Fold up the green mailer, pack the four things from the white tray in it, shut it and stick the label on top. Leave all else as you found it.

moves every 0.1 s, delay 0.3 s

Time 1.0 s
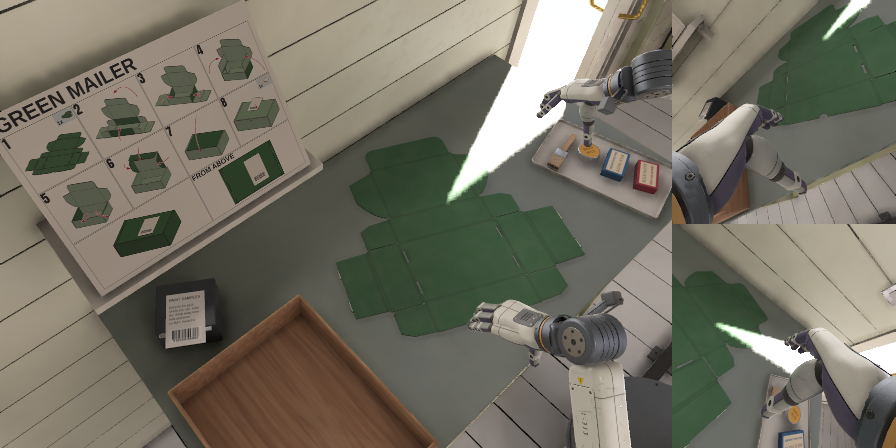C554 R623709468500600500435500576096t515488623i521606624m504606625r487607622l472604602e713695471 L580737359500600500565500424096t515512623i521394624m504394625r487393622l472396602e605731270

hold
R500497500 L500497500
R500491500e500491500 L500491500e500491500
R500482500e500482500 L500482500e500482500
R500474500e500475500 L500474500e500475500
R501470500e499473499 L501470500e498472500
R500472500e499474500 L500473500e498473500
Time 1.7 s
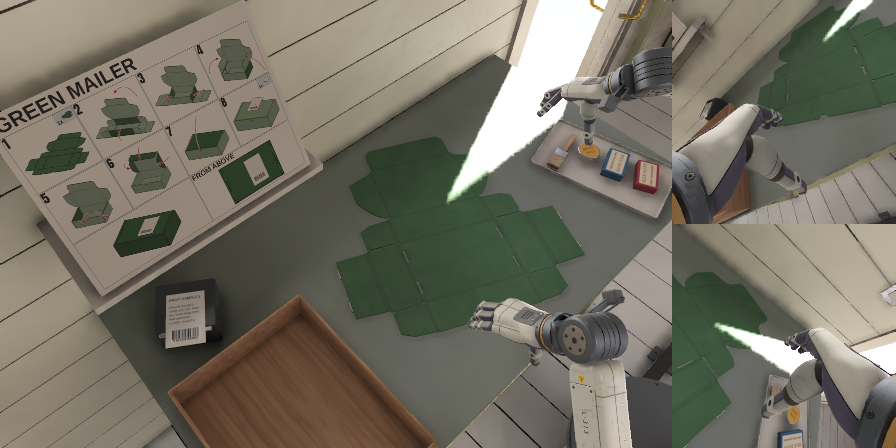C554 R623707468500600500435500576096t515488623i521606624m504606625r487607622l472604602e713694471 L580734359500600500565500424096t515512623i521394624m504394625r487393622l472396602e605729270

R500477500e500477500 L500477500e500477500
R500479500e500478500 L500479500e501479500
R500481500e501479501 L500480500e502480500
R500488500e501484501 L500488500e503486499
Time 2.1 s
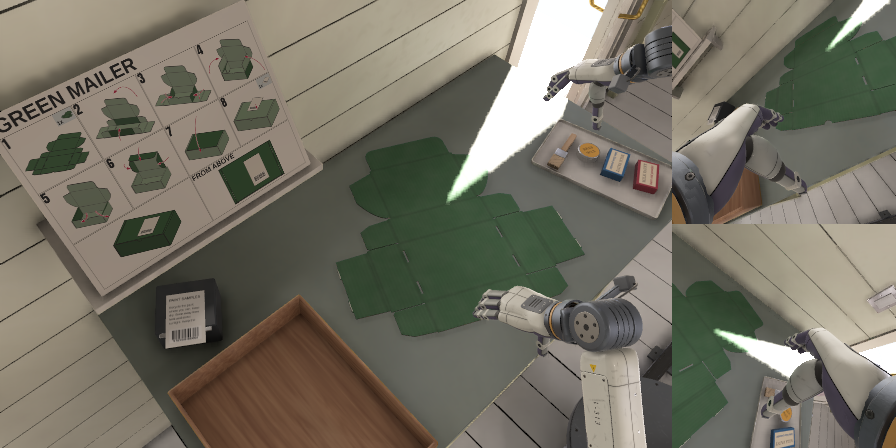C554 R623696468500600500435500576096t515488623i521606624m504606625r487607622l472604602e712684471 L580724359500600500565500424096t515512623i521394624m504394625r487393622l472396602e605719270

hold
hold
hold
hold
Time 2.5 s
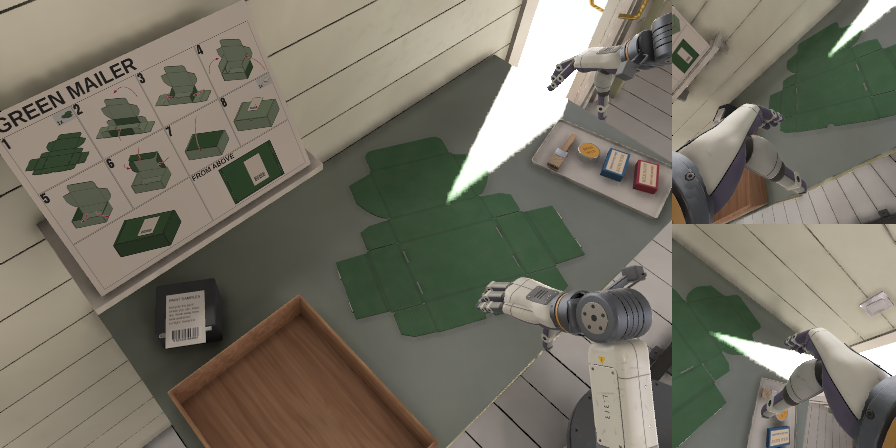C554 R623690468500600500435500576096t515488623i521606624m504606625r487607622l472604602e713676471 L580717359500600500565500424096t515512623i521394624m504394625r487393622l472396602e605711270

hold
hold
B500505495
B500513486
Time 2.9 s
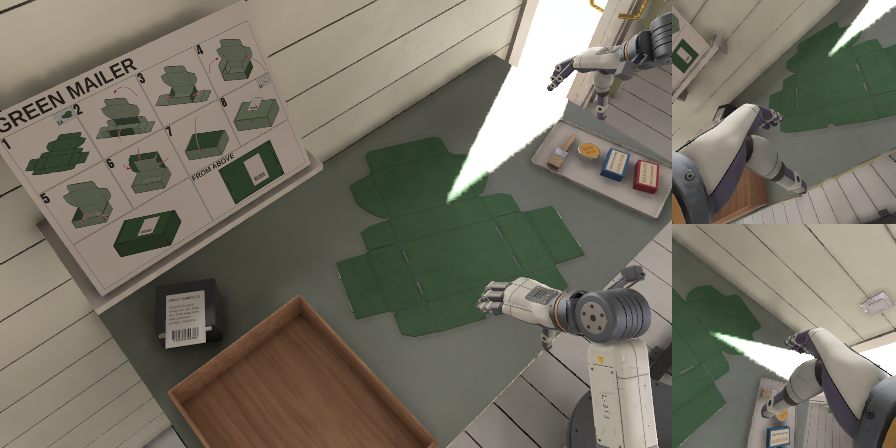C554 R623690468500600500435500576096t515488623i521606624m504606625r487607622l472604602e713675471 L580718359500600500565500424096t515512623i521394624m504394625r487393622l472396602e605711270

B500524475
B499534465
B498544456
B497552448
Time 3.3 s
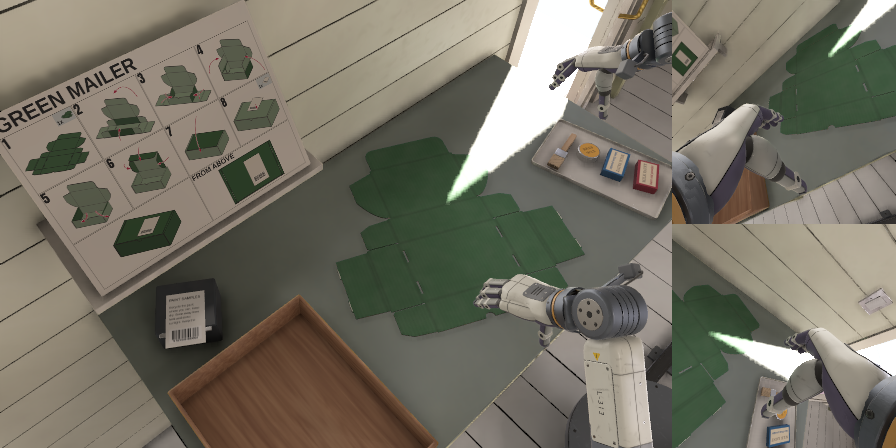C554 R624690469500600500436500577096t515488623i521606624m504606625r487607622l472604602e713675470 L579717360500600500564500423096t515512623i521394624m504394625r487393622l472396602e603711270

B495560440
R499500500 B491565434
L499500499 B487568431
B484569429
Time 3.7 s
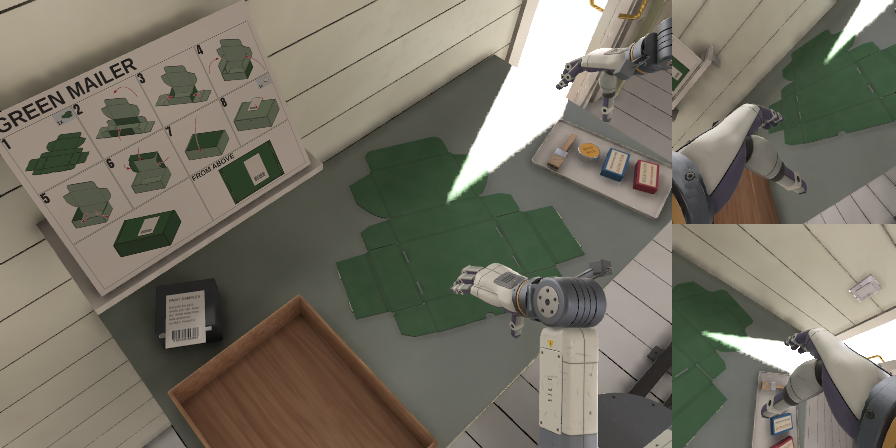C554 R627690467500600500447500585096t515488623i521606624m504606625r487607622l472604602e716675459 L568717366500600500553500415096t515512623i521394624m504394625r487393622l472396602e582711273

B480569428
B477567429
B475564432
B473558436
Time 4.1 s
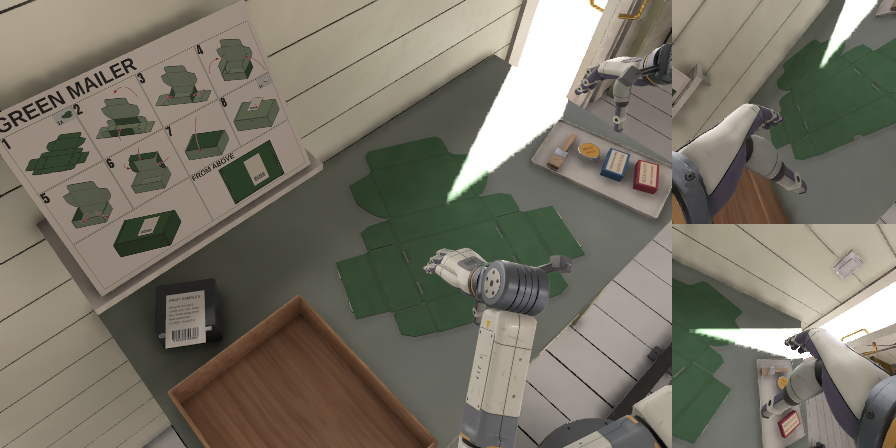C554 R634690461500600500465500594096t515488623i521606624m504606625r487607622l472604602e719675436 L555717373500600500535500406096t515512623i521394624m504394625r487393622l472396602e552711280

B473550442
B475543448
B478535457
B482526467
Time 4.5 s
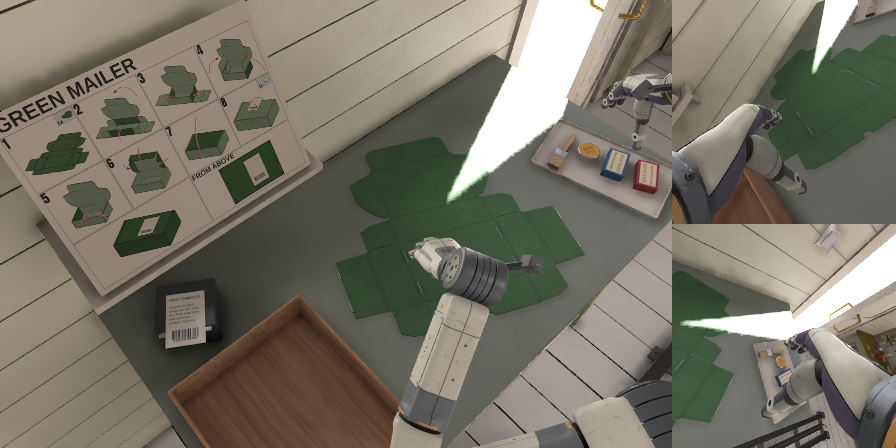C554 R642690449500600500483500599096t515488623i521606624m504606625r487607622l472604602e720675409 L548717378500600500517500401096t515512623i521394624m504394625r487393622l472396602e526711288

B487518477
B493510487
hold
hold
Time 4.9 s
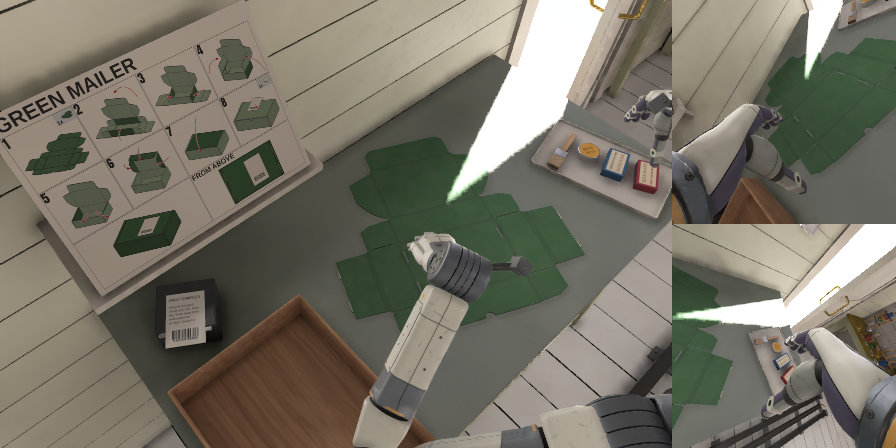C554 R648690440500600500495500600096t515488623i521606624m504606625r487607622l472604602e721675389 L547717380500600500505500400096t515512623i521394624m504394625r487393622l472396602e513711294

hold
hold
hold
hold
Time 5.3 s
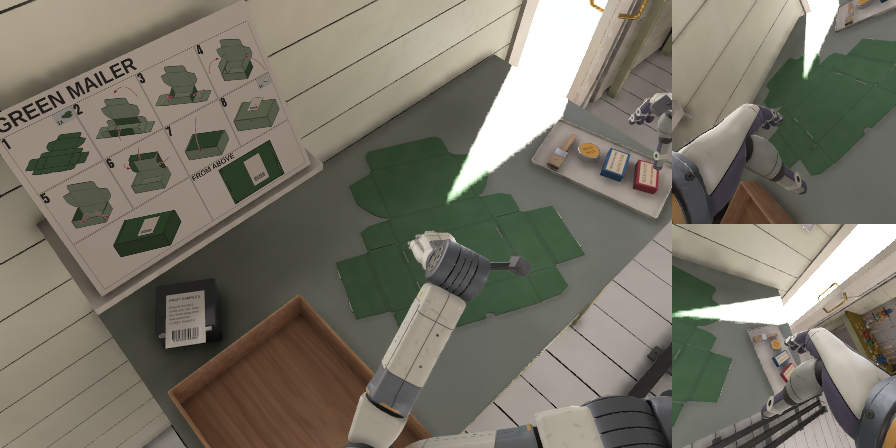C554 R649690439500600500496500600096t515488623i521606624m504606625r487607622l472604602e721675385 L547717381500600500504500400096t515512623i521394624m504394625r487393622l472396602e511711295

L500500501
L501501503500501500500
L502502506499502499500e499499505
L503502509499502498500e499499508
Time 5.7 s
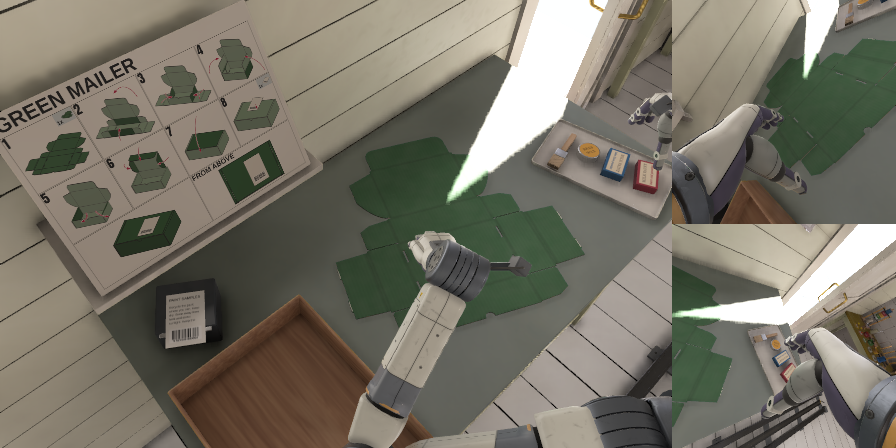C554 R649690439500600500496500600096t515488623i521606624m504606625r487607622l472604602e721675385 L547717380500600500504500400096t515512623i521394624m504394625r487393622l472396602e511711295

L503503512499503498500e499498510
L503504515499503498500e499496511
L503505517499504498500e499495513
L503505519498504498500e498494515
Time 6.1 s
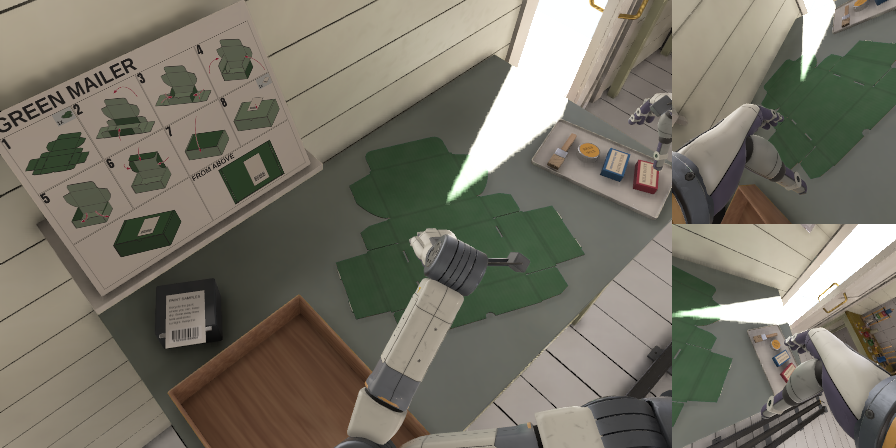C554 R649690439500600500496500600096t515488623i521606624m504606625r487607622l472604602e721675385 L548718382501600499502499400096t515512623i521394624m504394625r487393622l472396602e510710297

L502507521498504498500e498493516
L500507523498504498500
L498508523498504498500e498489515
L496508523498503499500e498487514
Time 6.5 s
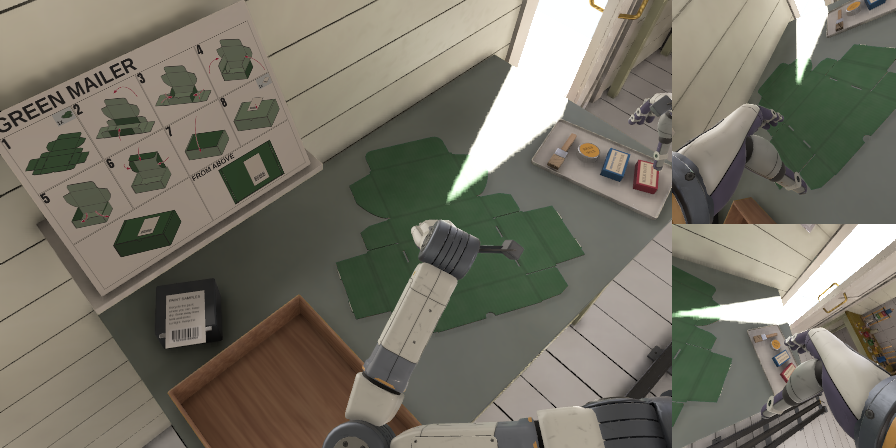C554 R649690439500600500496500600096t515488623i521606624m504606625r487607622l472604602e721675385 L549720389504600497497497400096t515512623i521394624m504394625r487393622l472396602e510708302

L493509522498502500500e498486513
L489510522498501500500e498485512
L485510520498500501500e497483509
L481510519498499501500e497483507
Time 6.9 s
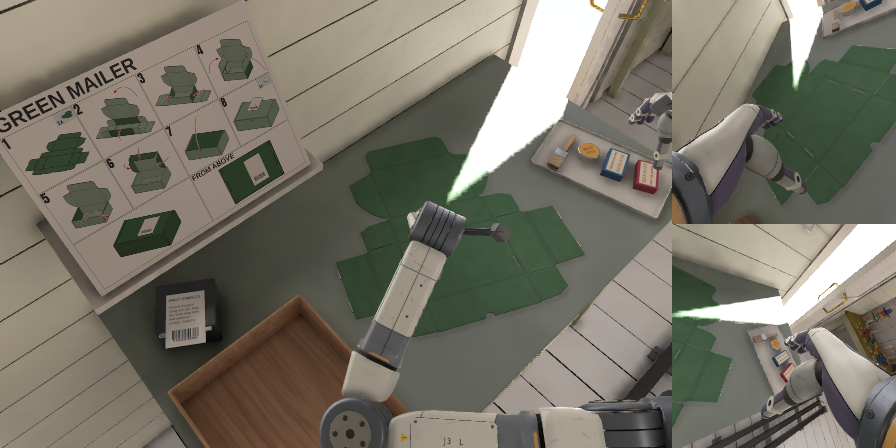C554 R649690439500600500496500600096t515488623i521606624m504606625r487607622l472604602e721675385 L548723398506600493491493401096t515512623i521394624m504394625r487393622l472396602e509704308

L478509517499498502500e498483507
L476509515499497502500e498484505
L474508512499497502500e498485502
L472508510499496502500e498486501
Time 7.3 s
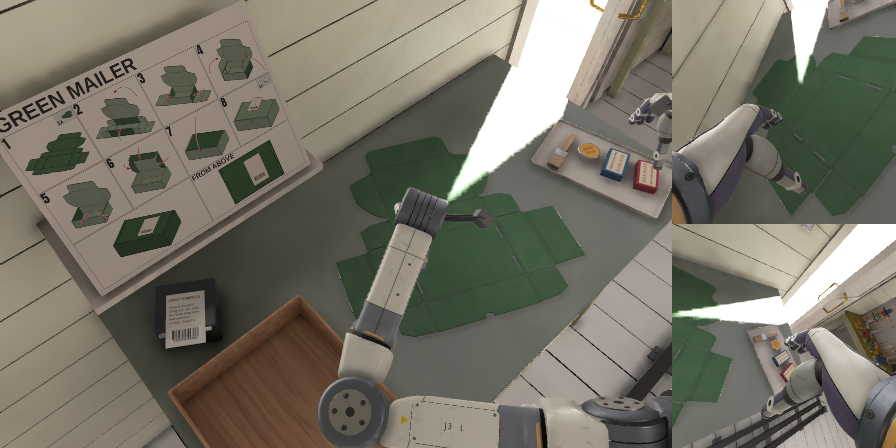C554 R649690439500600500496500600096t515488623i521606624m504606625r487607622l472604602e721675385 L542727406505599489491490401096t515512623i521394624m504394625r487393622l472396602e508698312

L472507508500496502500e498487499
L473506506500496502500e498488498
L475505504500496501500e499491499
L476504502500496501500e499493499
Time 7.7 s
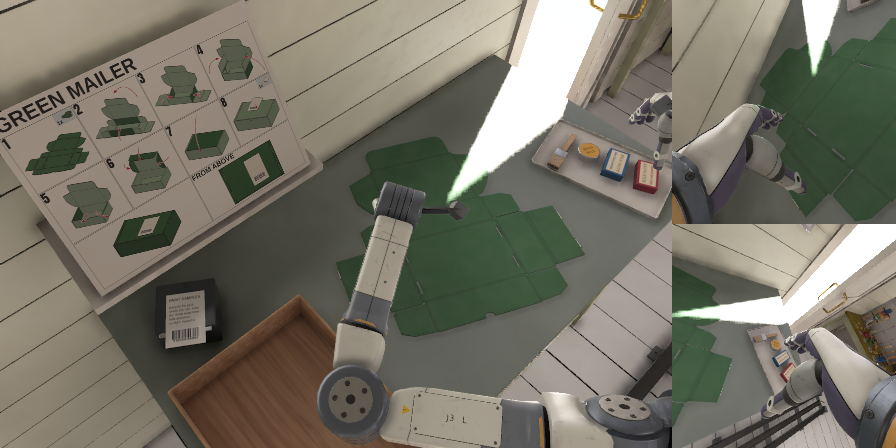C554 R649690439500600500496500600096t515488623i521606624m504606625r487607622l472604602e721675385 L532730411502599488496488401096t515512623i521394624m504394625r487393622l472396602e508692314

L480504501500497501500e499494498
L485503501500498502500e499494499
L490502501500498501500
L495501500
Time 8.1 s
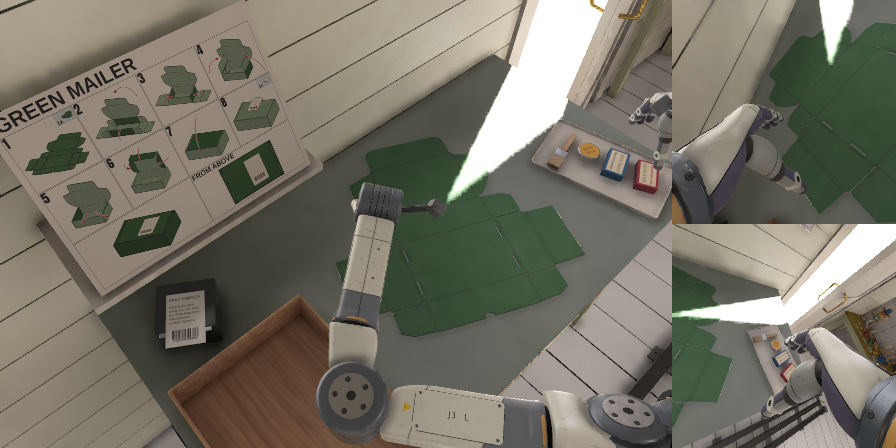C554 R649690439500600500496500600096t515488623i521606624m504606625r487607622l472604602e721675385 L523732412502599488501488401096t515512623i521394624m504394625r487393622l472396602e507689313

hold
hold
hold
R499502501
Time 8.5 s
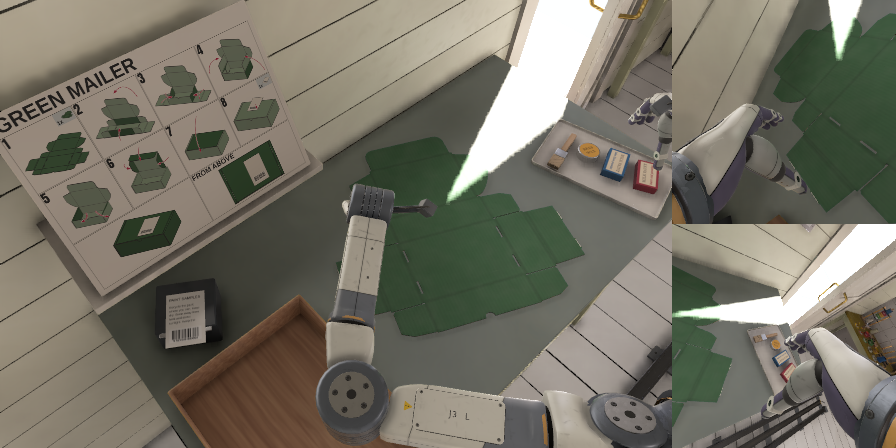C554 R649690439500600500496500600096t515488623i521606624m504606625r487607622l472604602e721675385 L518733412501599488504488401096t515512623i521394624m504394625r487393622l472396602e507687313

R492511504499500500500
R478530510497500500500
R461554515494500501500
R449573516493500500500
R445582511493500500500
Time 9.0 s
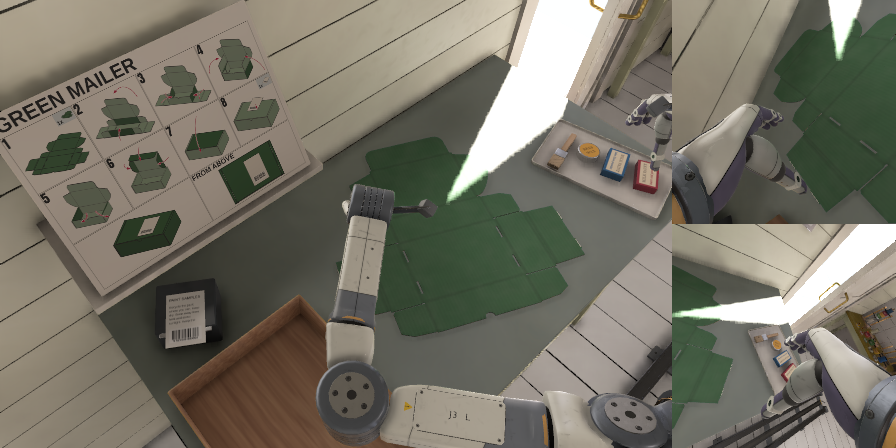C554 R647692440500600499496501600096t515488623i521606624m504606625r487607622l472604602e720676385 L518733412501599488504488401096t515512623i521394624m504394625r487393622l472396602e507687313

R450576504495500499500
R461560498
R476536497499500500500
R490515498 L500499500
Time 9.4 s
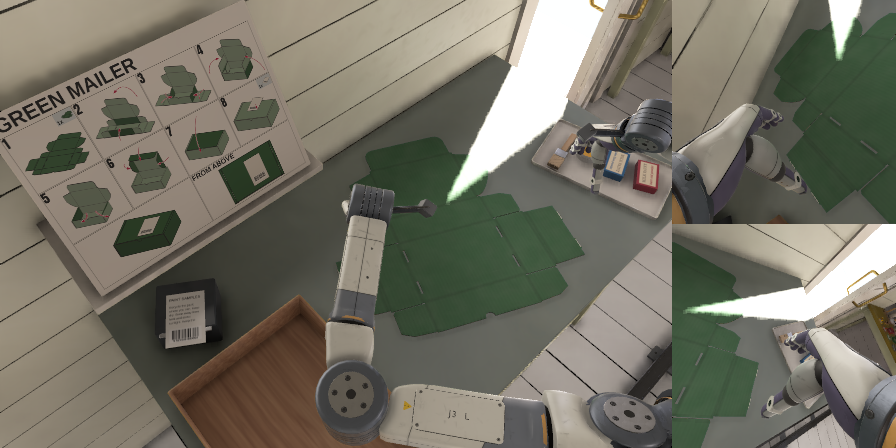C554 R628720444500599490496510599096t515488623i521606624m504606625r487607622l472604602e704687387 L518733413501599488504488401096t515512623i521394624m504394625r487393622l472396602e507687313

R498503500
hold
hold
hold
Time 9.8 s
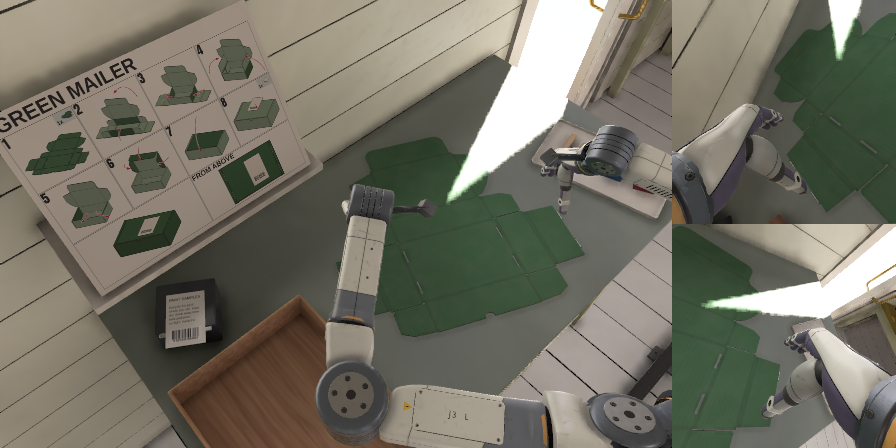C554 R620733444500599488496512599096t515488623i521606624m504606625r487607622l472604602e693694386 L518733412501599488504488401096t515512623i521394624m504394625r487393622l472396602e507687313

hold
Li501500500r500513502l500503502
Li502500500m501500500r501546492l502524507
Li502500500m502500500r502560468l506556494
Lm502500500r502547450l507559464
Lr502518457l504535454
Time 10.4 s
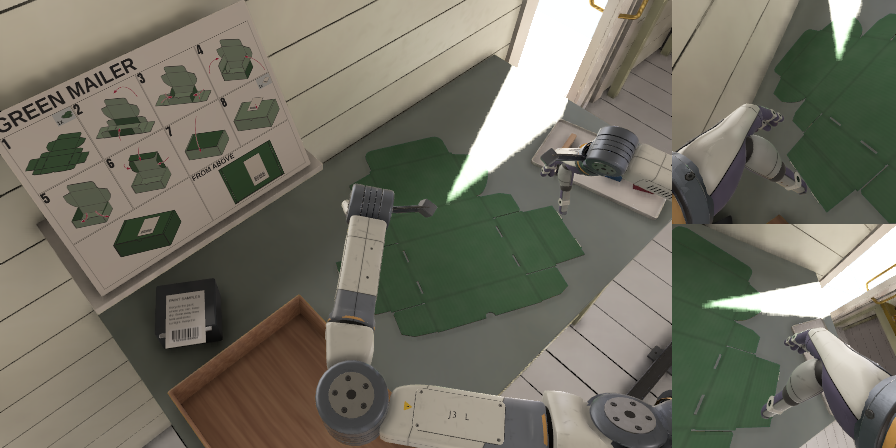C554 R620733444500599488496512599096t515488623i521606624m504606625r487607622l472604602e694695386 L518733412501599488504488401096t515512623i522395624m504394625r488403623l472398604e507687313

Lr501503478l501506469
Ll500499487
Lr500500498
Lr500500498l500500498
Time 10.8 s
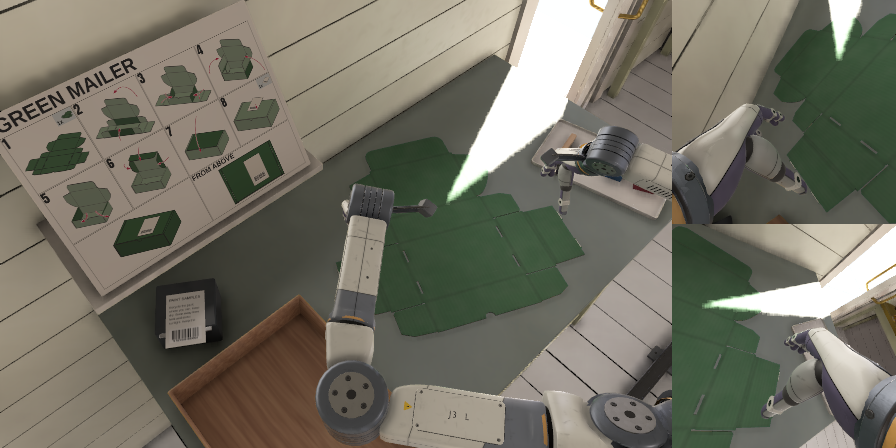C554 R620733444500599488496512599096t515488623i521606624m504606625r487607622l472604602e694695386 L518733412501599488504488401096t515512623i523394624m506394625r490460571l479462567e507687313

Ri501500500r500487501l500497502 Ll500500499
Ri502500500m501500500r500460494l502476507
Ri502500500m502500500r502440468l506444494
Rm502500500r503452451l507441464
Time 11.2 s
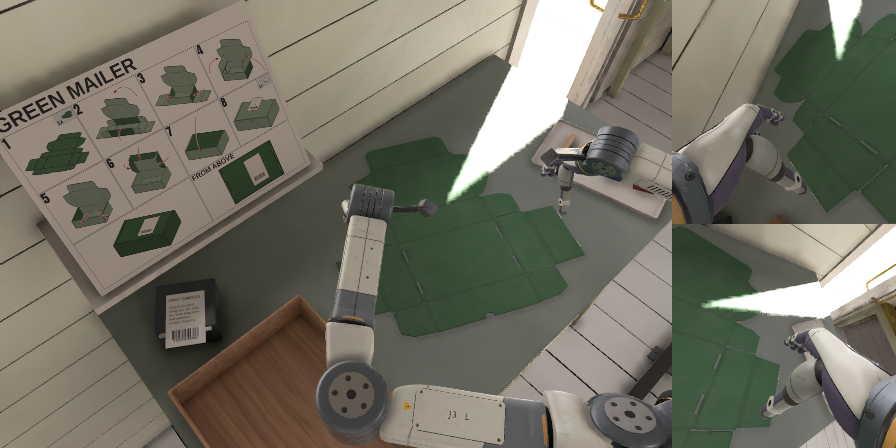C554 R620733444500599488496512599096t515488623i521606624m504606625r487607622l472604602e694695386 L518733412501599488504488401096t515512623i523394624m506394625r490460567l478461560e507687313

Rr502479456l504465454
Rr501496477l501494469
Rl500501487
R500501500l500501496 L500501500
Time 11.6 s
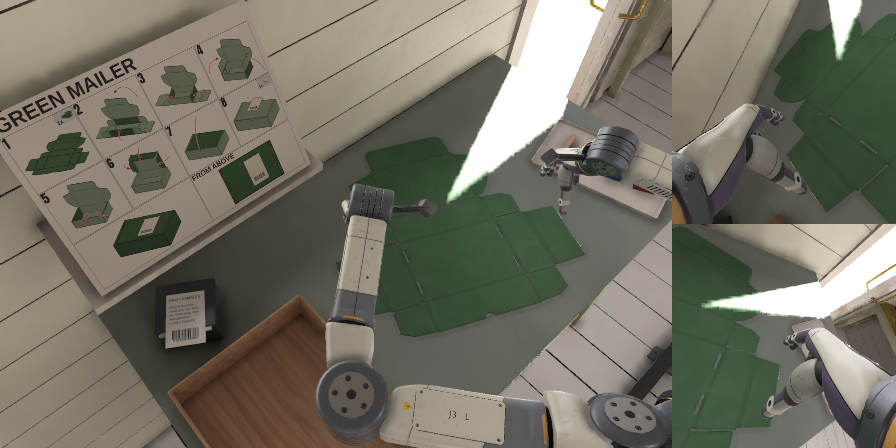C554 R620733444500599488496512599096t515488623i523606624m506606625r490541581l479539582e694695386 L518733412501599488504488401096t515512623i523394624m506394625r490460566l478461560e507687313

R498516500r500500498 L497516500
R495537501l500500499 L494538500
R492555501e493514497 L491555500
R491559502l501500499e491507498 L490558501
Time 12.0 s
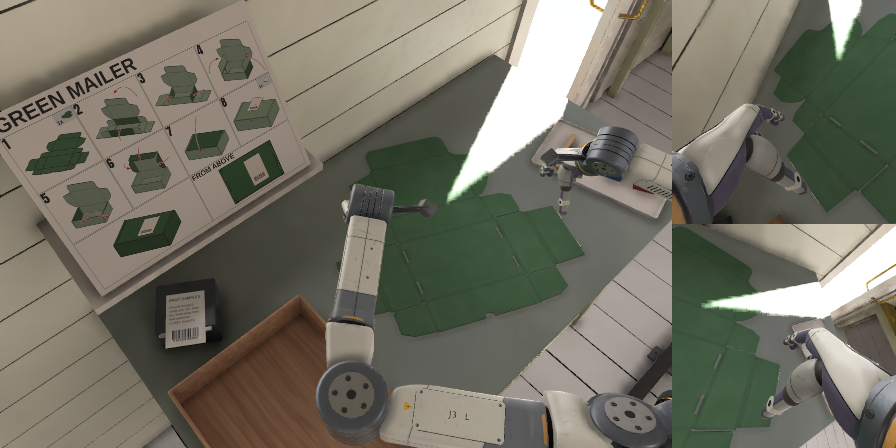C554 R620733444500599488496512599096t515488623i523606624m506606625r490540567l478539561e694695386 L518733413501599488504488401096t515512623i523394624m506394625r490460566l478461560e507687313

R493546501e492505498 L492546501500500501500
R496529500 L495529500
R499512500 L498512500
L499504500
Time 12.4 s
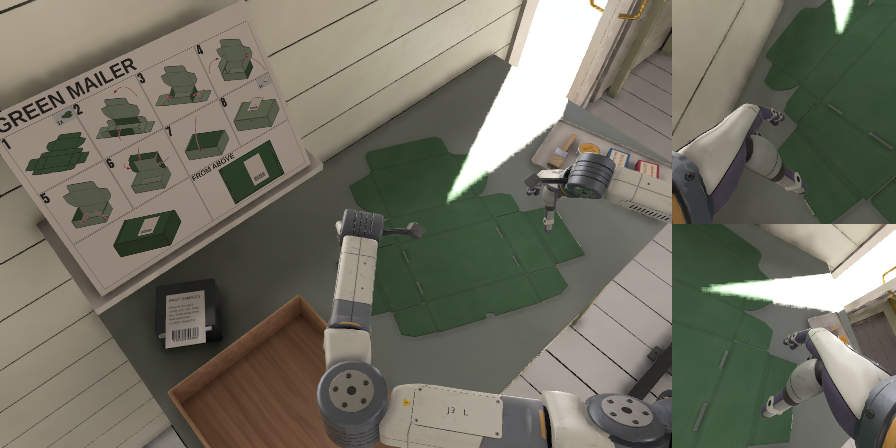C554 R617751444501599488496512599096t515488623i523606624m506606625r490540566l478539560e691699384 L515750413501599488504488401096t515512623i523394624m506394625r490460566l478461560e507690313

hold
hold
hold
R500501500
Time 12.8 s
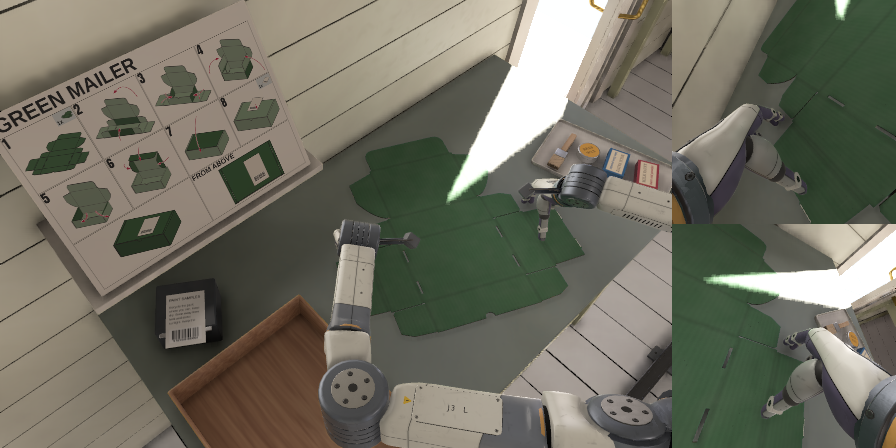C554 R616758444500599488496512599096t515488623i523606624m506606625r490540566l479539560e690701384 L514758413500599488504488401096t515512623i523394624m506394625r490460566l478461560e508692314

R500503500 L500502500
R500505500 L500505500
R500506500 L500507500
R500506500 L500507500
R500506500 L500506500
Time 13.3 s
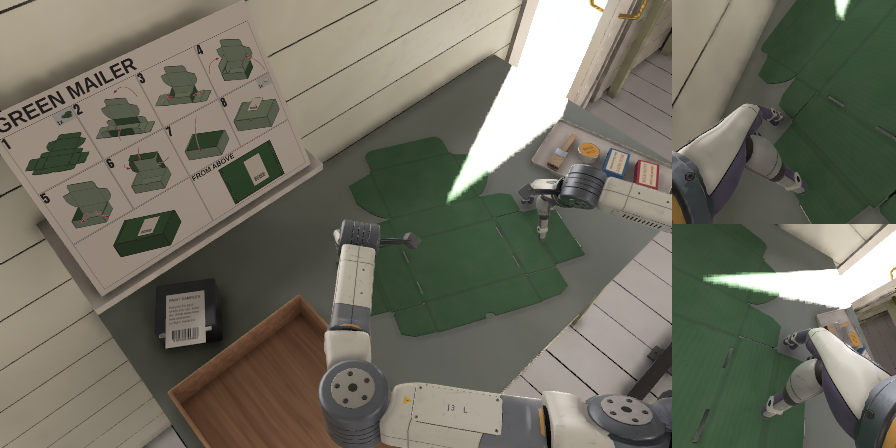C554 R616759444500599488496512599096t515488623i523606624m506606625r490540566l479539560e690702384 L514759413500599488504488401096t515512623i523394624m506394625r490460566l478461560e508692314

R500500500 L500499500
hold
hold
hold
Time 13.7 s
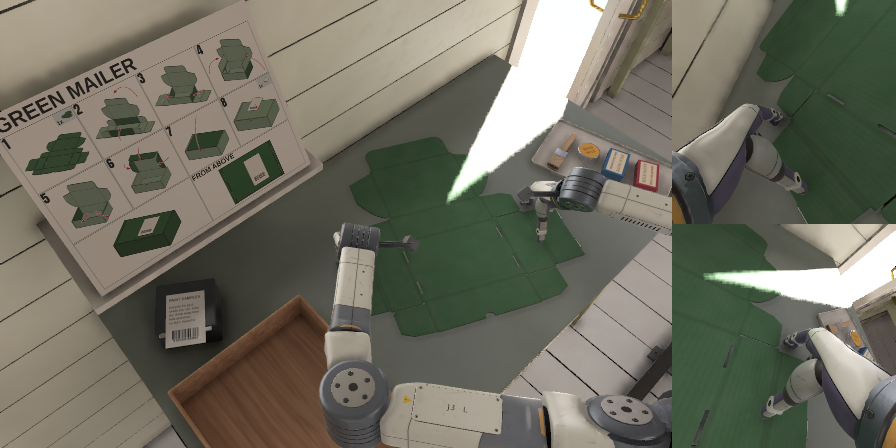C554 R616760444500599488496512599096t515488623i523606624m506606625r490540566l479539560e689703383 L514761413500599488504488401096t515512623i523394624m506394625r490460566l478461560e508693314

hold
hold
R500501498 L502502498
R501502495 L504503496
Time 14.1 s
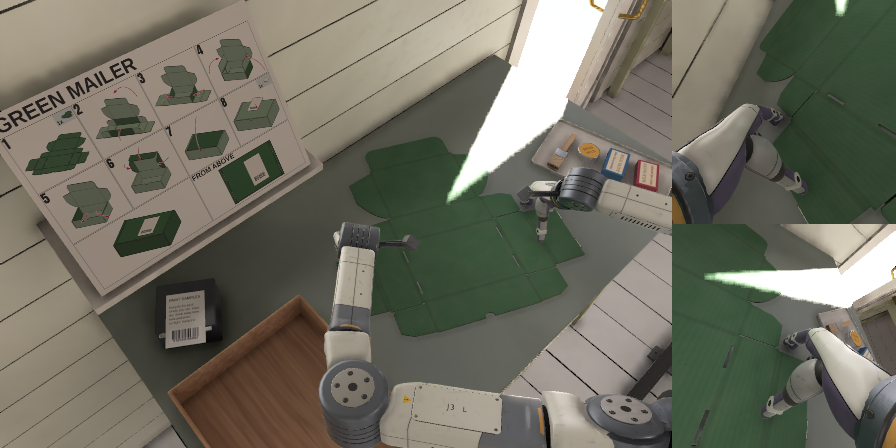C554 R616760444500599488496512599096t515488623i523606624m506606625r490540566l479539560e690703383 L514760413500599488504488401096t515512623i523394624m506394625r490460566l478461560e508693314

R506503488500501499500 L510503491500502500500
R512502481500503499500 L516502487500505500500
R516502477499504500500 L520501484499506500500
R517502476499504500500m500497501 L522501483499506499500i501500500
R516502476499503500500 L522501484499506499500
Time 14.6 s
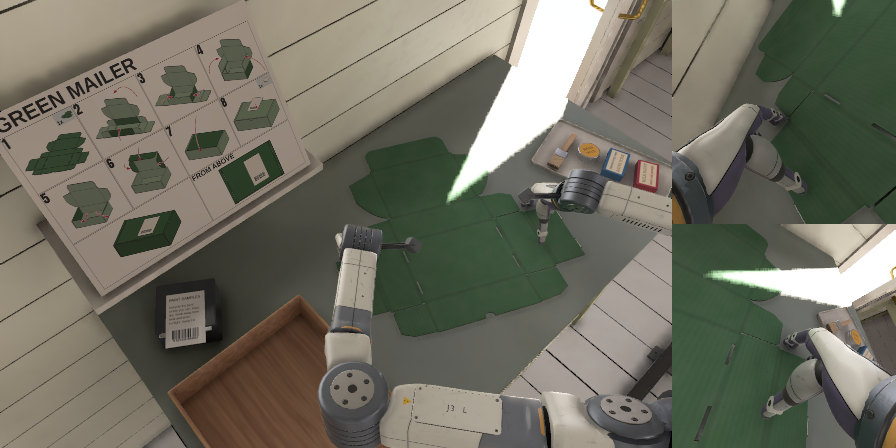C554 R617761442500599488497512599096t515488623i523606624m506608625r490540566l479539560e691703383 L515761411500599488503488401096t515512623i523394624m506393625r490460566l478461560e507692313

R516502476499503500500 L522502485500506499500
R515501476498504500500m499496501e520502499 L521502485499506500500
R516501476498504500500e519501499 L521501485499506500500m501502501
R515502476499504499500m500495501e518503498 L517501488499506500500i501501500m502502501
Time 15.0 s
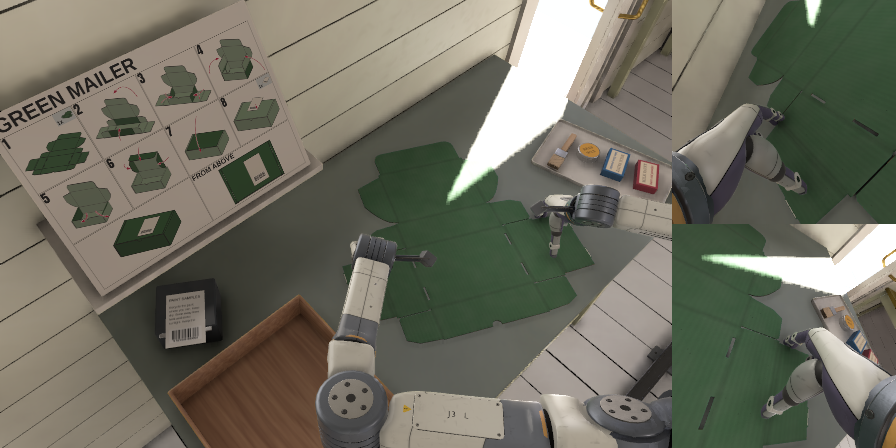C554 R623761433500599489502511599096t515488623i523606624m507609625r490540566l479539560e701705384 L523761405499599488495488401096t515512623i523394624m506393625r490460566l478461560e506690309

R516502477499503500500e518504498 L512502491499506499500
R515502476499503500500e517505497 Lm502501500
R516502477498504500500m500496501e517503497 L503502498i500501501
R515502477498504499500 L501502500499501500500i499500500m502501500
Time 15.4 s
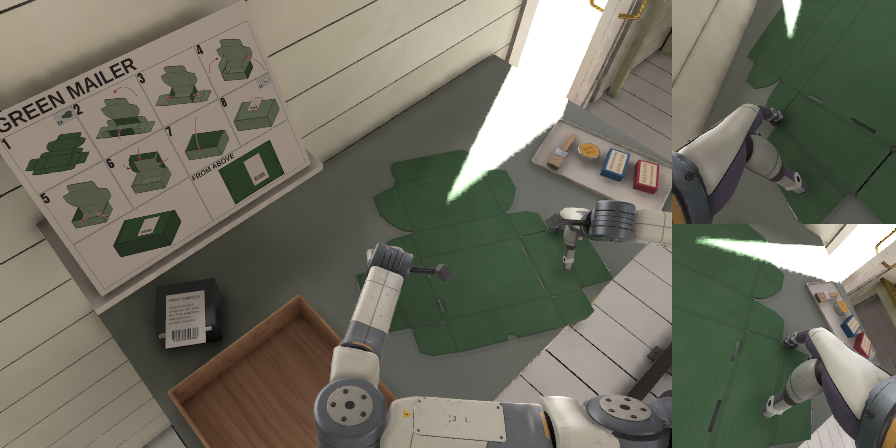C554 R629761424499599489507511599096t515488623i523606624m506607625r490540566l479539560e709706383 L531761400498599489488489401096t515512623i524394624m505394626r490460566l478461560e506687305

R516502478498504499500
R513502481499504500500
R509502487499504500500 Lm501500500
R505502493
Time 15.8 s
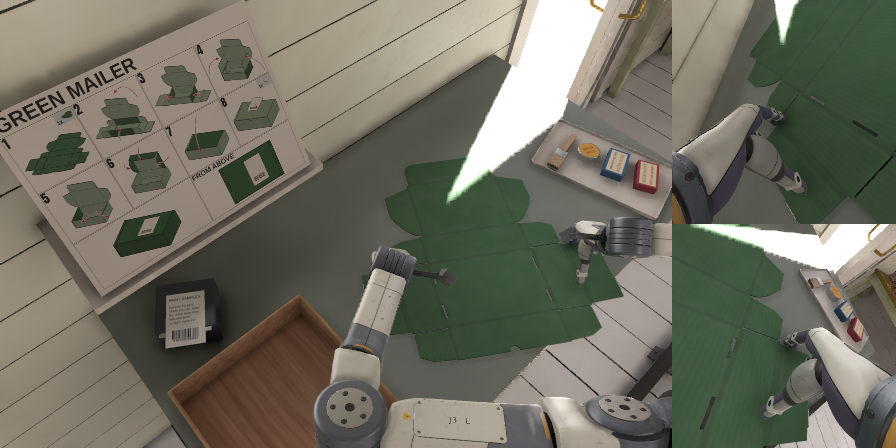C554 R634760417498599489511511599096t515488623i523606624m507606625r490540566l479539560e715707382 L532761399499599489485489402096t515512623i525395624m507394625r490460566l478461560e506687305

Rm498498500 Lm500500501
Li499502500
Rm498499500 Li499503501m499500501
Li500501501m499500500
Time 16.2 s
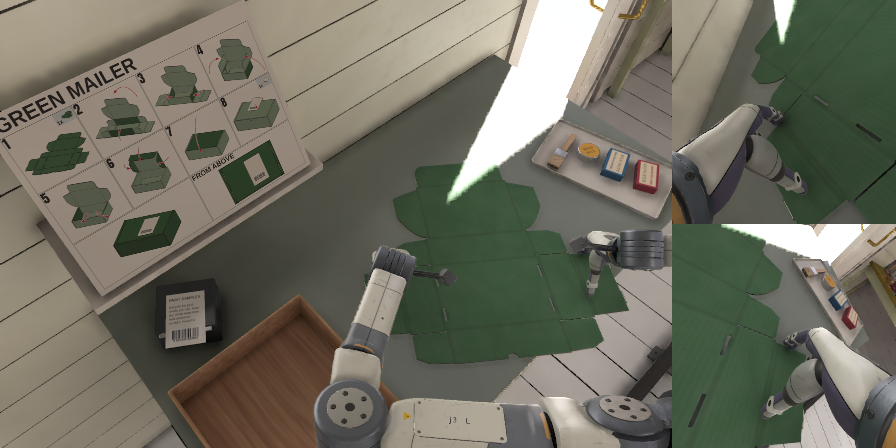C554 R638760410498599489515511598096t515488623i523606624m507605626r490540566l479539560e719709381 L533761399498599489484489402096t515512623i524395624m508394625r490460566l478461560e506687305

Rm498500501 Li501498500
R500495501t500511501i500485501m499487500 L498495501m499499500
R500484503m500488500 L498484502
R500474499502500500500t500514501i500488500m500489500 L503479506499504499500t500489502i500512501m499512500
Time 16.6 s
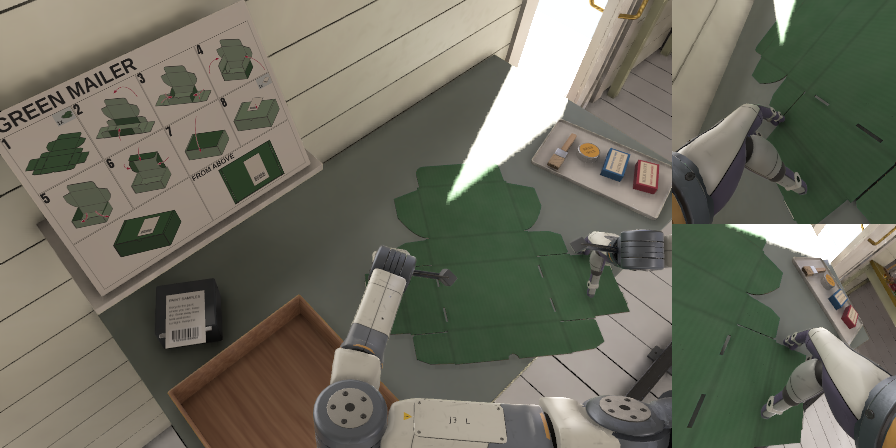C554 R638761410498599489515512598096t515488623i523606624m507605625r490540566l479539560e719709381 L533760399498599489484489402096t515512623i523396625m507394626r490460566l478461560e506687305

R500470489509498500500t500512500i501489500m500488500 L511486510499511498500
R500475478514497500500t500512500i501488500m500488500e502488503 L517497513499517496500t500487501i500511500m500511500
R498483472516496499500t500512500i500489500m500488500 L519502514499519496500t500490499i500509499m500511499
R496491468516497499500t500511500i500488500m500488500 L519502514499519496500t500491499i500510499m500511499
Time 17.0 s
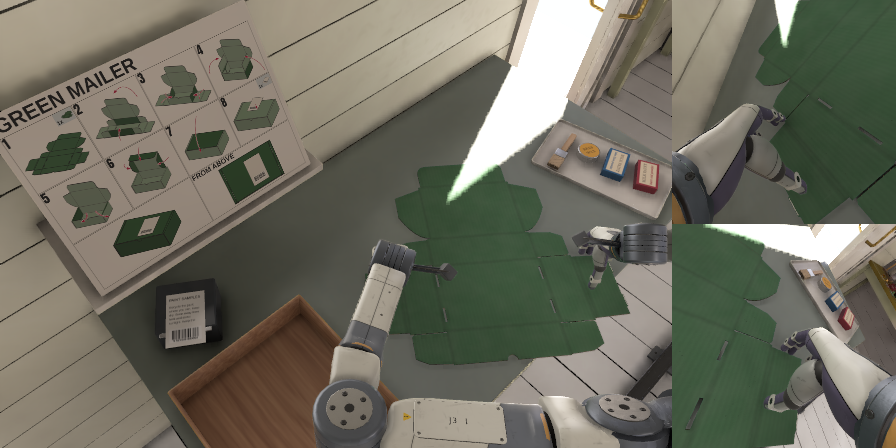C554 R638755410498599489516511598077t515500624i523590625m506593625r490540566l479539560e719707382 L533756399498599488482488402096t515509624i524399626m506397626r490460566l478461560e506686305

R494497465515497499500t500510500i500495500m500489500 L520502514498519496500t500490500i500511500m500512500
R493500464515496500500t500509500i500494500m500495500 L520502514498520496500t500498500i500501500m500501500
R494502465515496499500t500503500m500497500e478506501 L520502514498520495500t500491500i500503500m500503500r500500499l501499499
R492503464516496500500t500503500e467483508 L519501514499520495500t500497500i500504500m500505500r500499500l501500500
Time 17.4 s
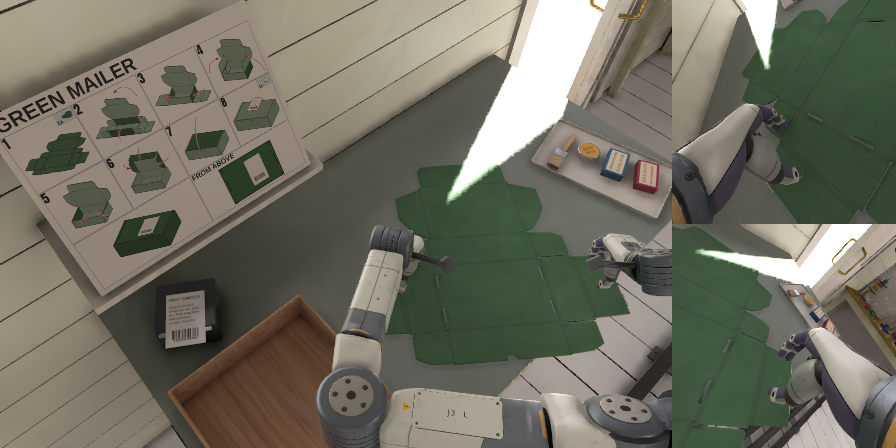C554 R638748401499600509511491599046t515515625i524575626m506577625r490540566l479539560e718704383 L540755404500599487459488410064t515494624i524415625m506413625r490460566l478461560e507691312

R491502463516497500500t500504499i500497499m500496499e443441515 L519501514499519496500t500496500m500505500r500500501
R492502464515497499500t500501500i500499500m500499500e417411509 L519502513499519496500i500501500m500501500r500500501
R495502466515497498500i500501500e401411491 L519503513499519496500t500489498i500504499m500503499r500500498l500500498
R497502474512498498500t500499500e416438480 L519502513499520496500t500498500i500501500m500501500r500500499l500499500
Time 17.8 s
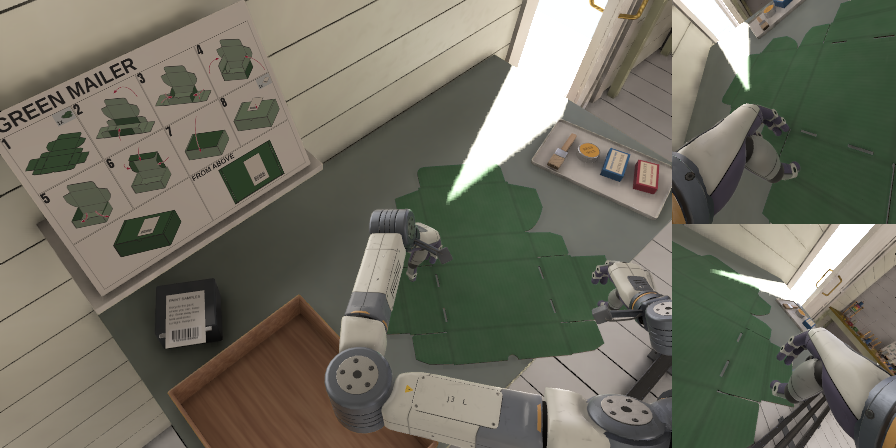C554 R635748387498595530506470595033t515522625i524570626m506570625r490540566l479539560e709704384 L548756410503599484436489424050t515486624i524421625m506420625r490460566l479461559e510698322

Rm500501500e456471485 L519502513498519496500t500494500i500504500m500504500r500500499l500500499
L517501511498515497500t500504501i500498501m500500501r500500501l500500501
L511501508499508498500i500498500
R501501500500500500500
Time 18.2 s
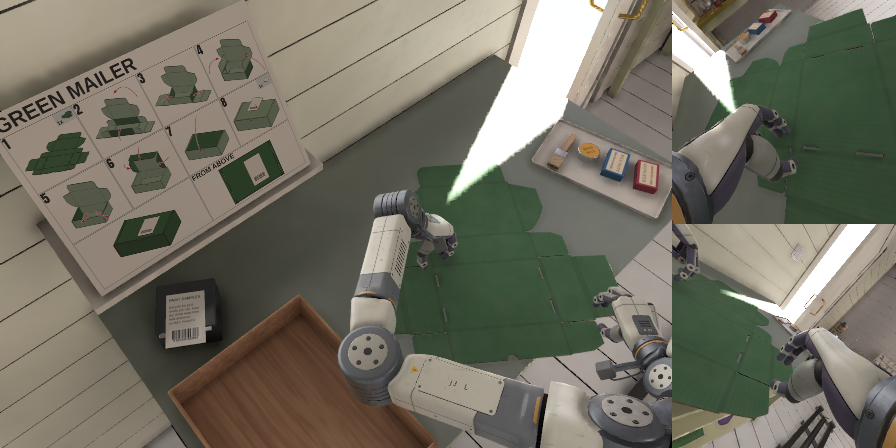C554 R633748375497587549502451587031t515524624i524569625m506569625r490540566l479539560e676674383 L555757415503598481418492444040t515479624i524425625m506423625r490460565l479461559e516703333

R499500499
hold
hold
hold
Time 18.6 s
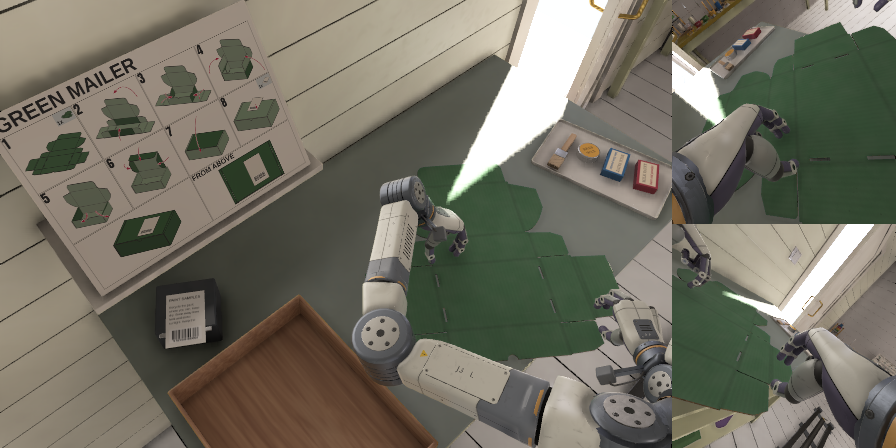C554 R633748375497587550502450587031t515524624i524570625m506570625r490540566l479539560e673672381 L560757418504598479411494456044t515483625i524423625m506424626r490460566l479461560e521705340

hold
R500500500
L500500500
hold
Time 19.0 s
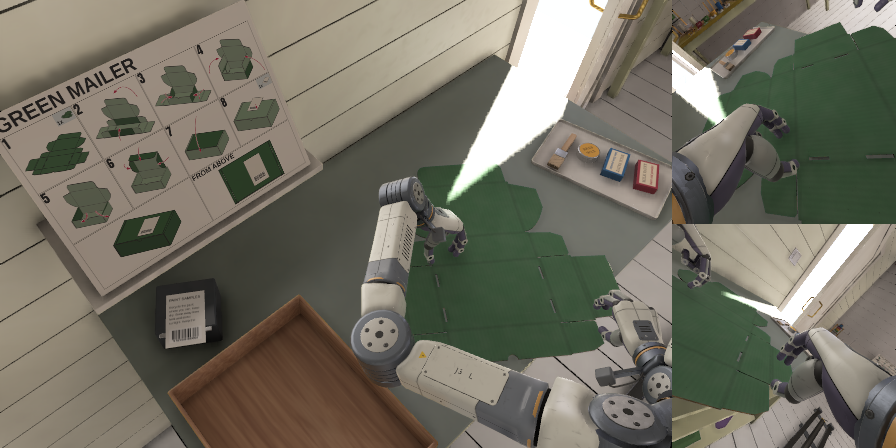C554 R633748375498587550502450587031t515524624i524570625m506570625r490540566l479539560e673672381 L560757418504598480411494455045t515483625i524423625m506424626r490460566l479461560e520705340

hold
B497503495
B489513481
B479525463
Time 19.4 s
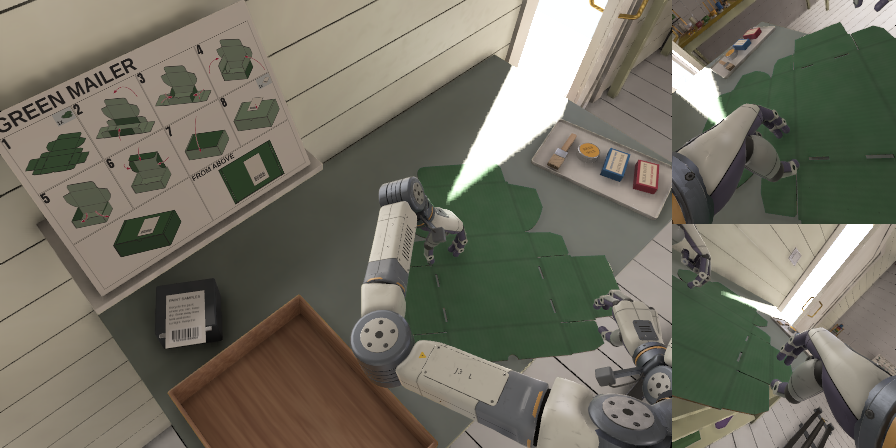C554 R633748375498587550502450587031t515524624i524570625m506570625r490540566l479539560e673672381 L560757418504598480411494455045t515483625i524423625m506424626r490460566l479461560e520705340

B472533451
R498499498 B471533451
B478524463
B489511481
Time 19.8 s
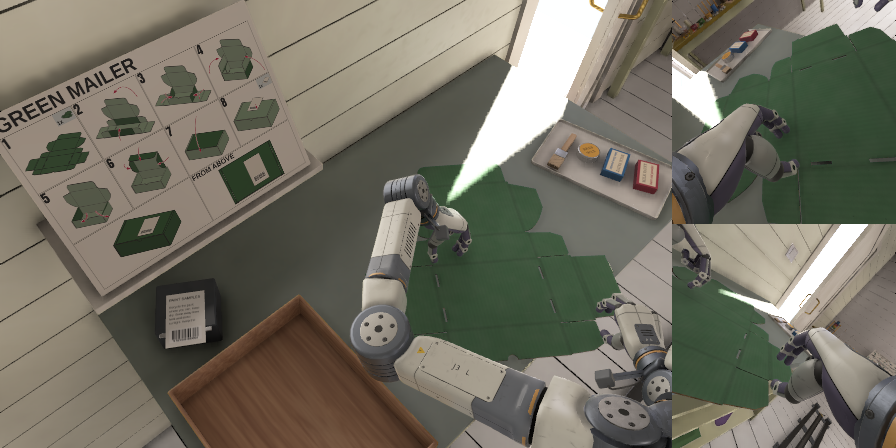C554 R634749372500587550506450587031t515524624i524570625m506570625r490540566l479539560e674672376 L563757418503598479409494460045t515483625i524423625m506424626r490460566l479461560e519705342

hold
hold
hold
hold
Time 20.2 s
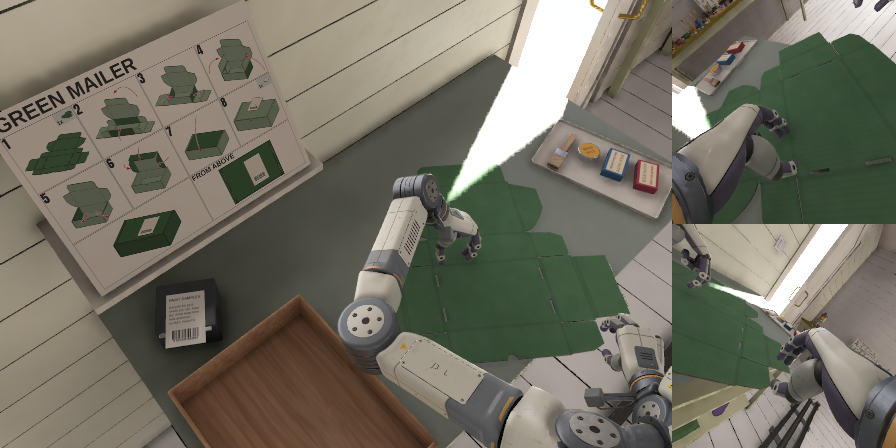C554 R632748362505586550515450585031t515524624i524570625m506570625r490540566l479539560e674672363 L566757416501598479405495470045t515483625i524423625m506424626r490460566l479461560e516705346

hold
hold
hold
hold
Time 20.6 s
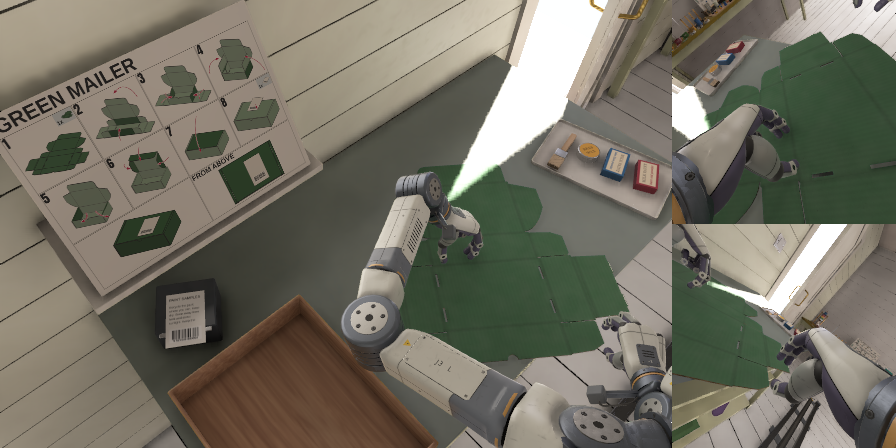C554 R633749363505587550515450585031t515524624i524570625m506570625r490540566l479539560e674672364 L567757417501598479405494470045t515483625i524423625m506424626r490460566l479461560e516705347

R498500499499499501500
R493501498498498502500e503503501
R485503497497496505500e505509502
R477504495495493507500e509515503
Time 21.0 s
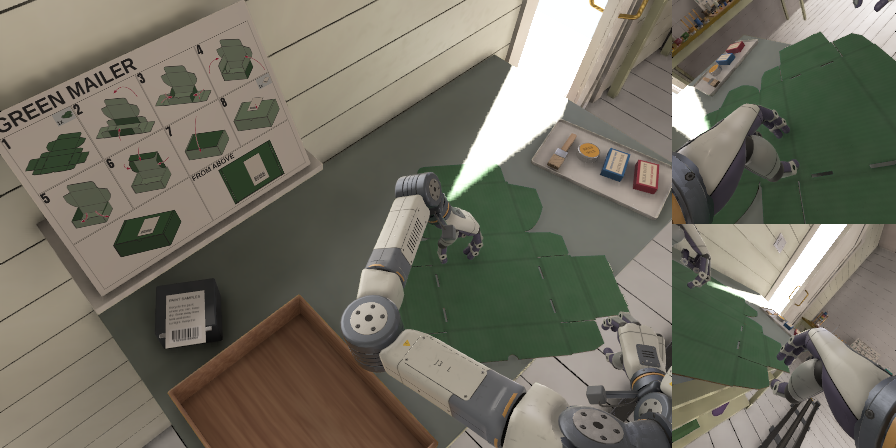C554 R633749363505587550515450585031t515524624i524570625m506570625r490540566l479539560e674672364 L567757417501598479405494470045t515483625i524423625m506424626r490460566l479461560e516705346

R468503493493490510500e512519503
R462500492493488513500e516524504
R459498491494487515500e518530503
R459496490495487515500e519539501
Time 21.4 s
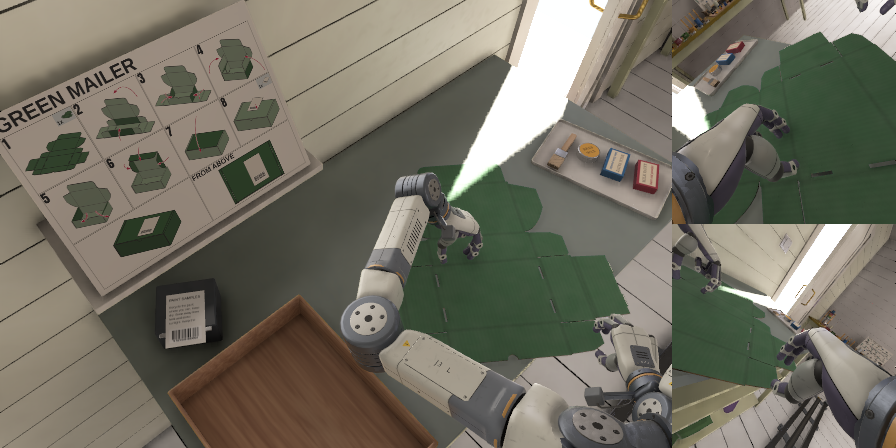C554 R627750362498589546513454588031t515524624i524570625m506570625r490540566l479539560e676675364 L567757417501598479405494470045t515483625i524423625m506424626r490460566l479461560e516705346

R461494492497487515500e519544498
R465493494499489515500e519548495
R471493495501490515500e520552491
R477493496503492514500e520556486
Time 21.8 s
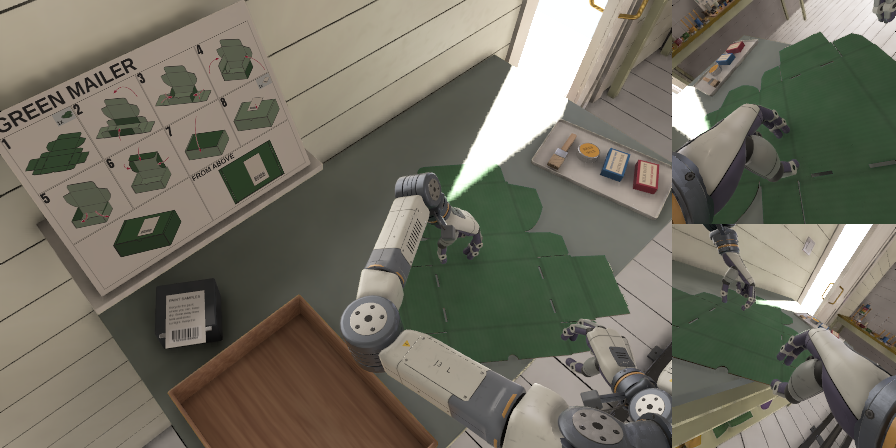C554 R611749358475590536506464593031t515524624i524570625m506570625r490540566l479539560e682686365 L567757417501598479405494470045t515483625i524423625m506424626r490460566l479461560e516705346

R483493499505494513500e521558481
R488493503507497511500e520559475
R494494506508499509500e520559470
R500496508510502507500e520557466
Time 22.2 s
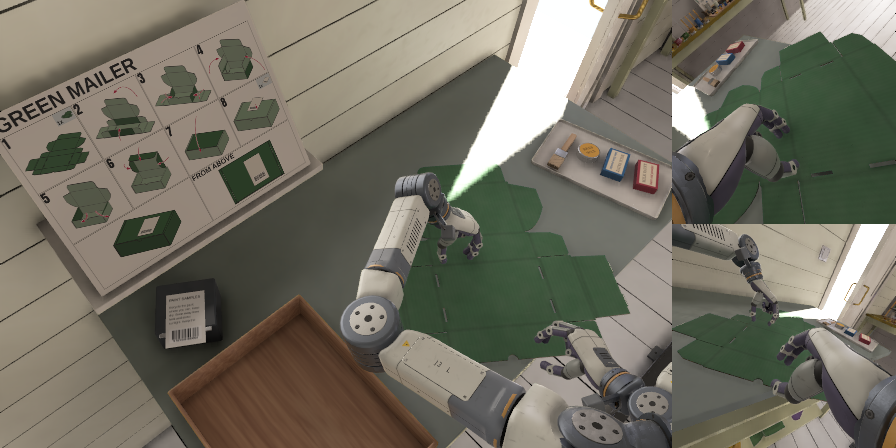C554 R599746356457584532500465594031t515524624i524570625m506570625r490540566l479539560e689706362 L567757417501598479405494470045t515483625i524423625m506424626r490460566l479461560e516705346

R507499510512504505500e520555460
R514502510513506502500e519552455
R520506509513507499500e519548451
R524509508513509496500e518543449
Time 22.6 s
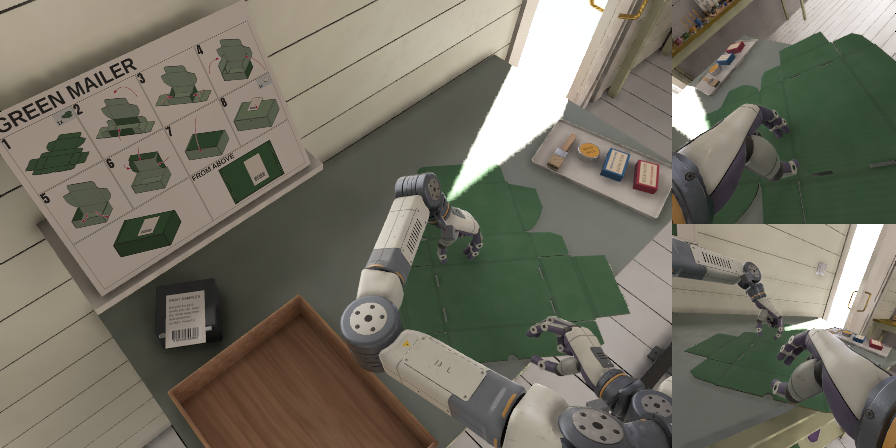C554 R595743358444573539503455589031t515524624i524570625m506570625r490540566l479539560e697728351 L567757417501598479405494470045t515483625i524423625m506424626r490460566l479461560e516705346

R527511505513509493500e516536448
R528513502513510490500e515531448
R529515499512510488500e514526448
R528515496511509487500e512521450
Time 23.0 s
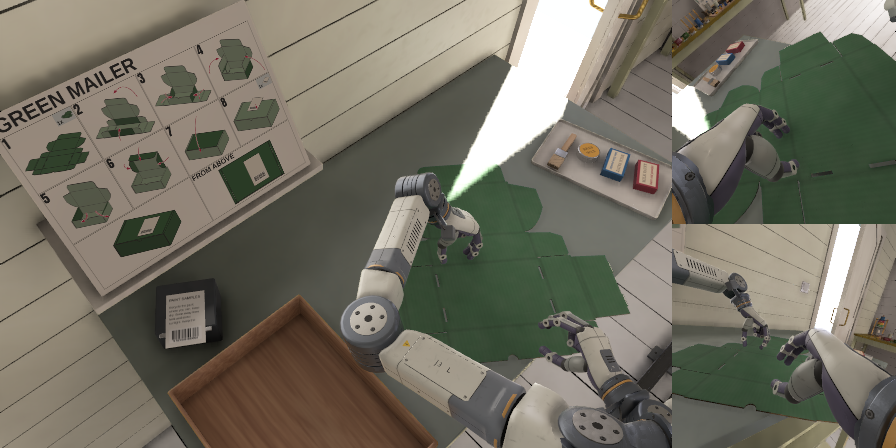C554 R601744362448566553509442581031t515524624i524570625m506570625r490540566l479539560e704747333 L567757417501598479405494470045t515483625i524423625m506424626r490460566l479461560e516705346

R527514494509508486500e512516454
R525513492508507486500e510513458
R522512492507506487500e509509462
R519511492506505488500e507506468
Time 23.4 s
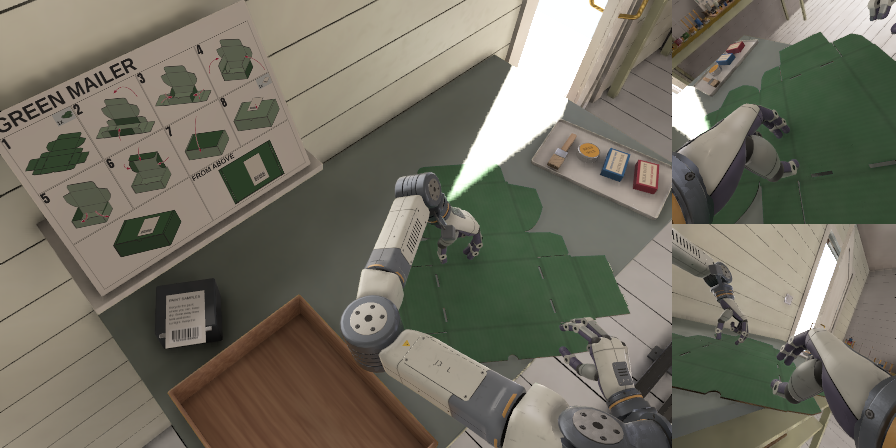C554 R614750363467562571509427568031t515524624i524570625m506570625r490540566l479539560e709757313 L567757417501598479405494470045t515483625i524423625m506424626r490460566l479461560e516705346

R515508492505504490500e505504474
R512506493503503492500e504503480
R508504495502502494500e502501486
R505503497501502496500e501500492
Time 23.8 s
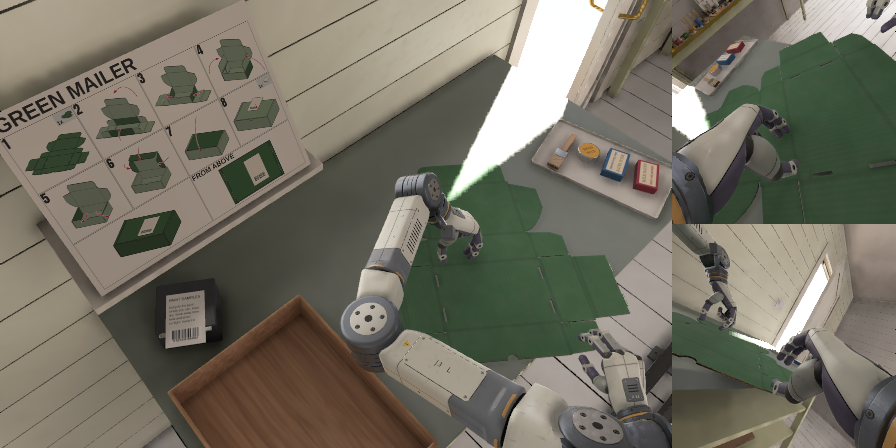C554 R623754361483560578501421561031t515524624i524570625m506570625r490540566l479539560e713761298 L567757417501598479405494470045t515483625i524423625m506424626r490460566l479461560e516705346

R502501499e500500497
hold
hold
hold
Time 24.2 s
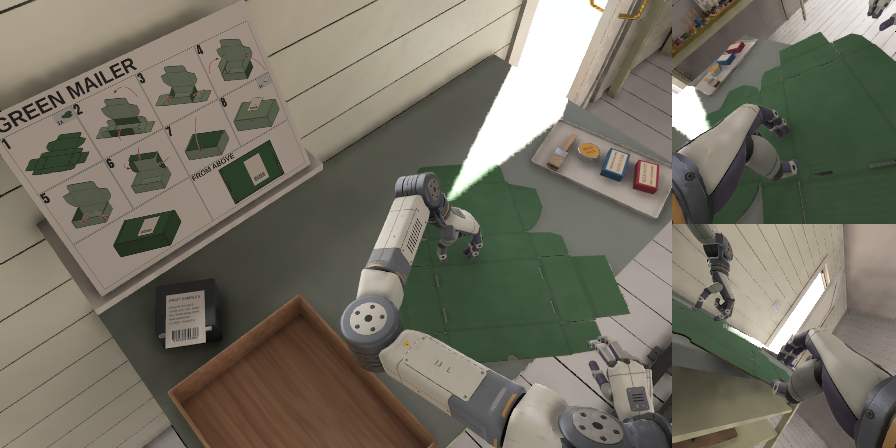C554 R628756358492558581495418557031t515524624i524570625m506570625r490540566l479539560e714762292 L567757417501598479405494470045t515483625i524423625m506424626r490460566l479461560e516705346

hold
hold
R499500500
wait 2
R499502500 L501500501500501500500
R496515504 L505501507499507498500
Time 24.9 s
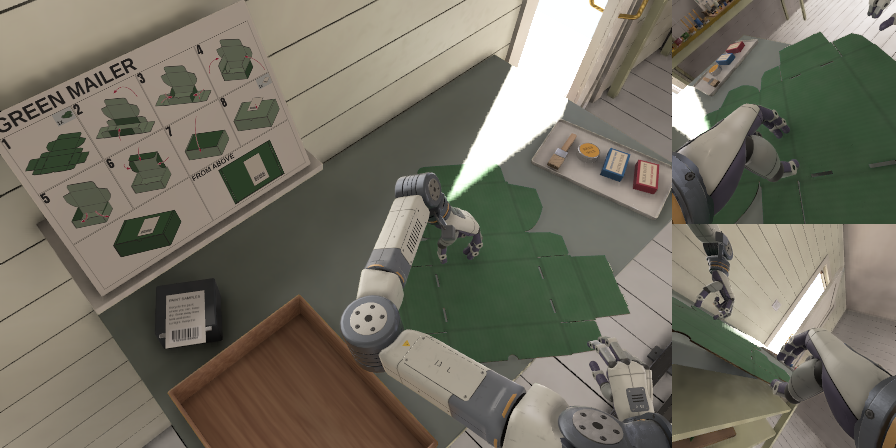C554 R627756358493558581495418557031t515524624i524570625m506570625r490540566l479539560e714762292 L567757417501598479405494470045t515483625i524423625m506424626r490460566l479461560e516705346

R491528508501499500500 L510502514498514496500
R486525512 L514503519498518495500
R481512512 L514503521498519495500
R479502511 L514502519498519495500
R479500510 L513502517498518495500
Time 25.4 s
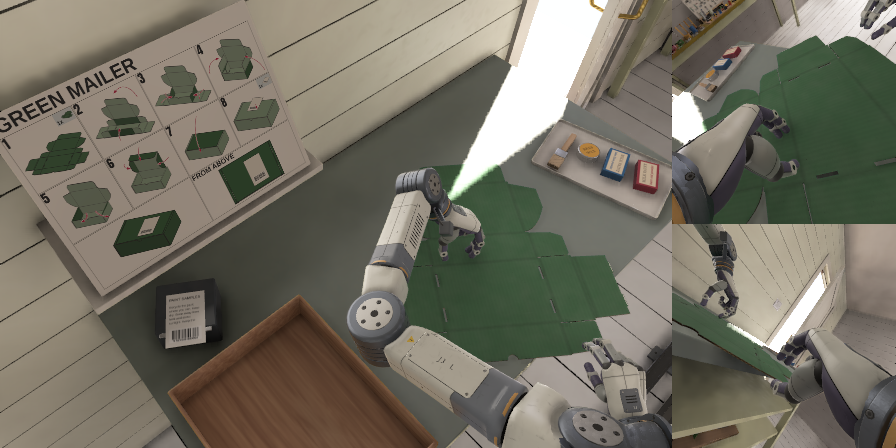C554 R626761359493557582495418557031t515524624i524570625m506570625r490540566l479539560e713763292 L569757419501598478402496478045t515483625i524423625m506424626r490460566l479461560e521706351

R483500509 L509506511499512497500
R487500507t500505500i500495500m500495500e487501508 L504511505499505499500
R492500504e493500506 L500514501
R496500501i500495500m500495500e497500504 L499513500
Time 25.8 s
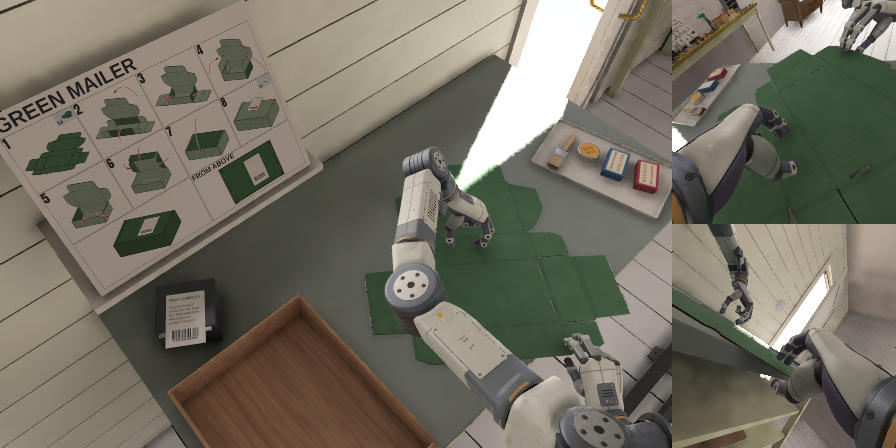C554 R619764363493557582495418557031t515524624i524570625m506570625r490540566l479539560e706764294 L574758426502597475400503500045t515483625i524423625m506424626r490460566l479461560e538706364

Rt500504500i500495500m500495500
Ri500495500m500495500 L499511499t499500500
Rt500503500i500495500m500495500
Rt500504500i500495500m500495500
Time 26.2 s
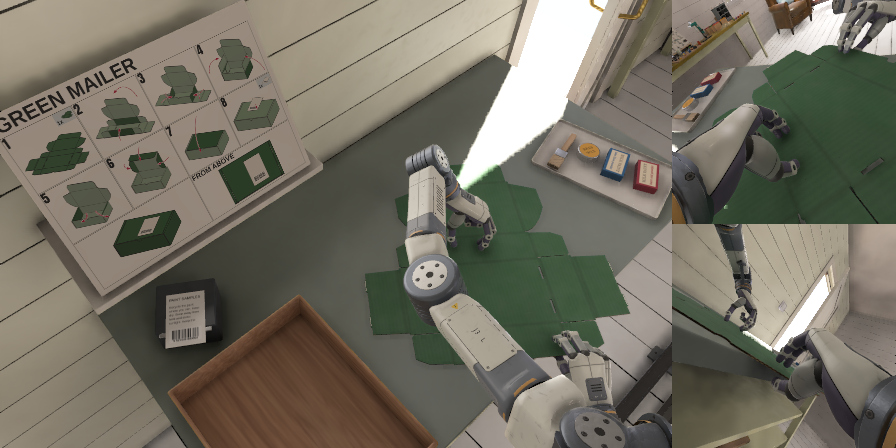C554 R614764366493557582494418556022t515528624i524565625m506565625r490540566l479539560e702764297 L576761428503597474400505508045t516483624i524423625m506424625r490460566l479461560e544706367

Rt500504500i500495500m500495500 Lt498499500m500499500
Rt500504500i500494500m500495500 Lm500498500
Rt500499500i500494500m500494500
R499502503t500504499i499498499m500498499 Lt497499500
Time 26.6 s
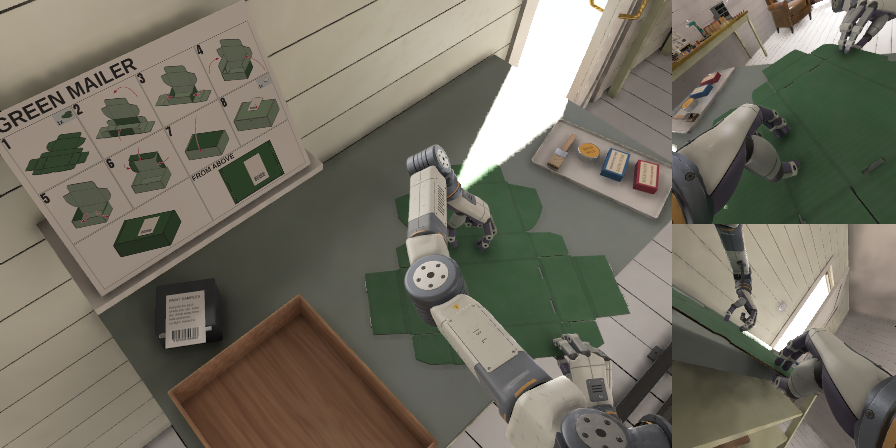C554 R615764365492557582494418556013t515531624i524559626m506559625r490540566l479539560e702764297 L576761428502597475400504508045t516484624i524423625m506424625r490460566l479461560e544707367

Rt501513496i498496497m500495496r500501498l500500498 Lm500499501
R499503503499500500500t502521493i498493496m499492495r500500497
Rt502521492i498491496m499489494r500500497l501500497
Rt502519493r500500497
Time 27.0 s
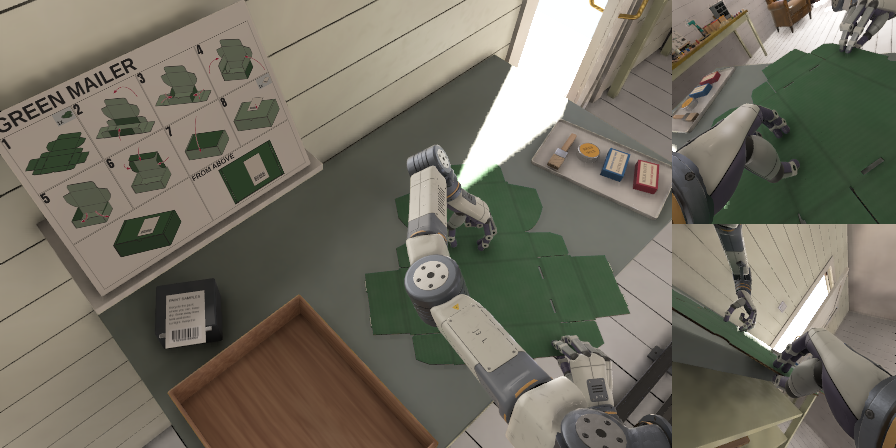C554 R615764365492556582495417556007t515532625i524554626m506555626r490540566l479539560e702764297 L576761428501597475400504508045t516483624i524423625m506423624r490460566l479461560e544707367

Rr500500497l501501497
Rt502517494r500500497 Lt496499501m500498502
R500493503501500500500r500500497l500500498
R500474505505500500500r500501497l500500498
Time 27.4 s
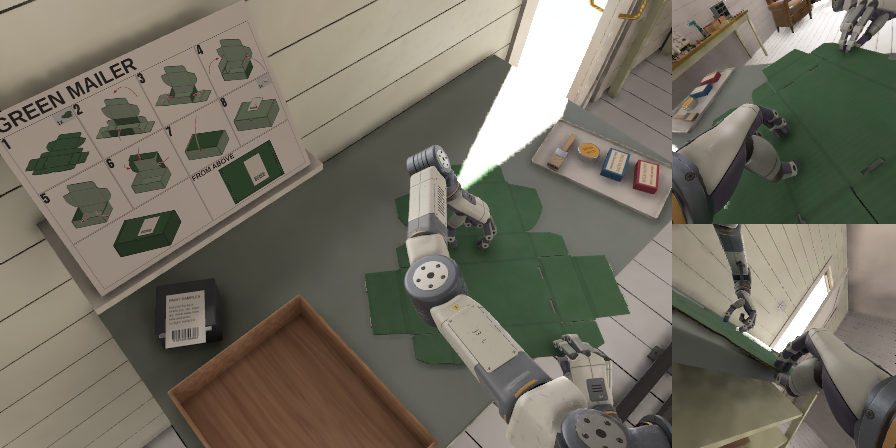C554 R615764366492556582495417556003t515537623i523554625m506556625r490540562l479539556e702764297 L576761428502597475400504508045t516483624i524423625m506424625r490460566l479461560e544707367

R499457509508500501500 Lt496499500
R498450514509500501500i498491497l500501498e495496517 Lt496499500
R498451519507500501500e492495521
R498451524t502516494m500492496r499501499e489494523
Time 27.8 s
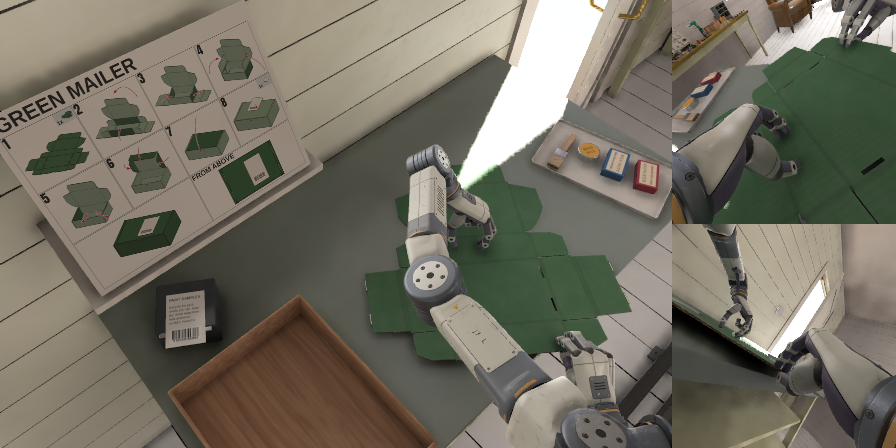C554 R615760366492553584495415553000t516539623i523553625m506554624r490540558l479540553e702764297 L576761428502597475400504508045t516483625i524423625m506424625r490460566l479461560e544707367

R497454529500500500500e485494524
R496456535497500500500t501515494i498491496r500501499l500501499e481492527 Lt495499499
R496460539494500500500e478490530
R496463543491500499500e474487532
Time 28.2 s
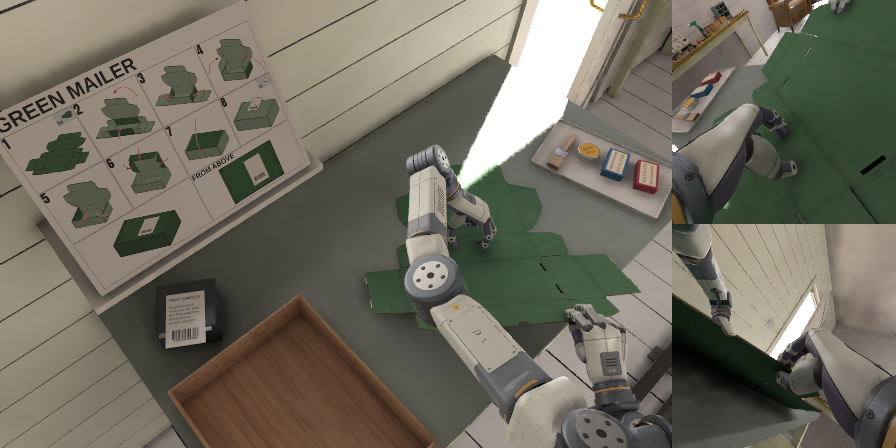C554 R614738373491545589496411545000t515540623i523553625m506553624r490541557l479541552e699762304 L576761428502597475400504508045t516483625i524423625m506424626r490460566l479461560e544707367

R495467547488500499500t501513495m498490495r499501499e476480542 Lm500497501
R495471550486500499500e483467557
R495476552484500498500e492455566 Lm501497501
R495480555482500498500e497446566
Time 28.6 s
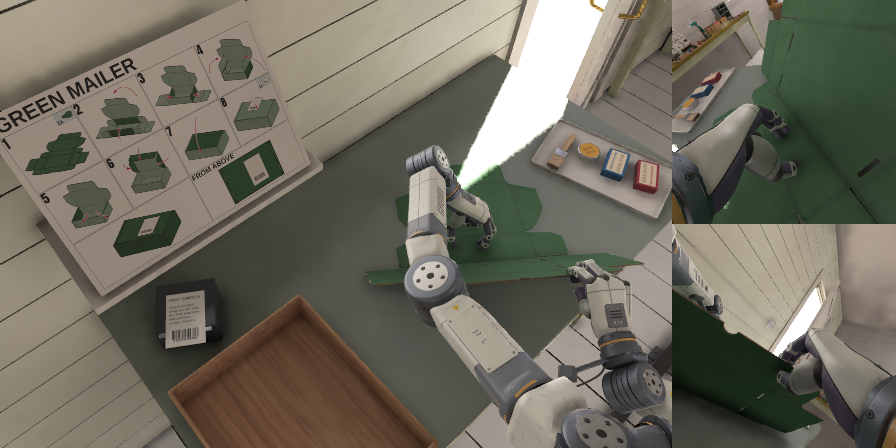C554 R613722387492553584495415553000t515541622i523554625m507554625r490542556l478542551e691759315 L576761428502597475400504508045t515483624i524423625m506424625r490460566l479461560e544707367

R493485556481500498500e499441560 Lm501497501
R493490557480500498500e500439552
R496496534488500499500e510450537
R500503493503500501500e521477516
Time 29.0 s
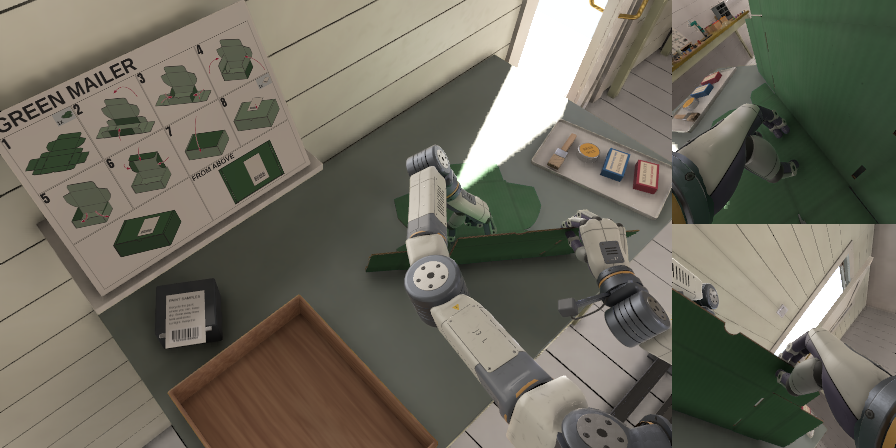C554 R612713406493570571494429570000t514541622i523553625m505554625r490543556l478542551e687743339 L576761428502597475400504508045t515483624i524423625m506423625r490460566l479461560e544707367

R503510458516500502500e525507495
R504517444521499502500e522524484 Lt495499501
R503523444520499502500e516533475
R503528447519499502500e513534473
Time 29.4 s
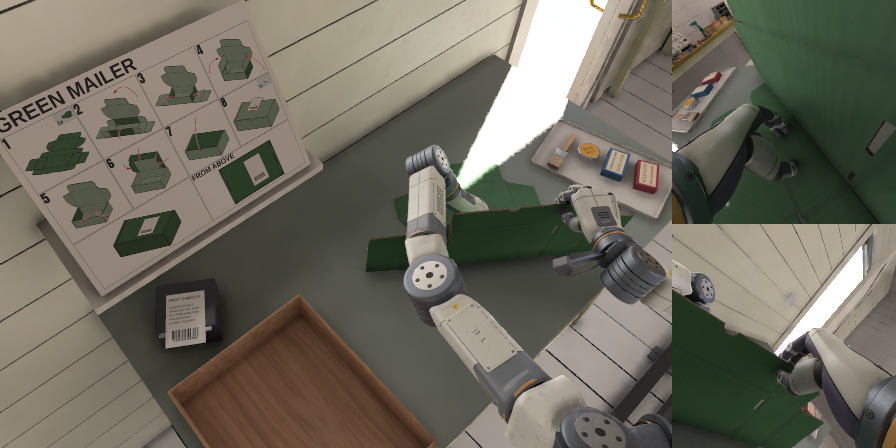C554 R611712412494576564494435576000t514541622i523553625m505554625r490543556l478542551e690725354 L575761428502597475400504508045t515483624i524423625m507422625r490460566l479461560e544706367

R502532451516500501500e511531473 Lt496499500m500499501
R502536455514500501500e510525476
R502539460510500501500e508522477 L499502498501499499500t496503499i500497500m499495500
R501541464506500501500e507521477 L499487494503498500500
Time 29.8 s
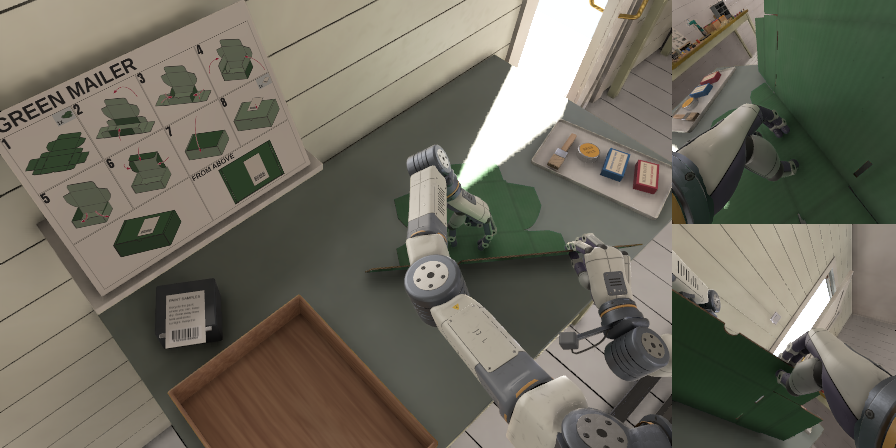C554 R613719392492557582495418556000t514541622i523553625m505554625r490543556l478542551e697735346 L576761428502597475400504508045t515483625i524423625m507422626r490460566l479461560e544706367

R501546467503500500500e505522474 L498475486506497500500t497504499
R502548469e506527464 L496469475508496500500t502502500m500501500
R503551473498500500500 L495476464508496501500t504501500
R502553479493500500500 L494485459507496501500
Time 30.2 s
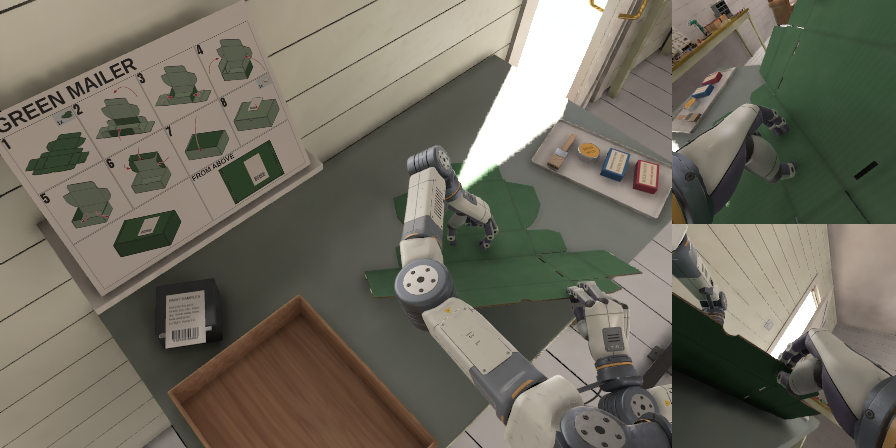C554 R614734377492546588496411546000t514540623i523553625m505553625r490543556l478542551e701744337 L575758427501597477400503506051t511485624i524421625m506418626r490460566l479461560e540707365

R500551487490499499500 L493495457507496500500e455492455
R500546493490500499500 L492501457507496500500
R501532496493500499500t501509497i500496499m500496498 L493511463507496501500
R501517498t500501499i500501500m500500501 L496524475507496501500
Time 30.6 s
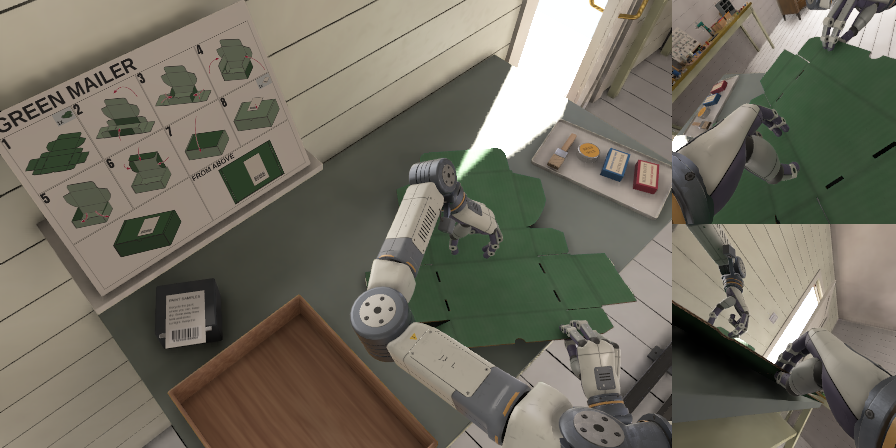C554 R615754368492550586496413550000t514538623i523552624m505552624r490543556l478542551e703753325 L573750414501599488400501501052t515487624i524420625m506420626r490460566l479461560e521705351

R500506500497500500500t500500499i500502500m500501500 L498532488506497500500
R500503501t500499499i500504499m500503499 L500528497
Rt500493500i500512500m500511500r500499502l500499501 L500522500
Rt500486500i501518500m500517500r500498506l501497503 L500518501
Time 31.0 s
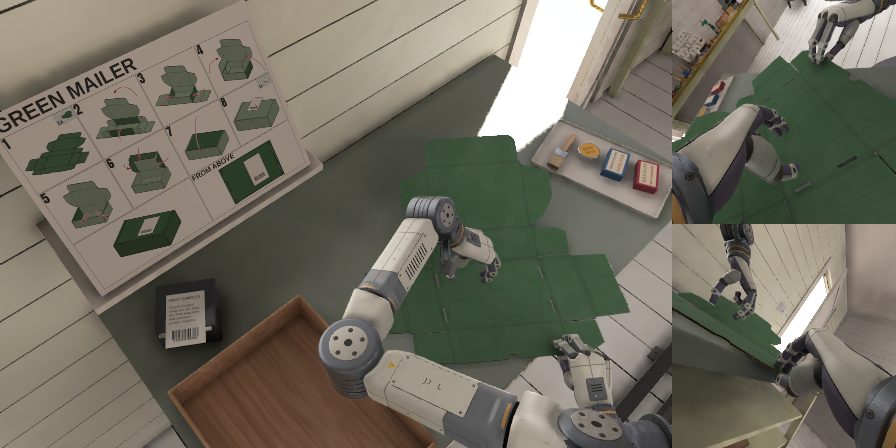C554 R615764366492556583495417555005t515534624i523554625m505555625r490543556l478542551e703756320 L571756401500600499400500496052t515487624i524420625m506420626r490460566l479461560e508702335

Rt500490501i500516501m501514501r500499504l501498505 L499515500
Rt500496500i500506500m501506500r500500503 L499515500
Ri500499500m501500500r500499505l500500502 Lt500498501
Rl500501503 L498515500
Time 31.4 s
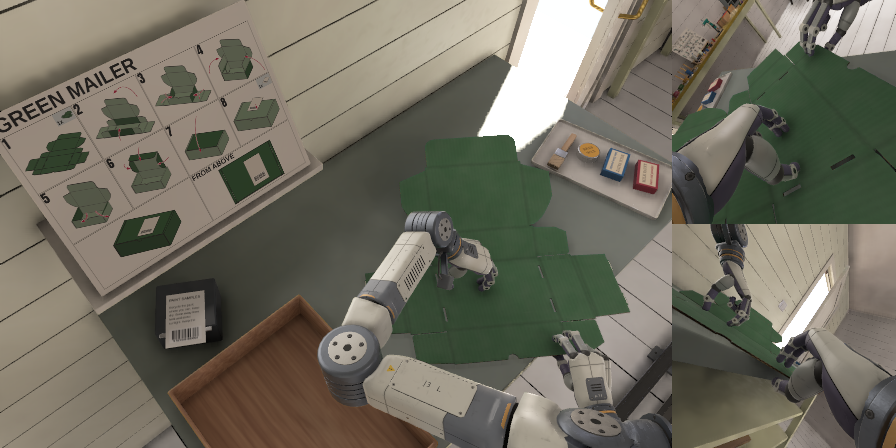C554 R615765366492557582495418557023t514527624i523565625m505566625r490541558l478540552e703756320 L571762401501600501400501495052t515487624i524421625m506420625r490460566l479461560e507704333

Lt500497501i500499501
Rr500500502l500500502
hold
Lt500497501i500498501
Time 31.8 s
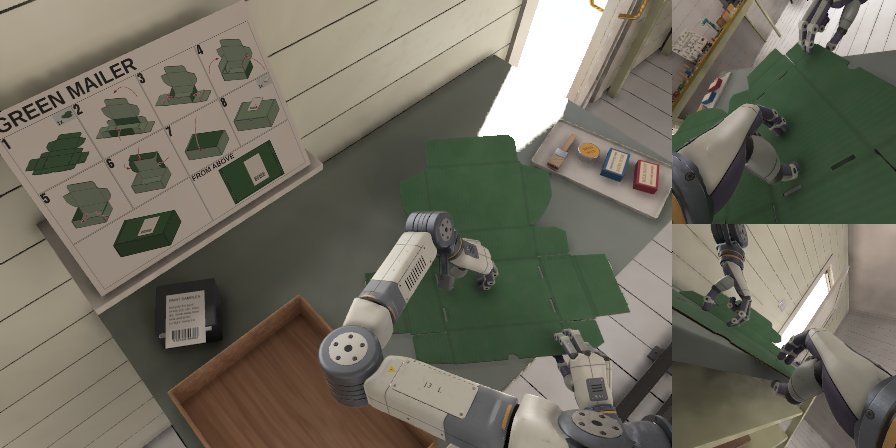C554 R615765366492557582495418557033t515523624i524571625m506571625r490540565l478540557e703756320 L571762401500600501400500495052t515488624i524421625m506421625r490460566l479461560e507705334

R498501503l501500501 Lm500498501
Lt500497500
L498516500499500500500t500497500i500498500m500499500
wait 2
R499489509495499499500e501495508 L499516499
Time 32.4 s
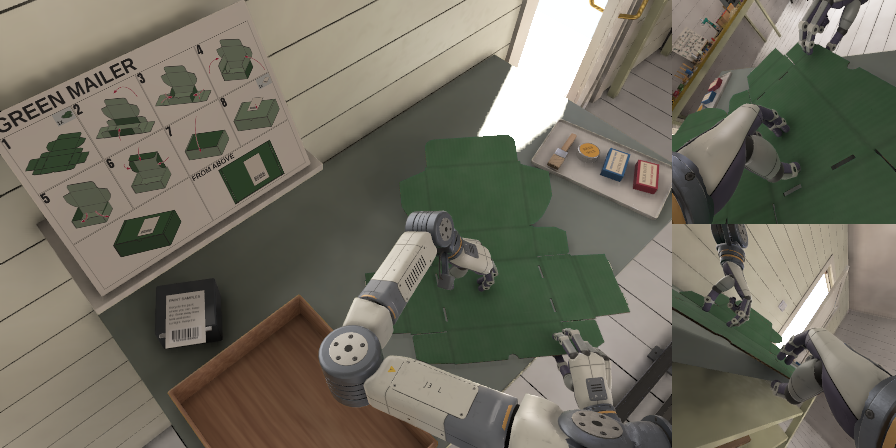C554 R615764366492557582495418557033t515523624i524570625m506571625r490540566l479540559e703756320 L571761401500600501400500495051t515487625i524421626m506420626r490460566l479461560e507705334

R498478515490499499500e500492514 Lt499497500i499498500
R493471518486499499500
R486472516485500498500t501501500 Lt500496500
R481472520485500498500t502505500
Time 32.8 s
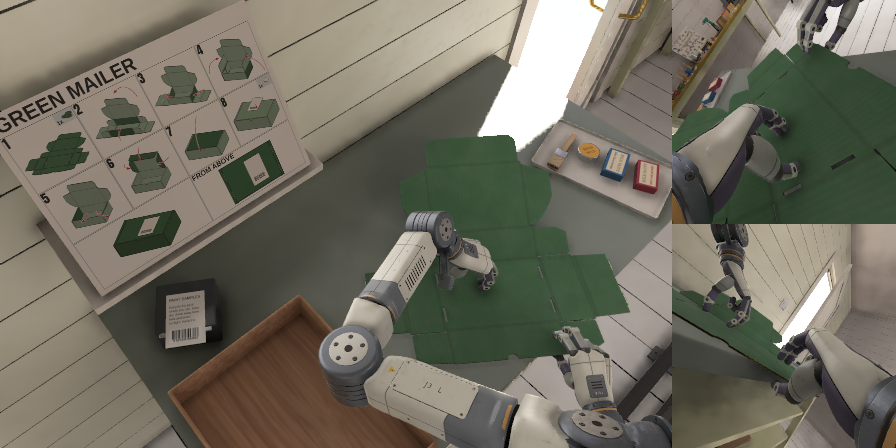C554 R615764366492558581495419558033t515523624i524570625m506571625r490540566l479540559e703755320 L571762401500600501400500495052t515487625i524420625m506420625r490460566l479461560e507705334

R478474524485500499500t503508500
R478479529485500499500t504510500e470489518
R478484532487500499500t505513499e472482526
R479491534489500499500t506515499e479474533
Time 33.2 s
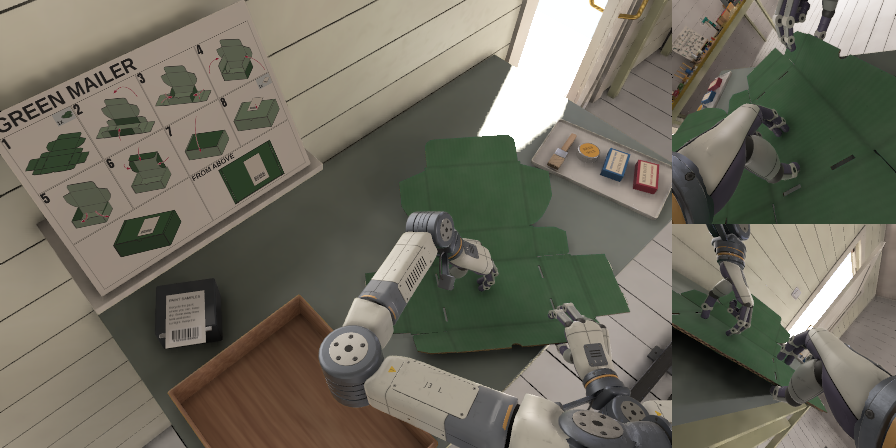C554 R610752373493575566492433574040t512515625i524570625m506571625r490540566l479540559e698753326 L571762401500600501400500495052t515487625i524420625m506420625r490460566l479461560e507705333

R480497534491500500500t507516499e485470535
R486503532t507515498e493472529 Li500498501m501500501
R492508529498501500500t507514498e500476523
R496512525e504480518 Lt500495500
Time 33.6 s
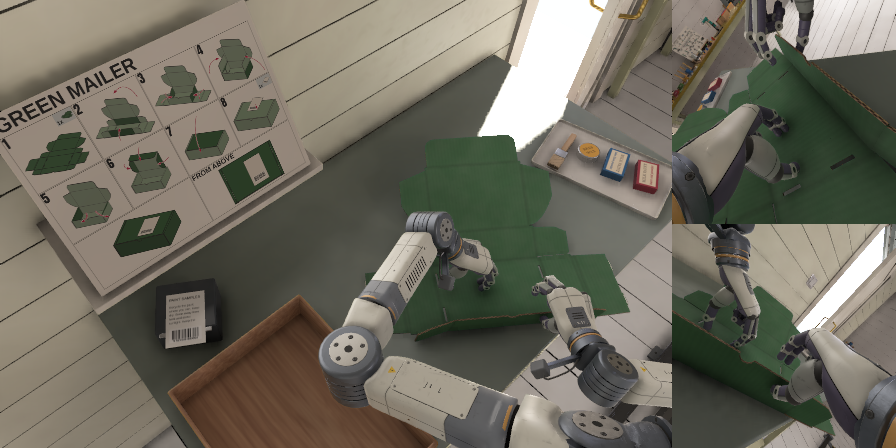C554 R603747383495585553491447584038t512518625i524570625m506571625r490540566l479540559e688747335 L571762401500600501400500495052t515487625i524420625m506420625r490460566l479461560e507705333

R498513521t504509498e504483515
R499514518e504490509 Lt500495499
R499514516t501504499e503496504
R500513513t501504499
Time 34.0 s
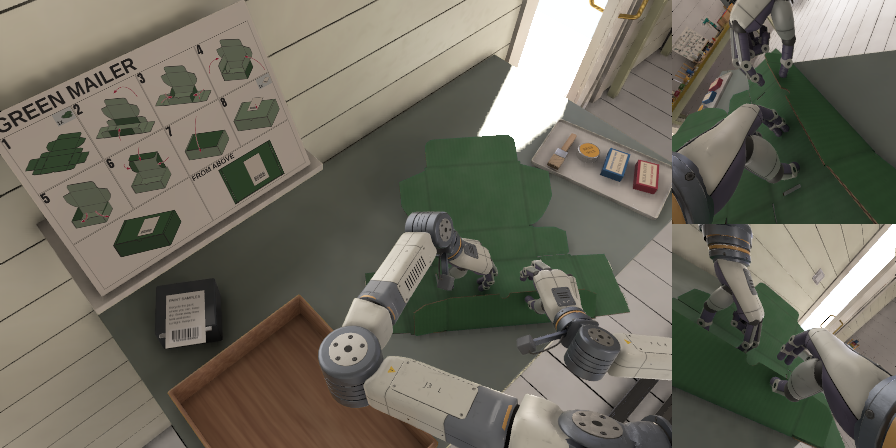C554 R600749391495586550492450586029t517526624i524570625m506571625r490540566l479540559e686737344 L571761401500600501400500495052t515487625i524420626m506420625r490460566l479461560e507705333

Rt500504499 Lt501495500
R504503501
R509494492t500504500
R517490485500501500500t499502500
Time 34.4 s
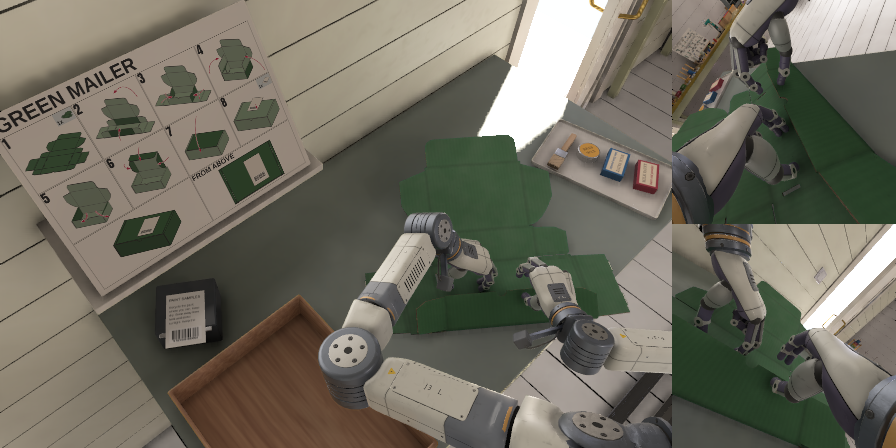C554 R599751394494587550491450586030t517526624i524570625m506571625r490540566l479540559e687734347 L571762401501600501400501494052t514487624i523420626m506420625r490460566l479461560e507705333

R523491481498500499500t498500500e518509493 Lt501494500i500497500
R531497481496500499500t498498500e525510491
R535502484493501499500t497497501e529508491
R537509490491501499500e533504492 Lt501494501m499500500
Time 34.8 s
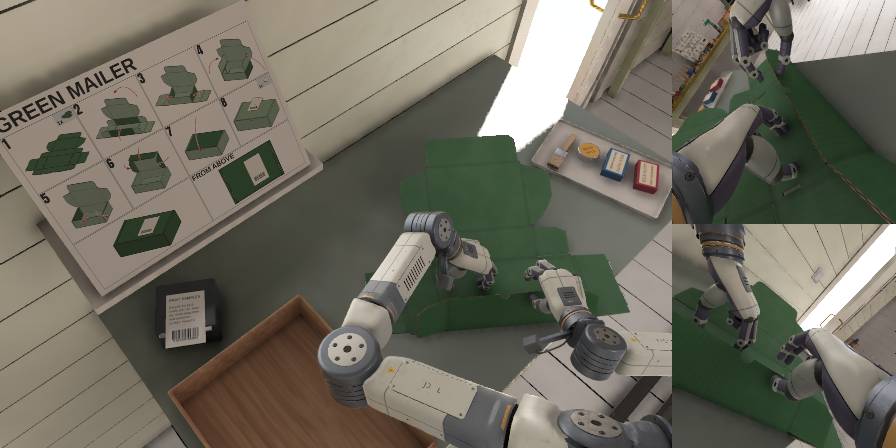C554 R603748390494587549492450586027t518528624i524570625m506571625r490540566l479540559e689735347 L571762401501600501400501495052t515487624i524420626m507420625r490460566l479461560e507705333

R539513495490499498500t498498500e538503491
R545513503492492498500t499498500e556496489
R548509509494485499500e570487487
R532501520496481499500t499499500e560478494 Li500498500m500501500
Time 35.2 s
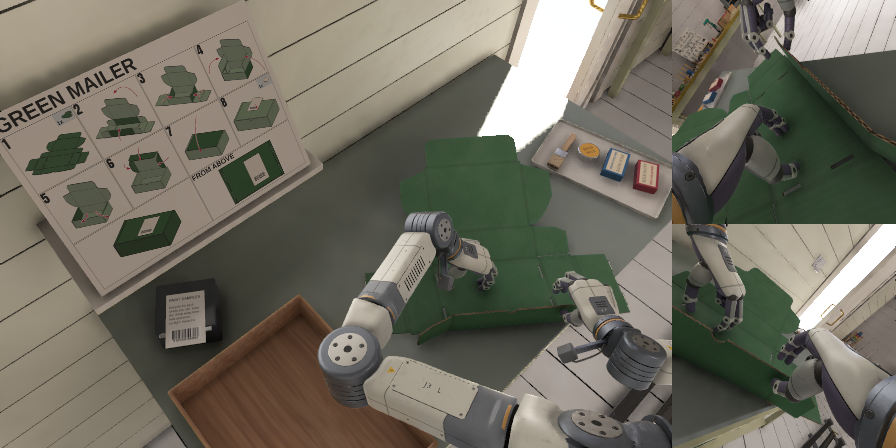C554 R617748383495591541491458591031t515525624i524570625m506571625r490540566l479540559e700738343 L571762401500600501400500495052t515486624i524420625m507420625r490460566l479461560e507705333

R507496528498480500500e534476504
R483493532499479500500 Li500498500
R473493529500479500500
R466493521500479500500
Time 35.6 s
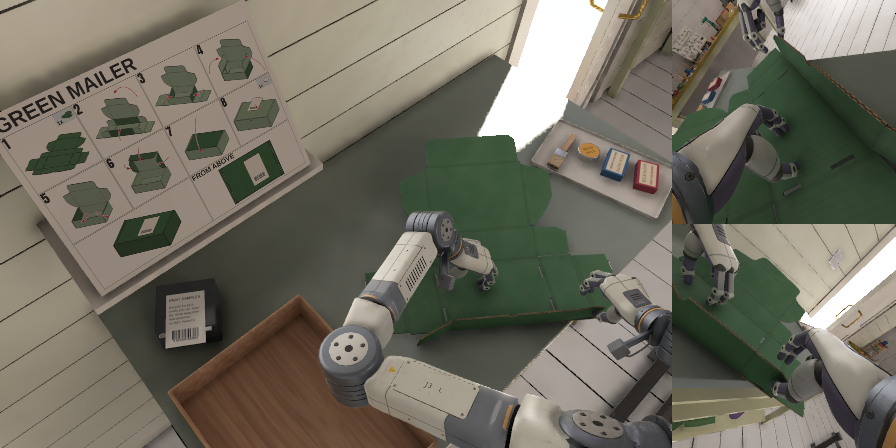C554 R631750386490594533473465590033t515522624i524570625m506571625r490540566l479540559e722734339 L571762401499600501400499495051t515486625i524420625m506420625r490460566l479461560e507705333

R462495513500480500500t501503500
R461498504500480500500t502503500 Lt501494499i500498501
R463500496500479501500t502503500e487486514 Lm500500501
R468503489499479501500t502503499
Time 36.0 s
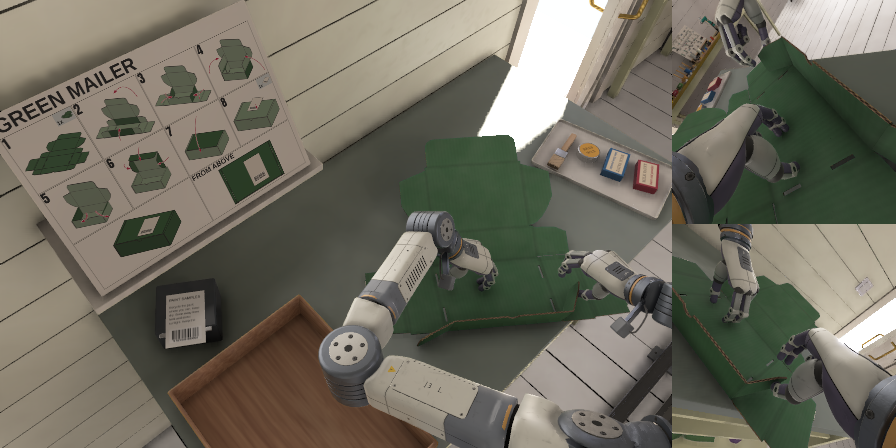C554 R621747395481594529449465579035t513521625i524570625m506571625r490540566l479540559e724726345 L571762401499600501400499495051t515486625i524420625m506420625r490460566l479461560e507705334

R473504486499479500500t502503499
R479506484499480500500
R484506485500480500500t502502500
R490505488499479500500t502501500
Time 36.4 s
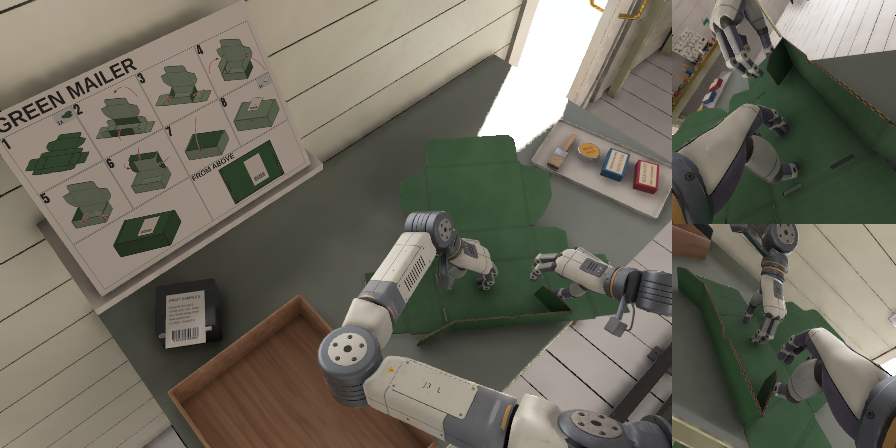C554 R607747392474594523429465561033t514523624i524570625m506571625r490540566l479540559e719720351 L571762401500600501400501495051t515486624i524420625m506420625r490460566l479461560e507705333

R494504493499481500500
R497502498499488501500 Li500499500
R498502500500495501500t502499501 Lt501494500
hold
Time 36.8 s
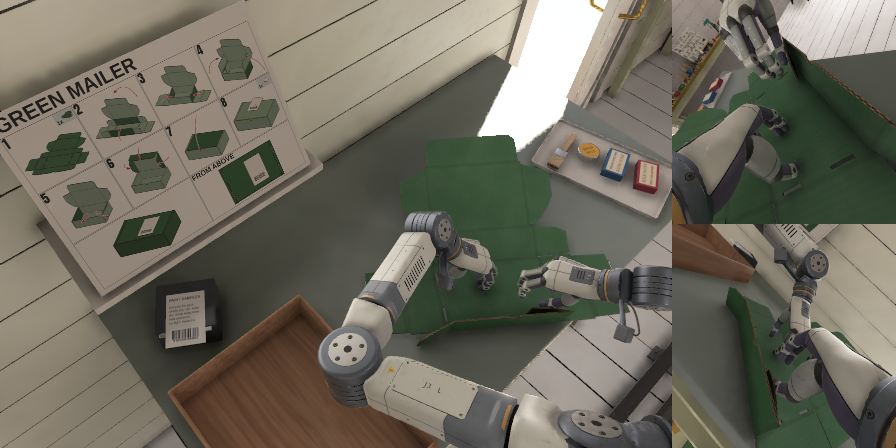C554 R601748386469594514415466539031t515525624i524570625m506571625r490540566l479540559e718714354 L571762401501600501400501495051t515486624i524420625m506420625r490460566l479461560e507705333

Rt501499501
Rt501499500
Rt500499500
R500502502 Li500499501
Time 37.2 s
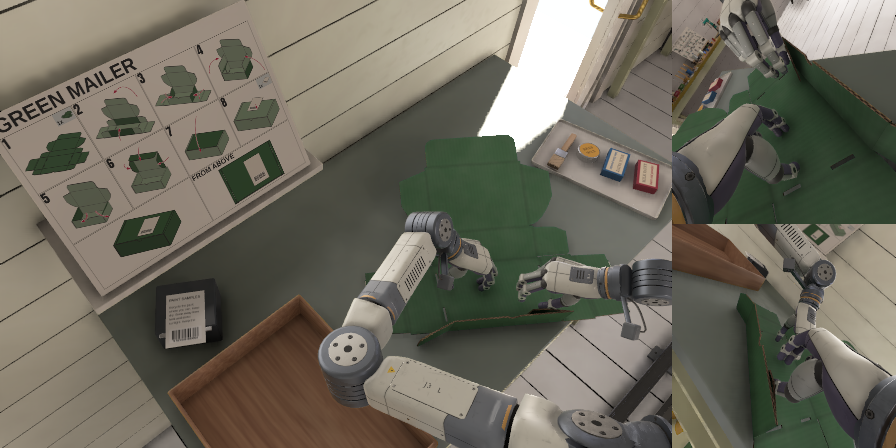C554 R601748385467594512412465533032t516524625i524570625m506571625r490540566l479540559e719710356 L571762401500600501400500495052t515487624i524420625m506420625r490460566l479461560e507705333

R500503502t500499500
Lt501493501
Rt500499500
R499502502
hold
Rt500499500
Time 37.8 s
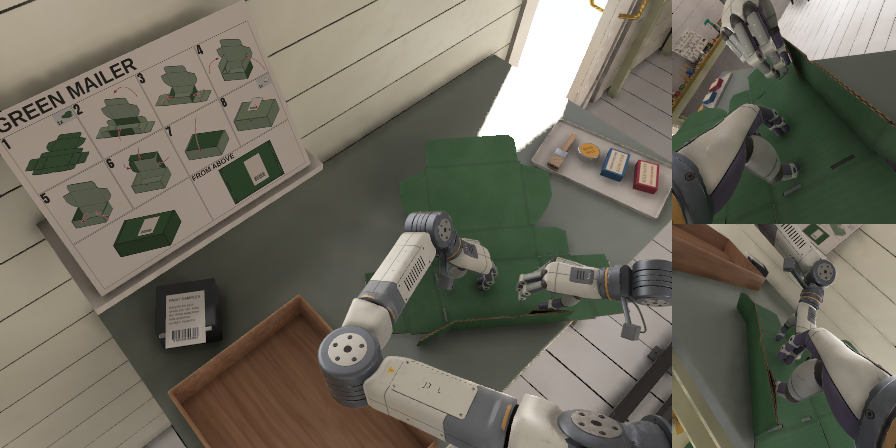C554 R601749385467594512412465533032t516523625i524570625m506571625r490540566l479540559e719710356 L571761401501600501400501495051t515487624i524420626m506420626r490460566l479461560e507705333

Re499503499 Lt501494499m499500500
Re498518493 Li500499500
Rt500499500e495533487
Re492541482
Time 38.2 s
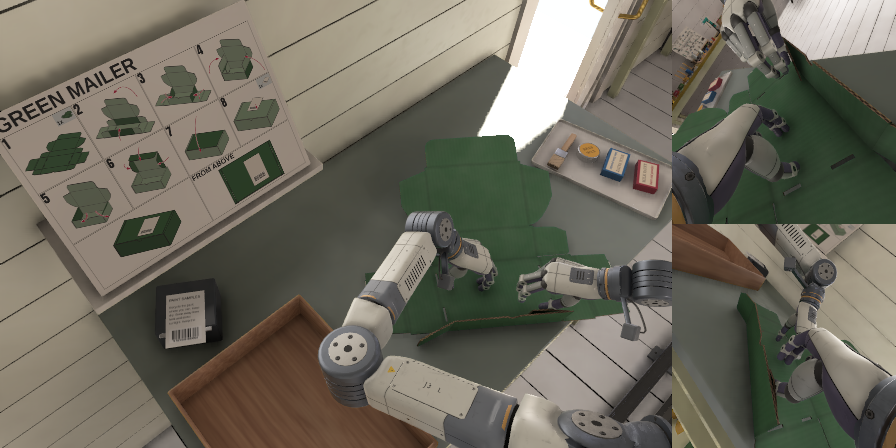C554 R601749385467594512412465533033t515523625i524570625m506571625r490540566l479540559e719710356 L571761401500600501400500495051t515486625i524420626m506420626r490460566l479461560e507705333

Re489541481 Li500499500
Re486540479
Re483538479
Re480537477 Lm501500500
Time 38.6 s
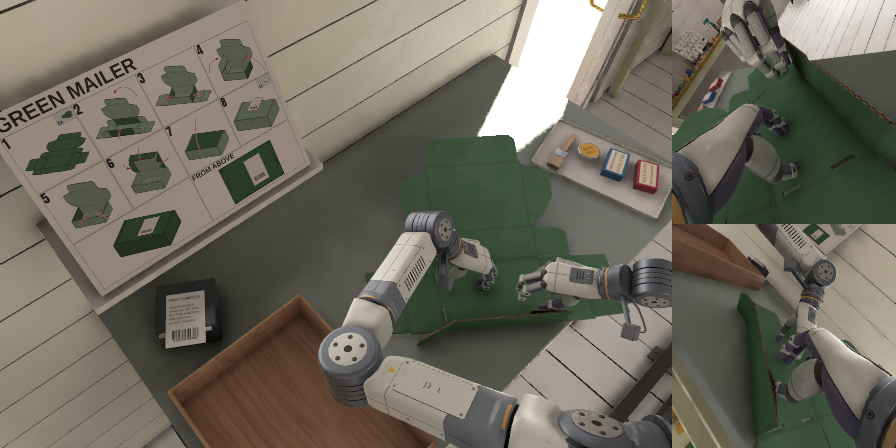C554 R601749385467594512412465533033t515523624i524570625m506571625r490540566l479540559e717720352 L571762401500600501400500495051t515486624i524420625m506420625r490460566l479461560e507705333

Re480531479
hold
hold
hold
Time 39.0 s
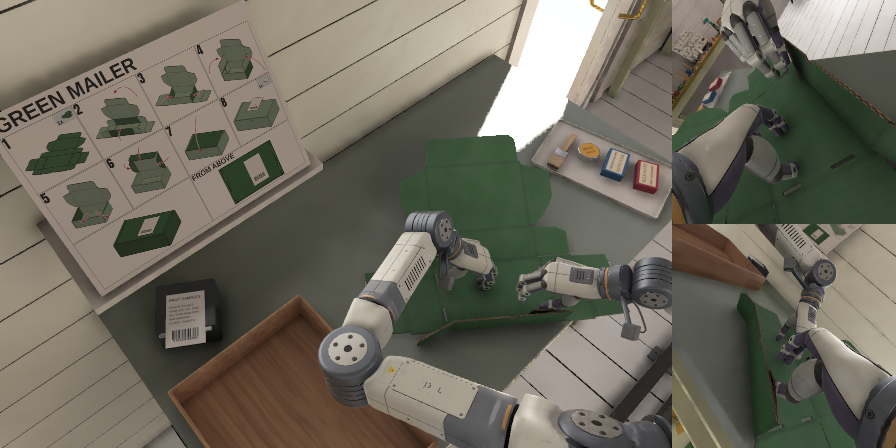C554 R601749385467594512412465533033t515523624i524570625m506571625r490540566l479540559e711735343 L571762401500600501400500495051t515486624i524420625m506420625r490460566l479461560e507705333

R501498519503498501500t500487499i500512500m500511500
R503494536506496503500t500484499m500512500 Li499500500
R507492548508495504500t501486499m500509500 Lm500500501
R510494547508495504500t500497500
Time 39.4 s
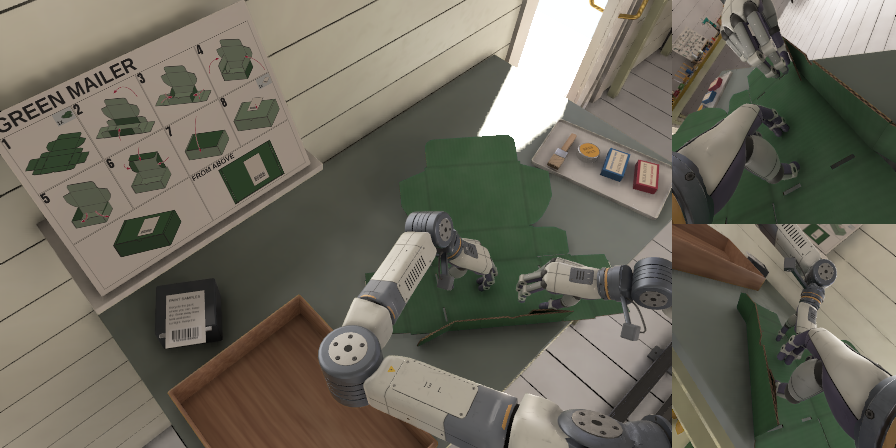C554 R601749385467594512412465533034t515522624i524571625m506571625r490540566l479540559e708739340 L571762401500600501400500495051t515486624i524420625m506420625r490460566l479461560e507704333

R517496544508496504500t500502501
R523498541508496504500 Li499500501m500499501
R530501538508495504500
R532502536509495504500t500501500
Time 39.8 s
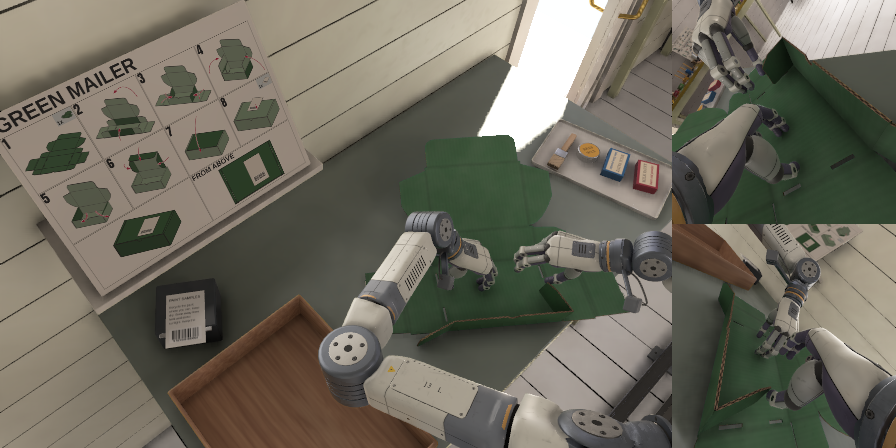C554 R604745402462590520412458523059t515508624i524582625m506583625r490540566l479540559e709734345 L571762401500600501400500495051t515486624i524420625m506420625r490460566l479461560e507704333

R534503535509495504500
R535503535509495504500 Lt501493500
R534504534508495504500
R532508535508495504500
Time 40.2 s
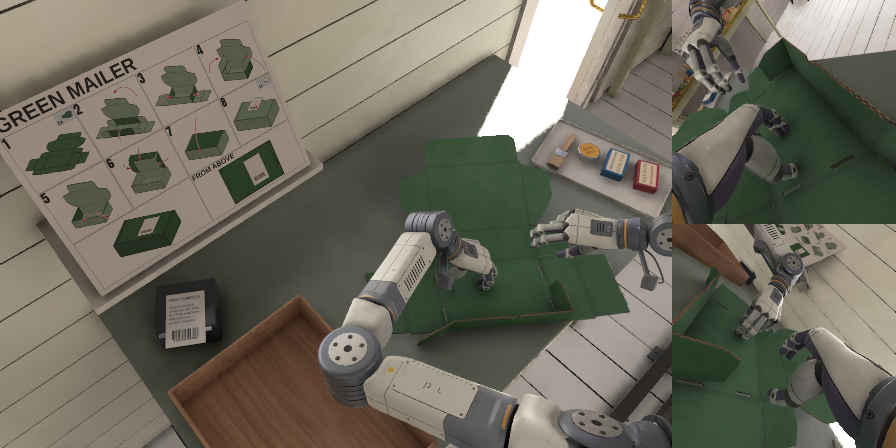C554 R613745414456586526413452513057t515510625i524582625m506583625r490540566l479540559e712732345 L571762401501600501400501495051t515486624i524420626m506421625r490460566l479461560e507704333

R524519532508495503500
R514529529508495503500
R504532521505497502500 Lm500498500
R497528514
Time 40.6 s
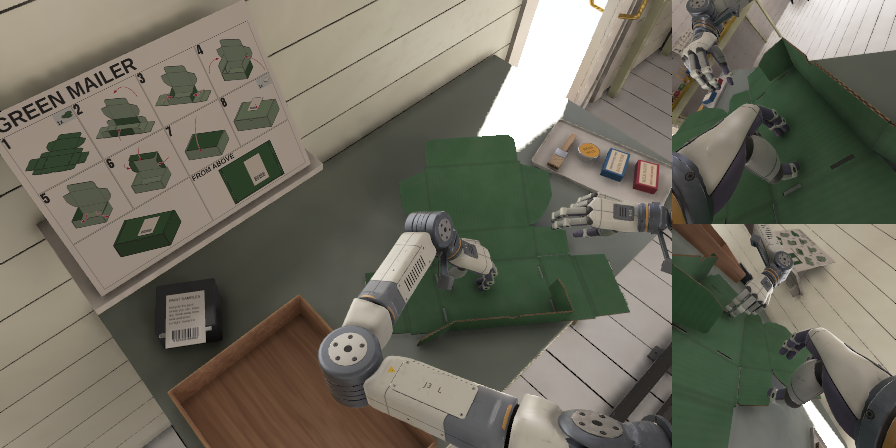C554 R627745427449580532416446502057t515511624i524582625m506583625r490540566l479540559e712732345 L571762401501600501400501495051t515486624i524420626m506421625r490460566l479461560e507704333

R490517507
R484508502
R481502500
R482501498500499499500
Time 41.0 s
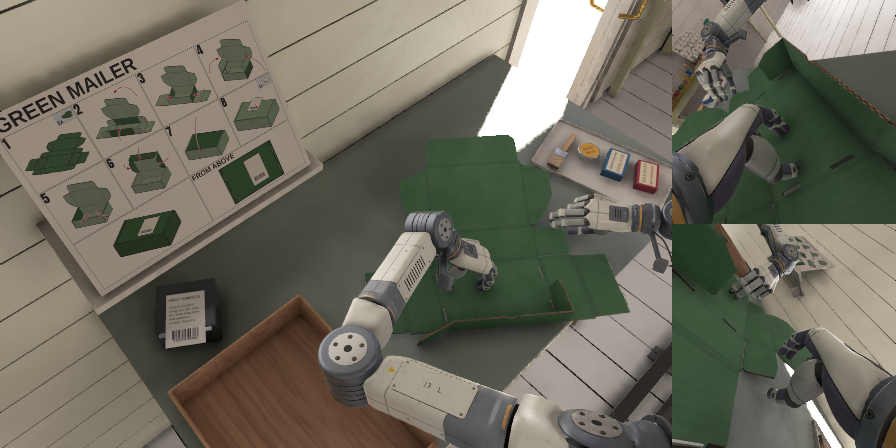C554 R630756435445575536418443494057t515511624i524582625m506583625r490540566l479540559e704732347 L571762401500600501400501495051t515486624i523420626m506420625r490460566l479461560e507704333

R487495494500496498500
R492487489500493497500
R492482486500492493500 Li500500499m500500501
R489482484500493490500t502503500
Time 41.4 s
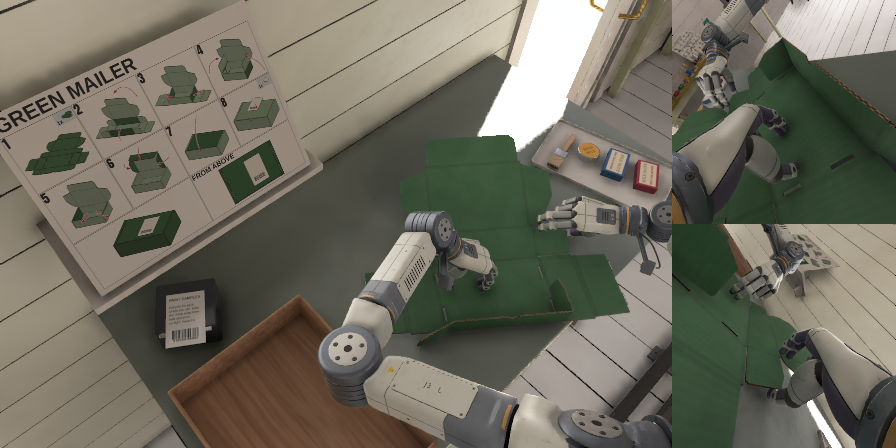C554 R624757435445576536418443494057t515510624i524582625m506583625r490540566l479540559e700732348 L571762401500600501400501495052t515486624i523420626m506419625r490460566l479461560e507705333

R485482484500496492500
R481482485t502504500
R475484488t502503500e500496503 Li500500501m500500501
R469486491499500500500t502503500 Lm500501501
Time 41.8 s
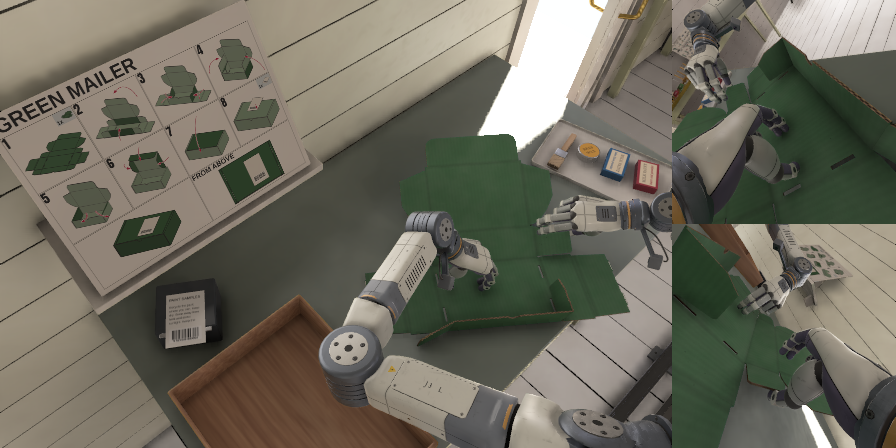C554 R620750428450581531414452485058t514509624i524582625m506583625r490540566l479540559e703729349 L571762401500600501400500495052t515487624i523420625m506420625r490460566l479461560e507704333

R464493495 Lt501492500
R462500498
R464508503
R469514505t500503501e476496505
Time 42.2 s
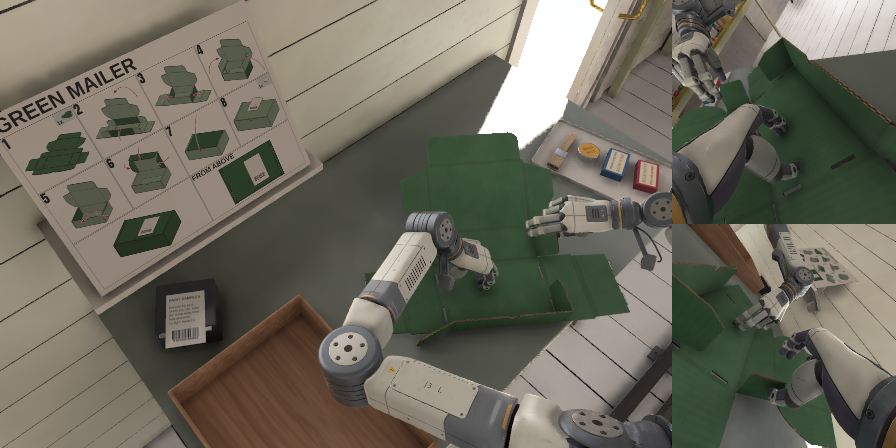C554 R611743423451582530413453484057t515510624i524582625m506583625r490540566l479540559e703727351 L571762401500600501400500495052t515487624i524421625m507420625r490460566l479461560e507704333

R476517508e482492506
R483516508e488491506
R489513508t500501500e492493504
R494510506e495495503
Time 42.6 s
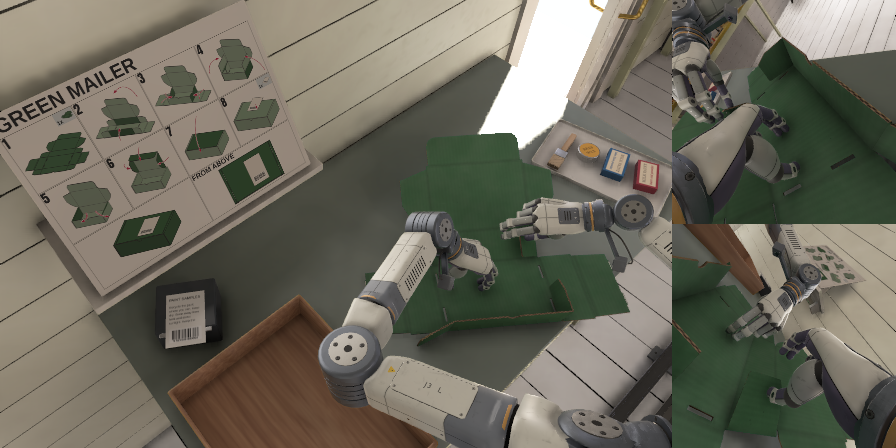C554 R598746423451582530413453484056t516512625i524582625m506583625r490540566l479540559e693726353 L571762401500600501400500495052t515486625i524420625m507420625r490460566l479461560e507704333

hold
Rt500499499 Lm499502500
hold
hold
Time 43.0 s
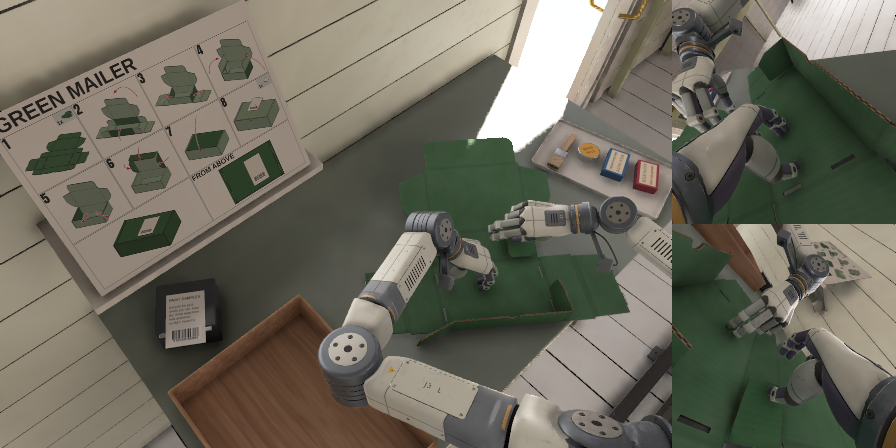C554 R594750424451582530413453485055t516513625i524582625m506583625r490540566l479540559e690723355 L571762401500600501400500495052t515486625i524420625m507420625r490460566l479461560e507705333

R499503503t499499500 Li501499500
R504496501t499498500e510497502
R514483495e528492504
R523472491e541489503
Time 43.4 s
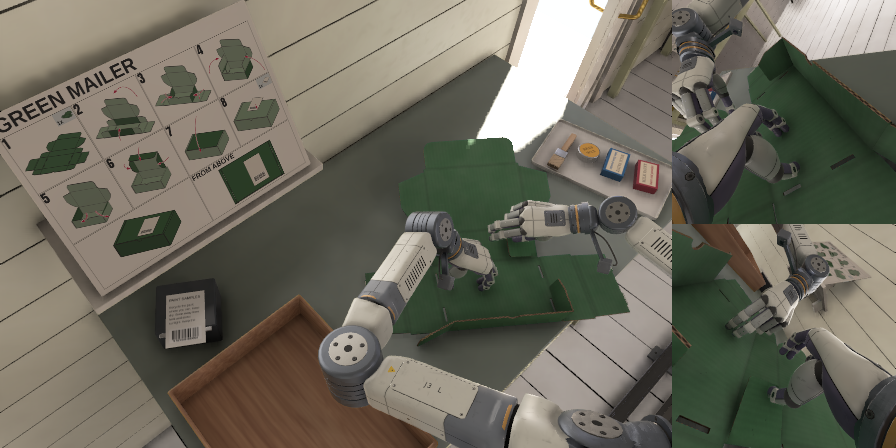C554 R594749424451582530413453485055t516512624i524582625m506583625r490540566l479540559e690723355 L571762401500600501400500495051t515486625i523420625m506420625r490460566l479461560e507704333

R527469488e541489501 Lt500492500m500501501
R520475483497500497500t500504500i500499500m500499500
R509485475494501491500t501511500i500495501m500496500r500501498l500500499 Li500500501
R500495468491501487500t500501500i500498500m500497500r500501500l500499500 Lt500492499
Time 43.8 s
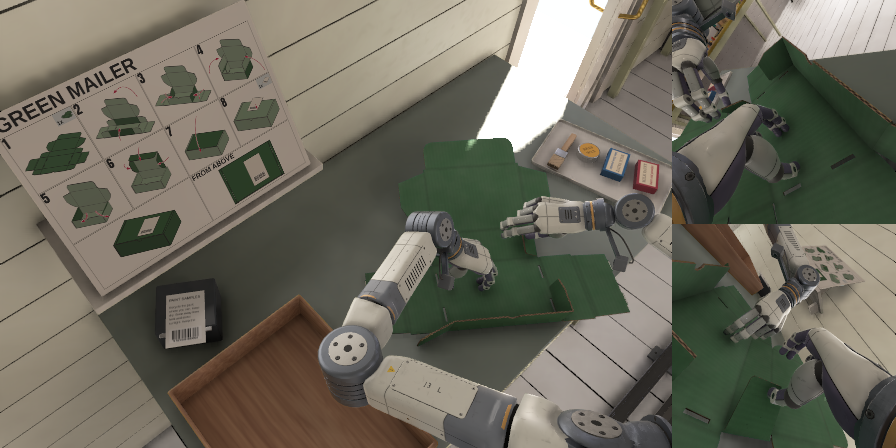C554 R600742422451581531413453485057t515510624i524582625m506583625r490540566l479540559e698720356 L571762401500600501400500495051t515486625i524420625m506420625r490460566l479461560e507705333

R498501465490502485500t500507500i500496500m500496500r500500499 Lm501500500
R498510468489502485500t500497500i500501500m500500501r500500501 Lm501500500
R498521475489502484500m500501500e497483507
R497531485488502484500e487489507
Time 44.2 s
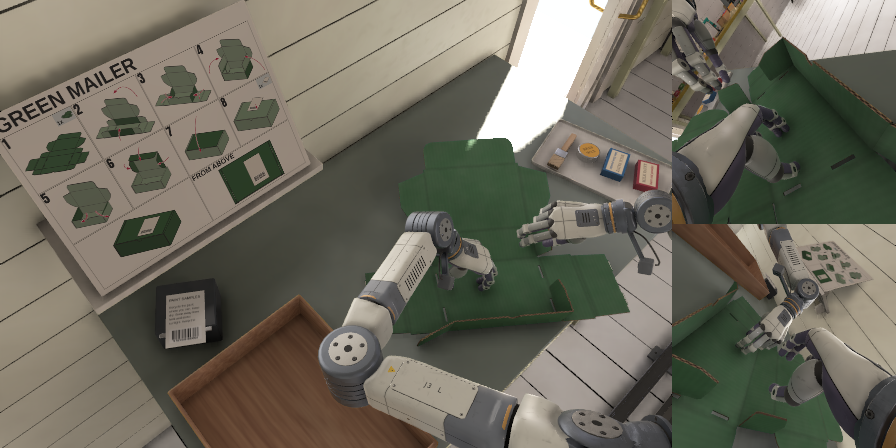C554 R604736410461589525408463489048t515516624i524579625m506580625r490541566l479539559e709714357 L571761401500600501400500495051t515486625i524420626m506421626r490460566l479461560e507704333

R496536495489502484500e480494506
R496540501489502485500e473498506
R496541503490502485500
R498536503492502488500 Li500500499
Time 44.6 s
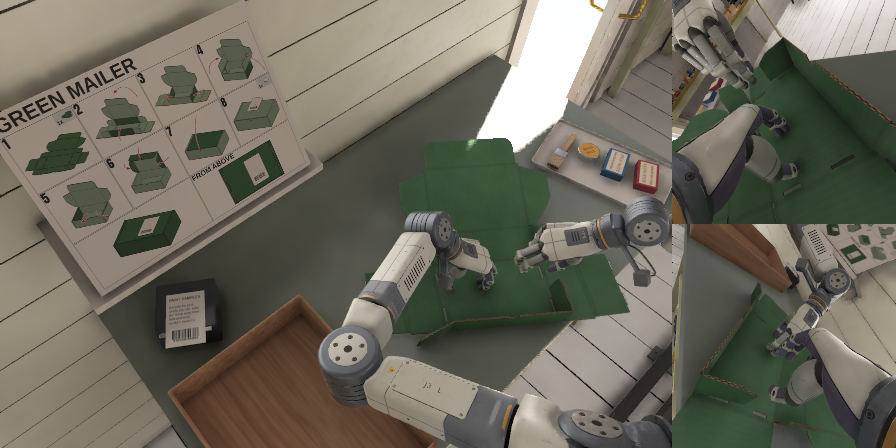C554 R604743401479597514402480495050t515515624i524580625m506580625r490540566l479539559e709707359 L571762401501600501400501494051t515486624i524420626m507421625r490460566l479461560e507705333

R499527503495501493500 Lm500499500
R500520503 L499505499501500498500t499496500i500497500m500496500
R499517502 L497487500505498492500i500497500m500496500
R499514502 L489473505509496487500t500497500i500497500m500496500
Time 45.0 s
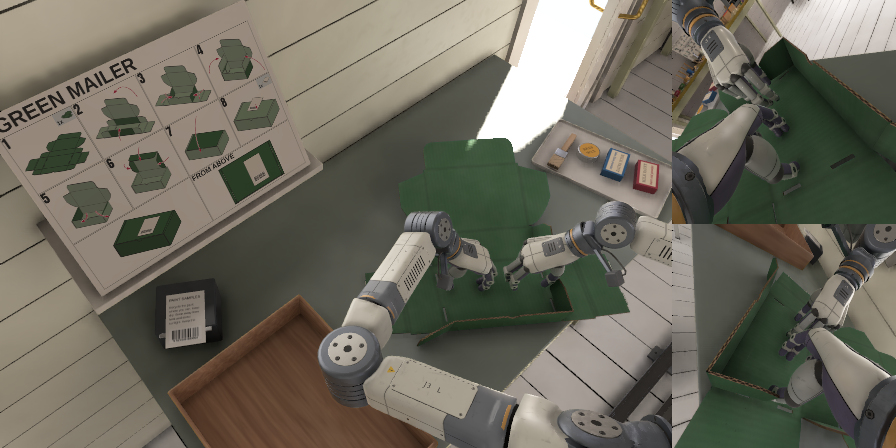C554 R604759400500600500400500500051t515514624i524580625m506580625r490540566l479539559e699707361 L571762401500600501400500494051t515486624i524420625m507420625r490460566l479461560e507705333

L477466513511495485500t500503500i500499500m500499500
Rm500501501 L466475520511496486500t501506500
R501513501500500499500 L460486526511496486500i500501500m500501500
Rt499502501i500502501 L458493527511496486500e496497491
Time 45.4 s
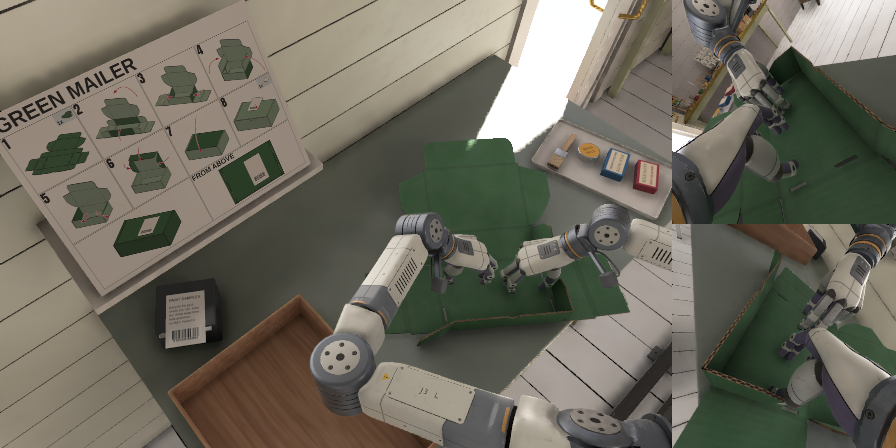C554 R604762400500600500400500500051t516513624i524579625m506579625r490540566l479539559e697709361 L569755402510599509401511492052t515483624i524416625m507416625r490460566l479461560e504702329

Rm500502501 L458495526511496486500
Ri500503500 L458495526511496486500t500501500
Rt499503500i500504500m500503501 L458497527511495486500
L463506526511495486500
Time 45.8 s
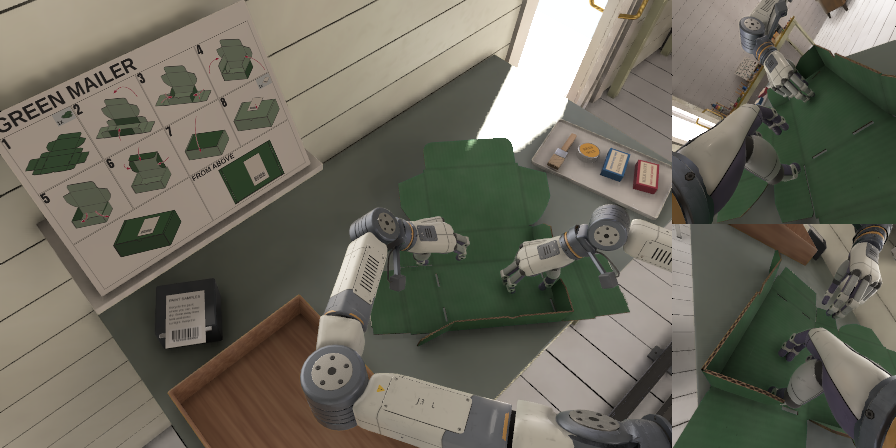C554 R604761400500600500400500500051t516512624i524578625m506578625r490540566l479539559e696709361 L557749410526594523405529490056t515488624i524417625m507417625r490460566l479461560e501699323

Rt498503500 L472519524511496487500e516534512
Ri500504501 L483524518508497489500e518535511
Rt498504500 L492517510504498494500
L497506504
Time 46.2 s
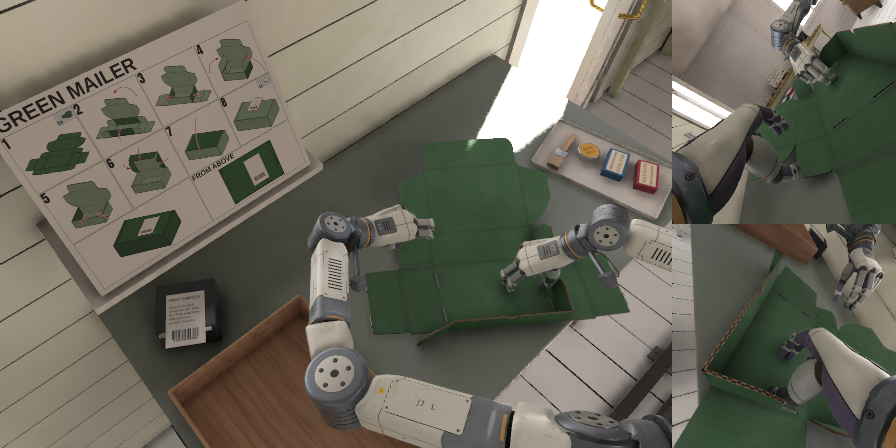C554 R604761400500600500400500500051t516513625i524579625m506579625r490540566l479539559e696709361 L540747421542581540414550490057t515489624i524417625m507417625r490460566l479461560e503704324

Ri500505501m501504502
hold
Ri500505500
hold
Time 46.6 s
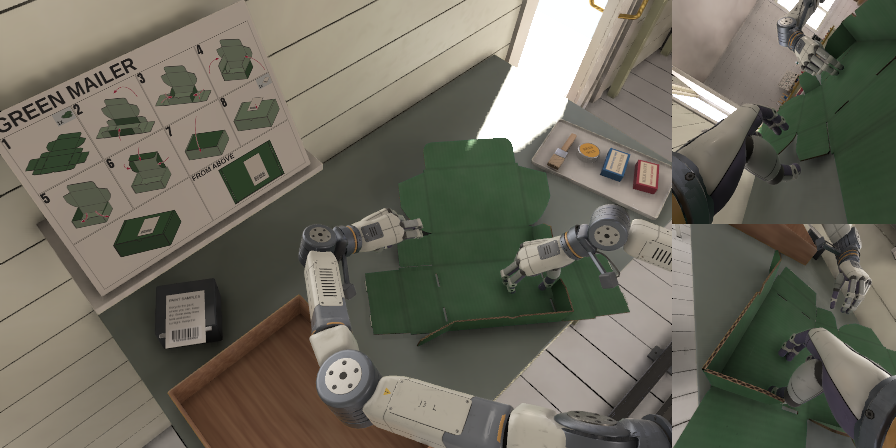C554 R604761400500600500400500500051t516513625i524579626m506579625r490540566l479539559e696709361 L537752425547575546418557491057t515489624i524417625m507417625r490460566l479461560e507713327

Rt497504499 L499503503
Rm500504501 L498504503
L498504503
Ri500502500
hold
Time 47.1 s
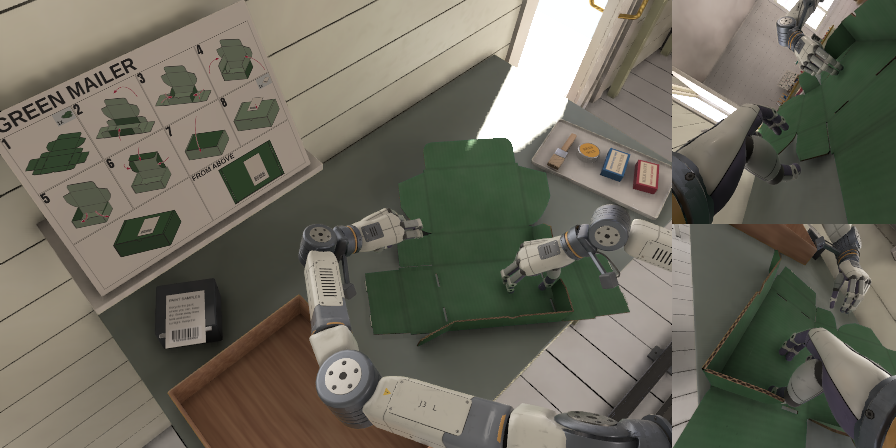C554 R604761400500600500400500500052t516513625i524581626m507579625r490540566l479539559e697709361 L537752425547575546418557491057t515489624i524417625m507417625r490460566l479461560e507713327

hold
Ri500501500 L500512506
Rt498503500 L502521509e513516510
Ri500500501m500505502 L508520509
Rt498503501 L513510505
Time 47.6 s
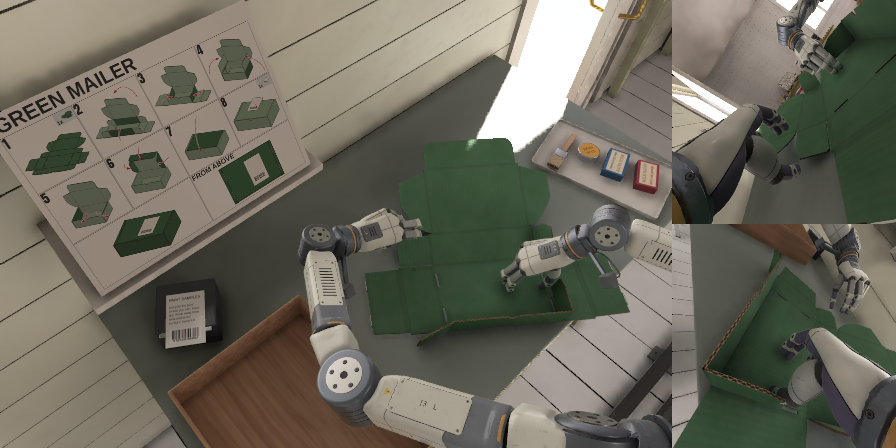C554 R604761400500600500400500500051t515514624i524581625m507579625r490540566l479539559e697709361 L537752425547575546418557491057t515489624i524417625m507417625r490460566l479461560e508713328

L517503503
L517502501
Rt499502500i501499500 L513495497500504501500
L508488491499507503500
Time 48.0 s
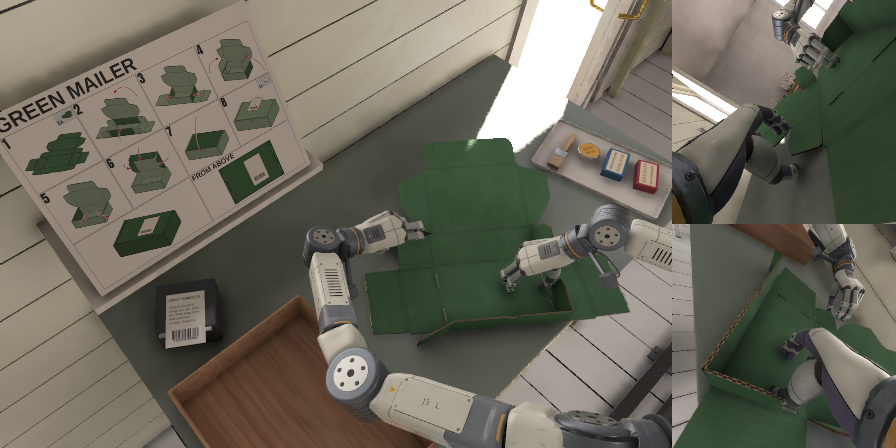C554 R604761400499600500400499500051t515514624i524581626m506579625r490540566l479539559e697709361 L540757427547575546418557491057t514488624i524417625m507417625r490460566l479461560e511718330

Rm500506501 L509482488498508506500
L512481487498507509500
Ri500499500 L517481489498504507500t502498501
Rm499506501 L520481490499502503500
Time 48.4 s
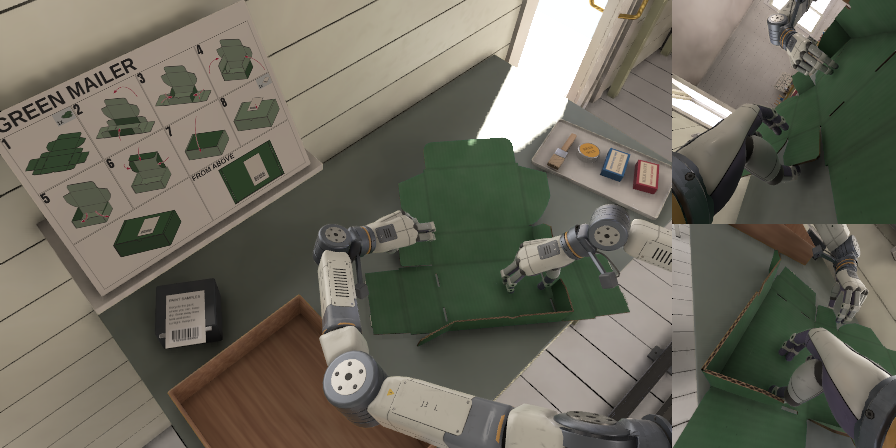C554 R604761400500600500400500500051t515514625i524581626m507579625r490540566l479539559e697709361 L545755425548576544417555495059t514491624i524417625m507417625r490460566l479461560e510717329

Ri500499499 L526483493
L531486497t502497500e495491496
L535492502t501497500e500497503
Ri500499500 L536500506
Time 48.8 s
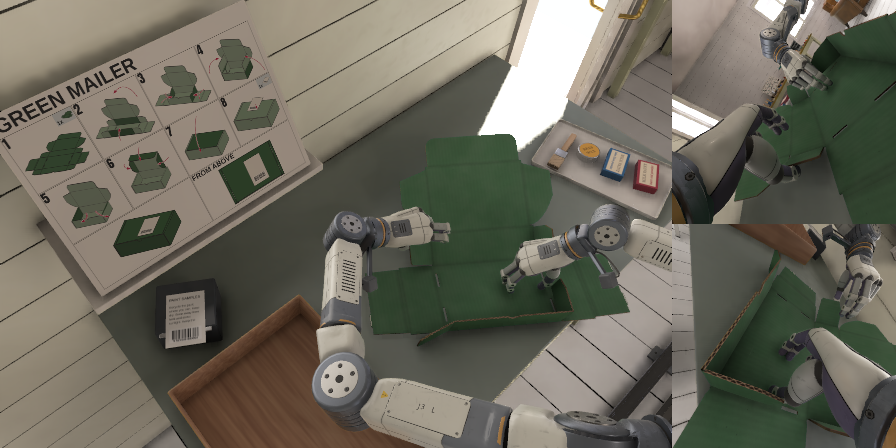C554 R604761400500600500400500500051t515514625i524581626m506580625r490540566l479539559e696709361 L551747420543581539412547499059t515491625i524417625m507417625r490460566l479461560e505711325

L534508509
Rt500502500m500505502 L529514511t500497500
Rm501505502 L521517511
Ri500499501 L514517510
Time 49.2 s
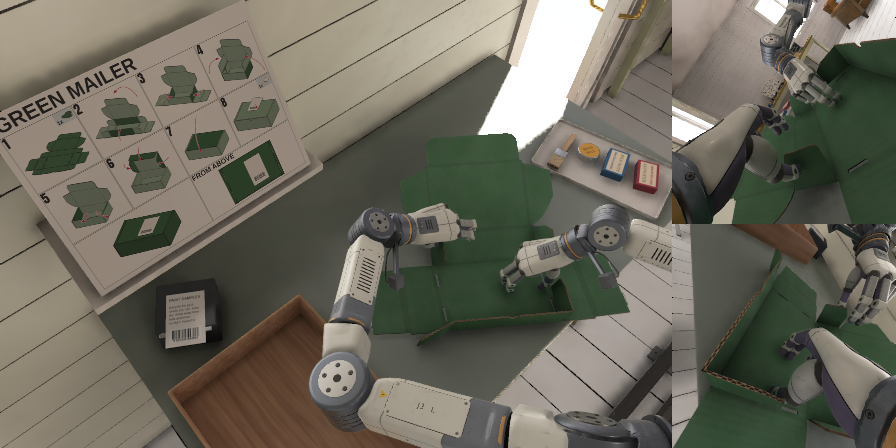C554 R604761400501600500400501500051t514514625i524580625m506580625r490540566l479539559e696709361 L564743419543581539412547499058t516490625i524417625m507417625r490460566l479461560e505709325

L508513508t499498499
hold
Rt500502499 L494496499
L484486493t500501500
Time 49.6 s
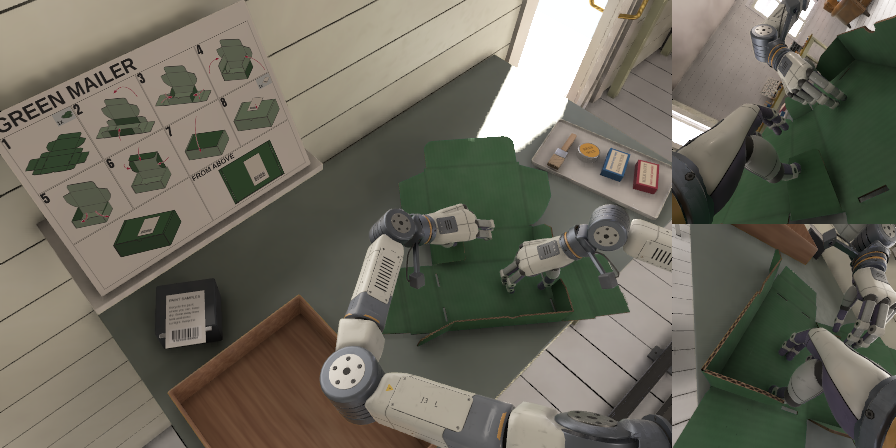C554 R604761400500600500400500500051t515514624i524580625m506580625r490540566l479539559e696709361 L573748422543581539412547499056t516488625i524417625m507417625r490460566l479461560e509715330

L473482489
L467487490t500495500i500506500m500505500
L464495494499504501500t500495500
Rt500502501i499499500 L468503498499506503500t500495500i500505500m500505500e498493502
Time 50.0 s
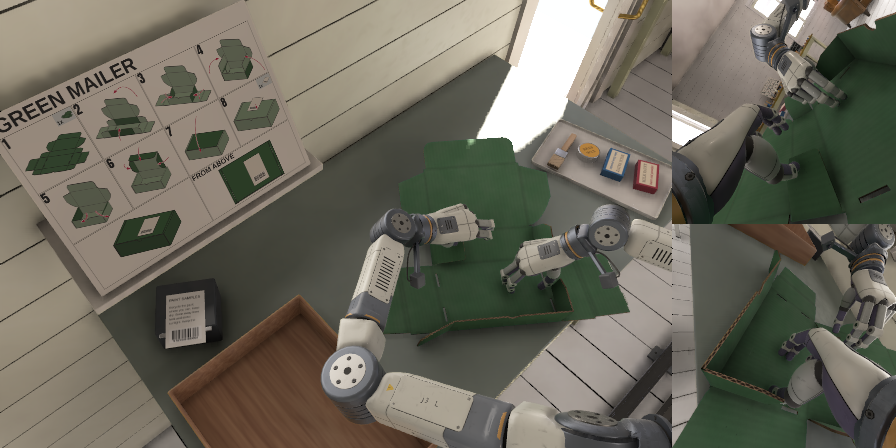C554 R604761401499600500400499500051t515514624i524580626m506580625r490540566l479539559e697709361 L573748422543581539412547499055t515487624i524417625m507417625r490460566l479461560e508714329

L478507501499504507500t500496500i500505500m500505500
L489507503498499510500m500505500
Ri499500500 L497506503498496513500t500497500i500504500m500505500
L500504503498495514500t500497500i500504500m500505500
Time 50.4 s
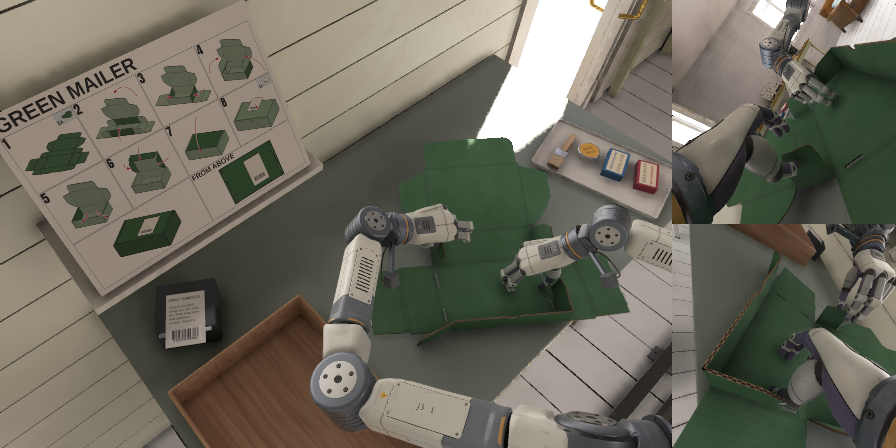C554 R604761401499600500400499500051t515514624i524579626m506580625r490540566l479539559e697709361 L559743418544582537411546503046t515483624i524423625m507422625r490460566l479461560e505710325

L502505503498495514500t500497500i500504500m500505500
L502504504498495514500t500497500i500504500m500505500
L501504503498495513500t500497500i500504500m500505500
L501503503498495512500t500496500i500504500m500505500
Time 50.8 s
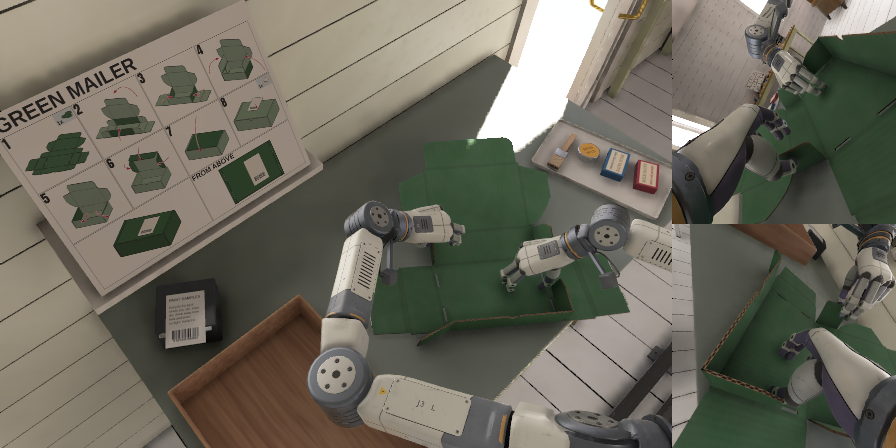C554 R604761400500600500400500500051t515514624i524579625m506580625r490540566l479539559e696709361 L556745418529589536405531499036t515479624i524428625m507428625r490460566l479461560e504706325

L501504502498496511500i500504500m500505500
Ri499500500m501505502 L501504502498497510500t500502500i500504500m500505500
L500503502499497508500i500504500m500505500
L499502502499498506500i500504500m500505500
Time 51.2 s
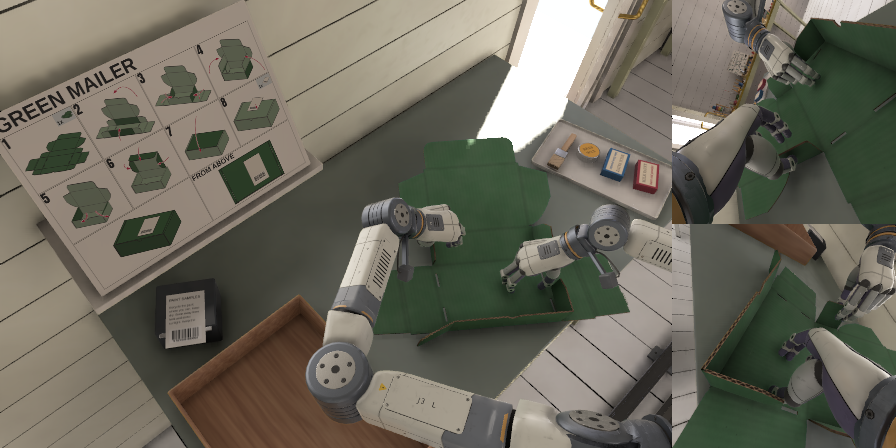C554 R604761400500600500400500500051t515514624i524580625m506580625r490540566l479539559e696709361 L556746419510593536401514492027t515476624i524433625m507435625r490460566l479461560e503703326

Li500504500m500505500
L498502502i500504500m500505500
Li500504500m500505500
L498502502i500504500m500505500
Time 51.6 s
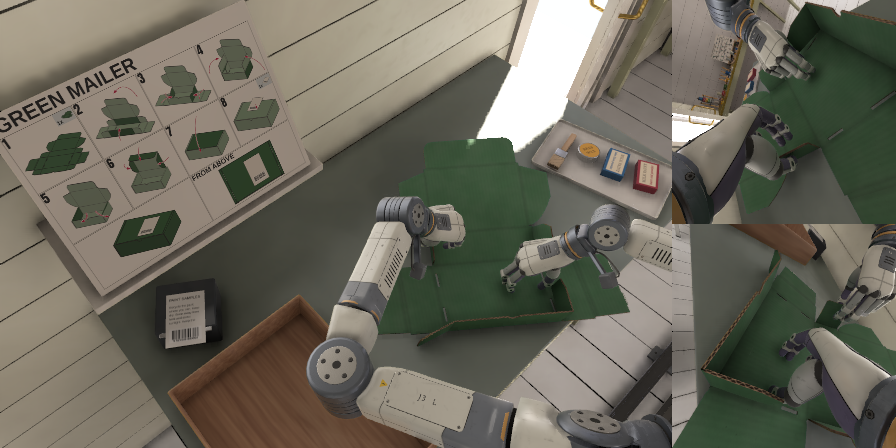C554 R604761401500600500400500500051t515514624i523580625m506580625r490540566l479539559e696709361 L556747419499594534401503488023t515477624i524438625m507441625r490460566l479461560e503702328

Li500505500
L499501500i500505500
L501501496500499500500t500498500
Ri500501500 L503501490t501487498i499504498m499505497r500500499l500500499
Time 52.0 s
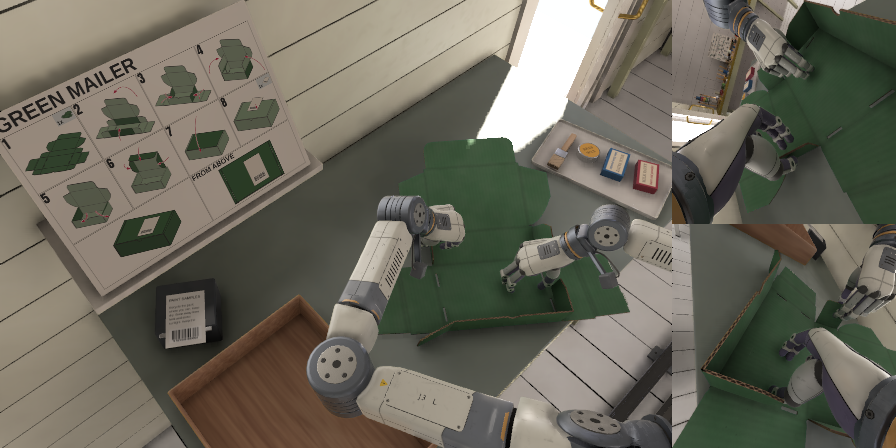C554 R604761401500600500400500500051t515514624i523579625m506580625r490540566l479539559e696709361 L556747419497594534401501488017t515478624i524444625m507448625r490460566l479461560e504702328

L504502486500498499500t500493500i500502500m499500500r499500500l501500500
L504503483500496498500t500494501m500499501l501500500
L504505482500494497500t499496501
Rm500505501 L505508481500492497500t500494500l500500501
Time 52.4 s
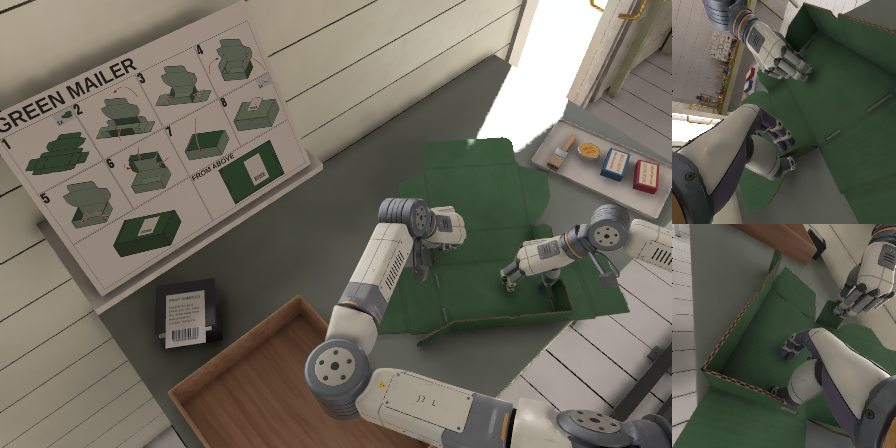C554 R604761401500600500400500500051t515514624i523579625m506580625r490540566l479539559e696709361 L556747418497594534401501487013t515476624i524448625m507450625r490460566l479461560e502700326

Ri501501500 L506511482500489496500t500493500r501500500l500500501
L507514484500487496500t501489497i498505498m499505497l500500499
L508516488500486495500t503475490i496512495m498514492r500500497l500500497
Rt500501500m500504502 L508516491500486494500t506463480i494518491m498521487l501500497
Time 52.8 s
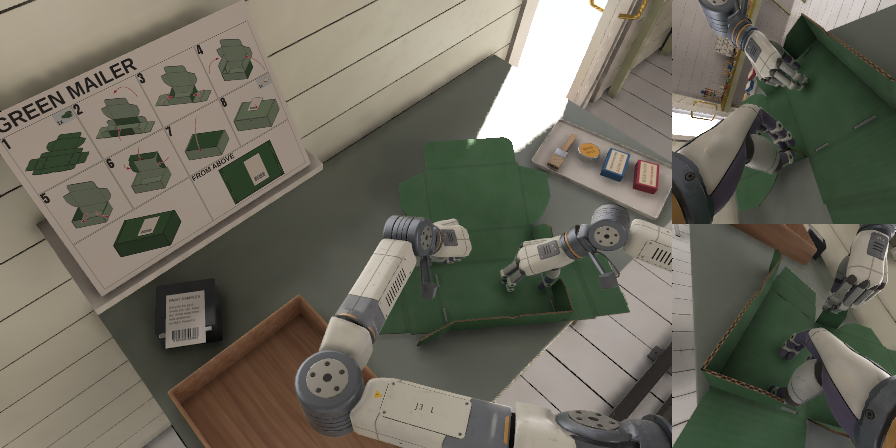C554 R604761401500600501400500500051t515514624i523580625m507580625r490540566l479539559e696709361 L558748409497594535402504480002t515467625i524450625m506449626r490460566l479461560e499695319

L505515494t507462478i496515491m497523485r500500497l501500497
L502514496499496498500t508463479i496512493m496524485r500500497
L499514498t509464480i497509495m497525484r500500497l500500498
L498515499r500500497l500500498
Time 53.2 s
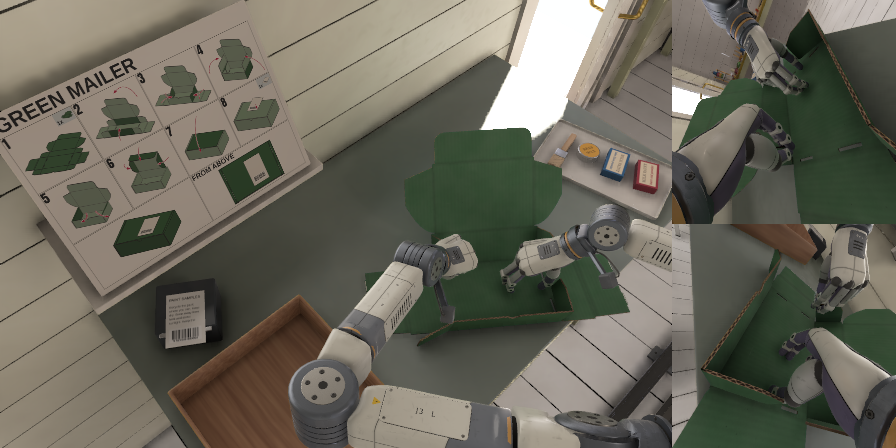C554 R604761401500600500400500500051t515514624i524580625m507580625r490540566l479539559e696709361 L561753404496594535408510463000t513462624i521459622m508449626r490460564l479461557e497691314

Ri500499500 Lt511465480i497510494m497526483r500500497l500499498
Ri500499500 L496511502
Lt512464480r500499497l500499498
Rt500500501m500503502
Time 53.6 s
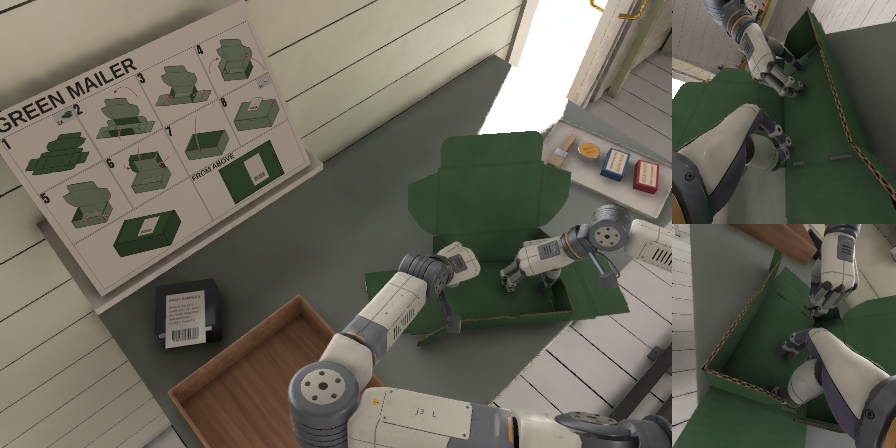C554 R604761401500600501400500500051t515514624i524580625m506580625r490540566l479539559e696709361 L563755402497594535409512460000t511460623i521461621m506448626r490460561l479461555e497691313

hold
Lt513463480i497510494r500499498l500499499
L496511504
hold
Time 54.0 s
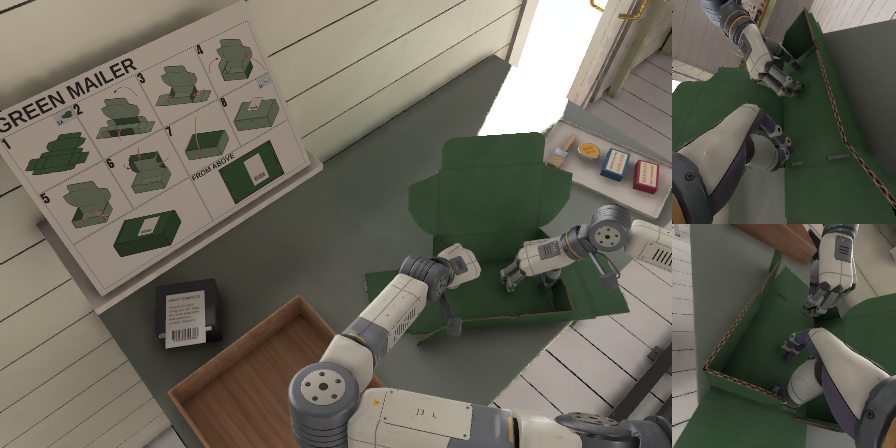C554 R604761400500600501400500500051t515514624i524580625m506581625r490540566l479539559e696709361 L563756401496593536409512460000t510461623i520462621m506449626r490459559l478459553e496691313

Rt501499500
Rm501503501 L495511503
Lt514463479m497526483r500500498l500500499
Rt501499500
hold
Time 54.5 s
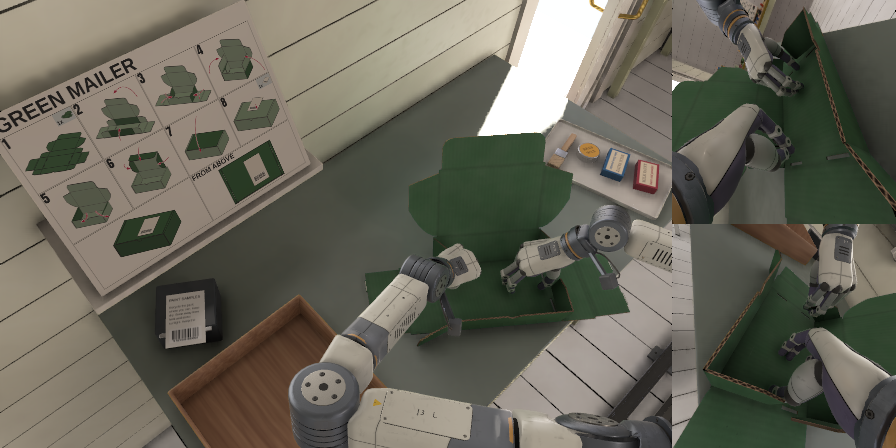C554 R604761400500600501400500500050t514514625i524580625m506580626r490540566l479539559e696709361 L563756401496593536409512461000t510461623i520462621m506449625r490457557l478458552e497691313

hold
Rm501502501 L492506507495503500500
L488501510494507501500t515463479m497526482
Ri499500500 L485497513494511503500
Rt502498500 L484495516496513504500t512472487i497508496m498521488
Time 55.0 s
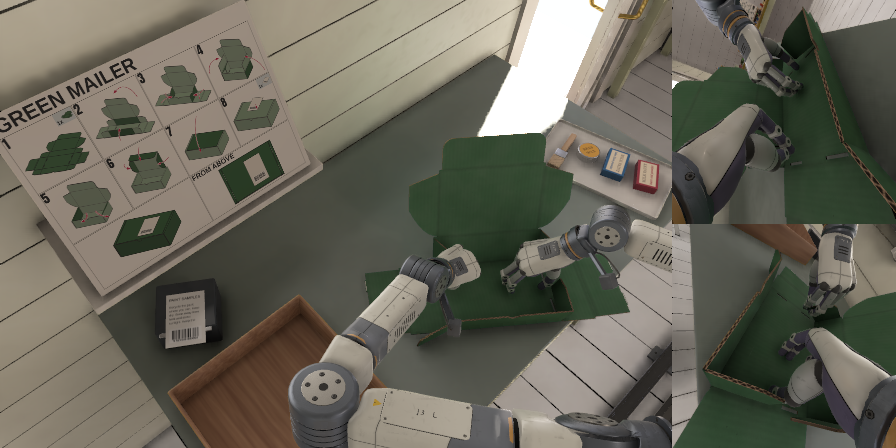C554 R604761400500600501400500500051t515514624i524580625m506580625r490540566l479539559e696709361 L563756401496593537409512461000t510461623i520462621m506449626r489456557l478458551e496691313

L485496517498513504500t504490497i499503498m499508496
L486499516498511504500t500502500i500499500m500499500r500500501
L489502514499509503500t500503500i501496501m500498499
L493502511499506502500t501505500i500495501m500496500
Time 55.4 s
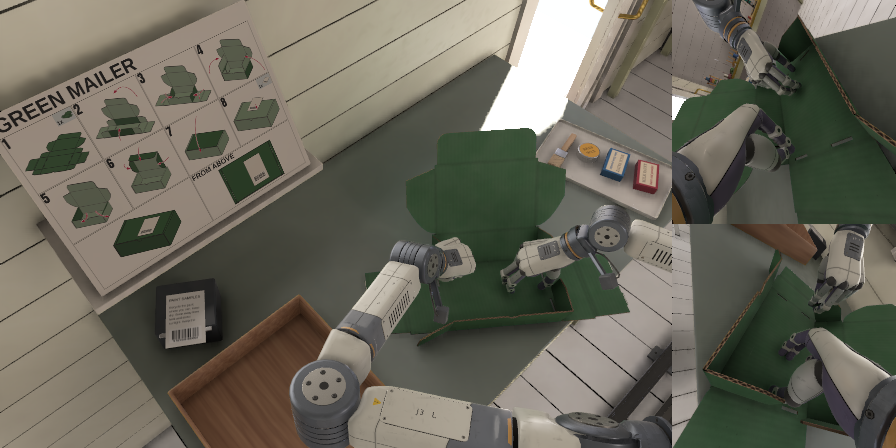C554 R604761400500600501400500500051t514514624i524580625m506580625r490540566l479539559e696709361 L560753403497595532404506473000t511460623i521461621m506448626r490457556l478458550e497693315

Ri500502501 Lt504512501i502483503m500485499r500500503l501502502
Lt505509501i502482503m500485499r500502506l501502505
Rt502500501m500502502 Li502481503m500492500r500501504
L500501502499501500500i501488501r500503504
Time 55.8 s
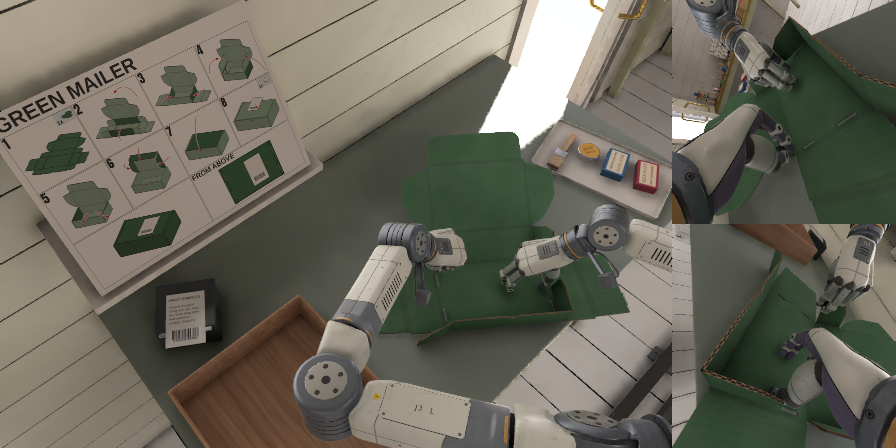C554 R603761400500600500400500499052t515513624i523579625m507580625r490540566l479539559e696709361 L556752407497595532401502484000t509463623i521460621m506446626r490457557l478458551e499696319

Ri500502500 Lt501501501i501493501r500502504l500500503
hold
Rt501500500i500503500m499502501 L499502502
Lr500499501l501500502
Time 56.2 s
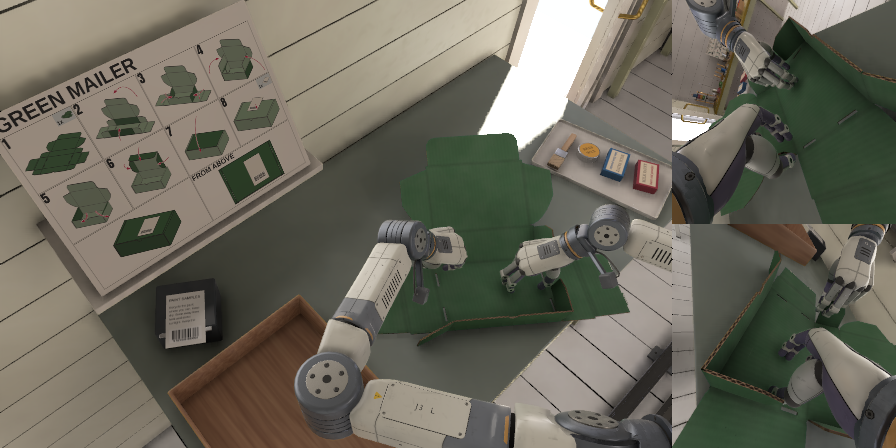C554 R603761401499600500400499499051t515513624i523579626m507580626r490540566l479539559e696709361 L556751408497595531401501486023t514472624i523437625m506433626r490459562l478461555e499696319

Rt501501500
L499501505501500500500
Ri501502500 L497500510503501501500
L497498517503501501500
L497494523
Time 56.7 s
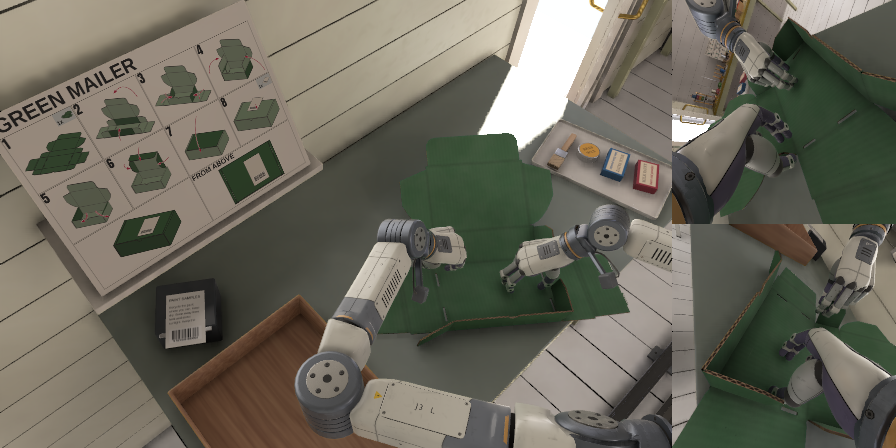C554 R603761400500600500400500499052t515513624i523580626m507580625r490540566l479539559e696709361 L556751408497595531401501486025t515473625i524434626m506433626r490460566l479461559e499697320

Rt502501500 L499491524t500494500i500506500m500506500
Rm499502501 L500491520
L501494513t500494500i500506500m500506500
L502497507t500494500i500506500m500506500
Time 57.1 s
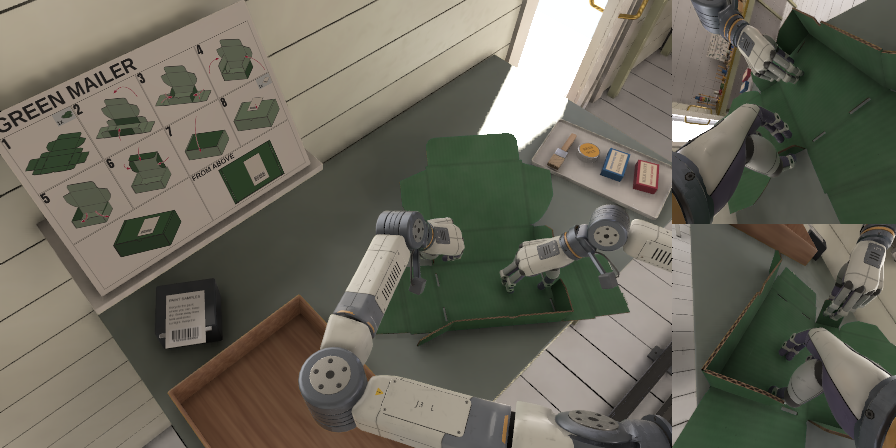C554 R603761400500600500400500499052t515513624i524580625m507580625r490540566l479539559e696709361 L555750413496594534401501487025t515473625i524434626m506433626r490459566l479461559e501699322

Lt500494500i500506500m500506500
Ri501501500 Lt500494500i500506500m500506500
Lt500494499i500506499m500506499
L500501502t500496499i499502499m500502499
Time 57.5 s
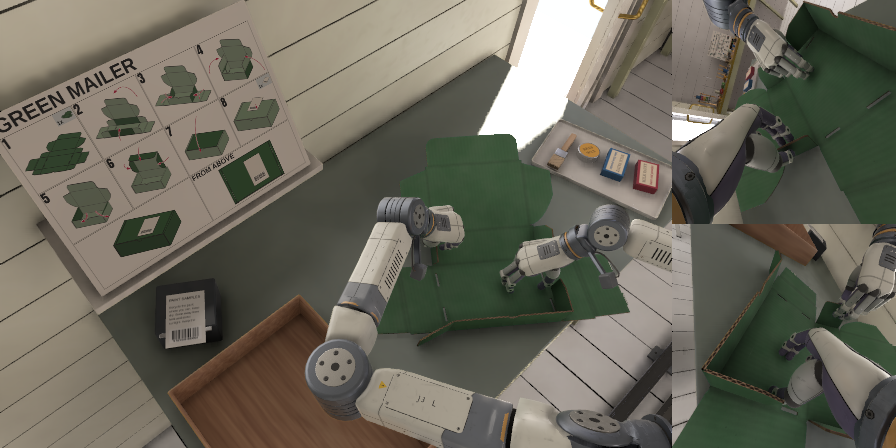C554 R603761400500600500400500499052t515513624i524580625m507580625r490540566l479539559e696709361 L555747418496594534401501487008t515465625i524443626m506442626r490459566l479461559e503701327

Rt502502501m498501502 L501501502t502483493i497508497m499507496r500500499l500500499
Lt504468484i496514493m499514491r500500497l500500497
Ri500500501 Lt506460476i495521490m498520488
Ri499499500 Li495521489r500500497l501499497
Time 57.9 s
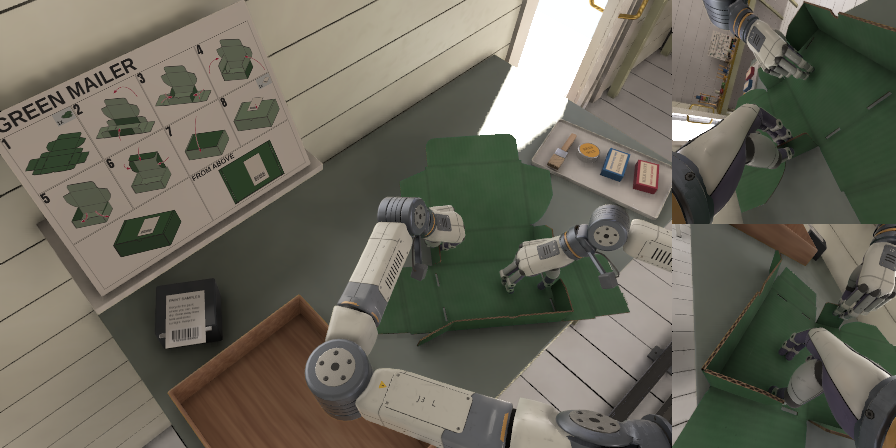C554 R603761400500600500400500499052t515513624i524580625m507580625r490540566l479539559e696709361 L555747418496594534401501487000t515462625i524447625m506446626r490459566l479461559e503701327

Lr500500497
Rt503503500 Lr500500497l501499498
Rm500502501 Lm498519488r500500497l500500498
hold
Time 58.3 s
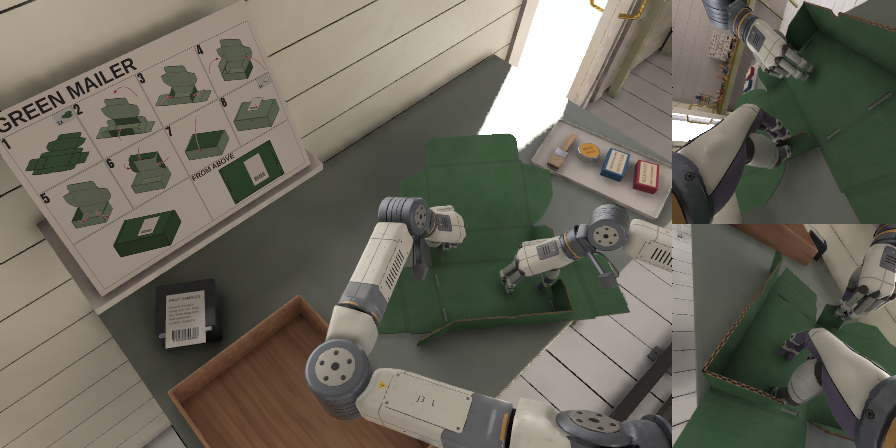C554 R603761400500600500400500499052t514513625i524581626m506579626r490540566l479539559e696709361 L556747418496594534401501487000t515459624i523447625m506447625r490460562l479460556e503702327

Lt505463477r500499497l500500498
hold
L500499501
Rt503503499 Lt505463478r500499498l500499499
Ri500499500
hold
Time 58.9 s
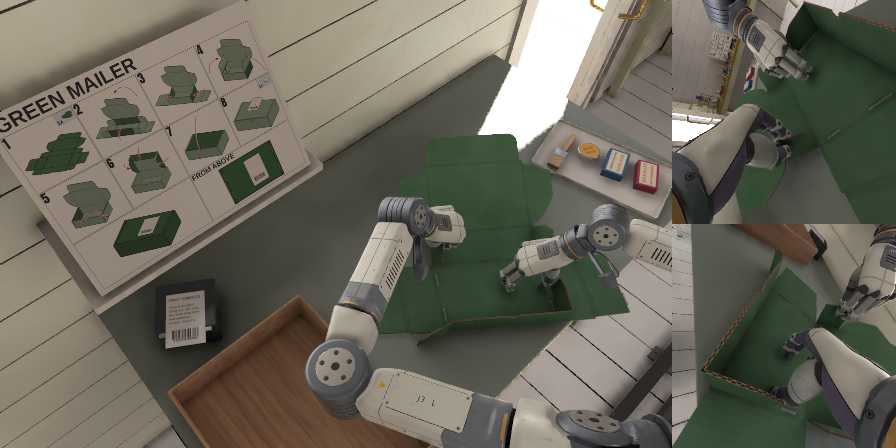C554 R603761400500600500400500499052t515513625i524580625m506580625r490540566l479539559e696709361 L556747418496594534401501487000t515459623i523447625m506447625r490459558l479459552e503702327

Rt503504500
Rt502504500
Rm499502502 L501500498r499499500
Rt502503501 L503500494
Rm499503502 L504500489500499499500
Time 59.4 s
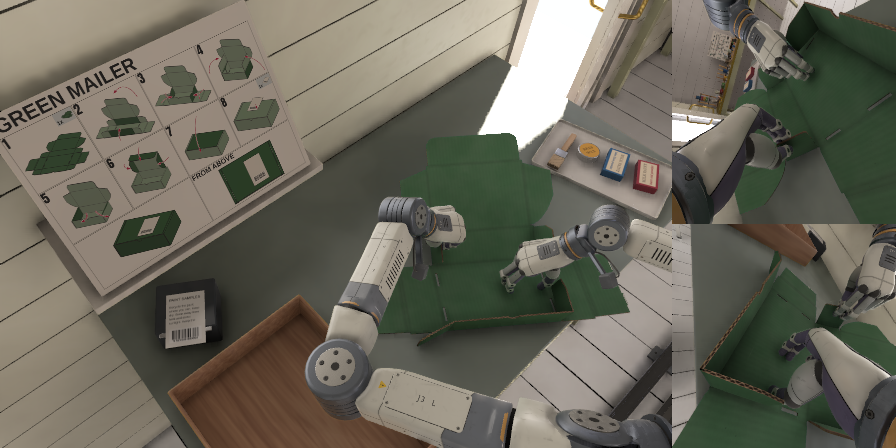C554 R603761400499600500400499499051t516514624i524580625m506580625r490540566l479539559e696709361 L556747418496594534401501487000t515459624i523447625m506447625r490458556l478459551e503701327

L503501487500498499500
Rt501503500 L504503484499496498500
Rt501503500 L505505482499494498500
L507507482499492497500
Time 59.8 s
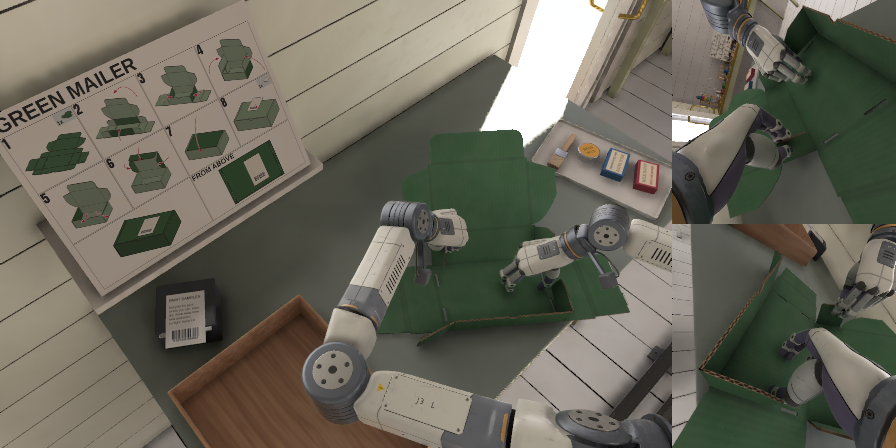C554 R603761400499600500400499499051t516514624i524580625m506580625r490540566l479539559e696709361 L557746416496594535401501487000t515459624i523447625m506447625r490457556l478459551e502700325

L507510482499491496500
L508513484498490495500
L508515485498489495500
Ri500500501 L508516488498488495500
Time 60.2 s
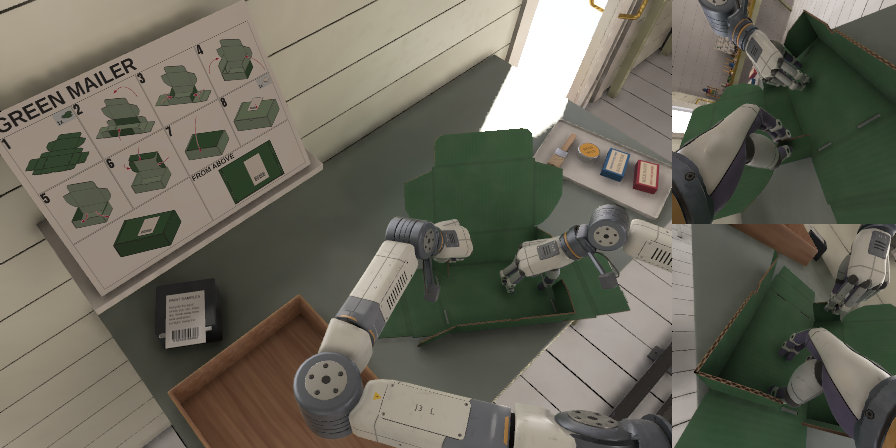C554 R603761400500600500400500499051t515514624i524579625m506580625r490540566l479539559e696709361 L558747409496593536403504478000t514459624i523448625m506447624r490457556l478459551e499696319

L507516491498489495500
L505514495498493496500
Rt501503500 L502511498497497498500
hold
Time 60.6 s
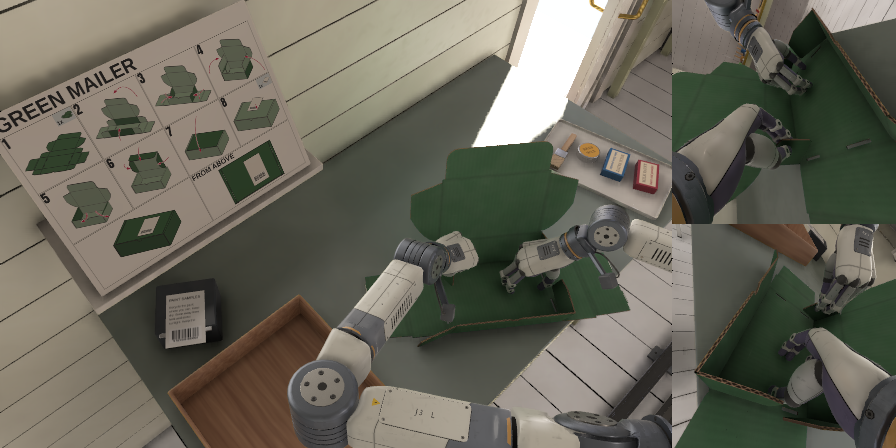C554 R603761400500600500400500499051t515514624i524579626m506580625r490540566l479539559e696709361 L561750404496593536407510463000t512459623i523447625m506447624r490457556l478459551e497691314

hold
Ri500501500
Rm500503501 L500510499499500499500
Ri500501499 L501513498500500500500t509463478m498518490
L501515497502501500500
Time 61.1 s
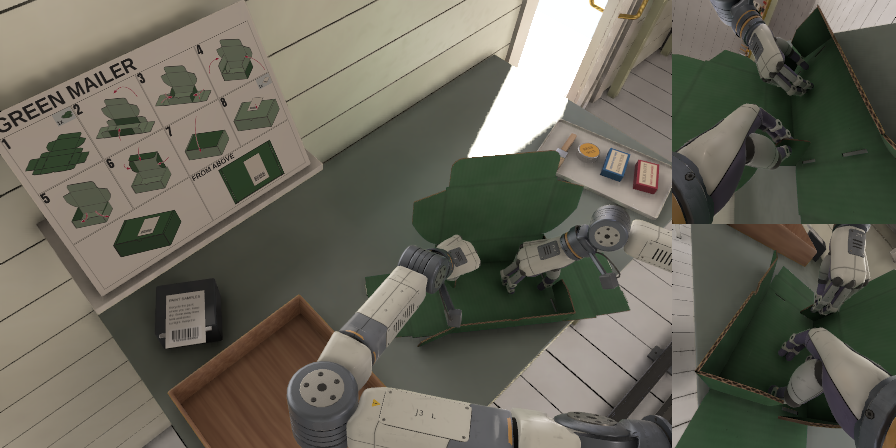C554 R603761400499600500400499499051t515514624i524579626m506580626r490540566l479539559e696709361 L562751403496593536409512459000t512459623i523447625m506447624r490457556l478459551e496690313

L500517497502501500500
Rt500502501 L499518497502500500500i495522488
Rm499502501 L499519497502500500500
Ri500499500 L499518498501500500500
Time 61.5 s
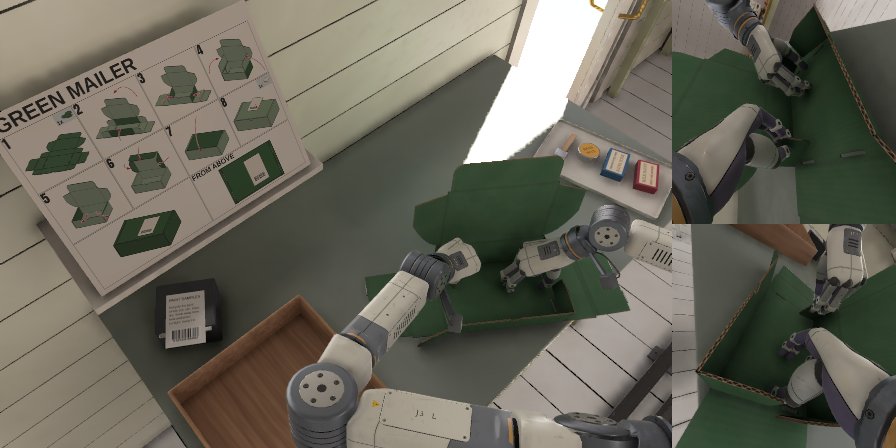C554 R604761400500600500400500499051t515515624i524580625m506581625r490540566l479539559e696709361 L562752403496592539410513460000t513458623i523447626m507447624r490457556l478459551e496689312

Rm500501501
Rt501501500 L499513502
hold
Lt509464479i494524487
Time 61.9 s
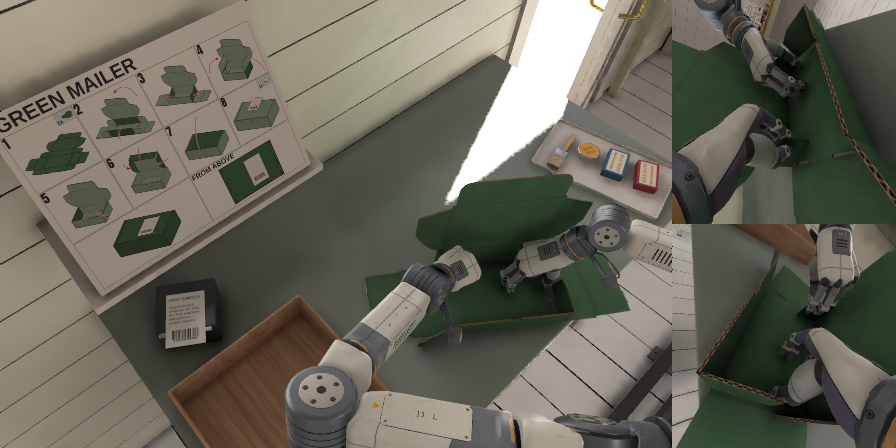C554 R604761400500600501400500500050t515515625i524580625m506581625r490540566l479539559e696709361 L562754401495589545409515461000t514458623i524446626m507447624r490457556l478459551e496688311

Rt501500499m500500501
Re500515494
Rt501500500e497526490
Re493532487
Ri500501501e490532486
Re489531485
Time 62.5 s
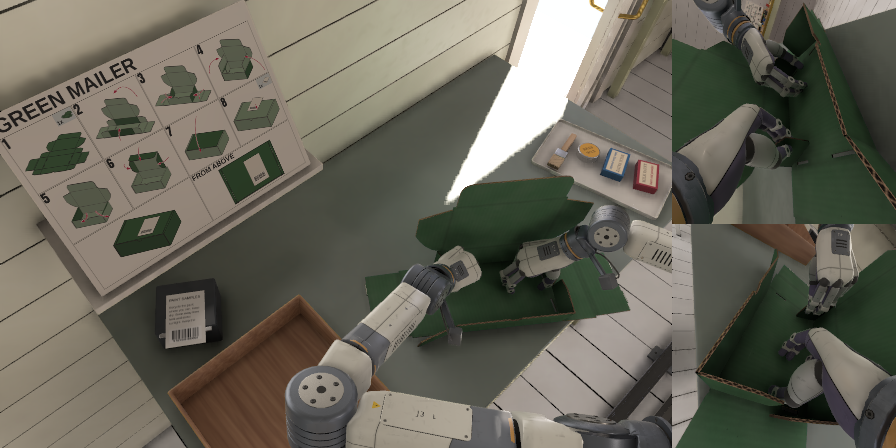C554 R603761400500600501400500499051t515514624i524579625m506580625r490540566l479539559e696710360 L562754401495589546409516460000t514458623i524446626m507447624r490457556l478459551e496687311

Re487531483
Rm500500501e486528483
hold
hold
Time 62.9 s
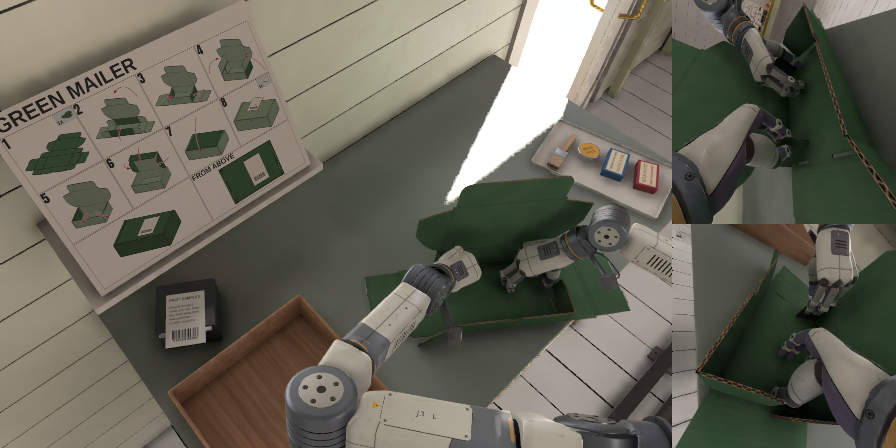C554 R603761400499600501400499499050t515514624i524579625m506580625r490540566l479539559e693720356 L563754401495589546409516460000t514458623i524446626m507447624r490457556l478459551e496688311

Rt501500501i500502500
hold
Rm500499501
Rt501498500i500503500m500500501
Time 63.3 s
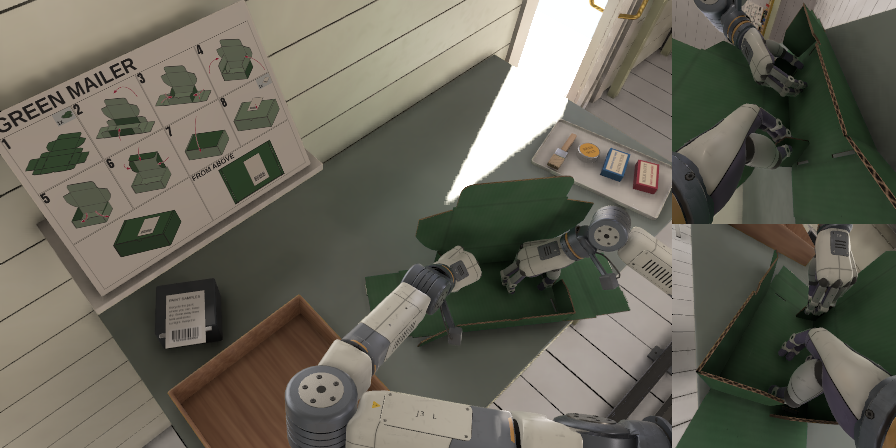C554 R604761400499600501400499499050t515514624i524579626m506580625r490540566l479539559e689727352 L563754401495589546409516460000t514458623i524446626m507447624r490457556l478459551e496687311

R503507502499501501500t501492500i500509500m500506501
R505496502498503504500t501491500i500510500m501508501e514500500
R505482502498505506500t501489500m501508501e518496502 Lt507463478i495522489
R503465502500505508500t500494500i500500499m500504500e517493504
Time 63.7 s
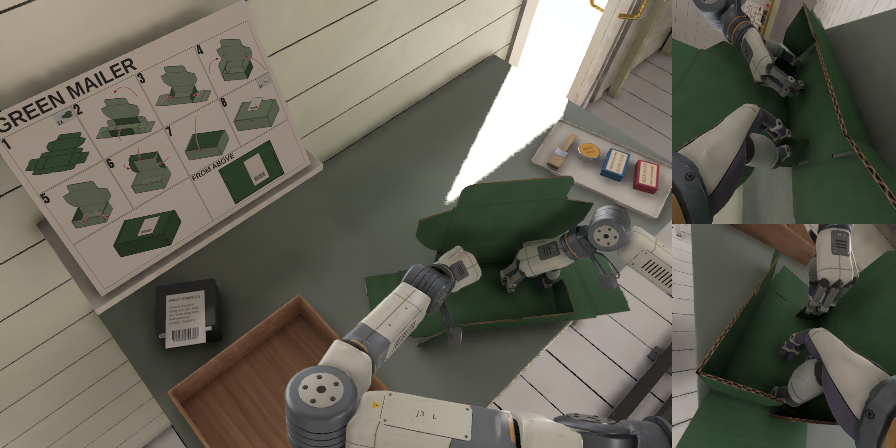C554 R603761400500600501400500499051t515514625i524580626m506580625r490540566l479539559e689726353 L562754401495589546409516460000t514458623i524446626m507447624r490457556l478459551e496687311

R506457501501505508500t499500500i500497500m500499499e518495502
R514455501501506509500t499503500e525497499
R529465500501506510500m500498499
R545481499502506511500
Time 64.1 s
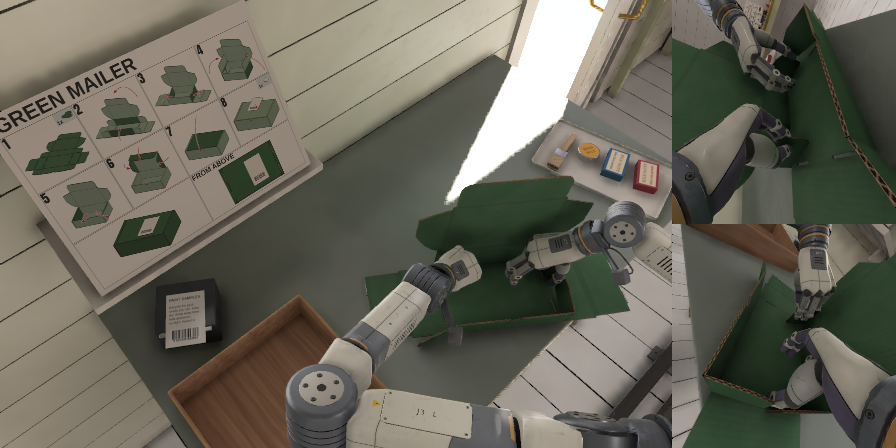C554 R605752400492600500400492505069t516504625i524588625m507588626r490540566l479539559e694725353 L563754401496589545409516461000t514458623i523446626m507447624r490457556l478459551e496687311

R556497497502506511500e549525470
R559503496502506511500e548527464
R557509496502506510500
R555516497502506510500
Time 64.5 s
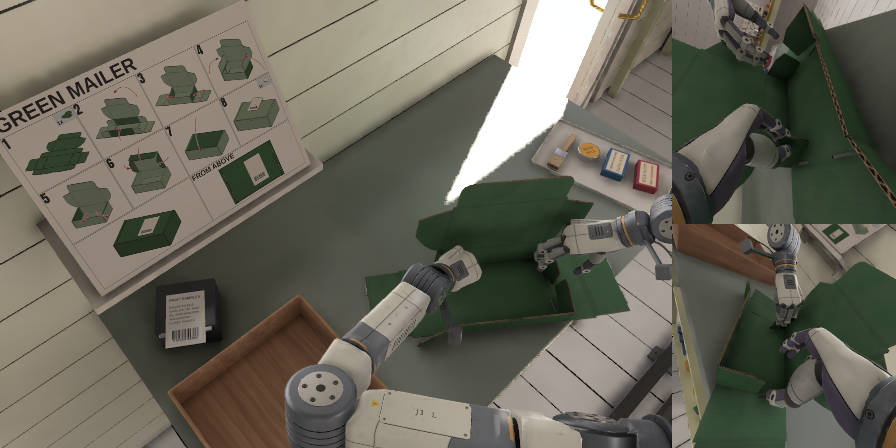C554 R615740399480598504403480512064t515507625i524586626m507586625r490540566l479539559e707727350 L563754401496589545409516461000t514458623i523446626m507447624r490457556l478459551e496687311

R553523498502506510500
R552528498502506511500
R541535498502506511500
R527544498502506510500
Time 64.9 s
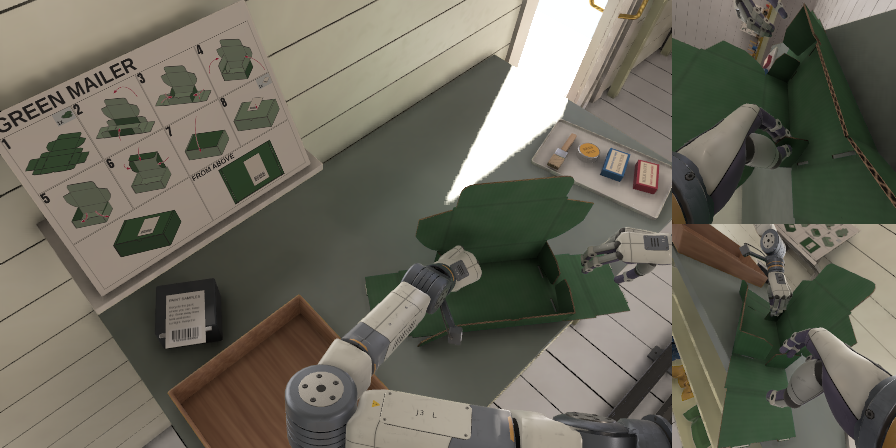C554 R640743397465593510409463520064t515507625i524586626m507586625r490540566l479539559e725736335 L563754401496589545409516461000t514458623i523445626m507447624r490457556l478459551e496687311

R508549499502506510500
R491548499502506510500
R482537500502507510500
R484522500502507510500
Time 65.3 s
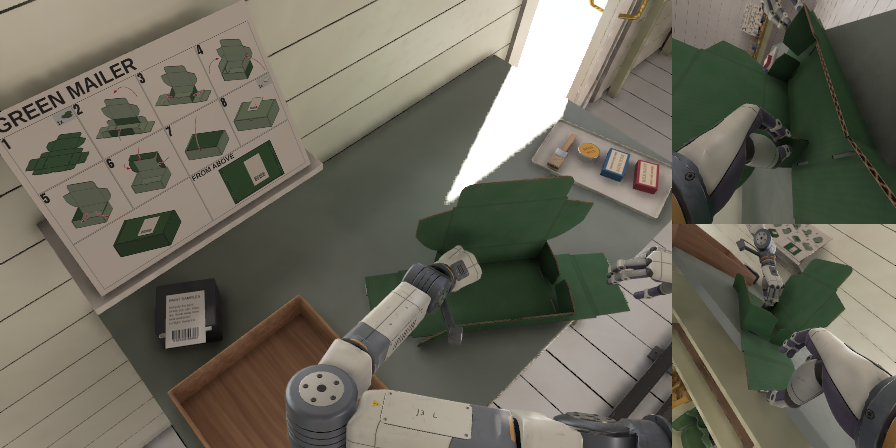C554 R654757396453586517417450525064t515507625i524586626m507586625r490540566l479539559e735744317 L563754401496589545409516460000t514458623i523445626m507447624r490457556l478459551e496688311

R491502501502505508500
R496487501t500498500i500502500m500502500
R497475503498505501500t500486500i500515500m500515500
R497470506495511501500i500513500m500514500
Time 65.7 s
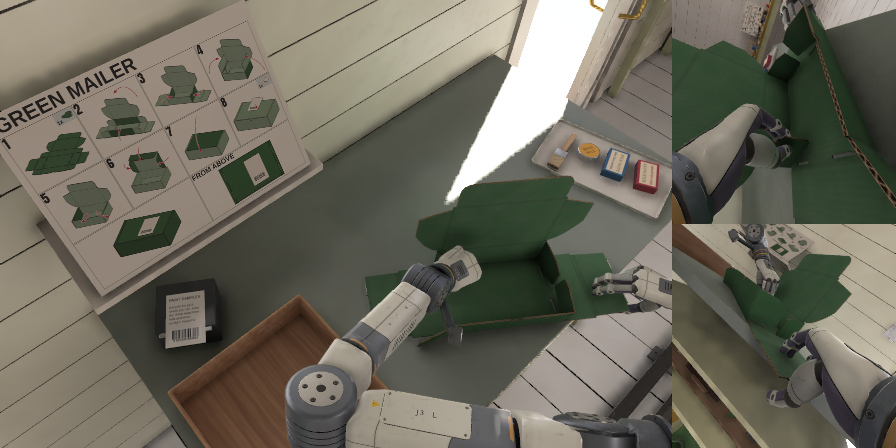C554 R649768395443578524428438530064t515507625i524586626m507586625r490540566l479539559e728753307 L563754401496589545409516461000t514458623i523445626m507447624r490457556l478459551e496687311

R494469507493517502500i500509499
R492467508493519502500t501498499
R486465507493519503500i500501500
R479462506493518503500e468513505
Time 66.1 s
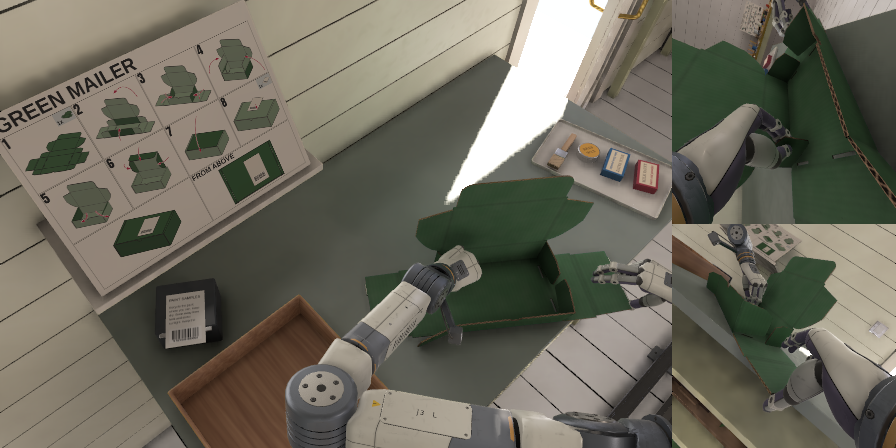C554 R648759396443578527433437540091t514493625i524599626m507599625r490540566l479539559e729753306 L563754401496589545409516461000t514458623i523445626m507447624r490457556l478459551e496687311

R473462505493519504500
R470465505493520504500t503503501e444518508
R469471505493520504500e449512511
R469476505494520505500t503504501e456506514
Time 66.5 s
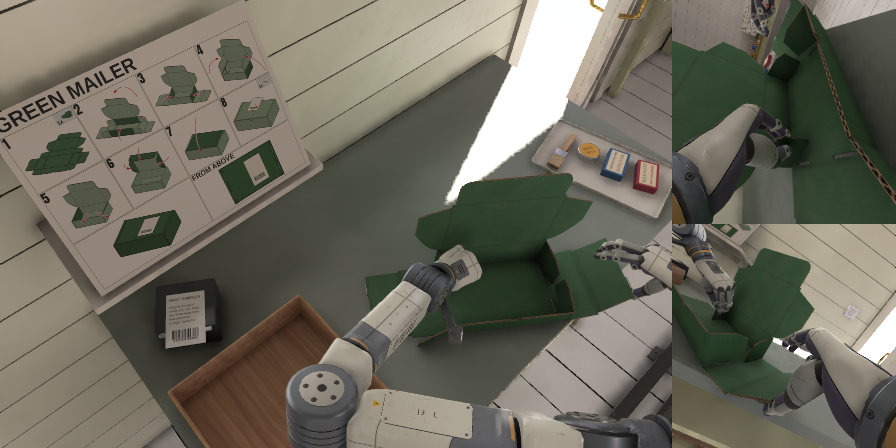C554 R643744399448578534448439560094t513491623i524601625m507600625r490540566l479539559e725754307 L563754401495589545409516460000t514458623i523445626m507447624r490457556l478459551e496687311

R470482504494519505500t503504502e460503511
R473488502495519506500t503504502e460503506
R478493501495519506500t503504501e462503500
R483498501495519506500e467503497
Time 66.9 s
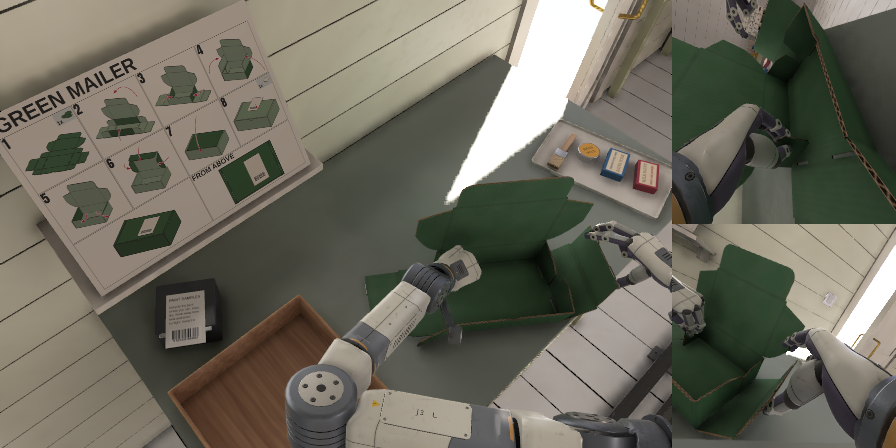C554 R632733400452578540470442576093t514492624i524600626m507600625r490540566l479539559e707759311 L563754401496589545409516460000t513457623i523445626m507447624r490457556l478459551e496688311

R490508500496517504500e484503495
R499522499498513502500e507503492
R502532496e522503490
R500534495500503500500t502499500e525502490
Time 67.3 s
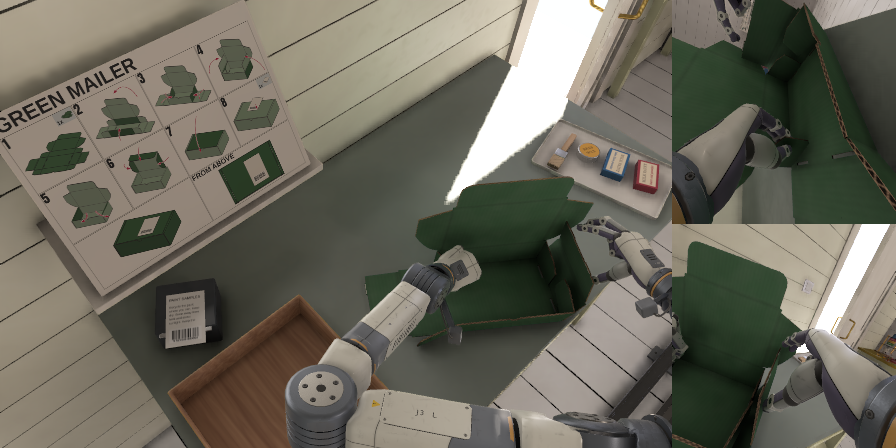C554 R625729400456577547495446584091t516495625i524600626m507600625r490540566l479539559e693760313 L563754401496589545409516460000t513457623i523445626m507447624r490457556l478459551e496688311

R495527484500497500500e530499493
R492525468499491499500t499494499e534500487
R492521468499489498500t494484498
R494512481t495479497
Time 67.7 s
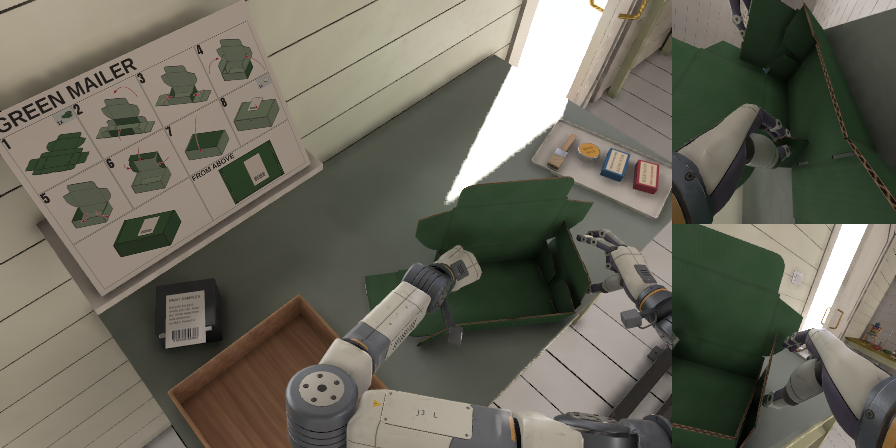C554 R626736398459576550503446584086t518499626i524600626m507600625r490540566l479539559e698761310 L563754401495589545409515460000t513458623i523445626m507447624r490457556l478459551e496687311

Rt498493498
Rt499500500
Rt500502500i501498500
hold
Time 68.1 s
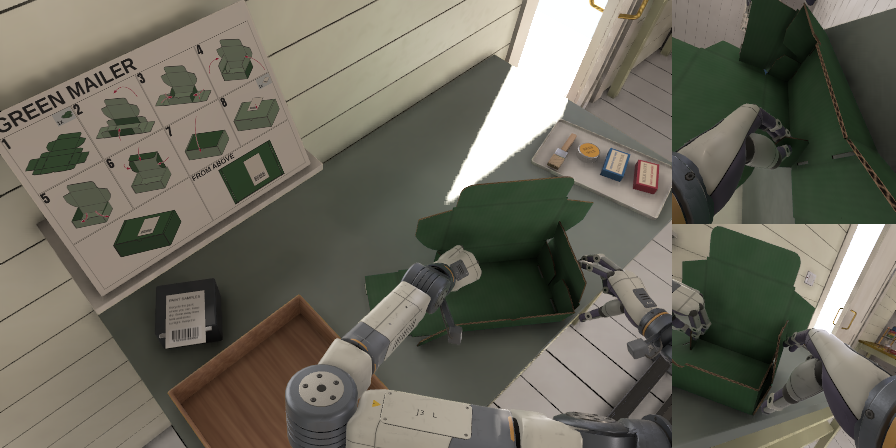C554 R624743387455577545494447584095t515491624i523601625m507600625r490540566l479539559e708761306 L563754401496589545409516460000t513457623i523445626m507447624r490457556l478459551e496688311

Rt500501500
hold
R499500501
hold
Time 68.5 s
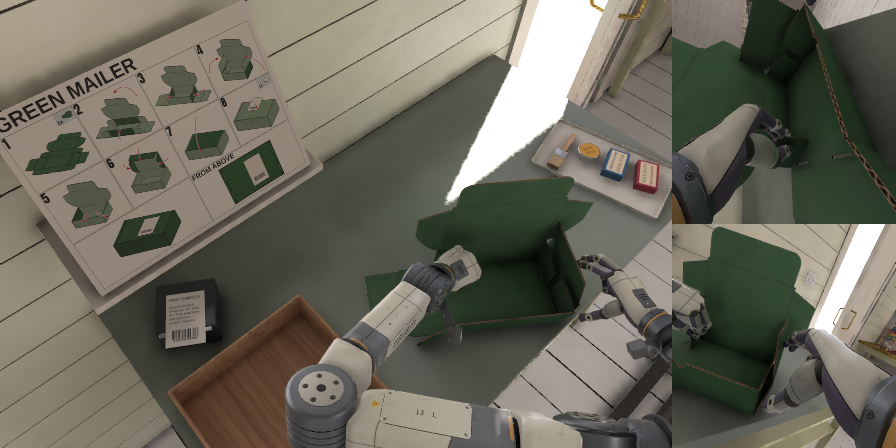C554 R624743387455577545493447584092t515493624i523601625m507600625r490540566l479539559e708761306 L563754401496589545409516460000t513457623i523445626m507447624r490457556l478459551e496688311

hold
hold
R491497489i502499501
R484493479500499500500
R479497480
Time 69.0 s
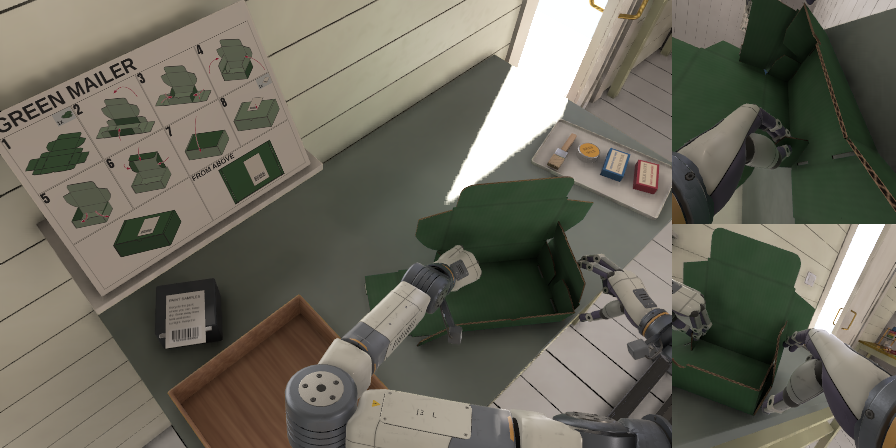C554 R624742387455577545493447584092t515493624i523600625m507600625r490540566l479539559e708761306 L563754401496589545409516460000t513457623i523445626m507447624r490457556l478459551e496688311

R480503493t500502500i500497500m500499500
R483510503t500507502i500497501m500496501r500500499
R486510508t500514502i500493501m500493500r500500497l501501498
R490509510499499499500t500519502i500491502m500490500
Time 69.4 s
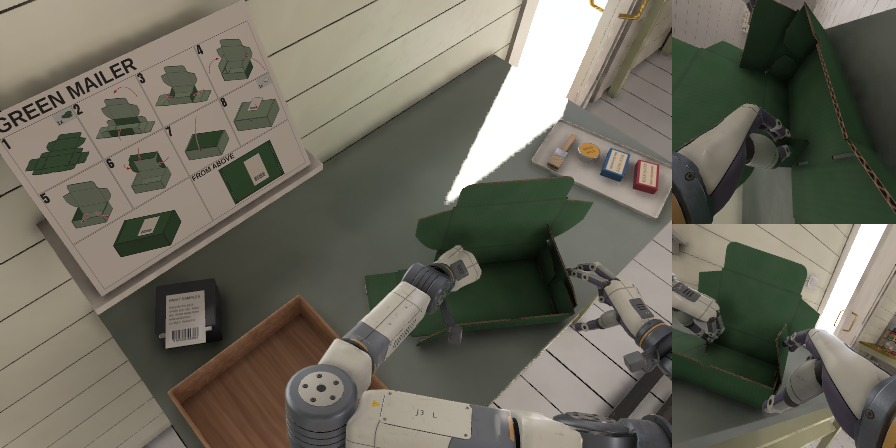C554 R618741380455577545493446584093t515493624i524601626m507600625r490540566l479539559e703762303 L563754401496589545409516460000t513457623i523445626m507447624r490457556l478459551e496688311

R492507511498499499500m500493500r500500497l501501497
R495507510497499498500t500512499i499493500m500494500r500500497
R496507509t501511499i499493500m500495500r500500497l500500498
R497507509497499498500t501503499i500496500m500497500r500500497l500500498
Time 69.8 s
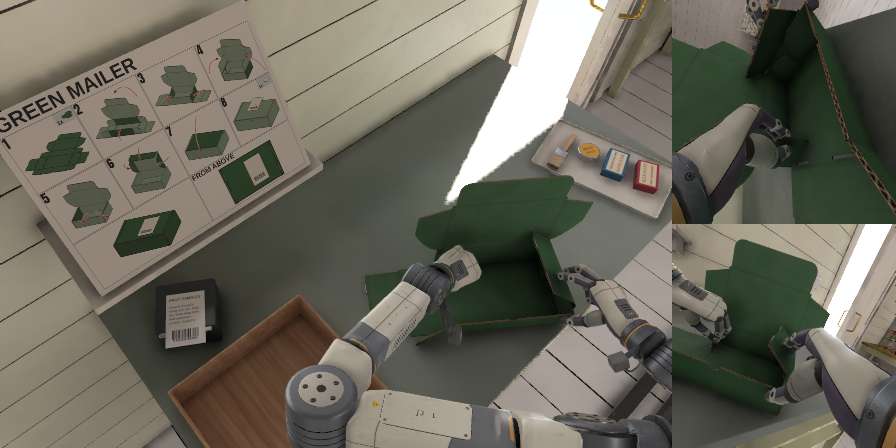C554 R614743382455577545492446584069t515509627i524594627m507591625r490540564l479540557e699763303 L562754401496589545409516460000t513457623i523446626m507447624r490457556l478459551e496688311

R498507509496499499500t501498499i500497499l500500498
R498507509494499498500t501501498i500492498m500493499r500501499l500501499
R497508508493498498500e500495514
R497509507491497496500m499494500r500501501l500500501e501493518
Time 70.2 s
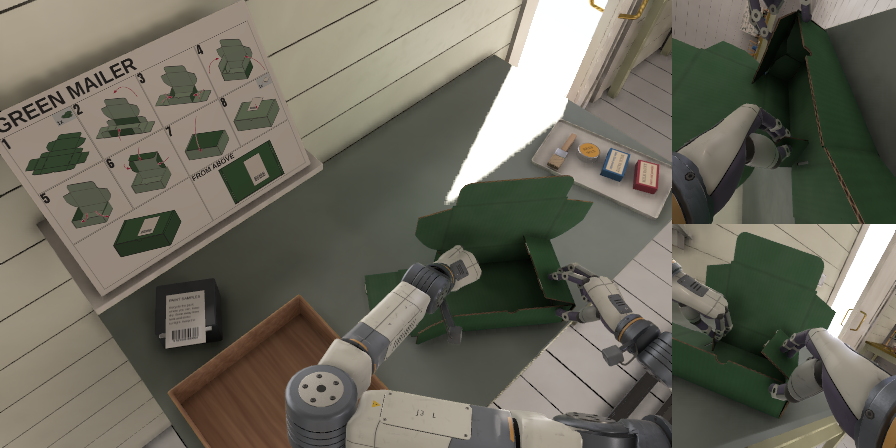C554 R612744384455578543491448585055t515517626i524588627m507586625r490540560l479540555e698762306 L563754401496589545409516460000t513457623i523445626m507447624r490457556l478459551e496688311

R497509506489496496500t500505499i500498500m499494500
R498508506t500505500
R499507505495499499500r500500499l501500499
Rt500503500
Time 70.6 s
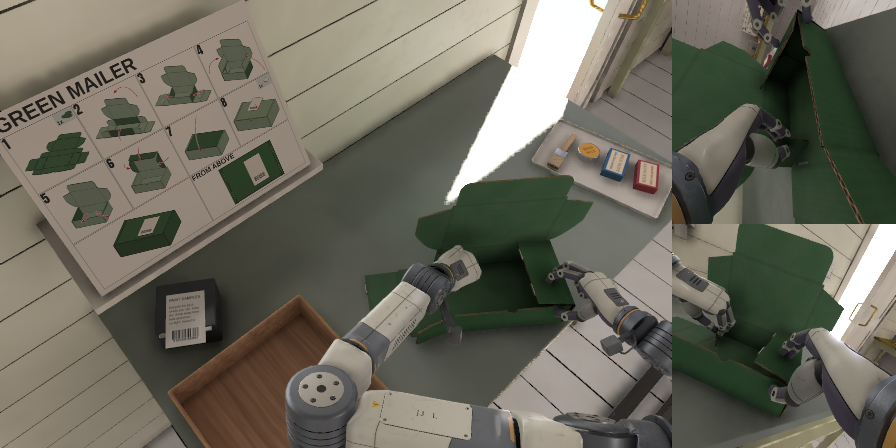C554 R612746385456583534486456589052t515515624i524580625m507583624r490541560l478540554e698760311 L563754401495589545409516460000t513457623i523446626m507447624r490457556l478459551e496688311

Rt500502500i500501500m500497501
Rt500501500l500500501
R497506503496500496500t500500501i500502500m500498501r500500501
R492505502493498490500r500500502l500500502
R489507503490497484500r500499503l500499502
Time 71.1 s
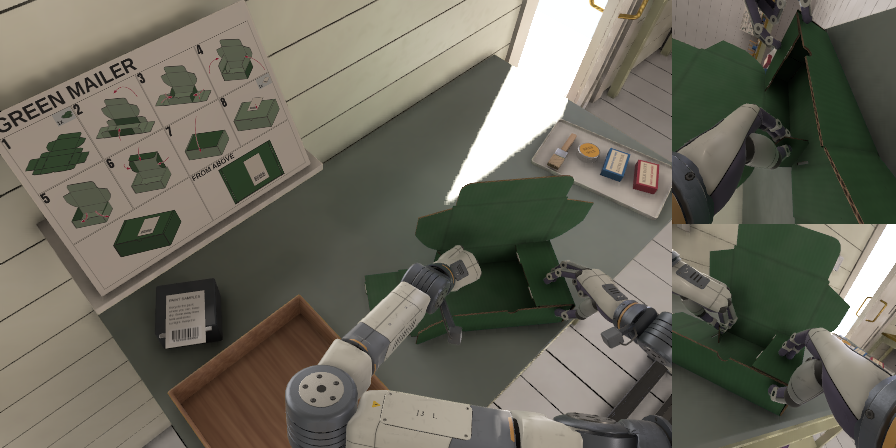C554 R612746386457585529484461591052t515515624i524580625m507583624r490541559l479540554e698759314 L563754401496589545409516460000t513457623i523446626m507447624r490457556l478459551e496688311

R489512504489497482500t500501499m500497501l500499502
R492517505489497482500r500500502e486484528
R496522504488497483500l501500501e495481529
R499526505488498483500t500501500l501500501e501479531
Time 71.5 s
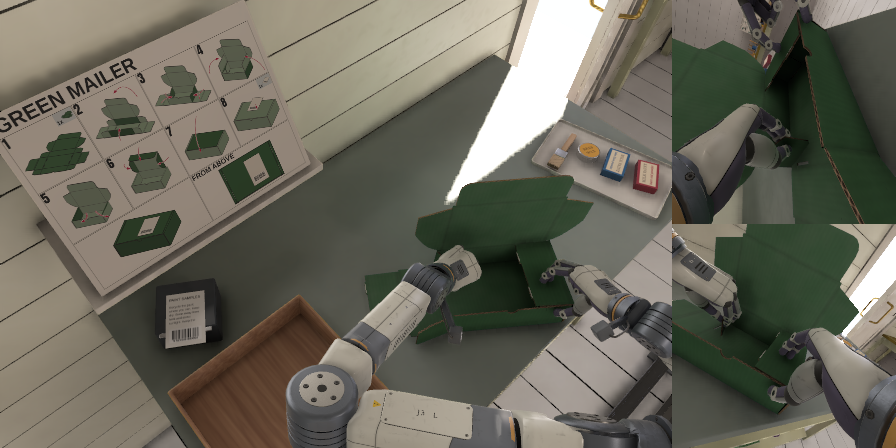C554 R610745386468592523478469593054t515514625i524581625m506583624r490541562l478540556e694756320 L563754401495589545409516460000t513458623i523445626m507447624r490457556l478459551e496688311

R503528505487499482500r500500501e502478529
R505523505489498485500t500501500m500498502l500500501e502482523
R506508502491497491500t500499500i500502500m499501500r500499501l500500501e502486515
R506504499492493496500t499494500i500506500m499506500r500500502l500500502
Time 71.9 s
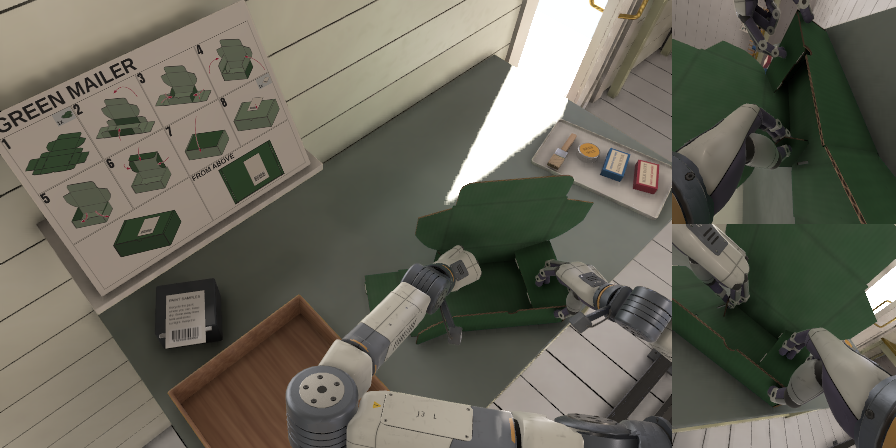C554 R609750386488598513471484594054t515513624i524582625m507582624r490541564l479539557e690749332 L563754401496589546409516461000t513457623i523445626m507447624r490457556l478459551e496688311

R507502498494489498500t499493500i500507500m499506500r500500502
R508502499495485498500t499492500i500506500m499507500
R509503500495481497500m499506501
R509503502495480497500t500499500i500500501m499502501
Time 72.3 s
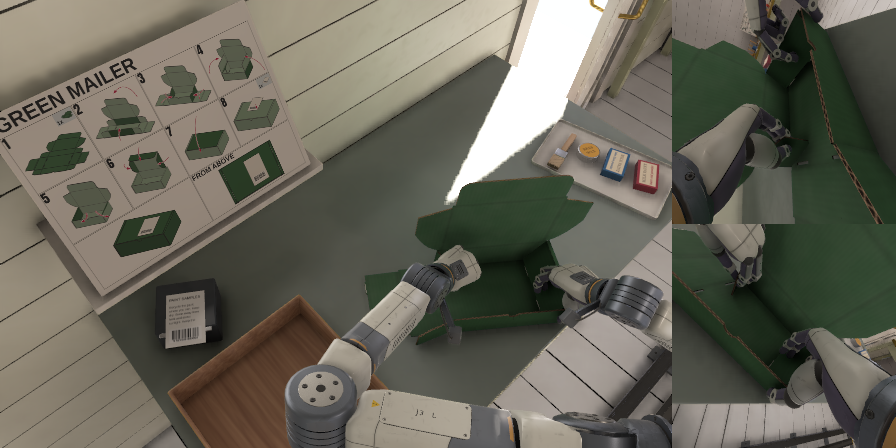C554 R611753385498600503465496594059t516511624i524584625m507584625r490540565l479539559e691744338 L562754401496589545409516460000t513457623i523446626m507447624r490457556l478459551e496687311

R508503504495479497500i500499500m499499501r499500500
R507504507496479497500t500504500i500496500m500495500
R505504509496479497500m500495500
R504504510496479497500t500505500i500495500m500495500
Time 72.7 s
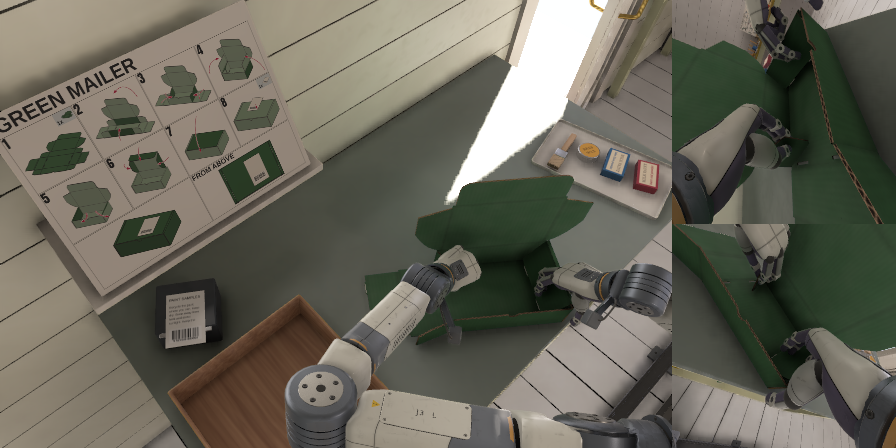C554 R614752384502600498441503581073t515504624i524590626m506593625r490540566l479539560e696742340 L562754401496589545409516461000t513457623i523446626m507447624r490457556l478459551e496687311

R502504510495479497500i500499500m500499500
R502504510496479496500t500507500i500498500m500498500r500500499l500500499
R501504510497479496500r500500498l500500498
R500504510497479496500
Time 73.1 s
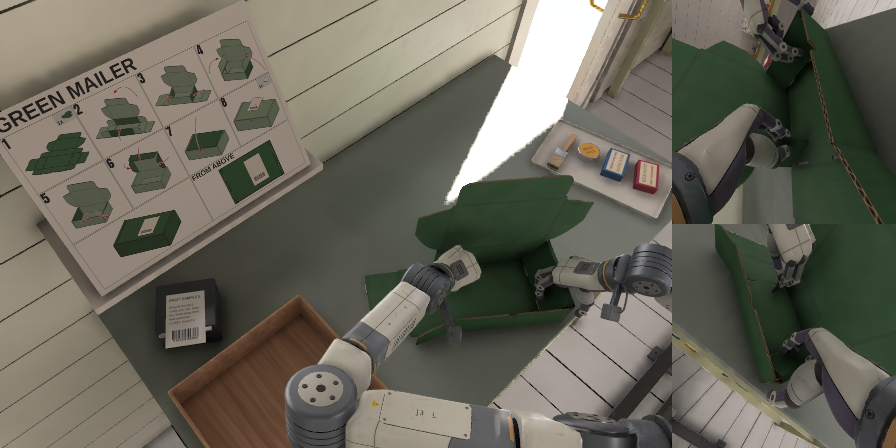C554 R616753386507600495421508561064t515508624i524585625m507589625r490540566l479539560e700738343 L562754401496589545409516460000t513457623i523446626m507447624r490457556l478459551e496687311

R499504509497479496500l501500498
R499504509498479496500r500501499
R498503509499479496500m499499500
R497503509499479496500
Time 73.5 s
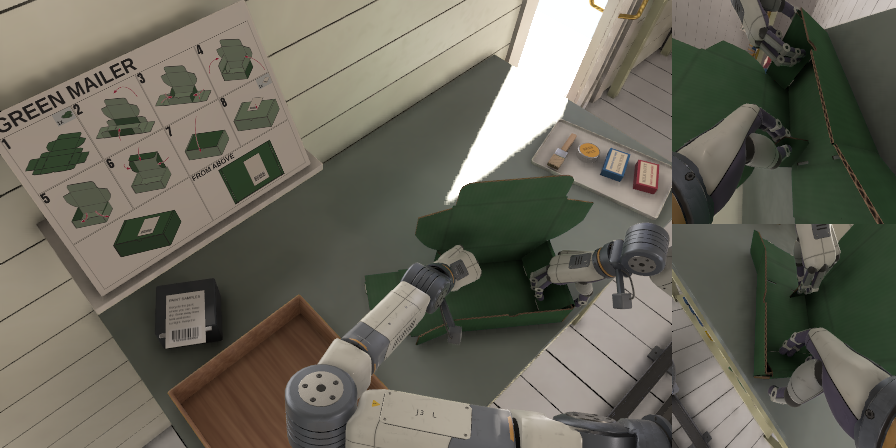C554 R616753389514599495408515536057t515514624i524584625m507589625r490540564l478539558e699733348 L563754401496589545409516460000t513457623i523445626m507447624r490457556l478459551e496687311

R496502508499479496500
R497503507504482495500t500505500i500495500m500494500
R498505505511488496500
R501507504518494497500t500505500i500494500m500495500
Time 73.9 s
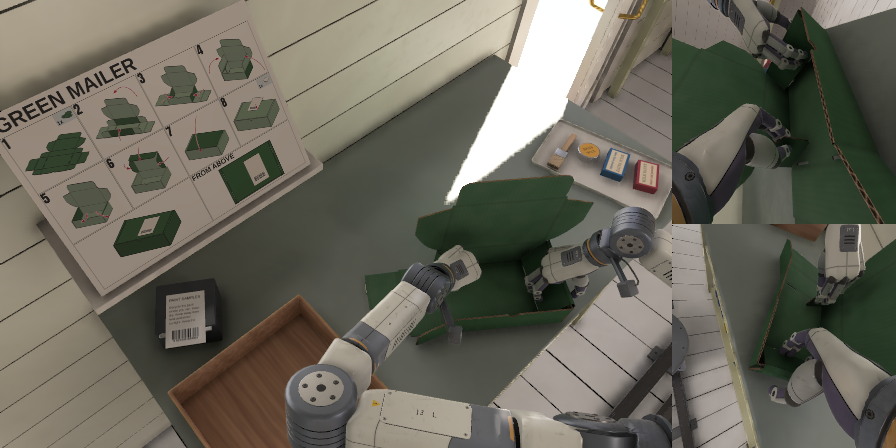C554 R616754392520598498402520508057t515514624i524584625m506588625r490541563l479539557e695727352 L563754401496589545409516460000t513457623i523445626m507447624r490457556l478459551e496687311

R502507503520496497500t500504499i499494499m500496499
R501506502517497498500t500504499i499494499m500496499
Rt500504500i499494500m500496500
Rt500503500m500497500
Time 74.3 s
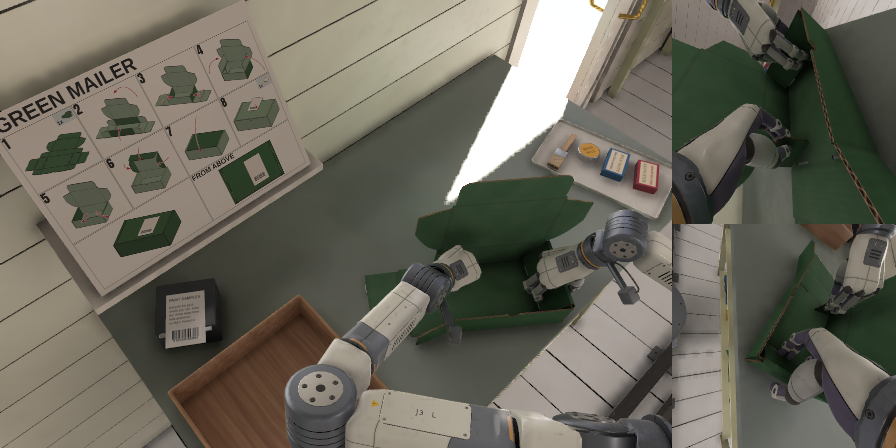C554 R615755393524596514403524496047t515519624i524580625m506583625r490541563l479539557e695725353 L562754401496589545409516461000t513457623i523445626m507447624r490457556l478459551e496687311

Rt500503500i500495500m500497500
Rt500503500i500494500m500497500
Rt500503500m500497500
Rt500503499i499494499m500497500
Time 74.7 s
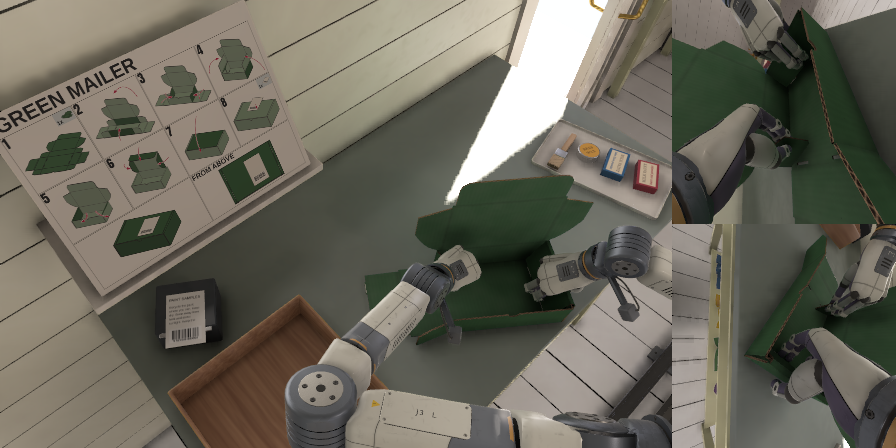C554 R616756394525592529404527497038t515524624i524576625m506578625r490541563l479539557e698726352 L562754401496589545409516460000t513457623i523445626m507447624r490457556l478459551e496687311

Rt500503499i499493499m500497500
hold
Rm500498500
Rt500502500
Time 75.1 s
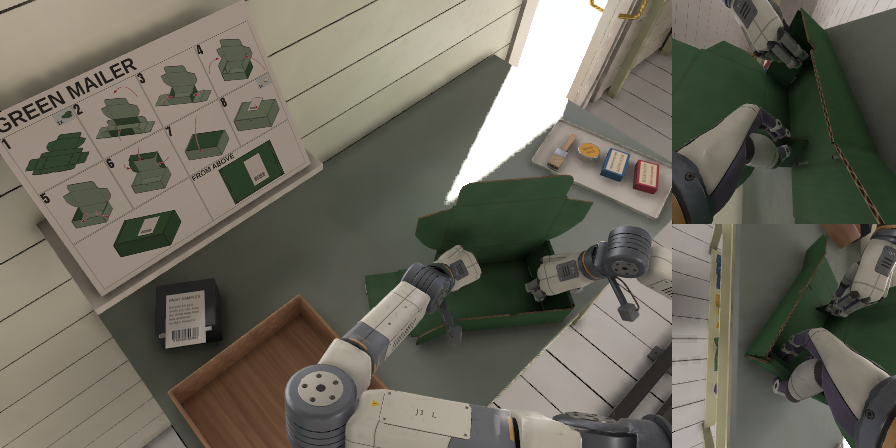C554 R616756394525592529404527497031t515528623i524573625m506574625r490541563l479539557e698727352 L563754401496589545409516461000t513457623i523445626m507447624r490457556l478459551e496687311

Ri500494499
Rm500499500
Rt500502500i499494499
R501500502500499503500i499493499m500499500
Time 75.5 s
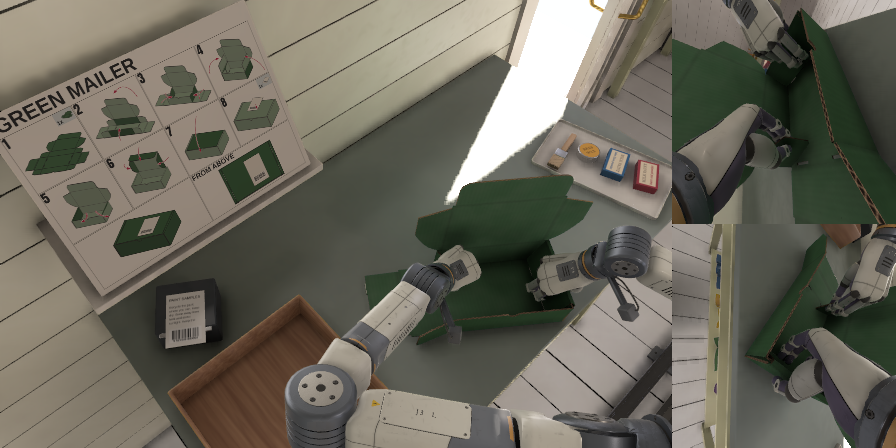C554 R616756394525592529404527498028t515529623i524572625m506571625r490541563l479539557e698727352 L563754401496589545409516460000t513457623i523445626m507447624r490457556l478459551e496687311

R502499502499497509500t500502500m500499500
R504499502498496514500t500504499m500498499
R504499503498496516500t500506499i500494499m500497500
R504499502498495517500t500506499i499493499m500497500r500500499
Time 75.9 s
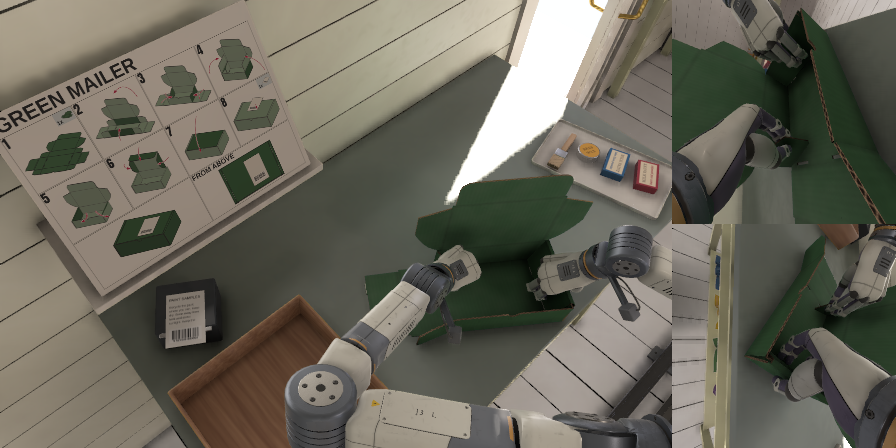C554 R616756394522593529403524497026t515530623i524570625m506570625r490541563l479539557e698727352 L562754401496589545409516461000t513457623i523445626m507447624r490457556l478459551e496687311

R503498502498495517500t500506499i499492499m500497500
R502499502498496513500t500508498i499491498m500496499l500501499
R501499502499498507500t500509497i499491498m500496499
Rt500510497i499491498m500495499r500500499
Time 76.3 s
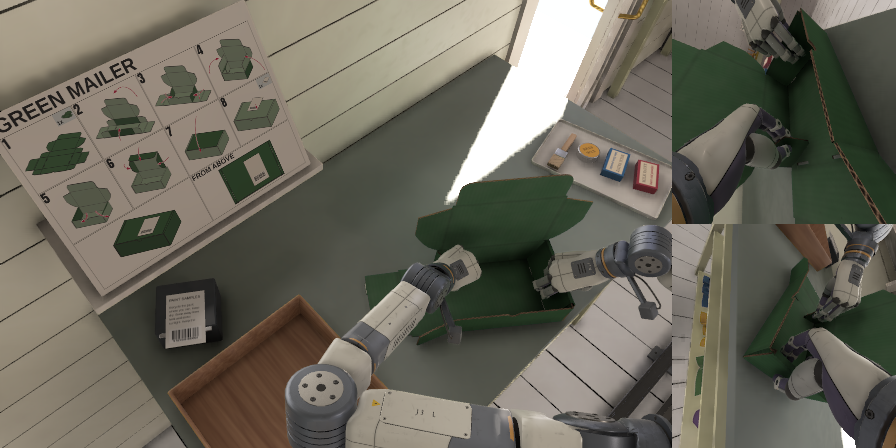C554 R617755394500596528400503490020t516533623i524568625m506568625r490541562l479539557e705732347 L563754402496589545409516460000t513457623i523445626m507447624r490457556l478459551e496687311

Rt500511497i499491498m500496499
Rt501512496i499491498m500496499l500500499
Rt501514496i499491498m500496499r500501499
Rt501515495m500495499
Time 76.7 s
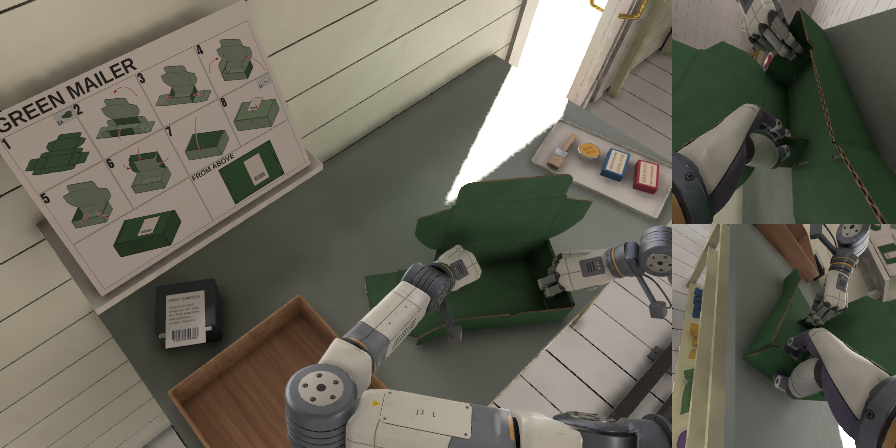C554 R617755394491596527401494488014t516535623i523564625m506564624r490541562l479540556e708735344 L563754402496589545410516460000t513457623i523445626m507447624r490457556l478459551e496687311

Rt501516494i499491497m500495498
Rt501518494i499490497m500494498r500500499
Rt501519493i499489497l501500499
R498501501499499504500t502520492m499494497
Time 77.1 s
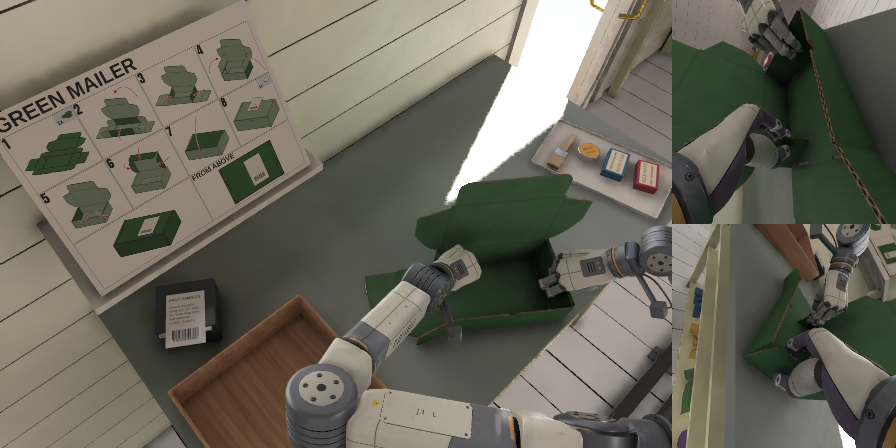C554 R617755394491596527401494488010t516537623i523562625m506562624r490541561l478540555e708735344 L563754402496589545410516460000t513457623i523445626m507447624r490457556l478459551e496687311

R498500501499498507500t502521491i498489496m499494497
R499501502499497510500m499494497r500501499
R498500502499497510500t502522490i498490496m500493498
R498501502499498507500t502523490i498490496l500501499
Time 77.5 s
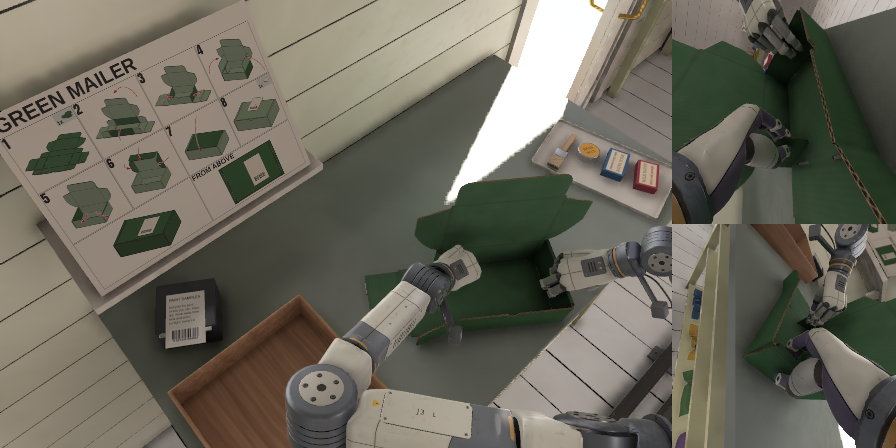C554 R617755394488596526401491487007t516538623i524559625m506560623r490541560l479540554e709735344 L563754402496589545410516460000t513457623i523445626m507447624r490457556l478459551e496687311

R497500502i498489496m500493497r500500499
Rt502524489m500492497
Rt502525488i498488495m499492496
Rt502526487i498487495m499491496r500500499
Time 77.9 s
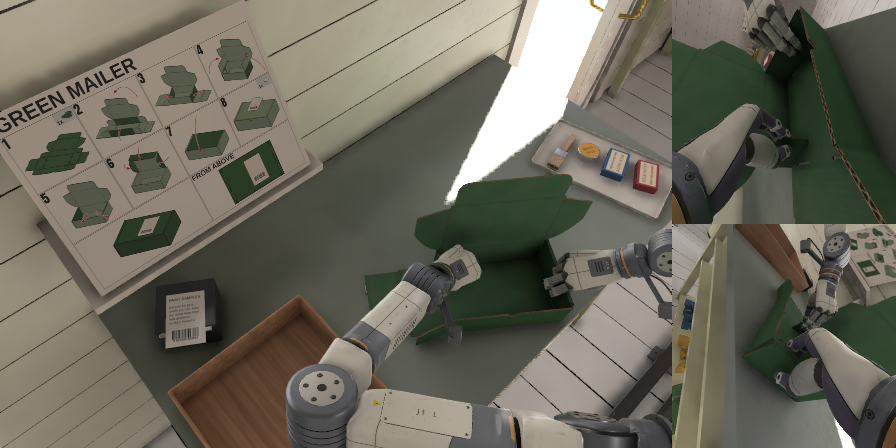C554 R618754394477594525403481485004t516540622i523558625m506559624r490542559l479541553e711738341 L563754402495589545410516460000t513458623i523445626m507447624r490457556l478459551e496687311

R496501502499500497500m499491495l500500499 L499509500t506469483i497519491m498515492r500499499
R495502502497501492500t501522490i499489496m500493496r500501498 L499504500t505475488i498516493m498512494
R494503502496503488500t501517493i499491497m500495498l500501498 L499501500498501500500t505479491i499514494m499510495
R494503502495503486500t500514494i499493497m500497498 Lt504482493i499512495m500509496
R496503501495503485500t500513495i499494498m500498499 Lt503483494i497511496m501508497
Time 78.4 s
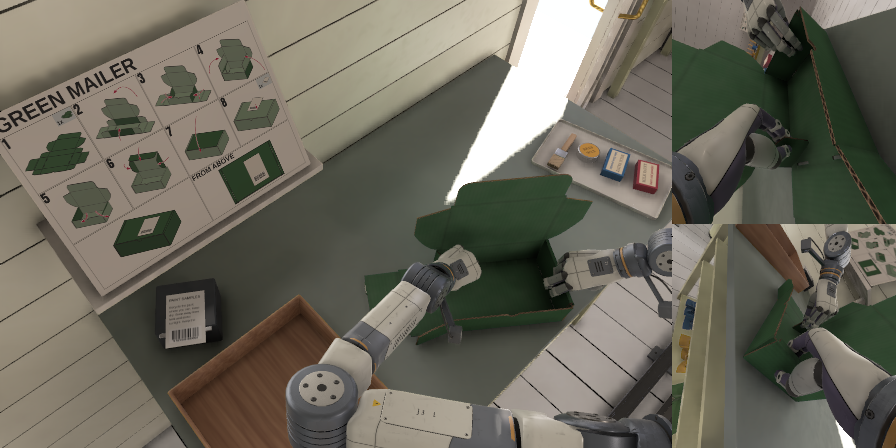C554 R618755394480595524403483485004t516540622i523558625m506559623r490542558l478541553e711737341 L562754402495589545410515460000t513458623i521445626m507447624r490457556l478458551e496687311

R496504501495503485500t500511496i499495498m500499500 Lt503484494i497509496m499507497
R497507501494503487500i500496499m500500501r499500499 Lt503485494m499506497
R498510501492502489500t500510497 Lt503486494
R499513502489501491500i500497499 Lt503486495i499508497m499505497
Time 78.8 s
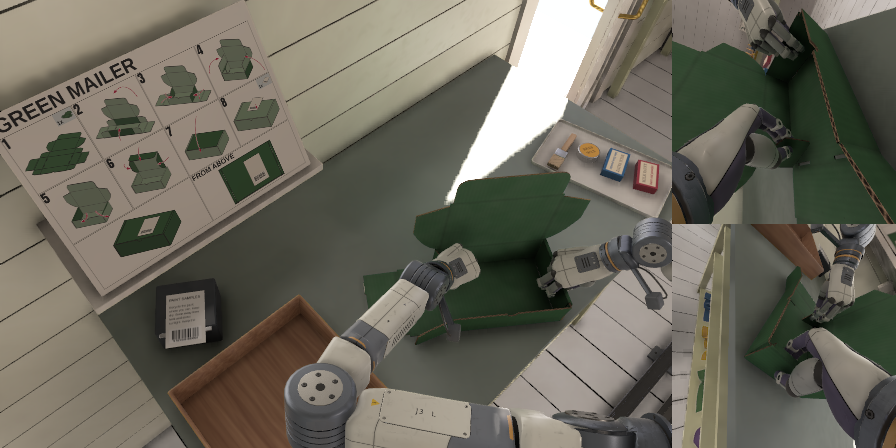C554 R617755395495598519401498488005t515539623i523558625m506559623r490543556l478542551e706732347 L562754402495589545409515461000t514459624i524446626m507447625r490457556l478458551e496687311

R500517502488500492500t500510497 L501503499t503487495
R501517502490500493500m500499499
R502517502493501495500t502510497i499496499r500500502 Lm500505498
R503516502i499497499 Li498507498
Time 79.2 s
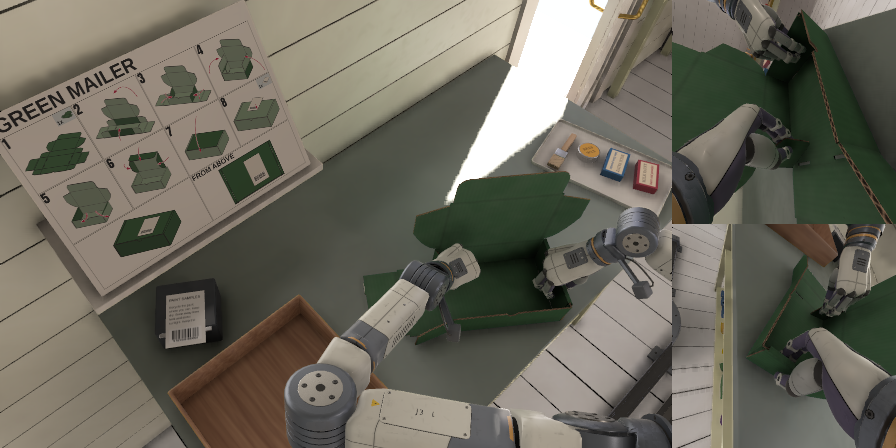C554 R616756395511599509401512490006t514537623i524557625m506559624r490543554l478542550e700727352 L562754402495589545409515461000t513460624i524446626m506447625r490457556l478458551e496687311

hold
Lt504487496
Li499507497
hold
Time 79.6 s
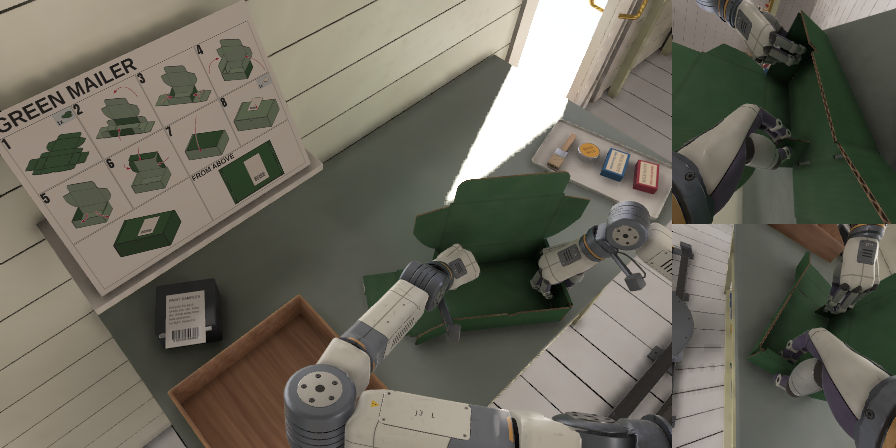C554 R616756395515599504402516490007t514535624i523556624m506558623r490543553l478542550e696725353 L562754402495589545409515461000t513460624i524446626m506447625r490457556l478458551e496687311

R504514501t502515495i499496499m500498500
R501507502t504528488i498490496m500493497r500500504l501499501
R499500502t506538479i497484492m499488493
R498499502m499489494r500500503
R498500502t506538479i498482492m500488494
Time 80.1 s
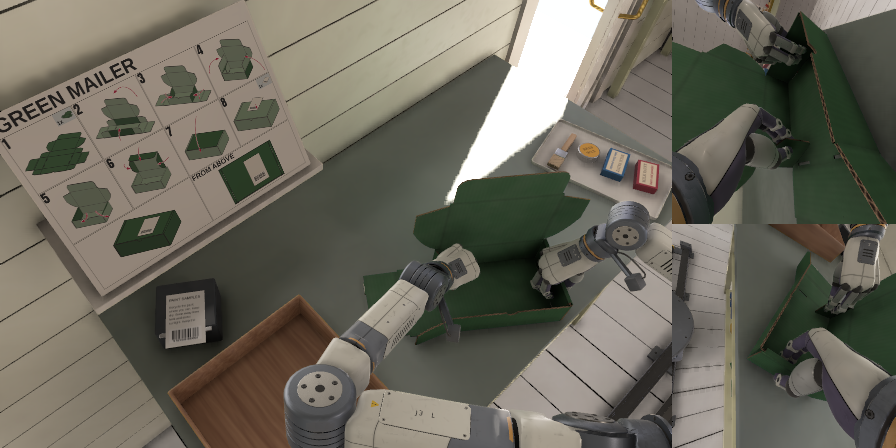C554 R616756395516599504402516490006t514536624i523556624m506557623r490543553l478542551e696725353 L562753402496589545409515461000t513460624i524446626m506447625r490457556l478458551e496687311

hold
Rl500501500
Rt506539478
hold
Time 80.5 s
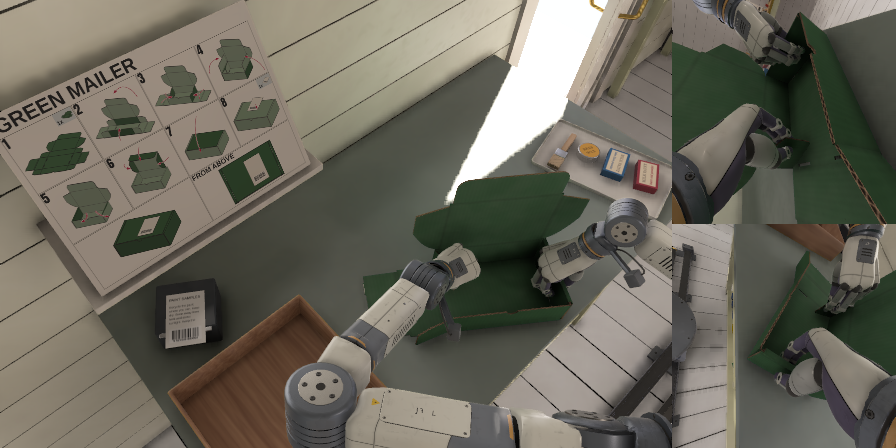C554 R616756395517599502402517490004t514537624i521555624m506556622r490543554l478541551e695724354 L562753402496589544409515461000t514460624i524446626m506447625r490457556l478458551e496687311

R499501500
L502503499 B500500501
R501501500 L503503500 B500499502
R502501500499501501500 L504503501499501500500 B500499504
R503501500 L505503501 B501500505
R504501501499502500500 L506503501499502500500 B501500506
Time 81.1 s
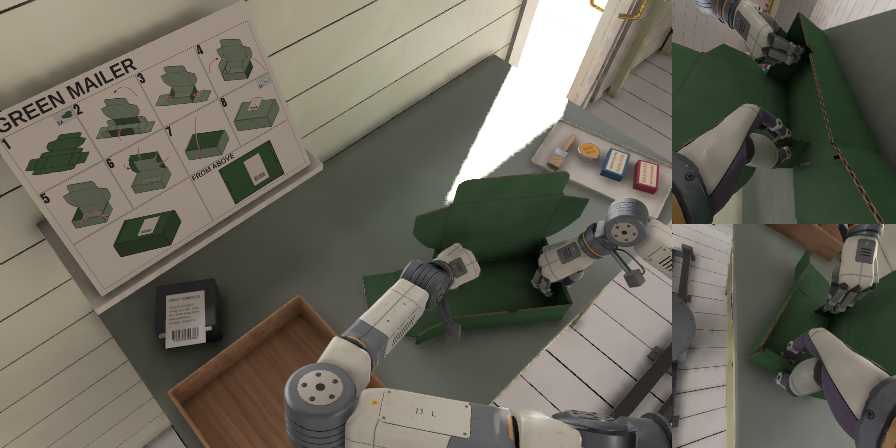C554 R616756395516599502402517490004t514537624i522555624m507556622r490543554l478542551e695724354 L562753402495589544409515461000t514460624i524446626m506447625r490457556l478458551e496687310

R504502501 L506504502 B501499507
R506502501499502500500 L507503502499502500500 B501499508
R507501501499502500500 L509503503499502500500 B501499509
R507501501499503500500 L510503504499503500500 B501499510
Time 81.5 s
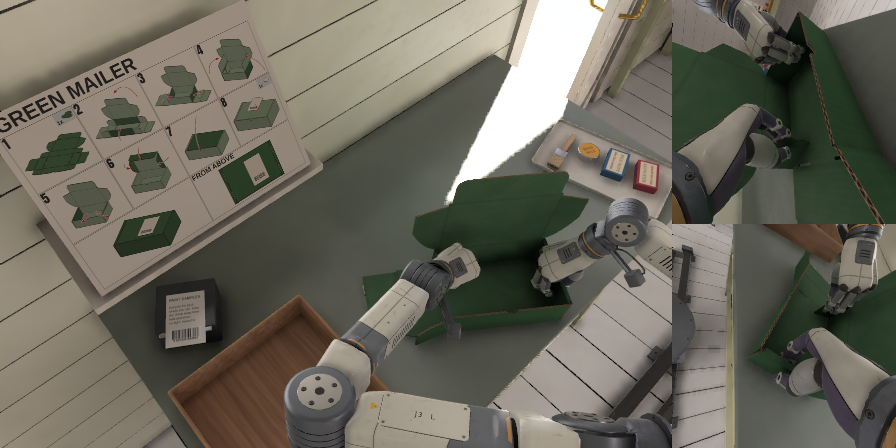C554 R616756395516599502402516490004t514537624i522555624m507556623r490543554l478542551e695724355 L562753402495590544409515460000t514460624i524445626m506447625r490457556l478458551e496689310

R508501501499503500500 L510503504499503500500 B501499511
R509501501499503500500 L511503504499503500500 B501499512
R510501501499503500500 L512503504499503500500 B501499513
R511501501499503500500 L513503505500503500500 B501498515
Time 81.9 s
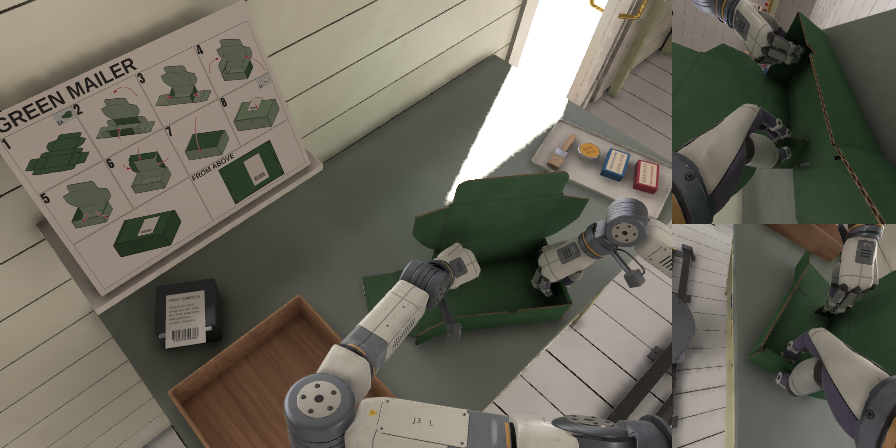C554 R616756395516599502402516489004t514537624i522555624m507556623r490543554l478542551e696725356 L562753402495590544409514460000t514460624i524445626m506447625r490457556l478458551e496692309

R511501501499504500500 L514503505500504499500 B502498516
R512501500499504500500 L515503505499504500500 B502498517
R513502501499504500500 L515504507499504500500 B502498517
R514502501499504500500 L516503507499504500500 B502498518
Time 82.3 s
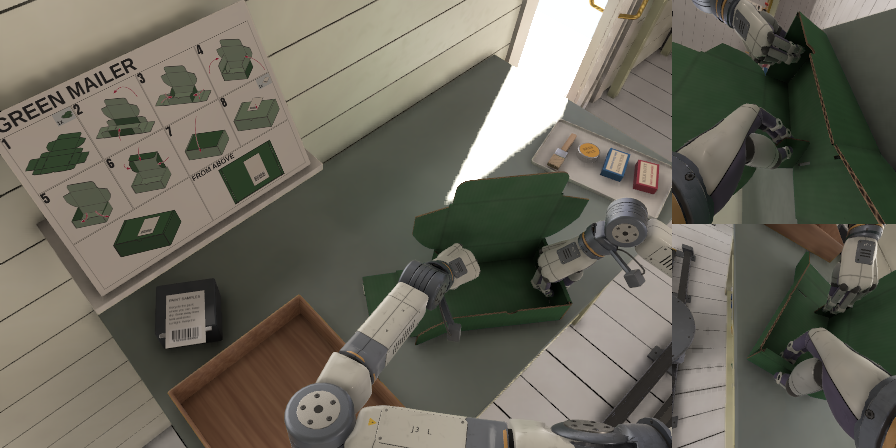C554 R616756395516599503402516489004t514537624i522555624m507556623r490543554l478542551e697726358 L562754402495589544409515460000t514460624i524446626m506447625r490457556l478458551e496696307

R515501501499505500500m498487493 L517503507499504500500 B502498519
R515501502499505500500 L517503508499505500500e506511515 B502498520
R516501501499505500500 L518503508499505500500 B502498520
R516501502499505500500 L519503509499505500500t503486495i498508497m500504498 B502497521
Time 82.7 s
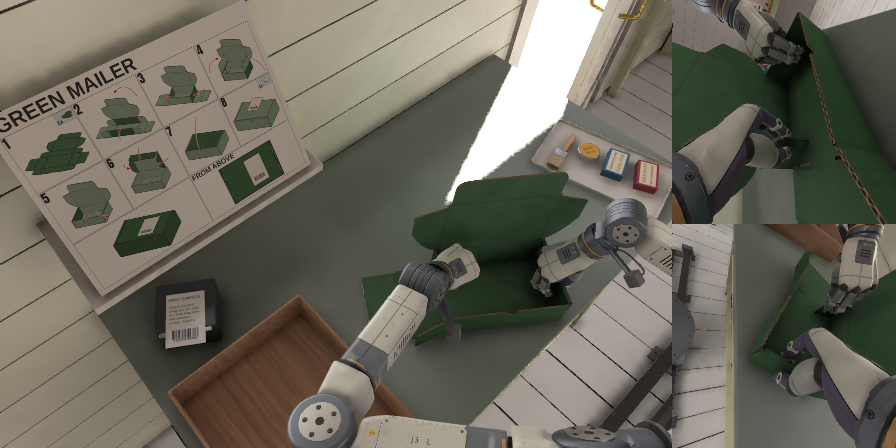C554 R615756395516599503402516489004t514537624i522555624m507556623r490543554l478542551e698727361 L562753402495590544410515460000t514460624i524445626m506447625r490457556l478458551e497701305

R517501501499505500500 L519503509499505500500 B502497522
R518501501499505500500 L520503509499505500500 B502497523
R518501501499505500500 L520503509499505499500 B502498524
R518501502499506500500 L521503509500506500500 B502497524
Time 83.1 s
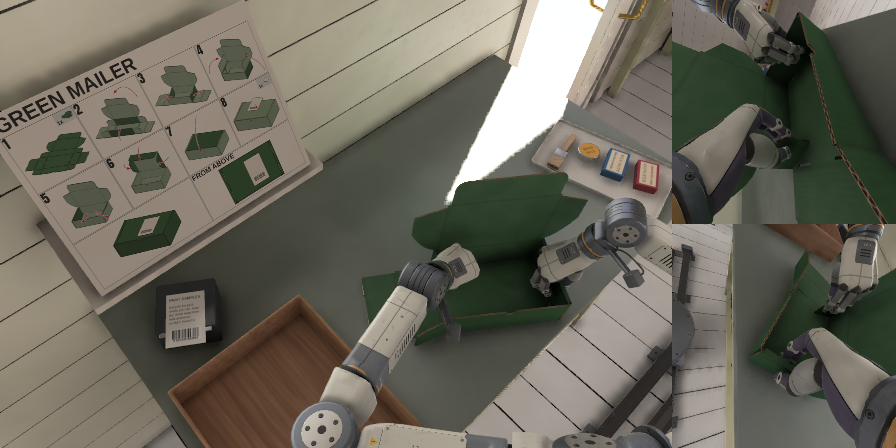C554 R615756395516599503402516489004t514537624i522555624m506556623r490543554l478542551e700728364 L562754402495590544409514460000t514460624i524445626m507447625r490457556l478458551e499706304

R518501502499506500500 L521503509500506500500 B502497524
R519501502499506500500 L522503510499506500500 B502497525
R519501502499505500500 L522503510499506500500 B502497525
R519501502499506500500 L522503511499506500500 B502496526
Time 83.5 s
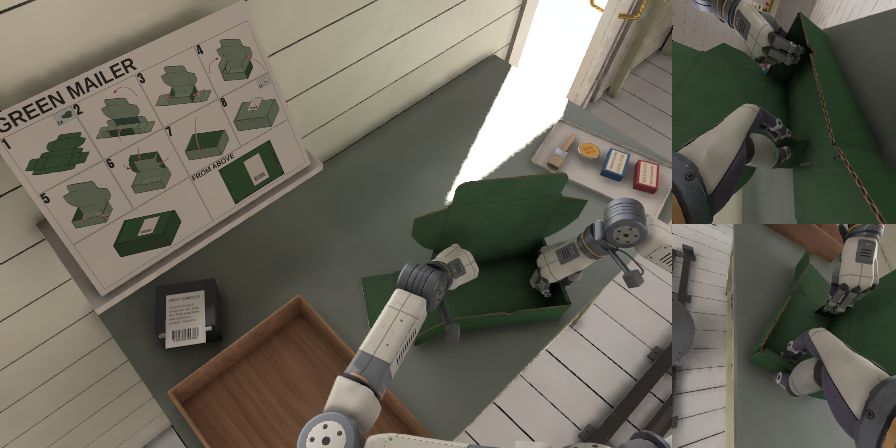C554 R615756395516599502402516489004t514537624i522555624m506556623r490543554l478542551e701729368 L561754401495589545409515460000t514460624i524445626m507447625r490457556l478458551e501711302

R519501502499506500500 L522503511499506500500 B502496526
R519501502499506500500 L522503511499506500500 B502497526
R519501502499506500500 L522503510499506500500 B502497526
R519501502499506500500 L522503511499506500500 B502496527
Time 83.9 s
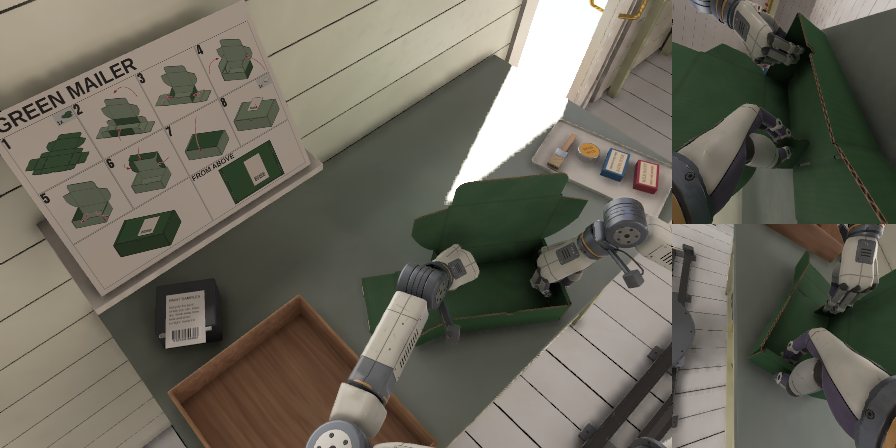C554 R615756395516599503402516489004t514537624i522555624m506555623r490543554l478542551e702730371 L561754401495590544409515460000t514460624i524445626m507447625r490457556l478458551e504715300

R519501502499506500500 L522503511499506500500 B502496527
R519501502499506501500 L523503512500506500500 B502496527
R519500503499506500500 L522503512500506499500 B501497527
R519501503499506500500 L522503511499506500500 B501496527
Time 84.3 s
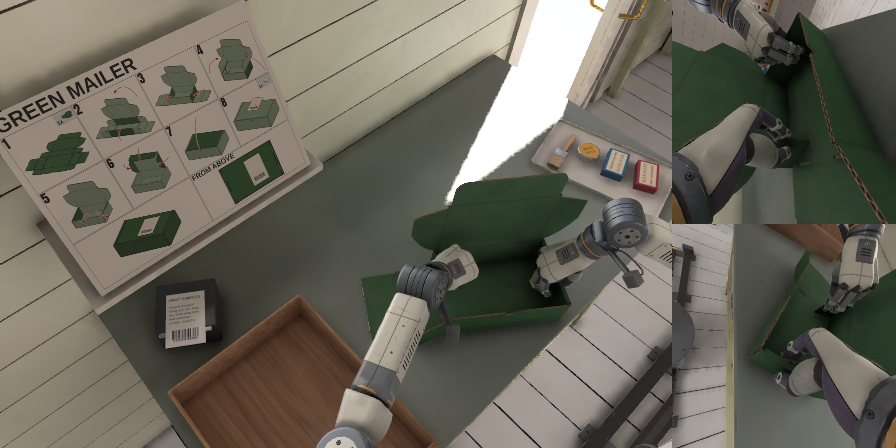C554 R615756395516599503402517489004t514537624i522555624m506555623r490543554l478542551e703731375 L561754401495590544409514460000t514460624i524445626m507447625r490457556l478458551e507718299

R518501502499506500500 L521503511499506500500 B502496526
R518500502499506500500 L522503511499506500500 B502496526
R518501503499506500500 L522503512499506500500 B501496526
R518501503499506500500 L521503511499506500500 B501496526
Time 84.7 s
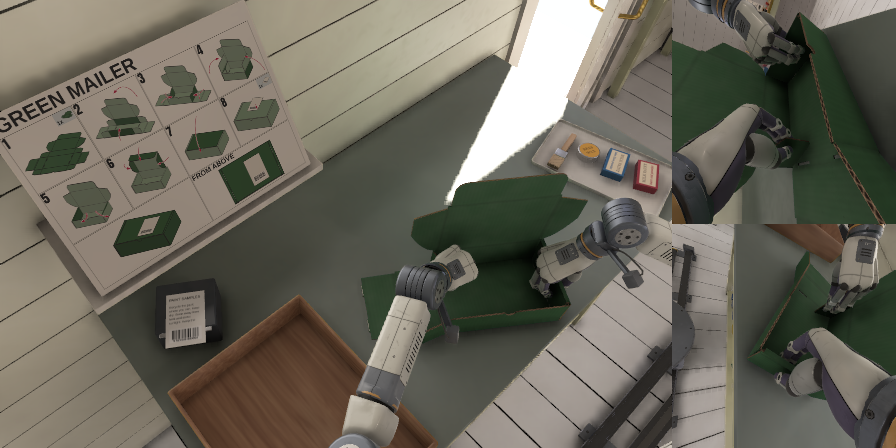C554 R615756395516599503402516489004t514537624i522555624m506555623r490543554l478542551e705731379 L561754401495590544410515460000t514460624i524445626m507447625r490457556l478458551e510720297

R518500502499506500500 L521503511499506500500 B501497525
R518500503499506500500 L521503511499506500500 B501497525
R517501503499506501500 L521503511499505500500t504486494 B501497525
R517501503499505501500 L520503511500505499500 B501496525
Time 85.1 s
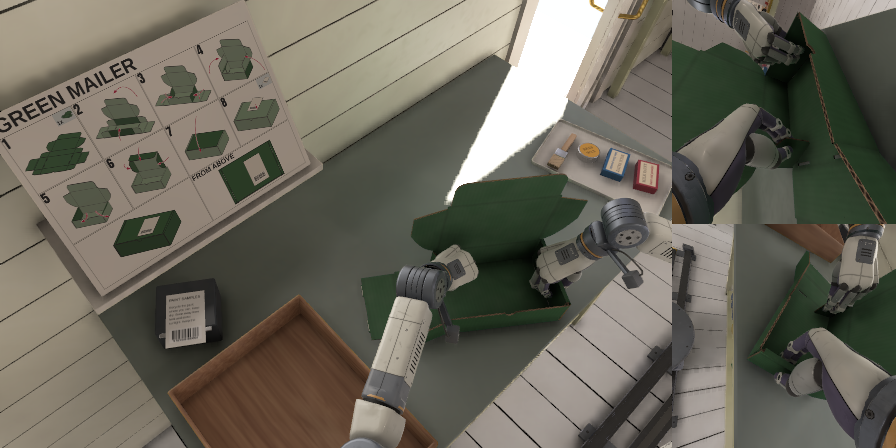C554 R615756395516599503402516489004t514537624i522555624m506555623r490543554l478542551e706731383 L561754401495590544410515460000t514460624i524445626m507447625r490457556l478458551e514722296

R516501503499505500500 L520502511500505499500 B501496524
R516500503499505500500 L519502510499505500500 B501496523
R515500503499505500500 L519502510499505500500 B501497522
R515501503499505500500 L518503510499505500500 B500497522
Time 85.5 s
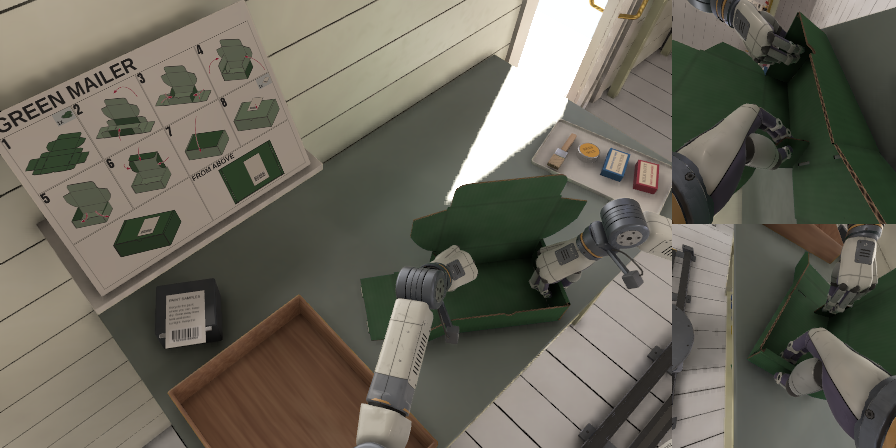C554 R615756395516599503402516488004t514537624i522555624m506555623r490543554l478542551e707730387 L561754401495589544410515459000t514460623i524445626m507447625r490457556l478458551e517723295

R514501503499505500500 L518503510499505500500 B500497521
R514500503499505500500 L517502509499505500500e506498515 B501497521
R513500503499505500500 L516502509500505500500 B501497520
R512501503499505500500 L515502509500505500500 B500497519
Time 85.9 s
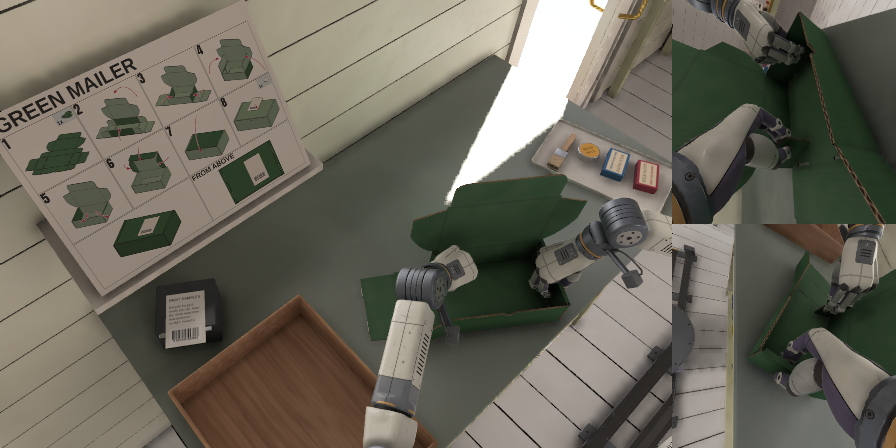C554 R614756395516599503402516488004t514537624i522555624m506555623r490543554l478542551e707729391 L560754401495590544410515459000t514460623i524445626m507447625r490457556l478458551e520724294

R512501502499504500500 L515502508499504500500 B500497517
R512500502499504501500 L515502508499504500500 B500498517
R511501503499504501500 L513502508499504500500 B500498516
R510501503499504500500 L512502507500504500500 B500498515
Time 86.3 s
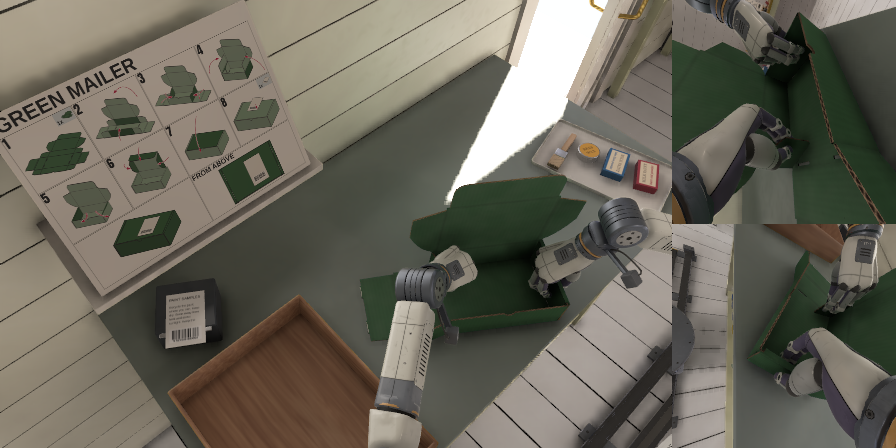C554 R614756395516599502402517489004t514537624i522555624m506555623r490543554l478542551e708727394 L560754401495590544410515460000t514460623i524445626m507447625r490457556l478458551e522723294

R509501502499503500500 L512502507500503500500 B500498514
R509501502499503500500 L511502507499503499500 B500498513
R508501502499503500500 L510502506499503499500 B500498512
R507500502499503500500 L509502505499503500500 B500498511
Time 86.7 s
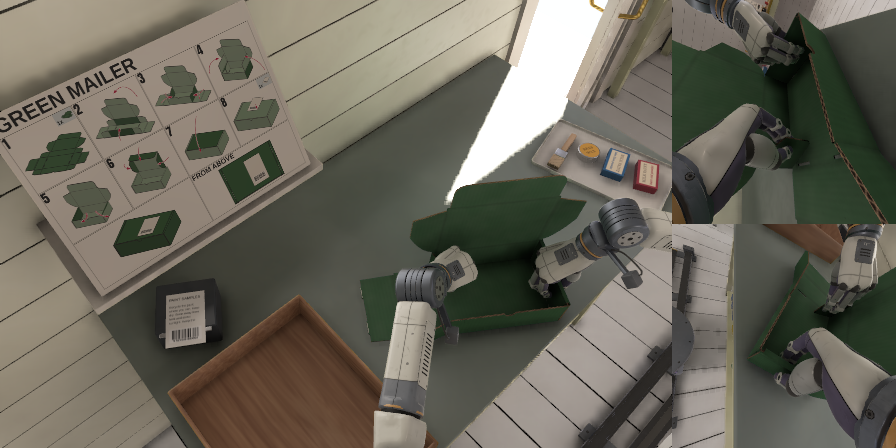C554 R614756395516599502402516489004t514537624i522555624m506555623r490543554l478542551e709725396 L560754400495590544410514460000t514460623i524445626m507447625r490457556l478458551e525723293

R506500502499503500500 L509502505 B500499510
R505501502 L508502504500502500500 B500499509
R505501501499502500500 L507502503500502500500 B500499508
R504500501 L506502503 B500499507
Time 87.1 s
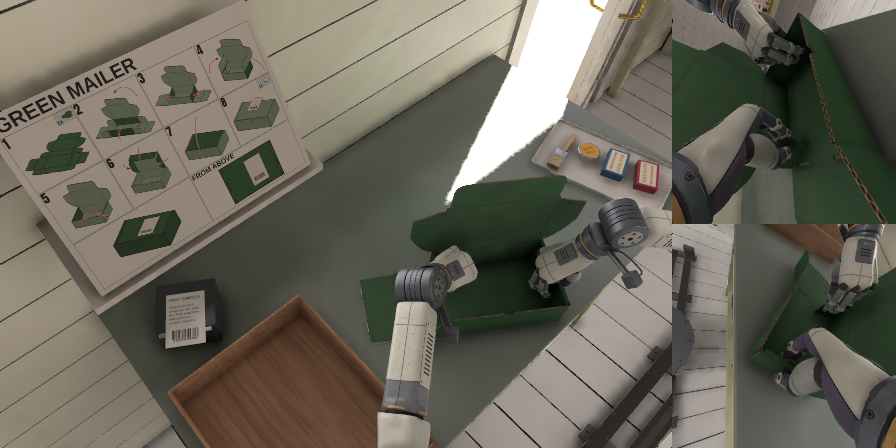C554 R614756395516599503402516489004t514537624i522555624m506555623r490543554l478542551e709724398 L560754400495590544410515459000t514460623i524445626m507447625r490457556l478458551e527724293

R503500501 L505502503499502500500 B500499505
R502500501499501501500 L504502502 B500499504
R501501501 L503502501 B500500503
R501501501499501500500
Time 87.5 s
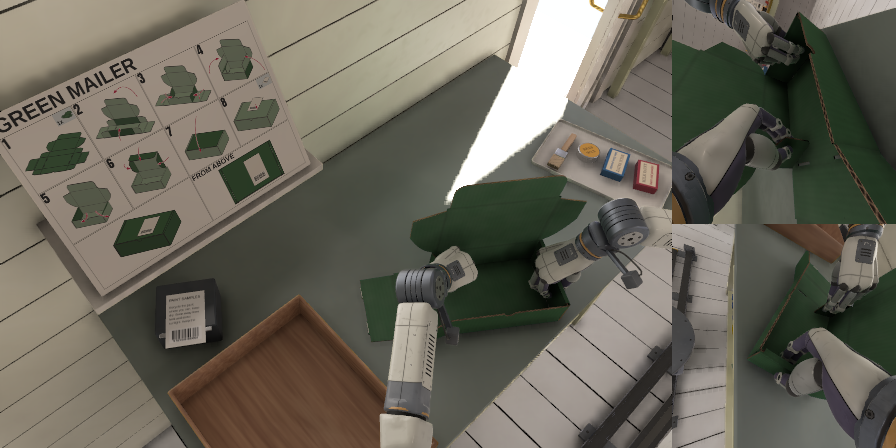C554 R614756395516599503402517488004t514537624i522555624m506555623r490543554l478542551e709722399 L560754400494590544410515459000t514460623i524445626m507447625r490457556l478458551e528724293

L501502500
R499500501499501500500
hold
hold
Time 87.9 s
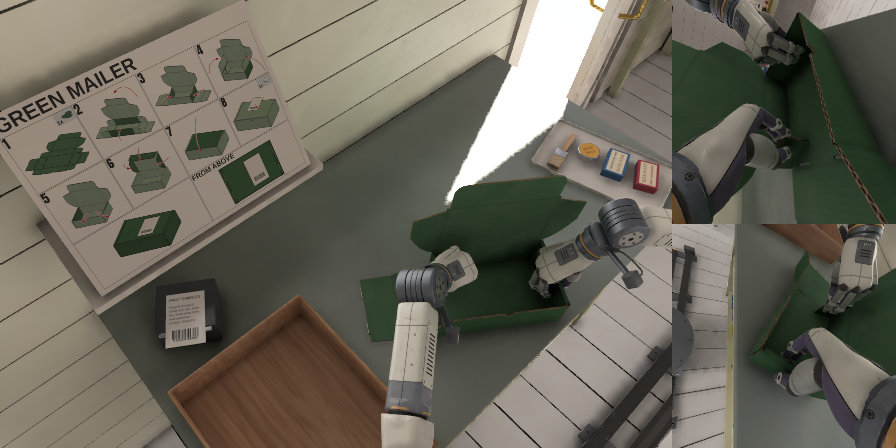C554 R614756394516599503402516488004t514537624i522555624m506555623r490543554l478542551e710722400 L560754400494590544410514459000t514460623i524445626m507447625r490457556l478458551e529724293

R500500503500499500500 L500500502500499500500
R500500517500495500500 L502500509500496500500t505475489i497513494m499509495r500501501
R501500533500492500500t505538478i498483492m499488493 L505500517500491500500t507464479i495520490m498515491l500500501
R501500544499489500500 L507501522500489500500t508460475i494522489m497517490
R501500546499488500500 L508500523500488500500t507460475m498517490
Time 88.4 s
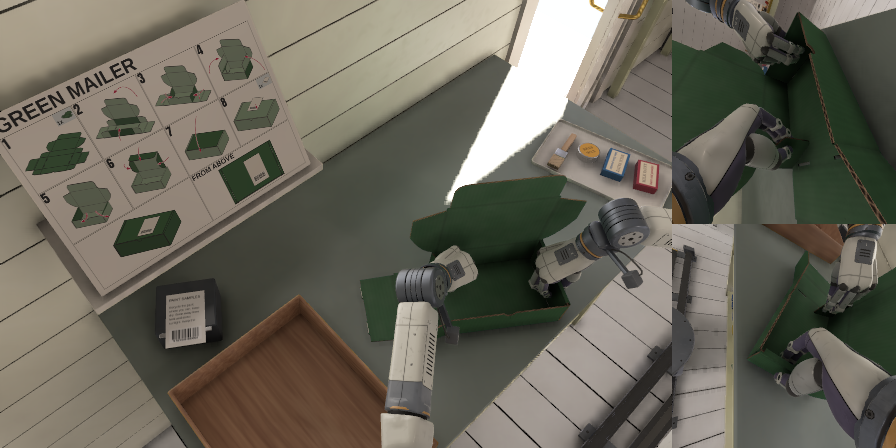C554 R614756395516599503402516488004t514537624i522555624m506555623r490543554l478542551e710722400 L560754401494590544410514459000t514460623i524445626m507447625r490457556l478458551e529723293

R500500546500488501500i501481490m501489494r500500501 L508500522500488500500r500499499l500500499
R499500546500488501500 L509500523500488500500i494523489
R500500546500488500500t506539478i500483491 L509500523500489499500
R500501546500488500500i497487494 L509500524500489499500
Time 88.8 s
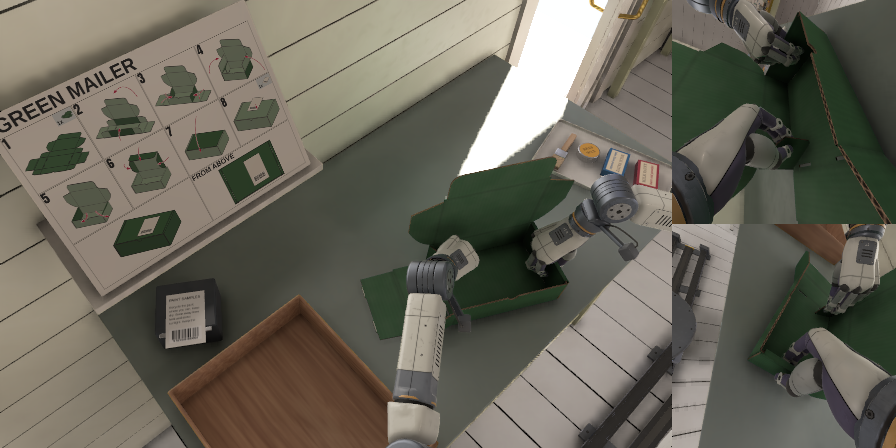C554 R615756409516599504405517475004t513536624i518555624m504555623r490543554l478542551e708719402 L562754408488590543416514447000t515459623i525445626m507448624r490458557l478458552e531723297

R500501546500488500500i496488495m500489494 L508500524500488500500
R500501545500488500500 L508500524501488500500
R500500545500488500500t504539478i497485493 L509499523501488500500
R500500545500487500500 L508500523501489500500m499517489
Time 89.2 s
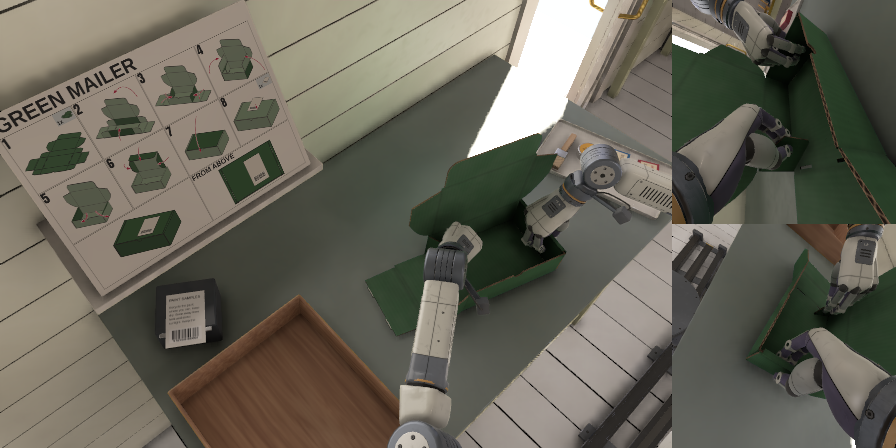C554 R616756426515599507410517460003t515536624i525554624m505555622r490544555l478542551e702719405 L564754416482590540426515434000t515458623i522445626m505448624r490457556l478458551e536722304

R501500545500487500500 L508499524500488500500
R501500542500488500500 L506500522499489499500t505469483i497518492m499513492
R500500528i498483492 L499497509495493497500t501489496i499506498m499505498
R500500512500497500500 L490496496491498494500t500501500i501498500m499500500
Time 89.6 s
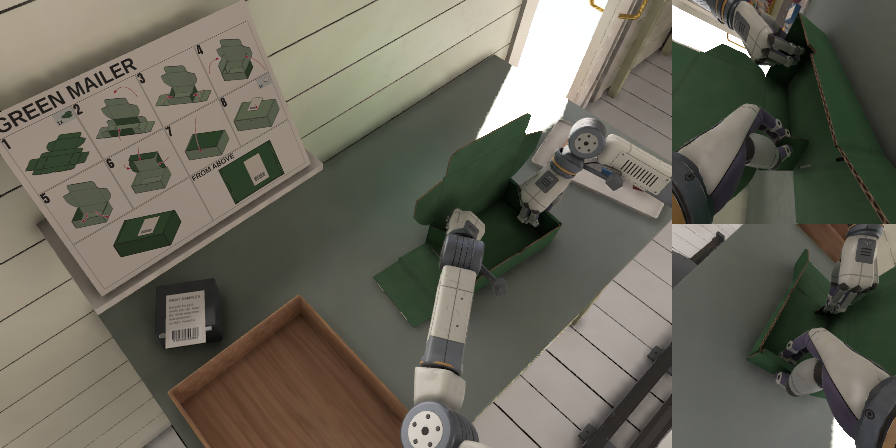C554 R616756442514599510416517448004t515537624i522555624m505556623r490544555l478542551e692717408 L566754424476590538436515424000t514458623i522445626m505448624r490457556l478458551e542722311

L485496489492501495500t500503500i502496500m499498500
Rt502530486i499486494m500491495 L486496490497501497500t500504499i501494500m499497499
R500500500t501511496i500495498m500497498 L495485491503500497500t501516500i501484500m500484499r500502503l501501504
Rt500499500i500501500m500501500 L505473492507500496500t502532500i501475500m499469499l501501503
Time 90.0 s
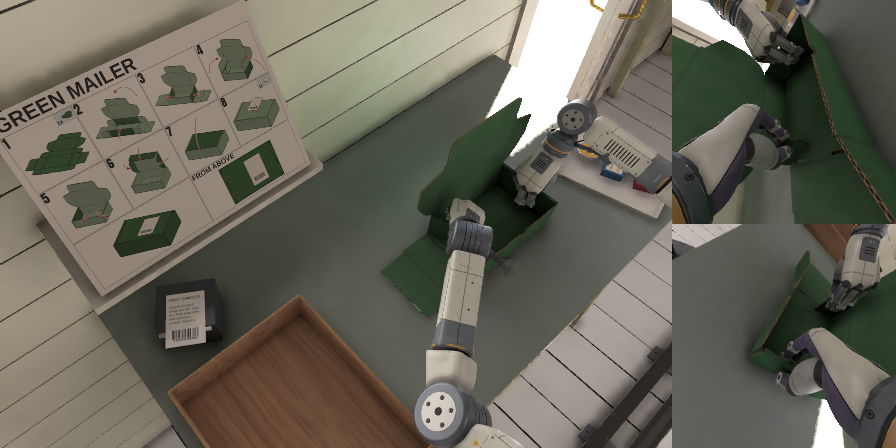C554 R616756455512599511424517437004t514537624i521555624m505556623r490544555l478542551e682713411 L566753429476593529446512417000t514460624i521445626m506446625r490457556l478458551e546719317

R500498500499501501500t500497500i500503500m500503500 L510465491509501495500t501525501i501479500m500475500r500502507l501502506
R500496501497502502500t500496500i499505500m500505500 L511467490508500494500t500512500m500489500r500500504l500500503e488501488
R500495502497502503500t501487500i500514501m500514502r500498504l501498503 L511478485506496492500t500501500i501497499r500500503l500500503
R500493502497503504500t501489500i502511501m501511502l500499503 L512491480503491491500r500500502l501501502
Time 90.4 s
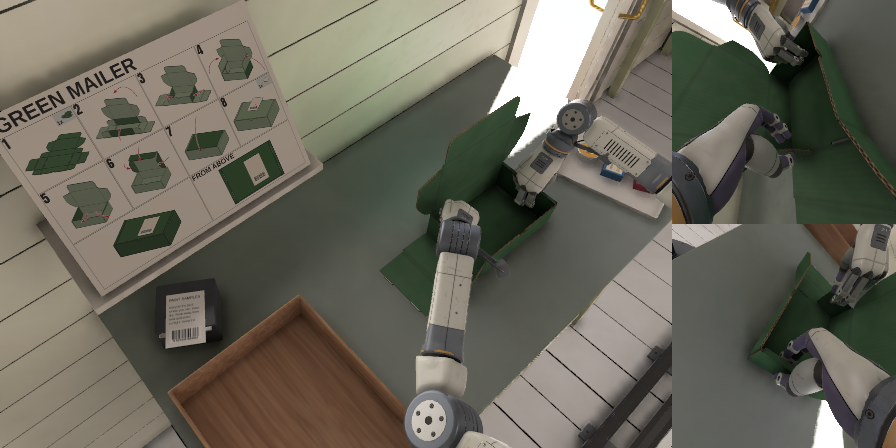C554 R616756455512599511424517437006t514535624i521556624m505557623r490543555l478542551e682713411 L564748426481593530446516417035t515478624i522428626m506428625r490459558l478459554e542719313

R501483501496507505500t500494500r500498507l501498505 L513500477501488490500r500500502l501501503
R501470500496512506500t500499500m501501501r500500504l500500503 L513501476500487490500r500500502l500500501
R501462499496515506500i501500500r500500502l500500502 L512501476500487490500l500500501
R500464497496516506500r500500502l500500502 L512500475501487490500r500501501
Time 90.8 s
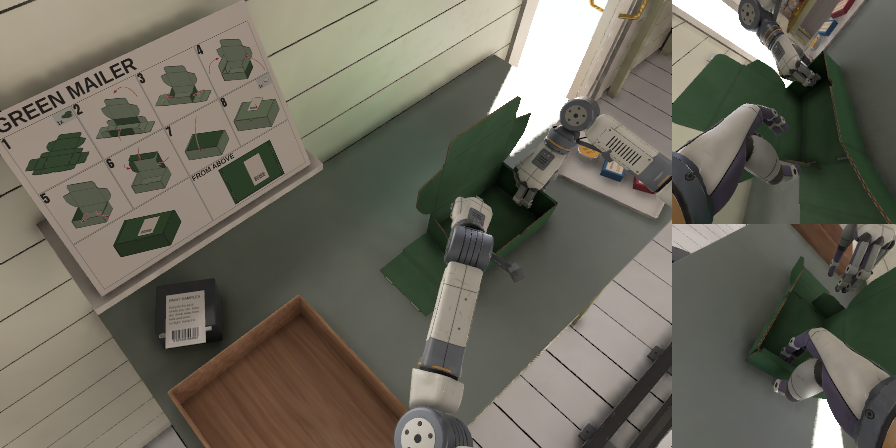C554 R616754456509599507422512439029t515524624i522569625m505569624r490542558l478541554e682713411 L569738420488592538452528417058t515490624i523417625m506416625r490459563l478461558e538722307

R499477494497517505500 L512501475501487490500
R498491490499518503500r500500502 L512502475501487489500
R499500487500519502500r500500502 L511501475500487489500
R498501487500519502500l501499501 L511501476500488490500
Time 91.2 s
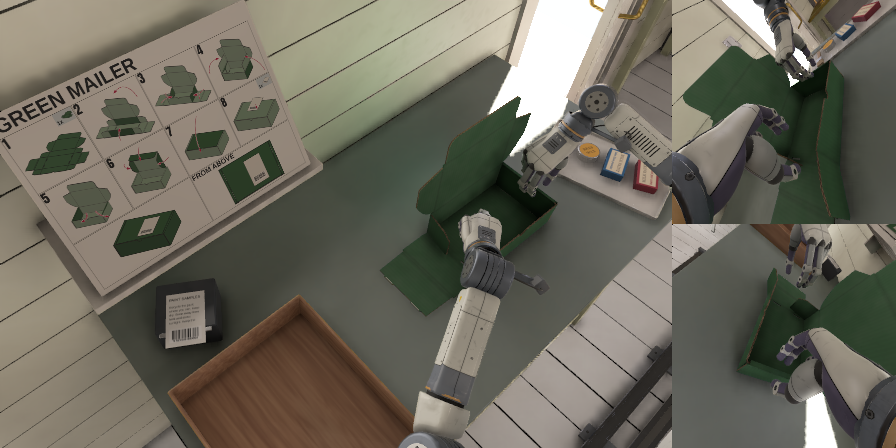C554 R616742455502600501411502454031t515523624i524570625m506570625r490541563l478540557e688712411 L574738411494593537471534410058t515489624i523417625m506417625r490459565l479461560e539730300

R499502487500519502500r500499501e527502491 L507500484500492494500
R498502487500519502500
R498502487500519502500 L500501500500499500500
R498502486500519502500
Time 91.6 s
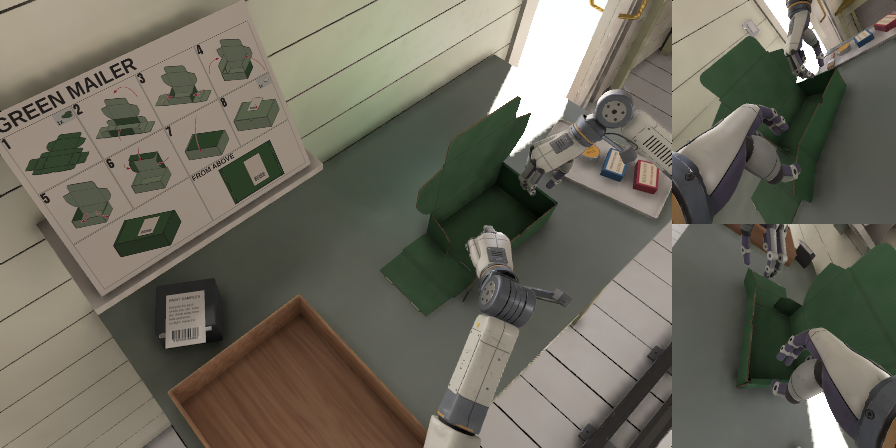C554 R616739451498600500403498477031t515523624i524570625m506570625r490541565l478540559e697714408 L578739401501593537493537408058t515489624i523417625m506417625r490460566l479461560e543739293

R498502486500519501500
R498501486500519502500
R498501487500519502500
R498501487500519502500
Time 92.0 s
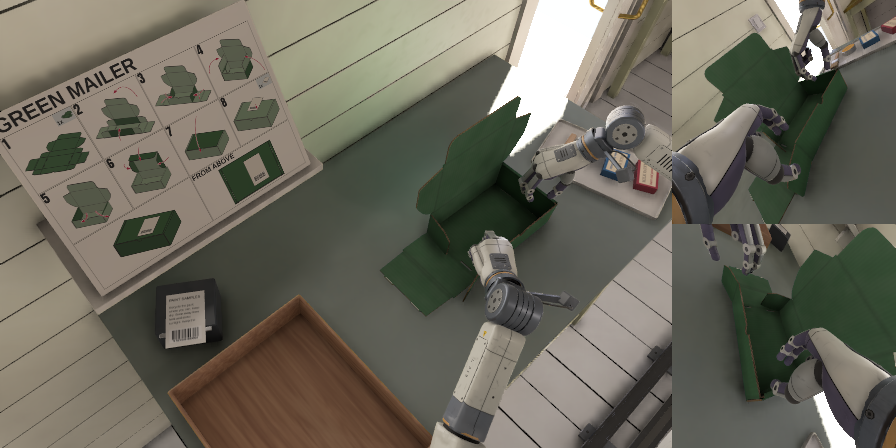C554 R615740446496600501400496503031t515523624i524570625m506570625r490540566l479539559e707714405 L579739399502593538497538407058t515489624i523417625m506417625r490460566l479461560e544741292

R498501486500519502500
R498502486500519502500
R499502486500519501500
R498501488500518501500
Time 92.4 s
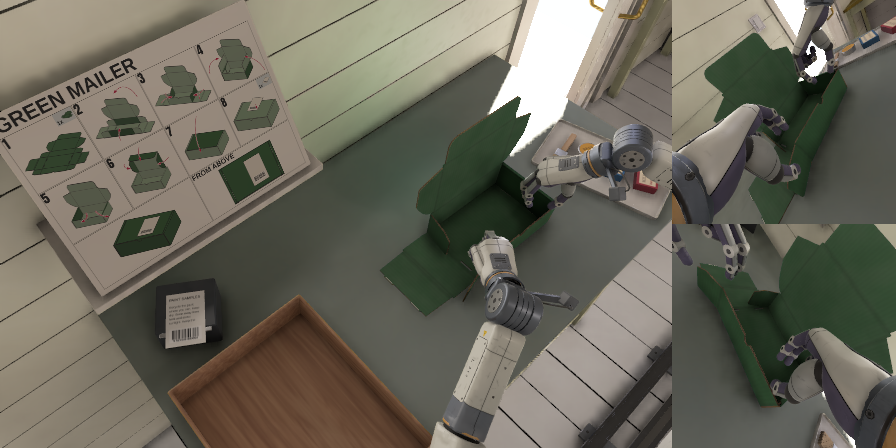C554 R614740440494600503404494528031t515523624i524570625m506570625r490540566l479539559e713714402 L579739399502593538497538407058t515489624i523417625m506417625r490460566l479461560e544741292

R499501492500512501500
hold
hold
R500500500
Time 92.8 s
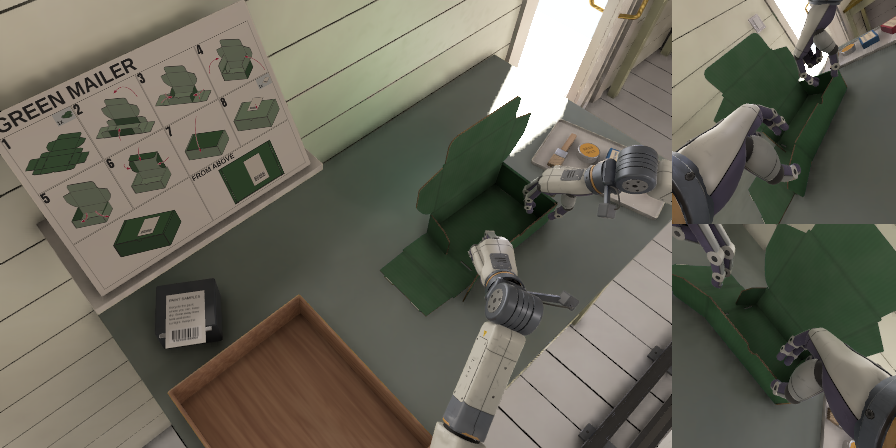C554 R613741435493600505415492551031t515523624i524570625m506570625r490540566l479539559e715714401 L579739399502593538496538407058t515489624i523417625m506417625r490460566l479461560e544741292

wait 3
R501499500 L502499499
R502499499
hold
hold
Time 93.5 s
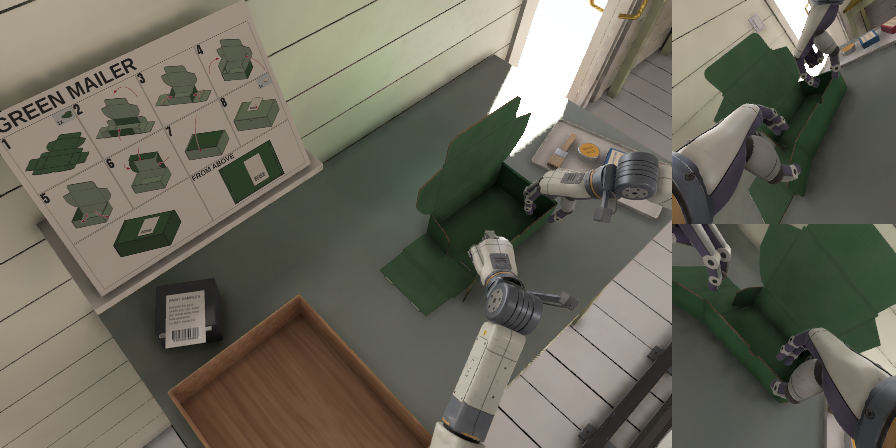C554 R613741434493600505417491555031t515523624i524570625m506570625r490540566l479539559e715715400 L579739399501593538496538407058t515489624i523417625m506417625r490460566l479461560e544741292

hold
R499510501500508500500t500504500i500497500m500497500 L499500500
R499520502500517500500t501508499i499495499m500496499 L499500500
R499528501500521500500t500503500i500497500m500498500 L498500501
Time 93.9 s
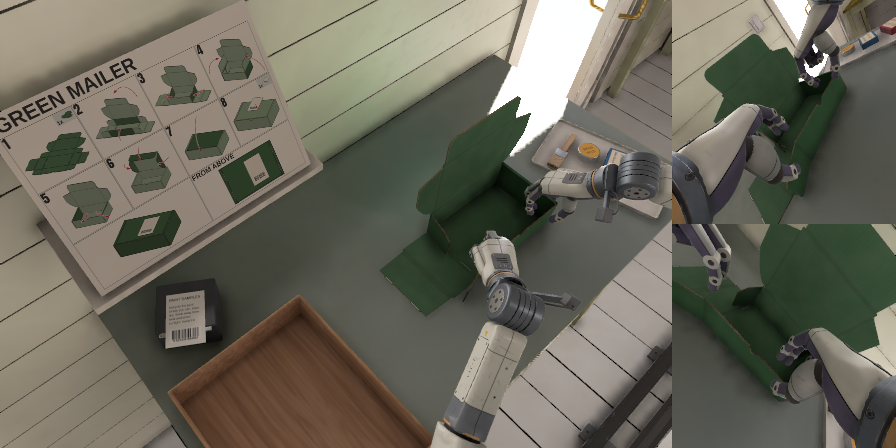C554 R614741434493600505417491555031t515523624i524570625m506570625r490540566l479539559e716714400 L580739399501593538496538407058t515489624i523417625m506417625r490460566l479461560e544741292

R500525502500521500500t501508498i500495499m500495498r500500499l500500499
R500517501500514500500t500501501i500497501m500496501r500500501l500500501 L498500501
Rt500501501i500496501m500496501r500500501l500500501 L498500501
Rt499501501i500496500m500497501
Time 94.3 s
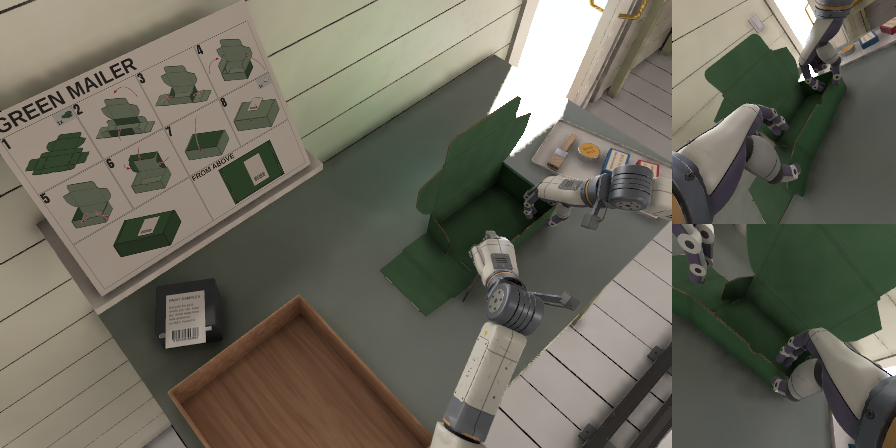C554 R613747435494600506428491569022t515529624i523566625m506567625r490540566l479539559e714719399 L579739399502593538496538407058t515489624i523417625m506417625r490460566l479461560e544741292

Rt499504500i500493499m500495499 L499500501
Rt500504500i500494500m500494500 L499500501
R500500500t500504500i500495500m500495500 L498500501
Rt500504500i500495500m500495500 L498500501
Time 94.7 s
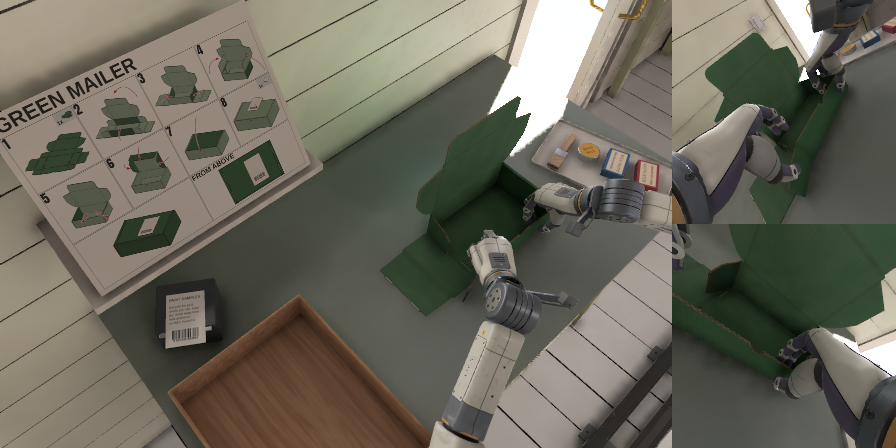C554 R613751435494600507437491577015t515531624i523561626m506562626r490540566l479539560e712722398 L579739400501593538496538407058t515489624i523417625m506417625r490460566l479461560e544740292

R500501500t500504500i500495500m500495500
R500505500t500504500i500497500m500495500
R500508500t500503499i499497499m500498499
R500508500t502519492i497490495m499492495r500501498l500500498
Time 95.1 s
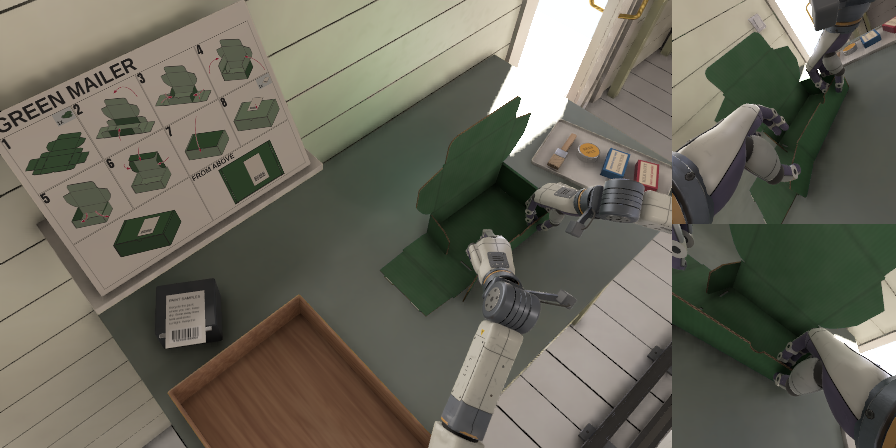C554 R613751435494600507437491577003t515536624i524554626m506555625r490540566l479539560e712722398 L578739400501593538496538407058t515489624i523417625m506417625r490460566l479461560e544740292

Rt504533483i495483491m498485490r500500497l501500497
R501504500t506539477i495479489m498482488r500500497
Ri493480490r500500497l501501497
Ri492481490r500500497
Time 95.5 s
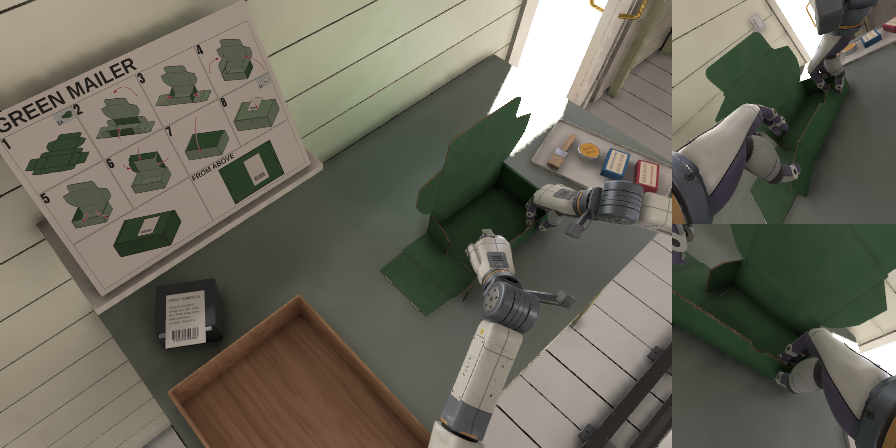C554 R613753435494600507437491577000t515539624i523552625m506552625r490540566l479539560e712723397 L578739400501593538496538407058t515489624i523417625m506417625r490460566l479461560e543740292

Rr500500497l500500498 Le492493501
Ri494480489r500500497l500500498 L500500501e483485501
Le477478501
Rm498483489r500501497l500501498 Le478477500
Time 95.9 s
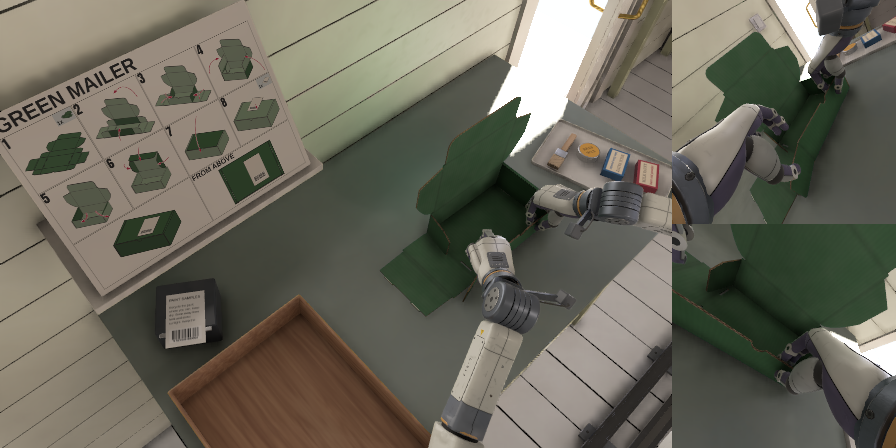C554 R613753435494600507437491577000t515540623i524551625m507552624r490540562l479540556e712723397 L578739400501593538496538407058t515489624i523417625m506417625r490460566l479461560e543740292

L499500500
hold
Rr499501499l500501498
hold
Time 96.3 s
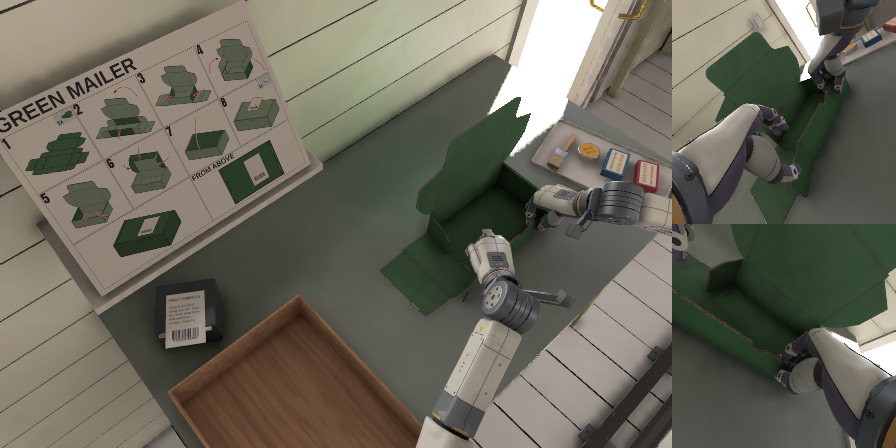C554 R613753435494600507437491577000t515540623i523552625m506552624r491540559l479540553e712723397 L578739400501593538496538407058t515489624i523417625m506417625r490460566l479461560e536733293

hold
Ri495479489r500501499 L499511501
L499522502
L498531502
L496527504500501500500
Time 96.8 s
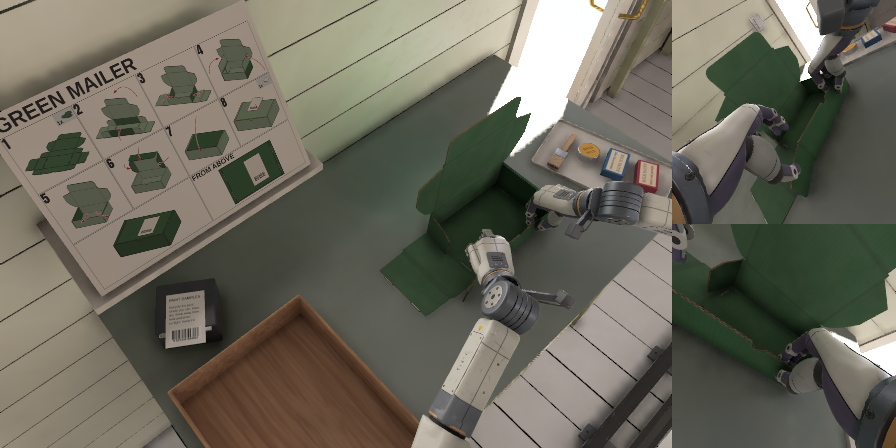C554 R613753435494600507437491577000t515540623i523552625m506552624r490542557l478541551e712723397 L578739400502593538496538407058t515489624i523417625m506417625r490460566l479461560e535732293

L483518512499504500500
L471505523499507500500e485479507
L469497532500508500500e485472516
L479495535500507500500
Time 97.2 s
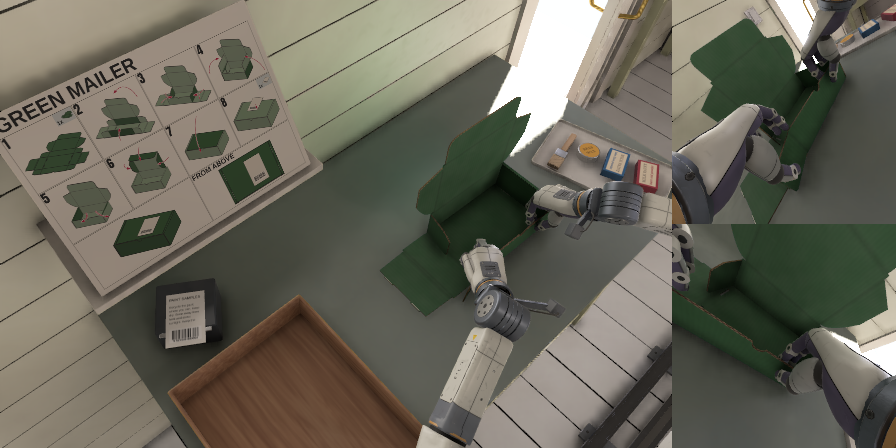C554 R613753435494600507437491577000t515540623i523552625m506552624r490542556l478541551e712723397 L576749401502593537496537407058t515489624i523417625m506417625r490460566l479461560e537736290

L494496537500507500500
L504497537500508500500
L513498535501508500500
L520499530501508500500t499498500
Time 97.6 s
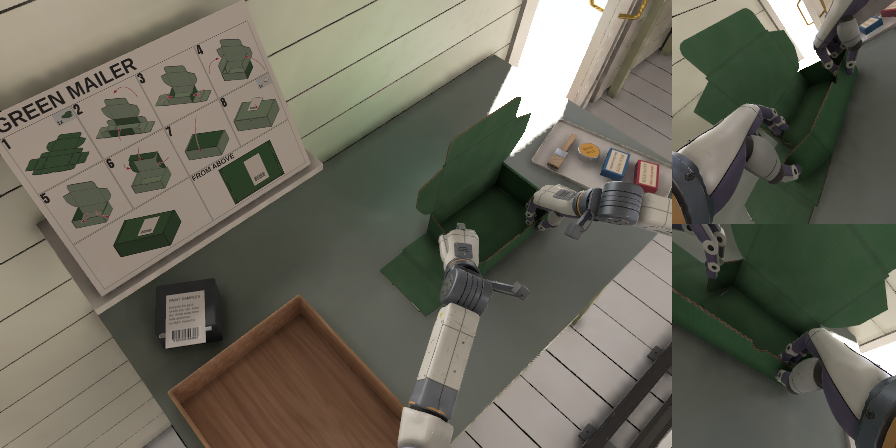C554 R613753435494600507437491577000t515540623i523552625m506552624r490542556l478541551e712723397 L567749413506593536486537408058t516490624i523417625m506417625r490460566l479461560e532727295

L526499524500507500500t499497500
L529500517500507500500
L530501510500507500500t500496500
L529502504500508500500t501497500
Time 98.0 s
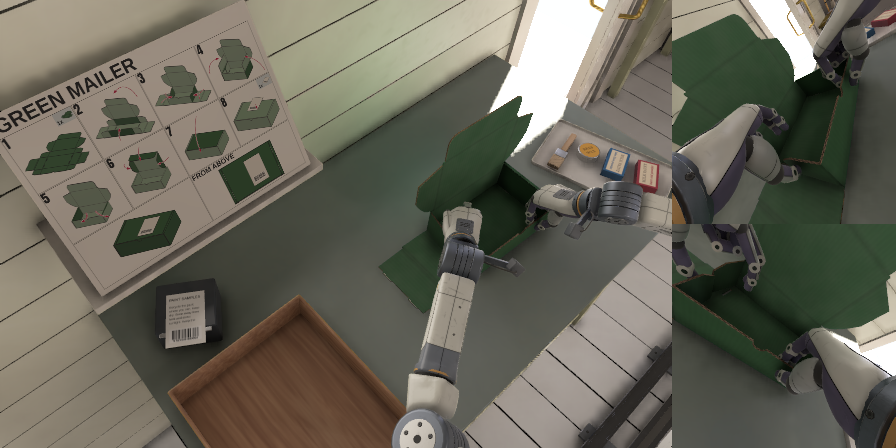C554 R613753435494600507437491577000t515541623i523552625m506552624r490542556l478541551e712723397 L572748425510593536476537410059t515491624i523417625m506417625r490460566l479461560e537721307

L524502500500508500500t502497500
L520502498500508500500
L515501497500508500500
L509499498501507500500t502502500i500497500m500497500
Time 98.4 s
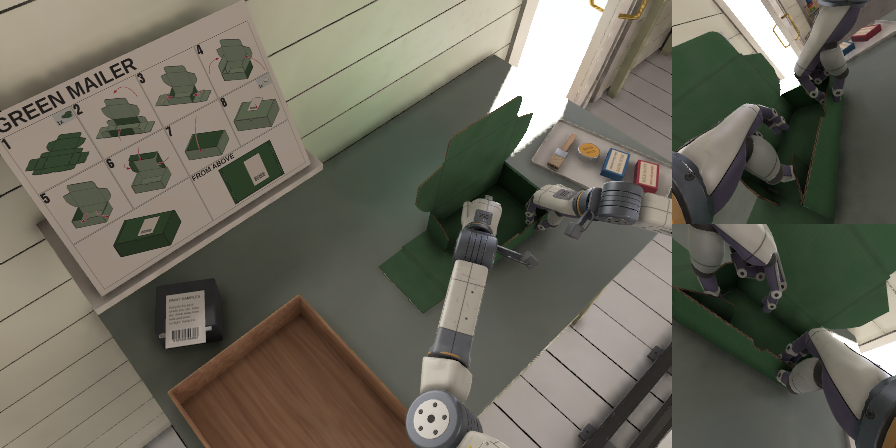C554 R613753435494600507437491577000t515540623i523552625m506552624r490542556l478541551e712723397 L583748429513593534467537413057t514489624i523417625m506417625r490460566l479461560e543720314

L492488507502504499500t502504500
L473477515503502498500
L459471510503500498500t501503500e488483500
L456475495503500498500t500502500e479489487
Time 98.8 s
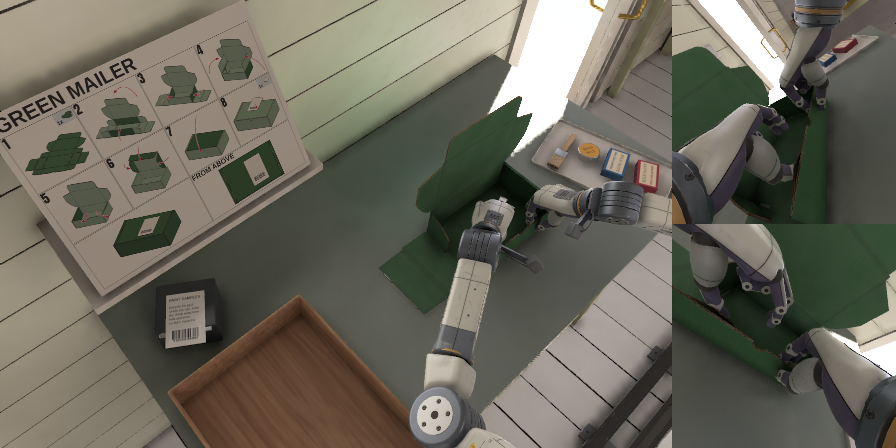C554 R613753435494600507437491577000t515540623i523552625m506552624r490542556l478541551e712723397 L589748428516593534458537417059t515489624i524415625m506415625r490460566l479461560e544720315

L456481478504500498500t499501500
L458488467504500498500
L462496459504500498500
L467500459503500498500
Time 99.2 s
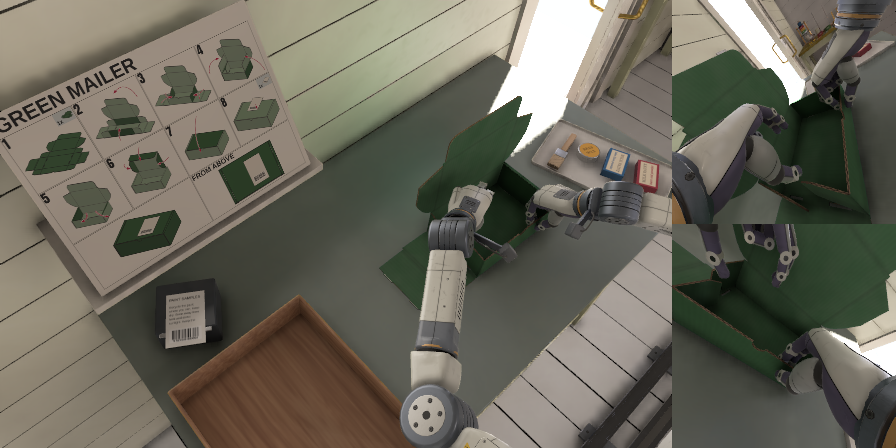C554 R613753435494600507437491577000t515540623i523552625m506552624r490542556l478541551e712723397 L574738429519591537459542419063t516492624i524414625m506414625r490460566l479461560e540715314

L479503471502500499500
hold
hold
L501500502
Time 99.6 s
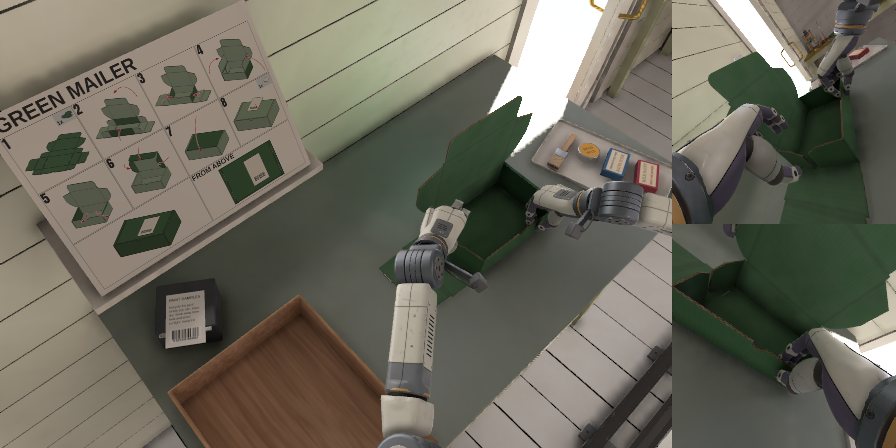C554 R613753435494600507437491577000t515540623i523552625m506552624r490542556l478541551e712723397 L560736414521588542460547421064t515493624i524414625m506414625r490460566l479461560e529719298

hold
hold
hold
hold
hold
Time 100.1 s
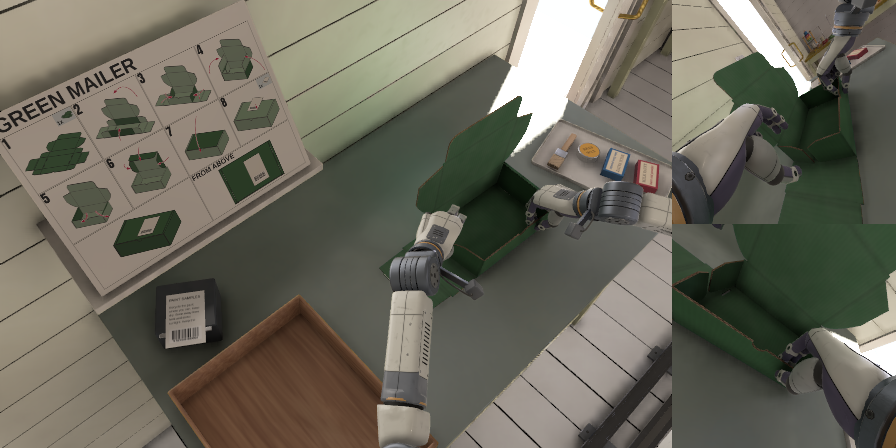C554 R613753435494600507437491577000t515540623i523552625m506552624r490542556l478541551e712723397 L559736413521588543460548422064t515493624i524414625m506414625r490460566l479461560e528720295

Rt506536479m499483490r500501500 L500500501e496493500
Le492486499
Le489480499
Le490480499
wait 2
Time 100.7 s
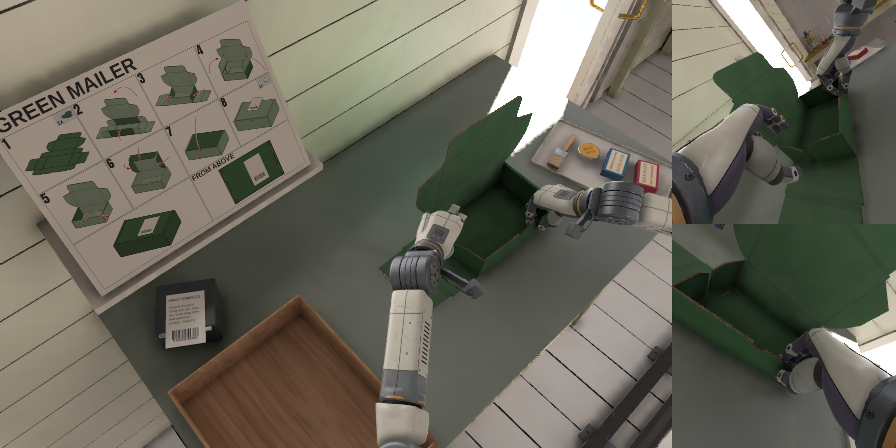C554 R613753435494600507437491577000t515540623i523552625m506552624r490543556l478542551e712723397 L559736413521588543460548422064t515493624i524414625m506414625r490460566l479461560e526717295

hold
R497493505496500496500 L486502484502501499500e492503482
R493482510492500493500 L473503468503501498500
R489472514490500491500 L463504456504500497500
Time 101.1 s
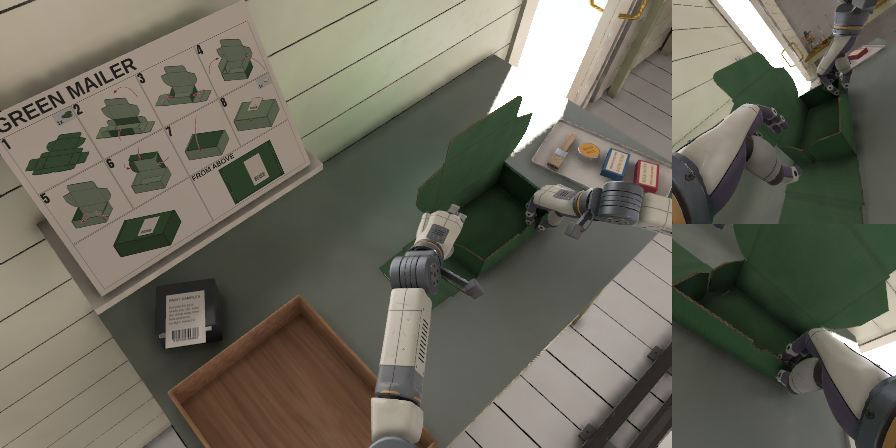C554 R613753435494600507437491577000t515540623i523552625m506552624r490543556l478542551e712723397 L559736413521588543460548421064t515493624i524414625m506414625r490460566l479461560e524712295

R488470512489500491500 L466506455504500497500
R489471512489500491500 L475519465504500498500
R491473512490500492500 L486534478503501498500
R494483508494500495500 L502545496503501498500e514529493
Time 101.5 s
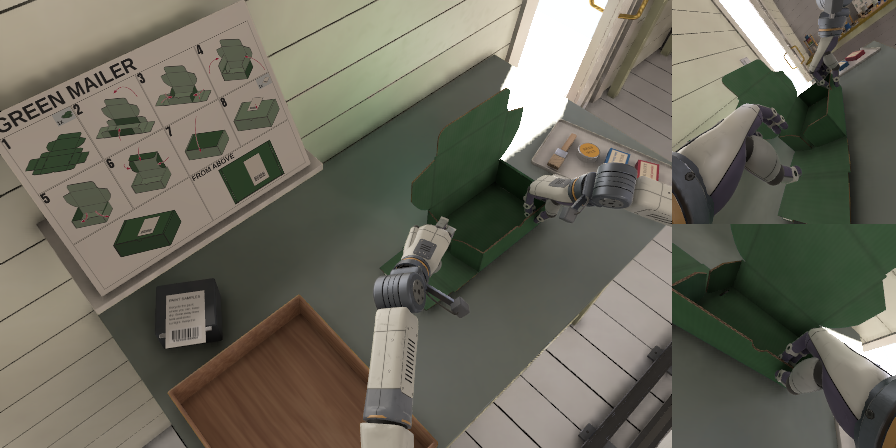C554 R612749437499600500437499577000t514540623i523552625m506552624r490543556l478542551e705722402 L553737406523587545460550423064t515493624i524414625m506414625r490460566l479461560e520715284

R497493504 L512543508504500498500e518528504
L517530512504500498500
R501501499 L512514509503500498500
R505510495504500503500 L506505504502500499500
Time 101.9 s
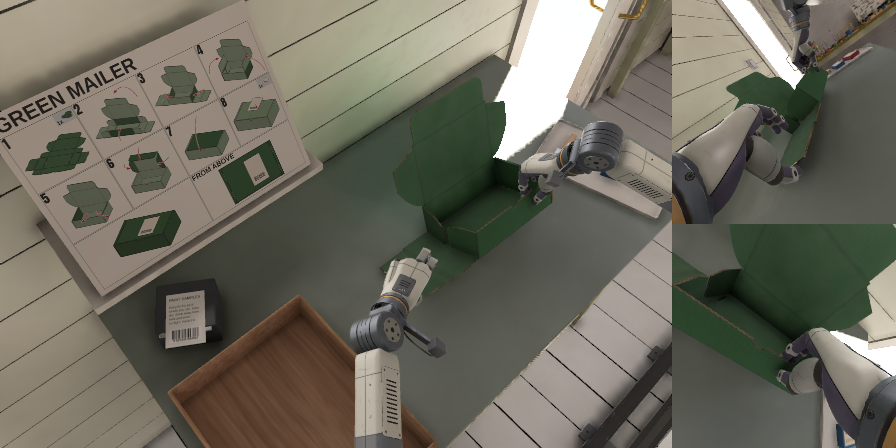C554 R608737442511598486438518576000t515541623i523552625m506552625r490543556l478542551e691718408 L544747394526583549462556426064t515493624i524414625m506414625r490460566l479461560e521724272

R508521491508500506500 L501502501501499499500t500505500i500494500m500495500
R511528488511500508500 L500498501500496499500t500514500i500488500m500486500
R511529487511500509500 L500496503499492498500
R510528487510500509500 L499496504498490497500t500509500i500492500
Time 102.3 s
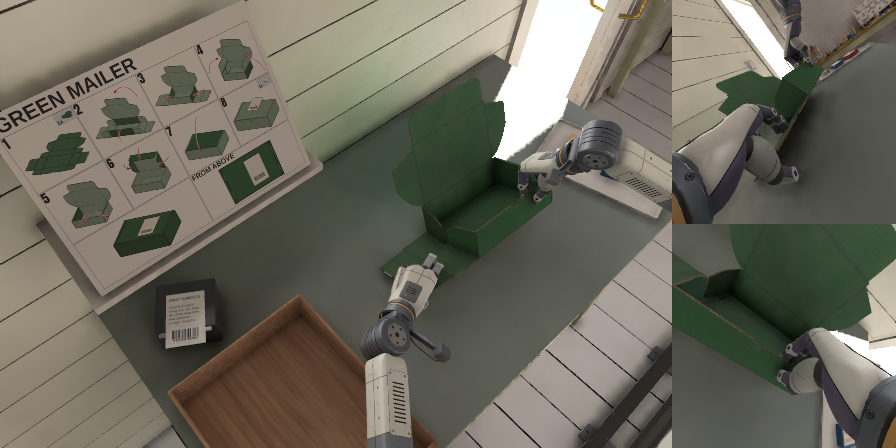C554 R608738441510599487438517576000t514541623i523552625m506552625r490543556l478542551e692718407 L549756398528580553463560429064t515493624i524414625m506414625r490460566l479461560e527731275

R509527488509500508500e534503483 L498497504498489497500t500506499
R506519491506500505500 L499493505498489497500t501504499
R503508496 L501487505499489497500
L502482506499490496500
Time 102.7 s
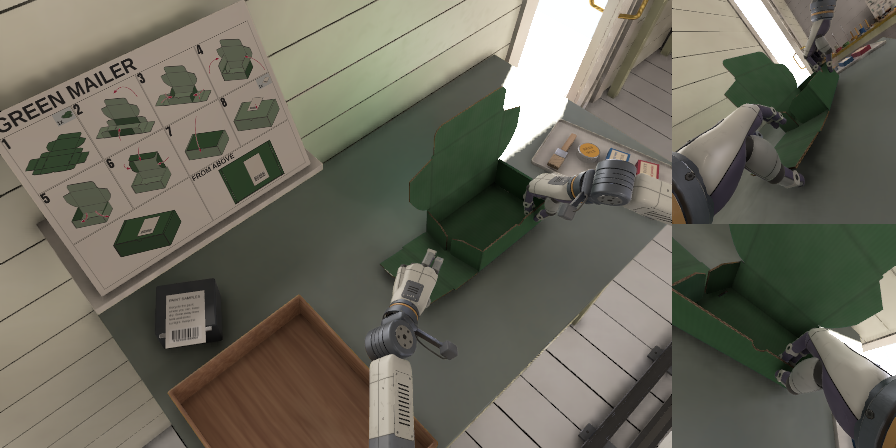C554 R612749437499600501437498577000t514541623i523552625m506552625r490543556l478542551e707722401 L549755399525580555471560425089t514505625i524401625m506400625r490460566l479461560e525729274

L503482506499490496500t501499501
L505481508499489496500t501498501
L506480509499489496500t501496501
L506479511499489496500
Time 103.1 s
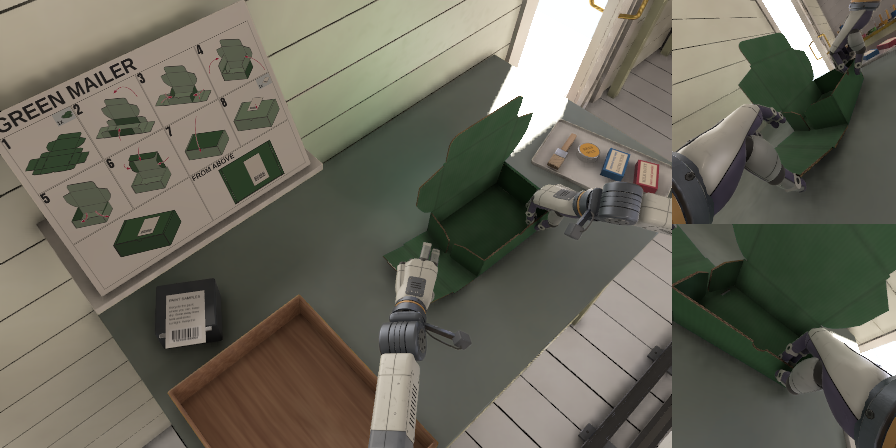C554 R613753435494600507437491577000t514541623i523552625m506552625r490543556l478542551e713722398 L549751400521580556483559421095t515510623i524400625m506400625r490460566l479461560e520721274

L506480511499489496500t502495501
L507482512499488496500
L509483512500488496500t502496501
L510484513500488496500t502497501
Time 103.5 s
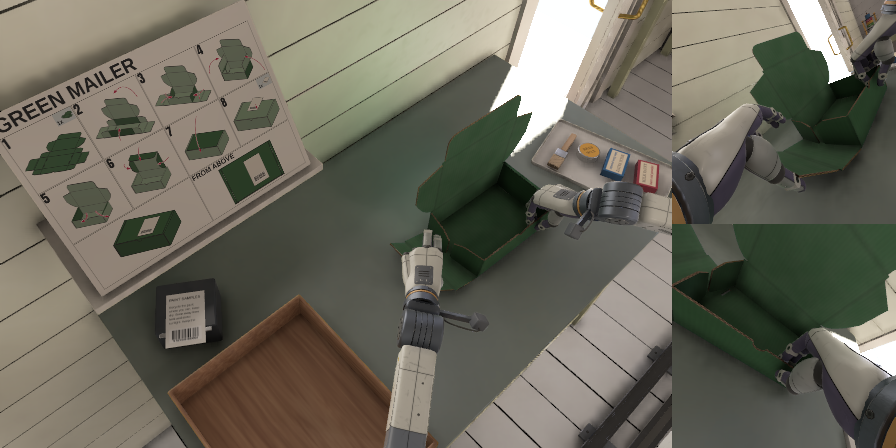C554 R613753435494600507437491577000t514541623i523552625m506552625r490543556l478542551e713722398 L550742404517580558498559419094t514509624i524400625m506400625r490460566l479461560e526729276

L510486513500489496500
L509488513499489496500t502498501e520510521
L508490512499489496500
L509490511500489496500
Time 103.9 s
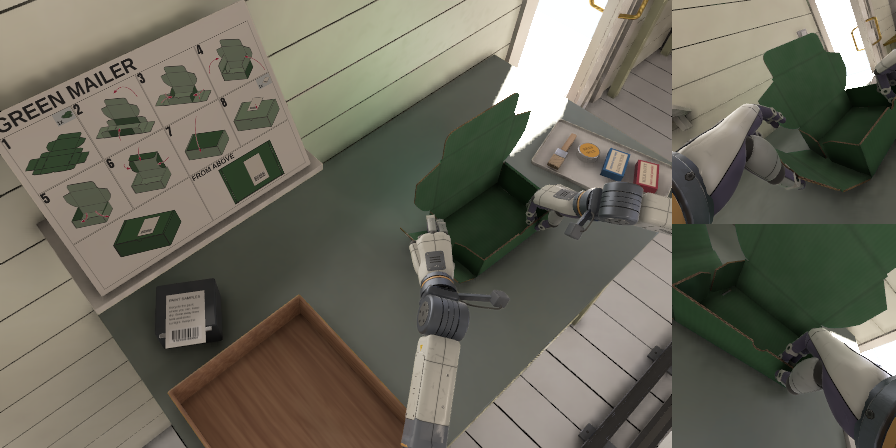C554 R613753435494600507437491577000t514541623i523552625m506552625r490543556l478542551e713722398 L553735408512579560514558420092t515506624i524400625m506400625r490460566l479461560e534737283

L509491511501489496500
L509492510501489497500
L508494509500489497500t500499500
L508495508500489497500e516502515
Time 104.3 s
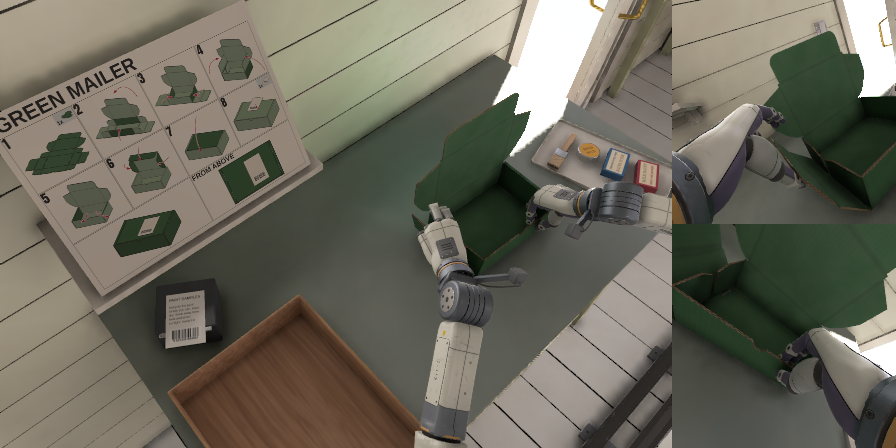C554 R613753435494600507437491577000t514541623i523552625m506552625r490543556l478542551e713722398 L557730412508579561528557423091t516506625i524400625m506400625r490460566l479461560e542741290

L507496507501489496500e510498513
Rt505536479i495478488 L506497506501489496500e510499511
L505498505501489496500
L505499504501490497500
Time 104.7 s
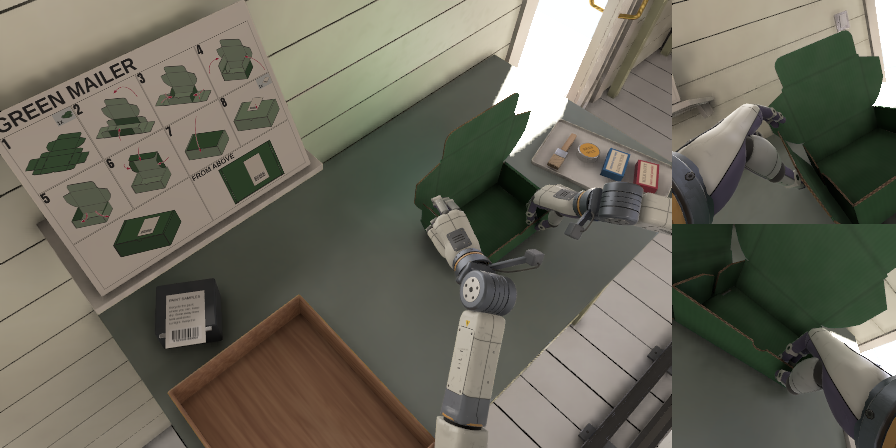C554 R613753435494600507437491577000t515541623i523552625m506552625r490543556l478542551e713722398 L560728416503578562542556428092t515507624i524400625m506400625r490460566l479461560e551743297

L504501503501490497500e511502508
L502513498501491498500e502502500
L500525494500492499500e502507491
L501532493500495500500e507512487
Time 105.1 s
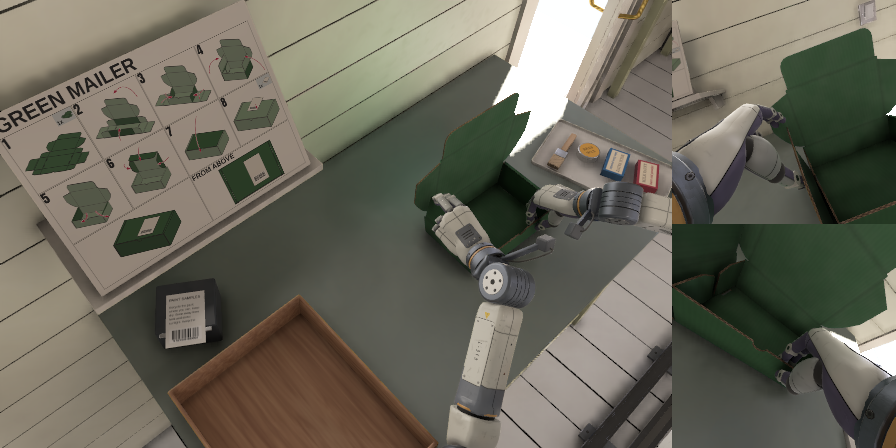C554 R613753435494600507437491577000t514540623i523552625m506552624r490543556l478542551e713722398 L561727417498577563553554435092t515506624i524400625m506400625r490460566l479461560e556744301

L505530496e509512489
L505519499t501501500
L503508500
Lt502502500
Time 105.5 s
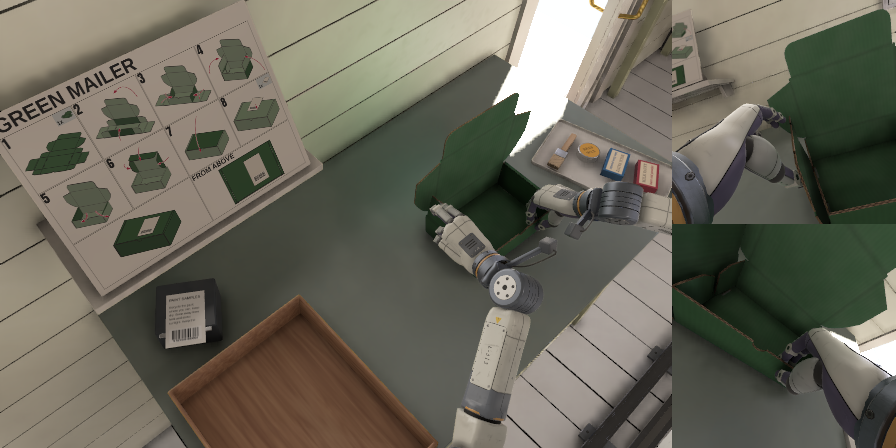C554 R613753435494600507437491577000t514540623i523552625m506552624r490543556l478542551e713722398 L562734416492577564562554443090t515505625i524400625m506400625r490460566l479461560e558746299

hold
hold
Lt503503499e494496501
Le483489502
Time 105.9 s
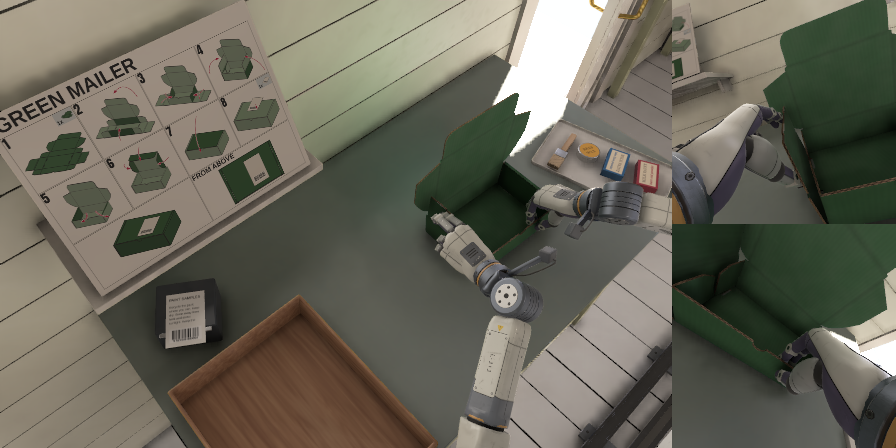C554 R613753435494600507437491577000t514540623i523552625m506552624r490543556l478542551e713722398 L563738415492577564562554443090t514505625i524400625m506400625r490460566l479461560e559748297

Le473482504
Le470477505
Lt502503500e475479504
hold
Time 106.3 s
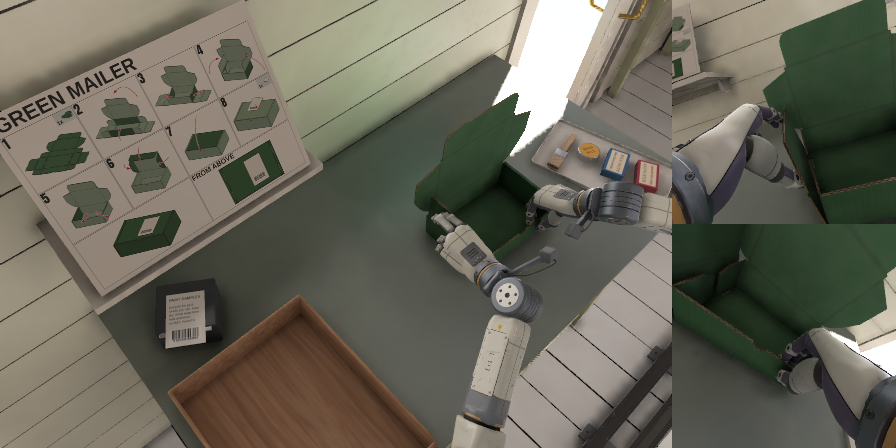C554 R613753435494600507437491577000t514540623i523552625m506552624r490543556l478542551e713722398 L563738415492577564562554443091t515506624i524400625m506400625r490460566l479461560e556746297

L500501501
hold
Lt502501500
hold
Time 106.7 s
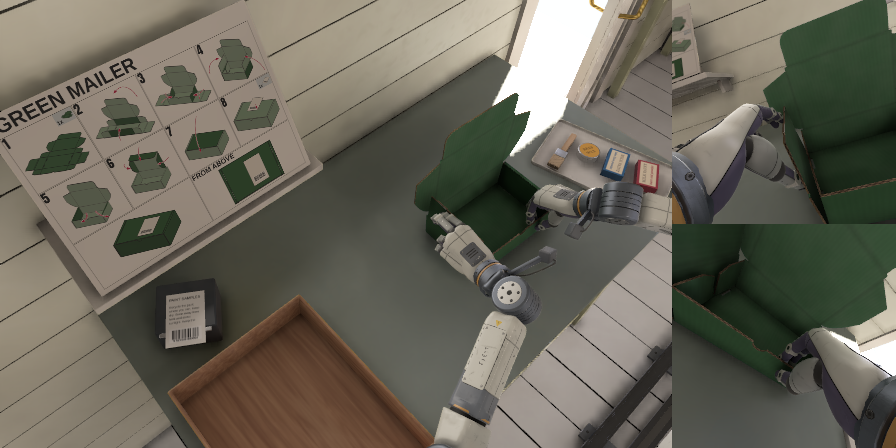C554 R613753435494600507437491577000t514540623i523552625m506552624r490543556l478542551e713722398 L563738415492577564562554443093t515508624i524400625m506400625r490460566l479461560e547739298

hold
L505500501500506500500t501500500
R500503499 L510501503499513500500
L510500504498516500500
R501503499 L505499504496514500500e482484499
L502497504495512500500t500500499e481481502
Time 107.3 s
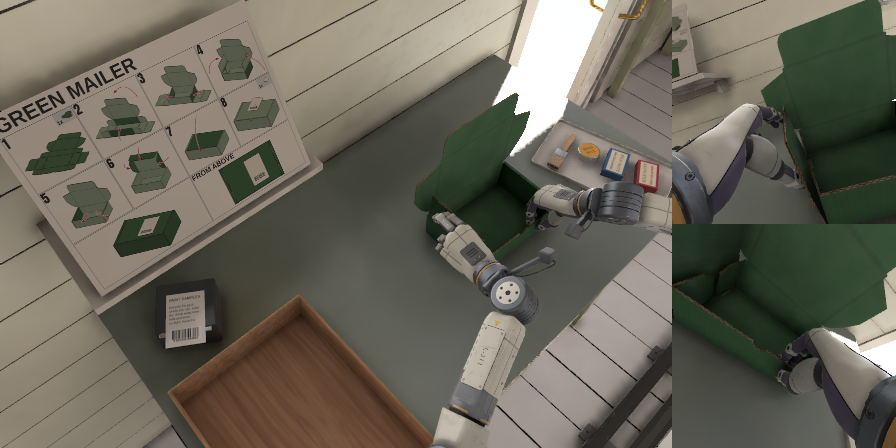C554 R613753435494600507437491577000t514540623i523552625m506552624r490543556l478542551e713722398 L564738416495577564559554440092t515507625i523399625m506400625r490460566l479461560e547739298

L500497504494511501500t499499500
L502498504494511501500i501501500
L502499504494511501500
L503500504494511500500
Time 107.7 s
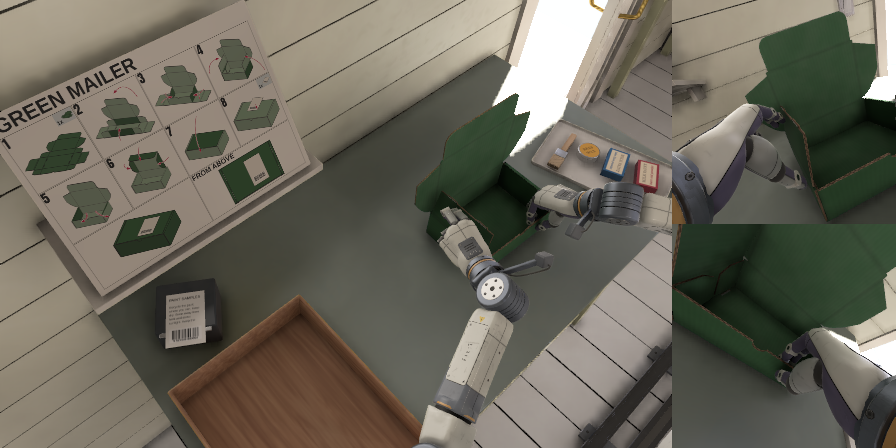C554 R614753435494600507437491577000t514541623i523552625m506552625r490543556l478542551e713722398 L567738417505580560548551429093t516507624i523399625m506400625r490460566l479461560e540734297

L503500504494510500500t500497500i501504501m500503500
L504501504494510501500t500494501
L505502503494511502500t500486502i500509502m500508501r500499498l500499498
L506503503494511502500t500478501i500513501m500511500r500500497l501500497
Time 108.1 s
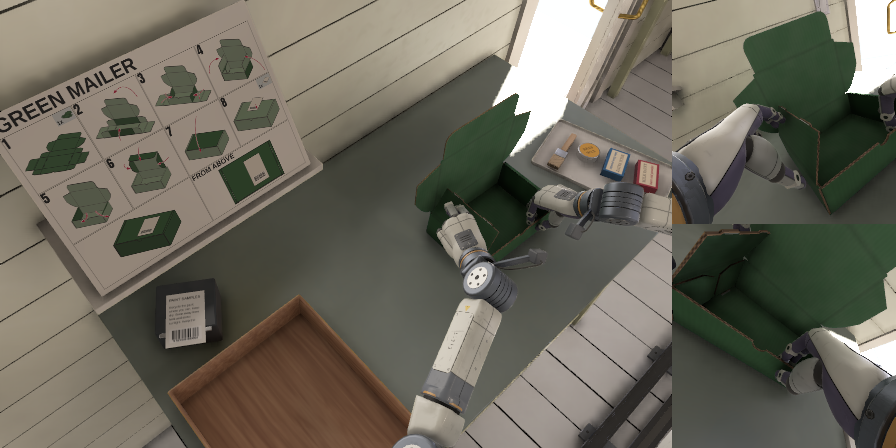C554 R614753435494600507437491577000t514540623i523552625m506552624r490543556l478542551e713722398 L568738418513585551535545418092t515506624i523399625m506400625r490460566l479461560e535727299

L506503503494511501500t500502499i501503500m500501500r500500501l501500500
L505504502495510501500t500505499i501500500m501500500r500500502l500500501
Rt505535480i494477488 L505505502495510502500t500511498i502497499m500496500r500500502l500500502
L505506502494510503500m500498500
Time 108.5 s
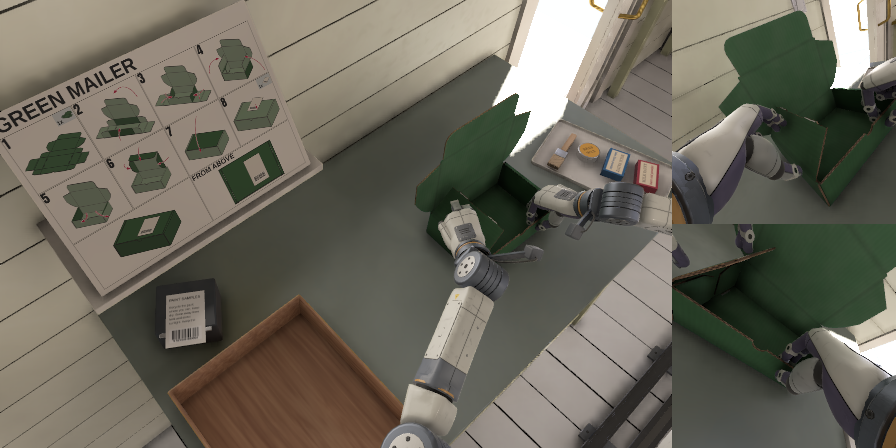C554 R614753435494600507437491577000t514540623i523552625m506552625r490543556l478542551e713722398 L570738419518589543522539410065t515489626i522408626m506410625r490460564l479461558e532720301

L505506502494511503500t500500499i501501499m500501500
L505506501494511502500t500496501i501502501m500503500e498483508
L505506500494511502500t500488501i500507501m500507500r500500498l500500498e498484507
L504506500494510503500t499500500i500505501m500501500r499500500l501500500e500486508
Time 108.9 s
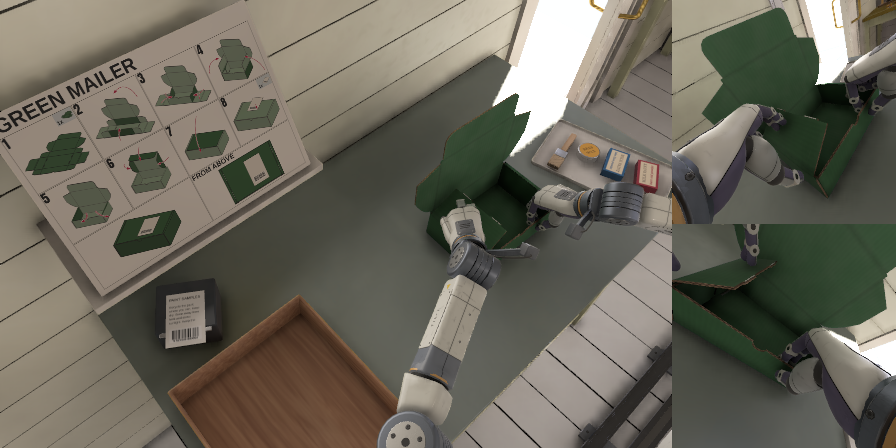C554 R614753435494600507437491577000t514540623i524552625m506552624r490543556l478542551e713722398 L572740419521592534509532406080t515500624i523404625m506406625r490460566l479461560e531714304

L503507500495510503500t500501499m500501500r500500501l500500501
L503507500495510503500t500502500i500499500m500502500r500500501l500500501
L503508499495510503500t500492500i500502500m500506500r500500499l500500499
L504507499494510504500t501484499i500507500m500510499r500500497l501500497
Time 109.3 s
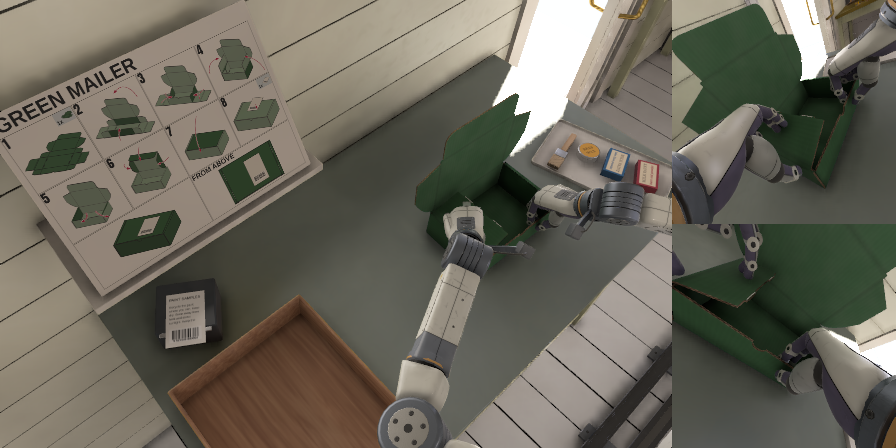C554 R614753435494600507437491577000t514540623i524552625m506552625r490543556l478542551e713722398 L573742419522594525496527404068t515492625i523409626m506411625r490460565l479461559e530709307

L504508499494510504500t501477498i500511500m500513499r500500497
L503508499494509504500t500505500i500502500m500501501r500500502l500500501
L502508498495509503500t500511500m501497501r500500502
L502508499495509504500t500514500m501495501r500500502
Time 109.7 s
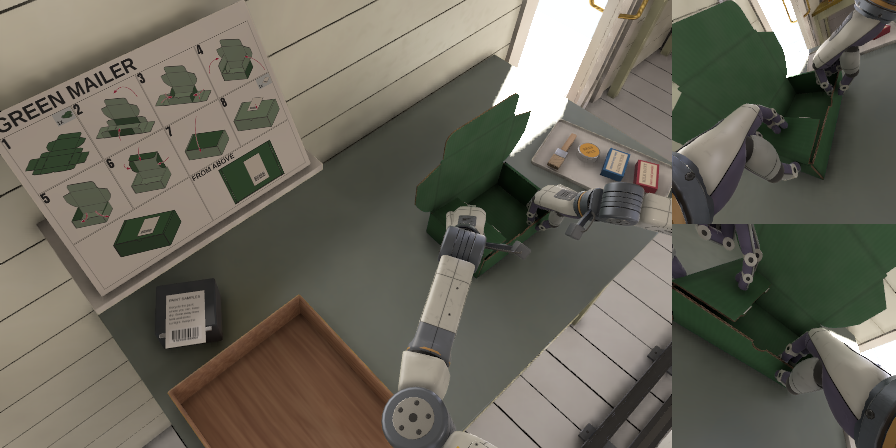C554 R614753435494600507437491577000t514540623i524552625m506552624r490543556l478542551e713722398 L575745418520597515480519404055t515485624i523414626m506415624r490460564l479461558e531706310

L501508499495510504500t500502500i500502500m500500501
L500507500495510504500t500493500i500501500m500503500
L499508501496509504500t501479498i500506499m500510498r500499498l500500498
L498508503496509505500t502469494i499512499m500516497r500500497l501500497
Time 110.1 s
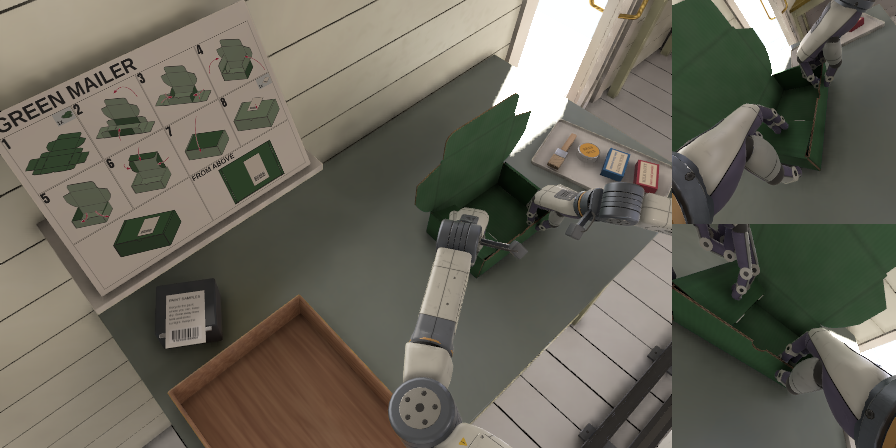C554 R614753435494600507437491577000t514540623i524552625m506552624r490543556l478542551e713722398 L575747417516598506468511406065t515494624i523414626m507414625r490460566l479461559e534705313

L497508503495509505500t502471493i499515498m499518497r500500497
L497506503495509505500t499511501i501498500m499501501r500500502l500500502
L497506504496509505500t499517502r500500502l500500502
L497507504497509505500t498519502m500495502r500500502
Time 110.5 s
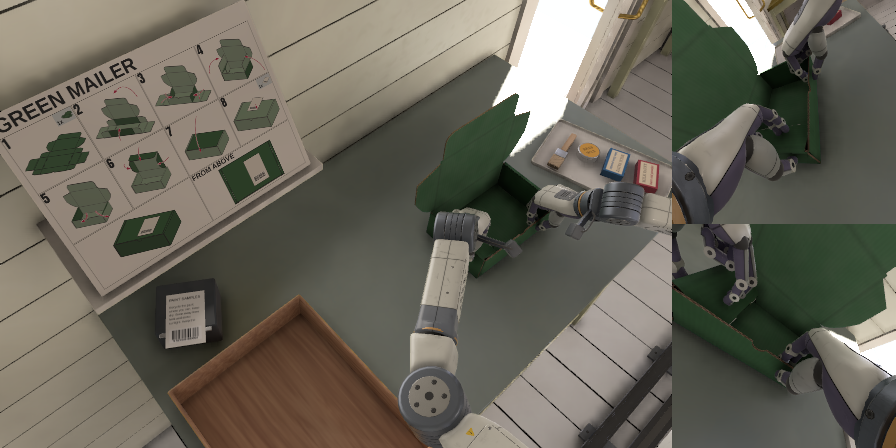C554 R614753435494600507437491577000t514540623i524552625m506552625r490543556l478542551e713722398 L575750417512599501456506410042t516477623i523421625m507419624r490460564l479461558e537704317

L496506503497509505500t500503500i500501500m500501501r500500501l500500501e512490514
L497506503496511507500t500496500m500504501e515482517
L496506504495514509500t500494500i500503500m500501500e521480520
L497506504495516511500t500494500i500503500m500499500
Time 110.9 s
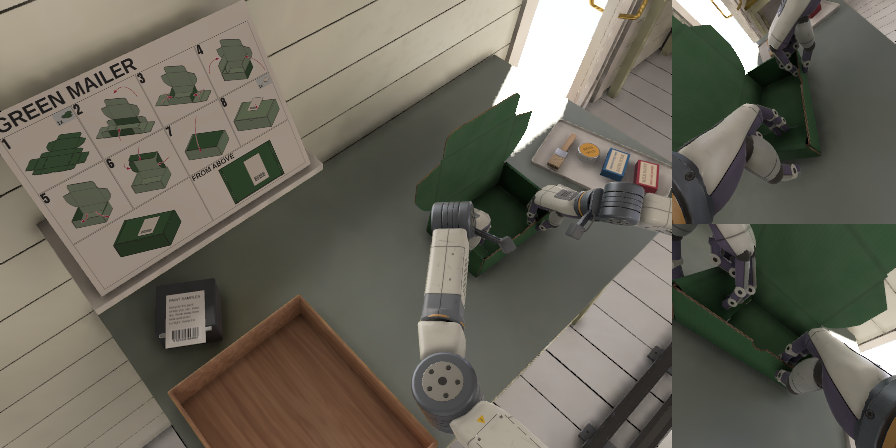C554 R614753435494600507437491577000t515540623i524552625m506552624r490543556l478542551e713722398 L574752418504600494444497417056t515490625i524420625m506418625r490460565l479461559e542702322

L497505504496517512500t500494499m500504499
L499504502500512514500t501494499m500506499r500500498l501500499
L499506500506507516500t500495499i500503500m500506499l501499498
Rt505535480i493476487 L500506498511503517500t500496500i500504500m500505499
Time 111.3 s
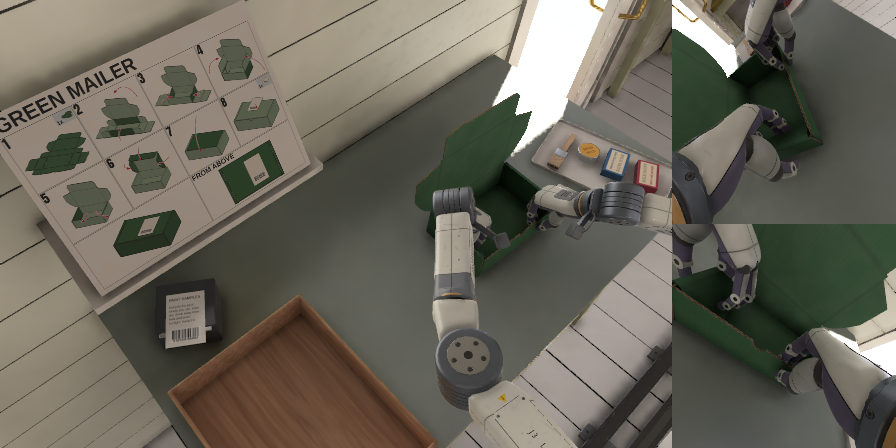C554 R614753435494600507437491577000t515540623i524552625m506552624r490543556l478542551e713722398 L572753419492599489432487428048t515484624i524423625m507419626r490460566l478461559e550696328

L500507498512502517500t500497500m500504500r500500499
L501505498509501511500t500497500i499504500m500504500
Lt500497500i499504500
L499501500501500501500t500497500i500504500m500503500
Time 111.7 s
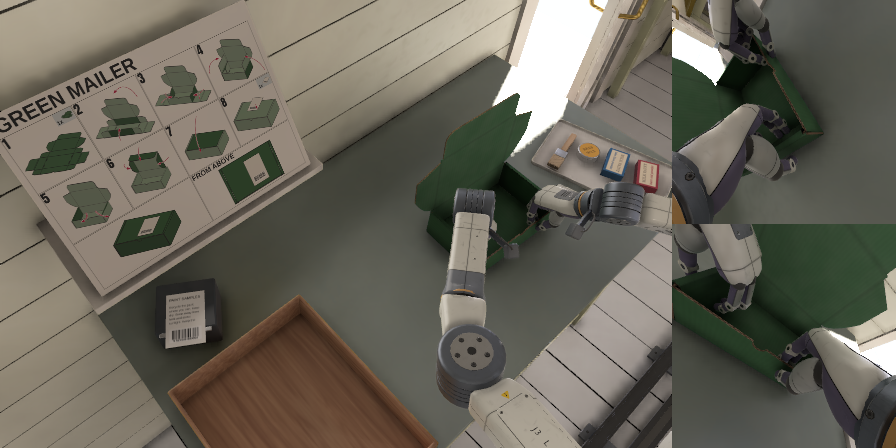C554 R614753435494600507437491577000t515540623i524552625m506552624r490543556l478542551e713722398 L572755419469595499428475435036t515477624i524426625m507426624r490460564l479460558e550694329

Lt500497500i500504500m500503500r500499499l500500499
Li500504500
hold
hold
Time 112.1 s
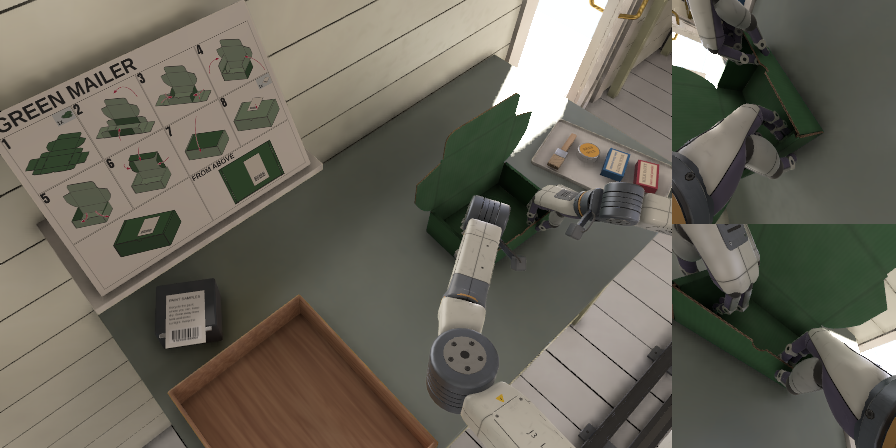C554 R614753435494600507437491577000t515540623i524552625m506552624r490543556l478542551e713722398 L572756419462592505429474434030t516473624i524428625m507429625r490460564l479460557e546693327

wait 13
Ri493476486m499484491
hold
hold
hold
hold
hold
hold
hold
hold
hold
hold
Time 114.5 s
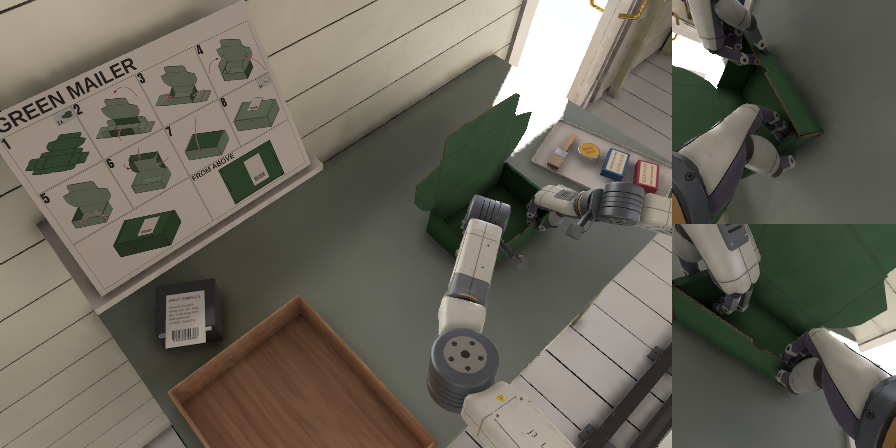C554 R614753435494600507437491577000t515540623i523552625m506552625r490543556l478542551e713722398 L572756419462592505429474434028t516472624i524429626m507430625r490459563l479460557e546693327

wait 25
L497501499502501496500
L496500498506503491500e484507488
L495498498509504487500t500497499i500506499m500504499
L496497498510504487500
R500503500 L497497498510505487500i499506499
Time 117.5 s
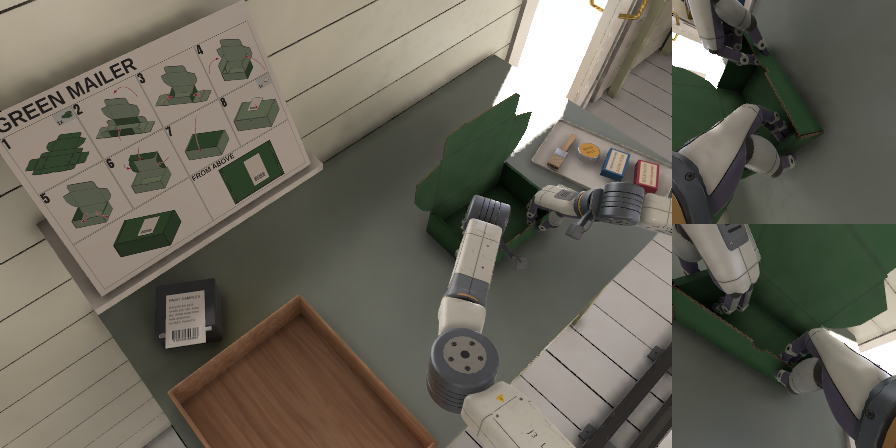C554 R614753435494600507437491577000t515540623i523552625m506552625r490543556l478542551e713722398 L572756419463593506428475435027t516472624i524430626m507430625r490459563l479460557e546694326

L497498498510505487500t500498500m499503500
L497498499508503490500t500498500i499505499
Lt500497500m500503500
Lt500495499i500506499m500504499
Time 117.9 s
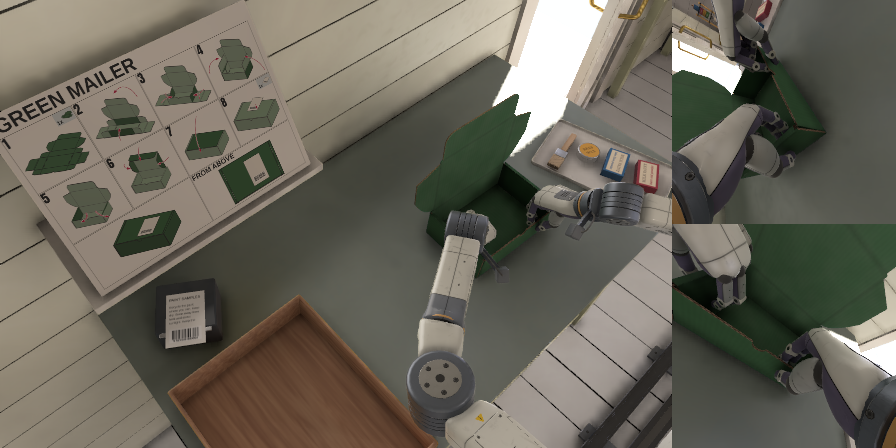C554 R614753435494600507437491577000t515540623i523551625m506551624r490543556l478542551e713722398 L571755419477596517423493437023t516470623i524431625m507433624r490459563l479460557e538699319

Lt500494499i499507499m500505499r500500499
Lt500492498i499507498m500505498l500500499
Lt500491497i499507498m500505498
L500499500501501498500t500490497i499508498m500506498
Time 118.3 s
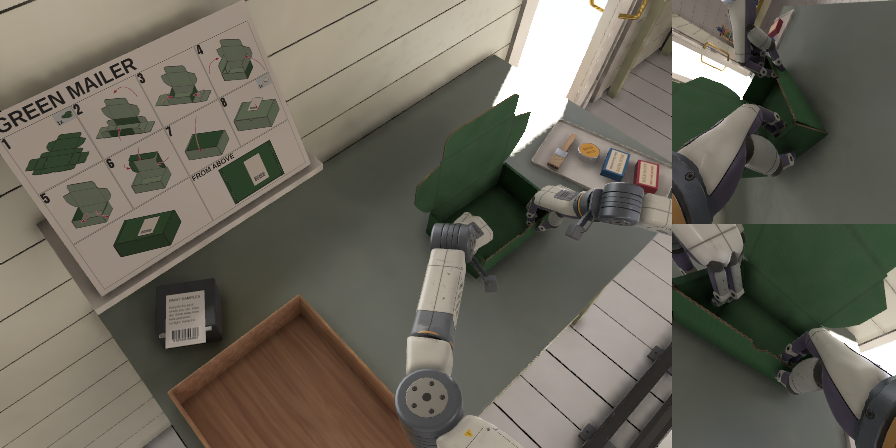C554 R613753435494600507437491577000t515540623i523551625m506551624r490543556l478542551e713722398 L571755419488596526421506439019t516468623i524433625m506434625r490459563l479460557e535703315

L499499500503502496500t500489497r500500499
L499499499505503493500t501487496i499509498
L498499499506503492500t501486496m499507498l500500499
L499499500505502493500t501485495i499510497m499508497
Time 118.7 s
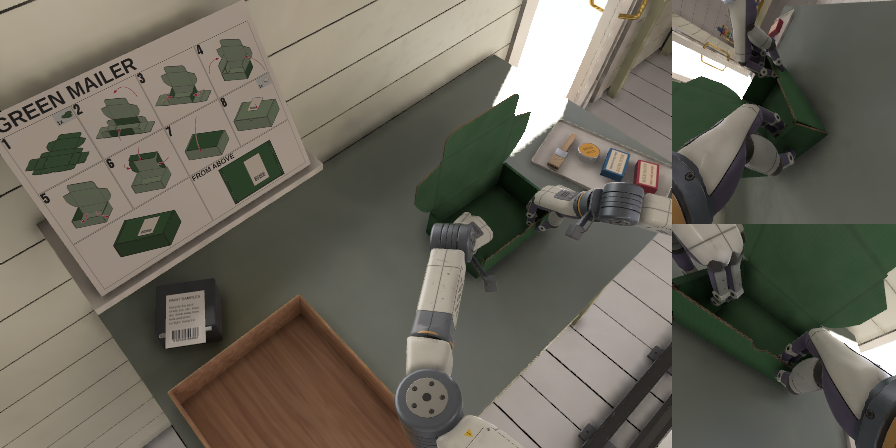C554 R613753435494600507437491577000t515540623i523551625m506551624r490543556l478542551e713722398 L571755419488596527421507440017t516467623i524435625m506436625r490459562l479460556e535703315

L500500500503501496500t501484495i499512497m499509497r499499499
Lt501483494m500510495
L500500500
Lt501480493i498513496m500510496r500500499l501499499
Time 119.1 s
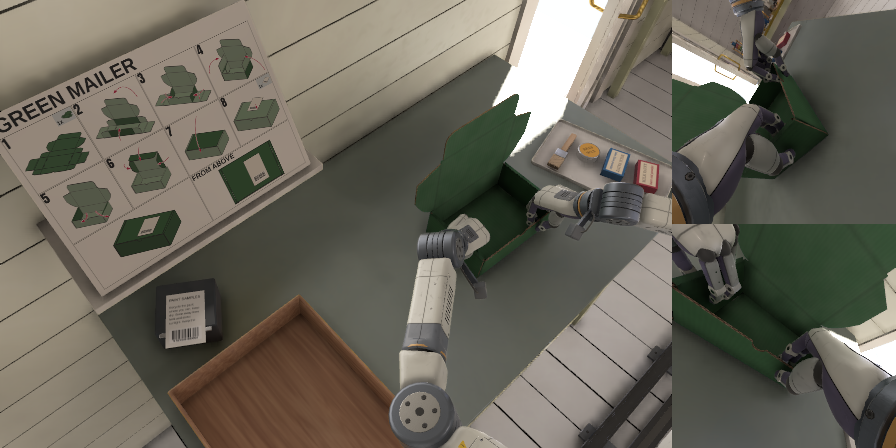C554 R613753435494600507437491577000t515540623i523551625m506551624r490543556l478542551e713722398 L571754419498594533420518443016t516466623i524435626m506436625r490459561l478460555e534708312

Lt501482494i498511497m499509497
L501500501497499504500t500493498i499505499m500504499l500501500
L502501502493497509500t500501500i500499500m500499500r500500501l500501501e502478511
L503501502490496513500t500503500i500497500m500497499
L503502502489495514500t500503500i500497500
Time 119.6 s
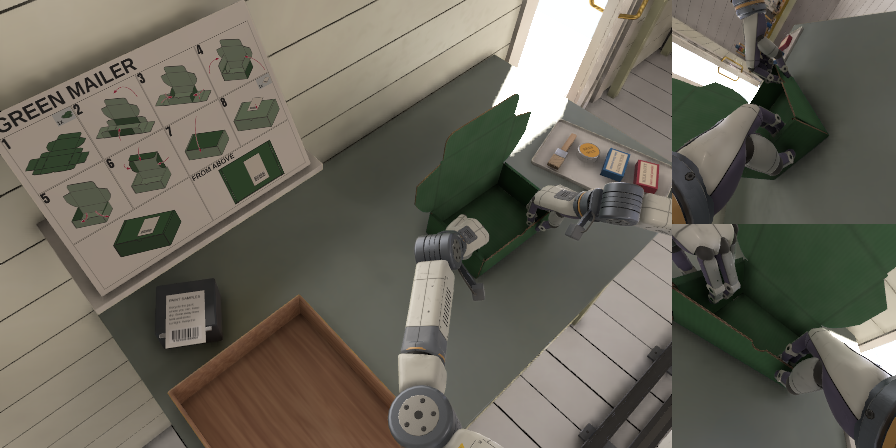C554 R613753435494600507437491577000t515540623i523551625m506551624r490543556l478542551e713722398 L571754419499594534420520444015t516466623i524436626m506437625r490459560l479459554e534709311

L502503502489495514500m500498500
L501504502489495514500
L501504502489495514500t500500499
L501504502489495514500t499499501i500504499m500499500r500501505l501501505
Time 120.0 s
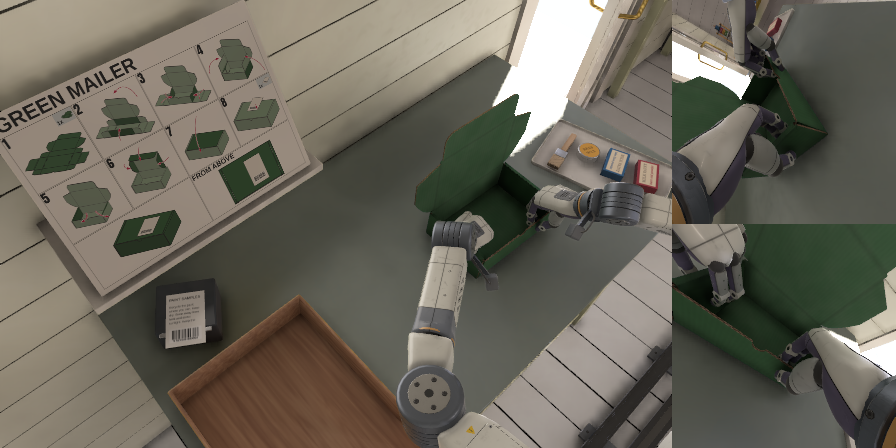C554 R613753435494600507437491577000t515540623i523551625m506551624r490543556l478542551e713722398 L571754419484596523421502439022t516470624i524432626m506434625r490459561l478460555e536700317

L501503502492496510500t500495499i499507498m500503499l501501504
L500503501r500500502l500500502
Lr500500499l500499499
L498503500t500493498m500503499r500500498l500499498
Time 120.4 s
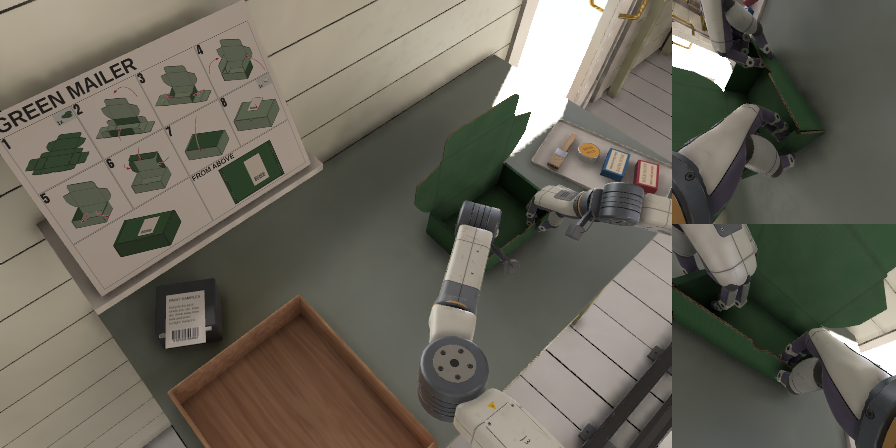C554 R613753434494600507437491577000t515540623i523551625m506551625r490543556l478542551e713722398 L571755419466594508427479435023t516470623i524432626m506432625r490459562l479461556e544693325

Lt500492498i499506499m500504499
Lt501491498r500500498
Lt501490498i499507499m500505499l501500499
Lt501488497
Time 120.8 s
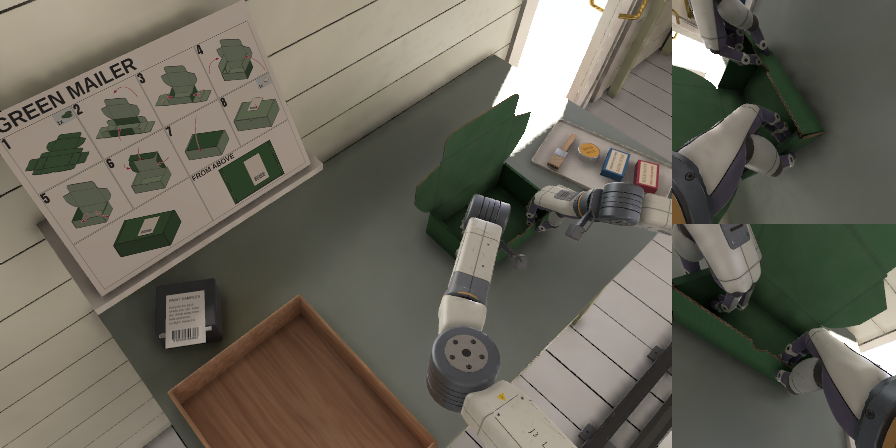C554 R613753434494600507437491577000t515540623i523551625m506551625r490543556l478542551e713722398 L572755419462592504429474434022t515470624i524433625m506433625r490459564l478461558e546692327

L498503500501501499500
L497502499505503494500t501486496i499508498m499506498r500499499l500500499
L496501498508504489500
L495500498510505487500t501483495i499510498m500507498
L496499498510505487500i499511497m500508497r500500499
L497498498510505487500t501484495i498513496m500509497l500499499
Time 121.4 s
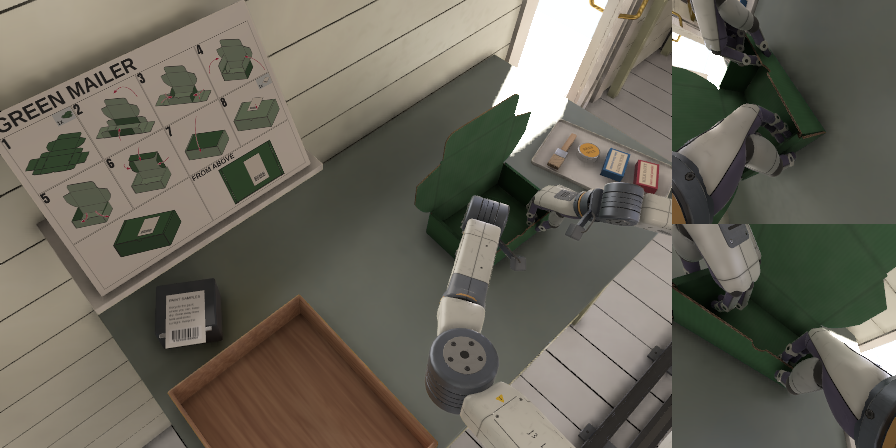C554 R613753435494600507437491577000t515540623i523551625m506551625r490543556l478542551e713722398 L572755419463593506429475434021t515470624i524434626m506434625r490459562l479460556e545693326

L497498499509504488500t501483494i498514495m500510496
hold
L499499500503501497500t501481493i498514496r500500499
Lm499510496
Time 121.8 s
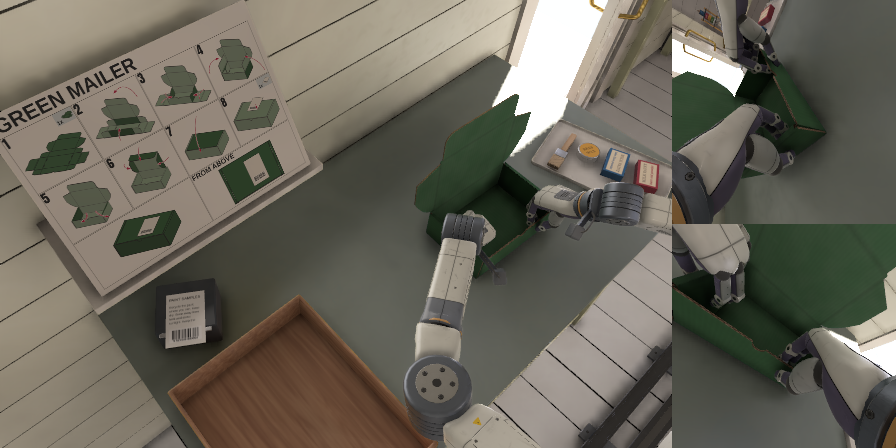C554 R613753435494600507437491577000t515540623i523551625m506551624r490543556l478542551e713722398 L571755419481596521422498438017t516467623i524434626m506436625r490459561l478460555e537700318

Lt502480493i498514496l501500499
Lt502479492i498515495m499511496
L500500500501501498500t502477491i498516495m499512495r500499499
L499500500504502495500e496505494
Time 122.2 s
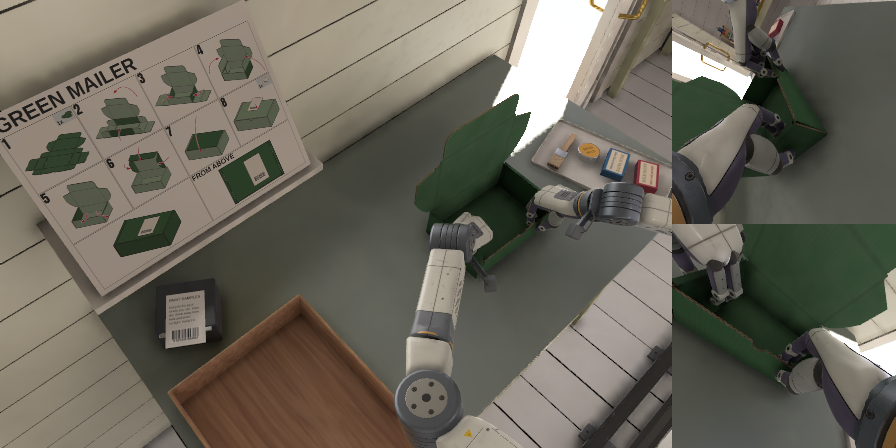C554 R613753435494600507437491577000t515540623i523551625m506551624r490543556l478542551e713722398 L571755419488596526421507440015t516466623i523435626m507436625r490459560l478459555e535703315

L499500500506503492500t502475489i498517494m499513494l500500499
L499499500506503492500
L500499500504502494500t503474489i498516494m500513494r499500499
hold
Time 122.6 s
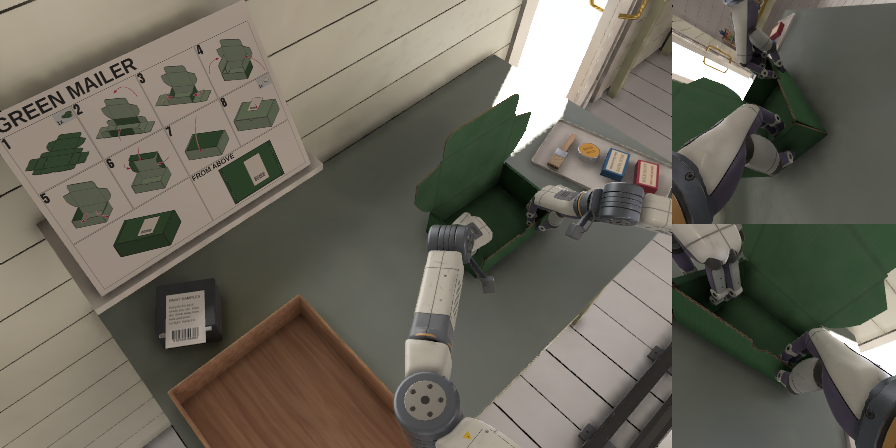C554 R613753435494600507437491577000t515540623i523551625m506551624r490543556l478542551e713722398 L571755419491595528420510441014t516466623i523436626m506437625r490458559l479459554e535704314

Lt503475488i498514494m500512494
Lt503474488i498513495m499512494l500499499
Lt503473487i498514495m499513494r500499499
L503500501499500500500t503474487
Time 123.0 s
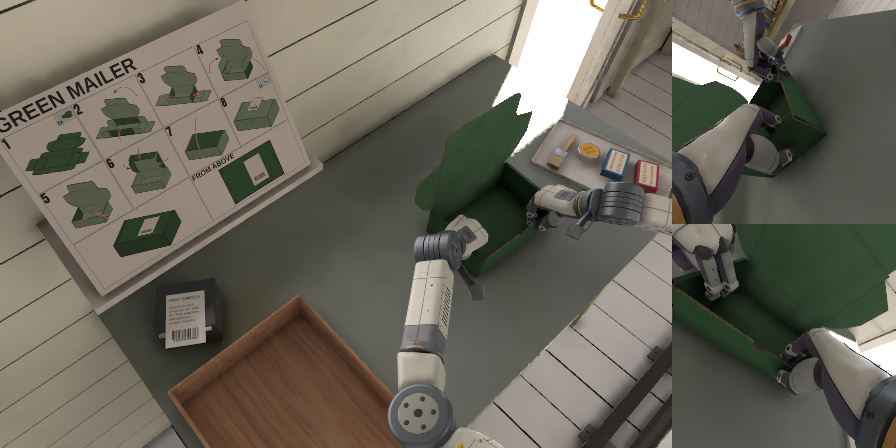C554 R614753435494600507437491577000t515540623i523551625m506551624r490543556l478542551e713722398 L570755419499594534420519443004t515461622i523442624m506441623r490458558l479459553e534708311

L503501502494499503500t503479490i498511496m500510495r500499498l500500499
L504501503489498506500t502483493i498508497m501507496
L504502503487497507500t501486495i498506498m501506497
L504503503486497507500t501488496i499505498m500504498
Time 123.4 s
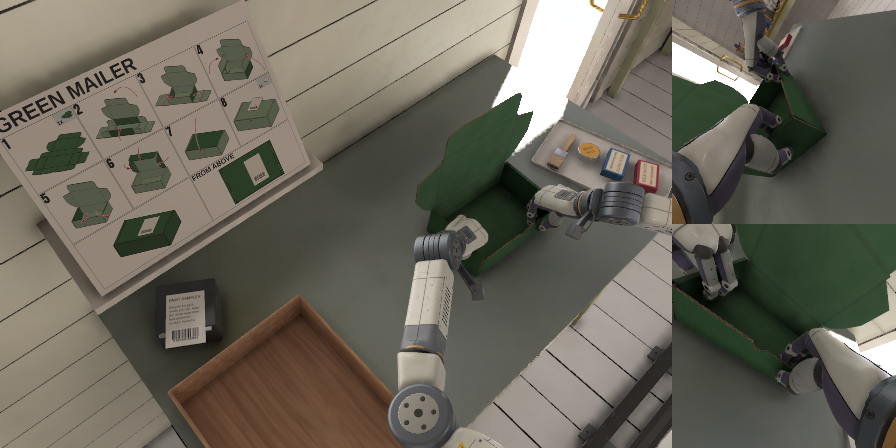C554 R614753435494600507437491577000t515540623i523551625m506551624r490543556l478542551e713722398 L570755419499594533420519443004t515461622i524443625m505442624r490457557l478458552e534708312

Rt506535481i493476486 L503504503486497507500t501489497i499504499m499503499
L502506503486497507500t501490497
L501509502486498503500t501490497i499503499m500502500
L500513502486499500500t501491497m500501500
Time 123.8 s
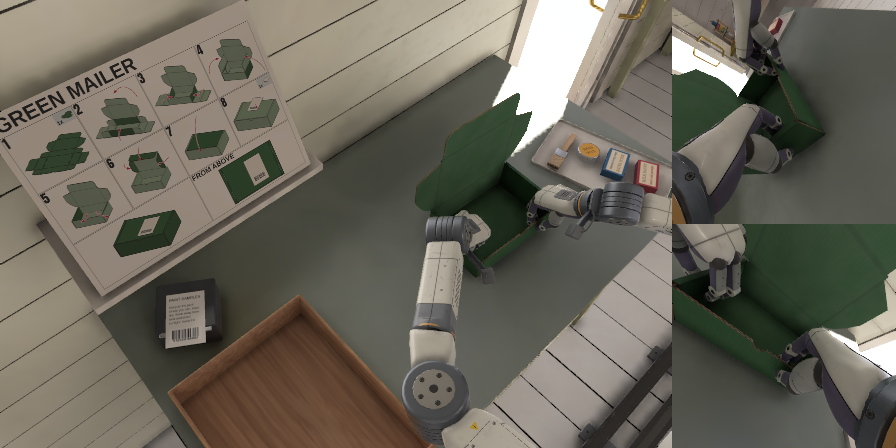C554 R614753435494600507437491577000t515540623i523551625m506551624r490543556l478542551e713722398 L570755419489598517421502439005t515462623i524443625m506442623r490457556l478459551e538702318

L499516501487499498500i500502499
L498516501489499499500
L498515500i500503499
L498514499496500499500t502490497m500501499
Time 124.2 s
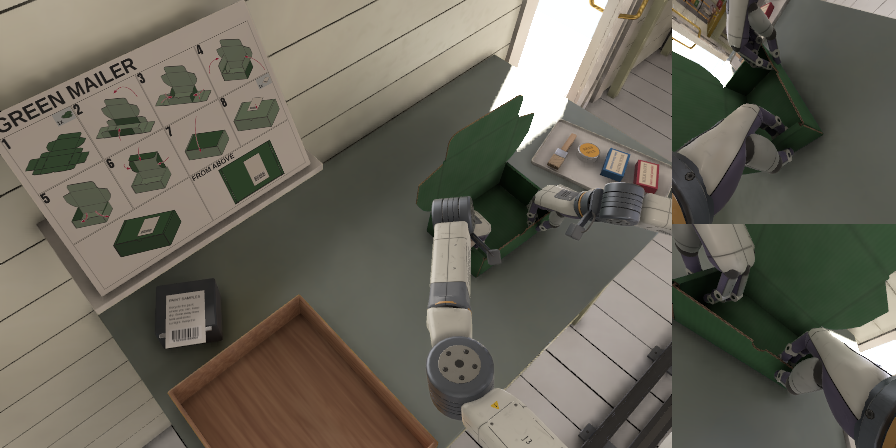C554 R614753435494600507437491577000t515540623i524551625m506551624r490543556l478542551e713722398 L571756419486599500423489438006t514464623i523443624m506442624r490457555l478459551e546698326

L497514499
hold
hold
R499502502500500500500 L499502502500500500500
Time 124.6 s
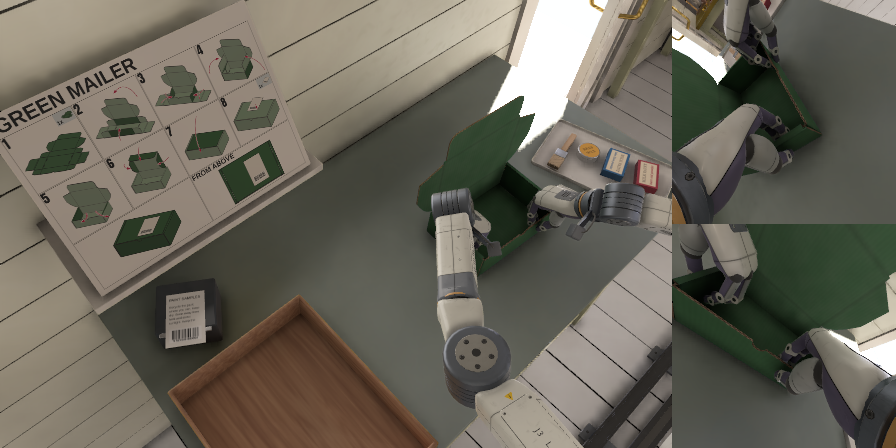C554 R614753435494600507437491577000t515540623i524551625m506551624r490543556l478542551e713722398 L571757419486599494422485439006t514465623i523444624m506443623r490457553l478459551e553697330

hold
Lt502490497
Lt501489497i499503499m500502500
hold
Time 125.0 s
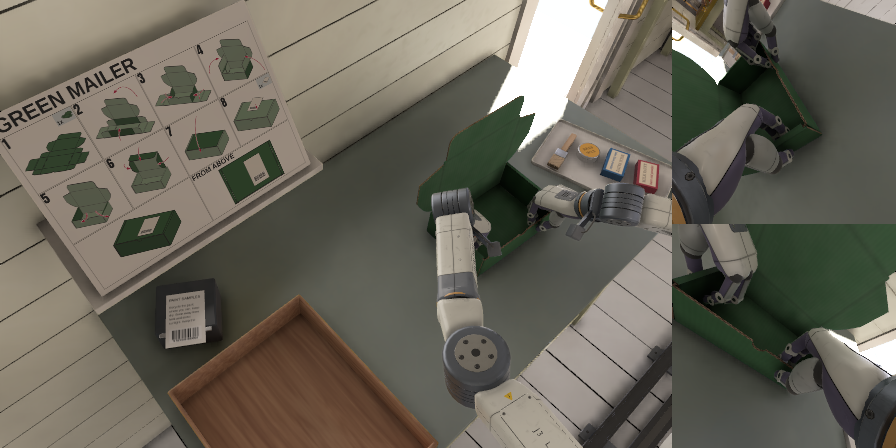C554 R614753435494600508437490577000t515540624i524551625m506551624r490543556l478542551e713722398 L571757419486599494422485439006t514465623i523444624m506443623r490457554l478459551e553697330

R500501501500500500500 L500501501500500500500
hold
hold
hold
L500500500500500500500
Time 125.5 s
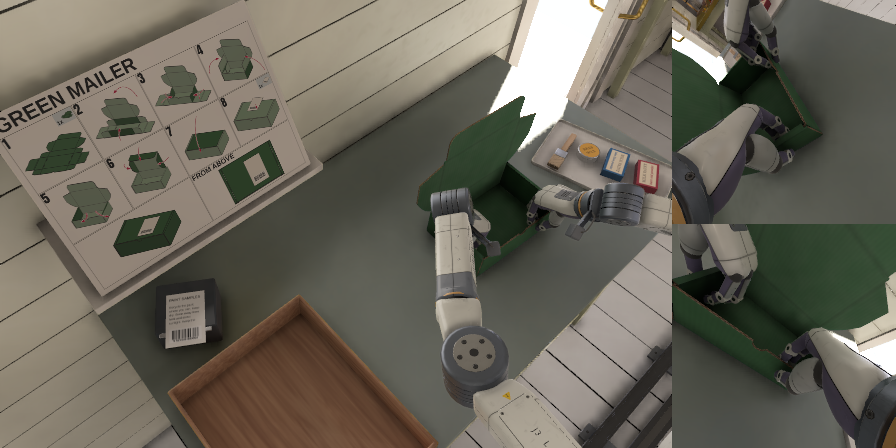C554 R614753435494599508437490577000t515539624i524551625m506551624r490543556l478542551e713722398 L571756420486599495422485439006t515465624i523444624m506443623r490457555l478459551e552697330

Lt500490497
hold
R500500500 L500501501t500489497i499505499m500503499
Rt505534482i493477487m499486492 Lt500490497
R500501500t502517493i496488494m499493496 L500505500499499499500t500495498i500502499m500501499
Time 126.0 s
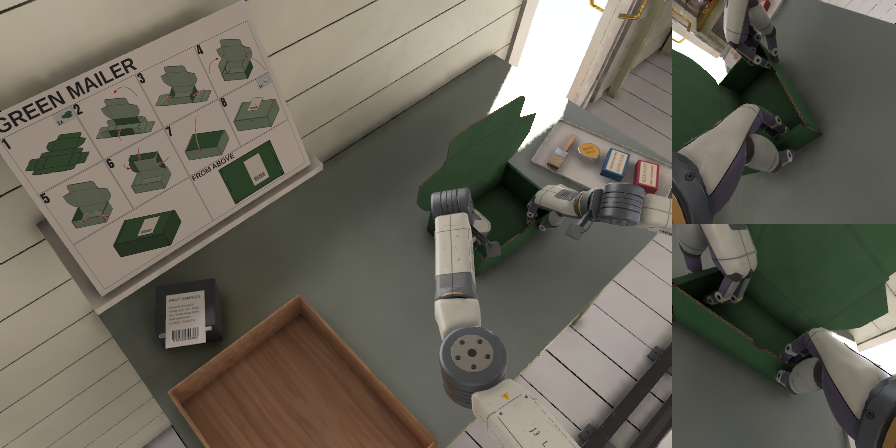C554 R614753435494599508438490577000t515539624i524551625m506551624r490543556l478542551e713722398 L571756420486599495422486439006t515464624i523443624m506443624r490457556l478459551e552697329

R499503499499499499500t500499500i501500500m501500500 L499512497498498499500t500501500i500499500m500499500
Rt500498500i501502500m501502500 L498511497498498498500t500502500i500497500m500497500
Rt500496500i501504500m501504500 L497505497498499497500t500504500i500495500m500495501
R499489500t500489500i500513500m500513500r500498502l500499502 L496498498499499496500t501511500i500488500m500488501l501501502
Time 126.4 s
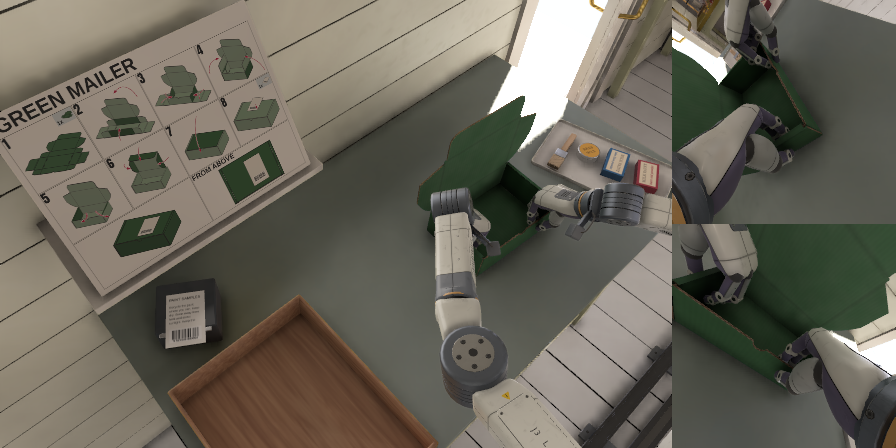C554 R614753435494599508438490577000t515539624i523552625m505551625r490543556l478542551e713722398 L571756420486599495422486439007t514465624i523444624m506443623r490457555l478459551e552697330

R499467500i499513499m500513500r500498504l500499503 L496492499500498496500t501513500i501488501m500488501r500502508l500501503
R508453503500497500500t500489500i499512499m500512500r500497504l501498506 L497482500502495495500t501509500i501491501r501504508l501503504
R524458508500494500500t500482500i499518500m500518500r500499506 L501470499504490495500t500503500i500495500r500502506l501501505
R541475513499492500500t500481501i500520501m500520501l500500502 L501463499505486495500i500498500m500498500r500499503
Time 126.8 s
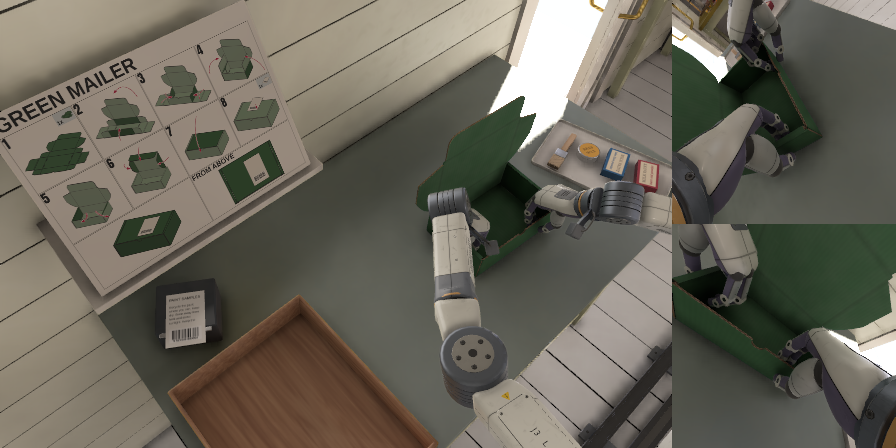C554 R614752435495600507437491577009t515533624i525558625m506558625r490543557l478541551e713722398 L571756419489599493423487438019t514471624i523437624m506437624r490457555l478459551e552698329

R553490517499491500500m500515500r500501503l500500502 L502461499505485494500i500499500r500500502l500499503e473484483
R554498518500491500500r500500502 L496468494504490495500t500503500i500497500m500496500r500500502l500500502
R547500516500492500500r500500502l500500502 L488477486502499498500i500497500
R540500513500492500500e520395485 L481485479501505499500r500500501
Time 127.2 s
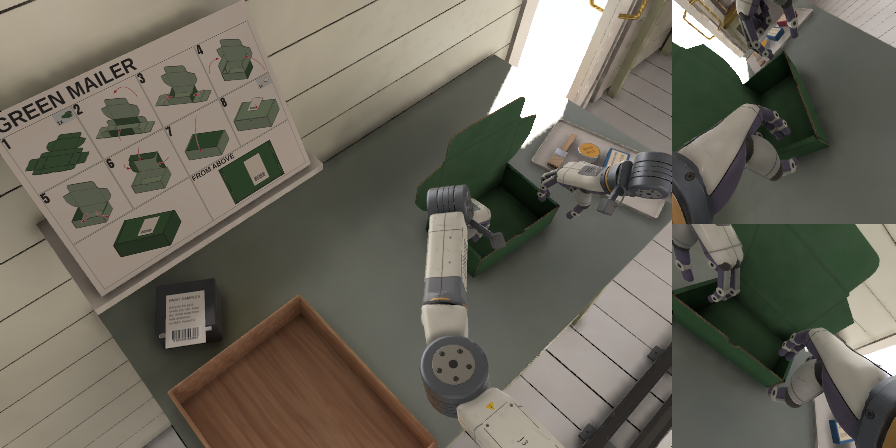C554 R624737438494600506431492572057t515511625i524583626m506583626r490540564l478540557e720711399 L571745419496600498432496427037t515479624i524428625m506428625r490459564l478461557e544695325

R543500516499492499500e506406484 L472492472500509500500
R552500521500492500500l501500501e505437480 L465500464500510500500l501500501
R556502527500492500500e510476482 L471504470499508500500
R555506532500492500500 L486503484
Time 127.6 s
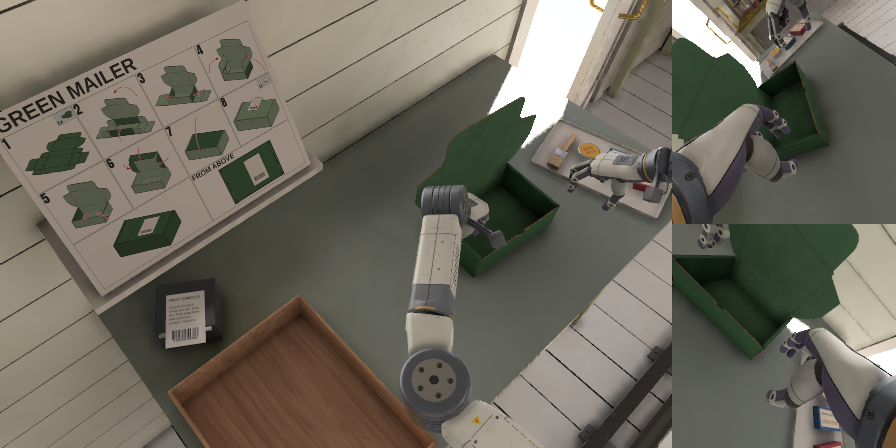C554 R642737444494600505423492563064t515507625i524586625m506587625r490540566l478539559e736676393 L566736414500600501433500426043t515482624i524425625m506424625r490460565l478461559e535691318

R551510535499491500500 L498501497499502500500
R550513537499490500500
R548512536500489500500
R547511536500489500500
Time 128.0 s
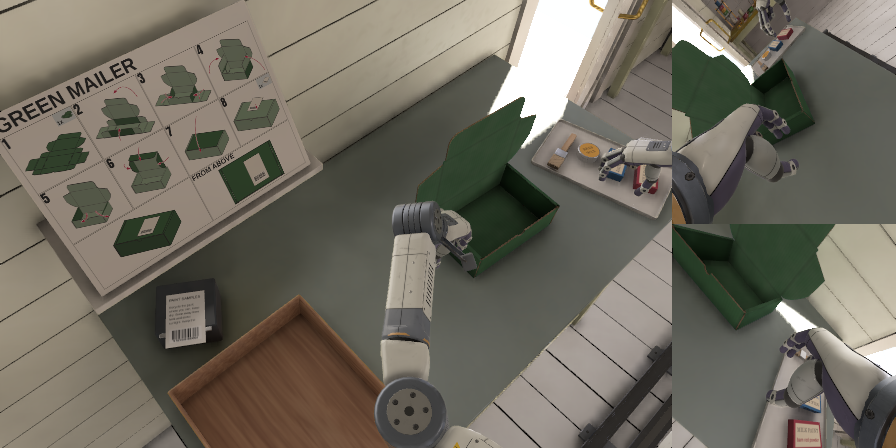C554 R663738454494600504417493555064t515507625i524586625m506587625r490540566l479539560e740662386 L557736404500600501427500432043t515482624i524425625m506424625r490460566l479461560e527693310

R547510536500490499500
R548511537500491499500
R536509528501493499500
R518505514
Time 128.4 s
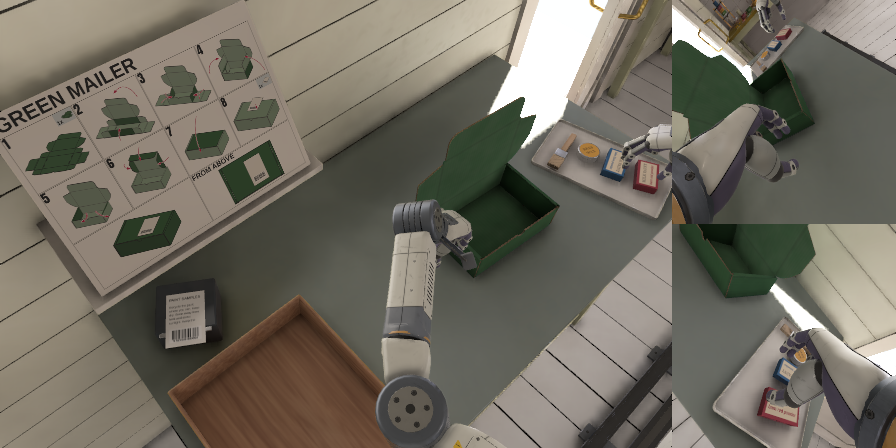C554 R680742467493600503411492544064t515507625i524586625m506587625r490540566l479539560e741672388 L557736404500600500426500433043t515482624i524425625m506424625r490460566l479461560e528693310

hold
L500500499
hold
R500503499t500499500i500501500
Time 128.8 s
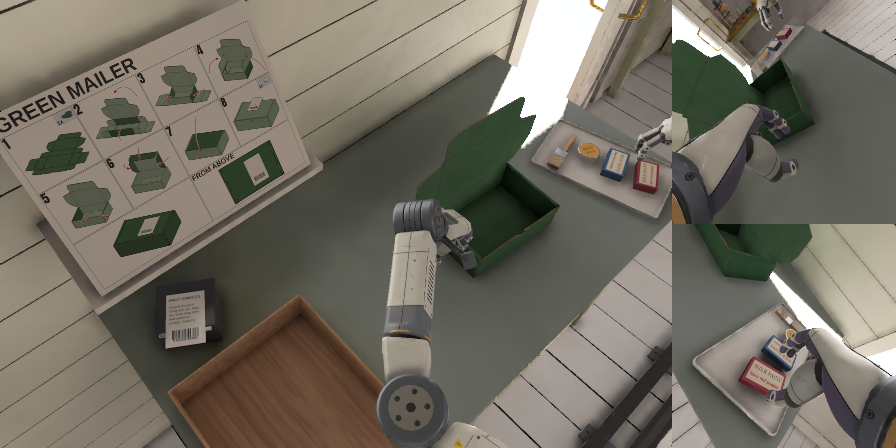C554 R694746478493600503407493536064t515507625i524586625m506587625r490540566l479539560e736682393 L557737405499600500426500433043t515482624i524425625m506424625r490460566l479461560e528693310

R498512494
R496521490
R496527492
R499527497
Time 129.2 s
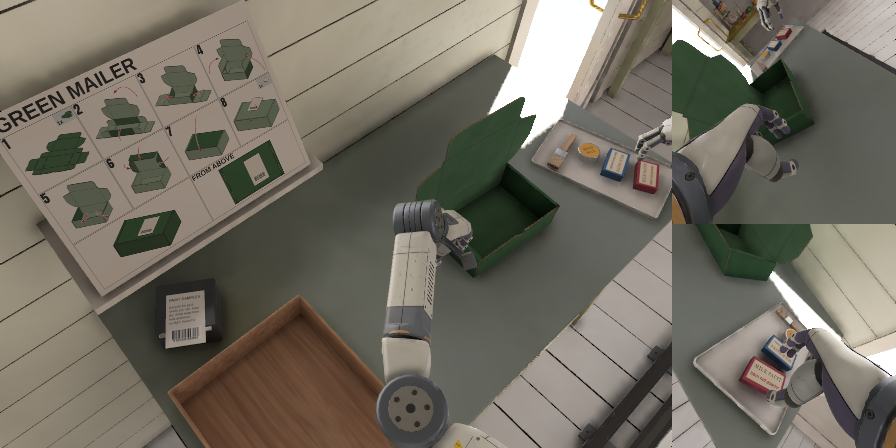C554 R694745477493600503407493536065t515507625i524587626m506587625r490540566l479539560e736682393 L557736404500600500426500433043t515482624i524425625m506424625r490460566l479461560e528693310

R499523500
R500517500
R500509500
hold
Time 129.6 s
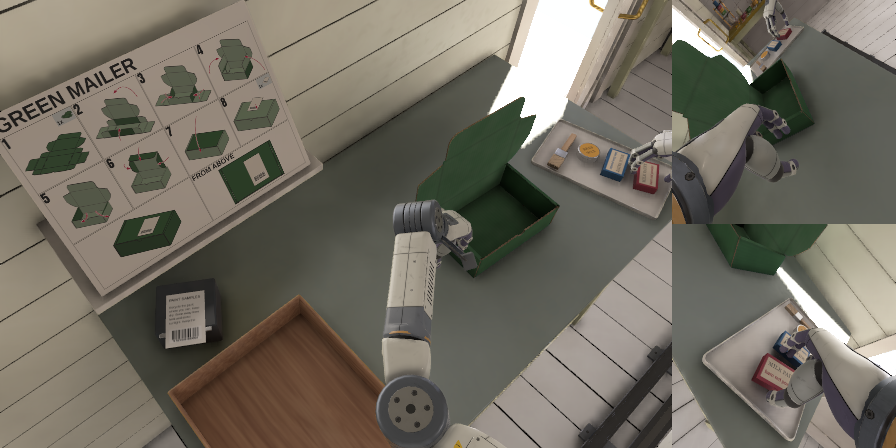C554 R693756475494600503407493536065t515507625i524587626m506587625r490540566l479539560e736683393 L557736404500600500426500433043t515482624i524425625m506424625r490460566l479461560e528693310

hold
Rt500503500i500495500m500495501
hold
Ri500495500m500495500
Rt500503500i500495500m500494500
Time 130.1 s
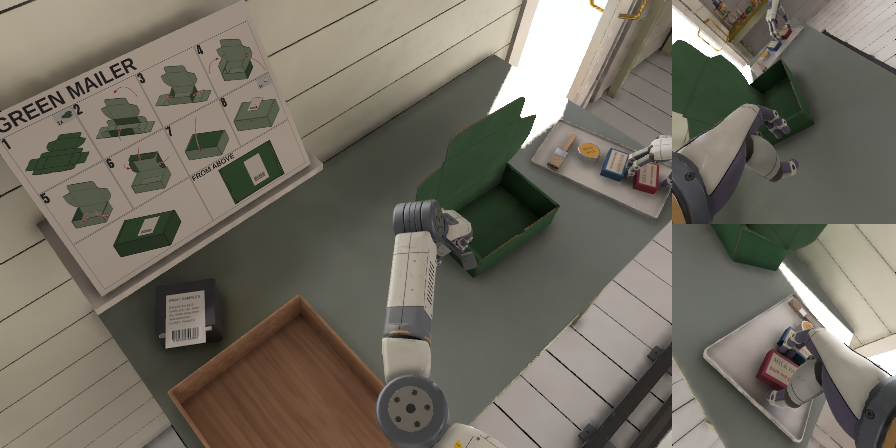C554 R693759475494600503407493536065t515506625i524587626m506587625r490540566l479539560e736685394 L557736404500600500426500433043t515482624i524425625m506424625r490460566l479461560e528693310

Ri500495500m500494500
Rt500503500i500495500m500494500
Rt500503500i500495500m500494500
Rt500504500i500495500m500494500
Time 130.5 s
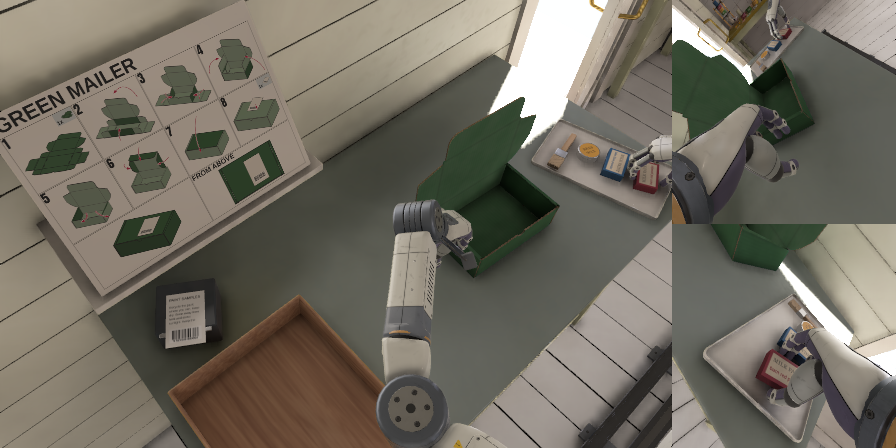C554 R693759475494600503407493536056t515510625i524581626m506580626r490540566l479539560e736685394 L557737404500600500426500433043t515482624i524425625m506424625r490460566l479461560e528693310

Rt500499500i500494500m500500499
Rt500500499i500499500m500498499
Rt500506499i499499499m500496499r500500499l500500499
Rt501512499i499497499m500494499r500500497l500500497
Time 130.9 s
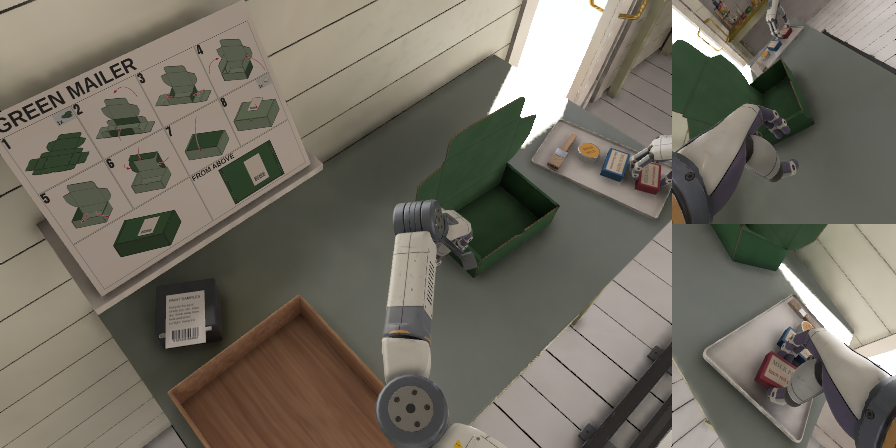C554 R693759475494600503407493536048t515512625i524575626m506574626r490540566l479539560e736685394 L557737404500600500426500433043t515482624i524425625m506424625r490460566l479461560e528693310

Rt501514499i499495499m500494498
Rt500512499r500500497l501500497
Rt500513499i500494499m500492498r500500497
Rr500500497l500500498
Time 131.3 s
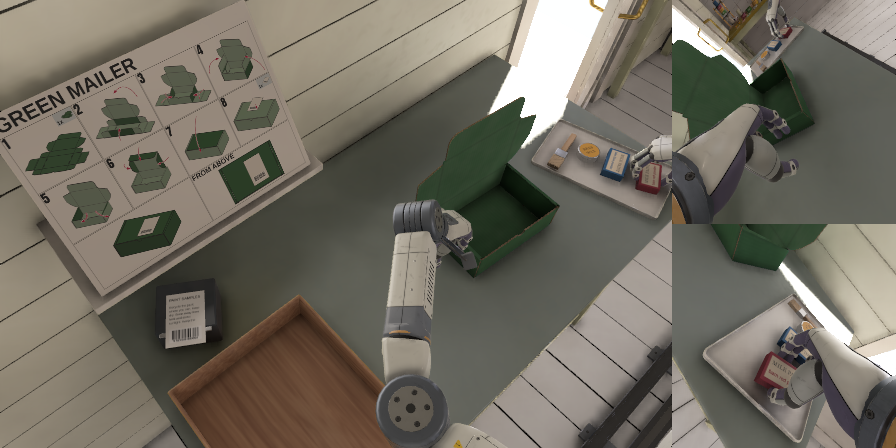C554 R693759475494600503407493536047t515512624i523573625m506573625r490540565l479539558e736685394 L557737404500600500426500433043t515482624i524425625m506424625r490460566l479461560e528693310

Rr500500497l500500498
hold
R500493500r500501497l500501498
R500483500
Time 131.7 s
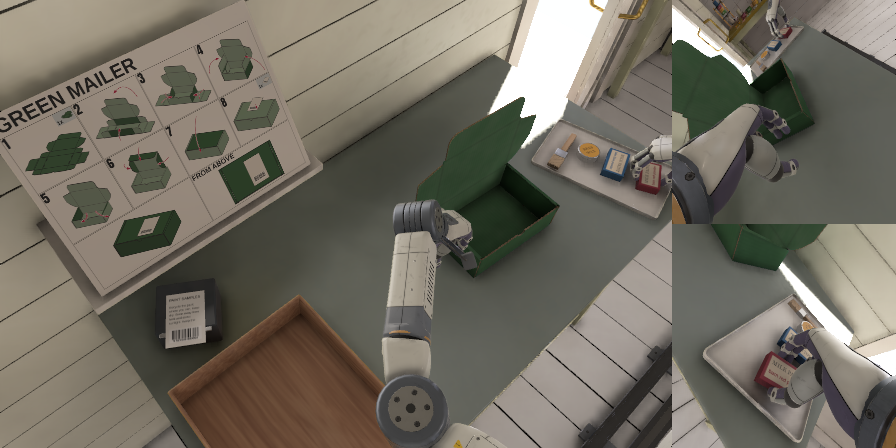C554 R693759475494600503407493536045t515512624i524573625m507572625r490540561l479540555e736685394 L557737404500600500426500433043t515482624i524425625m506424625r490460566l479461560e528693310

R494470496500497500500
R485462489499492500500m499493498r499501498l500501499
R472464479500488500500
R462474472500486500500
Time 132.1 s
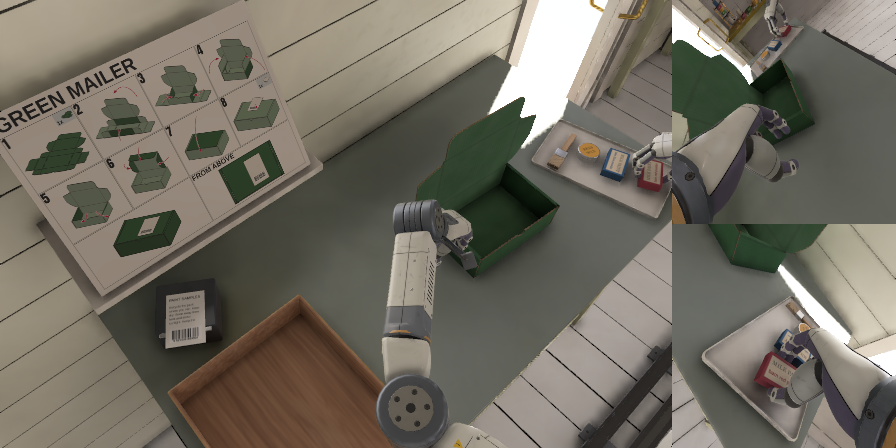C554 R693755475494600503407493536045t515512624i524573625m507572625r491541558l479540552e736683393 L557737404500600500426500433043t515482624i524425625m506424625r490460566l479461560e528693310

R455483467500486500500
R453486467499487500500
R453486466499487501500
R453486466499486501500
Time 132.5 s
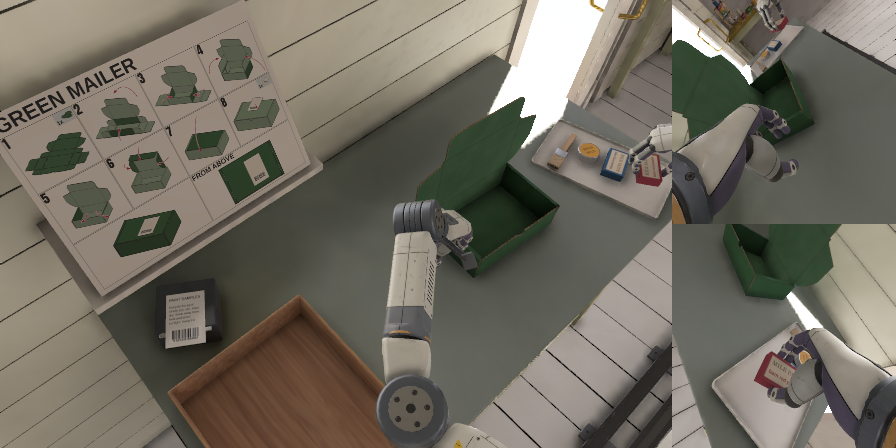C554 R681743466494600502402493520045t515512624i524573625m506572625r490542556l478541552e738678391 L557736404500600500426500433043t515482624i524425625m506424625r490460566l479461560e528693310

R451487468500486501500
R449490473500487500500
R445494479500487500500
R443497485499487500500
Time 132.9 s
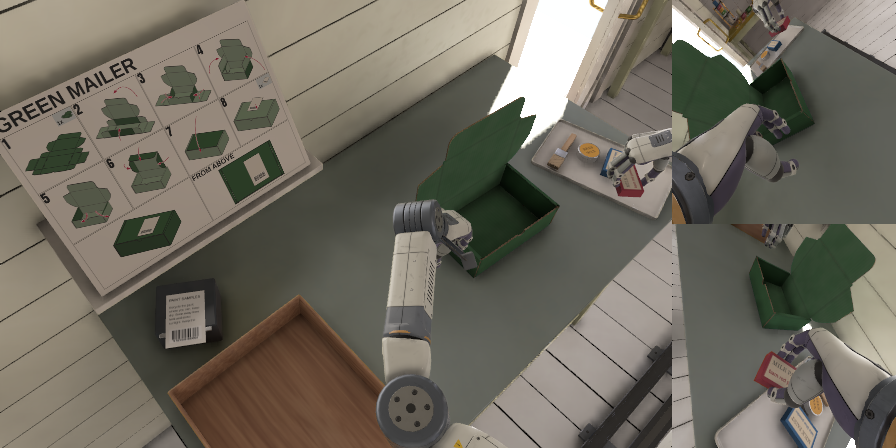C554 R663737453493600500400493502045t515512624i524573625m506572625r490542556l478541552e738678391 L557736404499600500426500433043t515482624i524425625m506424625r490460566l479461560e528693310

R441499488500486501500
R441500489500487501500
R441500489500487500500
R440500489500487500500e446524523
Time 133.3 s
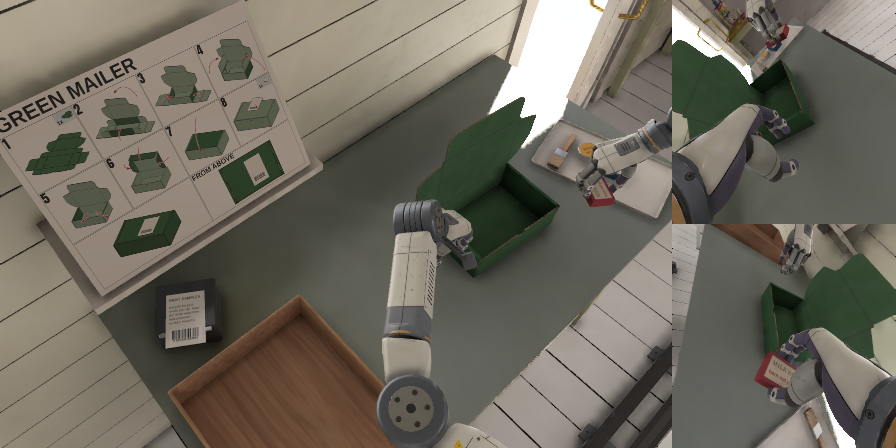C554 R641735445493600499401493485045t515512624i524573625m506572625r490542556l478541552e731689398 L557736404499600500426500433043t515482624i524425625m506424625r490460566l479461560e528693310

R441500490500486500500e444517520
R441500489500486500500
R442502489500487500500
R443505489501487500500
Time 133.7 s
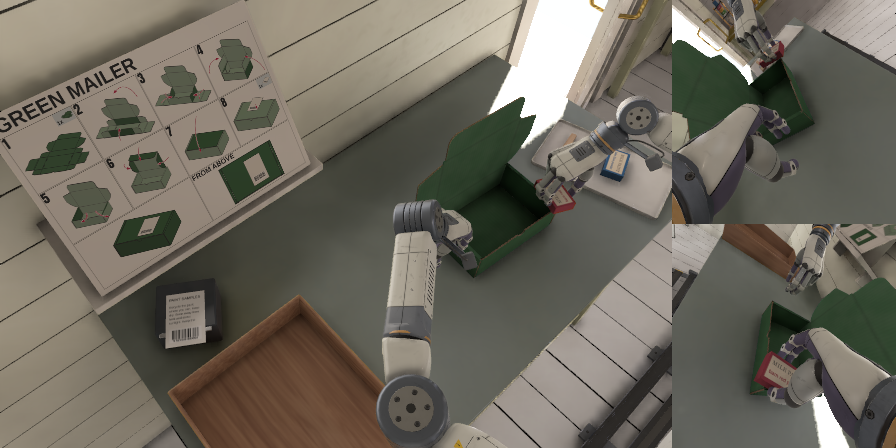C554 R618735441493600498406493467045t515512624i524573625m506572625r490542556l478541552e712702407 L557737404499600500426500433043t515482624i524425625m506424625r490460566l479461560e528693310

R455520492501487500500
R472539495500487500500
R489550498500491501500
R498549499500495501500
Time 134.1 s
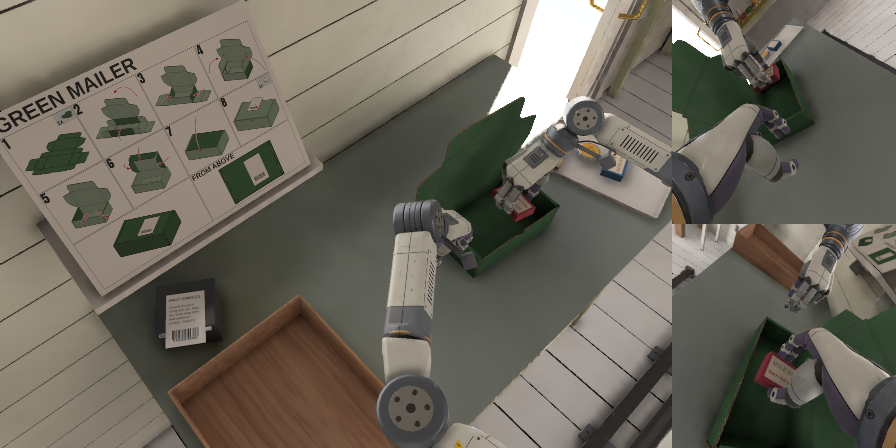C554 R596736437494600497414493450045t515512624i524573625m506572625r490542556l478541552e688707413 L557737404499600500426500433043t515482624i524425625m506424625r490460566l479461560e528693310

R501537500
R501525500
R500511500e501501500
R500505500
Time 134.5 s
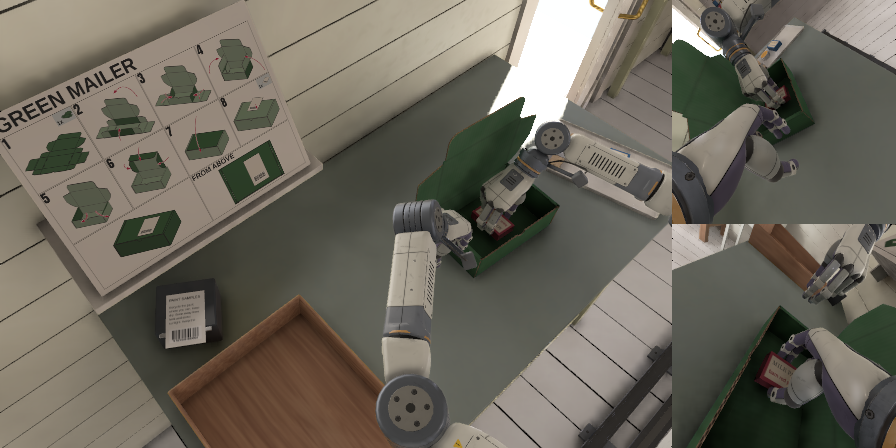C554 R591754436494600496420493441045t515512624i524573625m506572625r490542556l478541552e679713411 L557737404499600500426500433043t515482624i524425625m506424625r490460566l479461560e528693310

hold
hold
hold
Rt500512499i499496500r500501500l500500499
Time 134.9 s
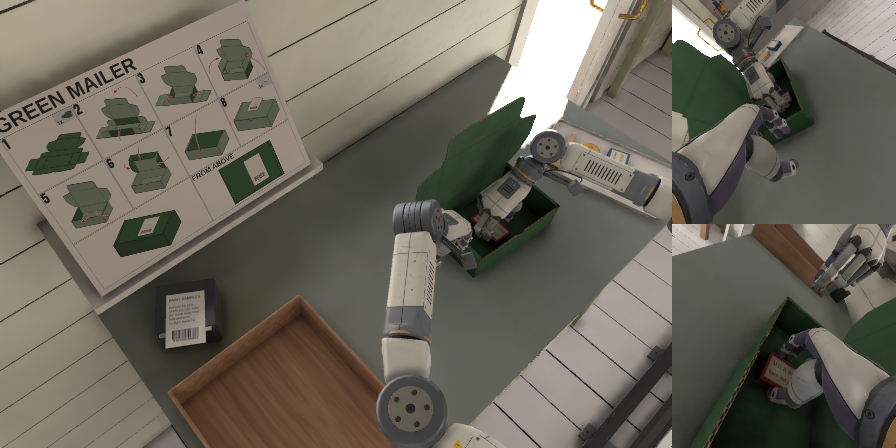C554 R591759436494600496420493441045t515512624i524573625m506572625r490542556l478541552e678715411 L557737404500600500426500433043t515482624i524425625m506424625r490460566l479461560e528693310

Rt500505500i500498500m500497499
Rt500499500i500501500m500501500r500499500l500500501
Rt500498500i500503500m500503500r500499500l500500501
Rt500496500i500505500m500504500
Rt500495500i500508500m500510500r500499502l500500501
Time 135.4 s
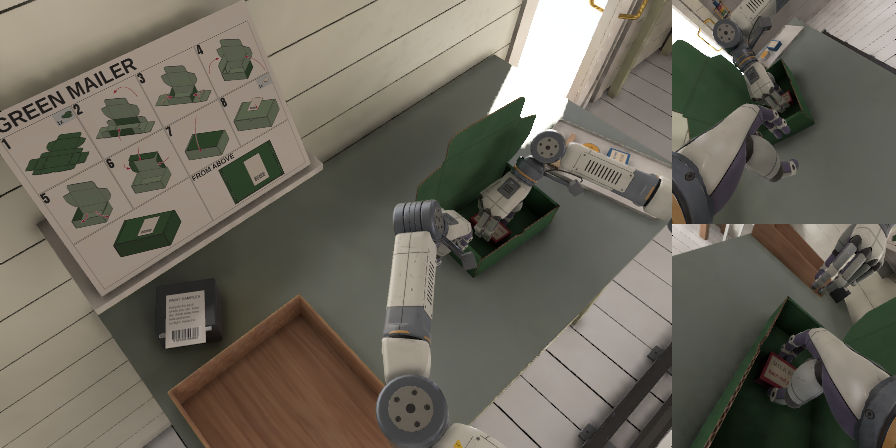C554 R591759436494600496419493441047t515511625i524573625m506573625r490542556l478541551e679715411 L557737404500600500426500433043t515482624i524425625m506424625r490460566l479461560e528693310

Rt500499500m500508500r500499506l501498505
Rt500503500
R500499500m500501500l500500502
R500489500i500501500r500500502l500500502
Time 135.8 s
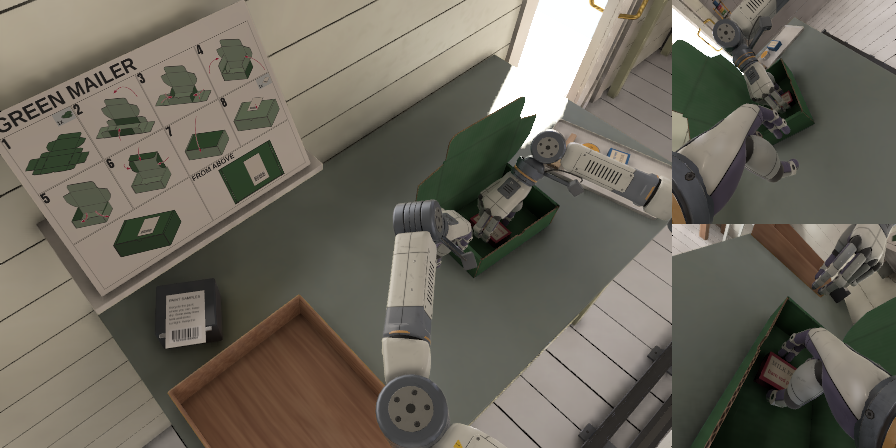C554 R591759436494600496419493441059t515507625i524580625m506581625r490541558l478541552e679715411 L557737404500600500426500433043t515482624i524425625m506424625r490460566l479461560e528693310

R500475500t500499500i500503500m500502500r500500502
R500465500500506500500t500495500i500507500m500506500r500500502
R500462500500513499500r500500502l501500502
R503464502500519499500r500500502
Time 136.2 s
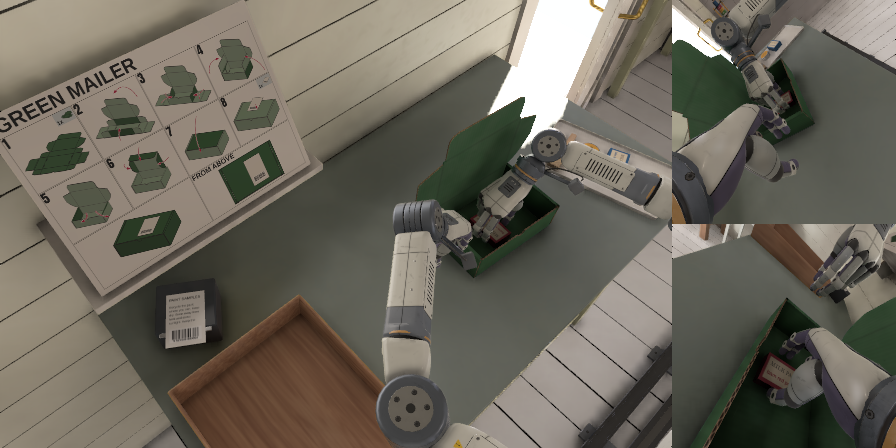C554 R591758436494600496419493441058t515510625i524582625m506583625r490540563l478540556e679715411 L557737404500600500426500433043t515482624i524425625m506424625r490460566l479461560e528693310

R506466506500520499500
R513474512499520500500t500499500
R520484518499520500500
R526494522499521499500
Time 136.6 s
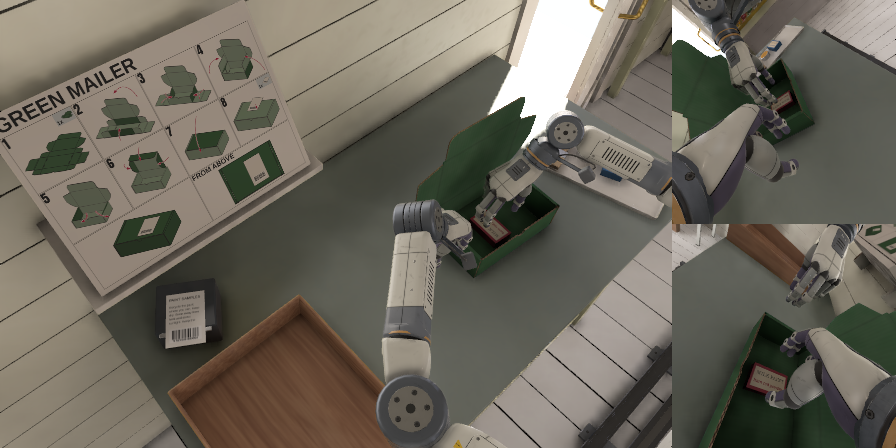C554 R592742436494600497410494457069t515505625i524589625m506589625r490540566l479540559e683710412 L557737404500600500426500433043t515482624i524425625m506424625r490460566l479461560e528693310

R528498524500521499500e529491497
R528500524500521499500e529490496
R528501524500520499500
R528501524499520499500
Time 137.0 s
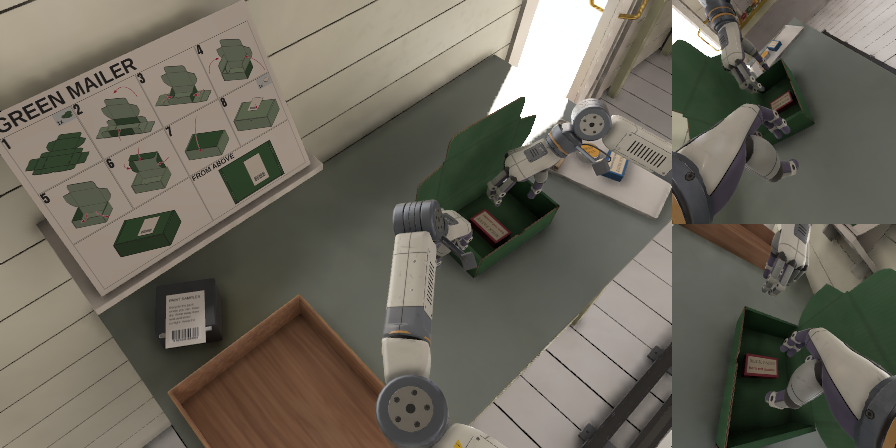C554 R598736442494600497402494479069t515505625i524589625m506589625r490540566l479540559e693707412 L557737404500600500426500433043t515482624i524425625m506424625r490460566l479461560e528693310

R527500524500520499500
R527500524500520499500
R527501524500520499500
R528500525500521500500
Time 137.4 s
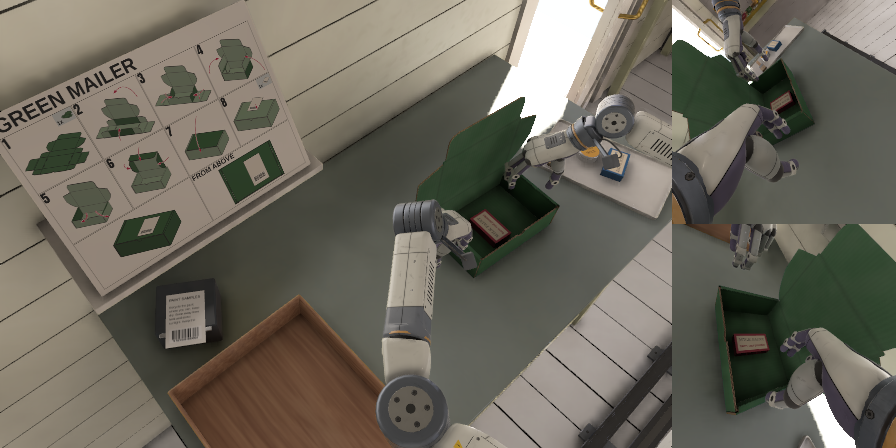C554 R609736452495600498400495507069t515505625i524589625m506589625r490540566l479540559e703703410 L557737404500600500426500433043t515482624i524425625m506424625r490460566l479461560e528693310

R528500524500521500500
R528500524500521499500
R527500524500520499500
R527501524500520499500
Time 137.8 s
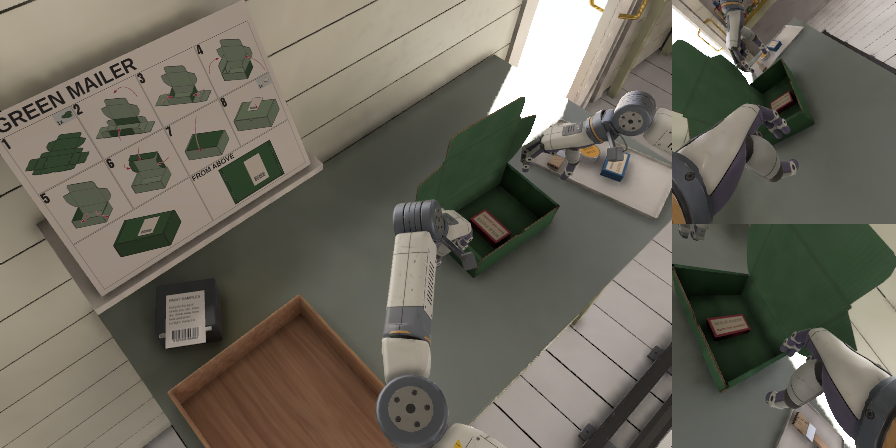C554 R620737461496600499406496534069t515505625i524589625m506589625r490540566l479540559e711701408 L557737404500600500426500433043t515482624i524425625m506424625r490460566l479461560e528693310

R528503524500520499500
R528504524500521499500
R528506524500521499500
R527507523500521499500
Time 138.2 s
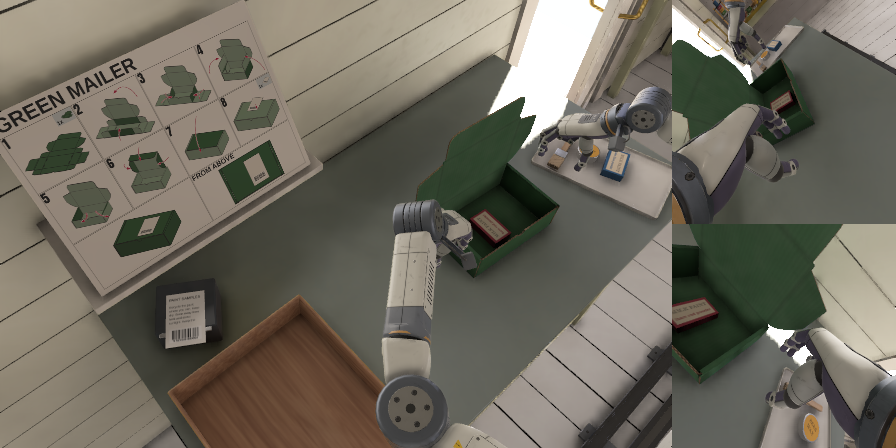C554 R631737471496600500419497559069t515505625i524589625m506589625r490540566l479540559e716698406 L557737404500600500426500433043t515482624i524425625m506424625r490460566l479461560e528693310

R527508523500520499500
R527508523500520499500
R527509523500520499500e500496501
R527509523500520499500e498497502
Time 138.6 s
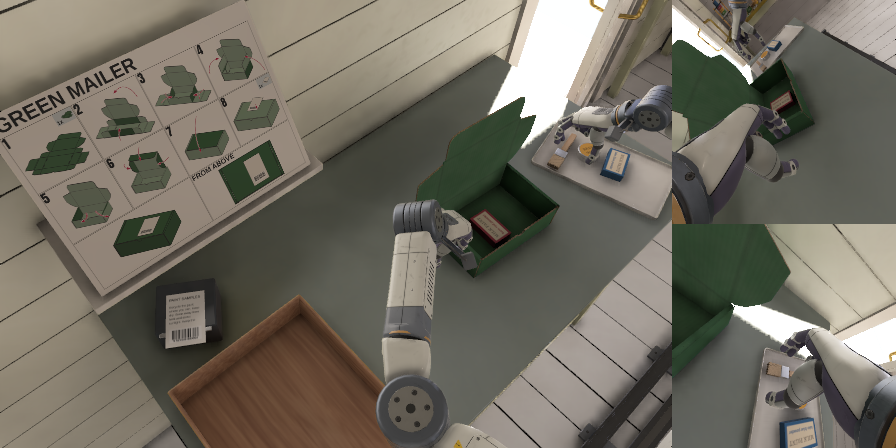C554 R643739481498600500442498581069t515505625i524589625m506589625r490540566l479540559e718697405 L557737404500600500426500433043t515482624i524425625m506424625r490460566l479461560e528693310

R528508523500521499500e496501502
R527508523499521499500e493506502
R527509522500521499500e491504505
R520507517500515499500
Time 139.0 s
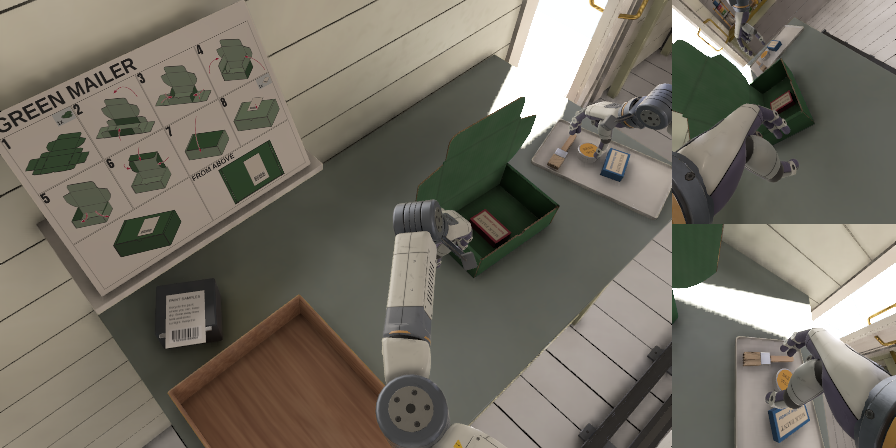C554 R654742490499600500465499594069t515505625i524589625m506589625r490540566l479540559e718696405 L557737404500600500426500433043t515482624i524425625m506424625r490460566l479461560e528693310

hold
hold
hold
hold
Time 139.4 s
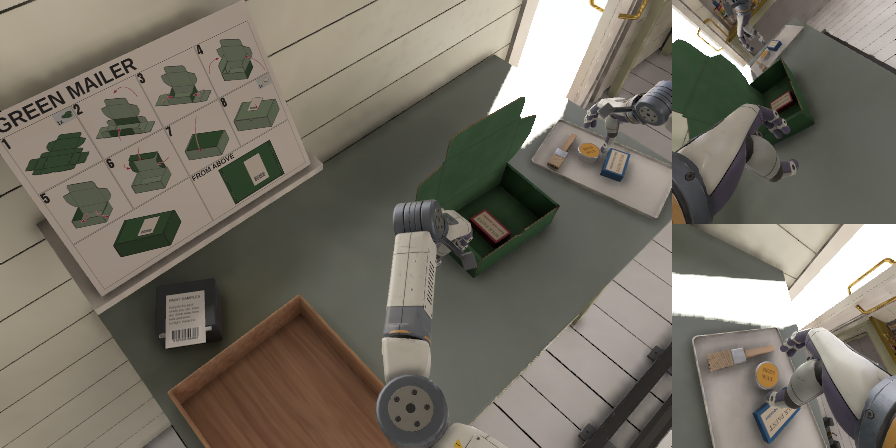C554 R663745498500600500489500599069t515505625i524589625m506589625r490540566l479540559e716698406 L557737404499600500426500433043t515482624i524425625m506424625r490460566l479461560e528693310

R500505500500504500500t500501500i500499500m500499500
R500510501500509500500t500503500i500498500m500498500
R500513501500512500500t500499500i500499500m500499500
R500514501500511500500t500500499
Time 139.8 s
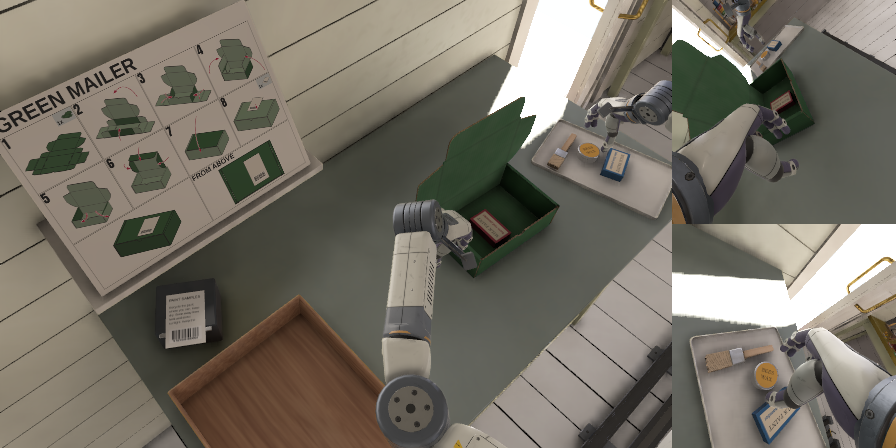C554 R663745498500600500489500599069t515505625i524589625m506589625r490540566l479540559e715698406 L557736404500600500426500433043t515482624i524425625m506424625r490460566l479461560e528693310

R500519500500507500500t500499500
R500524500
R501524500
R500519500t500501500
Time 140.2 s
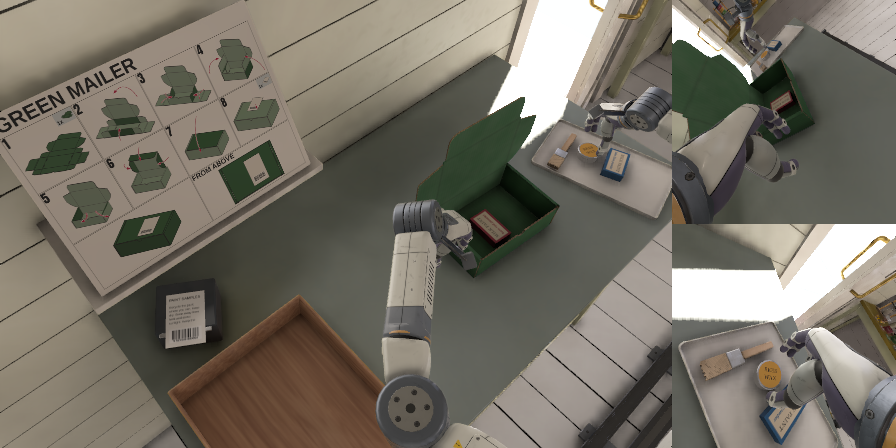C554 R663750498500600500503500600067t515505624i524588625m506588625r490540566l479540559e714700407 L557737404500600500426500433043t515482624i524425625m506424625r490460566l479461560e528693310

R499510500
R500504500
hold
Rt500505500i500495500m500495500
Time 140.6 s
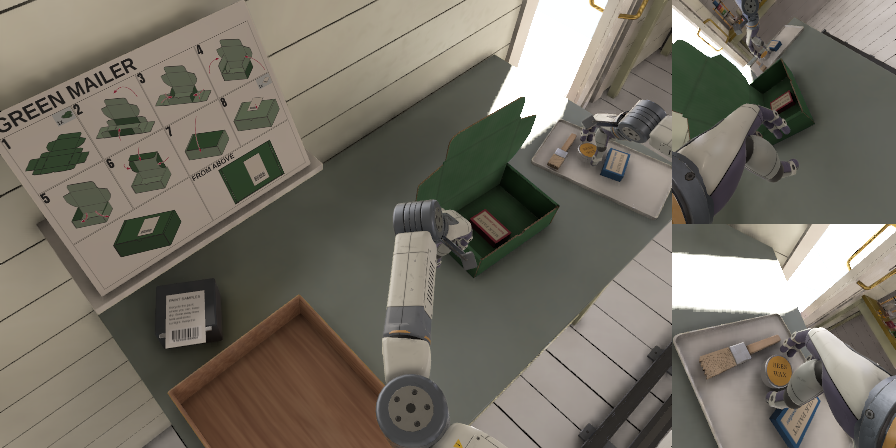C554 R663758498500600500505500600068t515505624i524588625m506588625r490540566l479540559e712703407 L557737404500600500426500433043t515482624i524425625m506424625r490460566l479461560e528693310

hold
Rt500505500i500495500m500495500
Rt500504500i500495500m500495500
Rt500504500i500495500m500495500
Rt500504500i500495500m500495500
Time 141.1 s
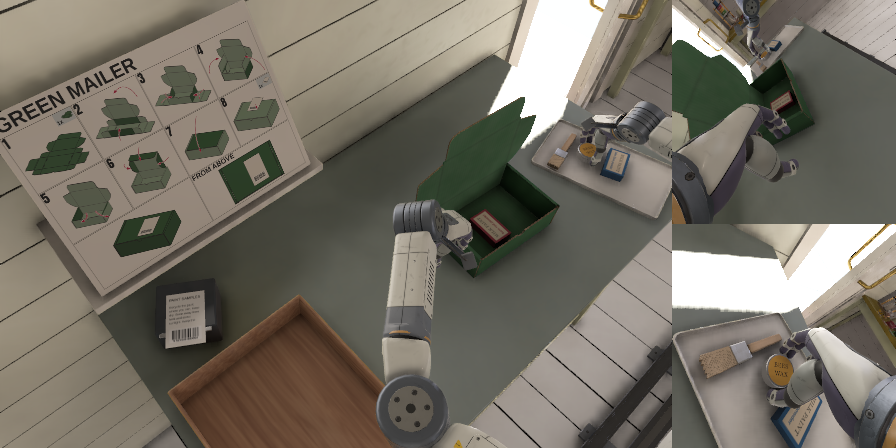C554 R663759498500600500505500600062t515508624i524585625m506585625r490540566l479540559e712703407 L557736404500600500426500433043t515482624i524425625m506424625r490460566l479461560e528693310

Rt500504500i500495500m500495500
Rt500502500i500499500m500499500
Rt500507499i500498499m500498499r500500499l500500499
Rt501512499i499496500m500496499r500500497l500500497
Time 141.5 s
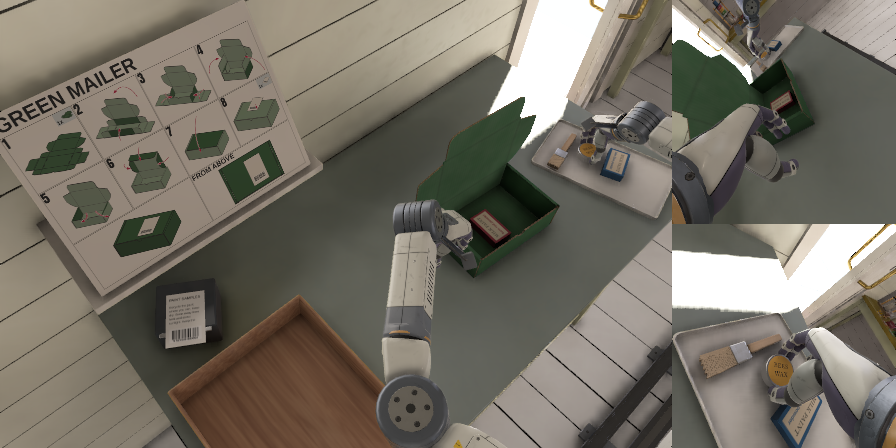C554 R663759498500600500505500600051t515513624i524579625m506579626r490540566l479540559e712703407 L557737404500600500426500433043t515482624i524425625m506424625r490460566l479461560e528693310

Ri499495500
Rt501512499i499493500m500493499r500500497l501501497
Rr500500497
Rl501501498
Rr500500497l500500498
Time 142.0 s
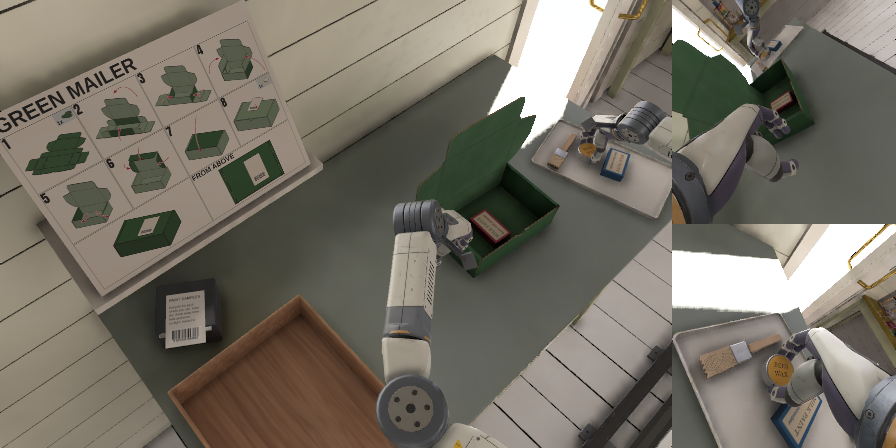C554 R663759498500600500505500600049t515515624i524578626m506578626r490540563l479540557e712703407 L557737404500600500426500433043t515482624i524425625m506424625r490460566l479461560e528693310

hold
R500495500t500513498r500501497l500500498
R500486500
R495472497500498500500
R487461490500495500500r500501499l500501499
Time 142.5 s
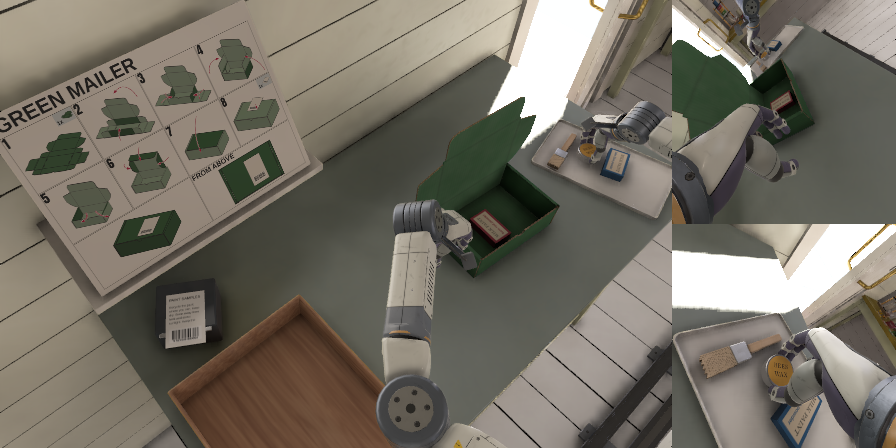C554 R663759498500600500505500600048t515514625i524578626m506577626r490540559l479541554e712703407 L557737404500600500426500433043t515482624i524425625m506424625r490460566l479461560e528693310

R477460480500492500500
R467467471500491500500
R459477464500491500500t501512499r499501499l500500499
R456481463500491500500
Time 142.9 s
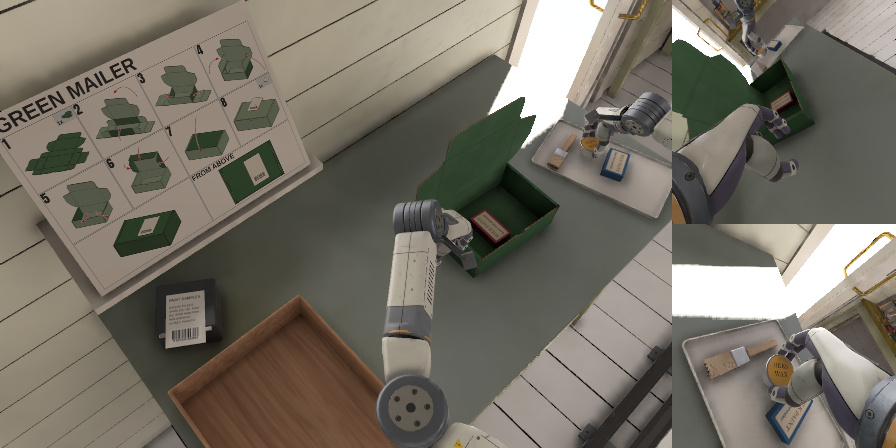C554 R661750496500600500502500600048t515514624i524578626m506577626r490541557l479541552e713701407 L557737404500600500426500433043t515482624i524425625m506424625r490460566l479461560e528693310

R456483463500491500500e493498504
R454485462499491500500e490499505
R454489463499491500500
R453494463499491500500
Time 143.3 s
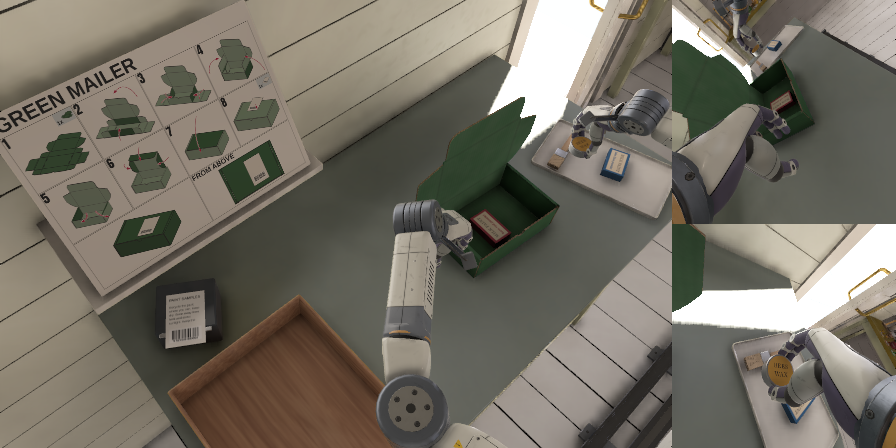C554 R647740484500600501490499599048t515514624i524578626m506577626r490542556l478542551e714699407 L557737404500600500426500433043t515482624i524425625m506424625r490460566l479461560e528693310

R453498463500491500500
R453500463500491500500
R452500463500490500500
R453499464499491500500
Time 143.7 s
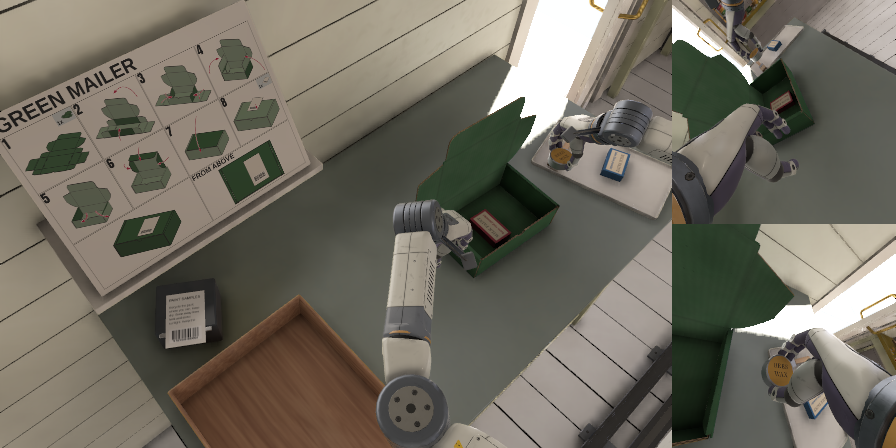C554 R629735469500600500478500598048t515514625i524578626m506577626r490542556l478542551e709700409 L557737404500600500426500433043t515482624i524425625m506424625r490460566l479461560e528693310

R452499463499491500500
R451499463500491500500e464506506
R452500463500490500500
R452500463500491500500
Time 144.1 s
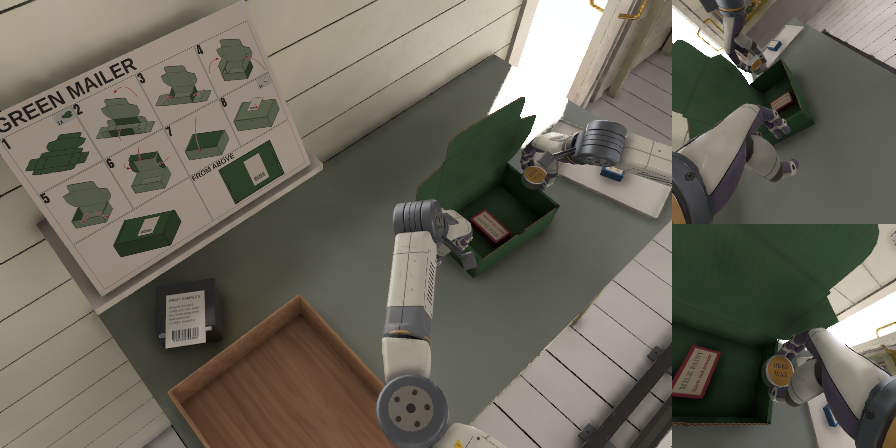C554 R611735455500600500466500594048t515514625i524578626m506577626r490542556l478542551e698704412 L557737404499600500426500433043t515482624i524425625m506424625r490460566l479461560e528693310

R453502463499491501500
R452504463500491501500
R461516470500491500500
R475534481500491500500e487513495
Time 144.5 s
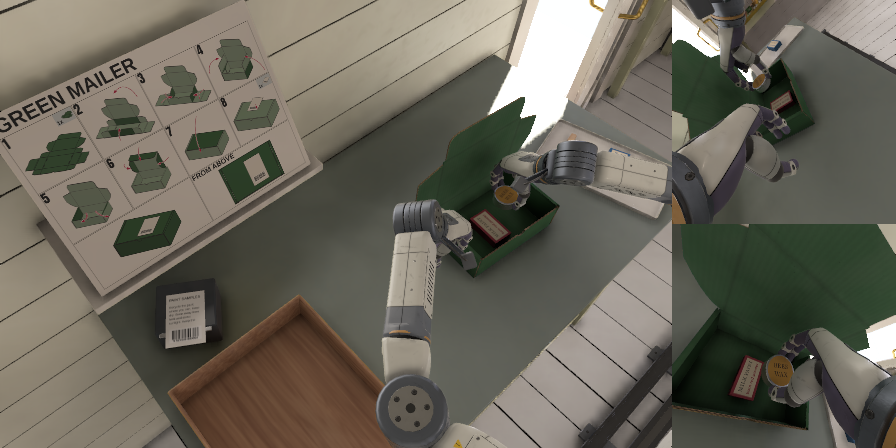C554 R592735441500600500454500589048t515514625i524578626m506577626r490542556l478542551e684707413 L557737404499600500426500433043t515482624i524425625m506424625r490460566l479461560e528693310

R489549491500493500500
R497550497500496501500
R500540499t502513498
R501527500
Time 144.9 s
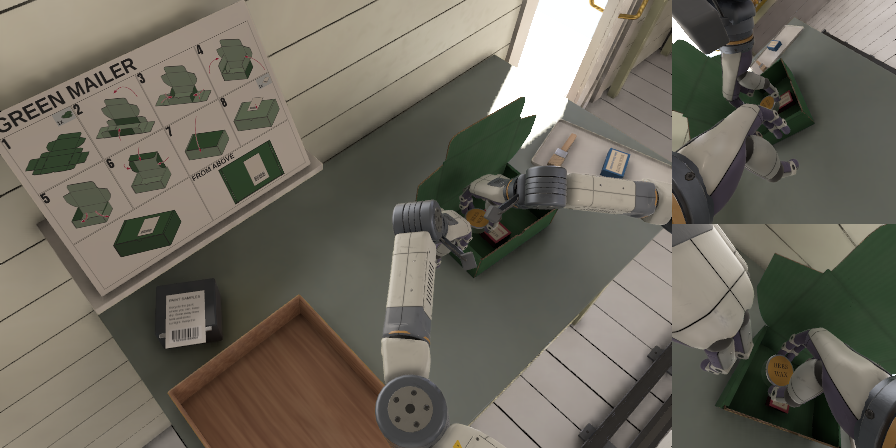C554 R576741429500600500444500583048t515514625i524578626m506577626r490542556l478542551e672711412 L557737404500600500426500433043t515482624i524425625m506424625r490460566l479461560e528693310

R501513500500500500500
R501505500
hold
hold
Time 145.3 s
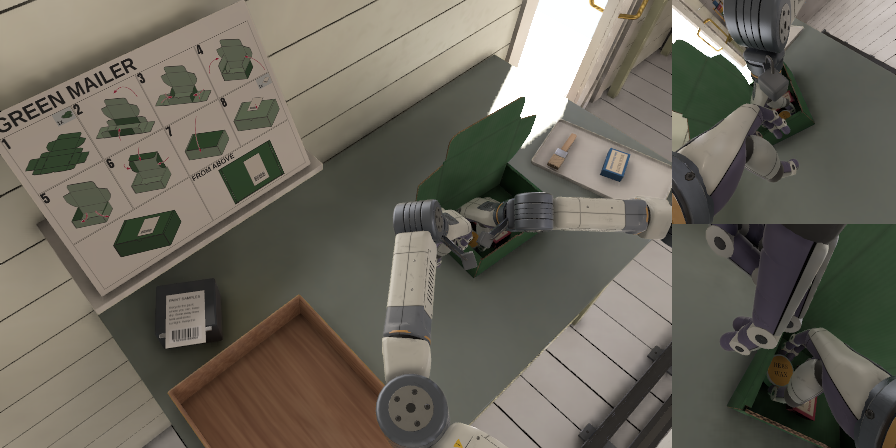C554 R575757428500600500441500581048t516514624i524578626m506577626r490542556l478542551e674718409 L557737404500600500426500433043t515482624i524425625m506424625r490460566l479461560e528693310

hold
Rt500509499i500495499m500495499
Rt500503500i500498500m500498500
Rt500499500i500501500m500501500
Rt500497500i500503500m500503500
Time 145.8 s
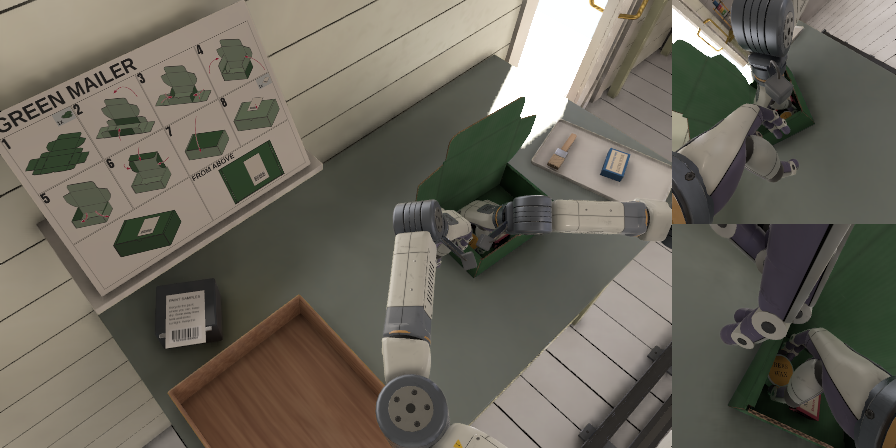C554 R576759428500600500441500581048t516514624i524578626m506577626r490542556l478542551e674718409 L557737404500600500426500433043t515482624i524425625m506424625r490460566l479461560e528693310

Rt500496500i500505500m500505500
Rt500495500i500506500m500507500r500500503l500499504
Rt500498500m500504500r500499504l500499503
Rm500502499r500498507l501498506
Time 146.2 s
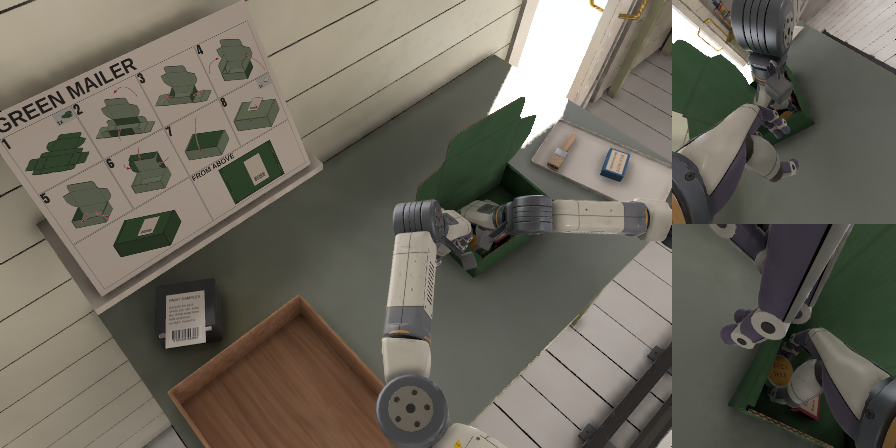C554 R576759428500600500441500581052t516512624i524579626m506579626r490542556l478542551e674718409 L557737404500600500426500433043t515482624i524425625m506424625r490460566l479461560e528693310

R500498500i500500499l501499503
R500486500t499500500r500501503l500500503
R500470500t499498500i500502500m500502500r500500502l500500502
R501454501500498500500r500500502
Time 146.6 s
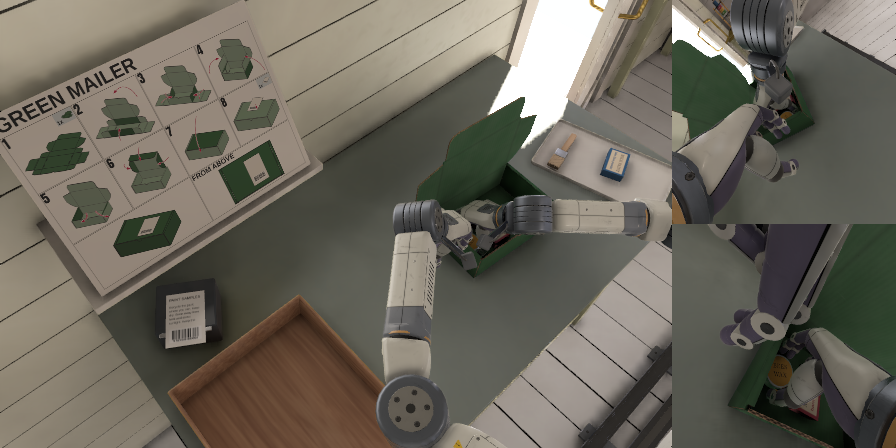C554 R576759428500600500441500581061t516509624i524585626m506585626r490542560l478540554e674718409 L557737404500600500426500433043t515482624i524425625m506424625r490460566l479461560e528693310

R505448503500495499500l501500501e502475510
R520457511499494499500r500499501l501500501
R538473520499494499500
R550489526499494499500
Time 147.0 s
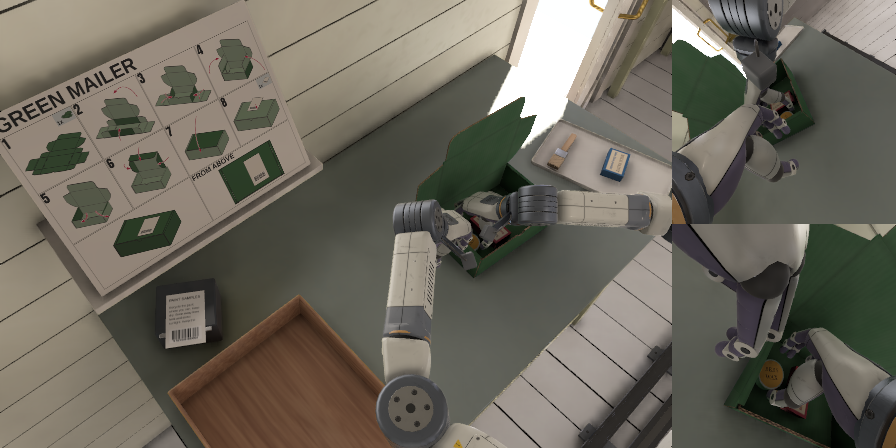C554 R576751428500600500441500581063t515508624i524586625m506586625r490541564l478539558e673715411 L557737404500600500426500433043t515482624i524425625m506424625r490460566l479461560e528693310

R554497528499494499500
R555500529499494499500
R554501528499494500500
R554500528499494500500
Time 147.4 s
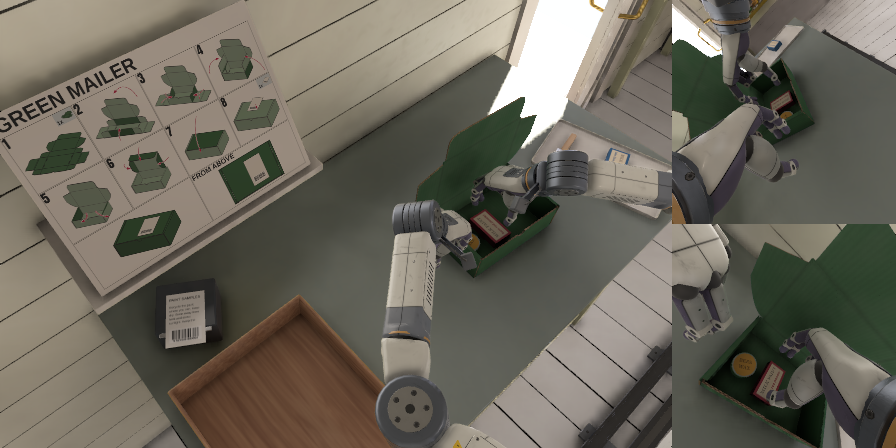C554 R588736435501600499434501575065t515507624i524587626m506587625r490540566l479539559e685707413 L557737404500600500426500433043t515482624i524425625m506424625r490460566l479461560e528693310

R554500528500494499500
R554500528500494499500
R554501528499494499500
R555501529499494499500
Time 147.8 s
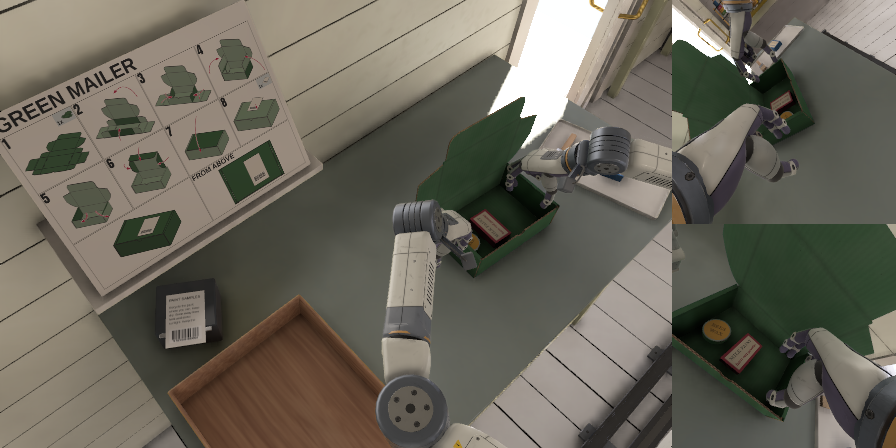C554 R606736444502600498429502570065t515507624i524587626m506587625r490540566l479539559e706702410 L557737404500600500426500433043t515482624i524425625m506424625r490460566l479461560e528693310

R554501529499494499500
R553503530499494499500
R551505531500494499500
R550509533500494499500
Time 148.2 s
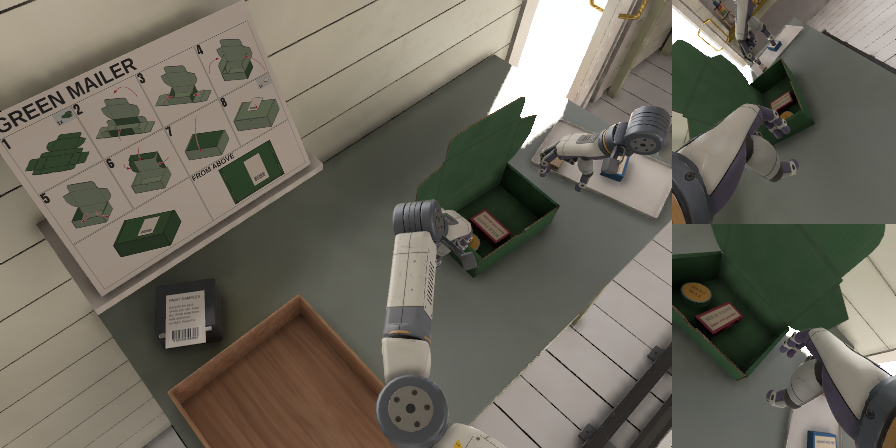C554 R630737456503600498423504563065t515507624i524587626m506587625r490540566l479539559e720695404 L557737404500600500426500433043t515482624i524425625m506424625r490460566l479461560e528693310

R549511535500494499500
R549513536499494499500
R548513536499494499500e494503503
R548513535500494499500
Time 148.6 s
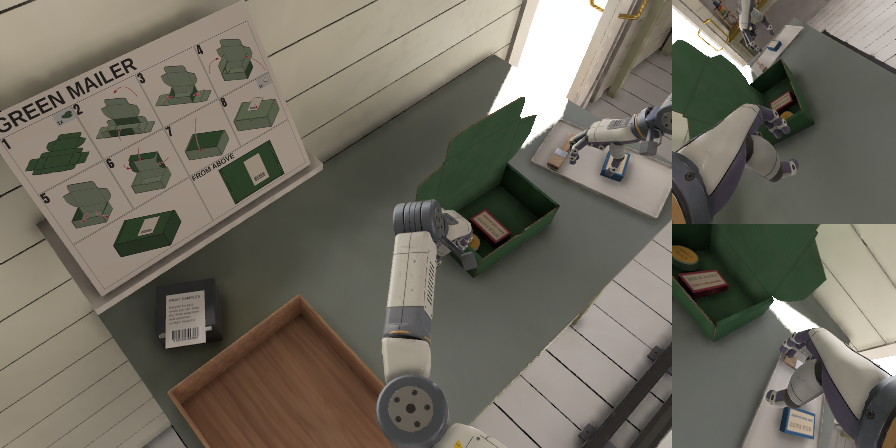C554 R651738468505600497418505557065t515507624i524587626m506587625r490540566l479539559e727691400 L557736404500600500426500433043t515482624i524425625m506424625r490460566l479461560e528693310

R545511534500494499500
R530508522
hold
hold
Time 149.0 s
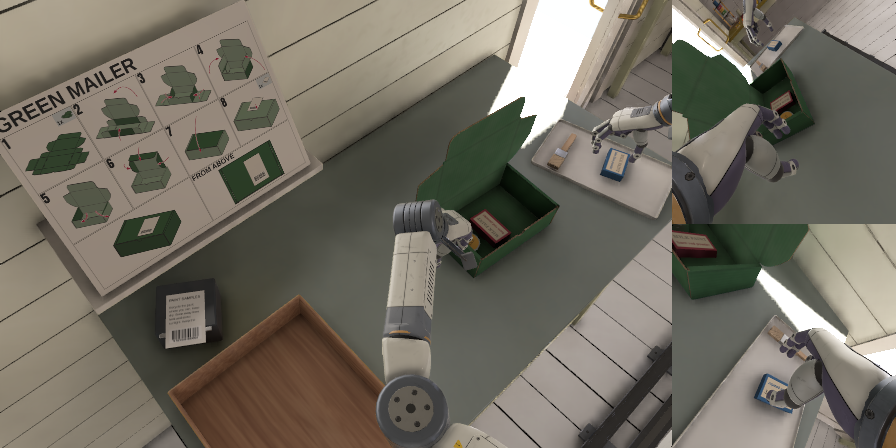C554 R670743482505600497414506550065t515507624i524587626m506587625r490540566l479539559e725692401 L557737404499600500426500433043t515482624i524425625m506424625r490460566l479461560e528693310

hold
hold
R500522500
R500540500
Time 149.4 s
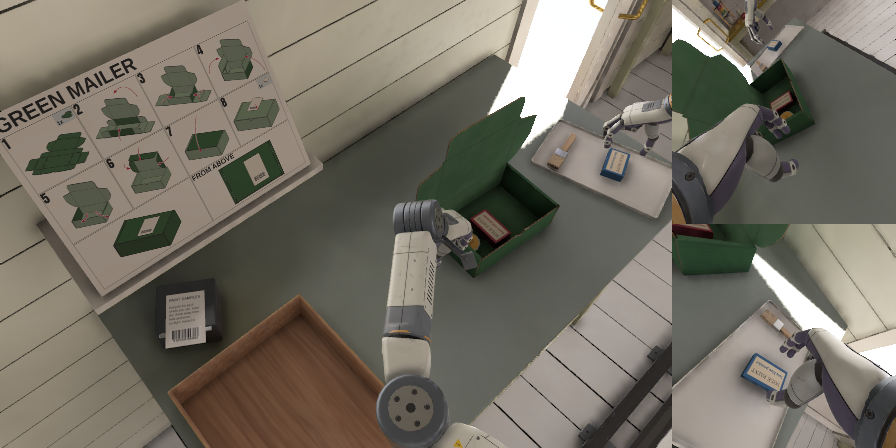C554 R677745488506600496412507547065t515507624i524587626m506587625r490540566l479539559e721694404 L557737405499600500426500433043t515482624i524425625m506424625r490460566l479461560e528693310

R500542500
R501525501
R500511500
hold
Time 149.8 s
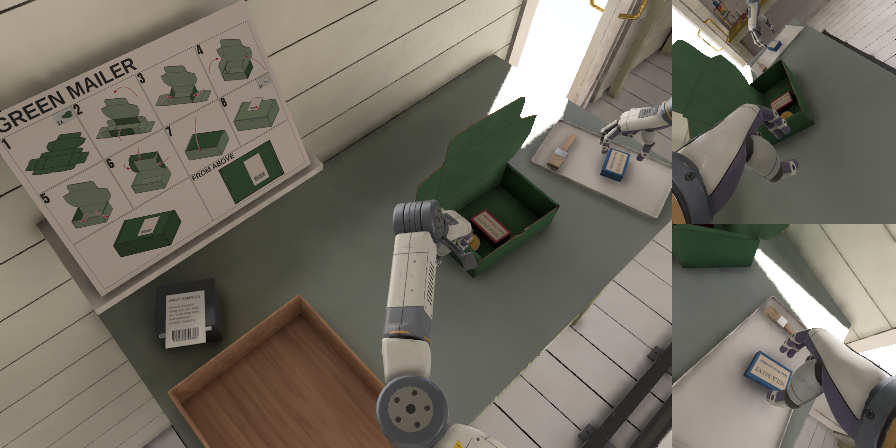C554 R677752488506600496412507547065t515507624i524587626m506587625r490540566l479539559e721697404 L557736404500600500426500433043t515482624i524425625m506424625r490460566l479461560e528693310

hold
Rt500505500i500496500m500495500
hold
Ri500496500m500495500
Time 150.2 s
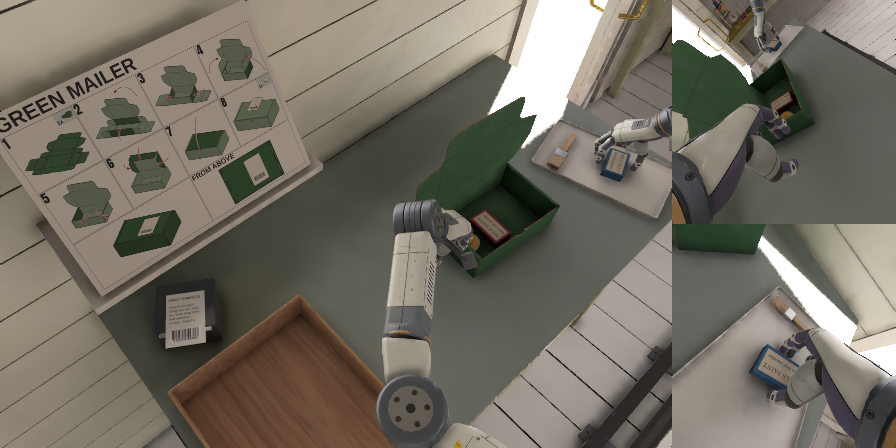C554 R677759488506600497412507547065t515507624i524587626m506587625r490540566l479539559e720699404 L557736404500600500426500433043t515482624i524425625m506424625r490460566l479461560e528693310

Rt500504500i500496500m500495500
Rt500504500i500495500m500495500
Rt500504500i500495500m500495500
Rt500504500i500495500m500495500
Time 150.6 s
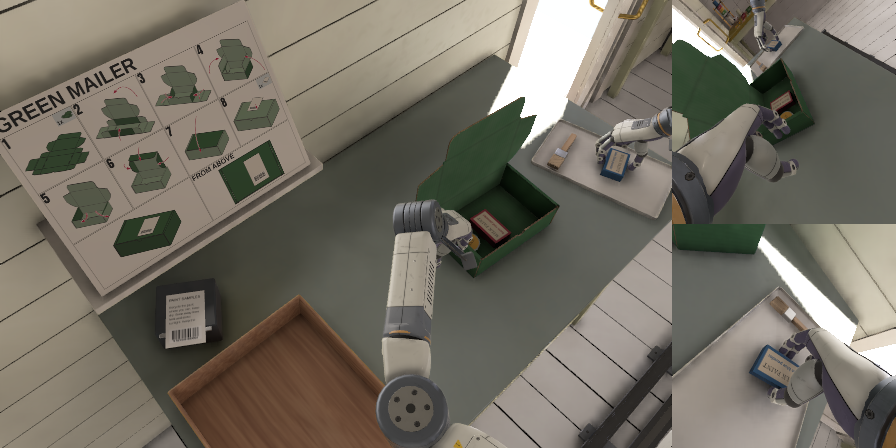C554 R677759488506600497412507547055t515512624i524582626m506581625r490540566l479539559e720699404 L557737404500600500426500433043t515482624i524425625m506424625r490460566l479461560e528693310

Rt500499500i500494500m500501500
Rt500502500i500499500m500499500
Rt501507499i499498499m500497499r500500499l500500499
Rt501513499i499497499m500494499r500500497l500500497
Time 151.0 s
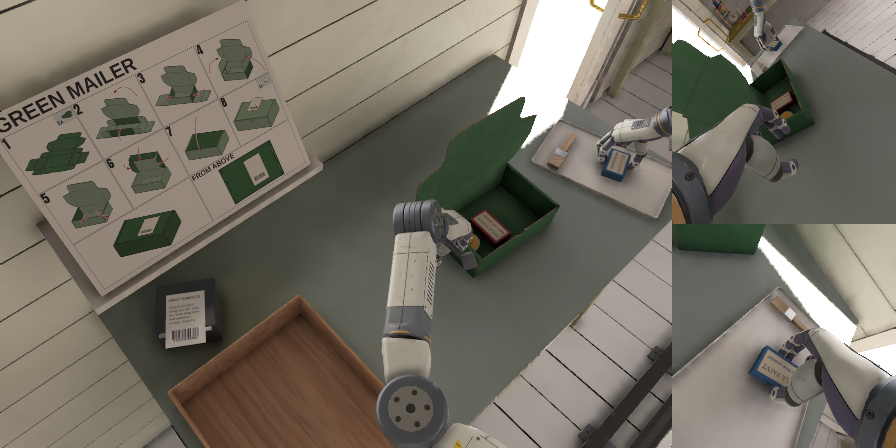C554 R677759488506600497412507547048t515514625i524577626m506577626r490540566l479539559e720699404 L557737404500600500426500433043t515482624i524425625m506424625r490460566l479461560e528693310

Rt501513498i499495499l501500497
Ri500493499m500493498r500500497
Rr500500497l501501498
Rl501500498
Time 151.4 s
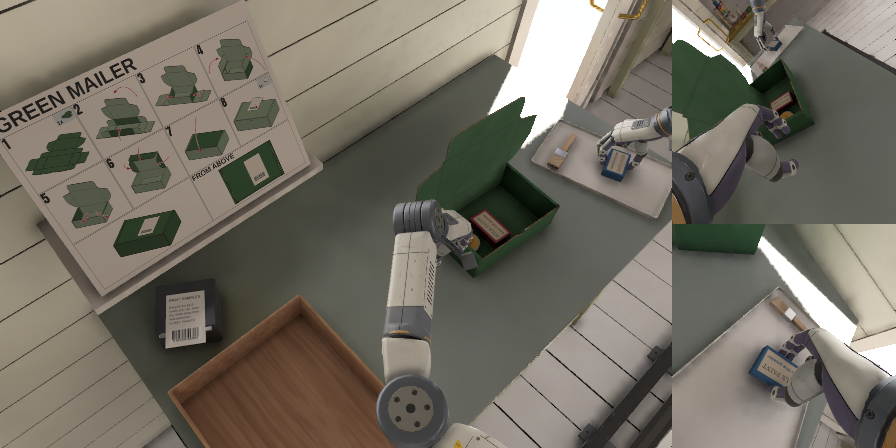C554 R677759488506600497412507547046t515515624i524577625m506576625r490540564l478539557e720699404 L557737404500600500426500433043t515482624i524425625m506424625r490460566l479461560e528693310

Rm500494499r500500497l500500498
hold
Rt500512499r500501497l500500498
R500494500
R500485500
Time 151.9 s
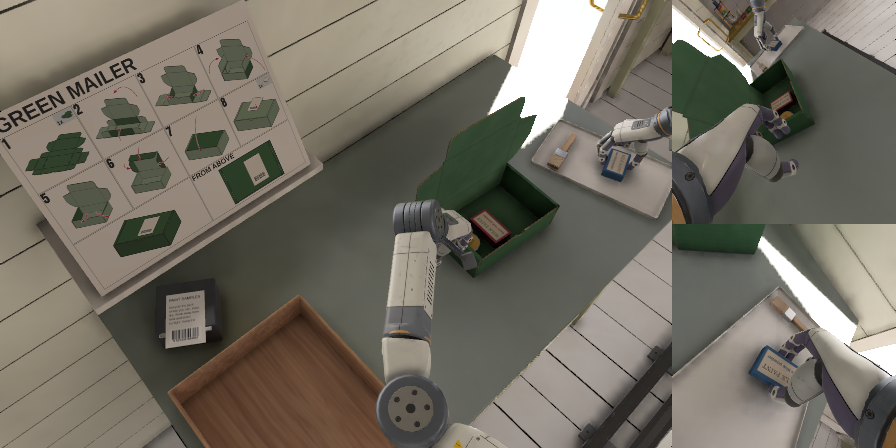C554 R677759488506600497412507547046t515515624i524576625m507576625r490540560l479540554e720699404 L557737404500600500426500433043t515482624i524425625m506424625r490460566l479461560e528693310

R496473497500496500500r500501499l500501499
R488463491500489500500
R476463483500484500500
R466472475500482500500r500501499l500501499
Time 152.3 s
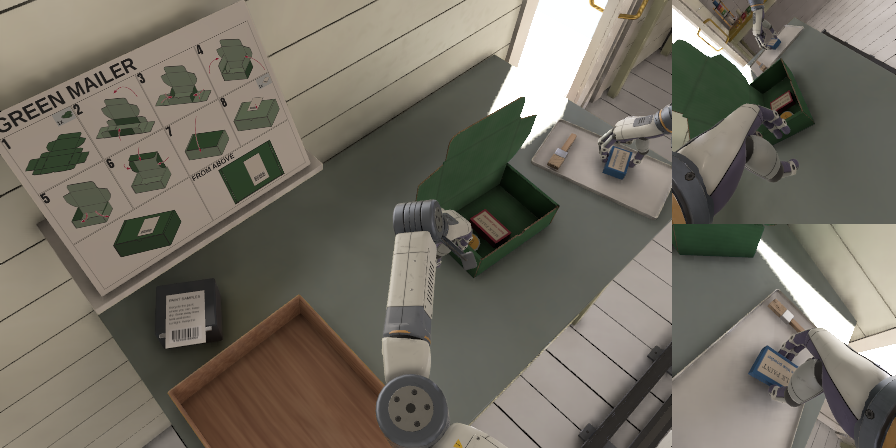C554 R677756488506600497412507547046t515515624i524576625m507576625r490541558l479540552e720698404 L557737404500600500426500433043t515482624i524425625m506424625r490460566l479461560e528693310

R459481469500482500500
R455484467500481500500
R455485468499482500500t501512498r499501499e493499504
R455486468499482501500
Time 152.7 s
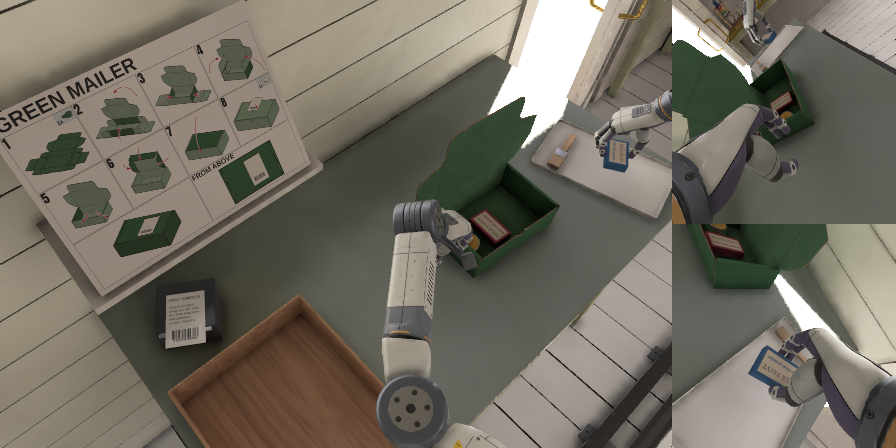C554 R667743480507600498404507528046t515515624i524576625m507576625r490542557l478541551e721695404 L557737404500600500426500433043t515482624i524425625m506424625r490460566l479461560e528693310

R453487469499482501500
R451490471500482500500
R449494475500481500500
R447497478500481500500
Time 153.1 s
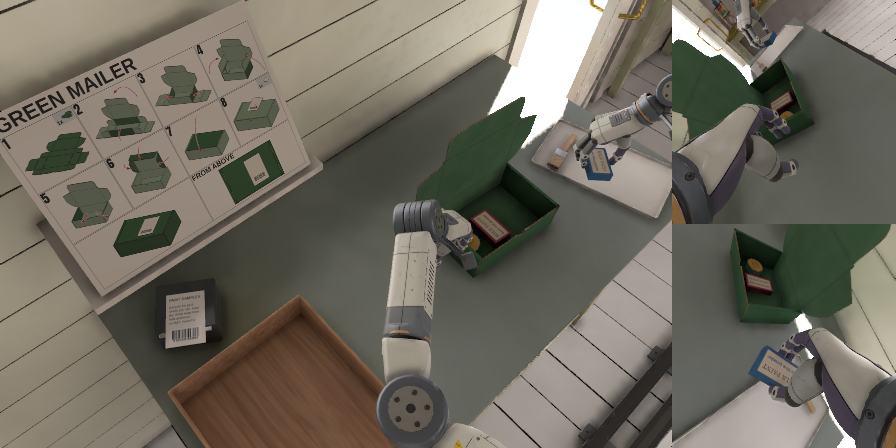C554 R650737468507600500400507504046t515515624i524576625m507576625r490543556l478542551e719695405 L557737404500600500426500433043t515482624i524425625m506424625r490460566l479461560e528693310

R447500480499482500500
R445500480499482500500
R447502481500482500500e455505511
R447505480500482500500e453504509
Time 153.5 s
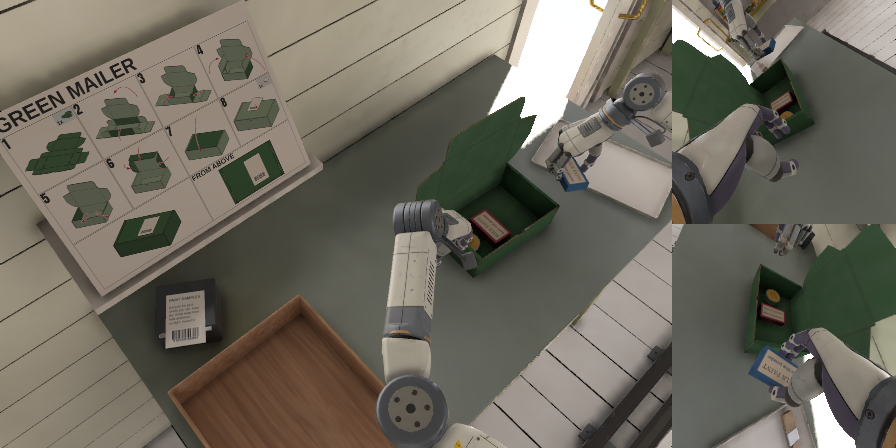C554 R633735459507600502402507482046t515515624i524576625m507576625r490543556l478542551e708699410 L557736404499600500426500433043t515482624i524425625m506424625r490460566l479461560e528693310

R458517484500482500500e459507505
R473535489500482500500e469513500
R488548496500485501500
R497550499
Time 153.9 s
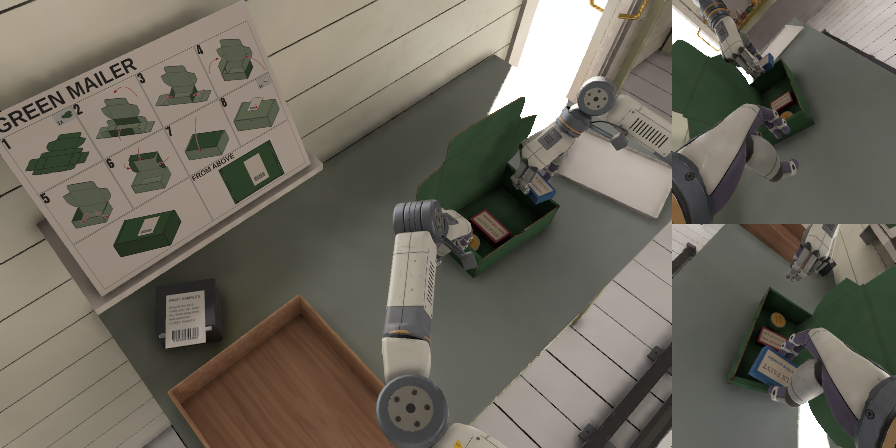C554 R609736451507600503411507455046t515515624i524576625m507576625r490543556l478542551e691701414 L557736404499600500426500433043t515482624i524425625m506424625r490460566l479461560e528693310

R500540500
R501526500
R499513500
R500505500
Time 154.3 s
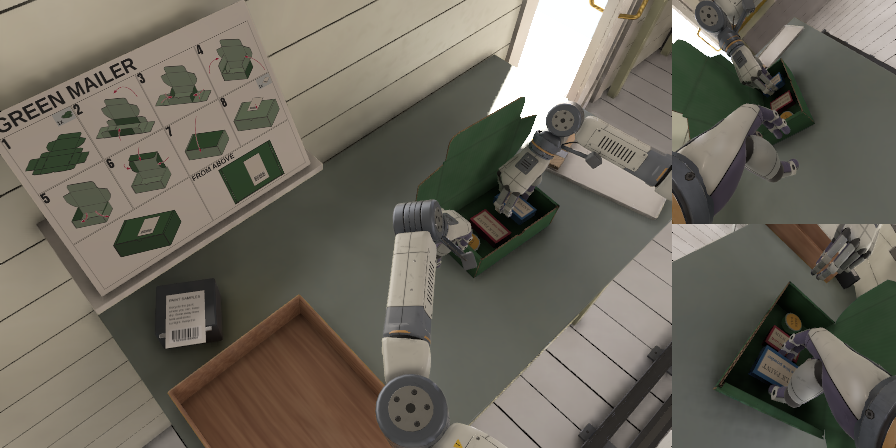C554 R604752449505600504419507441046t515515624i524576625m507576625r490543556l478542551e681707413 L557737404499600500426500433043t515482624i524425625m506424625r490460566l479461560e528693310

hold
hold
hold
Rt501506500i499497500m500497500
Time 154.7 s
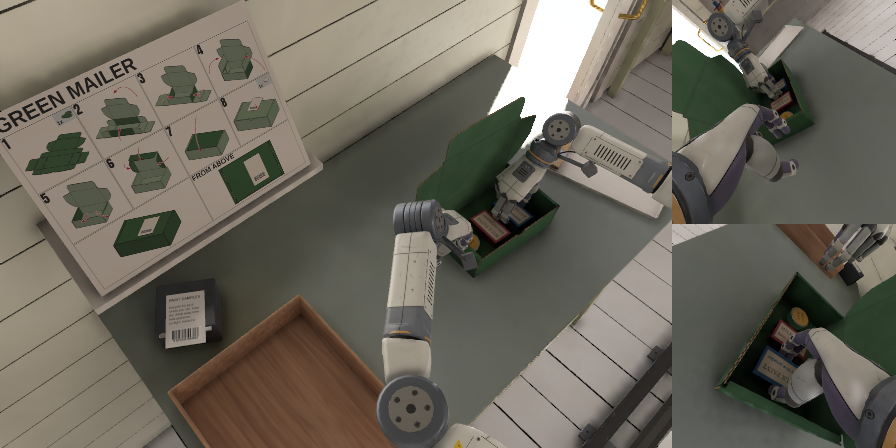C554 R604758449505600504419506441046t515515624i524576625m507576625r490543556l478542551e681710413 L557736404499600500426500433043t515482624i524425625m506424625r490460566l479461560e528693310

Rt500501500i500500501m499500500
Rt500498500i500502500m500502500
Rt500496500i500504500m500505500
hold
Ri500503500
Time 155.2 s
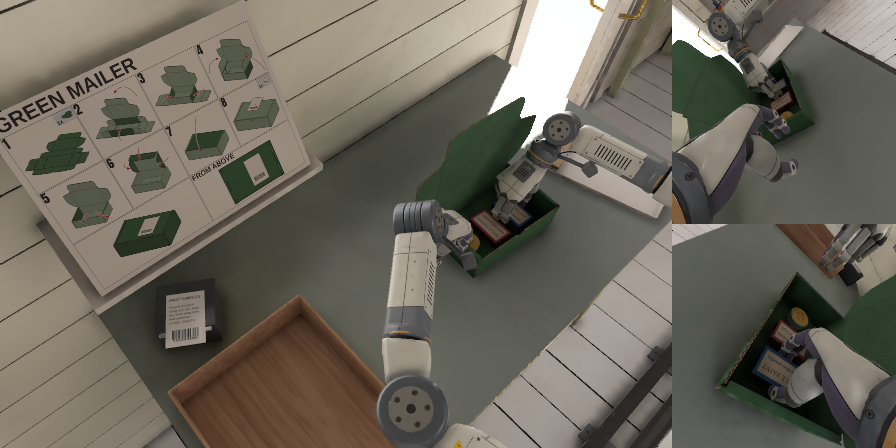C554 R604758449505600504419506441048t515514624i524577626m507576626r490543556l478542551e681710413 L557736404500600500426500433043t515482624i524425625m506424625r490460566l479461560e528693310

Rm500504500
Rm500504500
R499493500m500504500
R499479500
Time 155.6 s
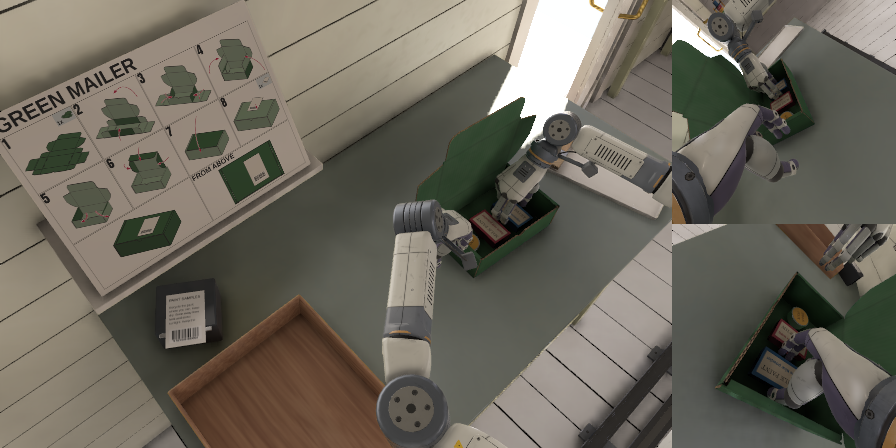C554 R604758449505600504419506441054t515511624i524581626m507579625r490543556l478542551e681710413 L557736404499600500426500433043t515482624i524425625m506424625r490460566l479461560e528693310

R500464500501504500500t500506500i499495500m500496500r501498510l501497509
R501455500501512502500
R508456505501518504500t500505500i500495500m500495500r500499508
R518462514501521505500t500504500i500496500m500495500e532486500
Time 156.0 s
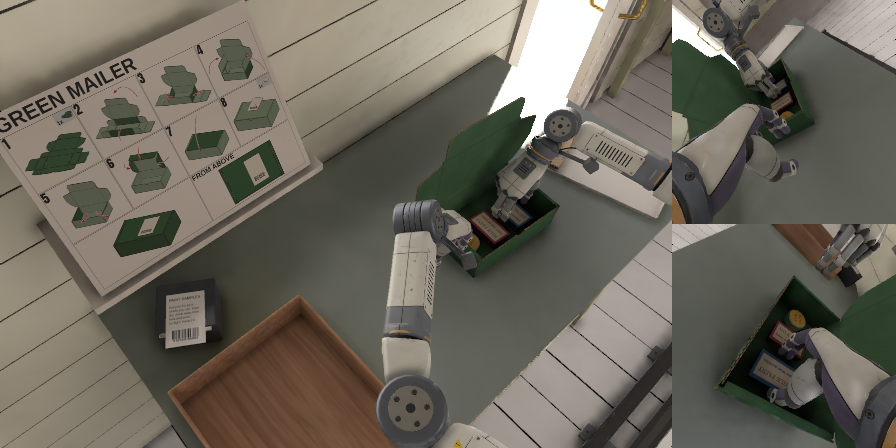C554 R604754449505600504419506442056t515511624i524581626m507582625r490542556l478541551e681709413 L557737404500600500426500433043t515482624i524425625m506424625r490460566l479461560e528693310

R528476522501521505500t500504500e536489497
R535489527500521505500t500502500m500499500e538491494
R538499529500521505500t500506499i500496499m499497499r500500498l500501498
R540501532501521505500t500502500i500498500m500499500r500499500l500501500
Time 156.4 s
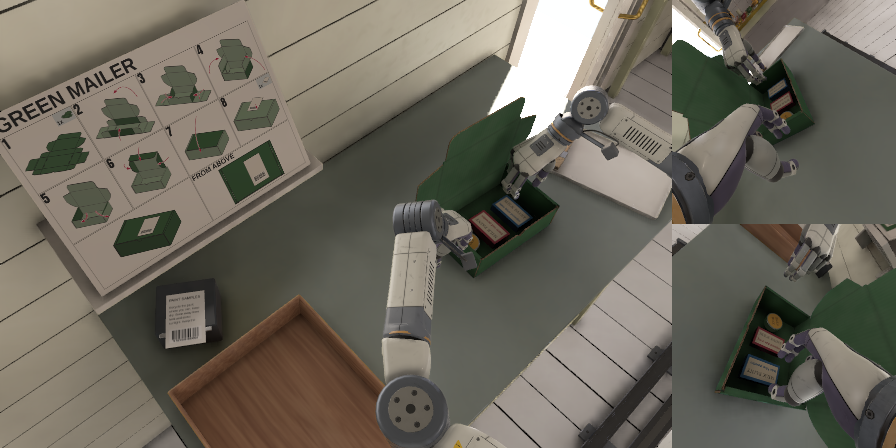C554 R608738452501600505407503462042t515517624i524574626m507575625r490540566l479539560e689704414 L557736404500600500426500433043t515482624i524425625m506424625r490460566l479461560e528693310

R539501531502521505500i500501500r500500501
R539501532501521504500t500498500r500500501
R537503533501521504500t500499500
R533506535501521505500
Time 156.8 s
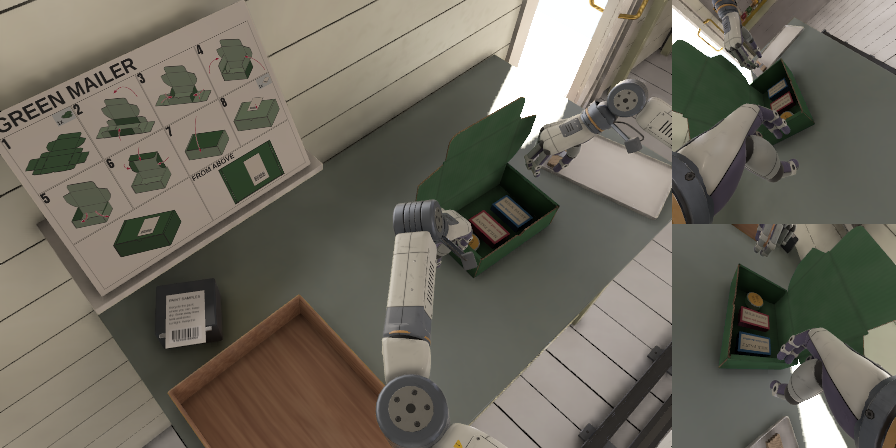C554 R623737464496600506401497490036t515521624i524572625m506573625r490540565l478539559e703701411 L557736404500600500426500433043t515482624i524425625m506424625r490460566l479461560e528693310

R530509538502521505500
R526512540501521505500
R524514542502521504500
R521515542501521504500
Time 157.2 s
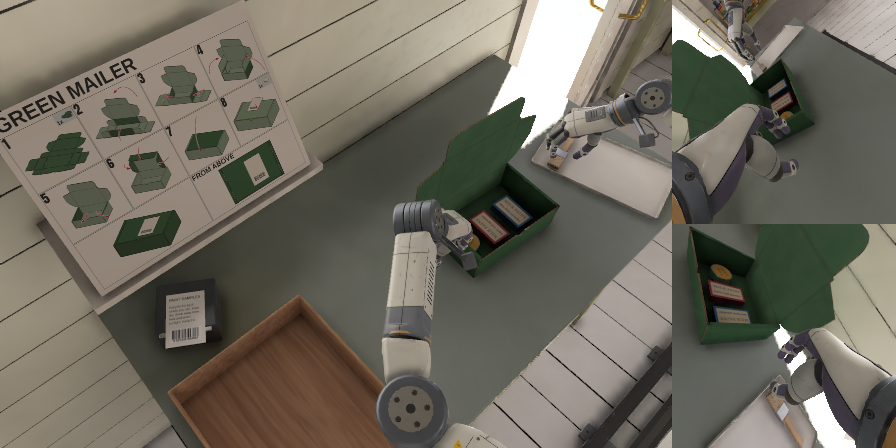C554 R635738475492599509401491515038t515520624i524574625m507573625r490540566l478540560e713700407 L557736404500600500426500433043t515482624i524425625m506424625r490460566l479461560e528693310

R522515542502521504500e492503503
R521514541502521505500
R518511533502517503500
R509506518
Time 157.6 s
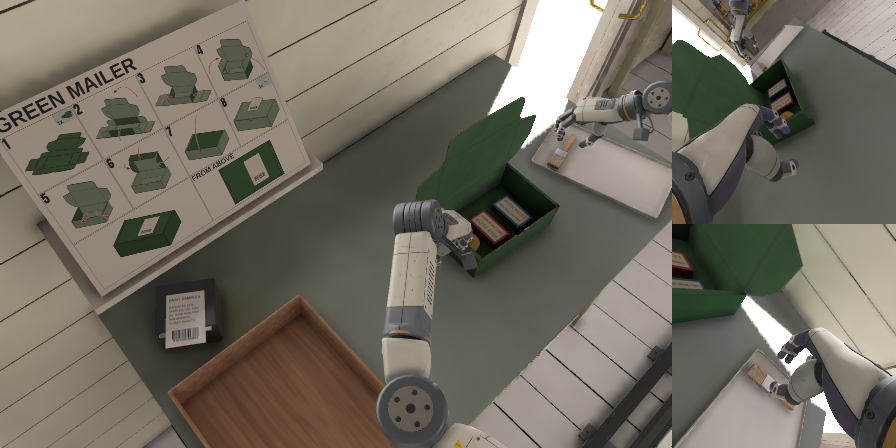C554 R646743494489599513412484545038t515520624i524574625m507573625r490540566l478540560e712702407 L557737404500600500426500433043t515482624i524425625m506424625r490460566l479461560e528693310

hold
R499500500500500500500
hold
R500500500
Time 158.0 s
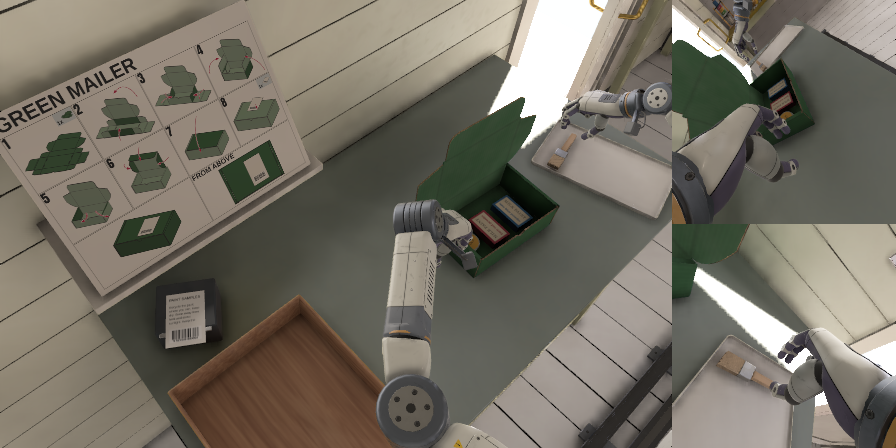C554 R651747504488598516422480560038t515520624i524574625m507573625r490540566l478540560e708703408 L557737404499600500426500433043t515482624i524425625m506424625r490460566l479461560e528693310

R500503500
R499520499501498500500
R499538498501497499500
R499540498500497499500
R500526500
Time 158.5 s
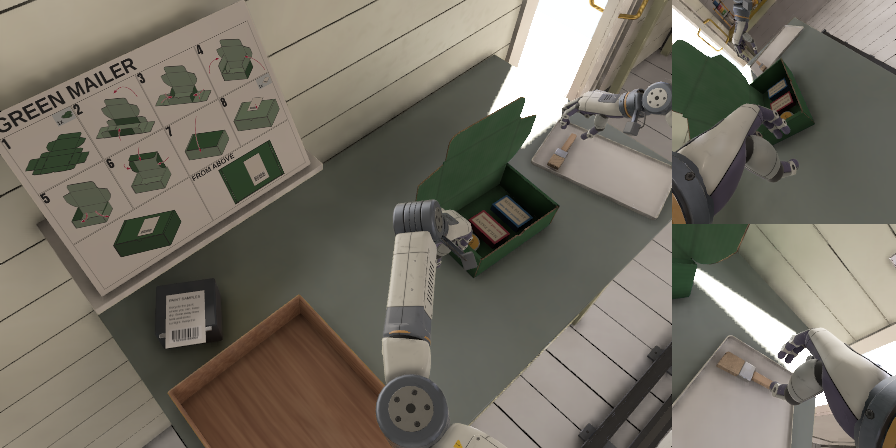C554 R651747504488598516423480560038t515520624i524574625m507573625r490540566l478540560e708703409 L557737404500600500426500433043t515482624i524425625m506424625r490460566l479461560e528693310

R500511500
hold
hold
Rt500504500i500495500m500495500
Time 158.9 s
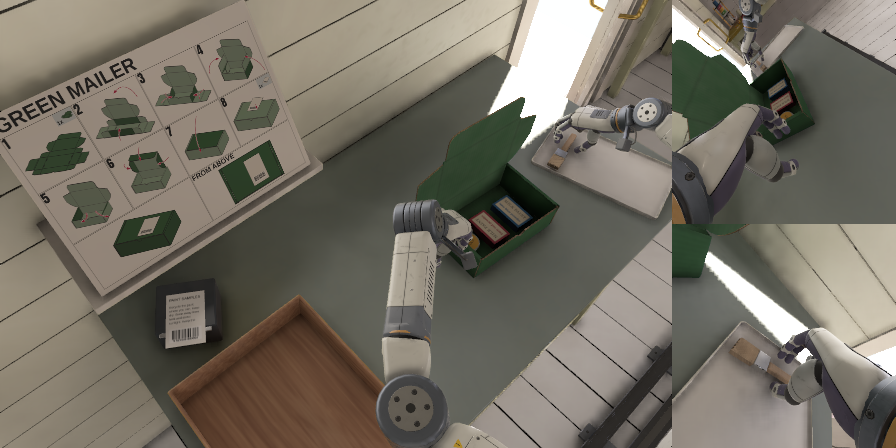C554 R651760504488598516420481557038t515520624i524574625m507573625r490540566l478540560e705708408 L557737405500600500426500433043t515482624i524425625m506424625r490460566l479461560e528693310

hold
Ri500495500m500495500
Rt500503500i500495500m500495500
Rt500503500i500495500m500495500
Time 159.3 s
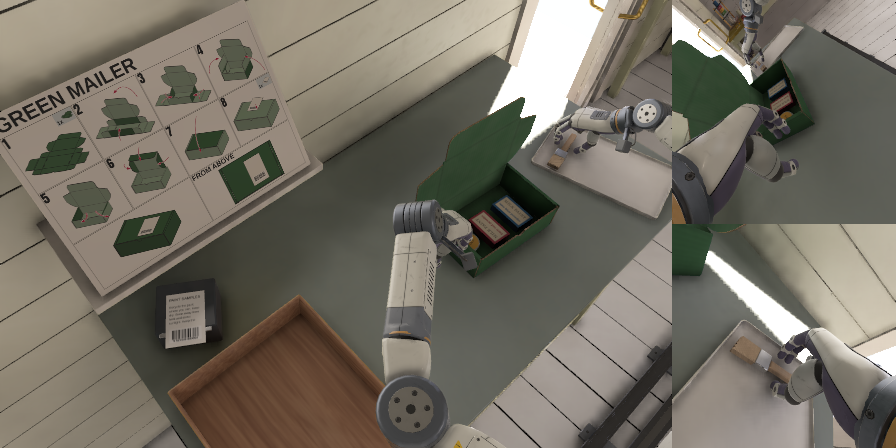C554 R651760504488598517420481557036t515522624i524572625m507572625r490540566l478540560e705709408 L557736404500600500426500433043t515482624i524425625m506424625r490460566l479461560e528693310

Rt500503500i500495500m500495500
R499502500t500503500i500495500m500495500
Rt500503500i500495500m500495500
Rt500503500i500494500m500495500
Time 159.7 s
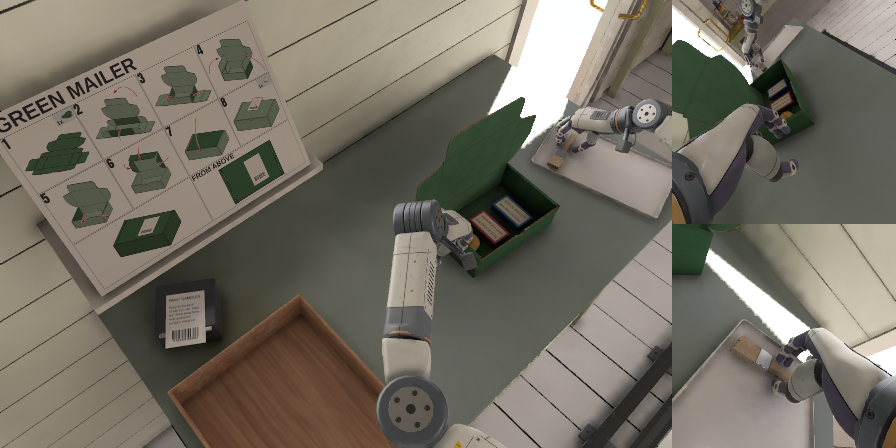C554 R651760504488598517420481557024t515526624i524565625m507565625r490540566l478540560e705709408 L557736404500600500426500433043t515482624i524425625m506424625r490460566l479461560e528693310

Rt500498500i500494500m500495500
Rm500495500
Rt501502500i500498499m500499499
Rt501508499i499498499m499499499r500500499l501500499
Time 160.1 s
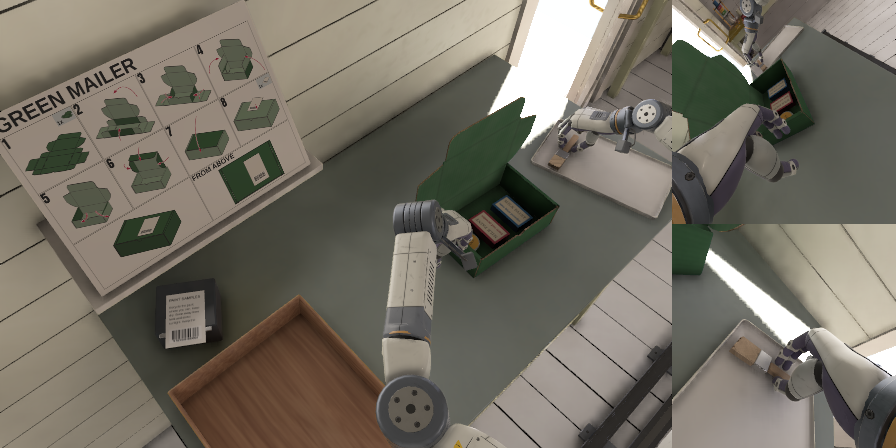C554 R651760504488598517420481557015t515529624i524559626m507559625r490540566l478540560e705709408 L557736404500600500426500433043t515482624i524425625m506424625r490460566l479461560e528693310

Rt502513497i499496498m499497498r500500497l501500497
Ri499495498
Rt501512497i499493497m500494497r500500497l501500497
Ri499493498r500500497
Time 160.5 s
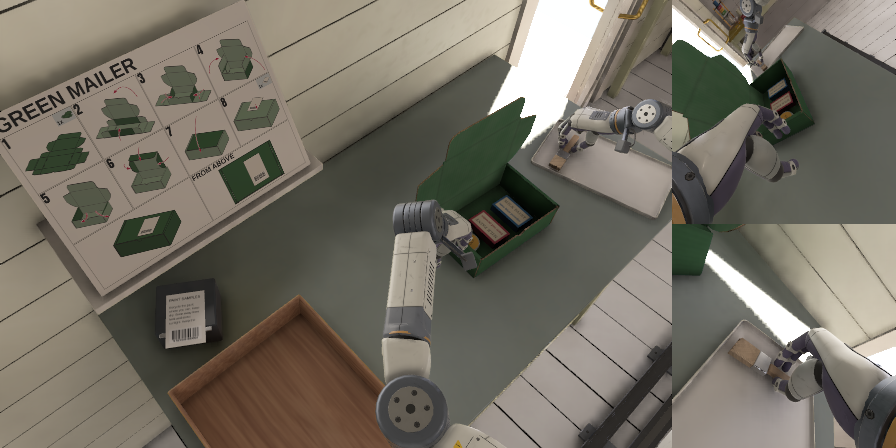C554 R651760504488598517420481557013t515529624i524557626m507557625r490540566l479540560e705709408 L557736404500600500426500433043t515482624i524425625m506424625r490460566l479461560e528693310

Rr500500497l500500498
Rt501511497r500500497l500500498
hold
R500496500m499495498r500501497l500501498
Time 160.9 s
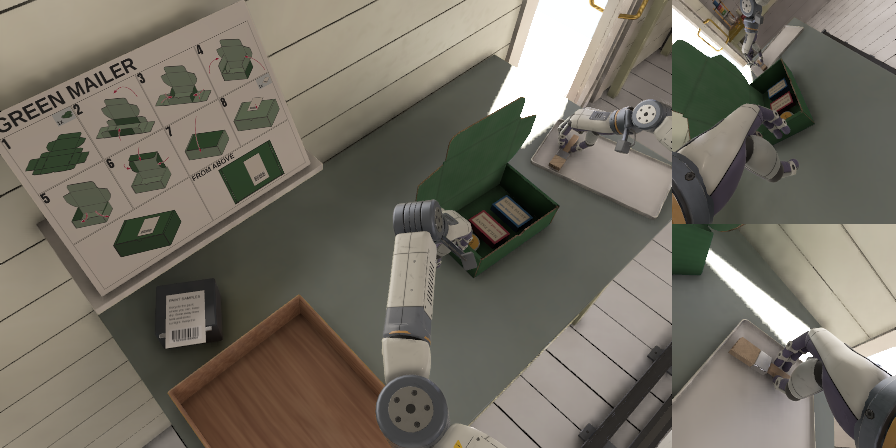C554 R651760504488598517420481557012t515530624i524557625m506557625r490540562l479540556e705709408 L557736404500600500426500433043t515482624i524425625m506424625r490460566l479461560e528693310

R500487500
R497473496501501501500
R493460488501503500500r500501499l500501498
R487458474500505500500
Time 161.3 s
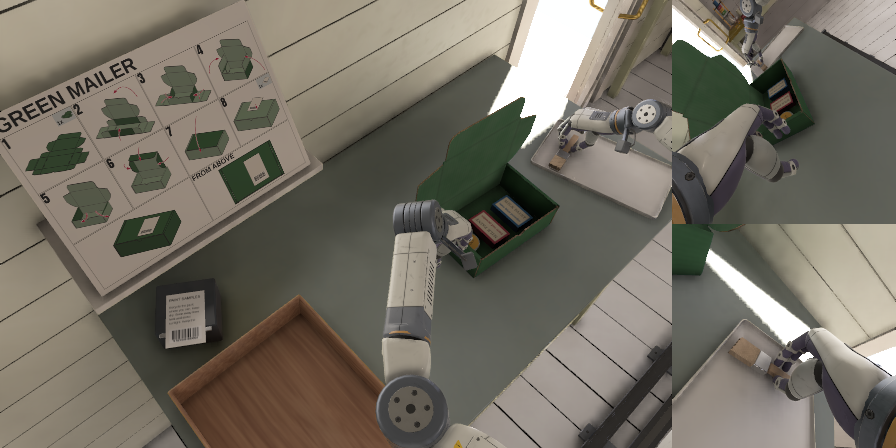C554 R651760504488598516420481557012t515530624i524557626m506557625r490540559l479540553e705709408 L557736404500600500426500433043t515482624i524425625m506424625r490460566l479461560e528693310

R481465461500506500500
R476475453499506501500r499501499e532477488
R473478450499505501500e525478490
R470480450499505501500
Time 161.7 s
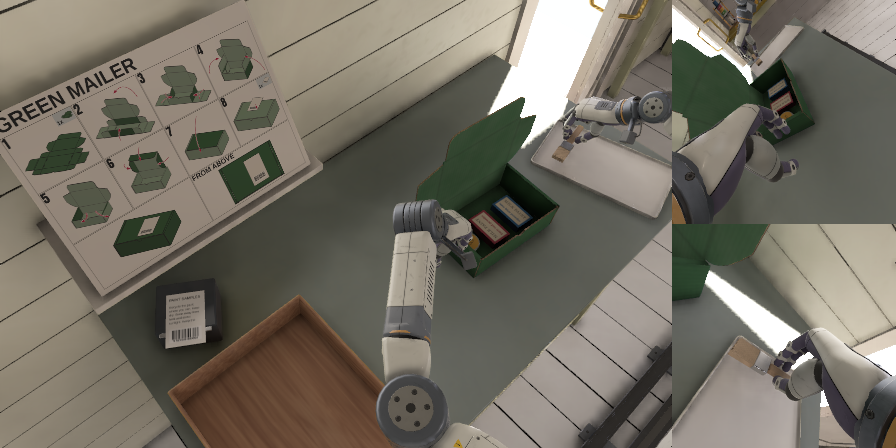C554 R649749501489598518422480559012t514530624i524557626m506557625r490541557l478541552e713703406 L557737404500600500426500433043t515482624i524425625m506424625r490460566l479461560e528693310

R466483452500506500500
R460489455500506500500
R456495460499506501500
R452499462499506501500
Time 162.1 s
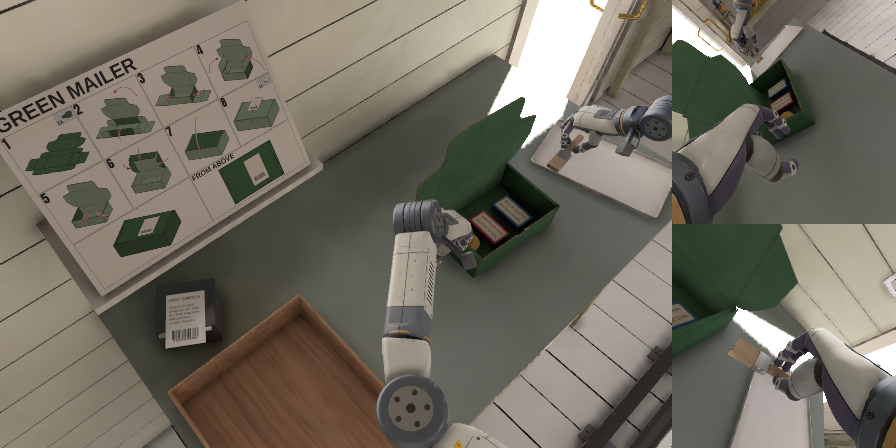C554 R639738481490598518427480566012t514530624i524557626m506557625r490542556l478542551e723695402 L557737404500600500426500433043t515482624i524425625m506424625r490460566l479461560e528693310

R451500464499506500500
R451500463500505500500
R452500463500505500500
R457509467500505500500e462520509
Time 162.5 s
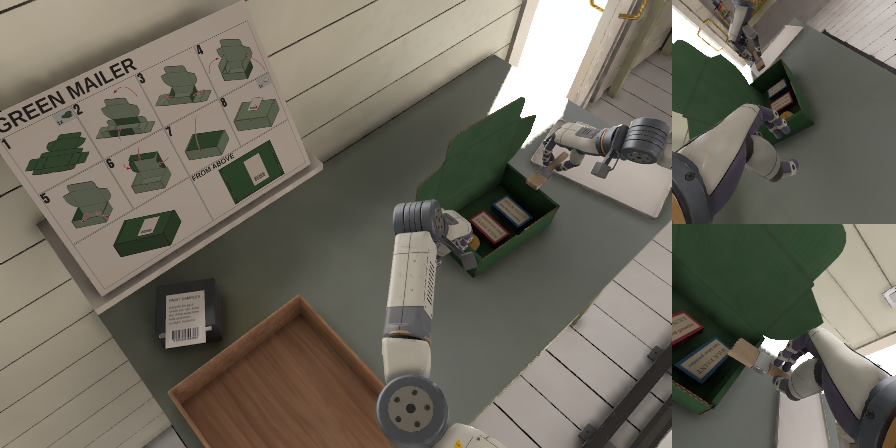C554 R623735464491598519433480571012t514530624i524557626m506557625r490542556l478542551e719698404 L557737404500600500426500433043t515482624i524425625m506424625r490460566l479461560e528693310

R465524474499506500500e466521505
R478537484500505500500e479520500
R491544492
R498538498
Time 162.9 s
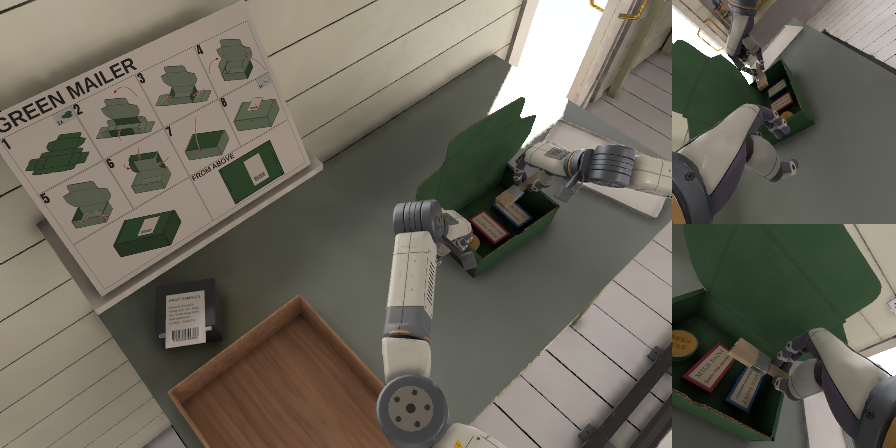C554 R606735452492598520438480576012t514530624i524557626m506557625r490542556l478542551e704707409 L557736404499600500426500433043t515482624i524425625m506424625r490460566l479461560e528693310

R501527500
R500514500
R500506500
hold
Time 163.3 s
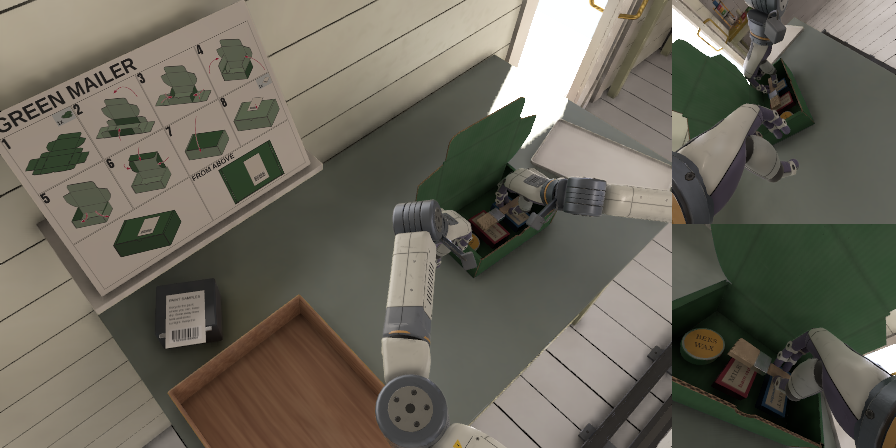C554 R598751446493598520442480579012t514530624i524557626m506557625r490542556l478542551e699714408 L557737404500600500426500433043t515482624i524425625m506424625r490460566l479461560e528693310

hold
hold
hold
Rt501508498i499494498m500496498r500501500
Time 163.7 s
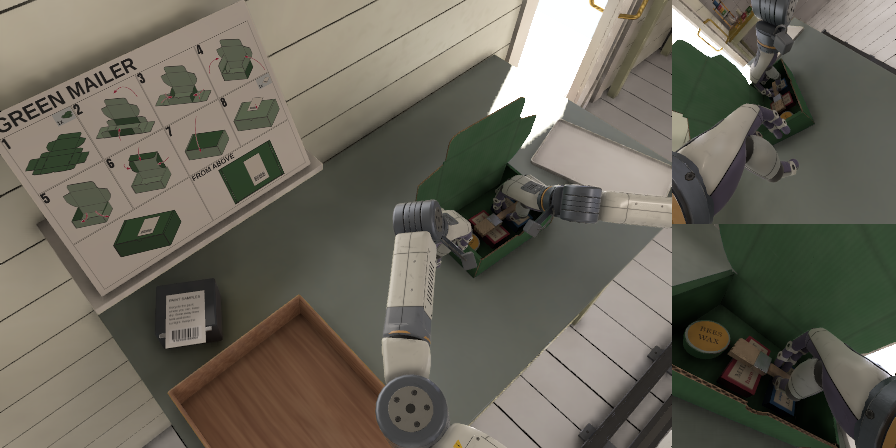C554 R598755446493598520442480579012t514530624i524557626m506557625r490542556l478542551e699716407 L557736404500600500426500433043t515482624i524425625m506424625r490460566l479461560e528693310

Rt500503499i499498499m500499499
Rt500499500i500501500m500501500r500499500
Rt500497500i500504500m500503500r500499500
Rt500496500i500505500m500505500
Rt501495500i500510500m500509500r500500503l500499504
Rt501499500i500507500m500507500r500499504l500499503
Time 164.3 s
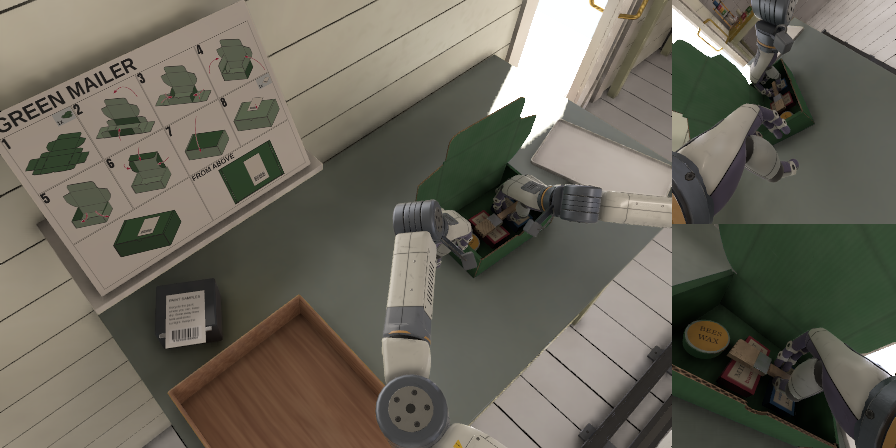C554 R598755446493598520442480579013t514529624i524557626m506557625r490543556l478542551e699715407 L557737404500600500426500433043t515482624i524425625m506424625r490460566l479461560e528693310

Rt501502500r500499507l501498506
R500497500l500500503
R500485500r500500504l500500503
R500470500t500499500i500502500m500502500r500500502
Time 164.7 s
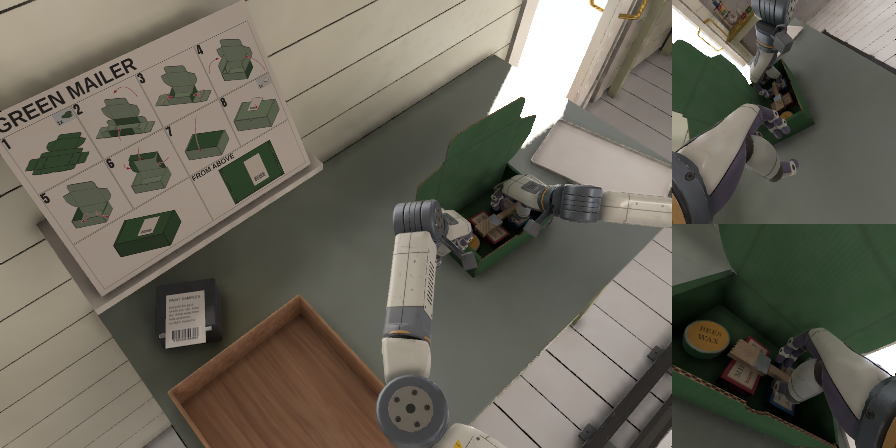C554 R598754446493598520442480579027t515524624i524566626m506566625r490541559l478541554e699715407 L557737404500600500426500433043t515482624i524425625m506424625r490460566l479461560e528693310

R497456500r500500502
R495447500499500501500l501500501
R492443500
R492442501499500501500e485481510 L501500502t500496500i500504500m500504500
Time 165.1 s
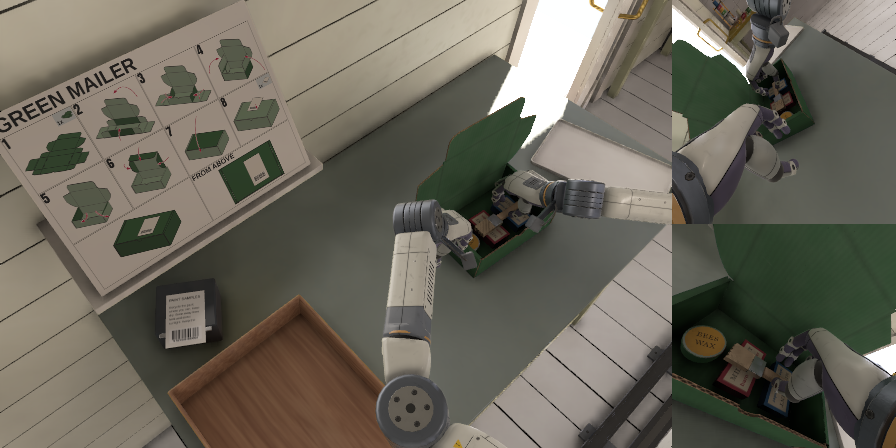C554 R598749446493598520442480579026t515527624i524568626m506567625r490541565l478540558e699714408 L557737404500600500426500433043t515482624i524425625m506424625r490460566l479461560e528693310

R492443501l500499501e483480510 L508503510499502501500t501490499r500500499l500500499
R493442501499500501500e482478510 L516506520499504502500t500497500r500500501l500500499
R493443501e480480509 L523508526498505502500t501488498i499506499m500506499r500500499
R493443502499500501500e478477509 L523507527498505503500t500502500i500500501m500501500r500500501l500500501
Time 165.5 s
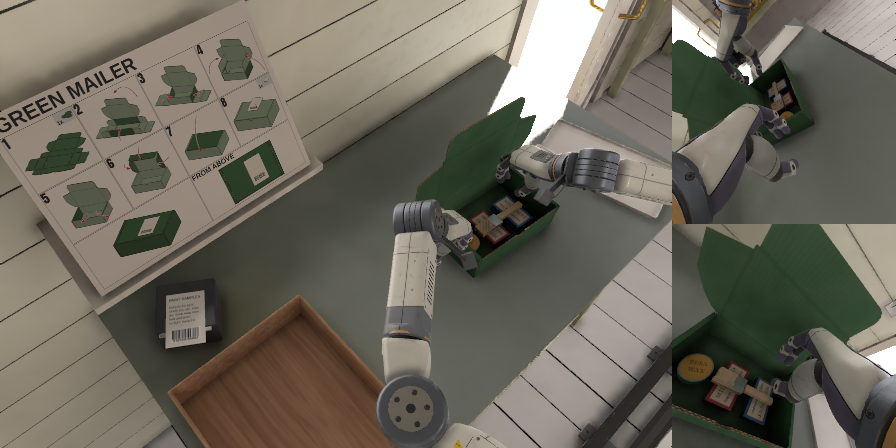C554 R596731446492598519442480579028t515526624i524569626m506569625r490540566l479540559e695708411 L557737404500600500426500433043t515482624i524425625m506424625r490460566l479461560e528693310

R492442501499500501500 L523507527498506503500t500504501i500498501e538491532
R491443502500500502500 L521509525498505503500e541491531
R486447508500500502500 L514515517499503502500e530497520
R481456518 L507524507
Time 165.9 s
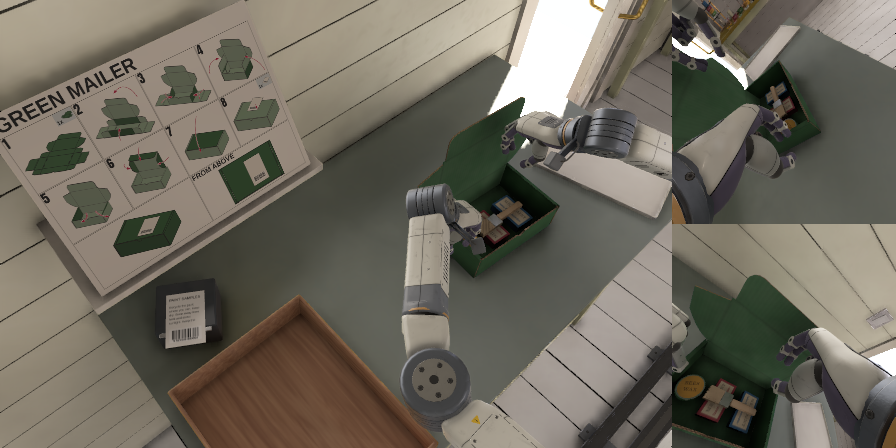C554 R593708446491598518442480579028t515526624i524569626m506569625r490540566l478539559e687699415 L563739412498600498423497436026t516472623i523431625m506431624r490460565l479461559e538692321

R473475531499500501500 L499529501
R469495537 L498528500t500494500i500507500m500504501
R479515528 L499518500
R493526513 Lt500494500i500508499m500505500
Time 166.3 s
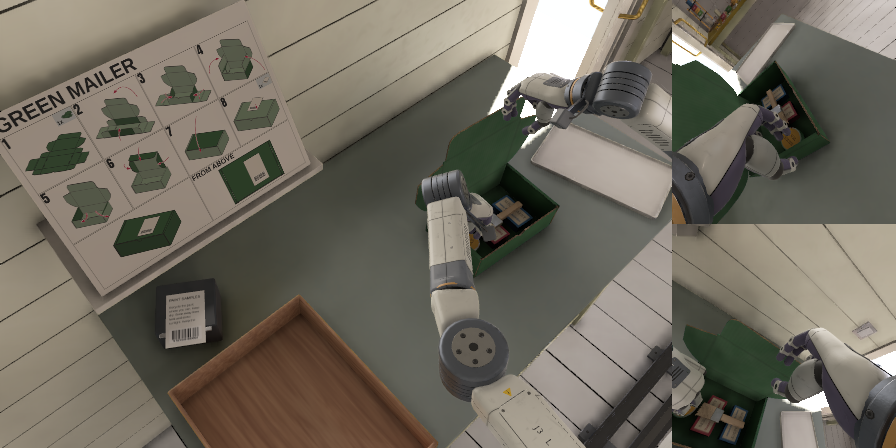C554 R589687448489598517443479579028t515526624i524569626m506569625r490540566l478539559e676689417 L570743420494600496420493441035t515478625i523428626m506429625r490460566l479461560e550691329

R501532503 L501500500t500495500i500507500m500506500
R502530500 Lt500495500i500506500m500506500
R500520499 Lt500495500i500506500m500505500
R499509500 Lt500495500i500507500m500506500
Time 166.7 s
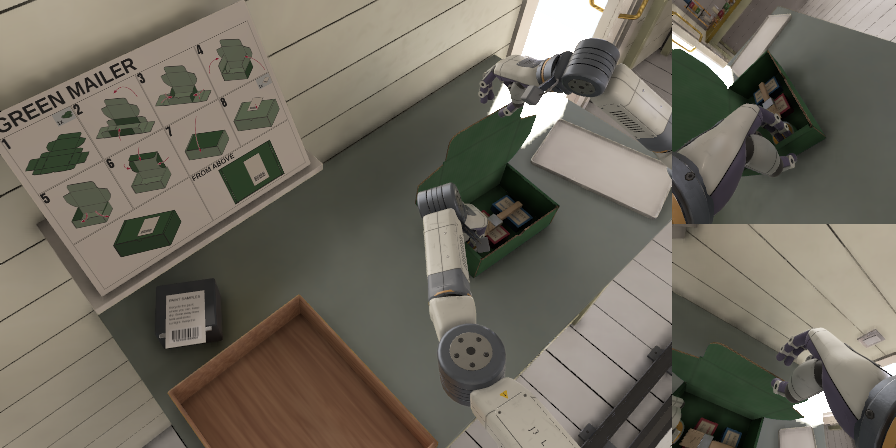C554 R579686460489598516442480579028t515526624i524569626m506569625r490540566l478539559e668689417 L570752420494600496420493441025t515473625i523434626m506433626r490460566l479461560e551695329

Lt499500500i500506500m500506500
Rt500504500i500494499m500496500 Li500506499m500506499
Ri500494499 Li500502499m500506499
Ri500495500m500496500 Lt500496499i500503499m500501499
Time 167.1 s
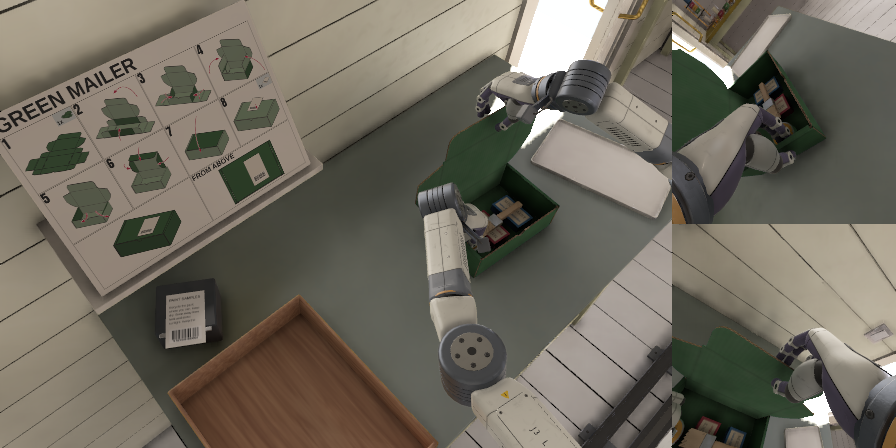C554 R580695460488598517443479579028t515526624i524569626m506569625r490540566l478539559e671694417 L570752420494600496420493441012t516468625i524442626m506439626r490460566l479461560e551695329

Rt500503500i500497500m500496500 Lt502480494i498510497m500506497r500500498l500500498
Rt500503500i500496500m500496500 Lt504465485i495517493m499513492r500500497
Rt500503500i500496500m500496500 Lt506458477i493522489m499518489r500500497l501500497
Rt500503500i500496500m500495500 Li496523488r500500497
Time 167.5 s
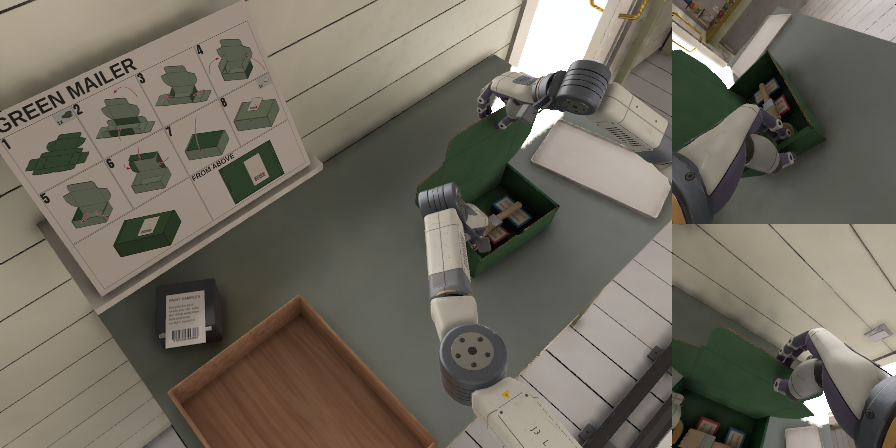C554 R580695460488598517443479579020t515529624i524563625m506565625r490540566l478539559e671694417 L570752420494600496420493441008t515469625i524446626m506446625r490460566l479461560e551695329

Rt500503500i500496500m500495500 Li497524488m500519489r500500497l501499497
Rt500503500i500496500m500495500 Li494523488r500500497
Rt500503500i500496500m500495500 Lr500500497l500500498
Rt500504500i499495500m500495500 Lr500500497l500500498
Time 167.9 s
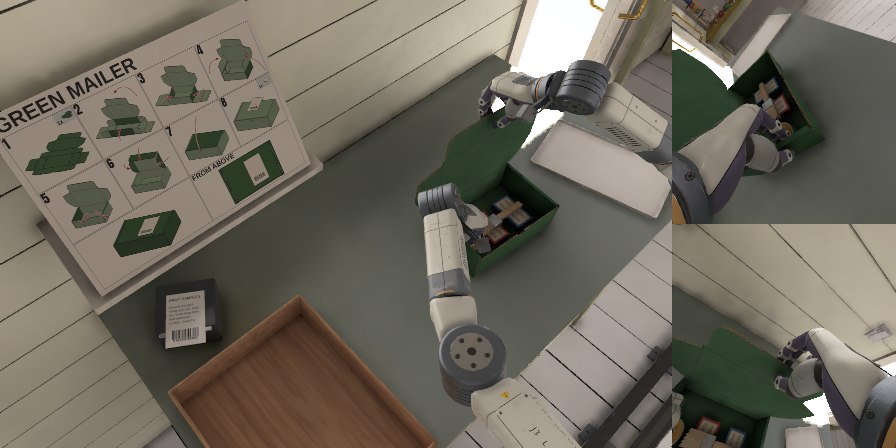C554 R580695460488598517443479579012t515533624i524559625m506560625r490540566l478539559e671694417 L570752420494600496420493441003t515465624i523447626m505447624r490460563l479461557e551695329

Ri499495500m500496500
Rt500506498i499497499m500497498 Lt505459477r500499498l500499498
Rt502522491i497491495m499490494r500500497l501500498
Rt505535481i496484491m498484489
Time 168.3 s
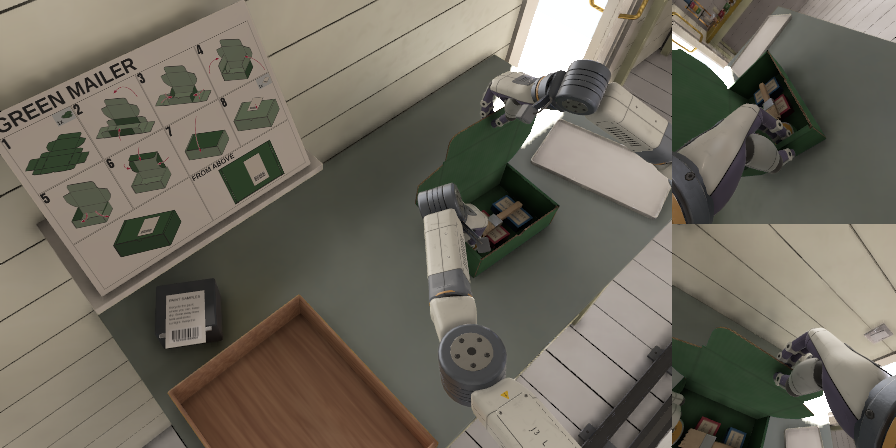C554 R580695460488598517443479579002t515536624i524554625m506553625r490540566l478539559e671694417 L570752420494600496420493441003t515465624i524447626m505447625r490460559l479460554e551695329

Rt506537478i496482490m498482488r500500497l501501497 Lr499499499l500499499
Rt506536479i497481490m498481488r500500497
Rr500500497l501500498
Rr500500497l500500498 Lr500499499
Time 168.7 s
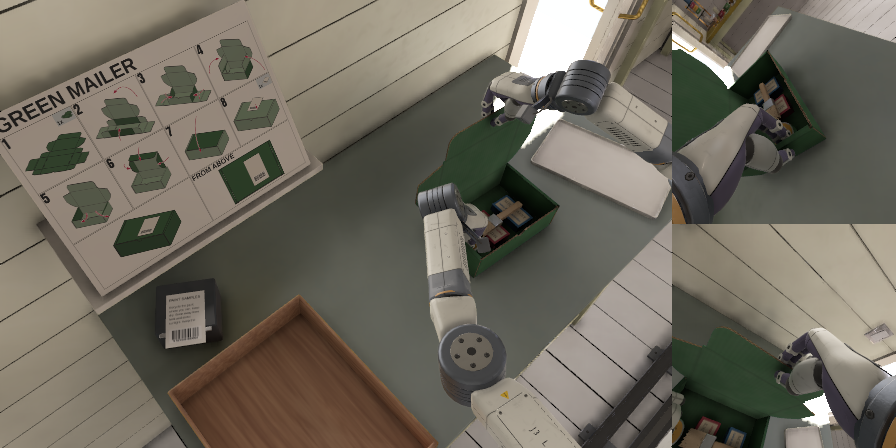C554 R580696460488598517443479579000t515539623i522552625m506552625r490540564l479539558e671694417 L570752420494600496420493441003t515465624i524447626m505447625r490459557l479459552e551695329

Rr500500497l500500498
hold
Rr500501497l500501498 L500503500
L500506500
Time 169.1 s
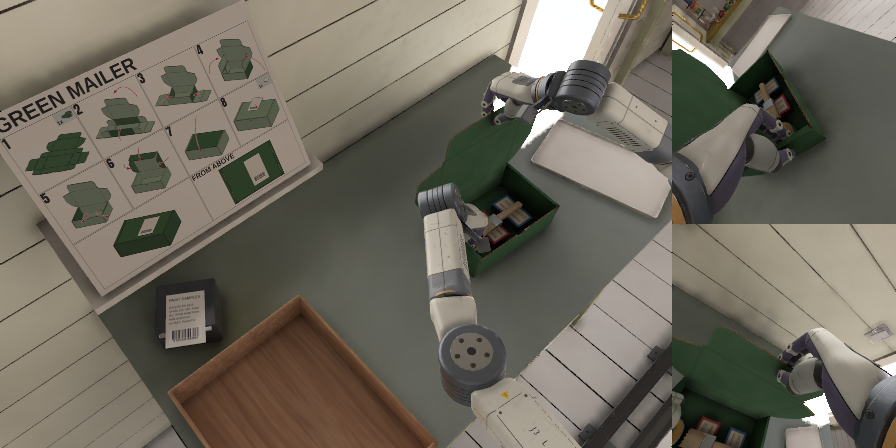C554 R580696460488598517443479579000t515540623i522552625m506552624r490540561l479540555e671694417 L570752420494600496420493441003t515465624i524447626m505447625r490458556l478458551e551695329

hold
Rt505535479r500501499l500501499 L500506499
hold
hold
Rt505535480r499501499
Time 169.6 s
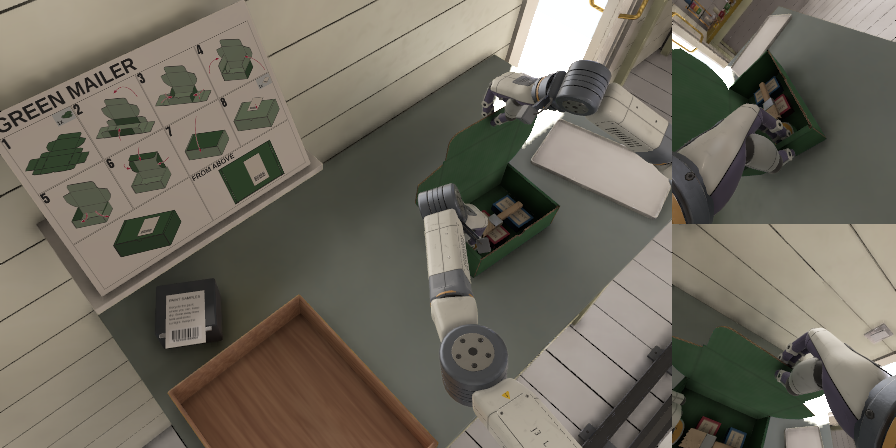C554 R580695460488598517443479579000t515540623i522552625m506552624r490541557l479541552e671694417 L570753420494600497420493441003t515465624i524448626m505447624r490458556l478458551e552696330

hold
hold
R500499501
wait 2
R503499498506500505500
R506500494512500509500
R509501491516500511500
R508501491516500512500
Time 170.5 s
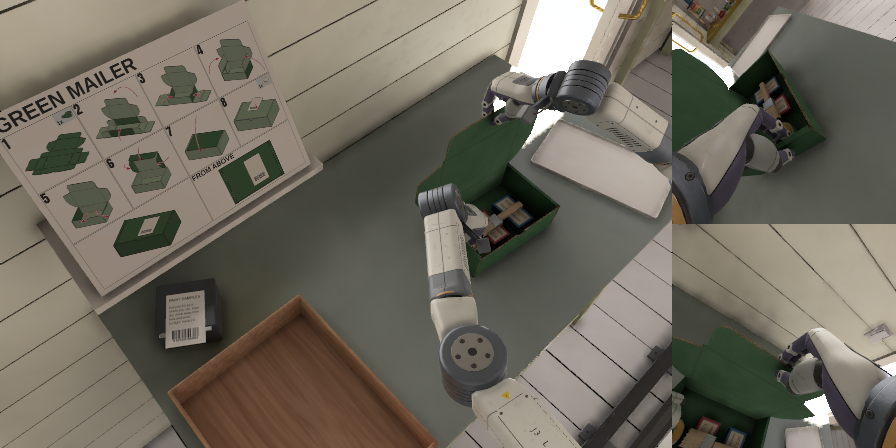C554 R580696460488598517443479579000t515540623i522552625m506552624r490542556l478542551e671694417 L570753420494600497420493441003t515465624i524448626m505447624r490458556l478458551e551696329

R507501491516500512500
R507501492515500512500
R506503493516500511500e526513493
R505504495516500512500
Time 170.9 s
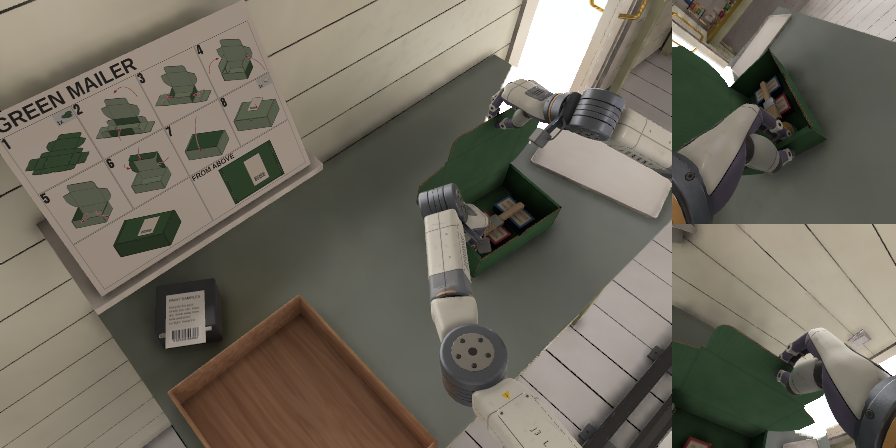C554 R582696458478592532446461574000t515540623i522552625m506552625r490542556l478542551e681700415 L570753420494600497420493441003t515465624i524448626m505447624r490458556l478458551e551696329

R504504495516500512500
R503505496516500512500
R504507495516500511500
R505510493516500511500
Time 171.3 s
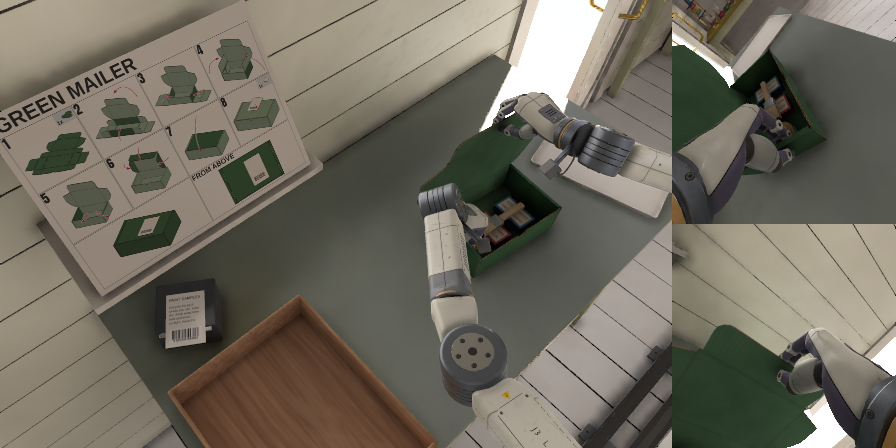C554 R584696455463577552455436562000t515540623i522553625m506552625r490542556l478542551e691706413 L570753420494600497420493441003t515465624i524448626m505447625r490458556l478458551e551696329

R506513492516500512500
R506515493516500512500t504534481m498479487 Li493523487m499518489
R503520497517500512500e507530482
R501526500517500512500e502532481
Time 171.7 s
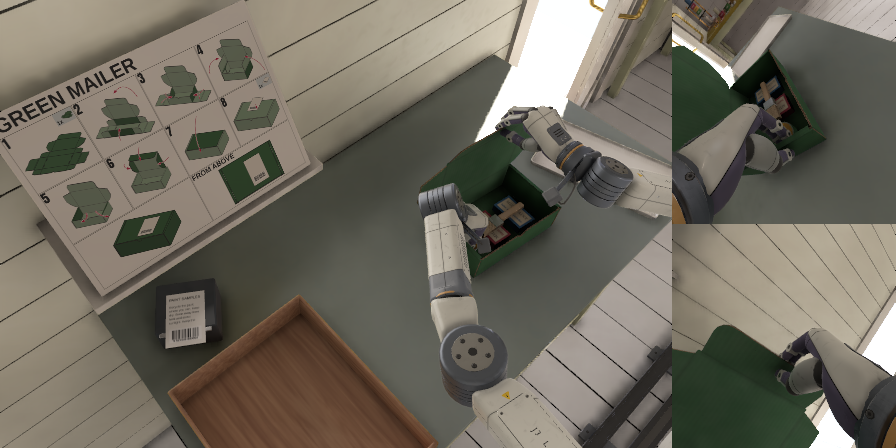C554 R586697453452558566466418547000t515541623i523553625m506552625r490543556l478542551e697714408 L570753420494600497420493441003t515465624i524448626m505447625r490458556l478458551e551696330

R498532504516501511500e496534480
R497535506513500510500t503525488i497484493m499483490
R497530505508500506500t501509497i499495498m500494497
R499523503t500500499i501502500m500501500
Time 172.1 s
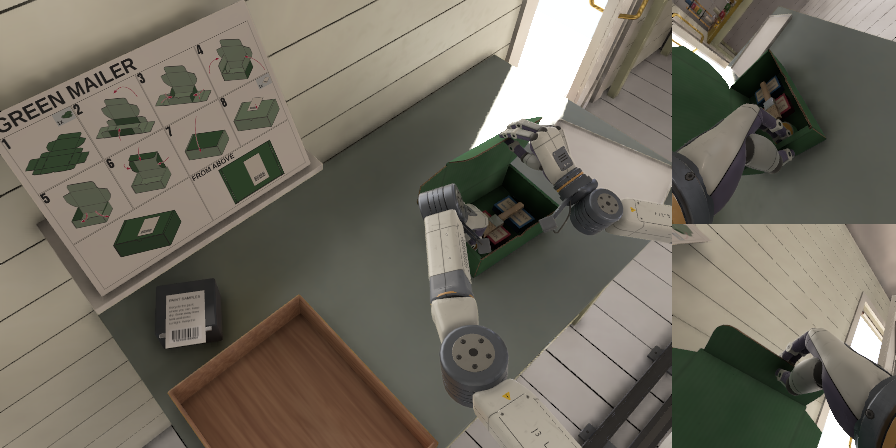C554 R587701451444533577481405526000t515542622i523553625m506553625r490543556l478542551e701724402 L570753420494600497420494441003t515465624i524448626m507447624r490458556l478458551e551696330

R500519502t501499499i501504500m500504500
R498521503t500497499i500505500m500505500
R497522505t500485501i500513499m500514499r500500503l500499502
R495523507t500487502i501513499m500514499r500499504l501498505
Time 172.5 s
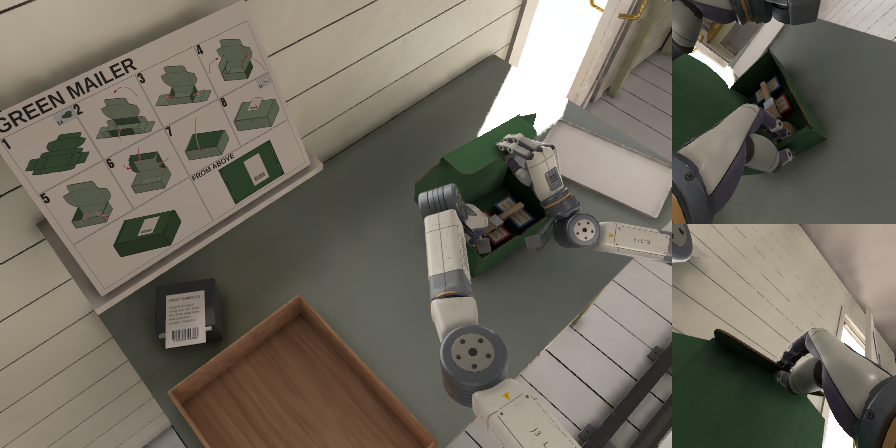C554 R587709451442516580490401513000t515539623i522554625m506554625r490543556l478542551e699733397 L570753420494600497420493441003t515465624i524448626m507447624r490458556l478458551e551696330

R495523508i501510499m500511499r500498507l500499504
R494521509m500504499
R494519508t500499500i501499499m500499499r500501503l500500502
R494515507i500495499m500496499r500500502
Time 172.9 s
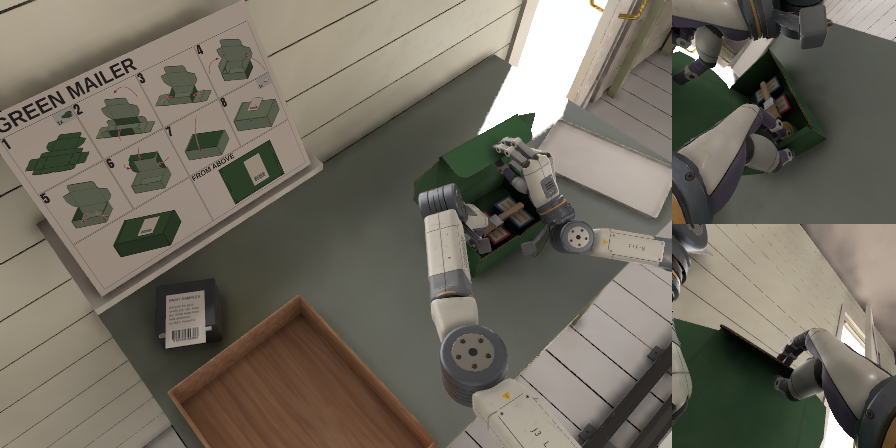C554 R587714452442516580490401513021t515531623i523567625m506567625r490542558l478541553e698735395 L570753420494600497420493441003t515465624i524448626m507447624r490458556l478458551e551696330

R496511505i500494500m500493500r500500502l501500502
Ri500493500m500491500
Ri500493500m500490499
Ri500494500m500490499l500499501 Lt507459477i493523488m498517490
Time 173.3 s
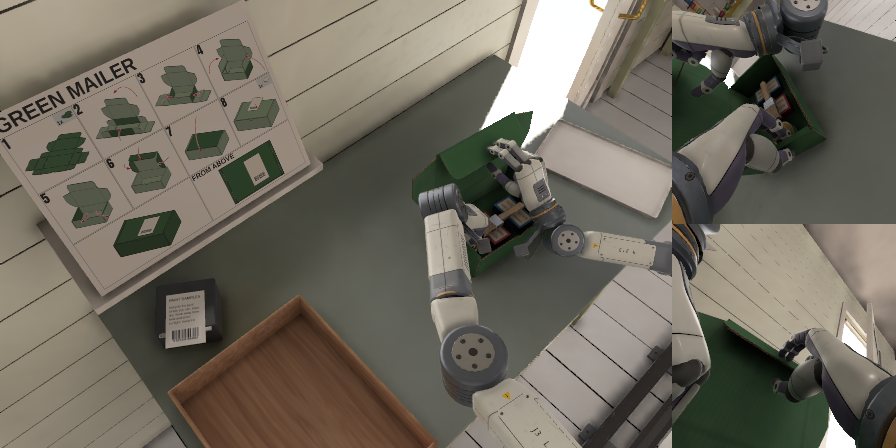C554 R585721454442516580490401513036t515526624i524576625m506577625r490541564l478540557e696737394 L570753420494600497420493441003t515465624i524448626m507447624r490458556l478458551e551696330

Ri499495500m500490498r500499501
Rm500491498
Rm500492498l501500501
Rm500493498
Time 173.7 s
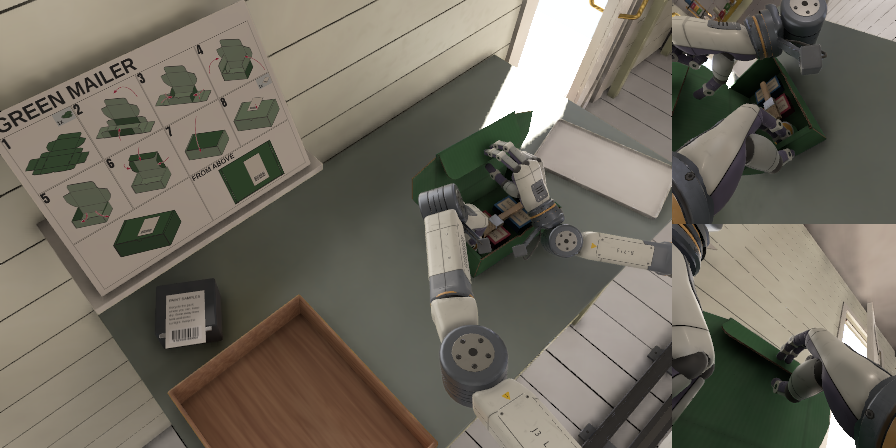C554 R585721455442516580490401513031t515526624i524570625m506573626r490541565l478540558e696737394 L570753420494600497420493441003t515465624i524448626m507447624r490458556l478458551e551696330

Ri501500500
R500504501t500498500i500503500 Lt506464482i494520490m499515491
R510497491m500495499 L499503499t502484495i497509497m500507497
R523487479t500499500m500496499e528490498 L499500499t500501500i500499500m500499500
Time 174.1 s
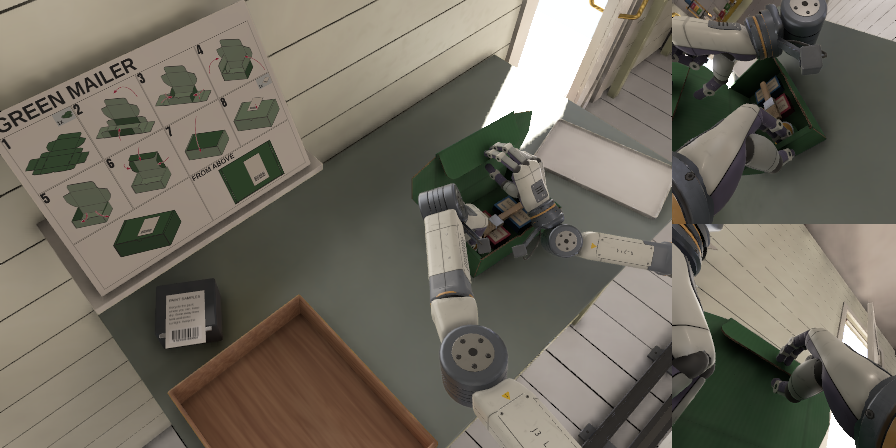C554 R585721455442517580490401513027t515525624i523566625m507569625r490540566l479539560e696737394 L570753420494600497420493441003t515465624i525448626m506447625r490458556l478458551e551696330

R532484485493500499500m499498499e538481501 L499499499t500503500i501498500m500498500
R534488503486498498500m499500500 L500498499t500504500i501495500m500496500
R533493517480497497500 L500482500t500512500i501484499m500486500r500500503l500501501
R533494521479496497500m500501500 L499462500t500509500i499485498m500484500r500501504l501502505
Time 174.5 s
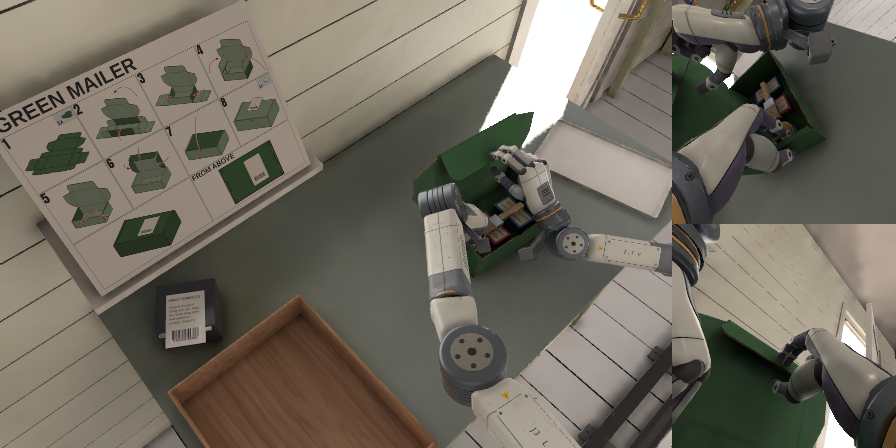C554 R587720452442517580490401514029t515524624i523569625m507566625r490540567l479539560e701736394 L570752420494600497420493441005t515466624i524447626m506446625r490458556l478458551e551696329

R533495520478496498500m500501500 L495458499501495498500t500505500i499490499m500490500r500503504l500501504
R533494521479496498500 L490469496500488494500i499497500m500498500r500501505l500501502e478486488
R533494521478496497500 L485481495500483492500t500499500i499500501r500501505l500500502
R532494522478497497500m500500501 L483483495500481491500r500500504
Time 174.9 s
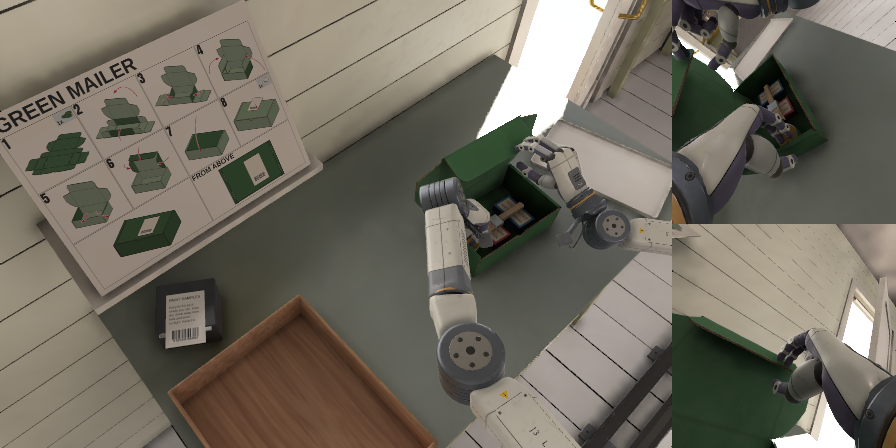C554 R601716454440536571486407535030t515524624i523569625m506567625r490540567l479539560e716723396 L570746420494600496420493441029t515476625i525433625m506432625r490458559l478460553e550692329

R532495521478497497500m500501500 L485484495501481492500i500501500
R533495521479497497500m500501500 L486482495501481492500r500500501l500500502
R531494520481497498500m500501500 L487484495501483492500r500500501
R527496519482497498500 L487486495500485493500
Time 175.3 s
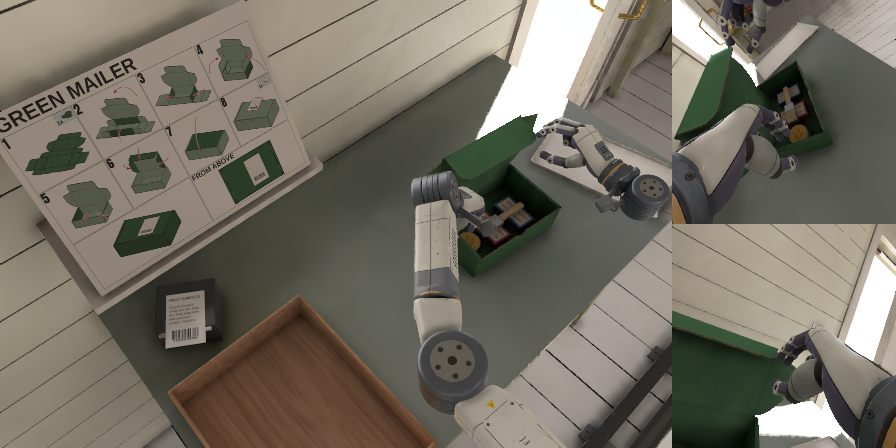C554 R614715461438556555481422559030t515524624i523570625m506568625r490540567l479539560e728703397 L566736418503600496432500427031t515476624i523430626m506430625r490460565l478460557e540688323

R522497518484497498500 L488488496500487494500l501500501
R516495519486498498500 L490489497500488495500e487491486
R510495519488498499500 L492490497501489495500e488493487
R506495518488498499500 L492491496500490496500l500501501
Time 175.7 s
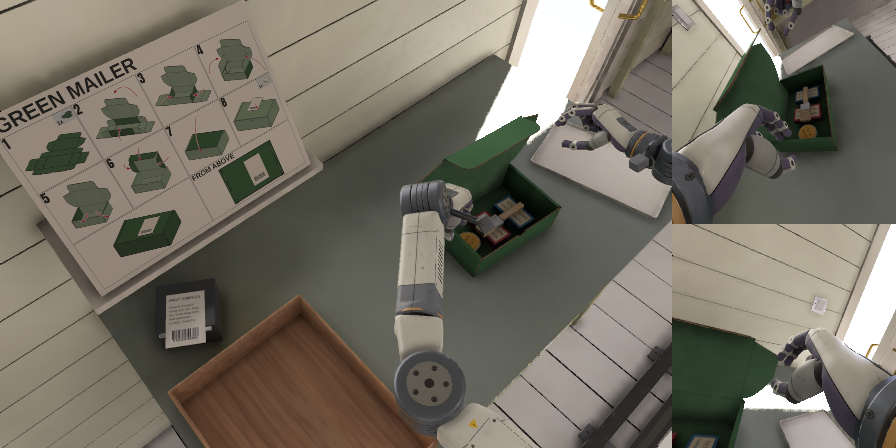C554 R626713468438570535475440576030t515524624i523570625m506569625r490540567l479539560e735686395 L561729416514599499451507413031t515476624i524430625m506430625r490460566l478460558e532687316

R503495522487498499500 L491490496500489495500
R495494528484498498500 L488488496500486494500
R486494532481496498500 L486485495501483493500
R478495532479495498500 L484484495501482492500
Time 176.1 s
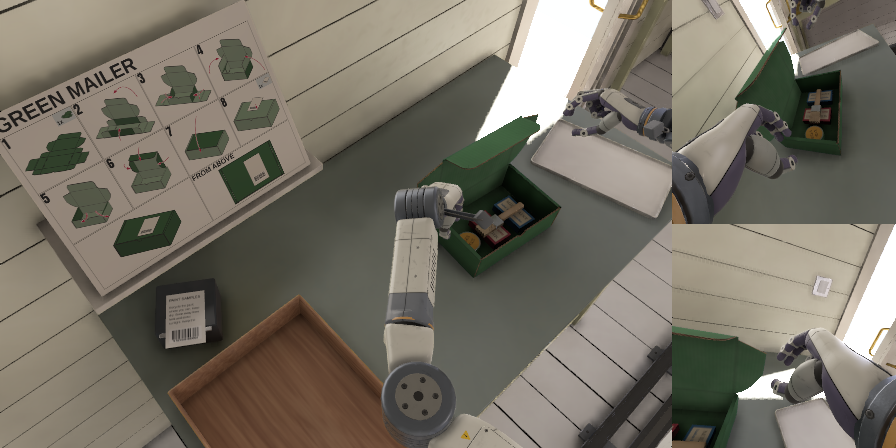C554 R631711475438576521472454585030t515524624i523570625m506569625r490540567l479539560e734686395 L557725415521598503466510406031t515476624i524430625m506430625r490460566l479461559e528685311

R474499526479495497500 L484484496500482492500
R472507513479496497500 L483484498500482492500
R477513502482497497500 L483484501501482492500e494486490
R487511498489499498500e480499507 L483487504501481492500e495488492
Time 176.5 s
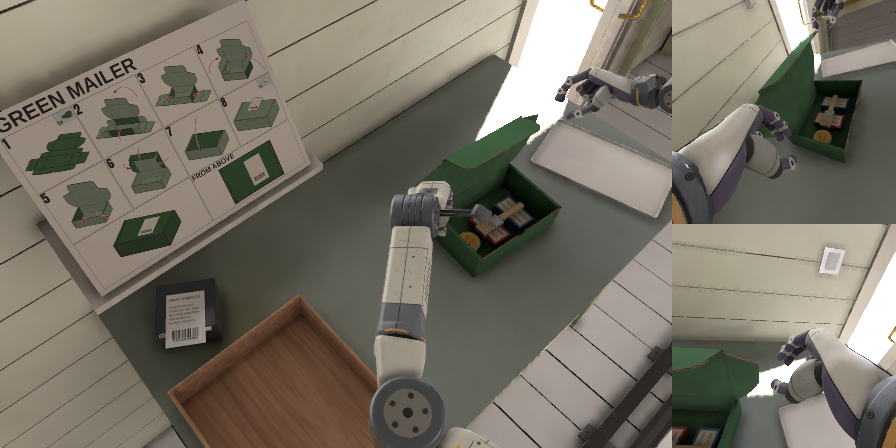C554 R627709486440580499468477592030t515524624i523570625m506569625r490540567l479539560e719697405 L553719413528596509487513402031t515476624i524430625m506430625r490460566l479461560e523682305

L484488508500482492500e499489497
L485490511500482492500
L484493513501482492500
L484494515501481492500
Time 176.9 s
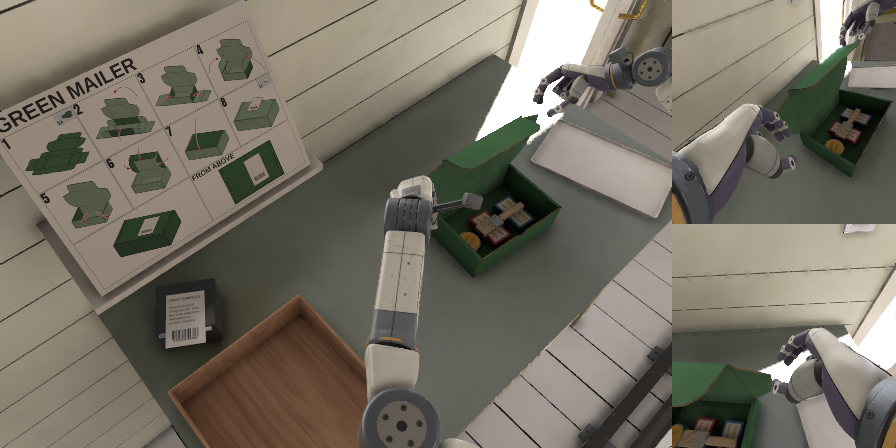C554 R618712488443579478463499593030t515524624i523570625m506569625r490540567l479539560e701700412 L547714414535592516510513401031t515476624i524430625m506430625r490460566l479461560e520678300

L485496516500481492500
L487497516500481492500
L489498517501481492500
L493502517501481492500
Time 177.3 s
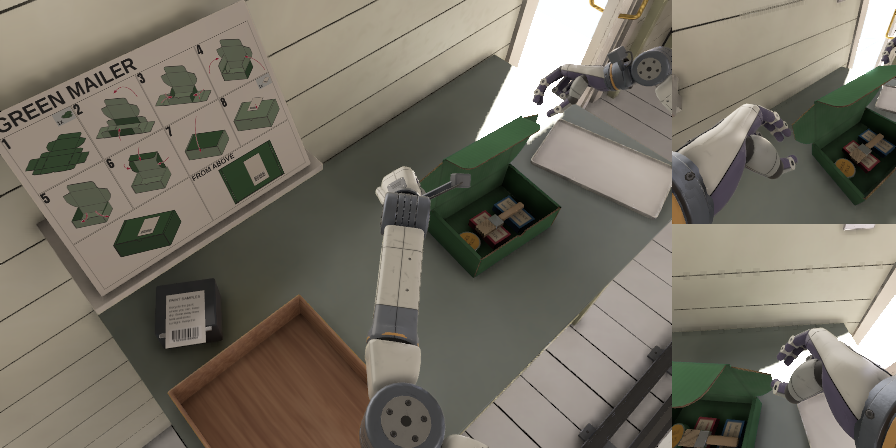C554 R618712488443579477463500593030t515524624i523570625m506569625r490540567l479539560e701699412 L540710419540588527539511408031t515476624i524430625m506430625r490460566l479461560e521675301

L499506517501482492500e510494513
L506511514501482492500
L510511510501484493500
L508507504500490496500
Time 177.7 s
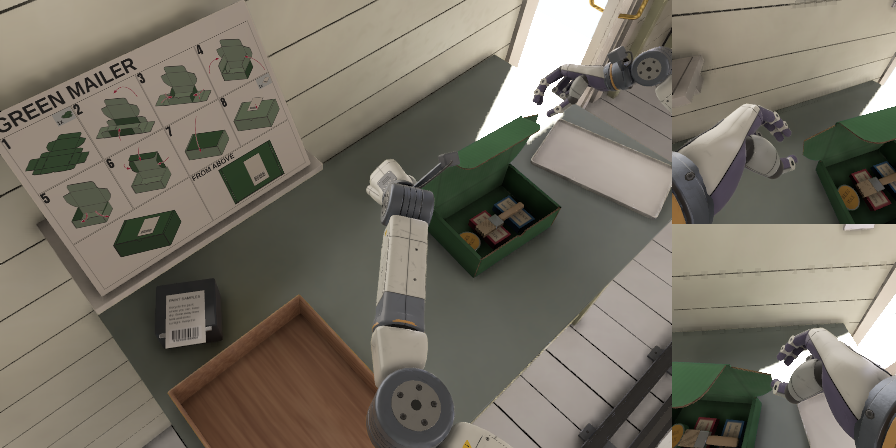C554 R618712488443579477463500593030t515524624i523570625m506569625r490540567l479539560e701699412 L536709425541583537559506419031t515476624i524430625m506430625r490460566l479461560e524673305

L502502501
L500500500500499500500
L500500500
hold
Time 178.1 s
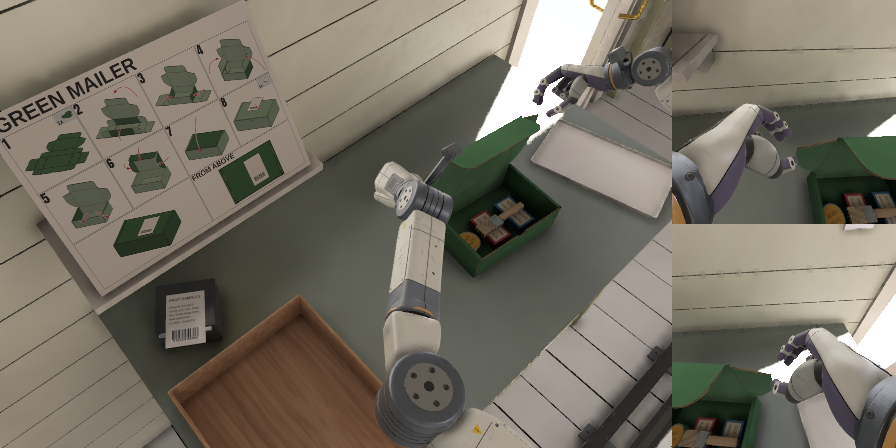C554 R618712488443579477463500593030t515524624i523570625m506569625r490540567l479539560e701699412 L538713431540579547576500435031t515476624i524430625m506430625r490460566l479461560e527672309

hold
hold
R500500499
L500500499
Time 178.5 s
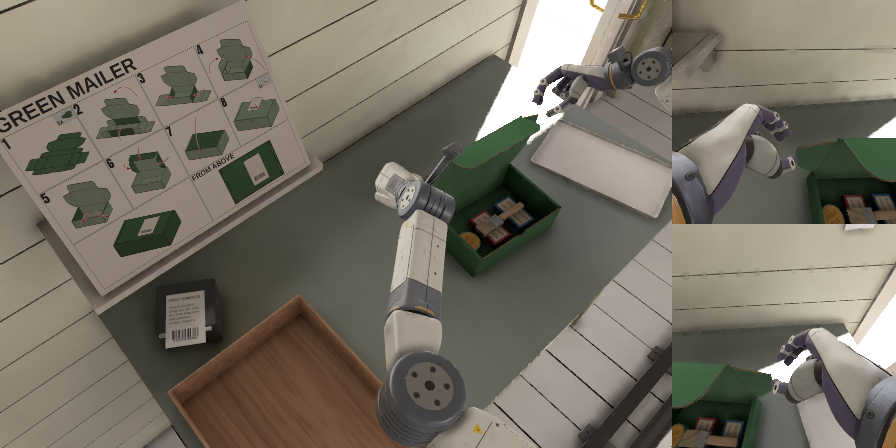C554 R618712488443579477463500593030t515524624i523570625m506569625r490540567l479539560e701699412 L538712431539579547577500436031t515476624i524430625m506430625r490460566l479461560e527672309

hold
hold
hold
R493508495 L507508507
R486515490t500504500i500496500m500495500 L515515514t500495500i500505500m500505500
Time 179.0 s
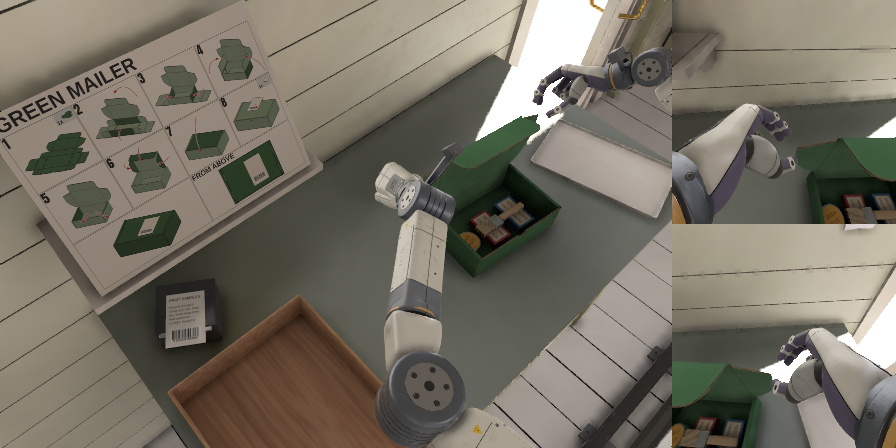C554 R618712488443579477463500593030t515524624i523570625m506569625r490540567l479539560e702699412 L538712430539579547577500436031t515476624i524430625m506430625r490460566l479461560e527672309

R483519487 L519518516
R486515490t500504500i500496500m500495500 L515514513t500495500i500505500m500505500
R492508493t500504500i500496500m500495500 L508508506t500495500i500505500m500505500
R496502496i500496500m500495500 L503503502t500496500i500505500m500505500
Rt500503500i500496500m500495500 Lt500495500i500505500m500505500
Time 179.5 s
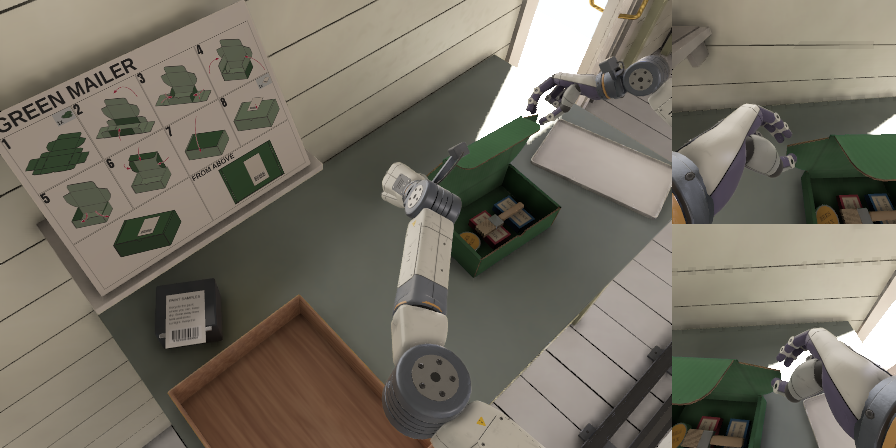C554 R614717485443579477463500593024t515527624i523567625m506566625r490540567l479539560e702701411 L543717434540579547577500436023t515472624i524434625m506434625r490460566l479461560e530674313

R500500500t500503500i500496500m500495500 Lt500495500i500505500m500505500
Rt500504500i500496500m500495500 Lt500495500i500505500m500505500
Rt500504500i500496500m500495500 L501500499500499500500t500495500i500506500m500505500
R501500498500506500500t500504500i500496500m500495500 L502500497500494500500t500500499i500506500m500505500e501493501
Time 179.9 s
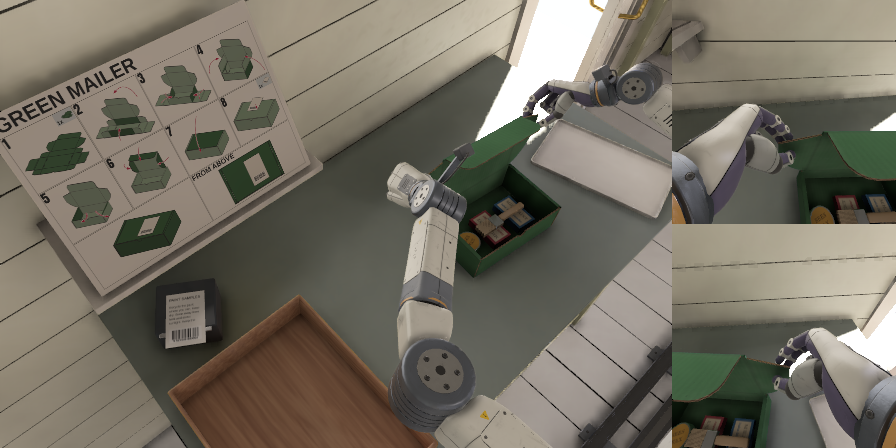C554 R612719483443579477463500593015t515531624i523562625m506560625r490540567l479539560e702702411 L545719436539579547577500436012t515467625i524440625m506440625r490460566l479461560e531676315

R503500495500513500500t500504500i500495500m500496500 L504500495499488500500t500498499i500501499m500501499
R505500491500518500500t500499500i500495500m500499500 L506500493499483500500t500492497i499502498m500503498r500500499l500500499
R506500489500519500500i500495500 L509500492500481500500t501484495i498504497m500505496r500500497l501500497
R506500486500520500500t501507498i500499499m500495498r500500499l500500499 L511500491500480500500t502483494i498506498m499509496
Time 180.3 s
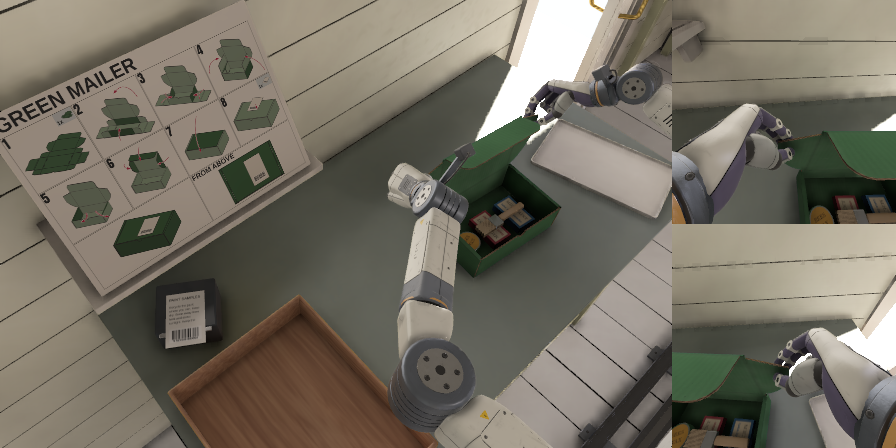C554 R612719483443579477463500593006t515535624i523557625m506554626r490540567l479539560e703702411 L545719436539579548577500437003t515463625i524446626m506445626r490460566l479461560e531675315

R506500484500520500500t501514496i499497498m499492496r500500497l500500497 L513500490500480500500m499510495r500500497l501499497
R504500480500520500500 L517500489500480500500t503486495r500500497l501499497e514491512
R502501477499520500500t502512496i499497499m499490495r500500497l501501497 L521500490500481500500r500500497
R499501474499520500500t503512496m499487494r500500497 L525501493500481500500m499511494r500500497l500500498
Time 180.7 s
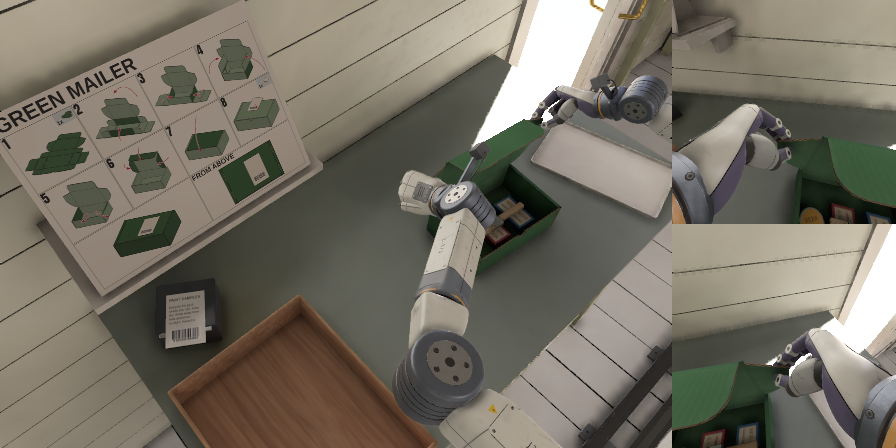C554 R614719480439579494490500599002t515535624i524551625m506554626r490540566l479539559e710701408 L548719433526579556591500458000t514460624i523449624m507444626r490460564l479461557e533672317

R494502473499520501500t504513496i499495498m499486493r500500497l501501498 L529501496500481500500e526505522
R489503473500520501500i499494497r500500497l500500498 L531502501500481499500i499507497r500499497l500500498e530513524
R486504475499520500500t503513495i498493496m501491495r500500497l500500498 L530503505500480499500i498509496m499508496l500499498e537519528
R482505479499520500500i498491496m501493496r500501497l500500498 L527504509499481499500m499506497e542520528
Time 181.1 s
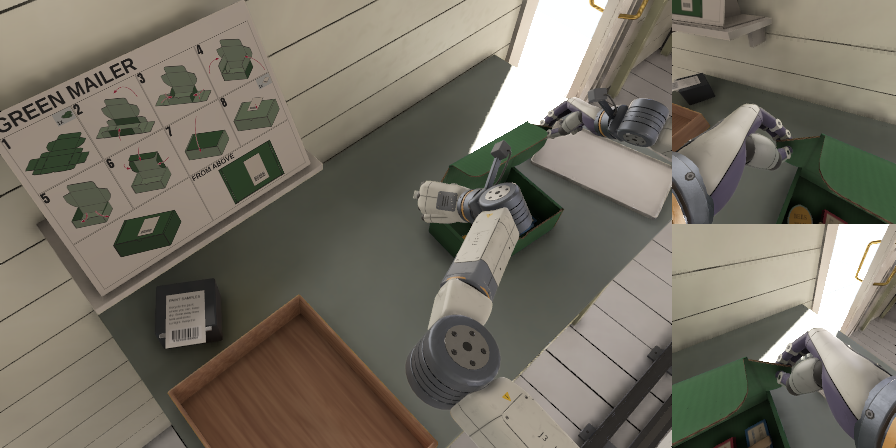C554 R616719473440579509514500599000t513540623i523551625m506555627r490540563l479540556e714700407 L552719429512579560598500481000t514459623i523448625m507444626r490460561l479460555e539669321

R482505482500519500500 L525505510500482500500i498509496m500504498r499499499l500499499e543523525
R492510482505513504500t499514495i498492497m499495498r500501498l500501498e476510504 L522511500505489503500e524524513
R503517479509505507500e515509492 L520518488510495507500t499486495m500502500r500499499l500499499e502528502
R512526477513499510500e533508484 L519525480513500509500e491535493
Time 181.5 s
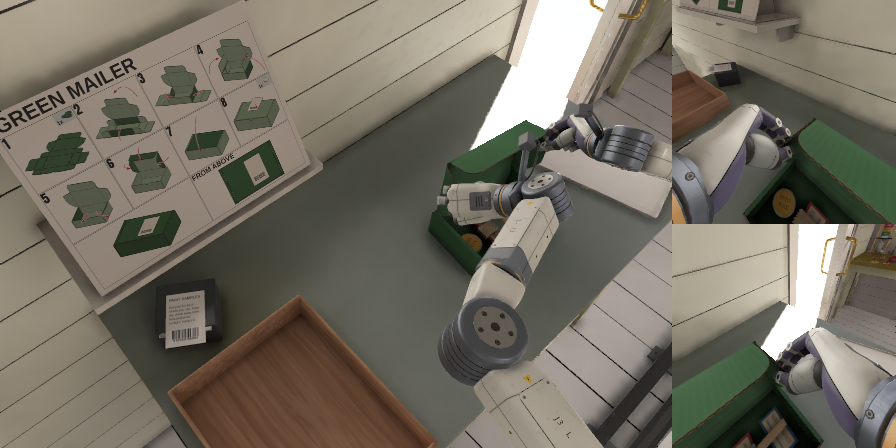C554 R612719463444578527543499590000t517538624i523554625m506550625r490540559l479540553e706705409 L563719429493579562599500511000t517460624i523445626m506449623r490459557l479459552e552675331

R513531477513498510500t497514495m500496498r500501499e534506482 L519530480514502509500t497487495i498512496m500502500r500498499e492543493
R510535479511498509500e527506485 L517535483512502508500e497545493
R507535484509498507500 L513535488510502507500e500541493
R504534488507498505500m500497498r499502499 L510533492507501505500e504537494
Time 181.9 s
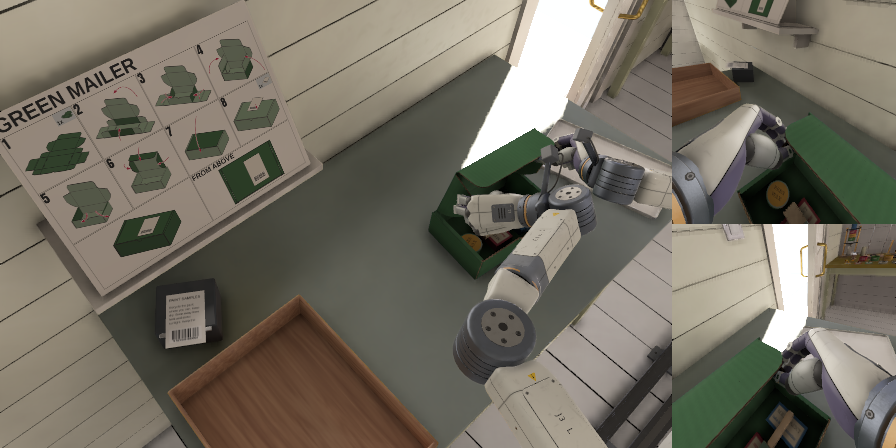C554 R613721458443571542555494584000t517538624i523556625m505550625r490541557l478541551e708708407 L568722427481572567597505523000t518460624i524443626m506449624r490458557l478458551e556685333

R502528493504498503500 L507528496504502504500t496487495m500501499e505532494
R500519496 L505518499e504521496
R498512499499499499500t495513495i499489496 L503511501499501500500e503511498
Rt495512495i498487495 Lt494489495e502503500
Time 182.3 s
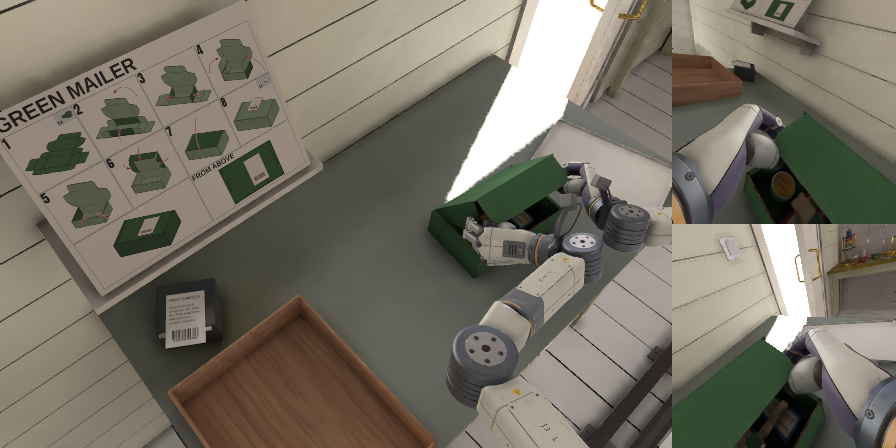C554 R617731450435556552555487582000t517538624i523556625m506549625r490542556l478541551e717711402 L573732420473556578596512524000t518460624i524443626m506449624r490457556l478458551e555700330

hold
hold
hold
Rt497506498i499494498m500498499 L498506501
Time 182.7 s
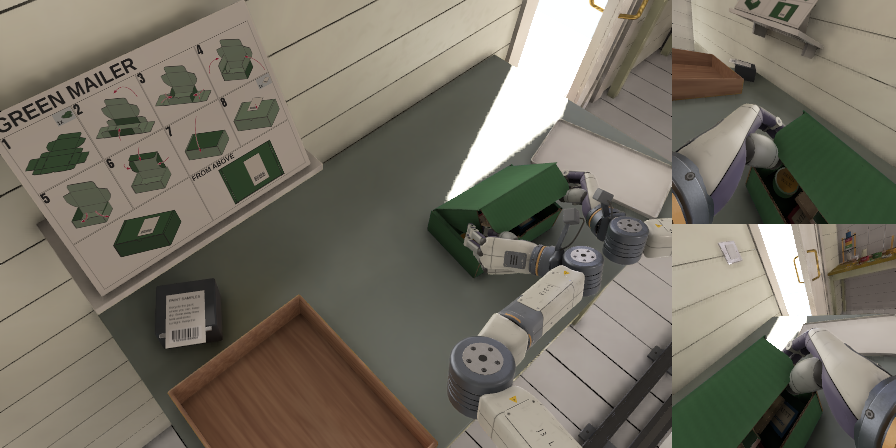C554 R618735449433551554555485582000t518539624i524557626m506550625r489543556l478541551e718711400 L574736418471551581596514525000t519459624i524442626m506448624r490457556l478458551e556706329

Rt500500501i500499500m500499500 L496506500t493489496i497514495m500501500e495506495
Rt500498500i500502500m500502500 L496506500i497516494e496507495
R497505501t500496500i500503500m500504500 Li497517493
R501502497t499489500i500509499m500516500r500499502l500499502 Li497514494
R507499493498499498500t498474499i499518498m500523499r501497503l501497503
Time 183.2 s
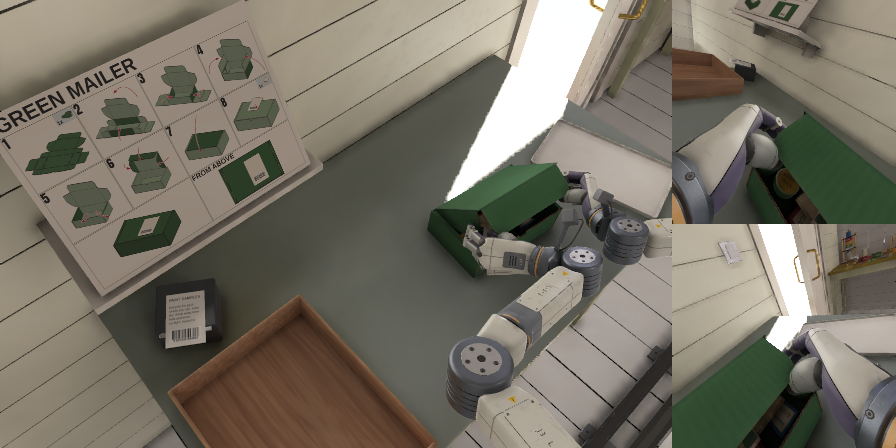C554 R618736448433551554555485582001t518539624i524558626m506551625r489543556l478541551e718711400 L574736418472551581596514525000t518459624i524442626m506448624r490457556l478458551e555706329

R515495493497495494500t497464498i499529497m500531500r500499505l501498505
R521490495497490489500t498478499i499527496m500521500r500499503
R524487497496486486500t499493500i500510500r500500502
R523484497496485485500i500497502r500500502l500500502 Li496514495
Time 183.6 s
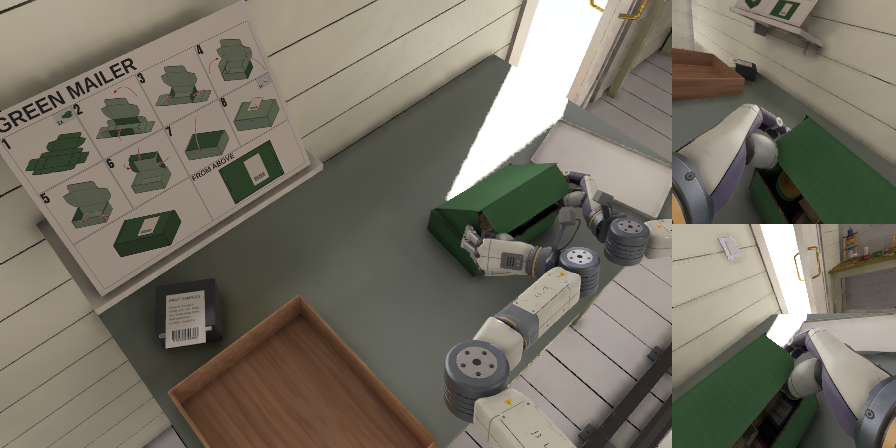C554 R619736447433553552554486583028t517526624i524571626m506566625r490541558l478540553e719710400 L573736418472552581596514525000t517460624i525444625m506448624r490457556l478458551e554707328

R519480500495485485500i500493502r500500502
R514477503495485485500r500500502l500500502 L500504501
R508474506495485486500r500500502
R505473508496485486500r500500502l501500502
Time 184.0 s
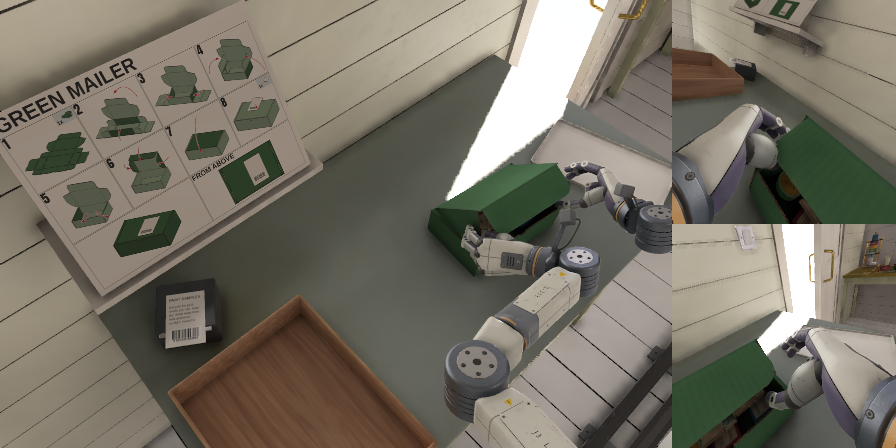C554 R627732444436566539537482591069t515506624i523592625m506587625r490541562l478539557e730694397 L573736418472552581596514524000t516460624i524444626m506448624r490457556l478458551e554707328

R500472508496486486500r500500502 Lt495488495i498514494m499500500
R497472508496486485500
R489476506495485485500r500499501
R481482503495485486500 Li497512495
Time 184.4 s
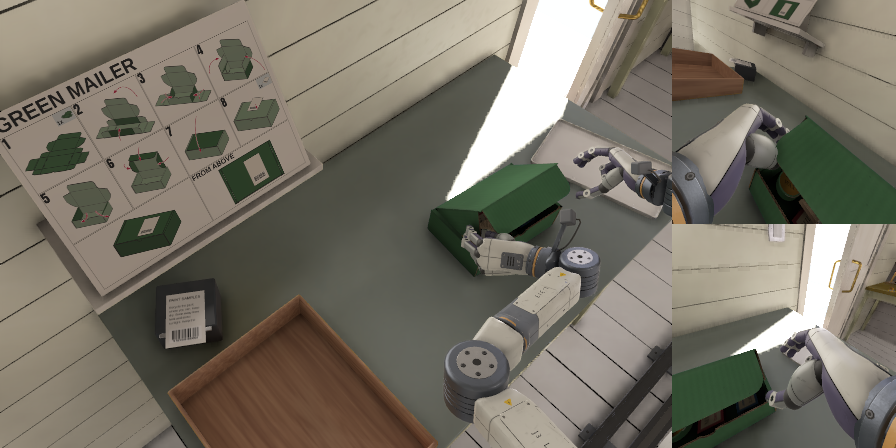C554 R632723445444580523515483597067t515506624i523588625m506587625r490541564l478539559e736681393 L573736418472552581596514524000t516460624i523445626m506448625r490457556l478458551e554707328

R474490500495485486500 Lt495488495i497511495m500505497
R472497498496485485500
R470500497496485485500 Li497513494
R470501496496485485500
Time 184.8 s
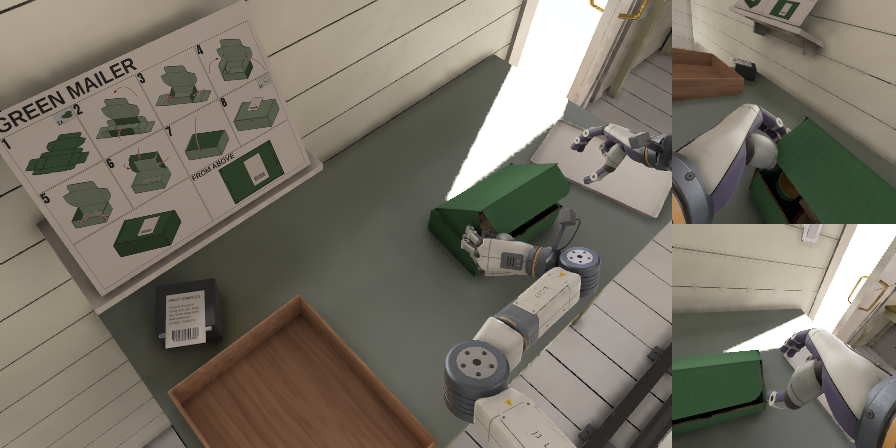C554 R629713447457590508493488599066t515506624i523588625m506587625r490540566l479539560e731687397 L573736418472552581596514524000t516461624i524445626m506448625r490457556l478458551e554707328

R470501496496485486500
R470502496496485486500
R473507497496485486500 Lt495487495m500502499
R476513498496486486500
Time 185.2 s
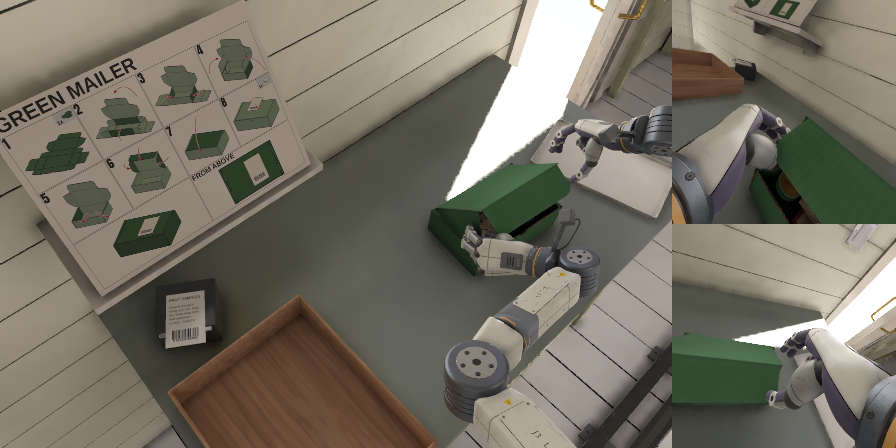C554 R620713445473596497474496597066t515506624i523588625m506587625r490540566l479539560e714697407 L573736418472552581596514524000t516461624i524445625m506449624r490457556l478458551e554707328

R484521499496486486500
R492524500497486487500
R498518501498491491500
R500508501499496496500
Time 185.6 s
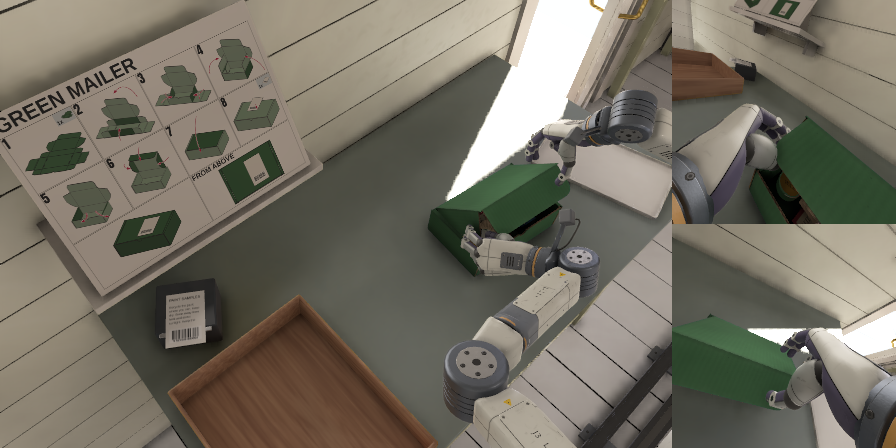C554 R609714443494599488455508589066t515506624i523588625m506587625r490540566l479539560e696699413 L573736418472552581596514524000t516461624i525445625m506449624r490457556l478458551e554707328

hold
hold
hold
R500500501
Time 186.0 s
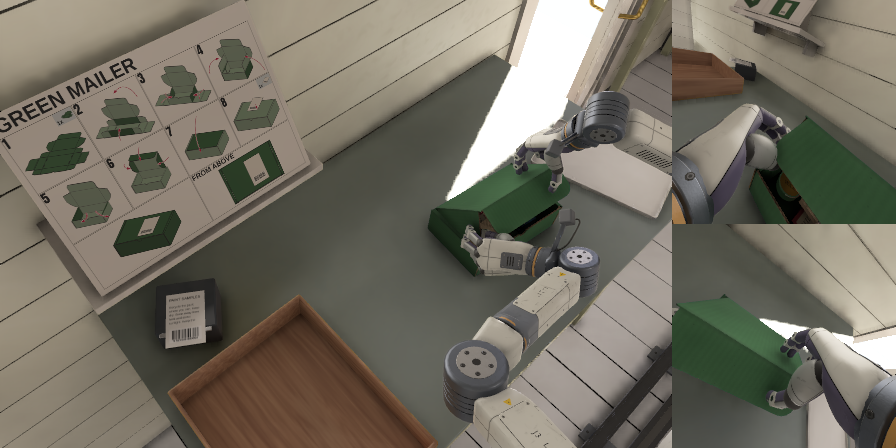C554 R607722443511598484444519581066t515506624i523588625m506587625r490540566l479539560e691700414 L573736418472552581596514524000t516461624i525445625m506449624r490457556l478458551e554707328

hold
R500500502
Re502495501
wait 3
L500500501500500500500
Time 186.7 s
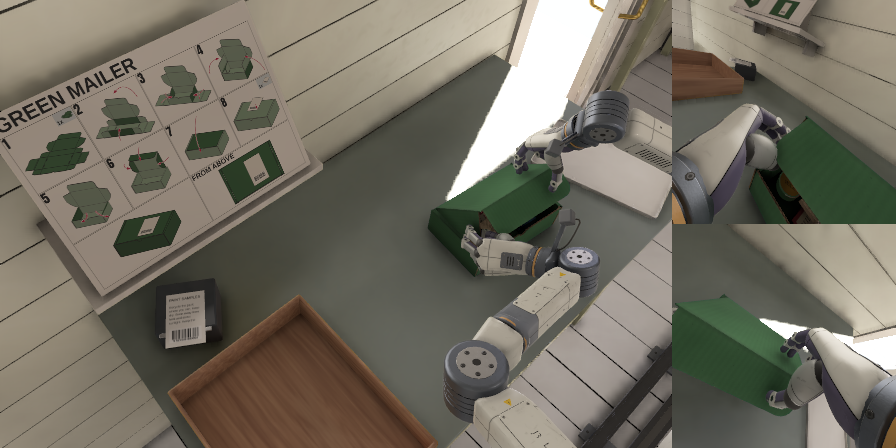C554 R607722443511598484444519581066t515506624i523588625m506587625r490540566l479539560e691700414 L573737418472552581596514524000t516461624i525445625m506449624r490457556l478458551e554707328

hold
hold
hold
L500500500500500500500
hold
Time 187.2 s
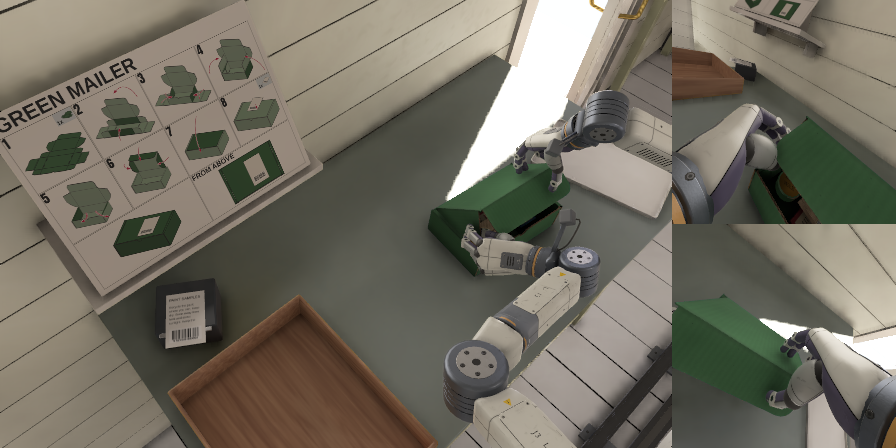C554 R607722444511598484444519581066t515506624i523588625m506587625r490540566l479539560e691699415 L573736418472551581596513525000t516461624i525445625m506449624r490457556l478458551e554707328

Lt496487495i496513494m500501499
hold
Lt496488496i497513495m500501500
R502503499503500502500 Lt498494498i499506498m500501500
R506508497506500504500 Lt501500500i501500500m500501500
R507509496507500505500 Lt500502500i500497500m500498500
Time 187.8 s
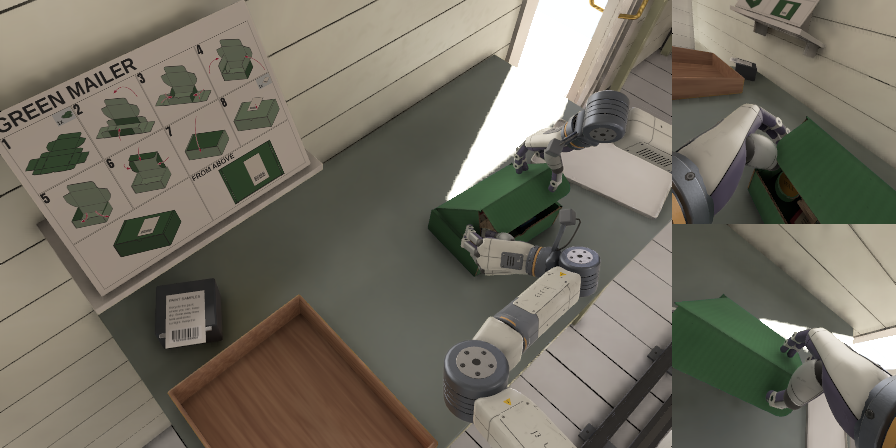C554 R607722444511598484444519581066t515506624i523588625m506587625r490540566l479539560e691699415 L573736418472551581596513525000t516461624i524446625m506449623r490457556l478458551e554707328

Lt499504500i500496500m500495500
L502501498499500500500t499511500i500488500m500486501r500502502l500501502
R500503500 L504502493498501500500t499514499i500489500m500486501r500501504l500501503e498506497
L507501478497502499500t500513499m500490501r500503504l501502506e492516489
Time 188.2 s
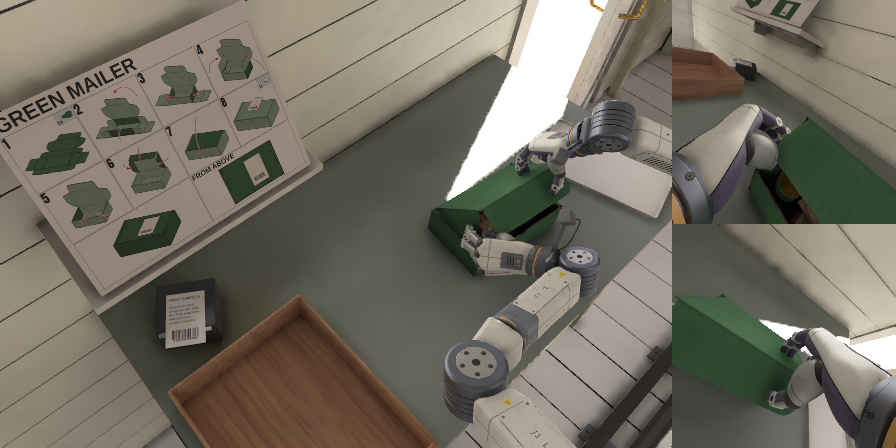C554 R608723443507599490444512582067t516506624i523588625m506588625r490540566l479539560e696700413 L573736418472551581596513525002t516463624i524444625m506449624r490457556l478458551e554707328

Rt500501500i500498500 L508497460t500507500m500495501r500501505e486528479
R501503498503500501500t500506500i500497500m500498500 L498493450t500499500r500500504l500500503e479532470
R501506497506500504500t500509500i500496500m500496500r500501498l500501498 L481491449t500498500i500498500m500497500r500500504l500500502e475536461
R502509497509500506500i500496500r500500497l500500497 L466484456497502502500t500502500i500494500m500494500r500500502l500500502e472534454
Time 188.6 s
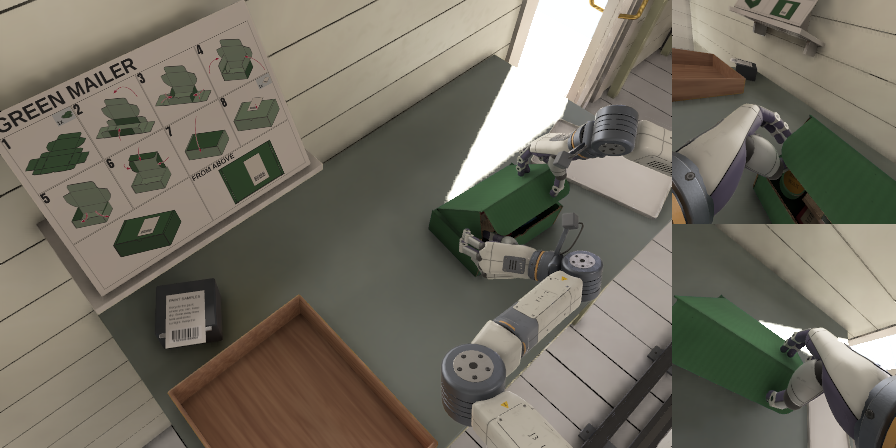C554 R608724443506599491444510582067t515506624i523588625m506588625r490540566l479539560e697700413 L574737414473553580596514523029t515477624i524432625m506434625r490459560l478460554e553710326

R503509496510500507500t500507500i500495500m500494500r500500497 L459475466493505505500r500500502e468517458
R502510497512500508500i500495500r500500497l500500498 L454472476490508507500e461494463
R502511497513500509500t500506500i500494500m500494500r500501498 L449477482488510508500e456478464
R502511498514500510500m500495500l500501499 L446487485487510507500e457476459
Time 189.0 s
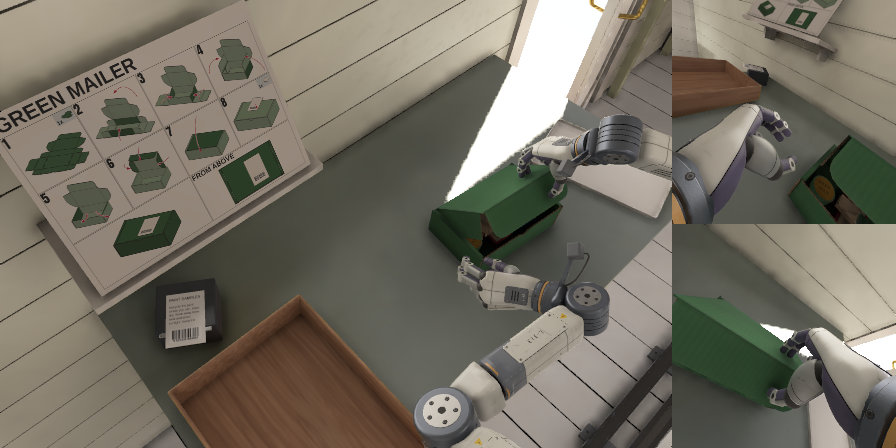C554 R609725442501600498443502582060t515511624i523586625m506586625r490540564l479539558e701701412 L569733395475555580597514521033t515478624i524429625m506429625r490460564l478460558e544723312

R502511498515500510500t500506500i500495500m500495500 L444494487487510507500e461476456
R501511498514500510500t500506500 L443499489488510507500e466477454
R501510498512500509500t500506500i500496500m500496500 L444500490488510507500e471477454
R501510499511500508500t500506500i500496500m500496500 L443500490488510507500e476477455
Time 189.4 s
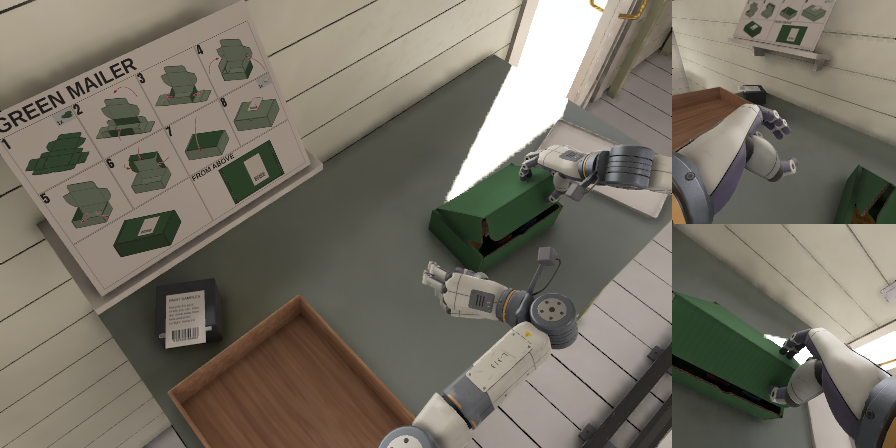C554 R609728442490598516445481581053t515514624i524581625m506582625r490541561l478540556e710702408 L550724387478564573597525506039t515480624i524426625m506426625r490459565l478460559e528718297

R501509499510500507500i500495500m500496500 L444501490488510507500e480477457
R501512498511500508500t500505499r500500499l501500499 L444501490488510506500e484478460
R503516497513500509500t500506499i500496500m500497500 L444501490487510506500e488478465
R504520495512500508500t500502500i500499500m500499500 L444501490487510507500e491480469
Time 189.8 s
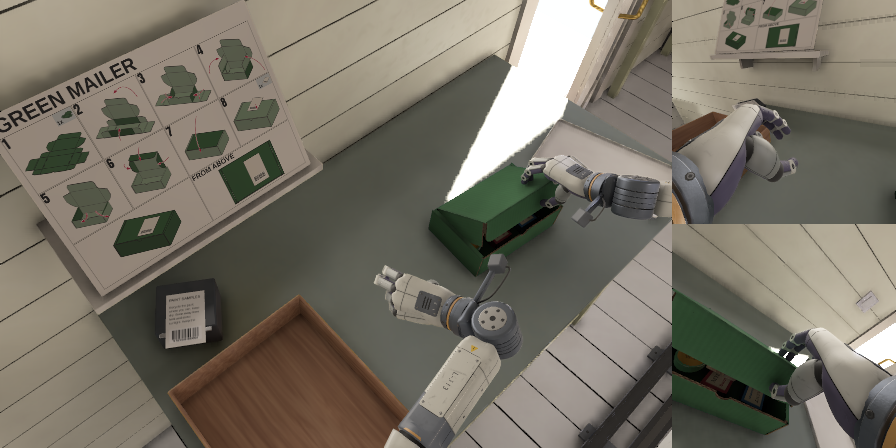C554 R609731442478592532448461576044t515518624i524578625m506578625r490541561l478540556e716703404 L529724382481574565593534488039t515480624i524426625m506426625r490459566l478460559e516709279

R504520494510500507500t500499500i500501500m500501500r500500501l499500501 L444502490488510507500e493480473
R503515495503500502500t500497501i500503500m500503500 L444502491488510507500
R503506496493500495500t500495500i500504500m500505500 L445501491488510507500
R502498497486500490500t500492500i500507500m500507500 L446502491488510507500
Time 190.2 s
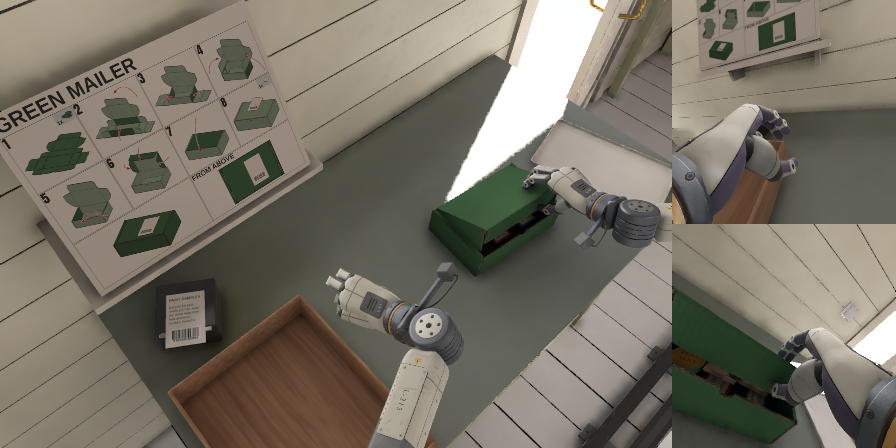C554 R610735441469584545453446569040t515521624i524575625m506576625r490541560l479540555e721706401 L510725378483582555588538472039t515480624i524426625m506426625r490459566l478460559e511701265

R502495497483500488500t500491500i500508500m500508500r500500502l501500501 L445503490488510507500
R502496497482500488500t500492500i500507500m500506500l501499503 L445503490487510507500
R503497497482500488500t500497500i500502500m500502500r500499503 L445502489487510507500e498483501
R503500496483500488500i500499500m500499500r500500502 L459501492491508506500
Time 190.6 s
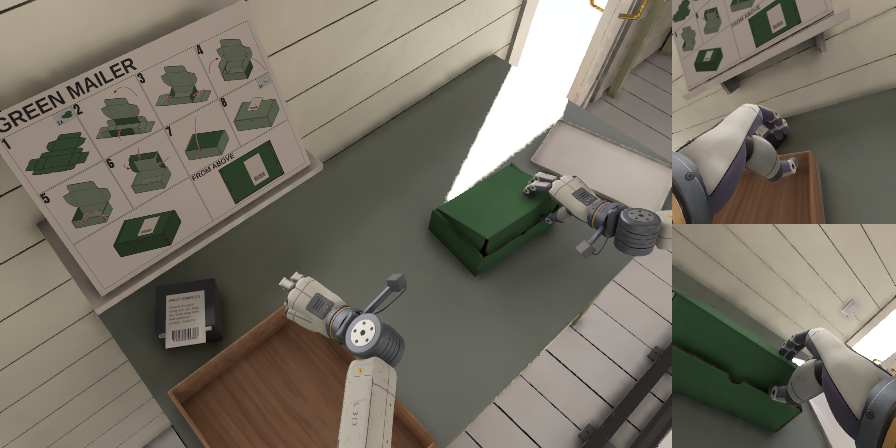C554 R611739439470584544452446570050t515515625i524580625m506581625r490541561l478540556e721706401 L488726374481588544579540454039t515480624i524426625m506426625r490459566l478460559e509694258

R503503495483500488500t500501500r500500502l500500501 L479500496
R503506494483500488500i500497500m500496500
R503508495482500488500i500497500m500495500
R503510496484500489500i500498500
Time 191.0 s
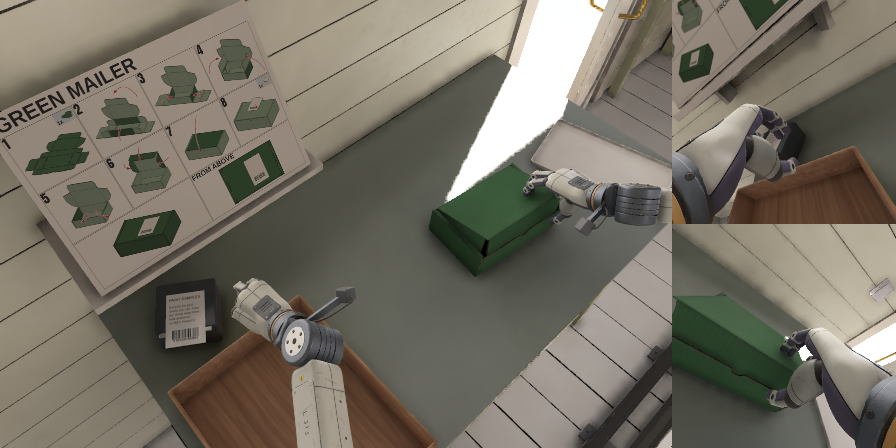C554 R613738436486597521445475580066t515508625i524588625m506589625r490540565l479539559e717703404 L465727369478593530568537436039t515480624i524426625m506426625r490459566l478460559e508689257

R502511497488500492500m500495500 L500500500
R501511498492500495500m500496500
R501512499495500497500
R500509500497500498500
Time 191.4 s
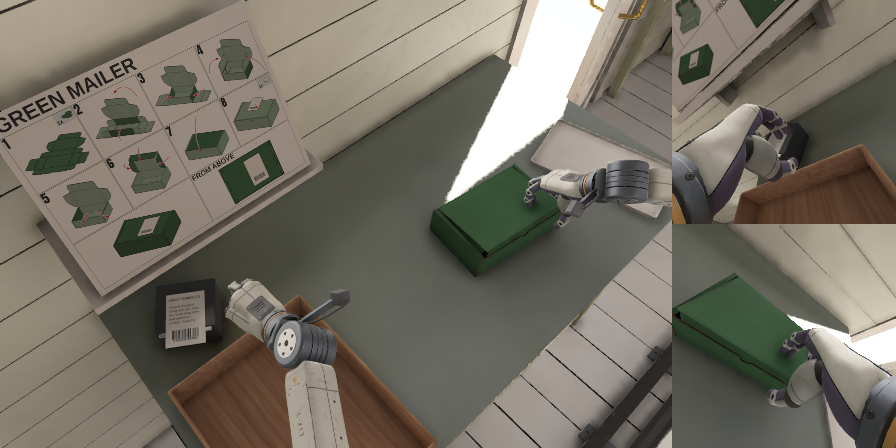C554 R614740434500600501443499583063t515508625i524585625m506588625r490540566l478539559e710704407 L464727369477593530566537435039t515480624i524426625m506426625r490459566l478460559e508689257

hold
Rm500501500
hold
hold
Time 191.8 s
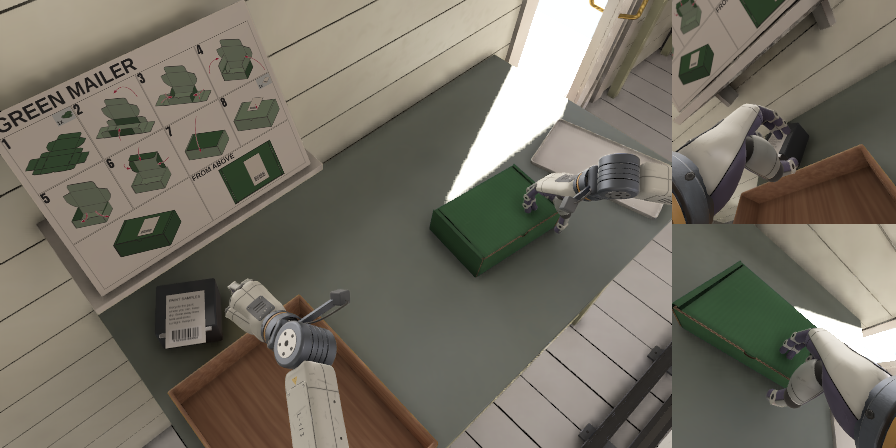C554 R615743433506599491444510582061t515508625i524585625m506583625r490540566l478539559e708705408 L464727369477593530566537435039t515480624i524426625m506426625r490459566l478460559e508689257

Rm500502501
hold
Rm500503501 L499501502
L499501502499500500500
hold
L500501502
Ri501499501m500504501
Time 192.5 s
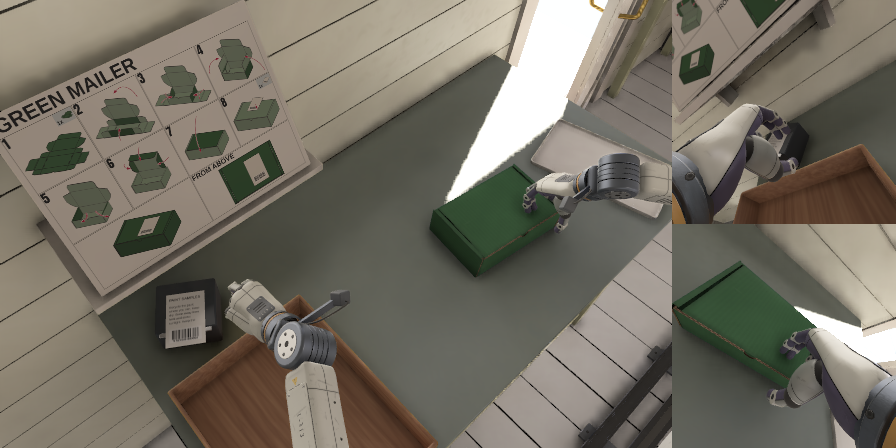C554 R615743433506599491444511582061t515508625i523585625m506583625r490540566l478539559e708705408 L464727369477593530566538435039t515480624i524426625m506426625r490459566l478460559e508689257

hold
hold
Rm500504500 Le501510500
Le502518500
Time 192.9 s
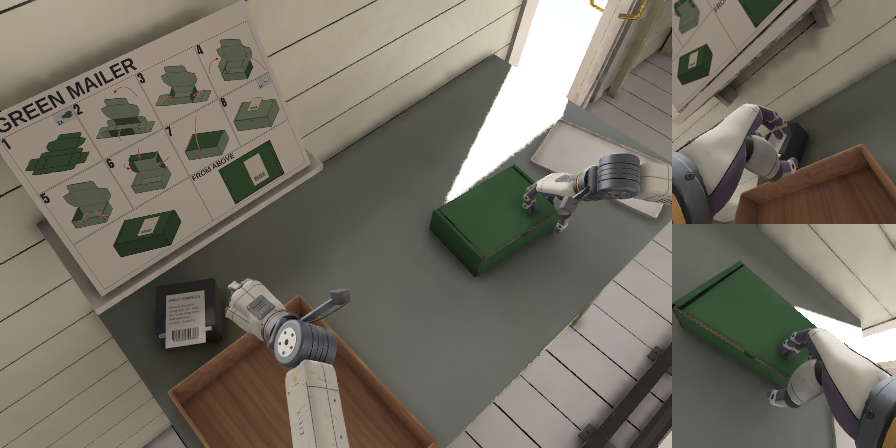C554 R615743433506599491444511582061t515508625i524585625m506584625r490540566l478539559e708705408 L464727369477593529566537435039t515480624i524426625m506426625r490459566l478460559e508689258

Le503523501
Le504524502
Ri500499500 Le505525503
Rm501502500 Le506526503
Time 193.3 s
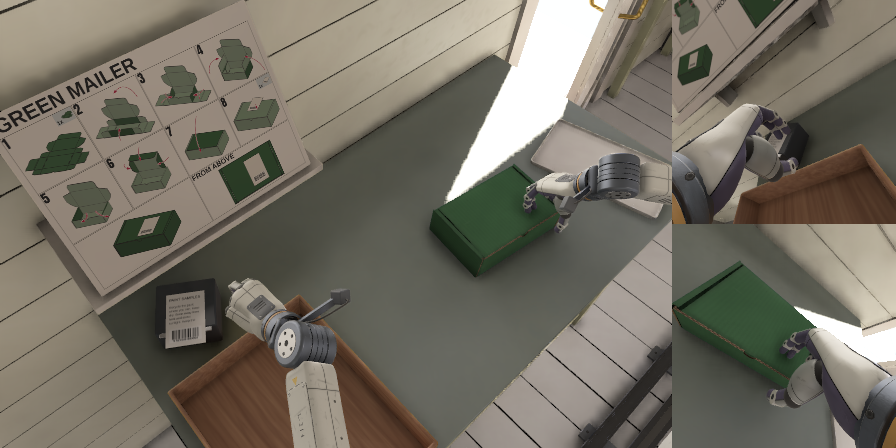C554 R615743433506599491444510582062t515508625i524585626m506586625r490540566l478539559e708705408 L464727369477593529566537435039t515480624i524426625m506426625r490459566l478460559e509692258

Le506524505
Le507525506
Le508525508
Rm500501501 Le507520507
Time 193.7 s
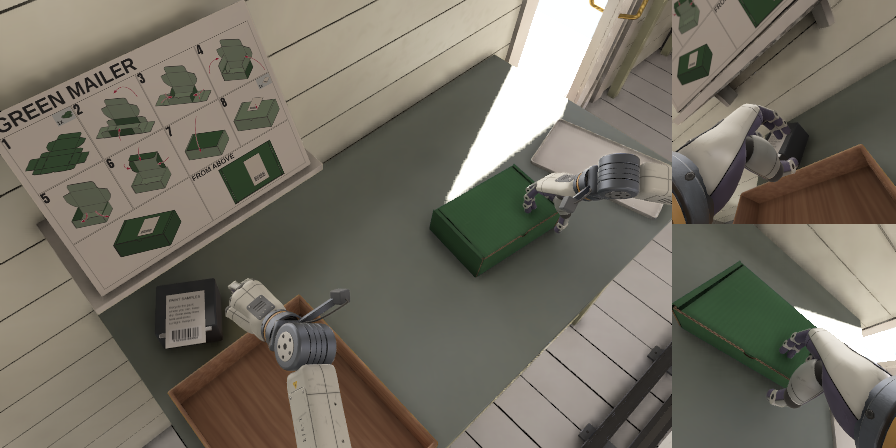C554 R615743433506599491444510582062t515508625i524585626m506586625r490540566l478539559e708705408 L464727369477593529566537435039t515480624i524426625m506426625r490459566l478460559e511701259

hold
hold
Rm500501501
hold
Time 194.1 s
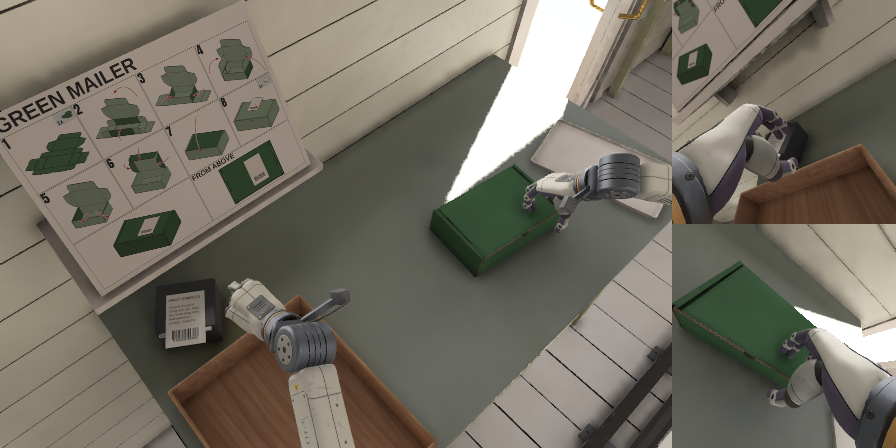C554 R615743433506599491444510582062t515508625i524585626m507586625r490540566l478539559e708705408 L464727369477593529566537435039t515480624i524426625m506426625r490459566l478460559e513711262

Rm500500501
R501506500498498499500t500505500i500494500m500495501 L497501500
R501502500498492499500t500511500i500488500m500488500 L482502495502501502500
R502497500498485500500t500511500m500488500 L464503490503502504500
R502491500499481501500t500511500i500487500m500488500 L453505485504503505500
R501486502500480502500t500510500i500487500m500488500 L452505485504503506500
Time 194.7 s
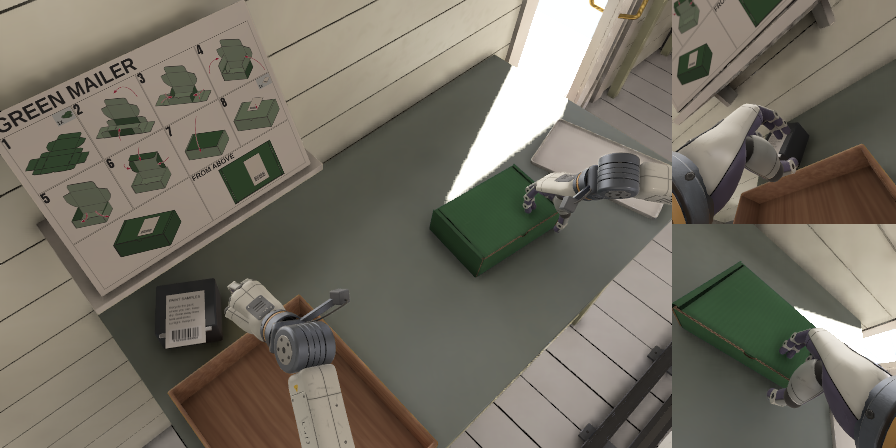C554 R615743433506599491442511581057t515511625i524581626m507585625r490540566l478539559e708705408 L463727369477593529566537435039t515480624i524426625m506426625r490459566l478460559e514711262

R500486503500480501500t500510500i500487500m500488500e507489500 L453507485504503506500
R499488504500480501500t500511500i500493500m500489500 L453510487504503506500
R497490506500480501500t500505500i500496500m500494500 L454515488504503506500
R495491507499481502500t500505500m500497500 L457518489504502506500
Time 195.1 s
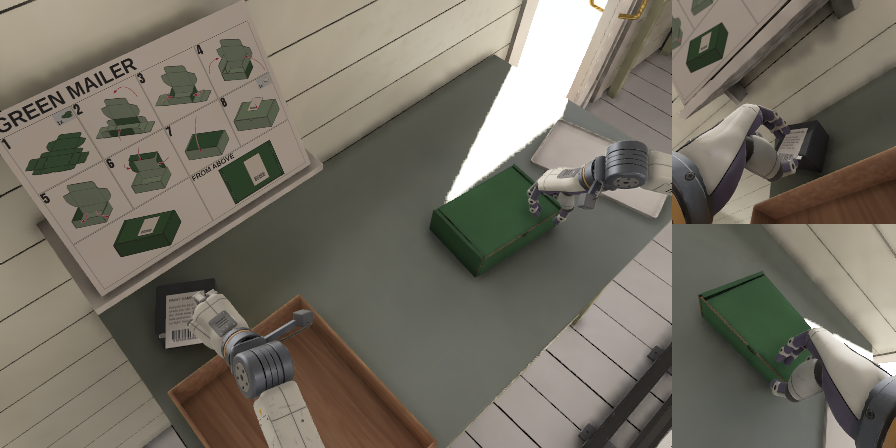C554 R615740433507599492424511564026t515525625i524564626m507567626r490540566l478539559e711703407 L445729364472589535561545435039t515480624i524426625m506426625r490459566l478460559e513710260

R496494505499487501500t500503499i500497499m500498499 L472513493
Ri500500499m500499500 L488506497
Rt500501500
L501500500
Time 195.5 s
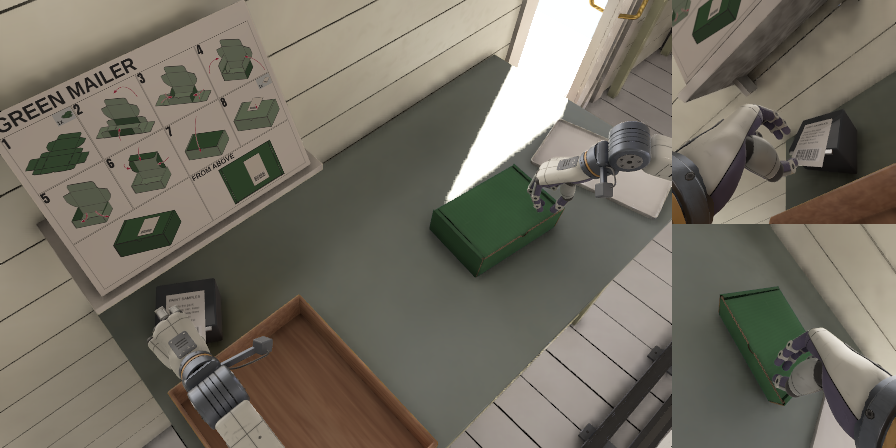C554 R615736435508599493411510545011t515533625i524559626m507559626r490540566l478539559e711700408 L430734360468586540556552435039t515480624i524426625m506426625r490459566l478460559e513708264

hold
hold
hold
R500501500
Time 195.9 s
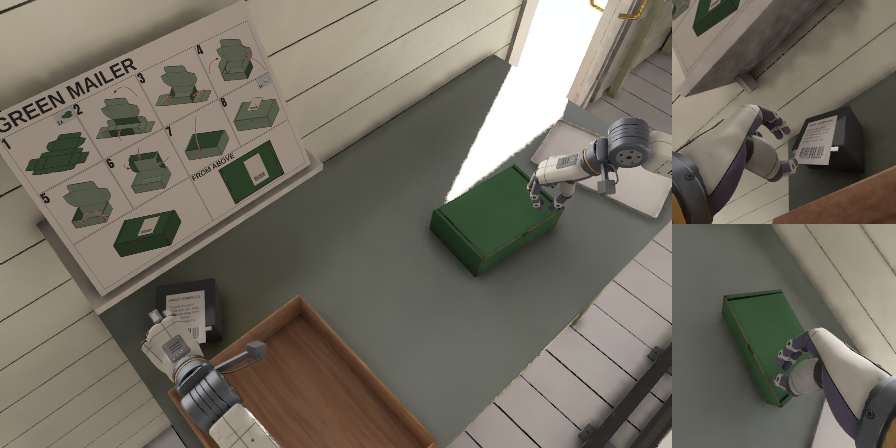C554 R614735436508599493409510540009t515535625i524558625m507558626r490540566l478539559e710700408 L426735359466585541555553435039t515480624i524426625m506426625r490459566l478460559e513708266

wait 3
R497498503500492501500 L499516503500501500500
R494496507500485501500 L499529506
R491496510500480502500 L498530510
R490498511500479502500 L498518512
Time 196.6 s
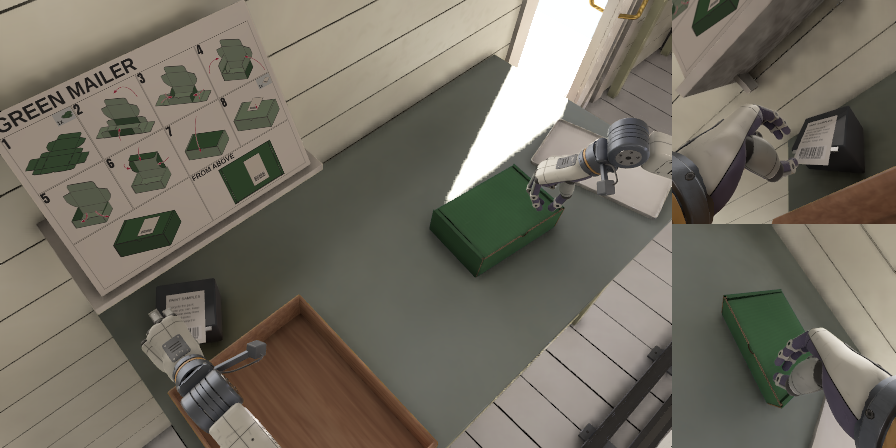C554 R614736436508599493409510540008t515535625i524559625m507558626r490540566l478539559e710701408 L426735360466585541555553435039t515480624i524426625m506426625r490459566l478460559e513708266

R492499511500479502500 L498507513500499501500
R492498511500480501500 L499502511t500495500i500505500m500505500
R491498511500480501500 L499499508
R490499510500480501500 Li500505500m500505500
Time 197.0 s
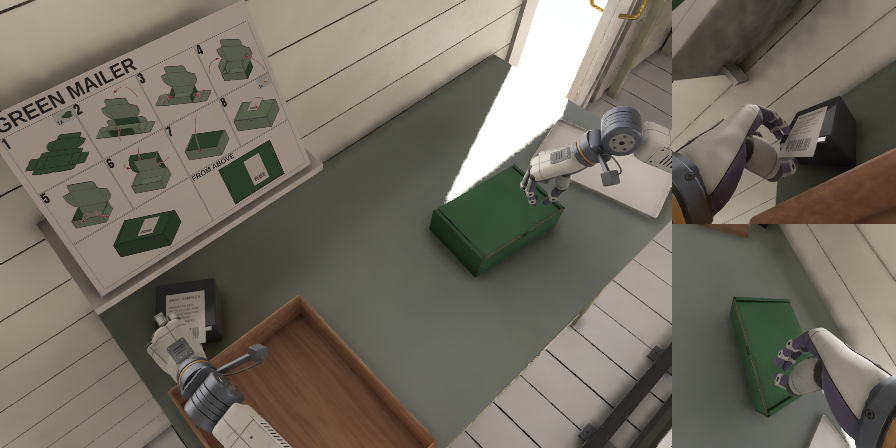C554 R612734438507600495403508521008t515535625i524559625m507558626r490540566l478539559e706702410 L426744362467585541554553435039t515480624i524426625m506426625r490459566l478460559e515711272

R490499510500479502500 L500499499t500497500i500505500m500505500
R491499511500480501500 L502497497500501500500t500497500i500504500m500505500
R491499511500480501500 L503496496t500497500i500505500m500505500
R491499510500481501500 L502496497t500497500i500505500m500505500
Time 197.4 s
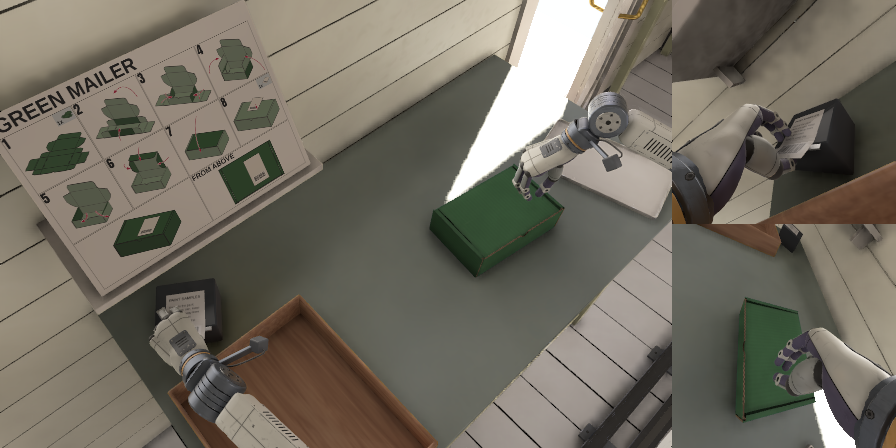C554 R608734443507600497401506491008t515535625i524559625m507558626r490540566l478539559e697704412 L426745366466585541554553435030t515476624i524431625m506431625r490459566l478460559e516711277

R493499506500487501500 L502496498t500497500i500505500m500505500
R497500503 L502495498t500497500i500505500m500505500
L502495498t500496500i500505500m500505500
L502495499t500496500i500505500m500506500
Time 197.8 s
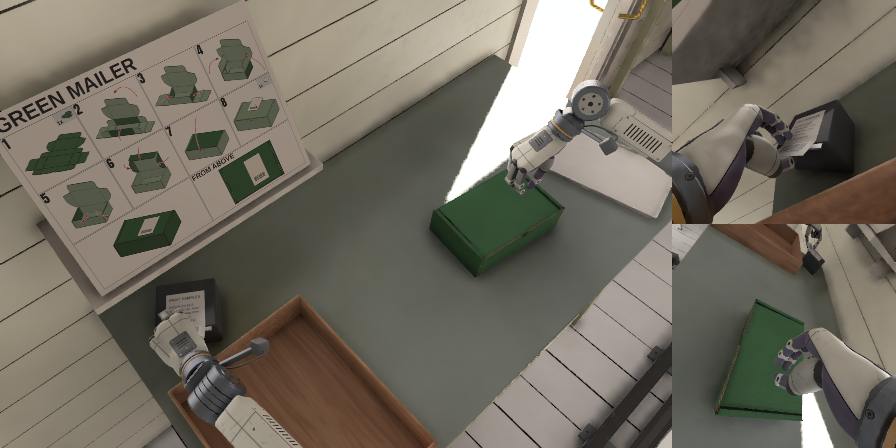C554 R605733447506600498406505467008t515535625i524559625m507558626r490540566l478539559e686704414 L426744365466585541554553435022t515473624i524436625m506437626r490459566l478460559e515711274

L502496500t500496500i500505500m500506500
Lt500496500i500505500m500506499
R500500500 L501498500t500496501i499505500
L501498501t501493498i499503499m500504498
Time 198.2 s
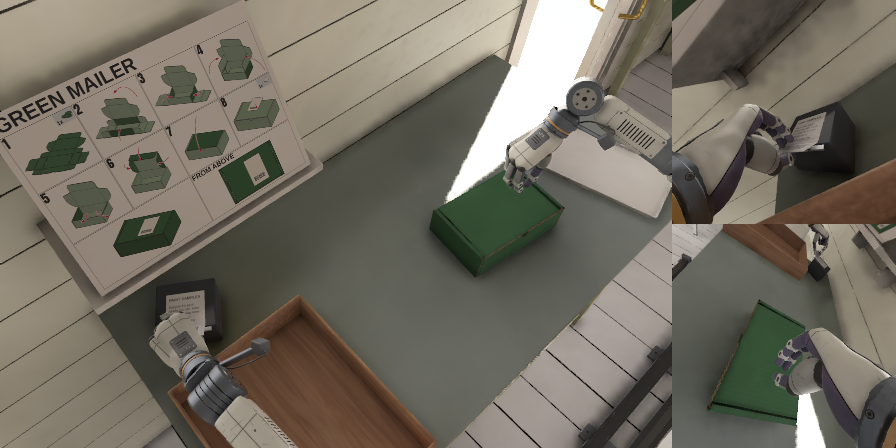C554 R603733448505600498409504460008t515535625i524559625m507558626r490540566l478539559e684703414 L427742364466585541554553435010t515468624i524443625m506444626r490459566l478460559e515711272

Lt502477491i497510495m499511494r500500498l501500498
Lt505465481i496515491m498519488r500500497
Lt505463479i496514492m498522486r500500497l501500497
Lt506464479i496514492m497524485r500500497
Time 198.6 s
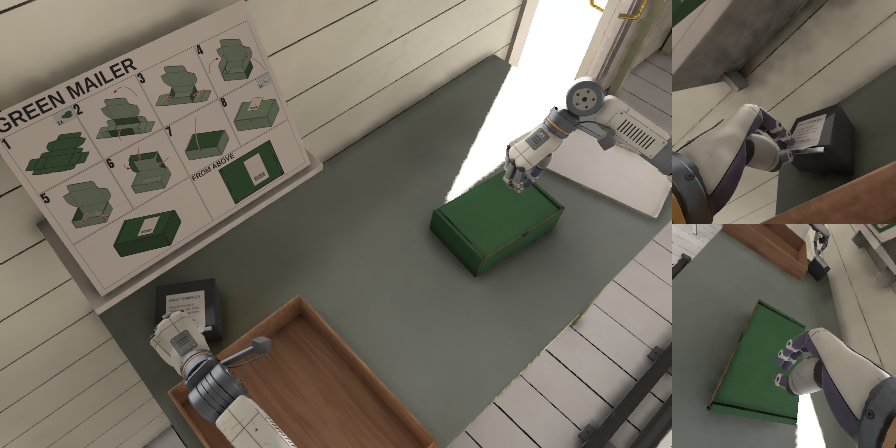C554 R603733448505600498408504460008t515535625i524559625m507558626r490540566l478539559e684703414 L428741364466585541554553435002t515465625i523449625m506447626r490459566l478460559e515710271

Lt506465480r500500497l500500498
Li496513493r500500497l500500498
Lr500500497l500499498
Ll500499498
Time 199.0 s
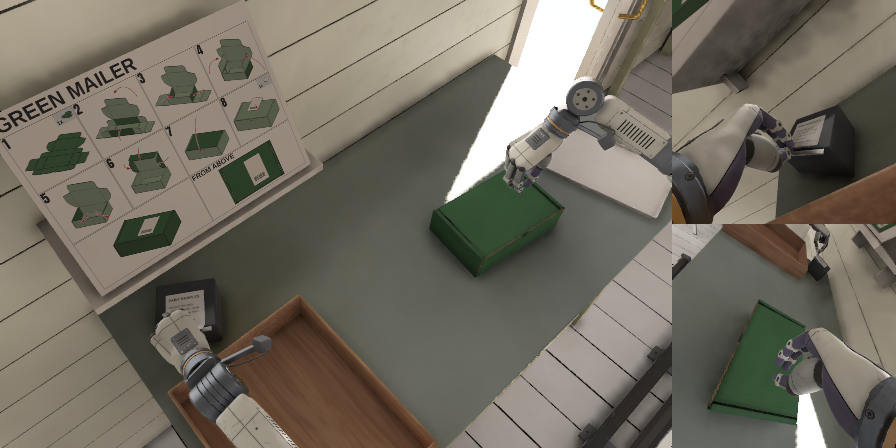C554 R603733448505600498408504460008t515535625i524559625m507558626r490540566l478539559e684703414 L428740365466584541553554435000t514461623i523454623m506447626r490460562l479460556e515710272

Li496514492r500499498l500499498
R500499499
hold
Li496513493r499499499l500499499
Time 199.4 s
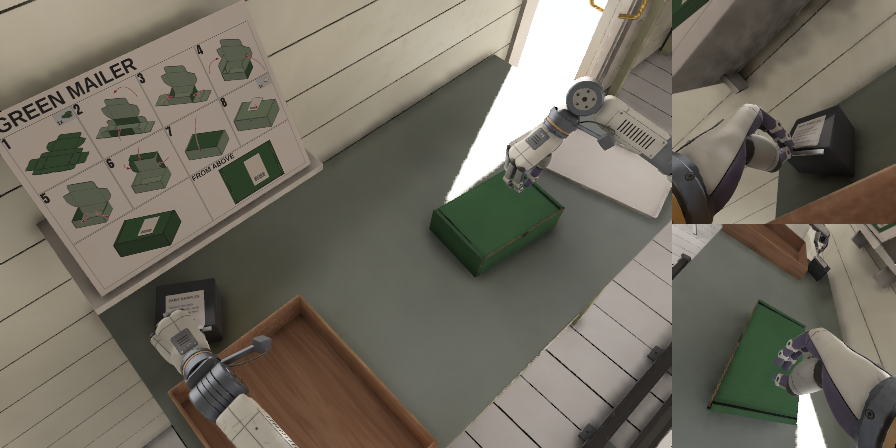C554 R603733448505600498408504460008t515535625i524559625m507558626r490540566l478539559e684703414 L428740365466584541553554435000t514461623i522453623m507447626r490459558l479459553e515710272

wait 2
L500500498501499499500t507466480i497514492r500499499
L501498498502499499500
L502496498503500500500
L502494499504500500500
L501490501504500500500t506470484m497520487l500500499
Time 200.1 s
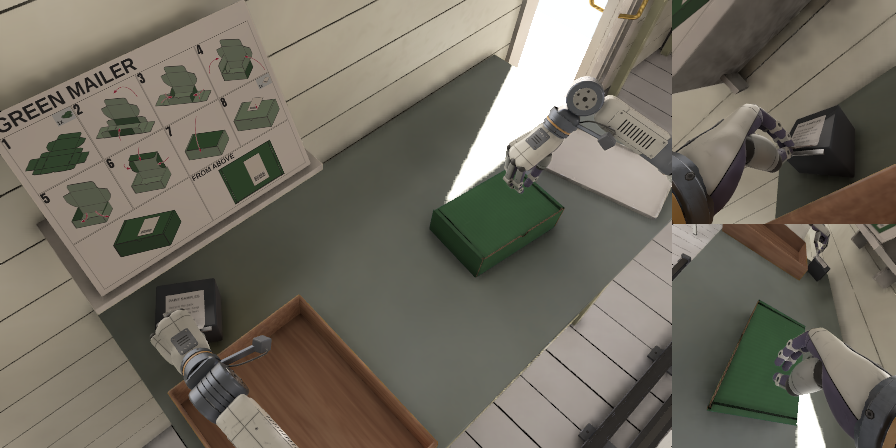C554 R603733448505600498408504460008t515535625i524559625m507558626r490540566l478539559e684703414 L428740365466584542553554435000t514461623i522453623m507447626r490458557l478458551e515710271

L500487503504500500500t504478490i497515493m498514491r500499499
L499483505504500501500
L499482505504500501500t503477489
L500482504503500501500t503475488i494513493m498514491
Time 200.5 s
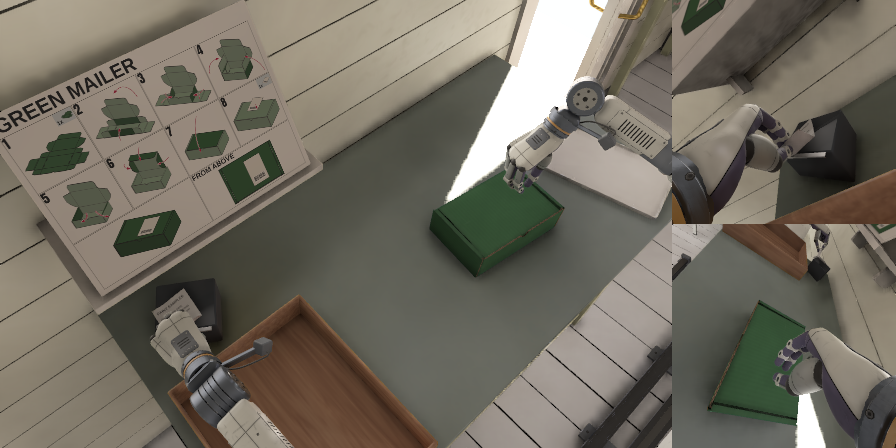C554 R603733448505600498408504460008t515535625i524559625m507558626r490540566l478539559e684703414 L428738365466582546554557438000t516459622i522450624m506451624r490457556l478458551e515711269

L500483502503500500500t503473487e497493497
L500483501503500500500
L500482498t504471486m498515490
L503478487501500500500m498516490
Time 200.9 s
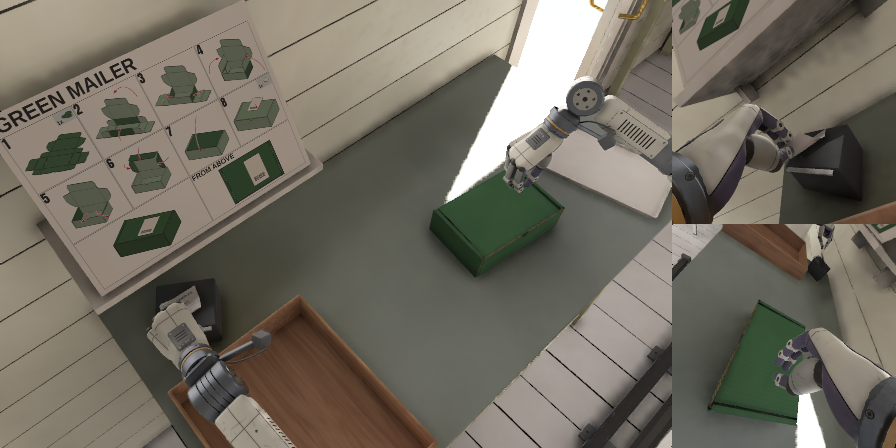C554 R603733448505600498408504460008t515535625i524559625m507558626r490540566l478539559e684703414 L428731367465579550553561440000t516461623i526452624m506451625r490457555l478458550e514710269

L505474474t504470485i493513493
L514479463502499501500t504469484m498516489
L525490463502498501500t505468483i493515492m498517489
L540498483502498500500t505467482i495518490m498517489
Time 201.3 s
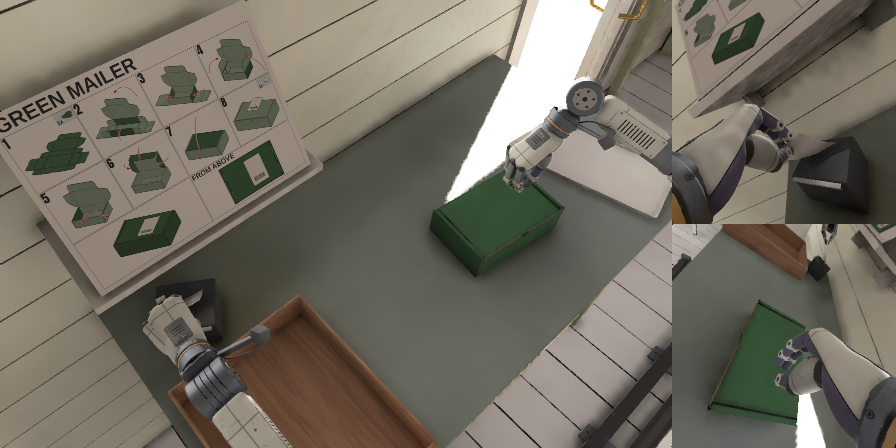C554 R603733448505600498408504460008t515535625i524559625m507558626r490540566l478539559e684703414 L428725366465578552553562442000t516461623i526453624m506451625r490457555l478458550e513708266

L551500508502498500500t505466481i495519489m498517488
L557501526502498500500
L556502530502498500500i495519489
L555501529502498500500
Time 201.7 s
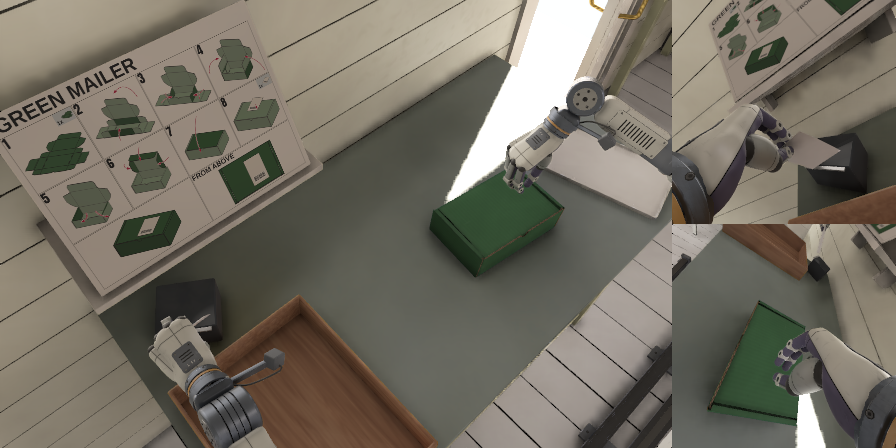C554 R603733448505600498408504460008t515535625i524559625m507558626r490540566l478539559e684703414 L437718353463576553554564445000t516461623i524452624m506452625r490457555l478458550e514710248

L552501526502498501500
L534500516502498501500
L514500508
hold
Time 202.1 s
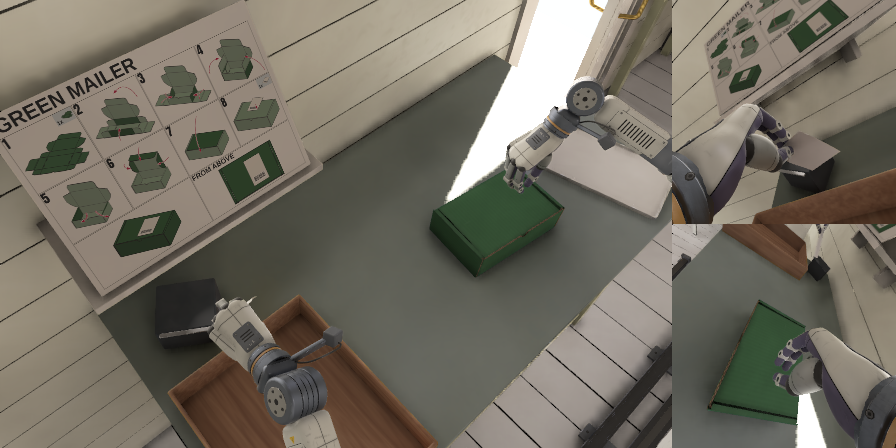C554 R604733448505600498408504460008t515535625i524559625m507558626r490540566l478539559e684703414 L459719364461575554555565448000t516461623i522451624m506452624r490457555l478458550e519723251

hold
hold
hold
hold
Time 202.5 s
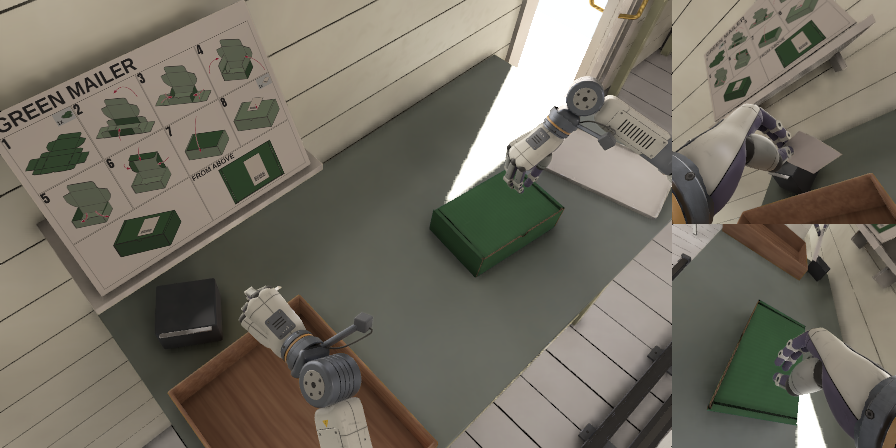C554 R603733448505600498408504460008t515535625i524559625m507558626r490540566l478539559e684703414 L467718368460574554555567450000t516461623i523451624m506452624r490457555l478458550e522728255

L501500500
Li495520488m498516489
hold
hold
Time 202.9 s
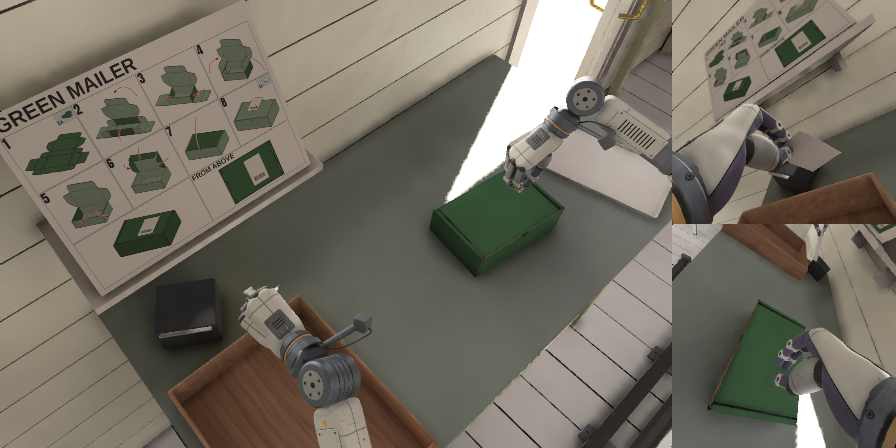C554 R603733448505600498408504460008t515535625i524559625m507558626r490540566l478539559e684703414 L467718368460574554555567450000t516461623i523451624m506452624r490457555l478458550e522728255

B500496500
B500485500
B500470500
B499455500
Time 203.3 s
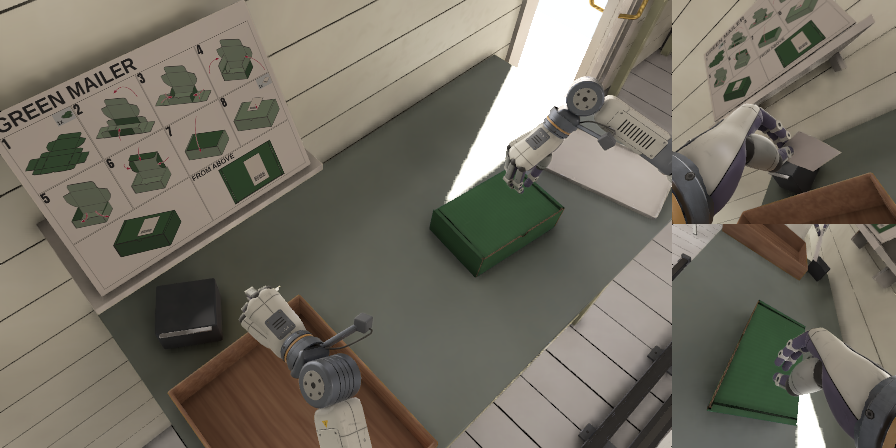C554 R603733448505600498408504460008t515535625i524559625m507558626r490540566l478539559e684703414 L467718368460574554555567450000t516461623i522452624m506452624r490457555l478458550e522728255

B498444500
B498440500
L501499500 B499443500
B499449500
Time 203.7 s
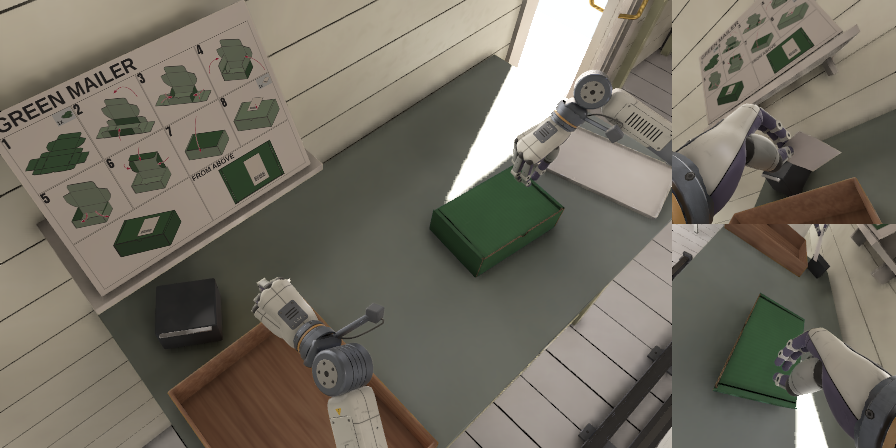C554 R608733453506600499409505460008t515535625i524559625m507558626r490540566l478539559e692703421 L472719372460574555555567450000t516461623i522452624m506452624r490457555l478458550e530728261

B499461500
B500476500
hold
hold
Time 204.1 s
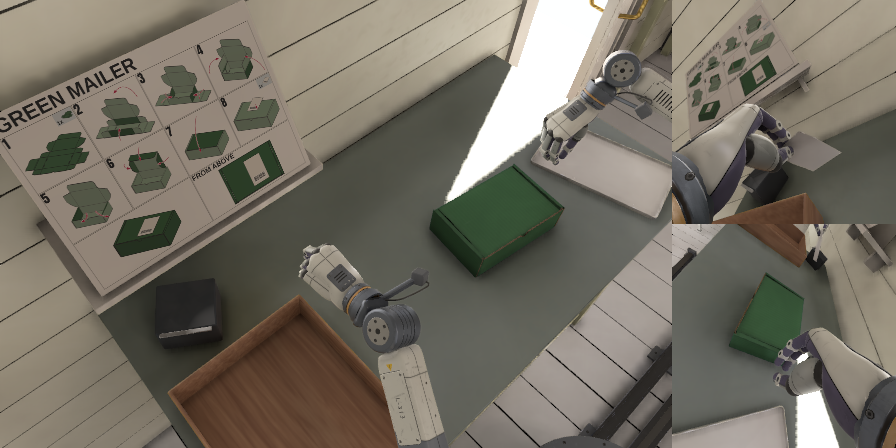C554 R629733471505600498408504460008t515535625i524559625m507558626r490540566l478539559e710703437 L493718390460574554555567450000t516461623i522452624m506452624r490457555l478458550e548728277

hold
hold
hold
hold
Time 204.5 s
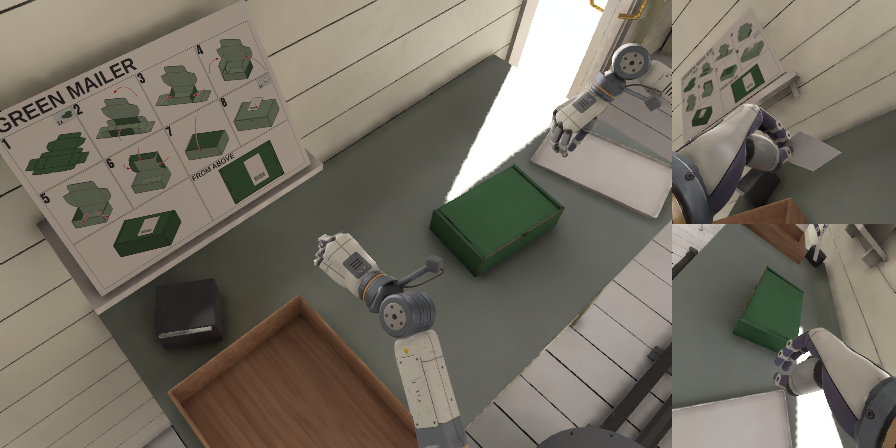C554 R634733475505600498408504460008t515535625i524559625m507558626r490540566l478539559e715703441 L498718395459574554555567450000t516461623i522452624m506452624r490457555l478458550e552728281

Lt504467482i495521488m498515490
hold
hold
hold
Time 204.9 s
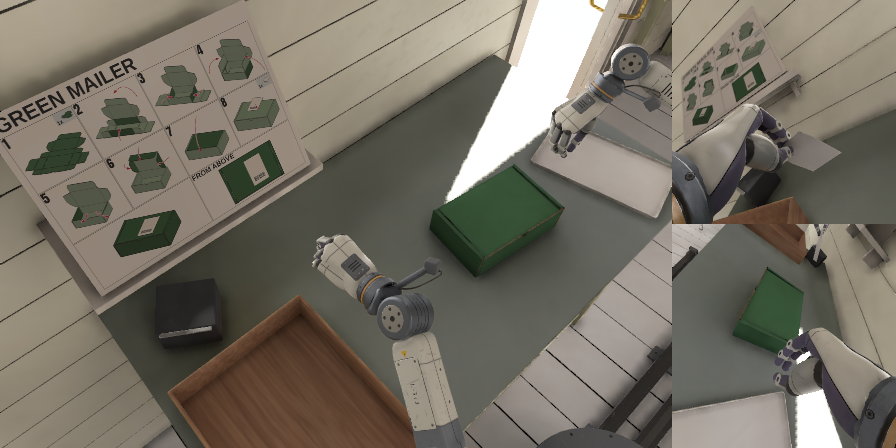C554 R634733474505600498408504460008t515535625i524559625m507558626r490540566l478539559e714703441 L497718394460574554555567450000t516461623i522452624m506452624r490457555l478458550e552728281

L521500511501499500500
L542501521502498500500
L557501529502498501500
L557500529502498501500
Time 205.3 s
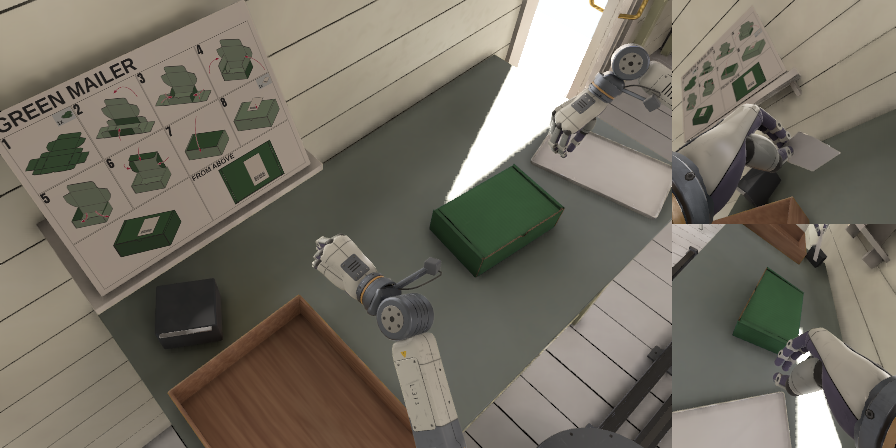C554 R634733474505600498408504460008t515535625i524559625m507558626r490540566l478539559e714703441 L497718394460574554555567450000t515461623i522452624m506452624r490457555l478458550e552728281

L555501528502498501500e522520532
L555502528502498500500i495521487e523518533
L555501528502498501500e525516535
L557501529502498501500e528515537
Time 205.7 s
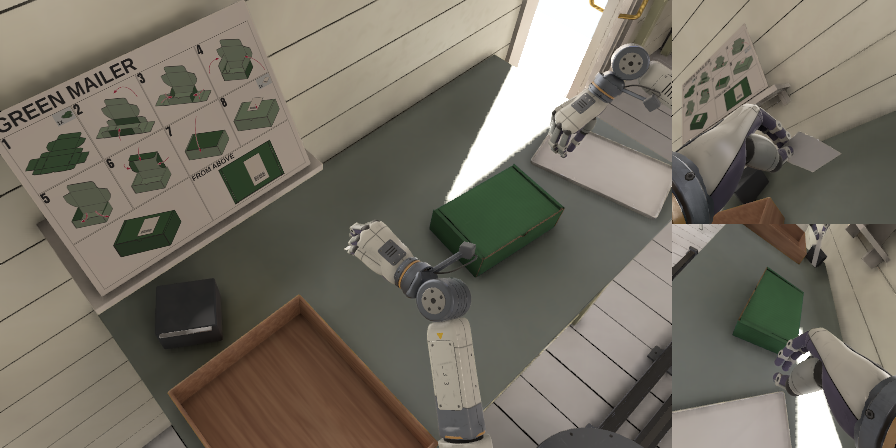C554 R634733474505600498408504460008t515535625i524559625m507558626r490540566l478539559e714703441 L516718403458572555556569453000t515461623i522452624m506452624r490457555l478458550e559737291

L556501528502497501500e530512536
L555501528e529508536
L556501528502498500500e518499534
L555501528502498500500e507490532
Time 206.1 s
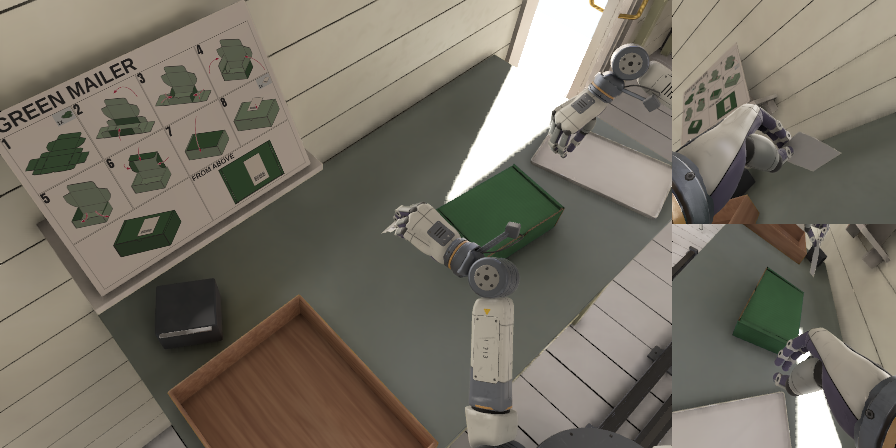C554 R633733474505600498408504460008t515535625i524559625m507558626r490540566l478539559e714703441 L537719414455570556557570457000t515461623i522452624m506452624r490457555l478458550e569744304

L555501528502498501500e512490534
R498500499 L555501528502498501500e525495536
R488501496 L555501528502498500500e534498536
R476502492 L555500528502498500500e529492536
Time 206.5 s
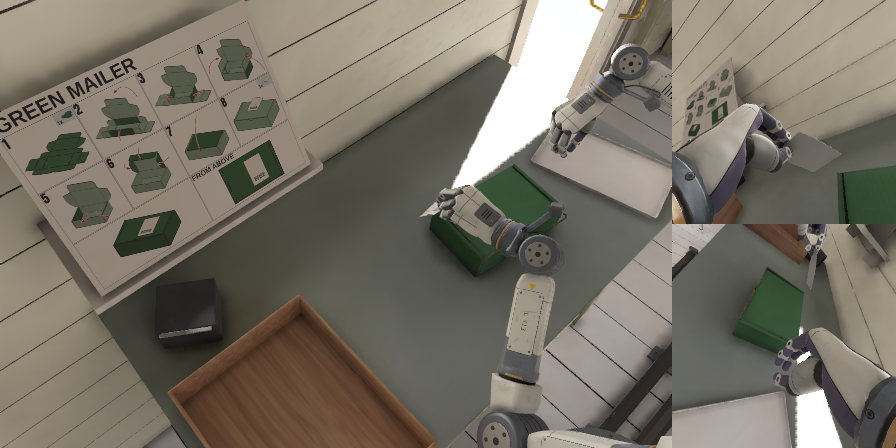C554 R634733474505600498408504460008t515535625i524559625m507558626r490540566l478539559e714703441 L559719425453568556558572461000t515461623i522452624m506452624r490457555l478458550e577744317

R467502489 L555501528502498500500e519481538
R465502488 L552502527502498501500e511473538
R466502488 L539501520502498501500i494522486m498514491e508475529
R469503488 L523500511501498501500e506484517
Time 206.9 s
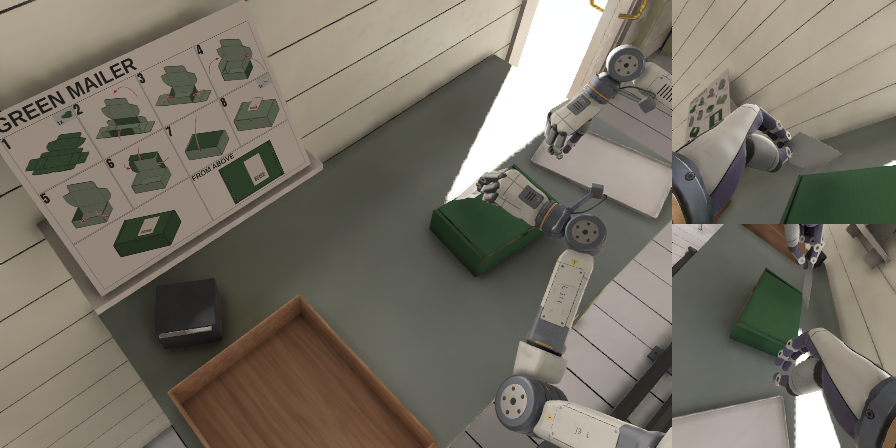C554 R631733473505600498408504460008t515535625i524559625m507558626r490540566l478539559e711704441 L578719435451566557558573464000t515461623i522452624m506452624r490457555l478458550e587742331

R480501492 L508500504501499500500e503493507
R491500497 L502500501
hold
hold
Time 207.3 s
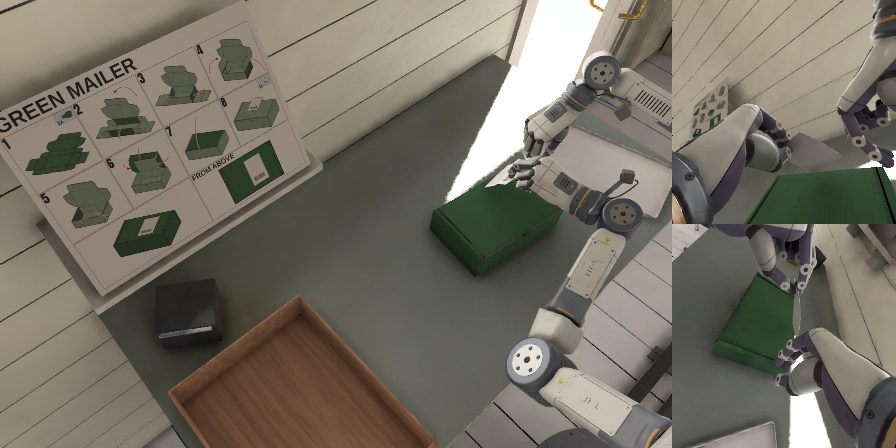C554 R616735468505600498409504460008t515535625i524559625m507558626r490540566l478539559e701704441 L596720444448564557558575468000t515461623i523452624m507451625r490457555l478458550e591734342

hold
L500502500495501506500t503473487i495517490m498511493e488490503
L500504500491502513500t502479491i496514492m498509495e478478506
L500505500488503518500t501483493i496513493m499507496e473470507
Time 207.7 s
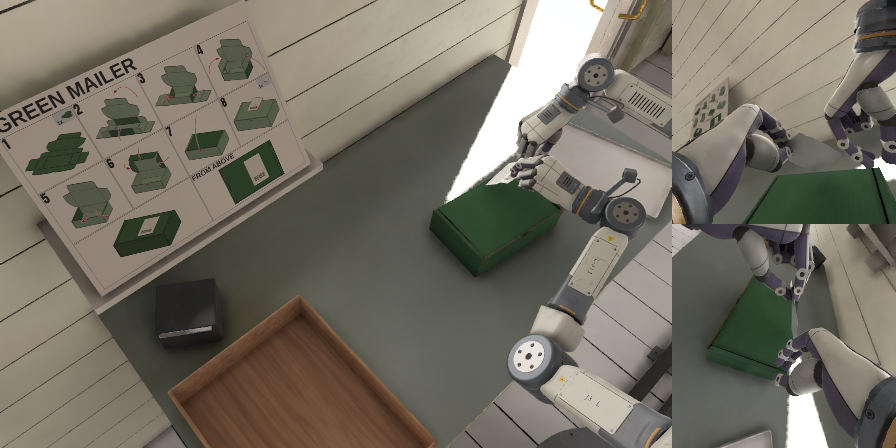C554 R614735468505600498408504460008t515535625i524559625m507558626r490540566l478539559e700704441 L597719444448564557558575469000t515461623i523452624m507451625r490457555l478458550e591733343

R500500500 L501508500489504517500t501486495i497511494m500505497e477469507
L502517497493503511500t501487496i497509496m500505498e483477505
L504527495t501489496i496508496e492491501
L506533490497500499500i496507497m500505498e499506496
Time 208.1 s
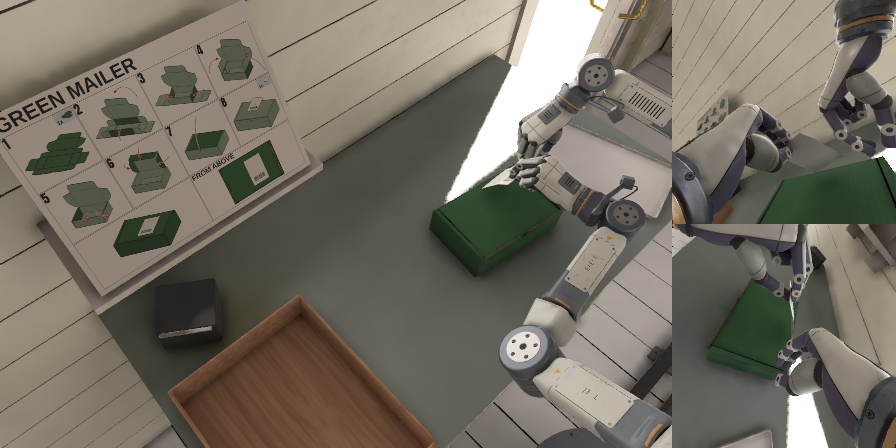C554 R614735468505600498408504460008t515535625i524559625m507558626r490540566l478539559e700704441 L597721444441561552546579460000t515461623i523452624m505451625r490457555l478458550e585726345

R497500498 L509533487496500497500t501490496e503514493
R485500489 L509530486494500496500t501490497e504514493
R471501477 L508527489493500495500i499507496
R462503470 L504522493491500494500i499506497m499504498
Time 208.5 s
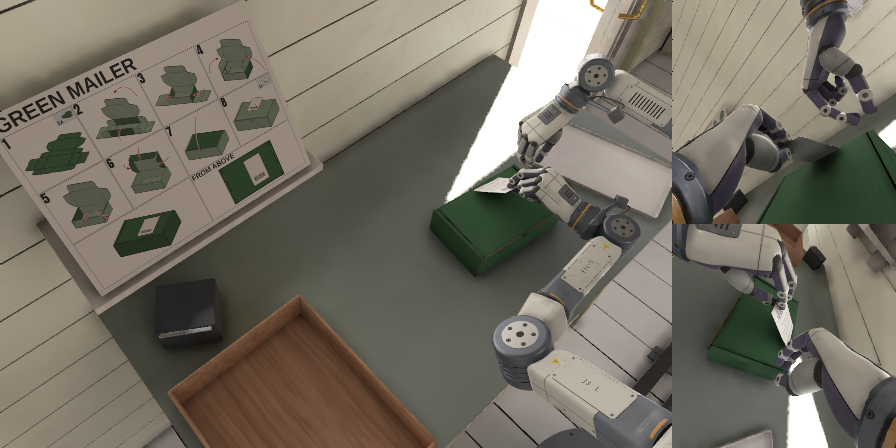C554 R614735468505600498408504460008t515535625i524559625m507558626r490540566l478539559e700704441 L598730442436559550538580454000t515462623i522453624m506450626r490457555l478458550e581722345

R462507468 L502518497490500493500t502491497i499506497
R469514467 L501510499493500495500
R477521467
R488521478
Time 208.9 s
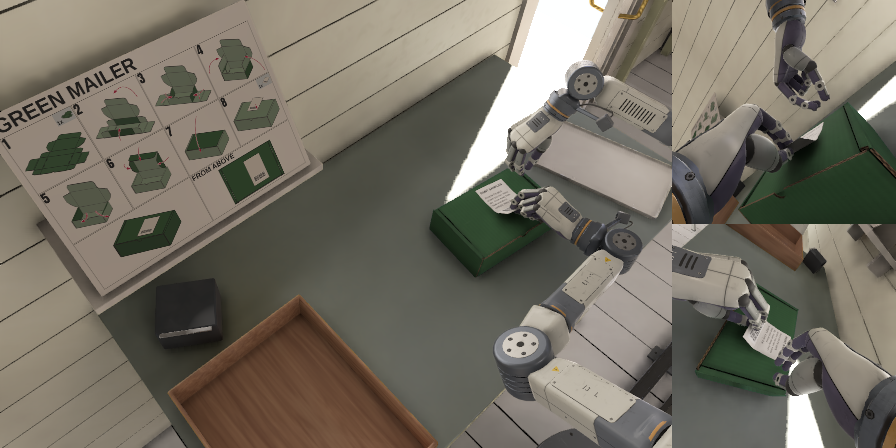C554 R605735460505600498408504460008t515535625i524559625m507558626r490540566l478539559e694705440 L601741437440567544542573447000t514463624i522453624m506450626r490457555l478458550e582727342

R496516490
R501512498
R502511499
R502510500
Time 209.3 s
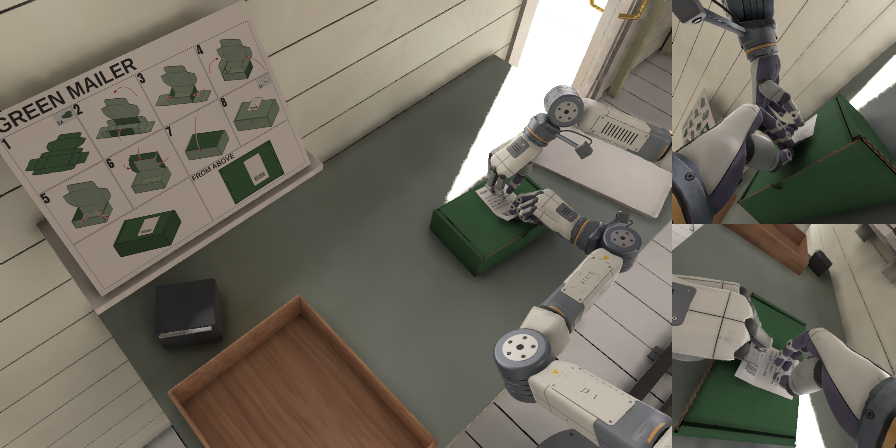C554 R596741449506600498408504460008t515535625i524559625m507558626r490540566l478539559e689710437 L601743437443572540546568443000t514463624i522452624m506450626r490457555l478458550e583727342

Ri500500501m500502501
hold
Rm500503502
Lm500503498
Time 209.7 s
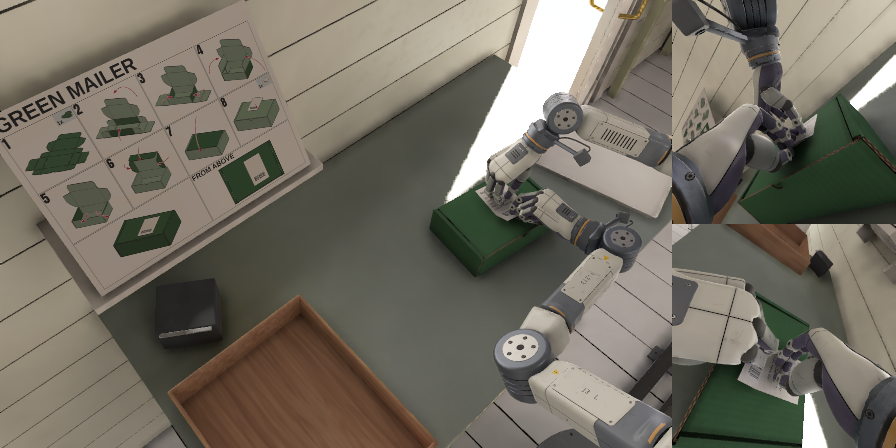C554 R595744448504600499408503460007t515535625i524558625m506557624r490540566l478539559e689711437 L601743437443572540545568443000t515463624i522452624m506450626r490457555l478458550e583727342

Ri500502501 L501501501t501495499i499503499m500502499
Rm500504502 L501498501t500501500i500501500m500501500
L502497501t500502500i500498500m500498500
Ri501502500 L502496501t500504500i500496500m500496500
Ri501503501m501505503 L503496499t500511500i501486500m499484499r500501502l500501501
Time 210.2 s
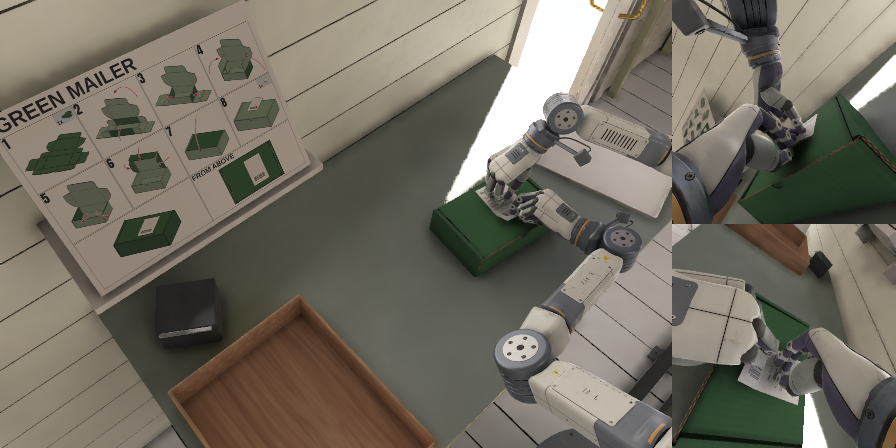C554 R595743447504600498408503460007t515535625i523557625m506557624r490540566l478539559e690711437 L601743437443572540545568443000t515463624i522451624m506450626r490457555l478458550e583727342

Ri501503501 L504495496t500515500i501483501m500484500r500502506l501502505
L507495493500502500500t500516500r500501504l501501504
Rm500506503 L509495491500505500500t499516500r500503504l501501506
Ri501504501m500507503 L510494489500508500500t498514500r500502504
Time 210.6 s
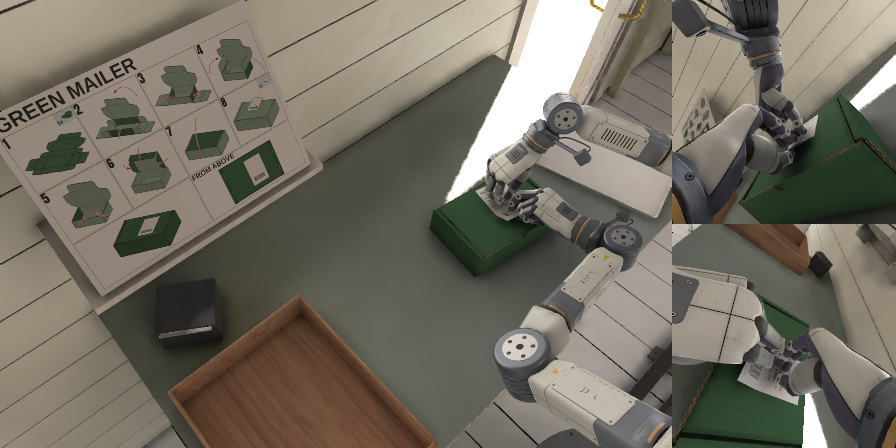C554 R595744447504600498408503460007t515535625i524557625m506556624r490540566l478539559e690711437 L601742437443572539546568442012t516468624i523442624m506439625r490457557l478459551e583727342

Ri501505501m500508503 L511490487500511500500t497513500l500501504e483495491
Rt498500500m500508504 L511489488500510500500r500500502
Rm500508504 L508490492t496509500r500500502
Ri500505502m500508504 Lt498500501
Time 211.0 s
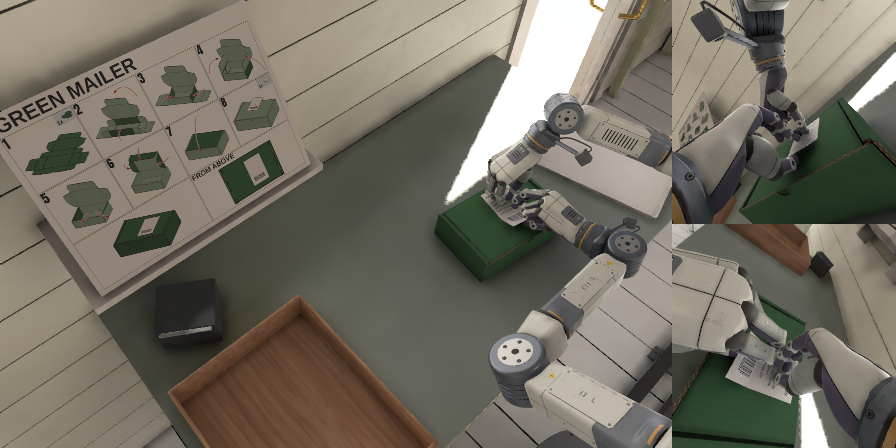C554 R596743447504600498409503460006t517535625i524556625m506556624r490540566l478539559e690711437 L603740434445572543541568440030t517478623i523433625m506432626r490460563l479460558e580727340

Rt498500500m500508504 Lt500490501i501500500
Rt500500499 Lt501488500r500499501
Rt501500500i501505501m501508504 Lt501491500
hold
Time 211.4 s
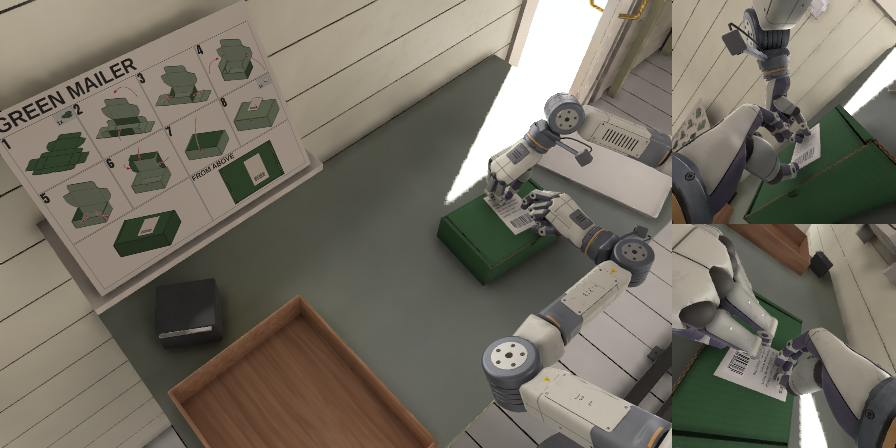C554 R596743447504600499408503460007t515535625i524558625m506558624r490540566l478539559e690711437 L606737431448571547537568437038t514485624i523433625m506432626r490460565l478461559e576726338

L498502502
Rm501509504 L497502503
hold
Rm501509505
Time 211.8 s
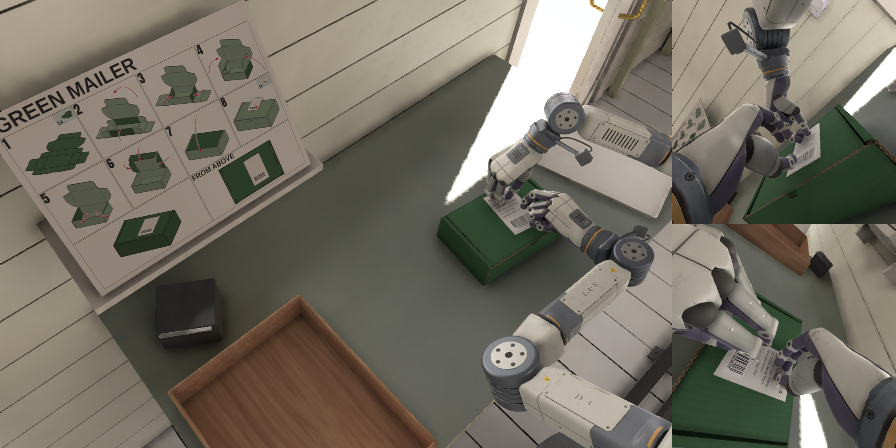C554 R596743447504600499408503460008t515535624i524558625m506558625r490540566l478539559e690711437 L606737431448571547537568437027t515474624i524433625m506432626r490460566l478461559e576726338

Ri500505502
hold
R501510501m500510505 L498501500499501499500t500504500i500496500m500496499
R506502494i500504501 L492491486497504497500t500508500i500492500m500492499
R513493486 L484479468494508494500m500493500
R508490491i500501500 L470472458492511492500e452485458
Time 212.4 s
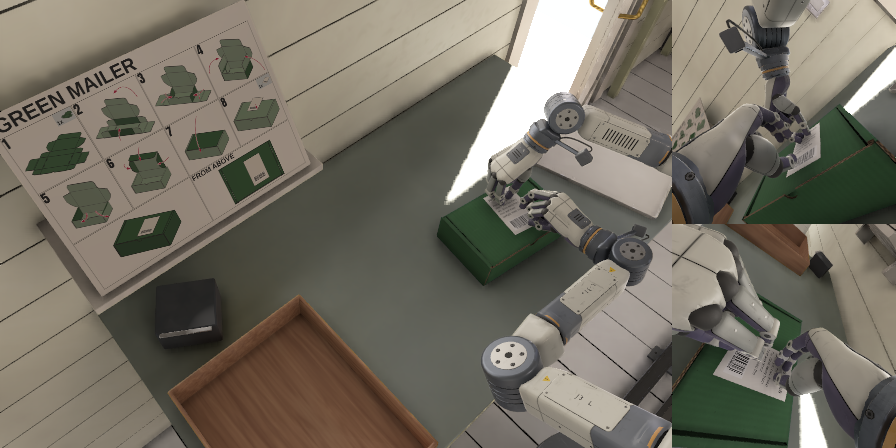C554 R596743447504600499408503460008t515535624i524559626m507558625r490540566l478539559e690711437 L606737431448571547537568437027t515474624i524433625m506432626r490460566l478461559e576726338

R497493506i500497499m501504501 L460474459492512491500e448479449
R491502514i500496499m500494497e489493500 L448481468492512491500e450475441
R494513510m500492496 L441488477492512491500e456474437
R498515503 L438492483492512491500e464471437
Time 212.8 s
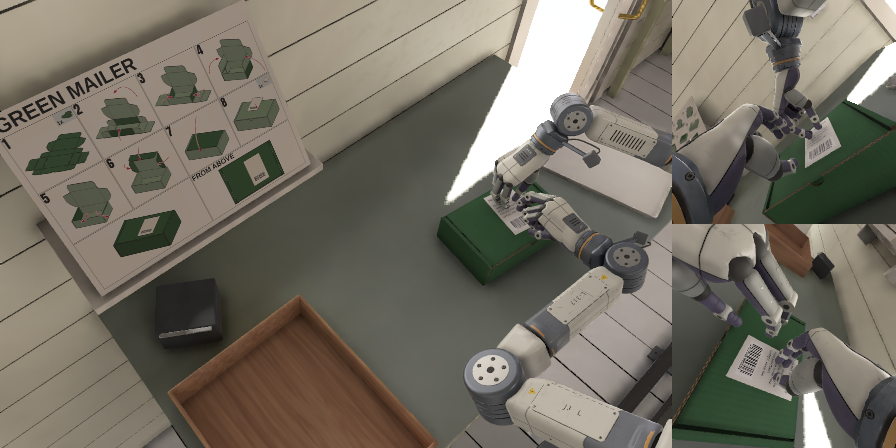C554 R599741444505600499408504460014t515535624i524563627m506567629r490540566l478539559e693712438 L600731422458578547535562429042t515481624i524425625m506425625r490460566l478461559e565724329

R501512500m500497499 L438492484492512491500
R502502500 L437492484491512491500
R503492500 L438493485492511491500
R510486488 L456495490495508493500
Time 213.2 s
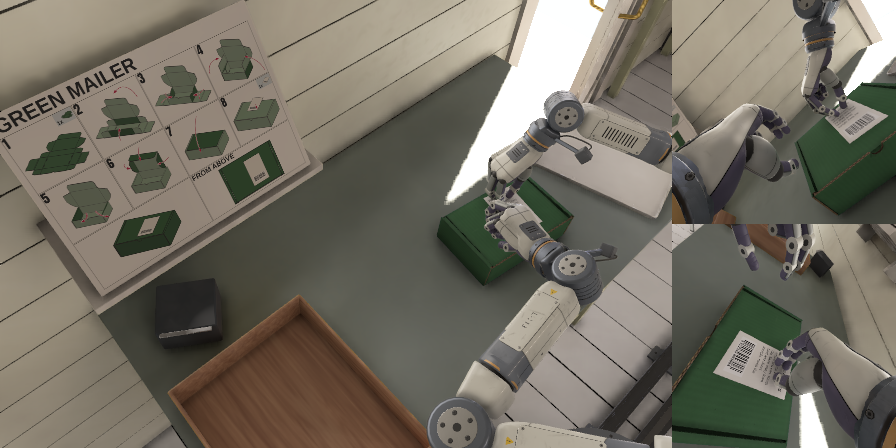C554 R596743448505600498409504460009t515535625i524559626m507559625r490540566l478539559e690710437 L580726411474586543529550418042t515482624i524425625m506424625r490460566l478461559e548713306

R519485472 L479497495
R527494460
R529503460
R519512472
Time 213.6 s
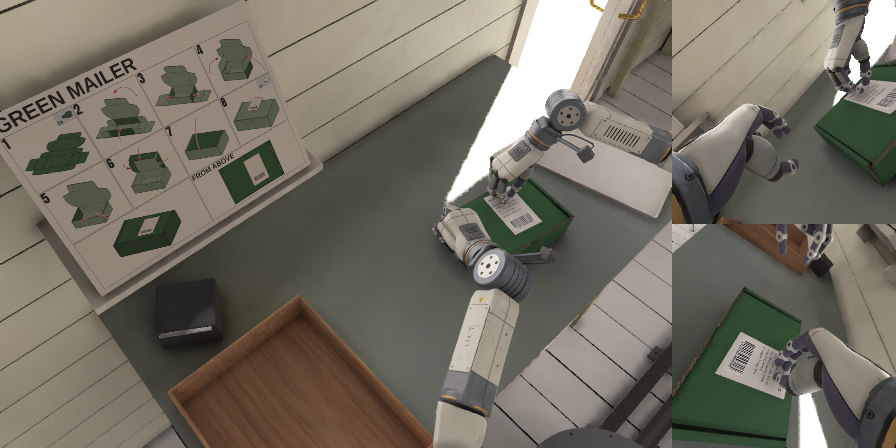C554 R597741447505600498408504460008t515535625i524558626m507559626r490540566l478539559e692710438 L557723405490592537522538410042t515482624i524425625m506424625r490460566l478461559e541702287

R508516487
R501515497
R500512500
R500508501
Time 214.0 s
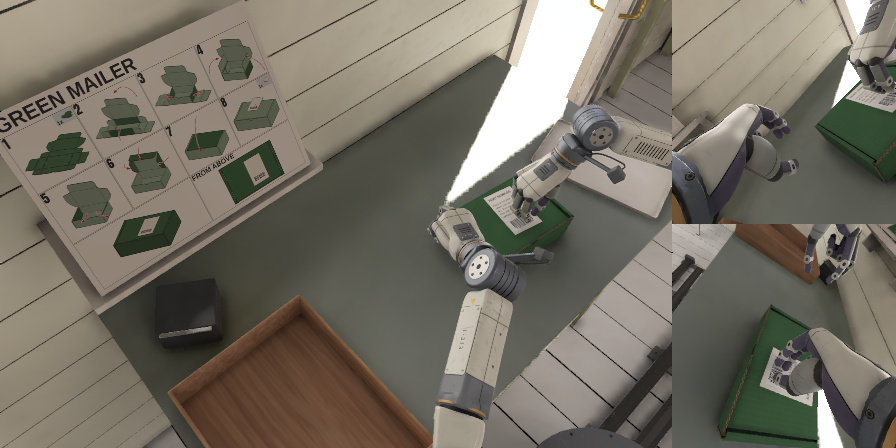C554 R606740433505600499408504460008t515535625i524558626m507559626r490540566l478539559e703713438 L557723405491593537521538410042t515482624i524425625m506424625r490460566l478461559e541702287

hold
Rm500502501
hold
Rm500503502
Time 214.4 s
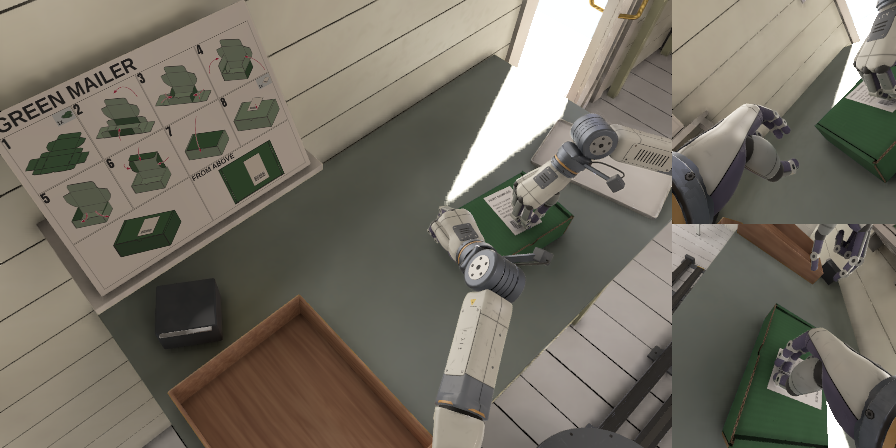C554 R607744431504600499408503460007t515535625i523557625m506557625r490540566l478539559e704715437 L557723405491593537521538410042t515482624i524425625m506424625r490460566l478461559e541702287

Ri501502501
Rm500504502
Ri501503501 L500500500
hold
R501507501m500504502 L500500500
Rm500504502
Rm500505503
Ri501504501
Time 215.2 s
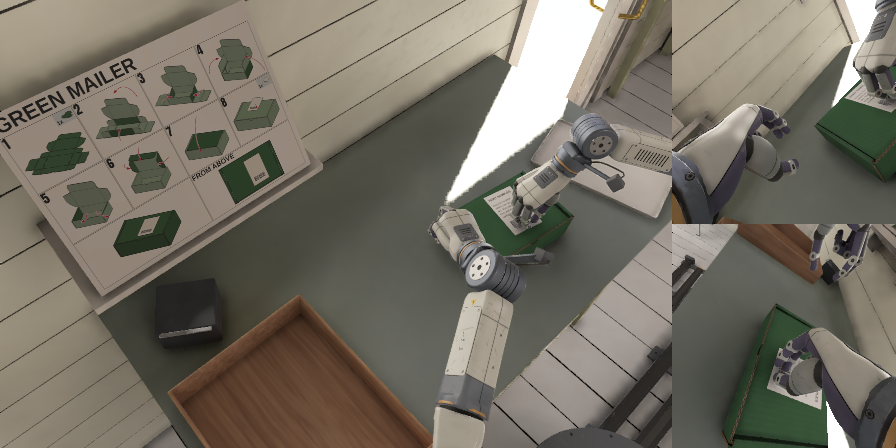C554 R607744431504600498408503460007t515535625i524557625m506557625r490540566l478539559e704715437 L557723404491593537521538410042t515482624i524425625m506424625r490460566l478461559e541702287

R501502501
R501491501
R504479503500503500500t500491500i501512500m500515502
R512467506500509503500t500479500i499520499m500524499
R524465510501515505500t500478500i499519499m500519498e534485505
R536472513500518506500m500509499e549486502
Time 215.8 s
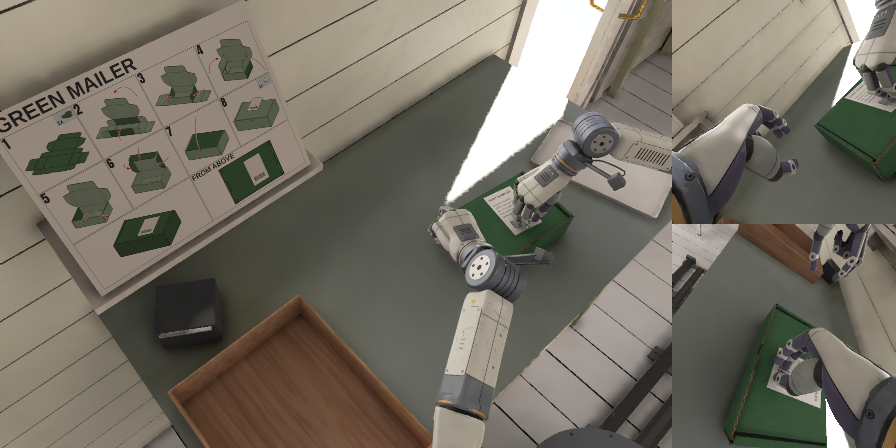C554 R607742432505600498408504460012t515535625i525561626m506562627r490540566l478539559e704715437 L557723405491593537521538410042t515482624i524425625m506424625r490460566l478461559e541702287

R543482515500518507500
R545488515500518507500
R546489515500518506500
R546489515500518506500
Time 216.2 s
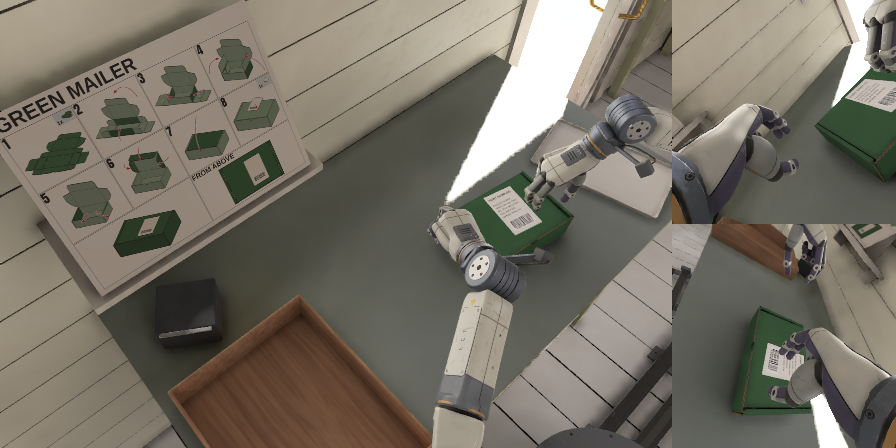C554 R617730436498600499402498479055t515513625i524582625m506582626r490540566l478539559e715709439 L557723404491593537521538410042t515482624i524425625m506424625r490460566l478461559e541702287

R546490515500518506500
R546490515500518506500
R540491512500515505500
R524494507501509503500
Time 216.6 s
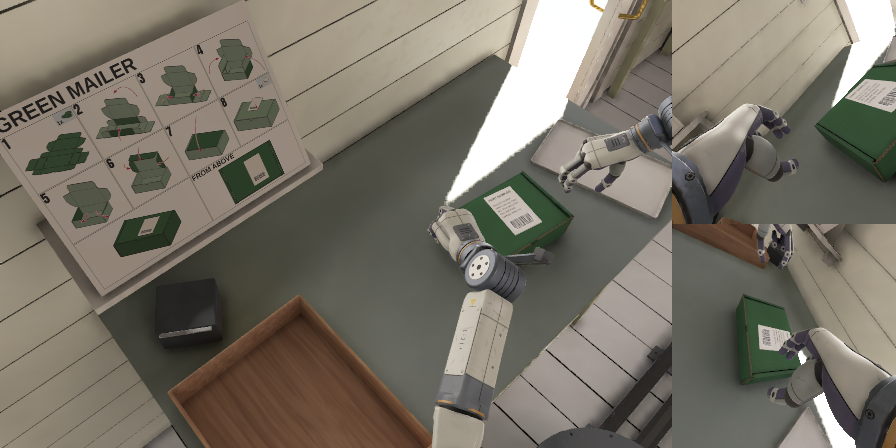C554 R635726442489599501401489503056t515511625i524582625m506582626r490540566l478539559e739704434 L557723405491593537521538410042t515482624i524425625m506424625r490460566l478461559e541702287

L500500500
R499500501500500500500
hold
hold
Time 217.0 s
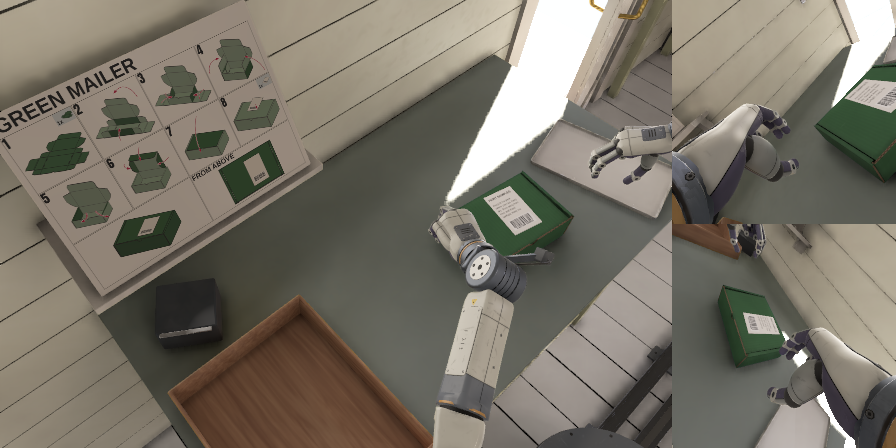C554 R647722445483598504404482520056t515511625i524582625m506582626r490540566l478539559e759691426 L557723404491593537521538410042t515482624i524425625m506424625r490460566l478461559e541702287

hold
hold
hold
hold
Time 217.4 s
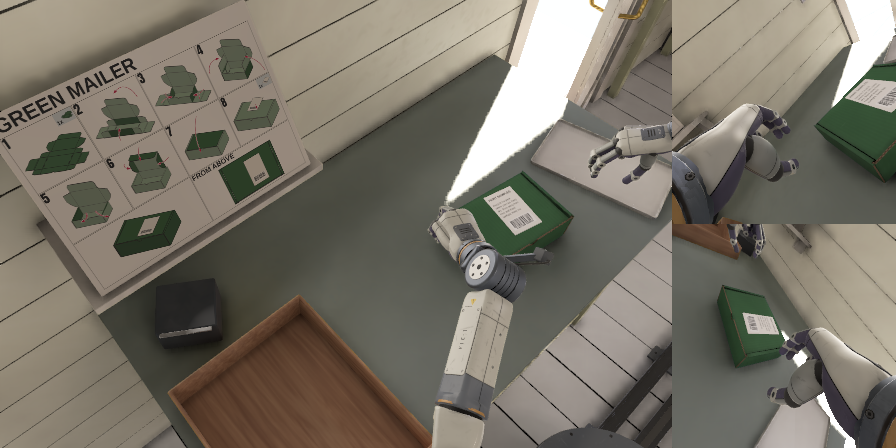C554 R647723446483598504404483520056t515511625i524582625m506582626r490540566l478539559e759691425 L557723405491593537521538410042t515482624i524425625m506424625r490460566l478461559e541702287

hold
hold
hold
hold
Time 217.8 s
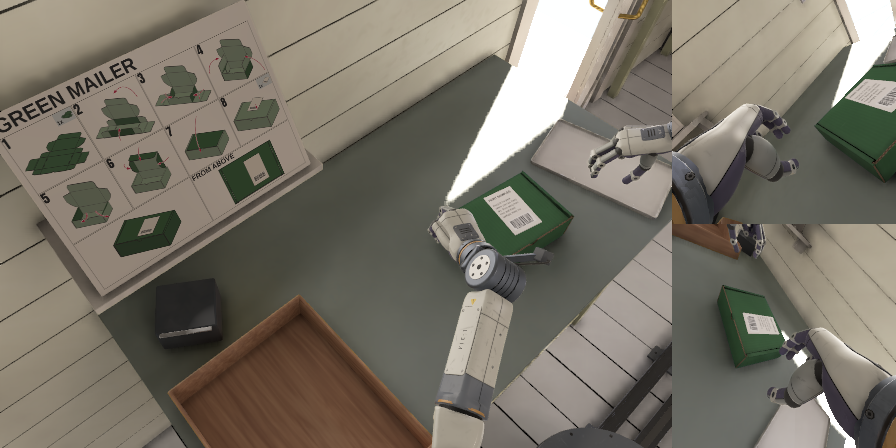C554 R647723446483598504404483520056t515511625i524582625m506582626r490540566l478539559e759691425 L557723405491593537521538410042t515482624i524425625m506424625r490460566l478461559e541702287

hold
hold
hold
hold
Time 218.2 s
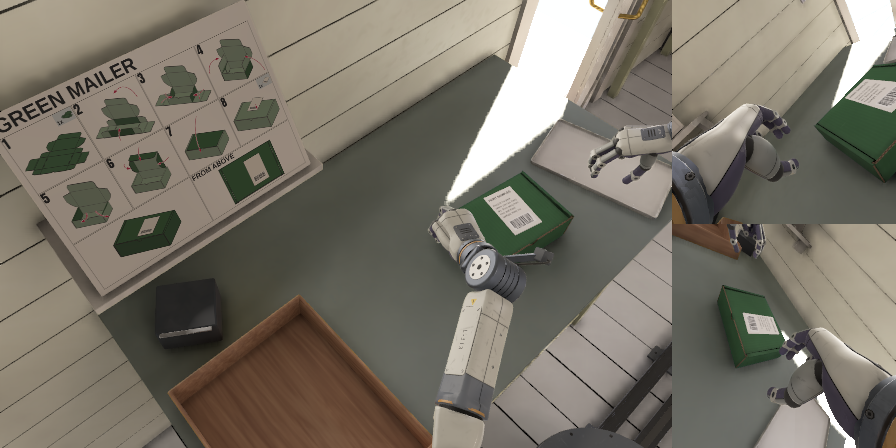C554 R647723446483598504404483520056t515511625i524582625m506582626r490540566l478539559e759691425 L557723405491593537521538410042t515482624i524425625m506424625r490460566l478461559e541702287

hold
hold
hold
hold
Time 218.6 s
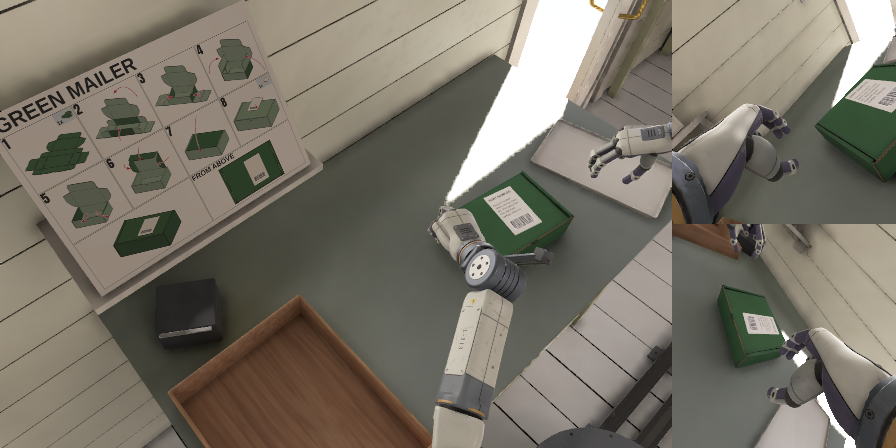C554 R647723446483598504404483520056t515511625i524582625m506582626r490540566l478539559e759691426 L557723405491593537521538410042t515482624i524425625m506424625r490460566l478461559e541702287

done
